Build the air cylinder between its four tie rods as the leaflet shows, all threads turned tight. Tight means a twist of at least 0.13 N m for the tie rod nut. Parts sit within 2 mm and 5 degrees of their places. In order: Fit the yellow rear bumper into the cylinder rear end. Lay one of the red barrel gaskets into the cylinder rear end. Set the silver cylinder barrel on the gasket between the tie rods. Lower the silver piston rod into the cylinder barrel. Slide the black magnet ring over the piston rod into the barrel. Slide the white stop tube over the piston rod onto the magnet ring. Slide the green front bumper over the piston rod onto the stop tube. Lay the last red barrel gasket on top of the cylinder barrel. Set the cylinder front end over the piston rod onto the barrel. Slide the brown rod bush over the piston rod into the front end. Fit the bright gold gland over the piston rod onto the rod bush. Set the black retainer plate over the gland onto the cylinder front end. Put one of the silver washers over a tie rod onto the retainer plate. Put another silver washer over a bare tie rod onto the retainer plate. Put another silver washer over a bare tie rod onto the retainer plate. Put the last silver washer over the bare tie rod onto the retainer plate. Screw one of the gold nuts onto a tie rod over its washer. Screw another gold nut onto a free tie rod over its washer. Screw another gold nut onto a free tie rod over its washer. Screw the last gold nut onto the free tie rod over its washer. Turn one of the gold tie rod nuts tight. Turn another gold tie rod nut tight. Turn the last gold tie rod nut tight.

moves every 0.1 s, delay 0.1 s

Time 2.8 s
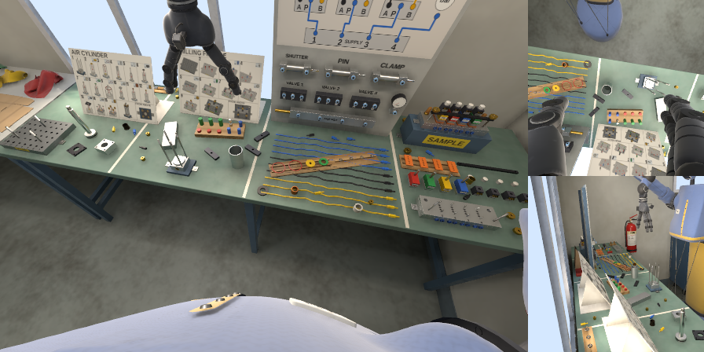C554 R457586388500600500401500512152t500408677i515590678m485590678e556474346 E507554

R499499499
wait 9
R499497499
R499492499e499495501
R499486498e499488502
R498480498e499482502
R498476498e499480501
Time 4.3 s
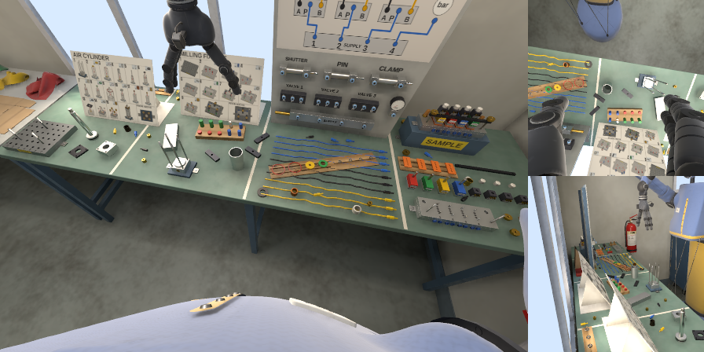C554 R457585388500600500401500512152t500408677i515590678m485590678e556474345 E507554

R499472499e499479500
R499475499e499480500
R499479499e498482501
R499480499e499483502
R499479499e499482502
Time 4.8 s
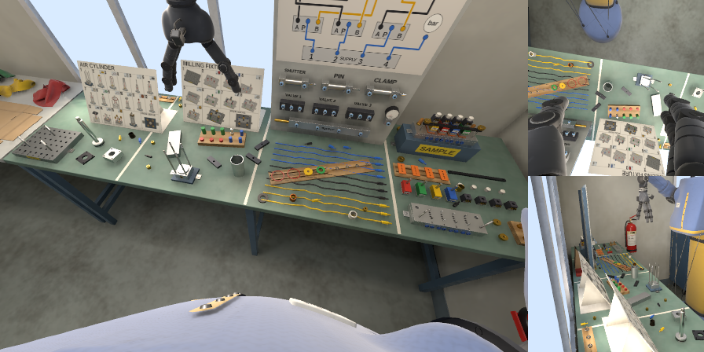C554 R457584388500600500401500512152t500408677i515590678m485590678e556474345 E507554

R499478499e499481501
R499479498e499481501
R499479498e499482501
R498481499e498483502
R498481499e498483502
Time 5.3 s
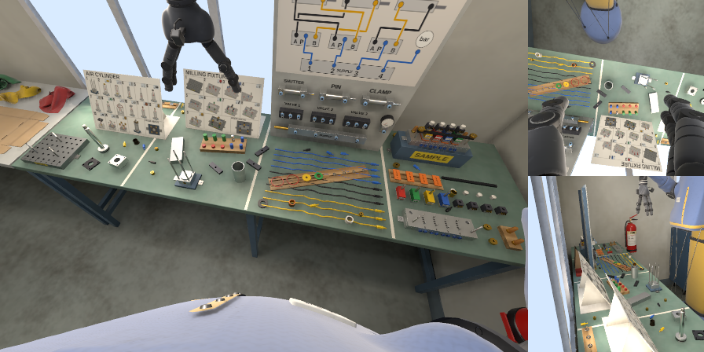C554 R457584388500600500401500512152t500408677i515590678m485590678e556473345 E507554

R499480499e499482502
R499483499e499484503
R499489498e499490504
hold
hold
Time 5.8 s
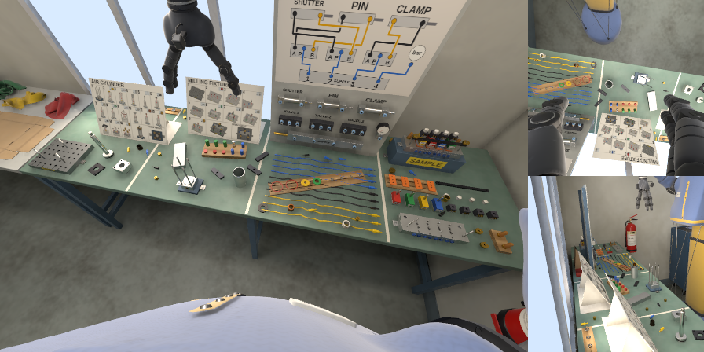C554 R457586388500600500401500512152t500408677i515590678m485590678e556474346 E507554

hold
hold
hold
hold
B501504500
B502510499
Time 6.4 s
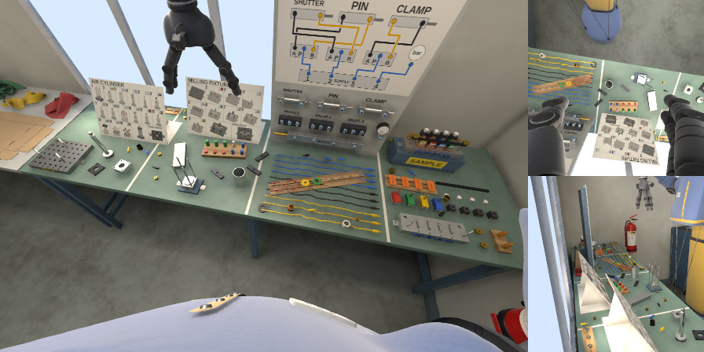C554 R457586388500600500401500512152t500408677i515590678m485590678e556474346 E507554

B503516498
B504522498
B506528498
B507534497
B507538496
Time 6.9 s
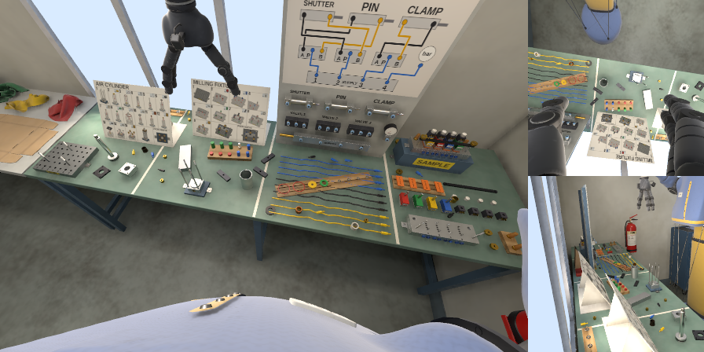C554 R456586388500600500401500512152t500408677i515590678m485590678e556474346 E507554

B508543496
B510548496
B511553496
B511556495
B512560495
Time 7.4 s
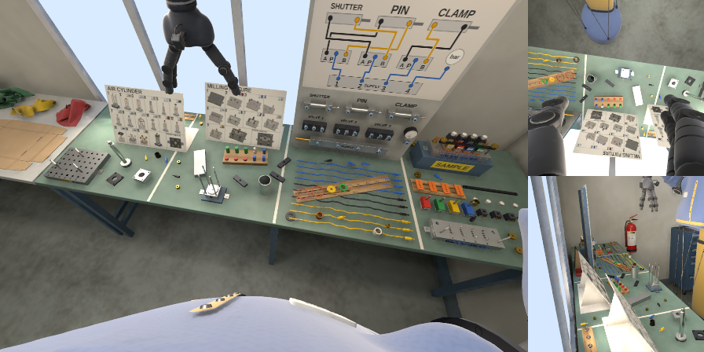C554 R457586388500600500401500512152t500408677i515590678m485590678e558474345 E507554

B513562495
B513565494
B513566494
B513567494
B514568494
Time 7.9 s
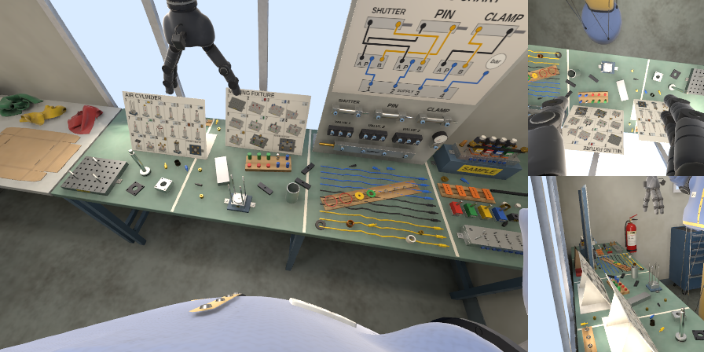C554 R457586388500600500401500512152t500408677i515590678m485590678e559474345 E507554

B514567494
B513567495
B513566495
B513565494
B513562494
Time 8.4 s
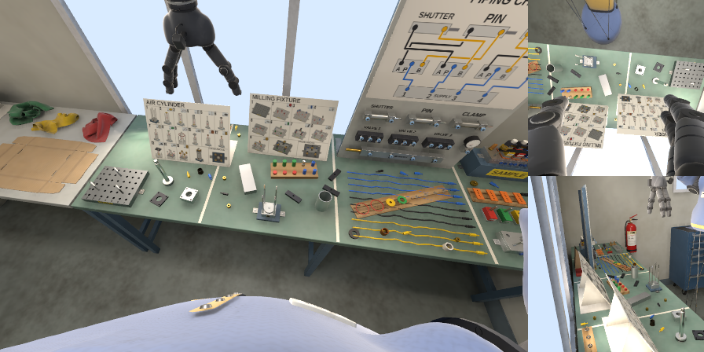C554 R457586388500600500401500512152t500408677i515590678m485590678e559474345 E507554

B512559495
B511557495
B510553495
B510548496
B509544496
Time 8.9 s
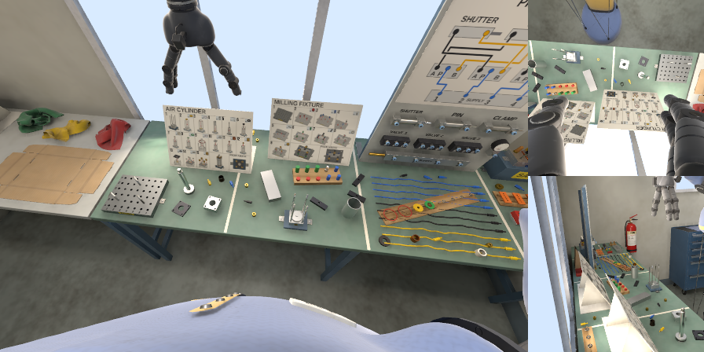C554 R457586388500600500401500512152t500408677i515590678m485590678e559474345 E507554

B508539497
B507534497
B505528497
B504523498
B503517499
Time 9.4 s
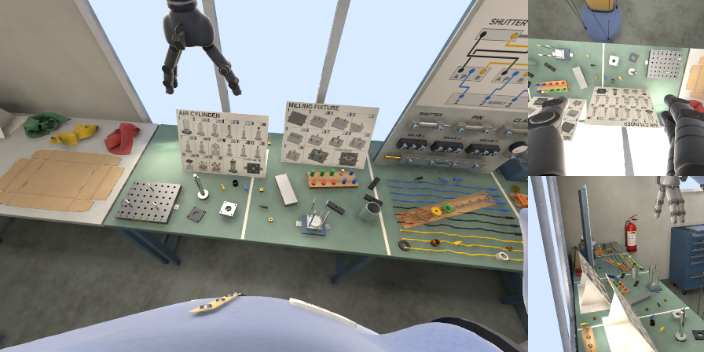C554 R458586388500600500401500512152t500408677i515590678m485590678e558473345 E507554

B502510499
B501504500
hold
hold
hold
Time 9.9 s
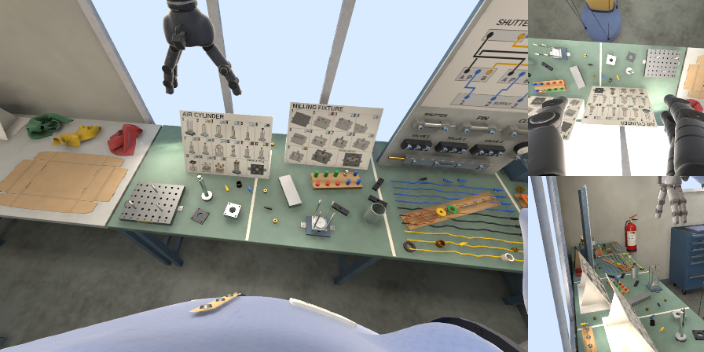C554 R457586388500600500401500512152t500408677i515590678m485590678e556473345 E507554

hold
hold
E499500
E484496
E457489
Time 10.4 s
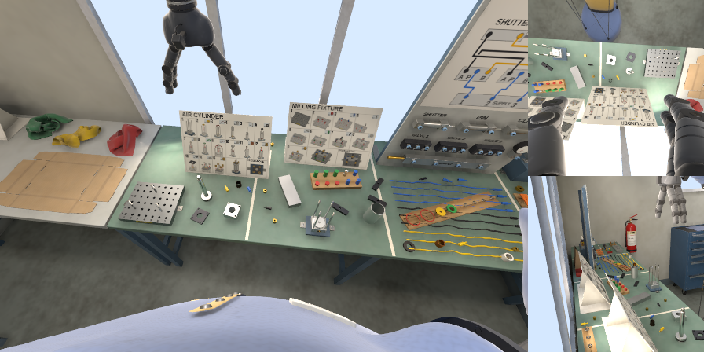C554 R457586388500600500401500512152t500408677i515590678m485590678e556474346 E506554

E432483
E423481
E437484
hold
hold
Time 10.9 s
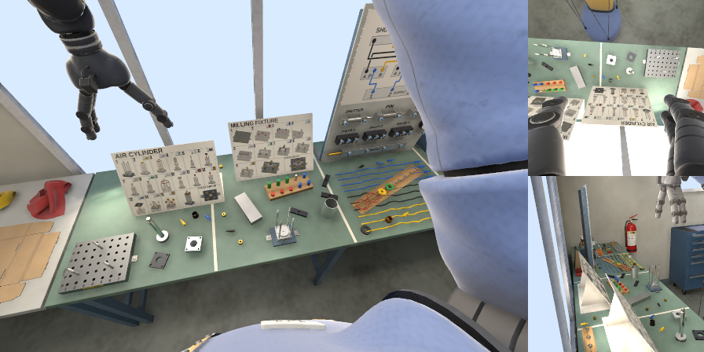C549 R409587365500600500402500479152t500408677i515590678m485590678e516475357 E488549

hold
hold
hold
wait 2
R507502500t500508500i500492500m500492500
R515506502t500512500i500488500m500488500
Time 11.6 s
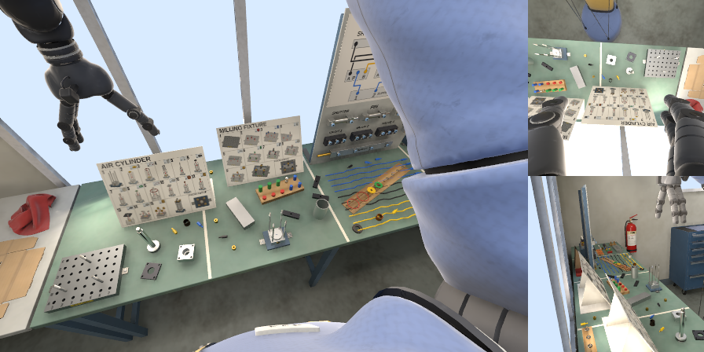C549 R405587362500600500403500476152t500409677i515590678m485590678e512475358 E486549

R527511505t500511500i500489500m500489500
R536514508500499501500t500509499i500490499m500490499
R542517509500497502500t500507499i500489499m500489499e541508516
R546519510500495502500t500506500i500489500m500489500e545508515
R546519510501493503500t500506500i500488500m500488500e549510515
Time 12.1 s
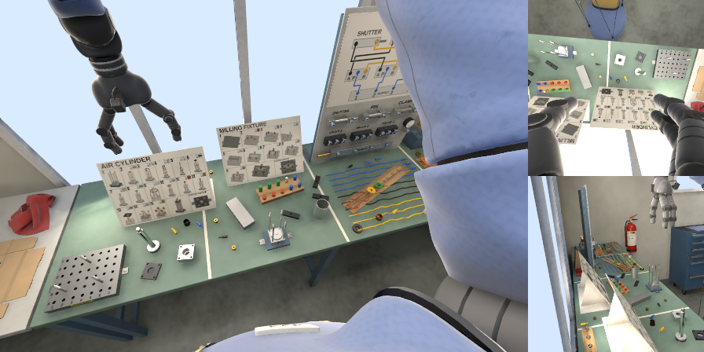C549 R423596367498600500404498473122t500425676i515570678m485570678e528478364 E486549

R546520510501492504500t500507500i500488500m500488500e552513514
R545520509501491504500t500508500i500488500m500488500e554514512
R546520510501490505500t500508500i500488500m500488500e557516510
R546519510501489505500t500509500i500488499m500488499e559517507
R546519510501489505500t500509500i500488494m500488494e559519504
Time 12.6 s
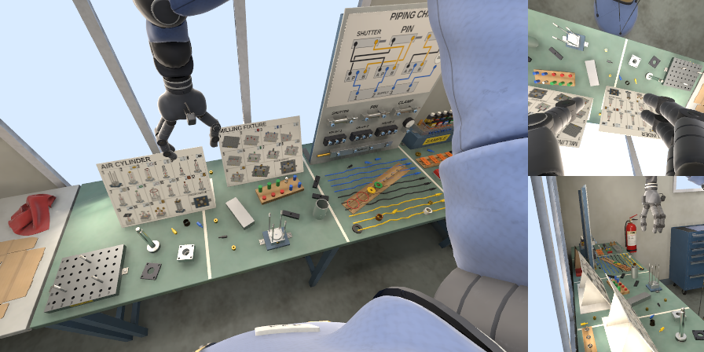C549 R449607373489599501410491457094t500436677i515553678m485553678e557484371 E486549

R545520510502489505500t500509500i500495499m500495499e560521502
R546520510502489505500t500509500i500496496m500496496e561523500
R546519510501489505500t500510499e561523496
R546520510501489505500t500505497i500499499m500499499e561524493
R545519510501489506500t500506500i500495498m500495498e561526489
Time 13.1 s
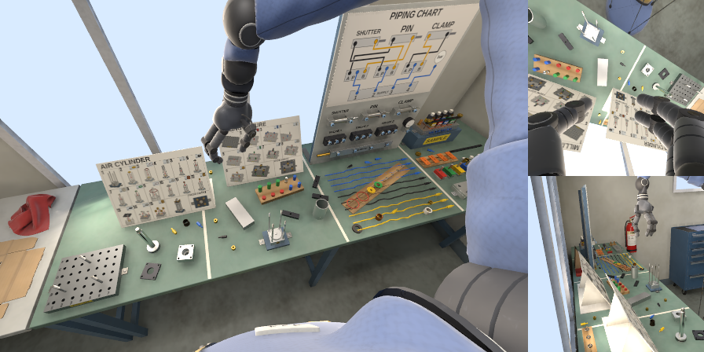C549 R474619379479598500423483438069t500450676i515542673m485542673e590495370 E486549

R545519510501489506500t500504496i500500499m500500499e560527486
R546519511502490505500t500507499i500497499m500497499e559527483
R546519511502490505500t500512498i500494499m500494499e554528481
R545519511501489505500t500500497i500502500m500502500e553528479
R545519511501489505500
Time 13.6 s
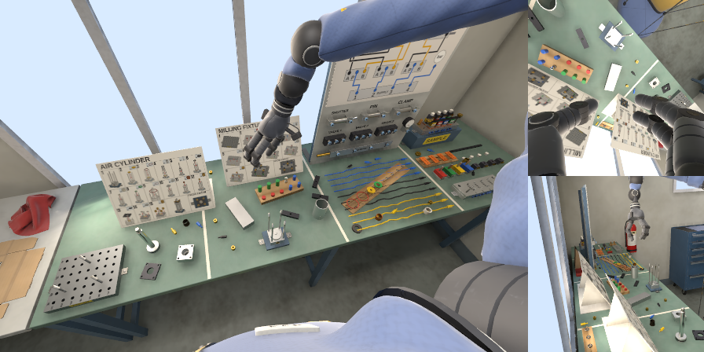C549 R499630386468595497440478423054t500461673i515538672m485538672e621509362 E486549

R545519511502489505500e550539476
R545519511502489505500e548539474
R546520511502489505500e543538473
R546519512502489505500e538536473
R545519511501489505500e532529475
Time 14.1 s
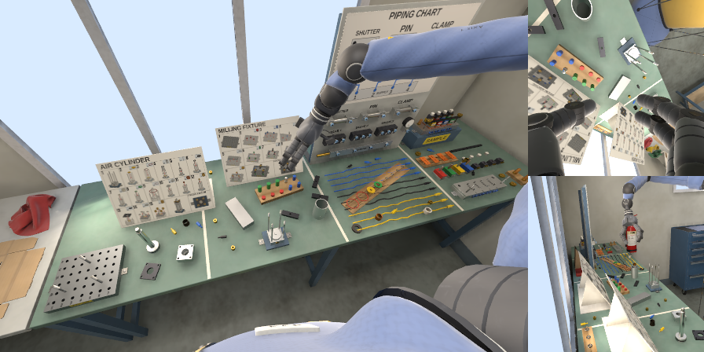C549 R525642392460591492461475412064t500456670i515542672m485542672e647527348 E486549

R545519511501489505500e524519478
R545520512502489505500e521519480
R544520512502489505500e520523482
R545520511502489505500e513519486
R546521511502489505500e509510490
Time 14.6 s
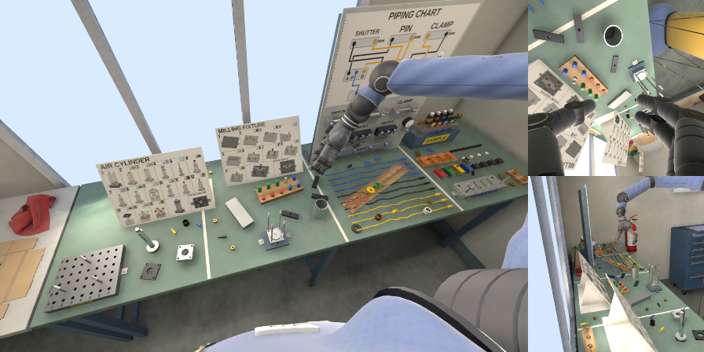C549 R550654399452587485483474405064t500456670i515542672m485542672e660540336 E486549

R545520512502489505500e506513494
R544520512501490505500e504516498
R545521512501489505500
R544520512502489505500
R544521512502489504500e492512512
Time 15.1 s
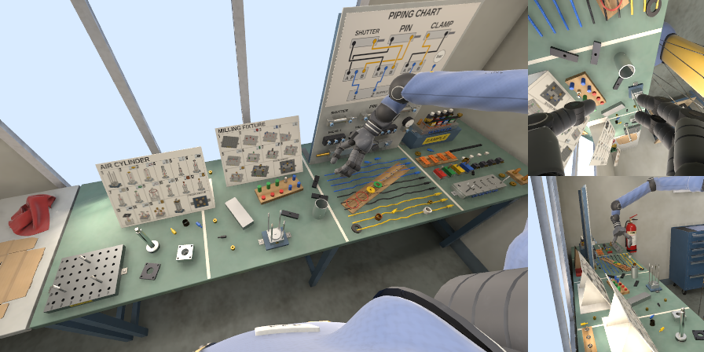C549 R576665406447581476507476403064t500456670i515542672m485542672e663547333 E486549

R544522511502489504500
R544523511502489505500
R543523512502489505500e478514526
R542524511502490504500e474516529
R542525510501491503500
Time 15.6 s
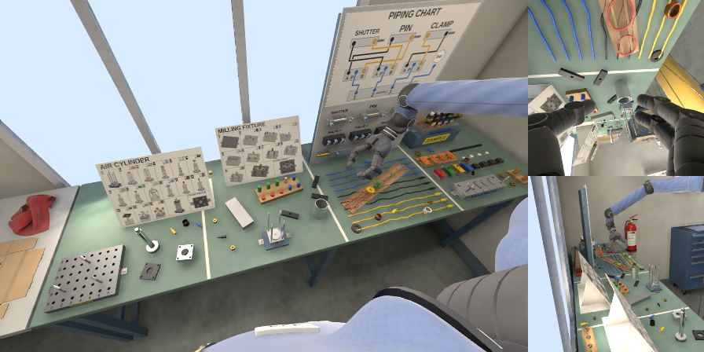C549 R601679413444576467529481406064t500456670i515542672m485542672e657553341 E486549

R542526510501493502500
R540528510501494502500
R539530509501496501500
R534532509501497500500
R526533506
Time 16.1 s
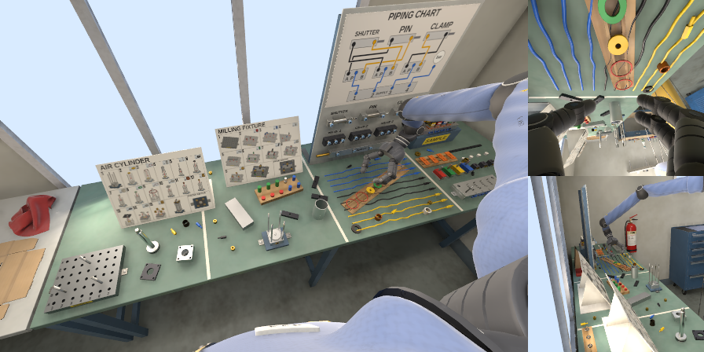C549 R624695418444574462540484410064t500456670i515542672m485542672e639563357 E486549

R517533503
R508527499
R501518498
R498508498
hold
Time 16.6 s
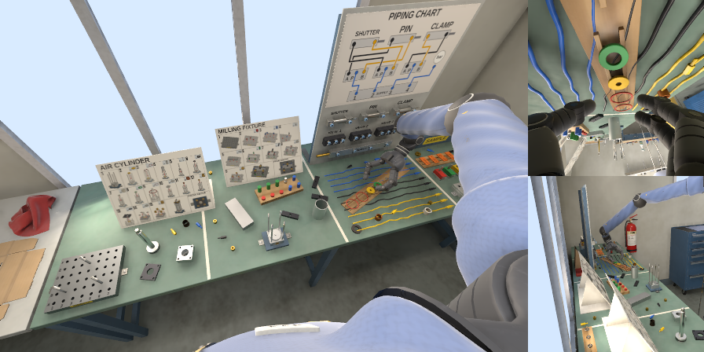C549 R631710420444574462541484410064t500456670i515542672m485542672e626579364 E486549

hold
hold
hold
R499498497
R498497496
R497496496
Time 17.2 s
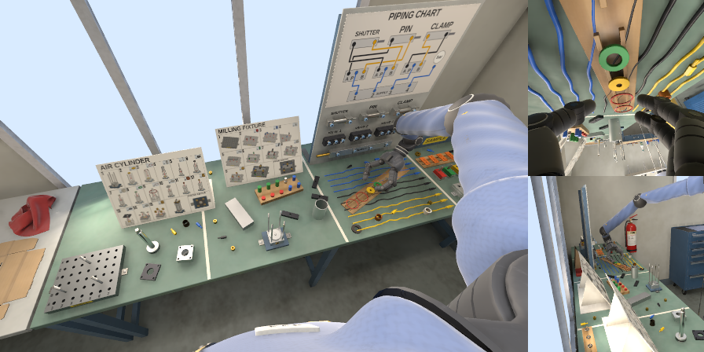C549 R631710420445574462541484410064t500456670i515542672m485542672e627580364 E486549

R498497496
hold
hold
hold
Rt500501506i500493503m500502503
Rt500504506
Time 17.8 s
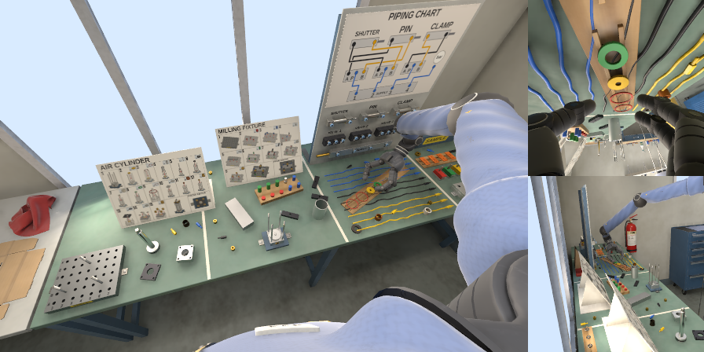C549 R631710420445574462541484410064t500456671i515542672m485543672e627579363 E486549

Rt500506505i500493503m500503503
Ri500496503m500504503
Ri500499503m500505503
Ri500501502m500505502
Rm500504501
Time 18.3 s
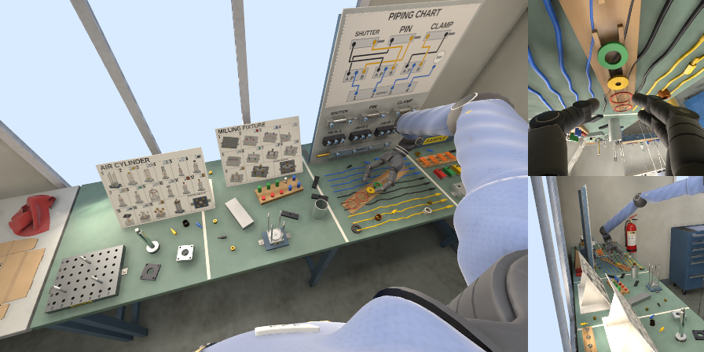C549 R631710420445574462541484410059t500461677i515536678m485550677e627579363 E486549

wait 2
R499499497
R500501497
R501503496
R501503496
R501503497
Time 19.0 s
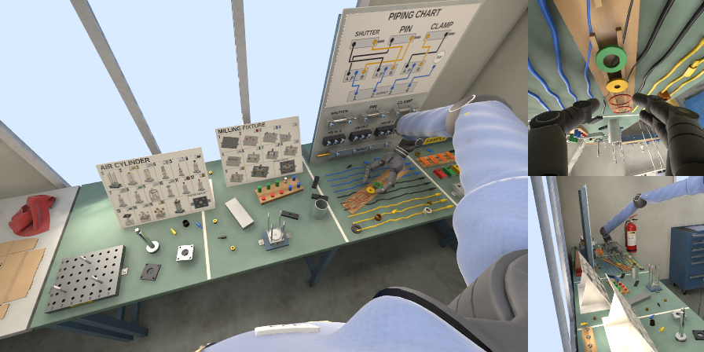C549 R631711419445574462541484410060t500462677i515536678m485552678e627580363 E486549

R500503497500500499500
R499503497
R499503497
R500504497
R500504497
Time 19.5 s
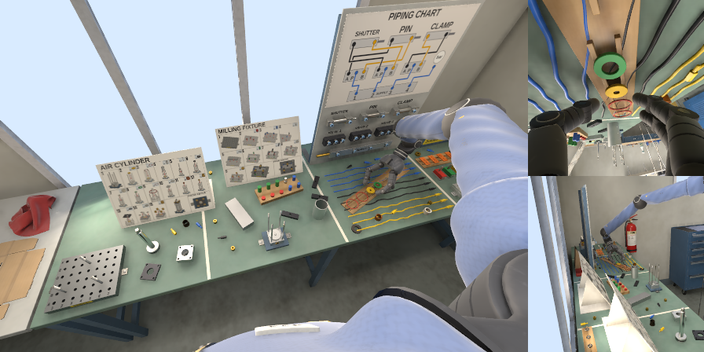C549 R632714419445574462541483410060t500462677i515536678m485552678e626582363 E486549

R499503497
R499503497
R499504497
R499503498
hold
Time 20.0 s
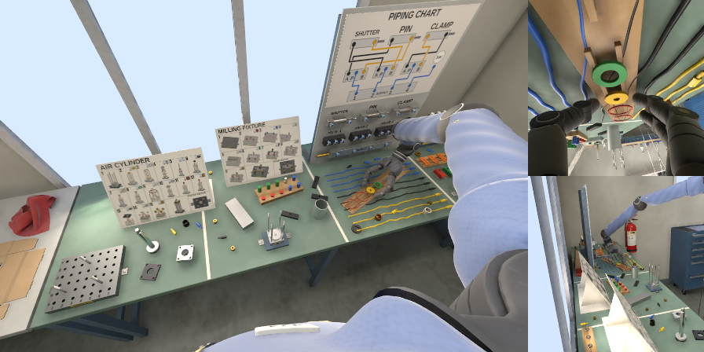C549 R632717419445574461541483410060t500462677i515536678m485552678e625585363 E486549

hold
Rt500504500i500496500
R499498497t500506500i500497501
Ri500497501
Rt500506500i500496500
Rt500505500i500496500
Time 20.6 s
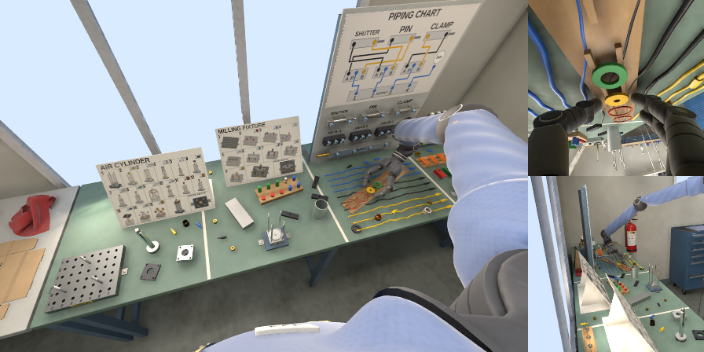C549 R632718419445574462541484410054t500466677i515533678m485552678e625586363 E486549

Rt500505500i500495500
Rt500506500i500496500
Rt500507499i500495500
Ri500495499
Rt500506498i500494499
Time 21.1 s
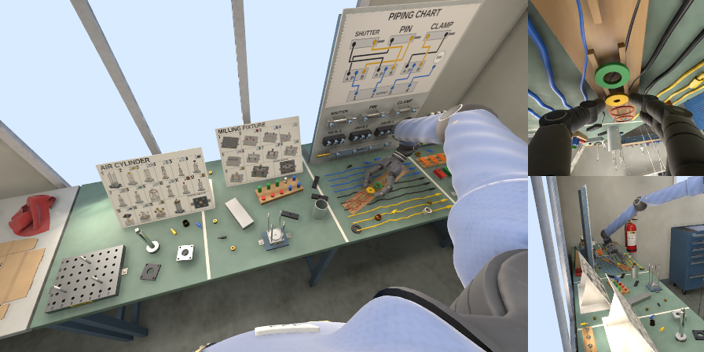C549 R632718419445574462541483410046t500472677i515530679m485552678e625586363 E486549

Rt500504497
Rt500503498
R499497498t500501498
R499492498
R499485498
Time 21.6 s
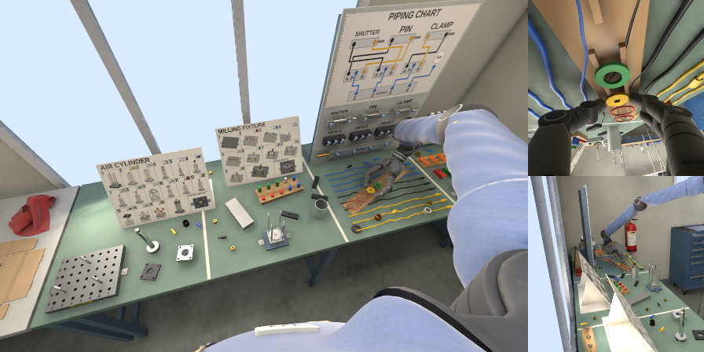C549 R632718419446574461541483410045t500473676i515529679m485552678e625586364 E486549

R497475496t500500501
R493467494t500503501
R482464489t500503501i500494498
R471465483t500503501
R464468479
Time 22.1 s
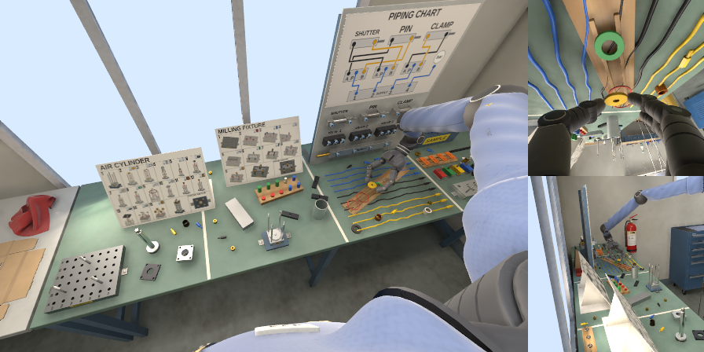C549 R628705417446575462541484410046t500471677i515528679m485552678e635571359 E486549

R460471477t500504499
R457474476
R456476476499501501500
R456477476499503501500
R456478475499504501500
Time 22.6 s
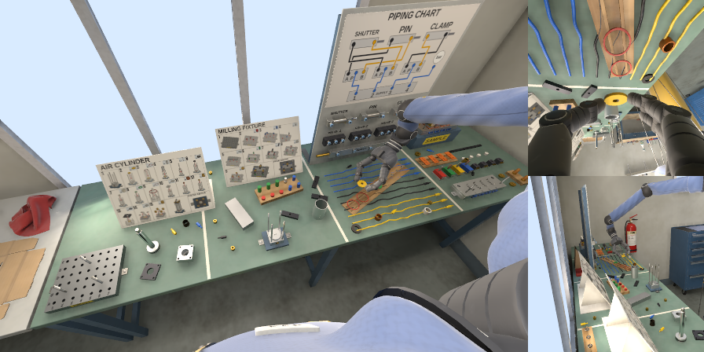C549 R607690406446575462540484410046t500471678i515527678m485552678e654559344 E486549

R455479475499504501500
R455480475500505501500
R455481475500506501500
R455481475499506501500
R454481476499506501500
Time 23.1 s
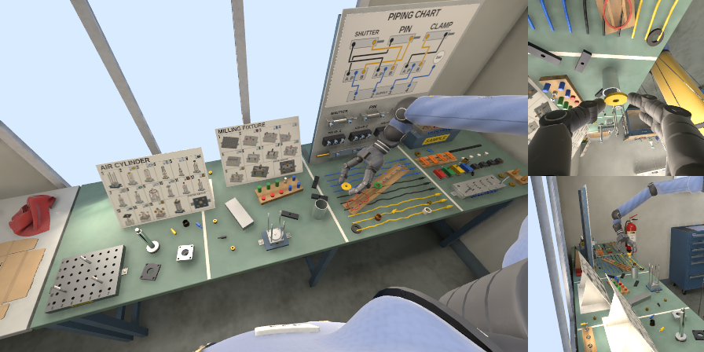C549 R583679394443575467532484407046t500471677i515527678m485552678e666558330 E486549

R454482476500506501500
R454483475500505501500
R455483475499505501500
R454484475499506501500e503500497
R453485475500506502500e502498498
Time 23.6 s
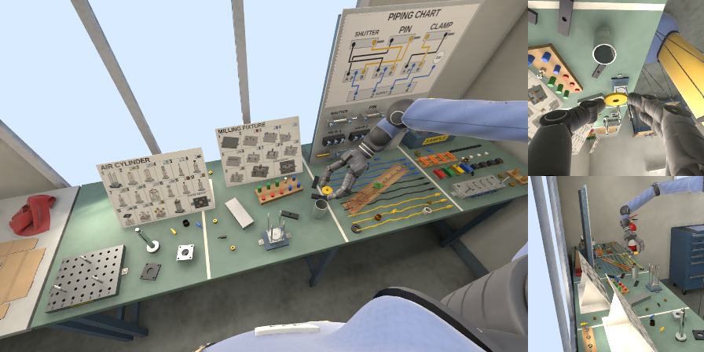C549 R558670382440575473523484404046t500471677i515527678m485552678e670559323 E486549

R453485475500505502500
R453486474499505501500
R454489474499506501500
R453491474500506501500
R453496474500505501500e490503515
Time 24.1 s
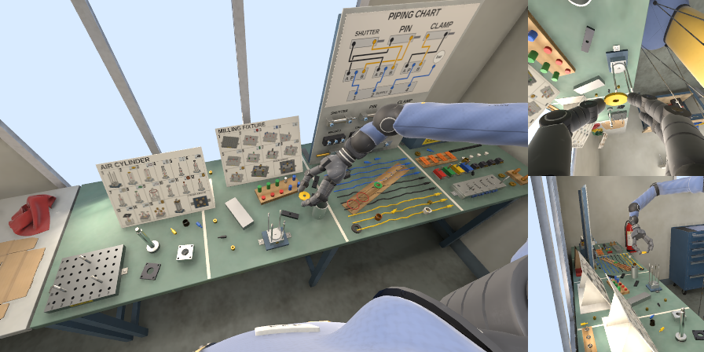C549 R533662370437575479513484402046t500471677i515527678m485552678e669559325 E486549

R454502475500504501500
R461511479
R472519483499502500500
R484520490
R494516494500500501500
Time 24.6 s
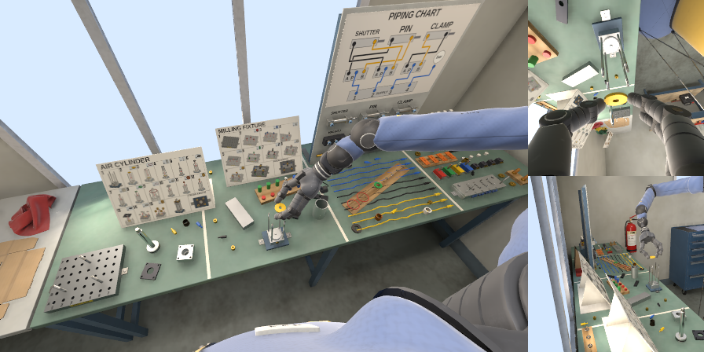C549 R512666359436575484506484402046t500471677i515527678m485552678e662563336 E486549

R499508497
hold
hold
hold
hold
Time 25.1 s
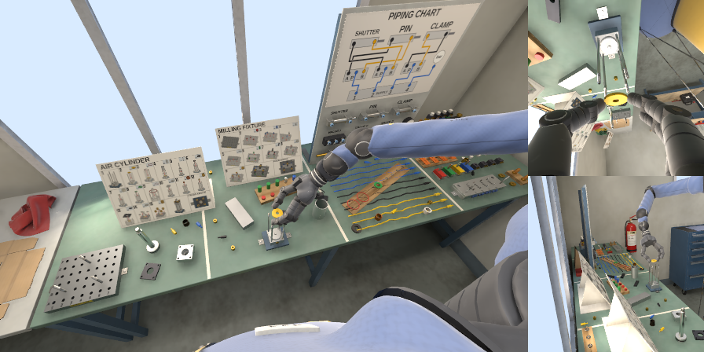C549 R510670358435574484506484402046t500471677i515527678m485552678e660565337 E486549

hold
R499499500
hold
hold
hold
R499504497
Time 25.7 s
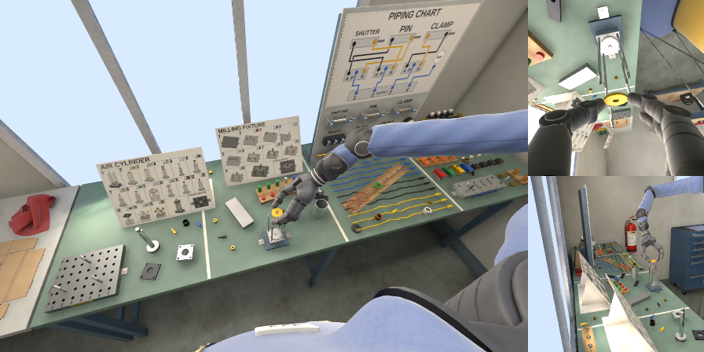C549 R510670358435574484506484402046t500471677i515527678m485552678e660565337 E486549

R498509495
R499515496
R500520498
R499525499e495508505
R499527499
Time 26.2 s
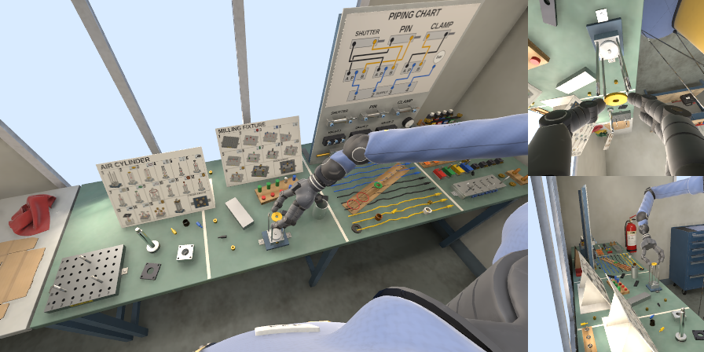C549 R510677357435574483506484402046t500471677i515527678m485552678e659568338 E486549

R500528499
R500528498
R500528498
R499527498
R500528498e493511505
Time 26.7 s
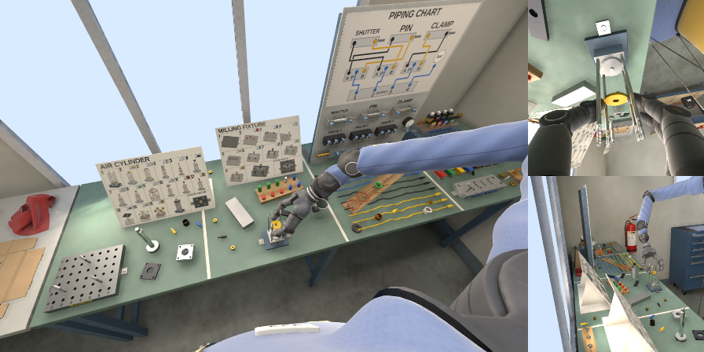C549 R510693357435574483507483402046t500471677i515527678m485552678e655574341 E486549

R499526499
R500521500
R500515499
R500507498
R499501498
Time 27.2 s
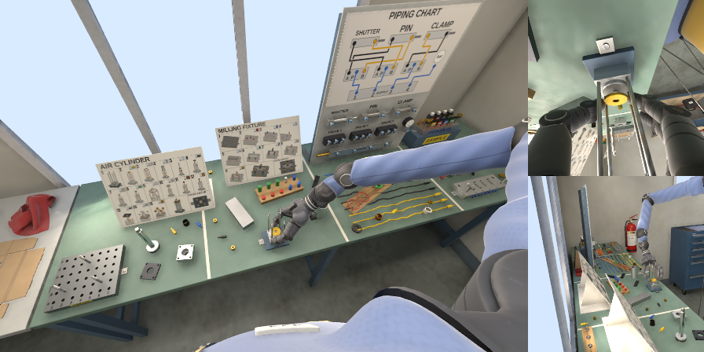C549 R511706357435574483507483402046t500471677i515527678m485552678e652580343 E486549

hold
hold
hold
R499500500
R499502499
R499502499
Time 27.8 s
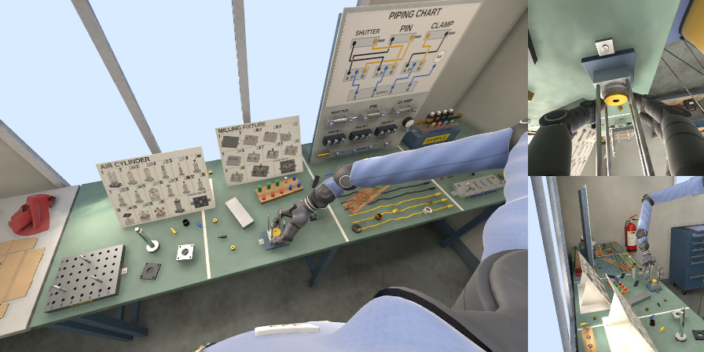C549 R510707357435574483506484402046t500471677i515527678m485552678e651581344 E486549

R499502499
R499502499
R499502499
hold
R499499499t500501498i500498500
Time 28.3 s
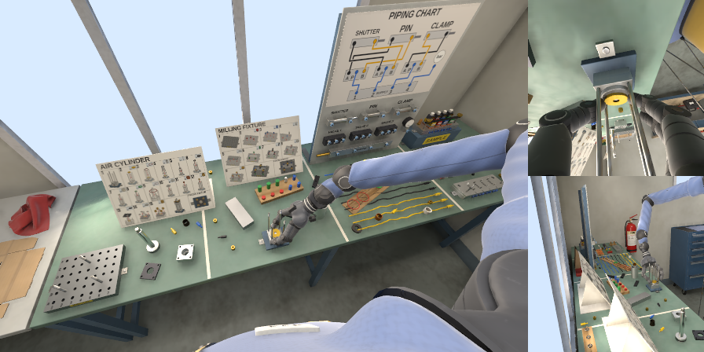C549 R510709357435574483506484402046t500471677i515528678m485552678e651582344 E486549

Ri500497500
hold
Rt500502499i500496500
Rt500503500
Rt500504500
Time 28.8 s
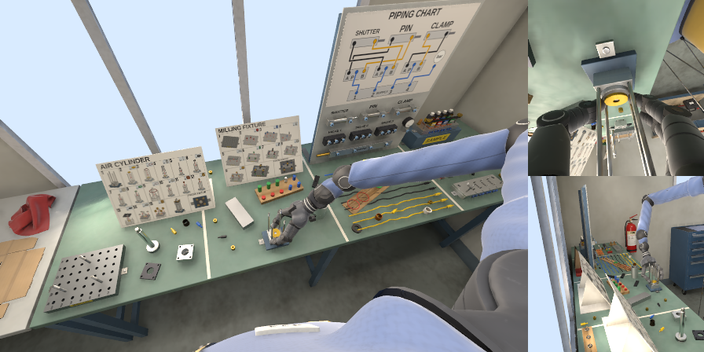C549 R510709357435574483506483402047t500471676i515529678m485552678e651582344 E486549

Rt500503501i500494499
Rt500503501
hold
hold
Rt500503498
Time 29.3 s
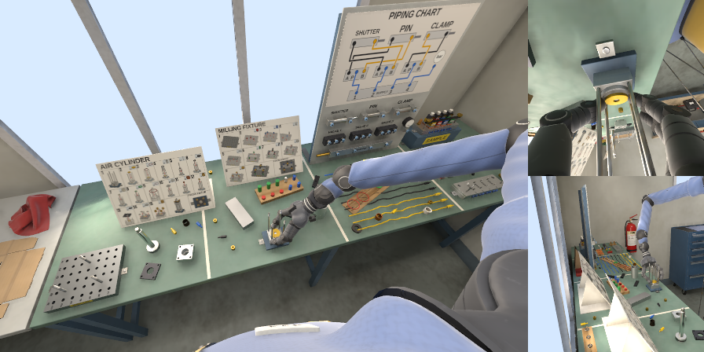C549 R510709357435574483506483402046t500472678i515529679m485552678e651582344 E486549

Rt500495500i500504500m500502500
hold
Rt500493501i500505500
Rt500493500i500505500
Ri500505500
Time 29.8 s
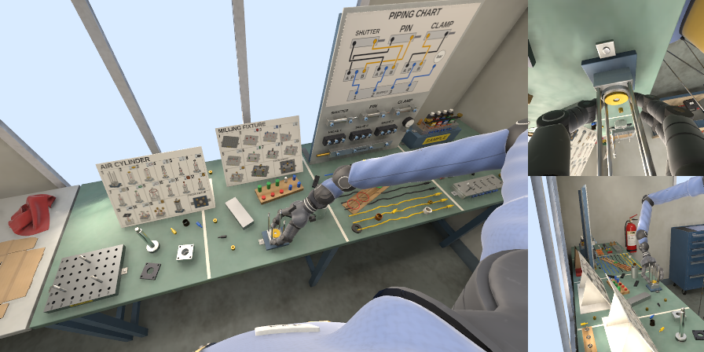C549 R510709357435574483506484402053t500467678i515532679m485554678e651582344 E486549

Rt500495499
Rt500495499i500504499
Rt500495499i500504499
Rt500494499
Ri500505500
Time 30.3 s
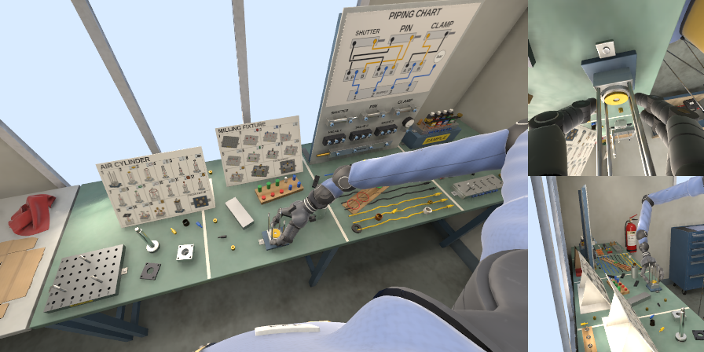C549 R510709357435574483506484402065t500458677i515538678m485554678e651582344 E486549

Rt500497500i500505500
hold
hold
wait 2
R500498498
hold
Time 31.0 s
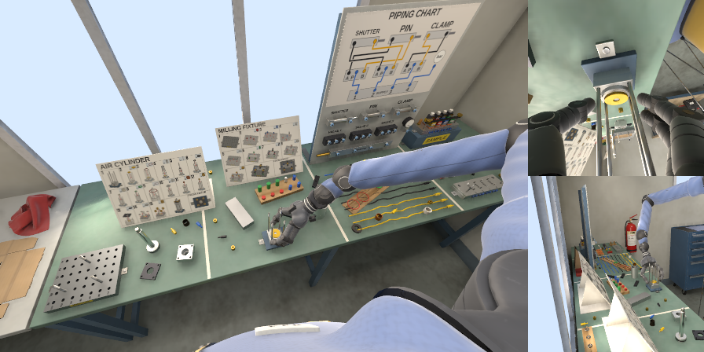C549 R510709357435574483506484402072t500454676i515544678m485554678e651582344 E486549

R500499499
R500499499
hold
hold
R499492499
R499483499
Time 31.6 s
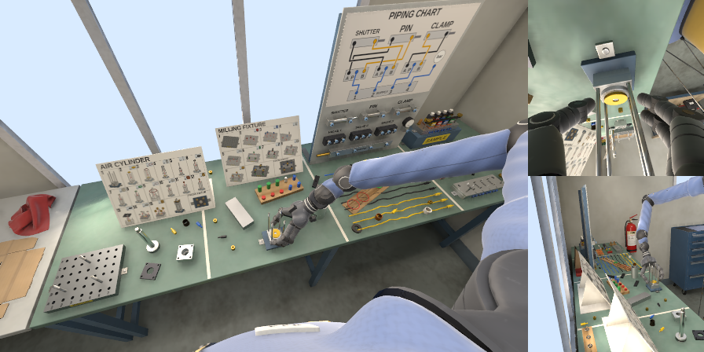C549 R511708357435574483506484402073t500454676i515544678m485554678e651582344 E486549

R499471499
R499461498
R499453499e512478492
R499449499e512475492
R499451499
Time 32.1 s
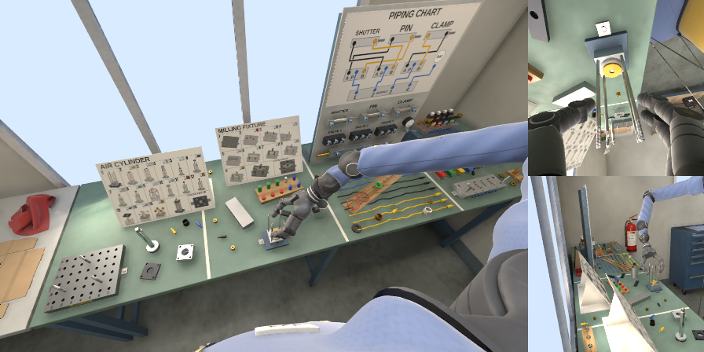C549 R510689357435574484506484401073t500454676i515544678m485554678e656574340 E486549

R499455499
R500463499
R503472500
R512476505
R523477510
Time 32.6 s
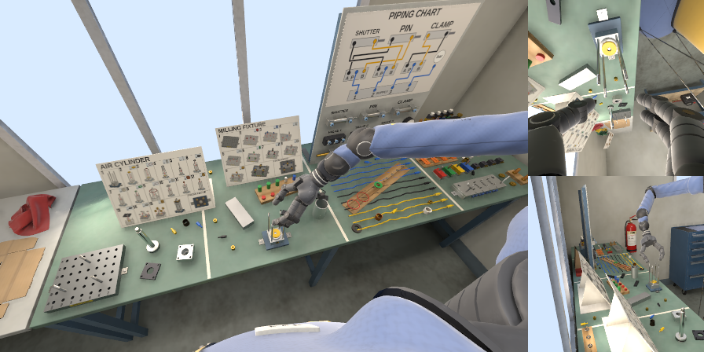C549 R512669358435574484506484401073t500454676i515544678m485554678e661565336 E486549

R535483515500498500500e518487477
R543493519500497500500e517488477
R545501521500496500500
R545506522501494500500
R544509522501493500500
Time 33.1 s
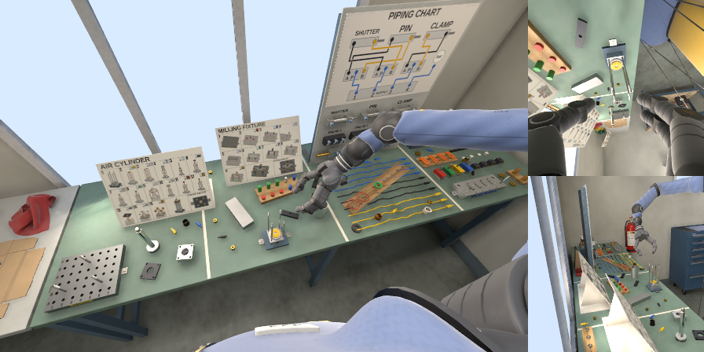C549 R534664368435574481511484402073t500454676i515544678m485554678e670559324 E486549

R544512522500494499500
R544513522500494499500
R544513521501493500500
R544514521501493500500e496498506
R544515521501494499500e494497510
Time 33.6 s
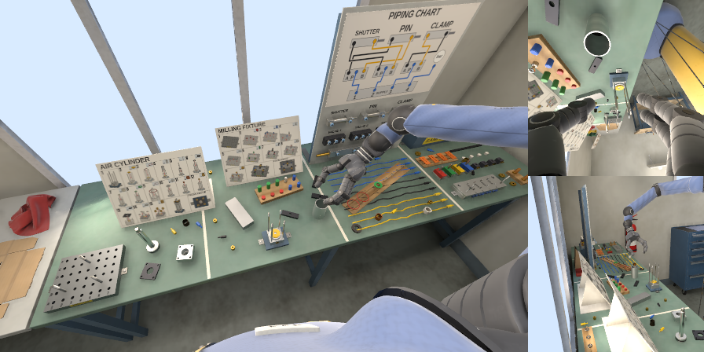C549 R559671380437573474523485404073t500454676i515544678m485554678e672559320 E486549

R544515522501494499500
R543516521501494499500
R543517521501493499500
R542518521501493499500
R542519521501494499500e481501526
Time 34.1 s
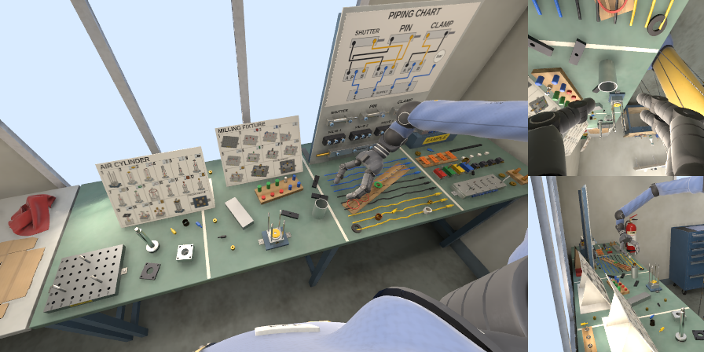C549 R584680392440573467534487407073t500454676i515544678m485554678e668559326 E486549

R542519520501494499500
R542520520501494499500
R541523520501494498500
R540526519501496498500
R537529518
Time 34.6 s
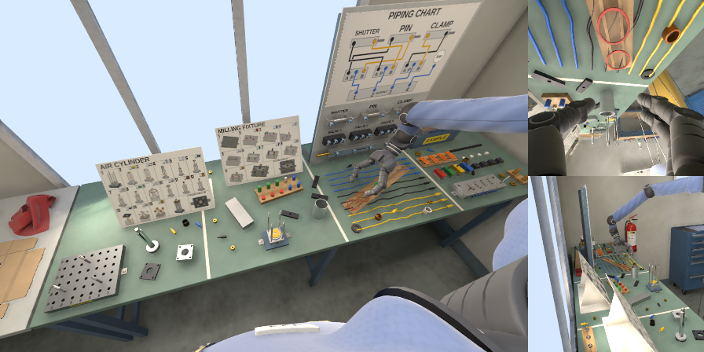C549 R607692403444574462544488411073t500454676i515544678m485554678e658561340 E486549

R529532513500499499500
R519534508
R509529504
R502521500e482524511
R499511498e488517506
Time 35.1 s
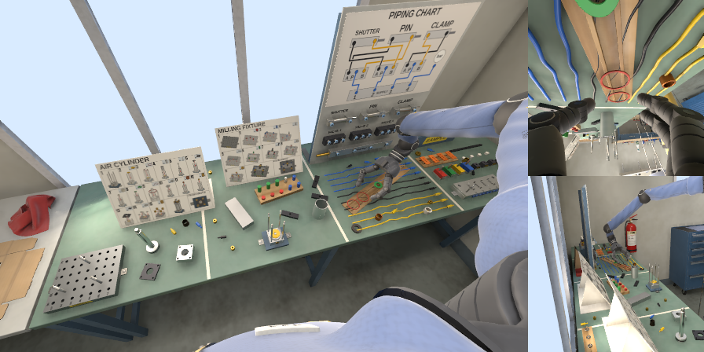C549 R619708409444573461545487411073t500454676i515544678m485554678e644571352 E486549

Re492510505
hold
hold
hold
hold
hold
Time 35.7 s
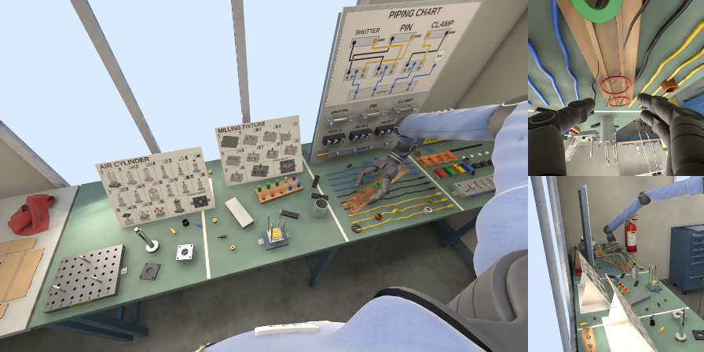C549 R619710409445574462544487411073t500454676i515544678m485554678e643574352 E486549

R498498497
hold
hold
hold
R499499498
R499501498
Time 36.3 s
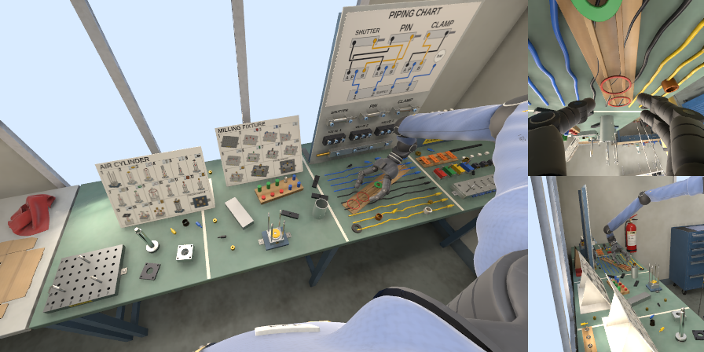C549 R619710409445574462544487411073t500454676i515544678m485554678e644574352 E486549

R499503498
R499504497
R499504497
R499504498
R499504499
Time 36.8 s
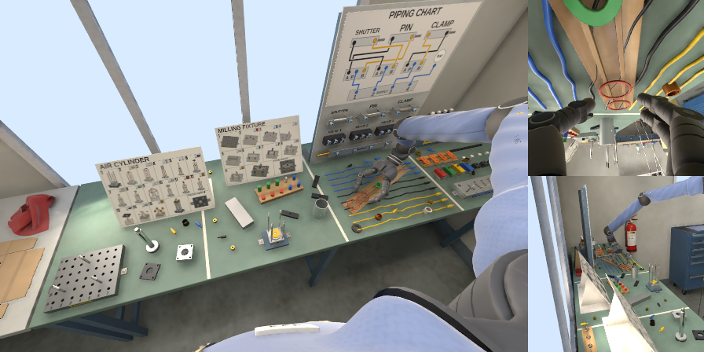C549 R619713408445574461545487411073t500454676i515544678m485554678e643576352 E486549

R499504498
R499504498
R499504498
R499504498
R499503497
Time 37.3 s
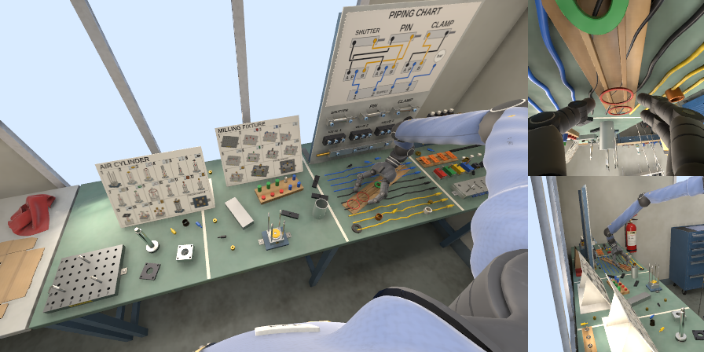C549 R619716408445574461545487411073t500454676i515544678m485554678e641578353 E486549

R499502498501500500500
R499501498
hold
hold
Rt500504500i500496500
Rt500506500i500495500
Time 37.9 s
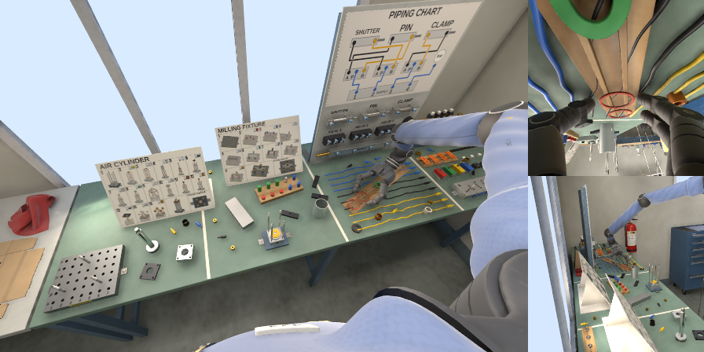C549 R619718408445574462545488411073t500454676i515544678m485554678e641579353 E486549

Rt500506500i500495500
Rt500505500i500495500
Ri500496500
Ri500495500
R499498498i500494499
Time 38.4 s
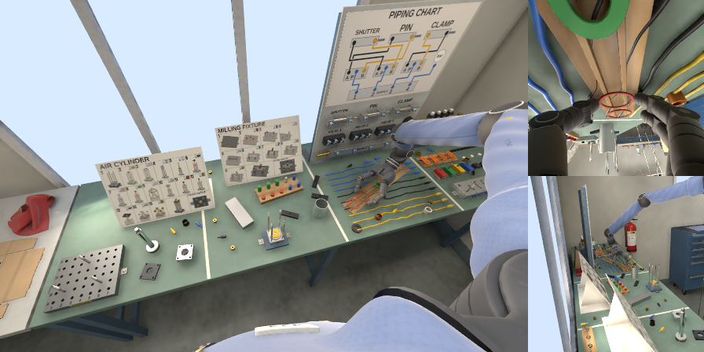C549 R619718408445574462545488411063t500461677i515538678m485554678e641579353 E486549

Rt500502500i500494499
Rt500503500i500494499
Rt500505500
hold
Rt500506499
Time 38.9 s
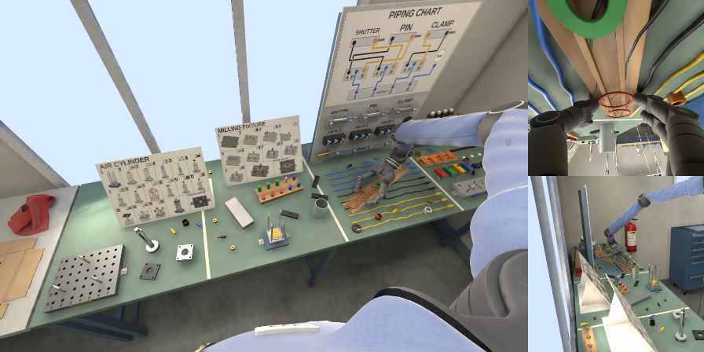C549 R619718408445574462545488411061t500461677i515536678m485554678e641579353 E486549

Ri500496499
R499497498t500506498
R499491498t500505498
R498483498
R497474497
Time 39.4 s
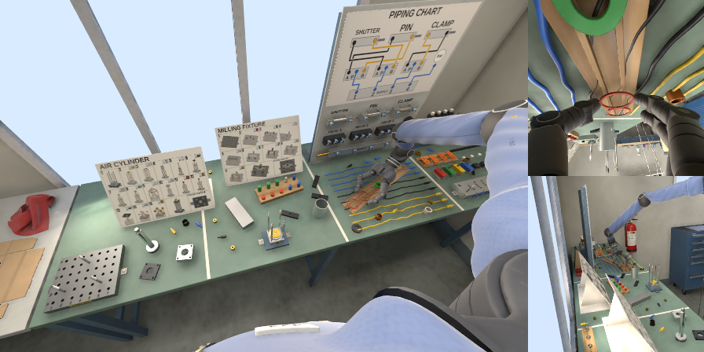C549 R619715408445574462545488411060t500463676i515538678m485554678e642578353 E486549

R492468494
R481465489500501500500
R470466484499502500500
R464469481499503500500
R459472480500504501500
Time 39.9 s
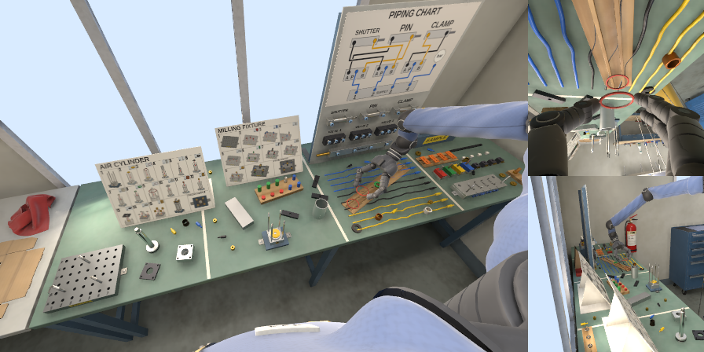C549 R610699404445575463542487410060t500463676i515538678m485554678e653567344 E486549

R458475479500505501500
R457477478499505501500
R457478478499505501500
R457480479500505501500e511495484
R456480478500505501500e510497487
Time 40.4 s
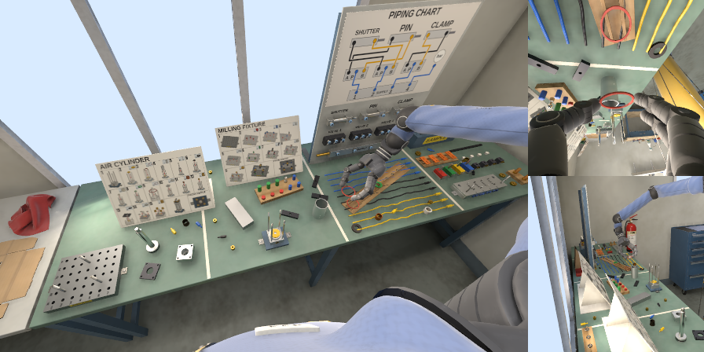C549 R587687393442575468534487407060t500463676i515538678m485554678e666564329 E486549

R455480478499505501500e507498488
R456481477499505501500
R457480478500505501500
R457480478500505501500
R456480478500505501500
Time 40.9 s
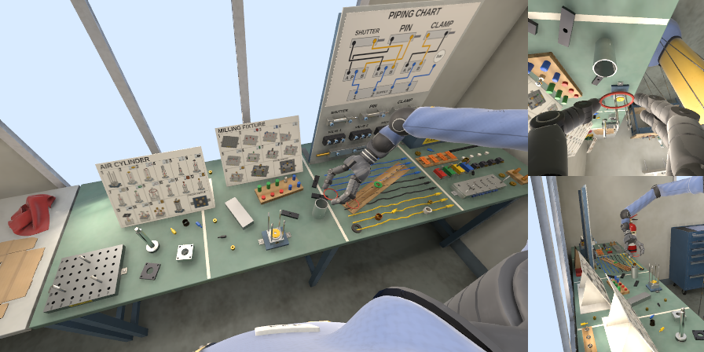C549 R563676382439575474526487404060t500463676i515538678m485554678e671562322 E486549

R456480478500505501500
R457481477499505501500
R456481477499505501500e498497504
R456482477500504501500e497497504
R456483477500504501500
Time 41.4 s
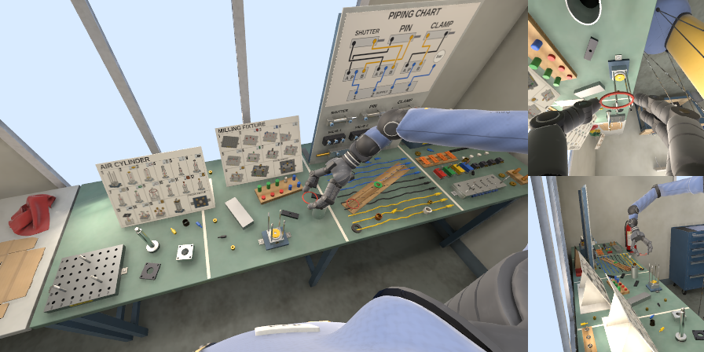C549 R539667371437575479516487402060t500463676i515538678m485554678e671562321 E486549

R456488477500504500500
R454495476500503500500
R456503478500502501500
R464513482e485509520
R474519486e486510517
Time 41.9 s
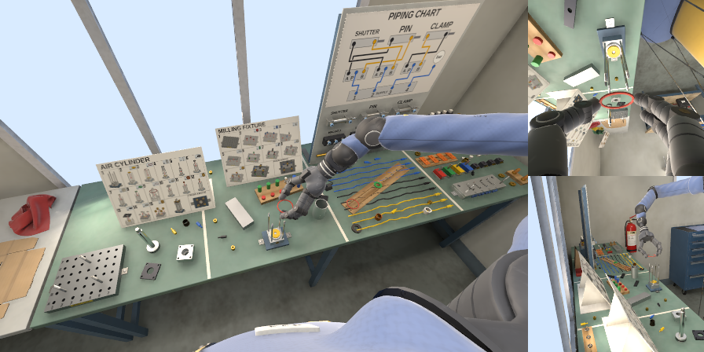C549 R515665360436575483511487401060t500463676i515538678m485554678e665565330 E486549

R487517492
R496513496
R500506498
hold
hold
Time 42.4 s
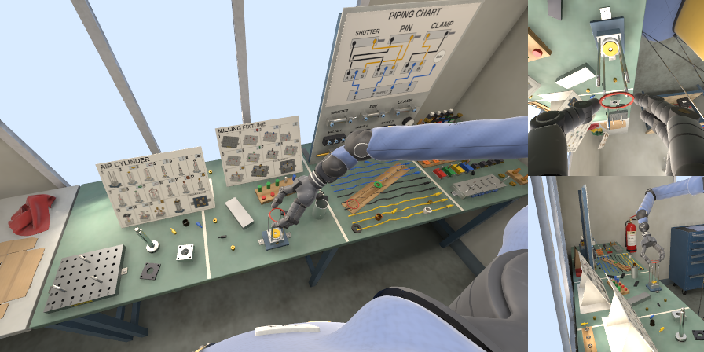C549 R510672357435574483511487401060t500463676i515538678m485554678e661569336 E486549

hold
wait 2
R499499500
hold
hold
R499503499
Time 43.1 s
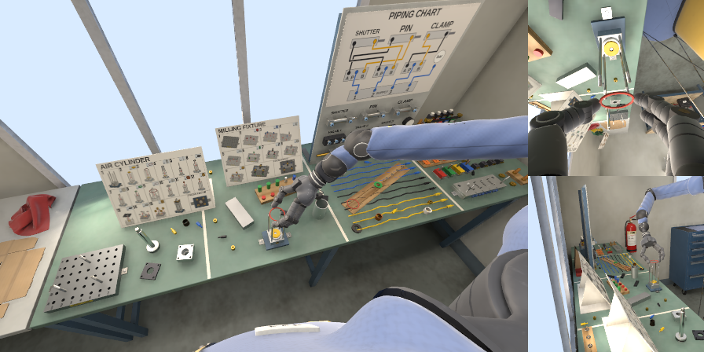C549 R510672357435574483511487401060t500463676i515538678m485554678e661569336 E486549

R499508499
R499510498500501500500
R499511498
R500513498
R500514499
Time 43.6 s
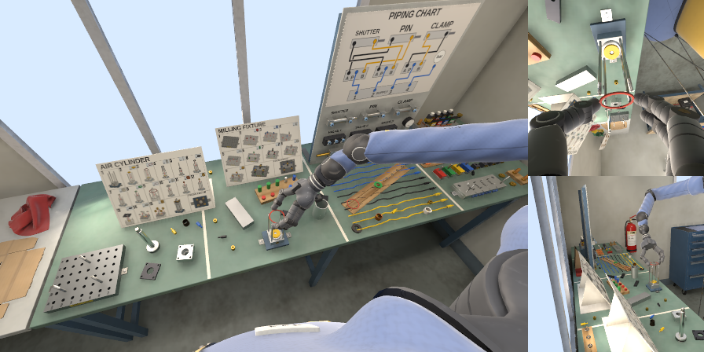C549 R510677357435574483510487401060t500463676i515538678m485554678e660571336 E486549

R499519499
R499524499
R500526498
R500526498e495508504
R499526498
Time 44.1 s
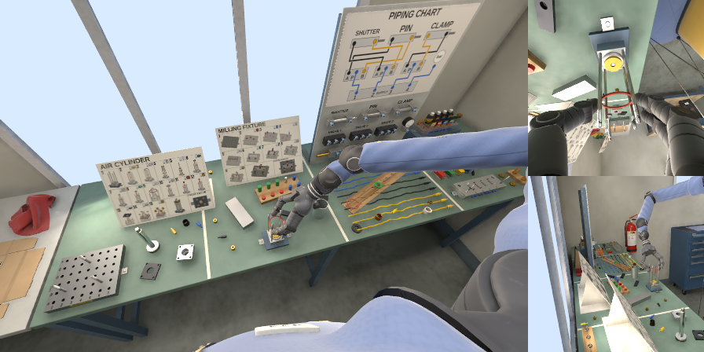C549 R511689357435574483510487401060t500463676i515538678m485554678e658577338 E486549

R499526499
R500527498
R500525499
R499520499
R500514499
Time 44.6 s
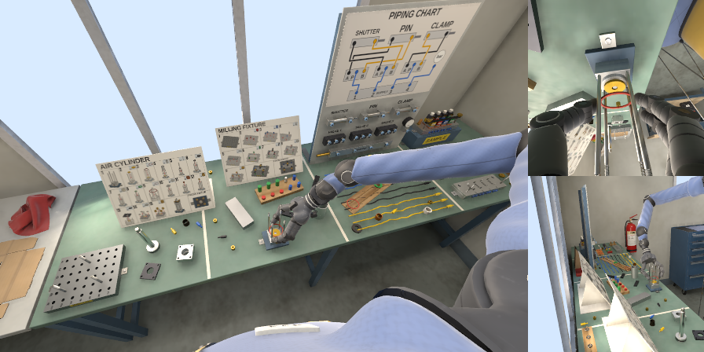C549 R511704357435574483511487401060t500463676i515538678m485554678e654583340 E486549

R499506498
R499500499
hold
hold
R499499499
R499501500
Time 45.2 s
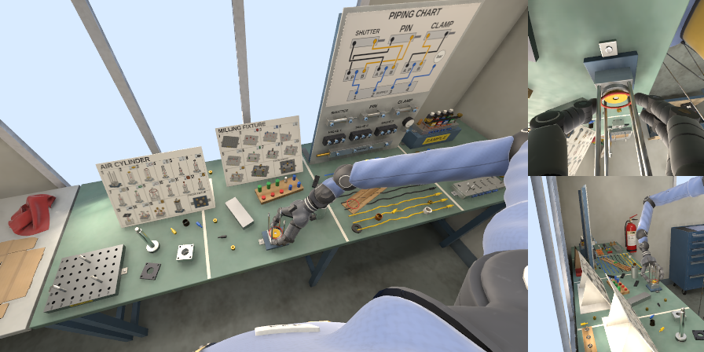C549 R511708357435574483510487401060t500463676i515538678m485554678e653585341 E486549

R499503500
R499503499
R499502499
R499502499
R499502499
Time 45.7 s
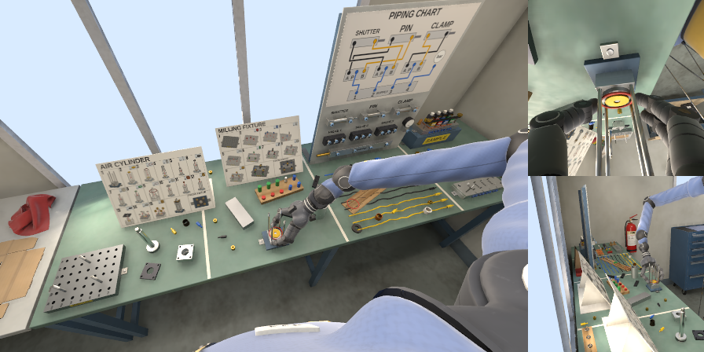C549 R511710357435574483510487401060t500463676i515538678m485554678e652586341 E486549

R500502498
R500502498
R499502499
R499502499
hold
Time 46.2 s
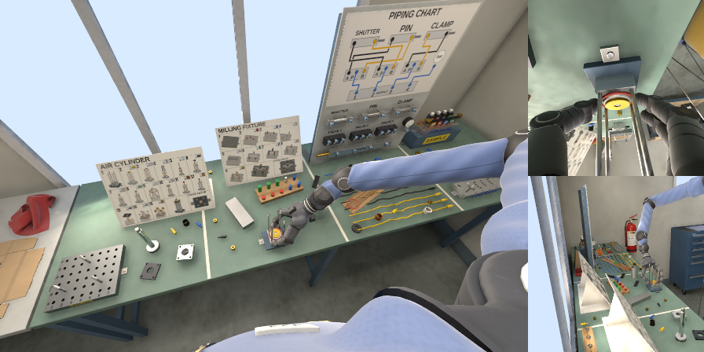C549 R510711357435574483510487401060t500463676i515538678m485554678e652587341 E486549

R499498499
hold
hold
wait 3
Rt500492500i500506500m500503500
Rt500491501i500507501
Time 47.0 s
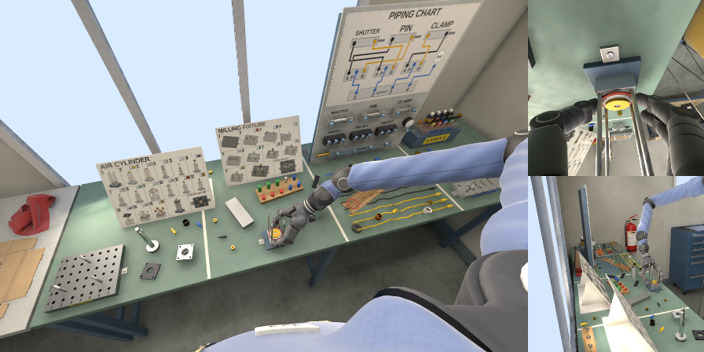C549 R510711357435574483510487401060t500464676i515539678m485554678e652587341 E486549

Rt500491501
Rt500493500i500506500
Rt500497500i500503499
hold
hold
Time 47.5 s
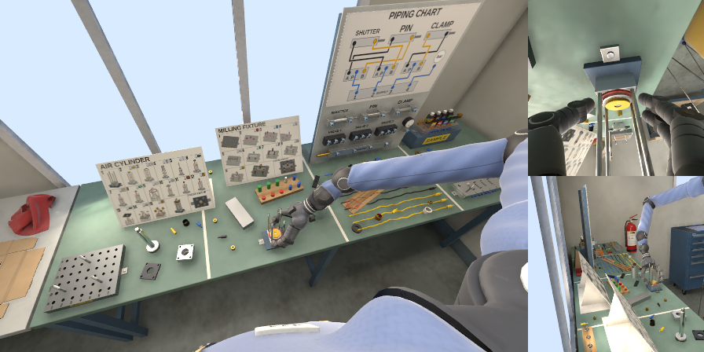C549 R510711357435574483510487401077t500452676i515547678m485556678e652587341 E486549

hold
Ri500499500
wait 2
R500490499t500503496i500497496m500491501
R500480499m500488497
R499468499t500500499i500500499m500496499
R499457499t500506498i500495498m500498500
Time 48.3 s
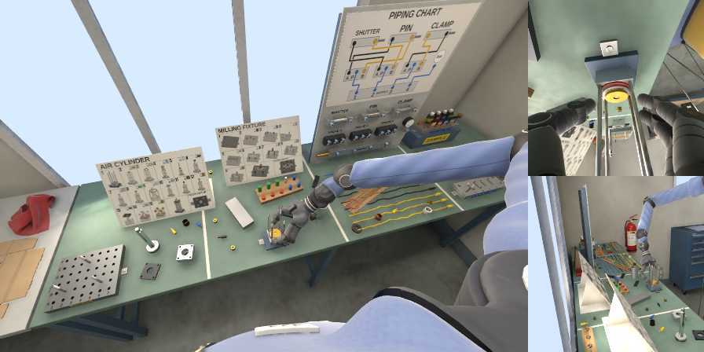C549 R511706357435574484510487401068t500455673i515544675m485547677e653585340 E486549

R500450499t500500499i500500499m500496497
R499448499e511477493
R499451499m500496497e510476494
R499454499i500501500
R503461501500499499500
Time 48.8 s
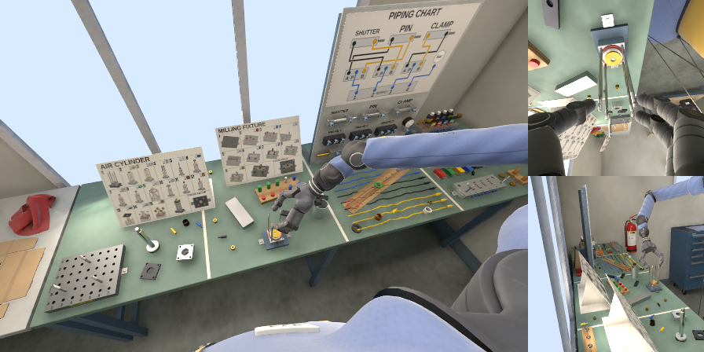C549 R511680358435575484510488401065t500455672i515543674m485543674e659574337 E486549

R509469505500499497500
R521474512502498493500
R533479519504498488500
R540488522504497484500e502480500
R542498524505497482500e496484507
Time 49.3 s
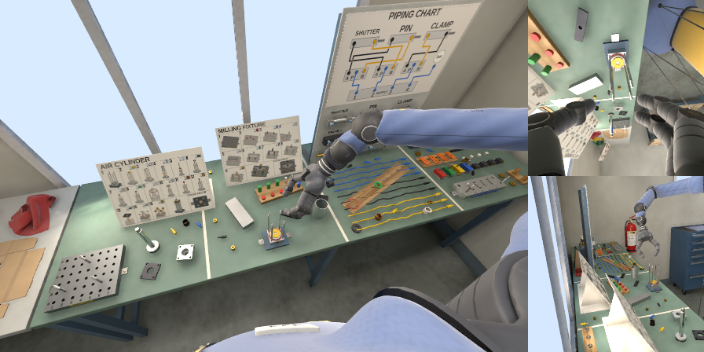C549 R523665364446583486510490401065t500455672i515543674m485543674e663565333 E486549

R541507525505497482500e493489510
R541513525505497481500e490492513
R540517524506497481500e489495514
R539522522506498481500e487498516
R537526521506498481500
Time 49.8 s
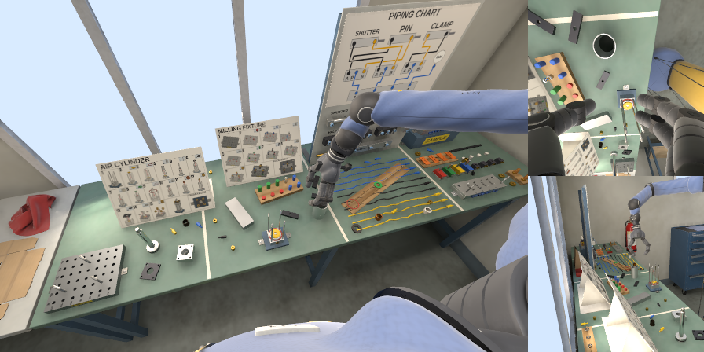C549 R547671378476597493513496401066t500455672i515543674m485543674e660558338 E486549

R534529519506497482500
R526533514505498486500
R517535509503499491500
R508529504502499495500
R502520499
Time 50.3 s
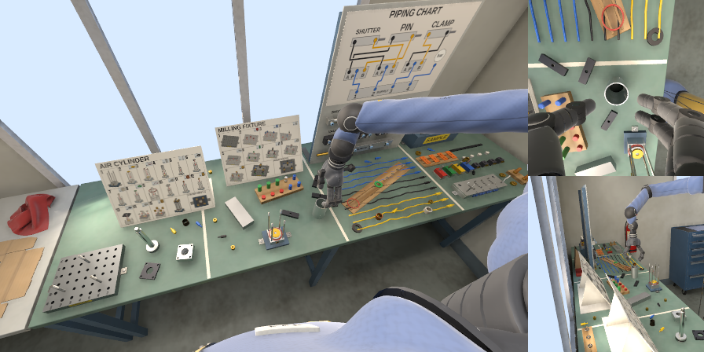C549 R562688387499600499516499401066t500455672i515543674m485543674e653561345 E486549

R500509498
hold
hold
hold
hold
R499500499
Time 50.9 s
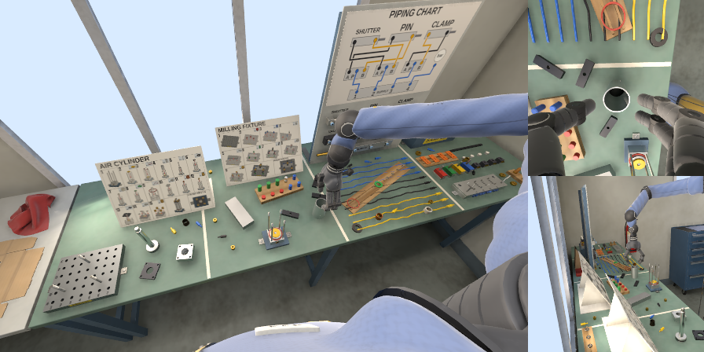C549 R562692387500600500516500401066t500455672i515543674m485543674e652563346 E486549

R499502499
R498503499
R498504499500501500500
R498504499
R498504499e497500502
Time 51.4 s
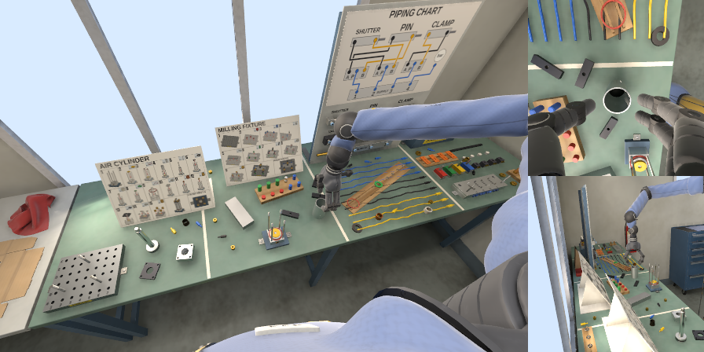C549 R562694387500600500516500401066t500455672i515543674m485543674e651564347 E486549

R498504499
R499504499
R500505498
R500504498
R499504499
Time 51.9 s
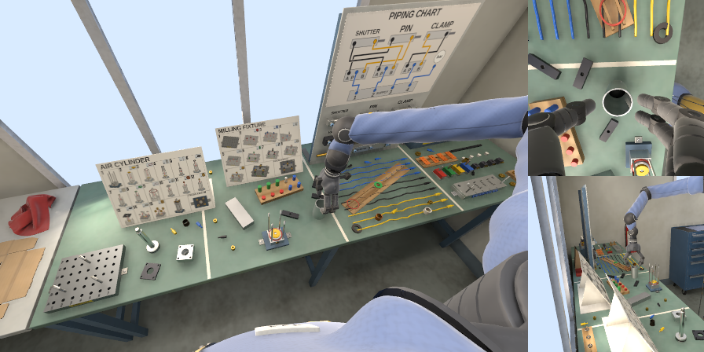C549 R562698387500600500516500401066t500455672i515543674m485543674e650566348 E486549

R499504499
R499504499
R499503499
R499503498
R499504498
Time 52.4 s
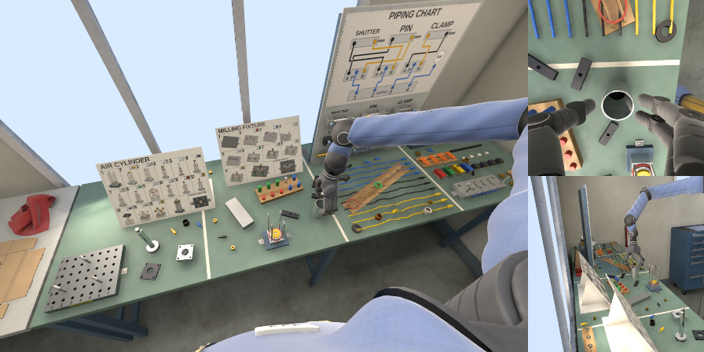C549 R562701387500600500516500401066t500455672i515543674m485543674e650567348 E486549

R500505499
R500503499
hold
R499499498
hold
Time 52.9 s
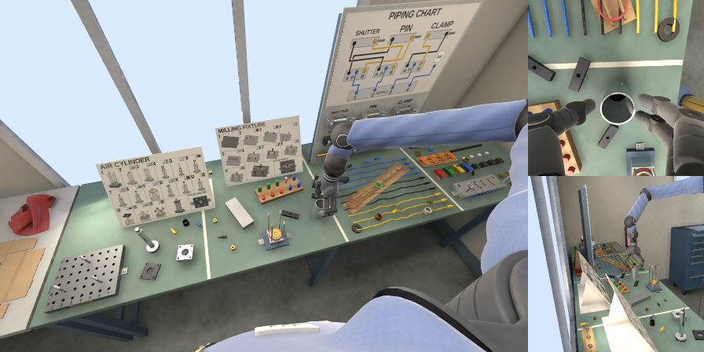C549 R562703387500600500516500401066t500455672i515543674m485543674e649569348 E486549

hold
Rt500501502i500497501m500497501
hold
hold
Rt500502502i500497501m500497501
Rt500502502
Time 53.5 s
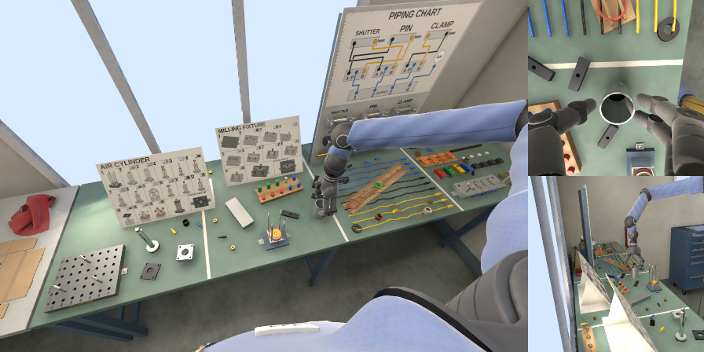C549 R562704387500600500516500401062t500456674i515541675m485540675e649569348 E486549

Rt500502502i500497501m500497501
Rt500503501i500497501m500497501
Rt500504501
Rt500505500i500497501m500497501
Rt500505500
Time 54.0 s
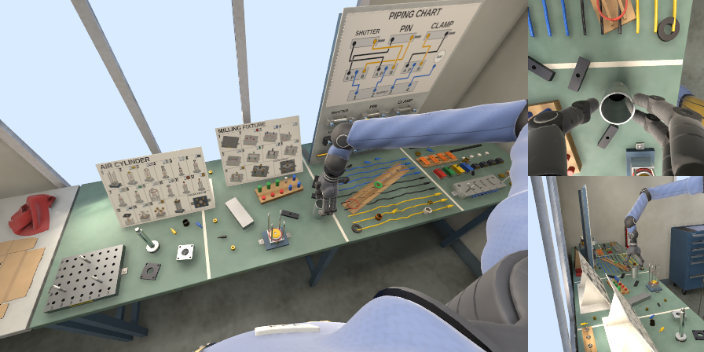C549 R562704387500600500516500401054t500461676i515537676m485537676e649569348 E486549

Rt500505500i500497501m500497501
Rt500505500
R499497499t500505500i500497501m500497501
R499492499t500506500
R499485499t500506500i500497501m500497501
R497474498t500507499
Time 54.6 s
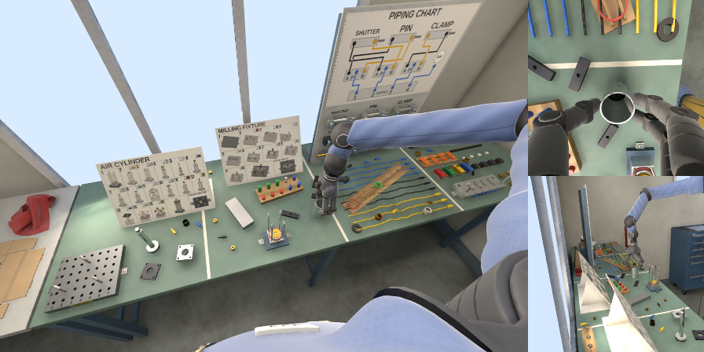C549 R562702387500600500516500401049t500465677i515536678m485536678e650568348 E486549

R494464496t500507498
R488456492t500506498i500494499m500494499e499481502
R481453488499499499500
R475454486499498499500
R471456483500497499500
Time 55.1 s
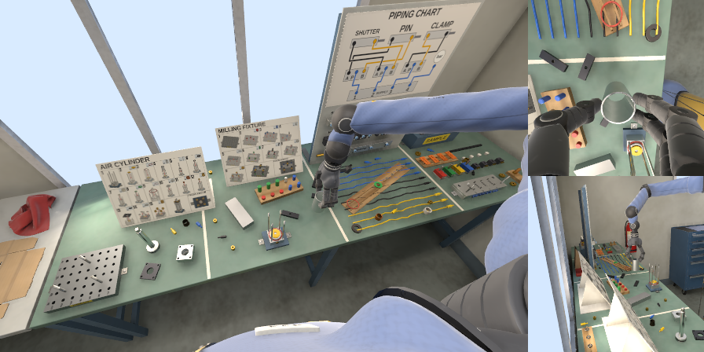C549 R557683384500600500516500401048t500466677i515537679m485536679e650560348 E486549

R469458482500497500500
R467460480499497500500
R465463479499497500500
R463465478499497499500
R461469477499497499500e470482523
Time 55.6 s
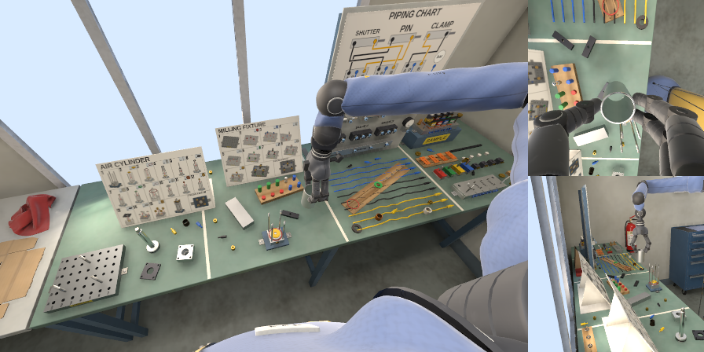C549 R540661375500600501521501402048t500466677i515536679m485536679e642552356 E486549

R458473476499497500500e466479523
R457480474e462470523
R457488473e455459523
R463499477e456461519
R472509482e463471513
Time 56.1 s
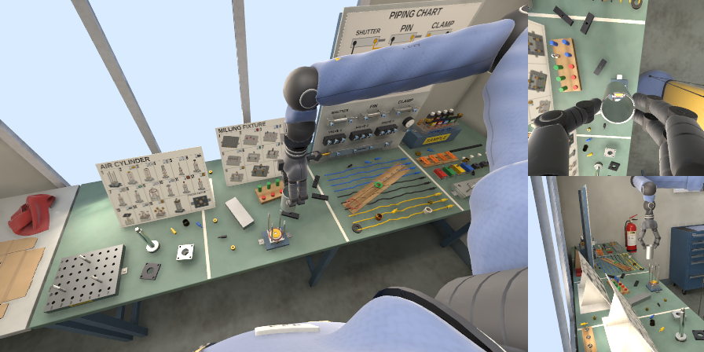C549 R518649362500600500525500403048t500466677i515536679m485536679e619536370 E486549

R485513489e479486507
R495511495e493496502
R499506498e501500499
hold
hold
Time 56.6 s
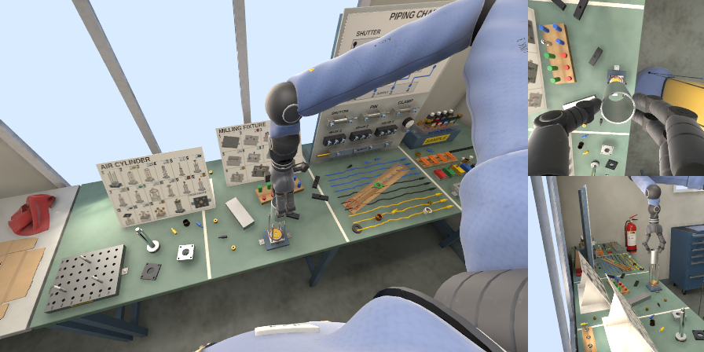C549 R511655357501600500525500403048t500466677i515536679m485536679e607527375 E486549

hold
hold
hold
R499502499499500499500
R498505499497500499500
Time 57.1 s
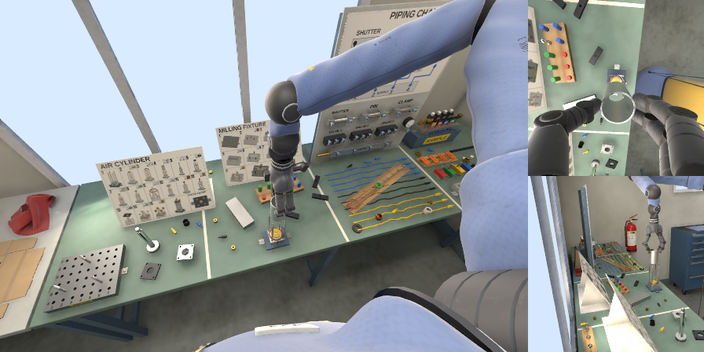C549 R511654357500600500525500403048t500466677i515536679m485536679e607527375 E486549

R498508499
R499512499
R499518498
R499523498
R499526499e499521503
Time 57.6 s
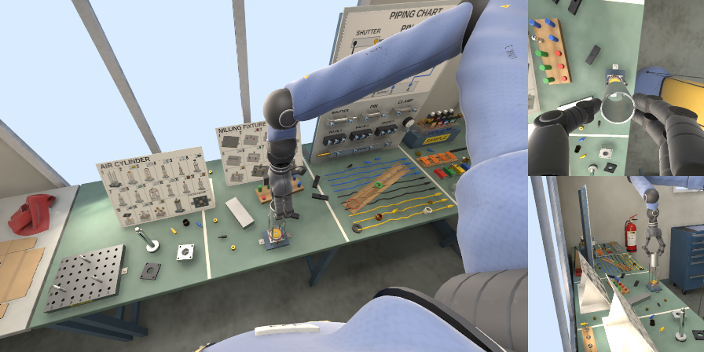C549 R510661357501600497525496403048t500466677i515536679m485536679e605532377 E486549

R499528499e499520503
R499526498e501520502
R500522499e502518501
R500520498e501515501
R499518499
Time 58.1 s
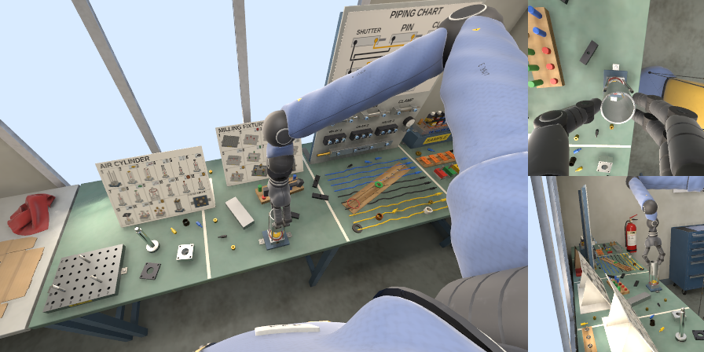C549 R511676357501600497525496403048t500466677i515536679m485536679e603542379 E486549

R499518498
R499517499
R499516499
R499513499
R499506499
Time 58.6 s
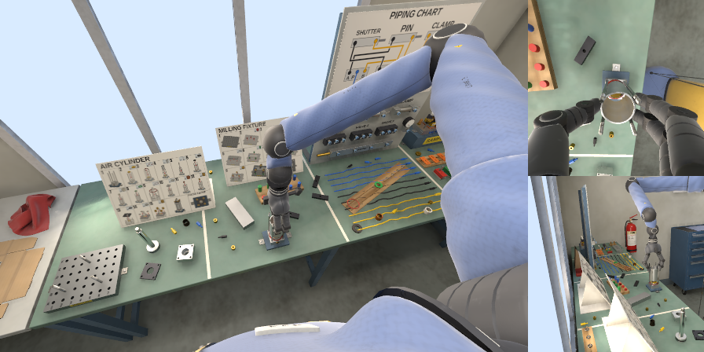C549 R511687357501600497525496403048t500466677i515536679m485536679e601550380 E486549

hold
hold
R499499498
R499501498
R499503499
R499504499
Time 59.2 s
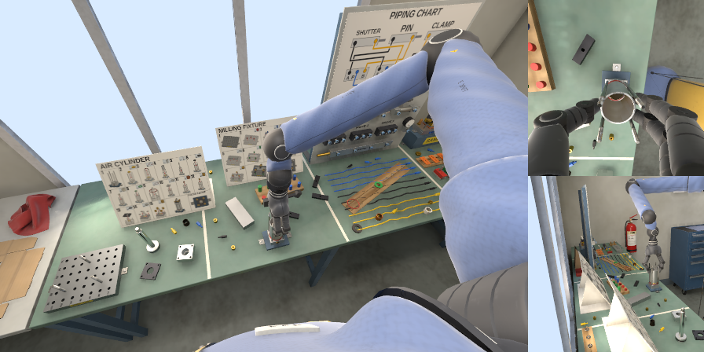C549 R510689357501600497525497403048t500466677i515536679m485536679e601552380 E486549

R499504499
R499504499
R499504499
R499504499
Rt500500499m500496499
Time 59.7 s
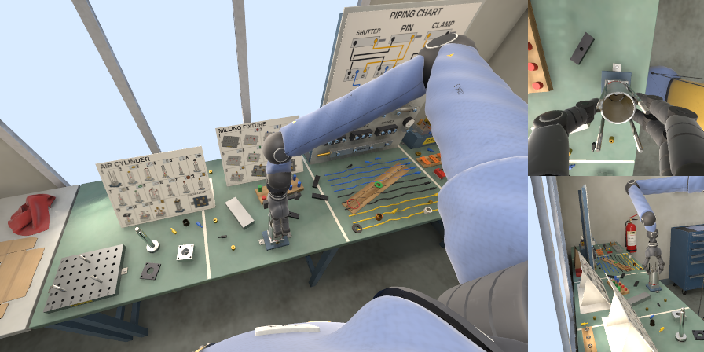C549 R510692357501600497525497403048t500466677i515536679m485536679e600554380 E486549

R499498499i500493499
Rt500501499
Rt500504500m500496499
Rt500506500
hold
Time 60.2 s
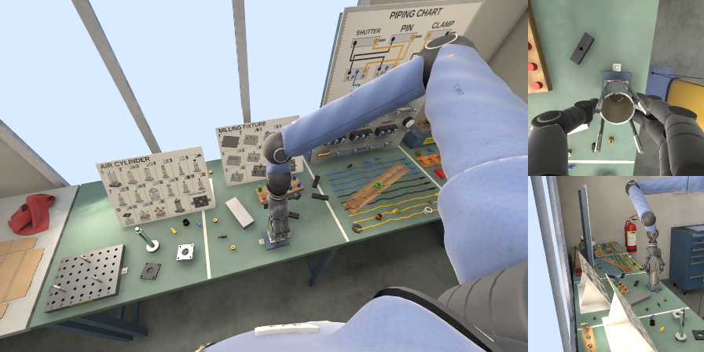C549 R510692357501600497525497403049t500464677i515535679m485536679e600554380 E486549

hold
Rt500493500i500505500m500505500
Ri500506500m500506500
Rt500493501m500506501
Rt500493500i500505500m500506500
Ri500505500
Ri500503499
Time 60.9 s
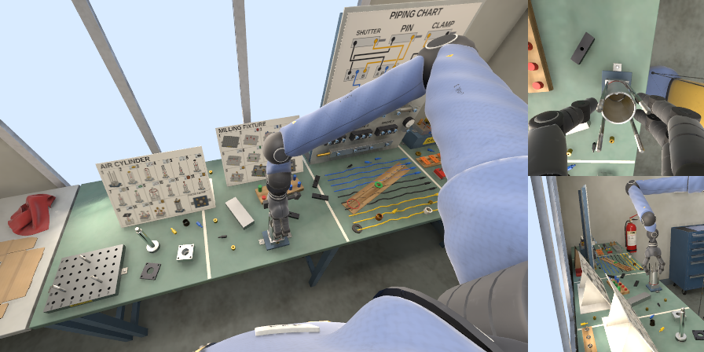C549 R510692357501600497525497403062t500457678i515541679m485542679e600554380 E486549

Rt500499499
hold
hold
R499490498
R499480498
R500468499
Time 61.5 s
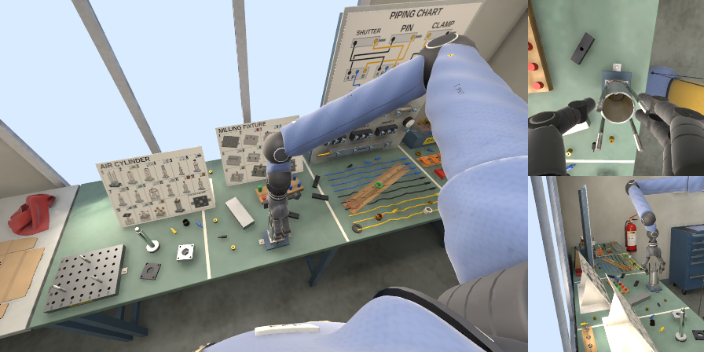C549 R510691357501600497525497403068t500454677i515544678m485545679e601553380 E486549

R499461499
R499463499e506473496
R496468499
R487469499
R476470498
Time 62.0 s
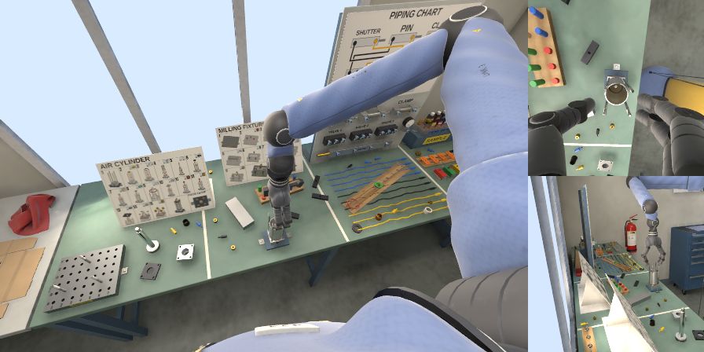C549 R510673357501600497525497403068t500454676i515544678m485545679e603541379 E486549

R463474495
R453478493e457486512
R448483492e451489512
R447488492e449494510
R447491492e450497508
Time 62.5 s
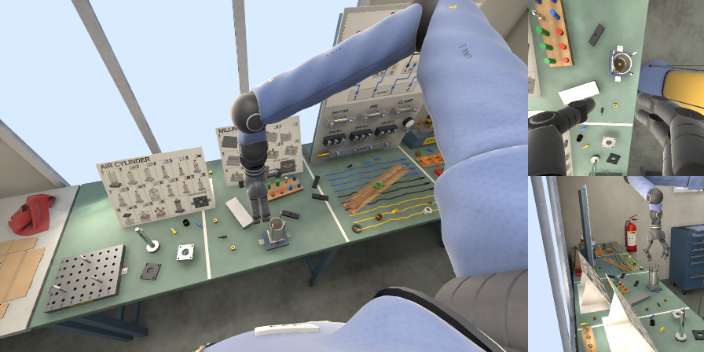C549 R489660355501600497525497403068t500454676i515544678m485545679e582532384 E486549

R448492492e452499506
R447493493501500501500e451501504
R446495494e451501502
R445496493501500501500e451501500
R445497493e451502498
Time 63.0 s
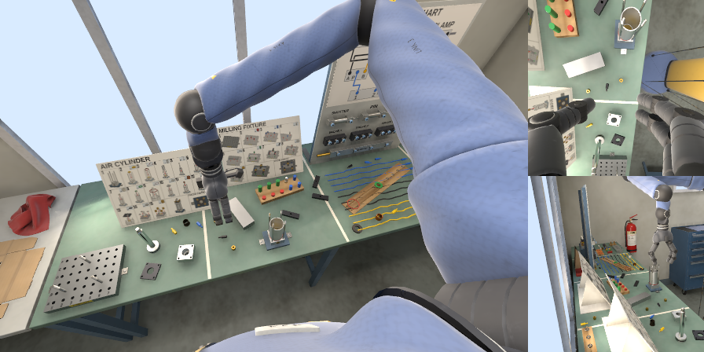C549 R460656352501600498525497403068t500454676i515544678m485545679e552530387 E486549

R446498494e452504496
R446499495501500501500e455504495
R446500495e455505493
R447500495e455504491
R446501496501500501500
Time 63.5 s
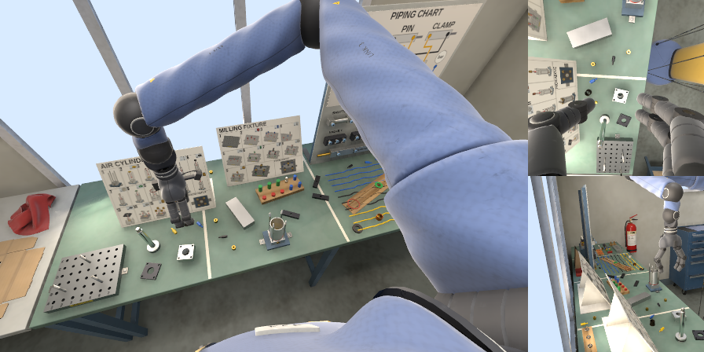C549 R431656350501600498525498403068t500454676i515544678m485545679e524531384 E486549

R445503496502500501500
R446505496
R447507497
R448511497
R451516497e457515481
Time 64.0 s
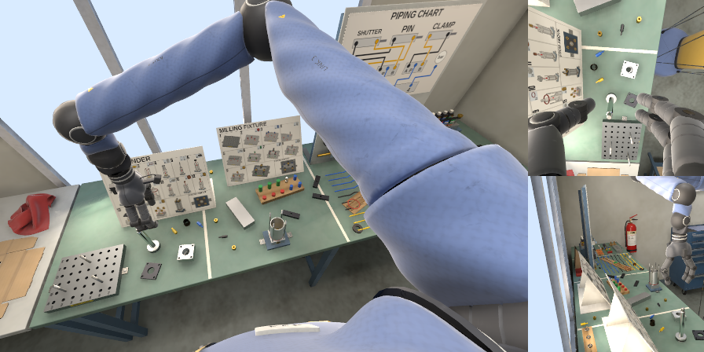C549 R401659349501600499525499403068t500454676i515544678m485545679e498535376 E486549

R463522498e466517484
R476526499e477520489
R489523499
R498517499
R502509500
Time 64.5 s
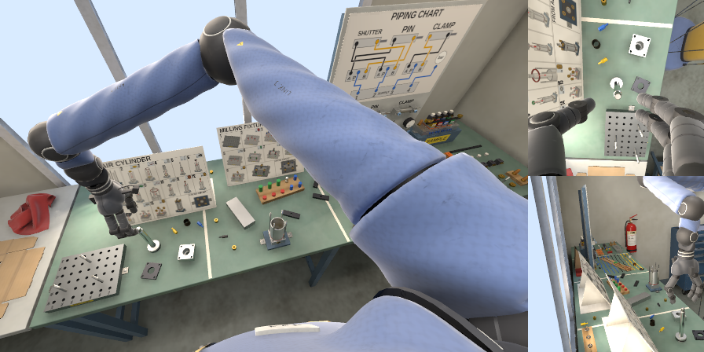C549 R384670348501600499525499403068t500454676i515544678m485545679e481544369 E486549

hold
hold
hold
hold
hold
R501499499
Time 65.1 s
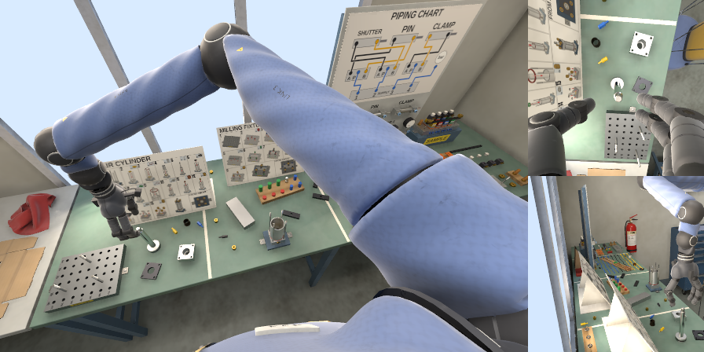C549 R384673349500600500525500403068t500454676i515544678m485545679e481546369 E486549

R502499499
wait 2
R500499498
hold
R500500499
R500502499
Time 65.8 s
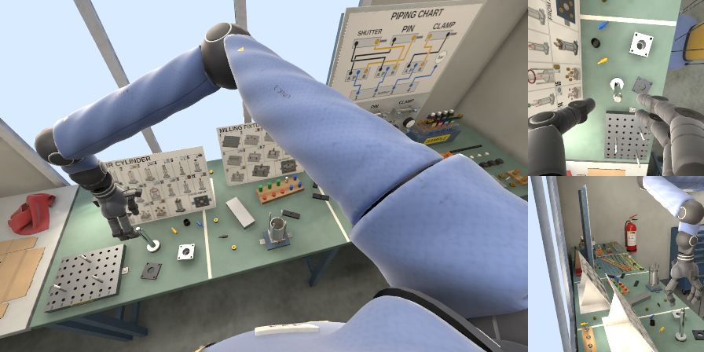C549 R384673349500600500525500403068t500454676i515544678m485545679e482546369 E486549

R500504499
R500505499
R500505499
R501505498
R501504499
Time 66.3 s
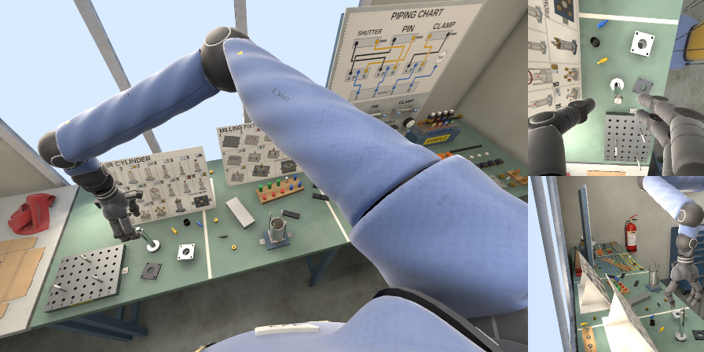C549 R384676349500600500525500403068t500454676i515544678m485545679e481548369 E486549

R500504499
R500505499
R501505499
R501504499
R501504499
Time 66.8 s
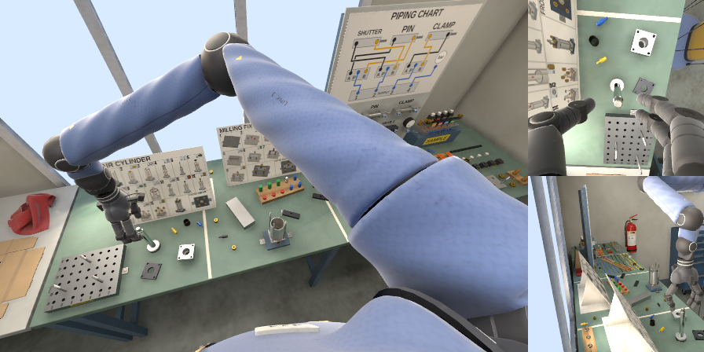C549 R384679348500600500525500403068t500454676i515544678m485545679e481550369 E486549

R500504499
R500504499
R500505499
R501505498
R501504498
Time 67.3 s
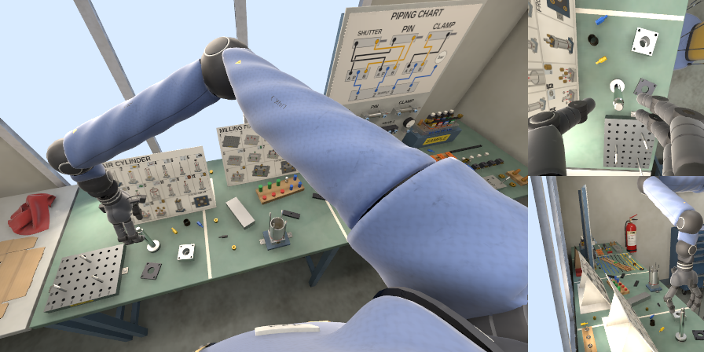C549 R384682349500600500525500403068t500454676i515544678m485545679e480552368 E486549

R500504499
R500505499
R500505499
R500504499
R500504499
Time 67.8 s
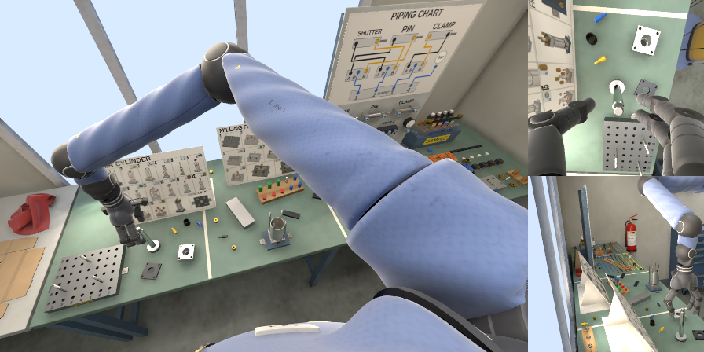C549 R384685348500600500525500403068t500454676i515544678m485545679e480554368 E486549

R500504499
hold
hold
Rt500502500i500498500
Rt500507502i500496502m500494501
Rt500508501i500492500m500491499
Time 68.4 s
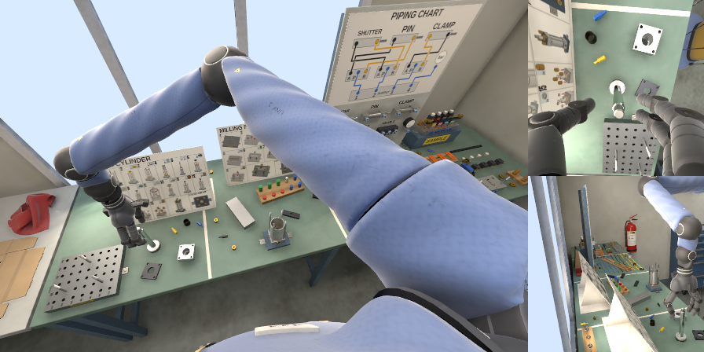C549 R384687348500600500525500403068t500454676i515544678m485545679e480556368 E486549

Rt500509500i500492499m500490499
Rt500511499i500490498m500490498
Rt500510499i500492499m500492499
Rt500509500i500493500m500493500
Rt500509500i500494500m500494500
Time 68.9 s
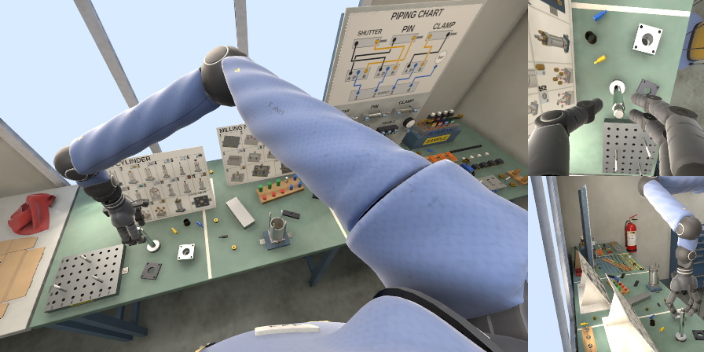C549 R384687348500600500525500403041t500468677i515532677m485532677e480556368 E486549

Rt500509499i500494499m500493499
Rt500510498i500493499m500493499
Rt500510498i500493499m500493499
Rt500509498i500494499m500494499
Rt500509498i500494499m500494499
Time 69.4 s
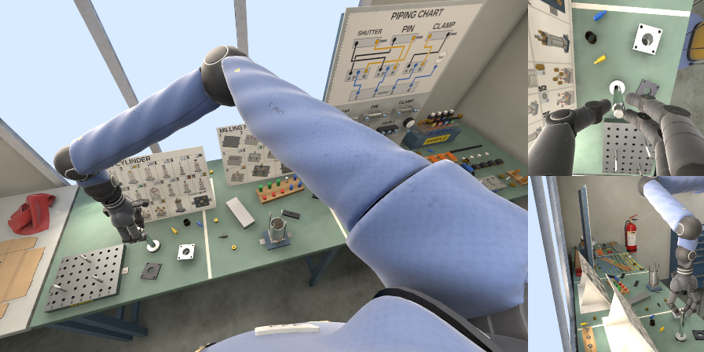C549 R384687348500600500525500403018t500482675i515523676m485522677e480556368 E486549

Rt500508499i500494499m500494499
Ri500494499m500494499
Rt500506500i500494500m500493499
Rt500508499
Ri500494499
hold
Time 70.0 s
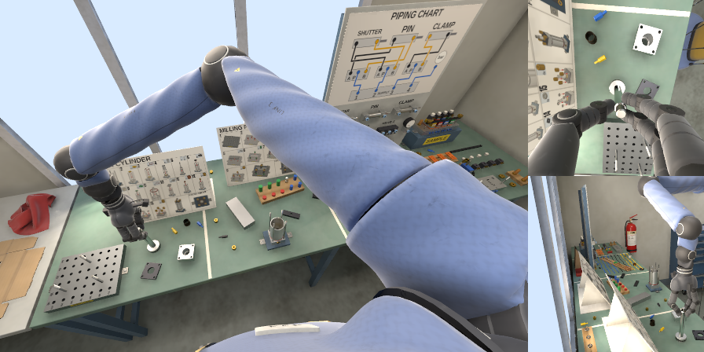C549 R384687349500600500525500403007t500488677i515518677m485518677e480556368 E486549

hold
R500494498
R501486498
R503474499
R508464500e512476507
R521459501e521473511
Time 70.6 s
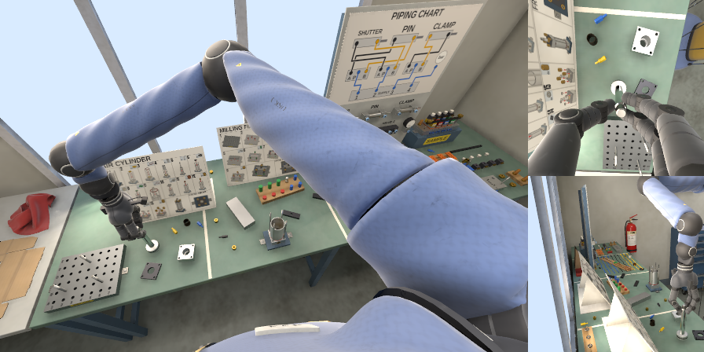C549 R385681348500600500525500403007t500488677i515518677m485518677e481552369 E486549

R534459501e532474516
R542463502e539476518
R546470502e542477517
R547472503e544481516
R548473503e546483515
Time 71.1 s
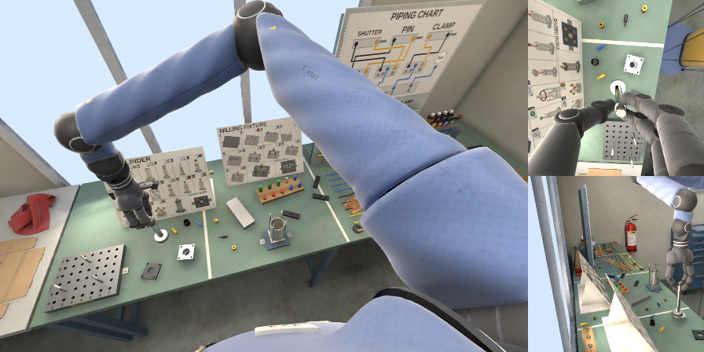C549 R402662349499600501525501403007t500488677i515518677m485518677e499537377 E486549

R548476502e541472509
R549477502e541461505
R549477502e545468505
R549478502e549479506
R550480503e550485505
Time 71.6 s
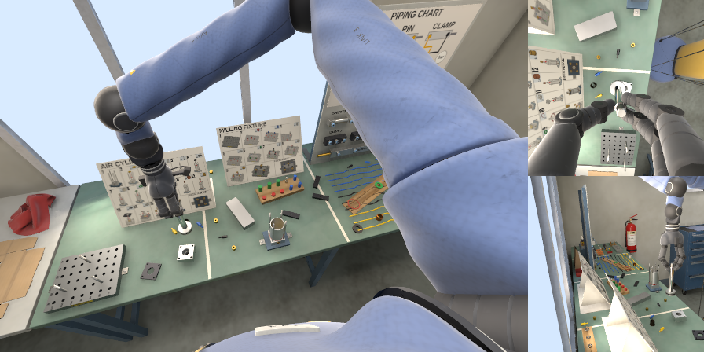C549 R429650351499600501525501403007t500488677i515518677m485518677e523521382 E486549

R550480503e550486503
R549480502e551487501
R549480502e553487499
R549481502e555488497
R550482502e557490495
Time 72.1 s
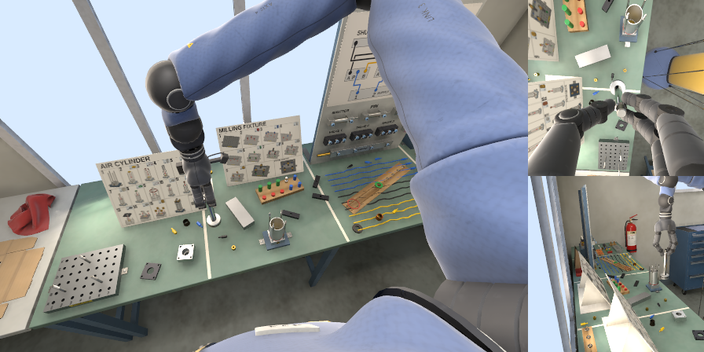C549 R456639353499600500525501403007t500488677i515518677m485518677e551513383 E486549

R550483503e557490492
R550484503e556490489
R551485503e558494487
R551487503e560498485
R550491503e559501483
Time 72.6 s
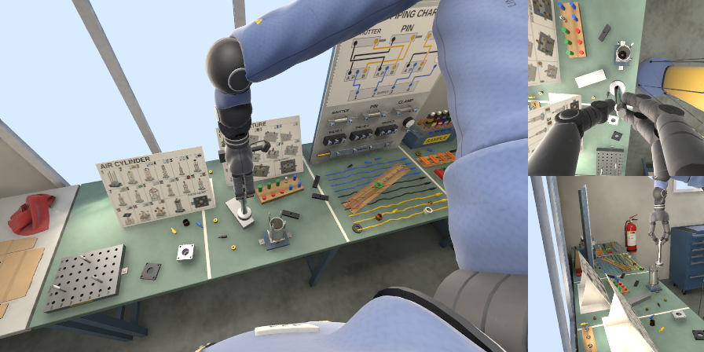C549 R485631355499600500525500403007t500488677i515518677m485518677e582507378 E486549

R549497503e557505482
R541508502e546512487
R530517501e533518493
R517518501e518516497
R506514500e508512500
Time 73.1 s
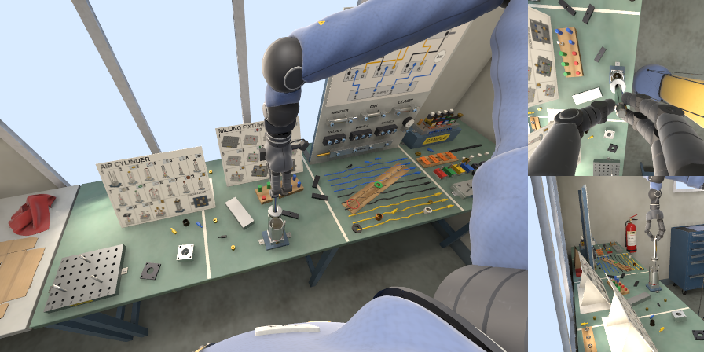C549 R508634357499600500525500403007t500488677i515518677m485518677e608512371 E486549

R500506498e504507500
R499500498e504503499
Re505501498
R500497498
hold
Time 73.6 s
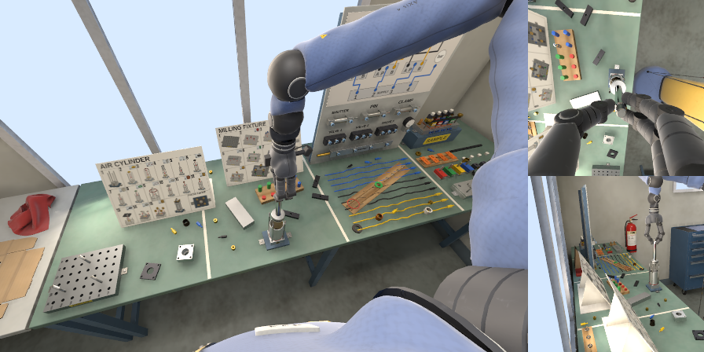C549 R511639357500600500525500403007t500488677i515518677m485518677e609514371 E486549

hold
R497498499
hold
R498497498
hold
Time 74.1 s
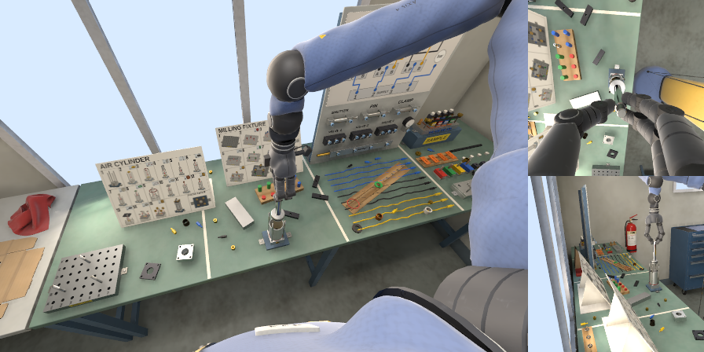C549 R510639357500600500525500403007t500488677i515518677m485518677e608514371 E486549

hold
hold
R498504501
R498511502499501499500
R498518501
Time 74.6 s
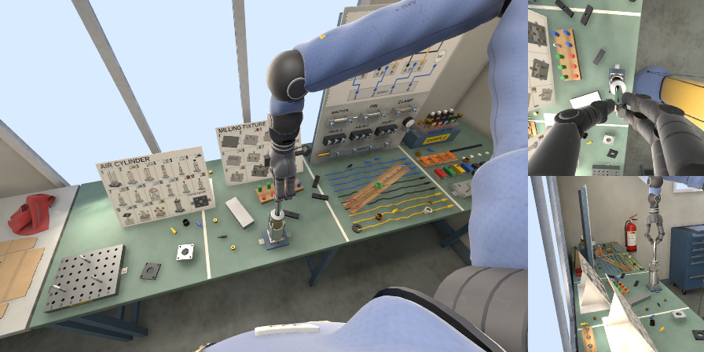C549 R510640358500600500525500403007t500488677i515518677m485518677e608515371 E486549

R498522499500500500500
R499520498e501515504
R500514498e502510502
R499506498e503508501
Re504504499
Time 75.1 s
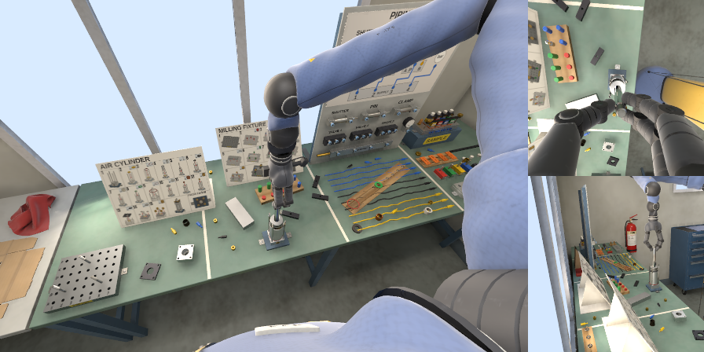C549 R510651358501600499524499403007t500488677i515518677m485518677e606522374 E486549

hold
hold
hold
R500500499
R500502499
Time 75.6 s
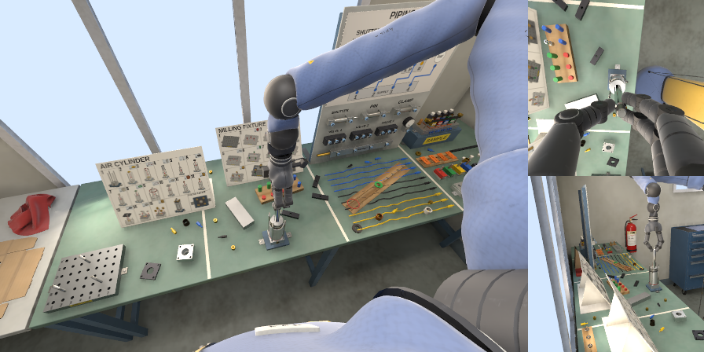C549 R510651358500600499524499403007t500488677i515518677m485518677e606523375 E486549

R499503499501500500500
R499503499
R499503498
R499504498
R500497499
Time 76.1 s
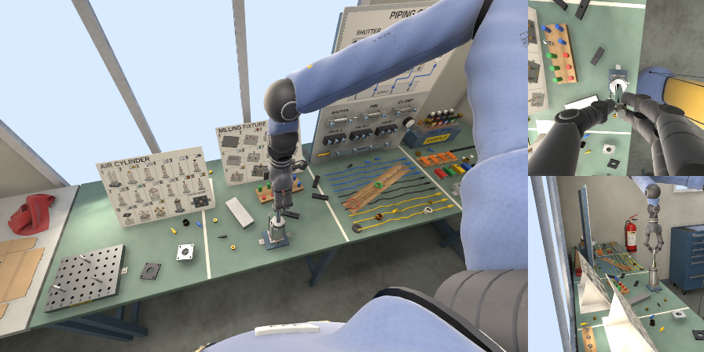C549 R510654358500600500524500403007t500488677i515518677m485518677e605525375 E486549

hold
hold
hold
hold
hold
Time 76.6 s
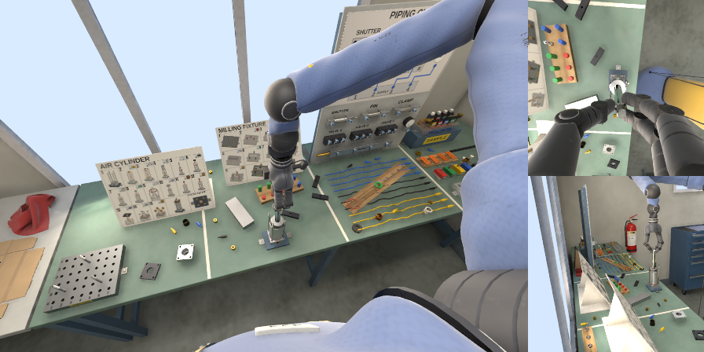C549 R510653358500600500524500403007t500488677i515518677m485518677e606525375 E486549

R499499498
R499501498
R499503499
R499505499
R499497499
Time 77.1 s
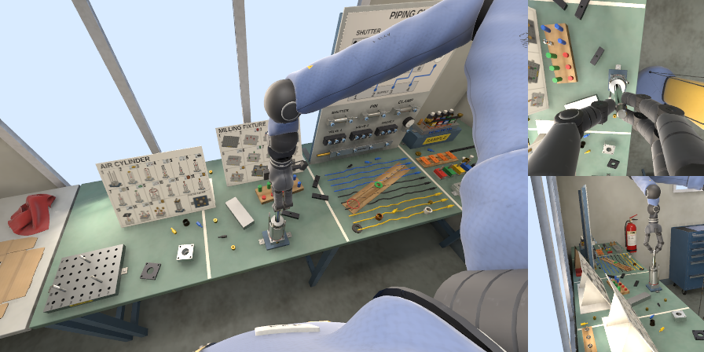C549 R510654358500600500524500403007t500489677i515518677m485518677e606525375 E486549

R500496499
hold
hold
hold
hold
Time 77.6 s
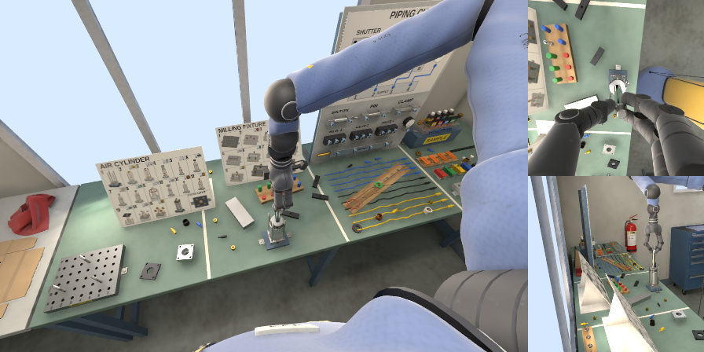C549 R510654358500600500524500403007t500488677i515518677m485518677e606525375 E486549

R499496498
R499495498
R498495497
R498496496
hold
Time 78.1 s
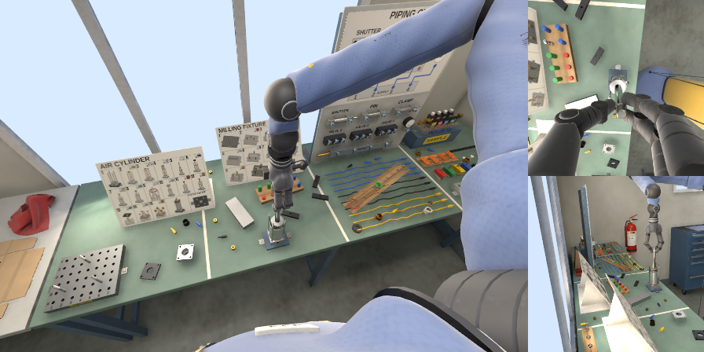C549 R510653358500600500524500403007t500488677i515518677m485518677e606525375 E486549

hold
hold
R499498499
R498498500
hold
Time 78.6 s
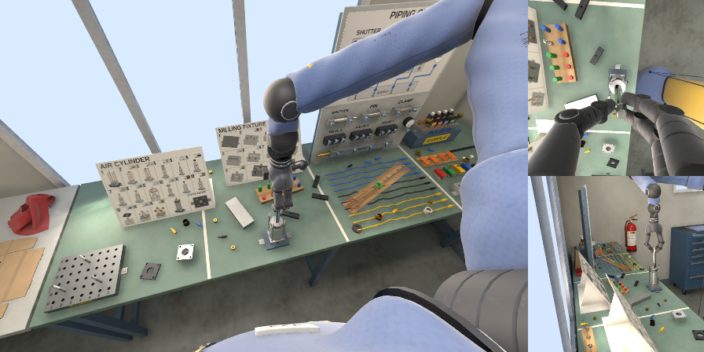C549 R510653358500600500524500403007t500488677i515518677m485518677e605525375 E486549

hold
hold
hold
R499498498
hold
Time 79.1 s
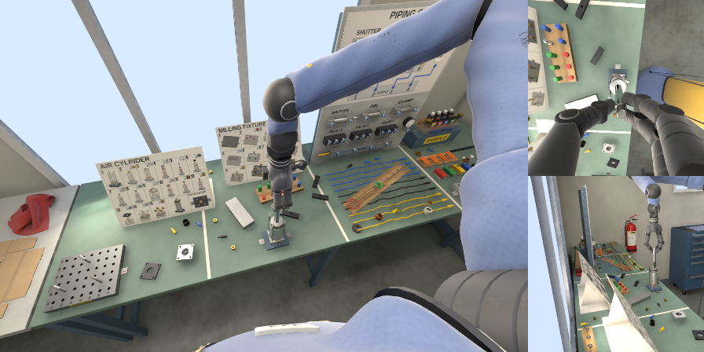C549 R510653358500600500524500403007t500488677i515518677m485518677e605525375 E486549

hold
R499498498
hold
R499498498
hold
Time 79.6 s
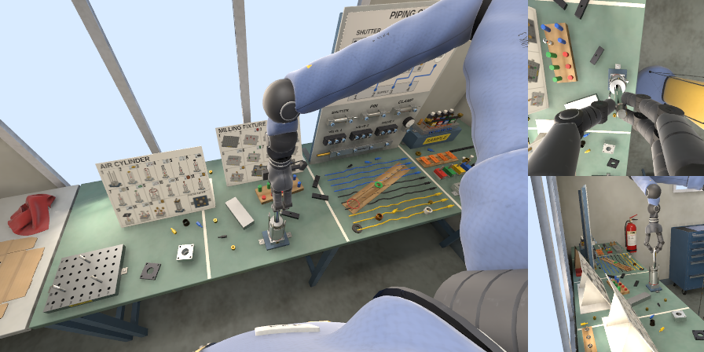C549 R509653358500600500524500403007t500488677i515518677m485518677e605525375 E486549

R499499499
hold
R499499498
R499499498
R499500499
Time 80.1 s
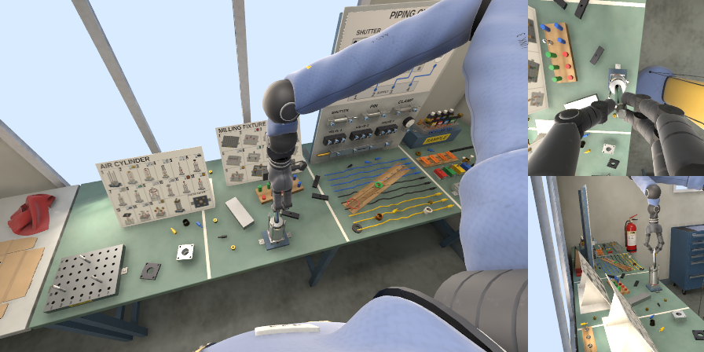C549 R509654358500600500524500403007t500488677i515518677m485518677e605525376 E486549

R499501499
R499501498
R499501498
R499501499
R499499499
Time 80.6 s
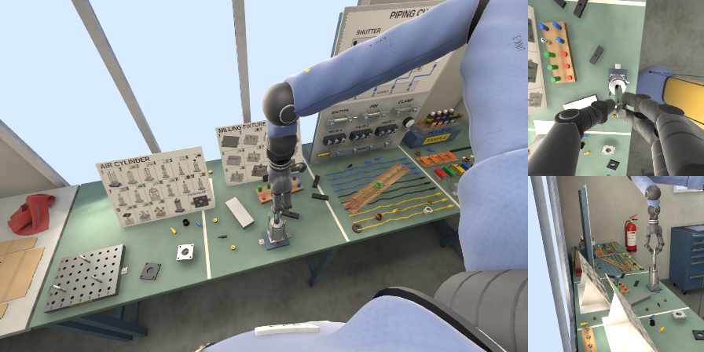C549 R509656358500600500524500403007t500488677i515518677m485518677e604527376 E486549

hold
hold
R499504498
R499512498
R499517499e500513502
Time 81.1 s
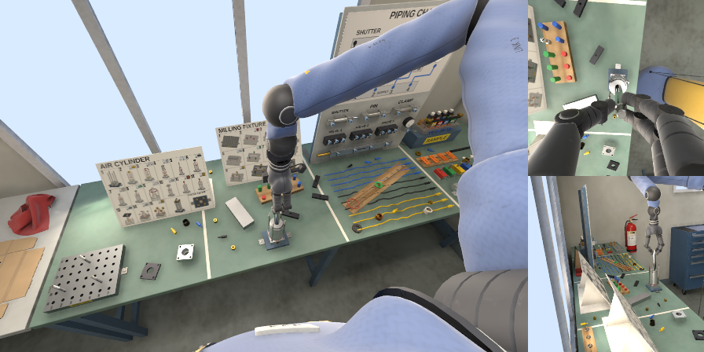C549 R509657358500600500524500403007t500488677i515518677m485518677e604528376 E486549

R499518499e500513502
R499518498e501515502
R499517498e501515502
R499515498e501513502
R499511498e501509501
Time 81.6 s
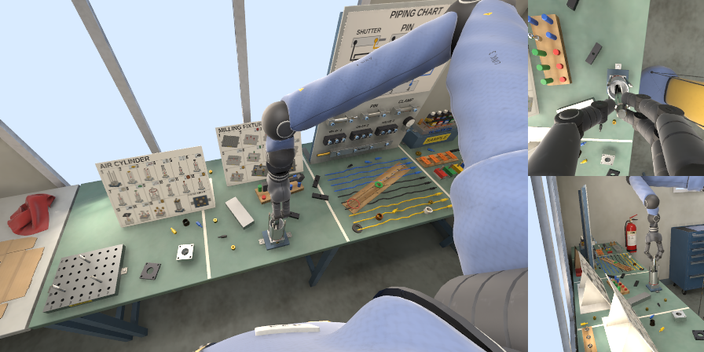C549 R509668358501600500524500403007t500488677i515518677m485518677e602535378 E486549

R499508498
R499504499
R499500499
hold
hold
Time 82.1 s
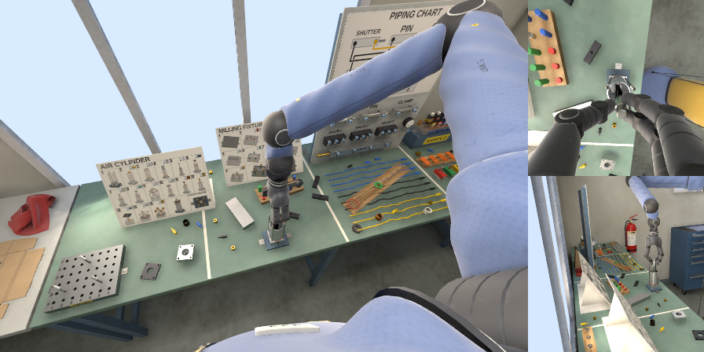C549 R509674358501600500524500403007t500488677i515518677m485518677e601539379 E486549

Rt500495499i500505499m500504499
Ri500504499
Ri500504499m500504499
Rt500495499i500504499m500505500
R500500499t500494500i500505500m500506501
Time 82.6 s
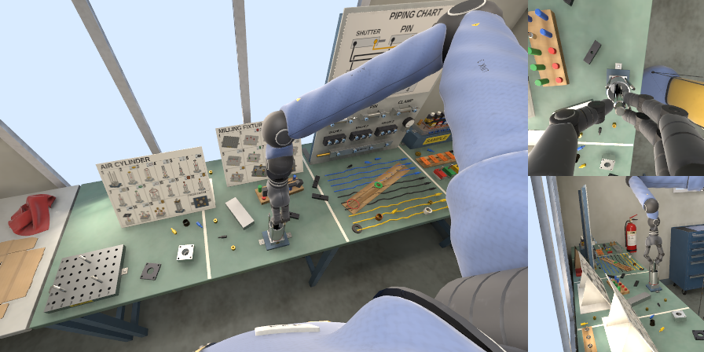C549 R509674358500600500524500403015t500484676i515522677m485521676e601539379 E486549

Rt500492501i500507501m500507501
Rt500492501i500509502m500508501
R499499498t500492500i500508501m500508501
Rt500493500i500506501
Rt500492500m500505501
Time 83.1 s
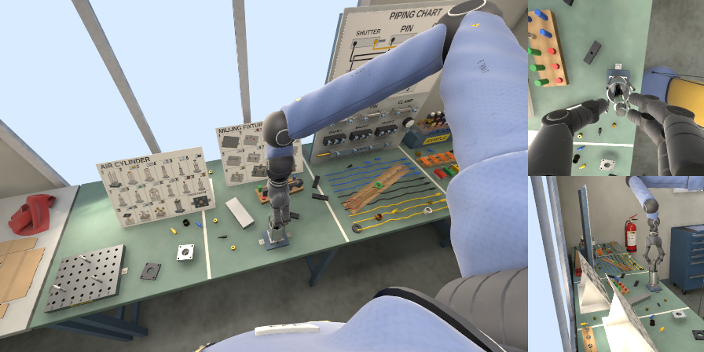C549 R509674358500600500524500403035t500473677i515531678m485531677e601539379 E486549

Rt500493500m500506501
Rm500504501
R499498499t500490494i500508494m500507494
R499491499t500496489i500500482m500498482
R499482499t500501483
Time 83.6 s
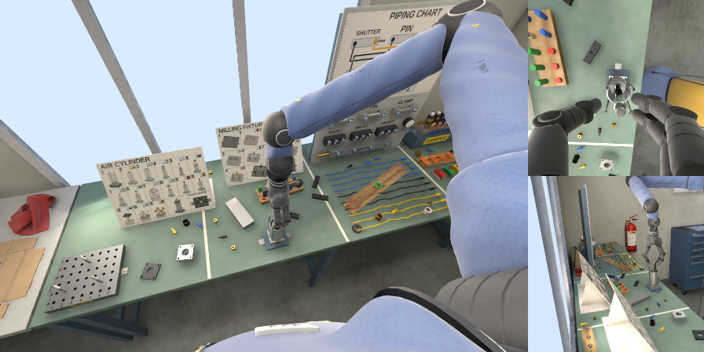C549 R509674358501600500524500403051t500463676i515535677m485538677e601539379 E486549

R499475498t500506492i500504501m500504501
R500472498t500505498i500500503m500499503
R504473499t500497502i500498497m500497496
R510477500t500497498i500497493m500497493e519484489
R524482502500499500500t500499495i500499494m500499494e534488482
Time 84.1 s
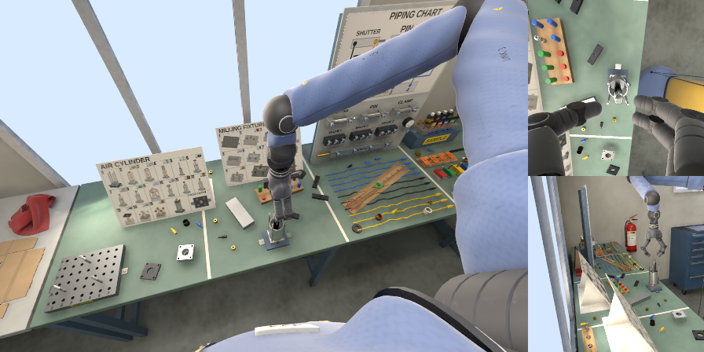C549 R510662358500600500524500403046t500466664i515535666m485535666e605532377 E486549

R537487503500498500500t500504496i500499500m500500501e547495476
R546496504500496500500t500510496i500494500m500494500e553504472
R549506504500494500500t500500501i500500499m500500499e554511469
R548512504500493499500t500501501i500497497m500497497e551516469
R546515505500493499500t500495500i500503499m500502498e548518468
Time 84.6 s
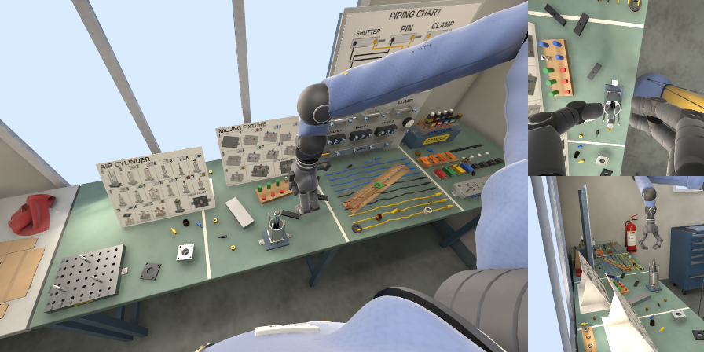C549 R531658360500600500530500405038t500470658i515531661m485531662e629530364 E486549

R546519504500492499500e547518466
R545521504501492500500e543520464
R545523504501493500500e541520463
R544524504500493500500e537519464
R542525503500493499500
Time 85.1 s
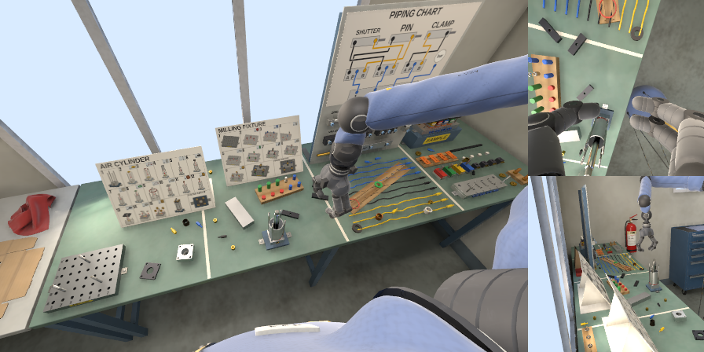C549 R557669363500600500544500410045t500465659i515533660m485533660e653539345 E486549

R541527503501493499500
R540528504501494500500
R540530503501494500500
R540531503e519513473
R538532503
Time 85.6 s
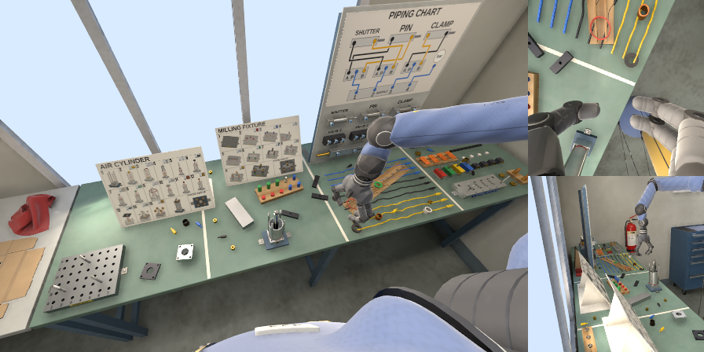C549 R580686366500600499555500417046t500465659i515533660m485533660e667549328 E486549

R535534504501500500500
R532536502
R525536501
R517534500
R507526500
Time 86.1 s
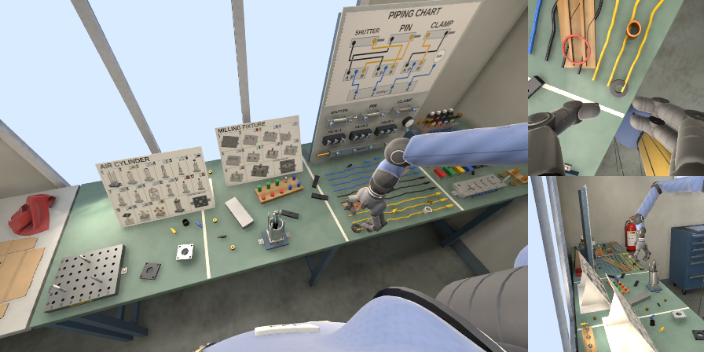C549 R599706368500600499556500417046t500465659i515533660m485533660e672556321 E486549

R501516499e498508503
R499507498e500508499
hold
R499498499
hold
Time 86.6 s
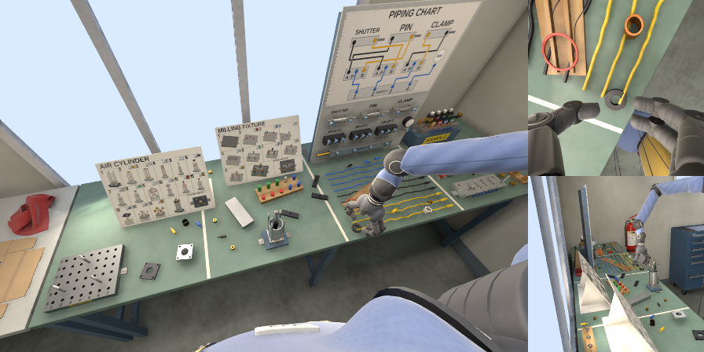C549 R601714367500600500556500417046t500465659i515533660m485533660e671559322 E486549

hold
hold
R499500499
R499502499
R499503499
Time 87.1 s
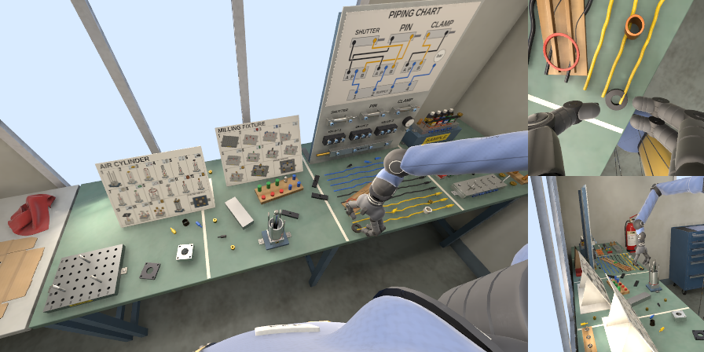C549 R601715368500600500556500417046t500465659i515533660m485533660e671559322 E486549

R499504499
R500504499e499506500
R500504499e500506499
R499504498500499500500e500507499
R499504498
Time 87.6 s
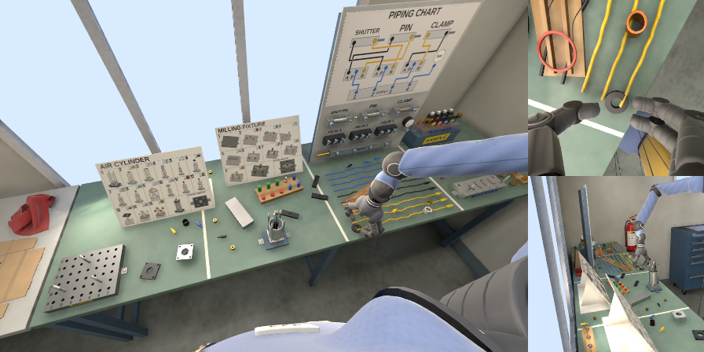C549 R601718368500600500556500417046t500465659i515533660m485533660e671561323 E486549

R499504499
R499504499
R499504499e500506499
R499504499e500507499
R500504498e500506499
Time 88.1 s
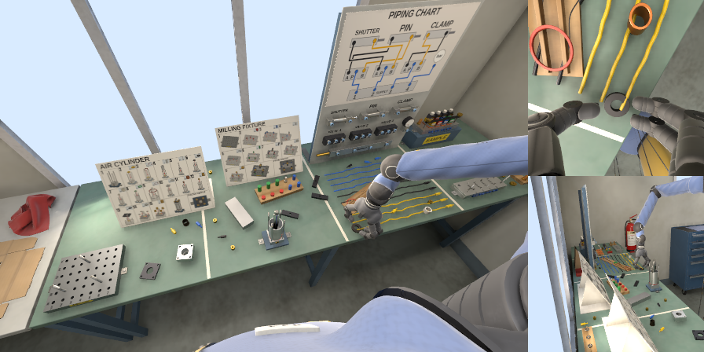C549 R601721368500600500557500418046t500465659i515533660m485533660e670564323 E486549

R499504499e500504500
R499503499e499503501
Re500502500
hold
R500499498
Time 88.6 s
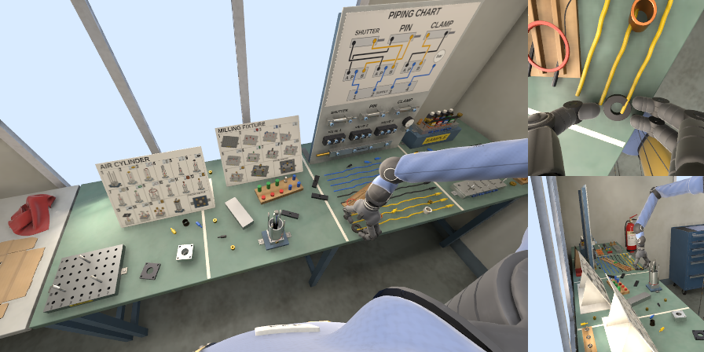C549 R601723368500600500557500417046t500465659i515533660m485533660e670566324 E486549

hold
hold
Ri500498500m500499500
Rt500503500i500495500m500495500
hold
Rt500503500i500495500m500495500
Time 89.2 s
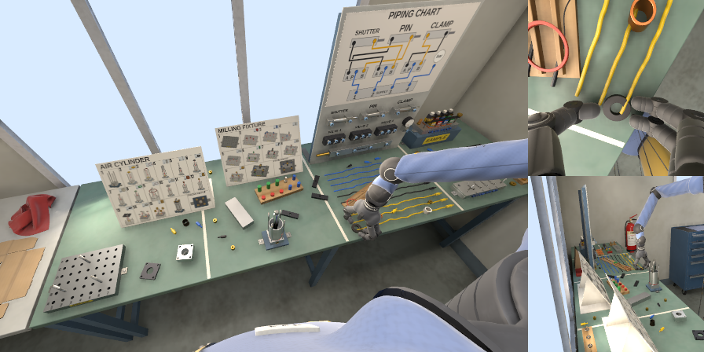C549 R601724368500600500557500418042t500466658i515530660m485530660e670566323 E486549

Rt500506500i500495500m500495500
Rt500505500i500495500m500496500
Rt500504500i500495500m500496500
Rt500499500i500499500m500499500
Rt500501498i500498498m500499499
Rt500503498i500497498m500497499
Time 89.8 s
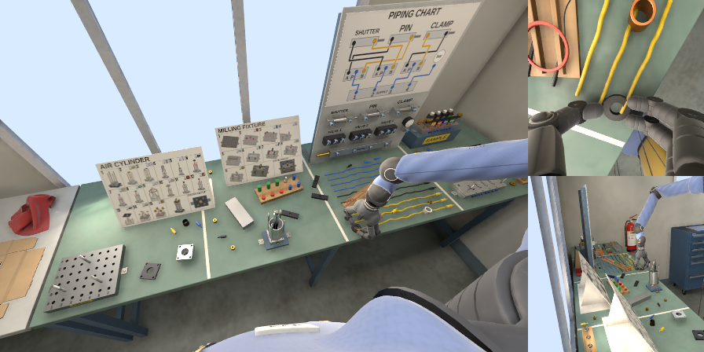C549 R601724368500600500557500418033t500470659i515525660m485525660e670566323 E486549

Rt500504498m500497499
Rt500505499i500495499m500496499
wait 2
Ri500495498
hold
R499494499
R499488499
R498479499
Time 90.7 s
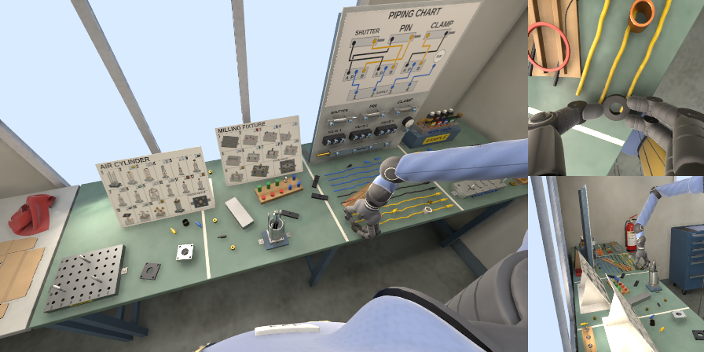C549 R601722368500600500557500418032t500471659i515525660m485525660e670566323 E486549

R495470499
R486462498500501499500
R477459496500502499500
R468459496500504500500
R464462495499506500500
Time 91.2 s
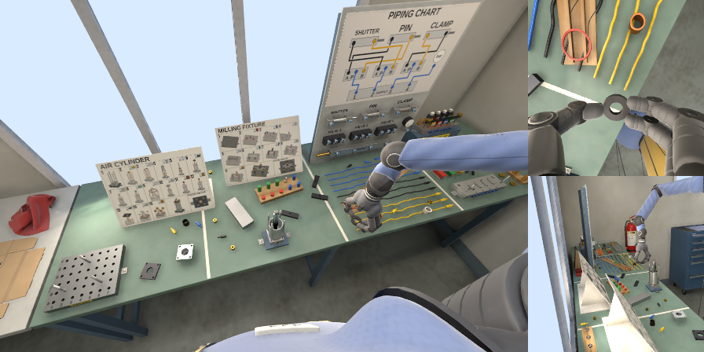C549 R594704367500600501555500416032t500471659i515525660m485525660e672562320 E486549

R461463496499508499500e489491521
R460466495499508499500e485490525
R458467494499508500500e484491525
R457468493500508500500e481490527
R457469493500508500500
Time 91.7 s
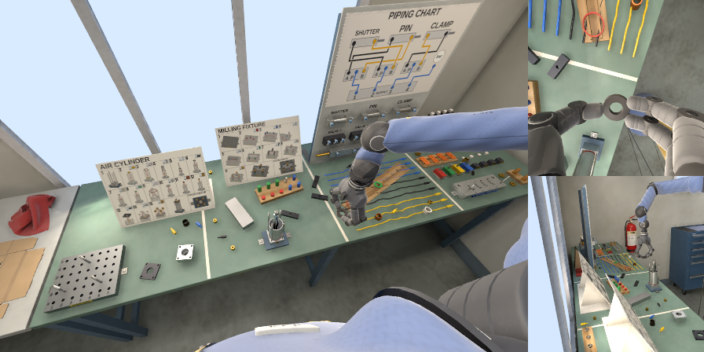C549 R573686364500600500541500409032t500471659i515525660m485525660e666557330 E486549

R457470494499508500500
R456472494499508500500
R455473494499508500500
R454475493499506500500e465488533
R454476493500504500500e461484533
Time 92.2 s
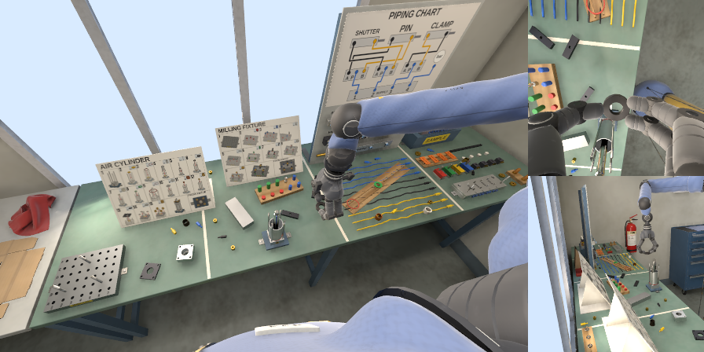C549 R549670362500600500527500404032t500471659i515525660m485525660e651552348 E486549

R452478492e458475533
R452481493e453472532
R452485492
R450490492499500500500
R457500493
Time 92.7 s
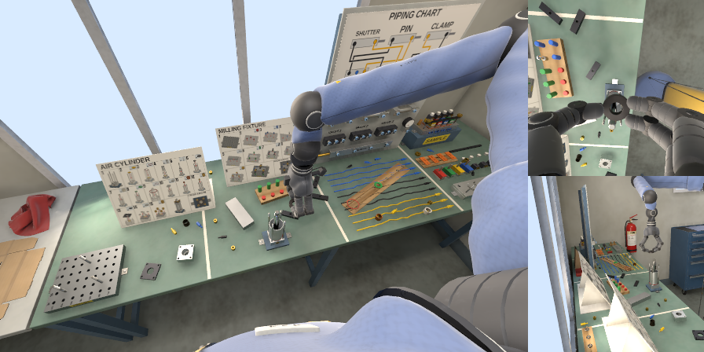C549 R523661359501600500525500403032t500471659i515525660m485525660e625540368 E486549

R466509495e466505517
R479514495e479508510
R492512496e494510503
R499507498e503509499
R500502499
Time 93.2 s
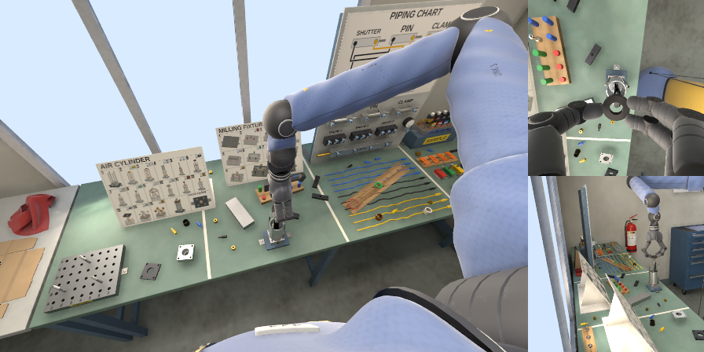C549 R511666357501600499525499403032t500471659i515525660m485525660e607542377 E486549

hold
hold
R498501498502500501500
R499505497503500502500
R500509497
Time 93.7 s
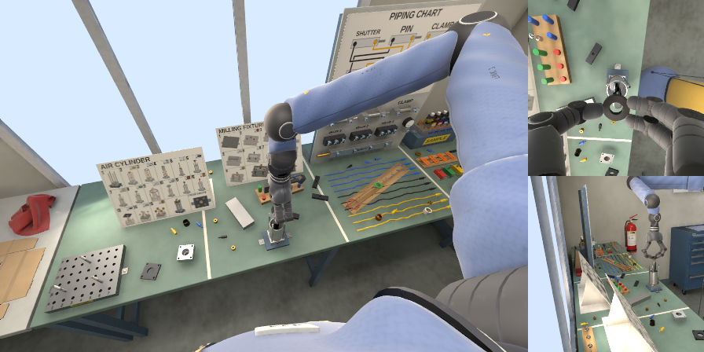C549 R510668357499600501525501403032t500471659i515525660m485525660e607544377 E486549

R500512498501500501500
R499512499501500500500
R499511499
hold
hold
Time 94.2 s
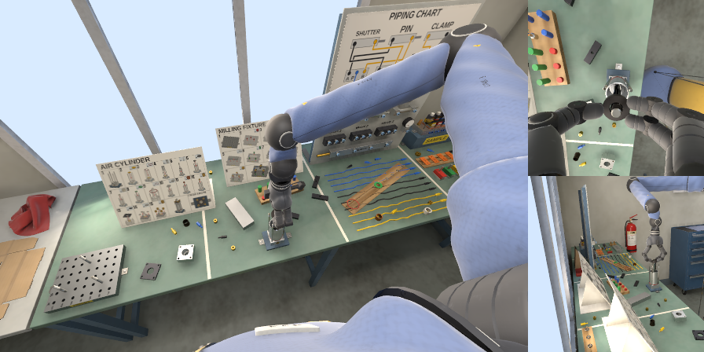C549 R510675357499600503525503403032t500471659i515525660m485525660e607549378 E486549

hold
R500499498
hold
R499499499
Rm500502499
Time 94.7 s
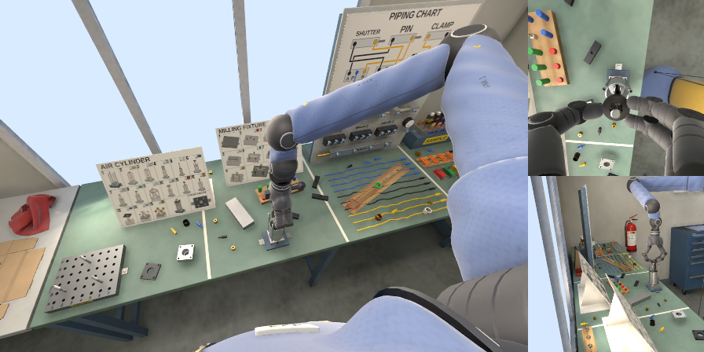C549 R511675357499600503525503403032t500471659i515525660m485525660e607549378 E486549

Rm500505502
hold
Rm500505502
Rm500506502
Rm500506502
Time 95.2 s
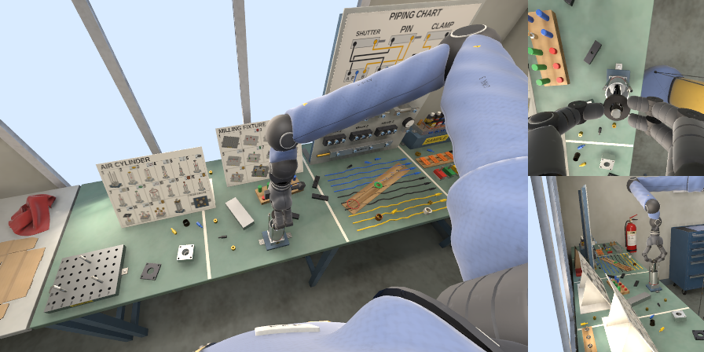C549 R510675357499600503525503403034t500471659i515526661m485530662e607549378 E486549

Rm500506502
hold
hold
hold
R499499498500503500500
R499500498500506500500
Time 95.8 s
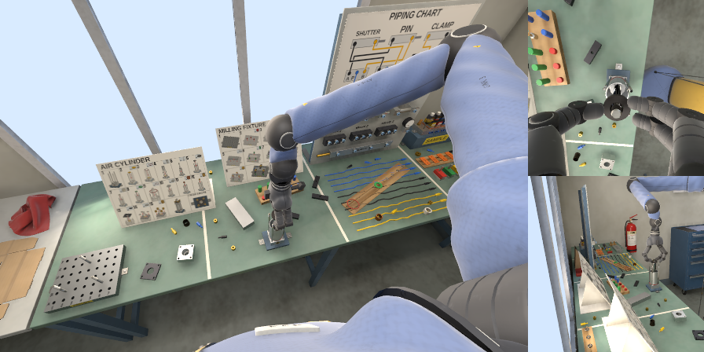C549 R510675357499600503525503403038t500471659i515526661m485537664e607549378 E486549

R499501499500510500500
R499501499500512500500
R500501498500511500500
R500501498500509500500
R499506498500506500500e504504498
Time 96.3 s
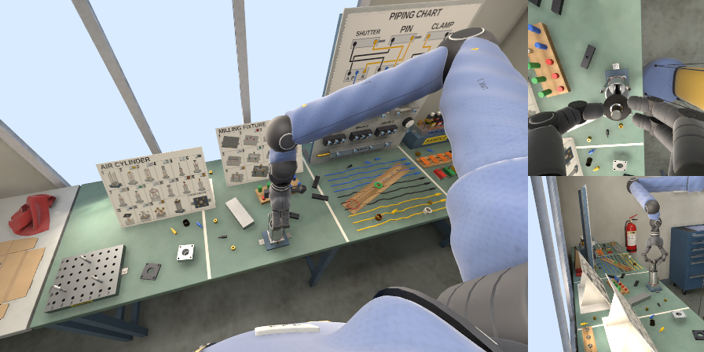C549 R511676356499600503507503400038t500471659i515526661m485537664e607551378 E486549

R499511499e501507500
R499515499
R499518499
R499520499m500506501
R499515499m500506501
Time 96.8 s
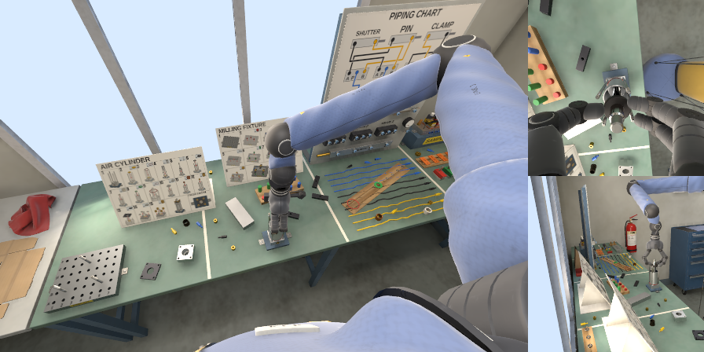C549 R511682357499600502502502400038t500472659i515525660m485540664e606555378 E486549

R499507499501501501500m500506501
Rm500505501
Rm500503501
Ri499498499m500502501
Rt500496504i500503499m500498502
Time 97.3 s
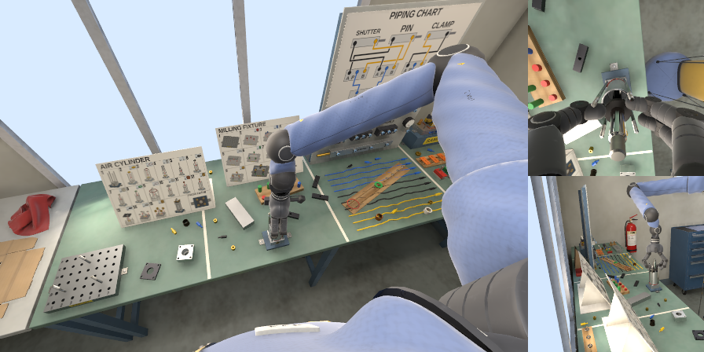C549 R510687356498600503501503400039t500474658i515523659m485547666e606558378 E486549

R499499499t500495504i500503500
Rt500494503i500505502
Rt500496502i500505502m500498501
Rt500500501i500504502m500498502
Rt500502500i500499501m500498501
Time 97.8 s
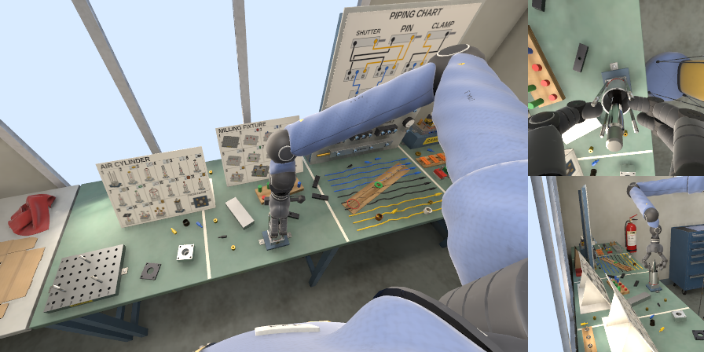C549 R511687356498600503501503400046t500468662i515527660m485545668e607559378 E486549

Ri500497501m500498501
Rt500501500i500497501m500498501
Rt500500501i500497501m500498501
Rt500499502m500498501
Ri500498501m500498501
Rt500500501
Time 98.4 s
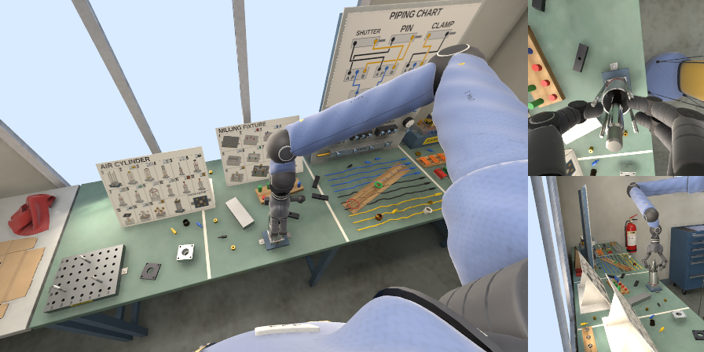C549 R511687356498600503501503400042t500469663i515525662m485542670e607559378 E486549

Ri500500501m500497501
R499498499t500500502i500503504m500498503
R499491499m500497503
R499481499t500499502i500504504m500497503
R499469499i500504504m500500503e504478499
R499460499t500499501i500504504m500504503e506470497
R499454499t500498502i500504503m500510502e508469495
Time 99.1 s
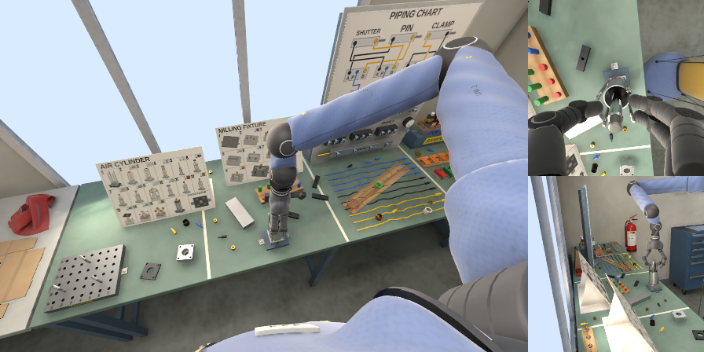C549 R510679356498600503501503400045t500468666i515529668m485542675e607553378 E486549

R501455499499500499500t500496504i500505503m500512501e509468494
R508461500t500494505i500505503m500510501e511460491
R517467503500502499500t500493506i500505503m500505501e523462485
R531474506500505500500t500492505i500504503e541478475
R544480509499507500500t500493504i500504503e554491467
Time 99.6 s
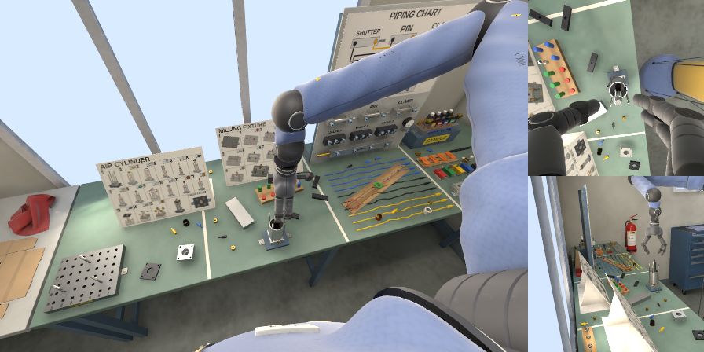C549 R514657358498600503500503400062t500461673i515537674m485555678e613533373 E486549

R549486510499511500500t500495502i500505503
R549492510500514499500i500505503
R548496509500516499500
R548498509500517499500e550509459
R549501509500518499500e546510458
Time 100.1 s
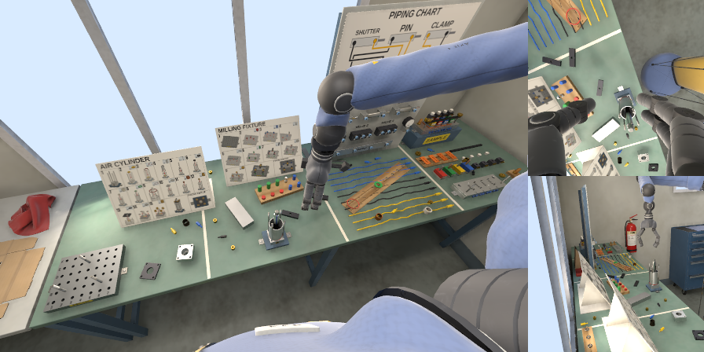C549 R540651363498600503478502403073t500454676i515544678m485555678e642532354 E486549

R550503509500518499500e543514457
R550504509500518499500e540517457
R550505508500518499500e536516457
R550507509500518499500
R548508509500518499500
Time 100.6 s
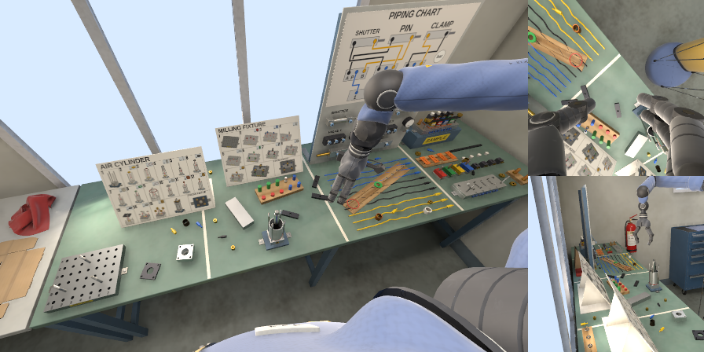C549 R569653369499600502446501416073t500454676i515544678m485555678e665539331 E486549

R548509509500518499500
R548510508501518499500
R549510508501518499500
R549510508500518499500
R549512508500518499500
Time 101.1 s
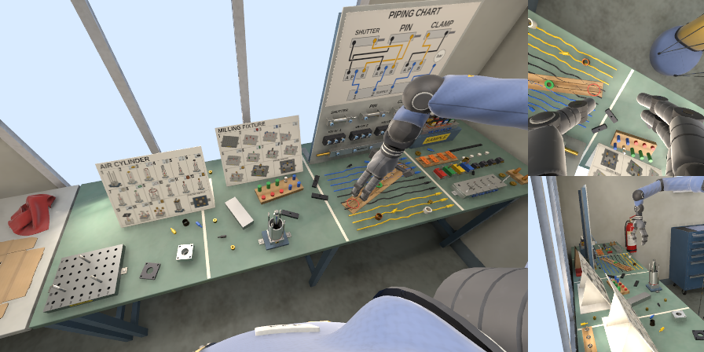C549 R596659374500600502420501440073t500454676i515544678m485555678e678549309 E486549

R547513508501518499500
R547513508501518500500
R547513508500518500500
R548515508500518499500
R547515508501518499500
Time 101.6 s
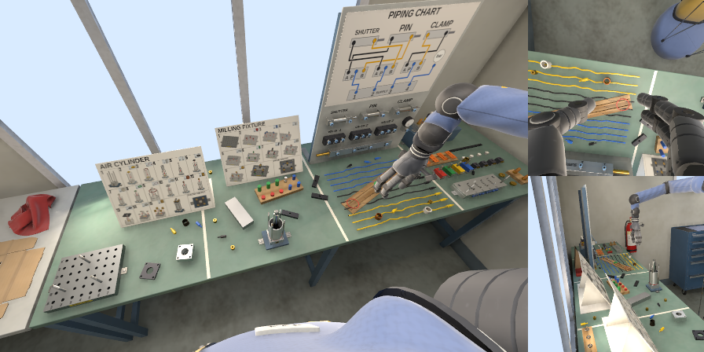C549 R623667379499600500404500471073t500454676i515544678m485555678e684555294 E486549

R547516508501518499500
R547516508500518499500
R547517507500518499500
R546518508501518499500
R545519507501517499500
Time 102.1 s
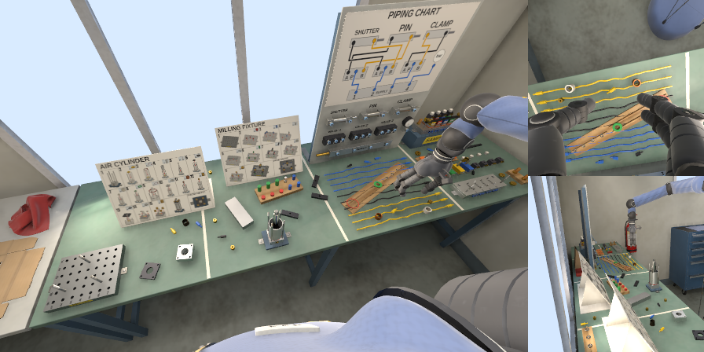C549 R650677384500600500400500505073t500454676i515544678m485555678e686557288 E486549

R545520508501517499500
R544522508500517499500
R543523508500515500500
R541526508501512499500
R537529506501509499500e493500522
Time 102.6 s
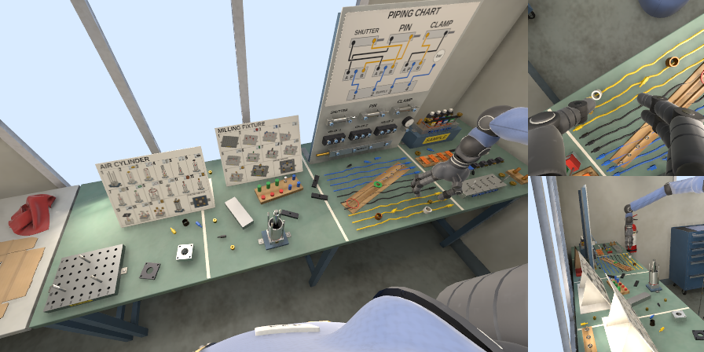C549 R676690388500600499407500537073t500454676i515544678m485555678e685557291 E486549

R528532504501506499500
R518532503501503499500
R507526501e492503522
R500517500e493502515
R498506499
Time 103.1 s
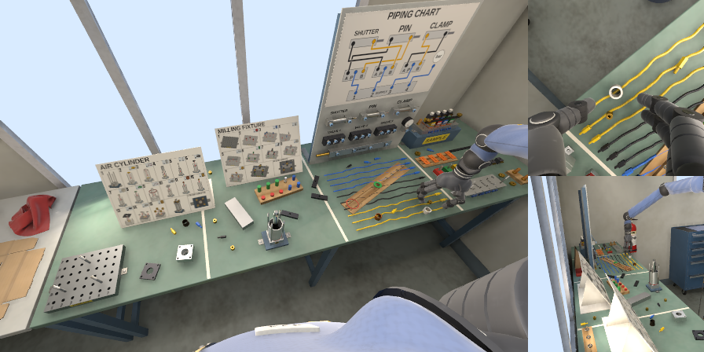C549 R690708391500600499411501546073t500454676i515544678m485555678e681559301 E486549

R498501497
hold
hold
hold
hold
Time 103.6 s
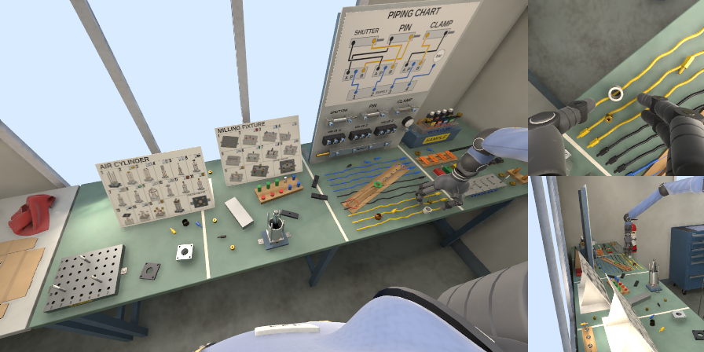C549 R690710391501600500411501546073t500454676i515544678m485555678e681559302 E486549

hold
R499497499
hold
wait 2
R499498499t500514500i500487500m500498500
hold
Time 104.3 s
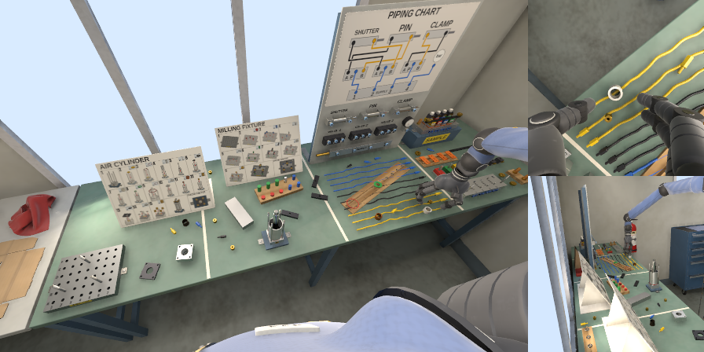C549 R690709391501600500411501546073t500454676i515544678m485555678e681559302 E486549

Ri500488500m500498500
hold
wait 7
R499498498
hold
hold
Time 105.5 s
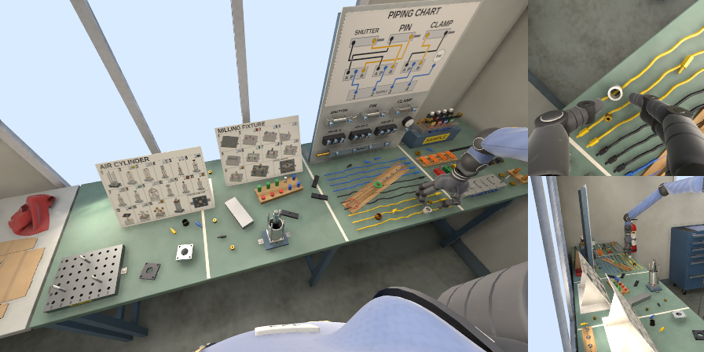C549 R690710391501600500411501546051t500468676i515530678m485553678e681559302 E486549

hold
R500499498
R500501497
R500503497
R500503497
R500503497
R499503497
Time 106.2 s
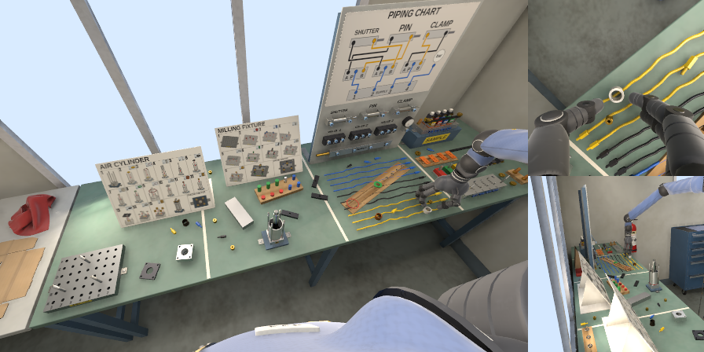C549 R690711390501600499411501546051t500468676i515530678m485553678e680559303 E486549

R499503498501500501500
R499503499
R500504498e497507508
R500504498
R500504498
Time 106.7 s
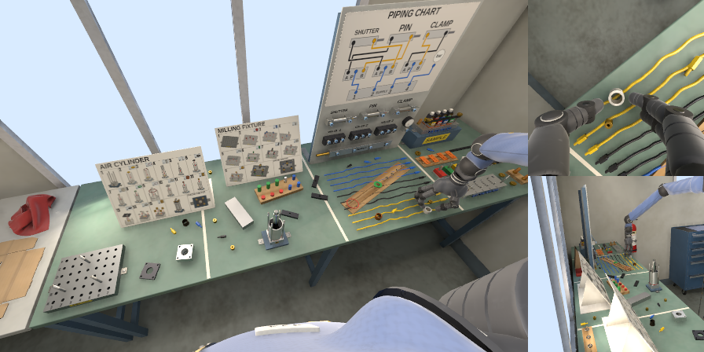C549 R690714390500600500411499546051t500468676i515530678m485553678e680560303 E486549

R499503499
R499504498
R499503498500501500500
R499503498
R499502499
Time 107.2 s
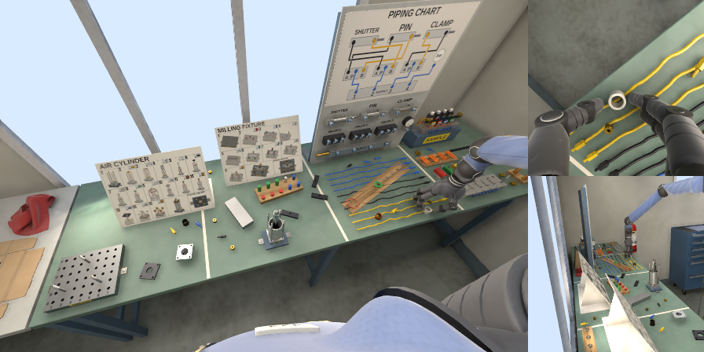C549 R690717390500600500411500546051t500468676i515530678m485553678e680561305 E486549

R499500499e497507507
R499499498
hold
hold
Rt500504501i500496500
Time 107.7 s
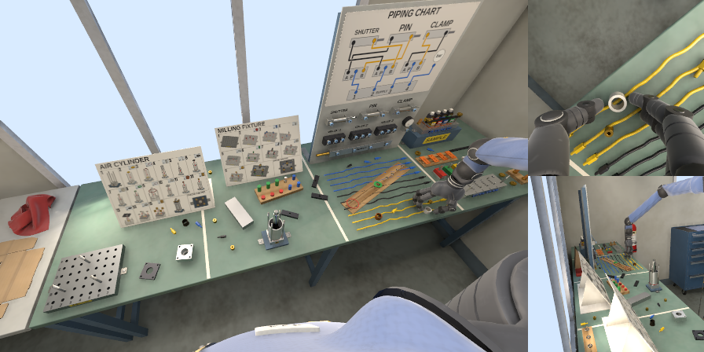C549 R690719390500600500412500547051t500468676i515530678m485553678e679562305 E486549

hold
Rt500504500
Rt500506500i500496500
Rt500506500i500496500
Rt500505500i500496500
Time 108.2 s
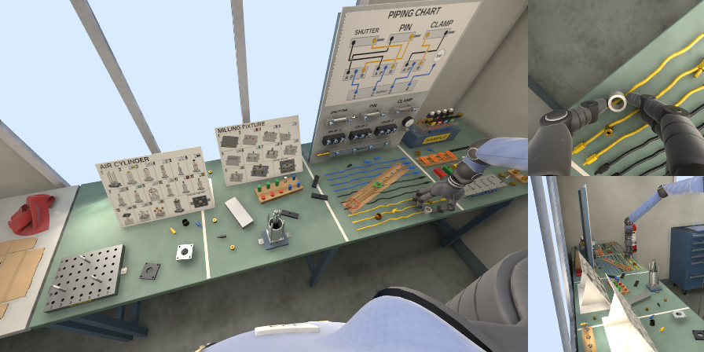C549 R690719390500600500412500547042t500474677i515525678m485553678e679562305 E486549

Ri500496500
Rt500502499i500495499
Rt500503498i500494499
Rt500505498i500494498
Ri500493498
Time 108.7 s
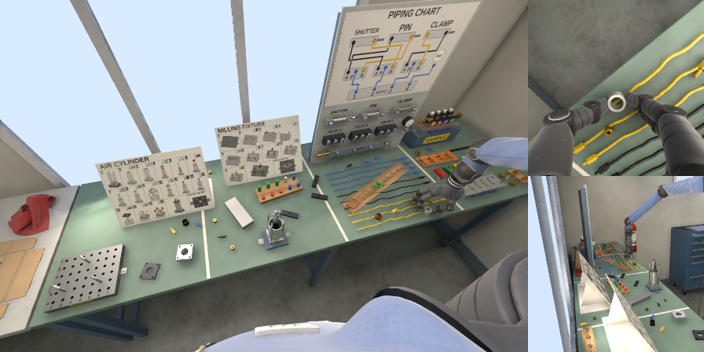C549 R690719390500600500412500547038t500477677i515522679m485553678e679562305 E486549

Rt500506498
R499497499t500506498
R499491499
R499484499
R497474498
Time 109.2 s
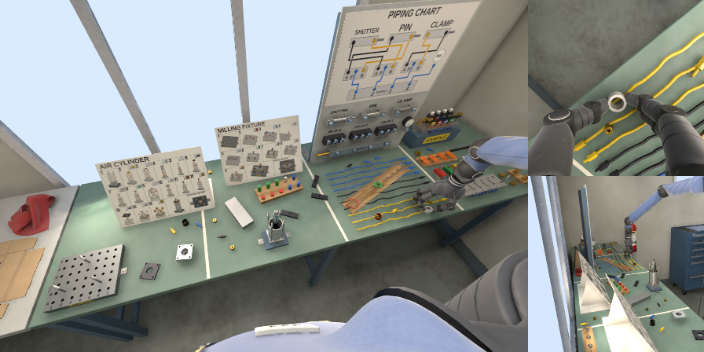C549 R690716390500600500412500547037t500478676i515522679m485553678e680562304 E486549

R492466497500499500500
R479463495500497500500
R467465493500494500500
R458469491499491500500
R453473491499488500500
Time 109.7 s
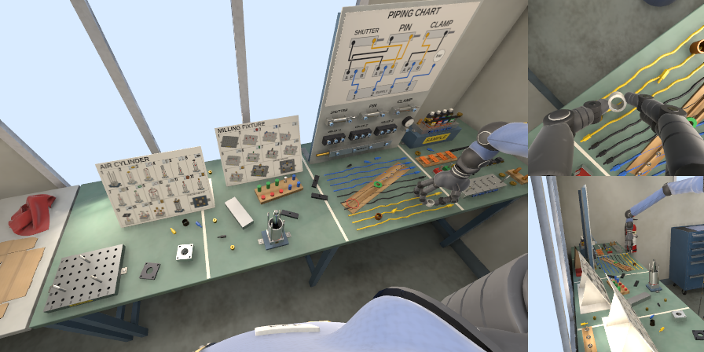C549 R680699388500600501409499541037t500478676i515523679m485553678e684558294 E486549

R451477491499485500500
R449479490499482500500
R450479490499482501500
R450479489500482501500
R450480489500482501500
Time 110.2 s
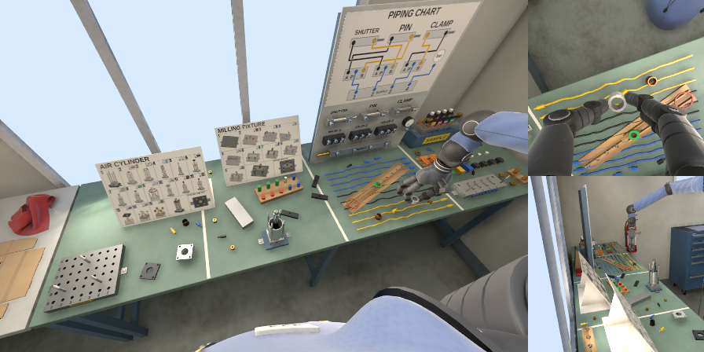C549 R653687383500600500401500511037t500478676i515523679m485553678e685557290 E486549

R450480490499482500500
R449481490499482500500
R449481491499482501500
R449481490499482501500
R450481489499482500500e494497519
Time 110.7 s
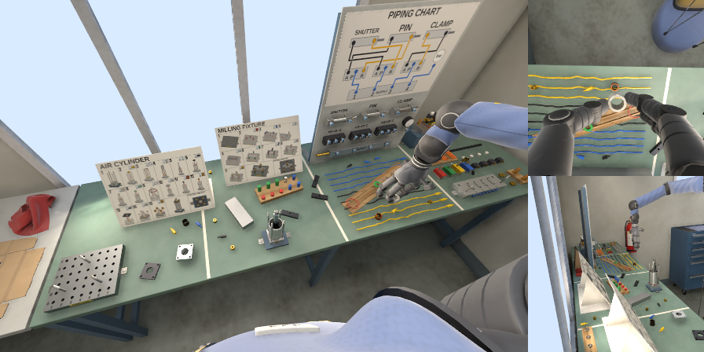C549 R626677379500600500403501476037t500478676i515523679m485553678e684557294 E486549

R450481489499481500500
R450481491500482501500
R450482490499482501500
R450481489499482500500
R449482490500482500500
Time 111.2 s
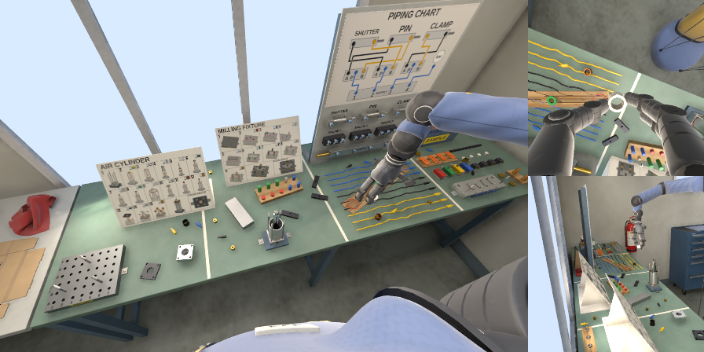C549 R599668373501600500417501444037t500478676i515523679m485553678e679556307 E486549

R450483490499482501500
R450483490499482500500
R449483490500483500500
R448484489499482500500
R449484489499482501500
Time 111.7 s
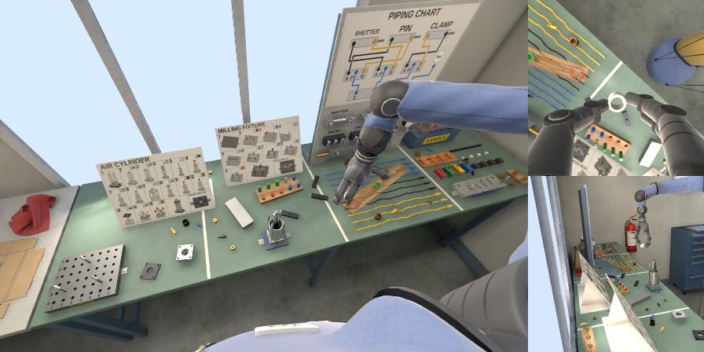C549 R571659369501600501441501419037t500478676i515523679m485553678e668556327 E486549

R449486489499482501500e465454541
R448487489500482500500e456436545
R441485487500479500500e445428550
R433482485500475499500e434435555
R429484485500476499500e430451553
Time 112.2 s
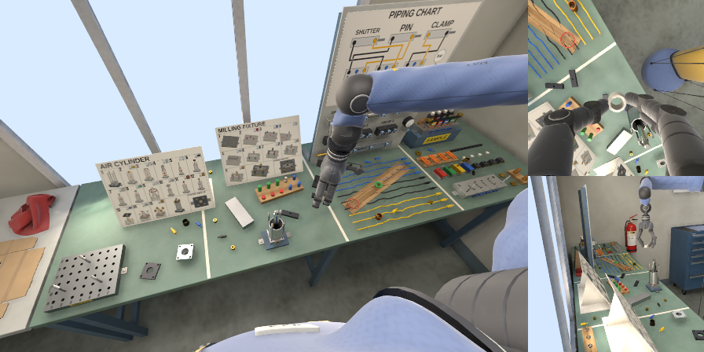C549 R547654365500600500466500406037t500478676i515523679m485553678e651543347 E486549

R432491485499479499500e435472546
R441499487499486500500e444492536
R450506488500491501500e454501528
R459515489500495502500
R468521491
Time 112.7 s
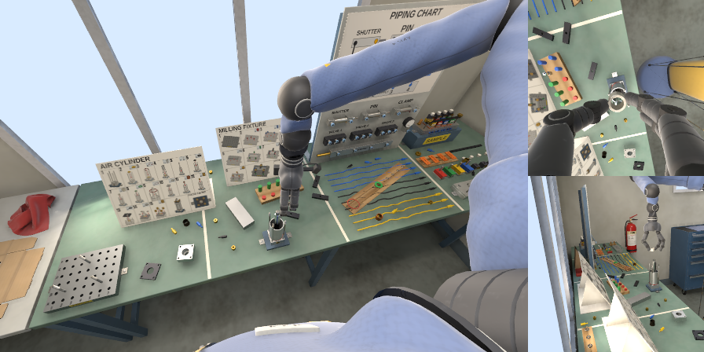C549 R516653358501600500495500400037t500478676i515523679m485553678e616528371 E486549

R481520495500500501500
R492516497
R498508498
hold
hold
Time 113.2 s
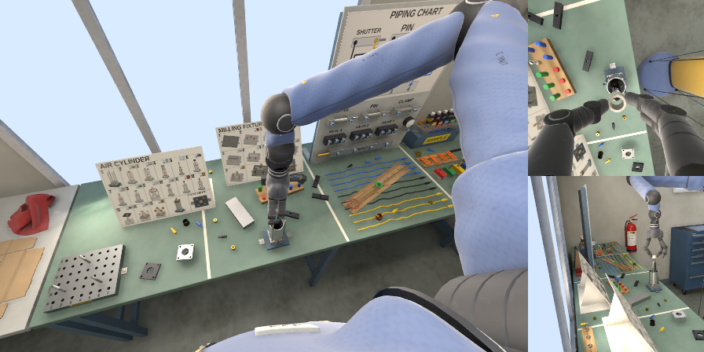C549 R509661356501600500496500400037t500478676i515523679m485553678e604535377 E486549

hold
hold
hold
R499500499
hold
hold
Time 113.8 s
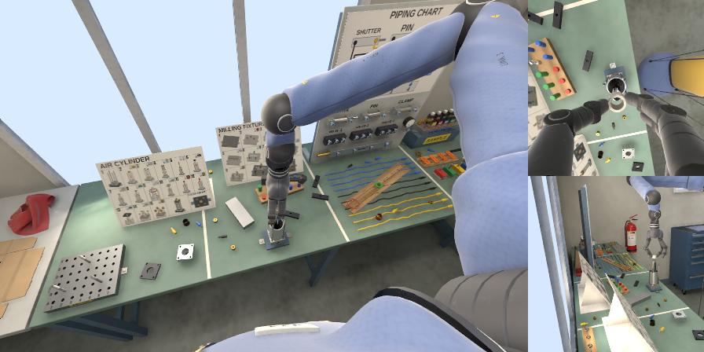C549 R509662357500600500496500400037t500478676i515523679m485553678e605536378 E486549

hold
R500501499498500499500
R500503500496500498500
R499508500497500498500
R499512499499500498500e496507503
R499514498e498507503
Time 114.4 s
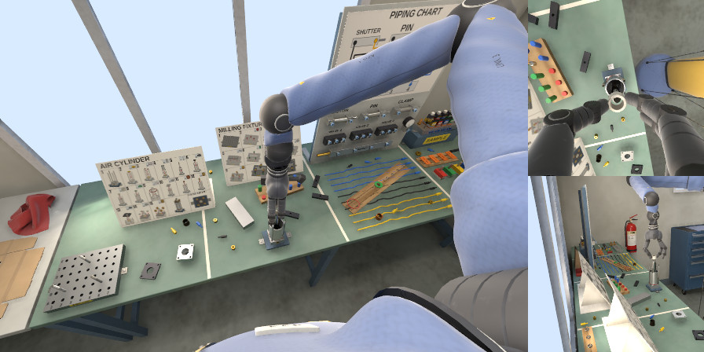C549 R509664357502600496496496400037t500478676i515523679m485553678e603537378 E486549

R499515499500500500500
R499520499
R500524498
R500526499
R499525499
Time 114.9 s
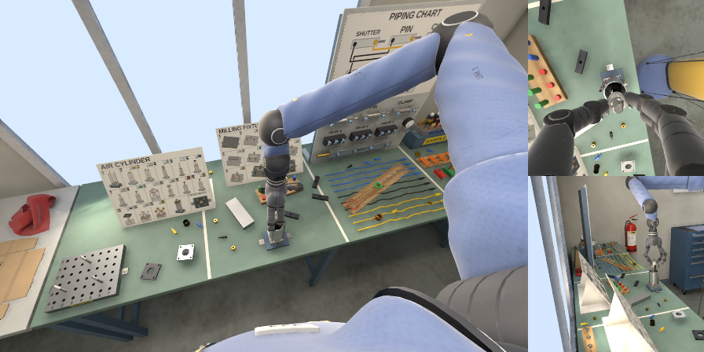C549 R509676357503600495496495400037t500478676i515523679m485553678e601545380 E486549

R499521498
R499515498e500510500
R499507498
hold
hold
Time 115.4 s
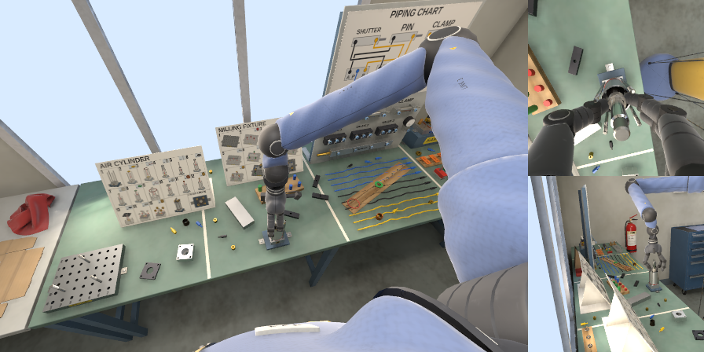C549 R509685357503600496496496400037t500478676i515523679m485553678e599551381 E486549

hold
Rt500496500i500503500
Rt500497499i500503499
Rt500497499
Rt500496499i500503500
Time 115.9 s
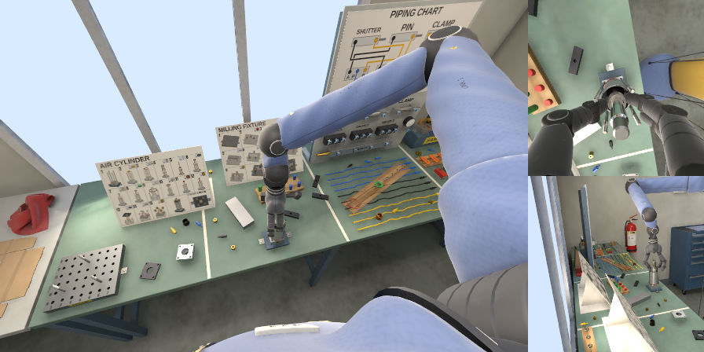C549 R509685357503600496496496400041t500476676i515524679m485553678e599551381 E486549

Rt500494501i500504500
Rt500493501i500504500
Rt500492501i500504500
Rt500493501i500504500
Rt500494500i500504500
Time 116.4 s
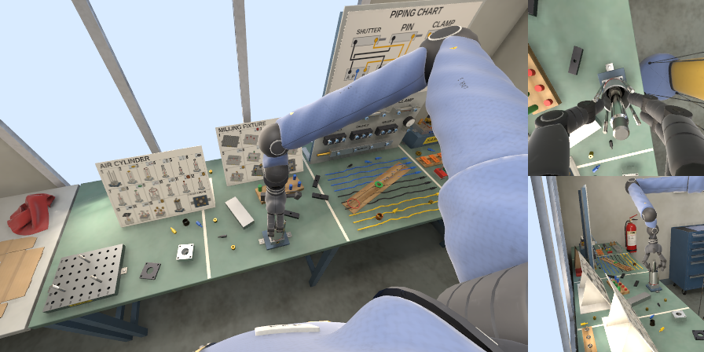C549 R509685357503600496496496400051t500468676i515529678m485553678e599551381 E486549

Rt500497500i500504500
Ri500504500
Ri500504500
R499498499
R499491499
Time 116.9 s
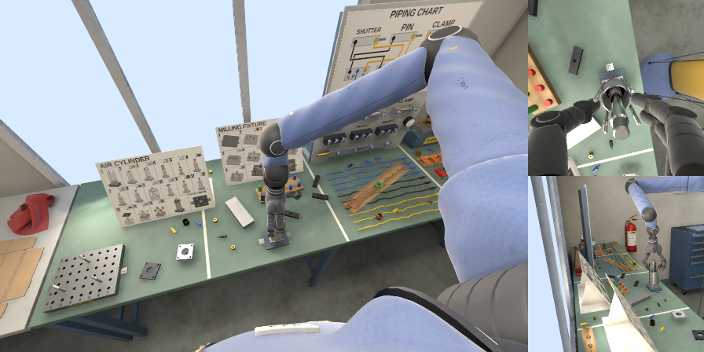C549 R509685357503600496496496400059t500462676i515535678m485553678e599551381 E486549

R500481499
R500468499
R499460499e508474495
R499460498e507472495
R500465499
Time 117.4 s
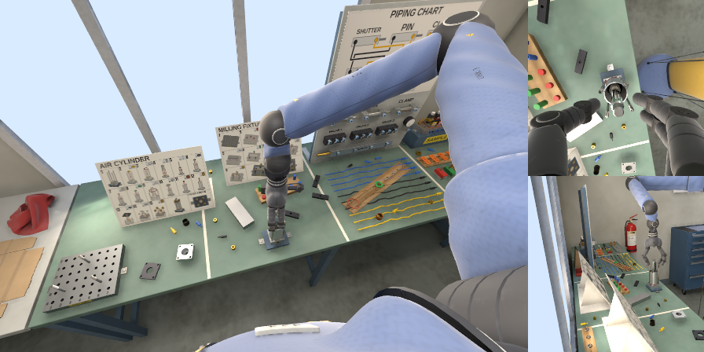C549 R509672357503600496496496400060t500462676i515537678m485553678e602542379 E486549

R504470502
R510475505
R524479511
R536484517e545491477
R544493521500499500500e550496473
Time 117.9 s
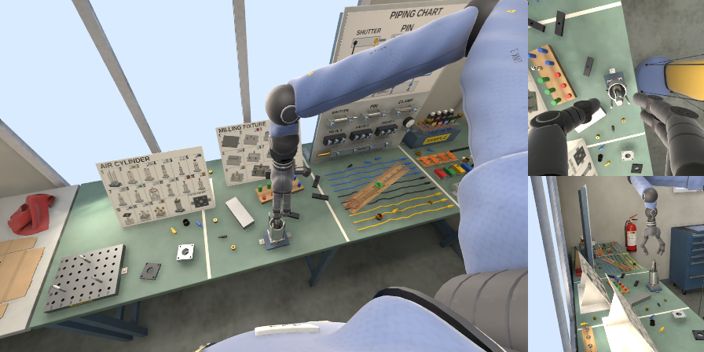C549 R515657360503600496496496400060t500462676i515537678m485553678e611533374 E486549

R546500522500498500500e549503472
R545505522500497499500e544508474
R544508522501495499500e541510474
R544510522501495500500e539511472
R545511522501495500500e536511472
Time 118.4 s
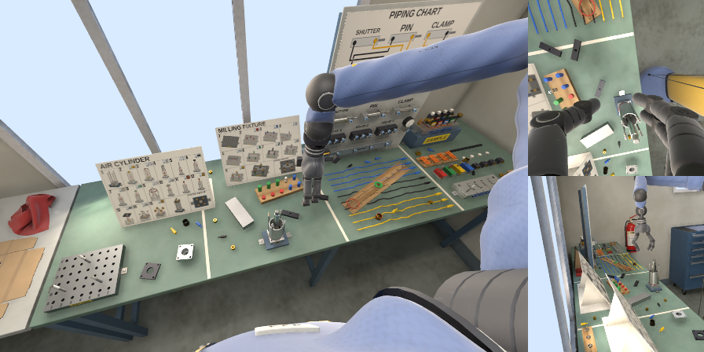C549 R540658372502600495501495400060t500462676i515537678m485553678e635534360 E486549

R545511522502494500500e534511472
R544512522502494500500e530511474
R544513522501495500500e527512475
R543514522501495500500e525511476
R543514522502494500500e521510478
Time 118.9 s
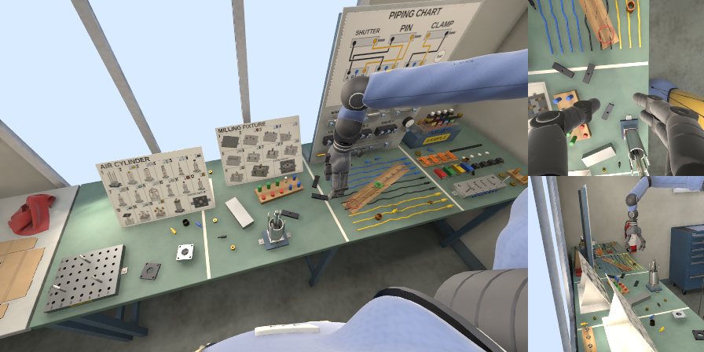C549 R565666385502600496511496401060t500462676i515537678m485553678e653539345 E486549

R543513522502494500500e517509481
R544514522501495500500e515510483
R544515522501495500500e513509485
R543515522502494500500e512510486
R543515523502494500500e511517487
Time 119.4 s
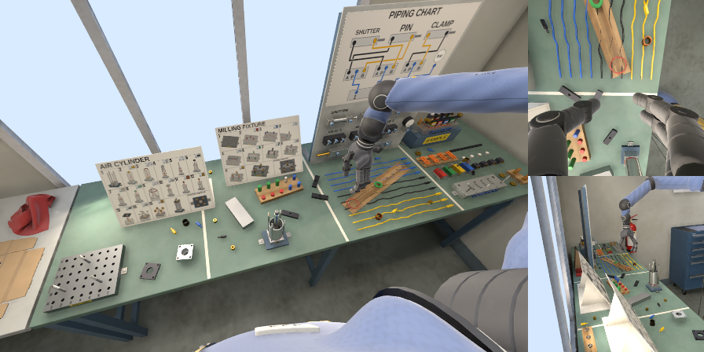C549 R590675398501600497522497403060t500462676i515537678m485553678e662544335 E486549

R543516522502495500500
R543516522502495500500
R542516523502495500500
R541517522501496500500
R541519522501497500500
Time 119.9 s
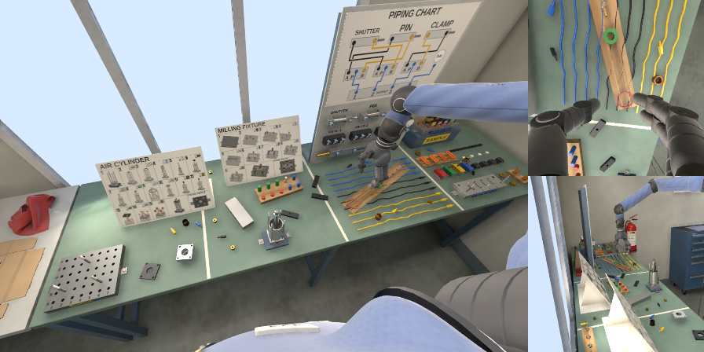C549 R615685411500600499533499405060t500462676i515537678m485553678e666550330 E486549

R541520522e492506508
R539523521501499499500e490507514
R535526520e488512517
R528530515e487515517
R518530510
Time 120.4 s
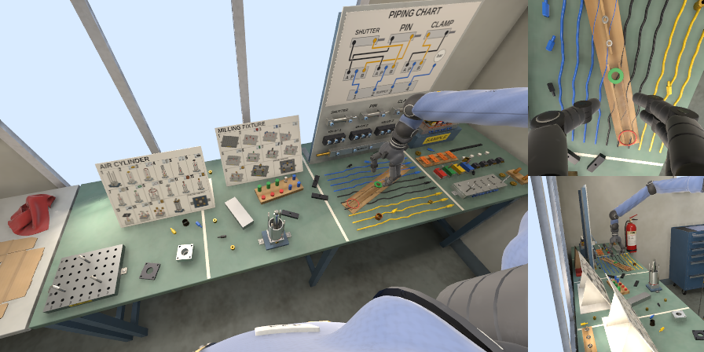C549 R637698423500600498536499407060t500462676i515537678m485553678e662554335 E486549

R508525504
R500517500e495519504
R498507498e498515501
R499501498e497506502
hold
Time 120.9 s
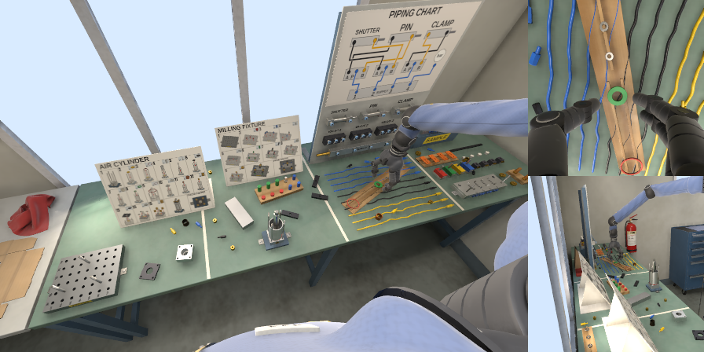C549 R643710426500600499536499407060t500462676i515537678m485553678e659562337 E486549

hold
hold
hold
hold
R499497498
hold
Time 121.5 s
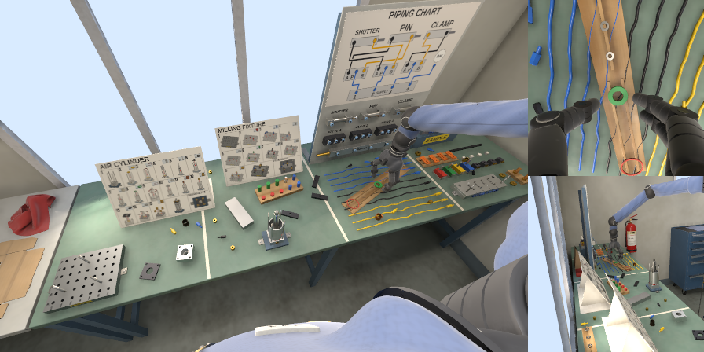C549 R643711426500600499536499407060t500462676i515537678m485553678e659562338 E486549

hold
R499498499
hold
R499499499
R499502498
R499503498
R499504498
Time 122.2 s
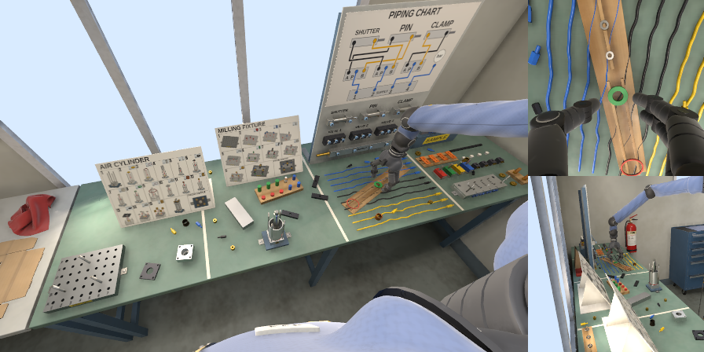C549 R642711426500600499536499407060t500462676i515537678m485553678e659562338 E486549

R499504498501500500500
R499504498
R499503497
R499503498
R499503499
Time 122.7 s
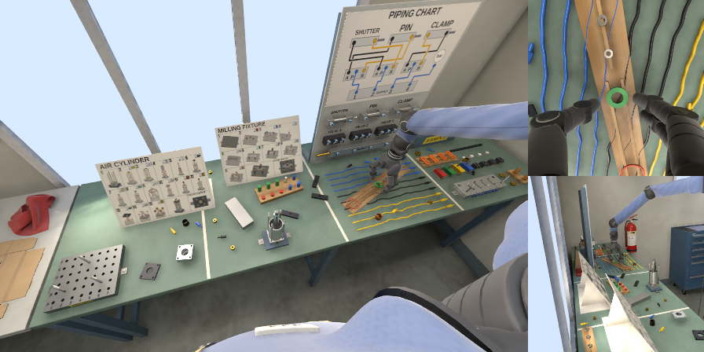C549 R642715426500600500536500407060t500462676i515537678m485553678e659563338 E486549

R499503499
R500504499
R500504499
R499503498
hold
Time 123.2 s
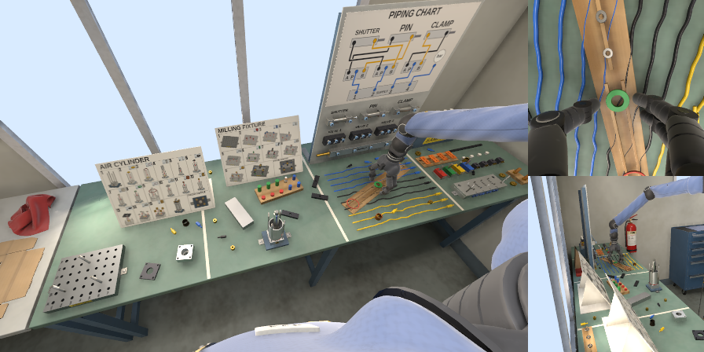C549 R642718426500600500536500407060t500462676i515536678m485553678e658565339 E486549

R499497499
hold
R499498499
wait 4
R499497499
hold
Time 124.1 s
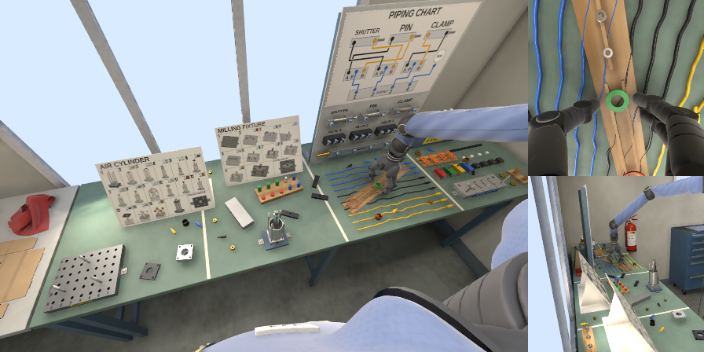C549 R642718426500600500536500407060t500462676i515537678m485553678e658565339 E486549

hold
hold
Rt500505501i500496501
hold
Rt500505500i500496500
Rt500506500i500495500
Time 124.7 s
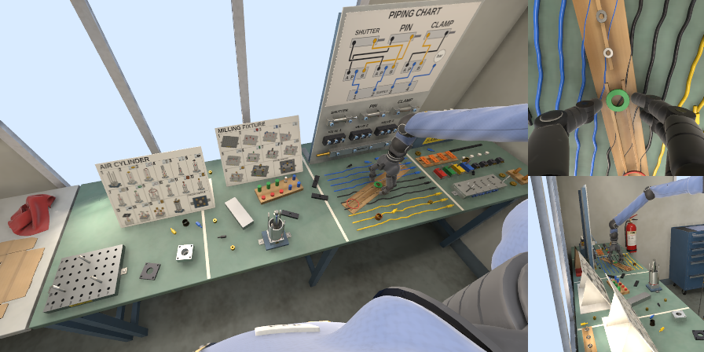C549 R642717426500600500536500407054t500466677i515534679m485553678e658565339 E486549

Ri500495499
Rt500504500i500495500
hold
Rt500502499i500495499
Rt500503499i500494499
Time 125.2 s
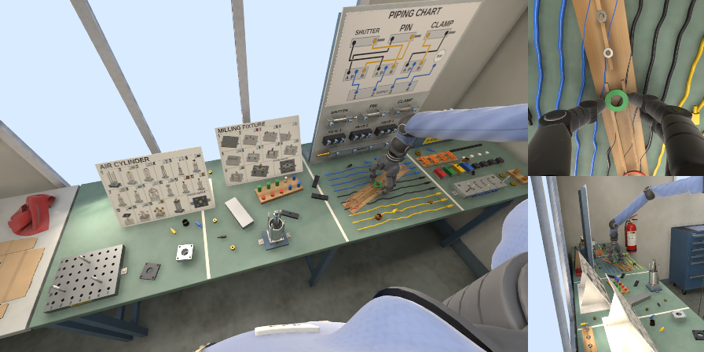C549 R642717426500600500536500407047t500471677i515529679m485553678e658565339 E486549

Rt500503498i500493498
Rt500504498
hold
R499497498t500505499
R499491498
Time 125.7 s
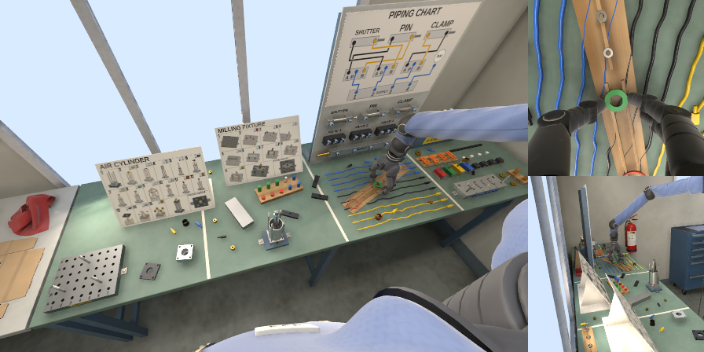C549 R642717426500600500536500407046t500471676i515528678m485553678e658565339 E486549

R499484499
R497475498
R493467495
R481463490500501500500
R469464484499502500500
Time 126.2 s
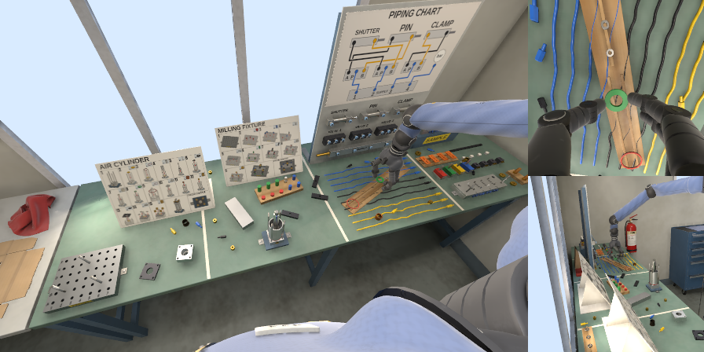C549 R640706425500600501536501407046t500472676i515528678m485553678e661561335 E486549

R461469481499503500500
R457473480499504500500
R456477479499505500500e500493500
R455478478499505501500e499492503
R454479477499504501500
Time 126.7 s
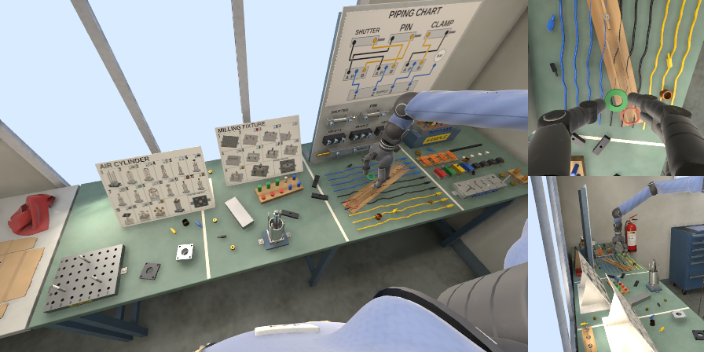C549 R618690415500600501529501404046t500472676i515528678m485553678e665555330 E486549

R454479477499504500500
R453479477499505500500
R453480477499505501500
R454481477499504501500e492495510
R455481477499504500500e489493514
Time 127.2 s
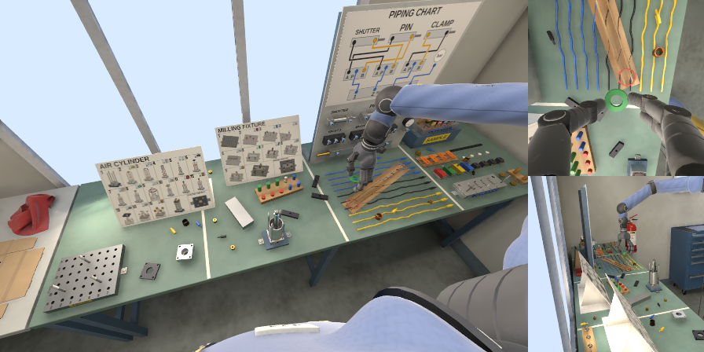C549 R593680403500600501520501402046t500472676i515528678m485553678e664553332 E486549

R455480477499505500500e488494515
R455480476499505500500e488495515
R454480476499504501500e486495516
R455480476499504501500e484496517
R456480476499505500500e483493519
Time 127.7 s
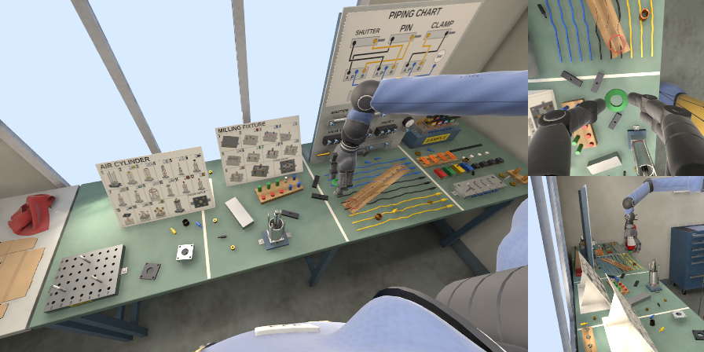C549 R568670391500600500512500401046t500472676i515528678m485553678e657549341 E486549

R455480476499505500500e478491522
R454480476499504500500e475479524
R455481475500504500500e474479523
R455480475500504500500e474486522
R455482474499503501500e470482522
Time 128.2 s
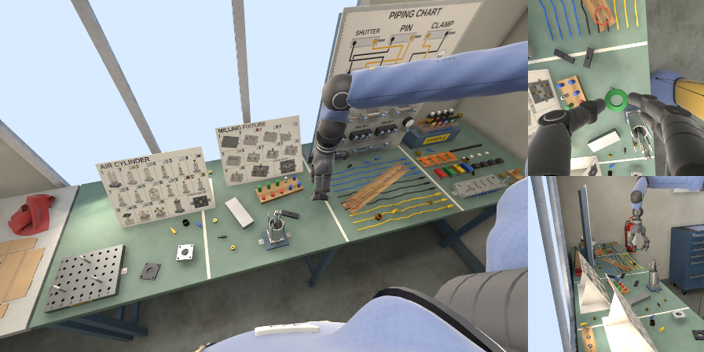C549 R544660378500600501503501400046t500472676i515528678m485553678e644541354 E486549

R455484473499502501500e464474523
R455486473499501500500e461479524
R455492472e458492525
R455500473e460499524
R461511476
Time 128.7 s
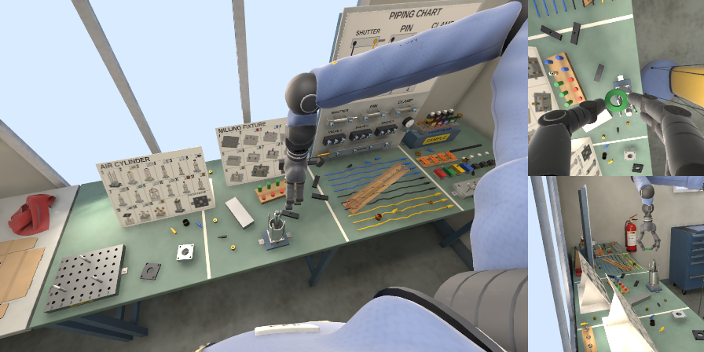C549 R520654364500600500500500400046t500472676i515528678m485553678e621531369 E486549

R470519480
R483519487
R493515494
R498508497
R500502498
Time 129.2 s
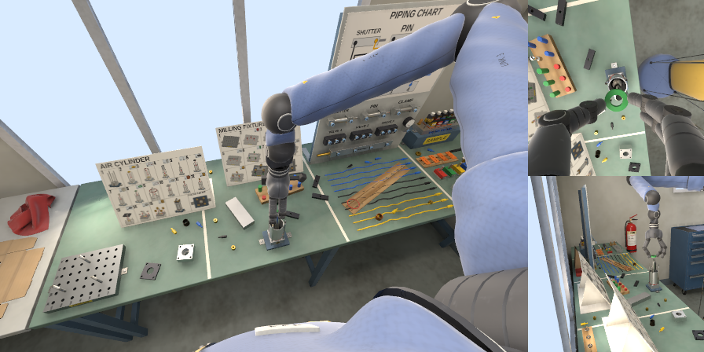C549 R509662357500600500500500400046t500472676i515528678m485553678e605536377 E486549

hold
hold
R497503497
R497509496
R498512497e498509501
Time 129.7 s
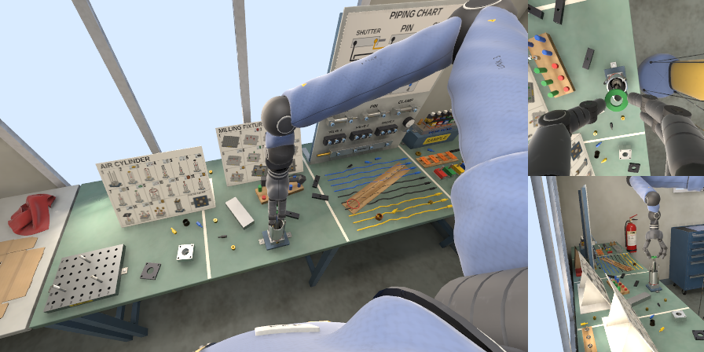C549 R508664357500600500500500400046t500472676i515528678m485553678e605537378 E486549

R499513498e498507501
R499514498501500500500e501511501
R500515498e502515500
R500518498e503516500
R499520499e501516501
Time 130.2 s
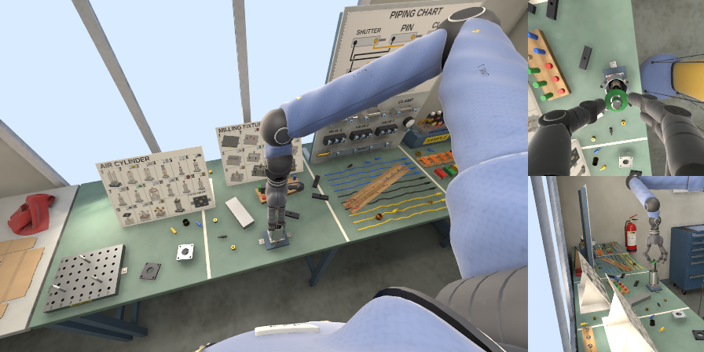C549 R508672357500600500500500400046t500472676i515528678m485553678e602542379 E486549

R499522499e500518501
R499523499e502519500
R499519498
R499512499
R499506498
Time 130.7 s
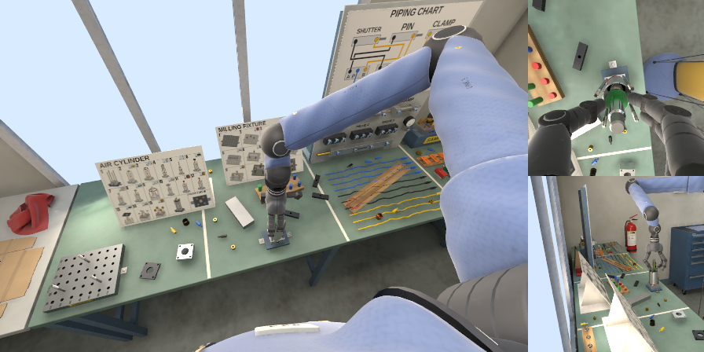C549 R508683357500600500500500400046t500472676i515528678m485553678e601550380 E486549

hold
hold
hold
Rt500494500i500505500m500502500
hold
Rt500494500
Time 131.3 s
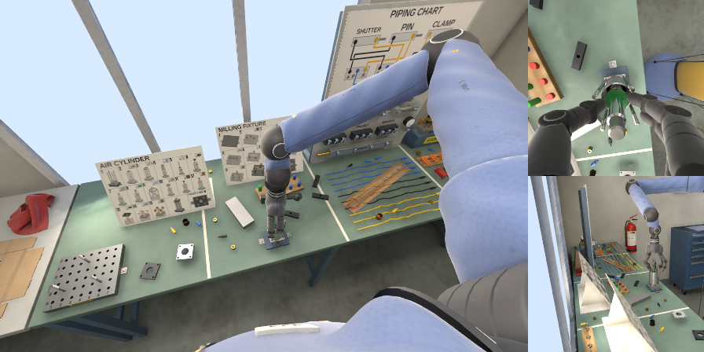C549 R508685356500600501500501400047t500471676i515529678m485553678e601552380 E486549

Rt500493500i500505500
Rt500493500i500505500
Rt500493500
Rt500493500i500505500
Rt500494500i500505500
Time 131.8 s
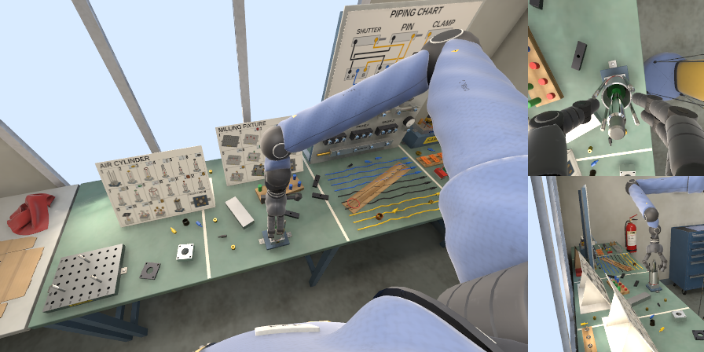C549 R508685356500600501500501400063t500460676i515536678m485555678e601552380 E486549

hold
Ri500504500
Ri500504500
hold
hold
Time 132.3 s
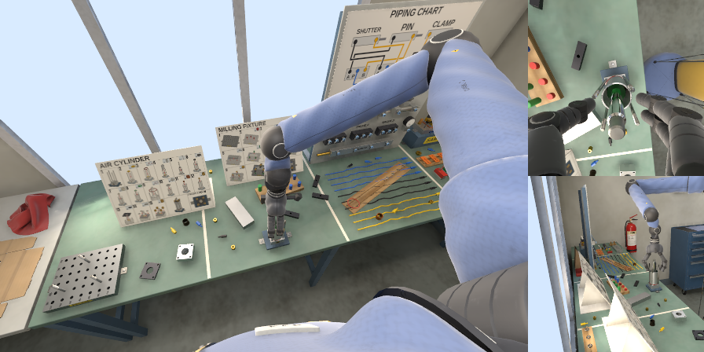C549 R508685356500600501500501400072t500454676i515543678m485555678e601552380 E486549

hold
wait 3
R500491499
R500482499
R499471498e507480497
R499463498e508474496
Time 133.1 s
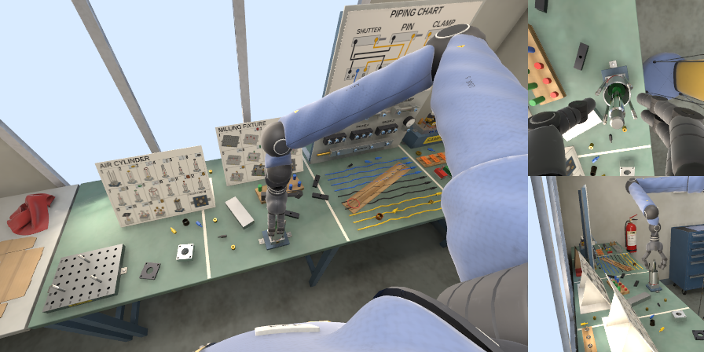C549 R508680356500600500500500400072t500454676i515544678m485555678e602550380 E486549

R499460499e508473495
R500465499e509477494
R502470501e511481494
R507477503e516486492
R518481508e529488486
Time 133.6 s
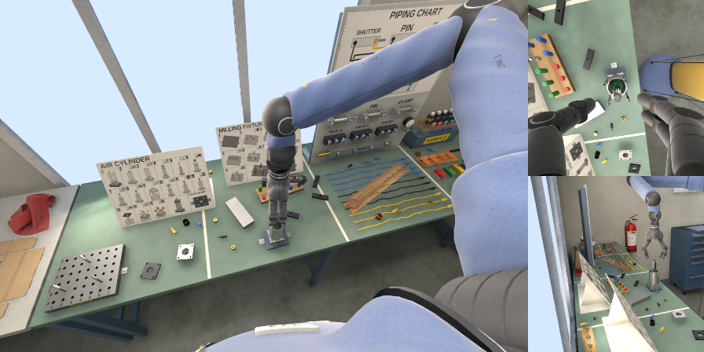C549 R509662357500600501500501400072t500454676i515544678m485555678e605538378 E486549

R531486511e542494479
R541492514e549499474
R545501516e551506472
R545507518e548510471
R544511518500499499500e545512471
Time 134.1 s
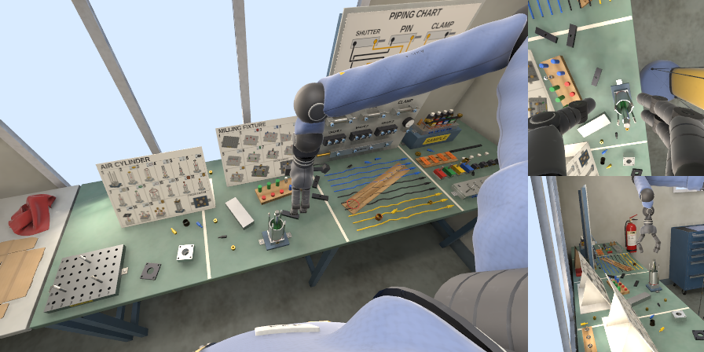C549 R529659365499600500500500400072t500454676i515544678m485555678e626535366 E486549

R543513518500496499500e541513471
R542515517500493500500e539513470
R542516517501491500500e534514471
R542517517501490499500e531514473
R542519517501489499500e528513474
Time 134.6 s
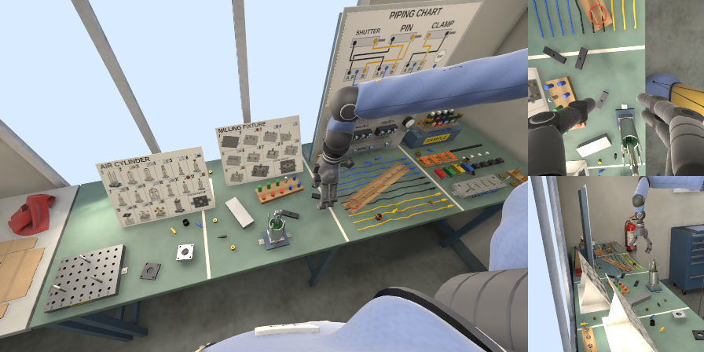C549 R553668375500600499512500401072t500454676i515544678m485555678e647540351 E486549

R541521517501489500500e525511475
R540522517501489500500e522511477
R539522517501489500500e518511480
R539523517500490499500
R538524517501491499500
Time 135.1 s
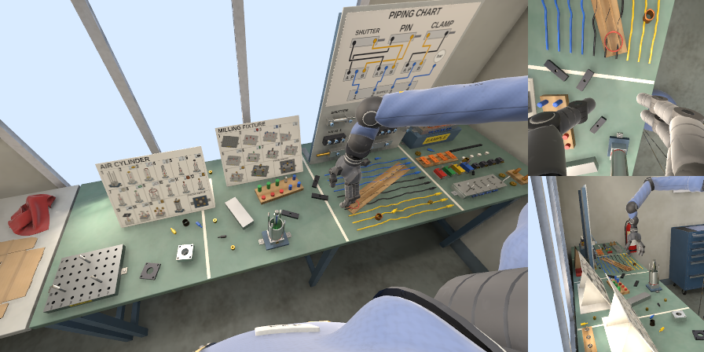C549 R576680385500600499533499406072t500454676i515544678m485555678e659546339 E486549

R537526516501494500500
R537528516501497500500
R535529515e505509494
R531531514
R523533511e499517500
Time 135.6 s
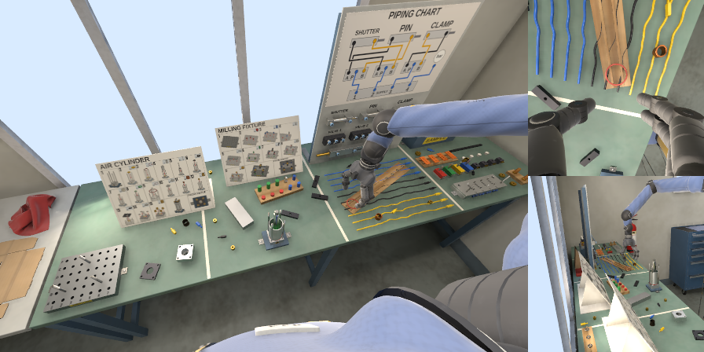C549 R597697395500600499540499408072t500454676i515544678m485555678e663552333 E486549

R515532507e498522502
R507524502e499521500
R500515500e499517500
R499507498e500510499
Re500504500
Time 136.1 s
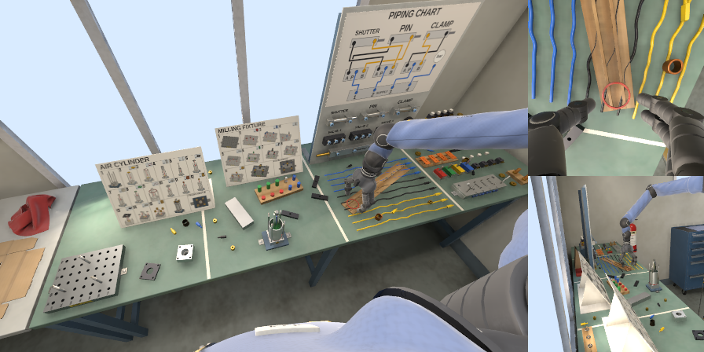C549 R603711397500600499540499408072t500454676i515544678m485555678e663561333 E486549

hold
hold
hold
hold
R499499499500499500500
R499502499
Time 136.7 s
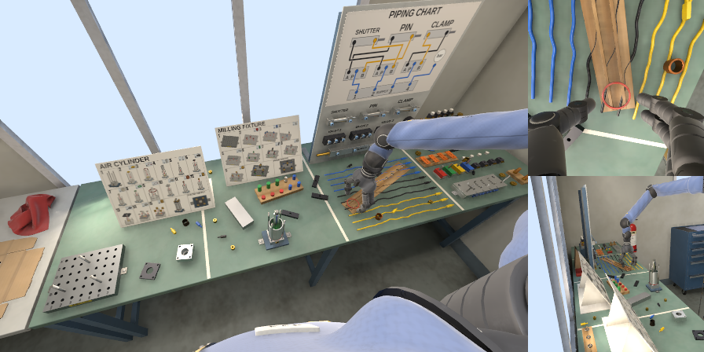C549 R603711397500600500540500408072t500454676i515544678m485555678e663561333 E486549

R499504499
R498504499
R498504499
R499504499
R499503499
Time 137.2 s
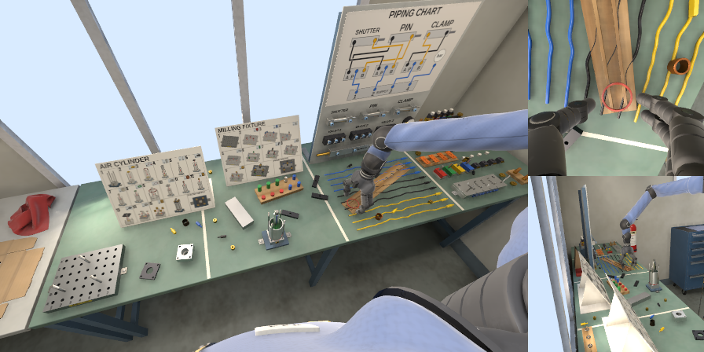C549 R603714398500600499541499409072t500454676i515544678m485555678e662562335 E486549

R499503499
R499504499
R500504499
R500504499
R499504499
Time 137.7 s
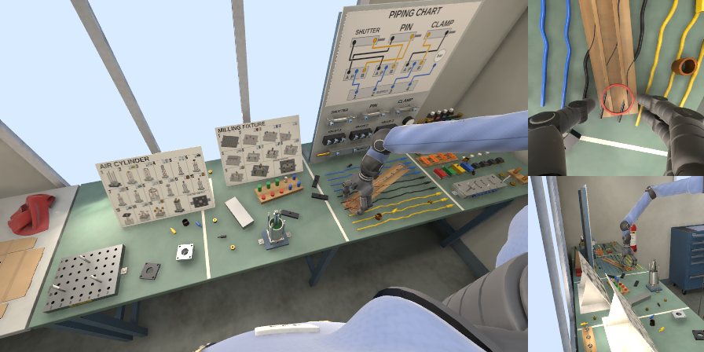C549 R603717398500600499541500409072t500454676i515544678m485555678e661564335 E486549

R499502499
hold
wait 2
Rt500504500i500497500
Rt500506500i500494500
Rt500506500
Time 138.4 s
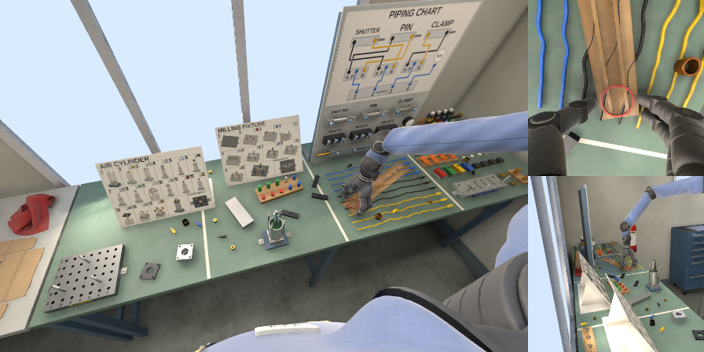C549 R603718398500600500541500409070t500456676i515543678m485555678e661564336 E486549

Rt500505500i500495500
Ri500494499
Ri500493499
Rt500502500
Rt500503500
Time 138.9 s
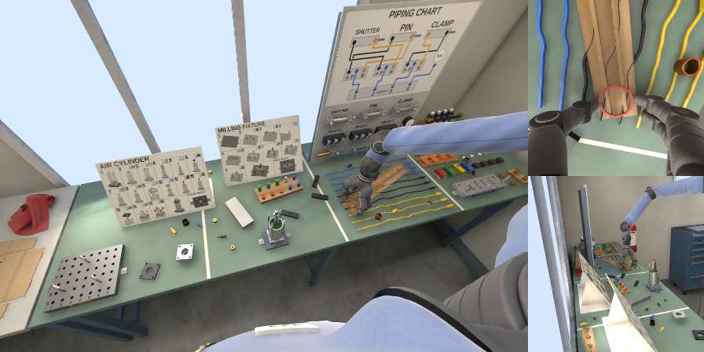C549 R603718398500600500541500409062t500461677i515537678m485555678e661564336 E486549

Rt500504500
Rt500505500
Rt500506499
Rt500506499i500496499
Rt500506498
hold
R499497498
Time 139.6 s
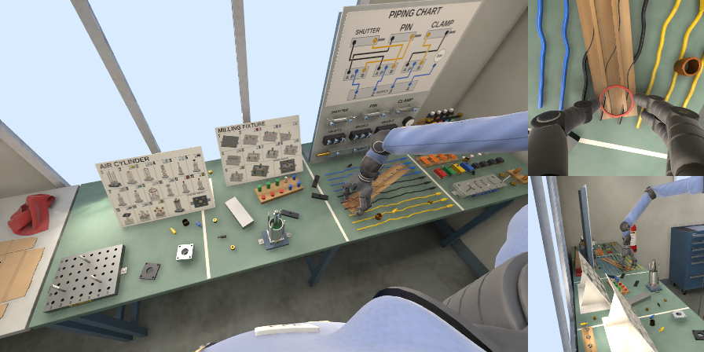C549 R603718398500600500541500409061t500463677i515538678m485555678e661564336 E486549

R499492498
R499485499
R498475498
R494468495
R483463491
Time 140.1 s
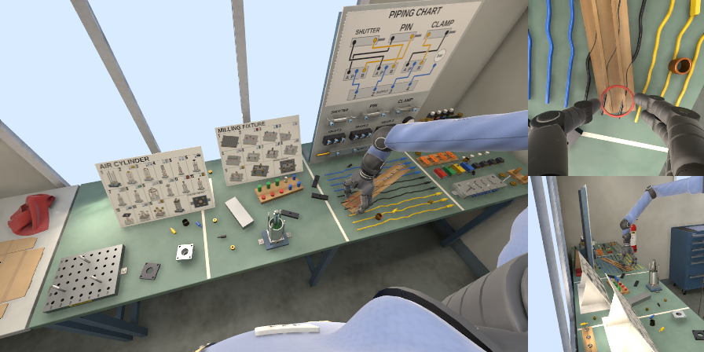C549 R602712397500600500541500409060t500464676i515539678m485555678e663562333 E486549

R472462487500501500500e500487501
R466464485500504500500e496490505
R463467483499505500500e495492507
R462469481499506500500
R461471481499506499500
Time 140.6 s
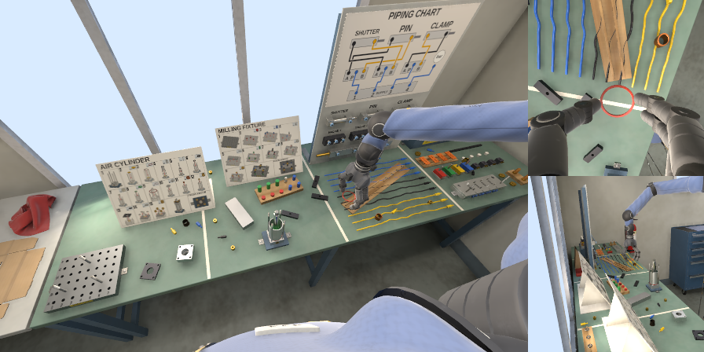C549 R588694391500600500536500407060t500464676i515539678m485555678e663557333 E486549

R460472481499506500500
R459472481499506500500
R459472480500506500500
R459474480500506500500
R458475480499506500500
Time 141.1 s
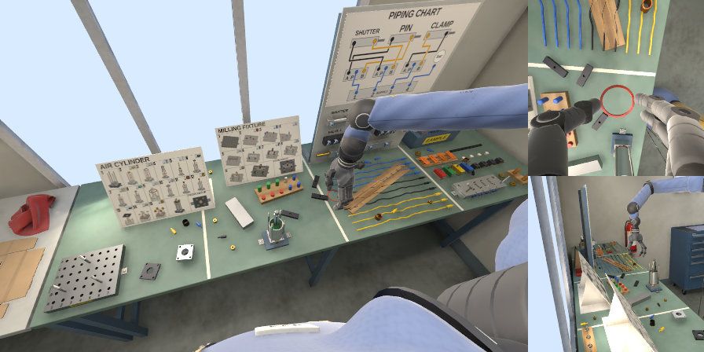C549 R566678381500600501525501403060t500464676i515539678m485555678e657553341 E486549

R458475481499506500500e476486524
R458476481499506500500e473485525
R457477480499506500500e470479526
R457478479499506500500e467475526
R456479479499505500500e464479526
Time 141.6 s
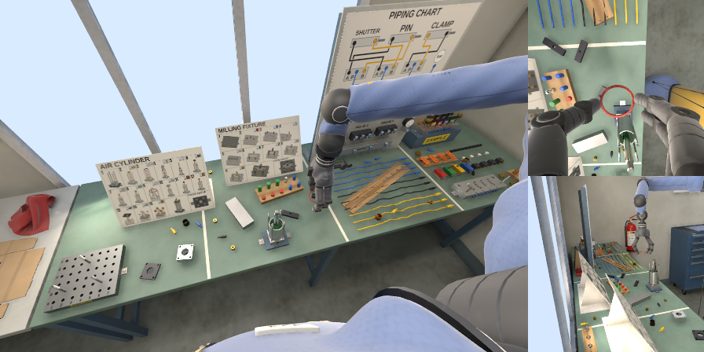C549 R543665371500600500513500401060t500464676i515539678m485555678e642545356 E486549

R455482479500504500500e461484526
R455486479500503500500e455476526
R455493480e453480525
R457500481e458494522
R467509485e469508517
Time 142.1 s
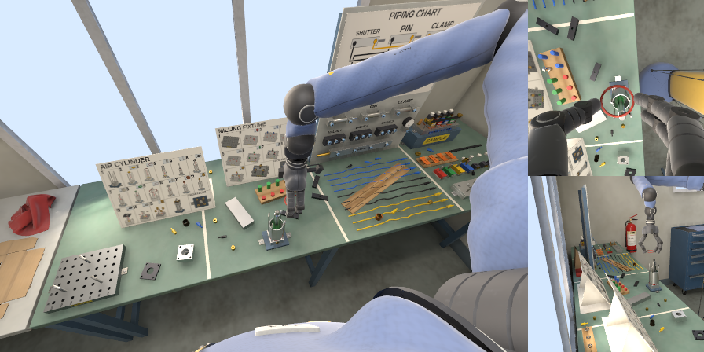C549 R519658360501600501506501400060t500464676i515539678m485555678e616533372 E486549

R479515490e480513511
R490515495e492513505
R496511497e501510502
hold
hold
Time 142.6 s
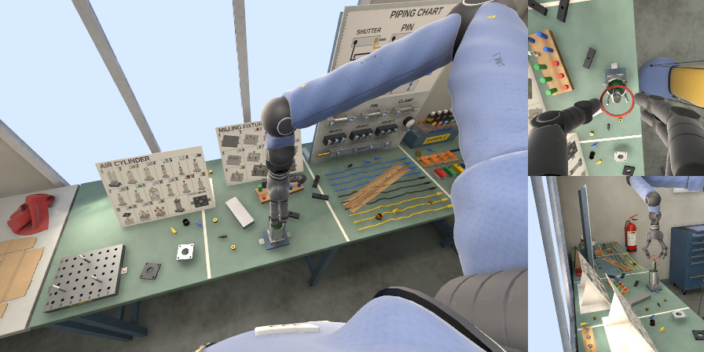C549 R509664356501600500506500400060t500464676i515539678m485555678e604537378 E486549

hold
R499499499500500500500
R499501499
R499507500
R499514501
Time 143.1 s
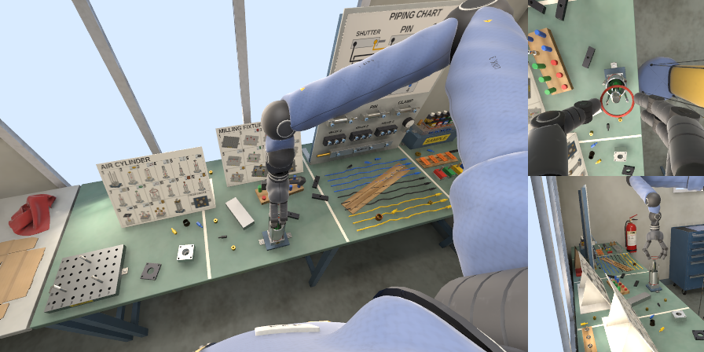C549 R509666356500600500506500400060t500464676i515539678m485555678e604538378 E486549

R499519500
R500520499
R499516499500500500500
R499514498
R499513498
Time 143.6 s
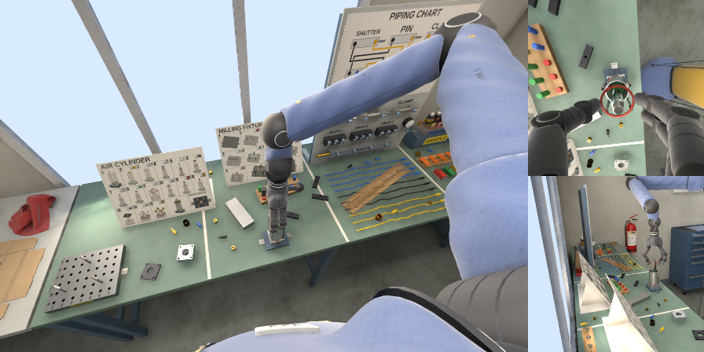C549 R509676357501600500506500400060t500464676i515539678m485555678e602545379 E486549

R499515498e501511500
R499517499e501512500
R499518499e499513501
R499517499
R499513498
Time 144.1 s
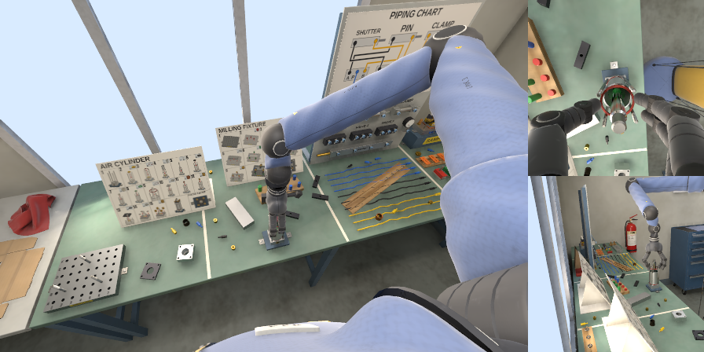C549 R509685357501600500506500400060t500464676i515539678m485555678e601551380 E486549

R499506498
hold
hold
Rt500498500i500502500m500498500
Rt500492501i500507501m500494500
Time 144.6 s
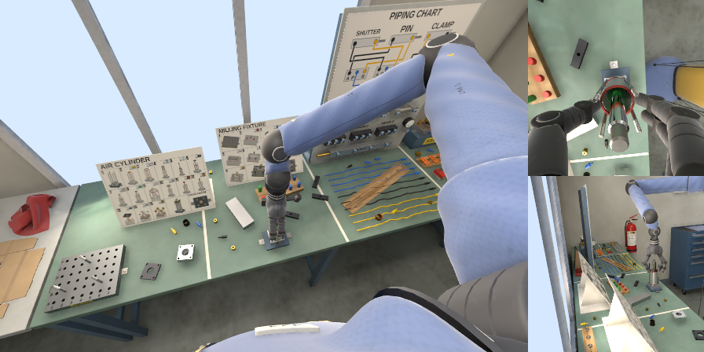C549 R509689357500600500506500400060t500464676i515539678m485555678e600554380 E486549

Rt500491501
Rt500491501i500506500
Rt500493500i500504499
Ri500503499
hold
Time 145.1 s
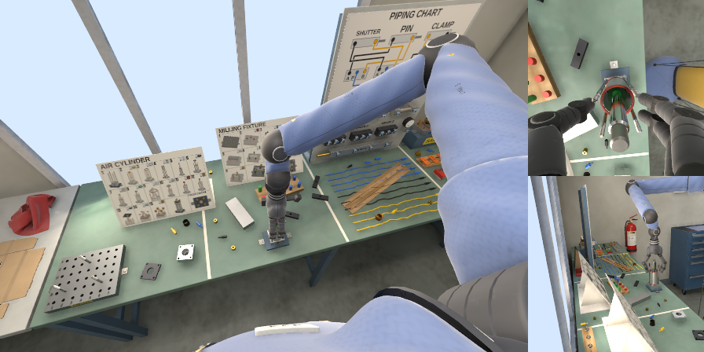C549 R509689357500600500506500400073t500452677i515547678m485549678e600554380 E486549

hold
Ri500501500
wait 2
R500491499
R500482499
R499470498
R499461498e507473496
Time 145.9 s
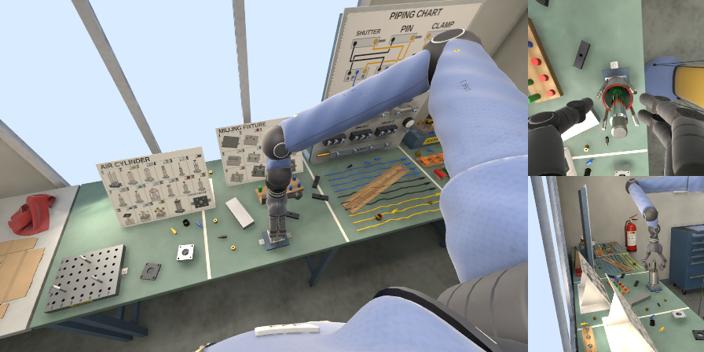C549 R509684357500600500506500400075t500451677i515548678m485549678e601552380 E486549

R499459499e508471495
R499460499e509474494
R497468499e505479496
R494475498
R482479496
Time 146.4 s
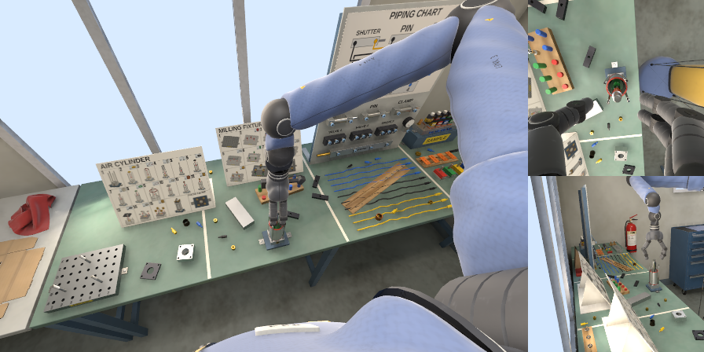C549 R508664357500600500506500400076t500451677i515548678m485549678e604537378 E486549

R470482494
R459490491
R452499490e451501514
R452507489e447505512
R453512488500499500500e451511511
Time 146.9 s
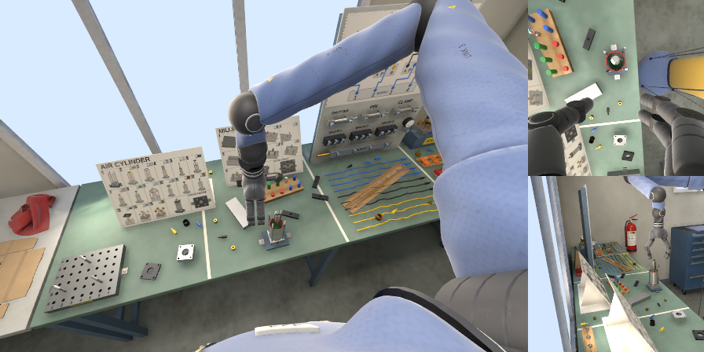C549 R489659353501600500506500400076t500451677i515548678m485549678e584533384 E486549

R454516488e451516509
R454518489e452517507
R455519488e452520504
R454520489e456521503
R455521489e455522500
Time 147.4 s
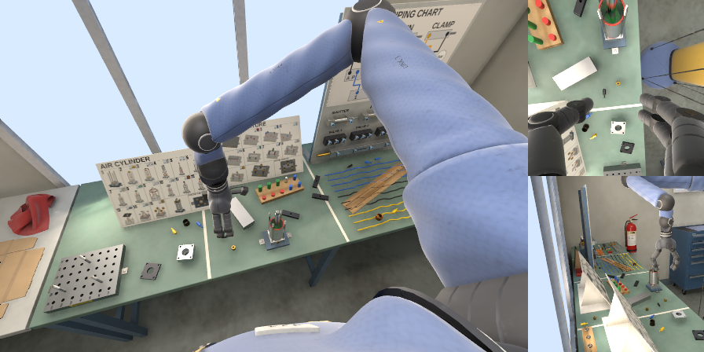C549 R464669348501600499507499400076t500451677i515548678m485549678e554540388 E486549

R456522489e458521499
R456523489e458521497
R457524490
R457525490501499501500
R458527491
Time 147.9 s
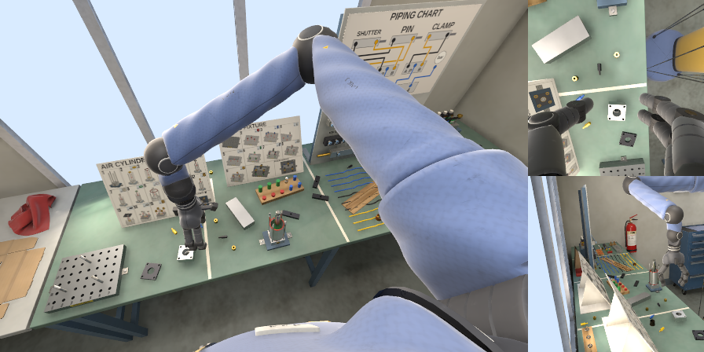C549 R440683343501600499507499400076t500451677i515548678m485549678e528552387 E486549

R461529492
R465532492e469527490
R474533494e476525491
R484532496e485524493
R492525497e494519496
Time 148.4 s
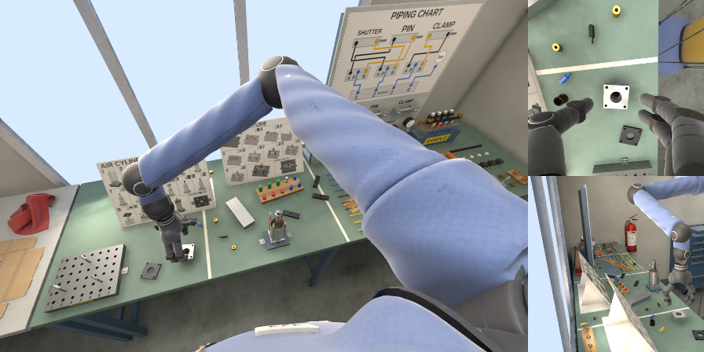C549 R422700340501600500508500400076t500451677i515548678m485549678e509565381 E486549

R498517498500500501500e499513498
R501508499
hold
hold
hold
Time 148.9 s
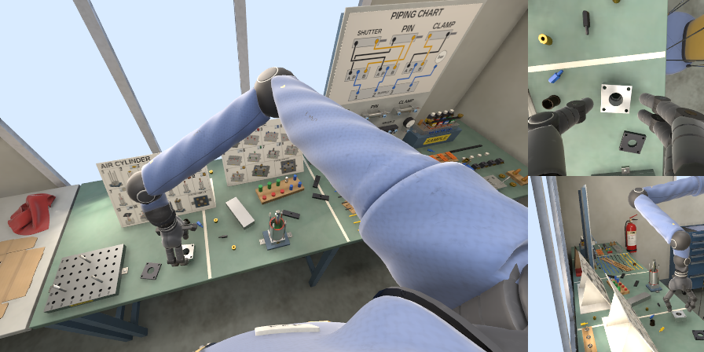C549 R421707339500600500508500400076t500451677i515548678m485549678e507571380 E486549

R499499499
R499501499
R499504499
R499505499
R499505499
R499504499
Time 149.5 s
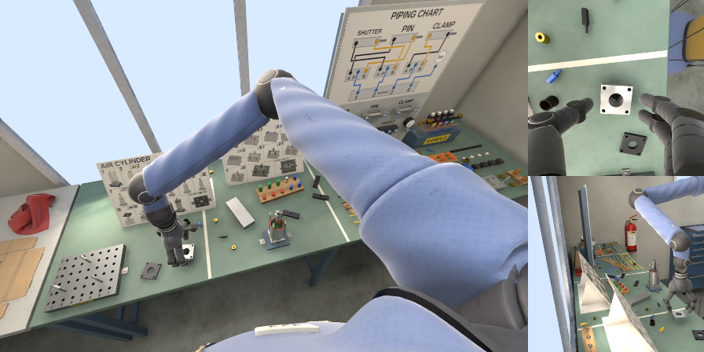C549 R421709340500600500508500400076t500451677i515548678m485549678e507572380 E486549

R500504499
R500505499
R500505499
R499505499
R499505499
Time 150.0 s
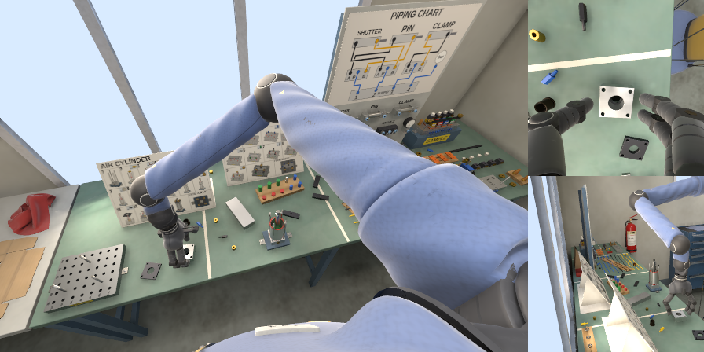C549 R421712340500600500508500400076t500451677i515548678m485549678e506575379 E486549

R500505499
R500505499
R499505499
R499504499
R499504499
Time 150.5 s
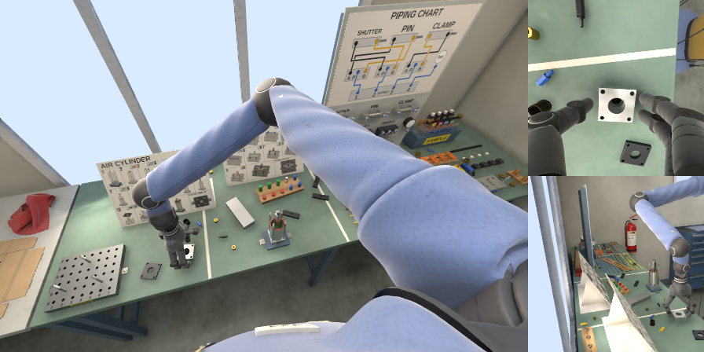C549 R421715340500600500508500400076t500451677i515548678m485549678e506577379 E486549

R499504499
R499503499
hold
R500499499
hold
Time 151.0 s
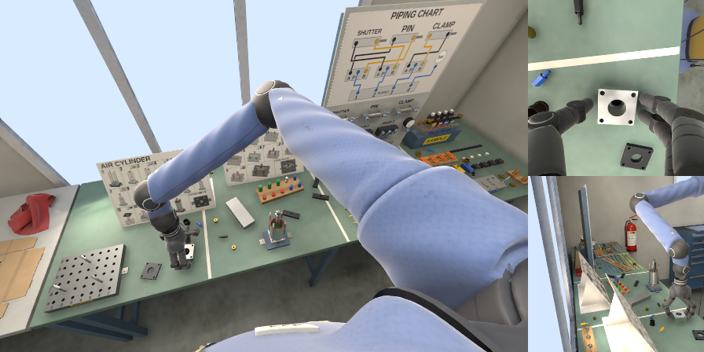C549 R421717340500600500508500400076t500451677i515548678m485549678e506578378 E486549

Rt500507500i500492500m500492500
Rt500511500i500488500m500488500
Rt500510500m500489500
Ri500494500
Rt500504500i500494500m500496500
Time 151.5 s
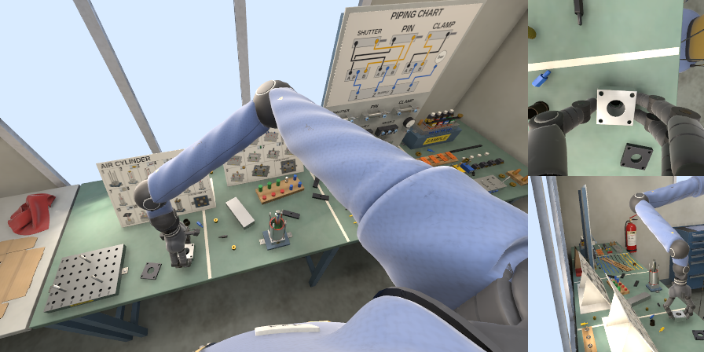C549 R421717340500600500508500400057t500459677i515539678m485539678e506578378 E486549

Rt500506499i500492499m500494499
Rt500509498i500491498m500492498
Rt500511497i500490498m500491498
Rt500513497i500489497m500490498
Rt500515496m500489498
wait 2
R499492499
R500485499
R502475499
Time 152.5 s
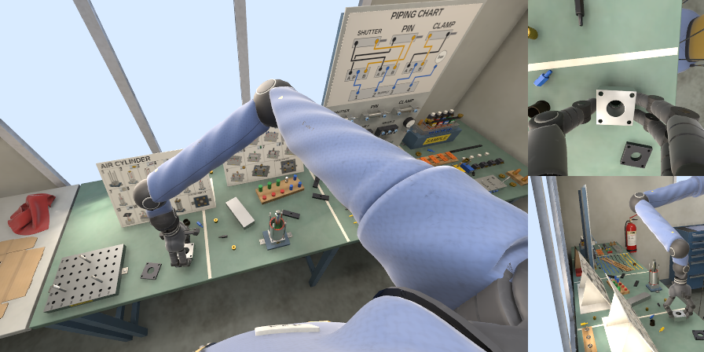C549 R421715340500600500508500400055t500460676i515538678m485538678e506578378 E486549

R506467500e507477506
R515461502e516472509
R525458504500499500500e528470512
R533461505500498500500e533469512
R537463506500497500500
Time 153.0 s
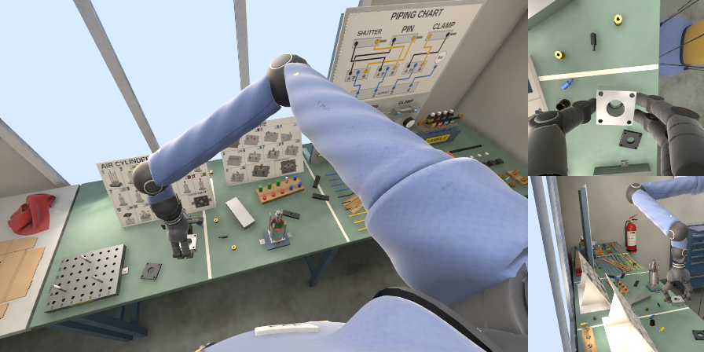C549 R429696341499600500509500400055t500460676i515538678m485538678e514565383 E486549

R538466506500496499500
R538467506500496499500
R539469506499496499500
R541470507499496499500
R542471507500496499500e547475503
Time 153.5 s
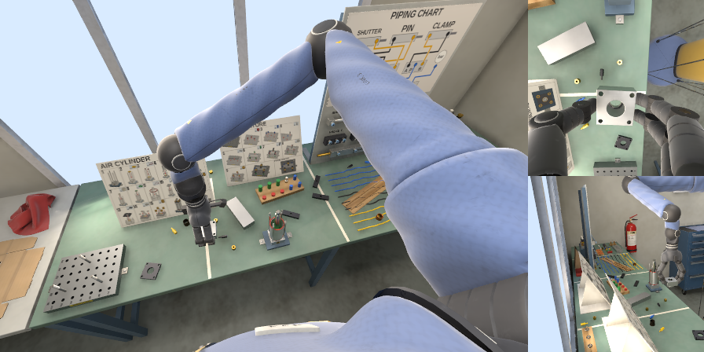C549 R451678345499600500516500401055t500460676i515538678m485538678e536549388 E486549

R542472506500496499500e545475500
R542472507500496499500e548476498
R543472507500497499500e551478496
R543474507500498499500e553480494
R543475507500498499500e556481492
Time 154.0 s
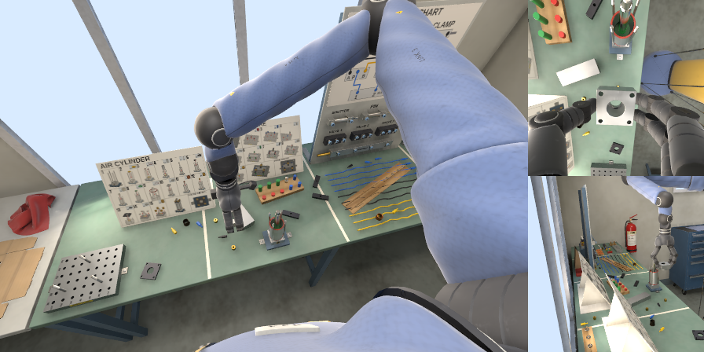C549 R475663349499600501523501403055t500460676i515538678m485538678e562536387 E486549

R544477507e556483489
R546479507e558485486
R546484508e560490484
R545490508e558496482
R538501506e547505485
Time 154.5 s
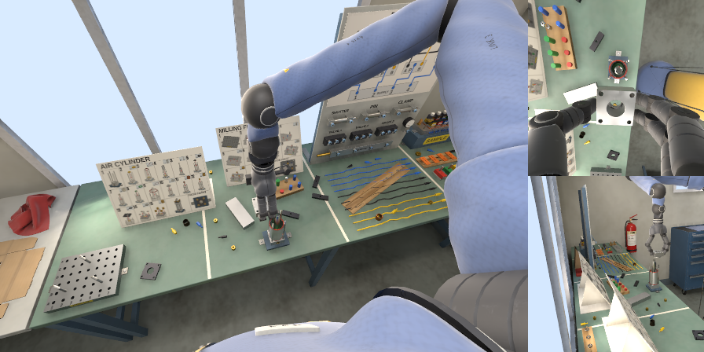C549 R500653354499600501524501403055t500460676i515538678m485538678e592527381 E486549

R528511505e534512489
R515515502e519513495
R505514500e508511499
R499506499500500500500
R499501498
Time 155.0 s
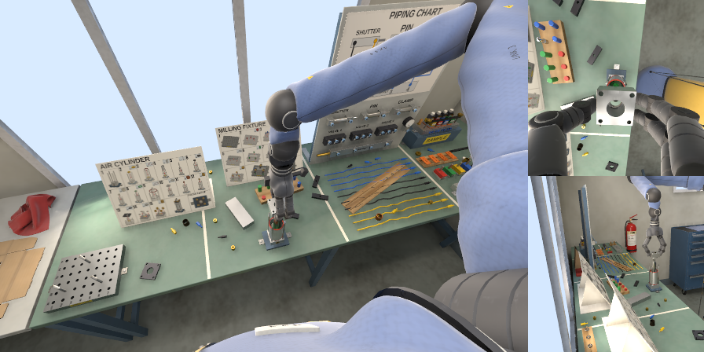C549 R510659356500600500524500403055t500460676i515538678m485538678e606531376 E486549

R500498498
hold
R500499499
R500505499
R499512499499500500500
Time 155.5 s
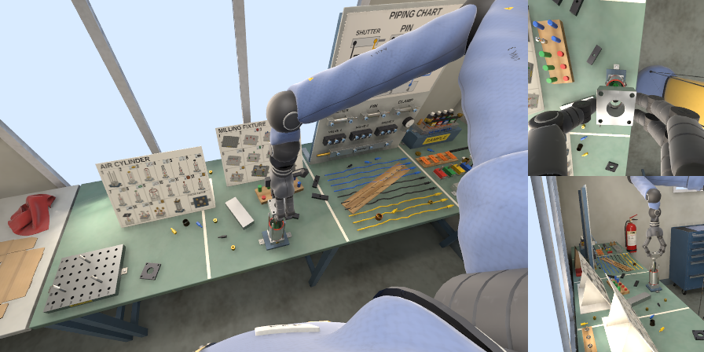C549 R511660356499600500524500403055t500460676i515538678m485538678e607532376 E486549

R499517499
R499518499
R499516498
R499512498e502509500
R499506499e503504499
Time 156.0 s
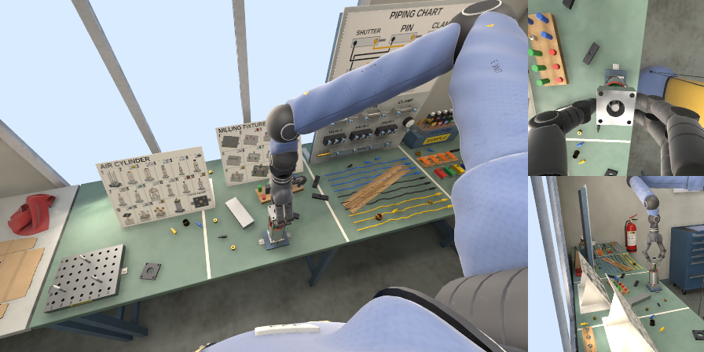C549 R511670356499600499524499403055t500460676i515538678m485538678e606539377 E486549

Re502501499
hold
hold
hold
hold
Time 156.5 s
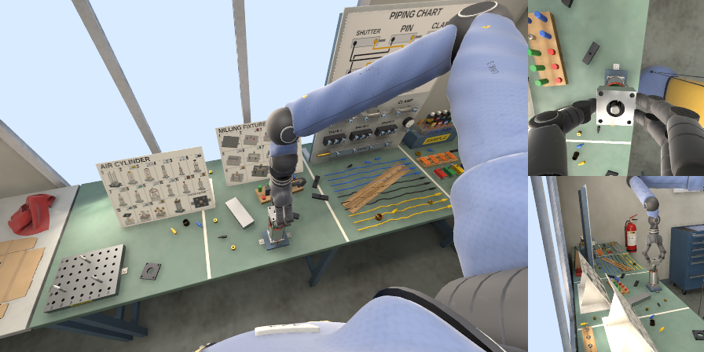C549 R511671356499600499524499403055t500460676i515538678m485538678e605540378 E486549

R499499498
R499501498
R499503498
R499504498
R499504499
R499504499
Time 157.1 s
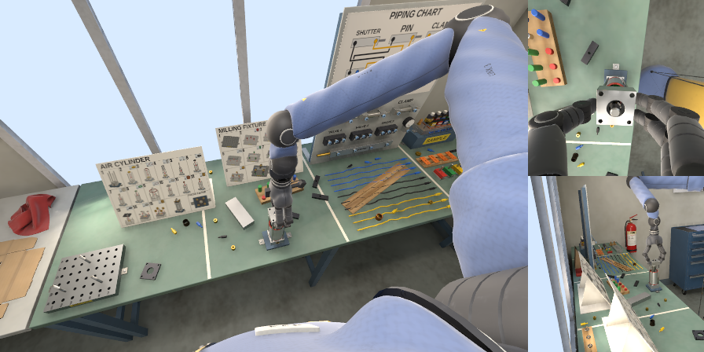C549 R511673356499600499524499403055t500460676i515537678m485538678e605541378 E486549

R499504499
R499503498
R499503498
R499504499
R499504499
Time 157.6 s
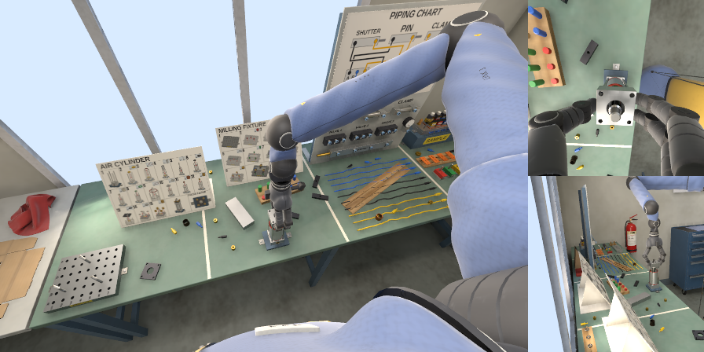C549 R511676356499600499524499403055t500460676i515538678m485538678e605544378 E486549

R499504499
R499504499
R499504498
R499503498
R499503499
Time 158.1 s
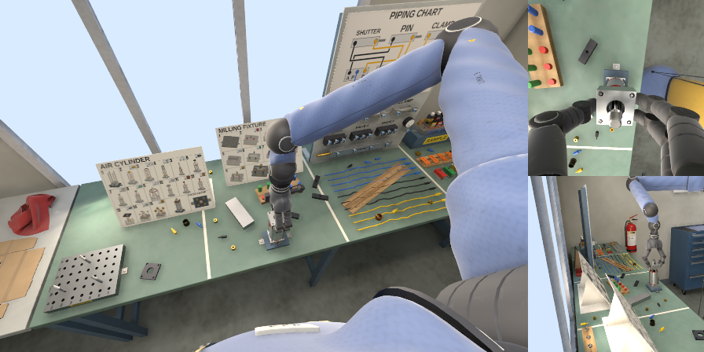C549 R511680356499600499524499403055t500460676i515538678m485538678e604546379 E486549

R499504499
R500504498
R500504498
R499504499
R499504499
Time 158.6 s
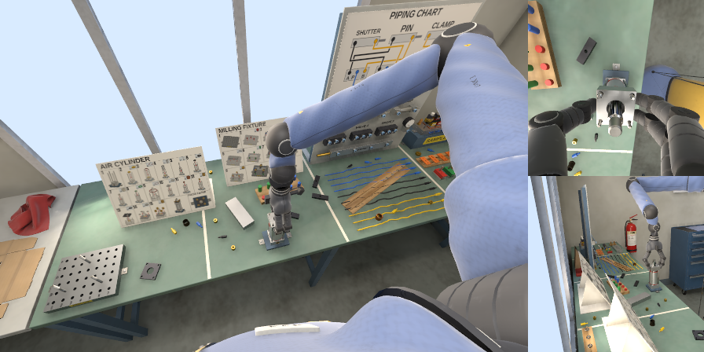C549 R511683356499600499524499403055t500460676i515538678m485538678e604549379 E486549

R499503499
R500505499
R500498499
Rt500502501i500499501m500499500
Rt500504501i500498501m500498500
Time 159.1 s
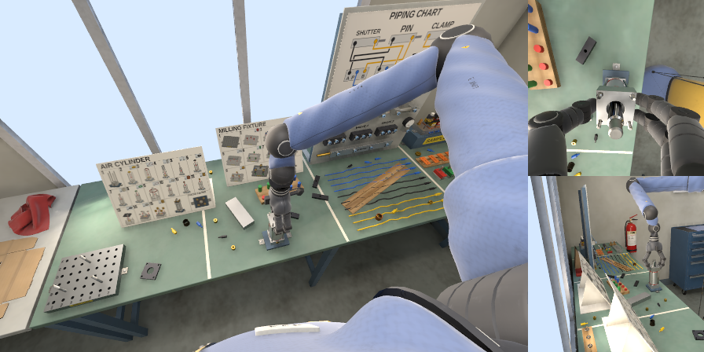C549 R511683356499600499524499403055t500460676i515538678m485538678e604550379 E486549

Rt500506501i500497501m500497500
Rt500508500i500495500m500495499
Rt500510499i500493500m500492499
Rt500511497i500491498m500490498
R500502498
R500504498
R499505498t500502499i500498499m500498500
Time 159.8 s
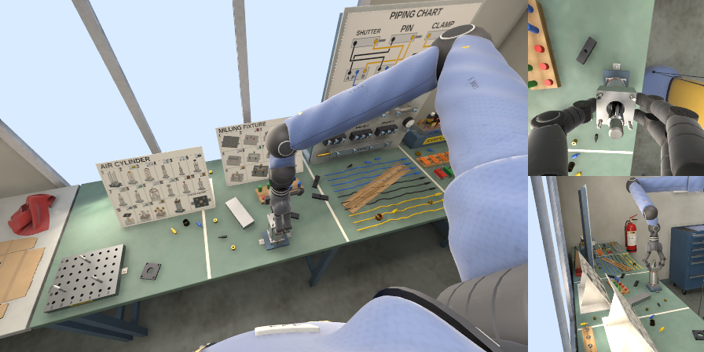C549 R511684356499600499524499403055t500460677i515538679m485538678e604550379 E486549

R499505499t500504499m500498500
Rt500506499i500497499m500497500
Rt500509498i500495499m500495499
Rt500511498i500493499m500493499
Rt500512498i500491499m500491499
R500500498t500496500i500506500m500514501
Rt500488499i500511499m500516501
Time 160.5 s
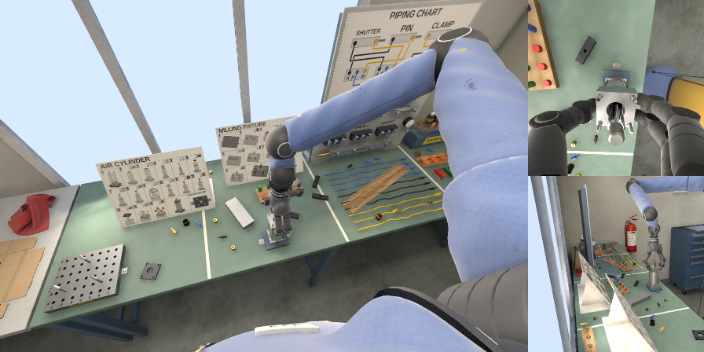C549 R511685356499600499524499403055t500461677i515538678m485539678e604551379 E486549

Rt500485499i500512500m500516501
Rt500487499m500512499
Rt500498501i500501501m500505499
Rt500504501i500498500m500502499
Rt500506501i500497500m500499499
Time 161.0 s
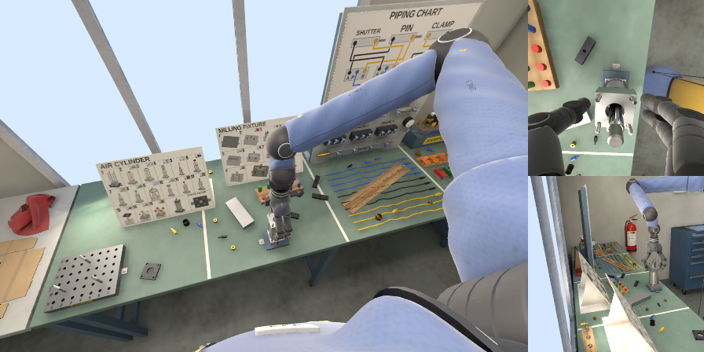C549 R511685356499600499524499403085t500446676i515550678m485557679e604551379 E486549

hold
R499499499i500498500
Ri500499500
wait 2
R499491498
R499480498
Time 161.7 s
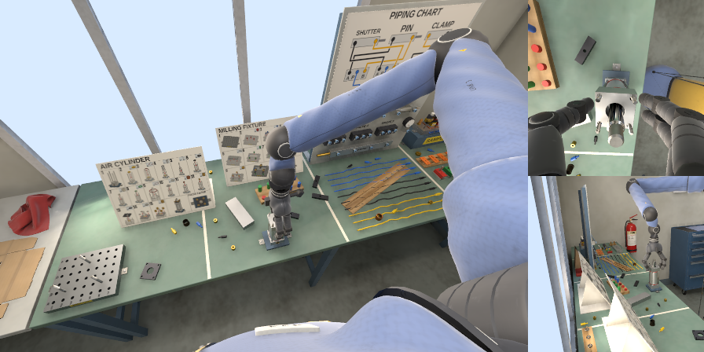C549 R511685356499600499524499403078t500452677i515547678m485556678e604551379 E486549

R499468499
R499460499e507472495
R500460499
R503463500
R513469503
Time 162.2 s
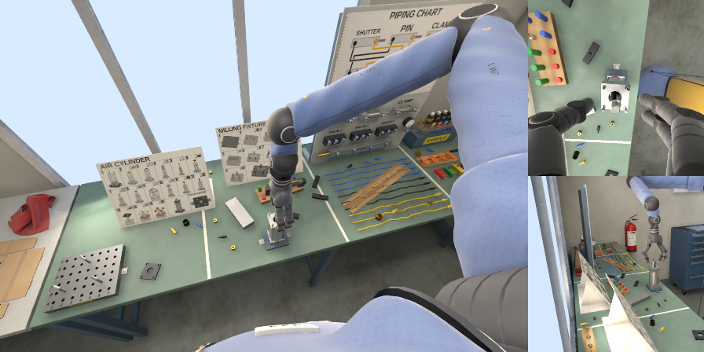C549 R511669356499600500524500403078t500452677i515547678m485556678e607539377 E486549

R526474507
R539483511500504499500e548492474
R547493512500509499500e554499469
R549502513500513500500e555507465
R549507512500516499500e552512465
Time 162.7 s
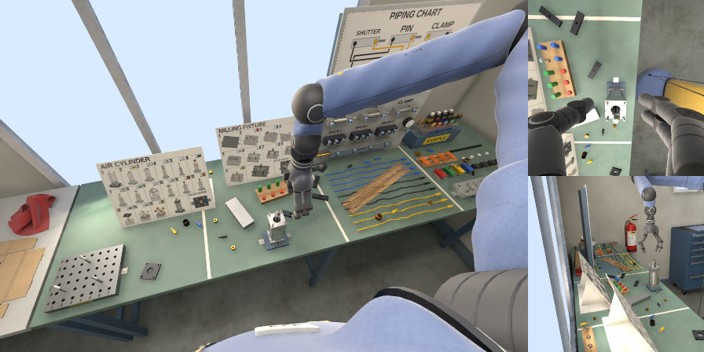C549 R528658361499600499518500402078t500452677i515547678m485556678e627533365 E486549

R549511512500518499500e548514464
R547513511500519499500e544514464
R547515511501519499500e539516464
R548516510501518499500e537515463
R548517510501518499500
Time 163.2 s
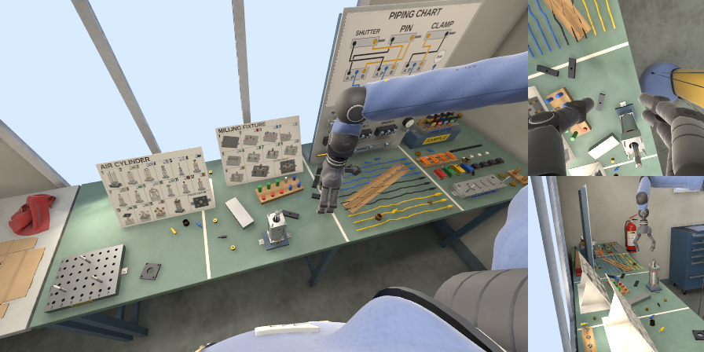C549 R555665368499600499484499401078t500452677i515547678m485556678e652540346 E486549

R547518510500518499500
R546519509500518499500
R546519509501518499500
R546519508501518499500
R546520508501518499500e518509471
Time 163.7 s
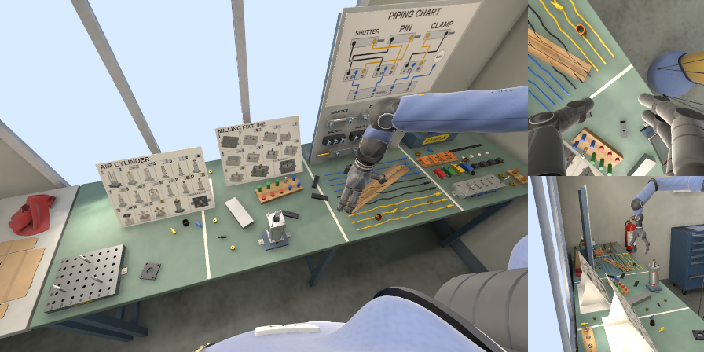C549 R581676374499600499451499413078t500452677i515547678m485556678e668549327 E486549

R546521508501515499500
R545520508501511499500
R546522508501506500500
R546524507501502500500
R544525506
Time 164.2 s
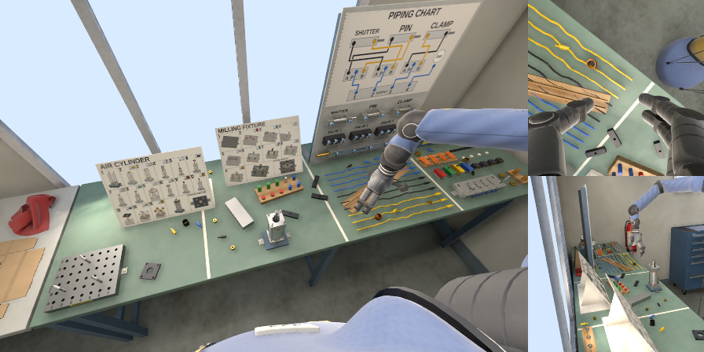C549 R607688379500600499432499427078t500452677i515547678m485556678e676554313 E486549

R540527506
R532530504e500504501
R522531502
R510524501
R502517499e496509506
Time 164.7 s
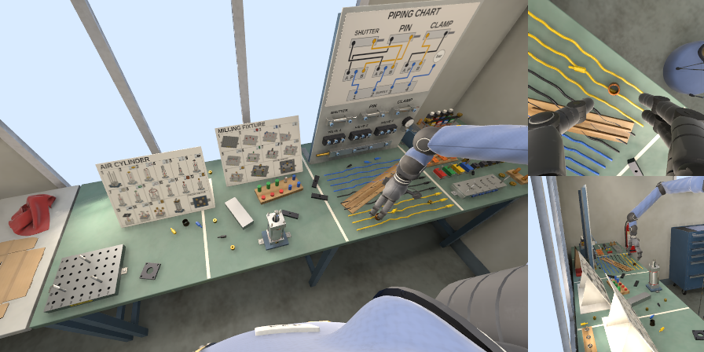C549 R627705382500600499431499427078t500452677i515547678m485556678e678557310 E486549

R498507498
hold
R499498499
hold
Rt500512500i500490500m500496500
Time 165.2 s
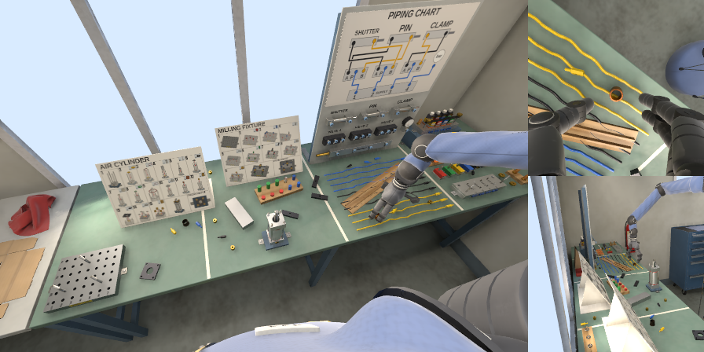C549 R628710382500600500431500427078t500452677i515547678m485556678e677559311 E486549

R499498499t500517500i500487500
Rt500516500i500488500
Ri500489500
hold
Ri500495500
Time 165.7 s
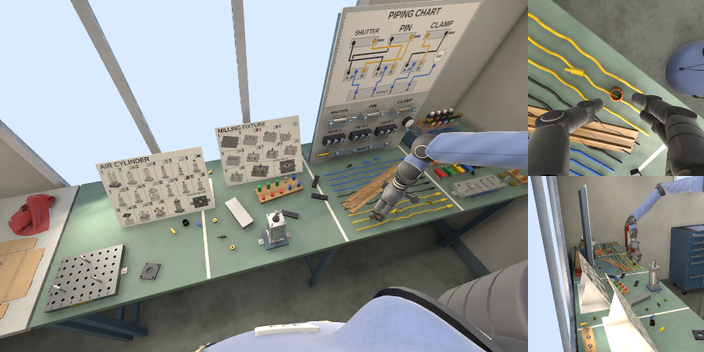C549 R628710382500600500431500427052t500469677i515534678m485553678e677559310 E486549

hold
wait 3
R499499499
R500502499
R500504499
R500504499
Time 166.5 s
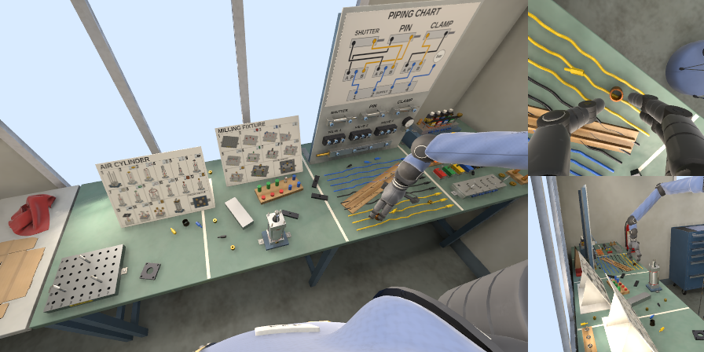C549 R628711382500600500431500427048t500470677i515529678m485553678e677559311 E486549

R500504499e498505503
R500504499e498506503
R500504498e498505503
R499504498e498505503
R499503499
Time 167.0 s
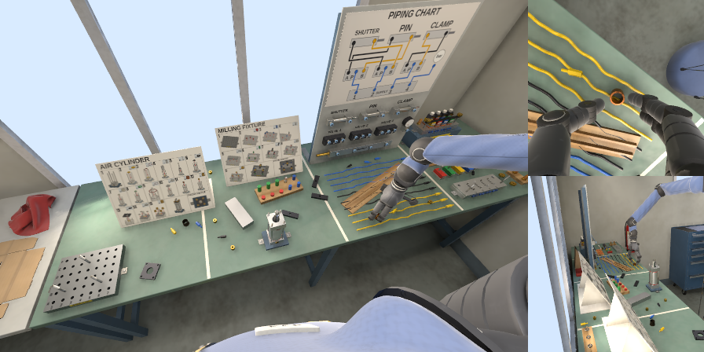C549 R629714382500600500431500427048t500470677i515529678m485553678e676560312 E486549

R499503499
R499504499
R499504499
R500504498
hold
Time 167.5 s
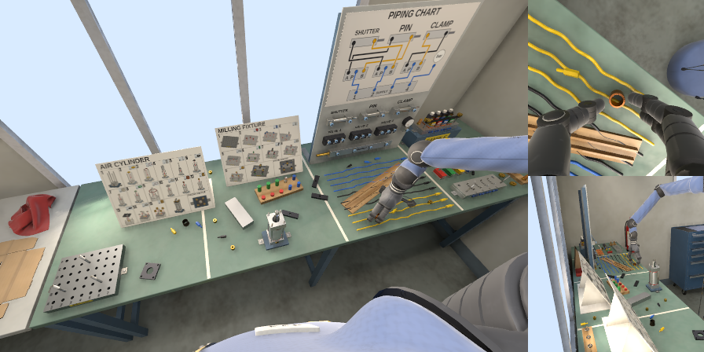C549 R628717382500600500431500427048t500470677i515529678m485553678e676562313 E486549

hold
hold
hold
Rt500505500i500497500
Rt500504500i500497501
Rt500504500
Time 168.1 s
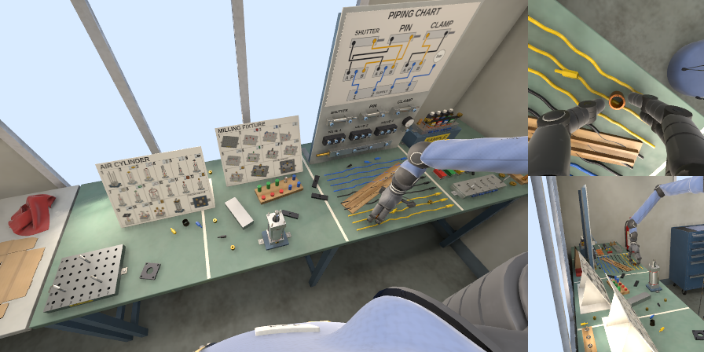C549 R629718382500600500431500427047t500471677i515528678m485553678e676562313 E486549

Rt500505500i500497500
Rt500505500i500496500
Rt500505500i500495500
Ri500496500
Rt500504499i500495499
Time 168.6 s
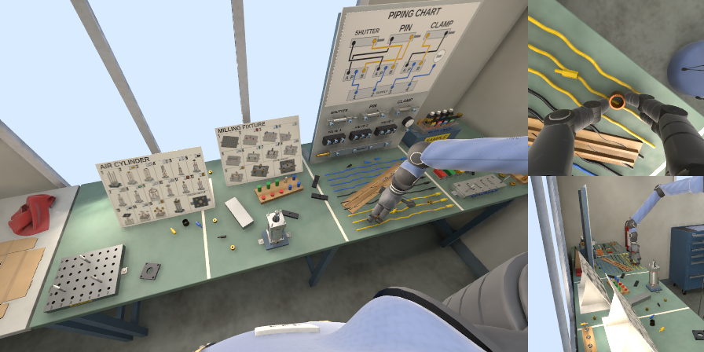C549 R629718382500600500431500427038t500478677i515524679m485553678e676562313 E486549

Rt500505499i500493498
Rt500507498
Rt500507498
Rt500507497
R499498499
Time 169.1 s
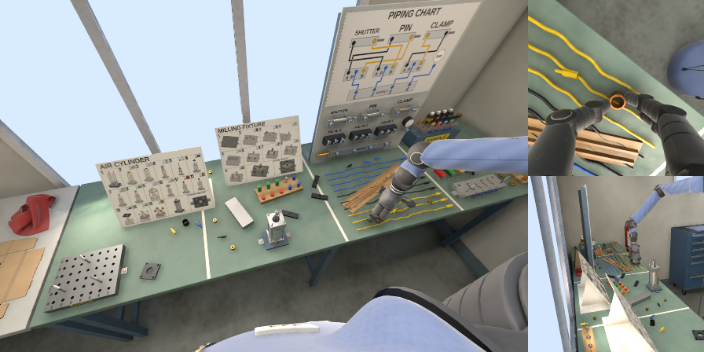C549 R629718382500600500431500427035t500480677i515523679m485553678e676562313 E486549

R499492499
R499485499
R497476498
R492468497
R481462496
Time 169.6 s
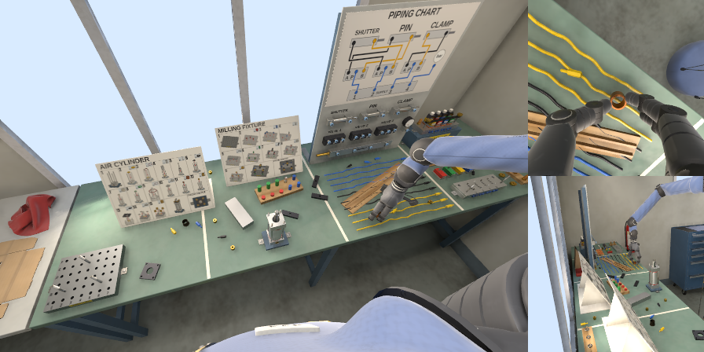C549 R628712382500600500431500427034t500481676i515524679m485553678e677561310 E486549

R470462493
R462464492
R458467490499501500500e495493512
R456470490499504500500
R455471490499508500500
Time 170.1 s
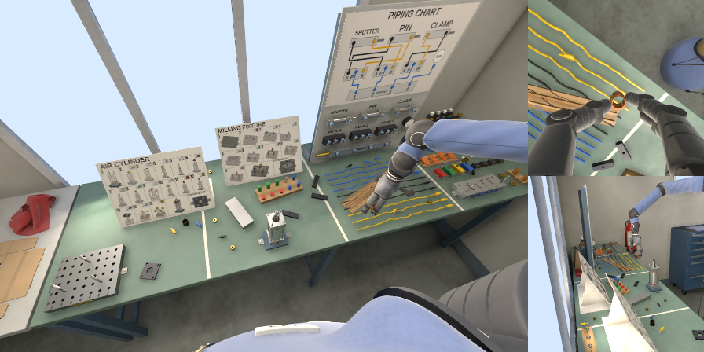C549 R612693379500600500431500428034t500481676i515524679m485553678e678557309 E486549

R455474489499511500500
R454474489499513500500
R454475489499514500500
R453476489499514500500e484493528
R453476489499514500500
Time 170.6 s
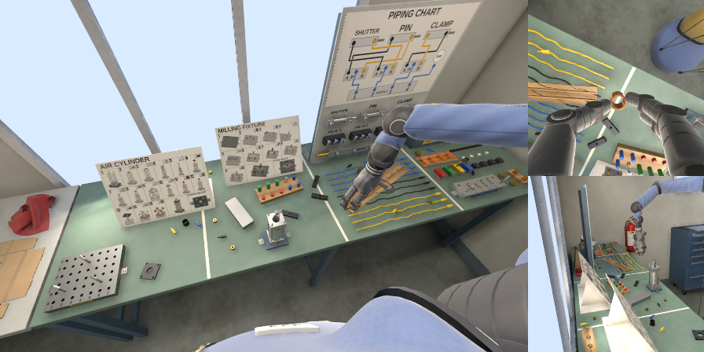C549 R588679374501600500417501444034t500481676i515524679m485553678e672555321 E486549

R453477489499514500500
R452478489500514501500
R453478489500514500500e476489531
R453478489499514500500e471485534
R452478489499514500500e466482535
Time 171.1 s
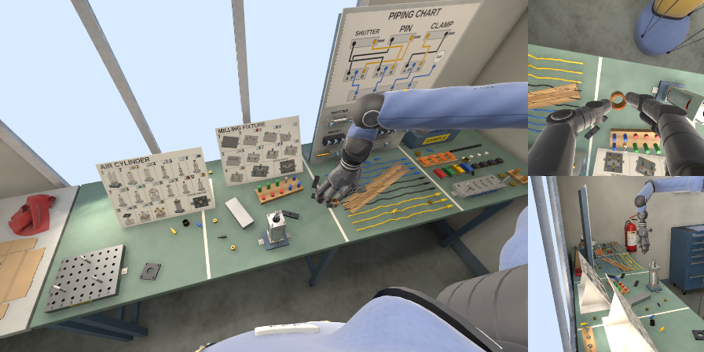C549 R562667369500600500405501468034t500481676i515524679m485553678e659550339 E486549

R452480489499514500500e465476534
R452481489500514500500e461471533
R451481489500514500500e457470532
R451484489499513500500e456478530
R450487490499510501500e457487527
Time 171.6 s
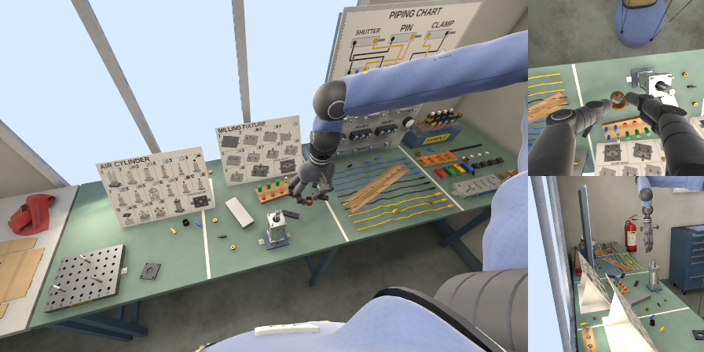C549 R536656363501600500400501495034t500481676i515524679m485553678e635535360 E486549

R451493490500507501500e458495525
R459503492e460503522
R468512494e470509517
R481515497
R492513497
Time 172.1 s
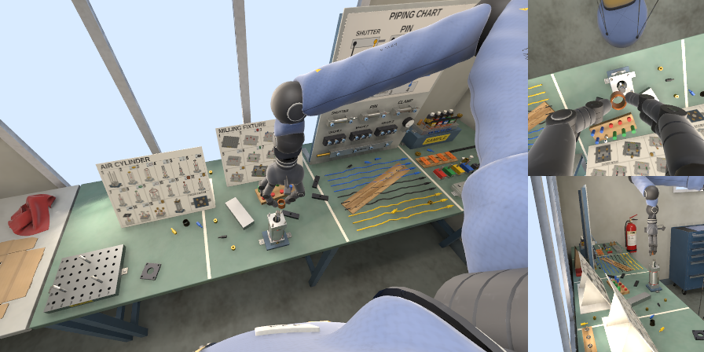C549 R513656360501600500400501506034t500481676i515524679m485553678e610532375 E486549

R498506497
R500501498
hold
hold
R499501498499500502500
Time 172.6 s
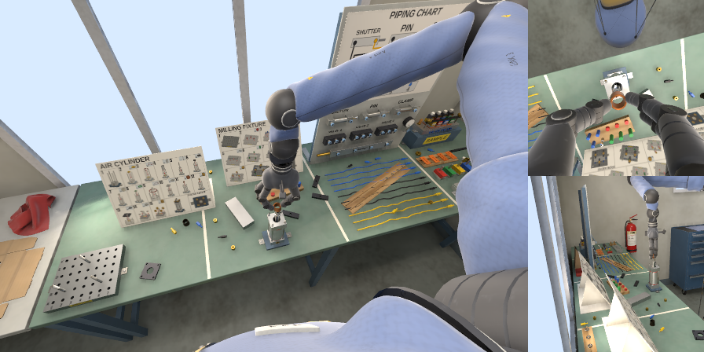C549 R511660359500600500400500506034t500481676i515524679m485553678e608535376 E486549

R501503496499500504500
R502506496499500504500
R501509496499500503500
R500513498500500502500
R498515499
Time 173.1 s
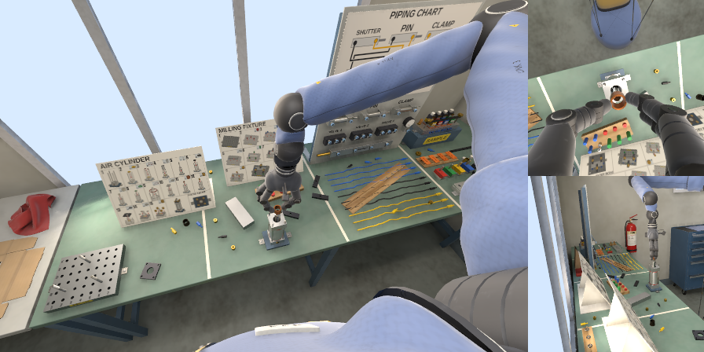C549 R511663358495600498400495506034t500481676i515524679m485553678e614539374 E486549

R498518498e499511501
R499520499e499512501
R499518499
R499514498
R499507498
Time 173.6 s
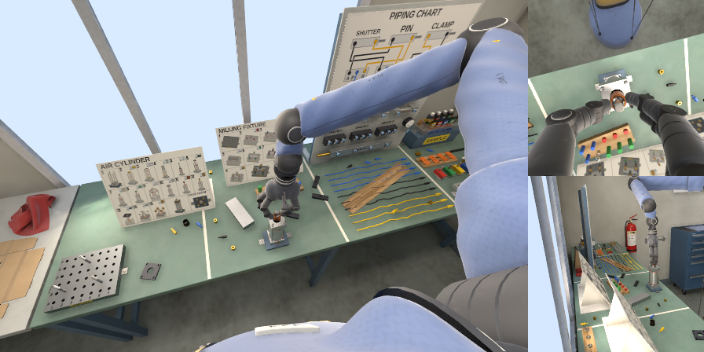C549 R512674358494600498400494506035t500481676i515524679m485553678e613546375 E486549

hold
hold
R499498499
hold
R499501499
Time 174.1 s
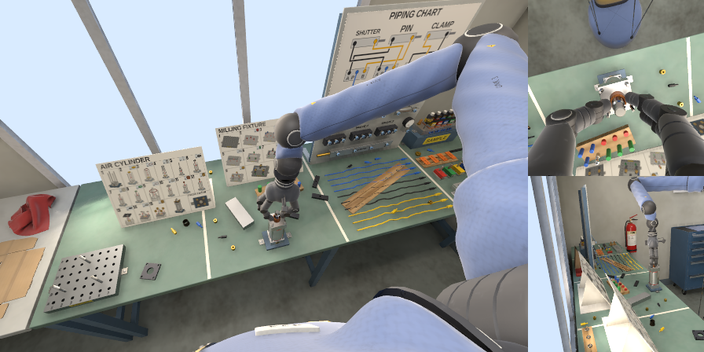C549 R511676358494600498400494506035t500481676i515524679m485553678e613548375 E486549

R499503499
R499504499
R499498499
hold
hold
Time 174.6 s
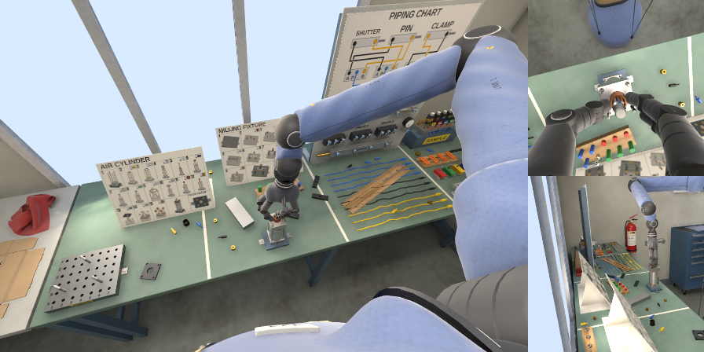C549 R511677358494600498400494506034t500481676i515524679m485553678e613549375 E486549

hold
hold
hold
hold
R499497499
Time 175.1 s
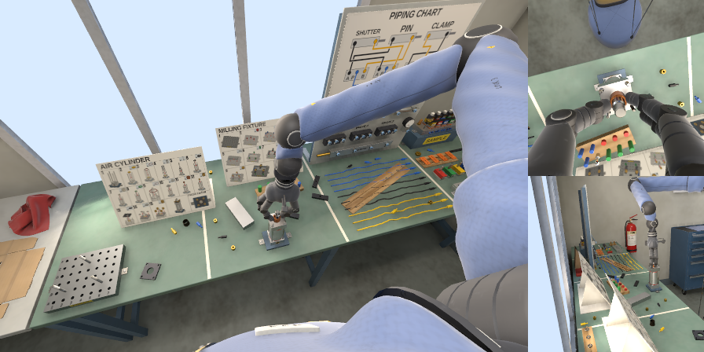C549 R511677358494600499400494506034t500481676i515524679m485553678e613549375 E486549

hold
hold
hold
R499500498
R499502498
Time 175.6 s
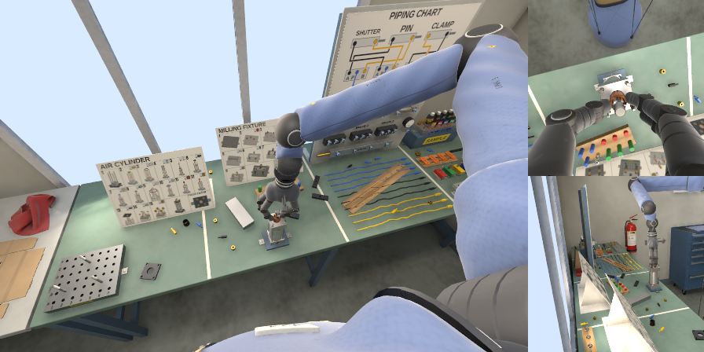C549 R511677358494600499400494506034t500481676i515524679m485553678e613548375 E486549

R499504498
R499504499
R499498499
R499497498
Rt500504499
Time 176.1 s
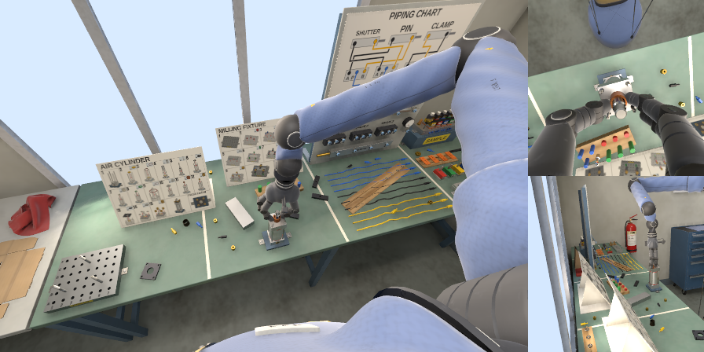C549 R511678358494600498400494506034t500481676i515524679m485553678e613549375 E486549

Rt500502499
Rt500502500i500493498
Rt500501500
Ri500494498
R500497498t500501500
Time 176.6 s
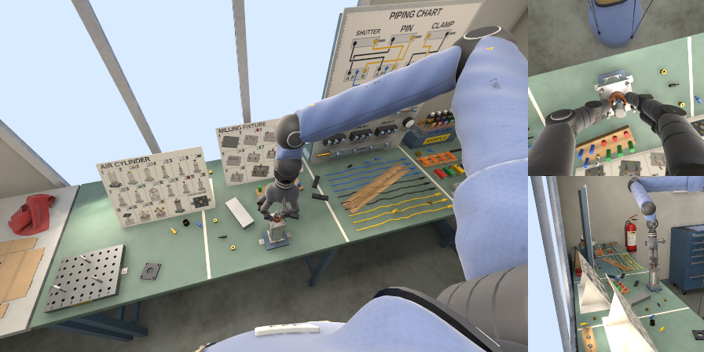C549 R511678358494600499400494506036t500480677i515523679m485553678e613549375 E486549

R500496499
R499497499
hold
hold
R499500499
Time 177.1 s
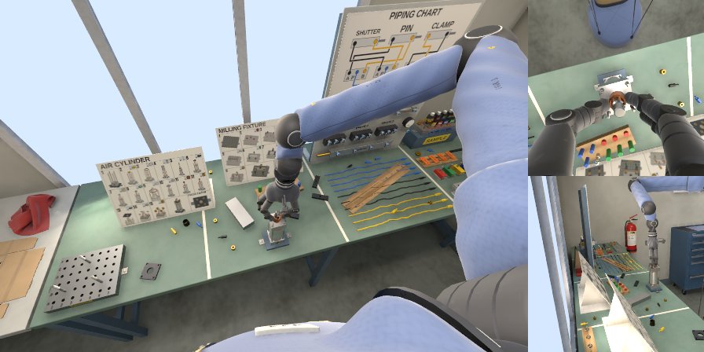C549 R512677358494600499400494506036t500479677i515523679m485553678e613549375 E486549

R499501499
R499501499
R499501499
hold
hold
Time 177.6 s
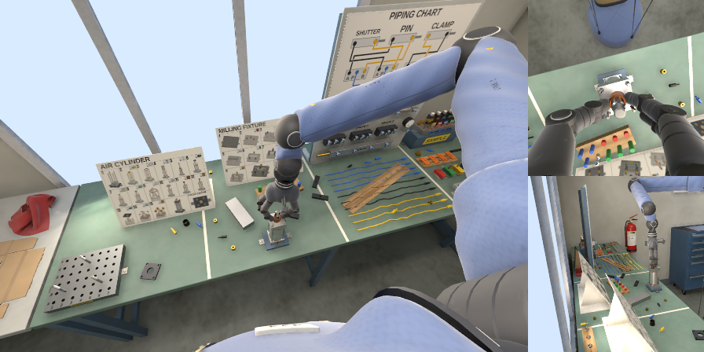C549 R511678358494600499400494506036t500479677i515523679m485553678e613550375 E486549

R499501499t500501500
R498502499t500500501
R498501498
hold
R500499498t500501500
hold
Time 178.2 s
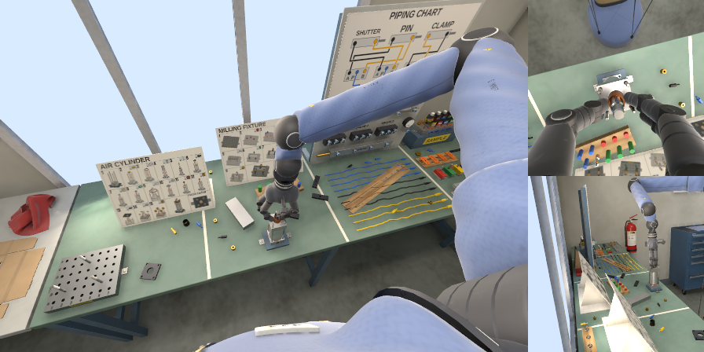C549 R511678358494600499400494506037t500477678i515522679m485553678e613550375 E486549

R500499498
hold
R500499499
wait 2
R499498499
R498498499
R498499499
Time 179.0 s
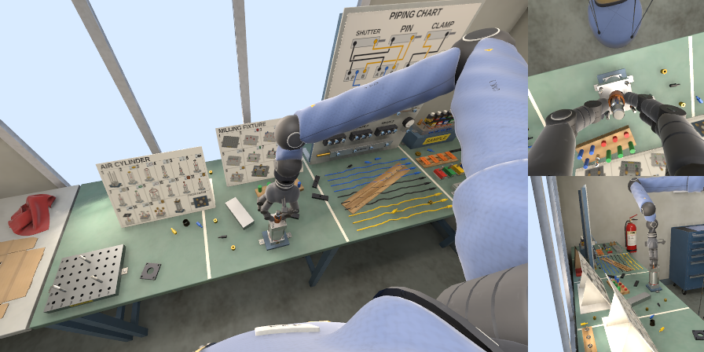C549 R512678358494600499400494506037t500477678i515522679m485553678e613550375 E486549

R498499498
hold
R500499497
hold
R501498498
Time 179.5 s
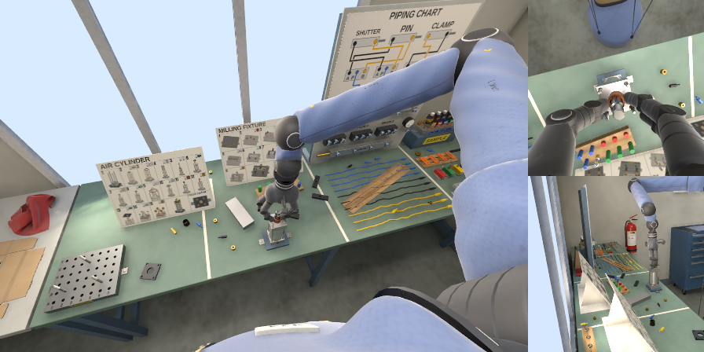C549 R511678358494600499400494506037t500477678i515522679m485553678e613550375 E486549

hold
R500499500
hold
hold
R498499499
hold
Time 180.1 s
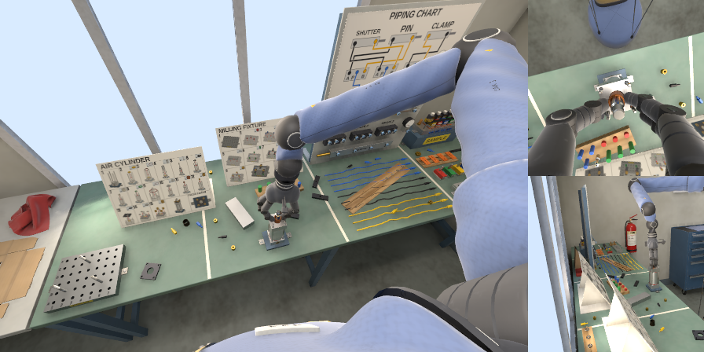C549 R512678358494600498400494506037t500477678i515522679m485553678e613550375 E486549

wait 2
R499500498
R499502498
R499499499t500501500
hold
Ri500495498
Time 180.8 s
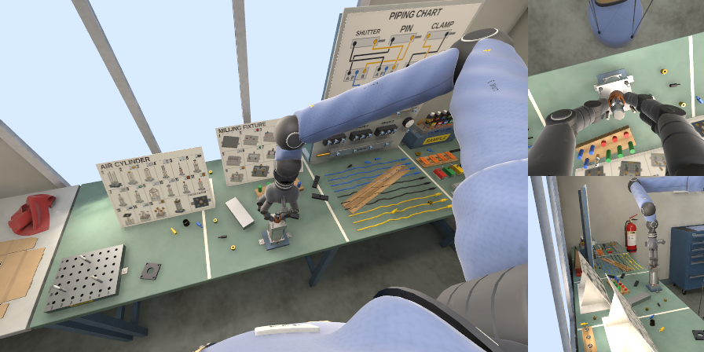C549 R511678359494600499400494506037t500477678i515522679m485553678e613550375 E486549

Rt500501500
hold
Ri500495499
Rt500496500i500504500
R500499498t500497499i500503499
hold
Rt500497499i500503500
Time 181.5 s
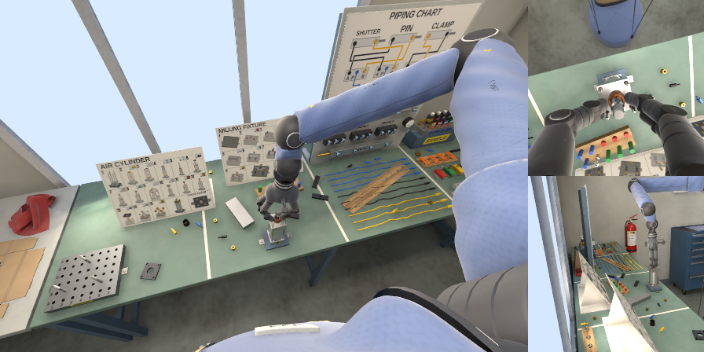C549 R511678358494600499400494506040t500475678i515523678m485553678e613550375 E486549

Rt500496499i500505500
Rt500496499
Ri500503500
hold
hold
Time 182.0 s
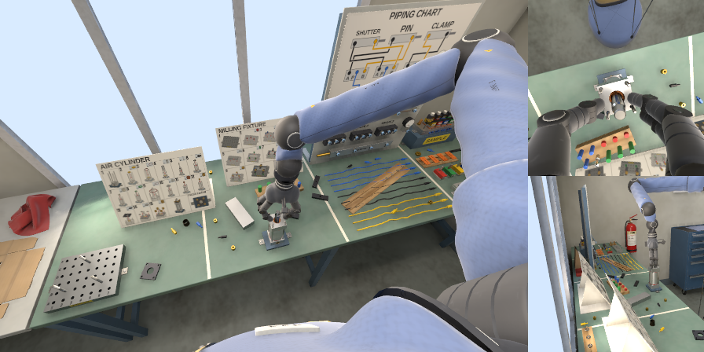C549 R512679358494600499400494506048t500470677i515528678m485553678e613551375 E486549

hold
R499492499
R499485499
R499476499
R499469499
R499467498e507479495
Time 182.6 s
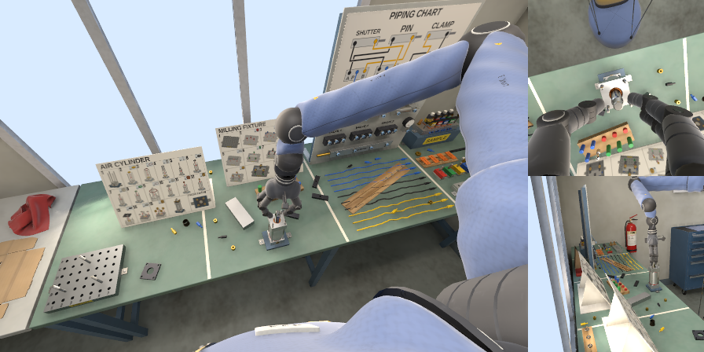C549 R511671358494600499400494506048t500470677i515528678m485553678e614547374 E486549

R499469499e506479495
R499477499
R499485498
R499492499
hold
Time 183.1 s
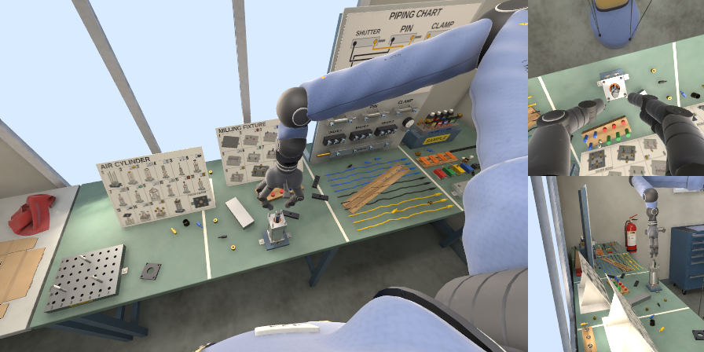C549 R511658358494600499400494506048t500470677i515528678m485553678e616538373 E486549

hold
hold
B500499500
B500496500
B500491500
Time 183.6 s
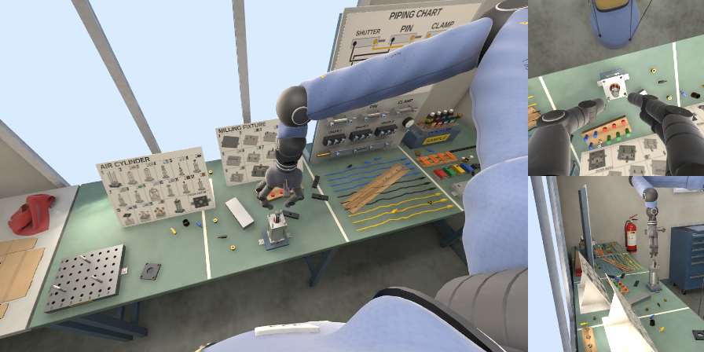C549 R512658358494600499400494506048t500470677i515528678m485553678e616537373 E486549

B500486500
B500481500
B499477500
B499473500
B500469500
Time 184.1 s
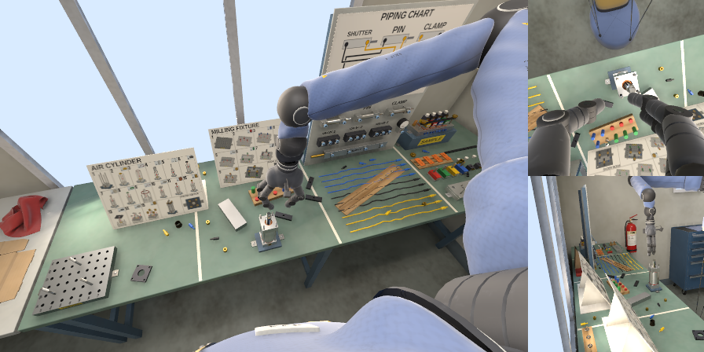C549 R512659359494600498400494506048t500470677i515528678m485553678e615538372 E486549

B500466500
B499462500
B499459500
B499456500
B499454500
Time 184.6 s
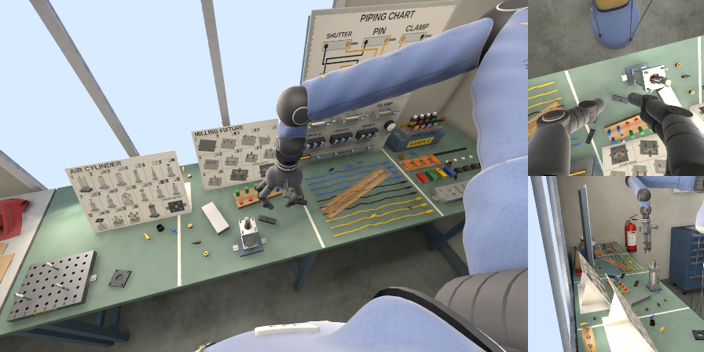C549 R512658358494600498400494506048t500470677i515528678m485553678e614538372 E486549

B499453500
B499452500
B499451500
B500451500
B500451500
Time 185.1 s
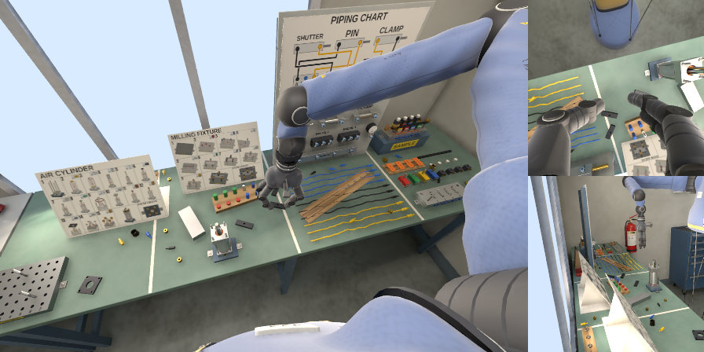C549 R511658358494600498400494506048t500470677i515528678m485553678e613537372 E486549

B499452500
B499453500
B499455500
B499457500
B499459500
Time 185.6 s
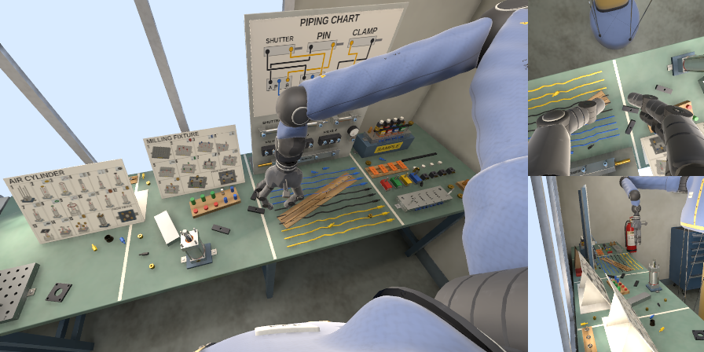C549 R511658358494600498400494506048t500470677i515528678m485553678e613537372 E486549

B500462500
B500466500
B499470500
B499473500
B500477500
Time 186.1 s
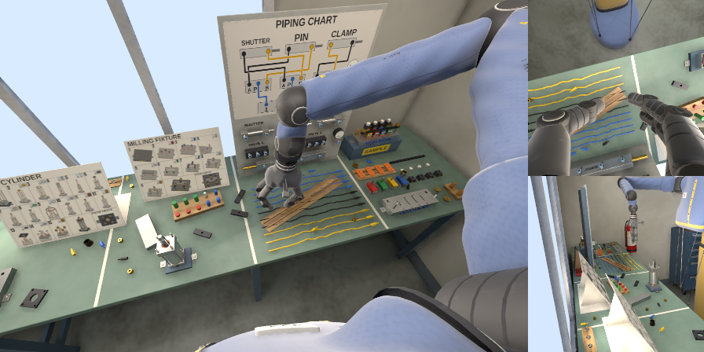C549 R511659358494600498400494506048t500470677i515528678m485553678e613537372 E486549

B500482500
B499487500
B500491500
hold
hold
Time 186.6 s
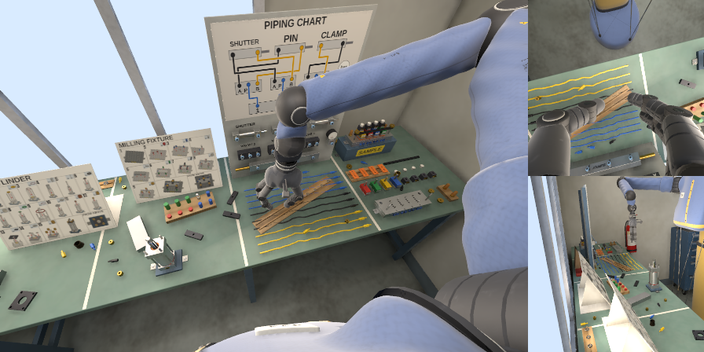C549 R511658358494600499400494506048t500470677i515528678m485553678e614537373 E486549

hold
hold
hold
R508501502
R516503506
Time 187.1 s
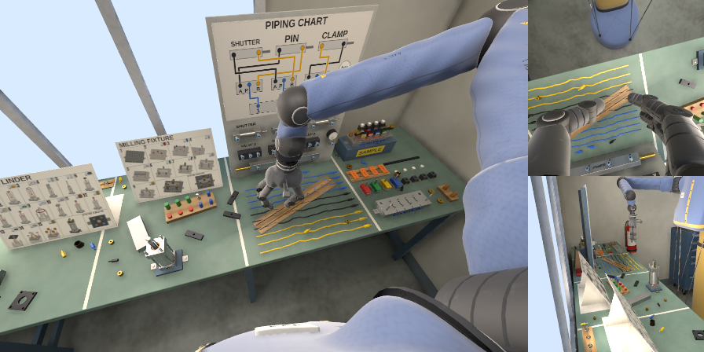C549 R512659359494600499400494506048t500470677i515528678m485553678e616537373 E486549

R526506511
R534508516
R541510519e542507473
R544510521e543506470
R544509522e542507469
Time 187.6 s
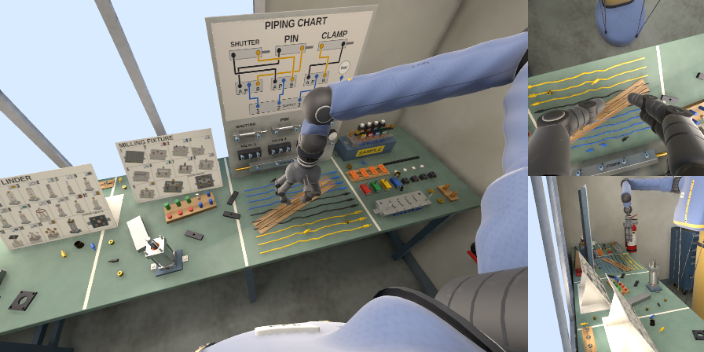C549 R530664367494600498400494506048t500470677i515528678m485553678e633541363 E486549

R545509522e538509469
R545509522e534509470
R545510521e531508471
R544508522e528508472
R544507523e526508473
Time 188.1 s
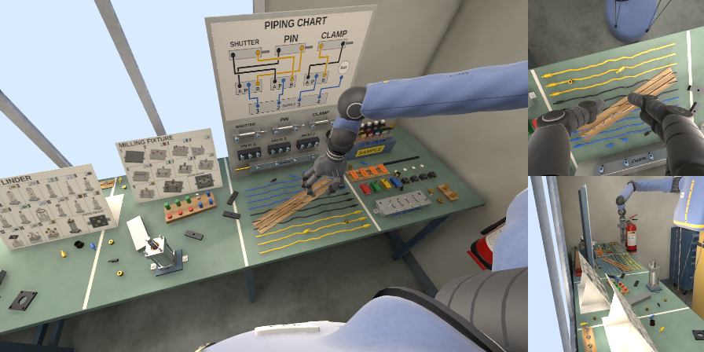C549 R555670380494600498400494506048t500470677i515528678m485553678e652545347 E486549

R545508522e521506476
R545508523e519504478
R545508523e515505481
R545507523e513505483
R545506523502501499500e514505482
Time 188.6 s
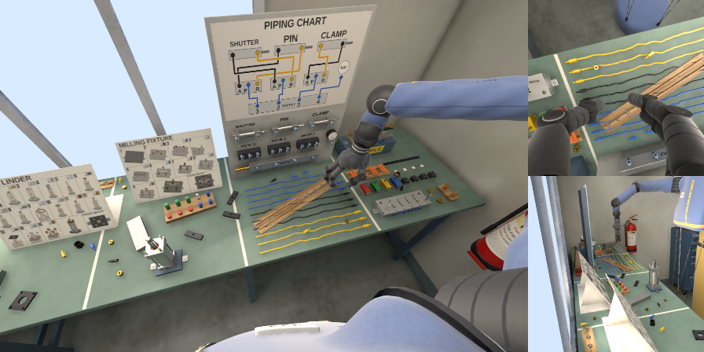C549 R581675393493600498400494506048t500470677i515528678m485553678e663548334 E486549

R544506522503503499500e511506484
R544506522504505499500e511506484
R545507523505508498500e509505486
R545507523506509498500e508505487
R544506523506509498500e510507486
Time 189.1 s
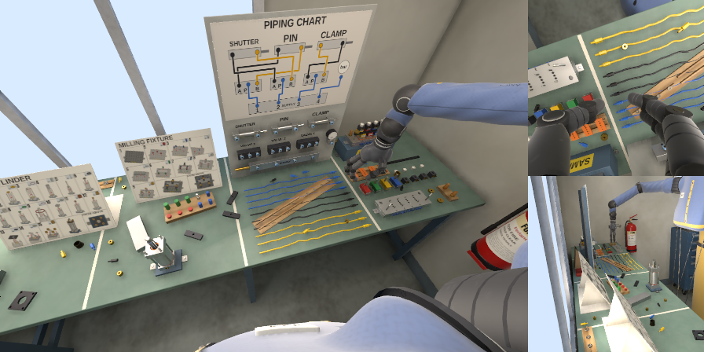C549 R606679407495600504401494515048t500470677i515528678m485553678e669549325 E486549

R544505523506510499500e507505488
R544506523506510499500e504504492
R544507524506510498500
R543506524507509498500
R544506524507509498500
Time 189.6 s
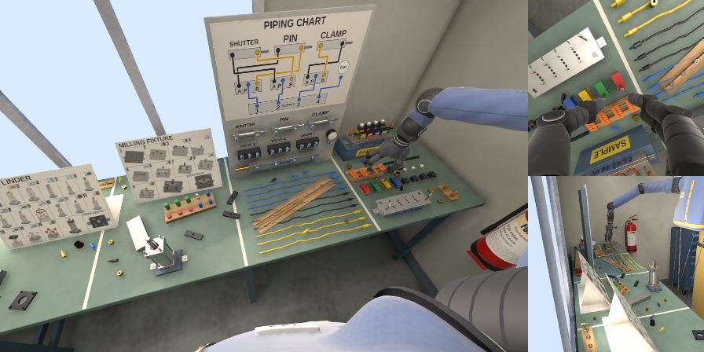C549 R631684420498599514405494532048t500470677i515528678m485553678e673552319 E486549

R544507524506510498500
R542508524506509499500e498503506
R542509524506508499500e496503509
R543510525505506499500e493505514
R541513524503503499500
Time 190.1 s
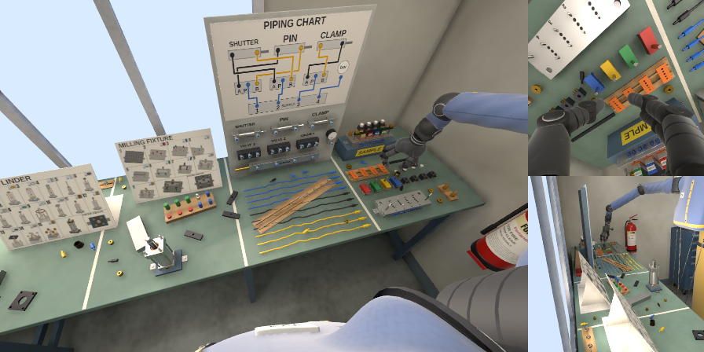C549 R657690434503597523411492546048t500470677i515528678m485553678e673554319 E486549

R539517523
R536522521501501499500
R527527516
R517529510
R507524503e485514520
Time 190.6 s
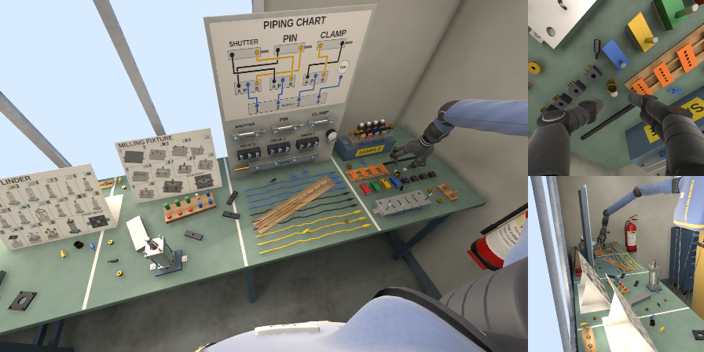C549 R677702445504597524412492547048t500470677i515528678m485553678e666560329 E486549

R499516500e488509514
R497506499e493510508
R497501498e495509506
Re495505506
hold
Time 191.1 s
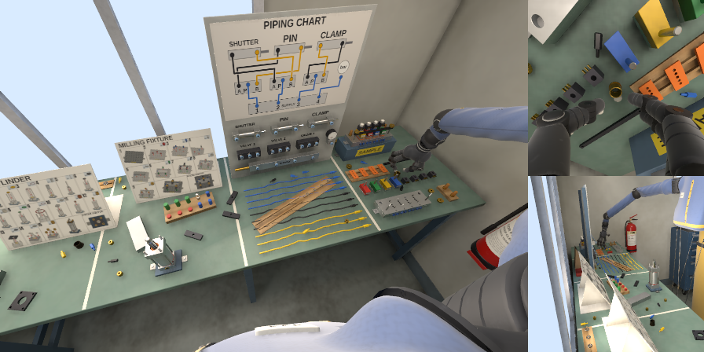C549 R678709446504597524412492547048t500470677i515528678m485553678e663563333 E486549

hold
hold
hold
hold
R499496499
hold
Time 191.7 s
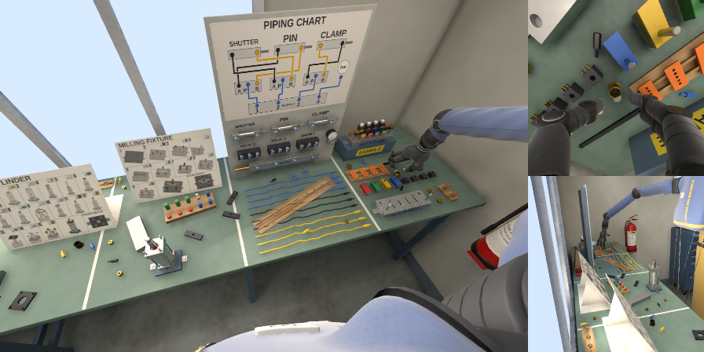C549 R678709446504597524412492547048t500470677i515528678m485553678e663563333 E486549

hold
hold
R500500498
R500502498
R500503498
R500503498
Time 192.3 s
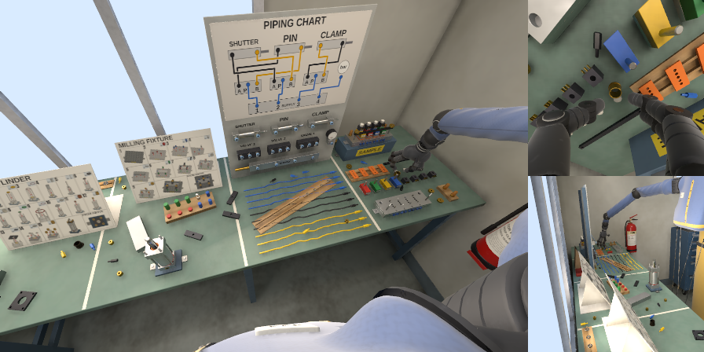C549 R678710446504597524412492547048t500470677i515528678m485553678e662563333 E486549

R500503497
R500503497
R500503498
R499503499
R499503499
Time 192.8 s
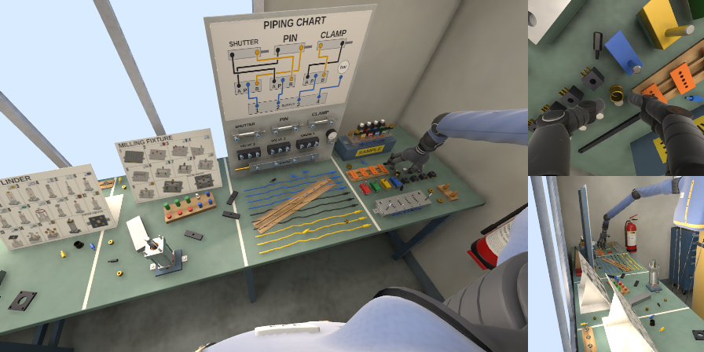C549 R678713445504597524412492547048t500470677i515528678m485553678e662565334 E486549

R500504498
R500504498
R500503498
R499503499
R498503499
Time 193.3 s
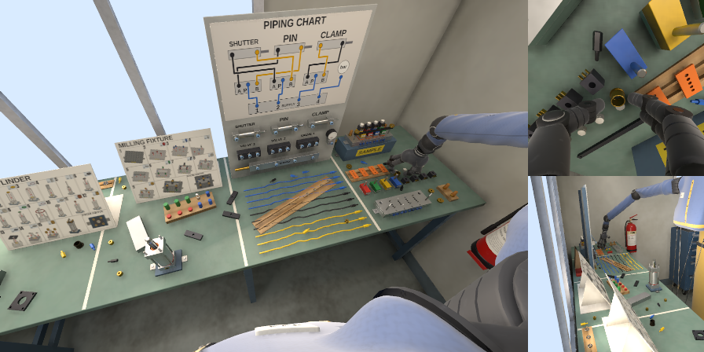C549 R678716445504597524412492547048t500470677i515528678m485553678e661567335 E486549

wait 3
Rt500503501i500497501
hold
Rt500504501
Rt500505500i500497501
Rt500505499i500497500
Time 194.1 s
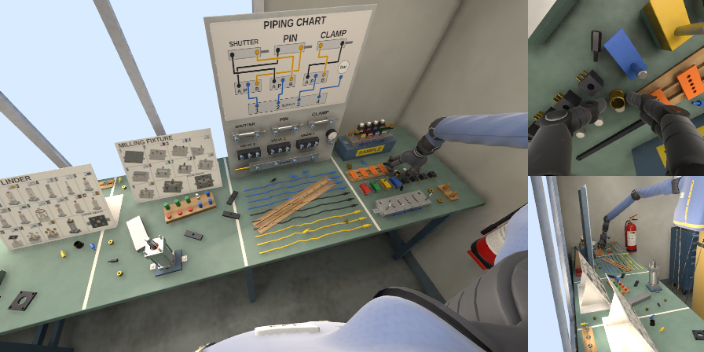C549 R678717445504597524412492547044t500473678i515526679m485553678e660567335 E486549

Rt500506499i500496500
Rt500506499i500496499
Ri500496500
Rt500504500i500496500
Rt500505500
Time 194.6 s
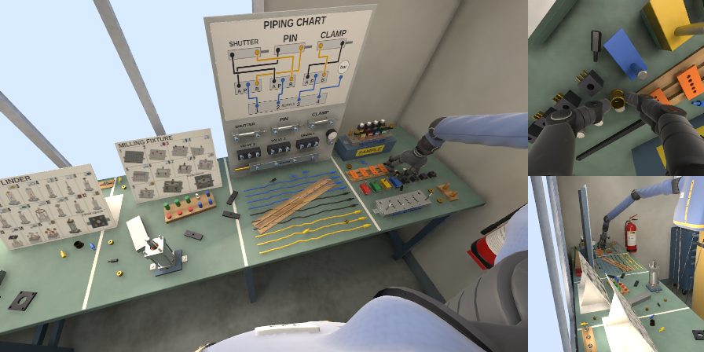C549 R678717445504597524412492547035t500480677i515522679m485553678e660567335 E486549

Ri500495499
Rt500505499i500494498
R500497499t500505498
R500492499t500505497
R499484499t500504497
R499472498
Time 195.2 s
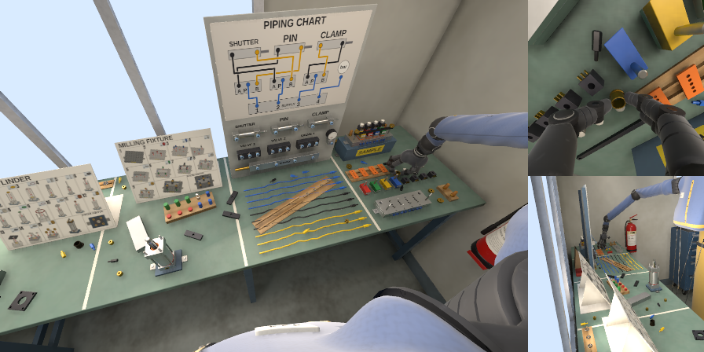C549 R678716445504597524412492547033t500482677i515523679m485553678e661567335 E486549

R498463498e505486494
R491460494e507483492
R481460490
R469465484
R460471480
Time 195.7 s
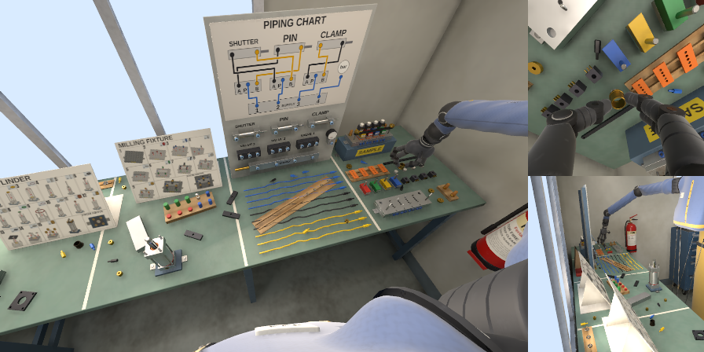C549 R674698443504597525412492547033t500482676i515522679m485553678e667558327 E486549

R456477478
R454481477e506495491
R452484476499499500500e504495493
R451486475499498500500e504497495
R452488475499497501500e503500495
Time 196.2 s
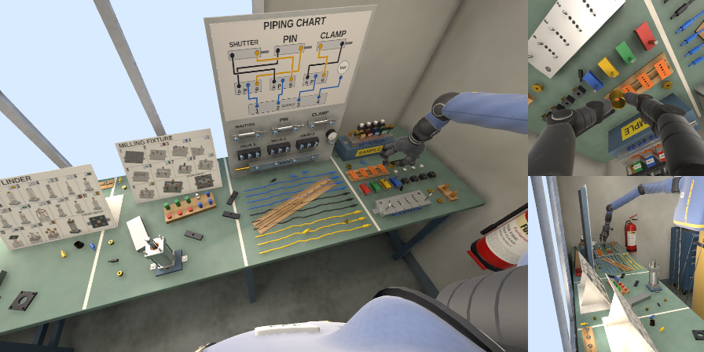C549 R651687432505597525412492547033t500482676i515522679m485553678e674554317 E486549

R452489474499496501500e502500498
R452489474499496501500e500498500
R452490474500496501500e500498501
R452491474500496500500
R451491474499496500500
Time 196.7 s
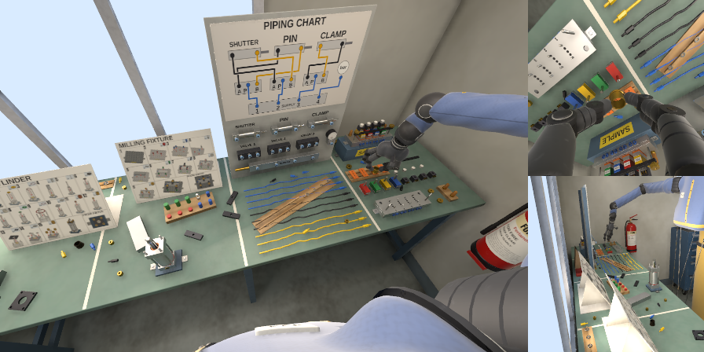C549 R625681419503597525409492541033t500482676i515522679m485553678e675553314 E486549

R452490475499496501500
R452491474499495501500
R452491474499495500500
R452491474499496500500
R451490475500496501500e489493518
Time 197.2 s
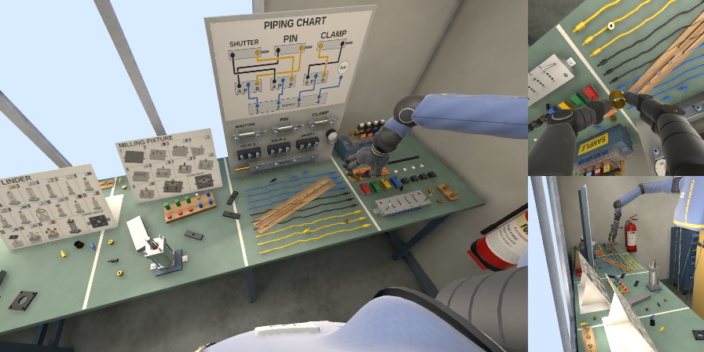C549 R598677406501597525406493533033t500482676i515522679m485553678e673553319 E486549

R453490475500496501500e488491519
R452490474499496500500e485493521
R452491474499496500500e482495525
R452490475499496500500
R452489474499495500500
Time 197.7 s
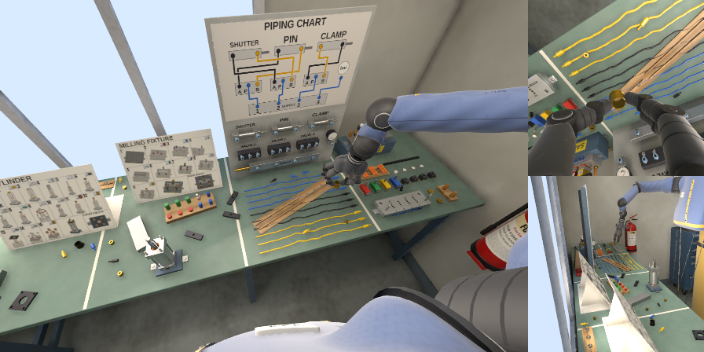C549 R572672392499597525404492526033t500482676i515522679m485553678e664549332 E486549

R452489474500495500500
R453490475500496500500e471493531
R453490474499496501500e469491531
R453489475499496500500e464492533
R452489475500496500500e460492534
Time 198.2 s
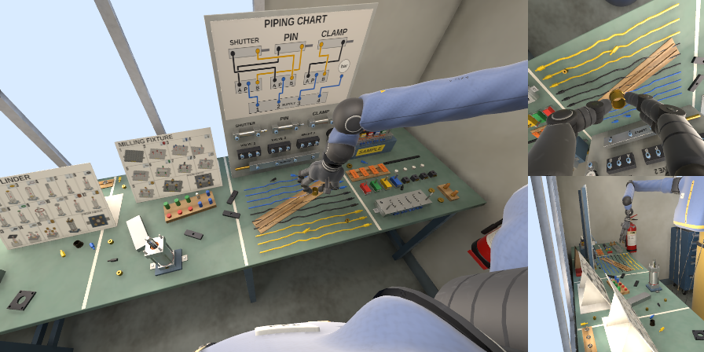C549 R546667379497597525402492518033t500482676i515522679m485553678e648544351 E486549

R452489475500496500500e456493533
R452487475499496500500e454491531
R453488475499496500500e452491529
R452487475500496500500e449490528
R453488475500497500500e444490526
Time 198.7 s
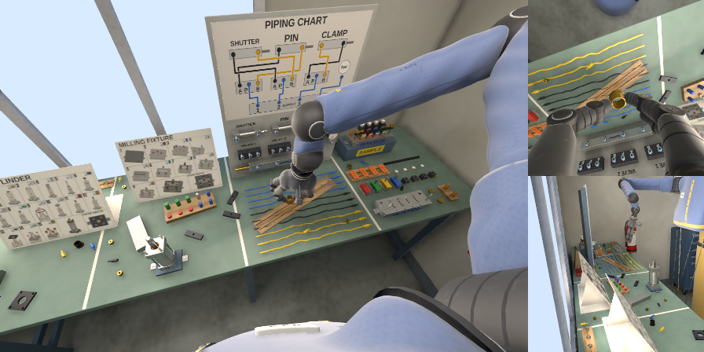C549 R520661366495597525401493511033t500482676i515522679m485553678e619539371 E486549

R456489477499498500500e447490521
R461489480e454489515
R472492485500499500500e464484509
R483494490e474479503
R492496494e491485500
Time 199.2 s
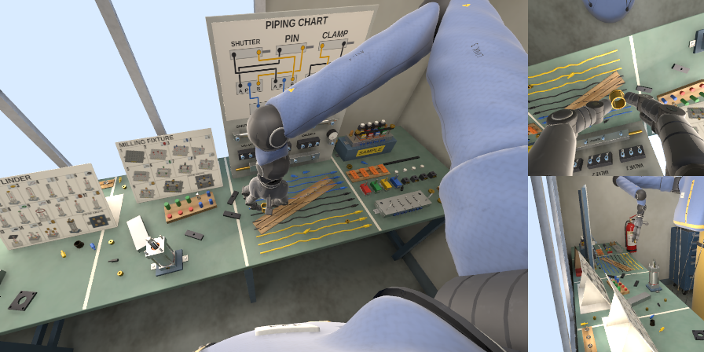C549 R499656355495597524401493507033t500482676i515522679m485553678e589530382 E486549

Re504497499
hold
hold
R498499499
hold
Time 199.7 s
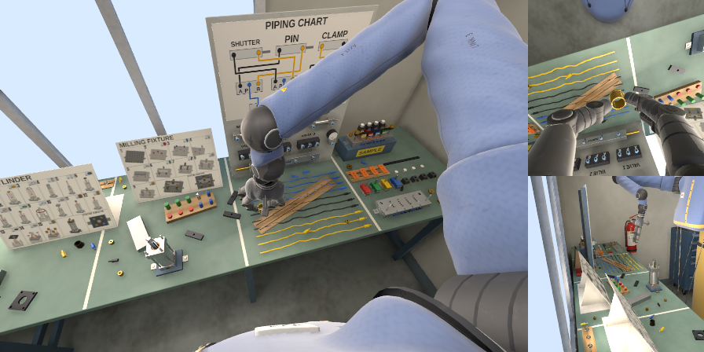C549 R497656355494597524401492507033t500482676i515522679m485553678e584527383 E486549

R497499498
R498500498
hold
hold
hold
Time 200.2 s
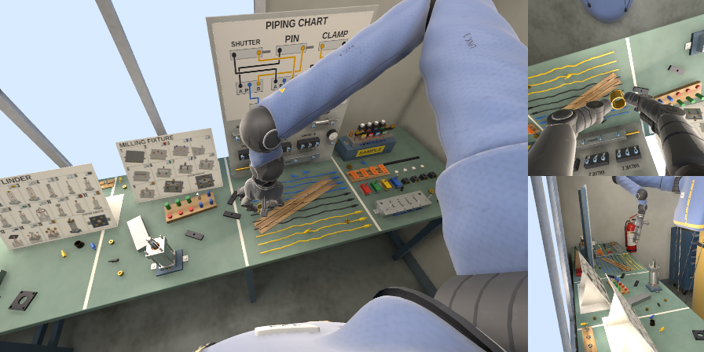C549 R497656355494597524401493507033t500482676i515522679m485553678e584527383 E486549

hold
B500502500
B500509500
B500519500
B500529500
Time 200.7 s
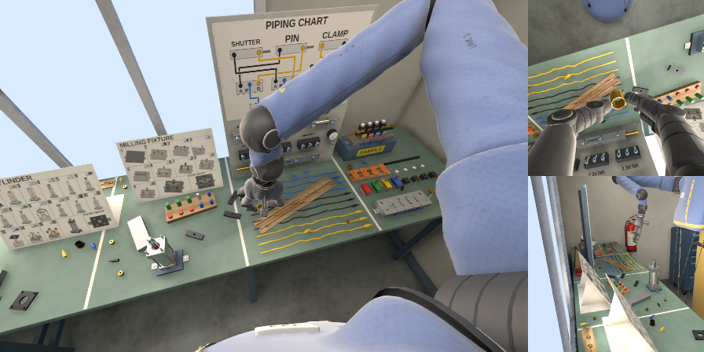C549 R496656354494597524401492507033t500482676i515522679m485553678e582527383 E486549

B501538501
B501546501
B501553501
B501558501
B501563501
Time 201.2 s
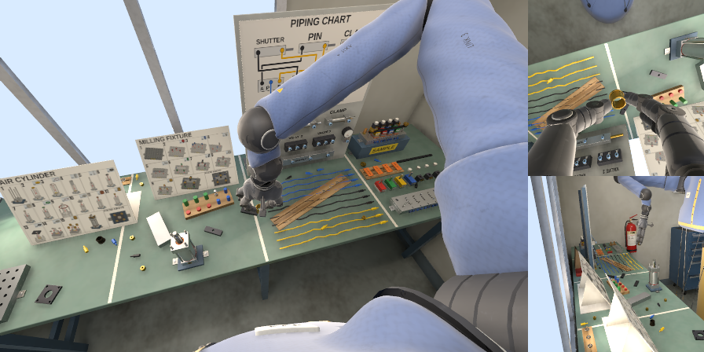C549 R496656354494597524401493507033t500482676i515522679m485553678e582527383 E486549

B500566501
B500567501
B501567501
B501566501
B501561501
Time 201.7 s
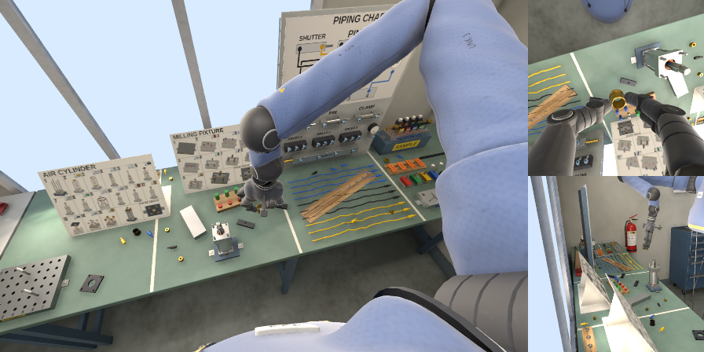C549 R497656355494597524401493507033t500482676i515522679m485553678e583527383 E486549

B501557501
B501551500
B500543500
B500534501
B500525501
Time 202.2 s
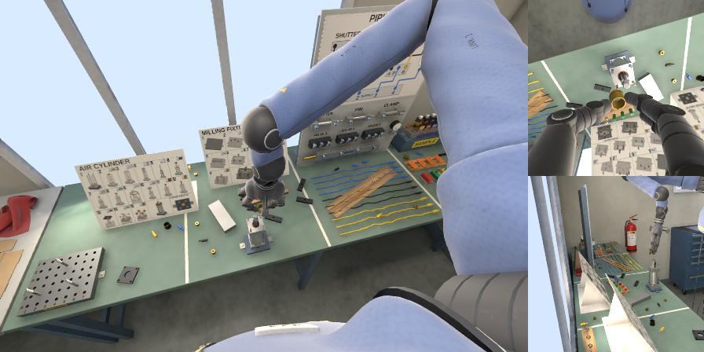C549 R498656355495597524401493507033t500482676i515522679m485553678e586527383 E486549

B500515500
hold
hold
R501498499 B500500500
R502496499
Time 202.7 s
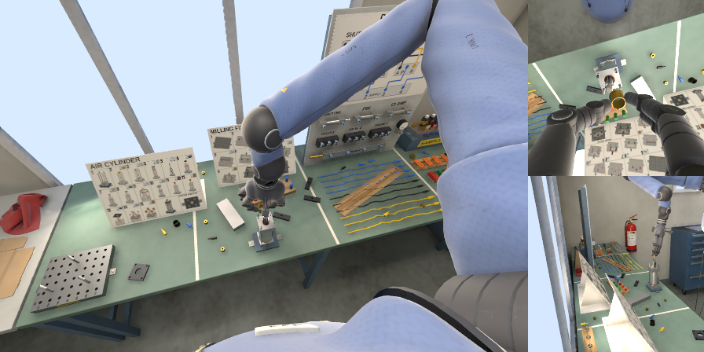C549 R498656355494597524401493507033t500482676i515522679m485553678e585527383 E486549

R503495499
R506501500500501500500
R507509501
R505513501
R502511500
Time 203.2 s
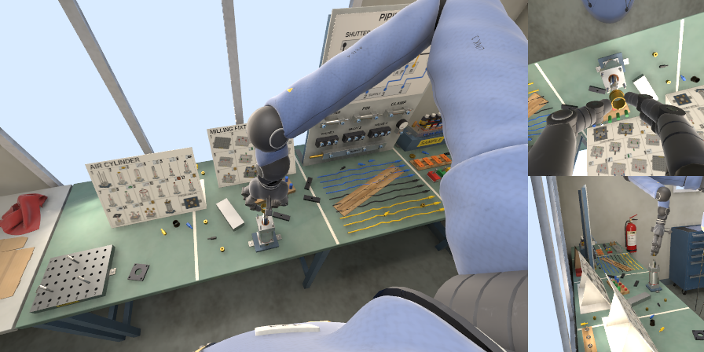C549 R500657356494597524401492508033t500482676i515522679m485553678e589529382 E486549

R500506499
hold
hold
hold
hold
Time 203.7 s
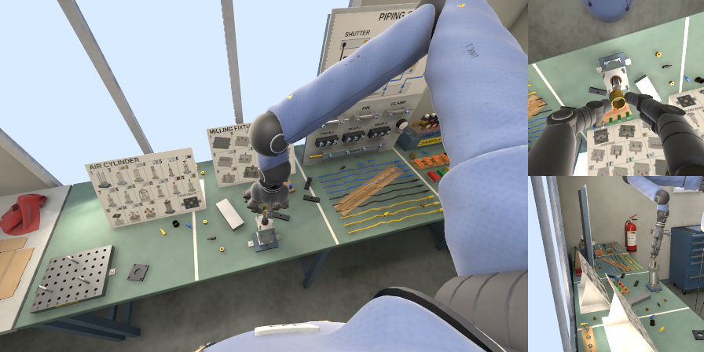C549 R501661356494597524401492508033t500482676i515522679m485553678e589532382 E486549

hold
hold
R500499499
hold
hold
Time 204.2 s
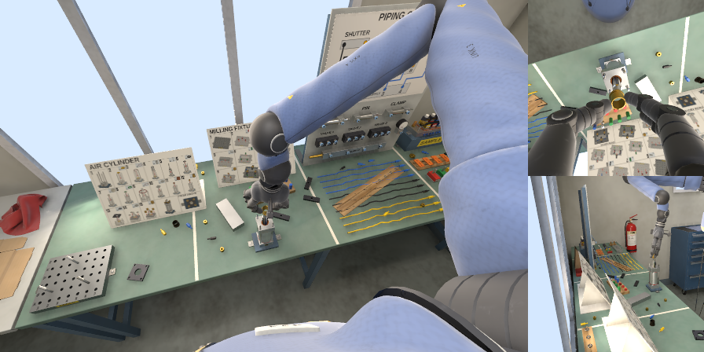C549 R501661356494597524401492508033t500482676i515522679m485553678e589532382 E486549

R499498498
hold
R499499498500500502500
R499501497499500505500
R500503497499500506500
R499505498500500505500
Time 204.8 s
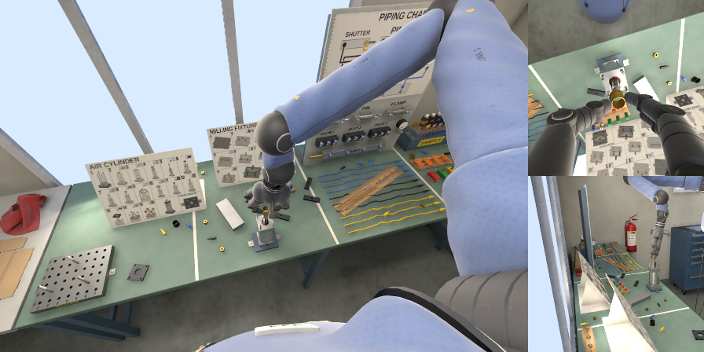C549 R501661355490597523401488508033t500482676i515522679m485553678e594534381 E486549

R498509498500500504500e518513495
R498513498
R498517498
R499520498
R500520499
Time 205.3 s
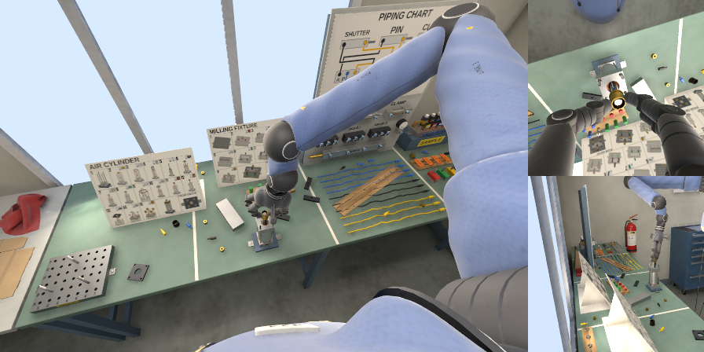C549 R500669355486596523402484508033t500482676i515522679m485553678e599541380 E486549

R500518498
R499512498
hold
hold
hold
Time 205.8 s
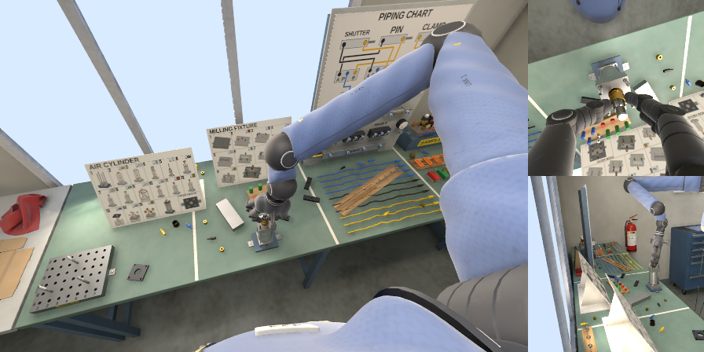C549 R501676355486596523402483508033t500482676i515522679m485553678e599549381 E486549

hold
R499500499
R500502499
R500504499
R499504499
R499504498
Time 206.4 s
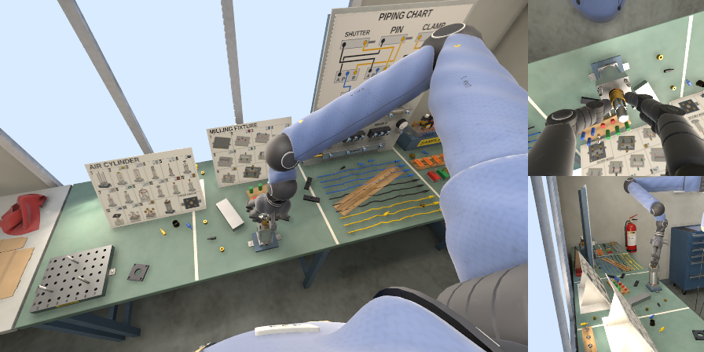C549 R501677356486596523402483508033t500482676i515522679m485553678e600550381 E486549

R499503498
hold
R499499498t500499501
hold
R499499499
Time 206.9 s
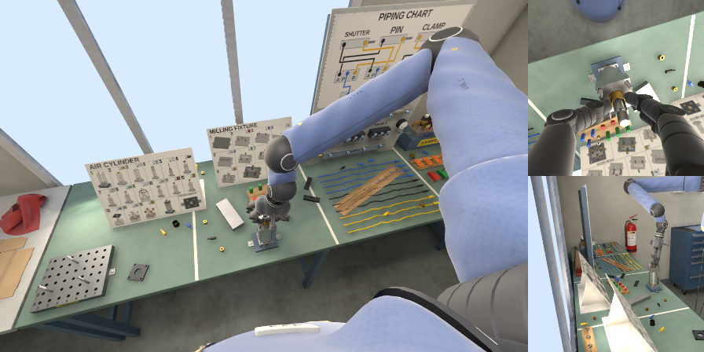C549 R501679355486596523402484508033t500482676i515522679m485553678e600551381 E486549

hold
Rt500501500
hold
Rt500496499i500504500
Rt500497499i500503499
Rt500497499
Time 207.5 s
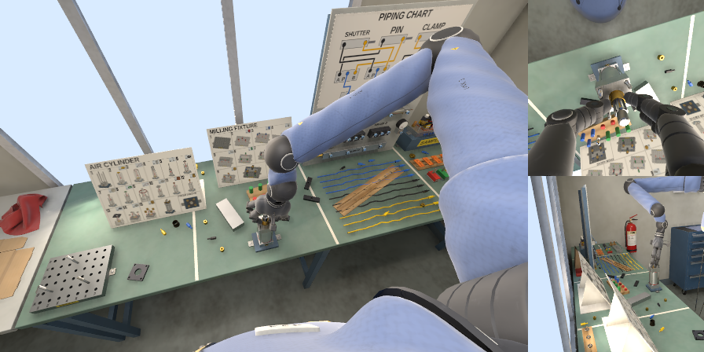C549 R501678355486596523402483508034t500481676i515523679m485553678e600551381 E486549

Rt500496499i500504500
Rt500495500i500505501
Rt500494501i500506501
Rt500491502i500505501
Rt500491502i500505500
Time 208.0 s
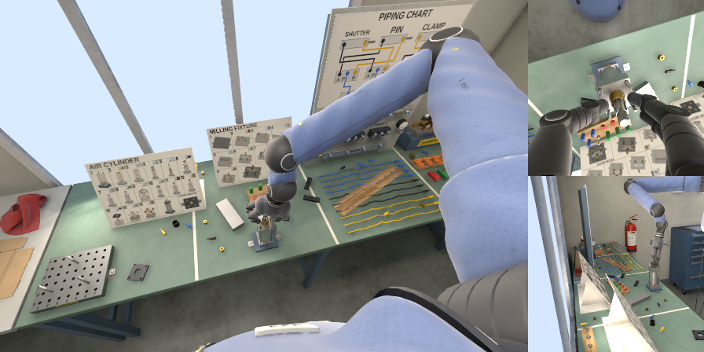C549 R501679355486596523402483508042t500476675i515529679m485553678e600551381 E486549

Rt500490502i500505500
Rt500490502i500505500
Rt500492501
Rt500494500i500503499
Ri500503499
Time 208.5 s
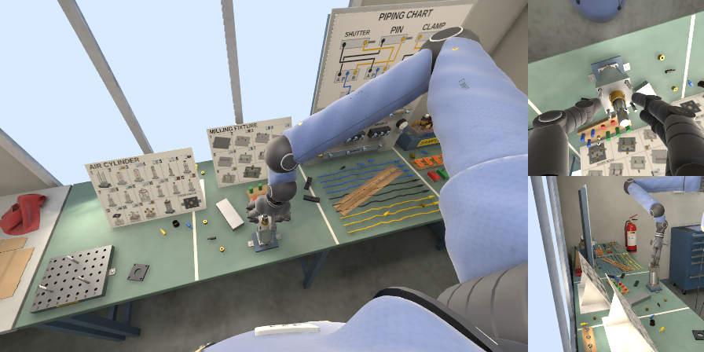C549 R501679355486596523402483508058t500464677i515536680m485553678e600551380 E486549

hold
Rt500496499i500505499m500499500
R499494499t500497492i500504492m500491495
R499486499m500488491
R499475498t500500493i500501493m500490491
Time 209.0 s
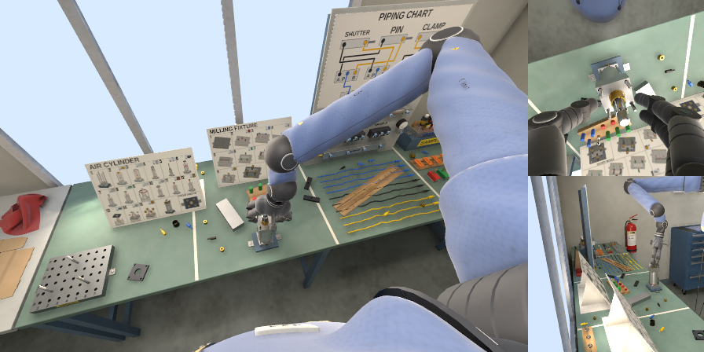C549 R501678356486596523402483508064t500458675i515540677m485550677e600550380 E486549

R499465498t500503493i500498493m500494492
R496462498t500503499i500499500m500499501e501469497
R491464497t500509499i500494500m500495501
R479470495t500500498i500499498m500499498
R466478492t500502501i500496498m500496498
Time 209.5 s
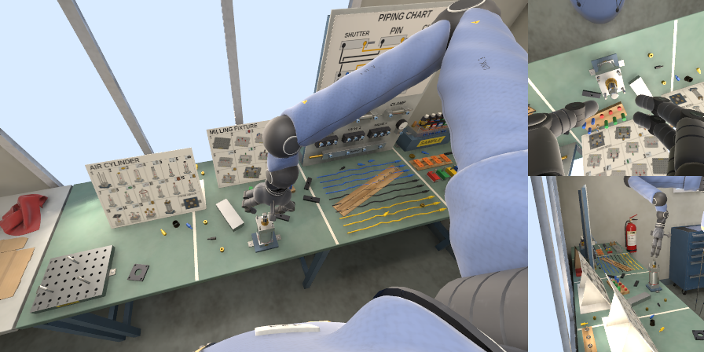C549 R499661355485596523402483508054t500462667i515539669m485539669e599537380 E486549

R455487490t500506499i500494496m500493496e447486512
R450496488t500498499i500503500m500503500e440493512
R449503488499500499500t500500498i500500499m500500499e441502510
R450507487498500499500t500494499i500504500m500505500e444505507
R451510487497500498500i500502499
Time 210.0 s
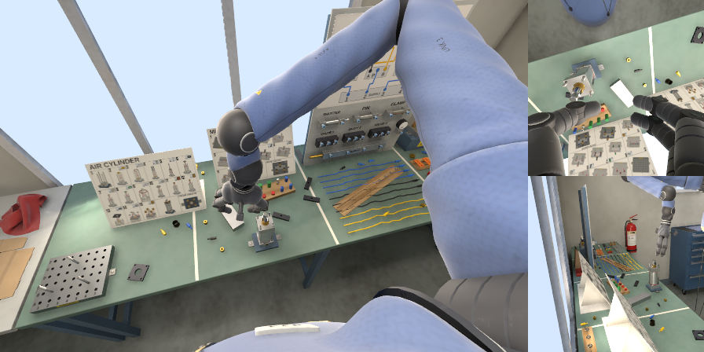C549 R476656350486597522402484508049t500464665i515536666m485536666e568530386 E486549

R452512487496500498500
R451514488496500498500
R451516488496500497500e449516498
R452517488496501497500e451516496
R452517487496501498500e457519495
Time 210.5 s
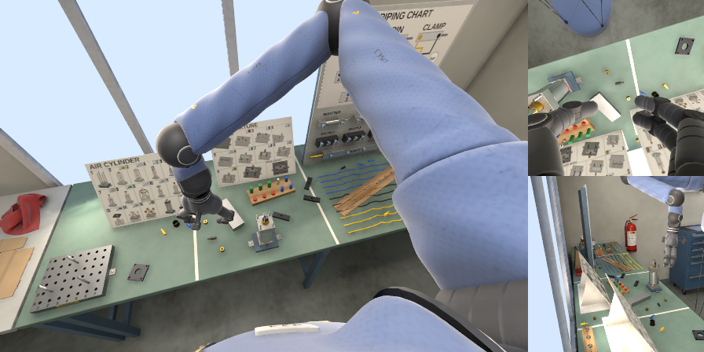C549 R449664344492598515401490510054t500461664i515538665m485538666e536536387 E486549

R453518487496500498500e458520493
R454519487496500498500e457521491
R453519488496500498500
R453521487496500498500
R454522487496500498500
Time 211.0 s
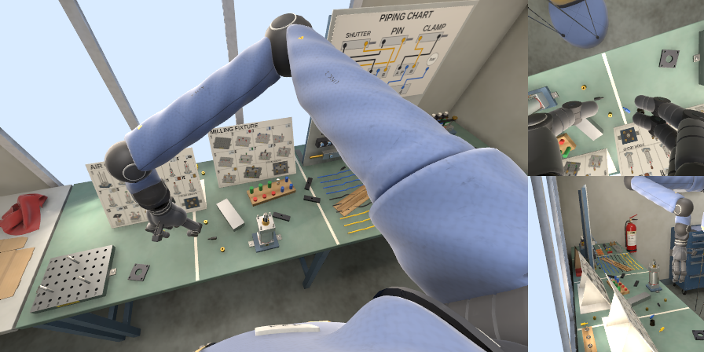C549 R424675338498600507401497511055t500461664i515538665m485538666e510547382 E486549

R455521488496500498500e459520484
R455523487497500498500
R456523487498500499500
R457525487
R458526487
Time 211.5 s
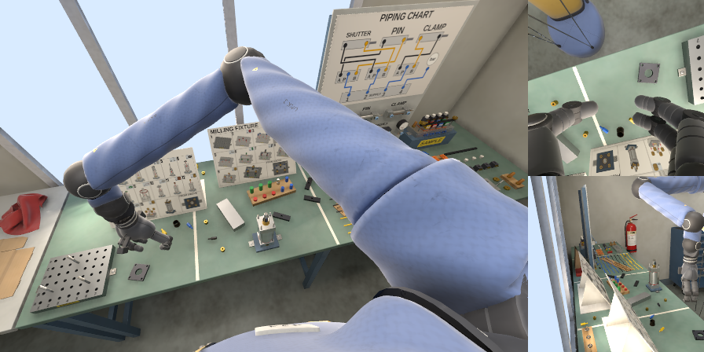C549 R399688332503600499401503511055t500461664i515538665m485538666e487559372 E486549

R460529487e462522474
R462531488
R468532490
R478533492e484537481
R489528496e496537489
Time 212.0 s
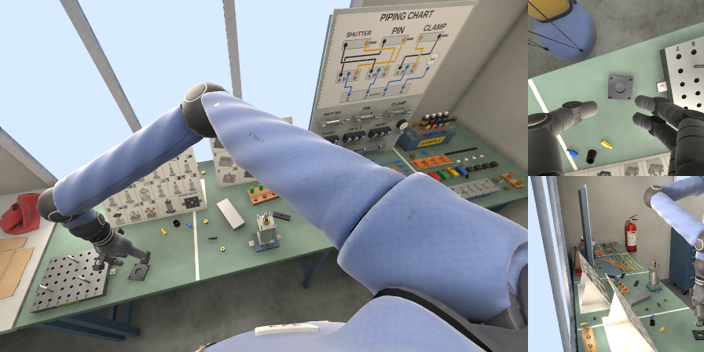C549 R378705326503600499401503511055t500461664i515538665m485538666e467572358 E486549

R497521499e500526494
R501511500
R502504499
hold
hold
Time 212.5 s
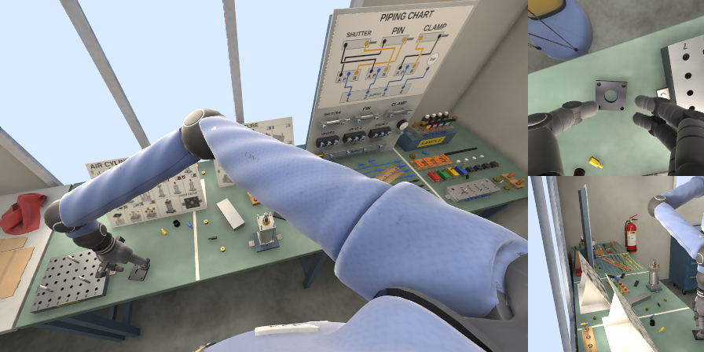C549 R375715325503600500401503511055t500461664i515538665m485538666e466583354 E486549

hold
hold
hold
R502498499
hold
hold
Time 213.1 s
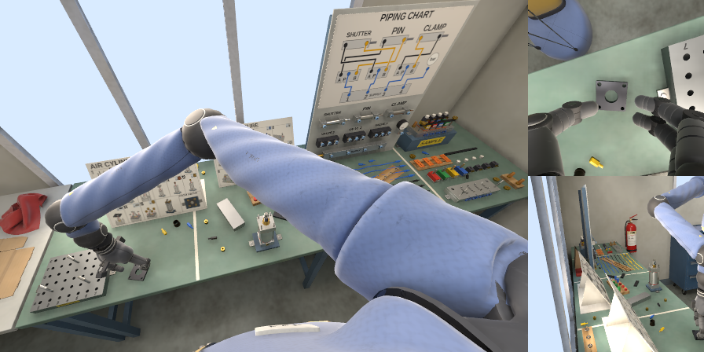C549 R375715325502600500401502511055t500461664i515538665m485538666e466583354 E486549

hold
R502500499
R503502498
R504503497
R504503496
R504503496500499500500
R503503497
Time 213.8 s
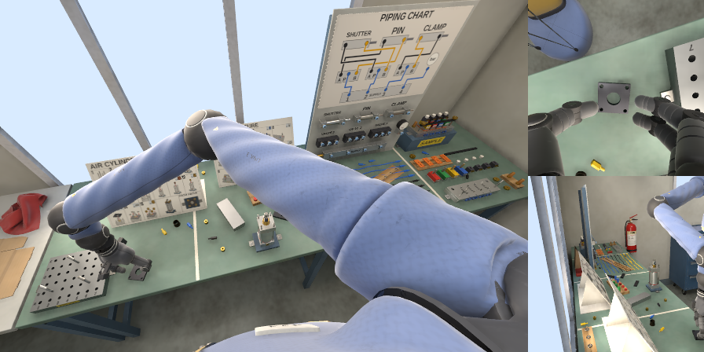C549 R376716324502600500401502511055t500461664i515538665m485538666e467584354 E486549

R502504499
R502504499
R502504498
R501504498
R501504499e503510499
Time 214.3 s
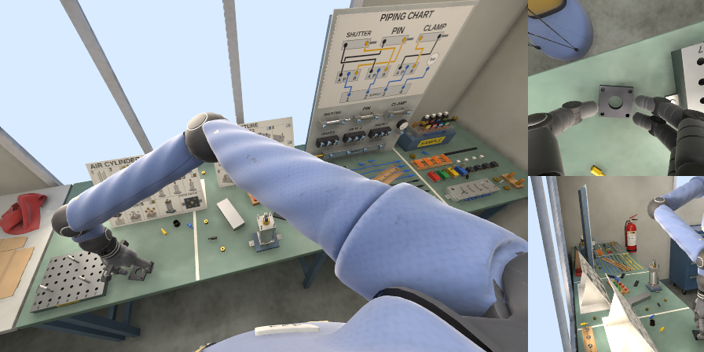C549 R377719323502600500401502510055t500461664i515538665m485538666e467586354 E486549

R502504499e503512499
R502505499e503511499
R500505499e502510498
R500504499e502509498
R500502499e502507499
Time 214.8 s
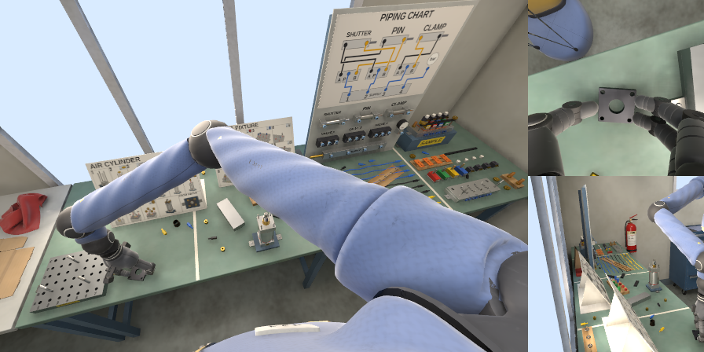C549 R377722323502600499401502510055t500461664i515538665m485538666e468591353 E486549

R501501499
Rm500500499
R501499499
hold
Rt500500499m500499500
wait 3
R501498500
hold
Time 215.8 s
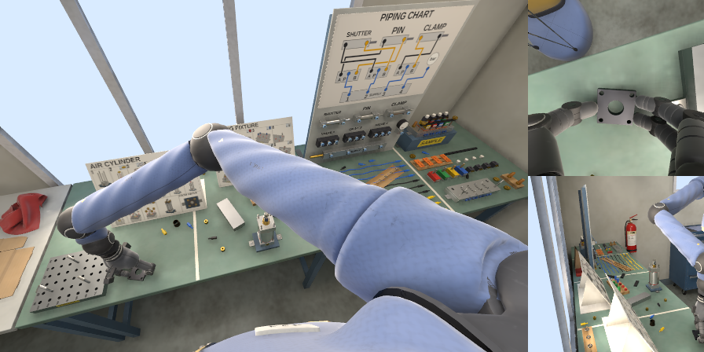C549 R377723323502600500401502510055t500461663i515538665m485538665e468593353 E486549

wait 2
Rt500505495i500495495m500495495
hold
Ri500495496m500495496
Rt500500501i500501500m500501500
Rt500503503i500498500m500497500
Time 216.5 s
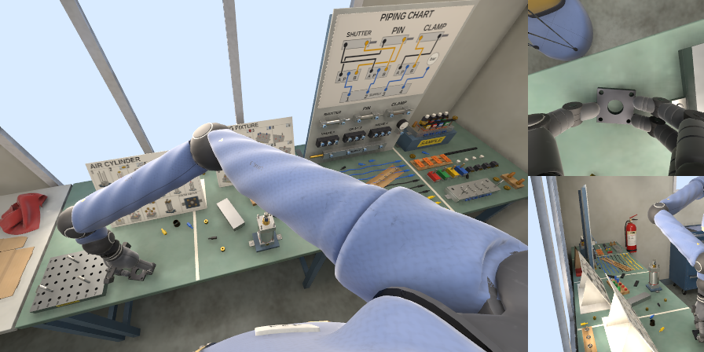C549 R377723323502600500401502510048t500464660i515534661m485534661e469593353 E486549

Rt500509501i500494499m500494499
Rt500513497i500490497m500490497
Rt500513496
Rt500513494i500489495m500489495
hold
Rt500513493
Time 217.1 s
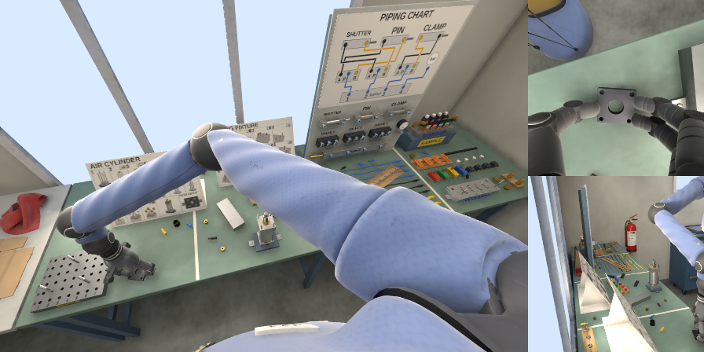C549 R377722323503600500401503510049t500463663i515535662m485535662e468592353 E486549

hold
hold
R501493499
R501484499
R502473500
R504463501500498500500
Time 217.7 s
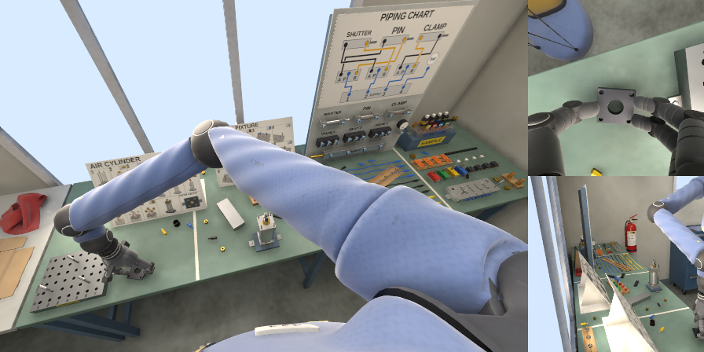C549 R378718323502600500401502511049t500463662i515535661m485535661e469591354 E486549

R511456503500495500500
R518453506500492500500e515467520
R525455509500488499500e520464522
R529458511500484499500e523465522
R530462512500482499500
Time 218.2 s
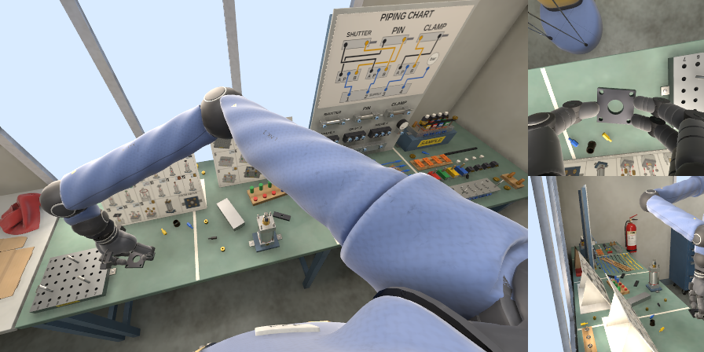C549 R386695326502600501400502495049t500463662i515535661m485535661e476575364 E486549

R532465512499481499500
R533468511499481499500
R534469512500482499500
R535470512500482499500
R536472512499482499500t500515493i500490497m500490497e534472516
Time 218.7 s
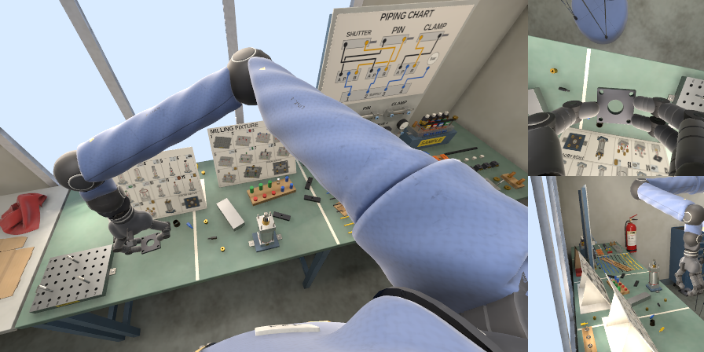C549 R404677333502600502408502461049t500463662i515535661m485535661e492559374 E486549

R536473512499482499500e534471514
R537474511500481499500
R538476510500481499500
R539476511500482499500e540475511
R539478510500483499500e536459506
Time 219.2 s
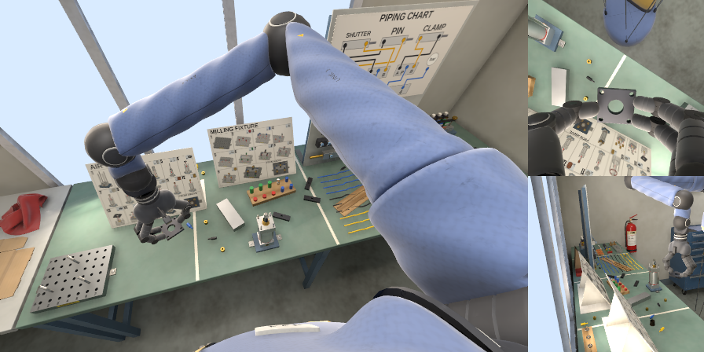C549 R424664340501600502427502431049t500463662i515535662m485535661e511545382 E486549

R539480509500482499500e534459503
R540481508500482499500e540469504
R541483508499482499500e545480505
R542484509499482499500e547484504
R543486509500482499500e548486503
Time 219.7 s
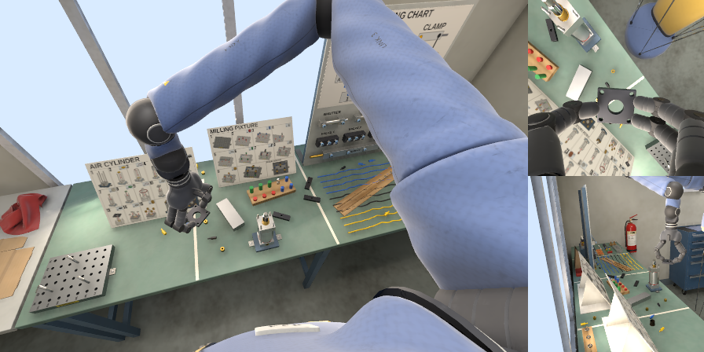C549 R447653345500600502455502411049t500463662i515535662m485535661e532526385 E486549

R544488507500482500500e548489500
R544490507500482499500e549488499
R544493506500482499500e550493498
R543495506500482499500e551495497
R544499506500482499500e553499496
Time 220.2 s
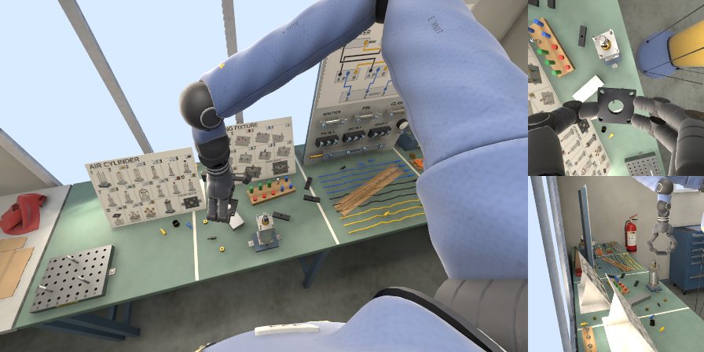C549 R471649349499600503489502401049t500463662i515535662m485535661e559519385 E486549

R545503506500482500500e553502493
R545510506500484500500
R544517506500486499500
R535525504500489499500
R523529502500493499500e529534499
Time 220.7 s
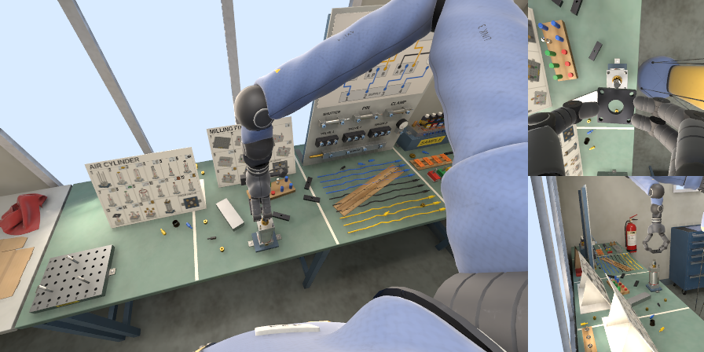C549 R495655353499600502519502402049t500463662i515535662m485535661e586522381 E486549

R511526500e515530501
R502518499
R499508498501500500500
hold
hold
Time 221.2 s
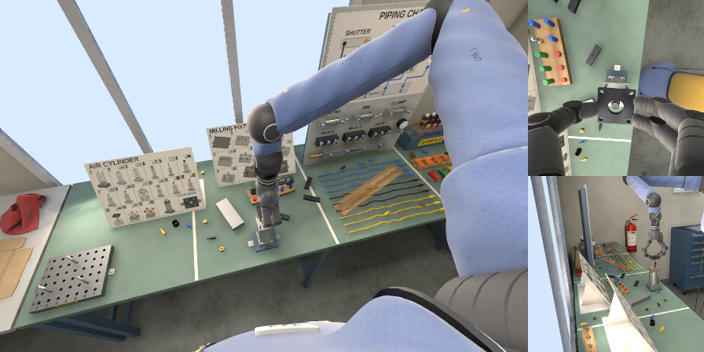C549 R500665354499600502524502403049t500463662i515535662m485535662e592534381 E486549

Rt500515492i500490497m500490497
hold
hold
R497499499
R496498498
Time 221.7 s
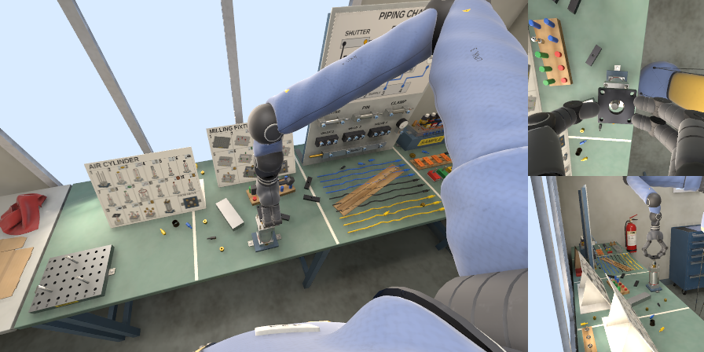C549 R500665354499600502523502403049t500464661i515536662m485536662e593534382 E486549

R497498498
hold
hold
R499501500498499499500
R498505501497499498500
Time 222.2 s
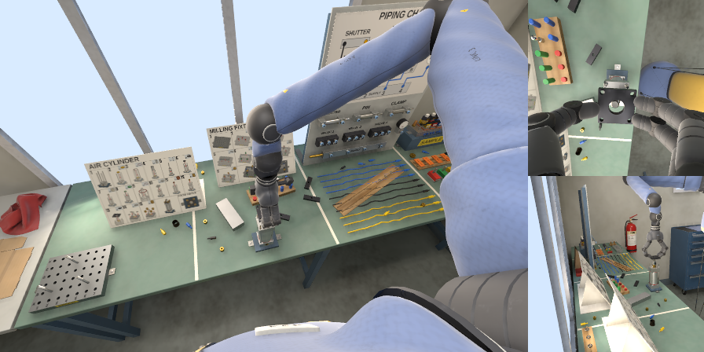C549 R500665354499600502524502403049t500464661i515536662m485536662e592534382 E486549

R497511501
R498516499499500499500
R499516499
R500512499
R500506498
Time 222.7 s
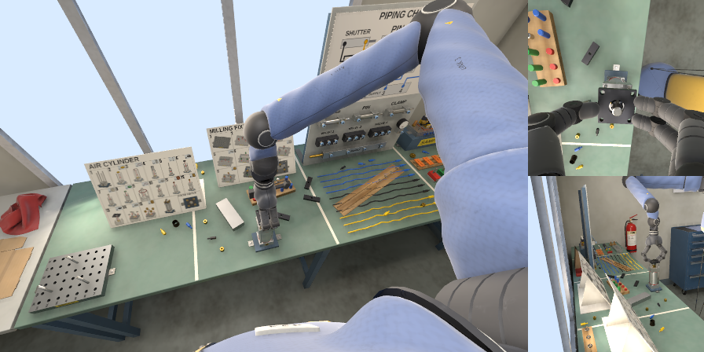C549 R499673355501600499524498403049t500464661i515536662m485536662e590539383 E486549

R499501498
hold
hold
Rt500512496i500488494m500488494
R499500499500500501500
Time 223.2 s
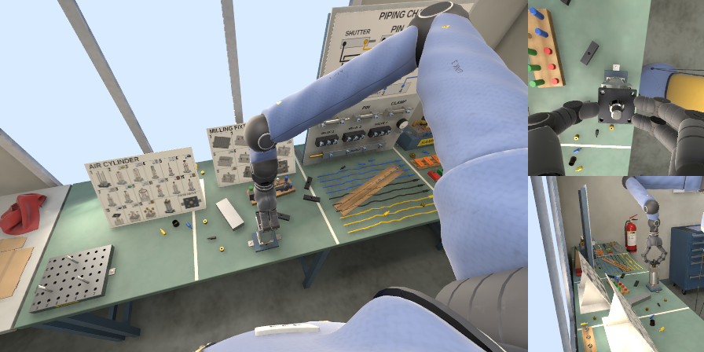C549 R499675354501600499524499403049t500464661i515536662m485536662e589541383 E486549

R499502498
R500503498500500501500
R499503498
R499503499
R499504499
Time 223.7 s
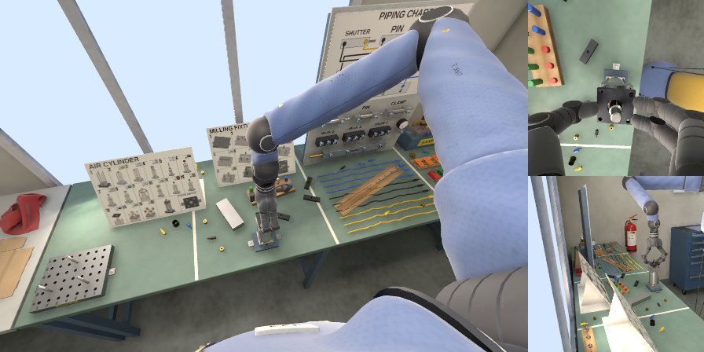C549 R499677354500600499524499403049t500462662i515534660m485534660e590543383 E486549

R499504499
R499505500
R499498499
hold
hold
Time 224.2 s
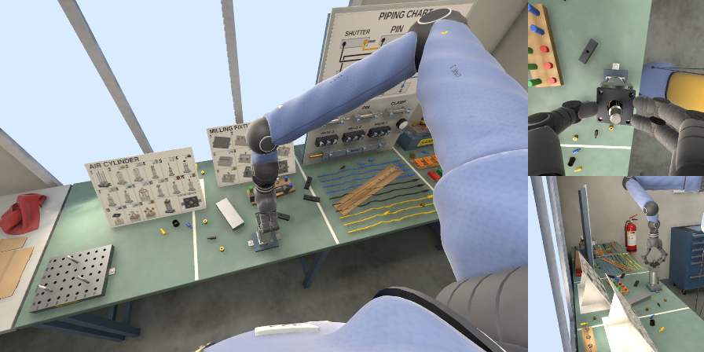C549 R499677354500600498524499403049t500462662i515534659m485534659e590544384 E486549

hold
hold
hold
R500499499
R500500499
R499500499
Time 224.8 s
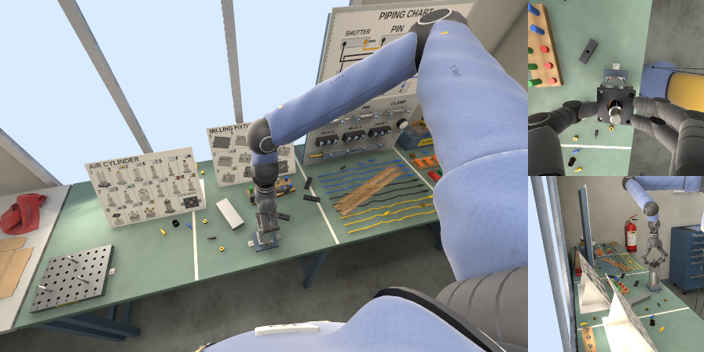C549 R499678354500600499524499403049t500462662i515534660m485534660e590544383 E486549

R499500499
R499500499
R499500499
R499500499
R499501499
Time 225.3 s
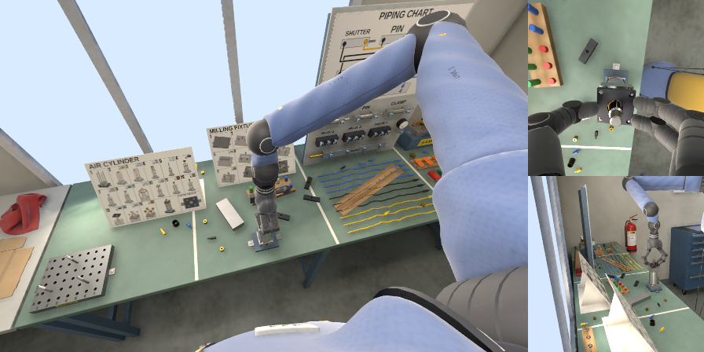C549 R499678354500600499524499403049t500462662i515534660m485534660e590545383 E486549

R499502499
R499503499
R499504499
R499504499
R499503499
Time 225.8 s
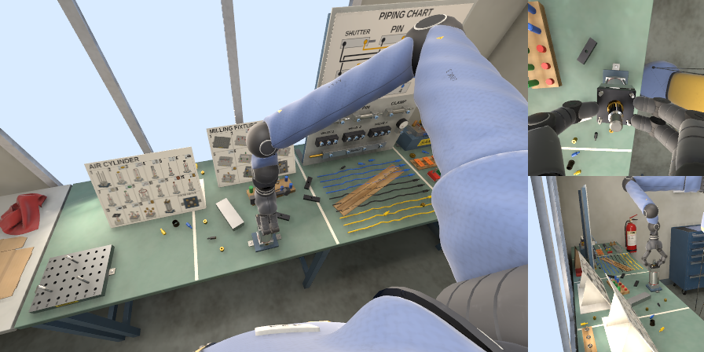C549 R499681354500600499524499403049t500463662i515535660m485534660e590546384 E486549

R499502499
hold
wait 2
R499498499500500500500
hold
R499499499
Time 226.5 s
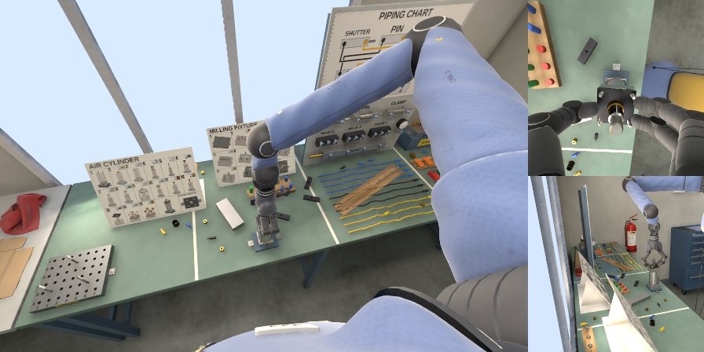C549 R499681355500600499524499403050t500463662i515535660m485535660e590547384 E486549

hold
R499498499
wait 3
R499499499t500512496i500490497m500490497
Rt500506498i500495499m500495499
Rt500500501i500500501m500500501
Rt500498503i500502503m500502503
Rt500496505i500503505m500503505
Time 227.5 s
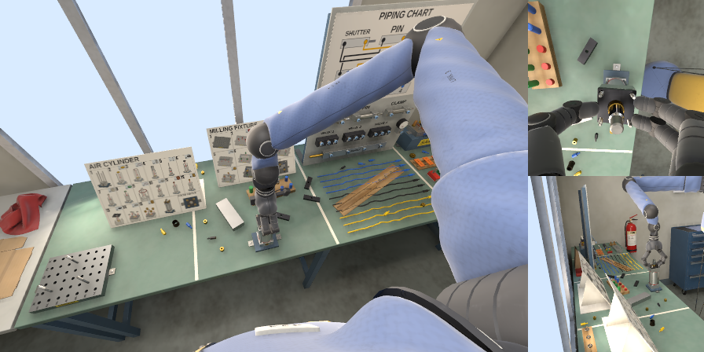C549 R499681355500600499524499403050t500463662i515535661m485535661e590547384 E486549

Rt500494507i500505507m500502505
Rt500495508i500503509m500503509
Rt500496506i500503507m500503507
Rt500496503i500503505m500505506
Rt500500499
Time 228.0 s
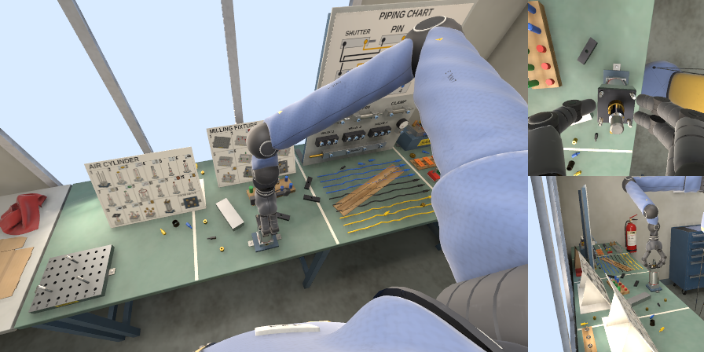C549 R499681354500600499524499403063t500455673i515542672m485541671e590547384 E486549

Rt500501499
Rt500502499
Rt500499500
Rt500499500
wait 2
R499491498t500504495i500494491m500494491
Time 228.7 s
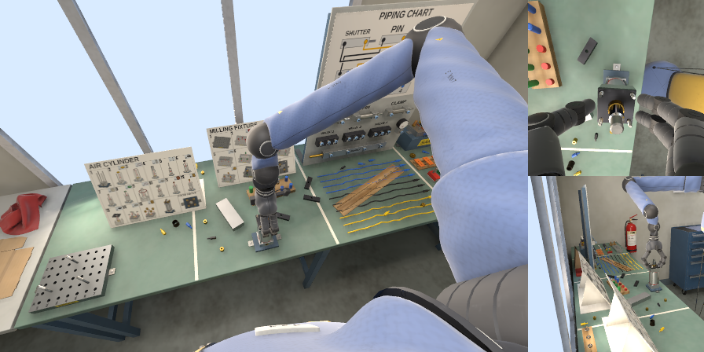C549 R499681354500600499524499403067t500455672i515544673m485544673e590547384 E486549

R499482498t500510490i500488487m500488487
R499472498t500512488i500489489m500488489
R499466499t500509491i500490494m500490494
R499469499i500491498m500491498e506477495
R502475500499500499500t500502498i500488499m500489499
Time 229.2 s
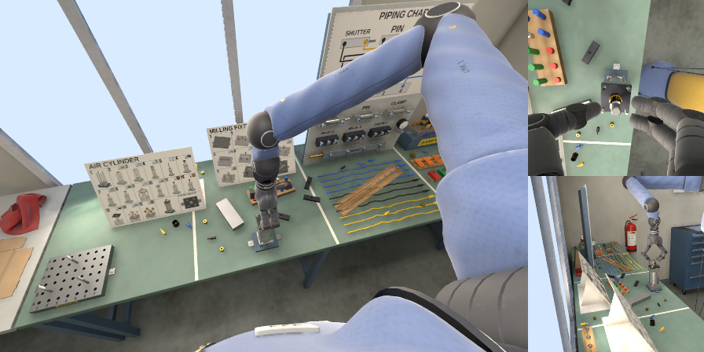C549 R499670354499600499524499403041t500467660i515531661m485530661e592540382 E486549

R509476504t500503500i500495500m500495500
R519476510t500506501i500495500m500495500
R532482517500498500500m500497500
R542488522500496500500t500505500e553494477
R545495524500493500500t500504500e554498475
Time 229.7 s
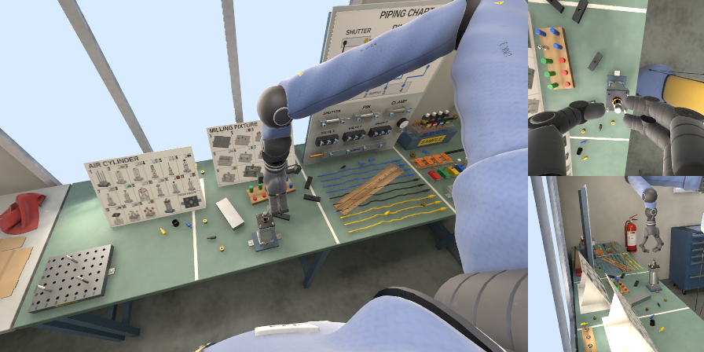C549 R508657359500600498526498403025t500473659i515520660m485520660e606530376 E486549

R546502524500489500500t500505499i500499500e550503474
R545506524501486499500t500501499i500498500m500499500
R544507524501484499500t500503498i500496499m500496499
R544509523501482500500t500501500i500499500m500499500
R545511523501482500500i500501500m500501500e538509473
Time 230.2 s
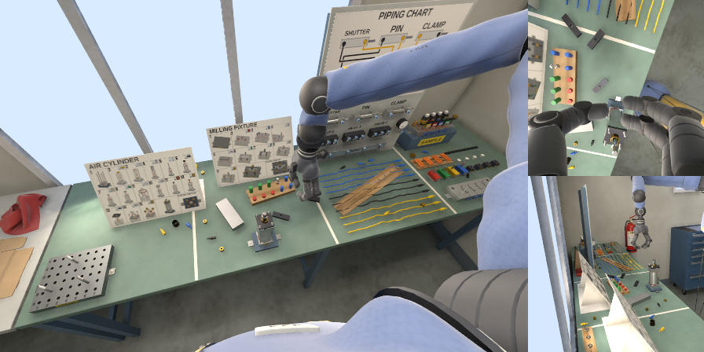C549 R533660373500600498546498411017t500478658i515518660m485518660e631532363 E486549

R546512523501483499500e531507476
R545511523501483499500e530508476
R544512523501482500500e528510476
R544513523501482500500e524510478
R544513524501482500500e521511480
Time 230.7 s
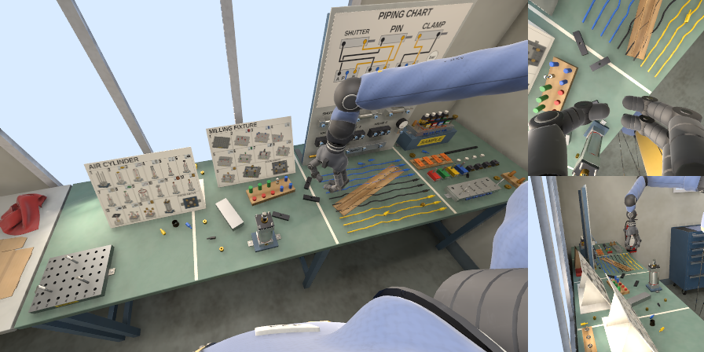C549 R559667386500600498573499432017t500479658i515519660m485519660e648537349 E486549

R544513523501483500500e522520479
R544513522501483499500e520520481
R545514522501482499500e516512484
R544514523501482500500e514512485
R544514523501483500500e513516486
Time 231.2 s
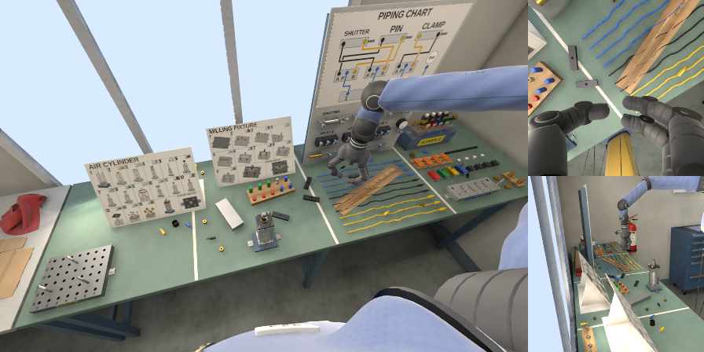C549 R584676400500600498592499460017t500479658i515519660m485519660e659544339 E486549

R544515522501483499500
R544514522502482499500
R544515522502482500500
R544515522501483500500
R544516522501483499500
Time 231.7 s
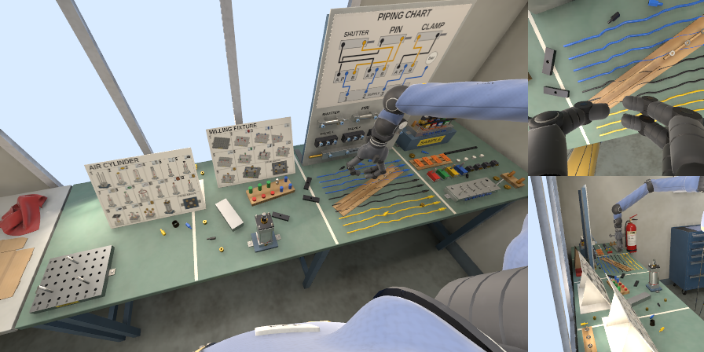C549 R609685412500600499600500493017t500479658i515519660m485519660e663550333 E486549

R543516522501483499500e495503507
R543517521501485500500e493504509
R542517522501488500500e492507512
R542521520501493499500e488510515
R539525518501496499500
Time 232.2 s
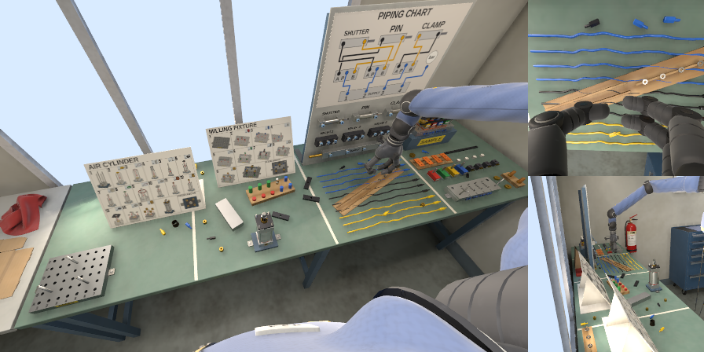C549 R634695425499600498598501522017t500479658i515519660m485519660e661552336 E486549

R530528515
R520530510
R508525504
R501517499
R498508498
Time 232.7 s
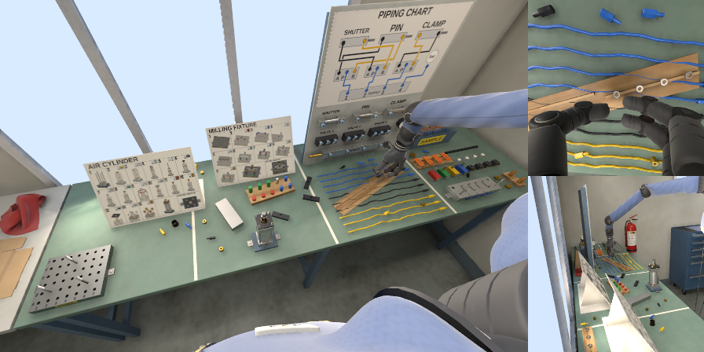C549 R649710432500600498597501526017t500479658i515519660m485519660e654559343 E486549

R498501498
hold
hold
hold
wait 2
R499497499
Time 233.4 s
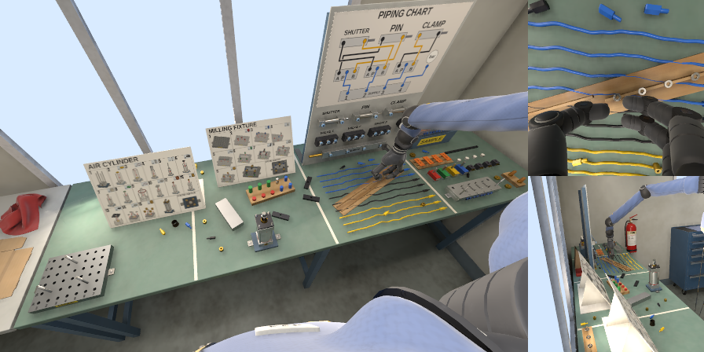C549 R649713432500600499597500525017t500479658i515519660m485519660e654560344 E486549

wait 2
R500498498
hold
R499499498
R499501498
R500503499501501500500
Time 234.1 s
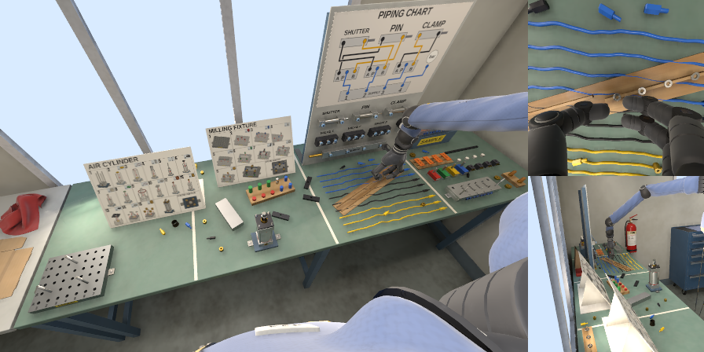C549 R649713432500600499597500525017t500479658i515519660m485519660e654560344 E486549

R500504499
R500504498
R499504498
R499503498
R499503498
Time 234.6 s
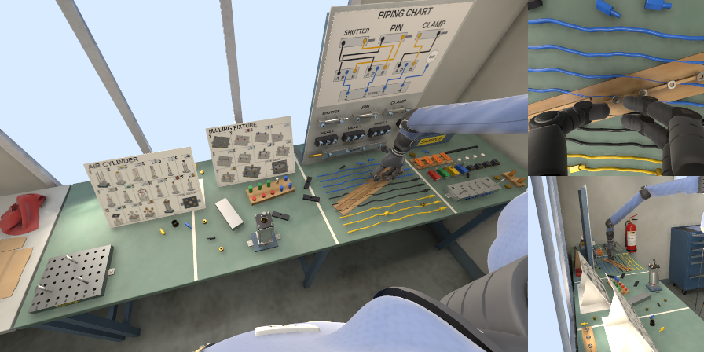C549 R649716432500600500597500525017t500479658i515519660m485519660e654562344 E486549

R500503498
R500504498
R499504499
R499504499
R499503498
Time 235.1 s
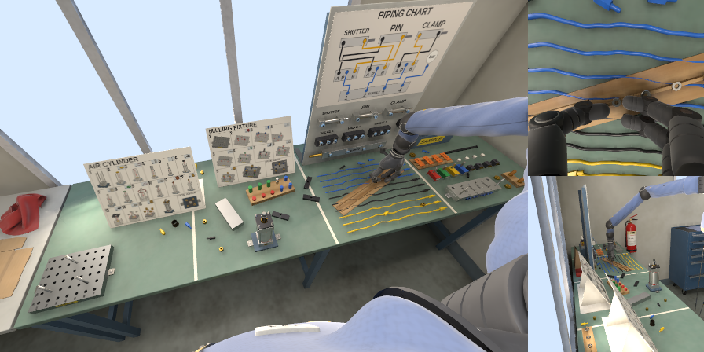C549 R649719432500600500597500525017t500479658i515519660m485519660e653564345 E486549

R499503498
R499498498
R500497499
hold
R499498499
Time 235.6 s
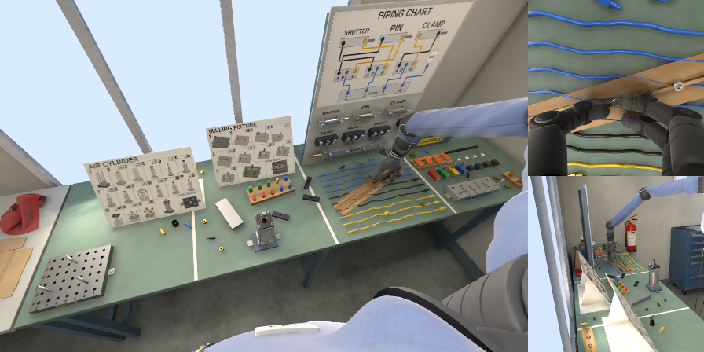C549 R650720432500600500597500525017t500479658i515519660m485519660e653564345 E486549

hold
hold
Rt500501500
Rt500505500i500495500m500495500
hold
Rt500504500
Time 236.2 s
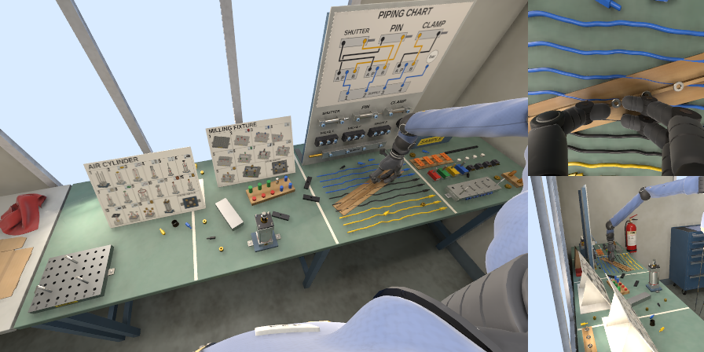C549 R649720432500600500597500525013t500482658i515517660m485517660e652564345 E486549

Rt500503500i500495500m500495500
Rt500503500m500495500
Rt500498500i500501500
Ri500501500m500495500
Rt500501499i500499499m500501500
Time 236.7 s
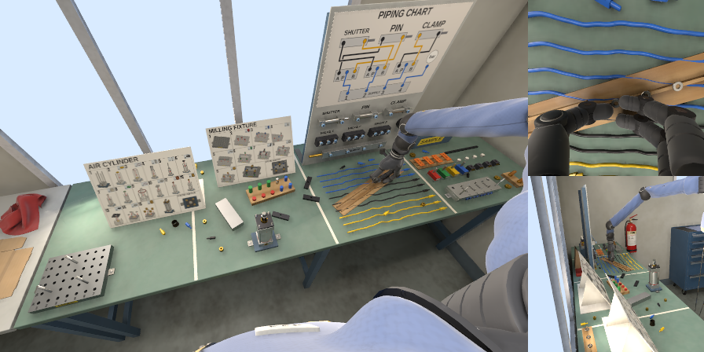C549 R649720432500600500597500525006t500484659i515514660m485510660e653564345 E486549

Rt500504499i500497499m500500499
Rt500505499i500496499m500500499
R499499499
Rm500498499
hold
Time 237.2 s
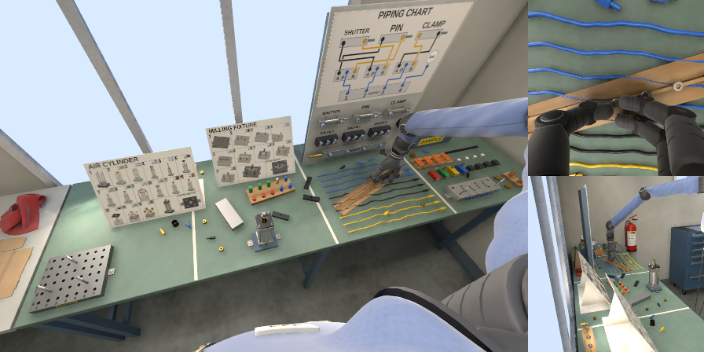C549 R649720432500600500597500525004t500485659i515514660m485509659e653564345 E486549

R500498498t500503498i500495498m500499500
hold
hold
hold
R499499499
hold
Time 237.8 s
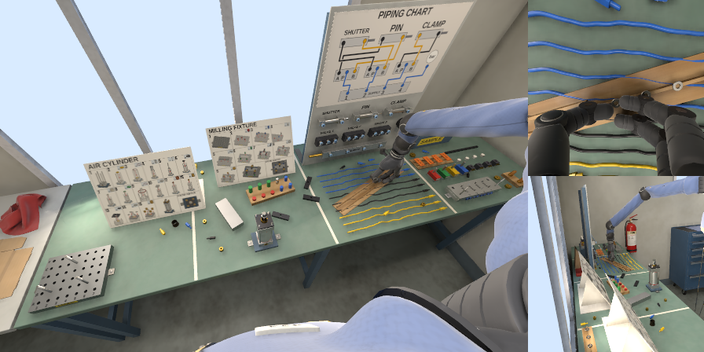C549 R650720432500600500597500525004t500485659i515514660m485508659e653564345 E486549

hold
hold
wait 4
R499492499
R498484498
R493475494
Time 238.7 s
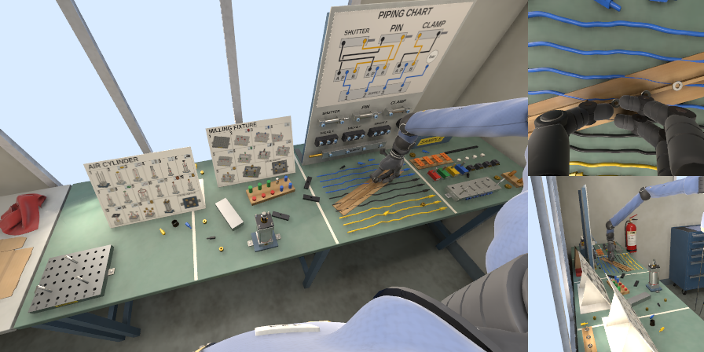C549 R650719432500600500597500525004t500485659i515514661m485508659e653564345 E486549

R485470489
R474468484
R465470479
R460474476
R459478474499499500500
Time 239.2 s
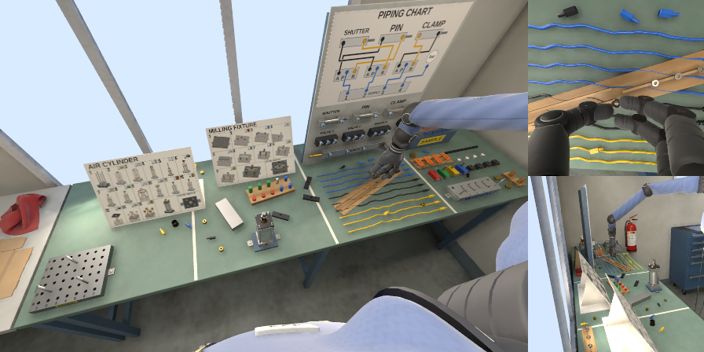C549 R639705426500600501597499525003t500485659i515514661m485508659e660556337 E486549

R458481474499498501500e504493495
R457482474499497501500e502494497
R456482473499496500500e501495499
R456483473499495500500e500495501
R457483473499495501500
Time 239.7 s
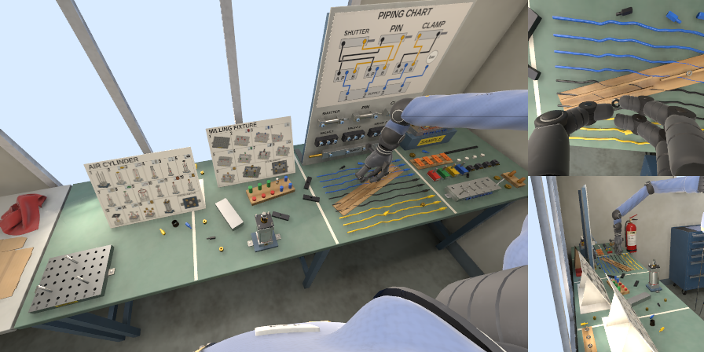C549 R616694412501600501596499529003t500485659i515514661m485508659e664552332 E486549

R457483473499496501500
R457484473499496500500
R456484473500495500500
R456484472499495501500e494494508
R457484473499495501500e490493512
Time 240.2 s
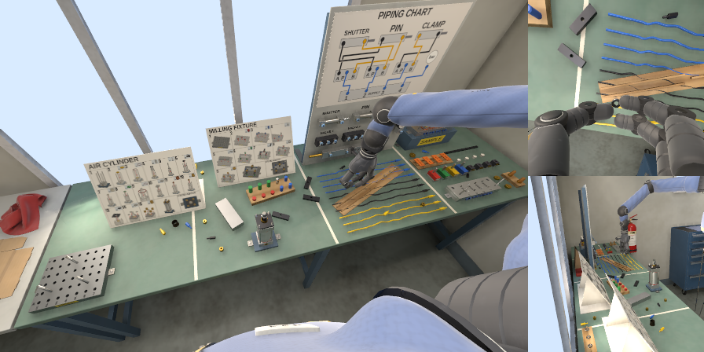C549 R592686398501600501593499537003t500485659i515514661m485508659e663550334 E486549

R457484473499495500500e490494513
R457484472499496500500e486495516
R457484473499496500500e485496517
R456484473499495501500e483495518
R457484473499495501500e481494519
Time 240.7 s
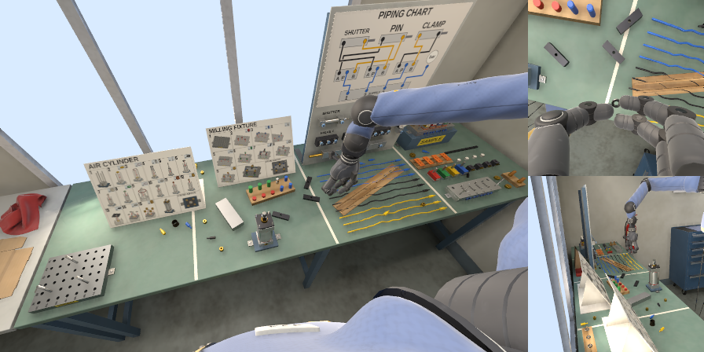C549 R569677384501600501589499545003t500485659i515514661m485508659e656546342 E486549

R456484473500495500500e478493522
R456486473500496500500e474494524
R456486473499496500500e474494524
R457486472499495501500e471493523
R457488472499495500500
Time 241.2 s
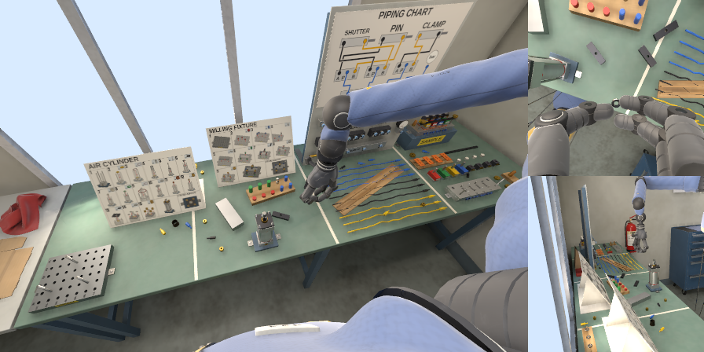C549 R545670370500600501585499553003t500485659i515514661m485508659e641542356 E486549

R456490473499496500500
R454491473499496501500
R455496473500497501500e456498525
R456502474500498500500e451500526
R461510478e456509522
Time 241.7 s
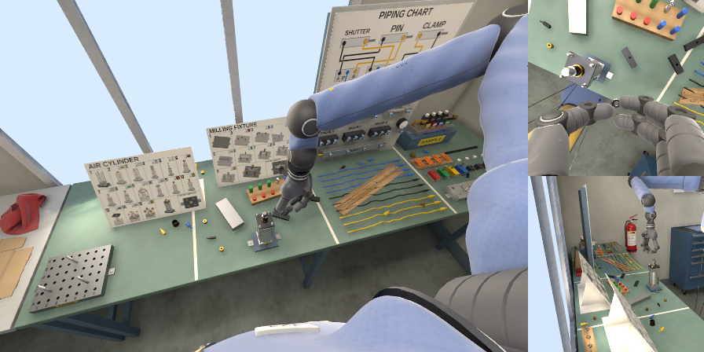C549 R521666355500600501580500559003t500485659i515514661m485508659e617538372 E486549

R469517484i500494497e466516516
R482518491
R493514495
R499507498
hold
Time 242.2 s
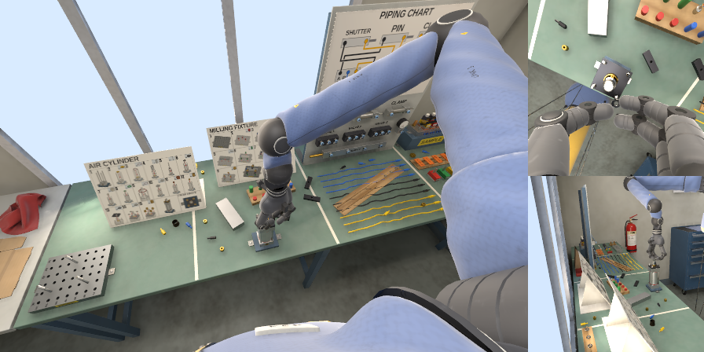C549 R508674348501600500580499560003t500485659i515514661m485508659e599544381 E486549

hold
hold
R498502498
R498504498
R499504499
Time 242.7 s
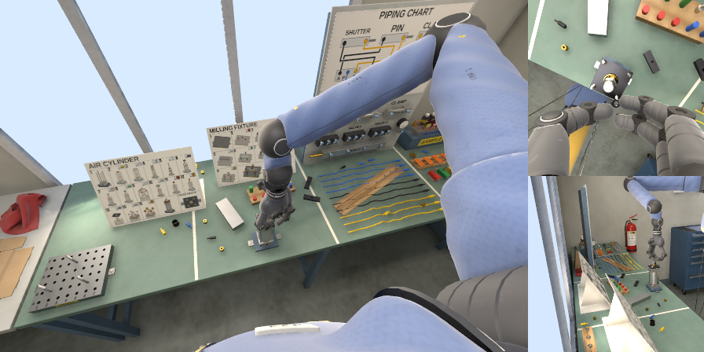C549 R507675348500600500580500560003t500485659i515514661m485508659e599545381 E486549

R500504499
R500503498
R499503498
R498503498
R499502498
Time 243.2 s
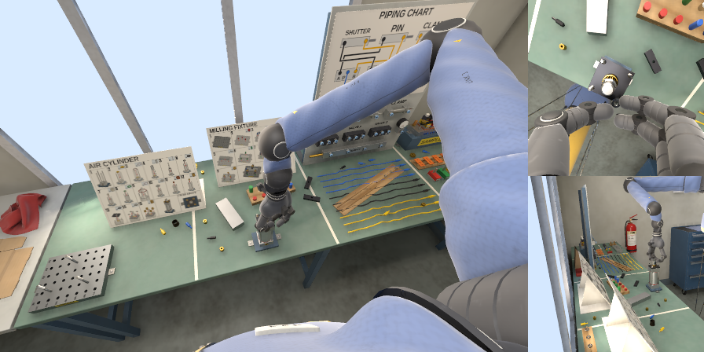C549 R507677348500600500580500560003t500485659i515514661m485508659e598548381 E486549

R499500499
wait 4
R499499498
hold
hold
R499499498t500502499i500496498
Rt500501500i500499500
Rt500499500i500501500m500501500
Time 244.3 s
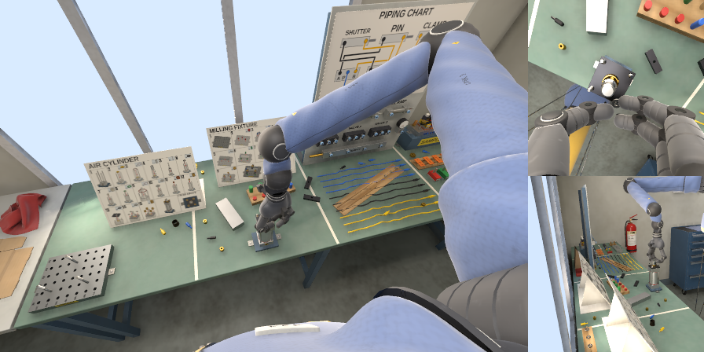C549 R507678348500600500580500560003t500485658i515513660m485508659e598548381 E486549

Rt500497500i500502500m500503500
Rt500496500i500504500m500504500
Rt500495500i500505500m500505500
Rm500508501
hold
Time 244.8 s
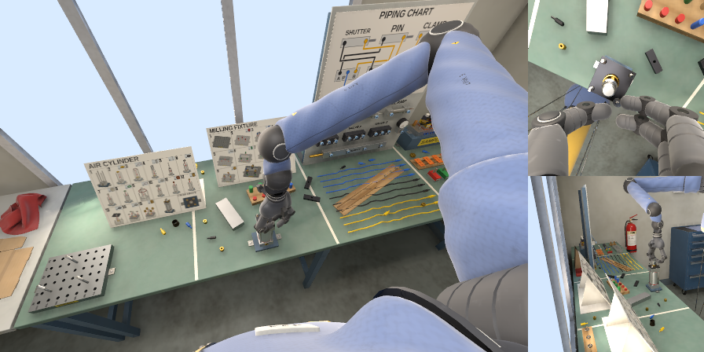C549 R507678348500600500580500560010t500482659i515516660m485512659e598548381 E486549

Rm500505501
hold
hold
hold
R500491499
R503483499
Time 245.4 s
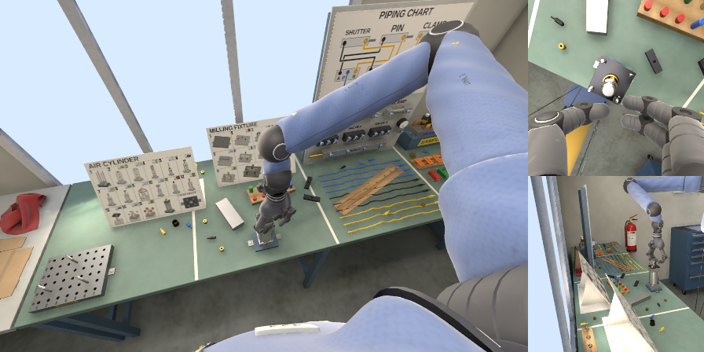C549 R507678348500600500580500560017t500479658i515519660m485519660e598548381 E486549

R513477502
R525476505e540483483
R537481510e552485476
R544487514e560492470
R546493518500502500500e560498466
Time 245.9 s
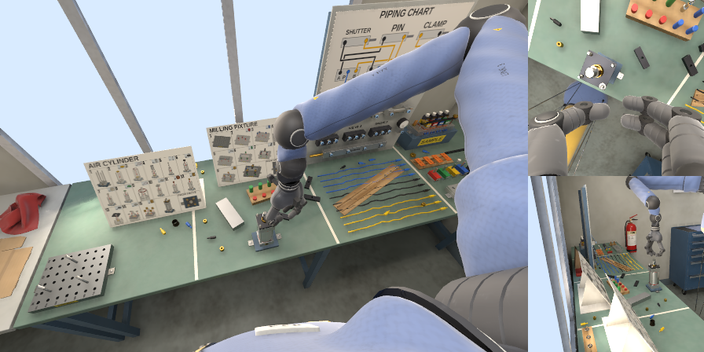C549 R518668351500600500580500560017t500479658i515519660m485519660e614540374 E486549

R546498520500503499500e555501466
R545501522500503499500e550504465
R544503522500504499500e548505464
R543504523500505499500e543507465
R543505524501505499500e539507466
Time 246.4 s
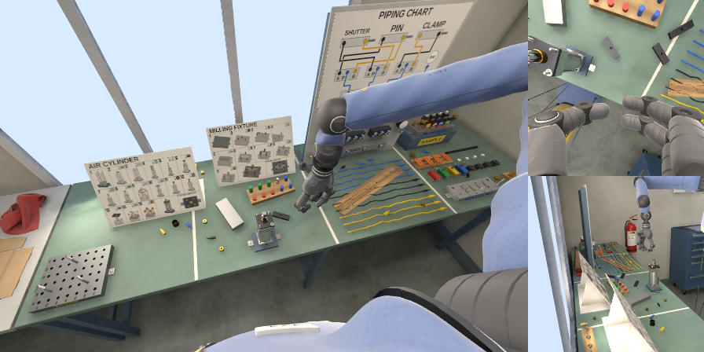C549 R544668363499600499583501556017t500479658i515519660m485519660e642541356 E486549

R543507525501505499500e534508468
R542507526501505500500e530507469
R541508526501504500500e524507473
R542508527501504499500
R541508527501505499500
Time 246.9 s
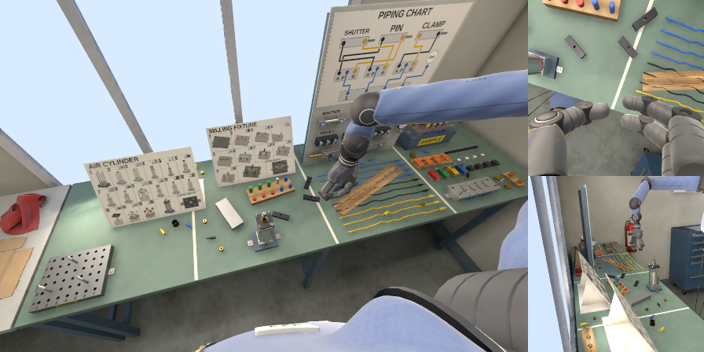C549 R568672377499600500588501548017t500479658i515519660m485519660e659544339 E486549

R540509527500505499500
R541509527500505499500
R540509528501505499500e508504489
R540509528501505499500e506502492
R540508528501504500500e505503493
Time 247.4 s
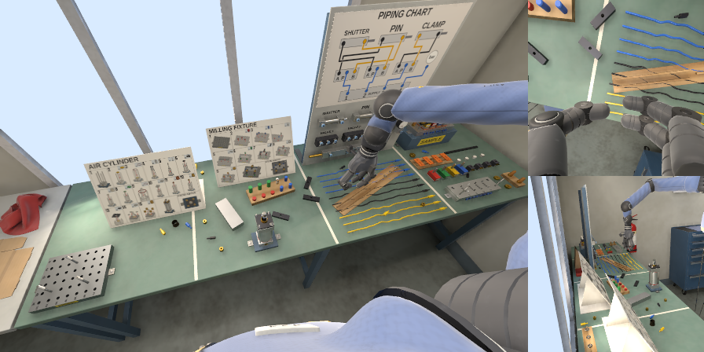C549 R591678393500600499592501540017t500479658i515519660m485519660e666548330 E486549

R540509527501504500500
R540510528501505499500
R540510529501505499500
R540509528501505499500
R540510527501504499500e494503508
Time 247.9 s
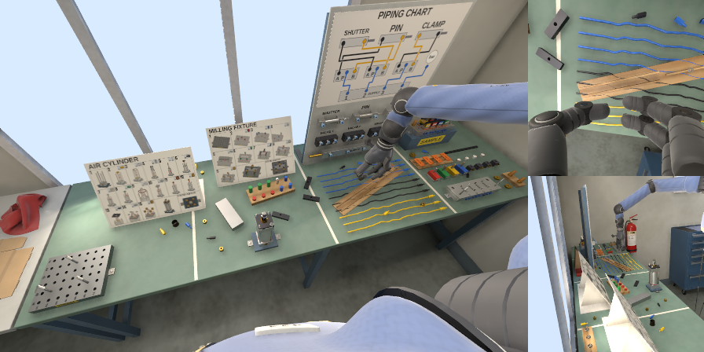C549 R614684409499600499595501532017t500479658i515519660m485519660e667550329 E486549

R540510528501504499500e493501511
R539510528
R539511527501501499500
R540513527
R539514526e483506522
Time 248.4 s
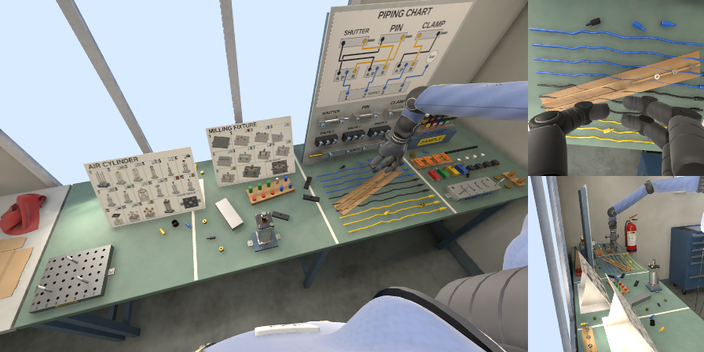C549 R637691425499600499597501526017t500479658i515519660m485519660e663551334 E486549

R538519524e476500529
R534521523e472501533
R525525517e473511528
R516528509e480522519
R507525503e485522513
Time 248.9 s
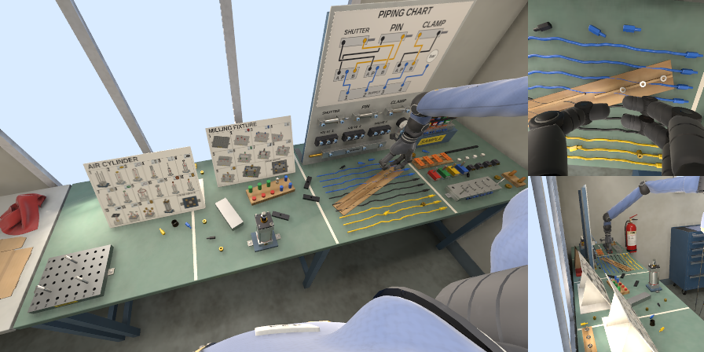C549 R657703438499600499597501526017t500479658i515519660m485519660e651553347 E486549

R501517499e490517509
R498507498e493511506
Re495507504
hold
hold
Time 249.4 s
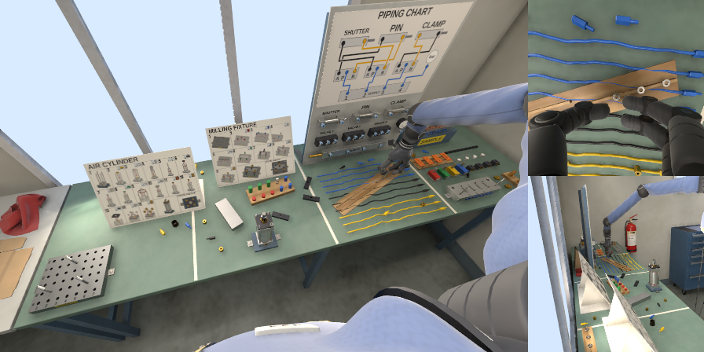C549 R659712439500600499597500526017t500479658i515519660m485519660e648558349 E486549

hold
hold
R499500499
R499502498
R499503498
R499503499
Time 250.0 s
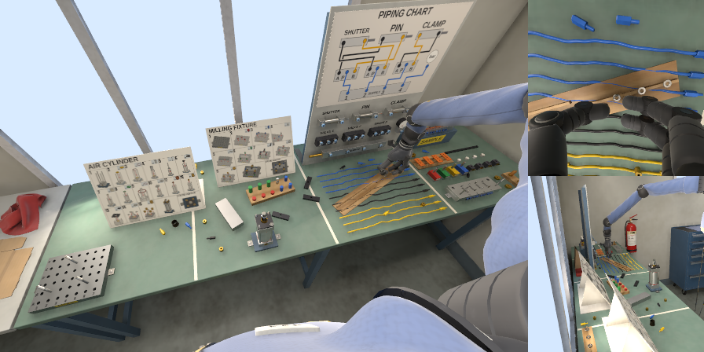C549 R659713439500600500597500526017t500479658i515519660m485519660e648559350 E486549

R499503499
R499503498
R499503498501501500500
R499503498
R500504498
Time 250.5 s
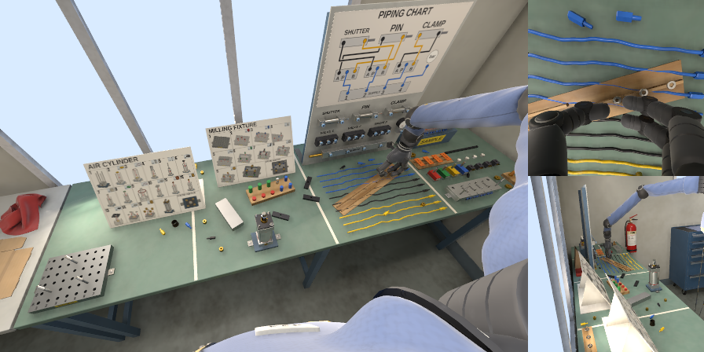C549 R659715439500600500597500525017t500479658i515519660m485519660e648560350 E486549

R500504498
R499503498500500500500
R499503499
R499503499
R499503498
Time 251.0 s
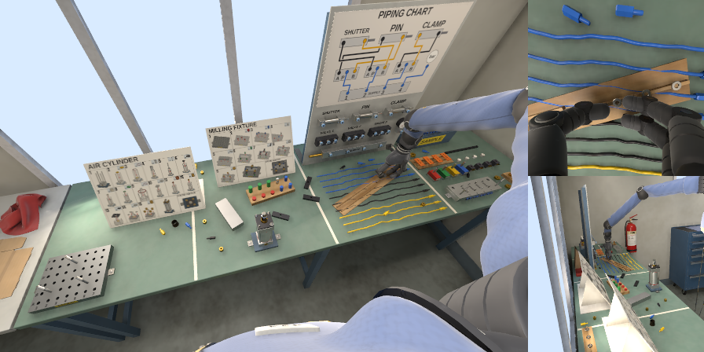C549 R659719439500600500597500525017t500479658i515519660m485519660e647563351 E486549

R499504498
R500503499
R499497498
Rt500500501i500501501
hold
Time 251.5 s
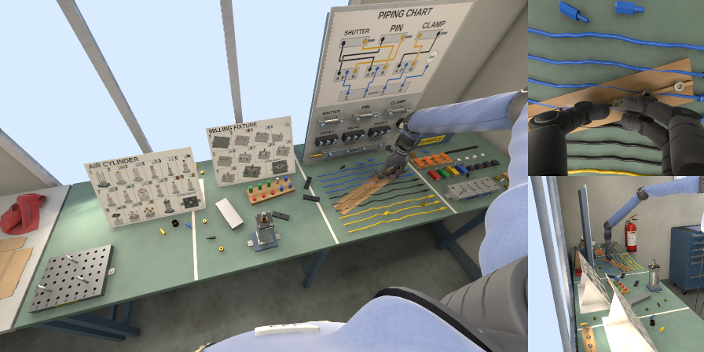C549 R659720439500600500597500525017t500479658i515519660m485519660e647564351 E486549

hold
hold
hold
Rt500505500i500495500m500495500
R500498499
Rt500505500i500495500m500495500
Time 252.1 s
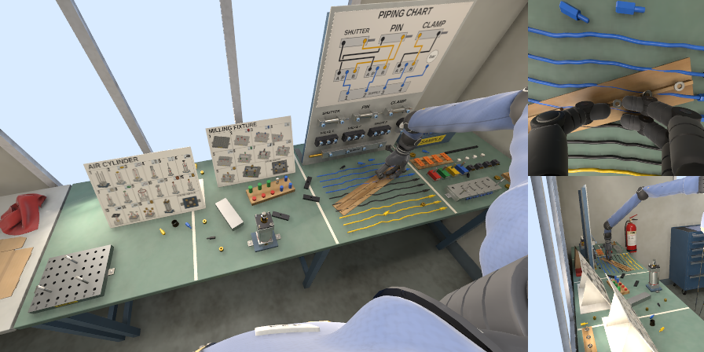C549 R659720439500600500597500525012t500482659i515517660m485517660e647563351 E486549

R499498499t500504500i500495500m500495500
Rt500503500i500495500m500495500
Rt500498500i500500499m500495500
Rt500500499i500499499m500498500
Rt500502498i500498498m500500499
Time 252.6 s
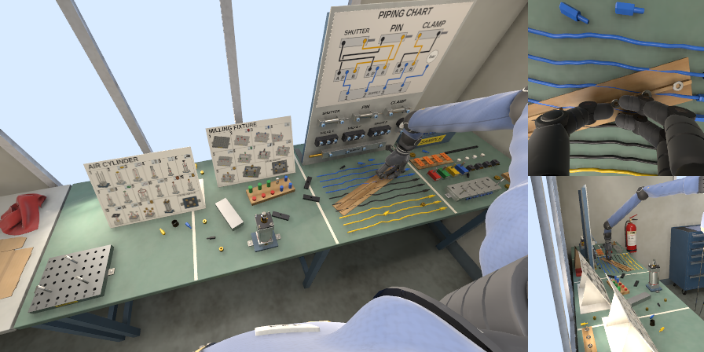C549 R659720439500600500597500525005t500484659i515514660m485509660e646563351 E486549

Rt500505498i500496499m500499499
hold
Rt500504498m500499499
hold
hold
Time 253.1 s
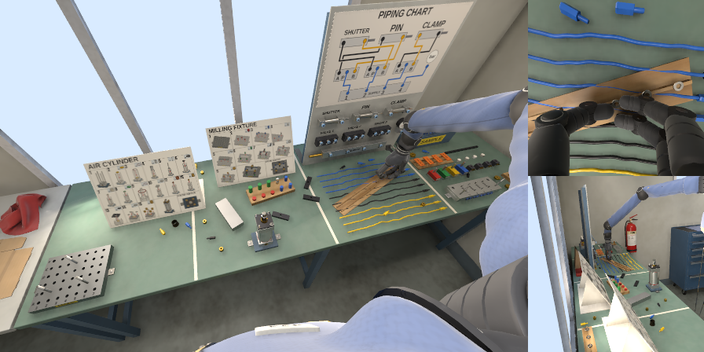C549 R659720439500600500597500525003t500485659i515514661m485508659e646563351 E486549

Ri500495498
hold
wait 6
R499492498
R499484498
R496474496
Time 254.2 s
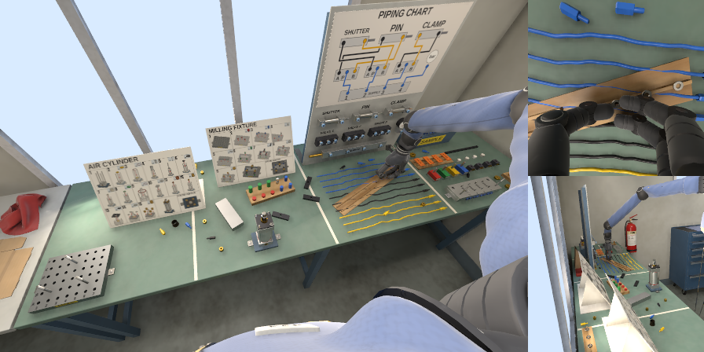C549 R659719439500600500597500525003t500485658i515514661m485508658e647563351 E486549

R490467491e511488491
R480465483500501500500t500503499i500494497e518489484
R471467476499502500500e518491480
R465473472499503500500e518497480
R461479470499504500500e515502481
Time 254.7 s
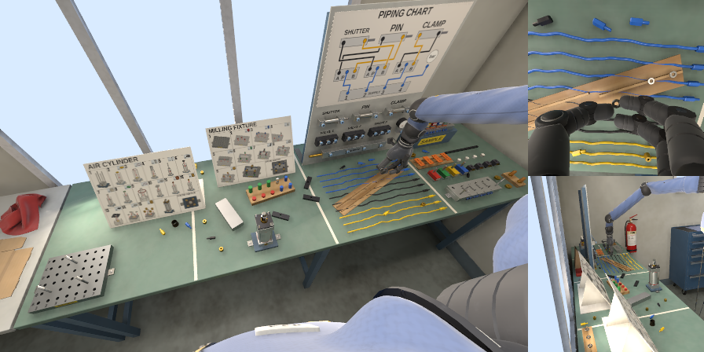C549 R651703432500600501597499524003t500485659i515514661m485508658e657554341 E486549

R460484468499505501500e513499484
R458485468499507501500
R458488467499507501500
R458488467499507501500
R458489466499507501500e507507492
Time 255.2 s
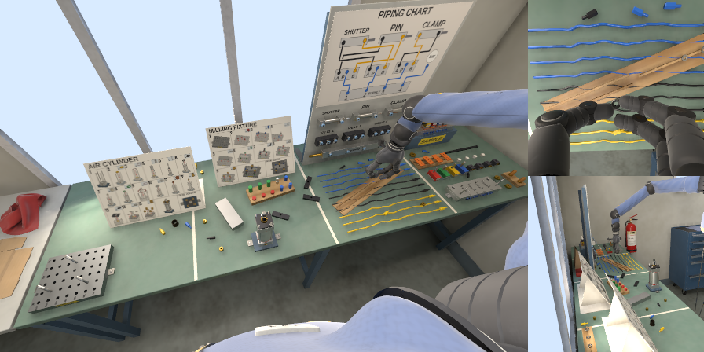C549 R629694416501600501599499514003t500485659i515514661m485508658e666552330 E486549

R458488467499508500500e504507494
R459489467499508500500e502503498
R458489468499507501500
R458489468499507501500
R458488468499507501500
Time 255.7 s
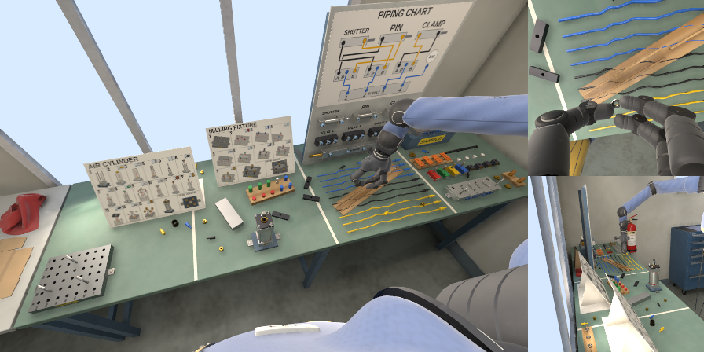C549 R606689399501600501600499499003t500485659i515514661m485508658e669554326 E486549

R458487469499507501500
R458488469499507500500e494498510
R458487469500507500500e492496513
R457486469499507501500e489497514
R458487470499507501500e488499516
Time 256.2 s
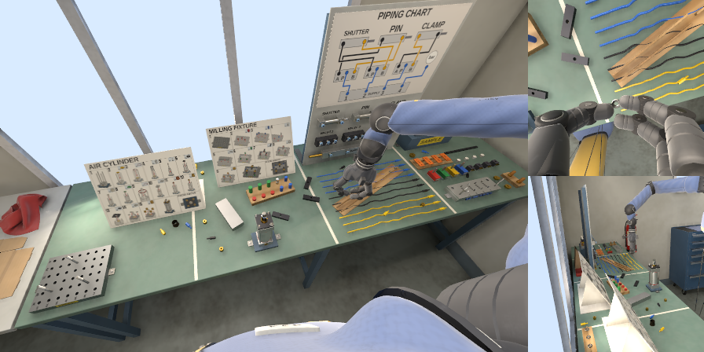C549 R584683383501600501599500486003t500485659i515514661m485508658e666553330 E486549

R458486471499507500500e485498519
R458486471499507500500e482495522
R457486471499507500500
R457485471499507500500e475491527
R457485472500507500500e473489528
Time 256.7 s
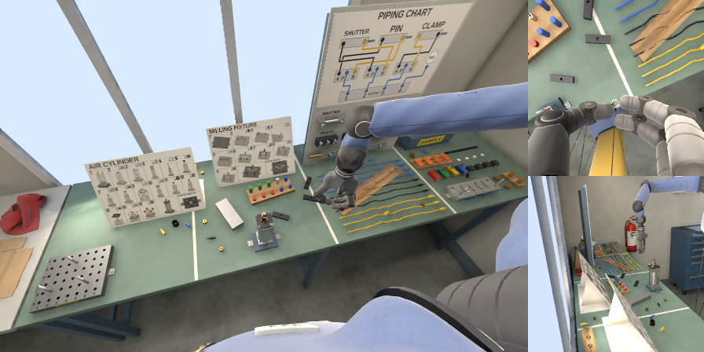C549 R561676367501600500596500472003t500485659i515514661m485508658e656551343 E486549

R456484473500508501500e469492528
R456484473499508501500e465493529
R455485475499507500500
R454486477499507500500
R454486477499507500500
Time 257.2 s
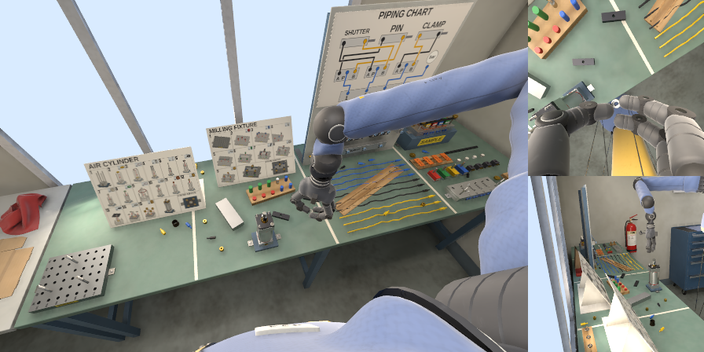C549 R537668353500600501591500459003t500485659i515514661m485508658e635545362 E486549

R453487479499506500500e450492529
R451490481500505500500e446493528
R450493486500504501500i500493496m500499500e446497523
R451500492e450500520
R454507498499501500500e449497517
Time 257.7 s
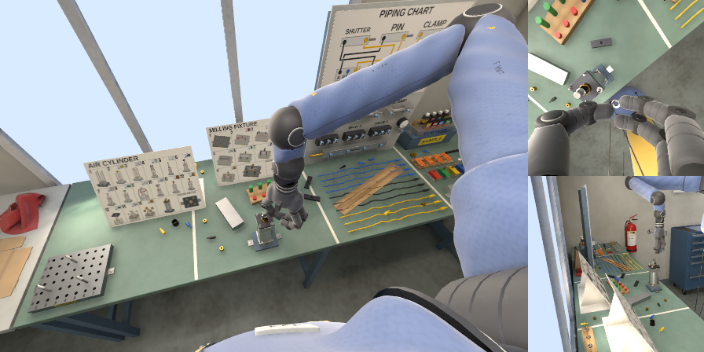C549 R511662343501600500586500449003t500485659i515514661m485508658e603540379 E486549

R464518504500501500500e459496512
R475524507e476507507
R487520506e492515503
R496516503500500501500e503513501
R499508500e505509499
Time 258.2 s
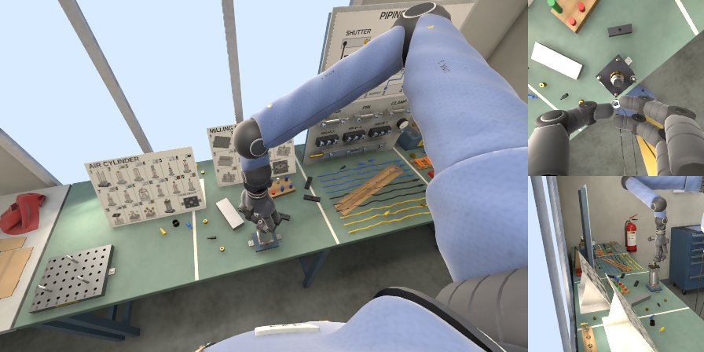C549 R494672345501600500585499448003t500485659i515514660m485507658e582543385 E486549

R499501499e506504499
R499499498
hold
hold
hold
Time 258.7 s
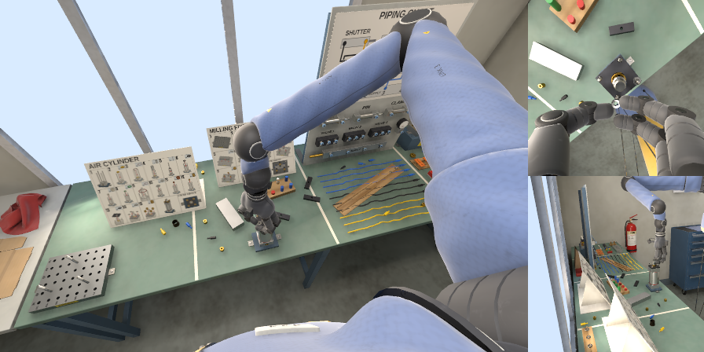C549 R493674346500600500585500448003t500485659i515514660m485507658e581544386 E486549

R501502498
R502505498
R501505498
R500504498
R499504498
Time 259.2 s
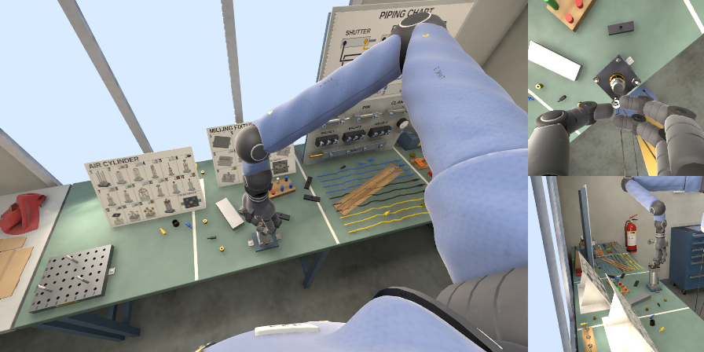C549 R494676346500600500585500448003t500485659i515514660m485507658e582546386 E486549

R499503499
R499501499
hold
hold
Rt500502499i500497498
Rt500499500i500499500
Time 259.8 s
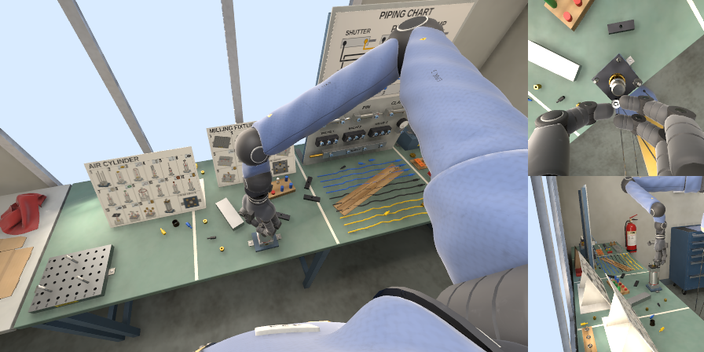C549 R494678346500600500585500448003t500485659i515514660m485507658e582548386 E486549

Rt500498500i500502500m500502500
Rt500497500i500503500m500503500
Rt500494500i500507500m500510501
Rt500496499i500505500
Ri500503500m500508501
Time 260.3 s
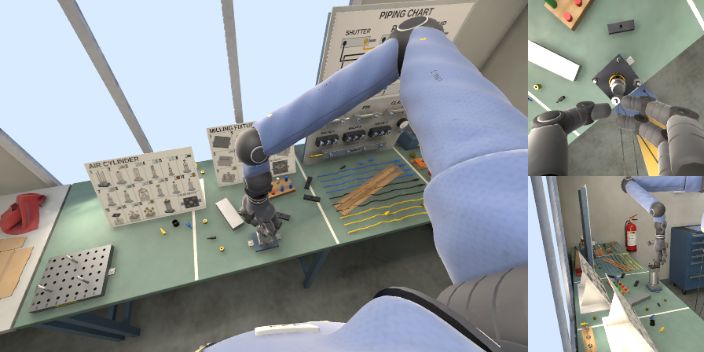C549 R494678346500600500585500448013t500480659i515518660m485513659e582547386 E486549

hold
hold
hold
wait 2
R499492498
R499484498
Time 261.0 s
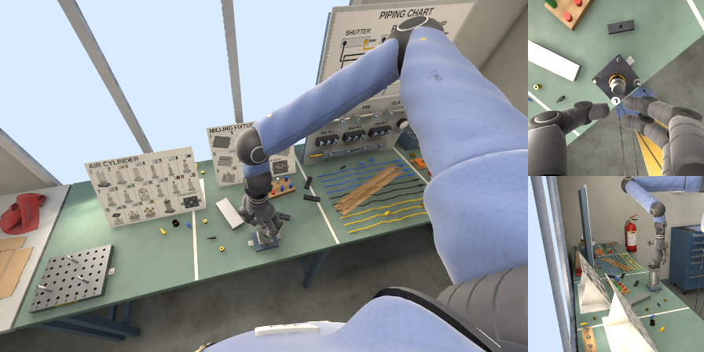C549 R494678346500600500585500448017t500479658i515519660m485519660e582547386 E486549

R499474499
R499468499e507476496
R499465499e507472495
R500467498e509475495
R499474499
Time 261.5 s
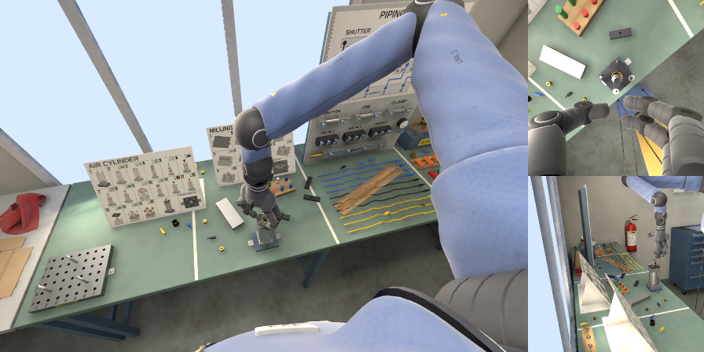C549 R494662346500600500585500448017t500479658i515519660m485519660e584536384 E486549

R498483499
R499492499
hold
hold
hold
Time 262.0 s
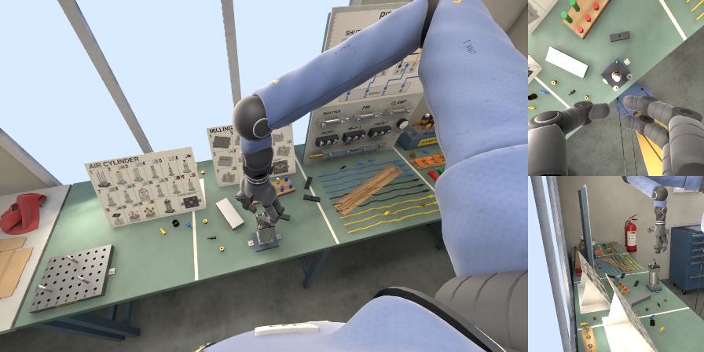C549 R494656346500600500585500448017t500479658i515519660m485519660e585531383 E486549

B500499500
B500493500
B500482500
B500473500
B500469500
B500472499
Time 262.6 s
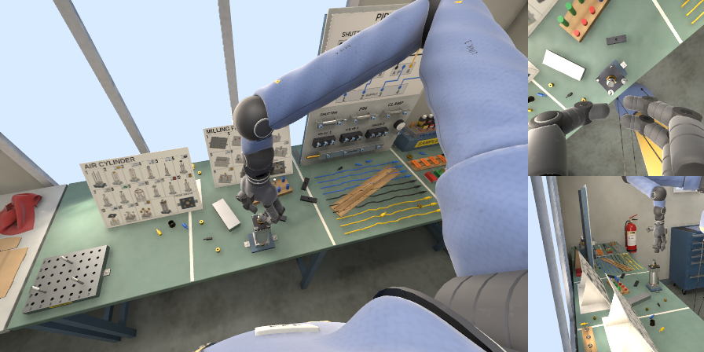C549 R496656346501600500585499448017t500479658i515519660m485519660e588531384 E486549

B500482499
hold
hold
hold
hold
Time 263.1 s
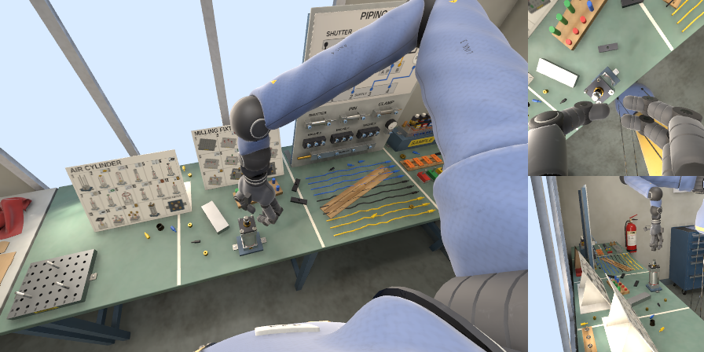C549 R492656345500600500585500448017t500479658i515519660m485519660e582530383 E486549

hold
hold
hold
hold
hold
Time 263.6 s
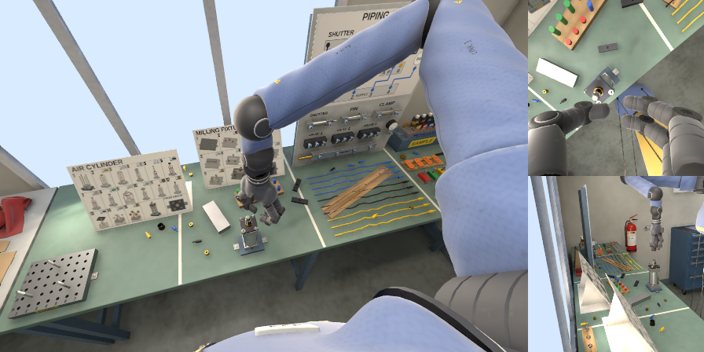C549 R494657346500600500585500448017t500479658i515519660m485519660e585531383 E486549

R505500502
R516502508
R527504515
R535505520
R539506523e553505481
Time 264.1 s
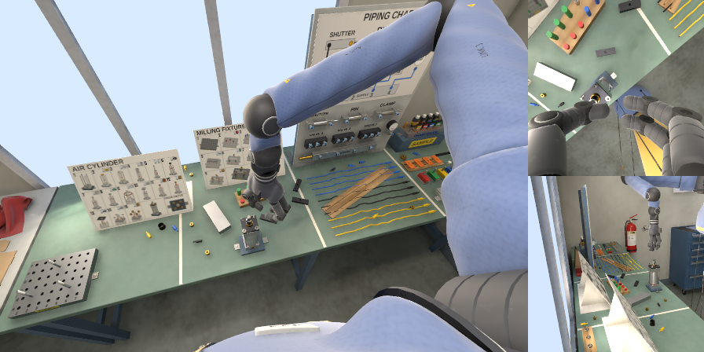C549 R501658350500600500585500448017t500479658i515519660m485519660e595532381 E486549

R541506525e554504478
R541506526e554507476
R542507526e552508474
R543508525e549508473
R543507526e544508473
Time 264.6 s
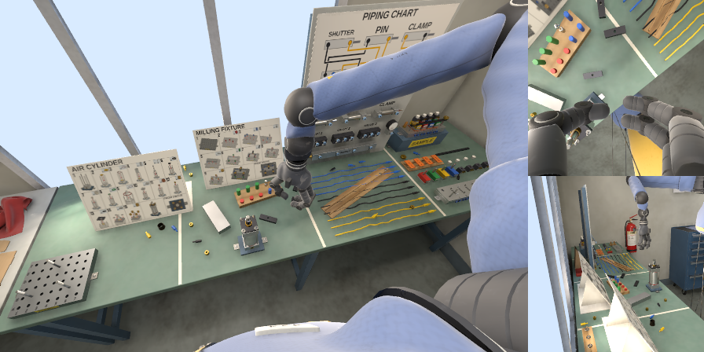C549 R524662364500600499585500448017t500479658i515519660m485519660e622535369 E486549

R543507526e541508473
R543508525e537508473
R542508525e533509474
R542507526e530508475
R542507526e526507477
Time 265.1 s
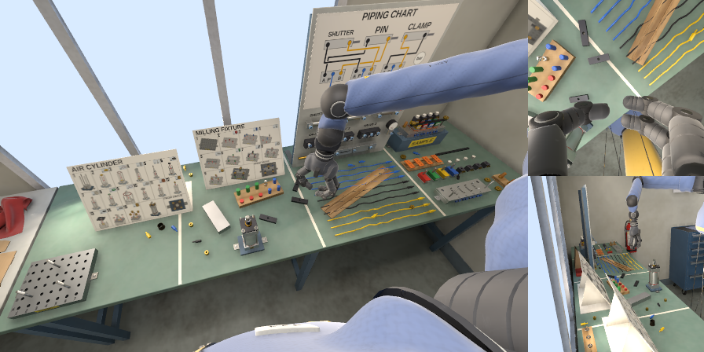C549 R548667379500600499585500448017t500479658i515519660m485519660e643539354 E486549

R542508526e524507478
R543508525501499500500e522507478
R543508525501498500500
R543508526501494499500
R542509526501489499500
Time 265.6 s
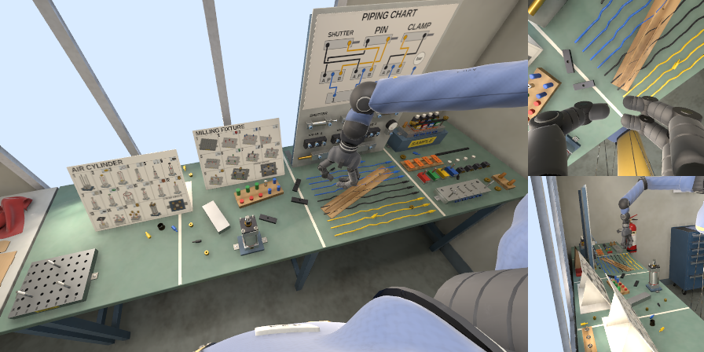C549 R573673394499600499586500450017t500479658i515519660m485519660e656543342 E486549

R542509526501486499500
R542509525501485500500e512512487
R542509525501485500500
R543510525501485499500
R542510525501485499500
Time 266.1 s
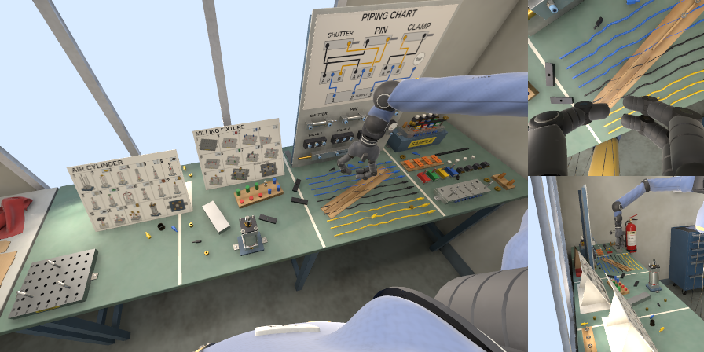C549 R597679409499600499596500473017t500479658i515519660m485519660e662548335 E486549

R542510525501485499500
R542511525502485499500
R542512524501485500500e495503506
R543513524501485500500e493502509
R542514525501485499500
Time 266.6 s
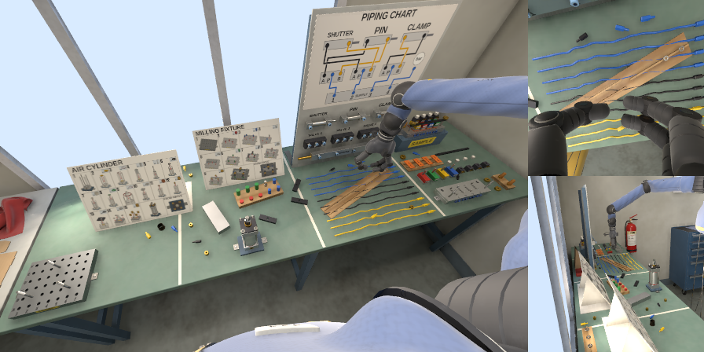C549 R621686423500600499600500502017t500479658i515519660m485519660e661550336 E486549

R541516524501486499500
R539517524501488499500
R539521522501492499500
R535524521e476511525
R528528516502499499500e476511524
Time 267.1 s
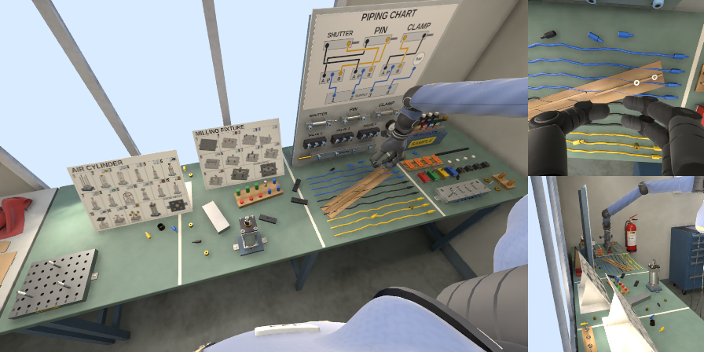C549 R644697436500600499597501525017t500479658i515519660m485519660e655554343 E486549

R517528511e479516521
R508524503501500499500
R501516500
R499508498
hold
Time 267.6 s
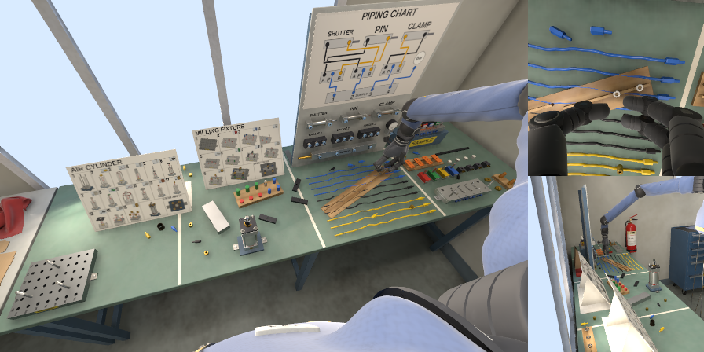C549 R654710442500600499597500526017t500479658i515519660m485519660e647559351 E486549

hold
hold
hold
hold
hold
R500497498
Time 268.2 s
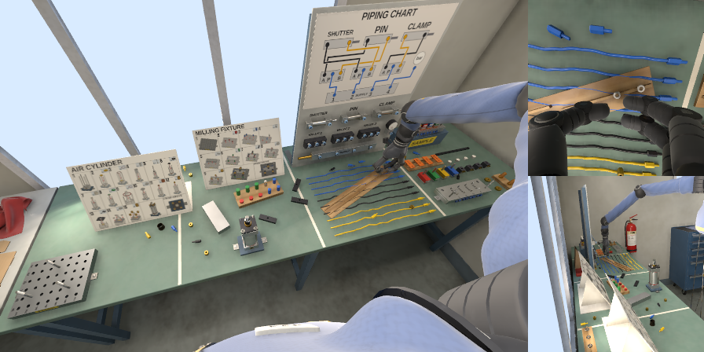C549 R654711442501600500597500526017t500479658i515519660m485519660e647559351 E486549

hold
hold
hold
R499499499
R499501500
R499503500
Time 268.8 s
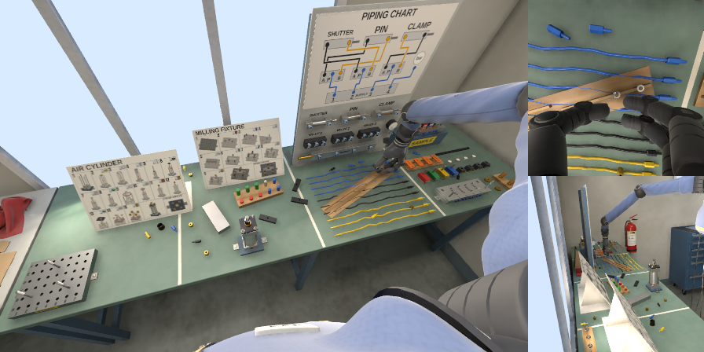C549 R654711442501600500597500526017t500479658i515519660m485519660e647559351 E486549

R499504499
R498504499
R499503499
R499503499
R499503499
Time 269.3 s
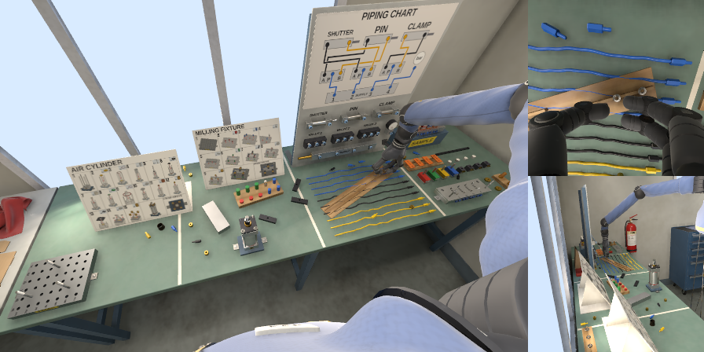C549 R654714442501600500597500526017t500479658i515519660m485519660e645561352 E486549

R499503498
R500504498
R500504498
R499503499500500501500
R499503499
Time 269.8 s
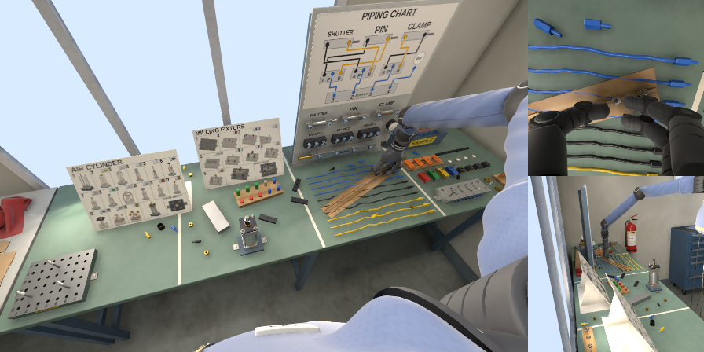C549 R654717442501600500597500526017t500479658i515519660m485519660e644563353 E486549

R499503499
R499503498
R499503498
R499504499
R499497498
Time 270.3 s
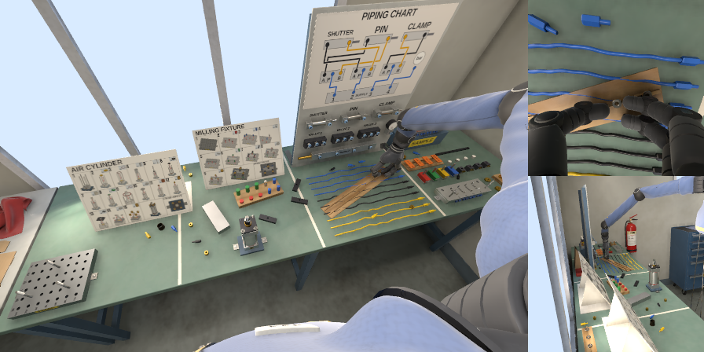C549 R654720442500600500597500526017t500479658i515519660m485519660e643565354 E486549

Ri500500501
R500498499
hold
hold
hold
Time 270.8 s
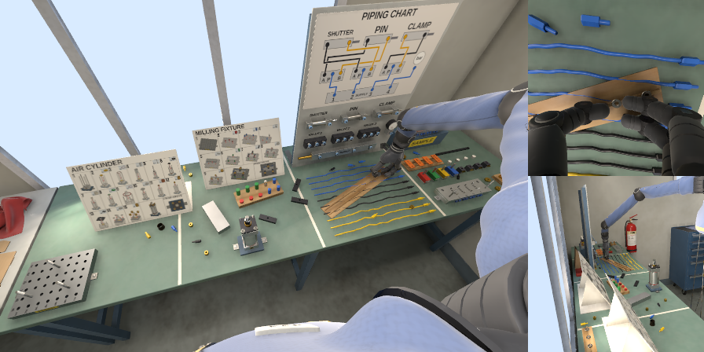C549 R654720442500600500597500526017t500479658i515519660m485519660e643565354 E486549

Rt500504500i500496500m500496500
Rt500505500i500495500
Rt500505500i500495500m500496500
Rt500504500i500495500m500495500
Rt500503500i500495500
Rt500498500i500499500m500495500
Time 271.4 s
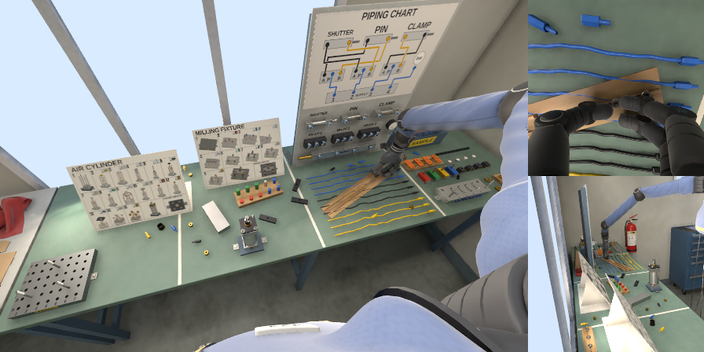C549 R654720442500600500597500526007t500484659i515514660m485514660e643565354 E486549

Ri500500499m500495500
Rm500495500
Rt500502499i500498499m500501500
Rt500505498i500496499m500501499
R499498499t500506500i500495500m500499500
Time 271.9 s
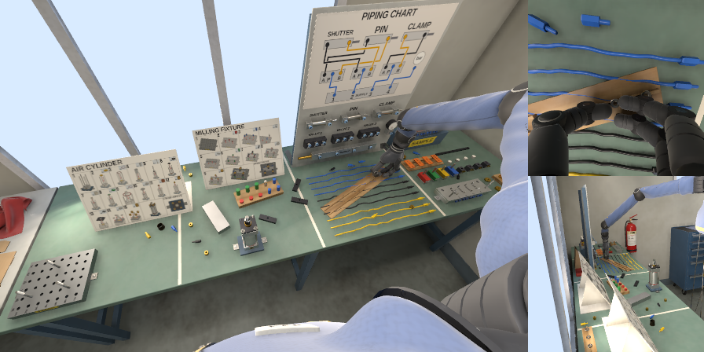C549 R654720442500600500597500526005t500483658i515513660m485508660e643565354 E486549

R499499498t500501499i500499499m500499500
R500499498t500503498i500497498m500497499
hold
Rt500504498i500496498m500497499
hold
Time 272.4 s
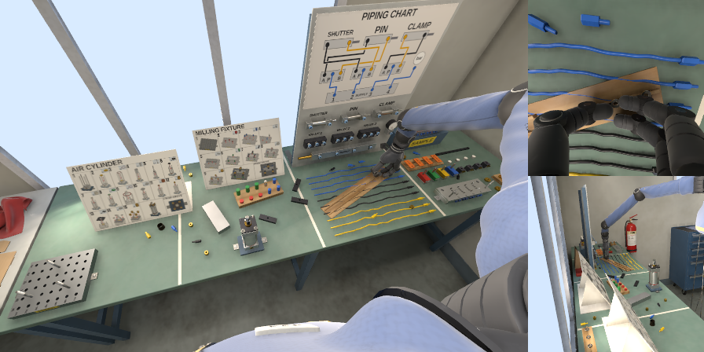C549 R654720443500600500597500526003t500484659i515513660m485507659e643565354 E486549

hold
hold
hold
hold
R499491498
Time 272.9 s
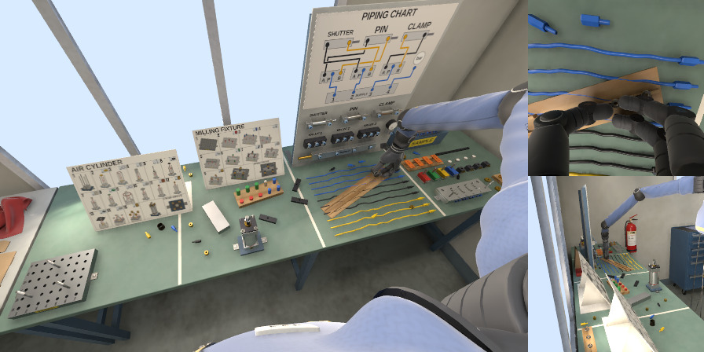C549 R654720442500600500597500526002t500484659i515513660m485505658e643565354 E486549

R498483498
R493473496
R486466492
R476462487500502500500
R468461483500503500500e515485486
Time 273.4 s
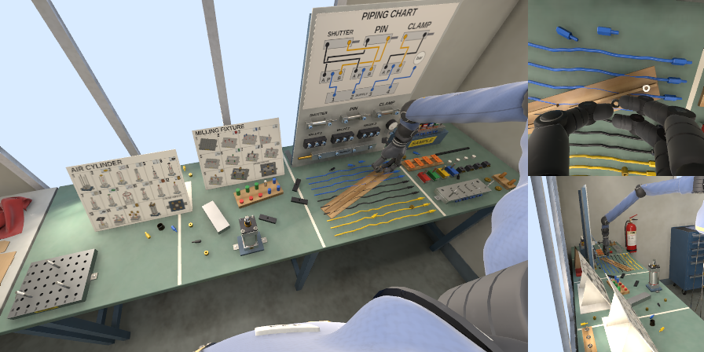C549 R650708440500600500597500525002t500485659i515513660m485505658e648558350 E486549

R462463482500505500500e515492485
R460467481499508500500
R458471481499512500500
R456472481499515500500
R455475480499517501500
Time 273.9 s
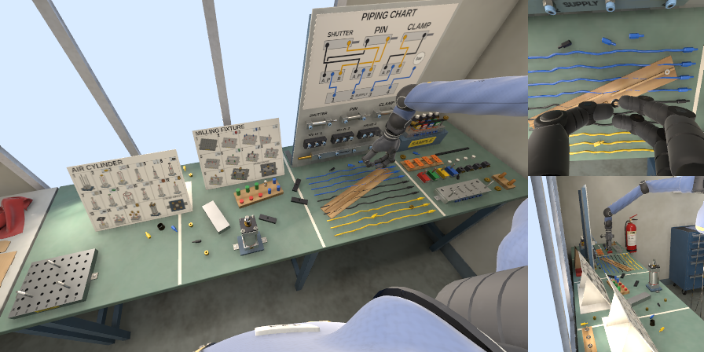C549 R629690431501600501600499510002t500485659i515513660m485505658e658551340 E486549

R454476480499518501500
R453477479499518501500
R453479480499518501500e493495507
R453480479499518500500
R452480480499518500500
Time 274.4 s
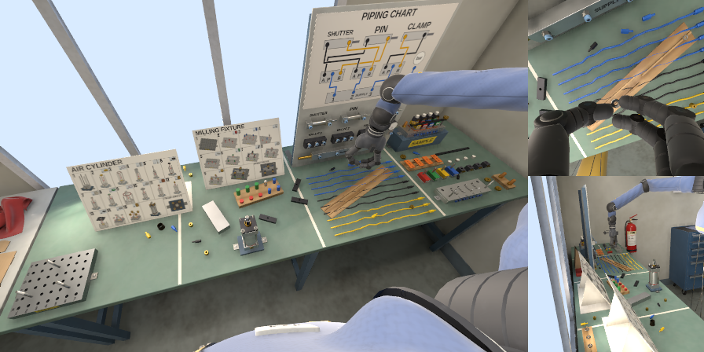C549 R603678421500600501597500476002t500485659i515513660m485505658e659547338 E486549

R452483479499518501500
R452484480499517501500e487496514
R452484480499517500500e485495516
R451484480499518501500e484492516
R452486478499518501500e482491517
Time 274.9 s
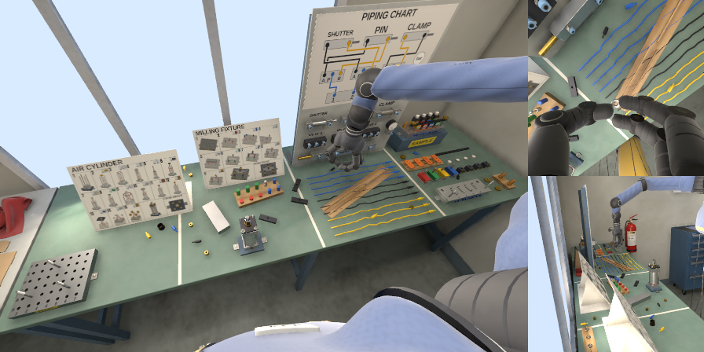C549 R577669410501600501583500445002t500485659i515513660m485505658e654544344 E486549

R452486479500518500500e481493518
R451488479500518500500e478497520
R451488479499518501500e477497520
R451488479499518501500e476497520
R452490478499518500500e474498521
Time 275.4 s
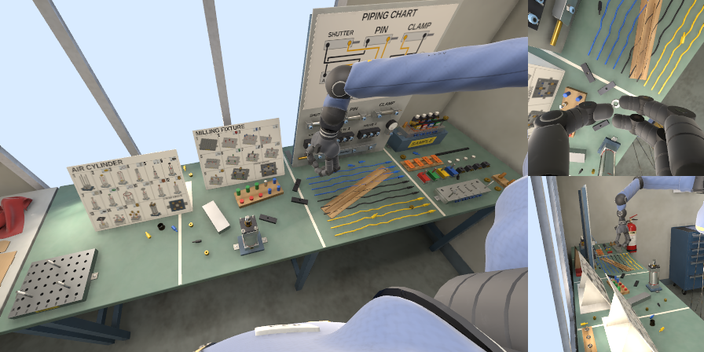C549 R551663400500600501560500420002t500485659i515513660m485505658e642540355 E486549

R451490477500518500500e470499522
R450490478500518500500e469498522
R451492478499517501500e466496521
R451493477499518501500e462493521
R452493477500518500500e460495521
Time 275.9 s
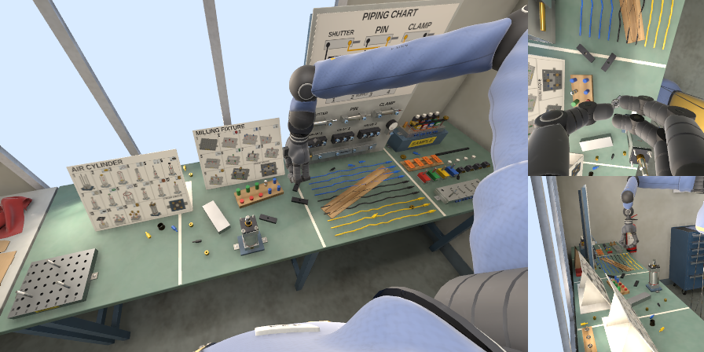C549 R524659388500600500529500404002t500485659i515513660m485505658e624537368 E486549

R451494476500518500500e459495520
R451496476500518501500e454485518
R452497476500518500500e452486517
R452498474499518500500e454498516
R452501473499517501500e456506514
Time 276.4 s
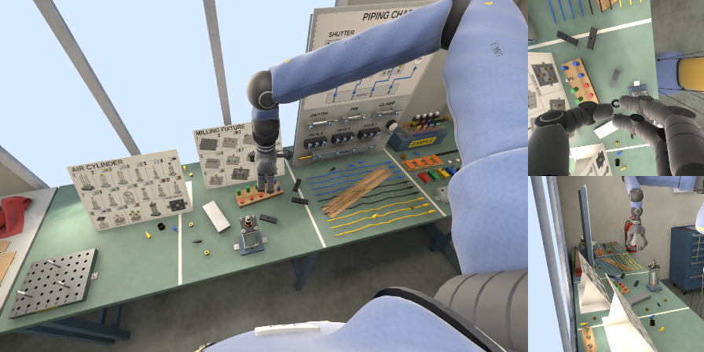C549 R498657376501600501495501400002t500485659i515513660m485505658e598531379 E486549

R454504472500515501500e456509513
R458508471500514500500e454511511
R465513471500511500500
R474519472500507501500
R490525478500504501500
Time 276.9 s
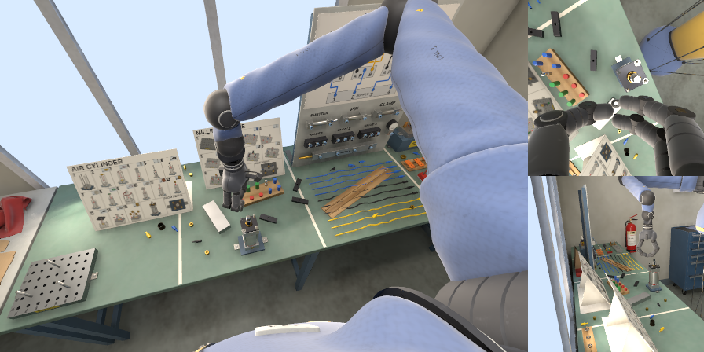C549 R476662361501600500470501405002t500485659i515513660m485505658e572535386 E486549

R503529485
R506524492
R503517496e504512501
R500509498
R499502498500500500500
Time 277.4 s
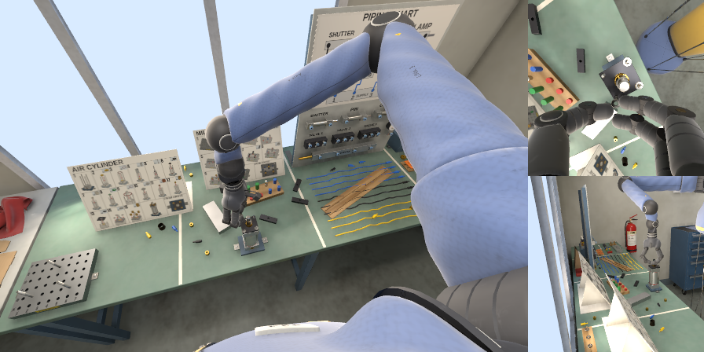C549 R476676356500600500467500406002t500485659i515513660m485505658e567546388 E486549

hold
hold
R500501499
R499503499
R499503498
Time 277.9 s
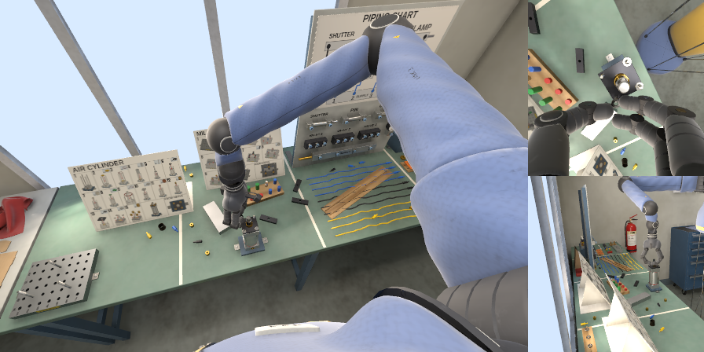C549 R476677356500600500467500406002t500485659i515513660m485505658e567547388 E486549

R499503498
R499503498
R499502499
R499501499
hold
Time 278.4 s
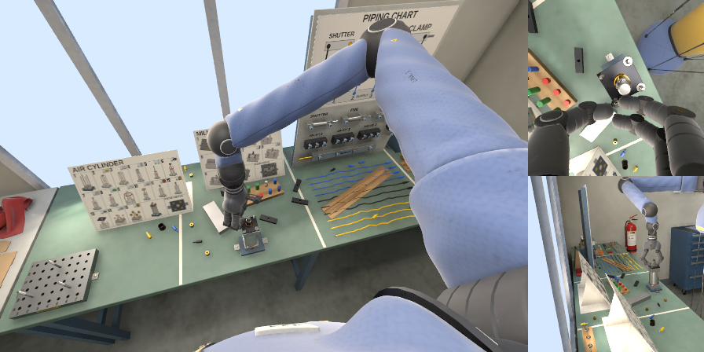C549 R476679356500600500467500405002t500485659i515513660m485505658e567549388 E486549

Rt500503499i500494497
hold
hold
hold
hold
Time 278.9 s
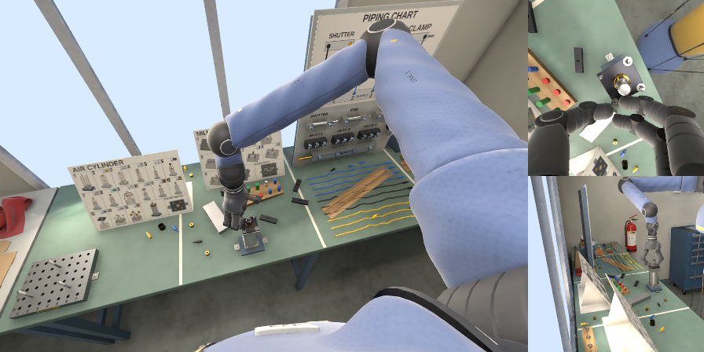C549 R476679356500600500467500406002t500485659i515513660m485505658e567549388 E486549

hold
R499500499
hold
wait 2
Rt500501499i500497498
Rt500499500i500499500
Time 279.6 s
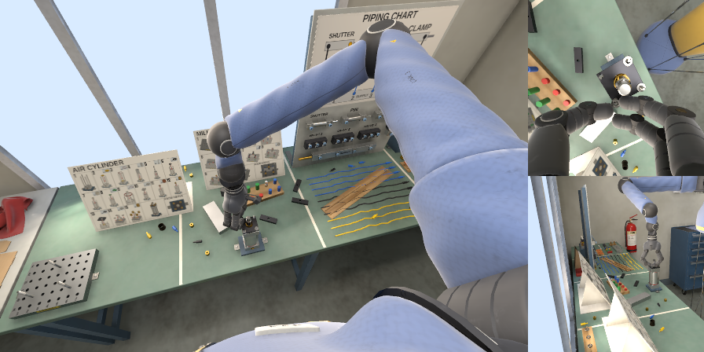C549 R476679356500600500467500406002t500485659i515513660m485505658e567549388 E486549

Rt500498500i500502500m500502500
Rt500497500i500503500m500503500
Rt500496500i500505500m500505500
Rt500495500i500506500m500511501
Rt500497500i500503500m500511501
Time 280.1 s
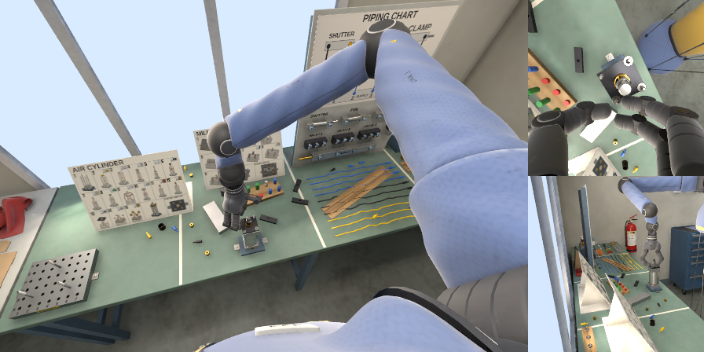C549 R476679356500600500467500406009t500481659i515517660m485509658e567549388 E486549

hold
Rm500504501
Rt500501500
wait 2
R498490498
R497480499
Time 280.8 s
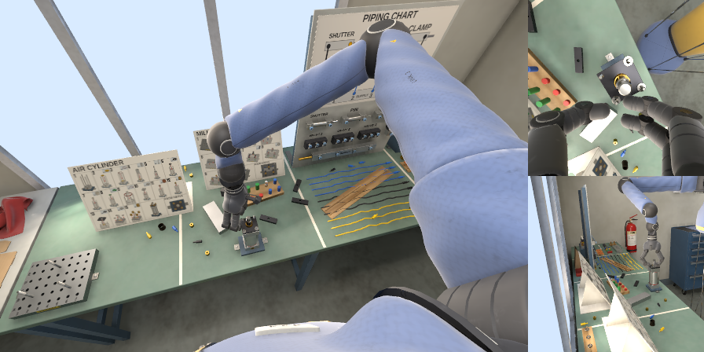C549 R476679356500600500467500406017t500480659i515519660m485518660e567549388 E486549

R494469501500501500500
R493462504500502499500e503473498
R499461511500503499500e510471496
R510465518500505500500e523476493
R525473524500508500500e537473491
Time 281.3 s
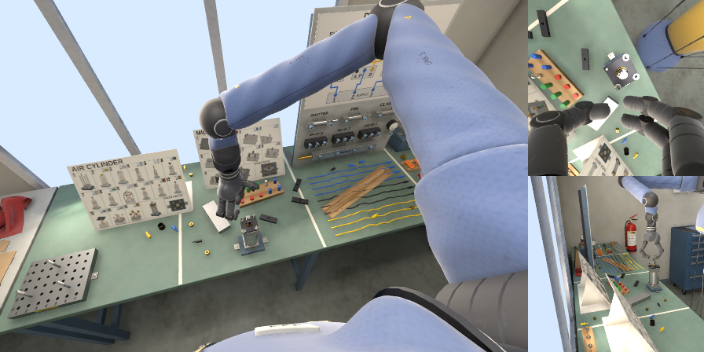C549 R474662358500600500465500406017t500480659i515519660m485518660e568536387 E486549

R537482528500510500500e541470487
R542489529500511500500e546480486
R543494528500511499500
R543497527500511499500
R544500526500511500500
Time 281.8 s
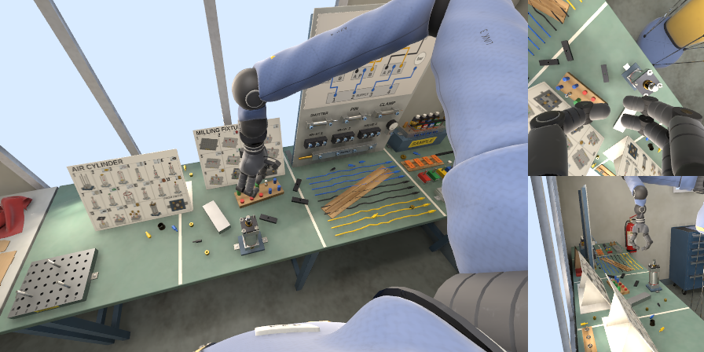C549 R493653374500600500448500415017t500480659i515519660m485518660e591525380 E486549

R545501525501511500500e546506483
R545502524501511499500e541504483
R545503524500511499500e540506482
R545505524500511500500e541509480
R545506524501512500500e538509480
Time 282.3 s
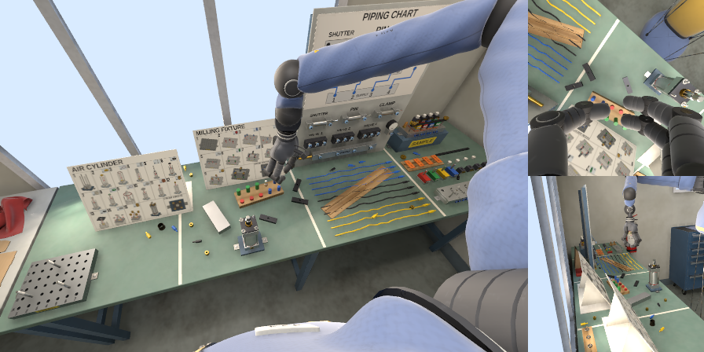C549 R519655388500600499431500428017t500480659i515519660m485518660e616528371 E486549

R546507523501512499500e534509481
R546507523501511499500e532510481
R545507522501511499500e531511481
R545507522500512499500
R546508522500512500500
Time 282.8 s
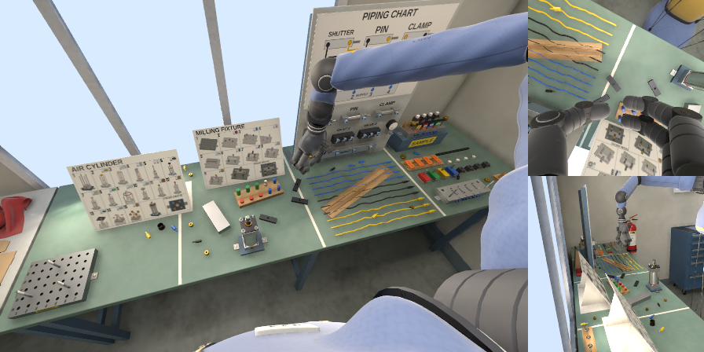C549 R544659402500600500417500444017t500480659i515519660m485518660e635532360 E486549

R546509522501511500500
R545509521501511499500
R545509521501511499500
R546510521501510499500
R546511521501509499500
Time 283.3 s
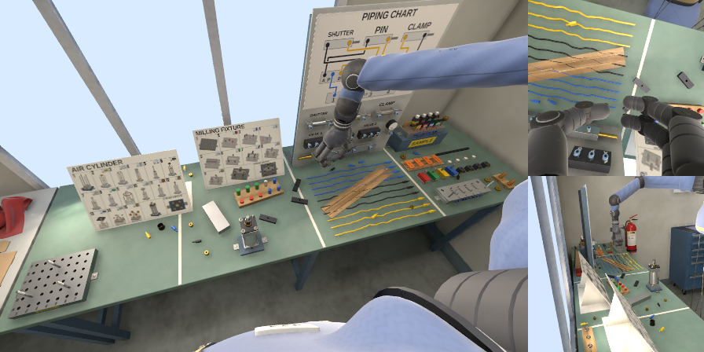C549 R570665414500600499407499464017t500480659i515519660m485518660e647539350 E486549

R546511521501507500500e512507489
R546511520501504500500e507505493
R545511519
R545511520
R546512520501500499500
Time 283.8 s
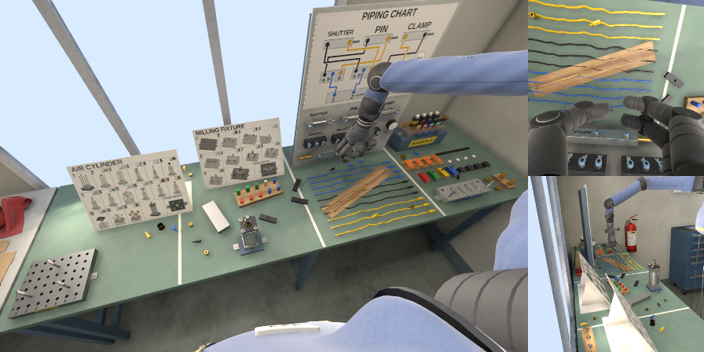C549 R596672426499600499403499474017t500480659i515519660m485518660e653543345 E486549

R546513519e500508501
R545513518e498506503
R545514519e496511505
R545516518e496514506
R545516517e492516508
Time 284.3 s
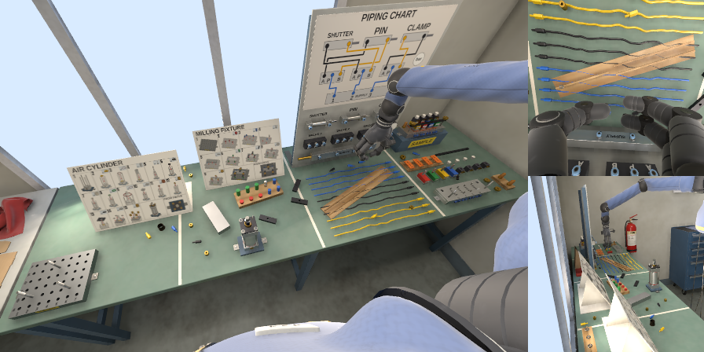C549 R623681437499600499403499474017t500480659i515519660m485518660e654548344 E486549

R544516517e493523509
R544519516
R544522516
R541524515
R538528513
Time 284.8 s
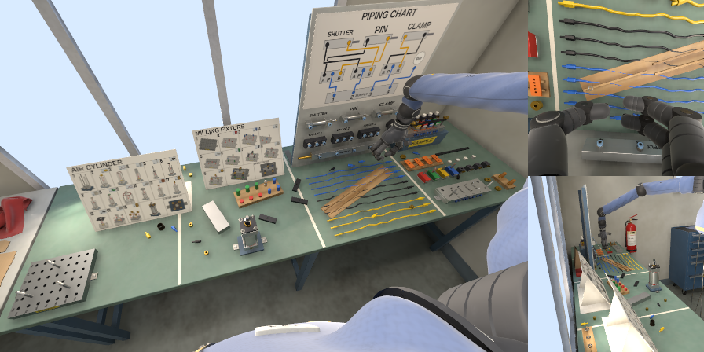C549 R648692447499600499403499474017t500480659i515519660m485518660e649557349 E486549

R528531509
R518533505
R508527501
R500517499
R498507498
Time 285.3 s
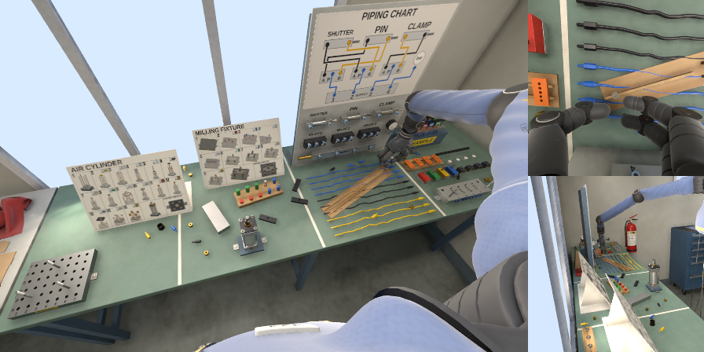C549 R662709452499600499403499474017t500480659i515519660m485518660e640570356 E486549

hold
hold
hold
hold
hold
hold
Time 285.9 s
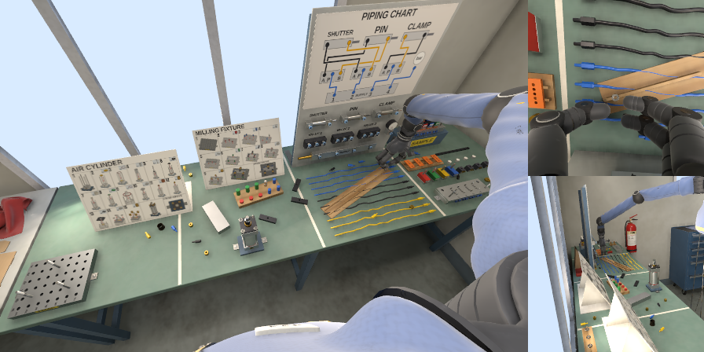C549 R662711452500600500403500474017t500480659i515519660m485518660e640571356 E486549

hold
R499497497
hold
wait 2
R499499499
R499501499
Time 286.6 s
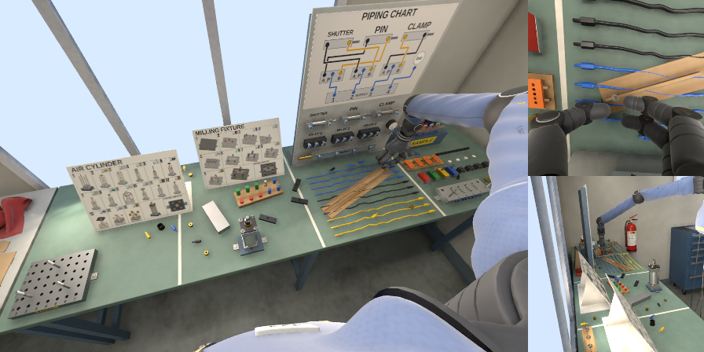C549 R662711452500600500403500474017t500480659i515519660m485518660e640571356 E486549

R500503499
R500503500
R499503500
R499503499
R499503498
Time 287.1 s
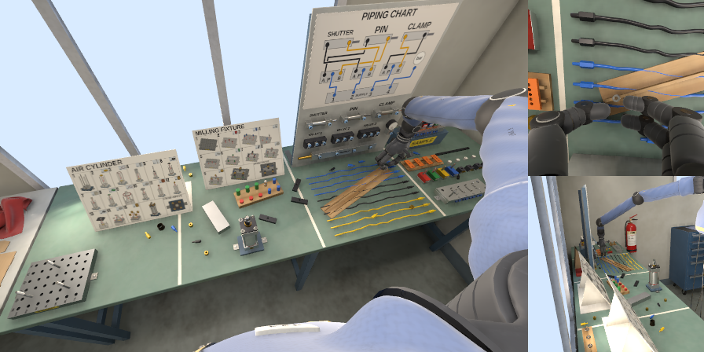C549 R663714453500600500403500474017t500480659i515519660m485518660e638573357 E486549

R499503498
R500504498
R500504498
R499503498
R499503498500500500500
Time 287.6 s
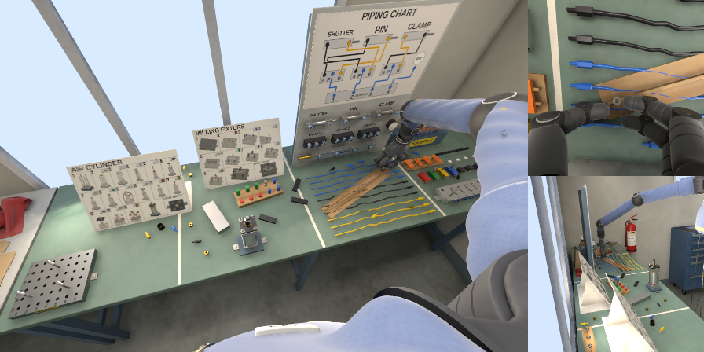C549 R663717453500600500403500474017t500480659i515519660m485518660e636576358 E486549

R499503498
R498503498
R499503497
R500504497
R500503498
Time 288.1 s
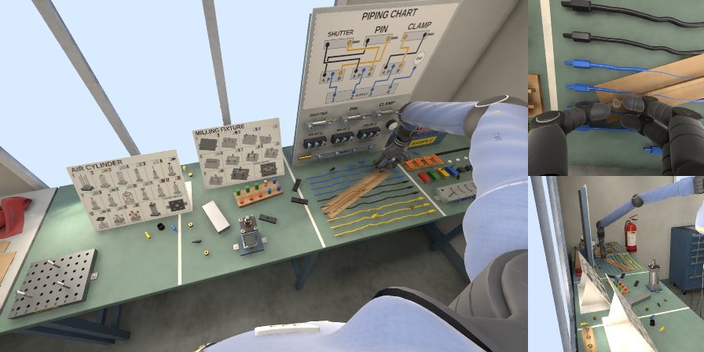C549 R663720453500600500403500474016t500480659i515519660m485518660e635578358 E486549

R498497498t500499500
hold
hold
R500497498
hold
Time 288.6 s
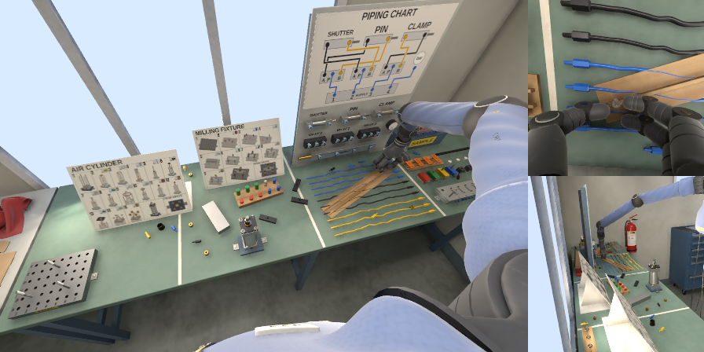C549 R663720453500600500403500474017t500479658i515519660m485518660e634579359 E486549

hold
Rt500505500i500495500m500495500
hold
Ri500495500m500495500
Rt500503500i500495500m500495500
Rt500503500i500495500m500495500
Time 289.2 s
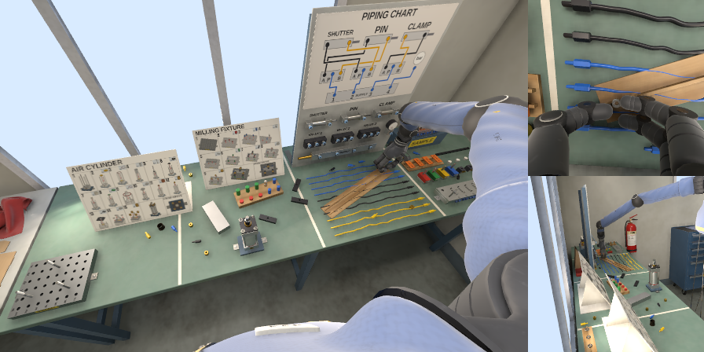C549 R663720453500600500403500474008t500484658i515515660m485514660e634579358 E486549

Rt500499500i500499499m500495500
Rt500500499i500498499m500498500
Rt500502498i500497498m500500499
Rt500504498i500496499m500499499
Ri500496498
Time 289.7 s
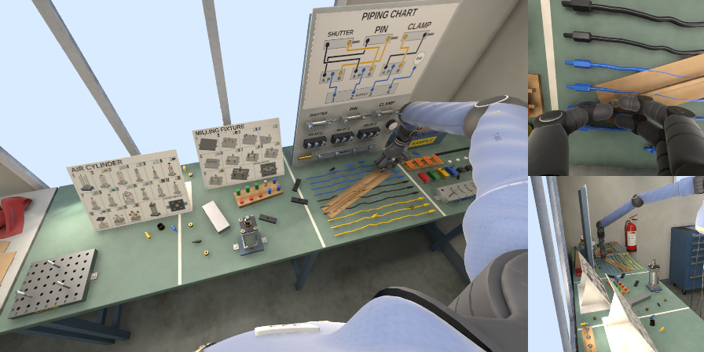C549 R663720453500600500403500474005t500484658i515513661m485509660e634579358 E486549

R499499497t500504498
R499499497
R499498498i500495498
hold
hold
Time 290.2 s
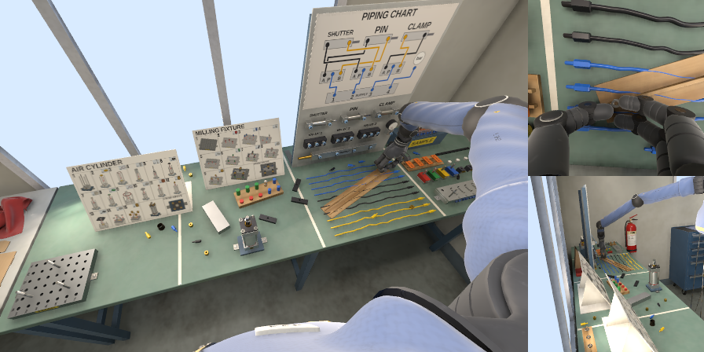C549 R663720453500600500403500474004t500484658i515513661m485508659e634579359 E486549

hold
R499491498
R498484497
R493476493
R485470489
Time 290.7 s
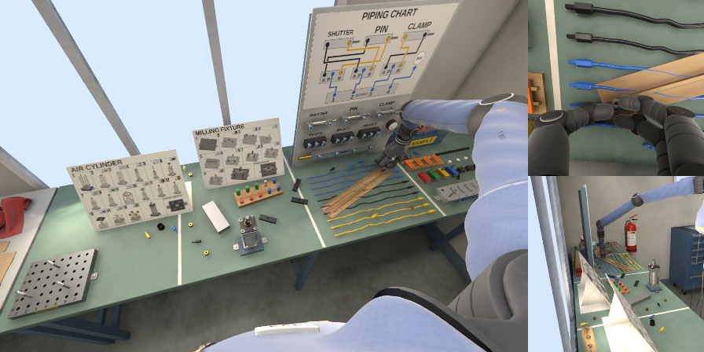C549 R663717453500600500403500474003t500485658i515514661m485508659e636576357 E486549

R475467484
R465469480
R460473477
R457477477e512487490
R457480476499501501500e509489493
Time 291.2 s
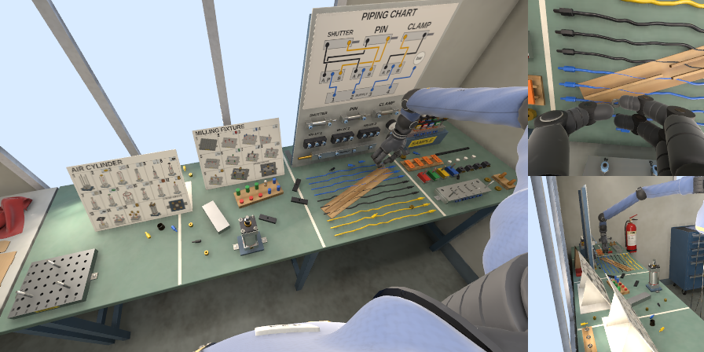C549 R648702445501600501403501474003t500485658i515514661m485508659e651563347 E486549

R456481476499503501500
R456482476499505501500
R456482476499506501500
R456482475499507501500
R454483475499507501500e500495501
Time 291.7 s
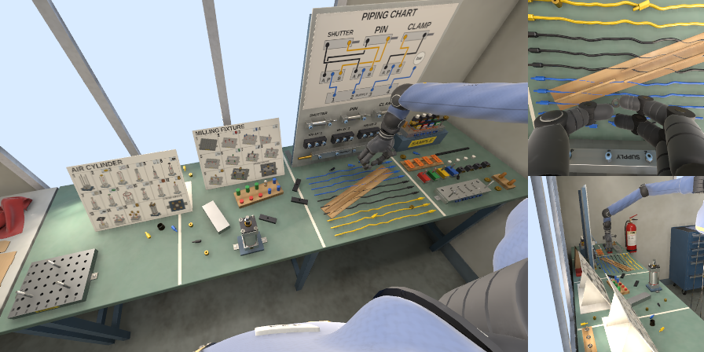C549 R624692433500600501402501480003t500485658i515514661m485508659e658558340 E486549

R455484475499507500500
R455484476499507500500
R455485476499508501500t500503499i500494497
R455485476499508501500
R456485475499507501500e494496508
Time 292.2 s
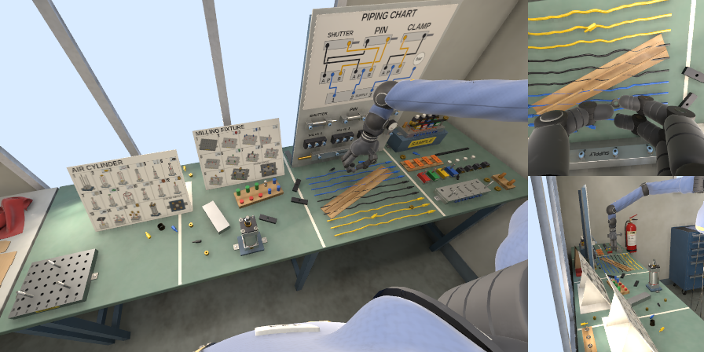C549 R600684420501600501400501495003t500485658i515514661m485508659e658556339 E486549

R455485476499507501500
R455485476499507500500
R455486475499507500500
R454486475500507501500e489497512
R455486475500507501500
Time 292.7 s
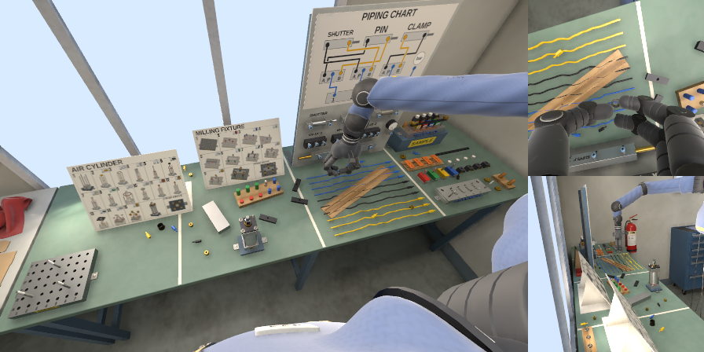C549 R576676407500600500400500508003t500485659i515513661m485508659e654554344 E486549

R455486475499507500500
R455487475499507500500
R455488475499508500500
R455488475499507501500
R455489475499507501500
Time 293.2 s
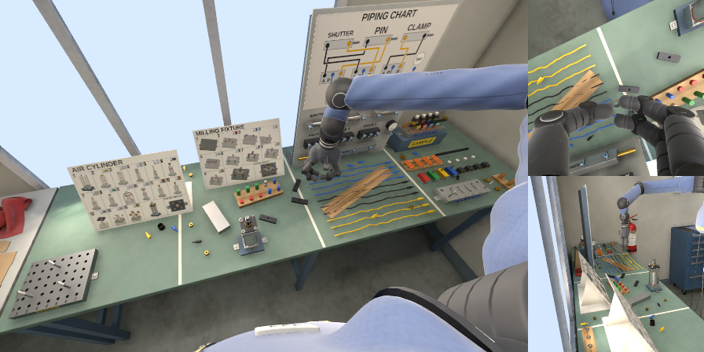C549 R551670394501600501403500523003t500485659i515513661m485508659e644553354 E486549

R456490474499506500500e463465526
R455490474500505500500e459457527
R451488472500504500500
R451490473
R455495474e464501520
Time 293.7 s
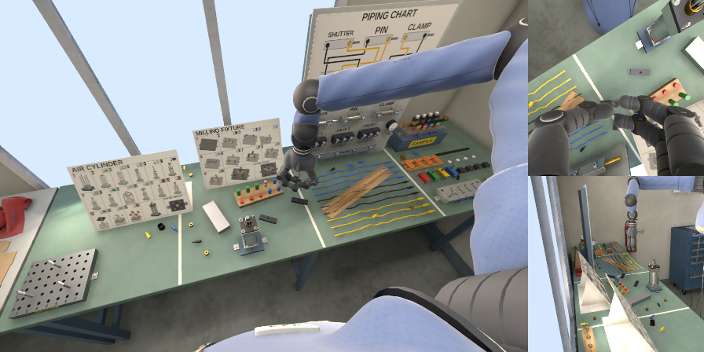C549 R526665381500600501405500533003t500485659i515513661m485508659e625542368 E486549

R456496474e460499520
R455498473e459498519
R455503473e451489519
R457507473e451492517
R463513477e459506513
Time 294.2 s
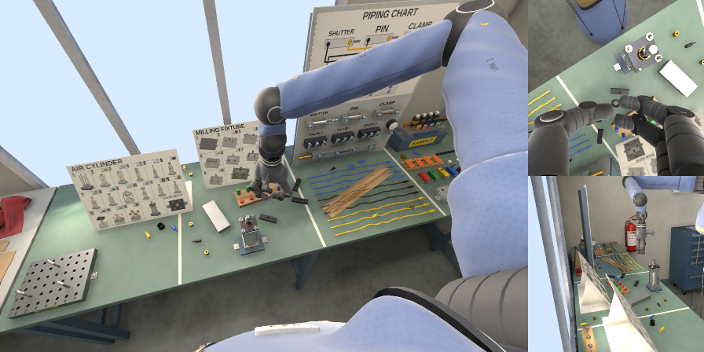C549 R502664367500600500406500533003t500485659i515513661m485508659e599538380 E486549

R473521480e470519509
R486518488e485518505
R495514495e496513502
R499508497
hold
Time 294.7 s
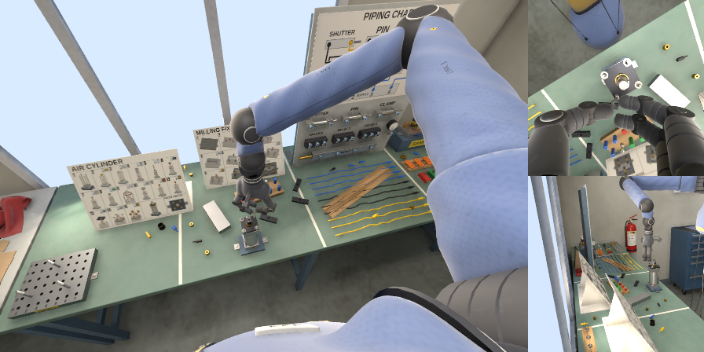C549 R490673359500600500405500533003t500485659i515513661m485508659e583543385 E486549

hold
hold
R498501499
R498504500
R498505500
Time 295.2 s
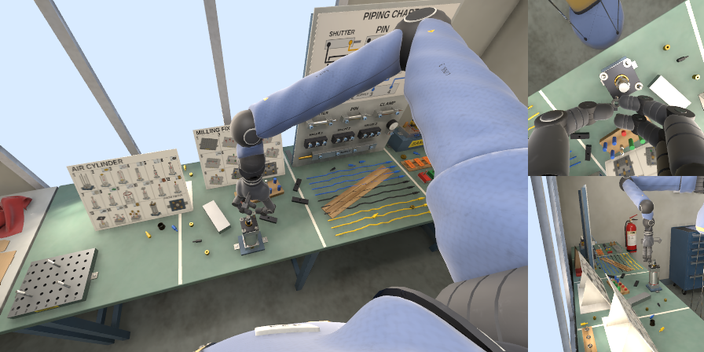C549 R490674359500600500405500533003t500485659i515513661m485508659e583544385 E486549

R499504500
R499503499
R499503498
R499503498
R499502499
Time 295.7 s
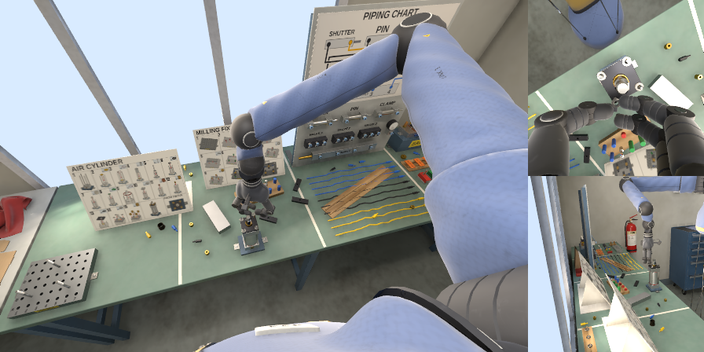C549 R489677360500600500405500533003t500485659i515513661m485508659e582546385 E486549

hold
hold
hold
hold
hold
R500500499
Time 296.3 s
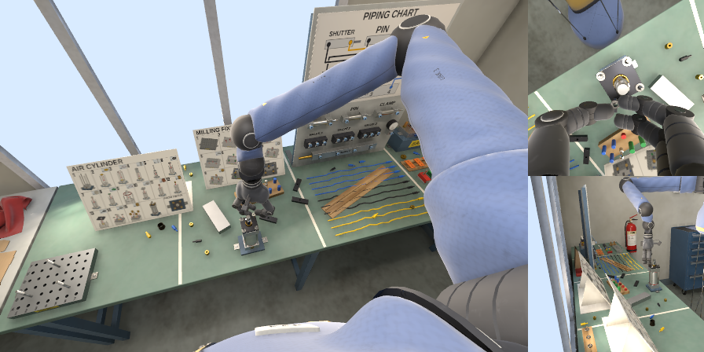C549 R489678360500600500405500533002t500485658i515512661m485508659e582547386 E486549

hold
Rt500504498m500499499
hold
hold
Rt500501499i500498499m500500501
Rt500499500i500499500
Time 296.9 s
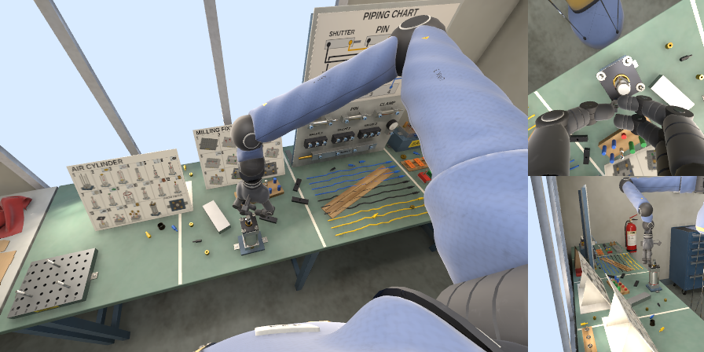C549 R489678360500600500405500533000t500486658i515511660m485507658e583547386 E486549

Rt500498500i500501500m500502500
Rt500497500i500503500m500504500
Rt500496500i500505500m500505500
Rt500495500i500507500m500509500
Rm500508501
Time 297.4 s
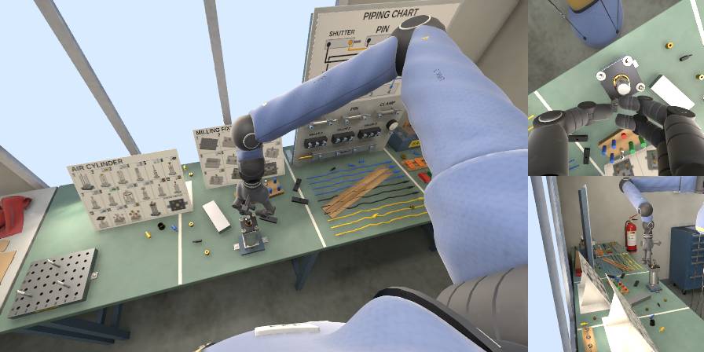C549 R489678360500600500405500533006t500483658i515513660m485511659e582547385 E486549

hold
hold
hold
hold
hold
R499492498
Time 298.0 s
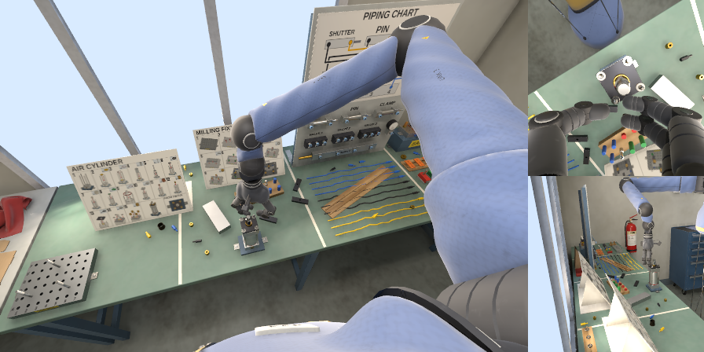C549 R489678360500600500405500533017t500479658i515519660m485518660e582547385 E486549

R499484498
R500476499e507482498
R500473499
R499477499
R499485498
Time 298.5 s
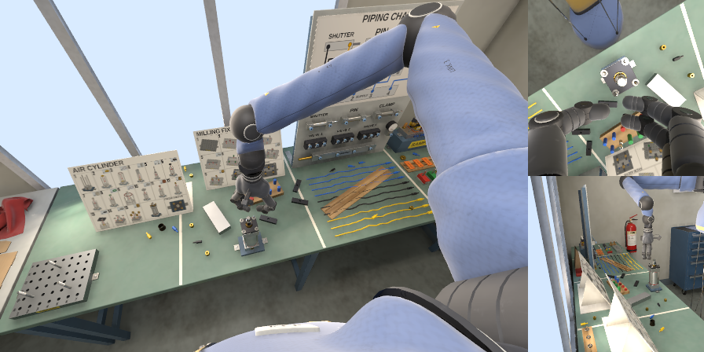C549 R489669360500600500405499533017t500479658i515519660m485519660e584542385 E486549

R499491499
hold
hold
Rt500500501m500501501
Rt500492509i500509508m500509508
Rt500473518i500530518m500530518
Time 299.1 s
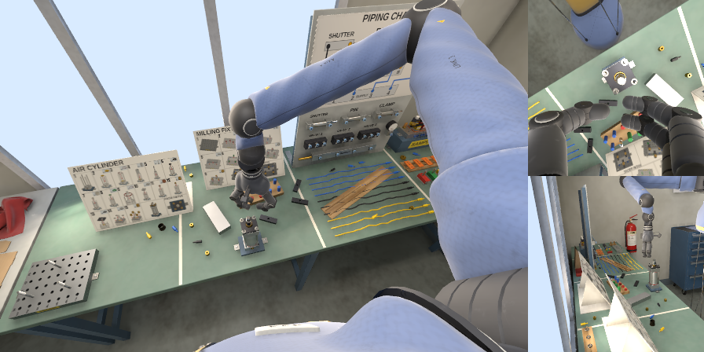C549 R490666360500600500405500533017t500479659i515519660m485519661e584539384 E486549

Rt500446519i500549519m500549519
Rt500444510i500555510m500555510
Rt500457500i500538501m500538501
Rt500478496i500519498m500519498
Ri500512498m500512498
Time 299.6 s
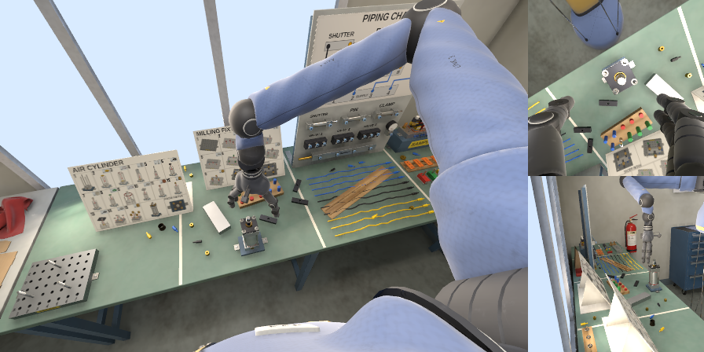C549 R490666360500600500405500533145t500413678i515581680m485581680e584539384 E486549

hold
hold
R507499501t500505500i500495500m500495500
R516500504t500513500i500488500m500488500
R528502507t500512500
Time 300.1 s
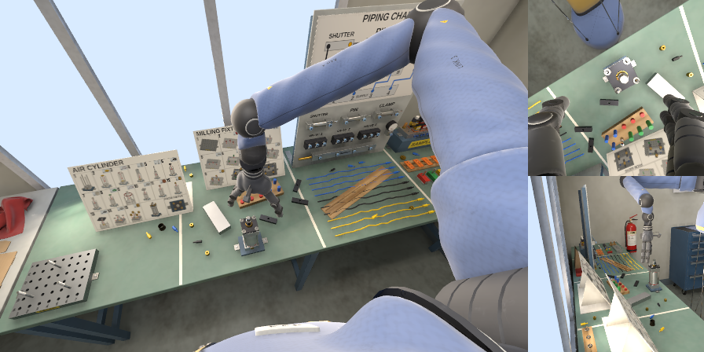C549 R492666361500600500405500532152t500412677i515587679m485587679e586539384 E486549

R538504509t500510500i500490499m500490499e545503486
R545505511t500506499i500490499m500490499e552504482
R548505511t500506500i500489500m500489500e554504479
R549505510500499500500t500506500i500488500m500488500e553503476
R549506510500497499500t500507500i500488500m500488500
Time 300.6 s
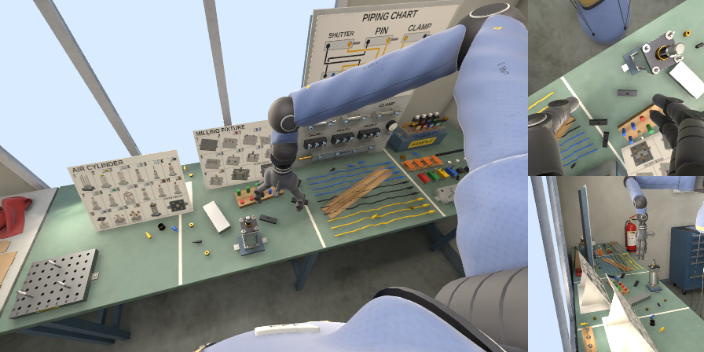C549 R515669367499600500405499532120t500427677i515569678m485569678e609540376 E486549

R548505510500495499500t500507500i500488500m500488500
R548505509500493500500t500508500i500488500m500488500
R550505509501492500500t500508500i500488500m500488500e549504466
R550506509501492499500t500509500i500488500m500488500e544502467
R549505509501491499500t500509500i500488500m500488500e541505466
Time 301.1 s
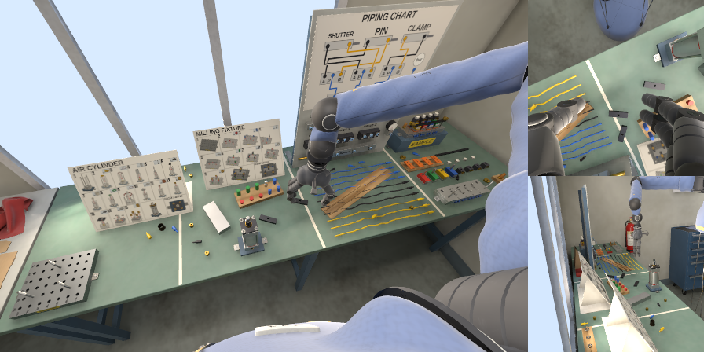C549 R543673372499600500402499521090t500438677i515550678m485550678e637543360 E486549

R549505508500491499500t500509500i500488500m500488500e539506465
R549505507500491499500t500509500i500488500m500488500e537506464
R549506507500491499500t500511500i500488500m500488500e536506463
R549505508501491500500t500512500i500488500m500488500e533507462
R550505508501491499500t500512500i500488500m500488500
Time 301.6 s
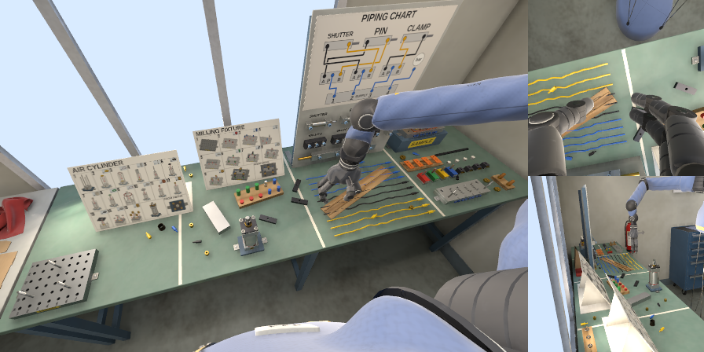C549 R570677377499600499400499503057t500453677i515533678m485533678e658546340 E486549

R550506508501492499500t500512500i500495500m500495500
R549506507500491499500t500512500i500495500m500495500
R549506507500491499500t500513500
R550506508501491499500t500502499i500497499m500497499e521513466
R550506508501491500500t500508497i500491497m500491497e519512468
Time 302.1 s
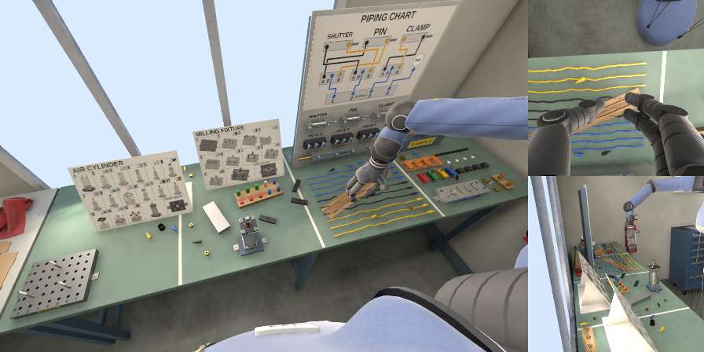C549 R598682382500600499401500486029t500472677i515523678m485523678e672550321 E486549

R550506507501491500500t500502500i500499500m500499500e515508472
R549507507501491499500t500510498i500495499m500495499
R549508507501491499500t500515495i500491497m500491497
R549508508500491499500t500499501i500502501m500502501
R550509508500492499500t500495503i500506502m500506502
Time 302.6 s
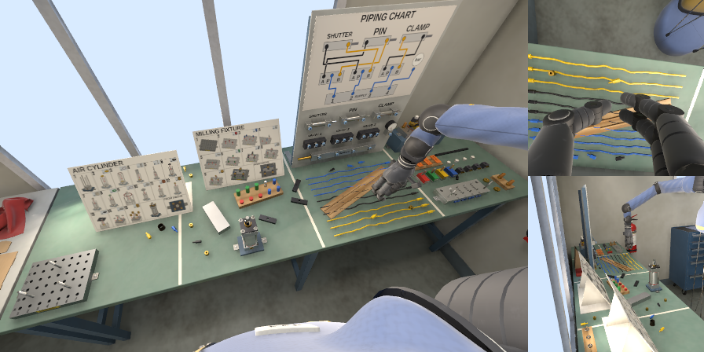C549 R626686387499600500405499469008t500484673i515514675m485514675e680555306 E486549

R549510508501492499500
R549510508501493499500
R548512507501496499500
R547515508501498499500
R545519508
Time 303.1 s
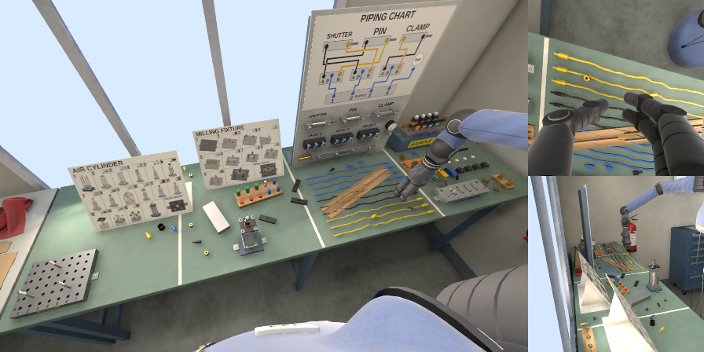C549 R654694391499600499409499457023t500476677i515522678m485522678e682557300 E486549

R541523508e495502514
R531527505e493501519
R519528504501500499500
R508523501
R501516498e495509509
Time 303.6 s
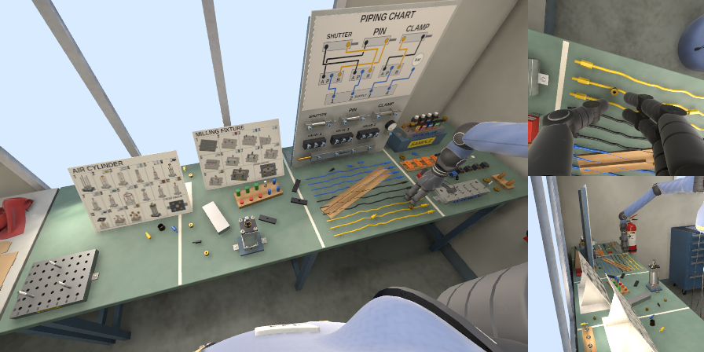C549 R672709395500600499410499457023t500476677i515522678m485522678e679558306 E486549

R499507498
hold
hold
hold
hold
hold
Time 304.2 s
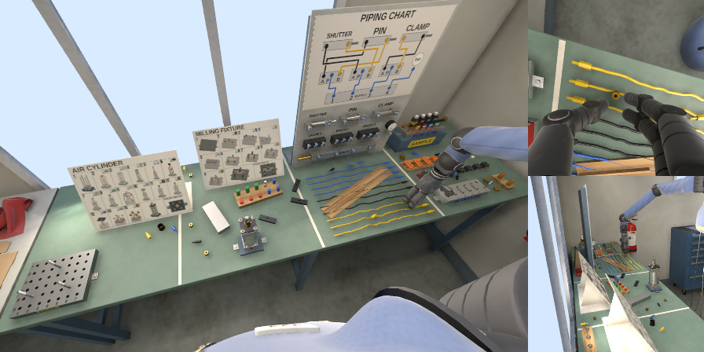C549 R672712395500600500410500457023t500476677i515522678m485522678e678559307 E486549

hold
R498498499
hold
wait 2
R500499499
R500501499
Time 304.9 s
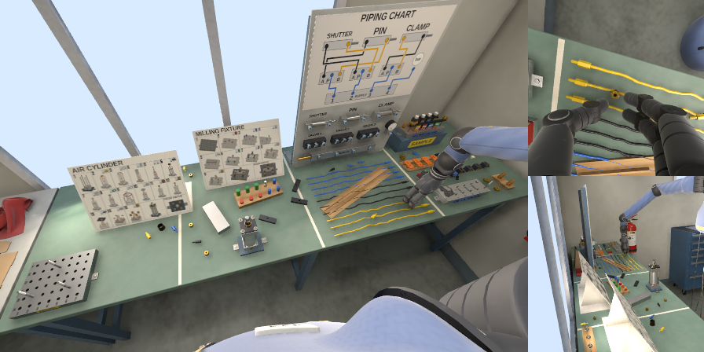C549 R672712395500600500410500457023t500476677i515522678m485522678e678559307 E486549

R500503499500499500500
R500504499
R500504498
R500503498
R500503499
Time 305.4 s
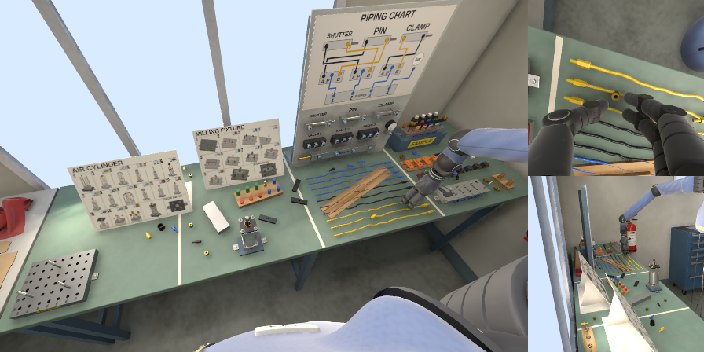C549 R672714395500600500410500456023t500476677i515522678m485522678e678560309 E486549

R500503499
R500504499e497508504
R499504499e497508505
R499504498e496504507
R499503499
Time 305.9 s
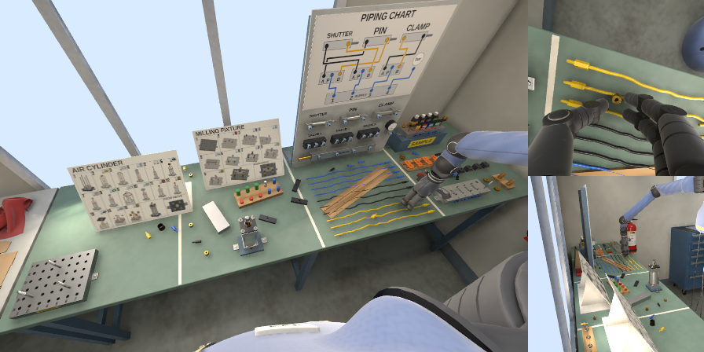C549 R672717395500600500410500456023t500476677i515522678m485522678e677562310 E486549

R499504499
R499504499
R499503499
R499498499
hold
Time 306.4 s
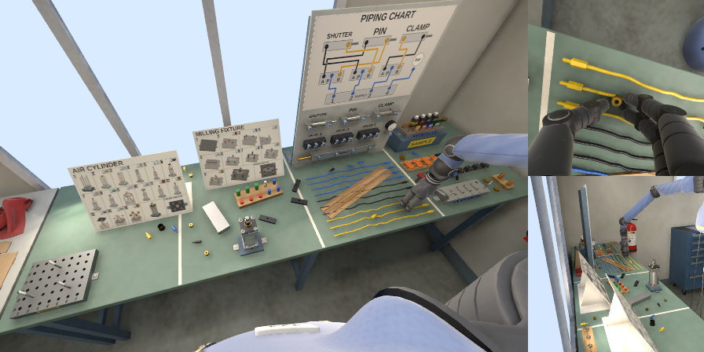C549 R672720396500600500410500456022t500477677i515522678m485522678e676563311 E486549

hold
R500498498
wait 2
Rt500502500i500498500m500498500
R499498499500500501500t500505500i500495500m500495500
Rt500505500
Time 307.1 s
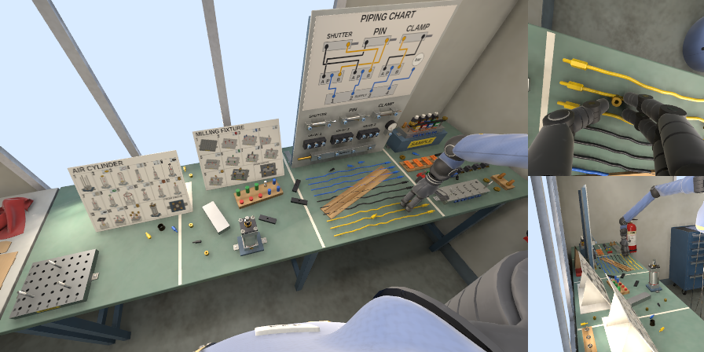C549 R672720395500600500410500456021t500477677i515521678m485521678e676563311 E486549

Rt500505500i500495500m500495500
Rt500505500i500495500m500495500
Rt500505500i500495500m500495500
Rt500501500i500499500m500495500
Rm500495500
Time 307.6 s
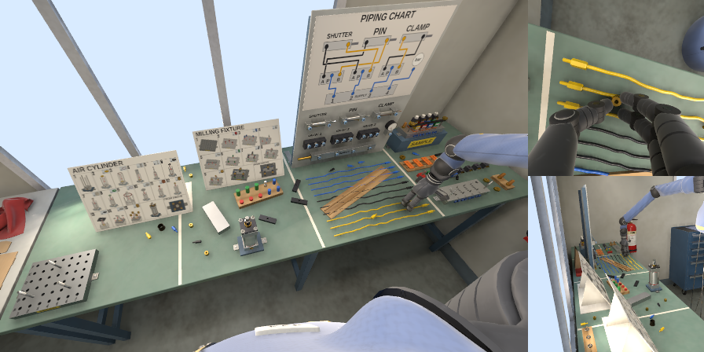C549 R672720395499600500410499456008t500484677i515515679m485513678e677563311 E486549

Rt500499499i500500499m500495500
Rt500503499i500497499m500499499
Rt500506498i500495498m500499498
Rt500509497i500493498m500497498
Rt500508497i500492497
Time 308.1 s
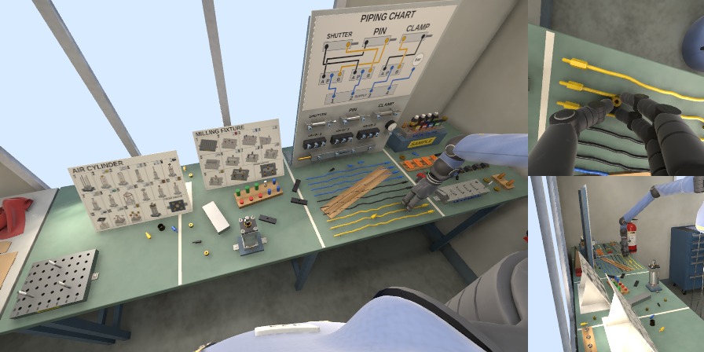C549 R672720395499600500410499456005t500485676i515516678m485509677e676563311 E486549

Rm500497499
Ri500491497
hold
hold
R499492498
R498484498
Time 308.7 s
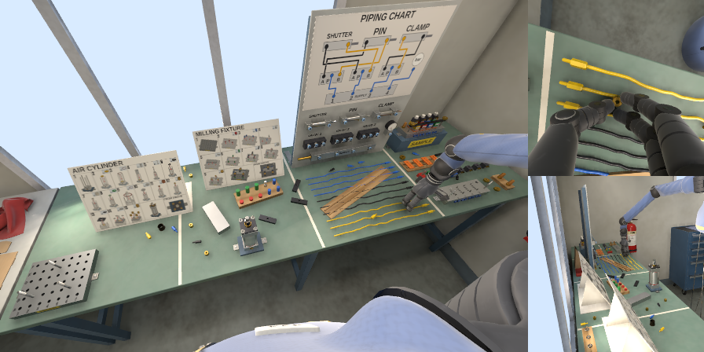C549 R672720395499600500410499456002t500486676i515516678m485506676e676563311 E486549

R493474498
R485468498
R473467495500503500500
R461469493500505500500
R455473491499508500500
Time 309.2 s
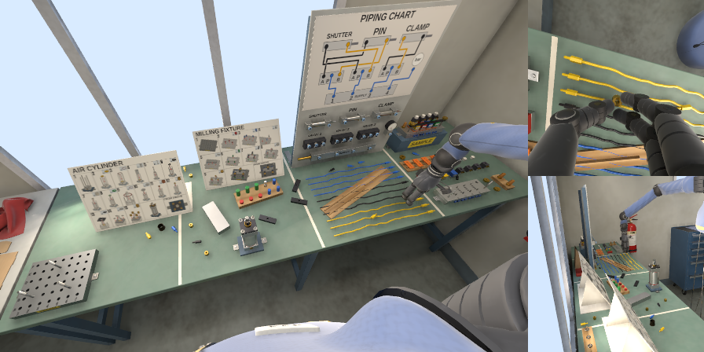C549 R663705394500600501409500459002t500486676i515516678m485506676e680560304 E486549

R452476491499512500500
R451478490499514500500
R452479489499515500500
R452480489499515501500
R451481489500515501500e496497512
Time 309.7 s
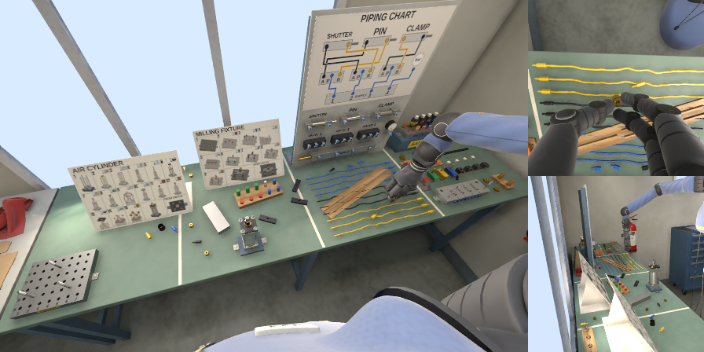C549 R638693389501600500402501482002t500486676i515516678m485506676e681558303 E486549

R450481488500515500500e494496514
R450480489499515500500e493497516
R451482487499516501500e493498516
R452482488500516501500
R451481488499515501500
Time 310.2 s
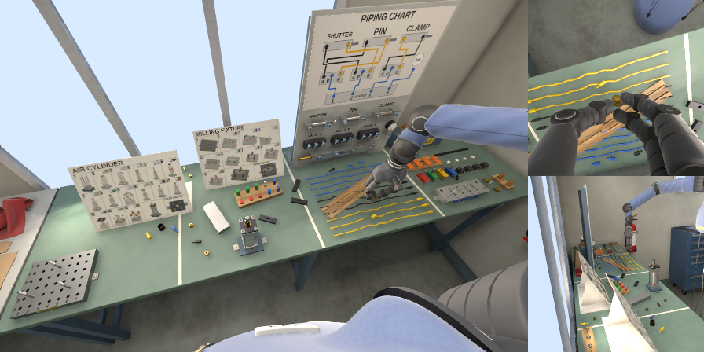C549 R611684384500600501401500512002t500486676i515516678m485506676e678557309 E486549

R451482487499515501500
R451482487499515500500
R451482488499515500500e485496527
R451482488499515500500e483495528
R450482487500516500500e481495530
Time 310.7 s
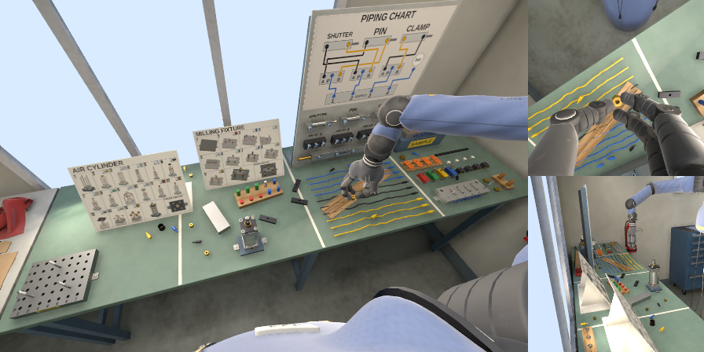C549 R584674378501600500408500539002t500486676i515516678m485506676e671555322 E486549

R451483487500516501500e480496530
R451483487499515501500
R451484487499515500500
R450484487500515500500t500505498i500490496e465473538
R450484488500515500500e462464538
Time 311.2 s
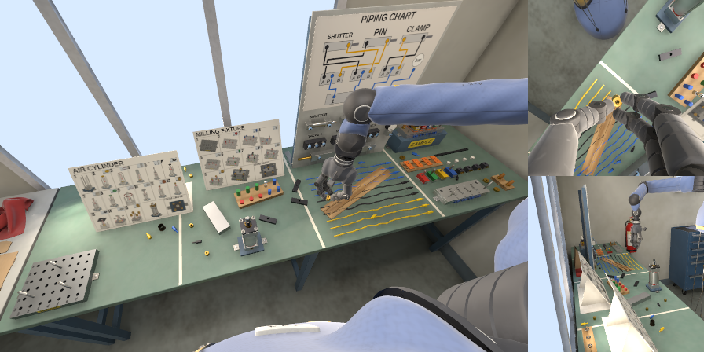C549 R558666371501600500423500564002t500486676i515516678m485506676e657553341 E486549

R447483487500516500500e458473538
R447485487499513500500e457484535
R450488487499509501500e458478530
R450489488500505501500e454477529
R450490488e454486527
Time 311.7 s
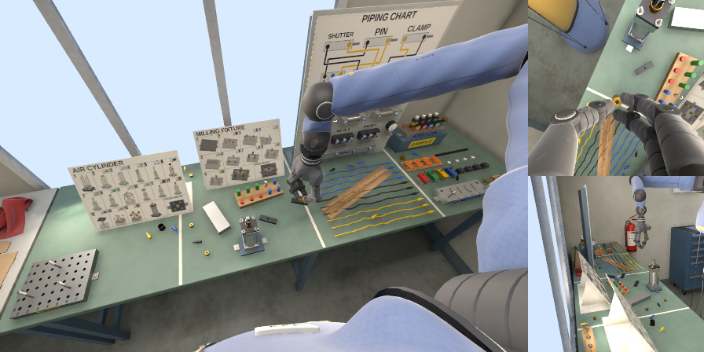C549 R530659365501600501440500580002t500486676i515516678m485506676e632537363 E486549

R449492488499501500500e454494526
R448494489e451498524
R448499490e451501522
R449505491e450505520
R457513492e457510516
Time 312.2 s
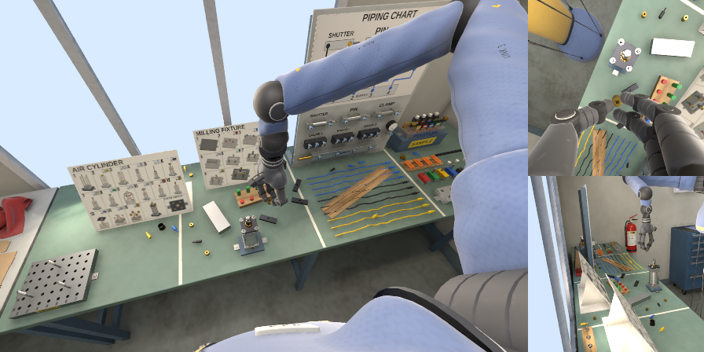C549 R502656360501600500441501581002t500486676i515516678m485506676e601532378 E486549

R467519494
R481519497
R494515498
R500508498
R500501499501500501500
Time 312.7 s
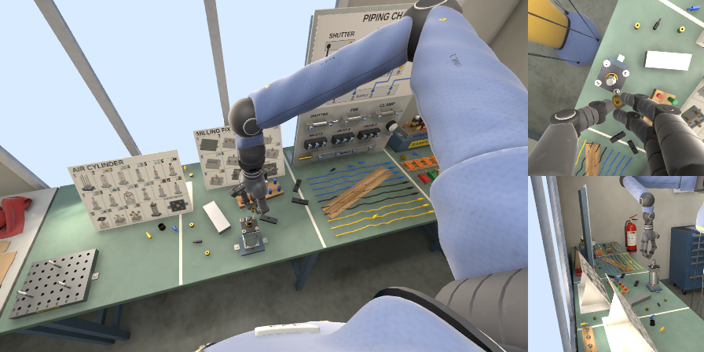C549 R491666359501600500441501581002t500486676i515516678m485506676e585538384 E486549

hold
hold
R498499498
R499501498
R499503498
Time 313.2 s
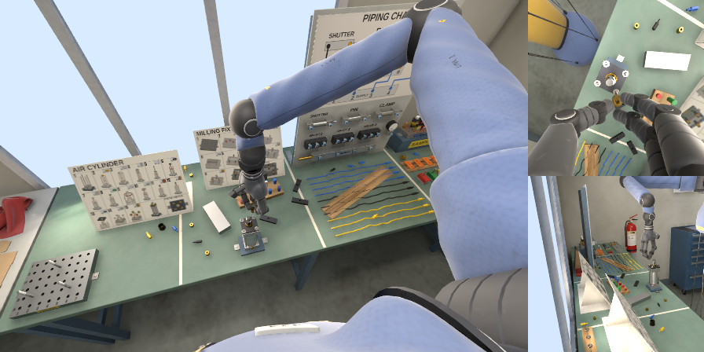C549 R490666359500600500441500581002t500486676i515516678m485506676e585539384 E486549

R499504499
R499505499
R499505498
R499504498
R499504498
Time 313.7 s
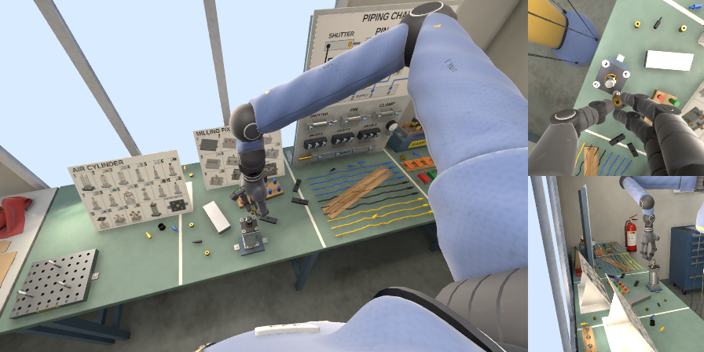C549 R490669359500600500441500581002t500486676i515516678m485506676e584541385 E486549

R499504498
R499504498
R499504499
R499504499
R499504499
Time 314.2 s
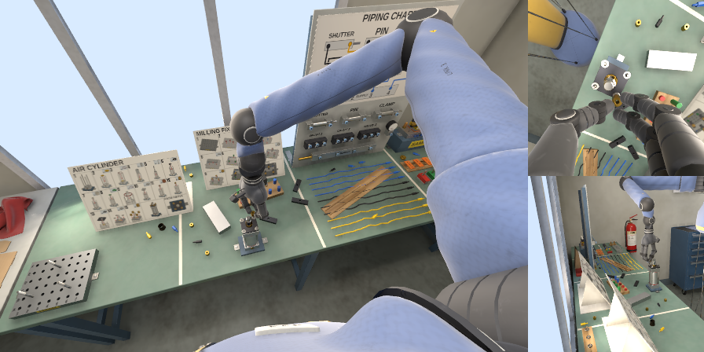C549 R490672359500600500441500581002t500486676i515516678m485506676e584544385 E486549

R499505498e501504500
R499505498e501504500
R499504499e504503500
R499498499e503502499
Re503502499
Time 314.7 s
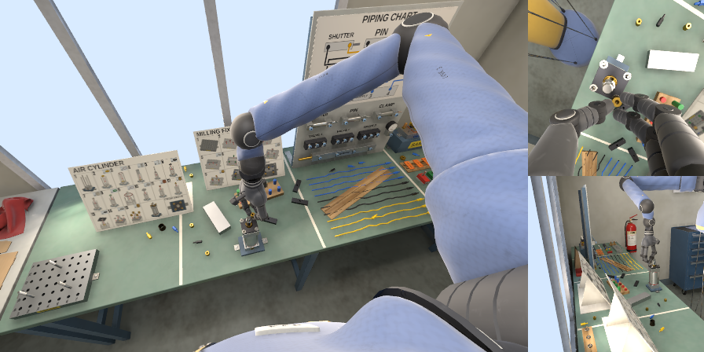C549 R490675359500600500441500581002t500486676i515515678m485506676e583546385 E486549

R500499498
hold
hold
hold
R499499499t500507497i500493498
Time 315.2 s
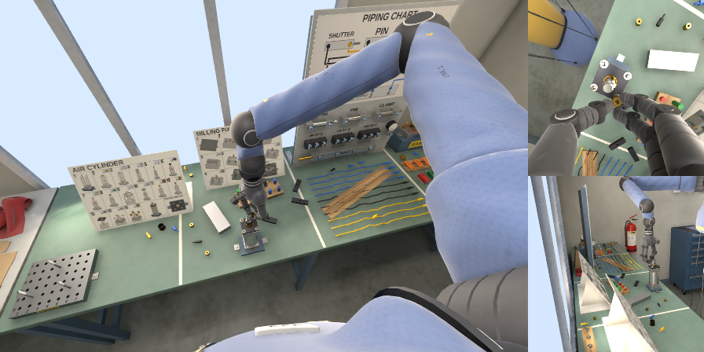C549 R490674358500600500441500581002t500486676i515515678m485506676e583545385 E486549

R499500499
R500501499
R500501499
R499501499
R499501498
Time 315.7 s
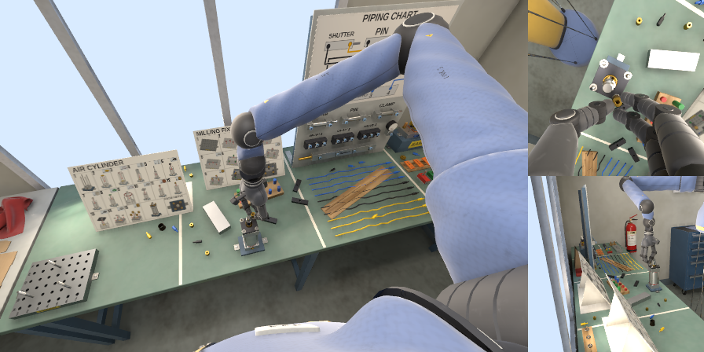C549 R490675359500600500441500581002t500486676i515516679m485506676e583546385 E486549

R499501498
hold
hold
R503501492t500505498i500493498
R507502486t500502499i500497499
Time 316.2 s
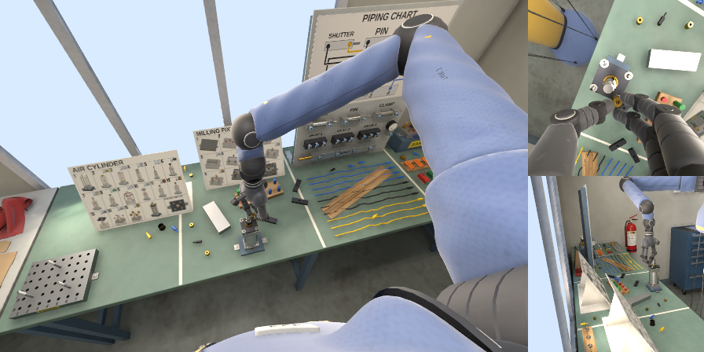C549 R490676358500600500441500581002t500486676i515516679m485506676e583547385 E486549

R507501491t500498500i500499499m500501500
R507500499499500500500t500495501i500496498m500502500
R509500501t500494501i500496498m500504500
R513500501t500494501i500497498m500505500
R518500497t500494501i500495497m500511501
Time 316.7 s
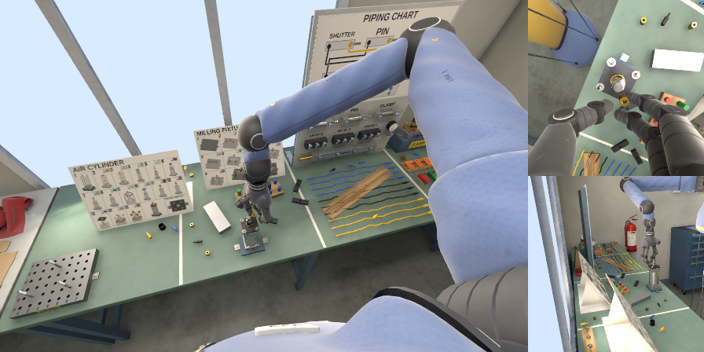C549 R494676357499600500441500581013t500483676i515529681m485508676e588548384 E486549

R516500496t500495501i500490496m500511502e514497496
R490499510i500485495m500509502
R463499523i500483495
R469499514t500499500i500489497m500503501
R490499497i500498500
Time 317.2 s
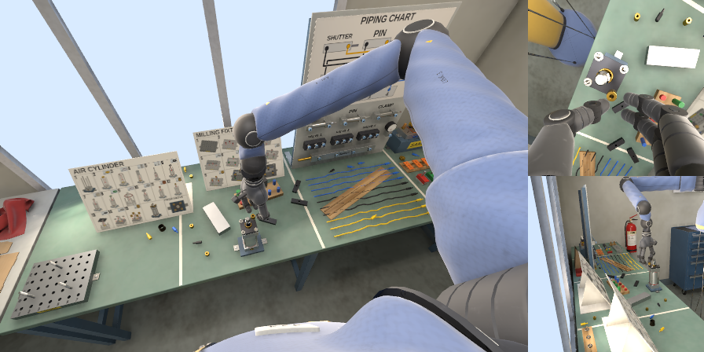C549 R489678363500600499441501581022t500476677i515520676m485520678e584549385 E486549

R496499489i500502502
R492499490501500501500t500504499i500504502
R485498496t500505499
R483498498
R503499490t500509497e507499498
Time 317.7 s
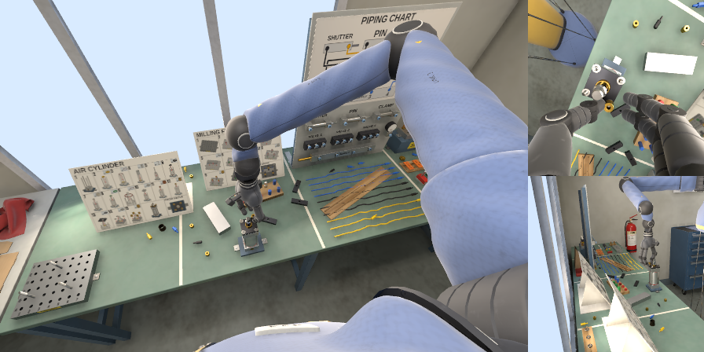C549 R485678360500600500440500580029t500470678i515521678m485521678e579549386 E486549

R526499483t500512497
R527498488t500508497
R513497499t500501500
R508500503t500497501
R510500501i500493499
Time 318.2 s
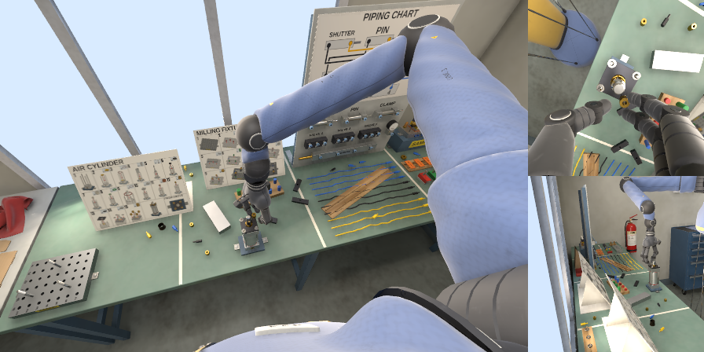C549 R493675356499600500440499580021t500481675i515528679m485521678e586547385 E486549

R516500497t500497501i500490498
R516500496i500486497
R492500510i500482495e493498502
R465499523i500480494
R468499513i500486496
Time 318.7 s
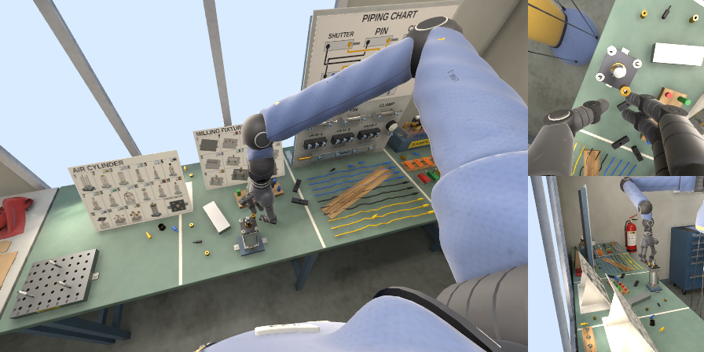C549 R493677360499600500441500581021t500477677i515521678m485521678e589548383 E486549

R488500495i500499500
R495499489i500506502
R492500491t500504499
R485499496t500505499i500505502
R484498498t500506498
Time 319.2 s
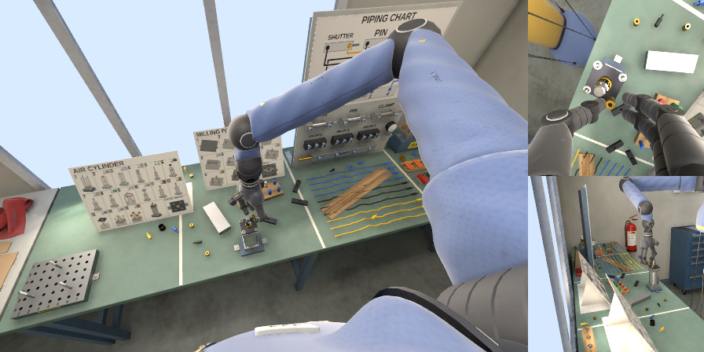C549 R487678360500600500440500580026t500472678i515520677m485521678e581549386 E486549

R504499490t500509498
R526499483t500511497e528498494
R526499489t500508498e527497494
R513498499t500500499e516500496
R508499503t500497501i500497499
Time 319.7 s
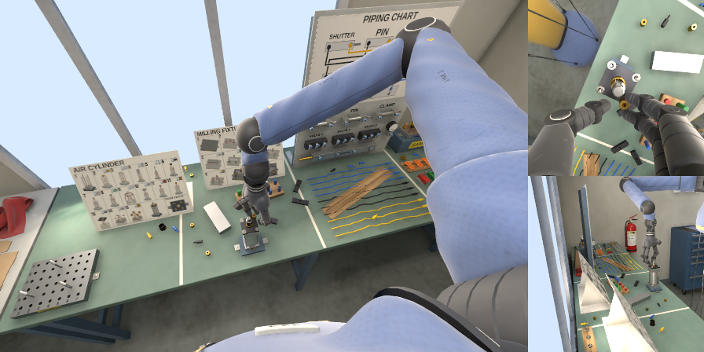C549 R492677356499600500441499580020t500481676i515527680m485521678e585548385 E486549

R510500501i500493498
R516499497i500490497
R515499496i500486496
R491499509i500481495
R465499523i500480494e470498508
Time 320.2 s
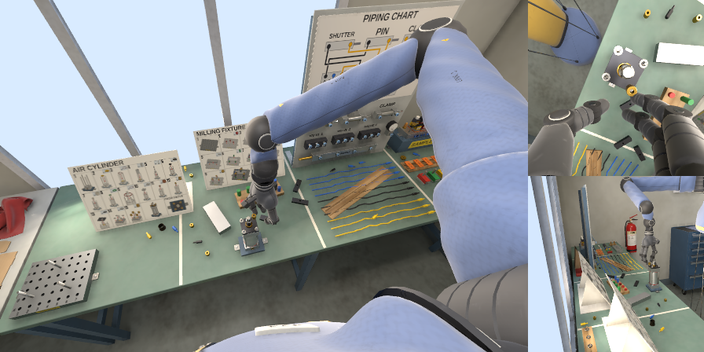C549 R498677357499600500441499581026t500477677i515530680m485521678e592547383 E486549

R468499514i500486496e474500506
R487499496i500499500e493502502
R496498489i500505502
R492497492t500504499i500507503
R485500495t500505498i500505502
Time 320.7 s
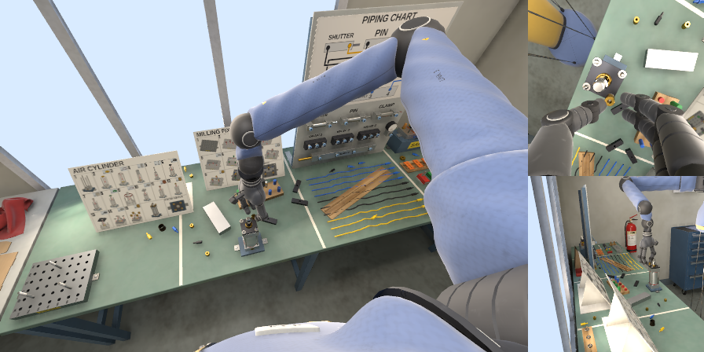C549 R489677361500600500440500580024t500473678i515517677m485521678e583548385 E486549

R484499498t500506498i500503501
R504499490t500509497
R525499483t500511497
R525499488t500508498e528500494
R513498499t500500501e513499496
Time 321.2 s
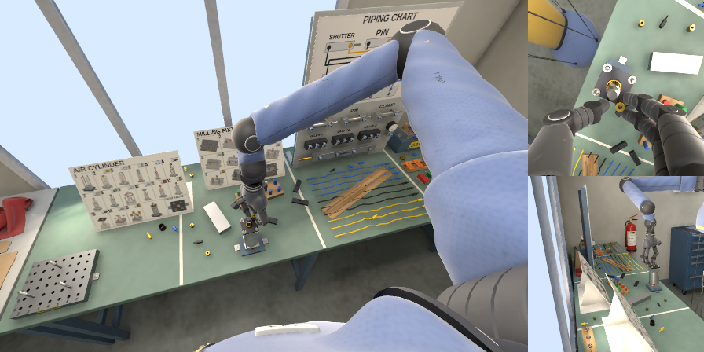C549 R492677356500600500441500581020t500479676i515522678m485521678e584549385 E486549

R508499503t500497501e509500497
R510500501i500493498e514500497
R516499497i500490497
R516499496i500486496
R491501509i500482496
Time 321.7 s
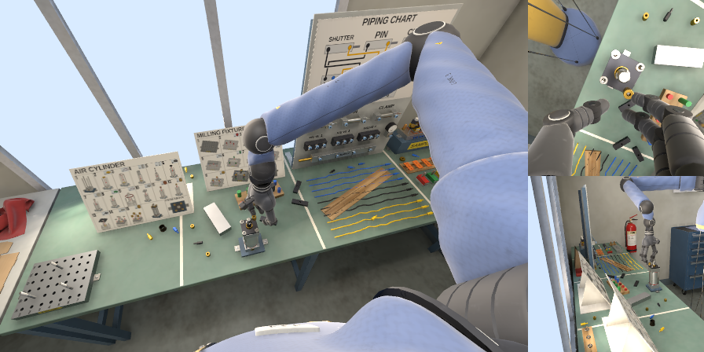C549 R498679357499600500441499581028t500477676i515534680m485521678e591549383 E486549

R464499523i500480495
R468499513i500486496e474499506
R488499496i500499500
R495498489i500505502
R492497492t500504499i500507502
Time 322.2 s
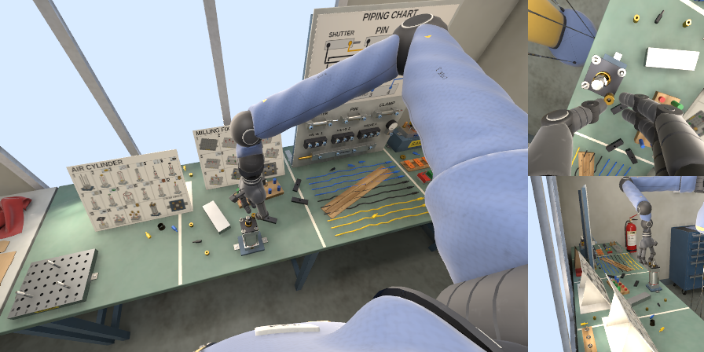C549 R489676361500600500441500580022t500474677i515515676m485521678e584546385 E486549

R485499496t500505499i500505502
R484499498t500506499i500503501
R503498490t500509498
R525498483t500511497
R526499488t500507498e527499494
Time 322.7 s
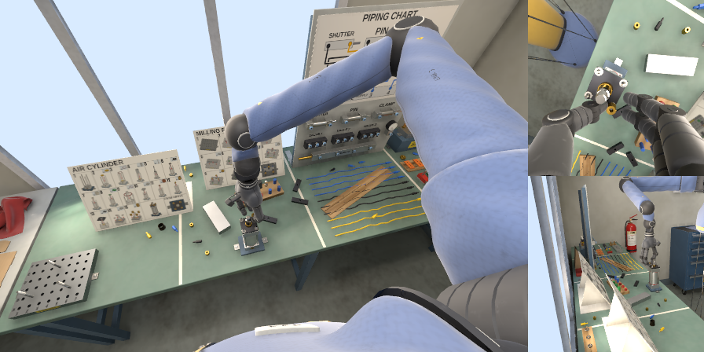C549 R489676357500600500441500580022t500477677i515521678m485521678e580548386 E486549

R513499499t500499500
R508499503t500497501
R507500503i500492498
R497500504i500489497
R486500505t500499500i500487496
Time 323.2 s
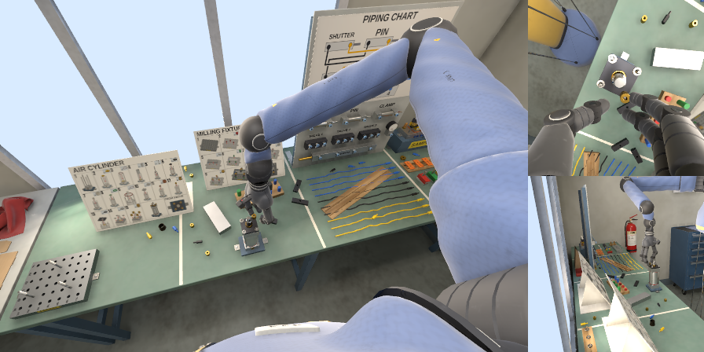C549 R494677357499600500441500580025t500478677i515530680m485521678e589548384 E486549

R487499503i500488497
R494498500i500494498
Ri500501501
Ri500504501
hold
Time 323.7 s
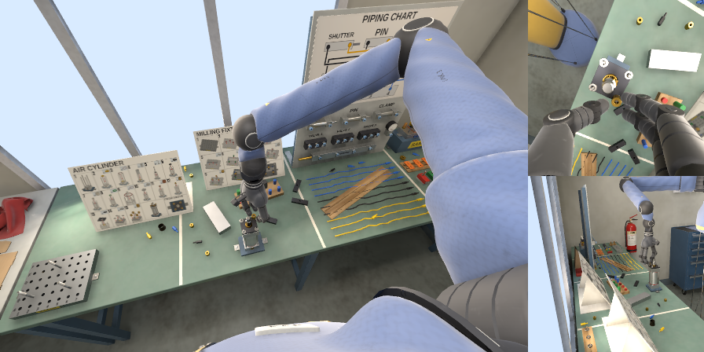C549 R491677359500600500441500580020t500477677i515518677m485521678e584548385 E486549

hold
hold
R499500498
hold
R499499499
hold
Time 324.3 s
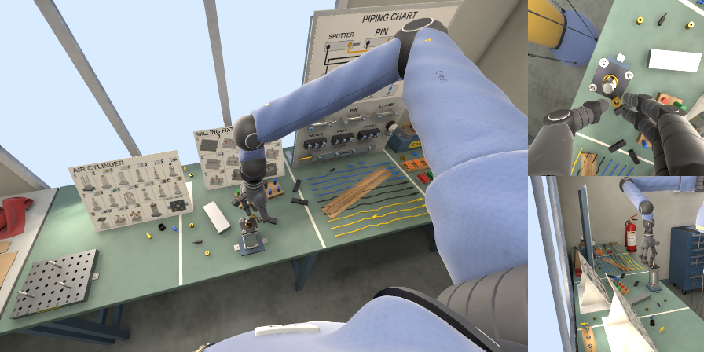C549 R490677359500600500441500580021t500477677i515521678m485521678e584548385 E486549

hold
R495499509
R492499517
R495499507
R499499493
R496499489t500506499e496500500
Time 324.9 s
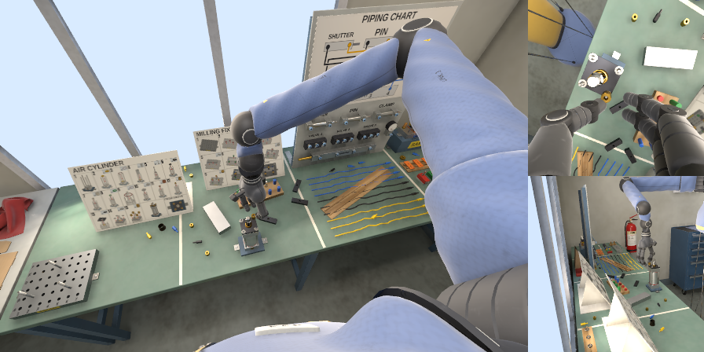C549 R489677363500600500441500580026t500473678i515521678m485521678e584548385 E486549

R491498491
R484498495t500505499
R483498497t500506498
R504499490t500510497
R526498483t500511496
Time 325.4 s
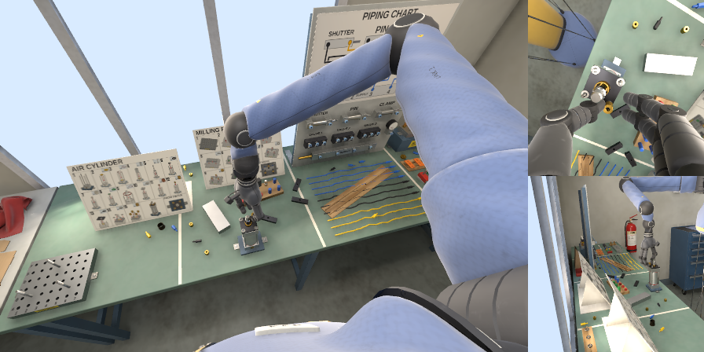C549 R485675360500600500441500580028t500471678i515521678m485521678e578546387 E486549

R526498488t500508497
R513498498t500499500
R508500503t500496502e508496498
R510500501i500491498e510498497
R516500496i500488498e516502495
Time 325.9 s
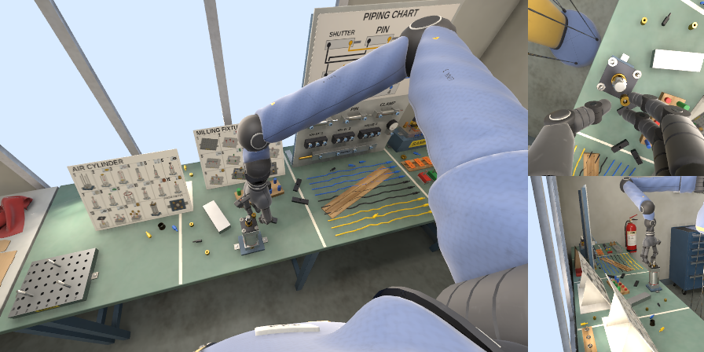C549 R494676357499600500441499580024t500479676i515530680m485521678e587547384 E486549

R516500495i500485497e516502495
R491499510i500480495
R464499523i500479494
R467498513i500487496
R487499496500500499500i500499500
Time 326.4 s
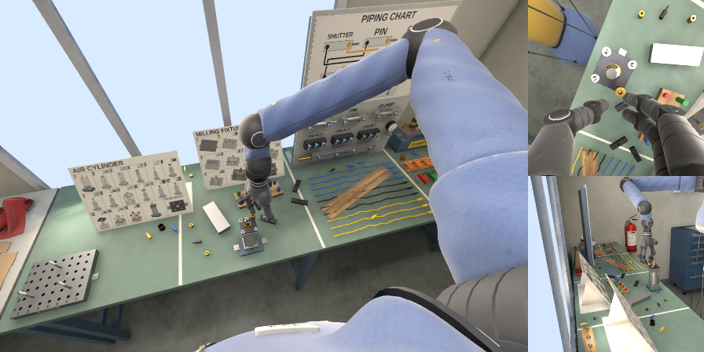C549 R491677362499600500441500581019t500477677i515517677m485521678e585548385 E486549

R495499489i500506502
R492499491t500503499i500508503
R486499496e487501502
R484499497t500505498i500503501e488499503
R503498490t500508498
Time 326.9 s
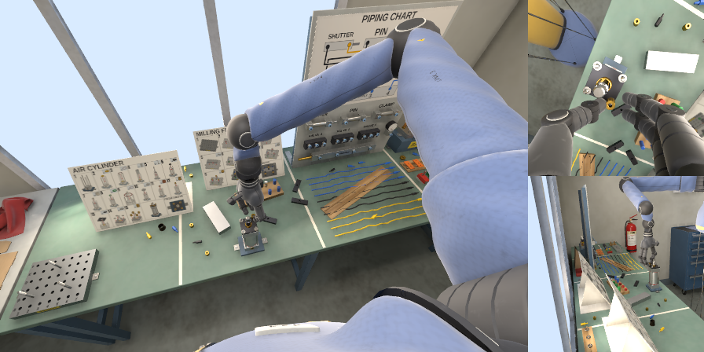C549 R486677360501600500441501581027t500471678i515520678m485521678e579548386 E486549

R525498483t500510497
R526500487
R513499499t500499500
R508500503
R510500501i500491498
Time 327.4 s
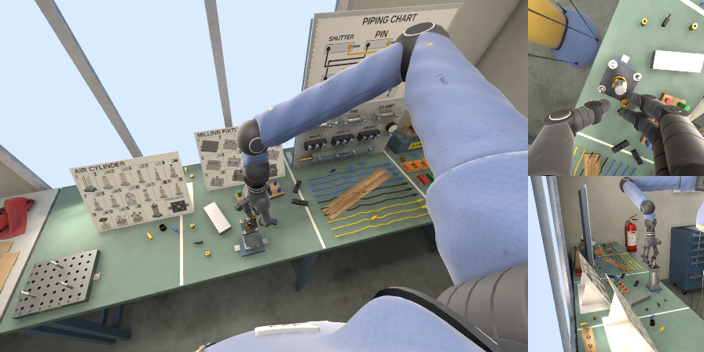C549 R493679356499600500441500581023t500480675i515529680m485521678e586550385 E486549

R516499496i500488497
R516499495i500485496
R491500510i500480495e493498501
R464500523i500478494e468498508
R468498513i500486495
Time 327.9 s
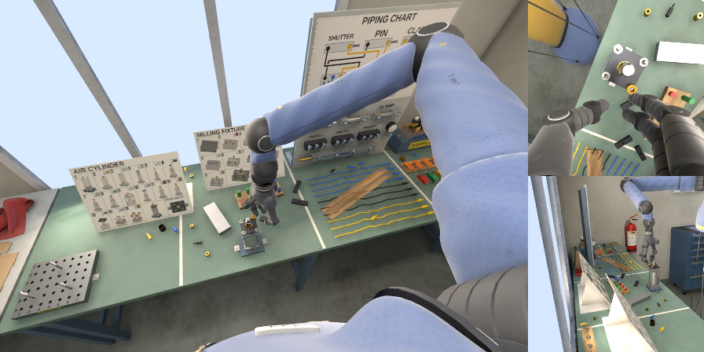C549 R496678359500600500442500581023t500477676i515525679m485521678e590548383 E486549

R487497497i500499500
R496499489i500506502
R493499492i500508503
R486499496t500504500i500506502
R484499498t500505499
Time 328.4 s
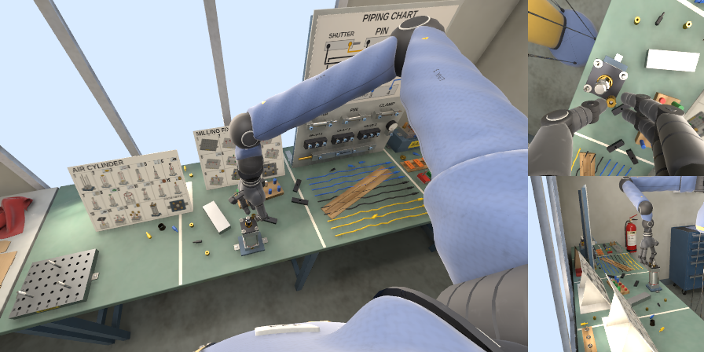C549 R488677360500600500441500581023t500474677i515518677m485521678e581547386 E486549

R503499490
R525499482t500510498e526501494
R525499488t500506498e526499494
R512498499t500500499
R508499503t500498500
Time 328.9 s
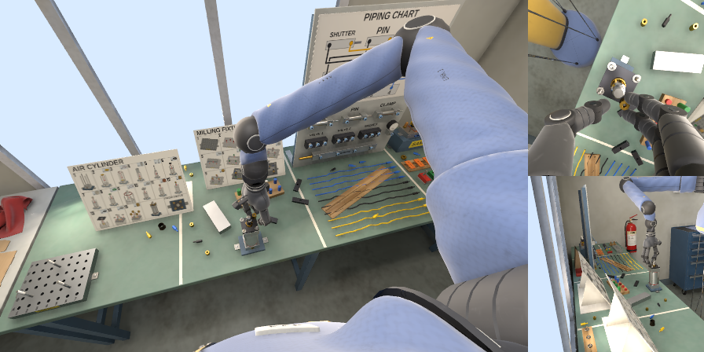C549 R492676355500600500441500581021t500480676i515526679m485521678e586547385 E486549

R511500502t500497501i500492498
R517500498i500488497
R516500496i500485496
R491499509i500480495
R464499522i500479494e469498509
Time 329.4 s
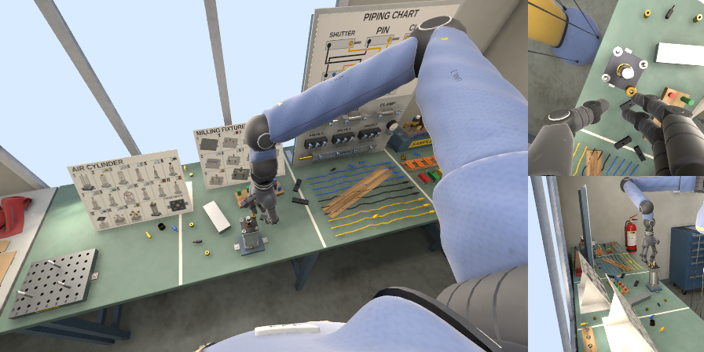C549 R499676356500600500441500581028t500477677i515534681m485521678e593547382 E486549

R468499514i500485495
R487499497i500499500
R496500489i500506503
R493499491t500503499i500508503
R485499496t500504499
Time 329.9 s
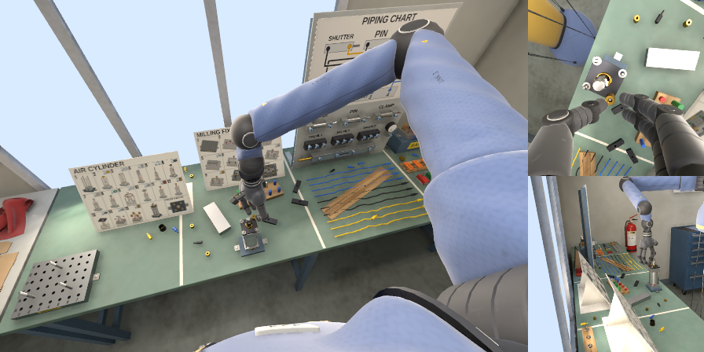C549 R489678361501600500441501581022t500474677i515516676m485521678e583549385 E486549

R483499498
R503499490t500508498
R525499482t500510497i500501500e528500494
R525499488
R512498499t500499500
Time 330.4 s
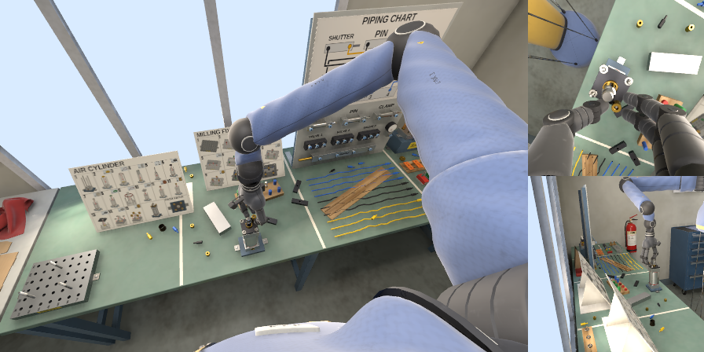C549 R491678356500600500441500581020t500478676i515521678m485521678e584549385 E486549

R508499503
R510500501i500491498
R516500497i500488497
R516500496i500483496
R491499510i500479495
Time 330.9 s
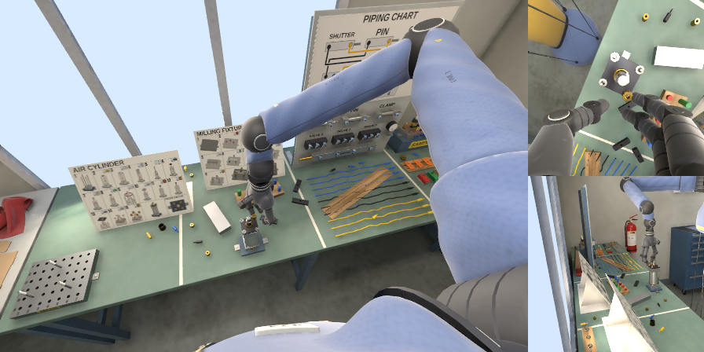C549 R497677356500600500441500581028t500478676i515535681m485521678e591548383 E486549

R465499523i500476494e470498508
R468498513i500485495
R487499496i500499500
R495499490i500507502
R494499490t500501500i500509503
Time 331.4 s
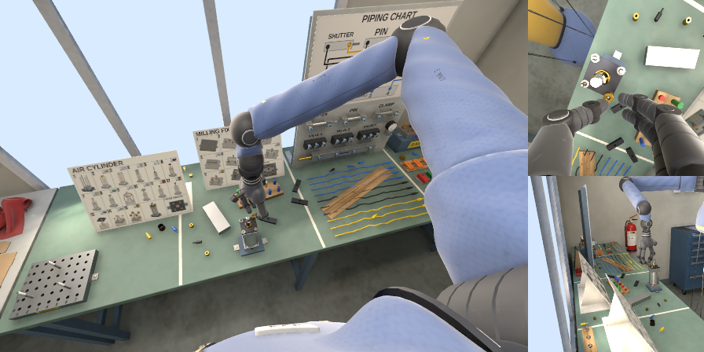C549 R490677362501600500441501581018t500476677i515512675m485521678e583547385 E486549

R499498492
R506499494t500503500
R506499496
hold
hold
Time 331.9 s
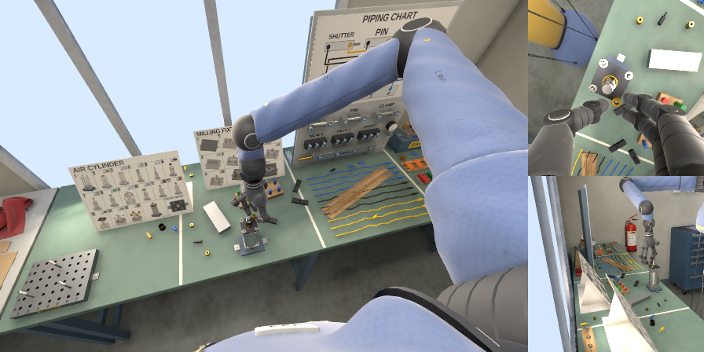C549 R491677359500600500441500581022t500477677i515521678m485521678e584548385 E486549

hold
hold
R504499491
R508499485
R507499491
R505499499
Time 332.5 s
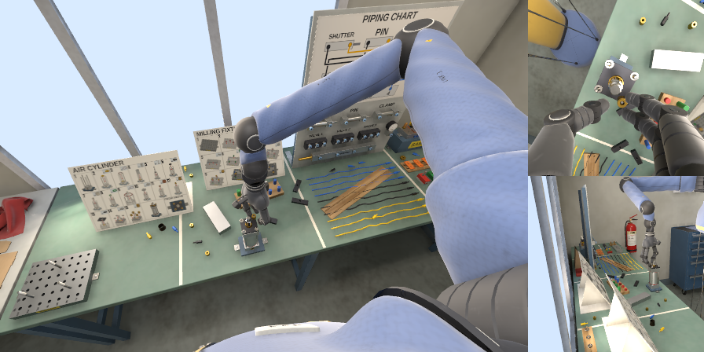C549 R492677356500600500441500581024t500477677i515527679m485521678e585548385 E486549

R507500502i500491498
R512500501i500489498
R517499497i500487497e518498495
R516499496i500483496
R491500509i500478494
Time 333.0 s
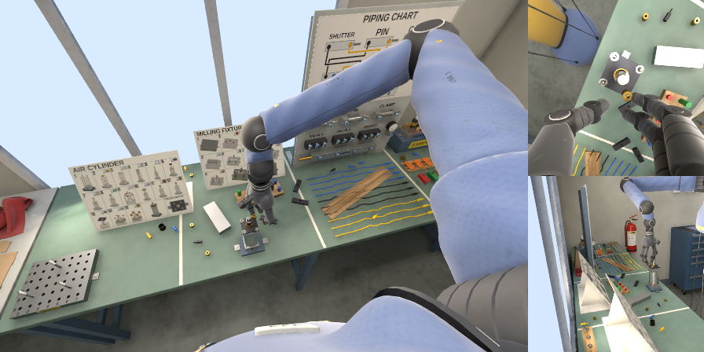C549 R497677357500600500441500581028t500477677i515534681m485521678e591548383 E486549

R465499522i500476493
R468498513i500484495
R488499496i500499500
R496499490t500501499i500508503e499500500
R492498491i500510503
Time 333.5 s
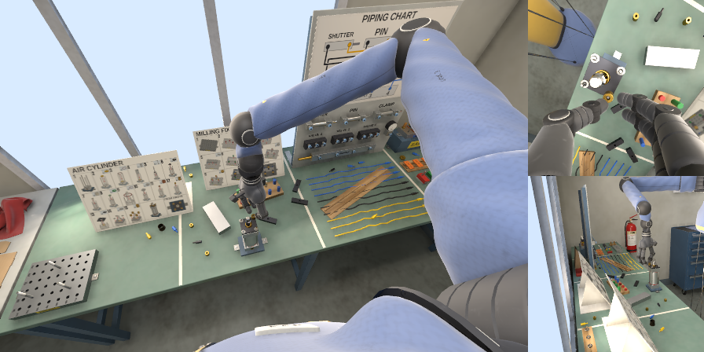C549 R490677362501600500441501581018t500475677i515511675m485521678e584548385 E486549

R485498496
R483499499t500505498i500504501
R499499498
R518499496t500510497
R519498497t500510497
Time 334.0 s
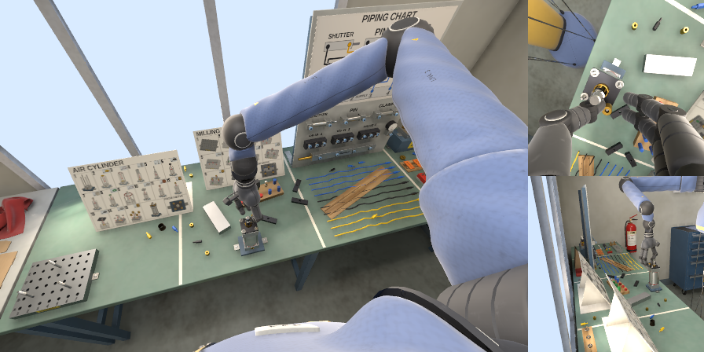C549 R486677359501600500441501581027t500472678i515521678m485521678e579548387 E486549

R509498498
Rt500499501
R498499498t500497502
Rt500496502
hold
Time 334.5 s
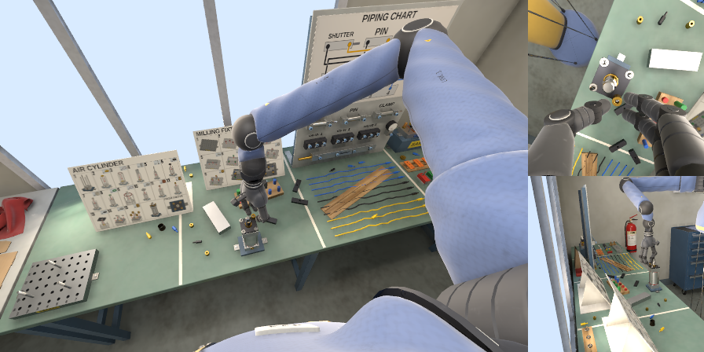C549 R490677359500600500441500581020t500479676i515521678m485521678e584548385 E486549

R500496499t500499500
R500490499e505491499
R500481499
R499473498
R499470498
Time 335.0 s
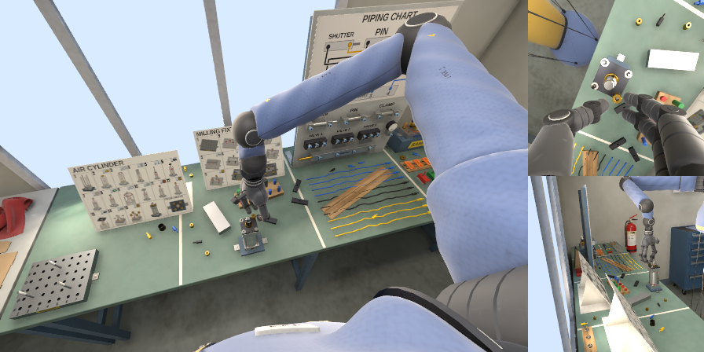C549 R491673359500600500441500581022t500477677i515521678m485521678e585545385 E486549

R499470499
R499474499e507482497
R499481498e503486497
R499489498
hold
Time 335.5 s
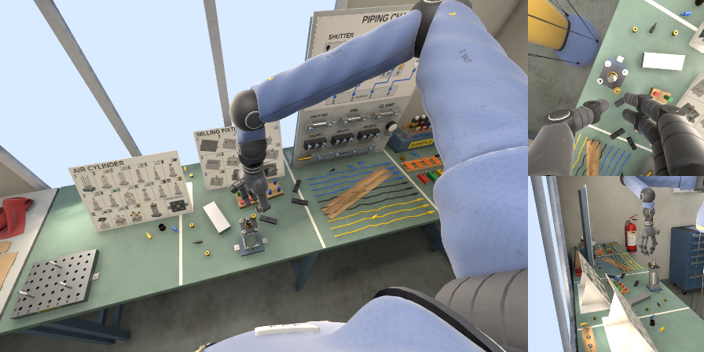C549 R491659359500600500441500581022t500477677i515521678m485521678e586535384 E486549

hold
hold
R499499499
B500503500
B500513500
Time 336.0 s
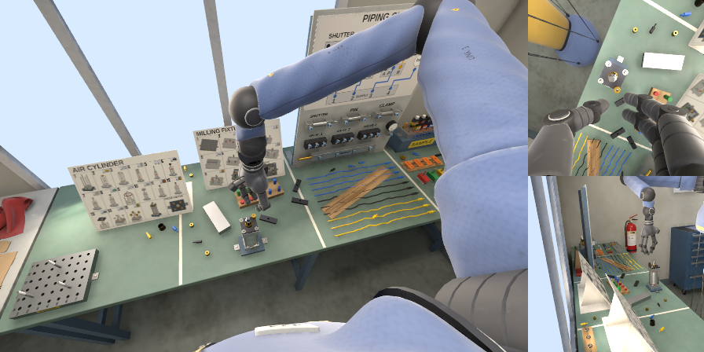C549 R491658359500600500441500581022t500477677i515521678m485521678e587534383 E486549

B500526500
B501539500
B501549500
B501556500
B501560501
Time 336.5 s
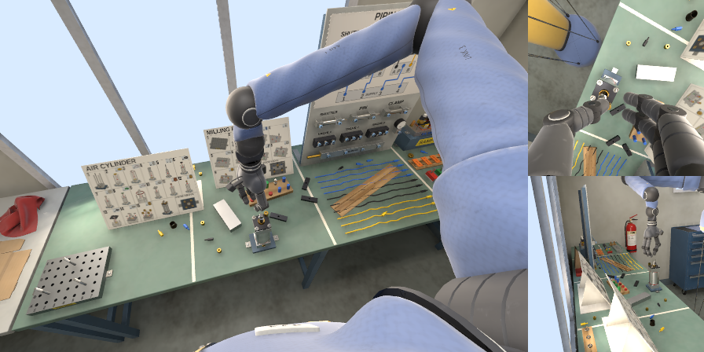C549 R489658358500600500441500581022t500477677i515521678m485521678e583534383 E486549

B500560501
B500556500
B501551500
B501541501
B500530501
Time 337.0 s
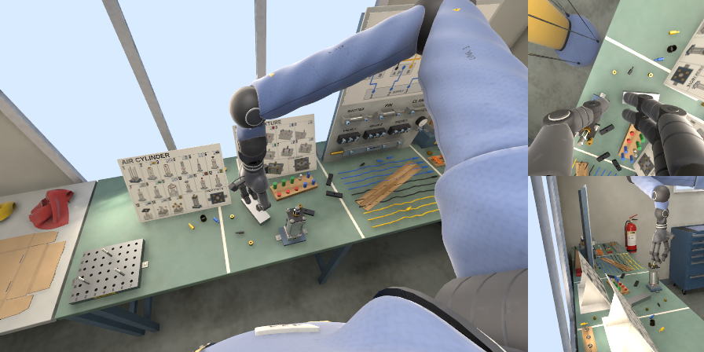C549 R491658359500600500441500581022t500477677i515521678m485521678e588534384 E486549

B500516500
hold
hold
hold
hold
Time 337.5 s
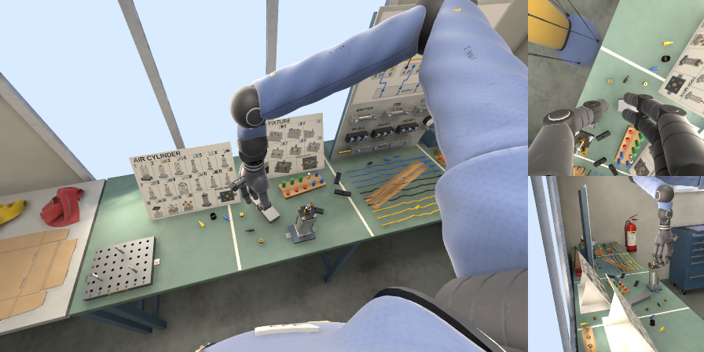C549 R491658359500600500441500581022t500477677i515521678m485521678e588534383 E486549

hold
R495496506t500499500m500501500
R495494516
R495492528
R494491539e504494498
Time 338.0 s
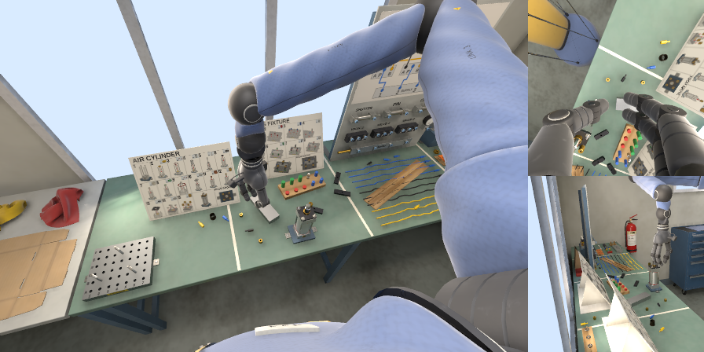C549 R490657362500600500441500581023t500476677i515521678m485522678e587533383 E486549

R492489547e501492498
R490489550e498493499
R490489550501501500500
R491489550e494494501
R493491550501501500500e486482500
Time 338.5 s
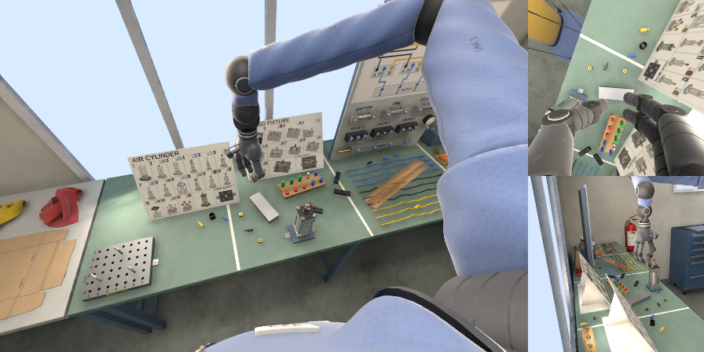C549 R486651388500600499442501581023t500476677i515522678m485522678e586529382 E486549

R493492551e482481500
R491492552e481492502
R489493551501501500500e480500504
R487494550e475503505
R484497549502501500500e471504505
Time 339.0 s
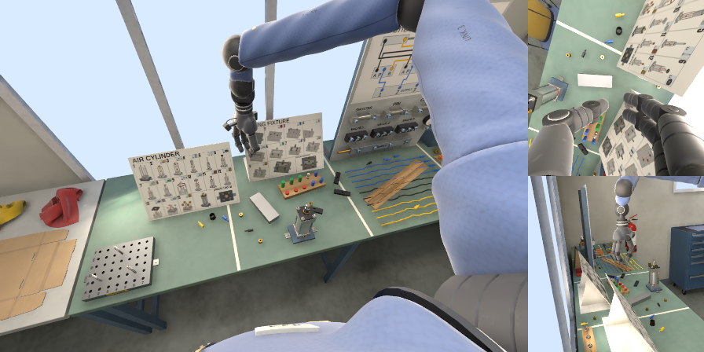C549 R482648417500600499443501582023t500476677i515522678m485522678e576523383 E486549

R481502548
R478507545
R475515541501501500500
R474522538e451524505
R475532532502501500500e454532504
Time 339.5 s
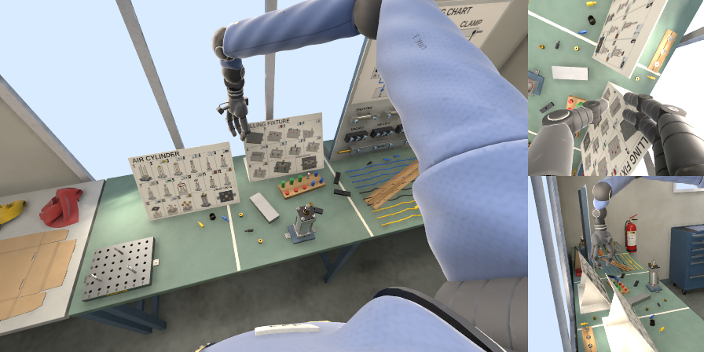C549 R472651444500600499444501583023t500476677i515522678m485522678e556529386 E486549

R477538525e457541503
R481545518502501500500e462544501
R484549514e464543499
R487551509e467544498
R490552505501501500500e469546495
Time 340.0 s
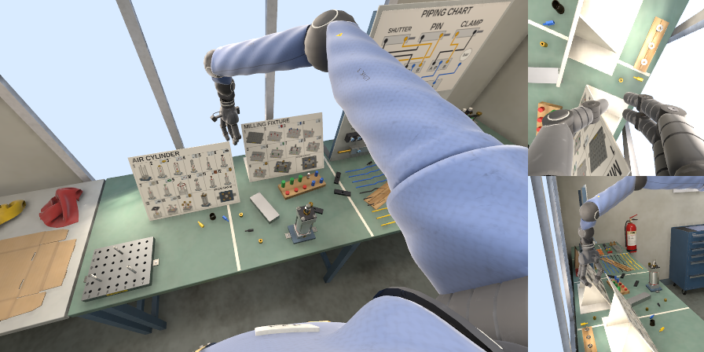C549 R461673458500600499445501584023t500476677i515522678m485522678e534547387 E486549

R493554503e470545493
R495554501
R496549499
R498543497
R499532497
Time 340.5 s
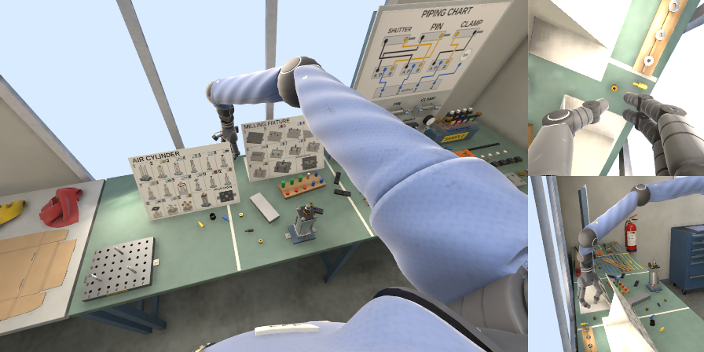C549 R458701462500600499446501584023t500476677i515522678m485522678e521569384 E486549

R499520497
R500509498
hold
hold
hold
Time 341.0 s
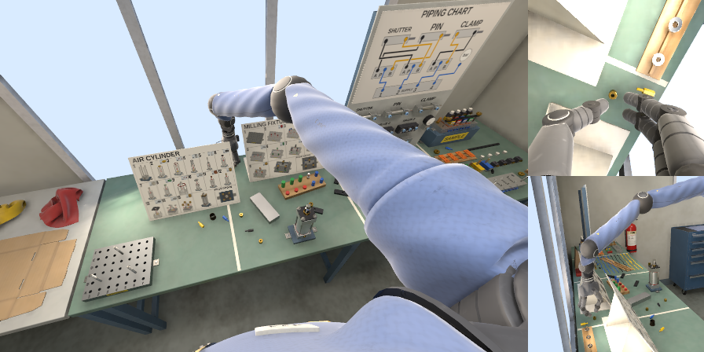C549 R458712462500600500446501584023t500476677i515522678m485522678e517577382 E486549

hold
hold
R500498497
hold
hold
hold
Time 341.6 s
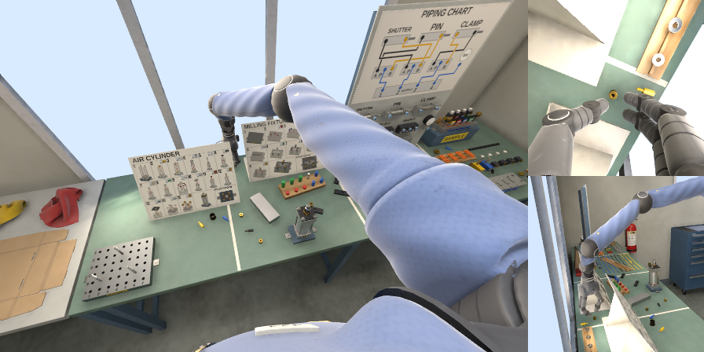C549 R458711462500600500446500584023t500476677i515522678m485522678e518577382 E486549

R501499497
R501502496
R501503496500501500500
R501503495
R502503496
R502504496
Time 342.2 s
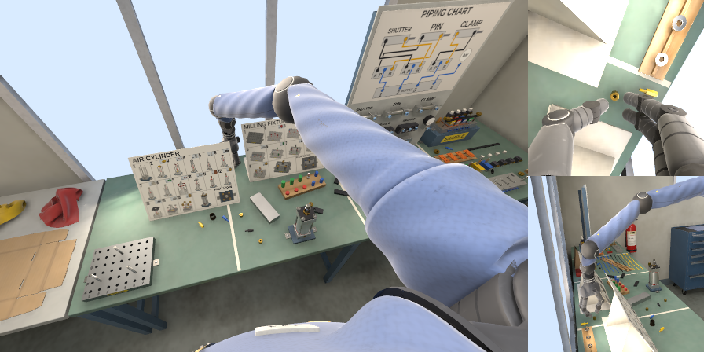C549 R458713461500600500447500585023t500476677i515522678m485522678e519578382 E486549

R501504497501500500500
R500504498
R500504498
R499504497
R500504497
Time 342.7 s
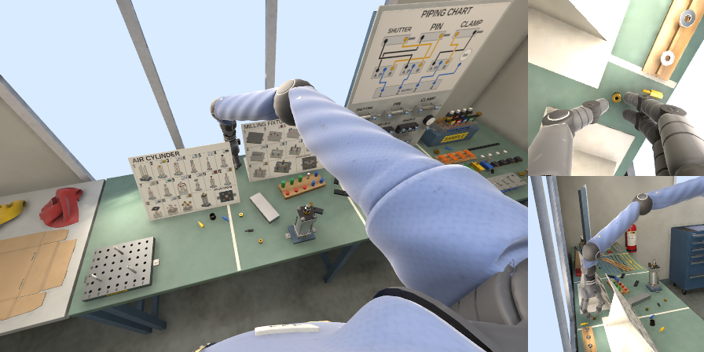C549 R459716460500600500447500585023t500476677i515522678m485522678e519580382 E486549

R500504497
R501504498
R500504498
R500504498
R500503498
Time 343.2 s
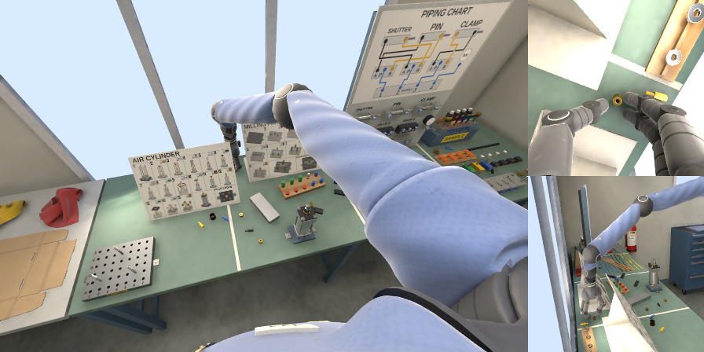C549 R459719460500600500447500585023t500476677i515522678m485522678e518582381 E486549

R500498498
hold
R500498499
hold
hold
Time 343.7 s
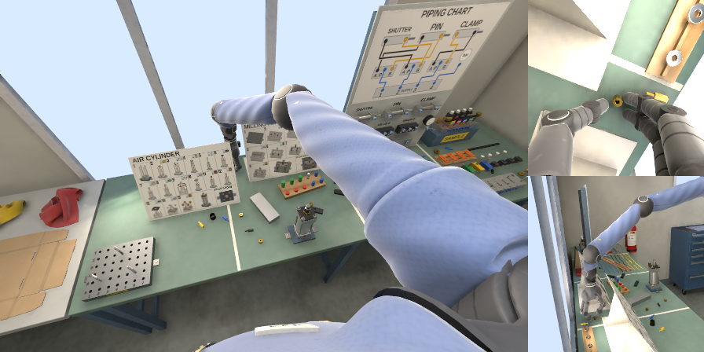C549 R459719460500600500447500585023t500476677i515522678m485522678e518582381 E486549

hold
Rt500505500i500495500m500495500
hold
Rt500505500i500495500m500495500
Rt500505500i500495500m500495500
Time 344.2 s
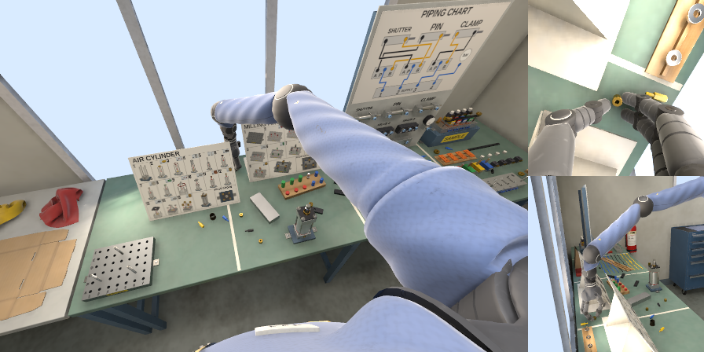C549 R459719460500600500447500585015t500480677i515518678m485518678e519582381 E486549

Rt500505500i500495500m500495500
Rt500505500i500495500m500495500
Rt500499500i500500499m500495500
Ri500500499m500495500
Rm500495500
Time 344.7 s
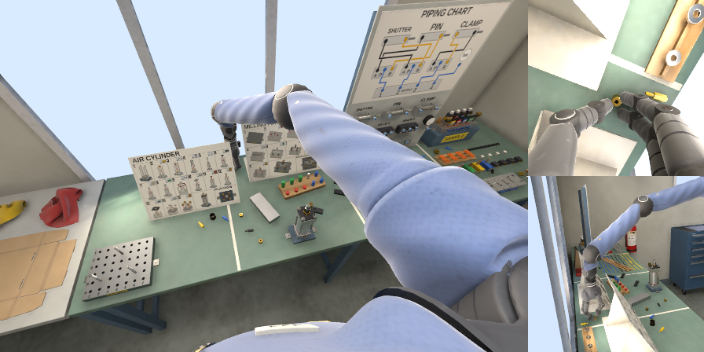C549 R459719460500600500447500585008t500483677i515516679m485512678e519582381 E486549

Rt500505498i500496499m500499499
Rt500508497i500494498m500498498
Rt500510497i500492498m500497498
hold
Ri500491497
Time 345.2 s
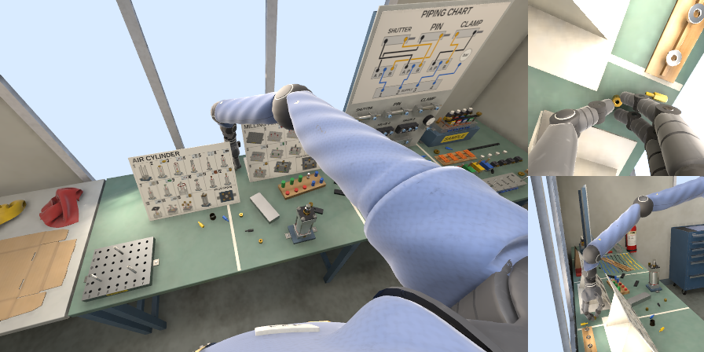C549 R459719460500600500447500585003t500486676i515516679m485507677e519582381 E486549

Rt500505498
Ri500490496
hold
R500496498
R500489498
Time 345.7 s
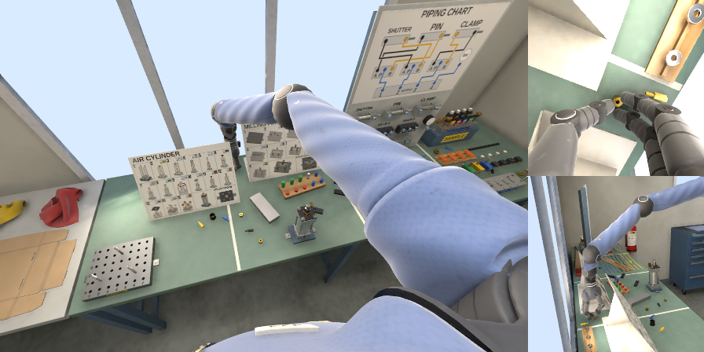C549 R459719460500600500447500585002t500486676i515516679m485506676e519582381 E486549

R500479498
R500468498
R501459497499499500500
R502450498499497500500e508469506
R502446497500494500500e510464507
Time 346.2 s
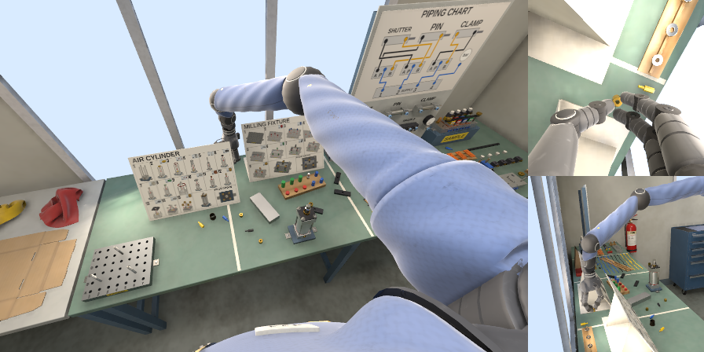C549 R459704460500600500446500584002t500486676i515516679m485506676e525573384 E486549

R503444496500490500500e511463505
R504446495499487500500e509464503
R506446495499484499500e507462502
R509448492499482499500e510462500
R513447490499482500500
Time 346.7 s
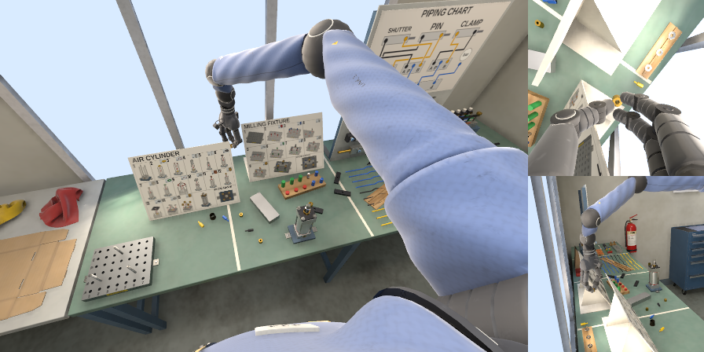C549 R461674458500600501428499569002t500486676i515516679m485506676e535549387 E486549

R519452484499482500500
R526459478499482499500
R532470472499482499500
R536484467499482500500e542479496
R538496463499482500500e543484495
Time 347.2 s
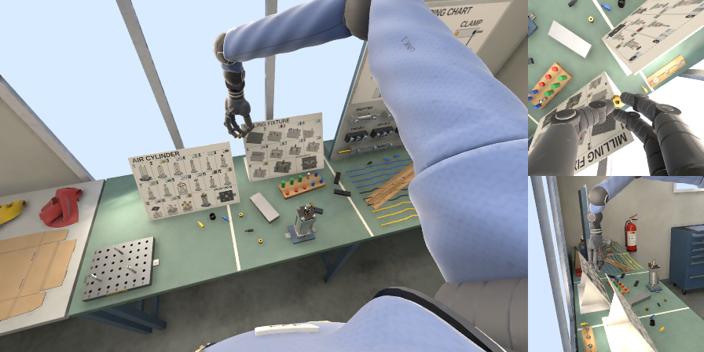C549 R475653447500600501409499540002t500486676i515516679m485506676e554528386 E486549

R537503461499482500500e542490494
R536507460499482499500e540496494
R535508459499481499500e538497493
R533507458499482500500e536496492
R533505457499482500500e535497491
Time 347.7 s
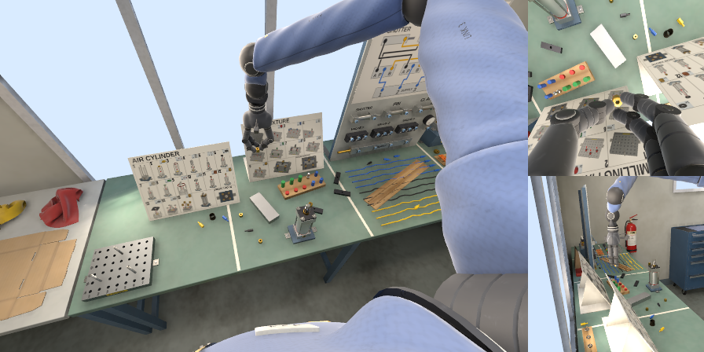C549 R495656426500600501400500506002t500486676i515516679m485506676e579520382 E486549

R532503456499482500500e538505491
R531502456499482500500e542513490
R530500455499482500500
R529497454499482499500
R528495454499482499500
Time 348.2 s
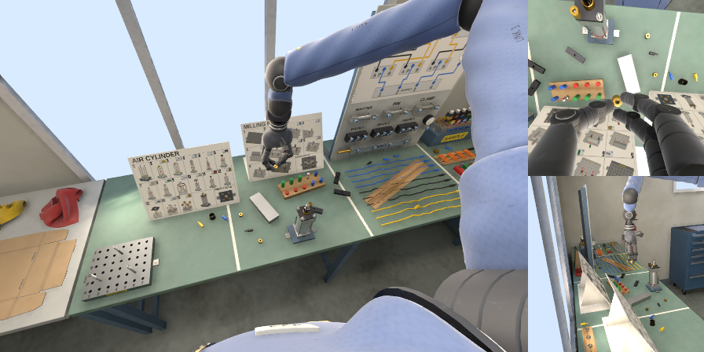C549 R512658402499600501404500472002t500486676i515516679m485506676e602521376 E486549

R526494453499483500500e540510484
R526495453499484500500e538516484
R527499453499486499500e534509484
R523505457499490499500
R517513465499494499500
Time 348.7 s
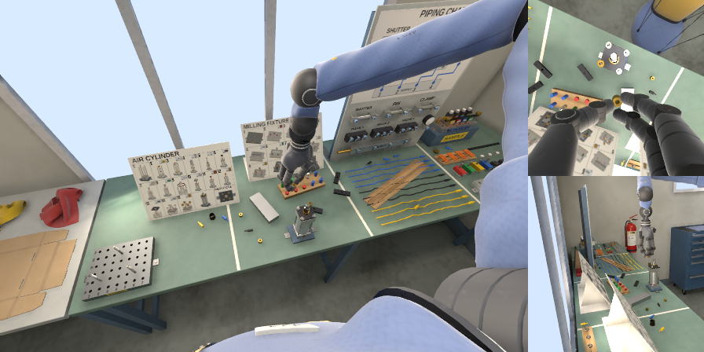C549 R527657377499600501417500445002t500486676i515516679m485506676e621523367 E486549

R510518477
R505517489499499500500e510519498
R501511495i500489496e507516499
R500504498e506509498
hold
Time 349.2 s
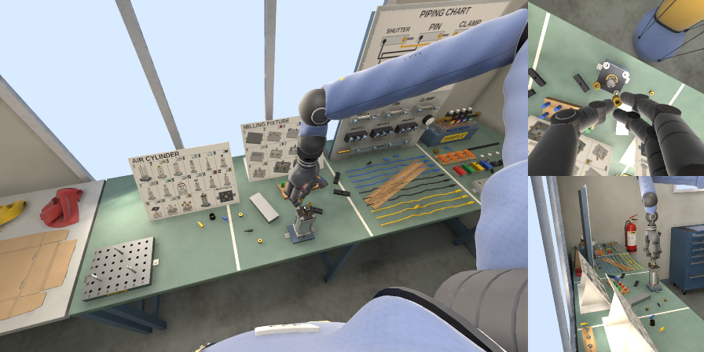C549 R531666369500600499419500441002t500486676i515516679m485506676e626531365 E486549

hold
R499498498
R499500498
R498502499
R498504500
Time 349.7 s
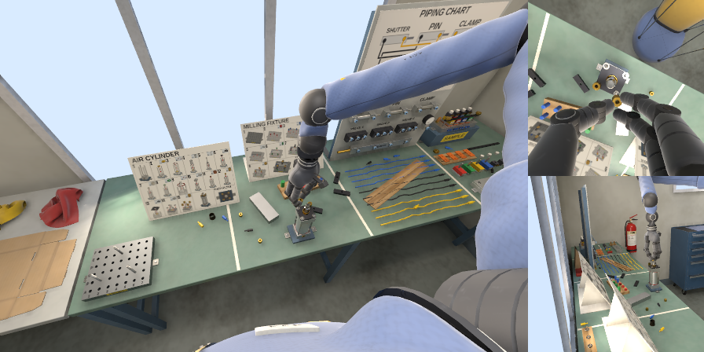C549 R531665369500600499419499441002t500486676i515516678m485506676e627531365 E486549

R498504500
R498504499
R499504499
R499504499
R499504499
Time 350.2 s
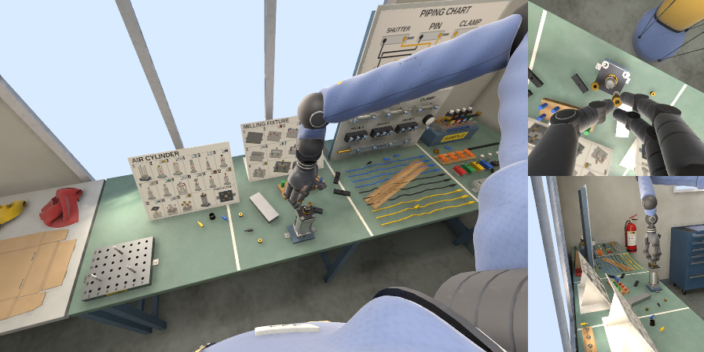C549 R531668369500600499419499441002t500486676i515516678m485506676e626533366 E486549

R499504499
R499504499
R498504499
R498504498
R499504498
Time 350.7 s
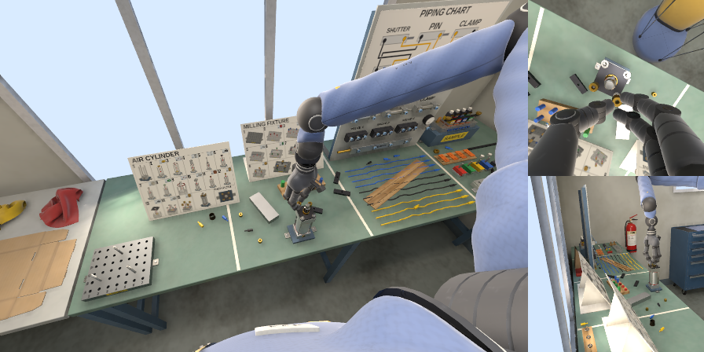C549 R531672369500600499419500441002t500486676i515516678m485506676e625535367 E486549

R499504499
R499504499t500504499
R499504499
R499504498e503510499
R499504498e506511498
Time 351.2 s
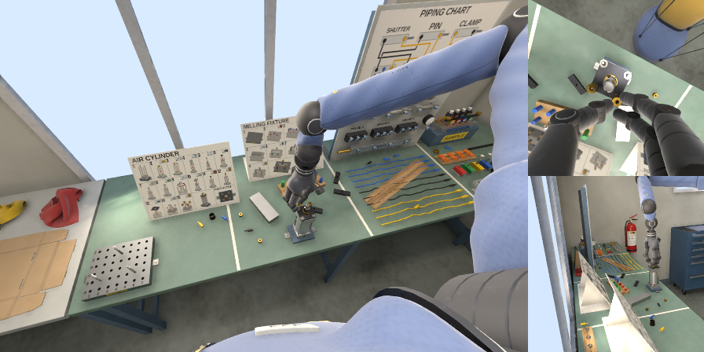C549 R531675369500600499419500441003t500485677i515515678m485506676e625538368 E486549

hold
Rt500506497
hold
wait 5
R507499503t500504499i500495498
R514500507501500499500t500501500i500499500
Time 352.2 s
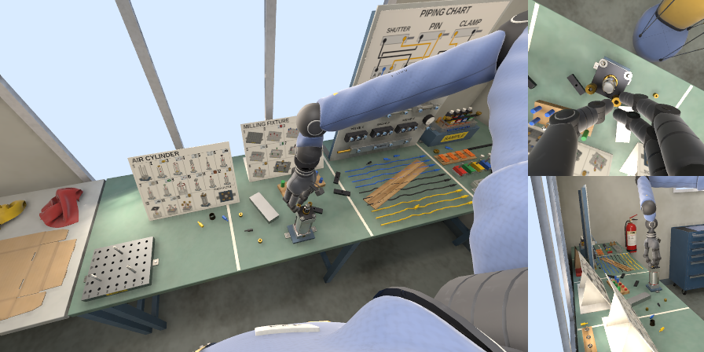C549 R531676369500600499419499441003t500485676i515514678m485506676e625540367 E486549

R509500507t500497500i500498499m500502500
R500500506t500494501i500495498m500503500
R496500509t500494500i500494497m500505500
R497500513t500492500i500496497m500511501
R501499518t500495500m500512501
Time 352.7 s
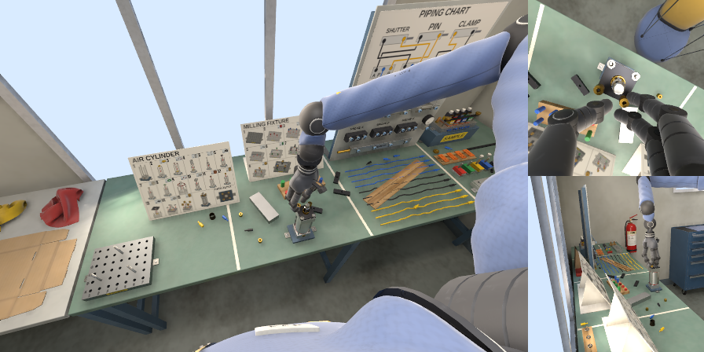C549 R533676372500600499419500441014t500482676i515529681m485508676e627540367 E486549

R502499516i500488495m500510501
R488499490i500482495e490501506
R474498463i500480494m500503501e477501514
R483497469i500486496e487501508
R501497490i500498500e505501497
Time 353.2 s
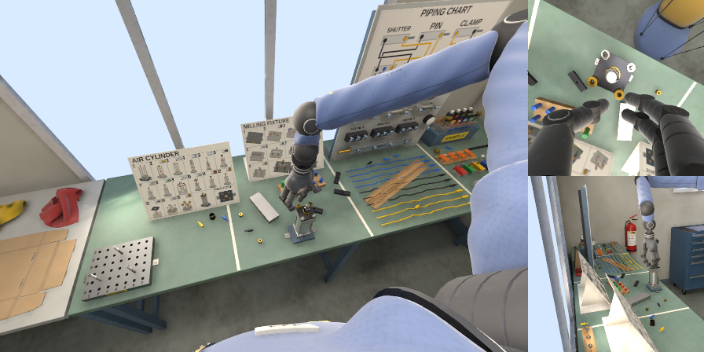C549 R527676369500600500419500441021t500477676i515521676m485521677e621540369 E486549

R509499495i500504502e515503492
R507499491t500504499i500505503e512501494
R503499485i500504502
R500499484t500506499
R507499504t500509498
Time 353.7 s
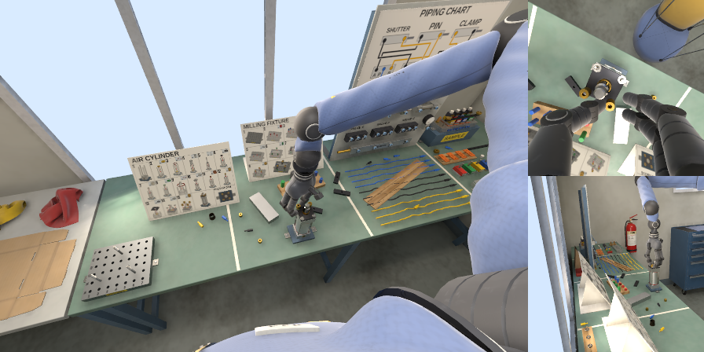C549 R529676365500600501419501441027t500471678i515521678m485522678e623540369 E486549

R515498527t500510497
R510499524t500507498
R500499511t500499500
R495499509t500497501i500496499
R496499512i500494499
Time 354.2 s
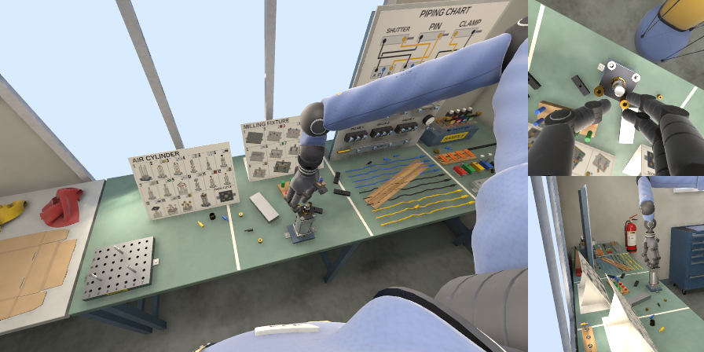C549 R533676371500600499419500441021t500480676i515527679m485522678e627541367 E486549

R501499517i500490498e503498498
R502499516i500485497e503498498
R488499490i500480495e491499506
R475499463i500479494
R484498468i500486495
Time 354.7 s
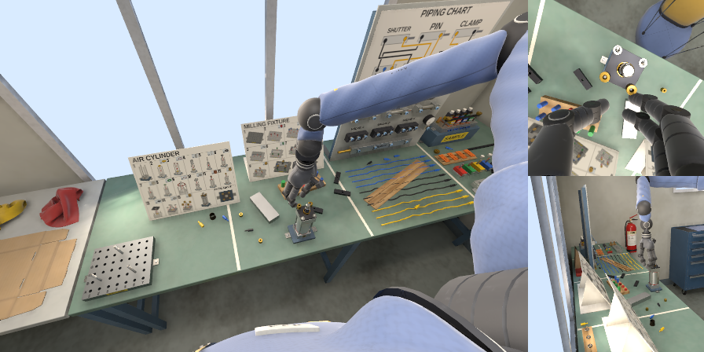C549 R531676375500600500419500442023t500477676i515525679m485522678e625540368 E486549

R501498489i500499500
R508499494i500506502
R507499491t500503499i500508503
R503499485t500504499
R500499484t500506498
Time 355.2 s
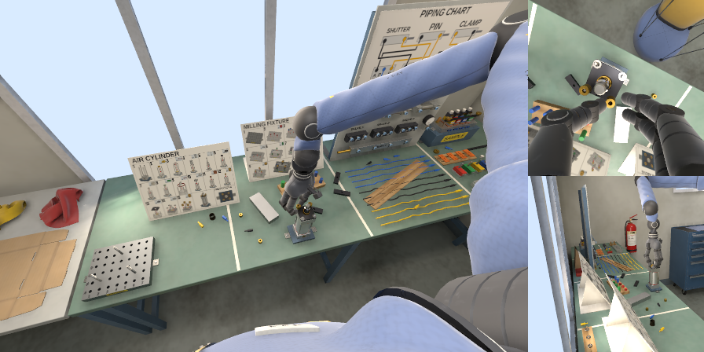C549 R529676367500600501419501441025t500473678i515519677m485522678e623541369 E486549

R507498504t500508498
R515498526t500510497e521497487
R510498524
R500499511t500499500
R494499509t500497501
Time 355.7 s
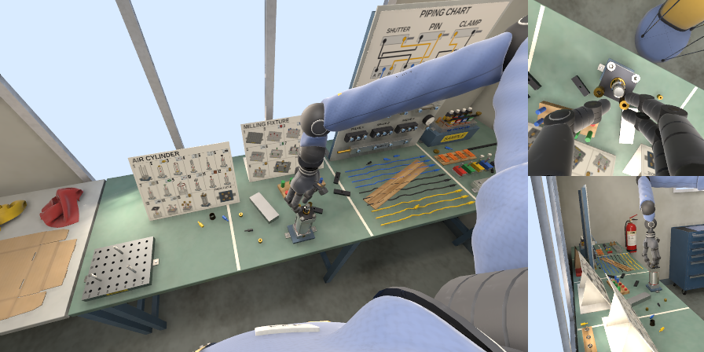C549 R534676371500600500419500441021t500480675i515525679m485522678e628540366 E486549

R495499512i500493498
R501499517i500489497
R503499515i500485496
R489499489i500480495
R475500462i500479495e477502514
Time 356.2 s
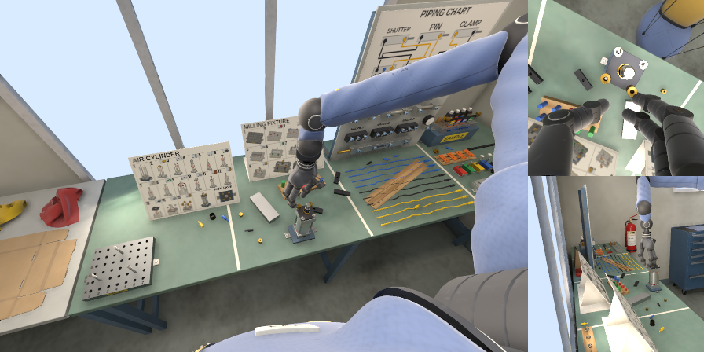C549 R533676377500600500419500441027t500477676i515533680m485522678e627540367 E486549

R484499468i500486496
R500497489i500499500
R508498494i500506502
R507499490i500508502
R503499485t500504499i500506502
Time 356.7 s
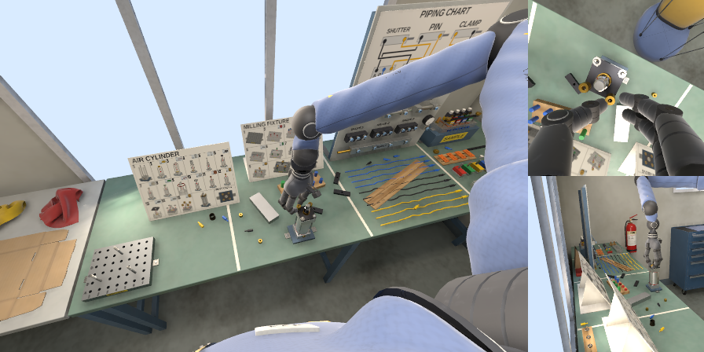C549 R529676367501600501419501441022t500474677i515516676m485522678e623541369 E486549

R500499484
R507499504t500508498
R515498526t500509498e521498487
R510498524t500506498
R499499510t500499500
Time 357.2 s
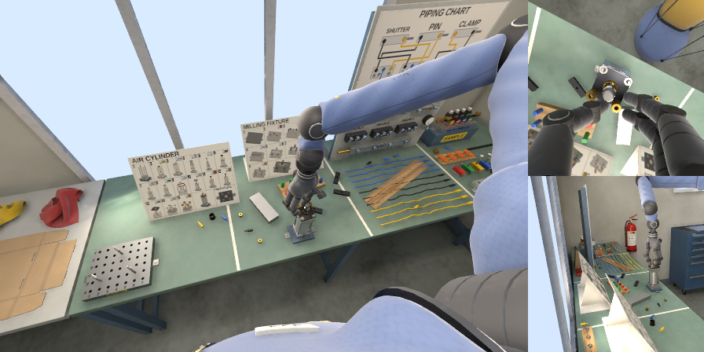C549 R533676369501600500419501441021t500478676i515521678m485522678e627541366 E486549

R494500508i500495499
R496500512i500492498
R501499517i500489497
R502499515i500484496
R489499489i500480495
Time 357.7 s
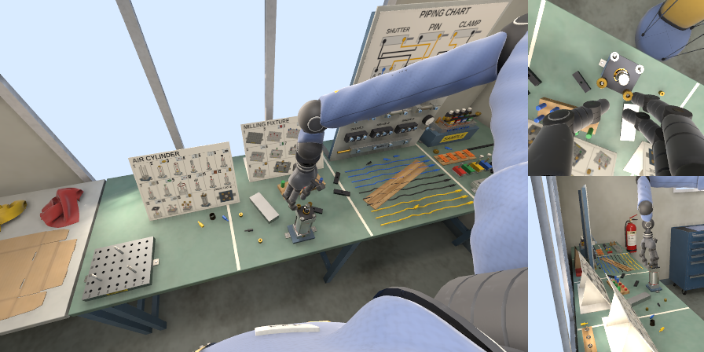C549 R533676376500600500419500441028t500478676i515535681m485522678e627541367 E486549

R475499462i500480494e480501513
R484499467i500487495
R501498489i500499500
R508499494i500506503
R507499490i500508503
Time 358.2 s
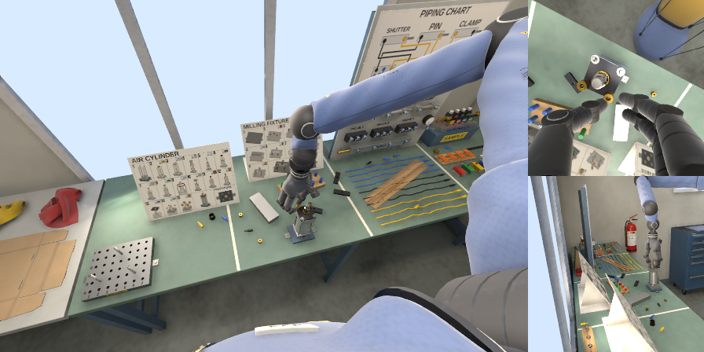C549 R528676368501600501419501441020t500475677i515513675m485522678e622540369 E486549

R502499484
R500499484t500505499
R507499504t500508498
R515498526t500510498e521498487
R510498524e514499491
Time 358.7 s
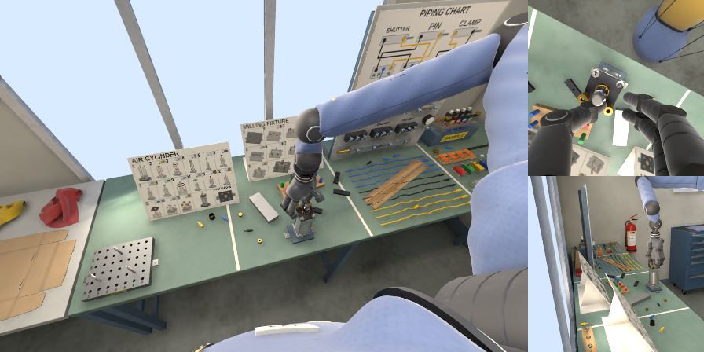C549 R531676365501600501419501441024t500475677i515521678m485522678e625541368 E486549

R500499510t500499500e504501498
R495500508e497501502
R494500509i500492499e498500502
R493500498i500488497e497501502
R493499486i500485496
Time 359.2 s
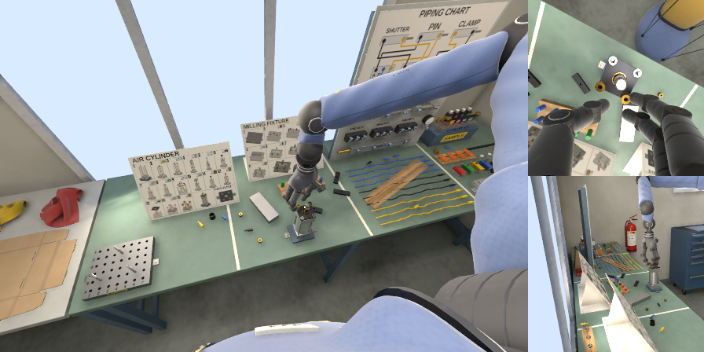C549 R533676374500600500419500441026t500478676i515532680m485522678e626540367 E486549

R496499486i500486496
R498498492
Ri500494499
Ri500496499
Ri500498500
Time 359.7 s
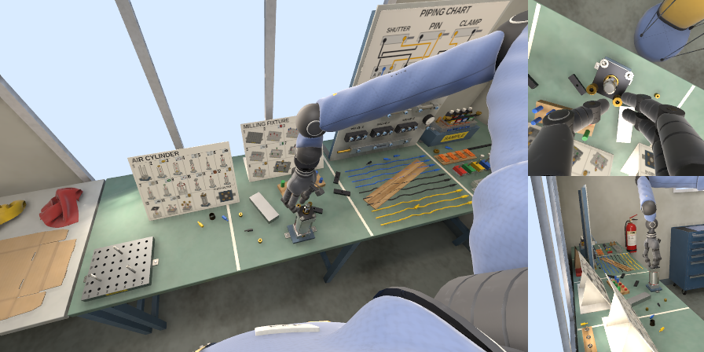C549 R531676369500600500419501441020t500478676i515517677m485522678e625540368 E486549

Ri500499500
R493500496i500500501
R483501492500500501500i500501500
R484501493i500503500
R498499497t500502500i500504501
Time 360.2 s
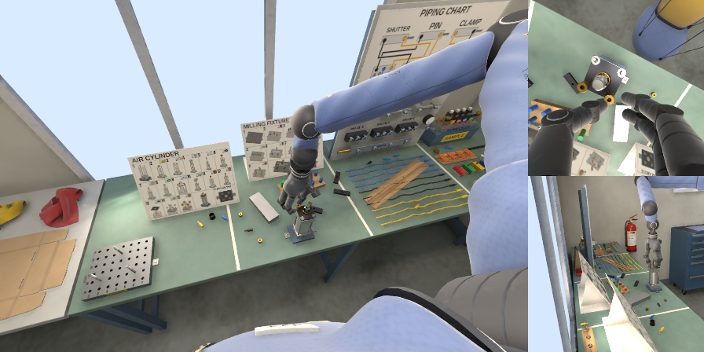C549 R527676368500600500419500441024t500473677i515517677m485522678e622541370 E486549

R507499497t500505499
R509499493
R505498487t500504499i500501500e506500496
R501498481t500505499e503500498
R503499492t500508498e509501495
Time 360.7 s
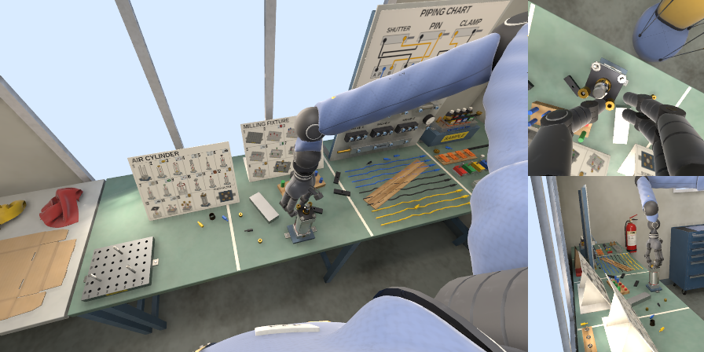C549 R529676365500600500419500441028t500471678i515521678m485522678e624541368 E486549

R513499517t500511497e517500489
R514498527t500510497
R504499516t500502499
R496500508t500498501
R495500510t500496501i500494499
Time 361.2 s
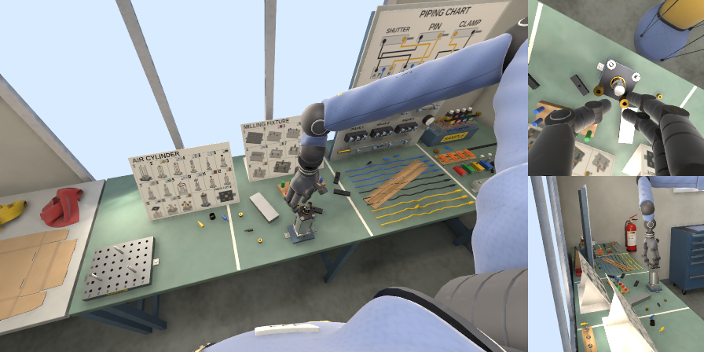C549 R533677372499600499419499441021t500481675i515527679m485522678e628541366 E486549

R499499514i500491498
R504499518i500487497
R497499504i500483496
R479499472i500480495e483500511
R477498462i500484495
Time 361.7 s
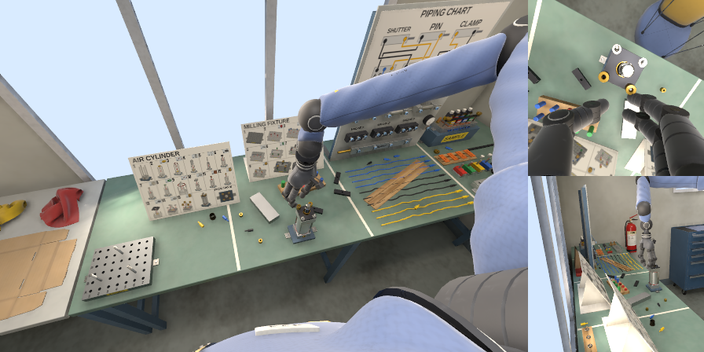C549 R531677375499600500419499442023t500477676i515524679m485522678e627541366 E486549

R493497480i500494498
R506498494i500504501
R509499493i500507502
R505499488t500504499i500507502
R500499482
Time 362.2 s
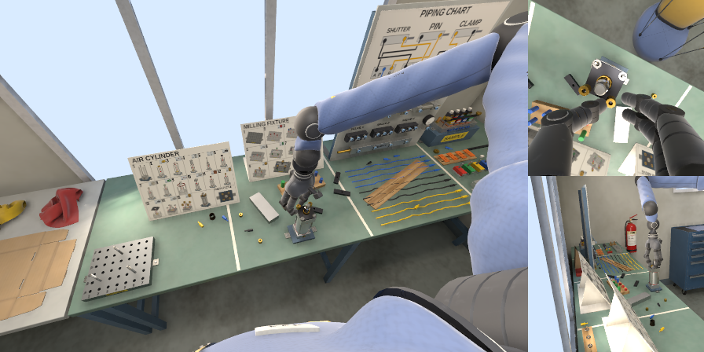C549 R529677367500600500419500441024t500474677i515519677m485522678e624541368 E486549

R502499492t500506499
R512498517t500509498
R514498527t500509498
R505499517t500503499e505498496
R496499508t500499500
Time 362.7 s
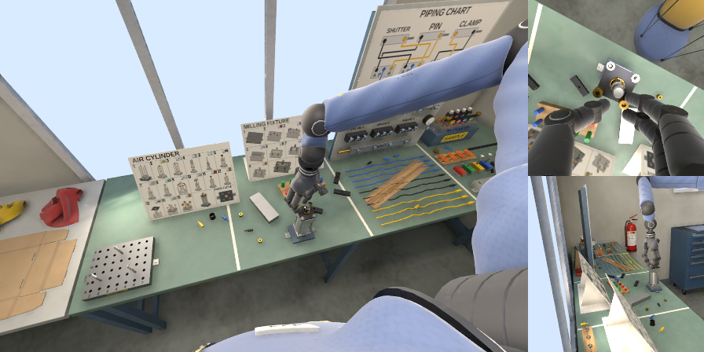C549 R534677371500600499419499441022t500480676i515526679m485522678e629542366 E486549

R494499510t500497501i500493499
R498500514i500490498
R503499518i500487497
R497499503t500499500i500483496
R480499472i500480495
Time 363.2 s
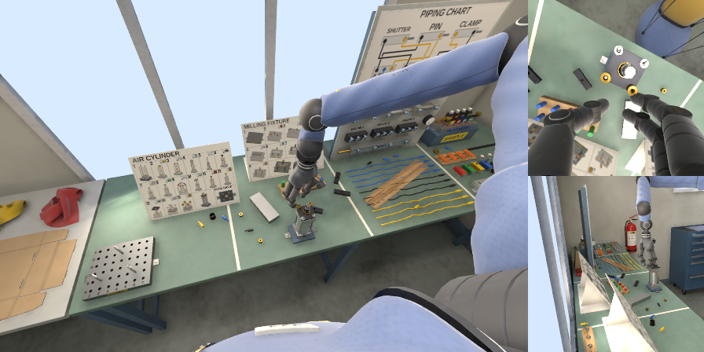C549 R533677378499600500419499442026t500477677i515530680m485522678e628541366 E486549

R477499462i500485496e481503512
R493498479i500493498e494500503
R506498493i500504501
R508499493t500503499i500508502
R504499488
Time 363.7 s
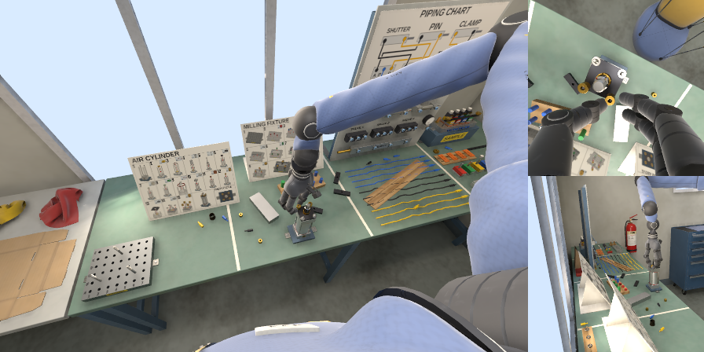C549 R529677368500600500419500441022t500474677i515516676m485522678e623541369 E486549

R500499481t500504499
R503499492t500506498
R512498517t500510497
R513498527t500509497e517497489
R505499516t500502499
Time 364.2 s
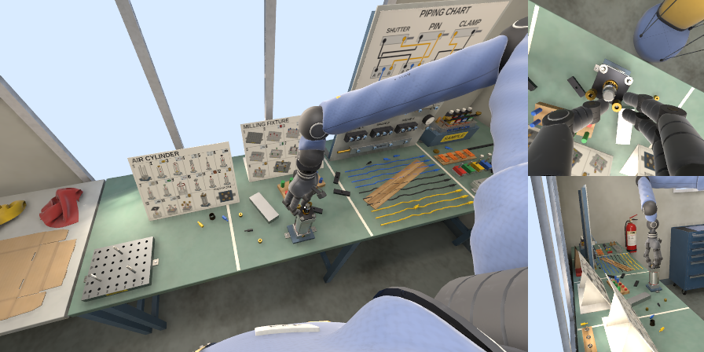C549 R533677370500600500419500441021t500478676i515521678m485522678e627542367 E486549

R496499508t500498501
R495500509i500493498
R498500514i500490498
R503500518i500486497
R497499503i500482496
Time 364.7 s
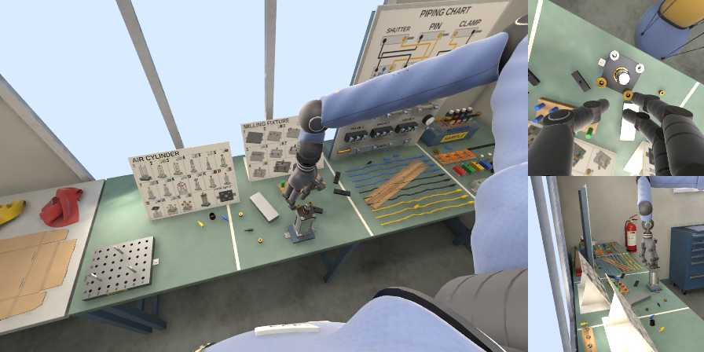C549 R533676376499600500419499441027t500478676i515534680m485522678e628541367 E486549

R480499472i500480495e482501511
R477499462i500485495
R493498478i500493498
R505498493i500504501
R508499493i500508502
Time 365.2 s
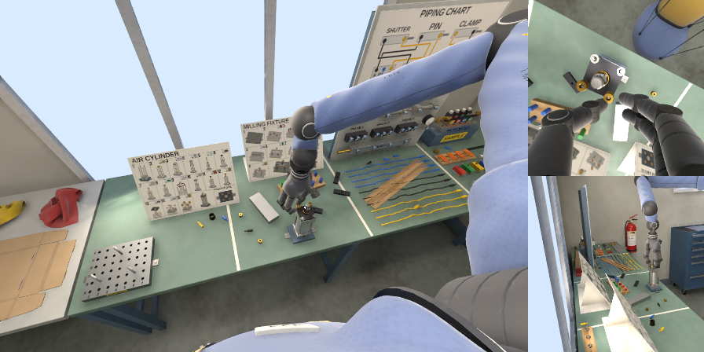C549 R528677368500600501419500441020t500475677i515513675m485522678e622541370 E486549

R505499487i500507502
R500499481t500504499
R503499492i500502501
R512498517t500509498
R513498527t500508498e517498489
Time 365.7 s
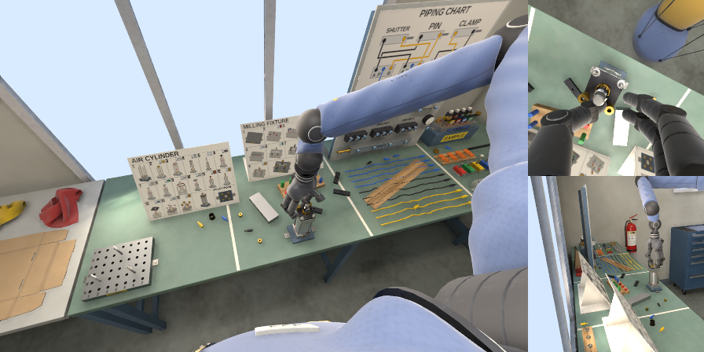C549 R531677365500600500419500441024t500475677i515521678m485522678e625542368 E486549

R504499516t500502499e506498496
R496499508t500499500e498500501
R495500509i500493498e497500502
R498500514t500498501i500490498
R503500519i500486497
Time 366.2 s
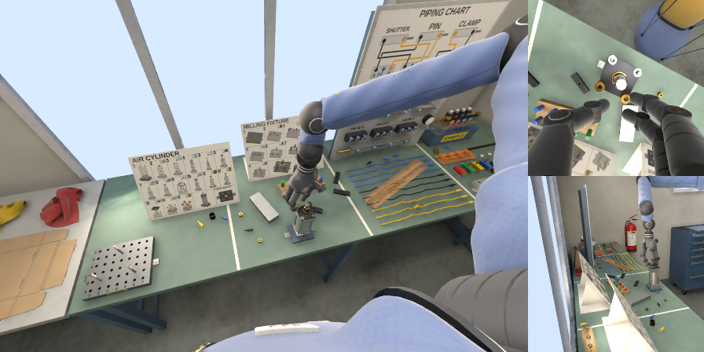C549 R533677374499600499419499441026t500478676i515532680m485522678e627541367 E486549

R496499504i500482496
R479499472i500478495
R477499462i500484495
R493498478i500494498e497500502
R506498493i500504501
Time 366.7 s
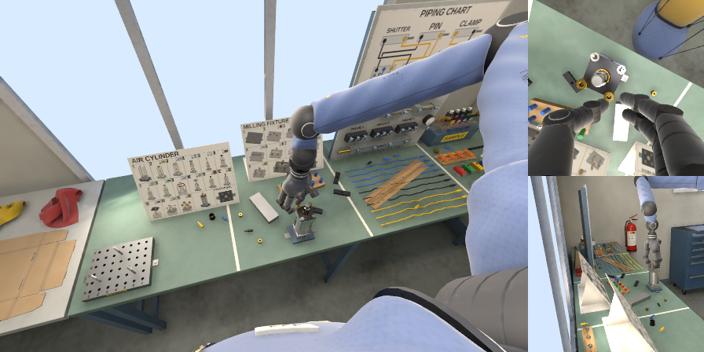C549 R526677368500600500419500441019t500476677i515514676m485522678e622542369 E486549

R509499492i500508502
R507499495t500503499i500507502
R505499503
R502499506i500502501
R500499504
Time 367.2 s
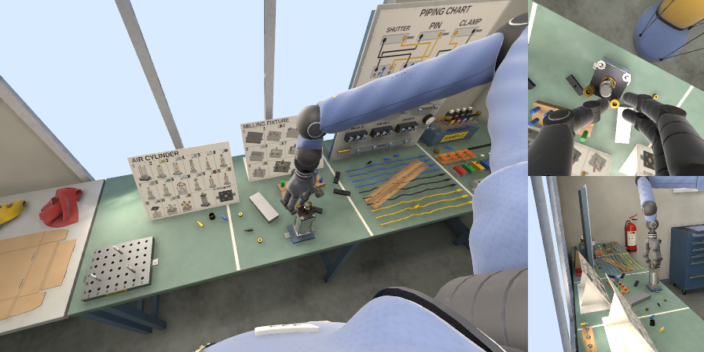C549 R530676369499600500419500441022t500477677i515521678m485522678e625541368 E486549

R499499500
Rt500499500
hold
R499494499
R499487499
R497482498
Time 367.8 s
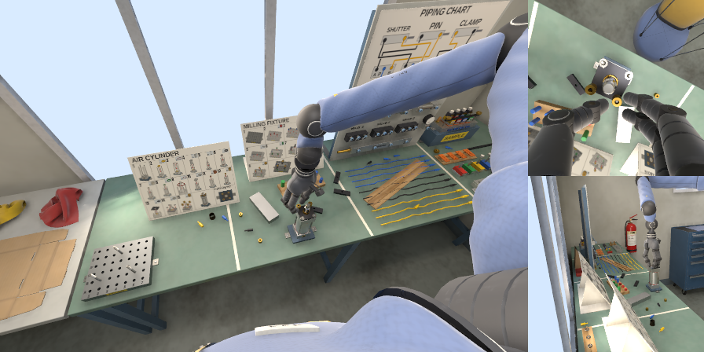C549 R531676369500600500419500441022t500477677i515521678m485522678e626540367 E486549

R494481498
R486484498500499499500e491489505
R474489497500498500500e477491512
R464500493500496500500e468499518
R459513488500492500500e459509522
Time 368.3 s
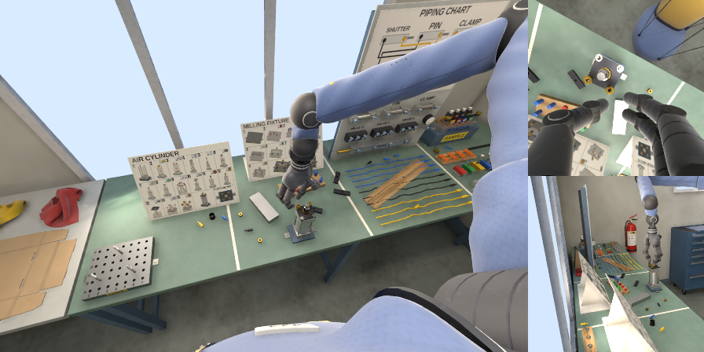C549 R524668369499600500420500440022t500476677i515521678m485522678e620535370 E486549

R460523484500488500500
R463529482500487500500
R467533481500487500500
R469535481500488500500e462529514
R473539481500488501500e465529511
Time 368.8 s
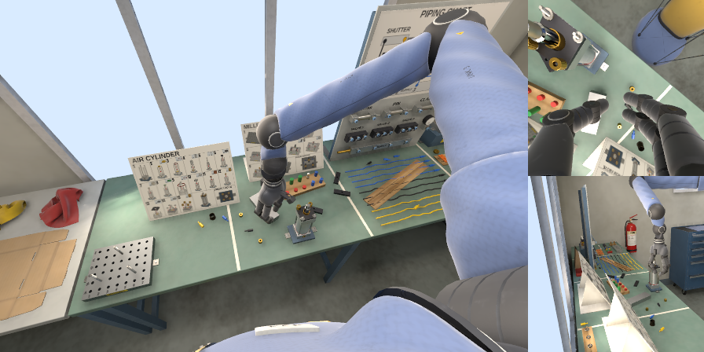C549 R504682361501600500434500425022t500476677i515521678m485522678e595545382 E486549

R477542483501487501500
R483541487501490501500
R491540492500494500500
R496533496500497501500e495525499
R499522498
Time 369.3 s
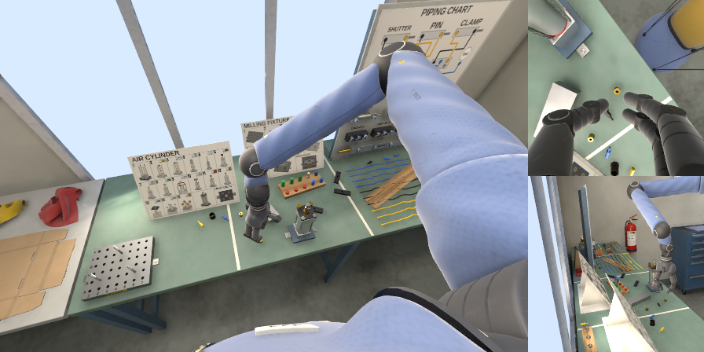C549 R494704354501600500450500413022t500476677i515521678m485522678e579561386 E486549

R500512498
hold
hold
hold
hold
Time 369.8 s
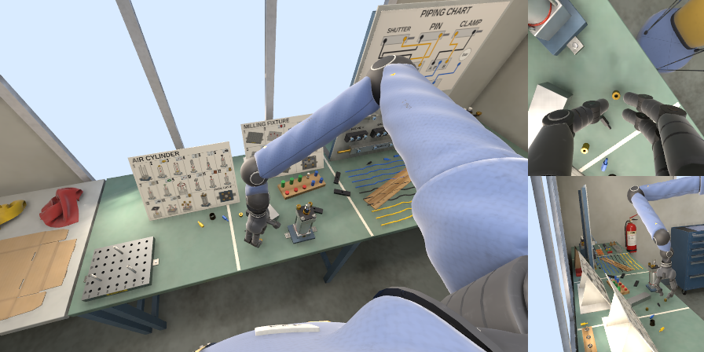C549 R493711354500600500451500413022t500476677i515521678m485522678e578567386 E486549

hold
hold
R500499500
hold
hold
R499499499
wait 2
R499501499
R499504499
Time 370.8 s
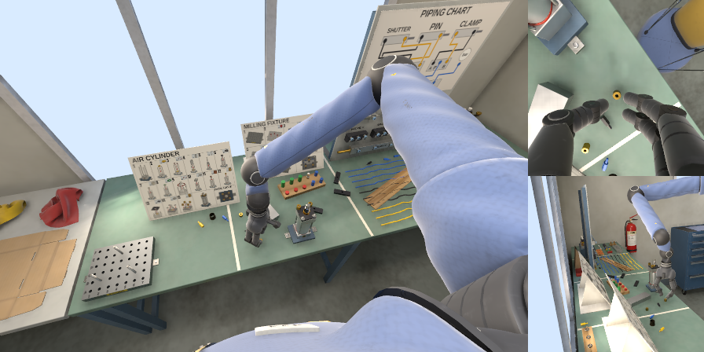C549 R493711354500600500451500413022t500476677i515521678m485522678e578567386 E486549

R499505499
R499504499
R499504499
R499504498
R499504498
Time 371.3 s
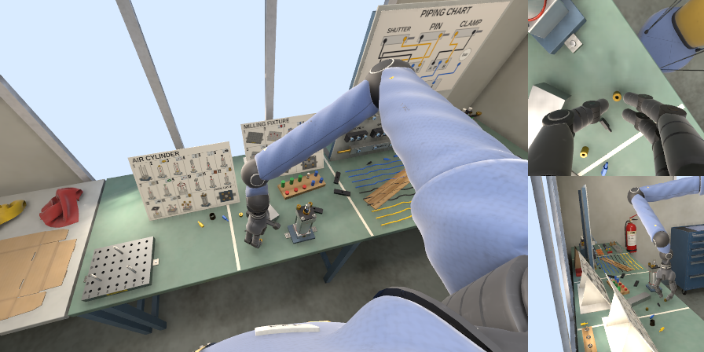C549 R493714355500600500451500413022t500476677i515521678m485522678e578569386 E486549

R499504499
R499505499
R499505499
R500504499
R500504499
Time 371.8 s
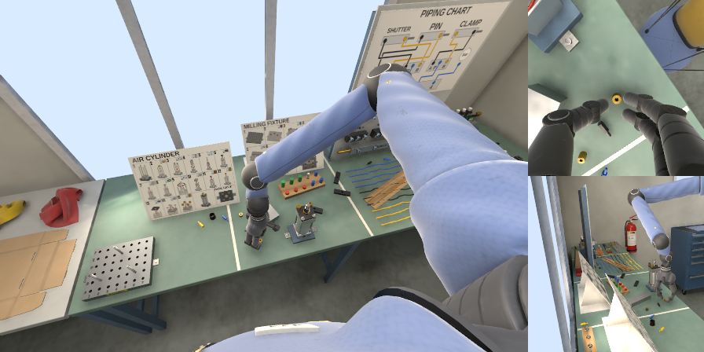C549 R493718354500600500451500413022t500476677i515521678m485522678e577572386 E486549

R499504499
R499504499
R499504499
R499499499
Ri500501500
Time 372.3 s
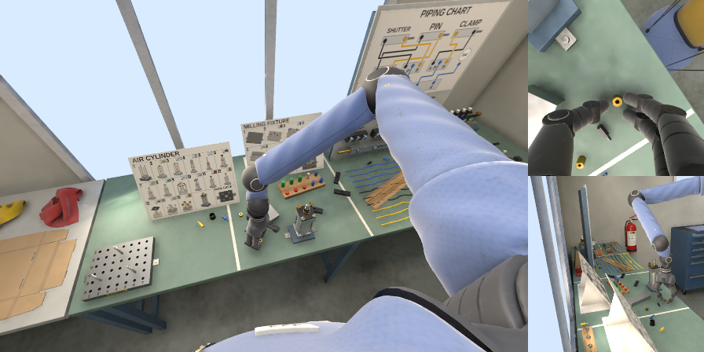C549 R493720355500600500451500413022t500477676i515521678m485522678e577573385 E486549

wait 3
R499499498
Rt500503500i500497500m500497500
Rt500505500i500495500m500495500
Ri500495500
Rt500505500i500495500m500495500
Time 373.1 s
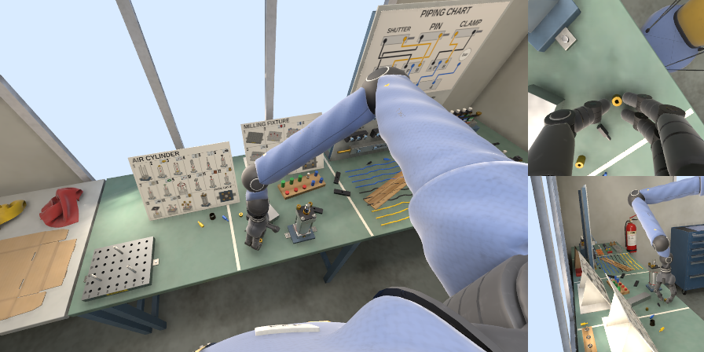C549 R493720355500600500451500413017t500480676i515519678m485518678e577573385 E486549

Rt500505500i500495500m500495500
Rt500505500i500495500m500495500
Rt500499500i500500499m500495500
Ri500500499m500495500
Rm500495500
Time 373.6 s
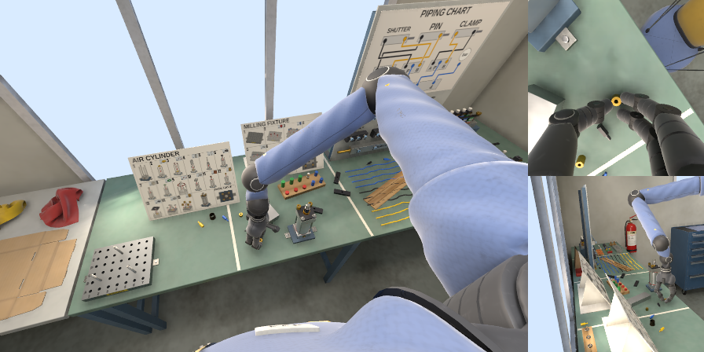C549 R493720354500600500451500413009t500483677i515517678m485512678e577573385 E486549

Rt500503499i500497499m500499499
Rt500506499i500495499m500499499
Rt500509497i500493498m500497498
hold
Ri500492497
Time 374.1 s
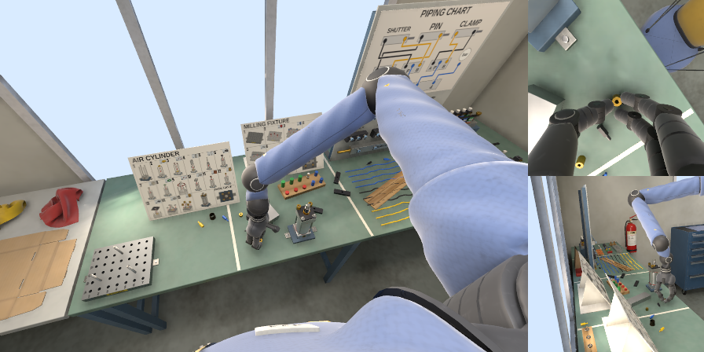C549 R493720354500600500451500413004t500485676i515517678m485507677e577573385 E486549

hold
Ri500491497
hold
R500498499
R500493499
R499486499
R499476499500499499500
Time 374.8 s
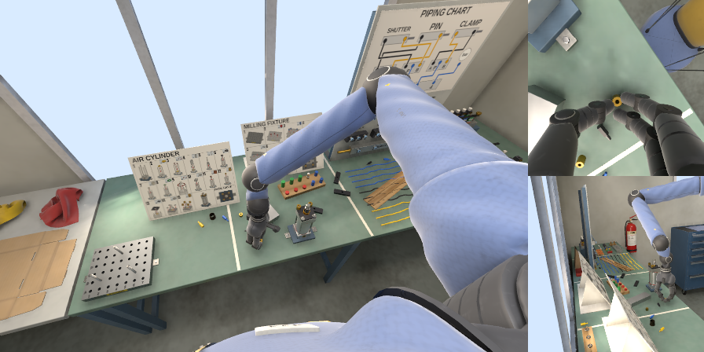C549 R493719354500600500451500413003t500486676i515516678m485506676e577573385 E486549

R500468499500497499500
R500460498500492500500e504469501
R501455499500486500500
R502455499500483499500
R503457500500483499500
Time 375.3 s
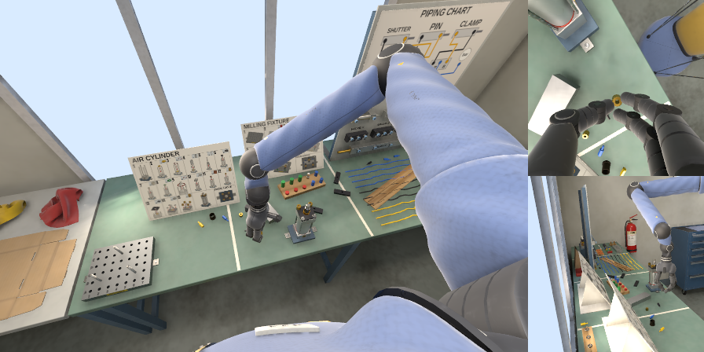C549 R494700354500600500462500408003t500486676i515516678m485506676e579559386 E486549

R503458500500483500500e509464497
R506458499500482499500e512464496
R508458499499482499500e517466494
R511459500499483499500e522468492
R514461500500483500500e523470489
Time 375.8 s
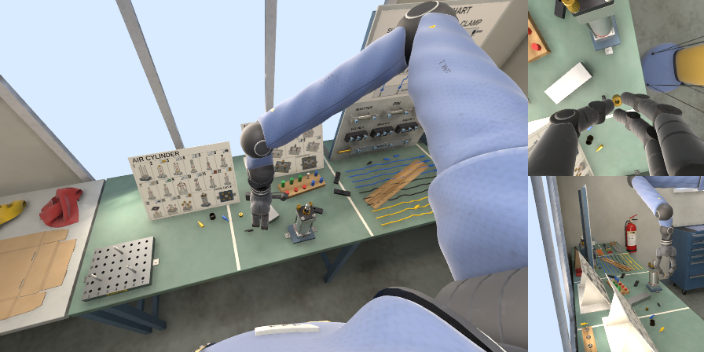C549 R497677355500600500495500400003t500486676i515516678m485506676e585539384 E486549

R518463500500483500500
R523465500500482499500
R528469500500482499500
R533477499499483499500
R536484499499483499500e546492479
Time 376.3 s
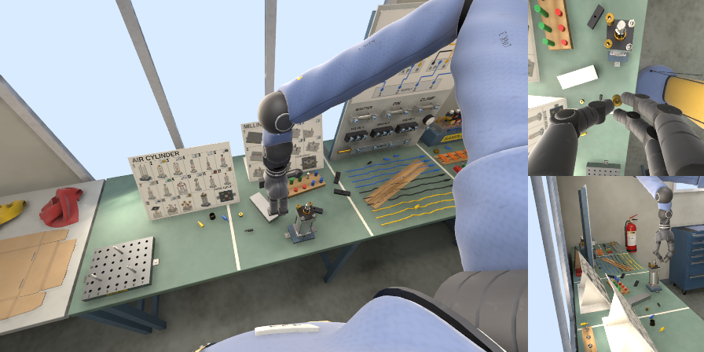C549 R508658355500600501529501404003t500486676i515516678m485506676e601524377 E486549

R537494499500483500500e544498478
R537503500500484500500e542506478
R533515498500488499500e536515483
R525522498500492499500e526520489
R514521499500495499500e515518495
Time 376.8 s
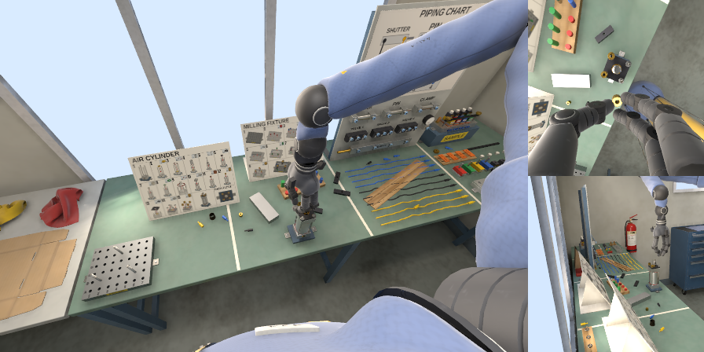C549 R528657355500600500555500417003t500486676i515516678m485506676e623524366 E486549

R505516499e507513499
R500508498
hold
Rt500505499
hold
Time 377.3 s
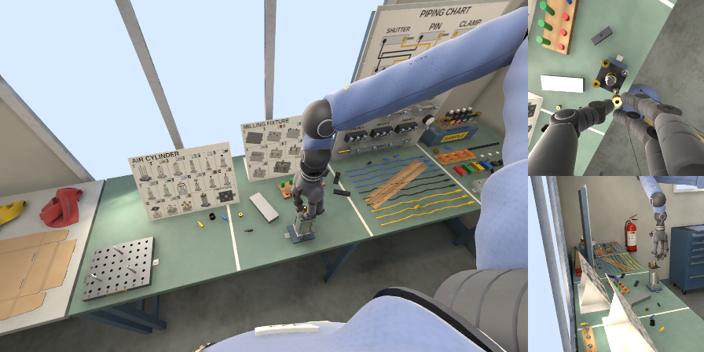C549 R533665355501600500559499419003t500486676i515516678m485506676e626530366 E486549

R500499499
R499501499
R499503499t500506498i500490497m500499500
R499504499e506511498
R499504498e509513497
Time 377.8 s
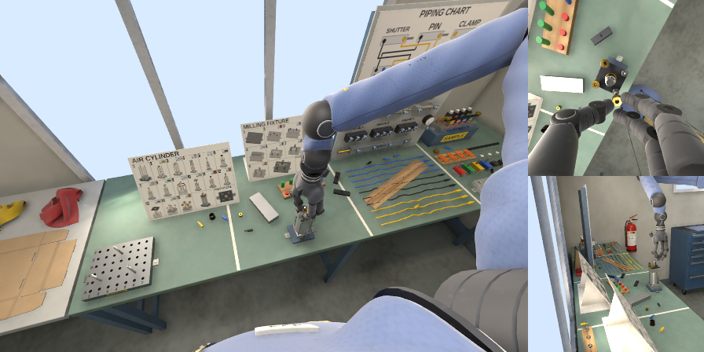C549 R533666355501600500559499419003t500486677i515516678m485506676e626531366 E486549

R499505498e507512498
R499504499e507510498
R499504499
R499505498
R498504499e507509498
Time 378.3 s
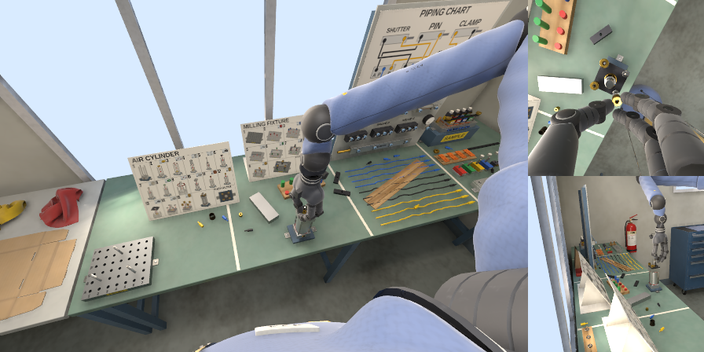C549 R533669355501600500559499419002t500486677i515516679m485505676e627536366 E486549

R499504499
R500505498
R499504498
R499504498
R499504499
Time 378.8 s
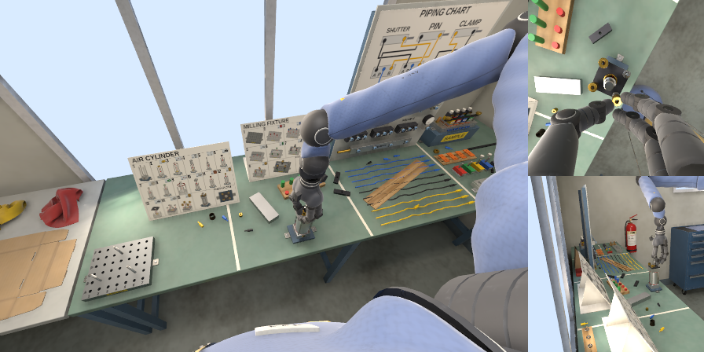C549 R533672355501600500559499419002t500486677i515516679m485505676e626539367 E486549

R499504499
R499504499
R499504498
R499503498
hold
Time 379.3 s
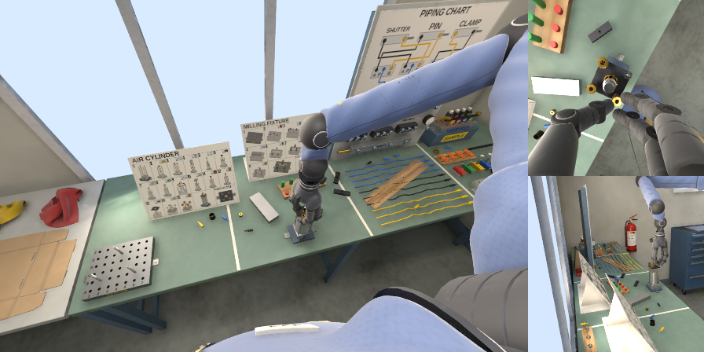C549 R533675355501600500559499419002t500486677i515516679m485505676e626541367 E486549

hold
hold
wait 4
R495500507501500501500m500499500
R491500513t500503499i500496499
R491500508500500501500t500497501i500497499m500501500
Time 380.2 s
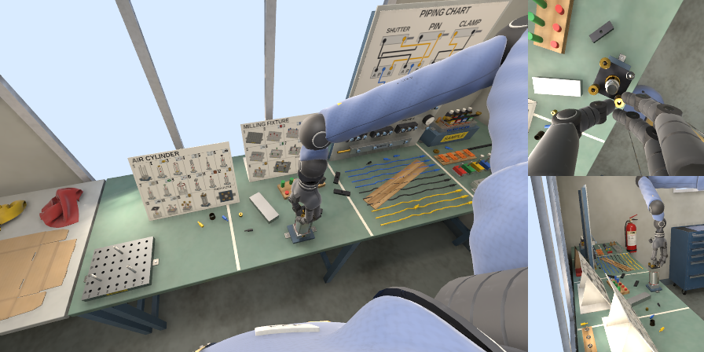C549 R532676357500600500559500419001t500489676i515520680m485505676e626542368 E486549

R491499499t500494501i500495498m500502500
R489499496t500493501i500495498m500504500
R485499497t500494500i500495497m500505500
R480498501t500493500i500496497m500512501
R482498502i500491496m500512502
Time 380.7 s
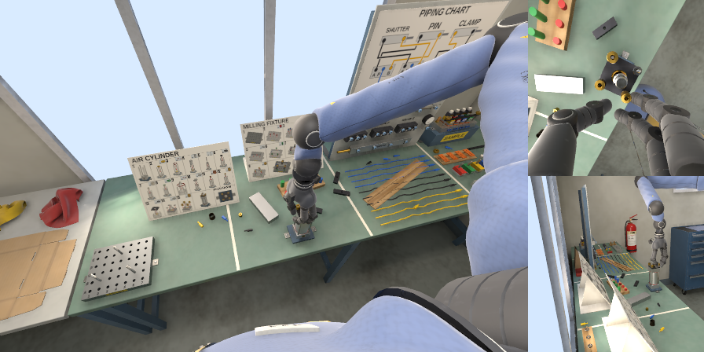C549 R527676357500600499559499419018t500481677i515533681m485509676e622542370 E486549

R508499488i500485495m500510502e516501491
R534499474i500483495e543504475
R530498482i500488496m500503500e537503478
R510498500i500497500m500502500
R501499508t500503499i500501502
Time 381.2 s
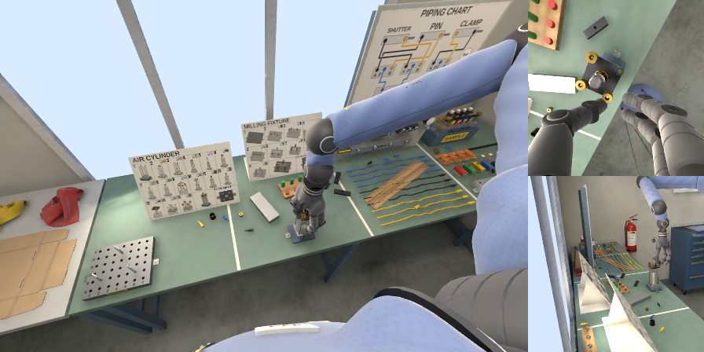C549 R534676352499600500559501419024t500473678i515518676m485521678e629543365 E486549

R504500507t500505499i500503502
R512499502t500505499
R514499500t500506498
R495499507t500508498
R473498514t500510497
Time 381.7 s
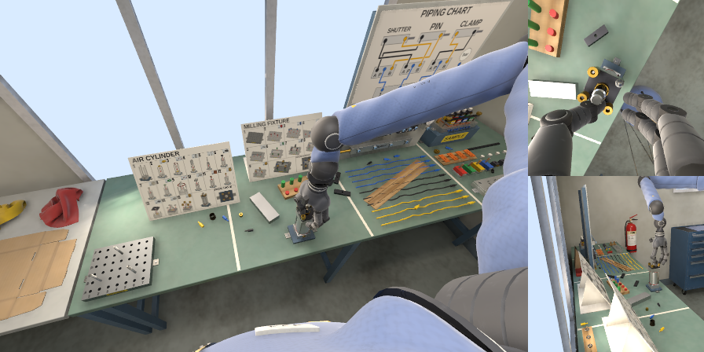C549 R538676355499600500559500419026t500472678i515521678m485521678e635543362 E486549

R472498510t500507498e474497517
R485499499t500499500e488498507
R490499495t500497501
R488499496i500492499
R482498500t500498501i500489498
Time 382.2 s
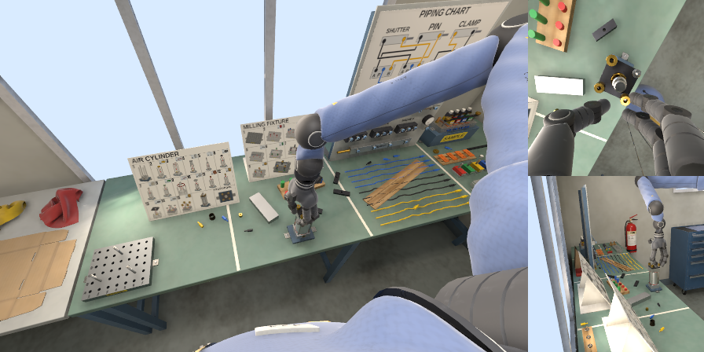C549 R529677357500600500559500419025t500478676i515531680m485521678e624542369 E486549

R482498502i500485497
R507499488i500481495
R534499475i500479494e542505475
R530499483i500485495e537502478
R510498500i500499500e514500491
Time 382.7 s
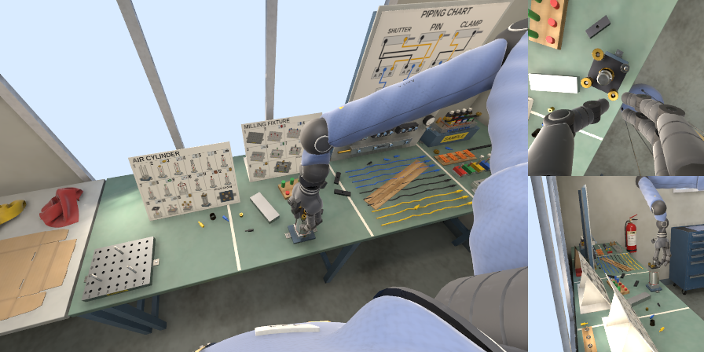C549 R534676351500600500559500419019t500477677i515516676m485522678e628543367 E486549

R502499508i500506502e505498497
R505499507t500504499i500508503
R512499502
R514499499t500505498i500503501
R495499507t500507497
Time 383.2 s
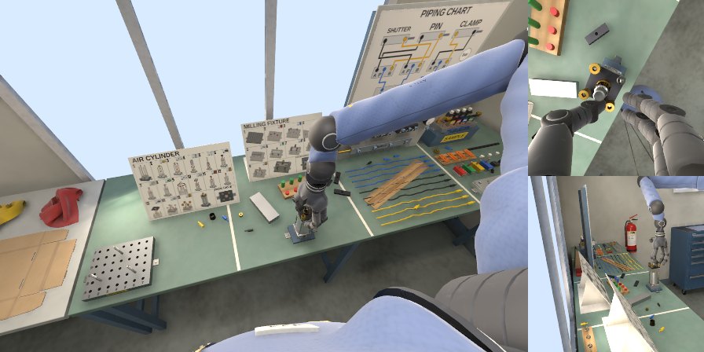C549 R538676354499600500559500419027t500471678i515520678m485522678e633542363 E486549

R473499515t500509497
R472499510t500506498
R485499498t500500501
R490498494t500498501
R488498495i500491498
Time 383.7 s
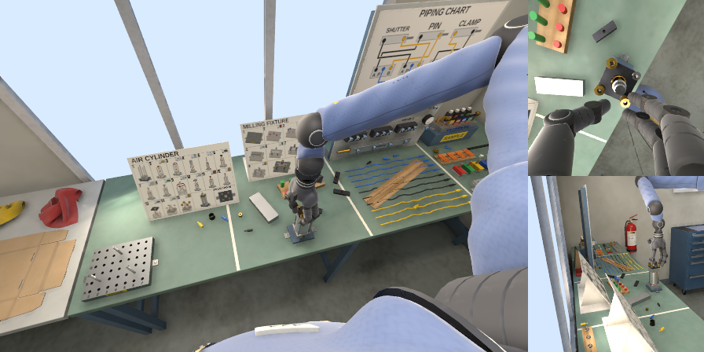C549 R530676358500600500559499419024t500479676i515529680m485522678e625542368 E486549

R482499500i500488497e489498507
R483499502i500484496
R508499489i500481495
R534499475t500499500i500479494
R530498483i500485495
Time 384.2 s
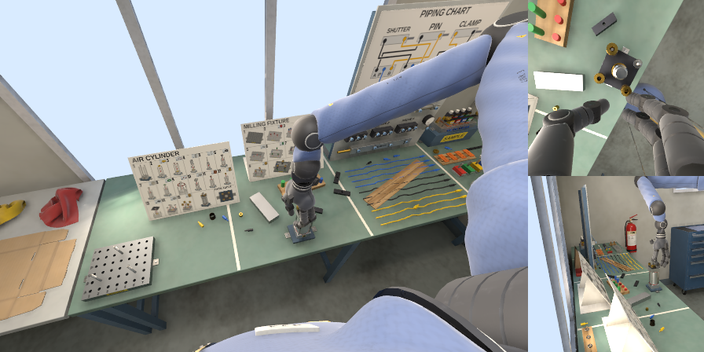C549 R530676354500600500559500419021t500478676i515522678m485522678e622542370 E486549

R511498500i500498499
R502499508t500502500i500506502
R505500506i500508503
R512499501t500504499i500506502
R514499499t500505499e519500487
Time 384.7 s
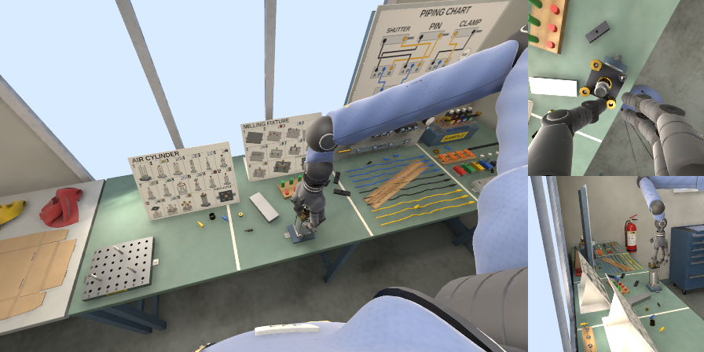C549 R536676354499600500559500419025t500473678i515519677m485522678e631543364 E486549

R495499507t500507498e495498503
R473499515t500509497e471496519
R472499510t500506498
R485498498t500500501
R490498494t500498501
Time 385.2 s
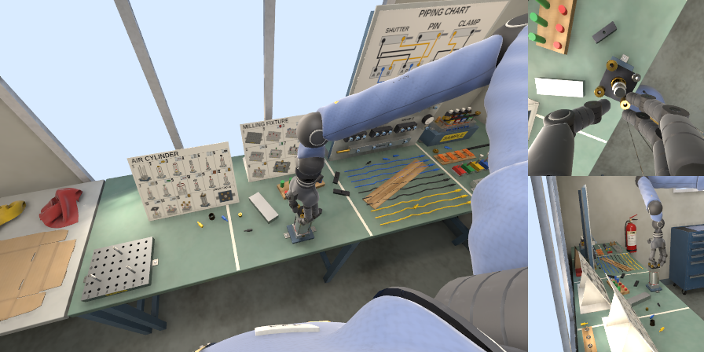C549 R530676359500600500559499419022t500480675i515528679m485522678e625542368 E486549

R488499496t500497501i500491498
R483499501i500488497
R483499502i500484497
R508499488i500479495
R534499474i500478495e543504475
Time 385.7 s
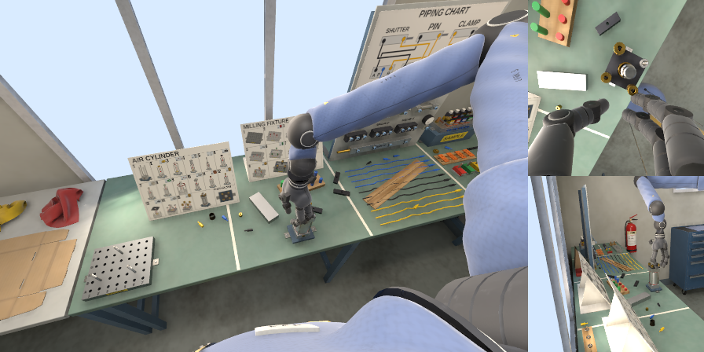C549 R525676357500600500559500419027t500477677i515531680m485522678e619542372 E486549

R531498483i500484495
R511498500i500498500
R502499508i500506502
R505499506t500504499i500509503
R512499501
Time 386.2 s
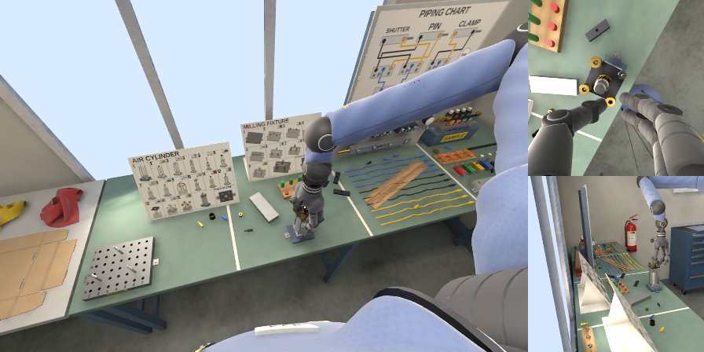C549 R534676354499600500559500419023t500474677i515516677m485522678e629543365 E486549

R514499499t500505498
R495499507t500507498
R473499515t500509497i500501500e474496518
R473499510
R486499498t500499500
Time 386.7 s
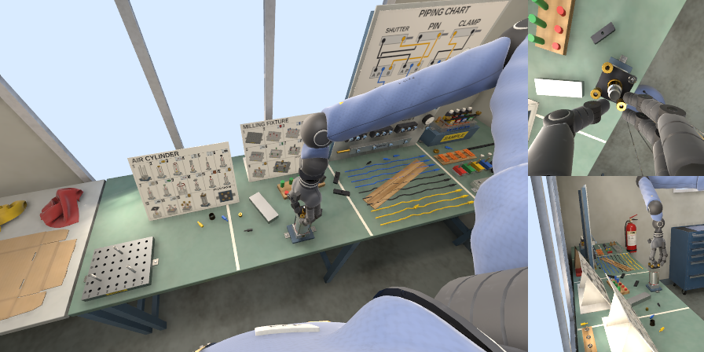C549 R531676359500600500559500419021t500479676i515524679m485522678e627542367 E486549

R491498494t500498501i500495499
R491498494i500491498
R501499494i500488497
R512499493i500485496
R511499494t500499500i500486496
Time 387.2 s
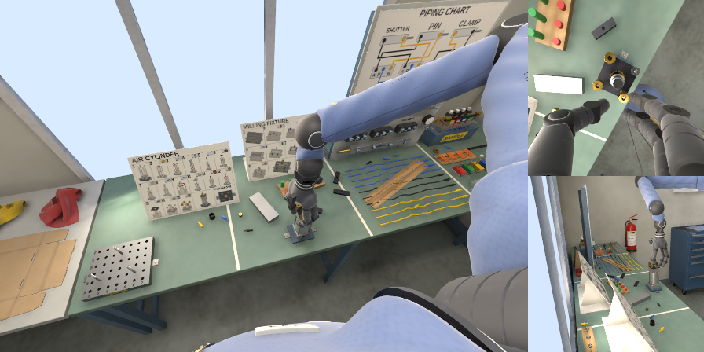C549 R530676356500600500559500419024t500478676i515526679m485522678e624542369 E486549

Ri500491497
R500499499
R499498499
R500498497i500498499
R504499488i500499500
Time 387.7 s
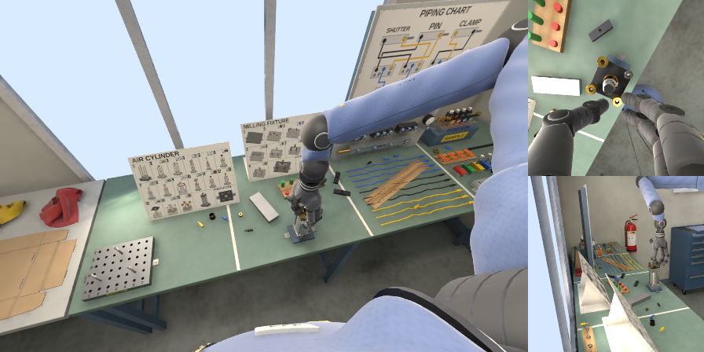C549 R532676355500600500559500419020t500477676i515517677m485522678e627543367 E486549

R507499481
R504499490i500504501e505500496
R500500503500500499500t500504499i500504501
R501500507t500506499i500504501
R506499506t500506499
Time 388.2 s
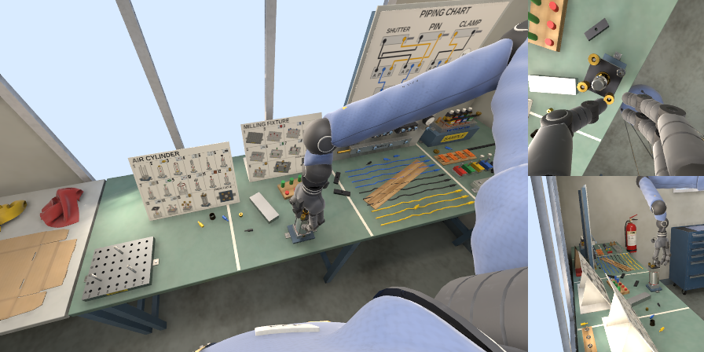C549 R534676353500600500559500419024t500474677i515520677m485522678e629543366 E486549

R514499502
R515499499t500506499
R495499506t500509498
R472499514
R472499510t500508497
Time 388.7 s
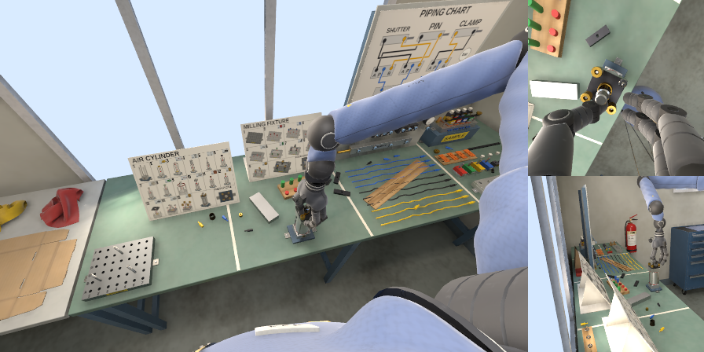C549 R534676357500600500559500419021t500478677i515521678m485522678e631543364 E486549

R486499499t500499500e490498506
R491498494t500496501
R488498495i500492499
R482499500i500489498
R482499502i500485497
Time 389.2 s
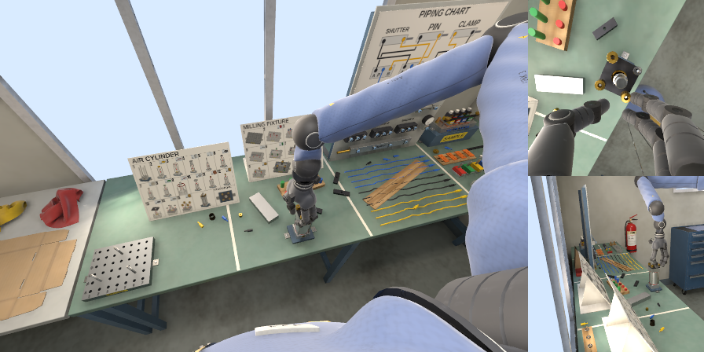C549 R527677357501600500559500419027t500478677i515533680m485522678e621542370 E486549

R508499489i500481495
R534499475i500479494
R531498483i500485495
R510498500i500498500e512498492
R502499508i500506502
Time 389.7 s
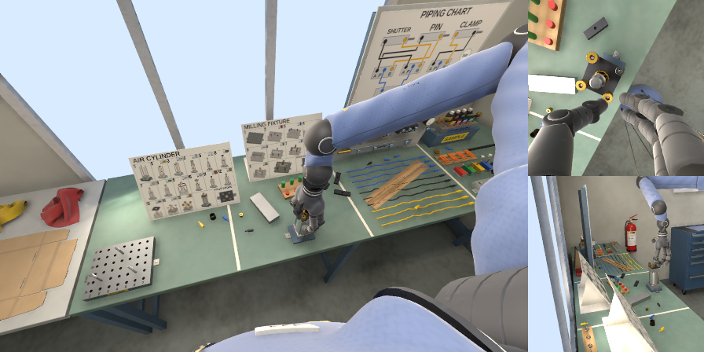C549 R534677352499600500559501419021t500474678i515513675m485522678e629544366 E486549

R505499506t500504499i500508503
R512499501t500504498
R515499499t500505498
R496499507t500507498
R473499515t500510497
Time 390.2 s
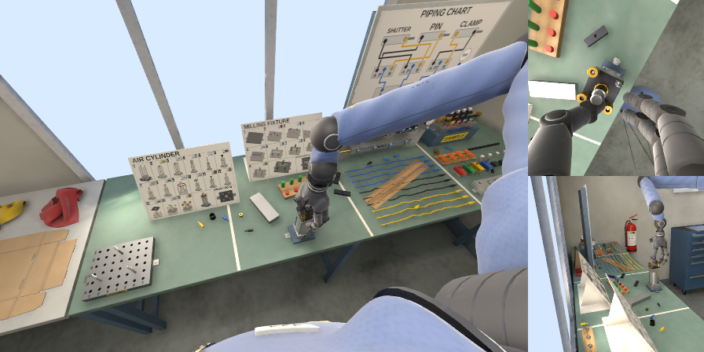C549 R538677355500600500559500419027t500472678i515521678m485522678e634543362 E486549

R473499510e476496516
R485499499t500500501
R490498494t500497501
R488498495i500492498
R483499500i500488497
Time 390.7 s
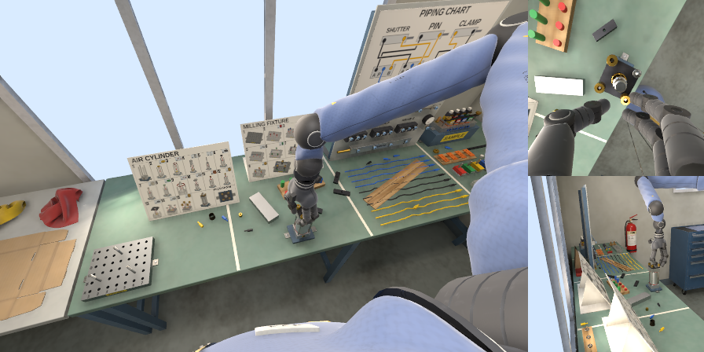C549 R529676357501600500559499419026t500478676i515531681m485522678e623541369 E486549

R483499502i500485496
R508498489i500480495
R534498475i500478494
R530498483i500484495
R510499499i500498499e513499492
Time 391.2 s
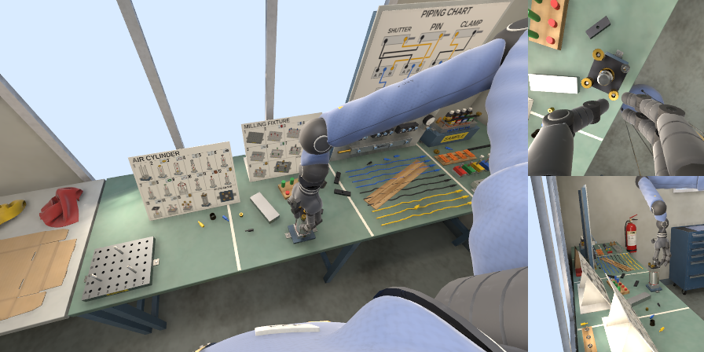C549 R534676351500600500559500419020t500476676i515516676m485522678e627543367 E486549

R502500507i500506502e505498497
R505500507t500504499i500508503e511500493
R513499502i500506502e517500488
R515498499t500505499
R495499507t500507498
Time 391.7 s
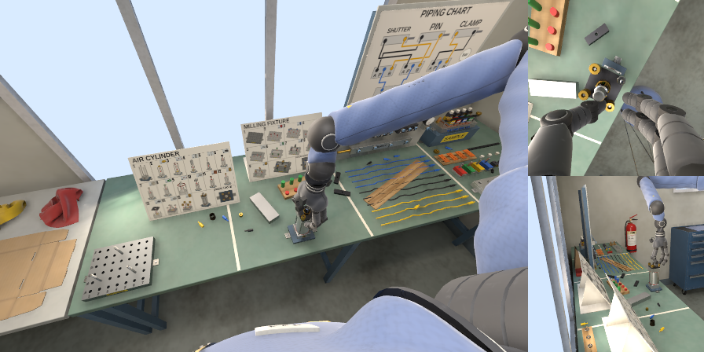C549 R538676354500600500559500419027t500471678i515520678m485522678e632543363 E486549

R473499515t500509498
R473499510t500506499
R486499498t500500501
R490498493t500498500
R487498495t500497500i500493498
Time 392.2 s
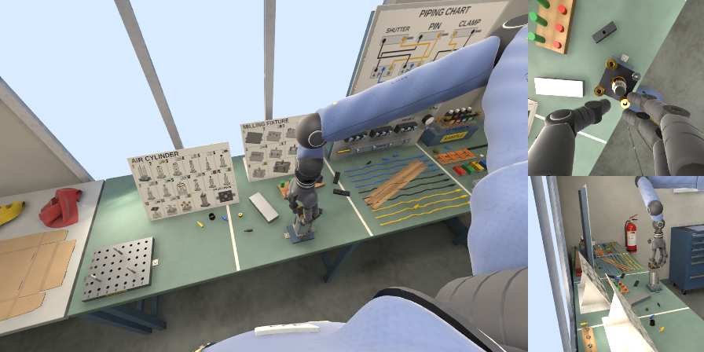C549 R530677358501600500559499419023t500479676i515529679m485522678e624542368 E486549

R482499500t500498500i500489498
R483499502i500485497e489498506
R507499488i500480495
R534499475i500478494
R530498483i500484495
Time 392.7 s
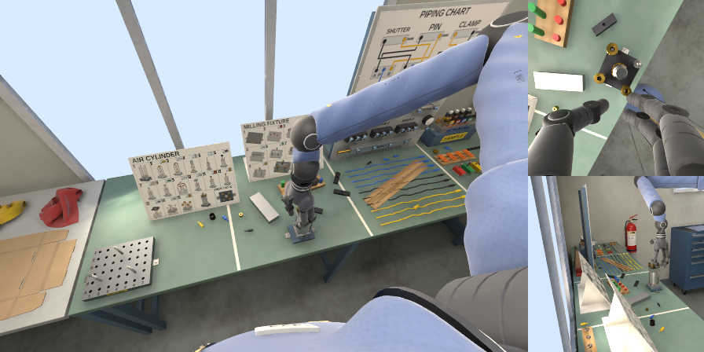C549 R530677354501600500559499419022t500477676i515522678m485522678e621542371 E486549

R511498499i500498500
R502499507i500506502
R505500507t500504499i500508503
R512499502i500506502
R514499499t500505499
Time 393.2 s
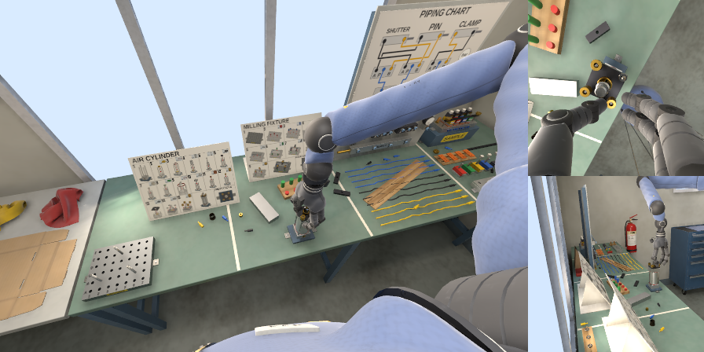C549 R536677354500600500559500419024t500474677i515519678m485522678e630543365 E486549

R495499506t500507498e497499502
R473499514t500509498i500501500e473496518
R473499510t500506498e476497516
R486499499t500499500
R491499494
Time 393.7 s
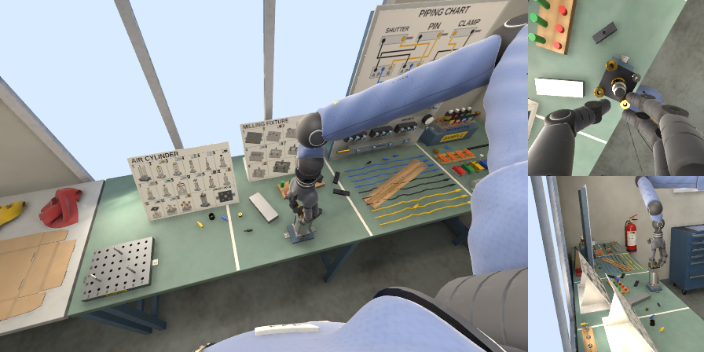C549 R531677359501600500559499419022t500480676i515528679m485522678e624542368 E486549

R488499495t500497501i500491498
R482498500i500488497
R482498502i500484496
R507499488i500479495
R534499474i500477494e543504475
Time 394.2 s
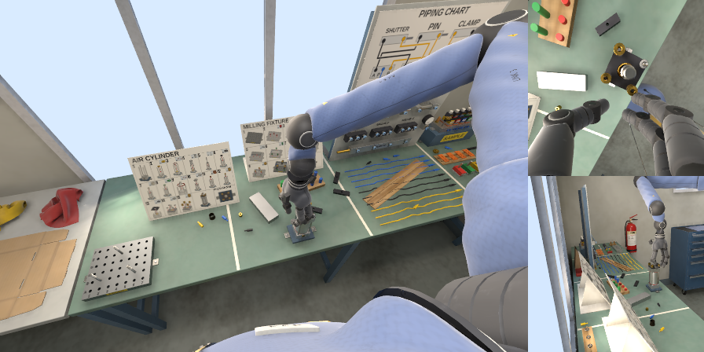C549 R525676357501600500559499419027t500477677i515532680m485522678e618542373 E486549

R530499483i500483495e535501479
R510498500i500498499
R502499508i500506502
R503500507i500509503
R498499504t500504499
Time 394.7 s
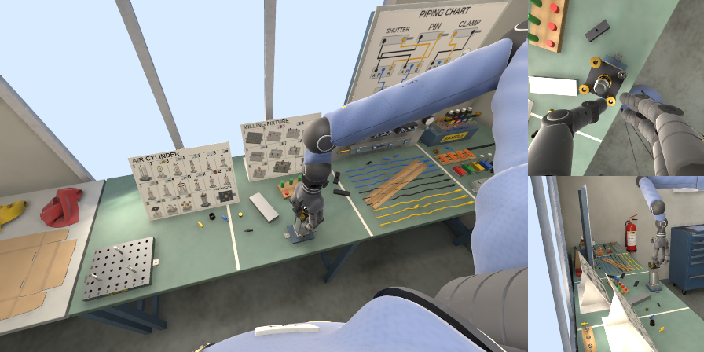C549 R534677354500600500559500419023t500474677i515517677m485522678e628543366 E486549

R492499503
R493498502t500503499
R497498500t500501500
Rt500499500
hold
R499498499i500501500
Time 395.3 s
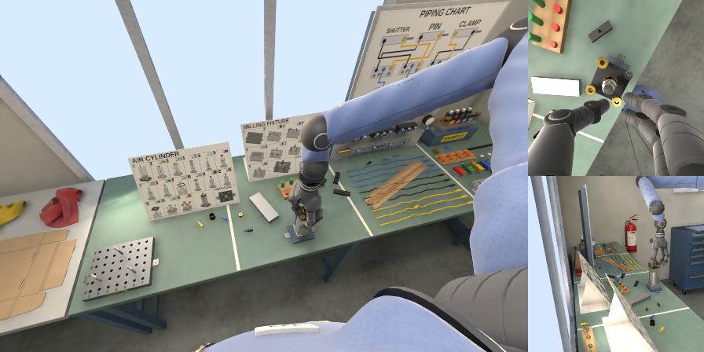C549 R533677356500600500559500419021t500478677i515521678m485522678e627542367 E486549

R499492499
R498485499
R496481498
R492481498
R481482501500499500500e487487506
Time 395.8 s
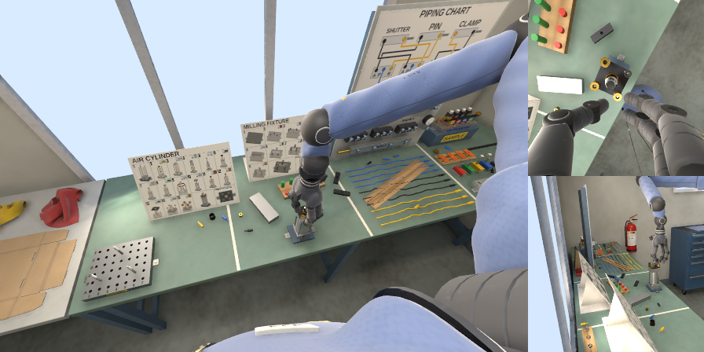C549 R532670355500600500559500419023t500477677i515522678m485522678e627539366 E486549

R469484506500497500500e472487514
R459494511500493499500e461494521
R454504515500489500500e456501522
R455513517500487500500
R458517518500486500500
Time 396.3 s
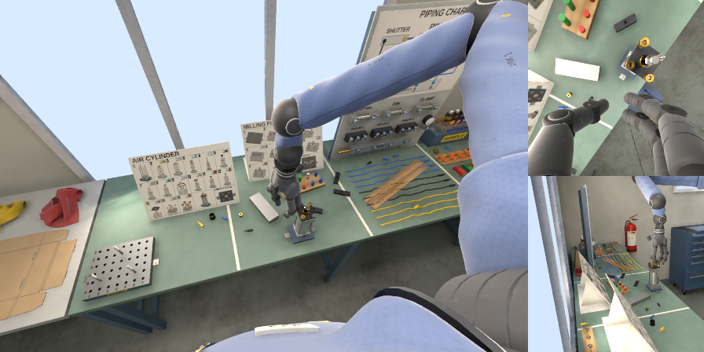C549 R513668362501600500569500427023t500477677i515522678m485522678e609535376 E486549

R460521518500486501500
R461524518500486501500
R462526518501487501500e463516512
R463528519501487501500
R464531519501486501500
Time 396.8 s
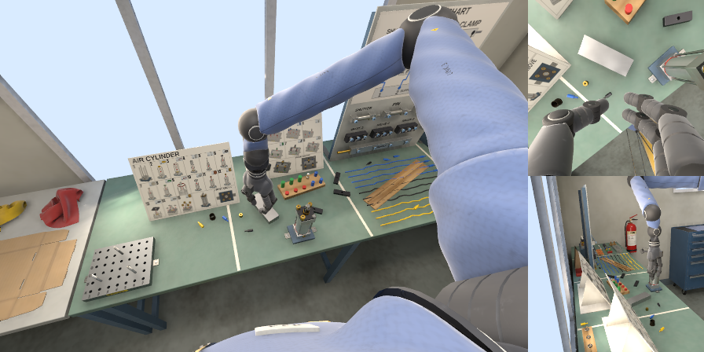C549 R491682373501600499585499448023t500477677i515522678m485522678e585543384 E486549

R467533518501487501500
R470534517501490501500
R473536515501492501500
R480537511e477525502
R488535506
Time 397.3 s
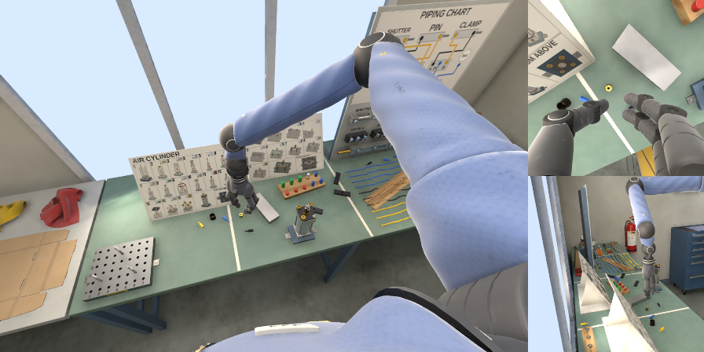C549 R475701382501600499594499466023t500477677i515522678m485522678e566555388 E486549

R494526502501500501500
R499516500
R501507499
R500502498
hold
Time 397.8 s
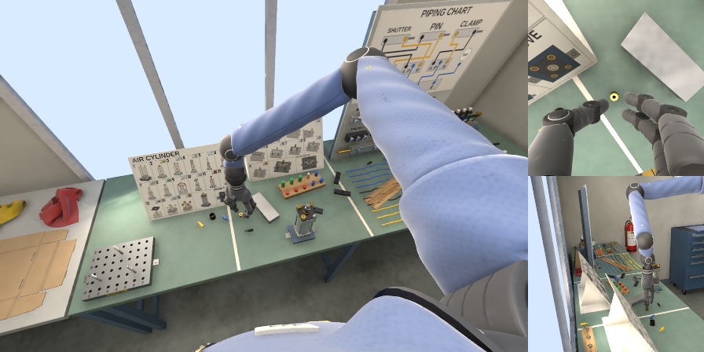C549 R473712384500600499594500466023t500477677i515522678m485522678e561563388 E486549

hold
hold
R499501498
R498503498
R497504498
R497503498501499500500
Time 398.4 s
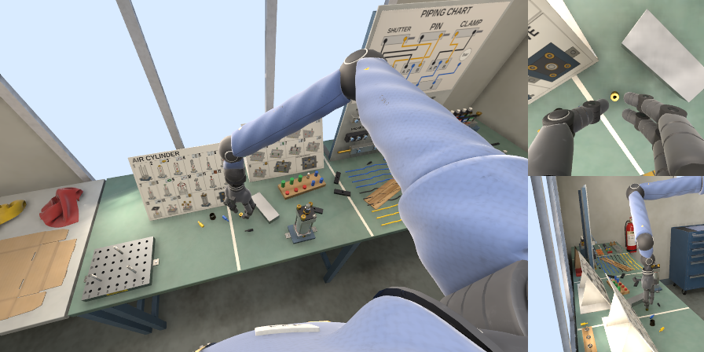C549 R472713384500600499594500466023t500477677i515522678m485522678e560564388 E486549

R497503498
R498504499
R499505499
R499505499
R499504498
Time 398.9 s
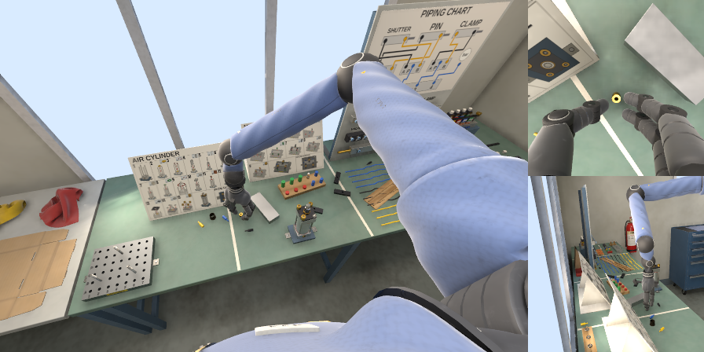C549 R472716383500600500594500467023t500477677i515522678m485522678e559566388 E486549

R499504498
R499504498
R499504499
R499504499
R499504499
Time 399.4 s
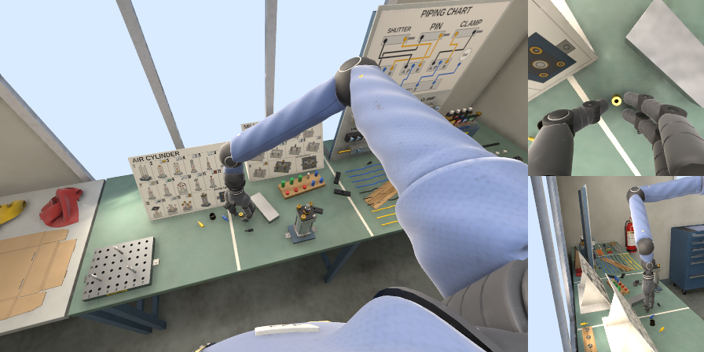C549 R472719383500600500594500467023t500477677i515522678m485522678e558568388 E486549

R499504499
R500499499
hold
R499499499
hold
hold
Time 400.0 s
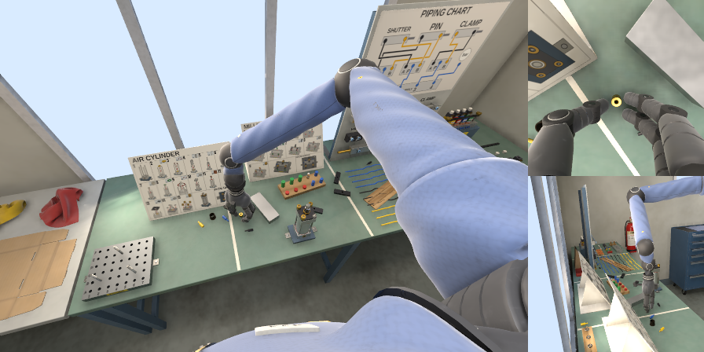C549 R471720383500600500594500467023t500477676i515522678m485522678e558569388 E486549

Rt500499500
Rt500503500i500497500m500497500
Rt500504500i500495500m500495500
Rt500505500
Rt500505500i500495500m500495500
Rt500504500i500495500m500495500
Rt500504500i500495500m500495500
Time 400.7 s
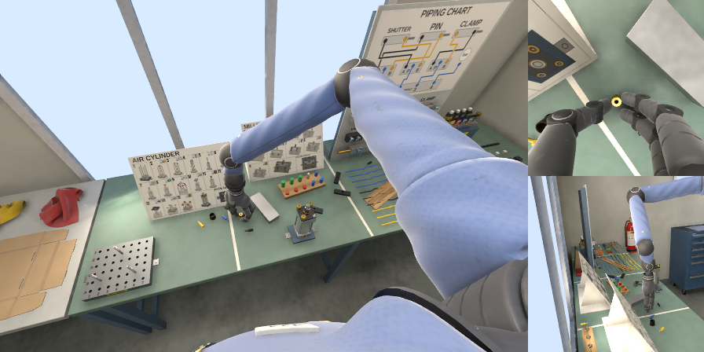C549 R471720383500600500594500467012t500482676i515517678m485516678e558569388 E486549

Rt500499500i500501500m500495500
Rt500499500i500501500m500495500
Rm500495500
R499499499t500501500i500498500m500500499
Rt500504499i500496499m500499499
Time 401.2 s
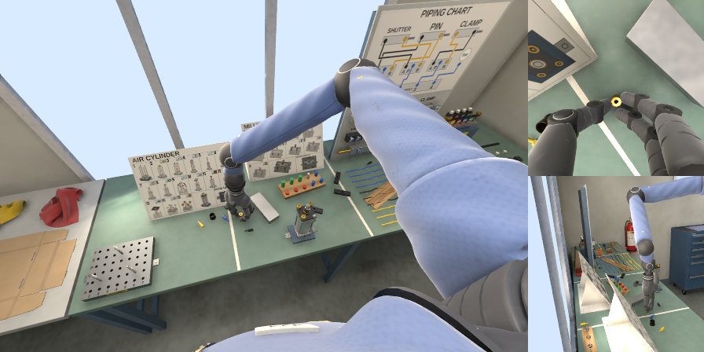C549 R471720383500600500594500467008t500483677i515516678m485509678e558569388 E486549

Rt500507497i500494498m500497498
Rt500508497i500494498
Ri500493498m500496499
hold
Ri500492497
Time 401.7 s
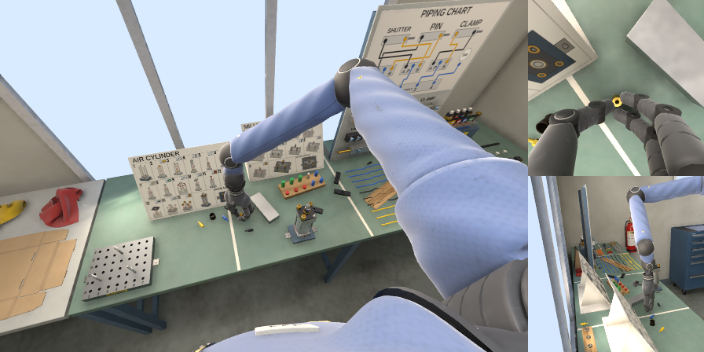C549 R471720383500600500594500467002t500486676i515516678m485506676e558569388 E486549

hold
hold
R500493499
R500486499
R502476498
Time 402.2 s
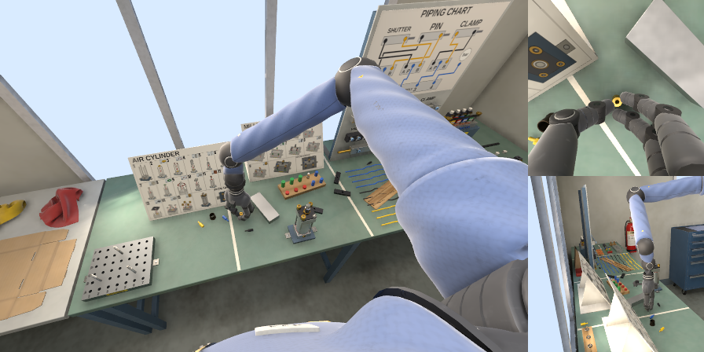C549 R472718383500600500594500467002t500486676i515516678m485505676e558569388 E486549

R507468495
R516462493500497499500
R524460491500493499500
R529459489500489500500e531467497
R532461487499486500500e533466495
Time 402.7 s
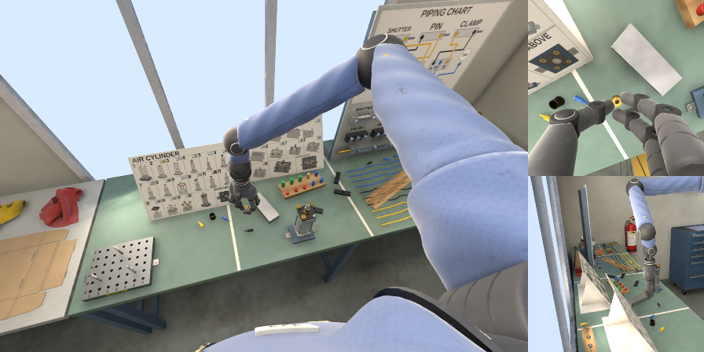C549 R480699380500600501597500474002t500486676i515516678m485505676e568556388 E486549

R534463487499484499500
R535464487499483499500
R535464487499483499500
R537466486499483499500
R538467486499483499500
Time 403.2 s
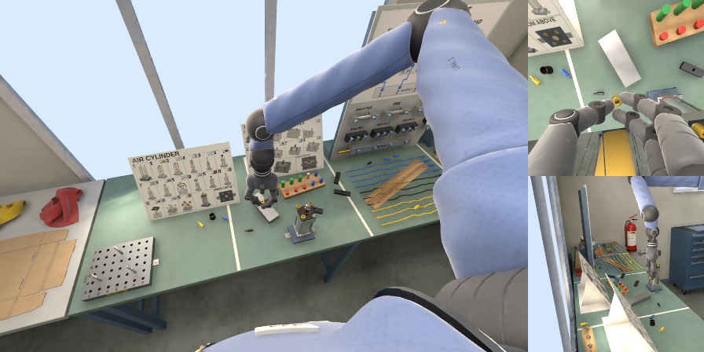C549 R499679373500600500600500504002t500486676i515516678m485505676e588539383 E486549

R538468486500483499500e542475482
R538470486500483499500e546486480
R540471486499483499500e554499476
R542474486499484499500
R543477485499484499500
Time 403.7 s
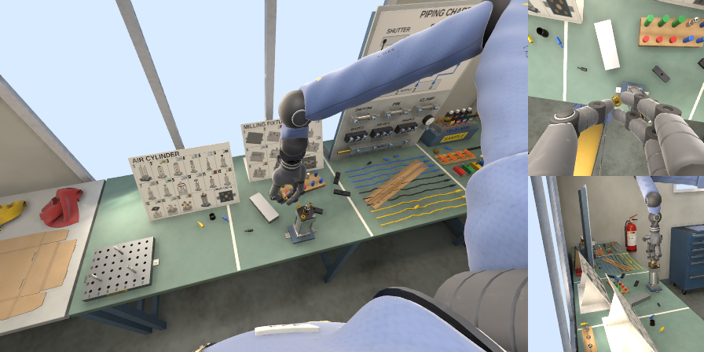C549 R521663366500600500593500536002t500486676i515516678m485505676e613529373 E486549

R544483484500484499500
R544491484500485499500t500504499i500491497
R538503486499490499500e542509471
R528514490499495499500e529513480
R516517494500498499500t500506498e517513489
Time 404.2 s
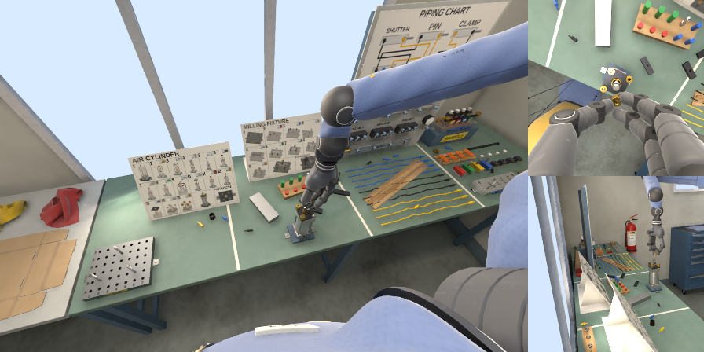C549 R543659359500600500582500558002t500485676i515515678m485505676e639529357 E486549

R506514497
R500507498
hold
hold
hold
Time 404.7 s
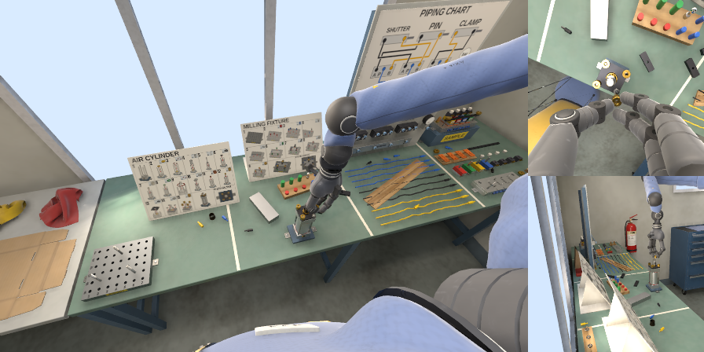C549 R546665358501600500581500559002t500486676i515515678m485505676e642533354 E486549

hold
R499501499
R499504499
R499504498e506510497
R499504498
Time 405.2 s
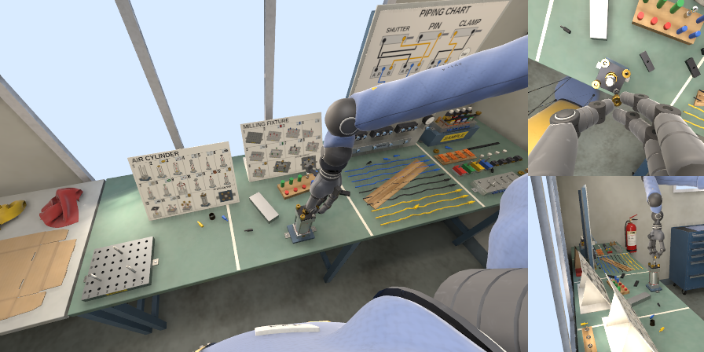C549 R546666358501600500581500559002t500486676i515515678m485505676e642533355 E486549

R499504498
R499504499e506509497
R499504499e508512496
R499504499
R499504498
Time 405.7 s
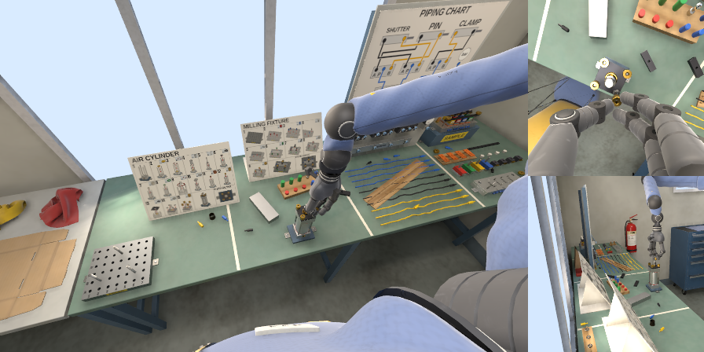C549 R547669358501600500581500558002t500486676i515515678m485505676e643538355 E486549

R499504498
R499504499
R499504499
R499504498
R499504498
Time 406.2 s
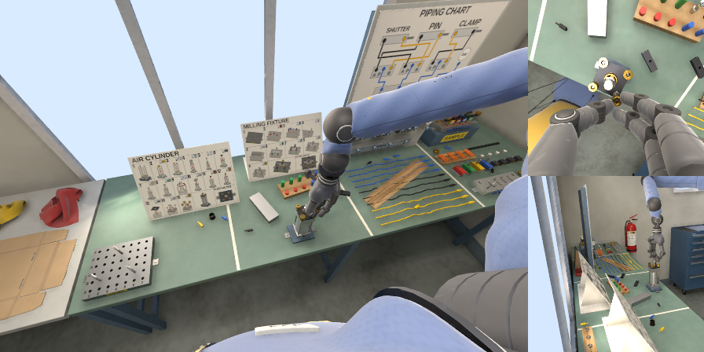C549 R547672358501600500581500558002t500486676i515515678m485505676e642540355 E486549

R499504499
R499504499
R499504499
R499503499
R499501498
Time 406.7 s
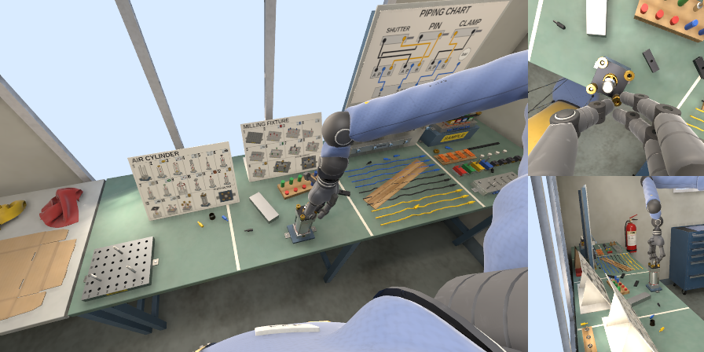C549 R546675358501600500581500559002t500485676i515515678m485505676e641542356 E486549

Rt500505498i500490496
R499498499
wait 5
R491499494500499501500t500503499i500495498
R484499490t500501500i500499500
R490499490t500497501i500498499m500502500
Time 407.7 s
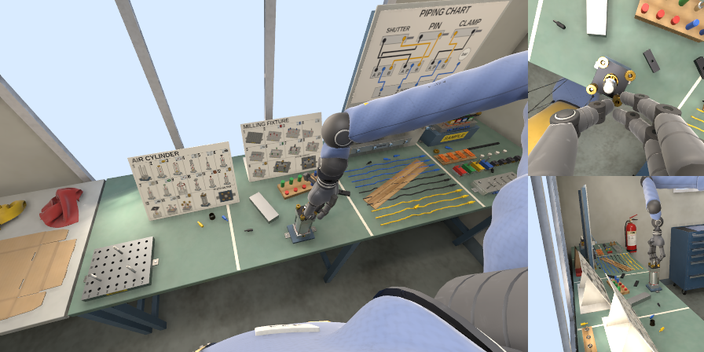C549 R545676357500600500581500559002t500487676i515518679m485505676e641543357 E486549

R498500492t500494501i500494498m500503500
R502500489t500494500i500493497m500505500
R502500484t500492500i500496497m500511501
R498500479t500495500m500512501
R497499481i500488495m500511501
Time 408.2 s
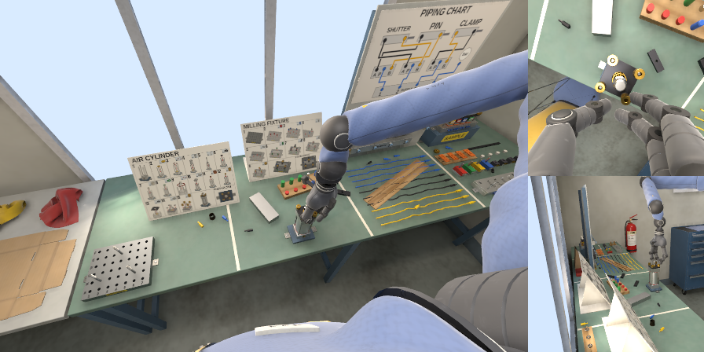C549 R544676353500600500581500559019t500480676i515533681m485510676e640543357 E486549

R510498508i500482495m500506501e516500486
R524499534i500481495m500503501e530497474
R515498528i500487496m500502501e521498482
R498499507i500497500
R489499503i500503502
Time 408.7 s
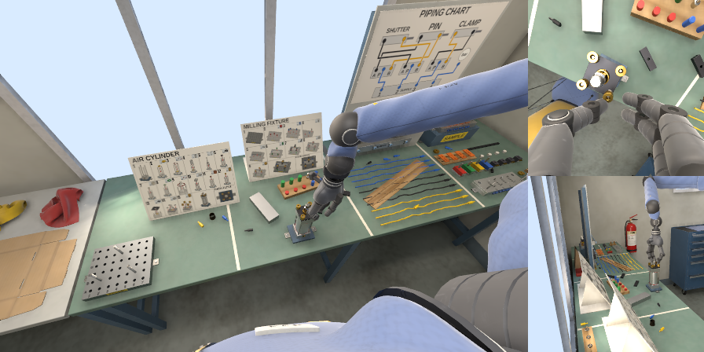C549 R551676359500600499581501559022t500475677i515518676m485521678e646543352 E486549

R490499507
R495499513t500503499i500503502
R498499513t500505499
R491498492t500508498
R483498470t500510498
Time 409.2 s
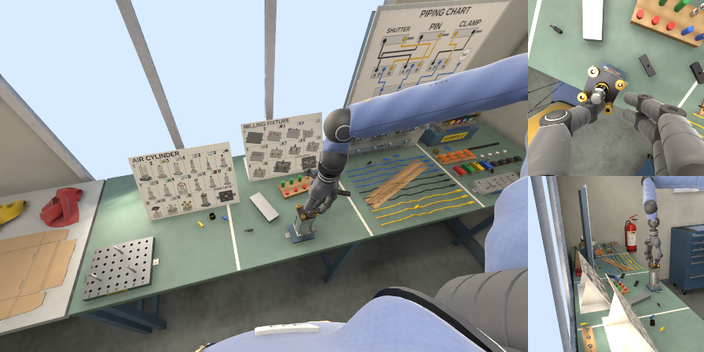C549 R548676363500600499581501559028t500471678i515521678m485521678e644543355 E486549

R488499473
R499499487t500499500
R504499489e507499494
R503499485i500493498
R498499480i500489497
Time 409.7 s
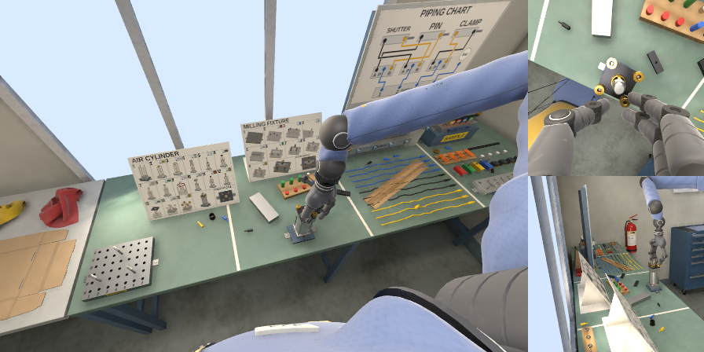C549 R544676354500600500581500559025t500478676i515530680m485521678e640543357 E486549

R496499481i500484496
R509499508i500479495
R523499535i500479494
R514498529i500486495
R498499508i500498499
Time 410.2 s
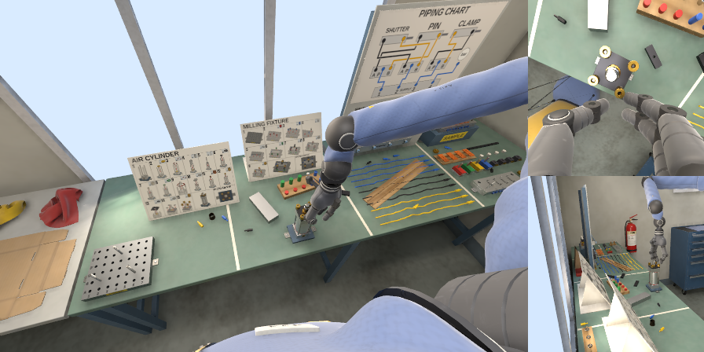C549 R549676357500600500581500559020t500477676i515518677m485521678e646544353 E486549

R490499503i500506502
R491499507i500508503e496496504
R496498513
R498498514t500504499i500503501
R490499493t500507499
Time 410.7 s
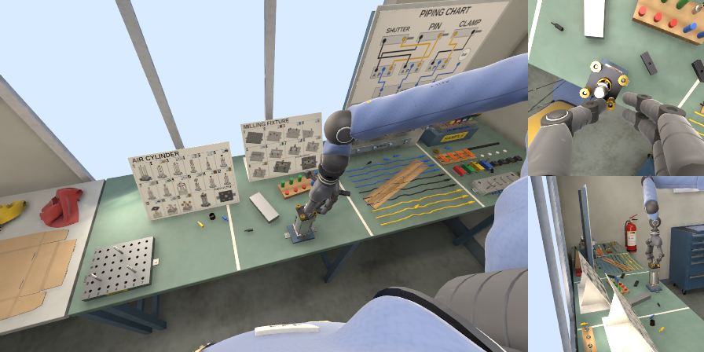C549 R548676362500600499580501559026t500472678i515520677m485521678e643543355 E486549

R483499471t500509498
R489498474
R499498487t500500499
R504499489t500498500
R503499485i500492499
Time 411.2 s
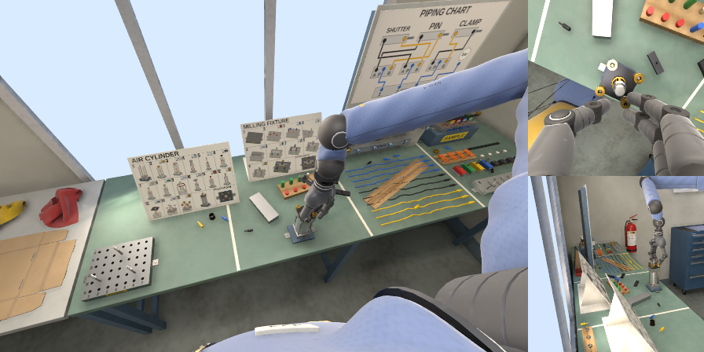C549 R543676355500600500581500559023t500479676i515528679m485521678e640544357 E486549

R498499480i500488498
R497499482i500483496e499502500
R510499509i500478494e516500486
R523499535i500478494e532497473
R514498529i500486495e521498482
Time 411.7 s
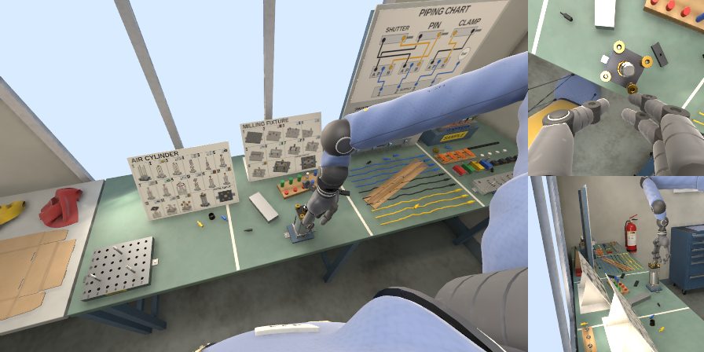C549 R546676352500600500581500559023t500477676i515524679m485521678e642544356 E486549

R498499509i500498499
R490499503t500501500i500507502
R491499507t500502500i500509503
R496498513
R498498514t500504499
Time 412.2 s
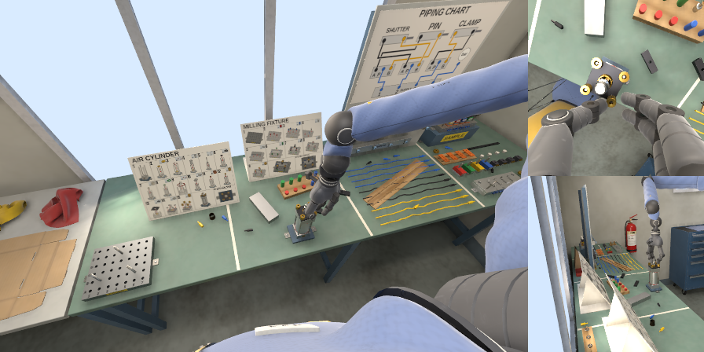C549 R548676360500600499580500559023t500474677i515518677m485521678e643543355 E486549

R491499493t500507498
R483499471t500509498
R488499474
R499498487t500499500e504499497
R504499489
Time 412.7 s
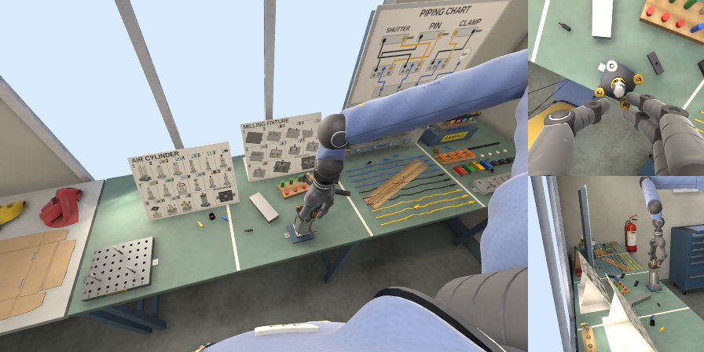C549 R543676356500600500581500559022t500479676i515527679m485521678e639544358 E486549

R503499485i500492498
R498499480i500488498
R497499482i500483496
R510499509i500478495
R523499536i500479495
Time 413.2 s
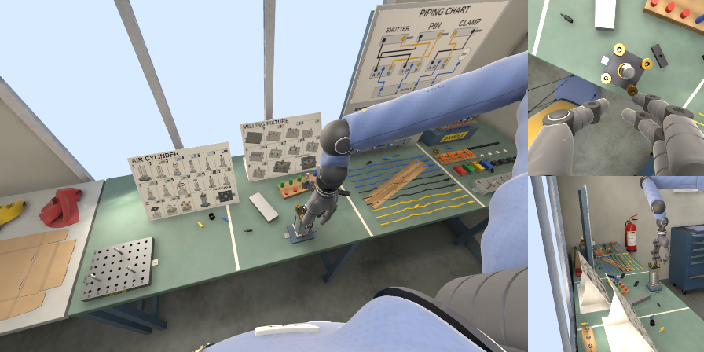C549 R544676349500600500581500559027t500477676i515533680m485521678e639544358 E486549

R514498530i500487496
R497499509i500499500e500497500
R489499503i500507502
R491498507i500509503
R497498513t500503500
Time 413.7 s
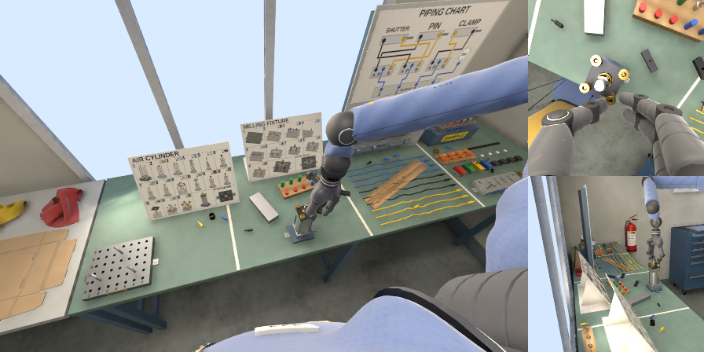C549 R548676359500600499580501559021t500475677i515515676m485521678e643543355 E486549

R499499513t500504499
R491499493t500507498
R483499471t500509498
R488498474
R499498487t500499500
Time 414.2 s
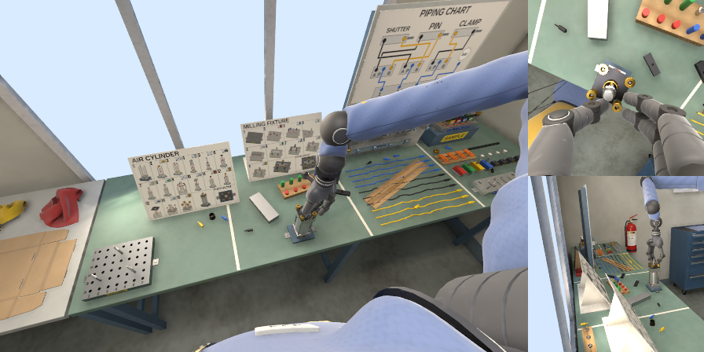C549 R544676357500600500581500559021t500478676i515521678m485521678e640544358 E486549

R504499489e509501493
R504499488i500492497e508499494
R505499499i500488496
R506499511i500484496
R503499511i500485496
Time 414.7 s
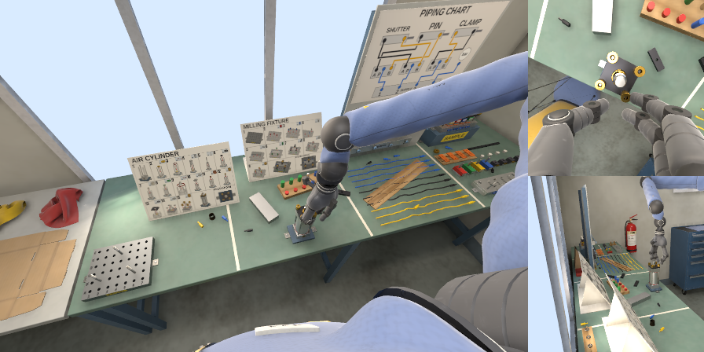C549 R545676354500600500580500559026t500477676i515529680m485521678e641543356 E486549

hold
hold
hold
R510499503i500498499
R519500506i500499500
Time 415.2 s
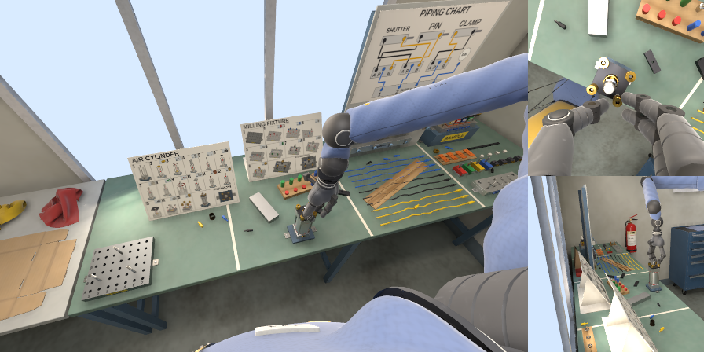C549 R546676357500600500581500559020t500477676i515517677m485521678e642543356 E486549

R509500502i500503501
R495499499t500504499i500505502
R489499502t500505499i500505502
R490499507t500504499
R495499514t500504499e497497502
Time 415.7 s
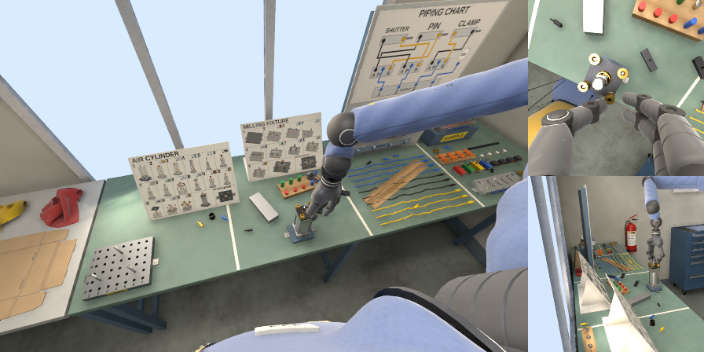C549 R548676359500600500580500559023t500475677i515520678m485521678e644544354 E486549

R498499514t500506499
R491498493t500509498
R484499471t500510497
R489499474t500507498
R498498487t500499500
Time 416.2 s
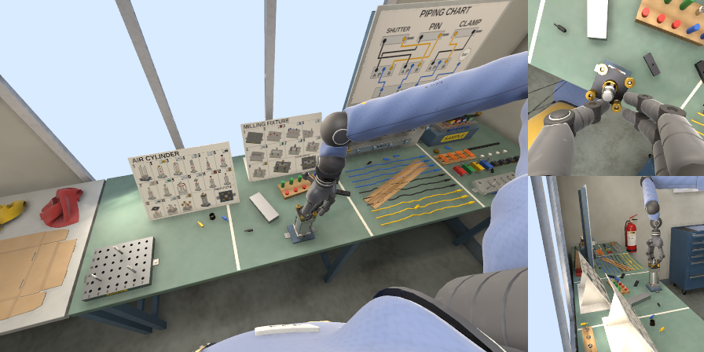C549 R544677358500600500581500559020t500479676i515521678m485521678e640544357 E486549

R503499489t500497501
R502499485t500496501i500492498
R498499480i500489497
R497499483i500484495
R510499508500500500500i500479494e515497487
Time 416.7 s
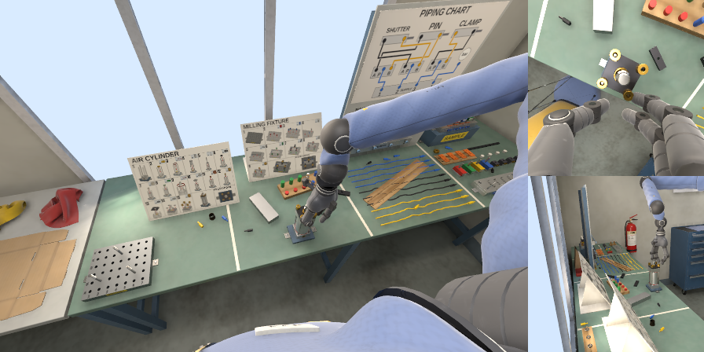C549 R544677351500600500581500559028t500478676i515535681m485521678e640545357 E486549

R523498534i500478494
R514497528i500486496
R498499507i500499500
R490499504i500506503
R491499508i500508503
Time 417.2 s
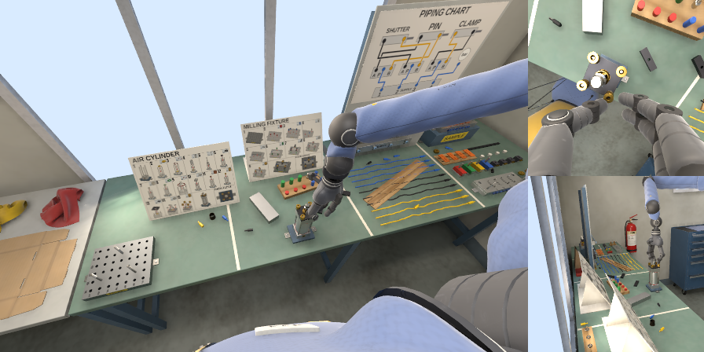C549 R549676359500600500581500559019t500475677i515513675m485521678e645544353 E486549

R496499513t500503499i500506502
R498499513t500505499
R490499493t500508498
R483499472t500510497
R489498474t500506498
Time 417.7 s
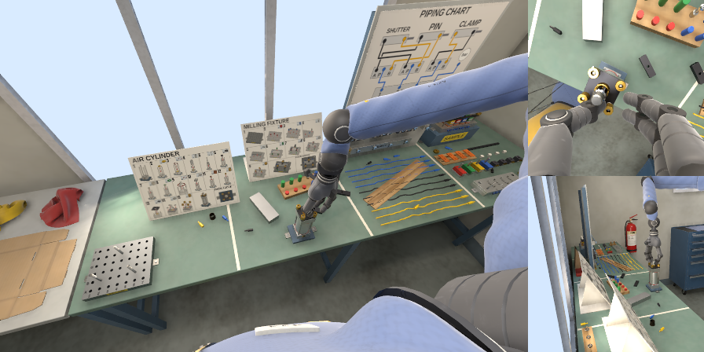C549 R546677361500600500581500559024t500475677i515521678m485521678e642544356 E486549

R499498487t500500501e504499497
R504499489t500498501
R502499485t500497501i500492498
R497499481i500489497
R496499483i500484496
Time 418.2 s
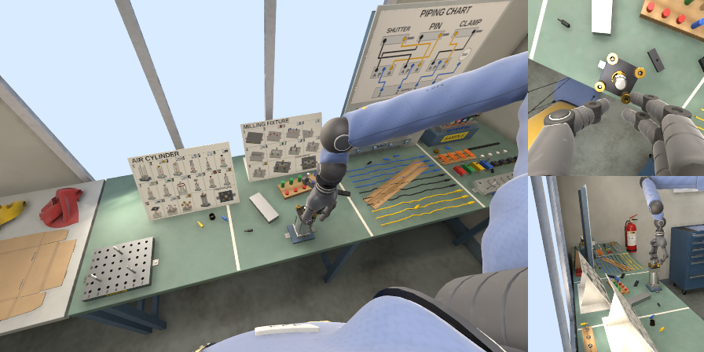C549 R544677353500600501581500559027t500478677i515533680m485521678e640544357 E486549

R510498509i500479495
R523498535i500479495
R514498529i500486496
R498499508i500498500e499497500
R490499503i500506502
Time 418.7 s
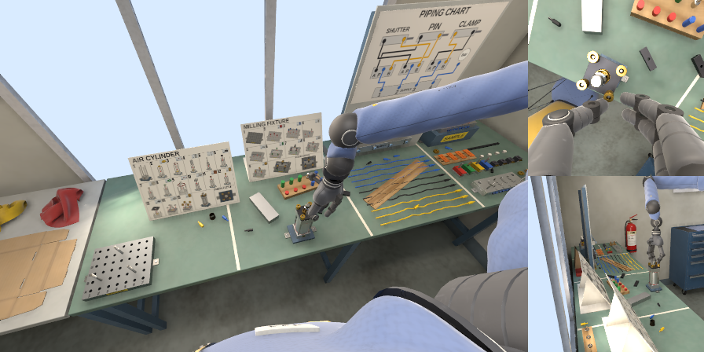C549 R550677359500600500581501559020t500475677i515514676m485521678e646545352 E486549

R491498507t500503499i500508502
R496498513i500506502
R499499514t500505499
R491499493t500507498
R483499471t500510497i500501500
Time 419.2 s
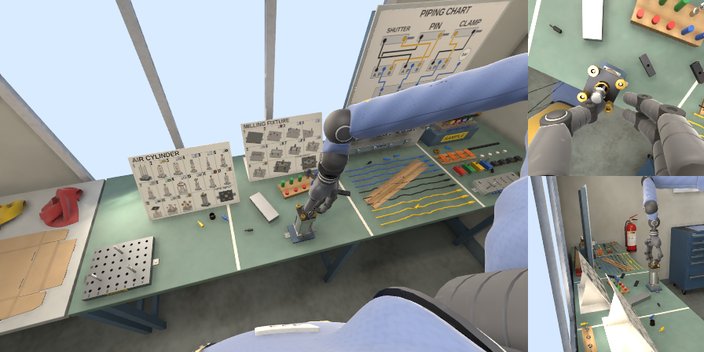C549 R548676363500600500581500559028t500471678i515520678m485521678e643543355 E486549

R488499474
R499498487t500500501
R504499489t500497501
R503499485i500492498e504501496
R498499480i500488497
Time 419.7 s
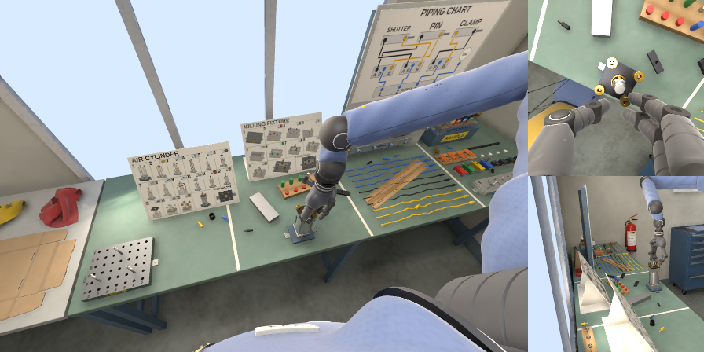C549 R544676354500600501581500559025t500479676i515530680m485521678e640544357 E486549

R496499483i500483496
R510499509i500479495
R524498535i500479494
R514498530i500486496e519497483
R497499508i500498500
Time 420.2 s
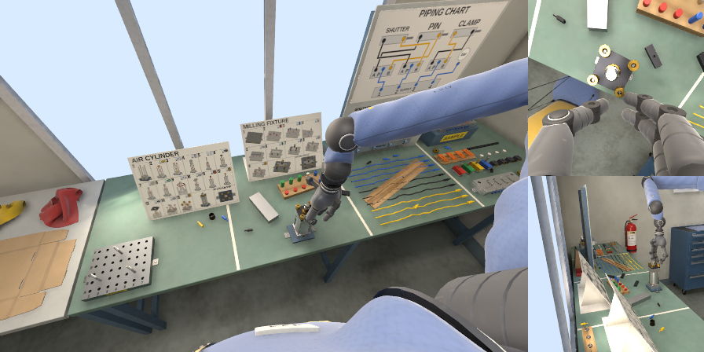C549 R550676357500600500581500559020t500477676i515517677m485521678e646545353 E486549

R489499503i500506502
R491498507t500503500i500509503
R497498513
R499499513t500505499
R491499493
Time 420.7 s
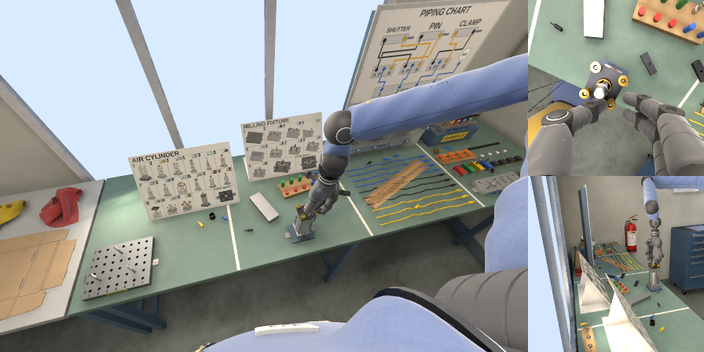C549 R548676362500600500581500559026t500472678i515520678m485521678e644543355 E486549

R483499472t500510497
R488499474t500505498
R499498487t500499500
R504499489e507500494
R503499485i500492498
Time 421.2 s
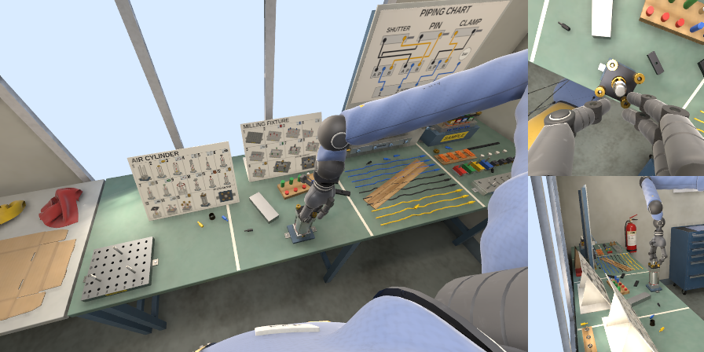C549 R544676355500600501581500559023t500479676i515528680m485521678e640544357 E486549

R498499480i500488497
R497499482i500483496
R510499509i500478494
R523499535i500477494
R514498530i500487495e519497483
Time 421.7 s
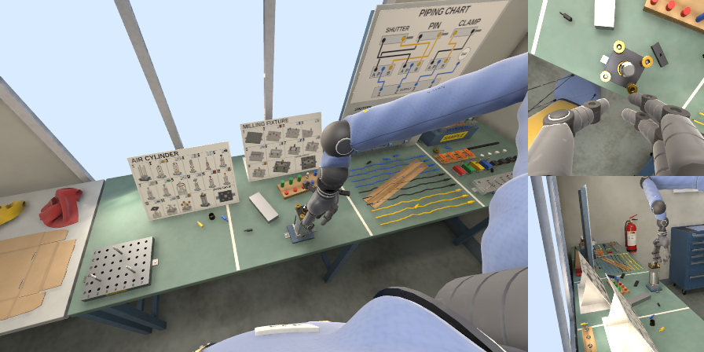C549 R546676351500600500581500559022t500477676i515523678m485521678e642545356 E486549

R498499509i500499500
R490499504i500507503
R491499505i500509503
R493498498t500503499
R494498491t500504499i500503501
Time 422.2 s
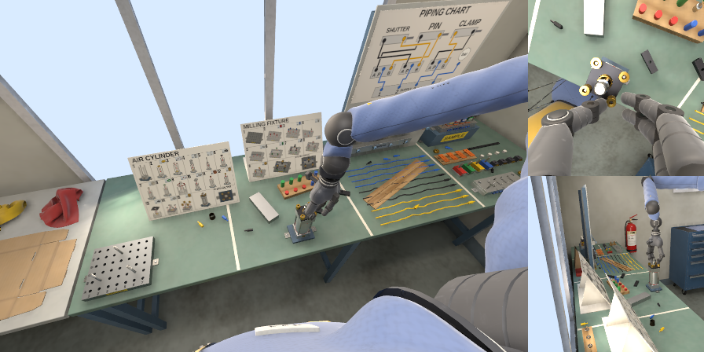C549 R548676360500600500581500559023t500474677i515518677m485521678e643543355 E486549

R497498491
hold
R499499499t500499500
Rt500499500
hold
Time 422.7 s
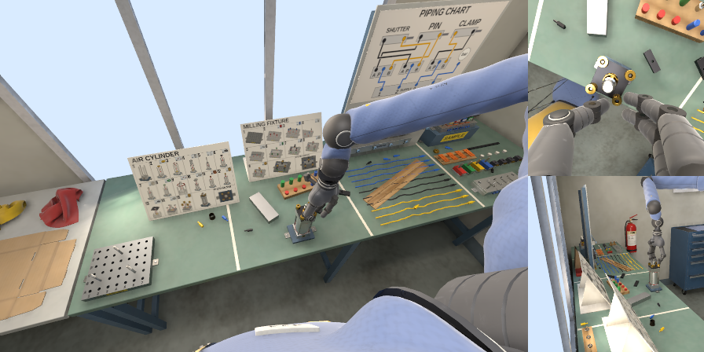C549 R546676357500600500581500559021t500478676i515521678m485521678e642544356 E486549

hold
Rt500497501i500504501m500504501
Rt500482505i500520505m500520505
Rt500460507i500544506m500544506
Rt500442500i500551501m500551501
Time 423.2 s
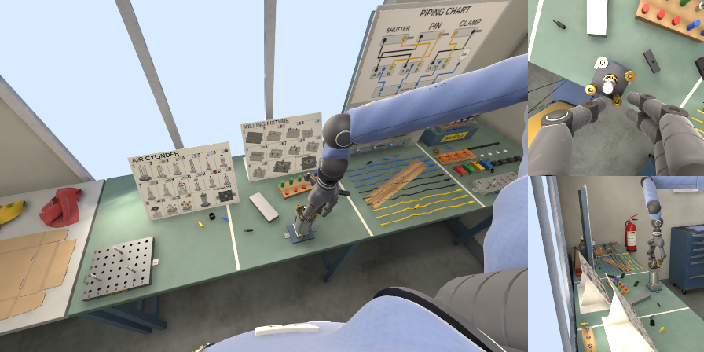C549 R546676357500600500581500559044t500466680i515533682m485533682e642544356 E486549

Rt500452496i500548495m500548495
Rt500470493i500531493m500530493
Rt500489497m500516496
Rt500494498i500506498m500506498
Rt500497499
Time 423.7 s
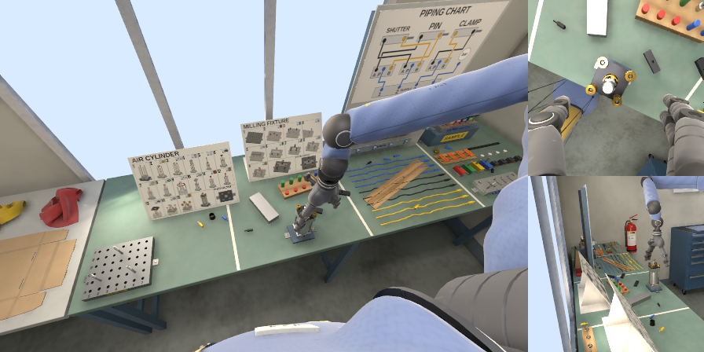C549 R546676358500600500581500559152t500410677i515590678m485590678e642544356 E486549

Rt500498497i500499499m500499499
Rt500512504i500483505m500482505
Rt500523508i500482506m500482506
Rt500523507i500482505m500482505
Rt500521505i500481503m500481503
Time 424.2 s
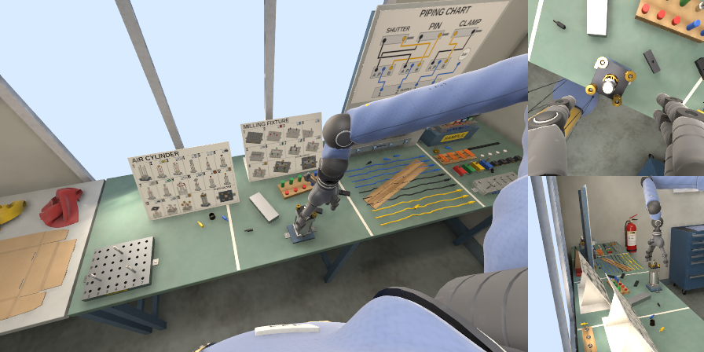C549 R546676358500600500581500559130t500423682i515576683m485575683e642544356 E486549

Ri500481503m500481503
Rt500511501i500481502m500481502
Rt500509501i500481501m500482501
Rt500508500m500487500
Rt500508499i500490499m500490499
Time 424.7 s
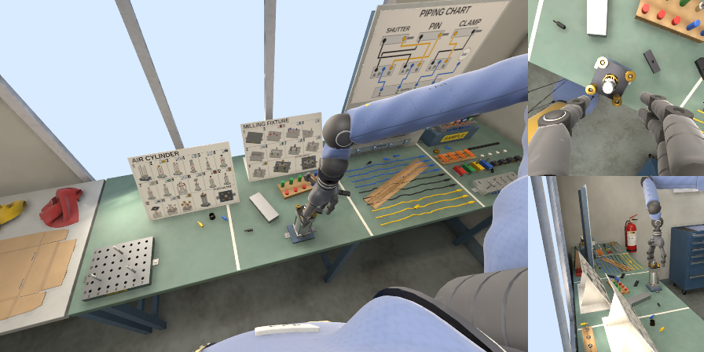C549 R546676358500600500581500559082t500444685i515548686m485548686e642544356 E486549

Rt500507498i500493498m500493498
Rt500508498i500495498m500494498
Rt500510498i500495498m500495498
Rt500510497i500494498m500495498
Rt500510497i500494498m500495498
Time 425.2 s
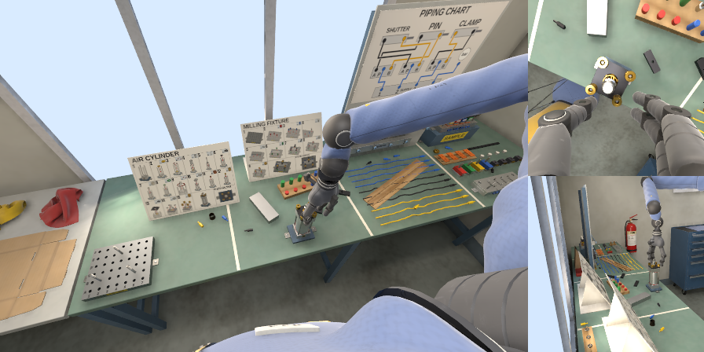C549 R546676358500600500581500559057t500457683i515537683m485537683e642544356 E486549

Rt500509496i500495497m500495497
Rt500509496i500495498m500495498
Rt500507496i500495497m500495497
Rt500504498i500496498m500496498
Ri500497498m500497498
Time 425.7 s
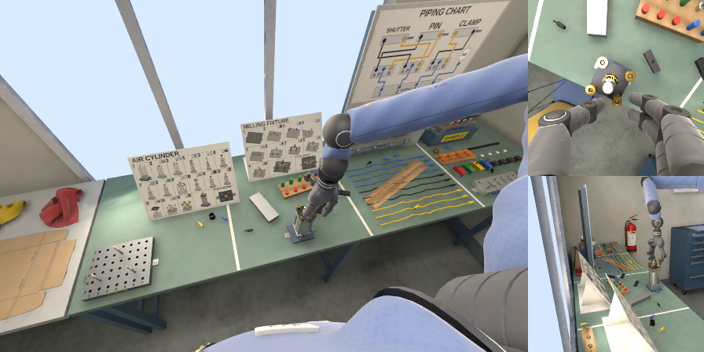C549 R546676358500600500581500559035t500471677i515529679m485529679e642544356 E486549

hold
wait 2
R499499499500498500500t500487493i500512488m500512488
R499499499500495500500t500491487i500508482m500508482
R499500499500491500500t500495483i500506484m500506484
R499500499500488500500t500504488i500496492m500496492
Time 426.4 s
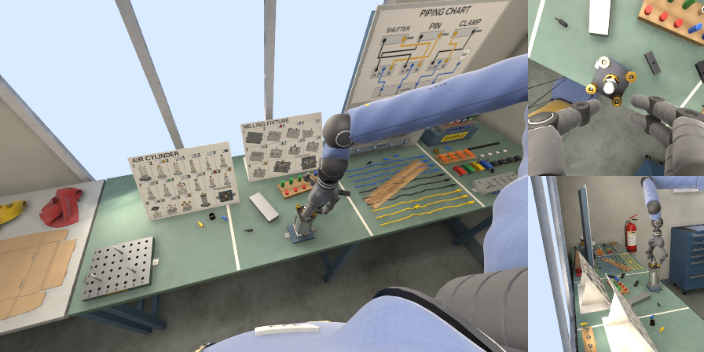C549 R546676358500600500577500563046t500464668i515532664m485532664e642544356 E486549

R500500499500486500500i500491498m500491498
R500500499500484500500t500503498i500488500m500488500
R499500500500484499500t500504500i500495500m500495500e501498500
R499501500500484499500t500505501i500495500m500495500
R499501500500484500500t500506501i500497500m500497500
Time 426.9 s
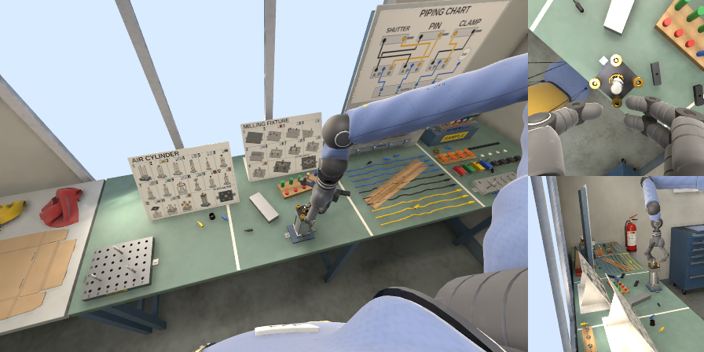C549 R546677358500600500556500583030t500470658i515523660m485523660e642544356 E486549

R500501499500484500500t500505500
R501500499501486500500t500505500
R500500499500488500500t500504500m500499500e502499498
R499499499500491500500t500501499i500498499m500498499
R499499499500495500500t500503498i500496499m500496499
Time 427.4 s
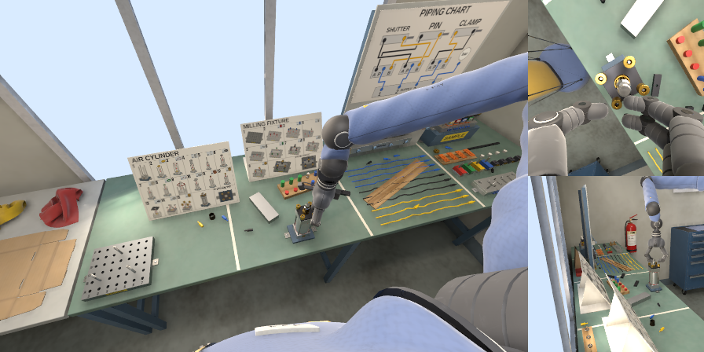C549 R547678359500600500532500595020t500477659i515520660m485520660e641543356 E486549

R500499498500498500500t500501500i500499500m500499500
Ri500501501m500501501
Rt500500501
hold
Rt500504500i500496500m500496500
Rt500506500i500495500m500495500
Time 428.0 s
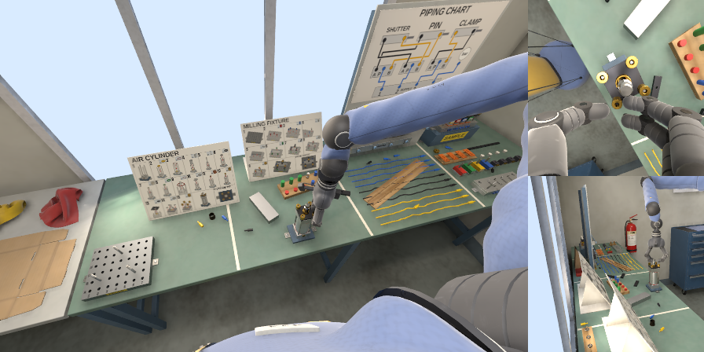C549 R547678358500600500529500596018t500479659i515519660m485519660e642543356 E486549

R499499500i500495500m500495500
Rt500504500i500495500m500495500
Rt500503500i500500499m500495500
R499498498t500499499m500495499
Rm500495500
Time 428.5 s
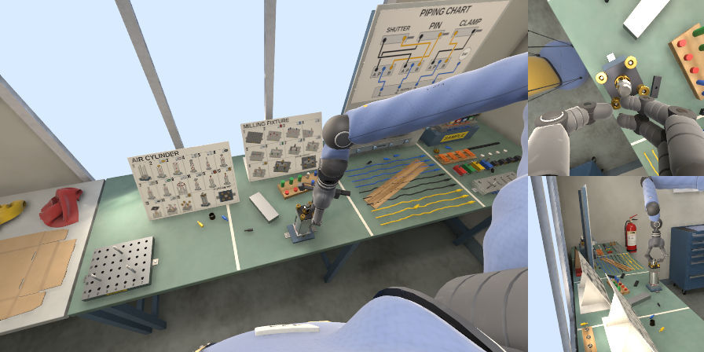C549 R547678359500600500529500596007t500484659i515515661m485511660e642543356 E486549

Rt500505497i500494498m500497498
Rt500511495i500489496m500494496
Rt500515492i500486494m500491494
Ri500485492m500493495
Rt500515491i500483492m500495498
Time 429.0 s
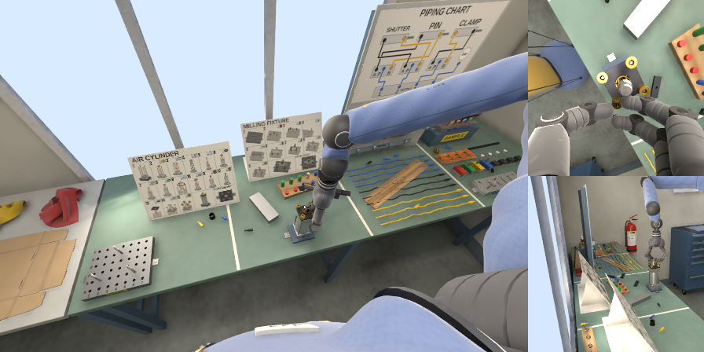C549 R547678359500600500529500596001t500485659i515516661m485502656e642543356 E486549

Rm500497499
hold
Ri500482491
hold
R499500500500501500500
R499500499500510500500
R499500498500520500500
R498500498500525499500
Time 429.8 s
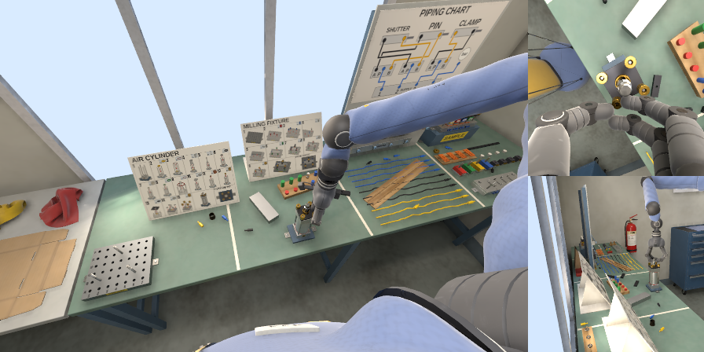C549 R547678359500600500535500594000t500486659i515516661m485500655e642543356 E486549

R498500498500526499500e501501500
R498500498500525500500
R498500498500524500500
R499500498500521500500
R499500498500517500500
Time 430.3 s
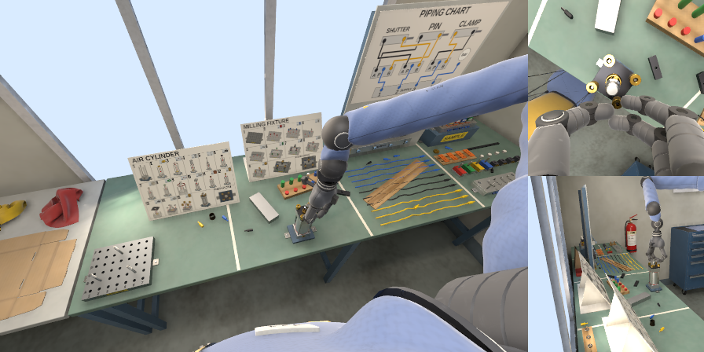C549 R547678358500600500573500568000t500486659i515516662m485500655e642545356 E486549

R499500498500515500500e500500499
R499500498500514500500
R499500499500510500500
R499500499500507500500
R499500499500506499500
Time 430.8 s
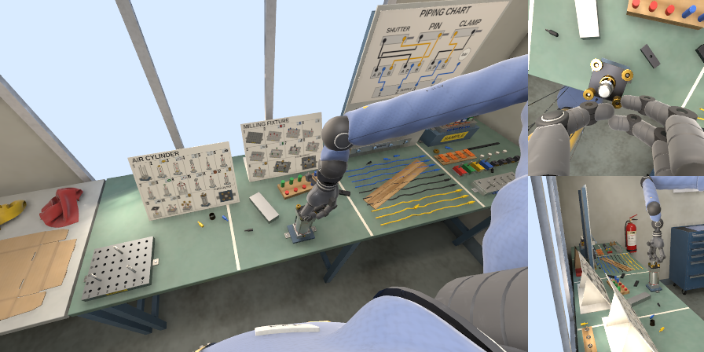C549 R546678357500600500588500547000t500486659i515516662m485500655e642545356 E486549

R499500499500505499500
R499500499500505500500
R499500499500505500500
R499500499500505500500
R499500499500505500500
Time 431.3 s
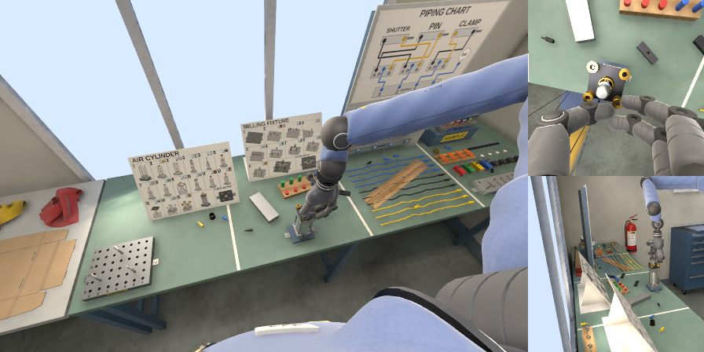C549 R546678357501600500592499538000t500486659i515516662m485500655e641545357 E486549

R499500499500505500500
R499500499500505500500
R499500499500505500500
R499500499500506500500
R499500499500506500500
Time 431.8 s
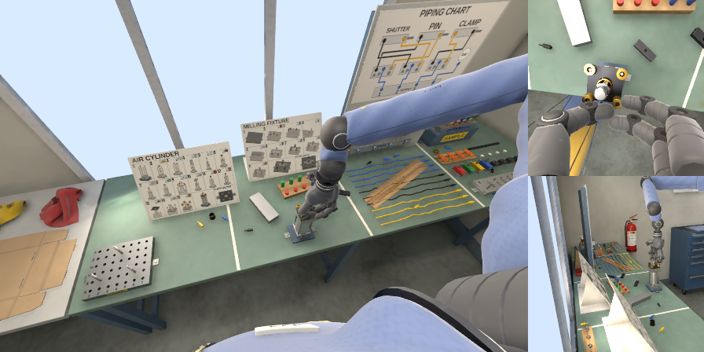C549 R546678358501600500595499530000t500486659i515516662m485500655e641545357 E486549

R499500499499505500500
R499500499499505500500
R499500498500505500500
R500500498500505500500
R500500498500506500500
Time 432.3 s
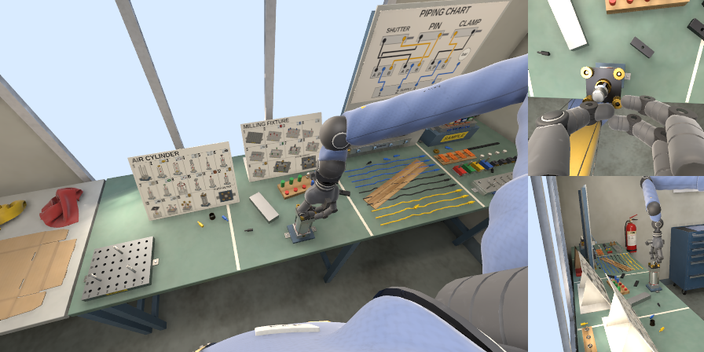C549 R546678357501600500598499521000t500486659i515516662m485500655e641546357 E486549

R499500498500509500500
R499500498500512500500e502501498
Rt500514491i500481489
R500500498500503500500
hold
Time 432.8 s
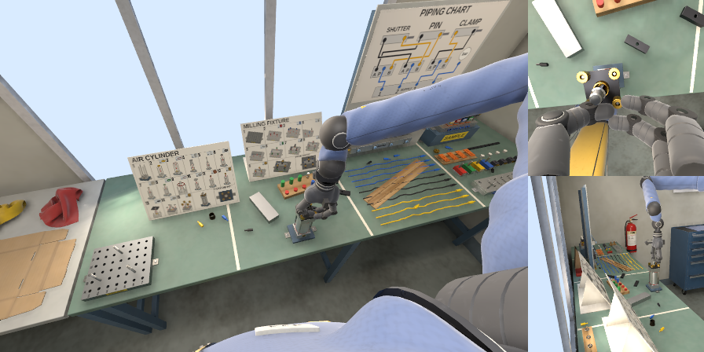C549 R545678357501600500600499507000t500486659i515516662m485500655e641545357 E486549

hold
R499499499500500500500
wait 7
Rt500510494i500486492
Rt500503499i500496498m500499500
Rt500499500i500501500m500501500
Rt500497500i500503500m500503500
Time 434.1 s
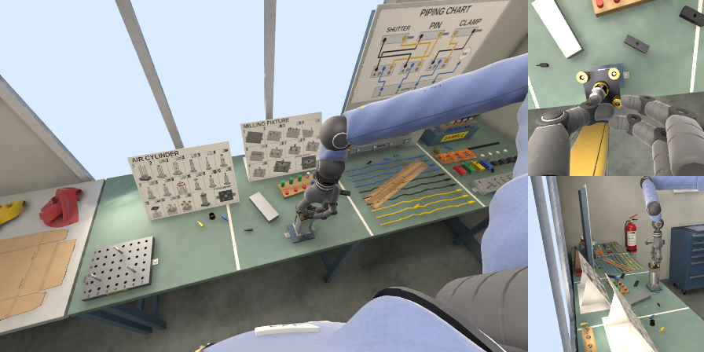C549 R545678357500600500600499507000t500486659i515516662m485500655e641545357 E486549

Rt500496500i500504500m500504500
Rt500492499i500507499m500514502
R499498498t500495500i500503499m500515504
Rt500497500i500500499m500513504
Ri500498499
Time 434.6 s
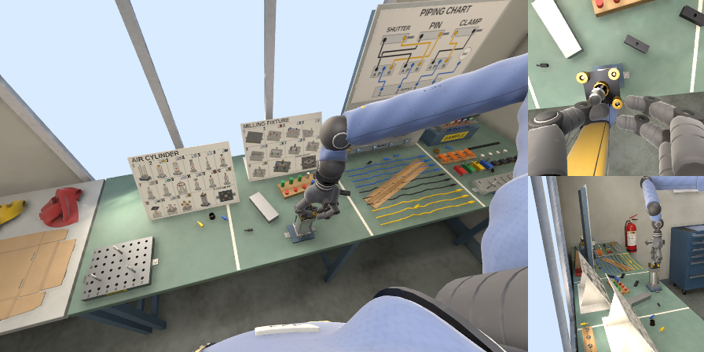C549 R545678357500600500600500507016t500479659i515522661m485514658e641545357 E486549

Rm500504502
R499499499500498500500
R500500498499491500500
R501500498499484500500
R502500499500478501500
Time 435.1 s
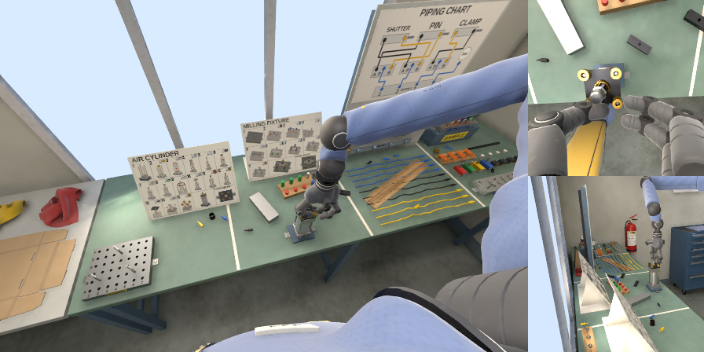C549 R546678357500600499599500516019t500479659i515520660m485519660e641545357 E486549

R501499499500474501500e505500495
R501499499500471500500
R500498500500469500500
R500498500500468500500e504498497
R501499500501468500500
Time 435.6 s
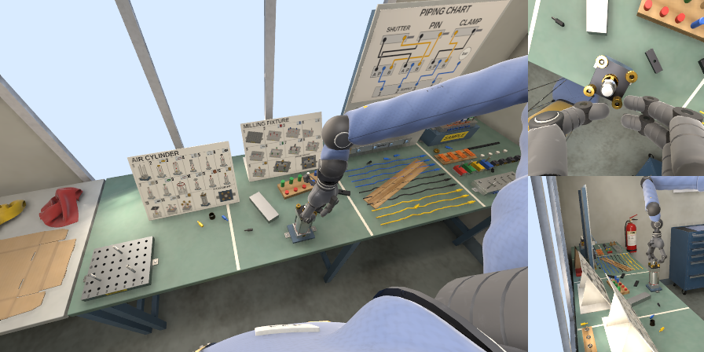C549 R547678358500600499577501564019t500479659i515520660m485519660e642545356 E486549

R500499501501470500500
R500498500500473500500
R500498500500476500500e504497497
R500499500500482500500
R499499499500490500500
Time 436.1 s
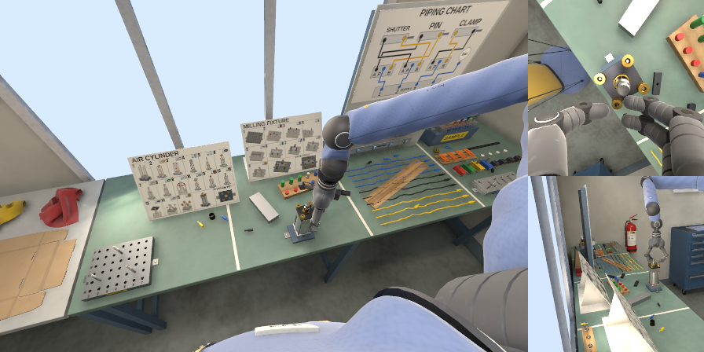C549 R547678358500600500534500594019t500479659i515520660m485519660e642544356 E486549

hold
hold
Rt500502500i500499500m500499500
R500498499t500506500i500495500m500495500
Ri500495500
R499498499t500505500i500495500m500495500
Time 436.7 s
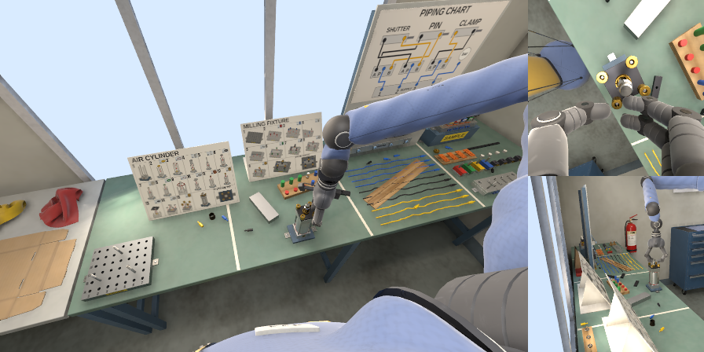C549 R547678358500600499529501596013t500482659i515518660m485517660e642544356 E486549

R499498499t500503500i500494500m500495500
Rt500499500i500499500m500495500
Rm500495500
Rt500501499i500498499m500498500
Rt500507496i500493496m500497497
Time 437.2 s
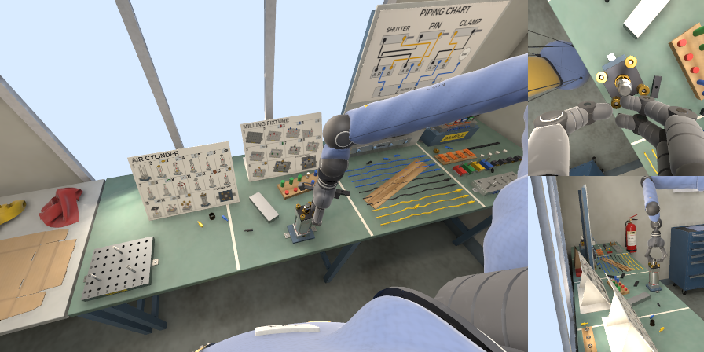C549 R547678359500600499529501596006t500483659i515515661m485510660e642544356 E486549

R499499498500504500500t500512493i500489494m500493495
R499499498500509500500t500515490i500486492m500491494
R499499498500512500500i500485492
R499499499500513500500t500515491i500484492m500495498
R498498499500513500500i500483492
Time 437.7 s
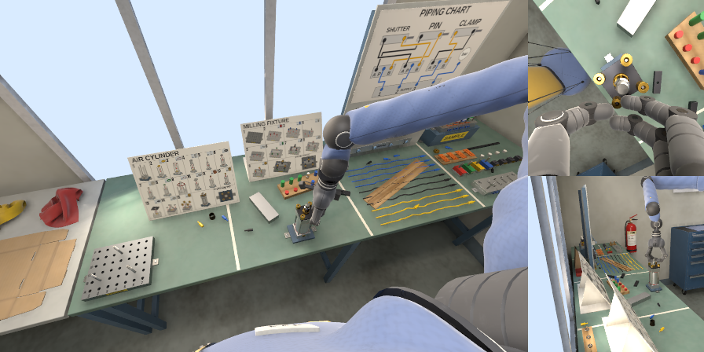C549 R547678358500600499542501591000t500485659i515516661m485501654e643544356 E486549

R498498499500513500500t500515491
R499499499500513500500t500515491i500482491m500498500e501500498
R499499499500514499500
R499499499500511499500
R499499500500508500500
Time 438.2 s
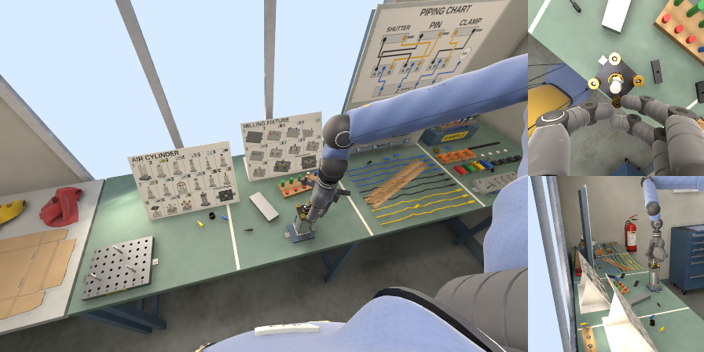C549 R547677358500600499563500578000t500486659i515516662m485500655e642544356 E486549

R499499500500506500500
R499499500500505500500
R498499500500504500500
R498499500501505500500
R498499500501505500500
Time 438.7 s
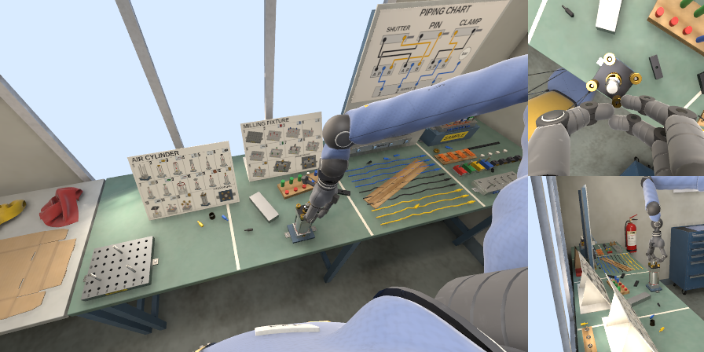C549 R547678358500600499570501571000t500486659i515516662m485500655e642544356 E486549

R499499500500505500500
R499499500500505500500
R499499500500505500500i500481489
R499499500500505500500
R499499500500505500500
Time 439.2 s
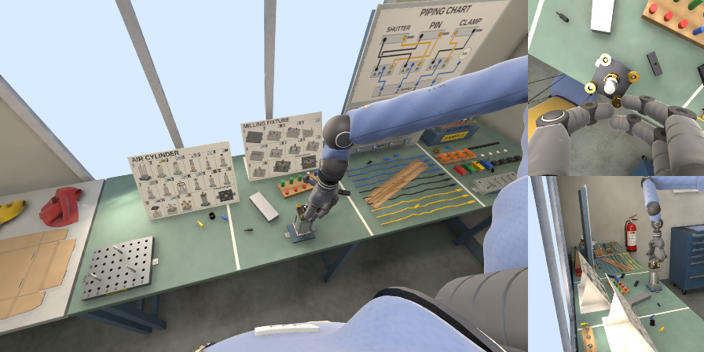C549 R547678358500600499576500565000t500486659i515516662m485500655e643545356 E486549

R499499499500500500500
hold
hold
hold
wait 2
R499499499500505500500
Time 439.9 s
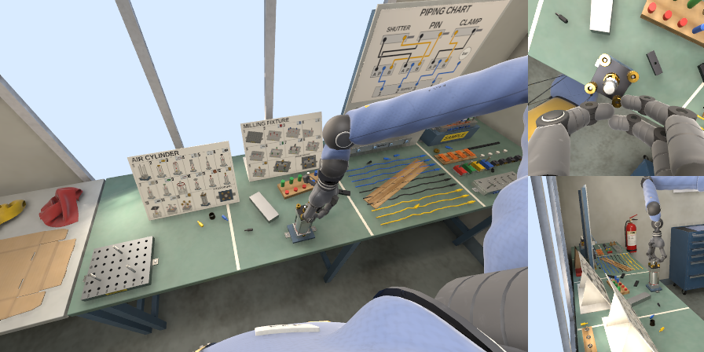C549 R547677357500600499577500564000t500486659i515516662m485500655e643545356 E486549

R499499498500511500500
R499499498500512500500
R499499498500510500500
R499499499500507500500
R499499499500504500500
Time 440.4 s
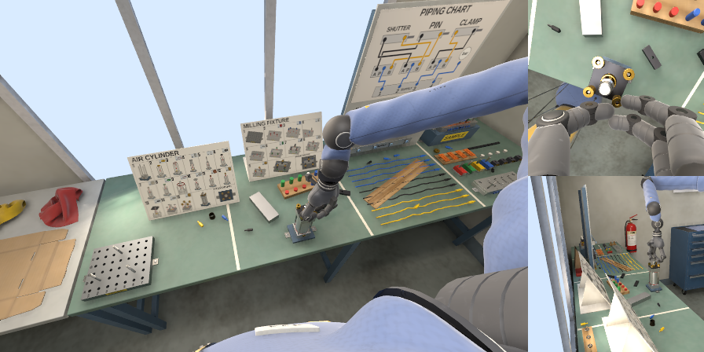C549 R547677357500600499586501551000t500486660i515516662m485500655e643545355 E486549

hold
R499499499500501499500
hold
R499499499500501500500
hold
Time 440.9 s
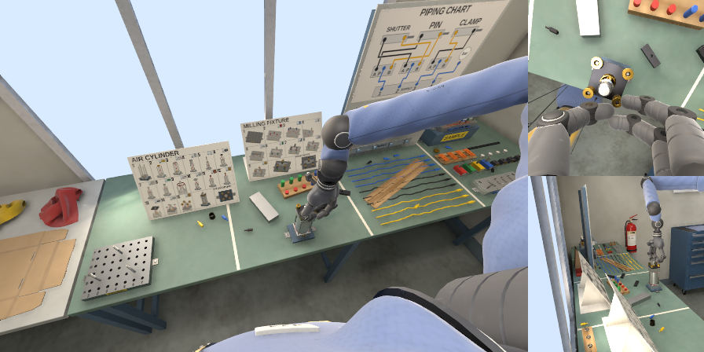C549 R546677357500600499587500549000t500486660i515516662m485500655e642545356 E486549

R499499499500505500500
R499499499500509500500
R499499499500510500500
R499499499500509500500e502498498
R499499499500506500500
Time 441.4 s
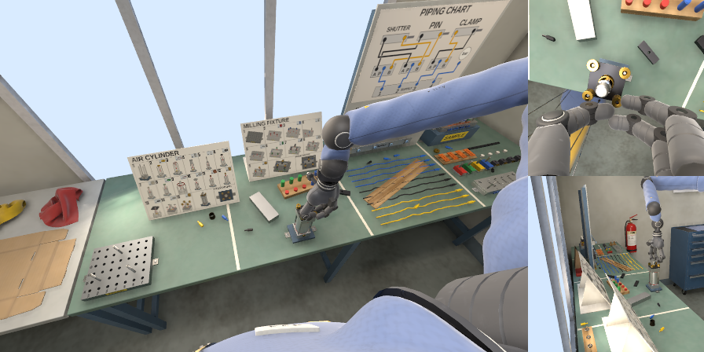C549 R546677357500600499592500539000t500486660i515516662m485500655e643546356 E486549

R499499499500504500500
hold
hold
R500499499500502500500
R499499499500507500500
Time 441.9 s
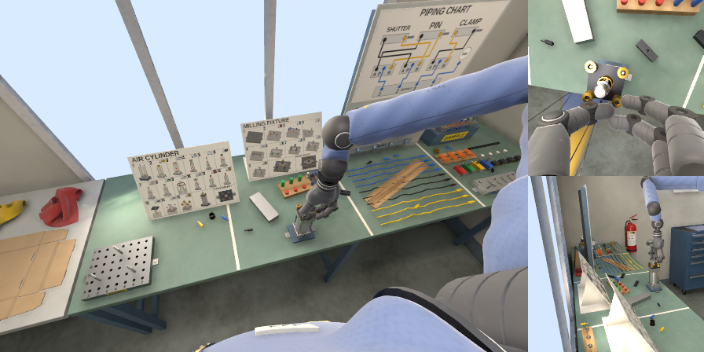C549 R546678357500600499594500535000t500486660i515516662m485500655e642545356 E486549

R499499498500511500500
R499499498500510500500
R500499498500507499500
R500499498500505499500
R500499499500504500500
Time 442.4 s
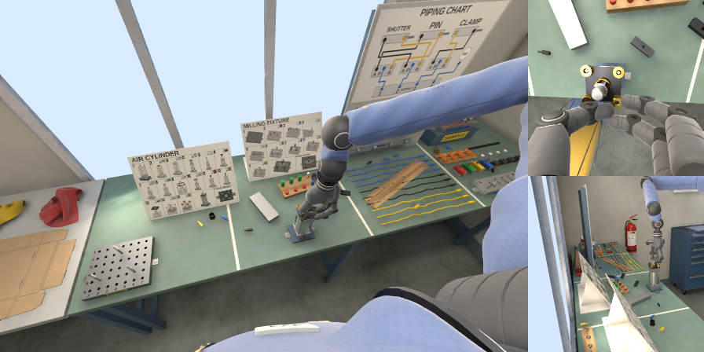C549 R546678357500600500598500521000t500486660i515516663m485500655e642546356 E486549

hold
hold
R499499499500500500500
hold
hold
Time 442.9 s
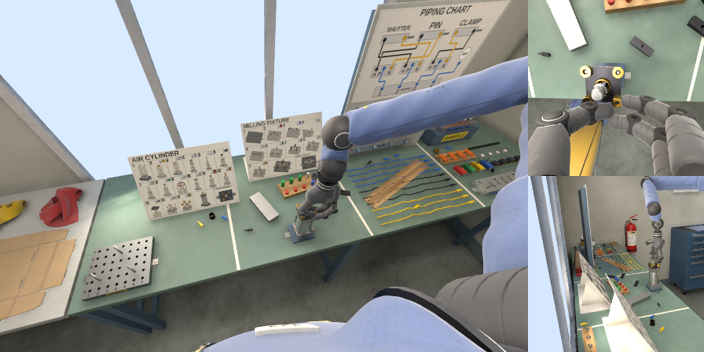C549 R546678357500600500598500520000t500486660i515516663m485500655e642546356 E486549

hold
R499499499500500500500
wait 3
Rt500512493i500483491
Rt500505497i500492496m500499499
Rt500499500i500501500m500501500
Rt500498500i500502500m500502500
Rt500496500i500504500m500504500
Rt500495500i500505500m500508501
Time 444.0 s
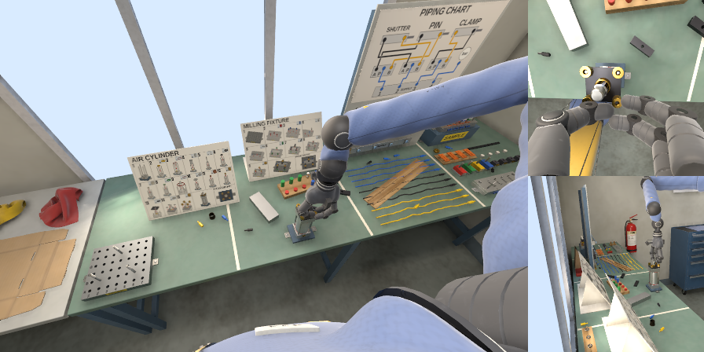C549 R546678357500600500598500520001t500485660i515517662m485501655e642546356 E486549

R499498498t500494499i500505499m500515503
Rt500496499i500501498m500514503
Ri500499498m500511503
hold
hold
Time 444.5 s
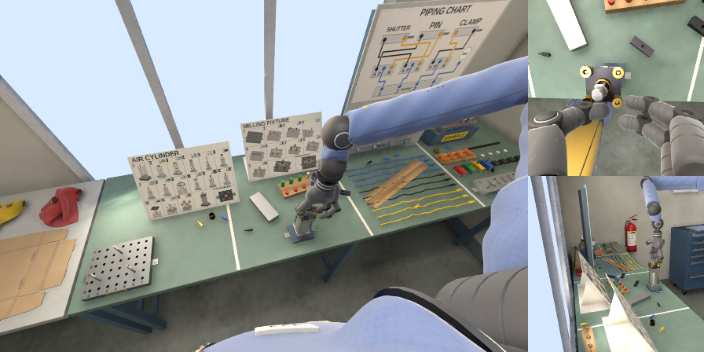C549 R546678357500600500598500520018t500479659i515521661m485517659e642546356 E486549

hold
Rt500501500m500501501
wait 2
R499494498500501500500
R498490498500503499500
R495493498500505499500
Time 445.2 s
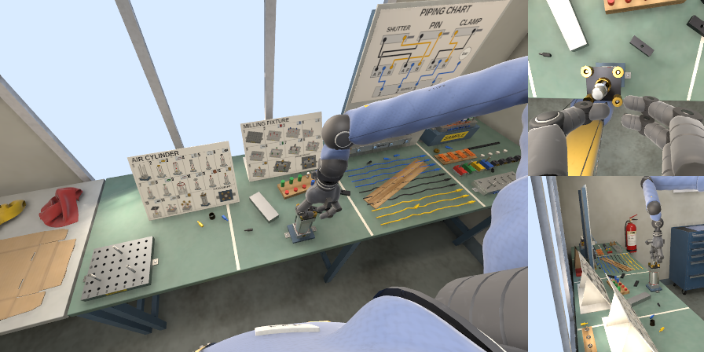C549 R546676357500600500598500519018t500479659i515520660m485519660e642545356 E486549

R490497497500508500500
R486498496500511500500
R483498495500514500500
R482499495500515500500
R483499495500514500500
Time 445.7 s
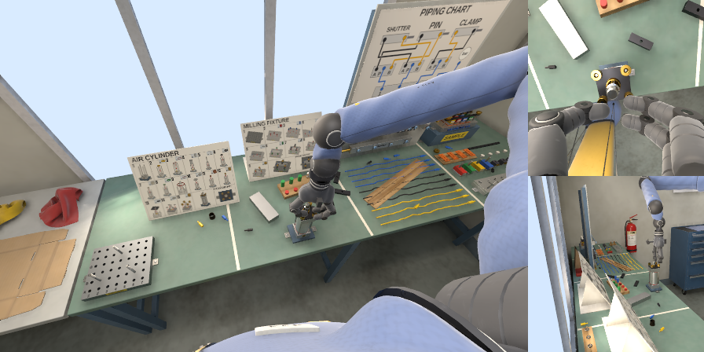C549 R539675355500600500600500499018t500479659i515520660m485519660e637545360 E486549

R486499496500511500500e488498508
R490500497500507500500e492499505
R494504498500504500500
R498508498
R499505498
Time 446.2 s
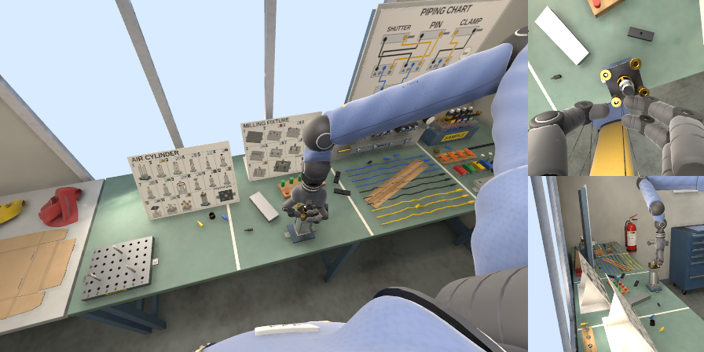C549 R534677354500600499599500483018t500479659i515520660m485519660e630545365 E486549

hold
hold
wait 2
R499499500t500505500i500495500m500495500
hold
R499498500i500495500m500495500
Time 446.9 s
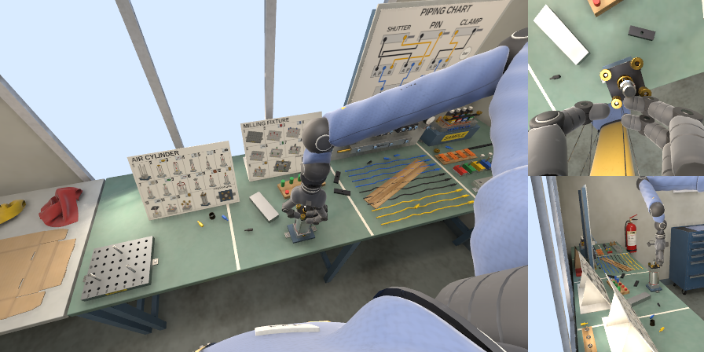C549 R534678355500600499599500483016t500480659i515519660m485519660e629546366 E486549

Rt500503500i500494500m500495500
Rt500503500i500499500m500495500
Rt500501500i500500499m500495500
Rt500499500m500495500
Rt500502498i500495498m500498499
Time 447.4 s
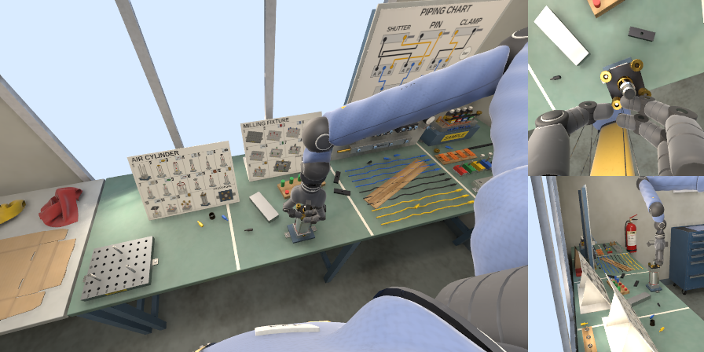C549 R534677355500600499599500483006t500485659i515516661m485511660e629546365 E486549

R499499498500506500500t500508495i500491496m500496496
R498499499500516500500t500513492i500487494m500493494
R498499499500523499500
R498499498500525499500t500513492i500486493m500495498e500501500
R497499498500525500500t500513491i500485492m500497499
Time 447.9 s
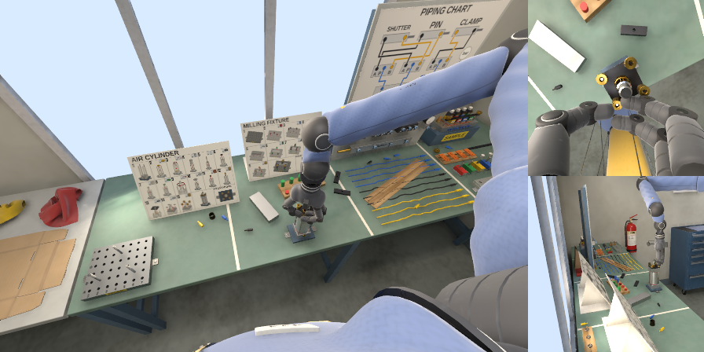C549 R533677355500600499593499463001t500486659i515516661m485503655e629547366 E486549

R497499498500526500500t500515491i500483492m500497500
R498499498500523500500m500497499
R498499497500518500500
R498500497500516500500e503501498
R497500497500515500500
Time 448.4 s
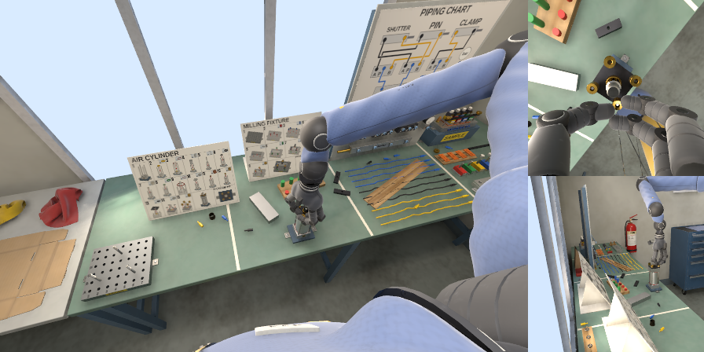C549 R533678356500600499569499428000t500487659i515516662m485500655e629548366 E486549

R497500497500514500500
R497500497500514500500
R497500497500515500500
R497500498500515500500
R497500497500513500500
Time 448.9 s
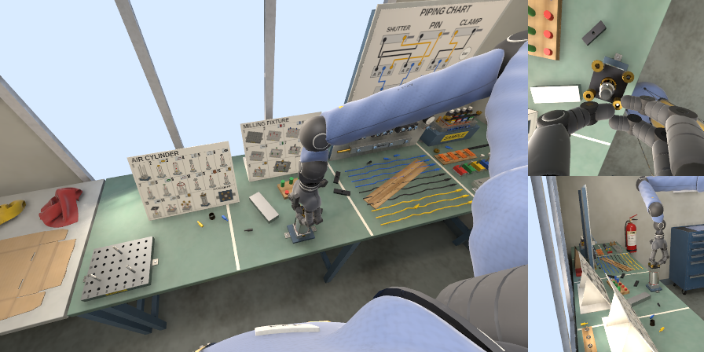C549 R533678356500600499547499412000t500487659i515516662m485500655e629548366 E486549

R497500497501509500500
R497500497500506500500
R497500497500505500500e504499498
R497500497500505500500
R496500497500505500500
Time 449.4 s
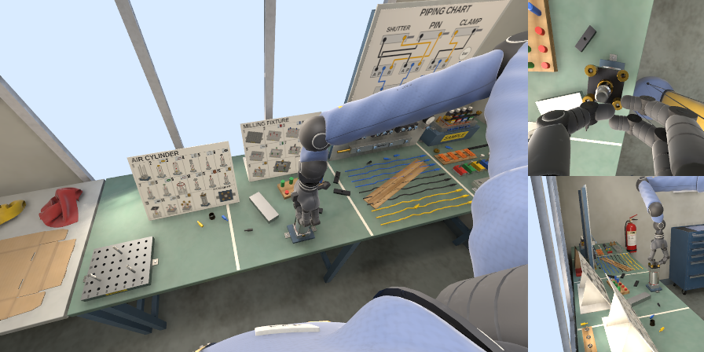C549 R533678356501600499532499405000t500487659i515516662m485500655e628548366 E486549

R496500497500505501500
R499499499500500500500i500482491
hold
Rt500515491i500481490m500496499
hold
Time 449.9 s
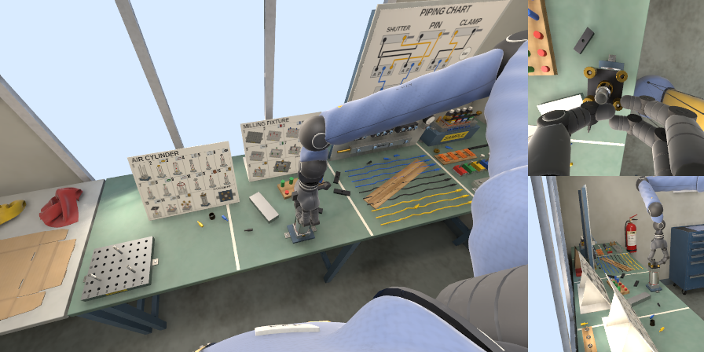C549 R533678357501600499529499404000t500487659i515516662m485501655e628548366 E486549

hold
hold
R499499499
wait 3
Rt500513491i500483490
Rt500507496i500491496m500499499
Rt500499500i500500501m500501500
Rt500498500i500502500m500502500
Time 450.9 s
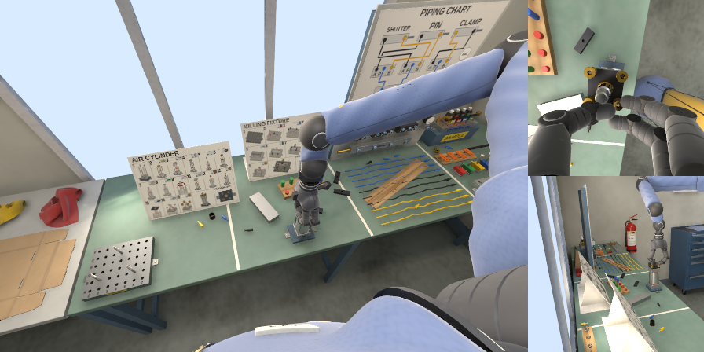C549 R533678357501600499529499404000t500488659i515516662m485500656e629548366 E486549

Rt500497500i500503500m500503500
Rt500496500i500505500m500505501
Rt500492500i500507499m500515503
R499498498t500494499i500503498m500515503
Ri500500498m500512502
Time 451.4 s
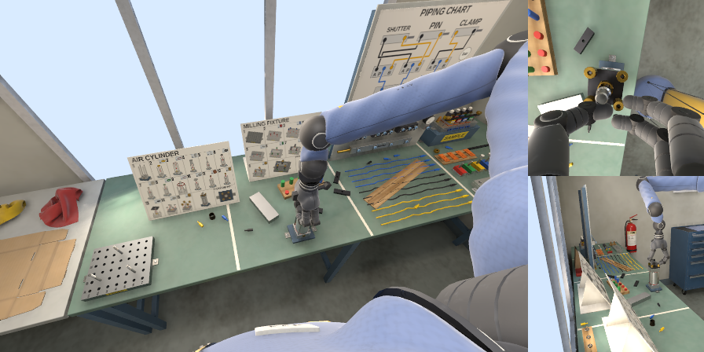C549 R533678357501600499529499404008t500483659i515520662m485507657e629548366 E486549

Ri500498499m500506501
Rm500503501
R498499497500495500500
R497500495501488501500
R497500495501481501500
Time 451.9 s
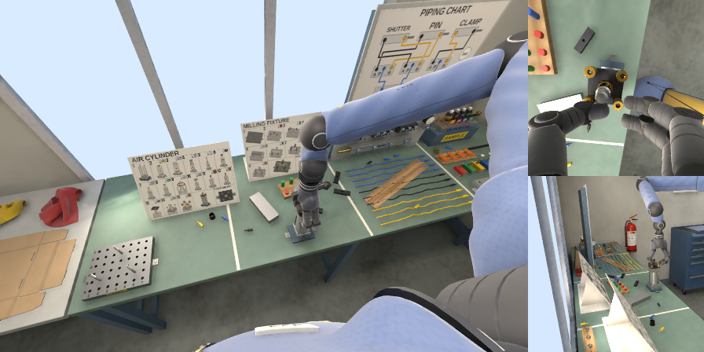C549 R533678356501600499532499405018t500479658i515520660m485519660e629548366 E486549

R498499496500477501500
R499499496500474500500e503498498
R501499497501472500500e502498498
R501499498500471500500
R501499498500471500500
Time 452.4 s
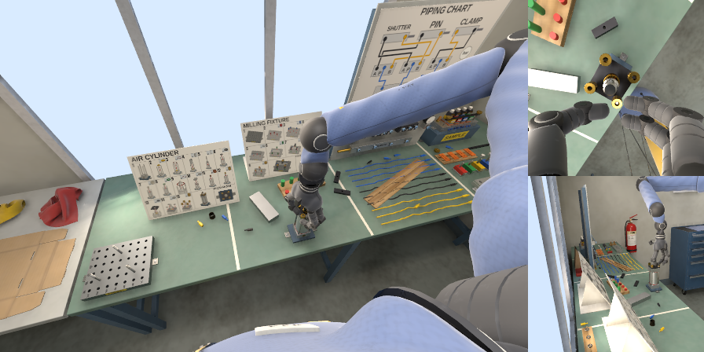C549 R533678355500600500570500429018t500479658i515520660m485519660e629547366 E486549

R501499497500472500500e504500497
R501498498500474500500
R501498498500477500500
R500499498500481500500
R500499499500487500500e502499498
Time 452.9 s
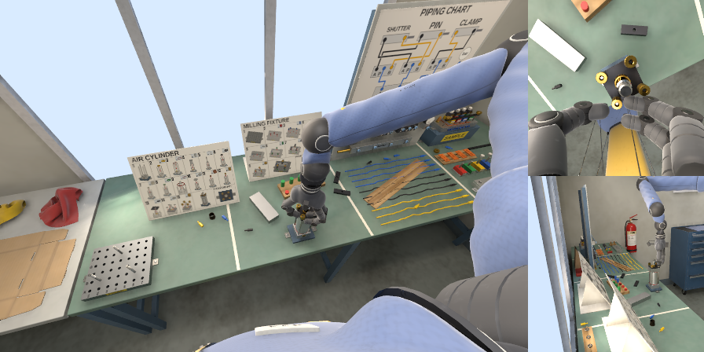C549 R534678355500600500596500473018t500479658i515520660m485519660e630547365 E486549

hold
hold
R499499498
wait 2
Rt500505500i500495500m500495500
hold
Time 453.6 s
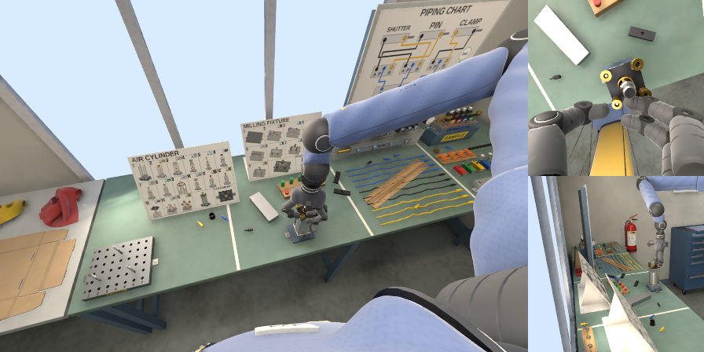C549 R534678355500600500599500484018t500479658i515520660m485519660e629547366 E486549

R499498499t500505500i500495500m500495500
Rt500504500i500494500m500495500
Ri500499499m500495500
Rt500498500i500500499m500495500
Rm500495500
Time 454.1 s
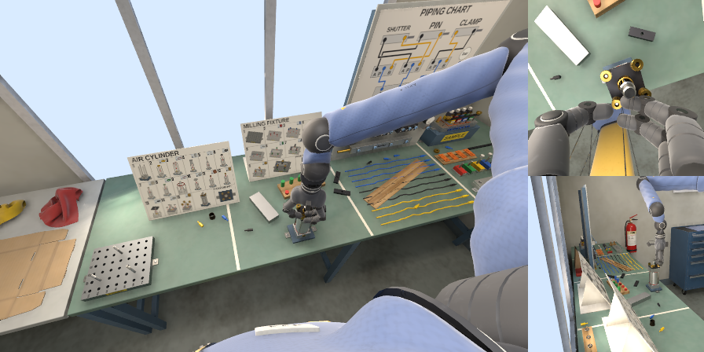C549 R534678355500600500599500484007t500484659i515516661m485512660e630547365 E486549

Rt500503498i500495498m500498499
Rt500510495i500491496m500495496
Rt500514492i500487494m500492494
Rt500514492i500486493
Rt500515491i500484492m500494497
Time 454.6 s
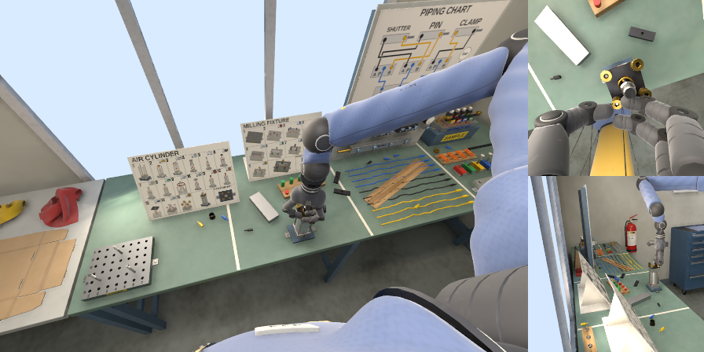C549 R534678355500600500599500484003t500485658i515516661m485505657e629547366 E486549

Ri500483492
Rt500515491
Ri500482491
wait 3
R501500498500501500500
R500500498500506500500
R500500498500511500500
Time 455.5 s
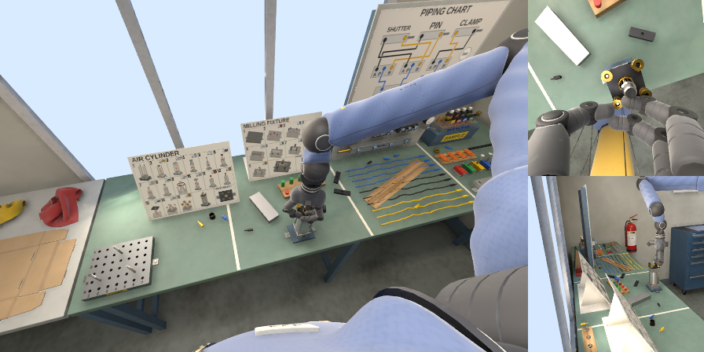C549 R534678355500600500599500483000t500486659i515516662m485500655e630546366 E486549

R500500498500514500500
R499500498500514500500
R499500497500514500500
R499500497500514500500e503501498
R499500497500514500500
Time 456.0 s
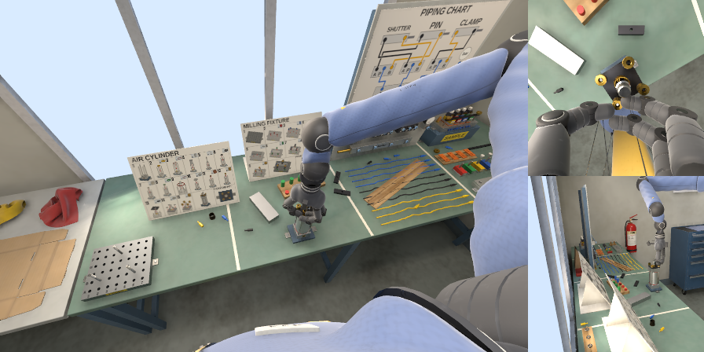C549 R533678355500600500592500460000t500486659i515516661m485500655e630547365 E486549

R498499496500514500500
R498499496500514500500
R498500496500513500500
R498499496500509500500
R498499496500506500500
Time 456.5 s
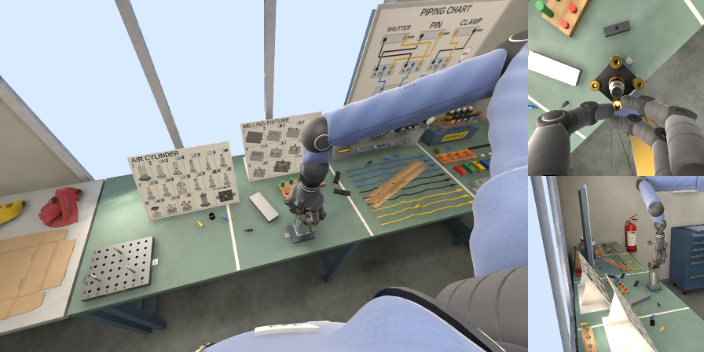C549 R533678355500600500579500439000t500487659i515515661m485500655e629548365 E486549

R498500496500506500500
R499498498500498500500
hold
R499499498t500515490i500482491m500496499
hold
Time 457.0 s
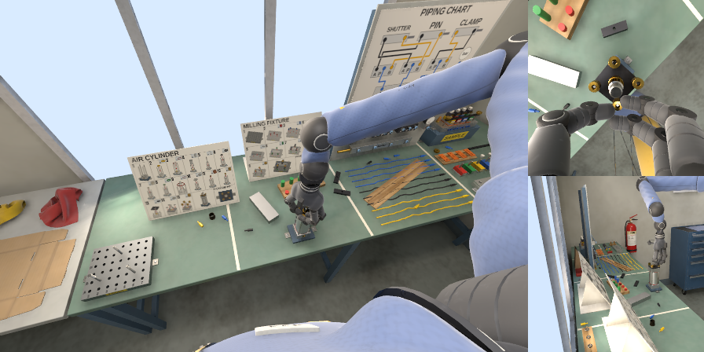C549 R533678356500600500578500437000t500487659i515515662m485500655e629548365 E486549

hold
Rt500509495i500490495m500498499
Rt500501499i500499499m500500499
Rt500499500i500501500m500502500
Rt500497500i500503500m500504500
Rt500496500i500505500m500505500
Rt500492500i500508500m500513502
Rt500494499i500504499m500514503
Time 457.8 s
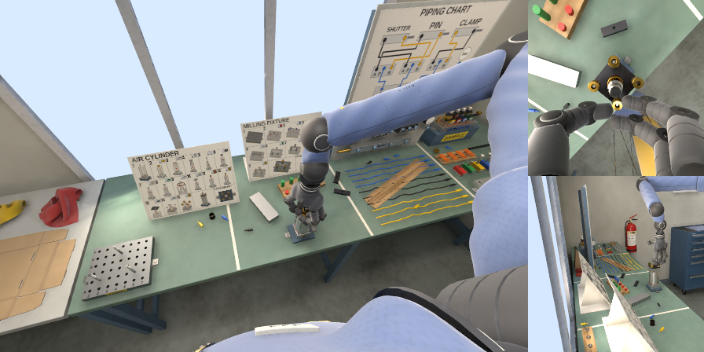C549 R533678356500600500578500437005t500483659i515519662m485504655e629548366 E486549

Ri500500499m500512504
Rt500499500i500498499m500507503
Rm500504502
R499498498500496500500t500501500
R499499496500489500500
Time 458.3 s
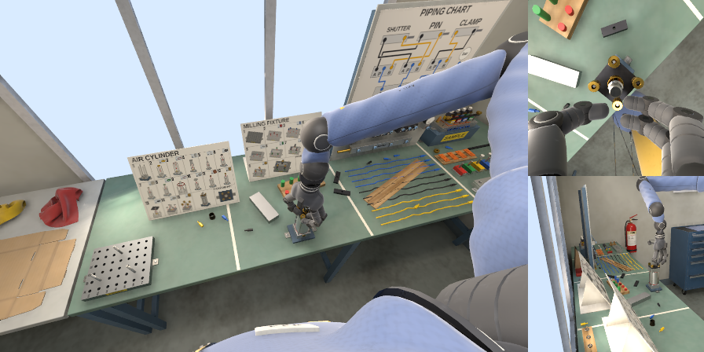C549 R533678356500600500578500437018t500478659i515520661m485518660e629548366 E486549

R500500496500481500500m500501500
R500499497500476500500e505498497
R500499497500475500500
R500499498500477500500
R501499498500483500500
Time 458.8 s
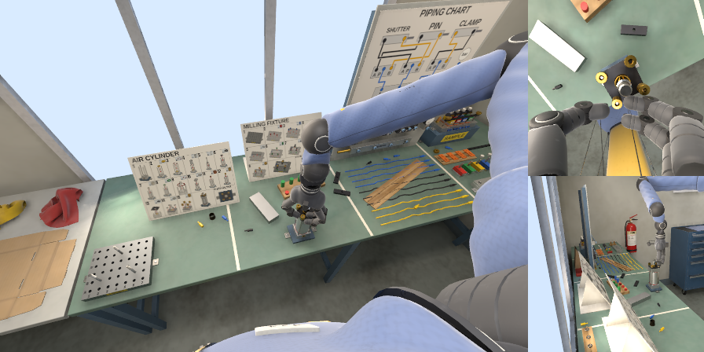C549 R533678355500600500596500472018t500479658i515520661m485519660e629548366 E486549

R500498499500492500500
hold
hold
hold
Rt500505500i500494499m500495500
R500499499
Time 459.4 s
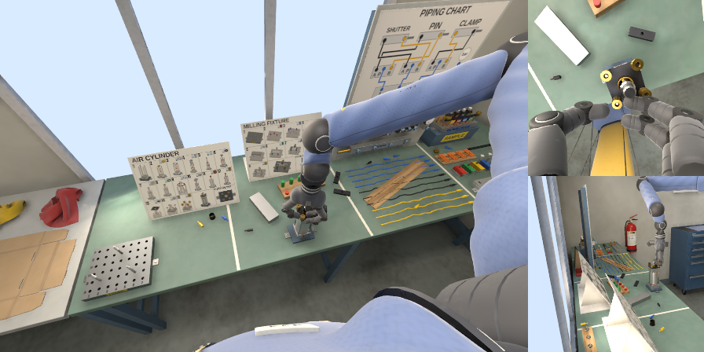C549 R534678355500600500599500483018t500479658i515520661m485519660e630548365 E486549

Rm500495500
Rt500503500i500495500m500495500
R499499498t500498500i500500501m500495500
Rm500495500
Rm500495500
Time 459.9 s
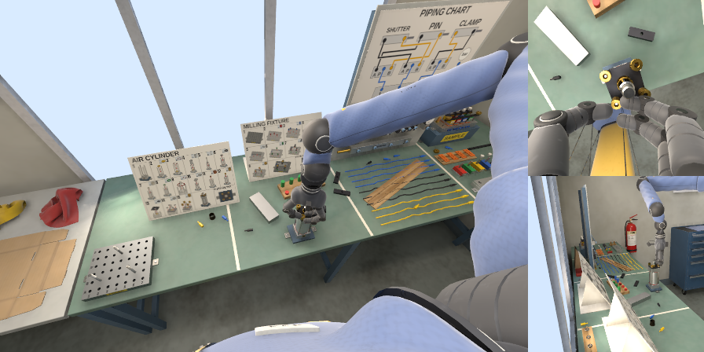C549 R534678355500600500599500483007t500483659i515515661m485511660e630548365 E486549

Rt500505498i500495498m500497498
Rt500511495i500490495m500494496
Rt500516491i500486492m500491493
Rt500512493i500488493m500494496
Rt500513493i500486493m500496499
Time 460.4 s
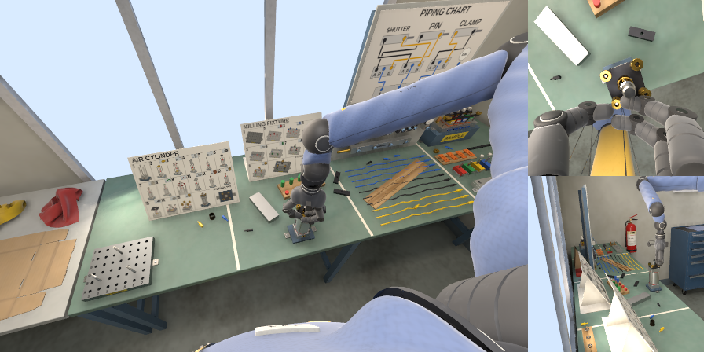C549 R534678355500600500599500483001t500485658i515516661m485502655e630548365 E486549

Rt500514492i500484492m500498500
Rt500514491
Rt500515491i500482491m500497499
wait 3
R500500499500503500500
R500500499500508500500
R500500499500512500500
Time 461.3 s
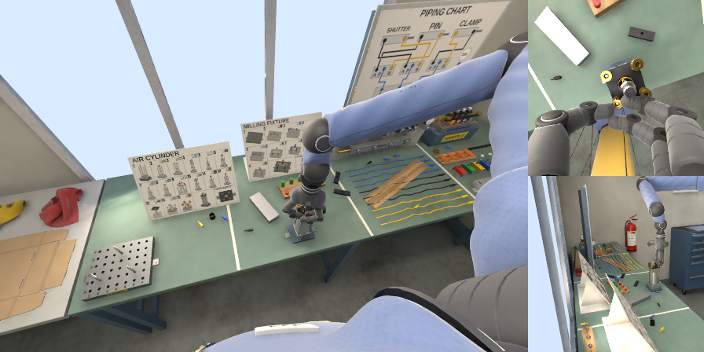C549 R534678355500600500598500482000t500486659i515516662m485500655e630548365 E486549

R499500499500514500500e503500498
R500500499500513500500
R500500499500509500500
R500500499500506500500
R500499499500498500500
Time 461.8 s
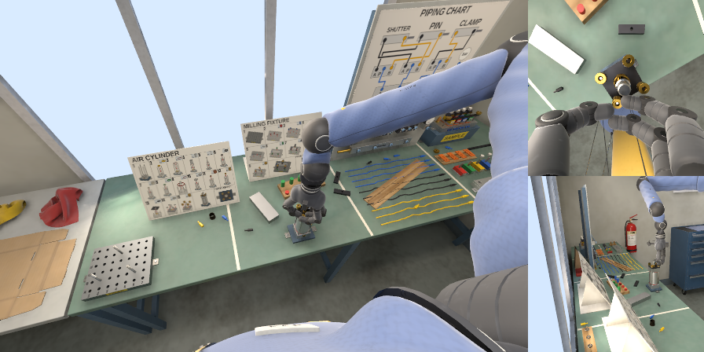C549 R533678355500600500593500462000t500486659i515516662m485499655e630548366 E486549

hold
hold
hold
hold
R499499499500503500500
R499499499500509500500
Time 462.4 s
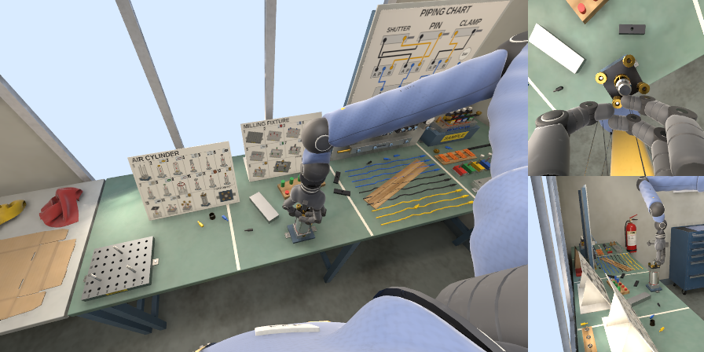C549 R533678355500600500593500464000t500486659i515516662m485500655e630548365 E486549

R499499499500512500500
R499499499500511500500
R499499499500509500500
R499499499500506500500
hold
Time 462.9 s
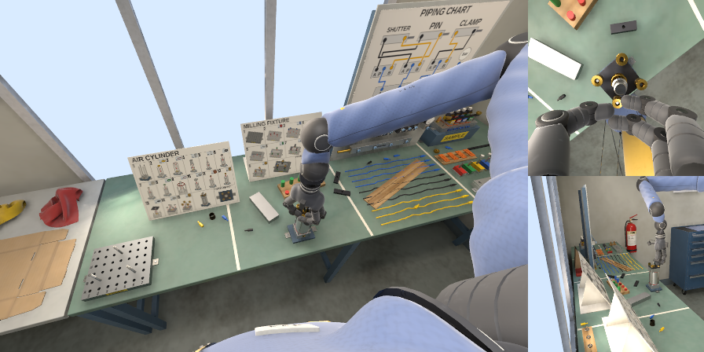C549 R533678355500600500586500449000t500486659i515517663m485500655e630548366 E486549

hold
Rt500509495i500488494m500499499
Rt500502499i500498499m500499500
Rt500499500i500501500m500501500
Rt500497500i500503500m500503500
R499499499500501500500t500496500i500505500m500504500
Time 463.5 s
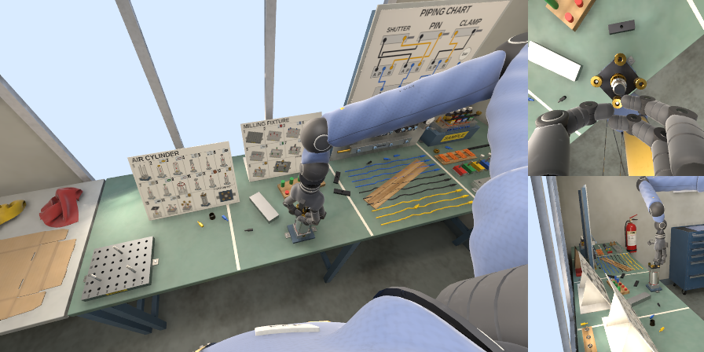C549 R533678355500600500585500448000t500485659i515517663m485500656e630548366 E486549

Rt500492500i500507499m500515502
Rt500495499i500503498m500516503
Ri500499498m500513503
Rm500507503
hold
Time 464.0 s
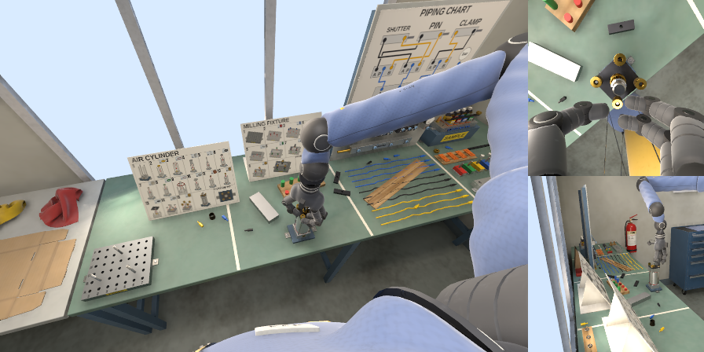C549 R533678355500600500585500447018t500478659i515522661m485516658e630549366 E486549

Rm500502501
Rt500501500
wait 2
R499494498501501500500
R499490499501502500500
R499492500500505500500
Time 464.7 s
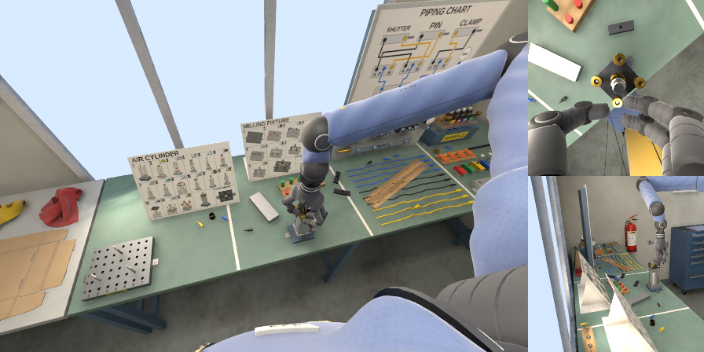C549 R533677355500600500584500446018t500479658i515520661m485519660e630548365 E486549

R499496502500508500500e502495498
R498498504500512500500e503497498
R497499505500515500500
R498499505500516500500
R497498505500517500500
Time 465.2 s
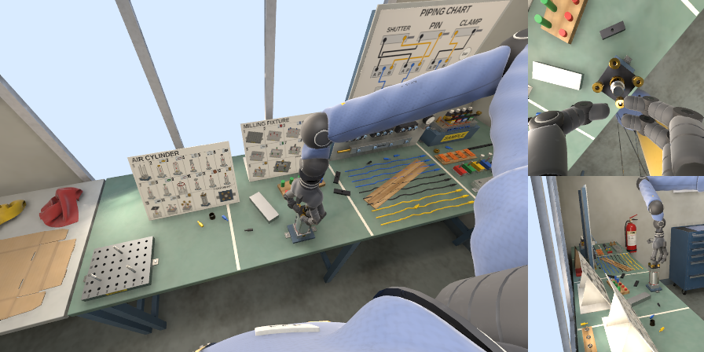C549 R532675357500600500571500430018t500479658i515520661m485519660e630546365 E486549

R497499505500517500500
R498499505500517499500
R498499505500517499500
R497499505500517500500e501500499
R497498505500517500500e501499499
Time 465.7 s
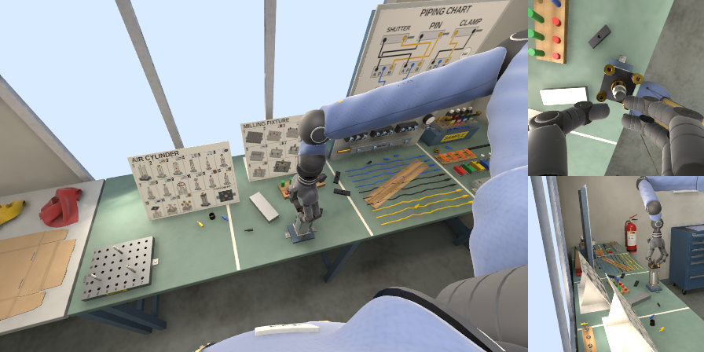C549 R531675361500600500544500410018t500479658i515520661m485519660e629547366 E486549

R497498505500517500500e501500499
R497499505500517500500
R498499506501517500500
R498498505501517500500
R497498505500517500500
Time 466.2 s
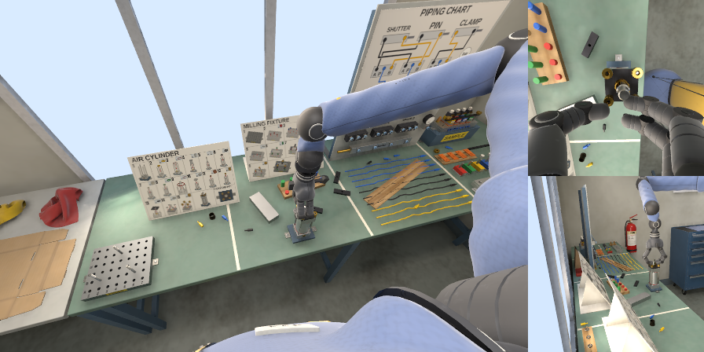C549 R531675365500600500512500401018t500479658i515520661m485519660e628547366 E486549

R497499505500516500500
R497499504500514500500
R498499503500512500500
R498500502500509500500e502499499
R499504500500505500500
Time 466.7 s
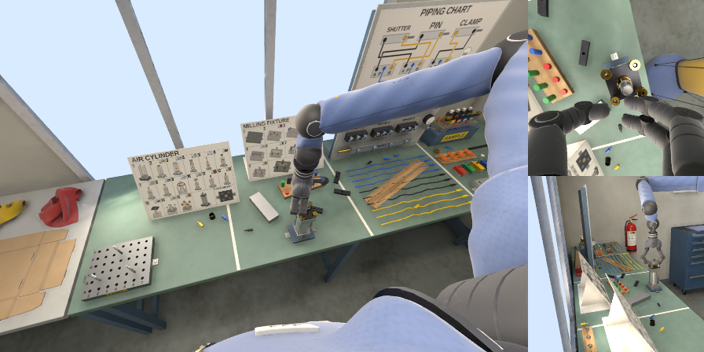C549 R530675368500600500485500401018t500479658i515520661m485519660e628548366 E486549

R499507499
R499506498
hold
hold
hold
R500498499t500505500i500494499m500495500
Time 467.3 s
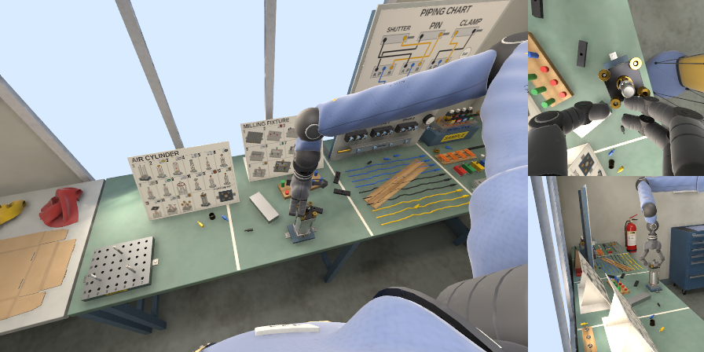C549 R530678368500600500482500402018t500479658i515520661m485519660e627549367 E486549

R500498500
R500498500i500495500m500495500
R500498500t500503500i500495500m500495500
Rt500498500i500501500m500495500
Ri500500499m500495500
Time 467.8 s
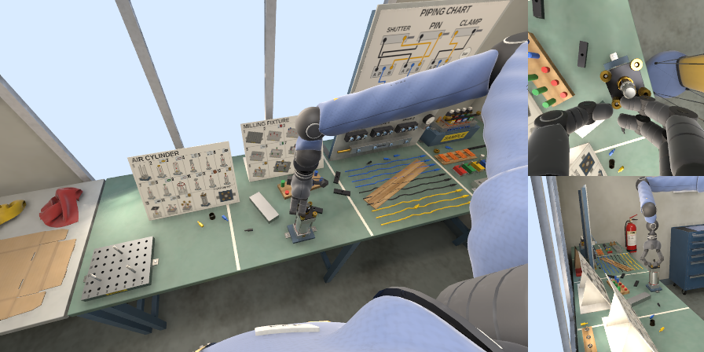C549 R530678368500600500483500402007t500484659i515516661m485513660e628549367 E486549

Rm500495500
Rt500503499i500496499m500499499
R499499499500506500500t500509496i500492497m500496497
R499499499500516500500t500514493i500488494m500493494
R499499500500523500500t500513492i500487493m500492495
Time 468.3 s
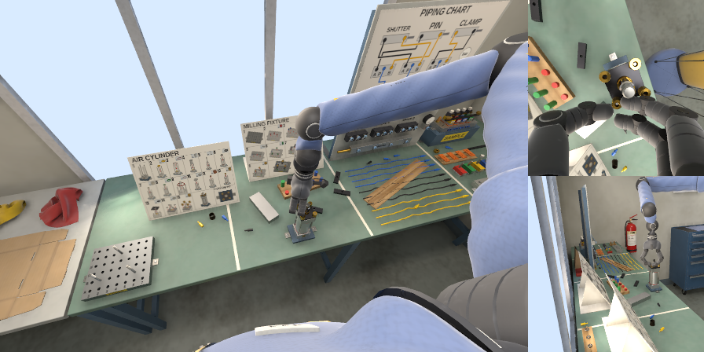C549 R530678368500600500475500403004t500485658i515516661m485507658e628549367 E486549

R499499500500525499500t500514492i500485493m500493497e502502499
R499499500500525499500
R499499500500525500500t500514492i500484492
R499499500501523500500t500514491i500483491m500497499
R499499500501519500500t500515491i500482491e503502498
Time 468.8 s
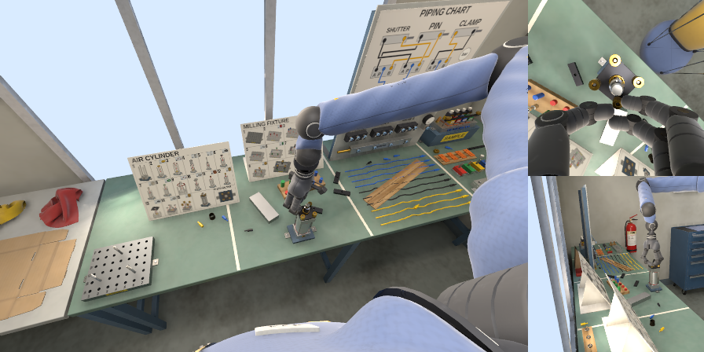C549 R531678369500600500435500424000t500486658i515517661m485500655e629551366 E486549

R498499500500516500500
R498499500500515500500
R497500501500515500500
R497500501500515500500
R499499499500498500500
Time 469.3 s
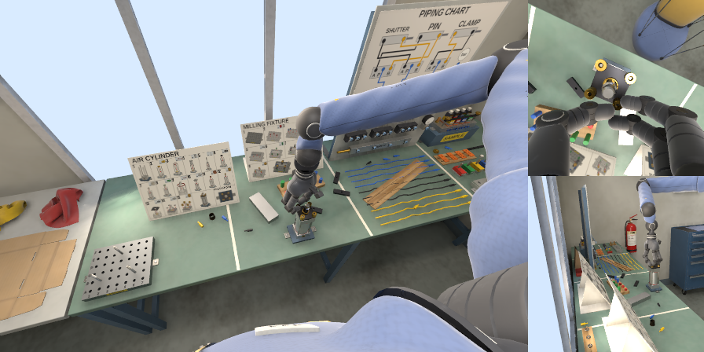C549 R531678369500600499415500447000t500487658i515515661m485500655e629552366 E486549

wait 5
R499499499
hold
hold
hold
hold
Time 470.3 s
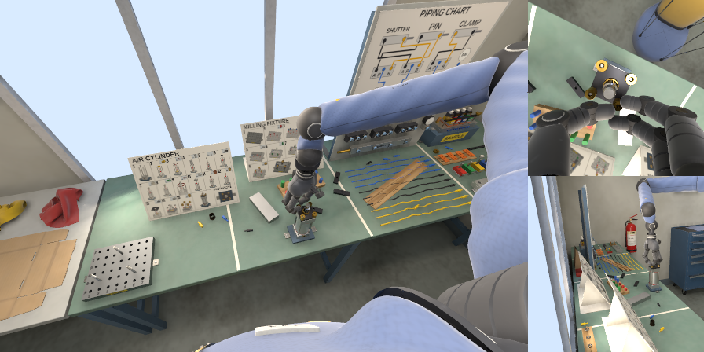C549 R532678369500600499418500443000t500487658i515515661m485500655e630553365 E486549

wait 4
Rt500508496i500491496m500498499
Rt500499500i500499500m500499500
Rt500498500i500501500m500502500
R499499499t500497500i500503500m500503500
Rt500496500i500505500m500505500
Rt500493500i500508500m500513502
R500498498i500504499m500515503
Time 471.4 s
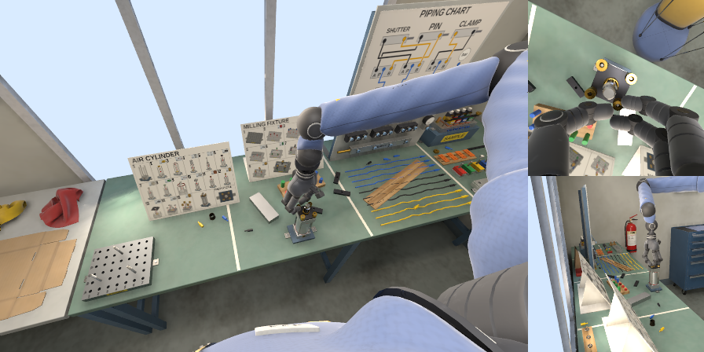C549 R532679369500600499418500443003t500484659i515518661m485503656e630553365 E486549

Ri500500499m500513503
Rt500499500m500508503
hold
R497499499500496500500
R495500501501489500500
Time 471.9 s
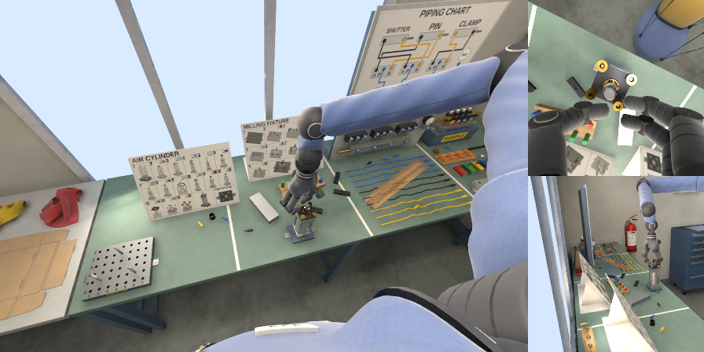C549 R532678369500600499418500443018t500479659i515520661m485519660e630553365 E486549

R495500501501483500500
R496499499501479500500
R498498497501477500500
R499498497500476500500e500497500
R499499497500476500500
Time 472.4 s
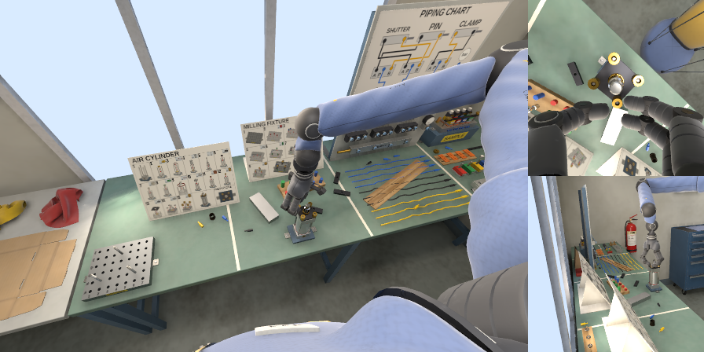C549 R530679369500600501441500419018t500479659i515520661m485519660e629553366 E486549

R498499498500476500500
R498499497500479500500
R499498498500482500500
R499499498500488500500
R499499498500495500500
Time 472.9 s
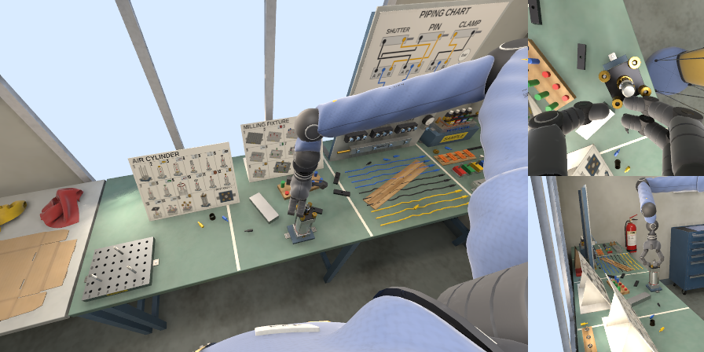C549 R530679369500600500479500402018t500479659i515520661m485519660e628552367 E486549

hold
Re501498499
hold
hold
hold
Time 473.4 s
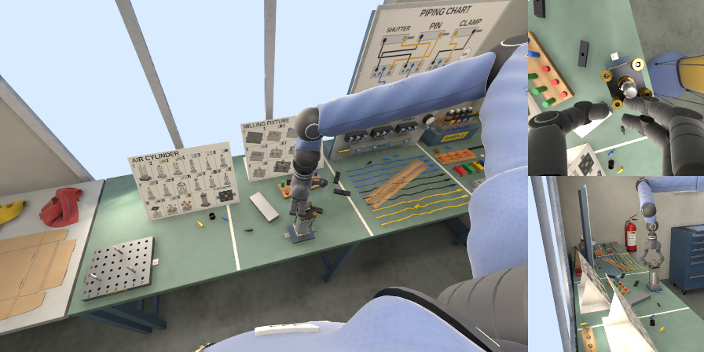C549 R530678368500600500484500401018t500479659i515520661m485519660e628550367 E486549

hold
Rt500505500i500495500m500496500
R500499498t500506500m500495500
Ri500494500m500495500
Rt500504500i500494500m500495500
Rt500503500i500499499m500495500
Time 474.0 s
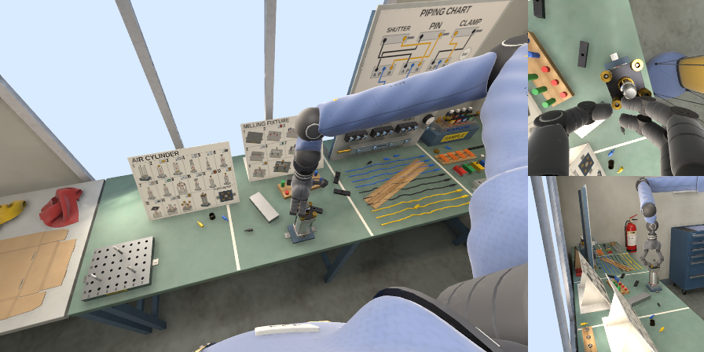C549 R530678368500600500483500401009t500484659i515516661m485515660e628550367 E486549

Rt500498500m500495500
Rm500495500
Rt500502498i500496498m500499499
Rt500509495i500491496m500496496
R499498499501505500500t500514492i500487493m500492494
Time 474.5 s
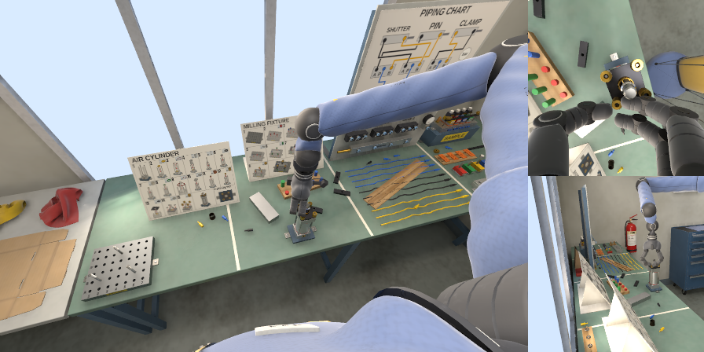C549 R530678368500600500483500401006t500484658i515516661m485508660e628550367 E486549

R499498499501511500500t500514492i500486493m500492495
R499499499500513500500t500514491i500484492m500494497
R499499499500514500500t500514491
R499499498500514500500t500514491i500483491
R500499498500514500500m500498500
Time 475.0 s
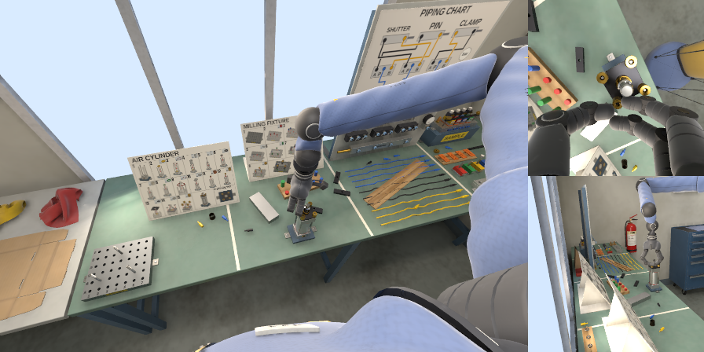C549 R530678369500600501466500406000t500486658i515517661m485501654e628551366 E486549

R500499498500513500500t500515491e503500498
R500499498500513500500
R499499498500514500500
R499499498500514500500
R499499498500510500500
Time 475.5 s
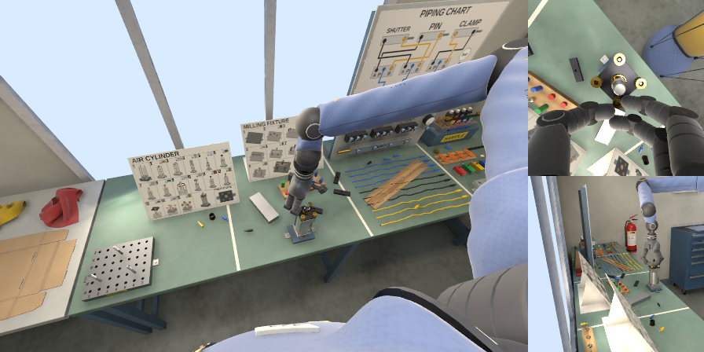C549 R530679369500600500443500418000t500487659i515517662m485501655e629552366 E486549

R499500498500506500500
R499500498500505500500
R499499497500505500500
R499499497500505500500
R499500498500505500500
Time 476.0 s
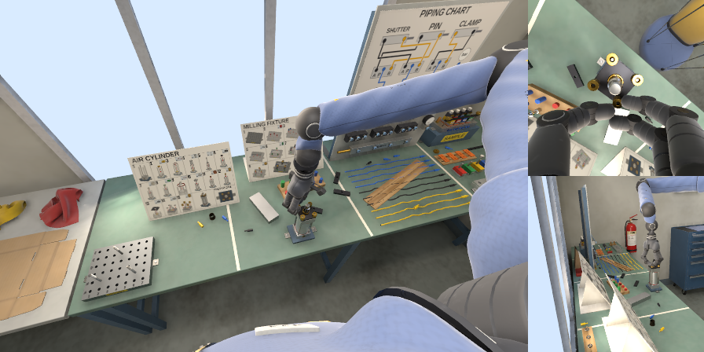C549 R530678369500600500433500426000t500487659i515517662m485501655e629553366 E486549

R499500497500505500500
R499499497500505500500
R499499497500505500500
R499500497500505500500
R499500497500505500500
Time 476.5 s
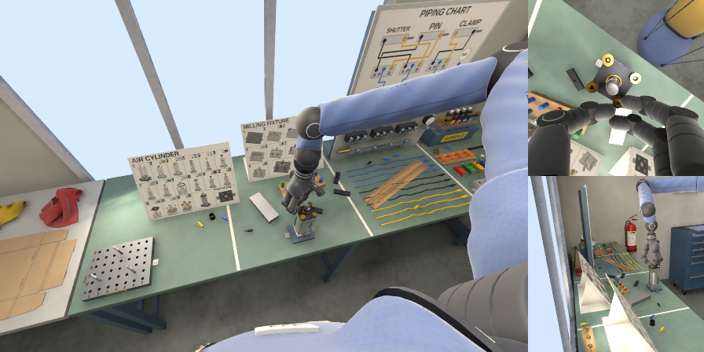C549 R530678369500600500427500432000t500487659i515517662m485501655e629553366 E486549

R499499497500505500500
R499499498500499500500
hold
hold
hold
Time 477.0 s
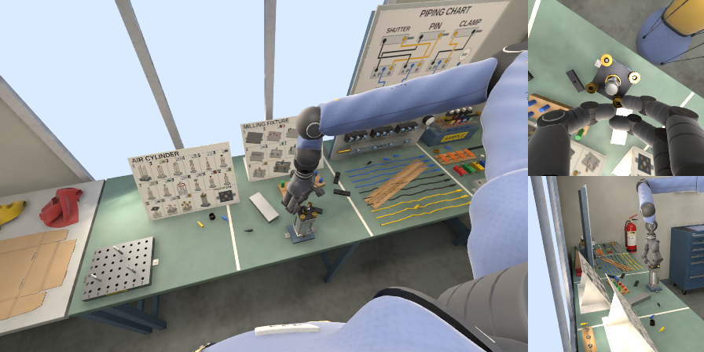C549 R531678369500600500425500434000t500487659i515517662m485501655e629553365 E486549

hold
R499499498500502500500
R499499499500508500500
R500499499500512500500
R500499499500511500500
R499499498500508499500
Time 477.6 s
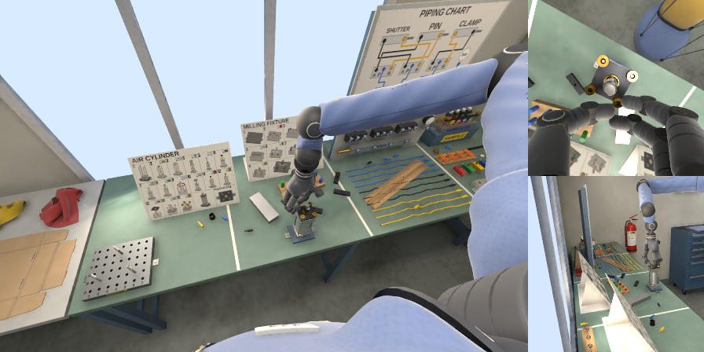C549 R531678370499600500419499442000t500487659i515517662m485501655e630554365 E486549

R499499498501505499500
R499499498501503500500
R499499498500502500500
hold
hold
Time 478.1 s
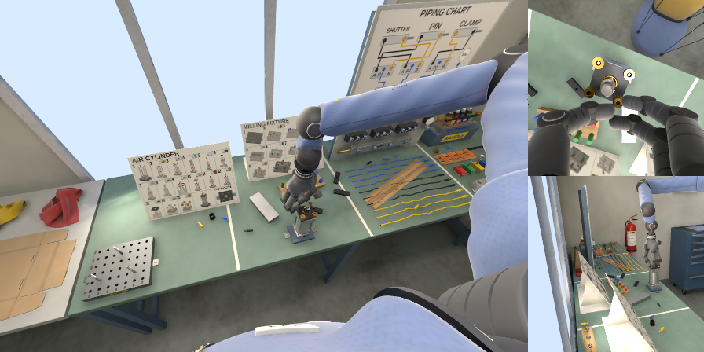C549 R531678370500600500414500449000t500487659i515517662m485501655e630554365 E486549

R499499498500502500500
R499499499500507500500
R499499499500510500500
R499499499501509500500
R499499499501507500500
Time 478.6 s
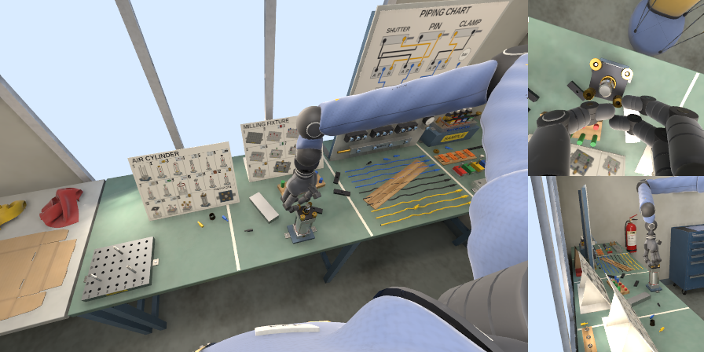C549 R531678370500600500410500456000t500487659i515517662m485501655e630555365 E486549

R499499499500505500500e503498499
R499499498500503500500
hold
R499499498500501500500
hold
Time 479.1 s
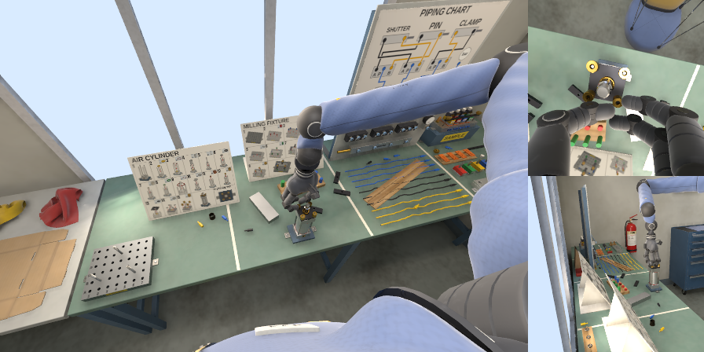C549 R531678370500600500407500463000t500487659i515517662m485501655e630553365 E486549

hold
R499499498500502500500
R499499499500507500500
R499499499500510500500
R499499499500509499500
R499499499500507499500
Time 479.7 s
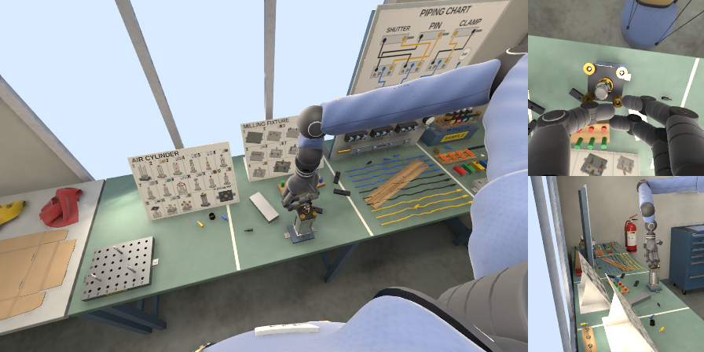C549 R531678370499600500404499472000t500487659i515517662m485501655e631554365 E486549

R498499499501505500500
R498499499501503500500
R499499499500502500500
hold
hold
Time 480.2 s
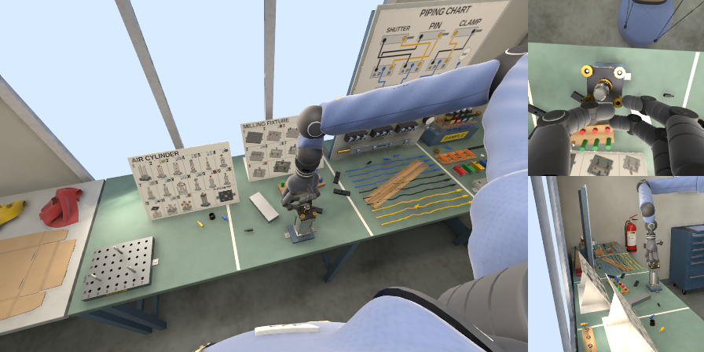C549 R532678370500600500403500478000t500487659i515517662m485501655e631554365 E486549

R498499499t500509494i500488494
Rt500502499i500497499m500499500
Rt500499500i500501500m500501500
Rt500497500i500503500m500503500
Rt500496500i500505500m500504500
Rt500493500i500507500m500512502
Ri500503499m500514503
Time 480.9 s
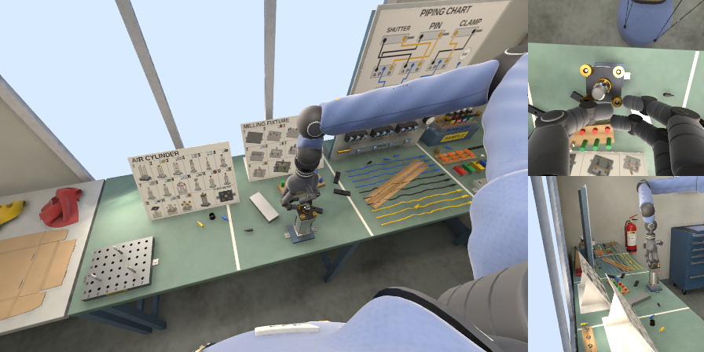C549 R531678370500600500402500478004t500484659i515520662m485503655e631554365 E486549

Rt500496499i500499498m500513503
Ri500497498m500508502
Rm500504502
hold
Ri500499500m500501501
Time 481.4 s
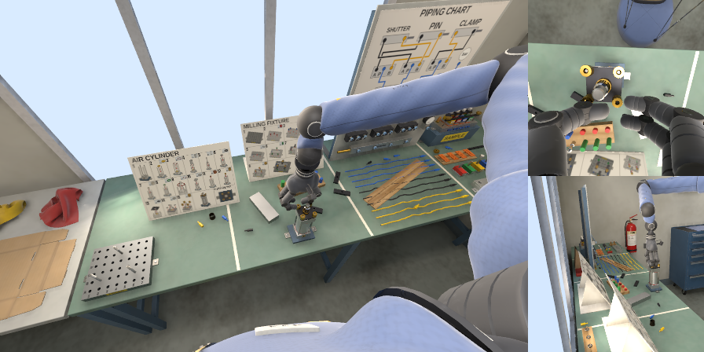C549 R531678370500600500402500478019t500479658i515520660m485519660e631554365 E486549

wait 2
R500493498500501500500
R501489499500502500500
R504492500500505500500
R507497500500508500500
R511499501500511500500
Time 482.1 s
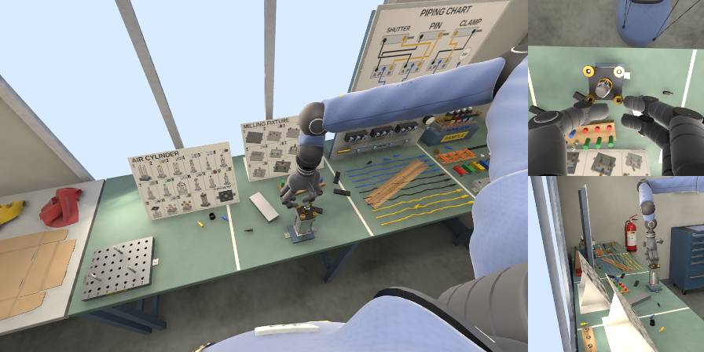C549 R532675370500600500402500482018t500478658i515520660m485519660e632553364 E486549

R515499502500515500500e515499489
R516499502501516499500
R514498502501515499500
R510498501500512500500
R507499501500509500500
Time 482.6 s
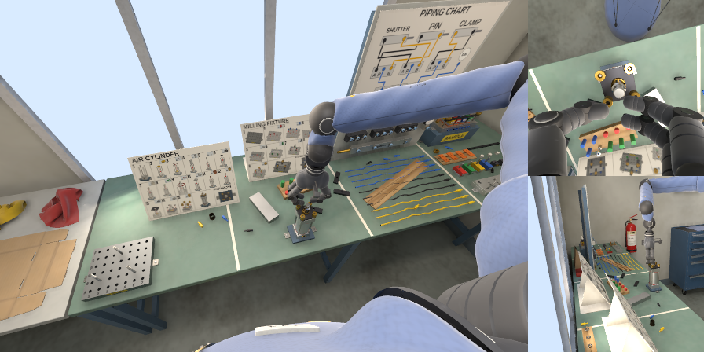C549 R540676372500600501400500508018t500478658i515520660m485519660e639553359 E486549

R504504500
R502508499500502500500
R500506499
hold
hold
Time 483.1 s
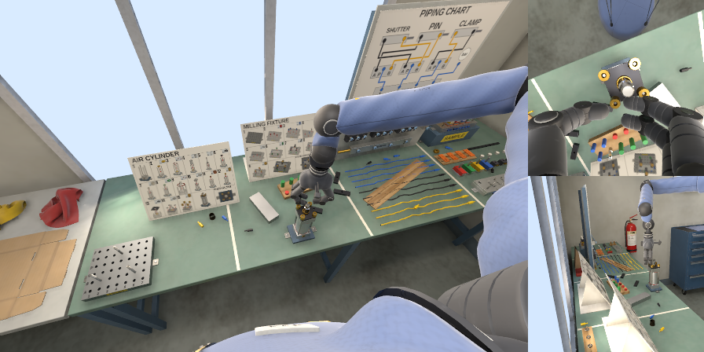C549 R543679372500600500402500518018t500478658i515520660m485519660e641555357 E486549

hold
hold
Rt500504500i500496500m500496500
R500498498t500505500i500495500m500495500
R501498497t500505500i500495500m500495500
Rt500504500i500495500m500495500
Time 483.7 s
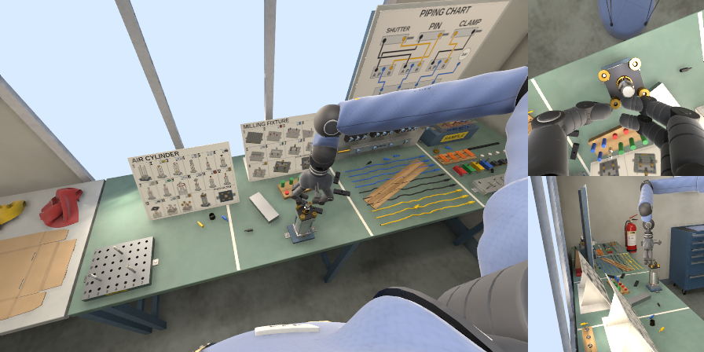C549 R543678372500600500402500517011t500482658i515516660m485515660e641555357 E486549

Rt500503500i500495500m500495500
Rt500498500i500499500m500495500
Ri500500499m500495500
Rt500503498i500496498m500499499
R500499499500501500500t500510496i500492496m500495497
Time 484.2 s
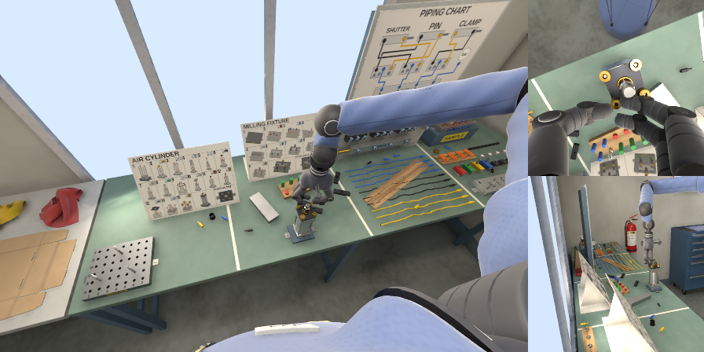C549 R543678372500600500402500517007t500482659i515514660m485509660e642555357 E486549

R501498499500510500500t500514492i500488493m500492494
R501499498500520500500t500515491i500486492m500491494
R500499498500525500500t500515491i500484492
R500499498500525500500i500483492m500497499
R500499498500525499500i500483491e502499499
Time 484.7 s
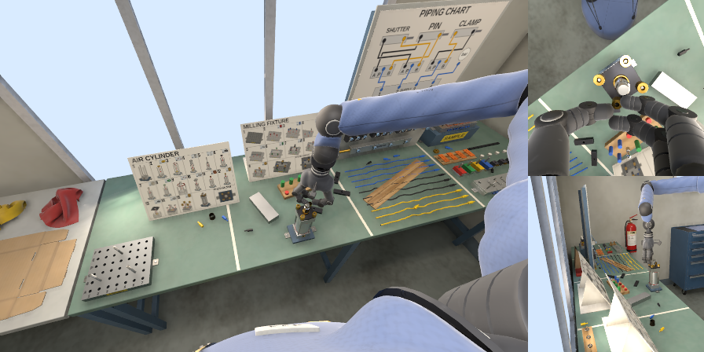C549 R544678372499600500411499546000t500485659i515516661m485500654e643556356 E486549

R500499498500524499500
R500499499500521500500
R500499499500517500500
R500499499500514500500
R500499499500513500500e501500498
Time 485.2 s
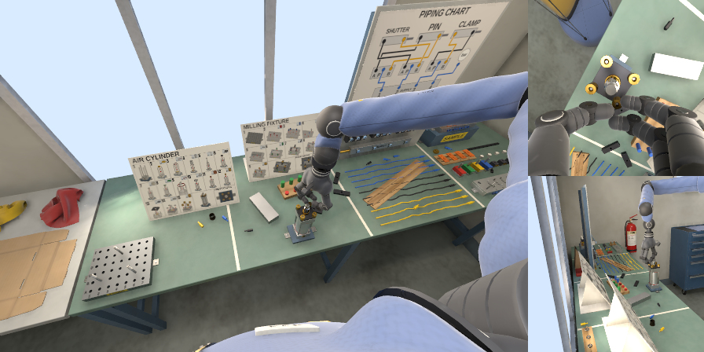C549 R544679371500600500435500576000t500485659i515516661m485500655e643557355 E486549

R500499499500511500500
R499499499500507500500
R499499499500505499500
R499499499500505499500
R499499499500505500500
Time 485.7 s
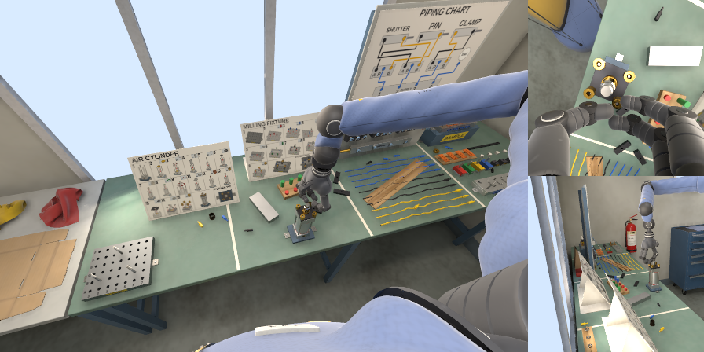C549 R544678371500600500448500585000t500485659i515516661m485500655e643556355 E486549

R500499499501505500500
R500499499501505500500
R499499499500505500500
R499499499500505500500
R499499499500505500500
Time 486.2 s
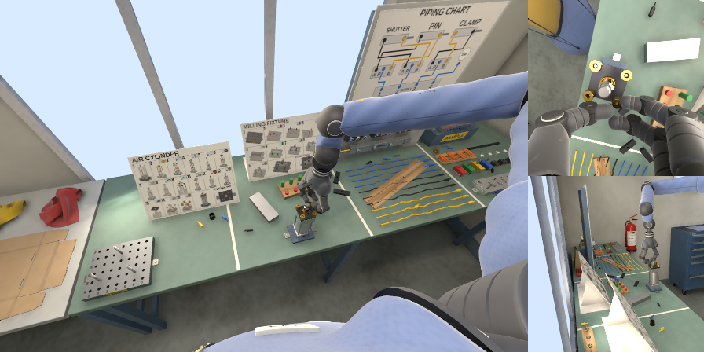C549 R545678371500600501456499590000t500485659i515516662m485500655e644556355 E486549

R499499499500505500500
R499499499500505500500
R499499499500505499500
R499499499500505499500
R499499499500505500500
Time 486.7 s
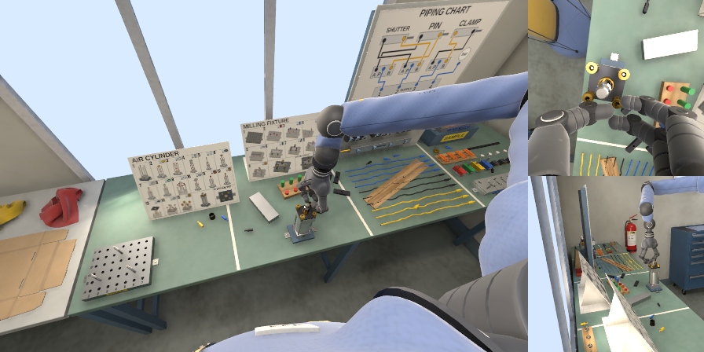C549 R545678371500600501464499593000t500485659i515516662m485500655e643557355 E486549

R499499499500505500500
R500499499500505500500
R499499499500505500500
R499499499500505500500
R499499499500499500500
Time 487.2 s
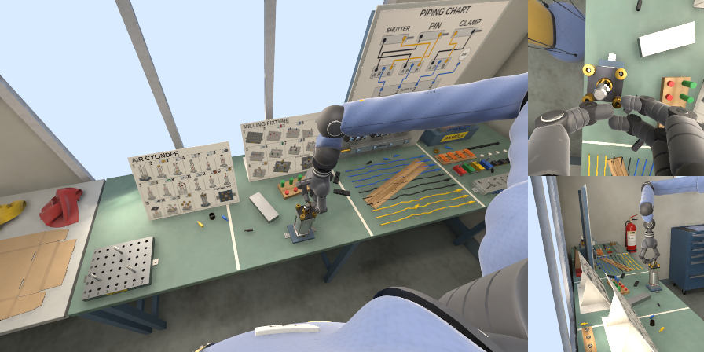C549 R545678371500600501472499596000t500485659i515516662m485500655e644557355 E486549

hold
hold
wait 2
R499499499500501500500
R499499498500505500500
R499499498500509500500
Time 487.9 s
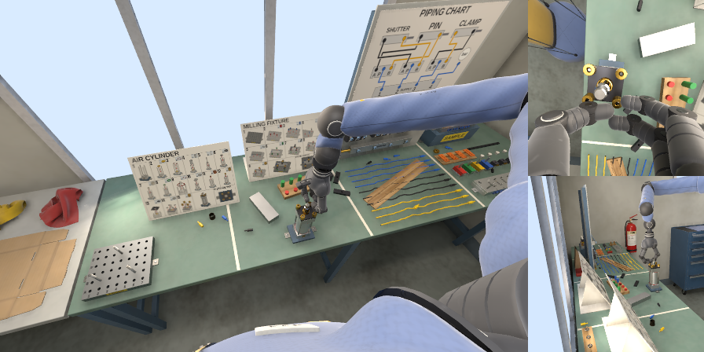C549 R545678371500600501471499596000t500485659i515516662m485500655e644557355 E486549

R499499498500509500500
R499499498500507500500
hold
R499499499500503499500i500481490
hold
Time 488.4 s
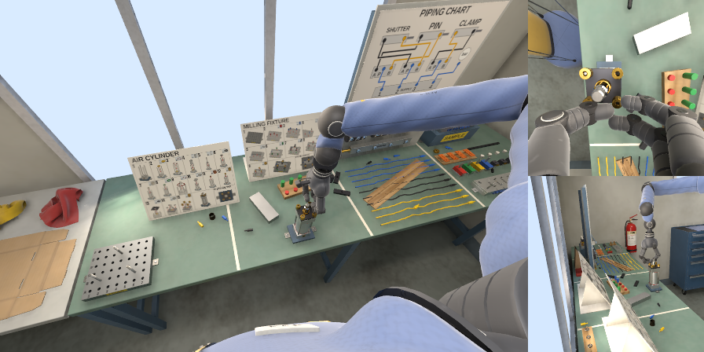C549 R545678370499600501482499598000t500486659i515516662m485500655e644558354 E486549

R499499499500501500500
hold
hold
Rt500508496i500489495
Rt500501500i500499500m500499500
Rt500499500i500501500m500501500
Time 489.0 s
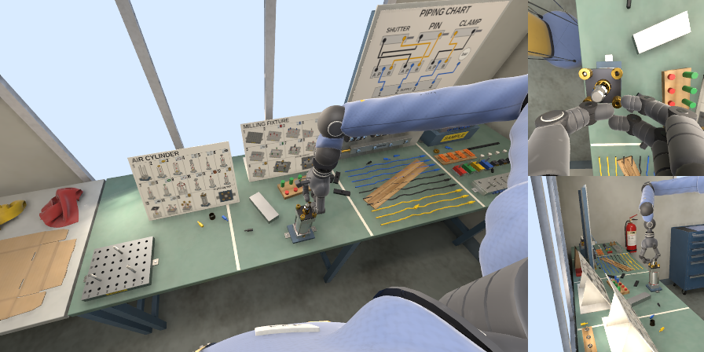C549 R545678371500600501484499599000t500485659i515516662m485500655e644558354 E486549

Rt500497500i500503500m500503500
Rt500496500i500505500m500505500
Rt500493499i500507499m500514502
Rt500495500i500502499m500515504
Rt500498499i500500498m500512504
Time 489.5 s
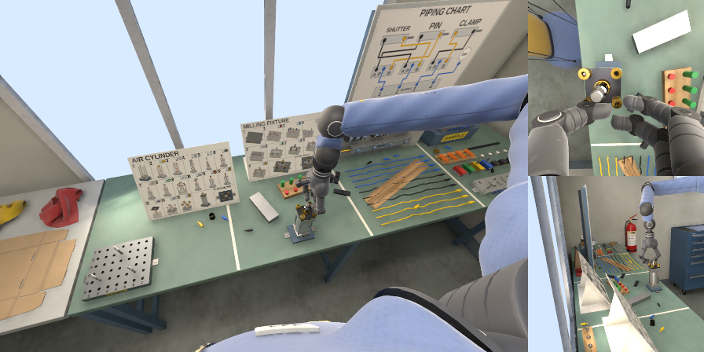C549 R545678370500600501484499599010t500481659i515520662m485506655e644558354 E486549

Ri500498499m500507503
Rm500504502
hold
hold
R499491498t500497501i500503500m500504501
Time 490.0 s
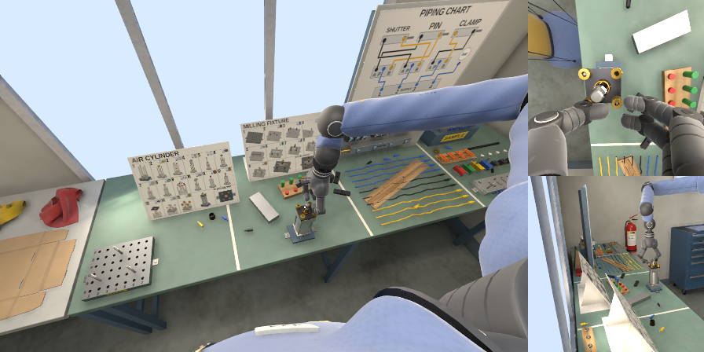C549 R545678370500600501484499599018t500479658i515520660m485519660e644558354 E486549

R499482498t500488502i500511500m500512501
R500472499t500487500i500513500m500513500e505486496
R500464499
R502457499
R507456500t500499501m500502500
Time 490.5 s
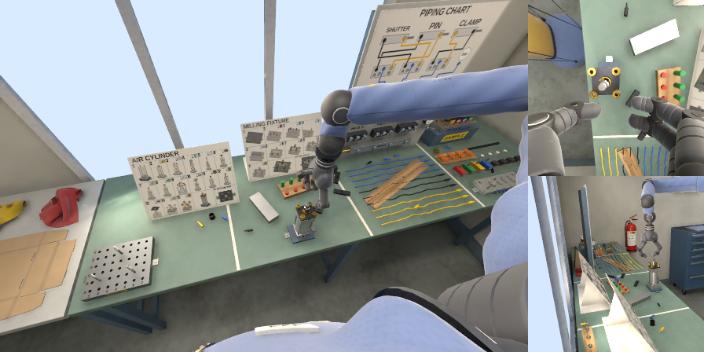C549 R545665370499600501484499599043t500466658i515532660m485532660e646552353 E486549

R516461503t500499500e517483482
R526469505e524487475
R537479508e531495467
R543487509e531500464
R541491508e526495467
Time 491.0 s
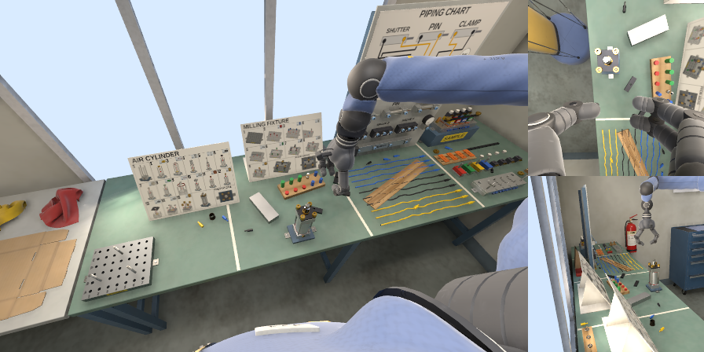C549 R559649374499600501484499599045t500465658i515533660m485533660e657545341 E486549

R533492507e519488473
R523494505e512491481
R514495503e509498487
R506497501e505501493
Re502501497
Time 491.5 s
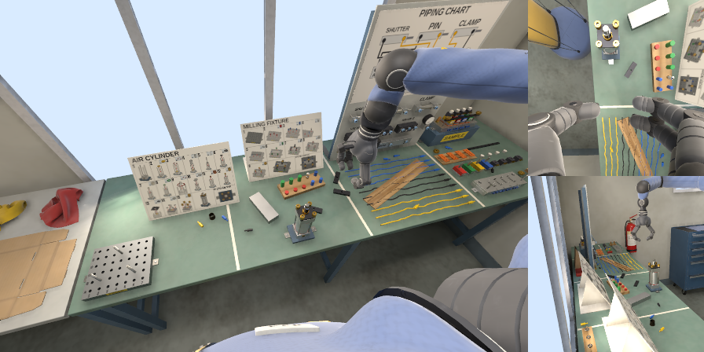C549 R573645377499600500484499599045t500465658i515533660m485533660e666541329 E486549

hold
hold
hold
hold
hold
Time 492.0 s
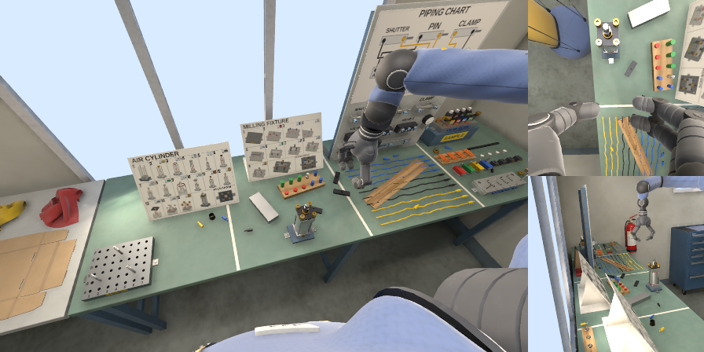C549 R574646377500600500484499599045t500465658i515533660m485533660e666541329 E486549

hold
hold
hold
hold
hold
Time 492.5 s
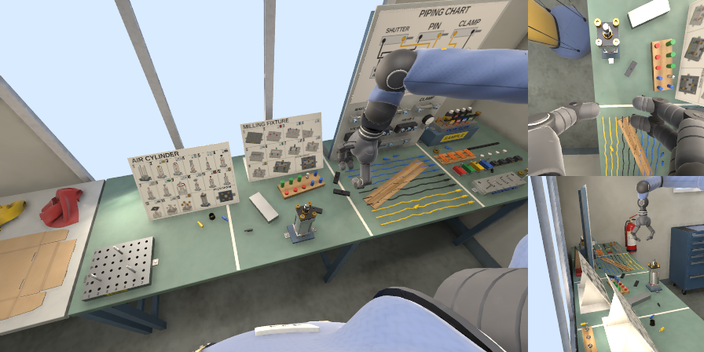C549 R574646377500600500484499599045t500465658i515533660m485533660e666541329 E486549

done
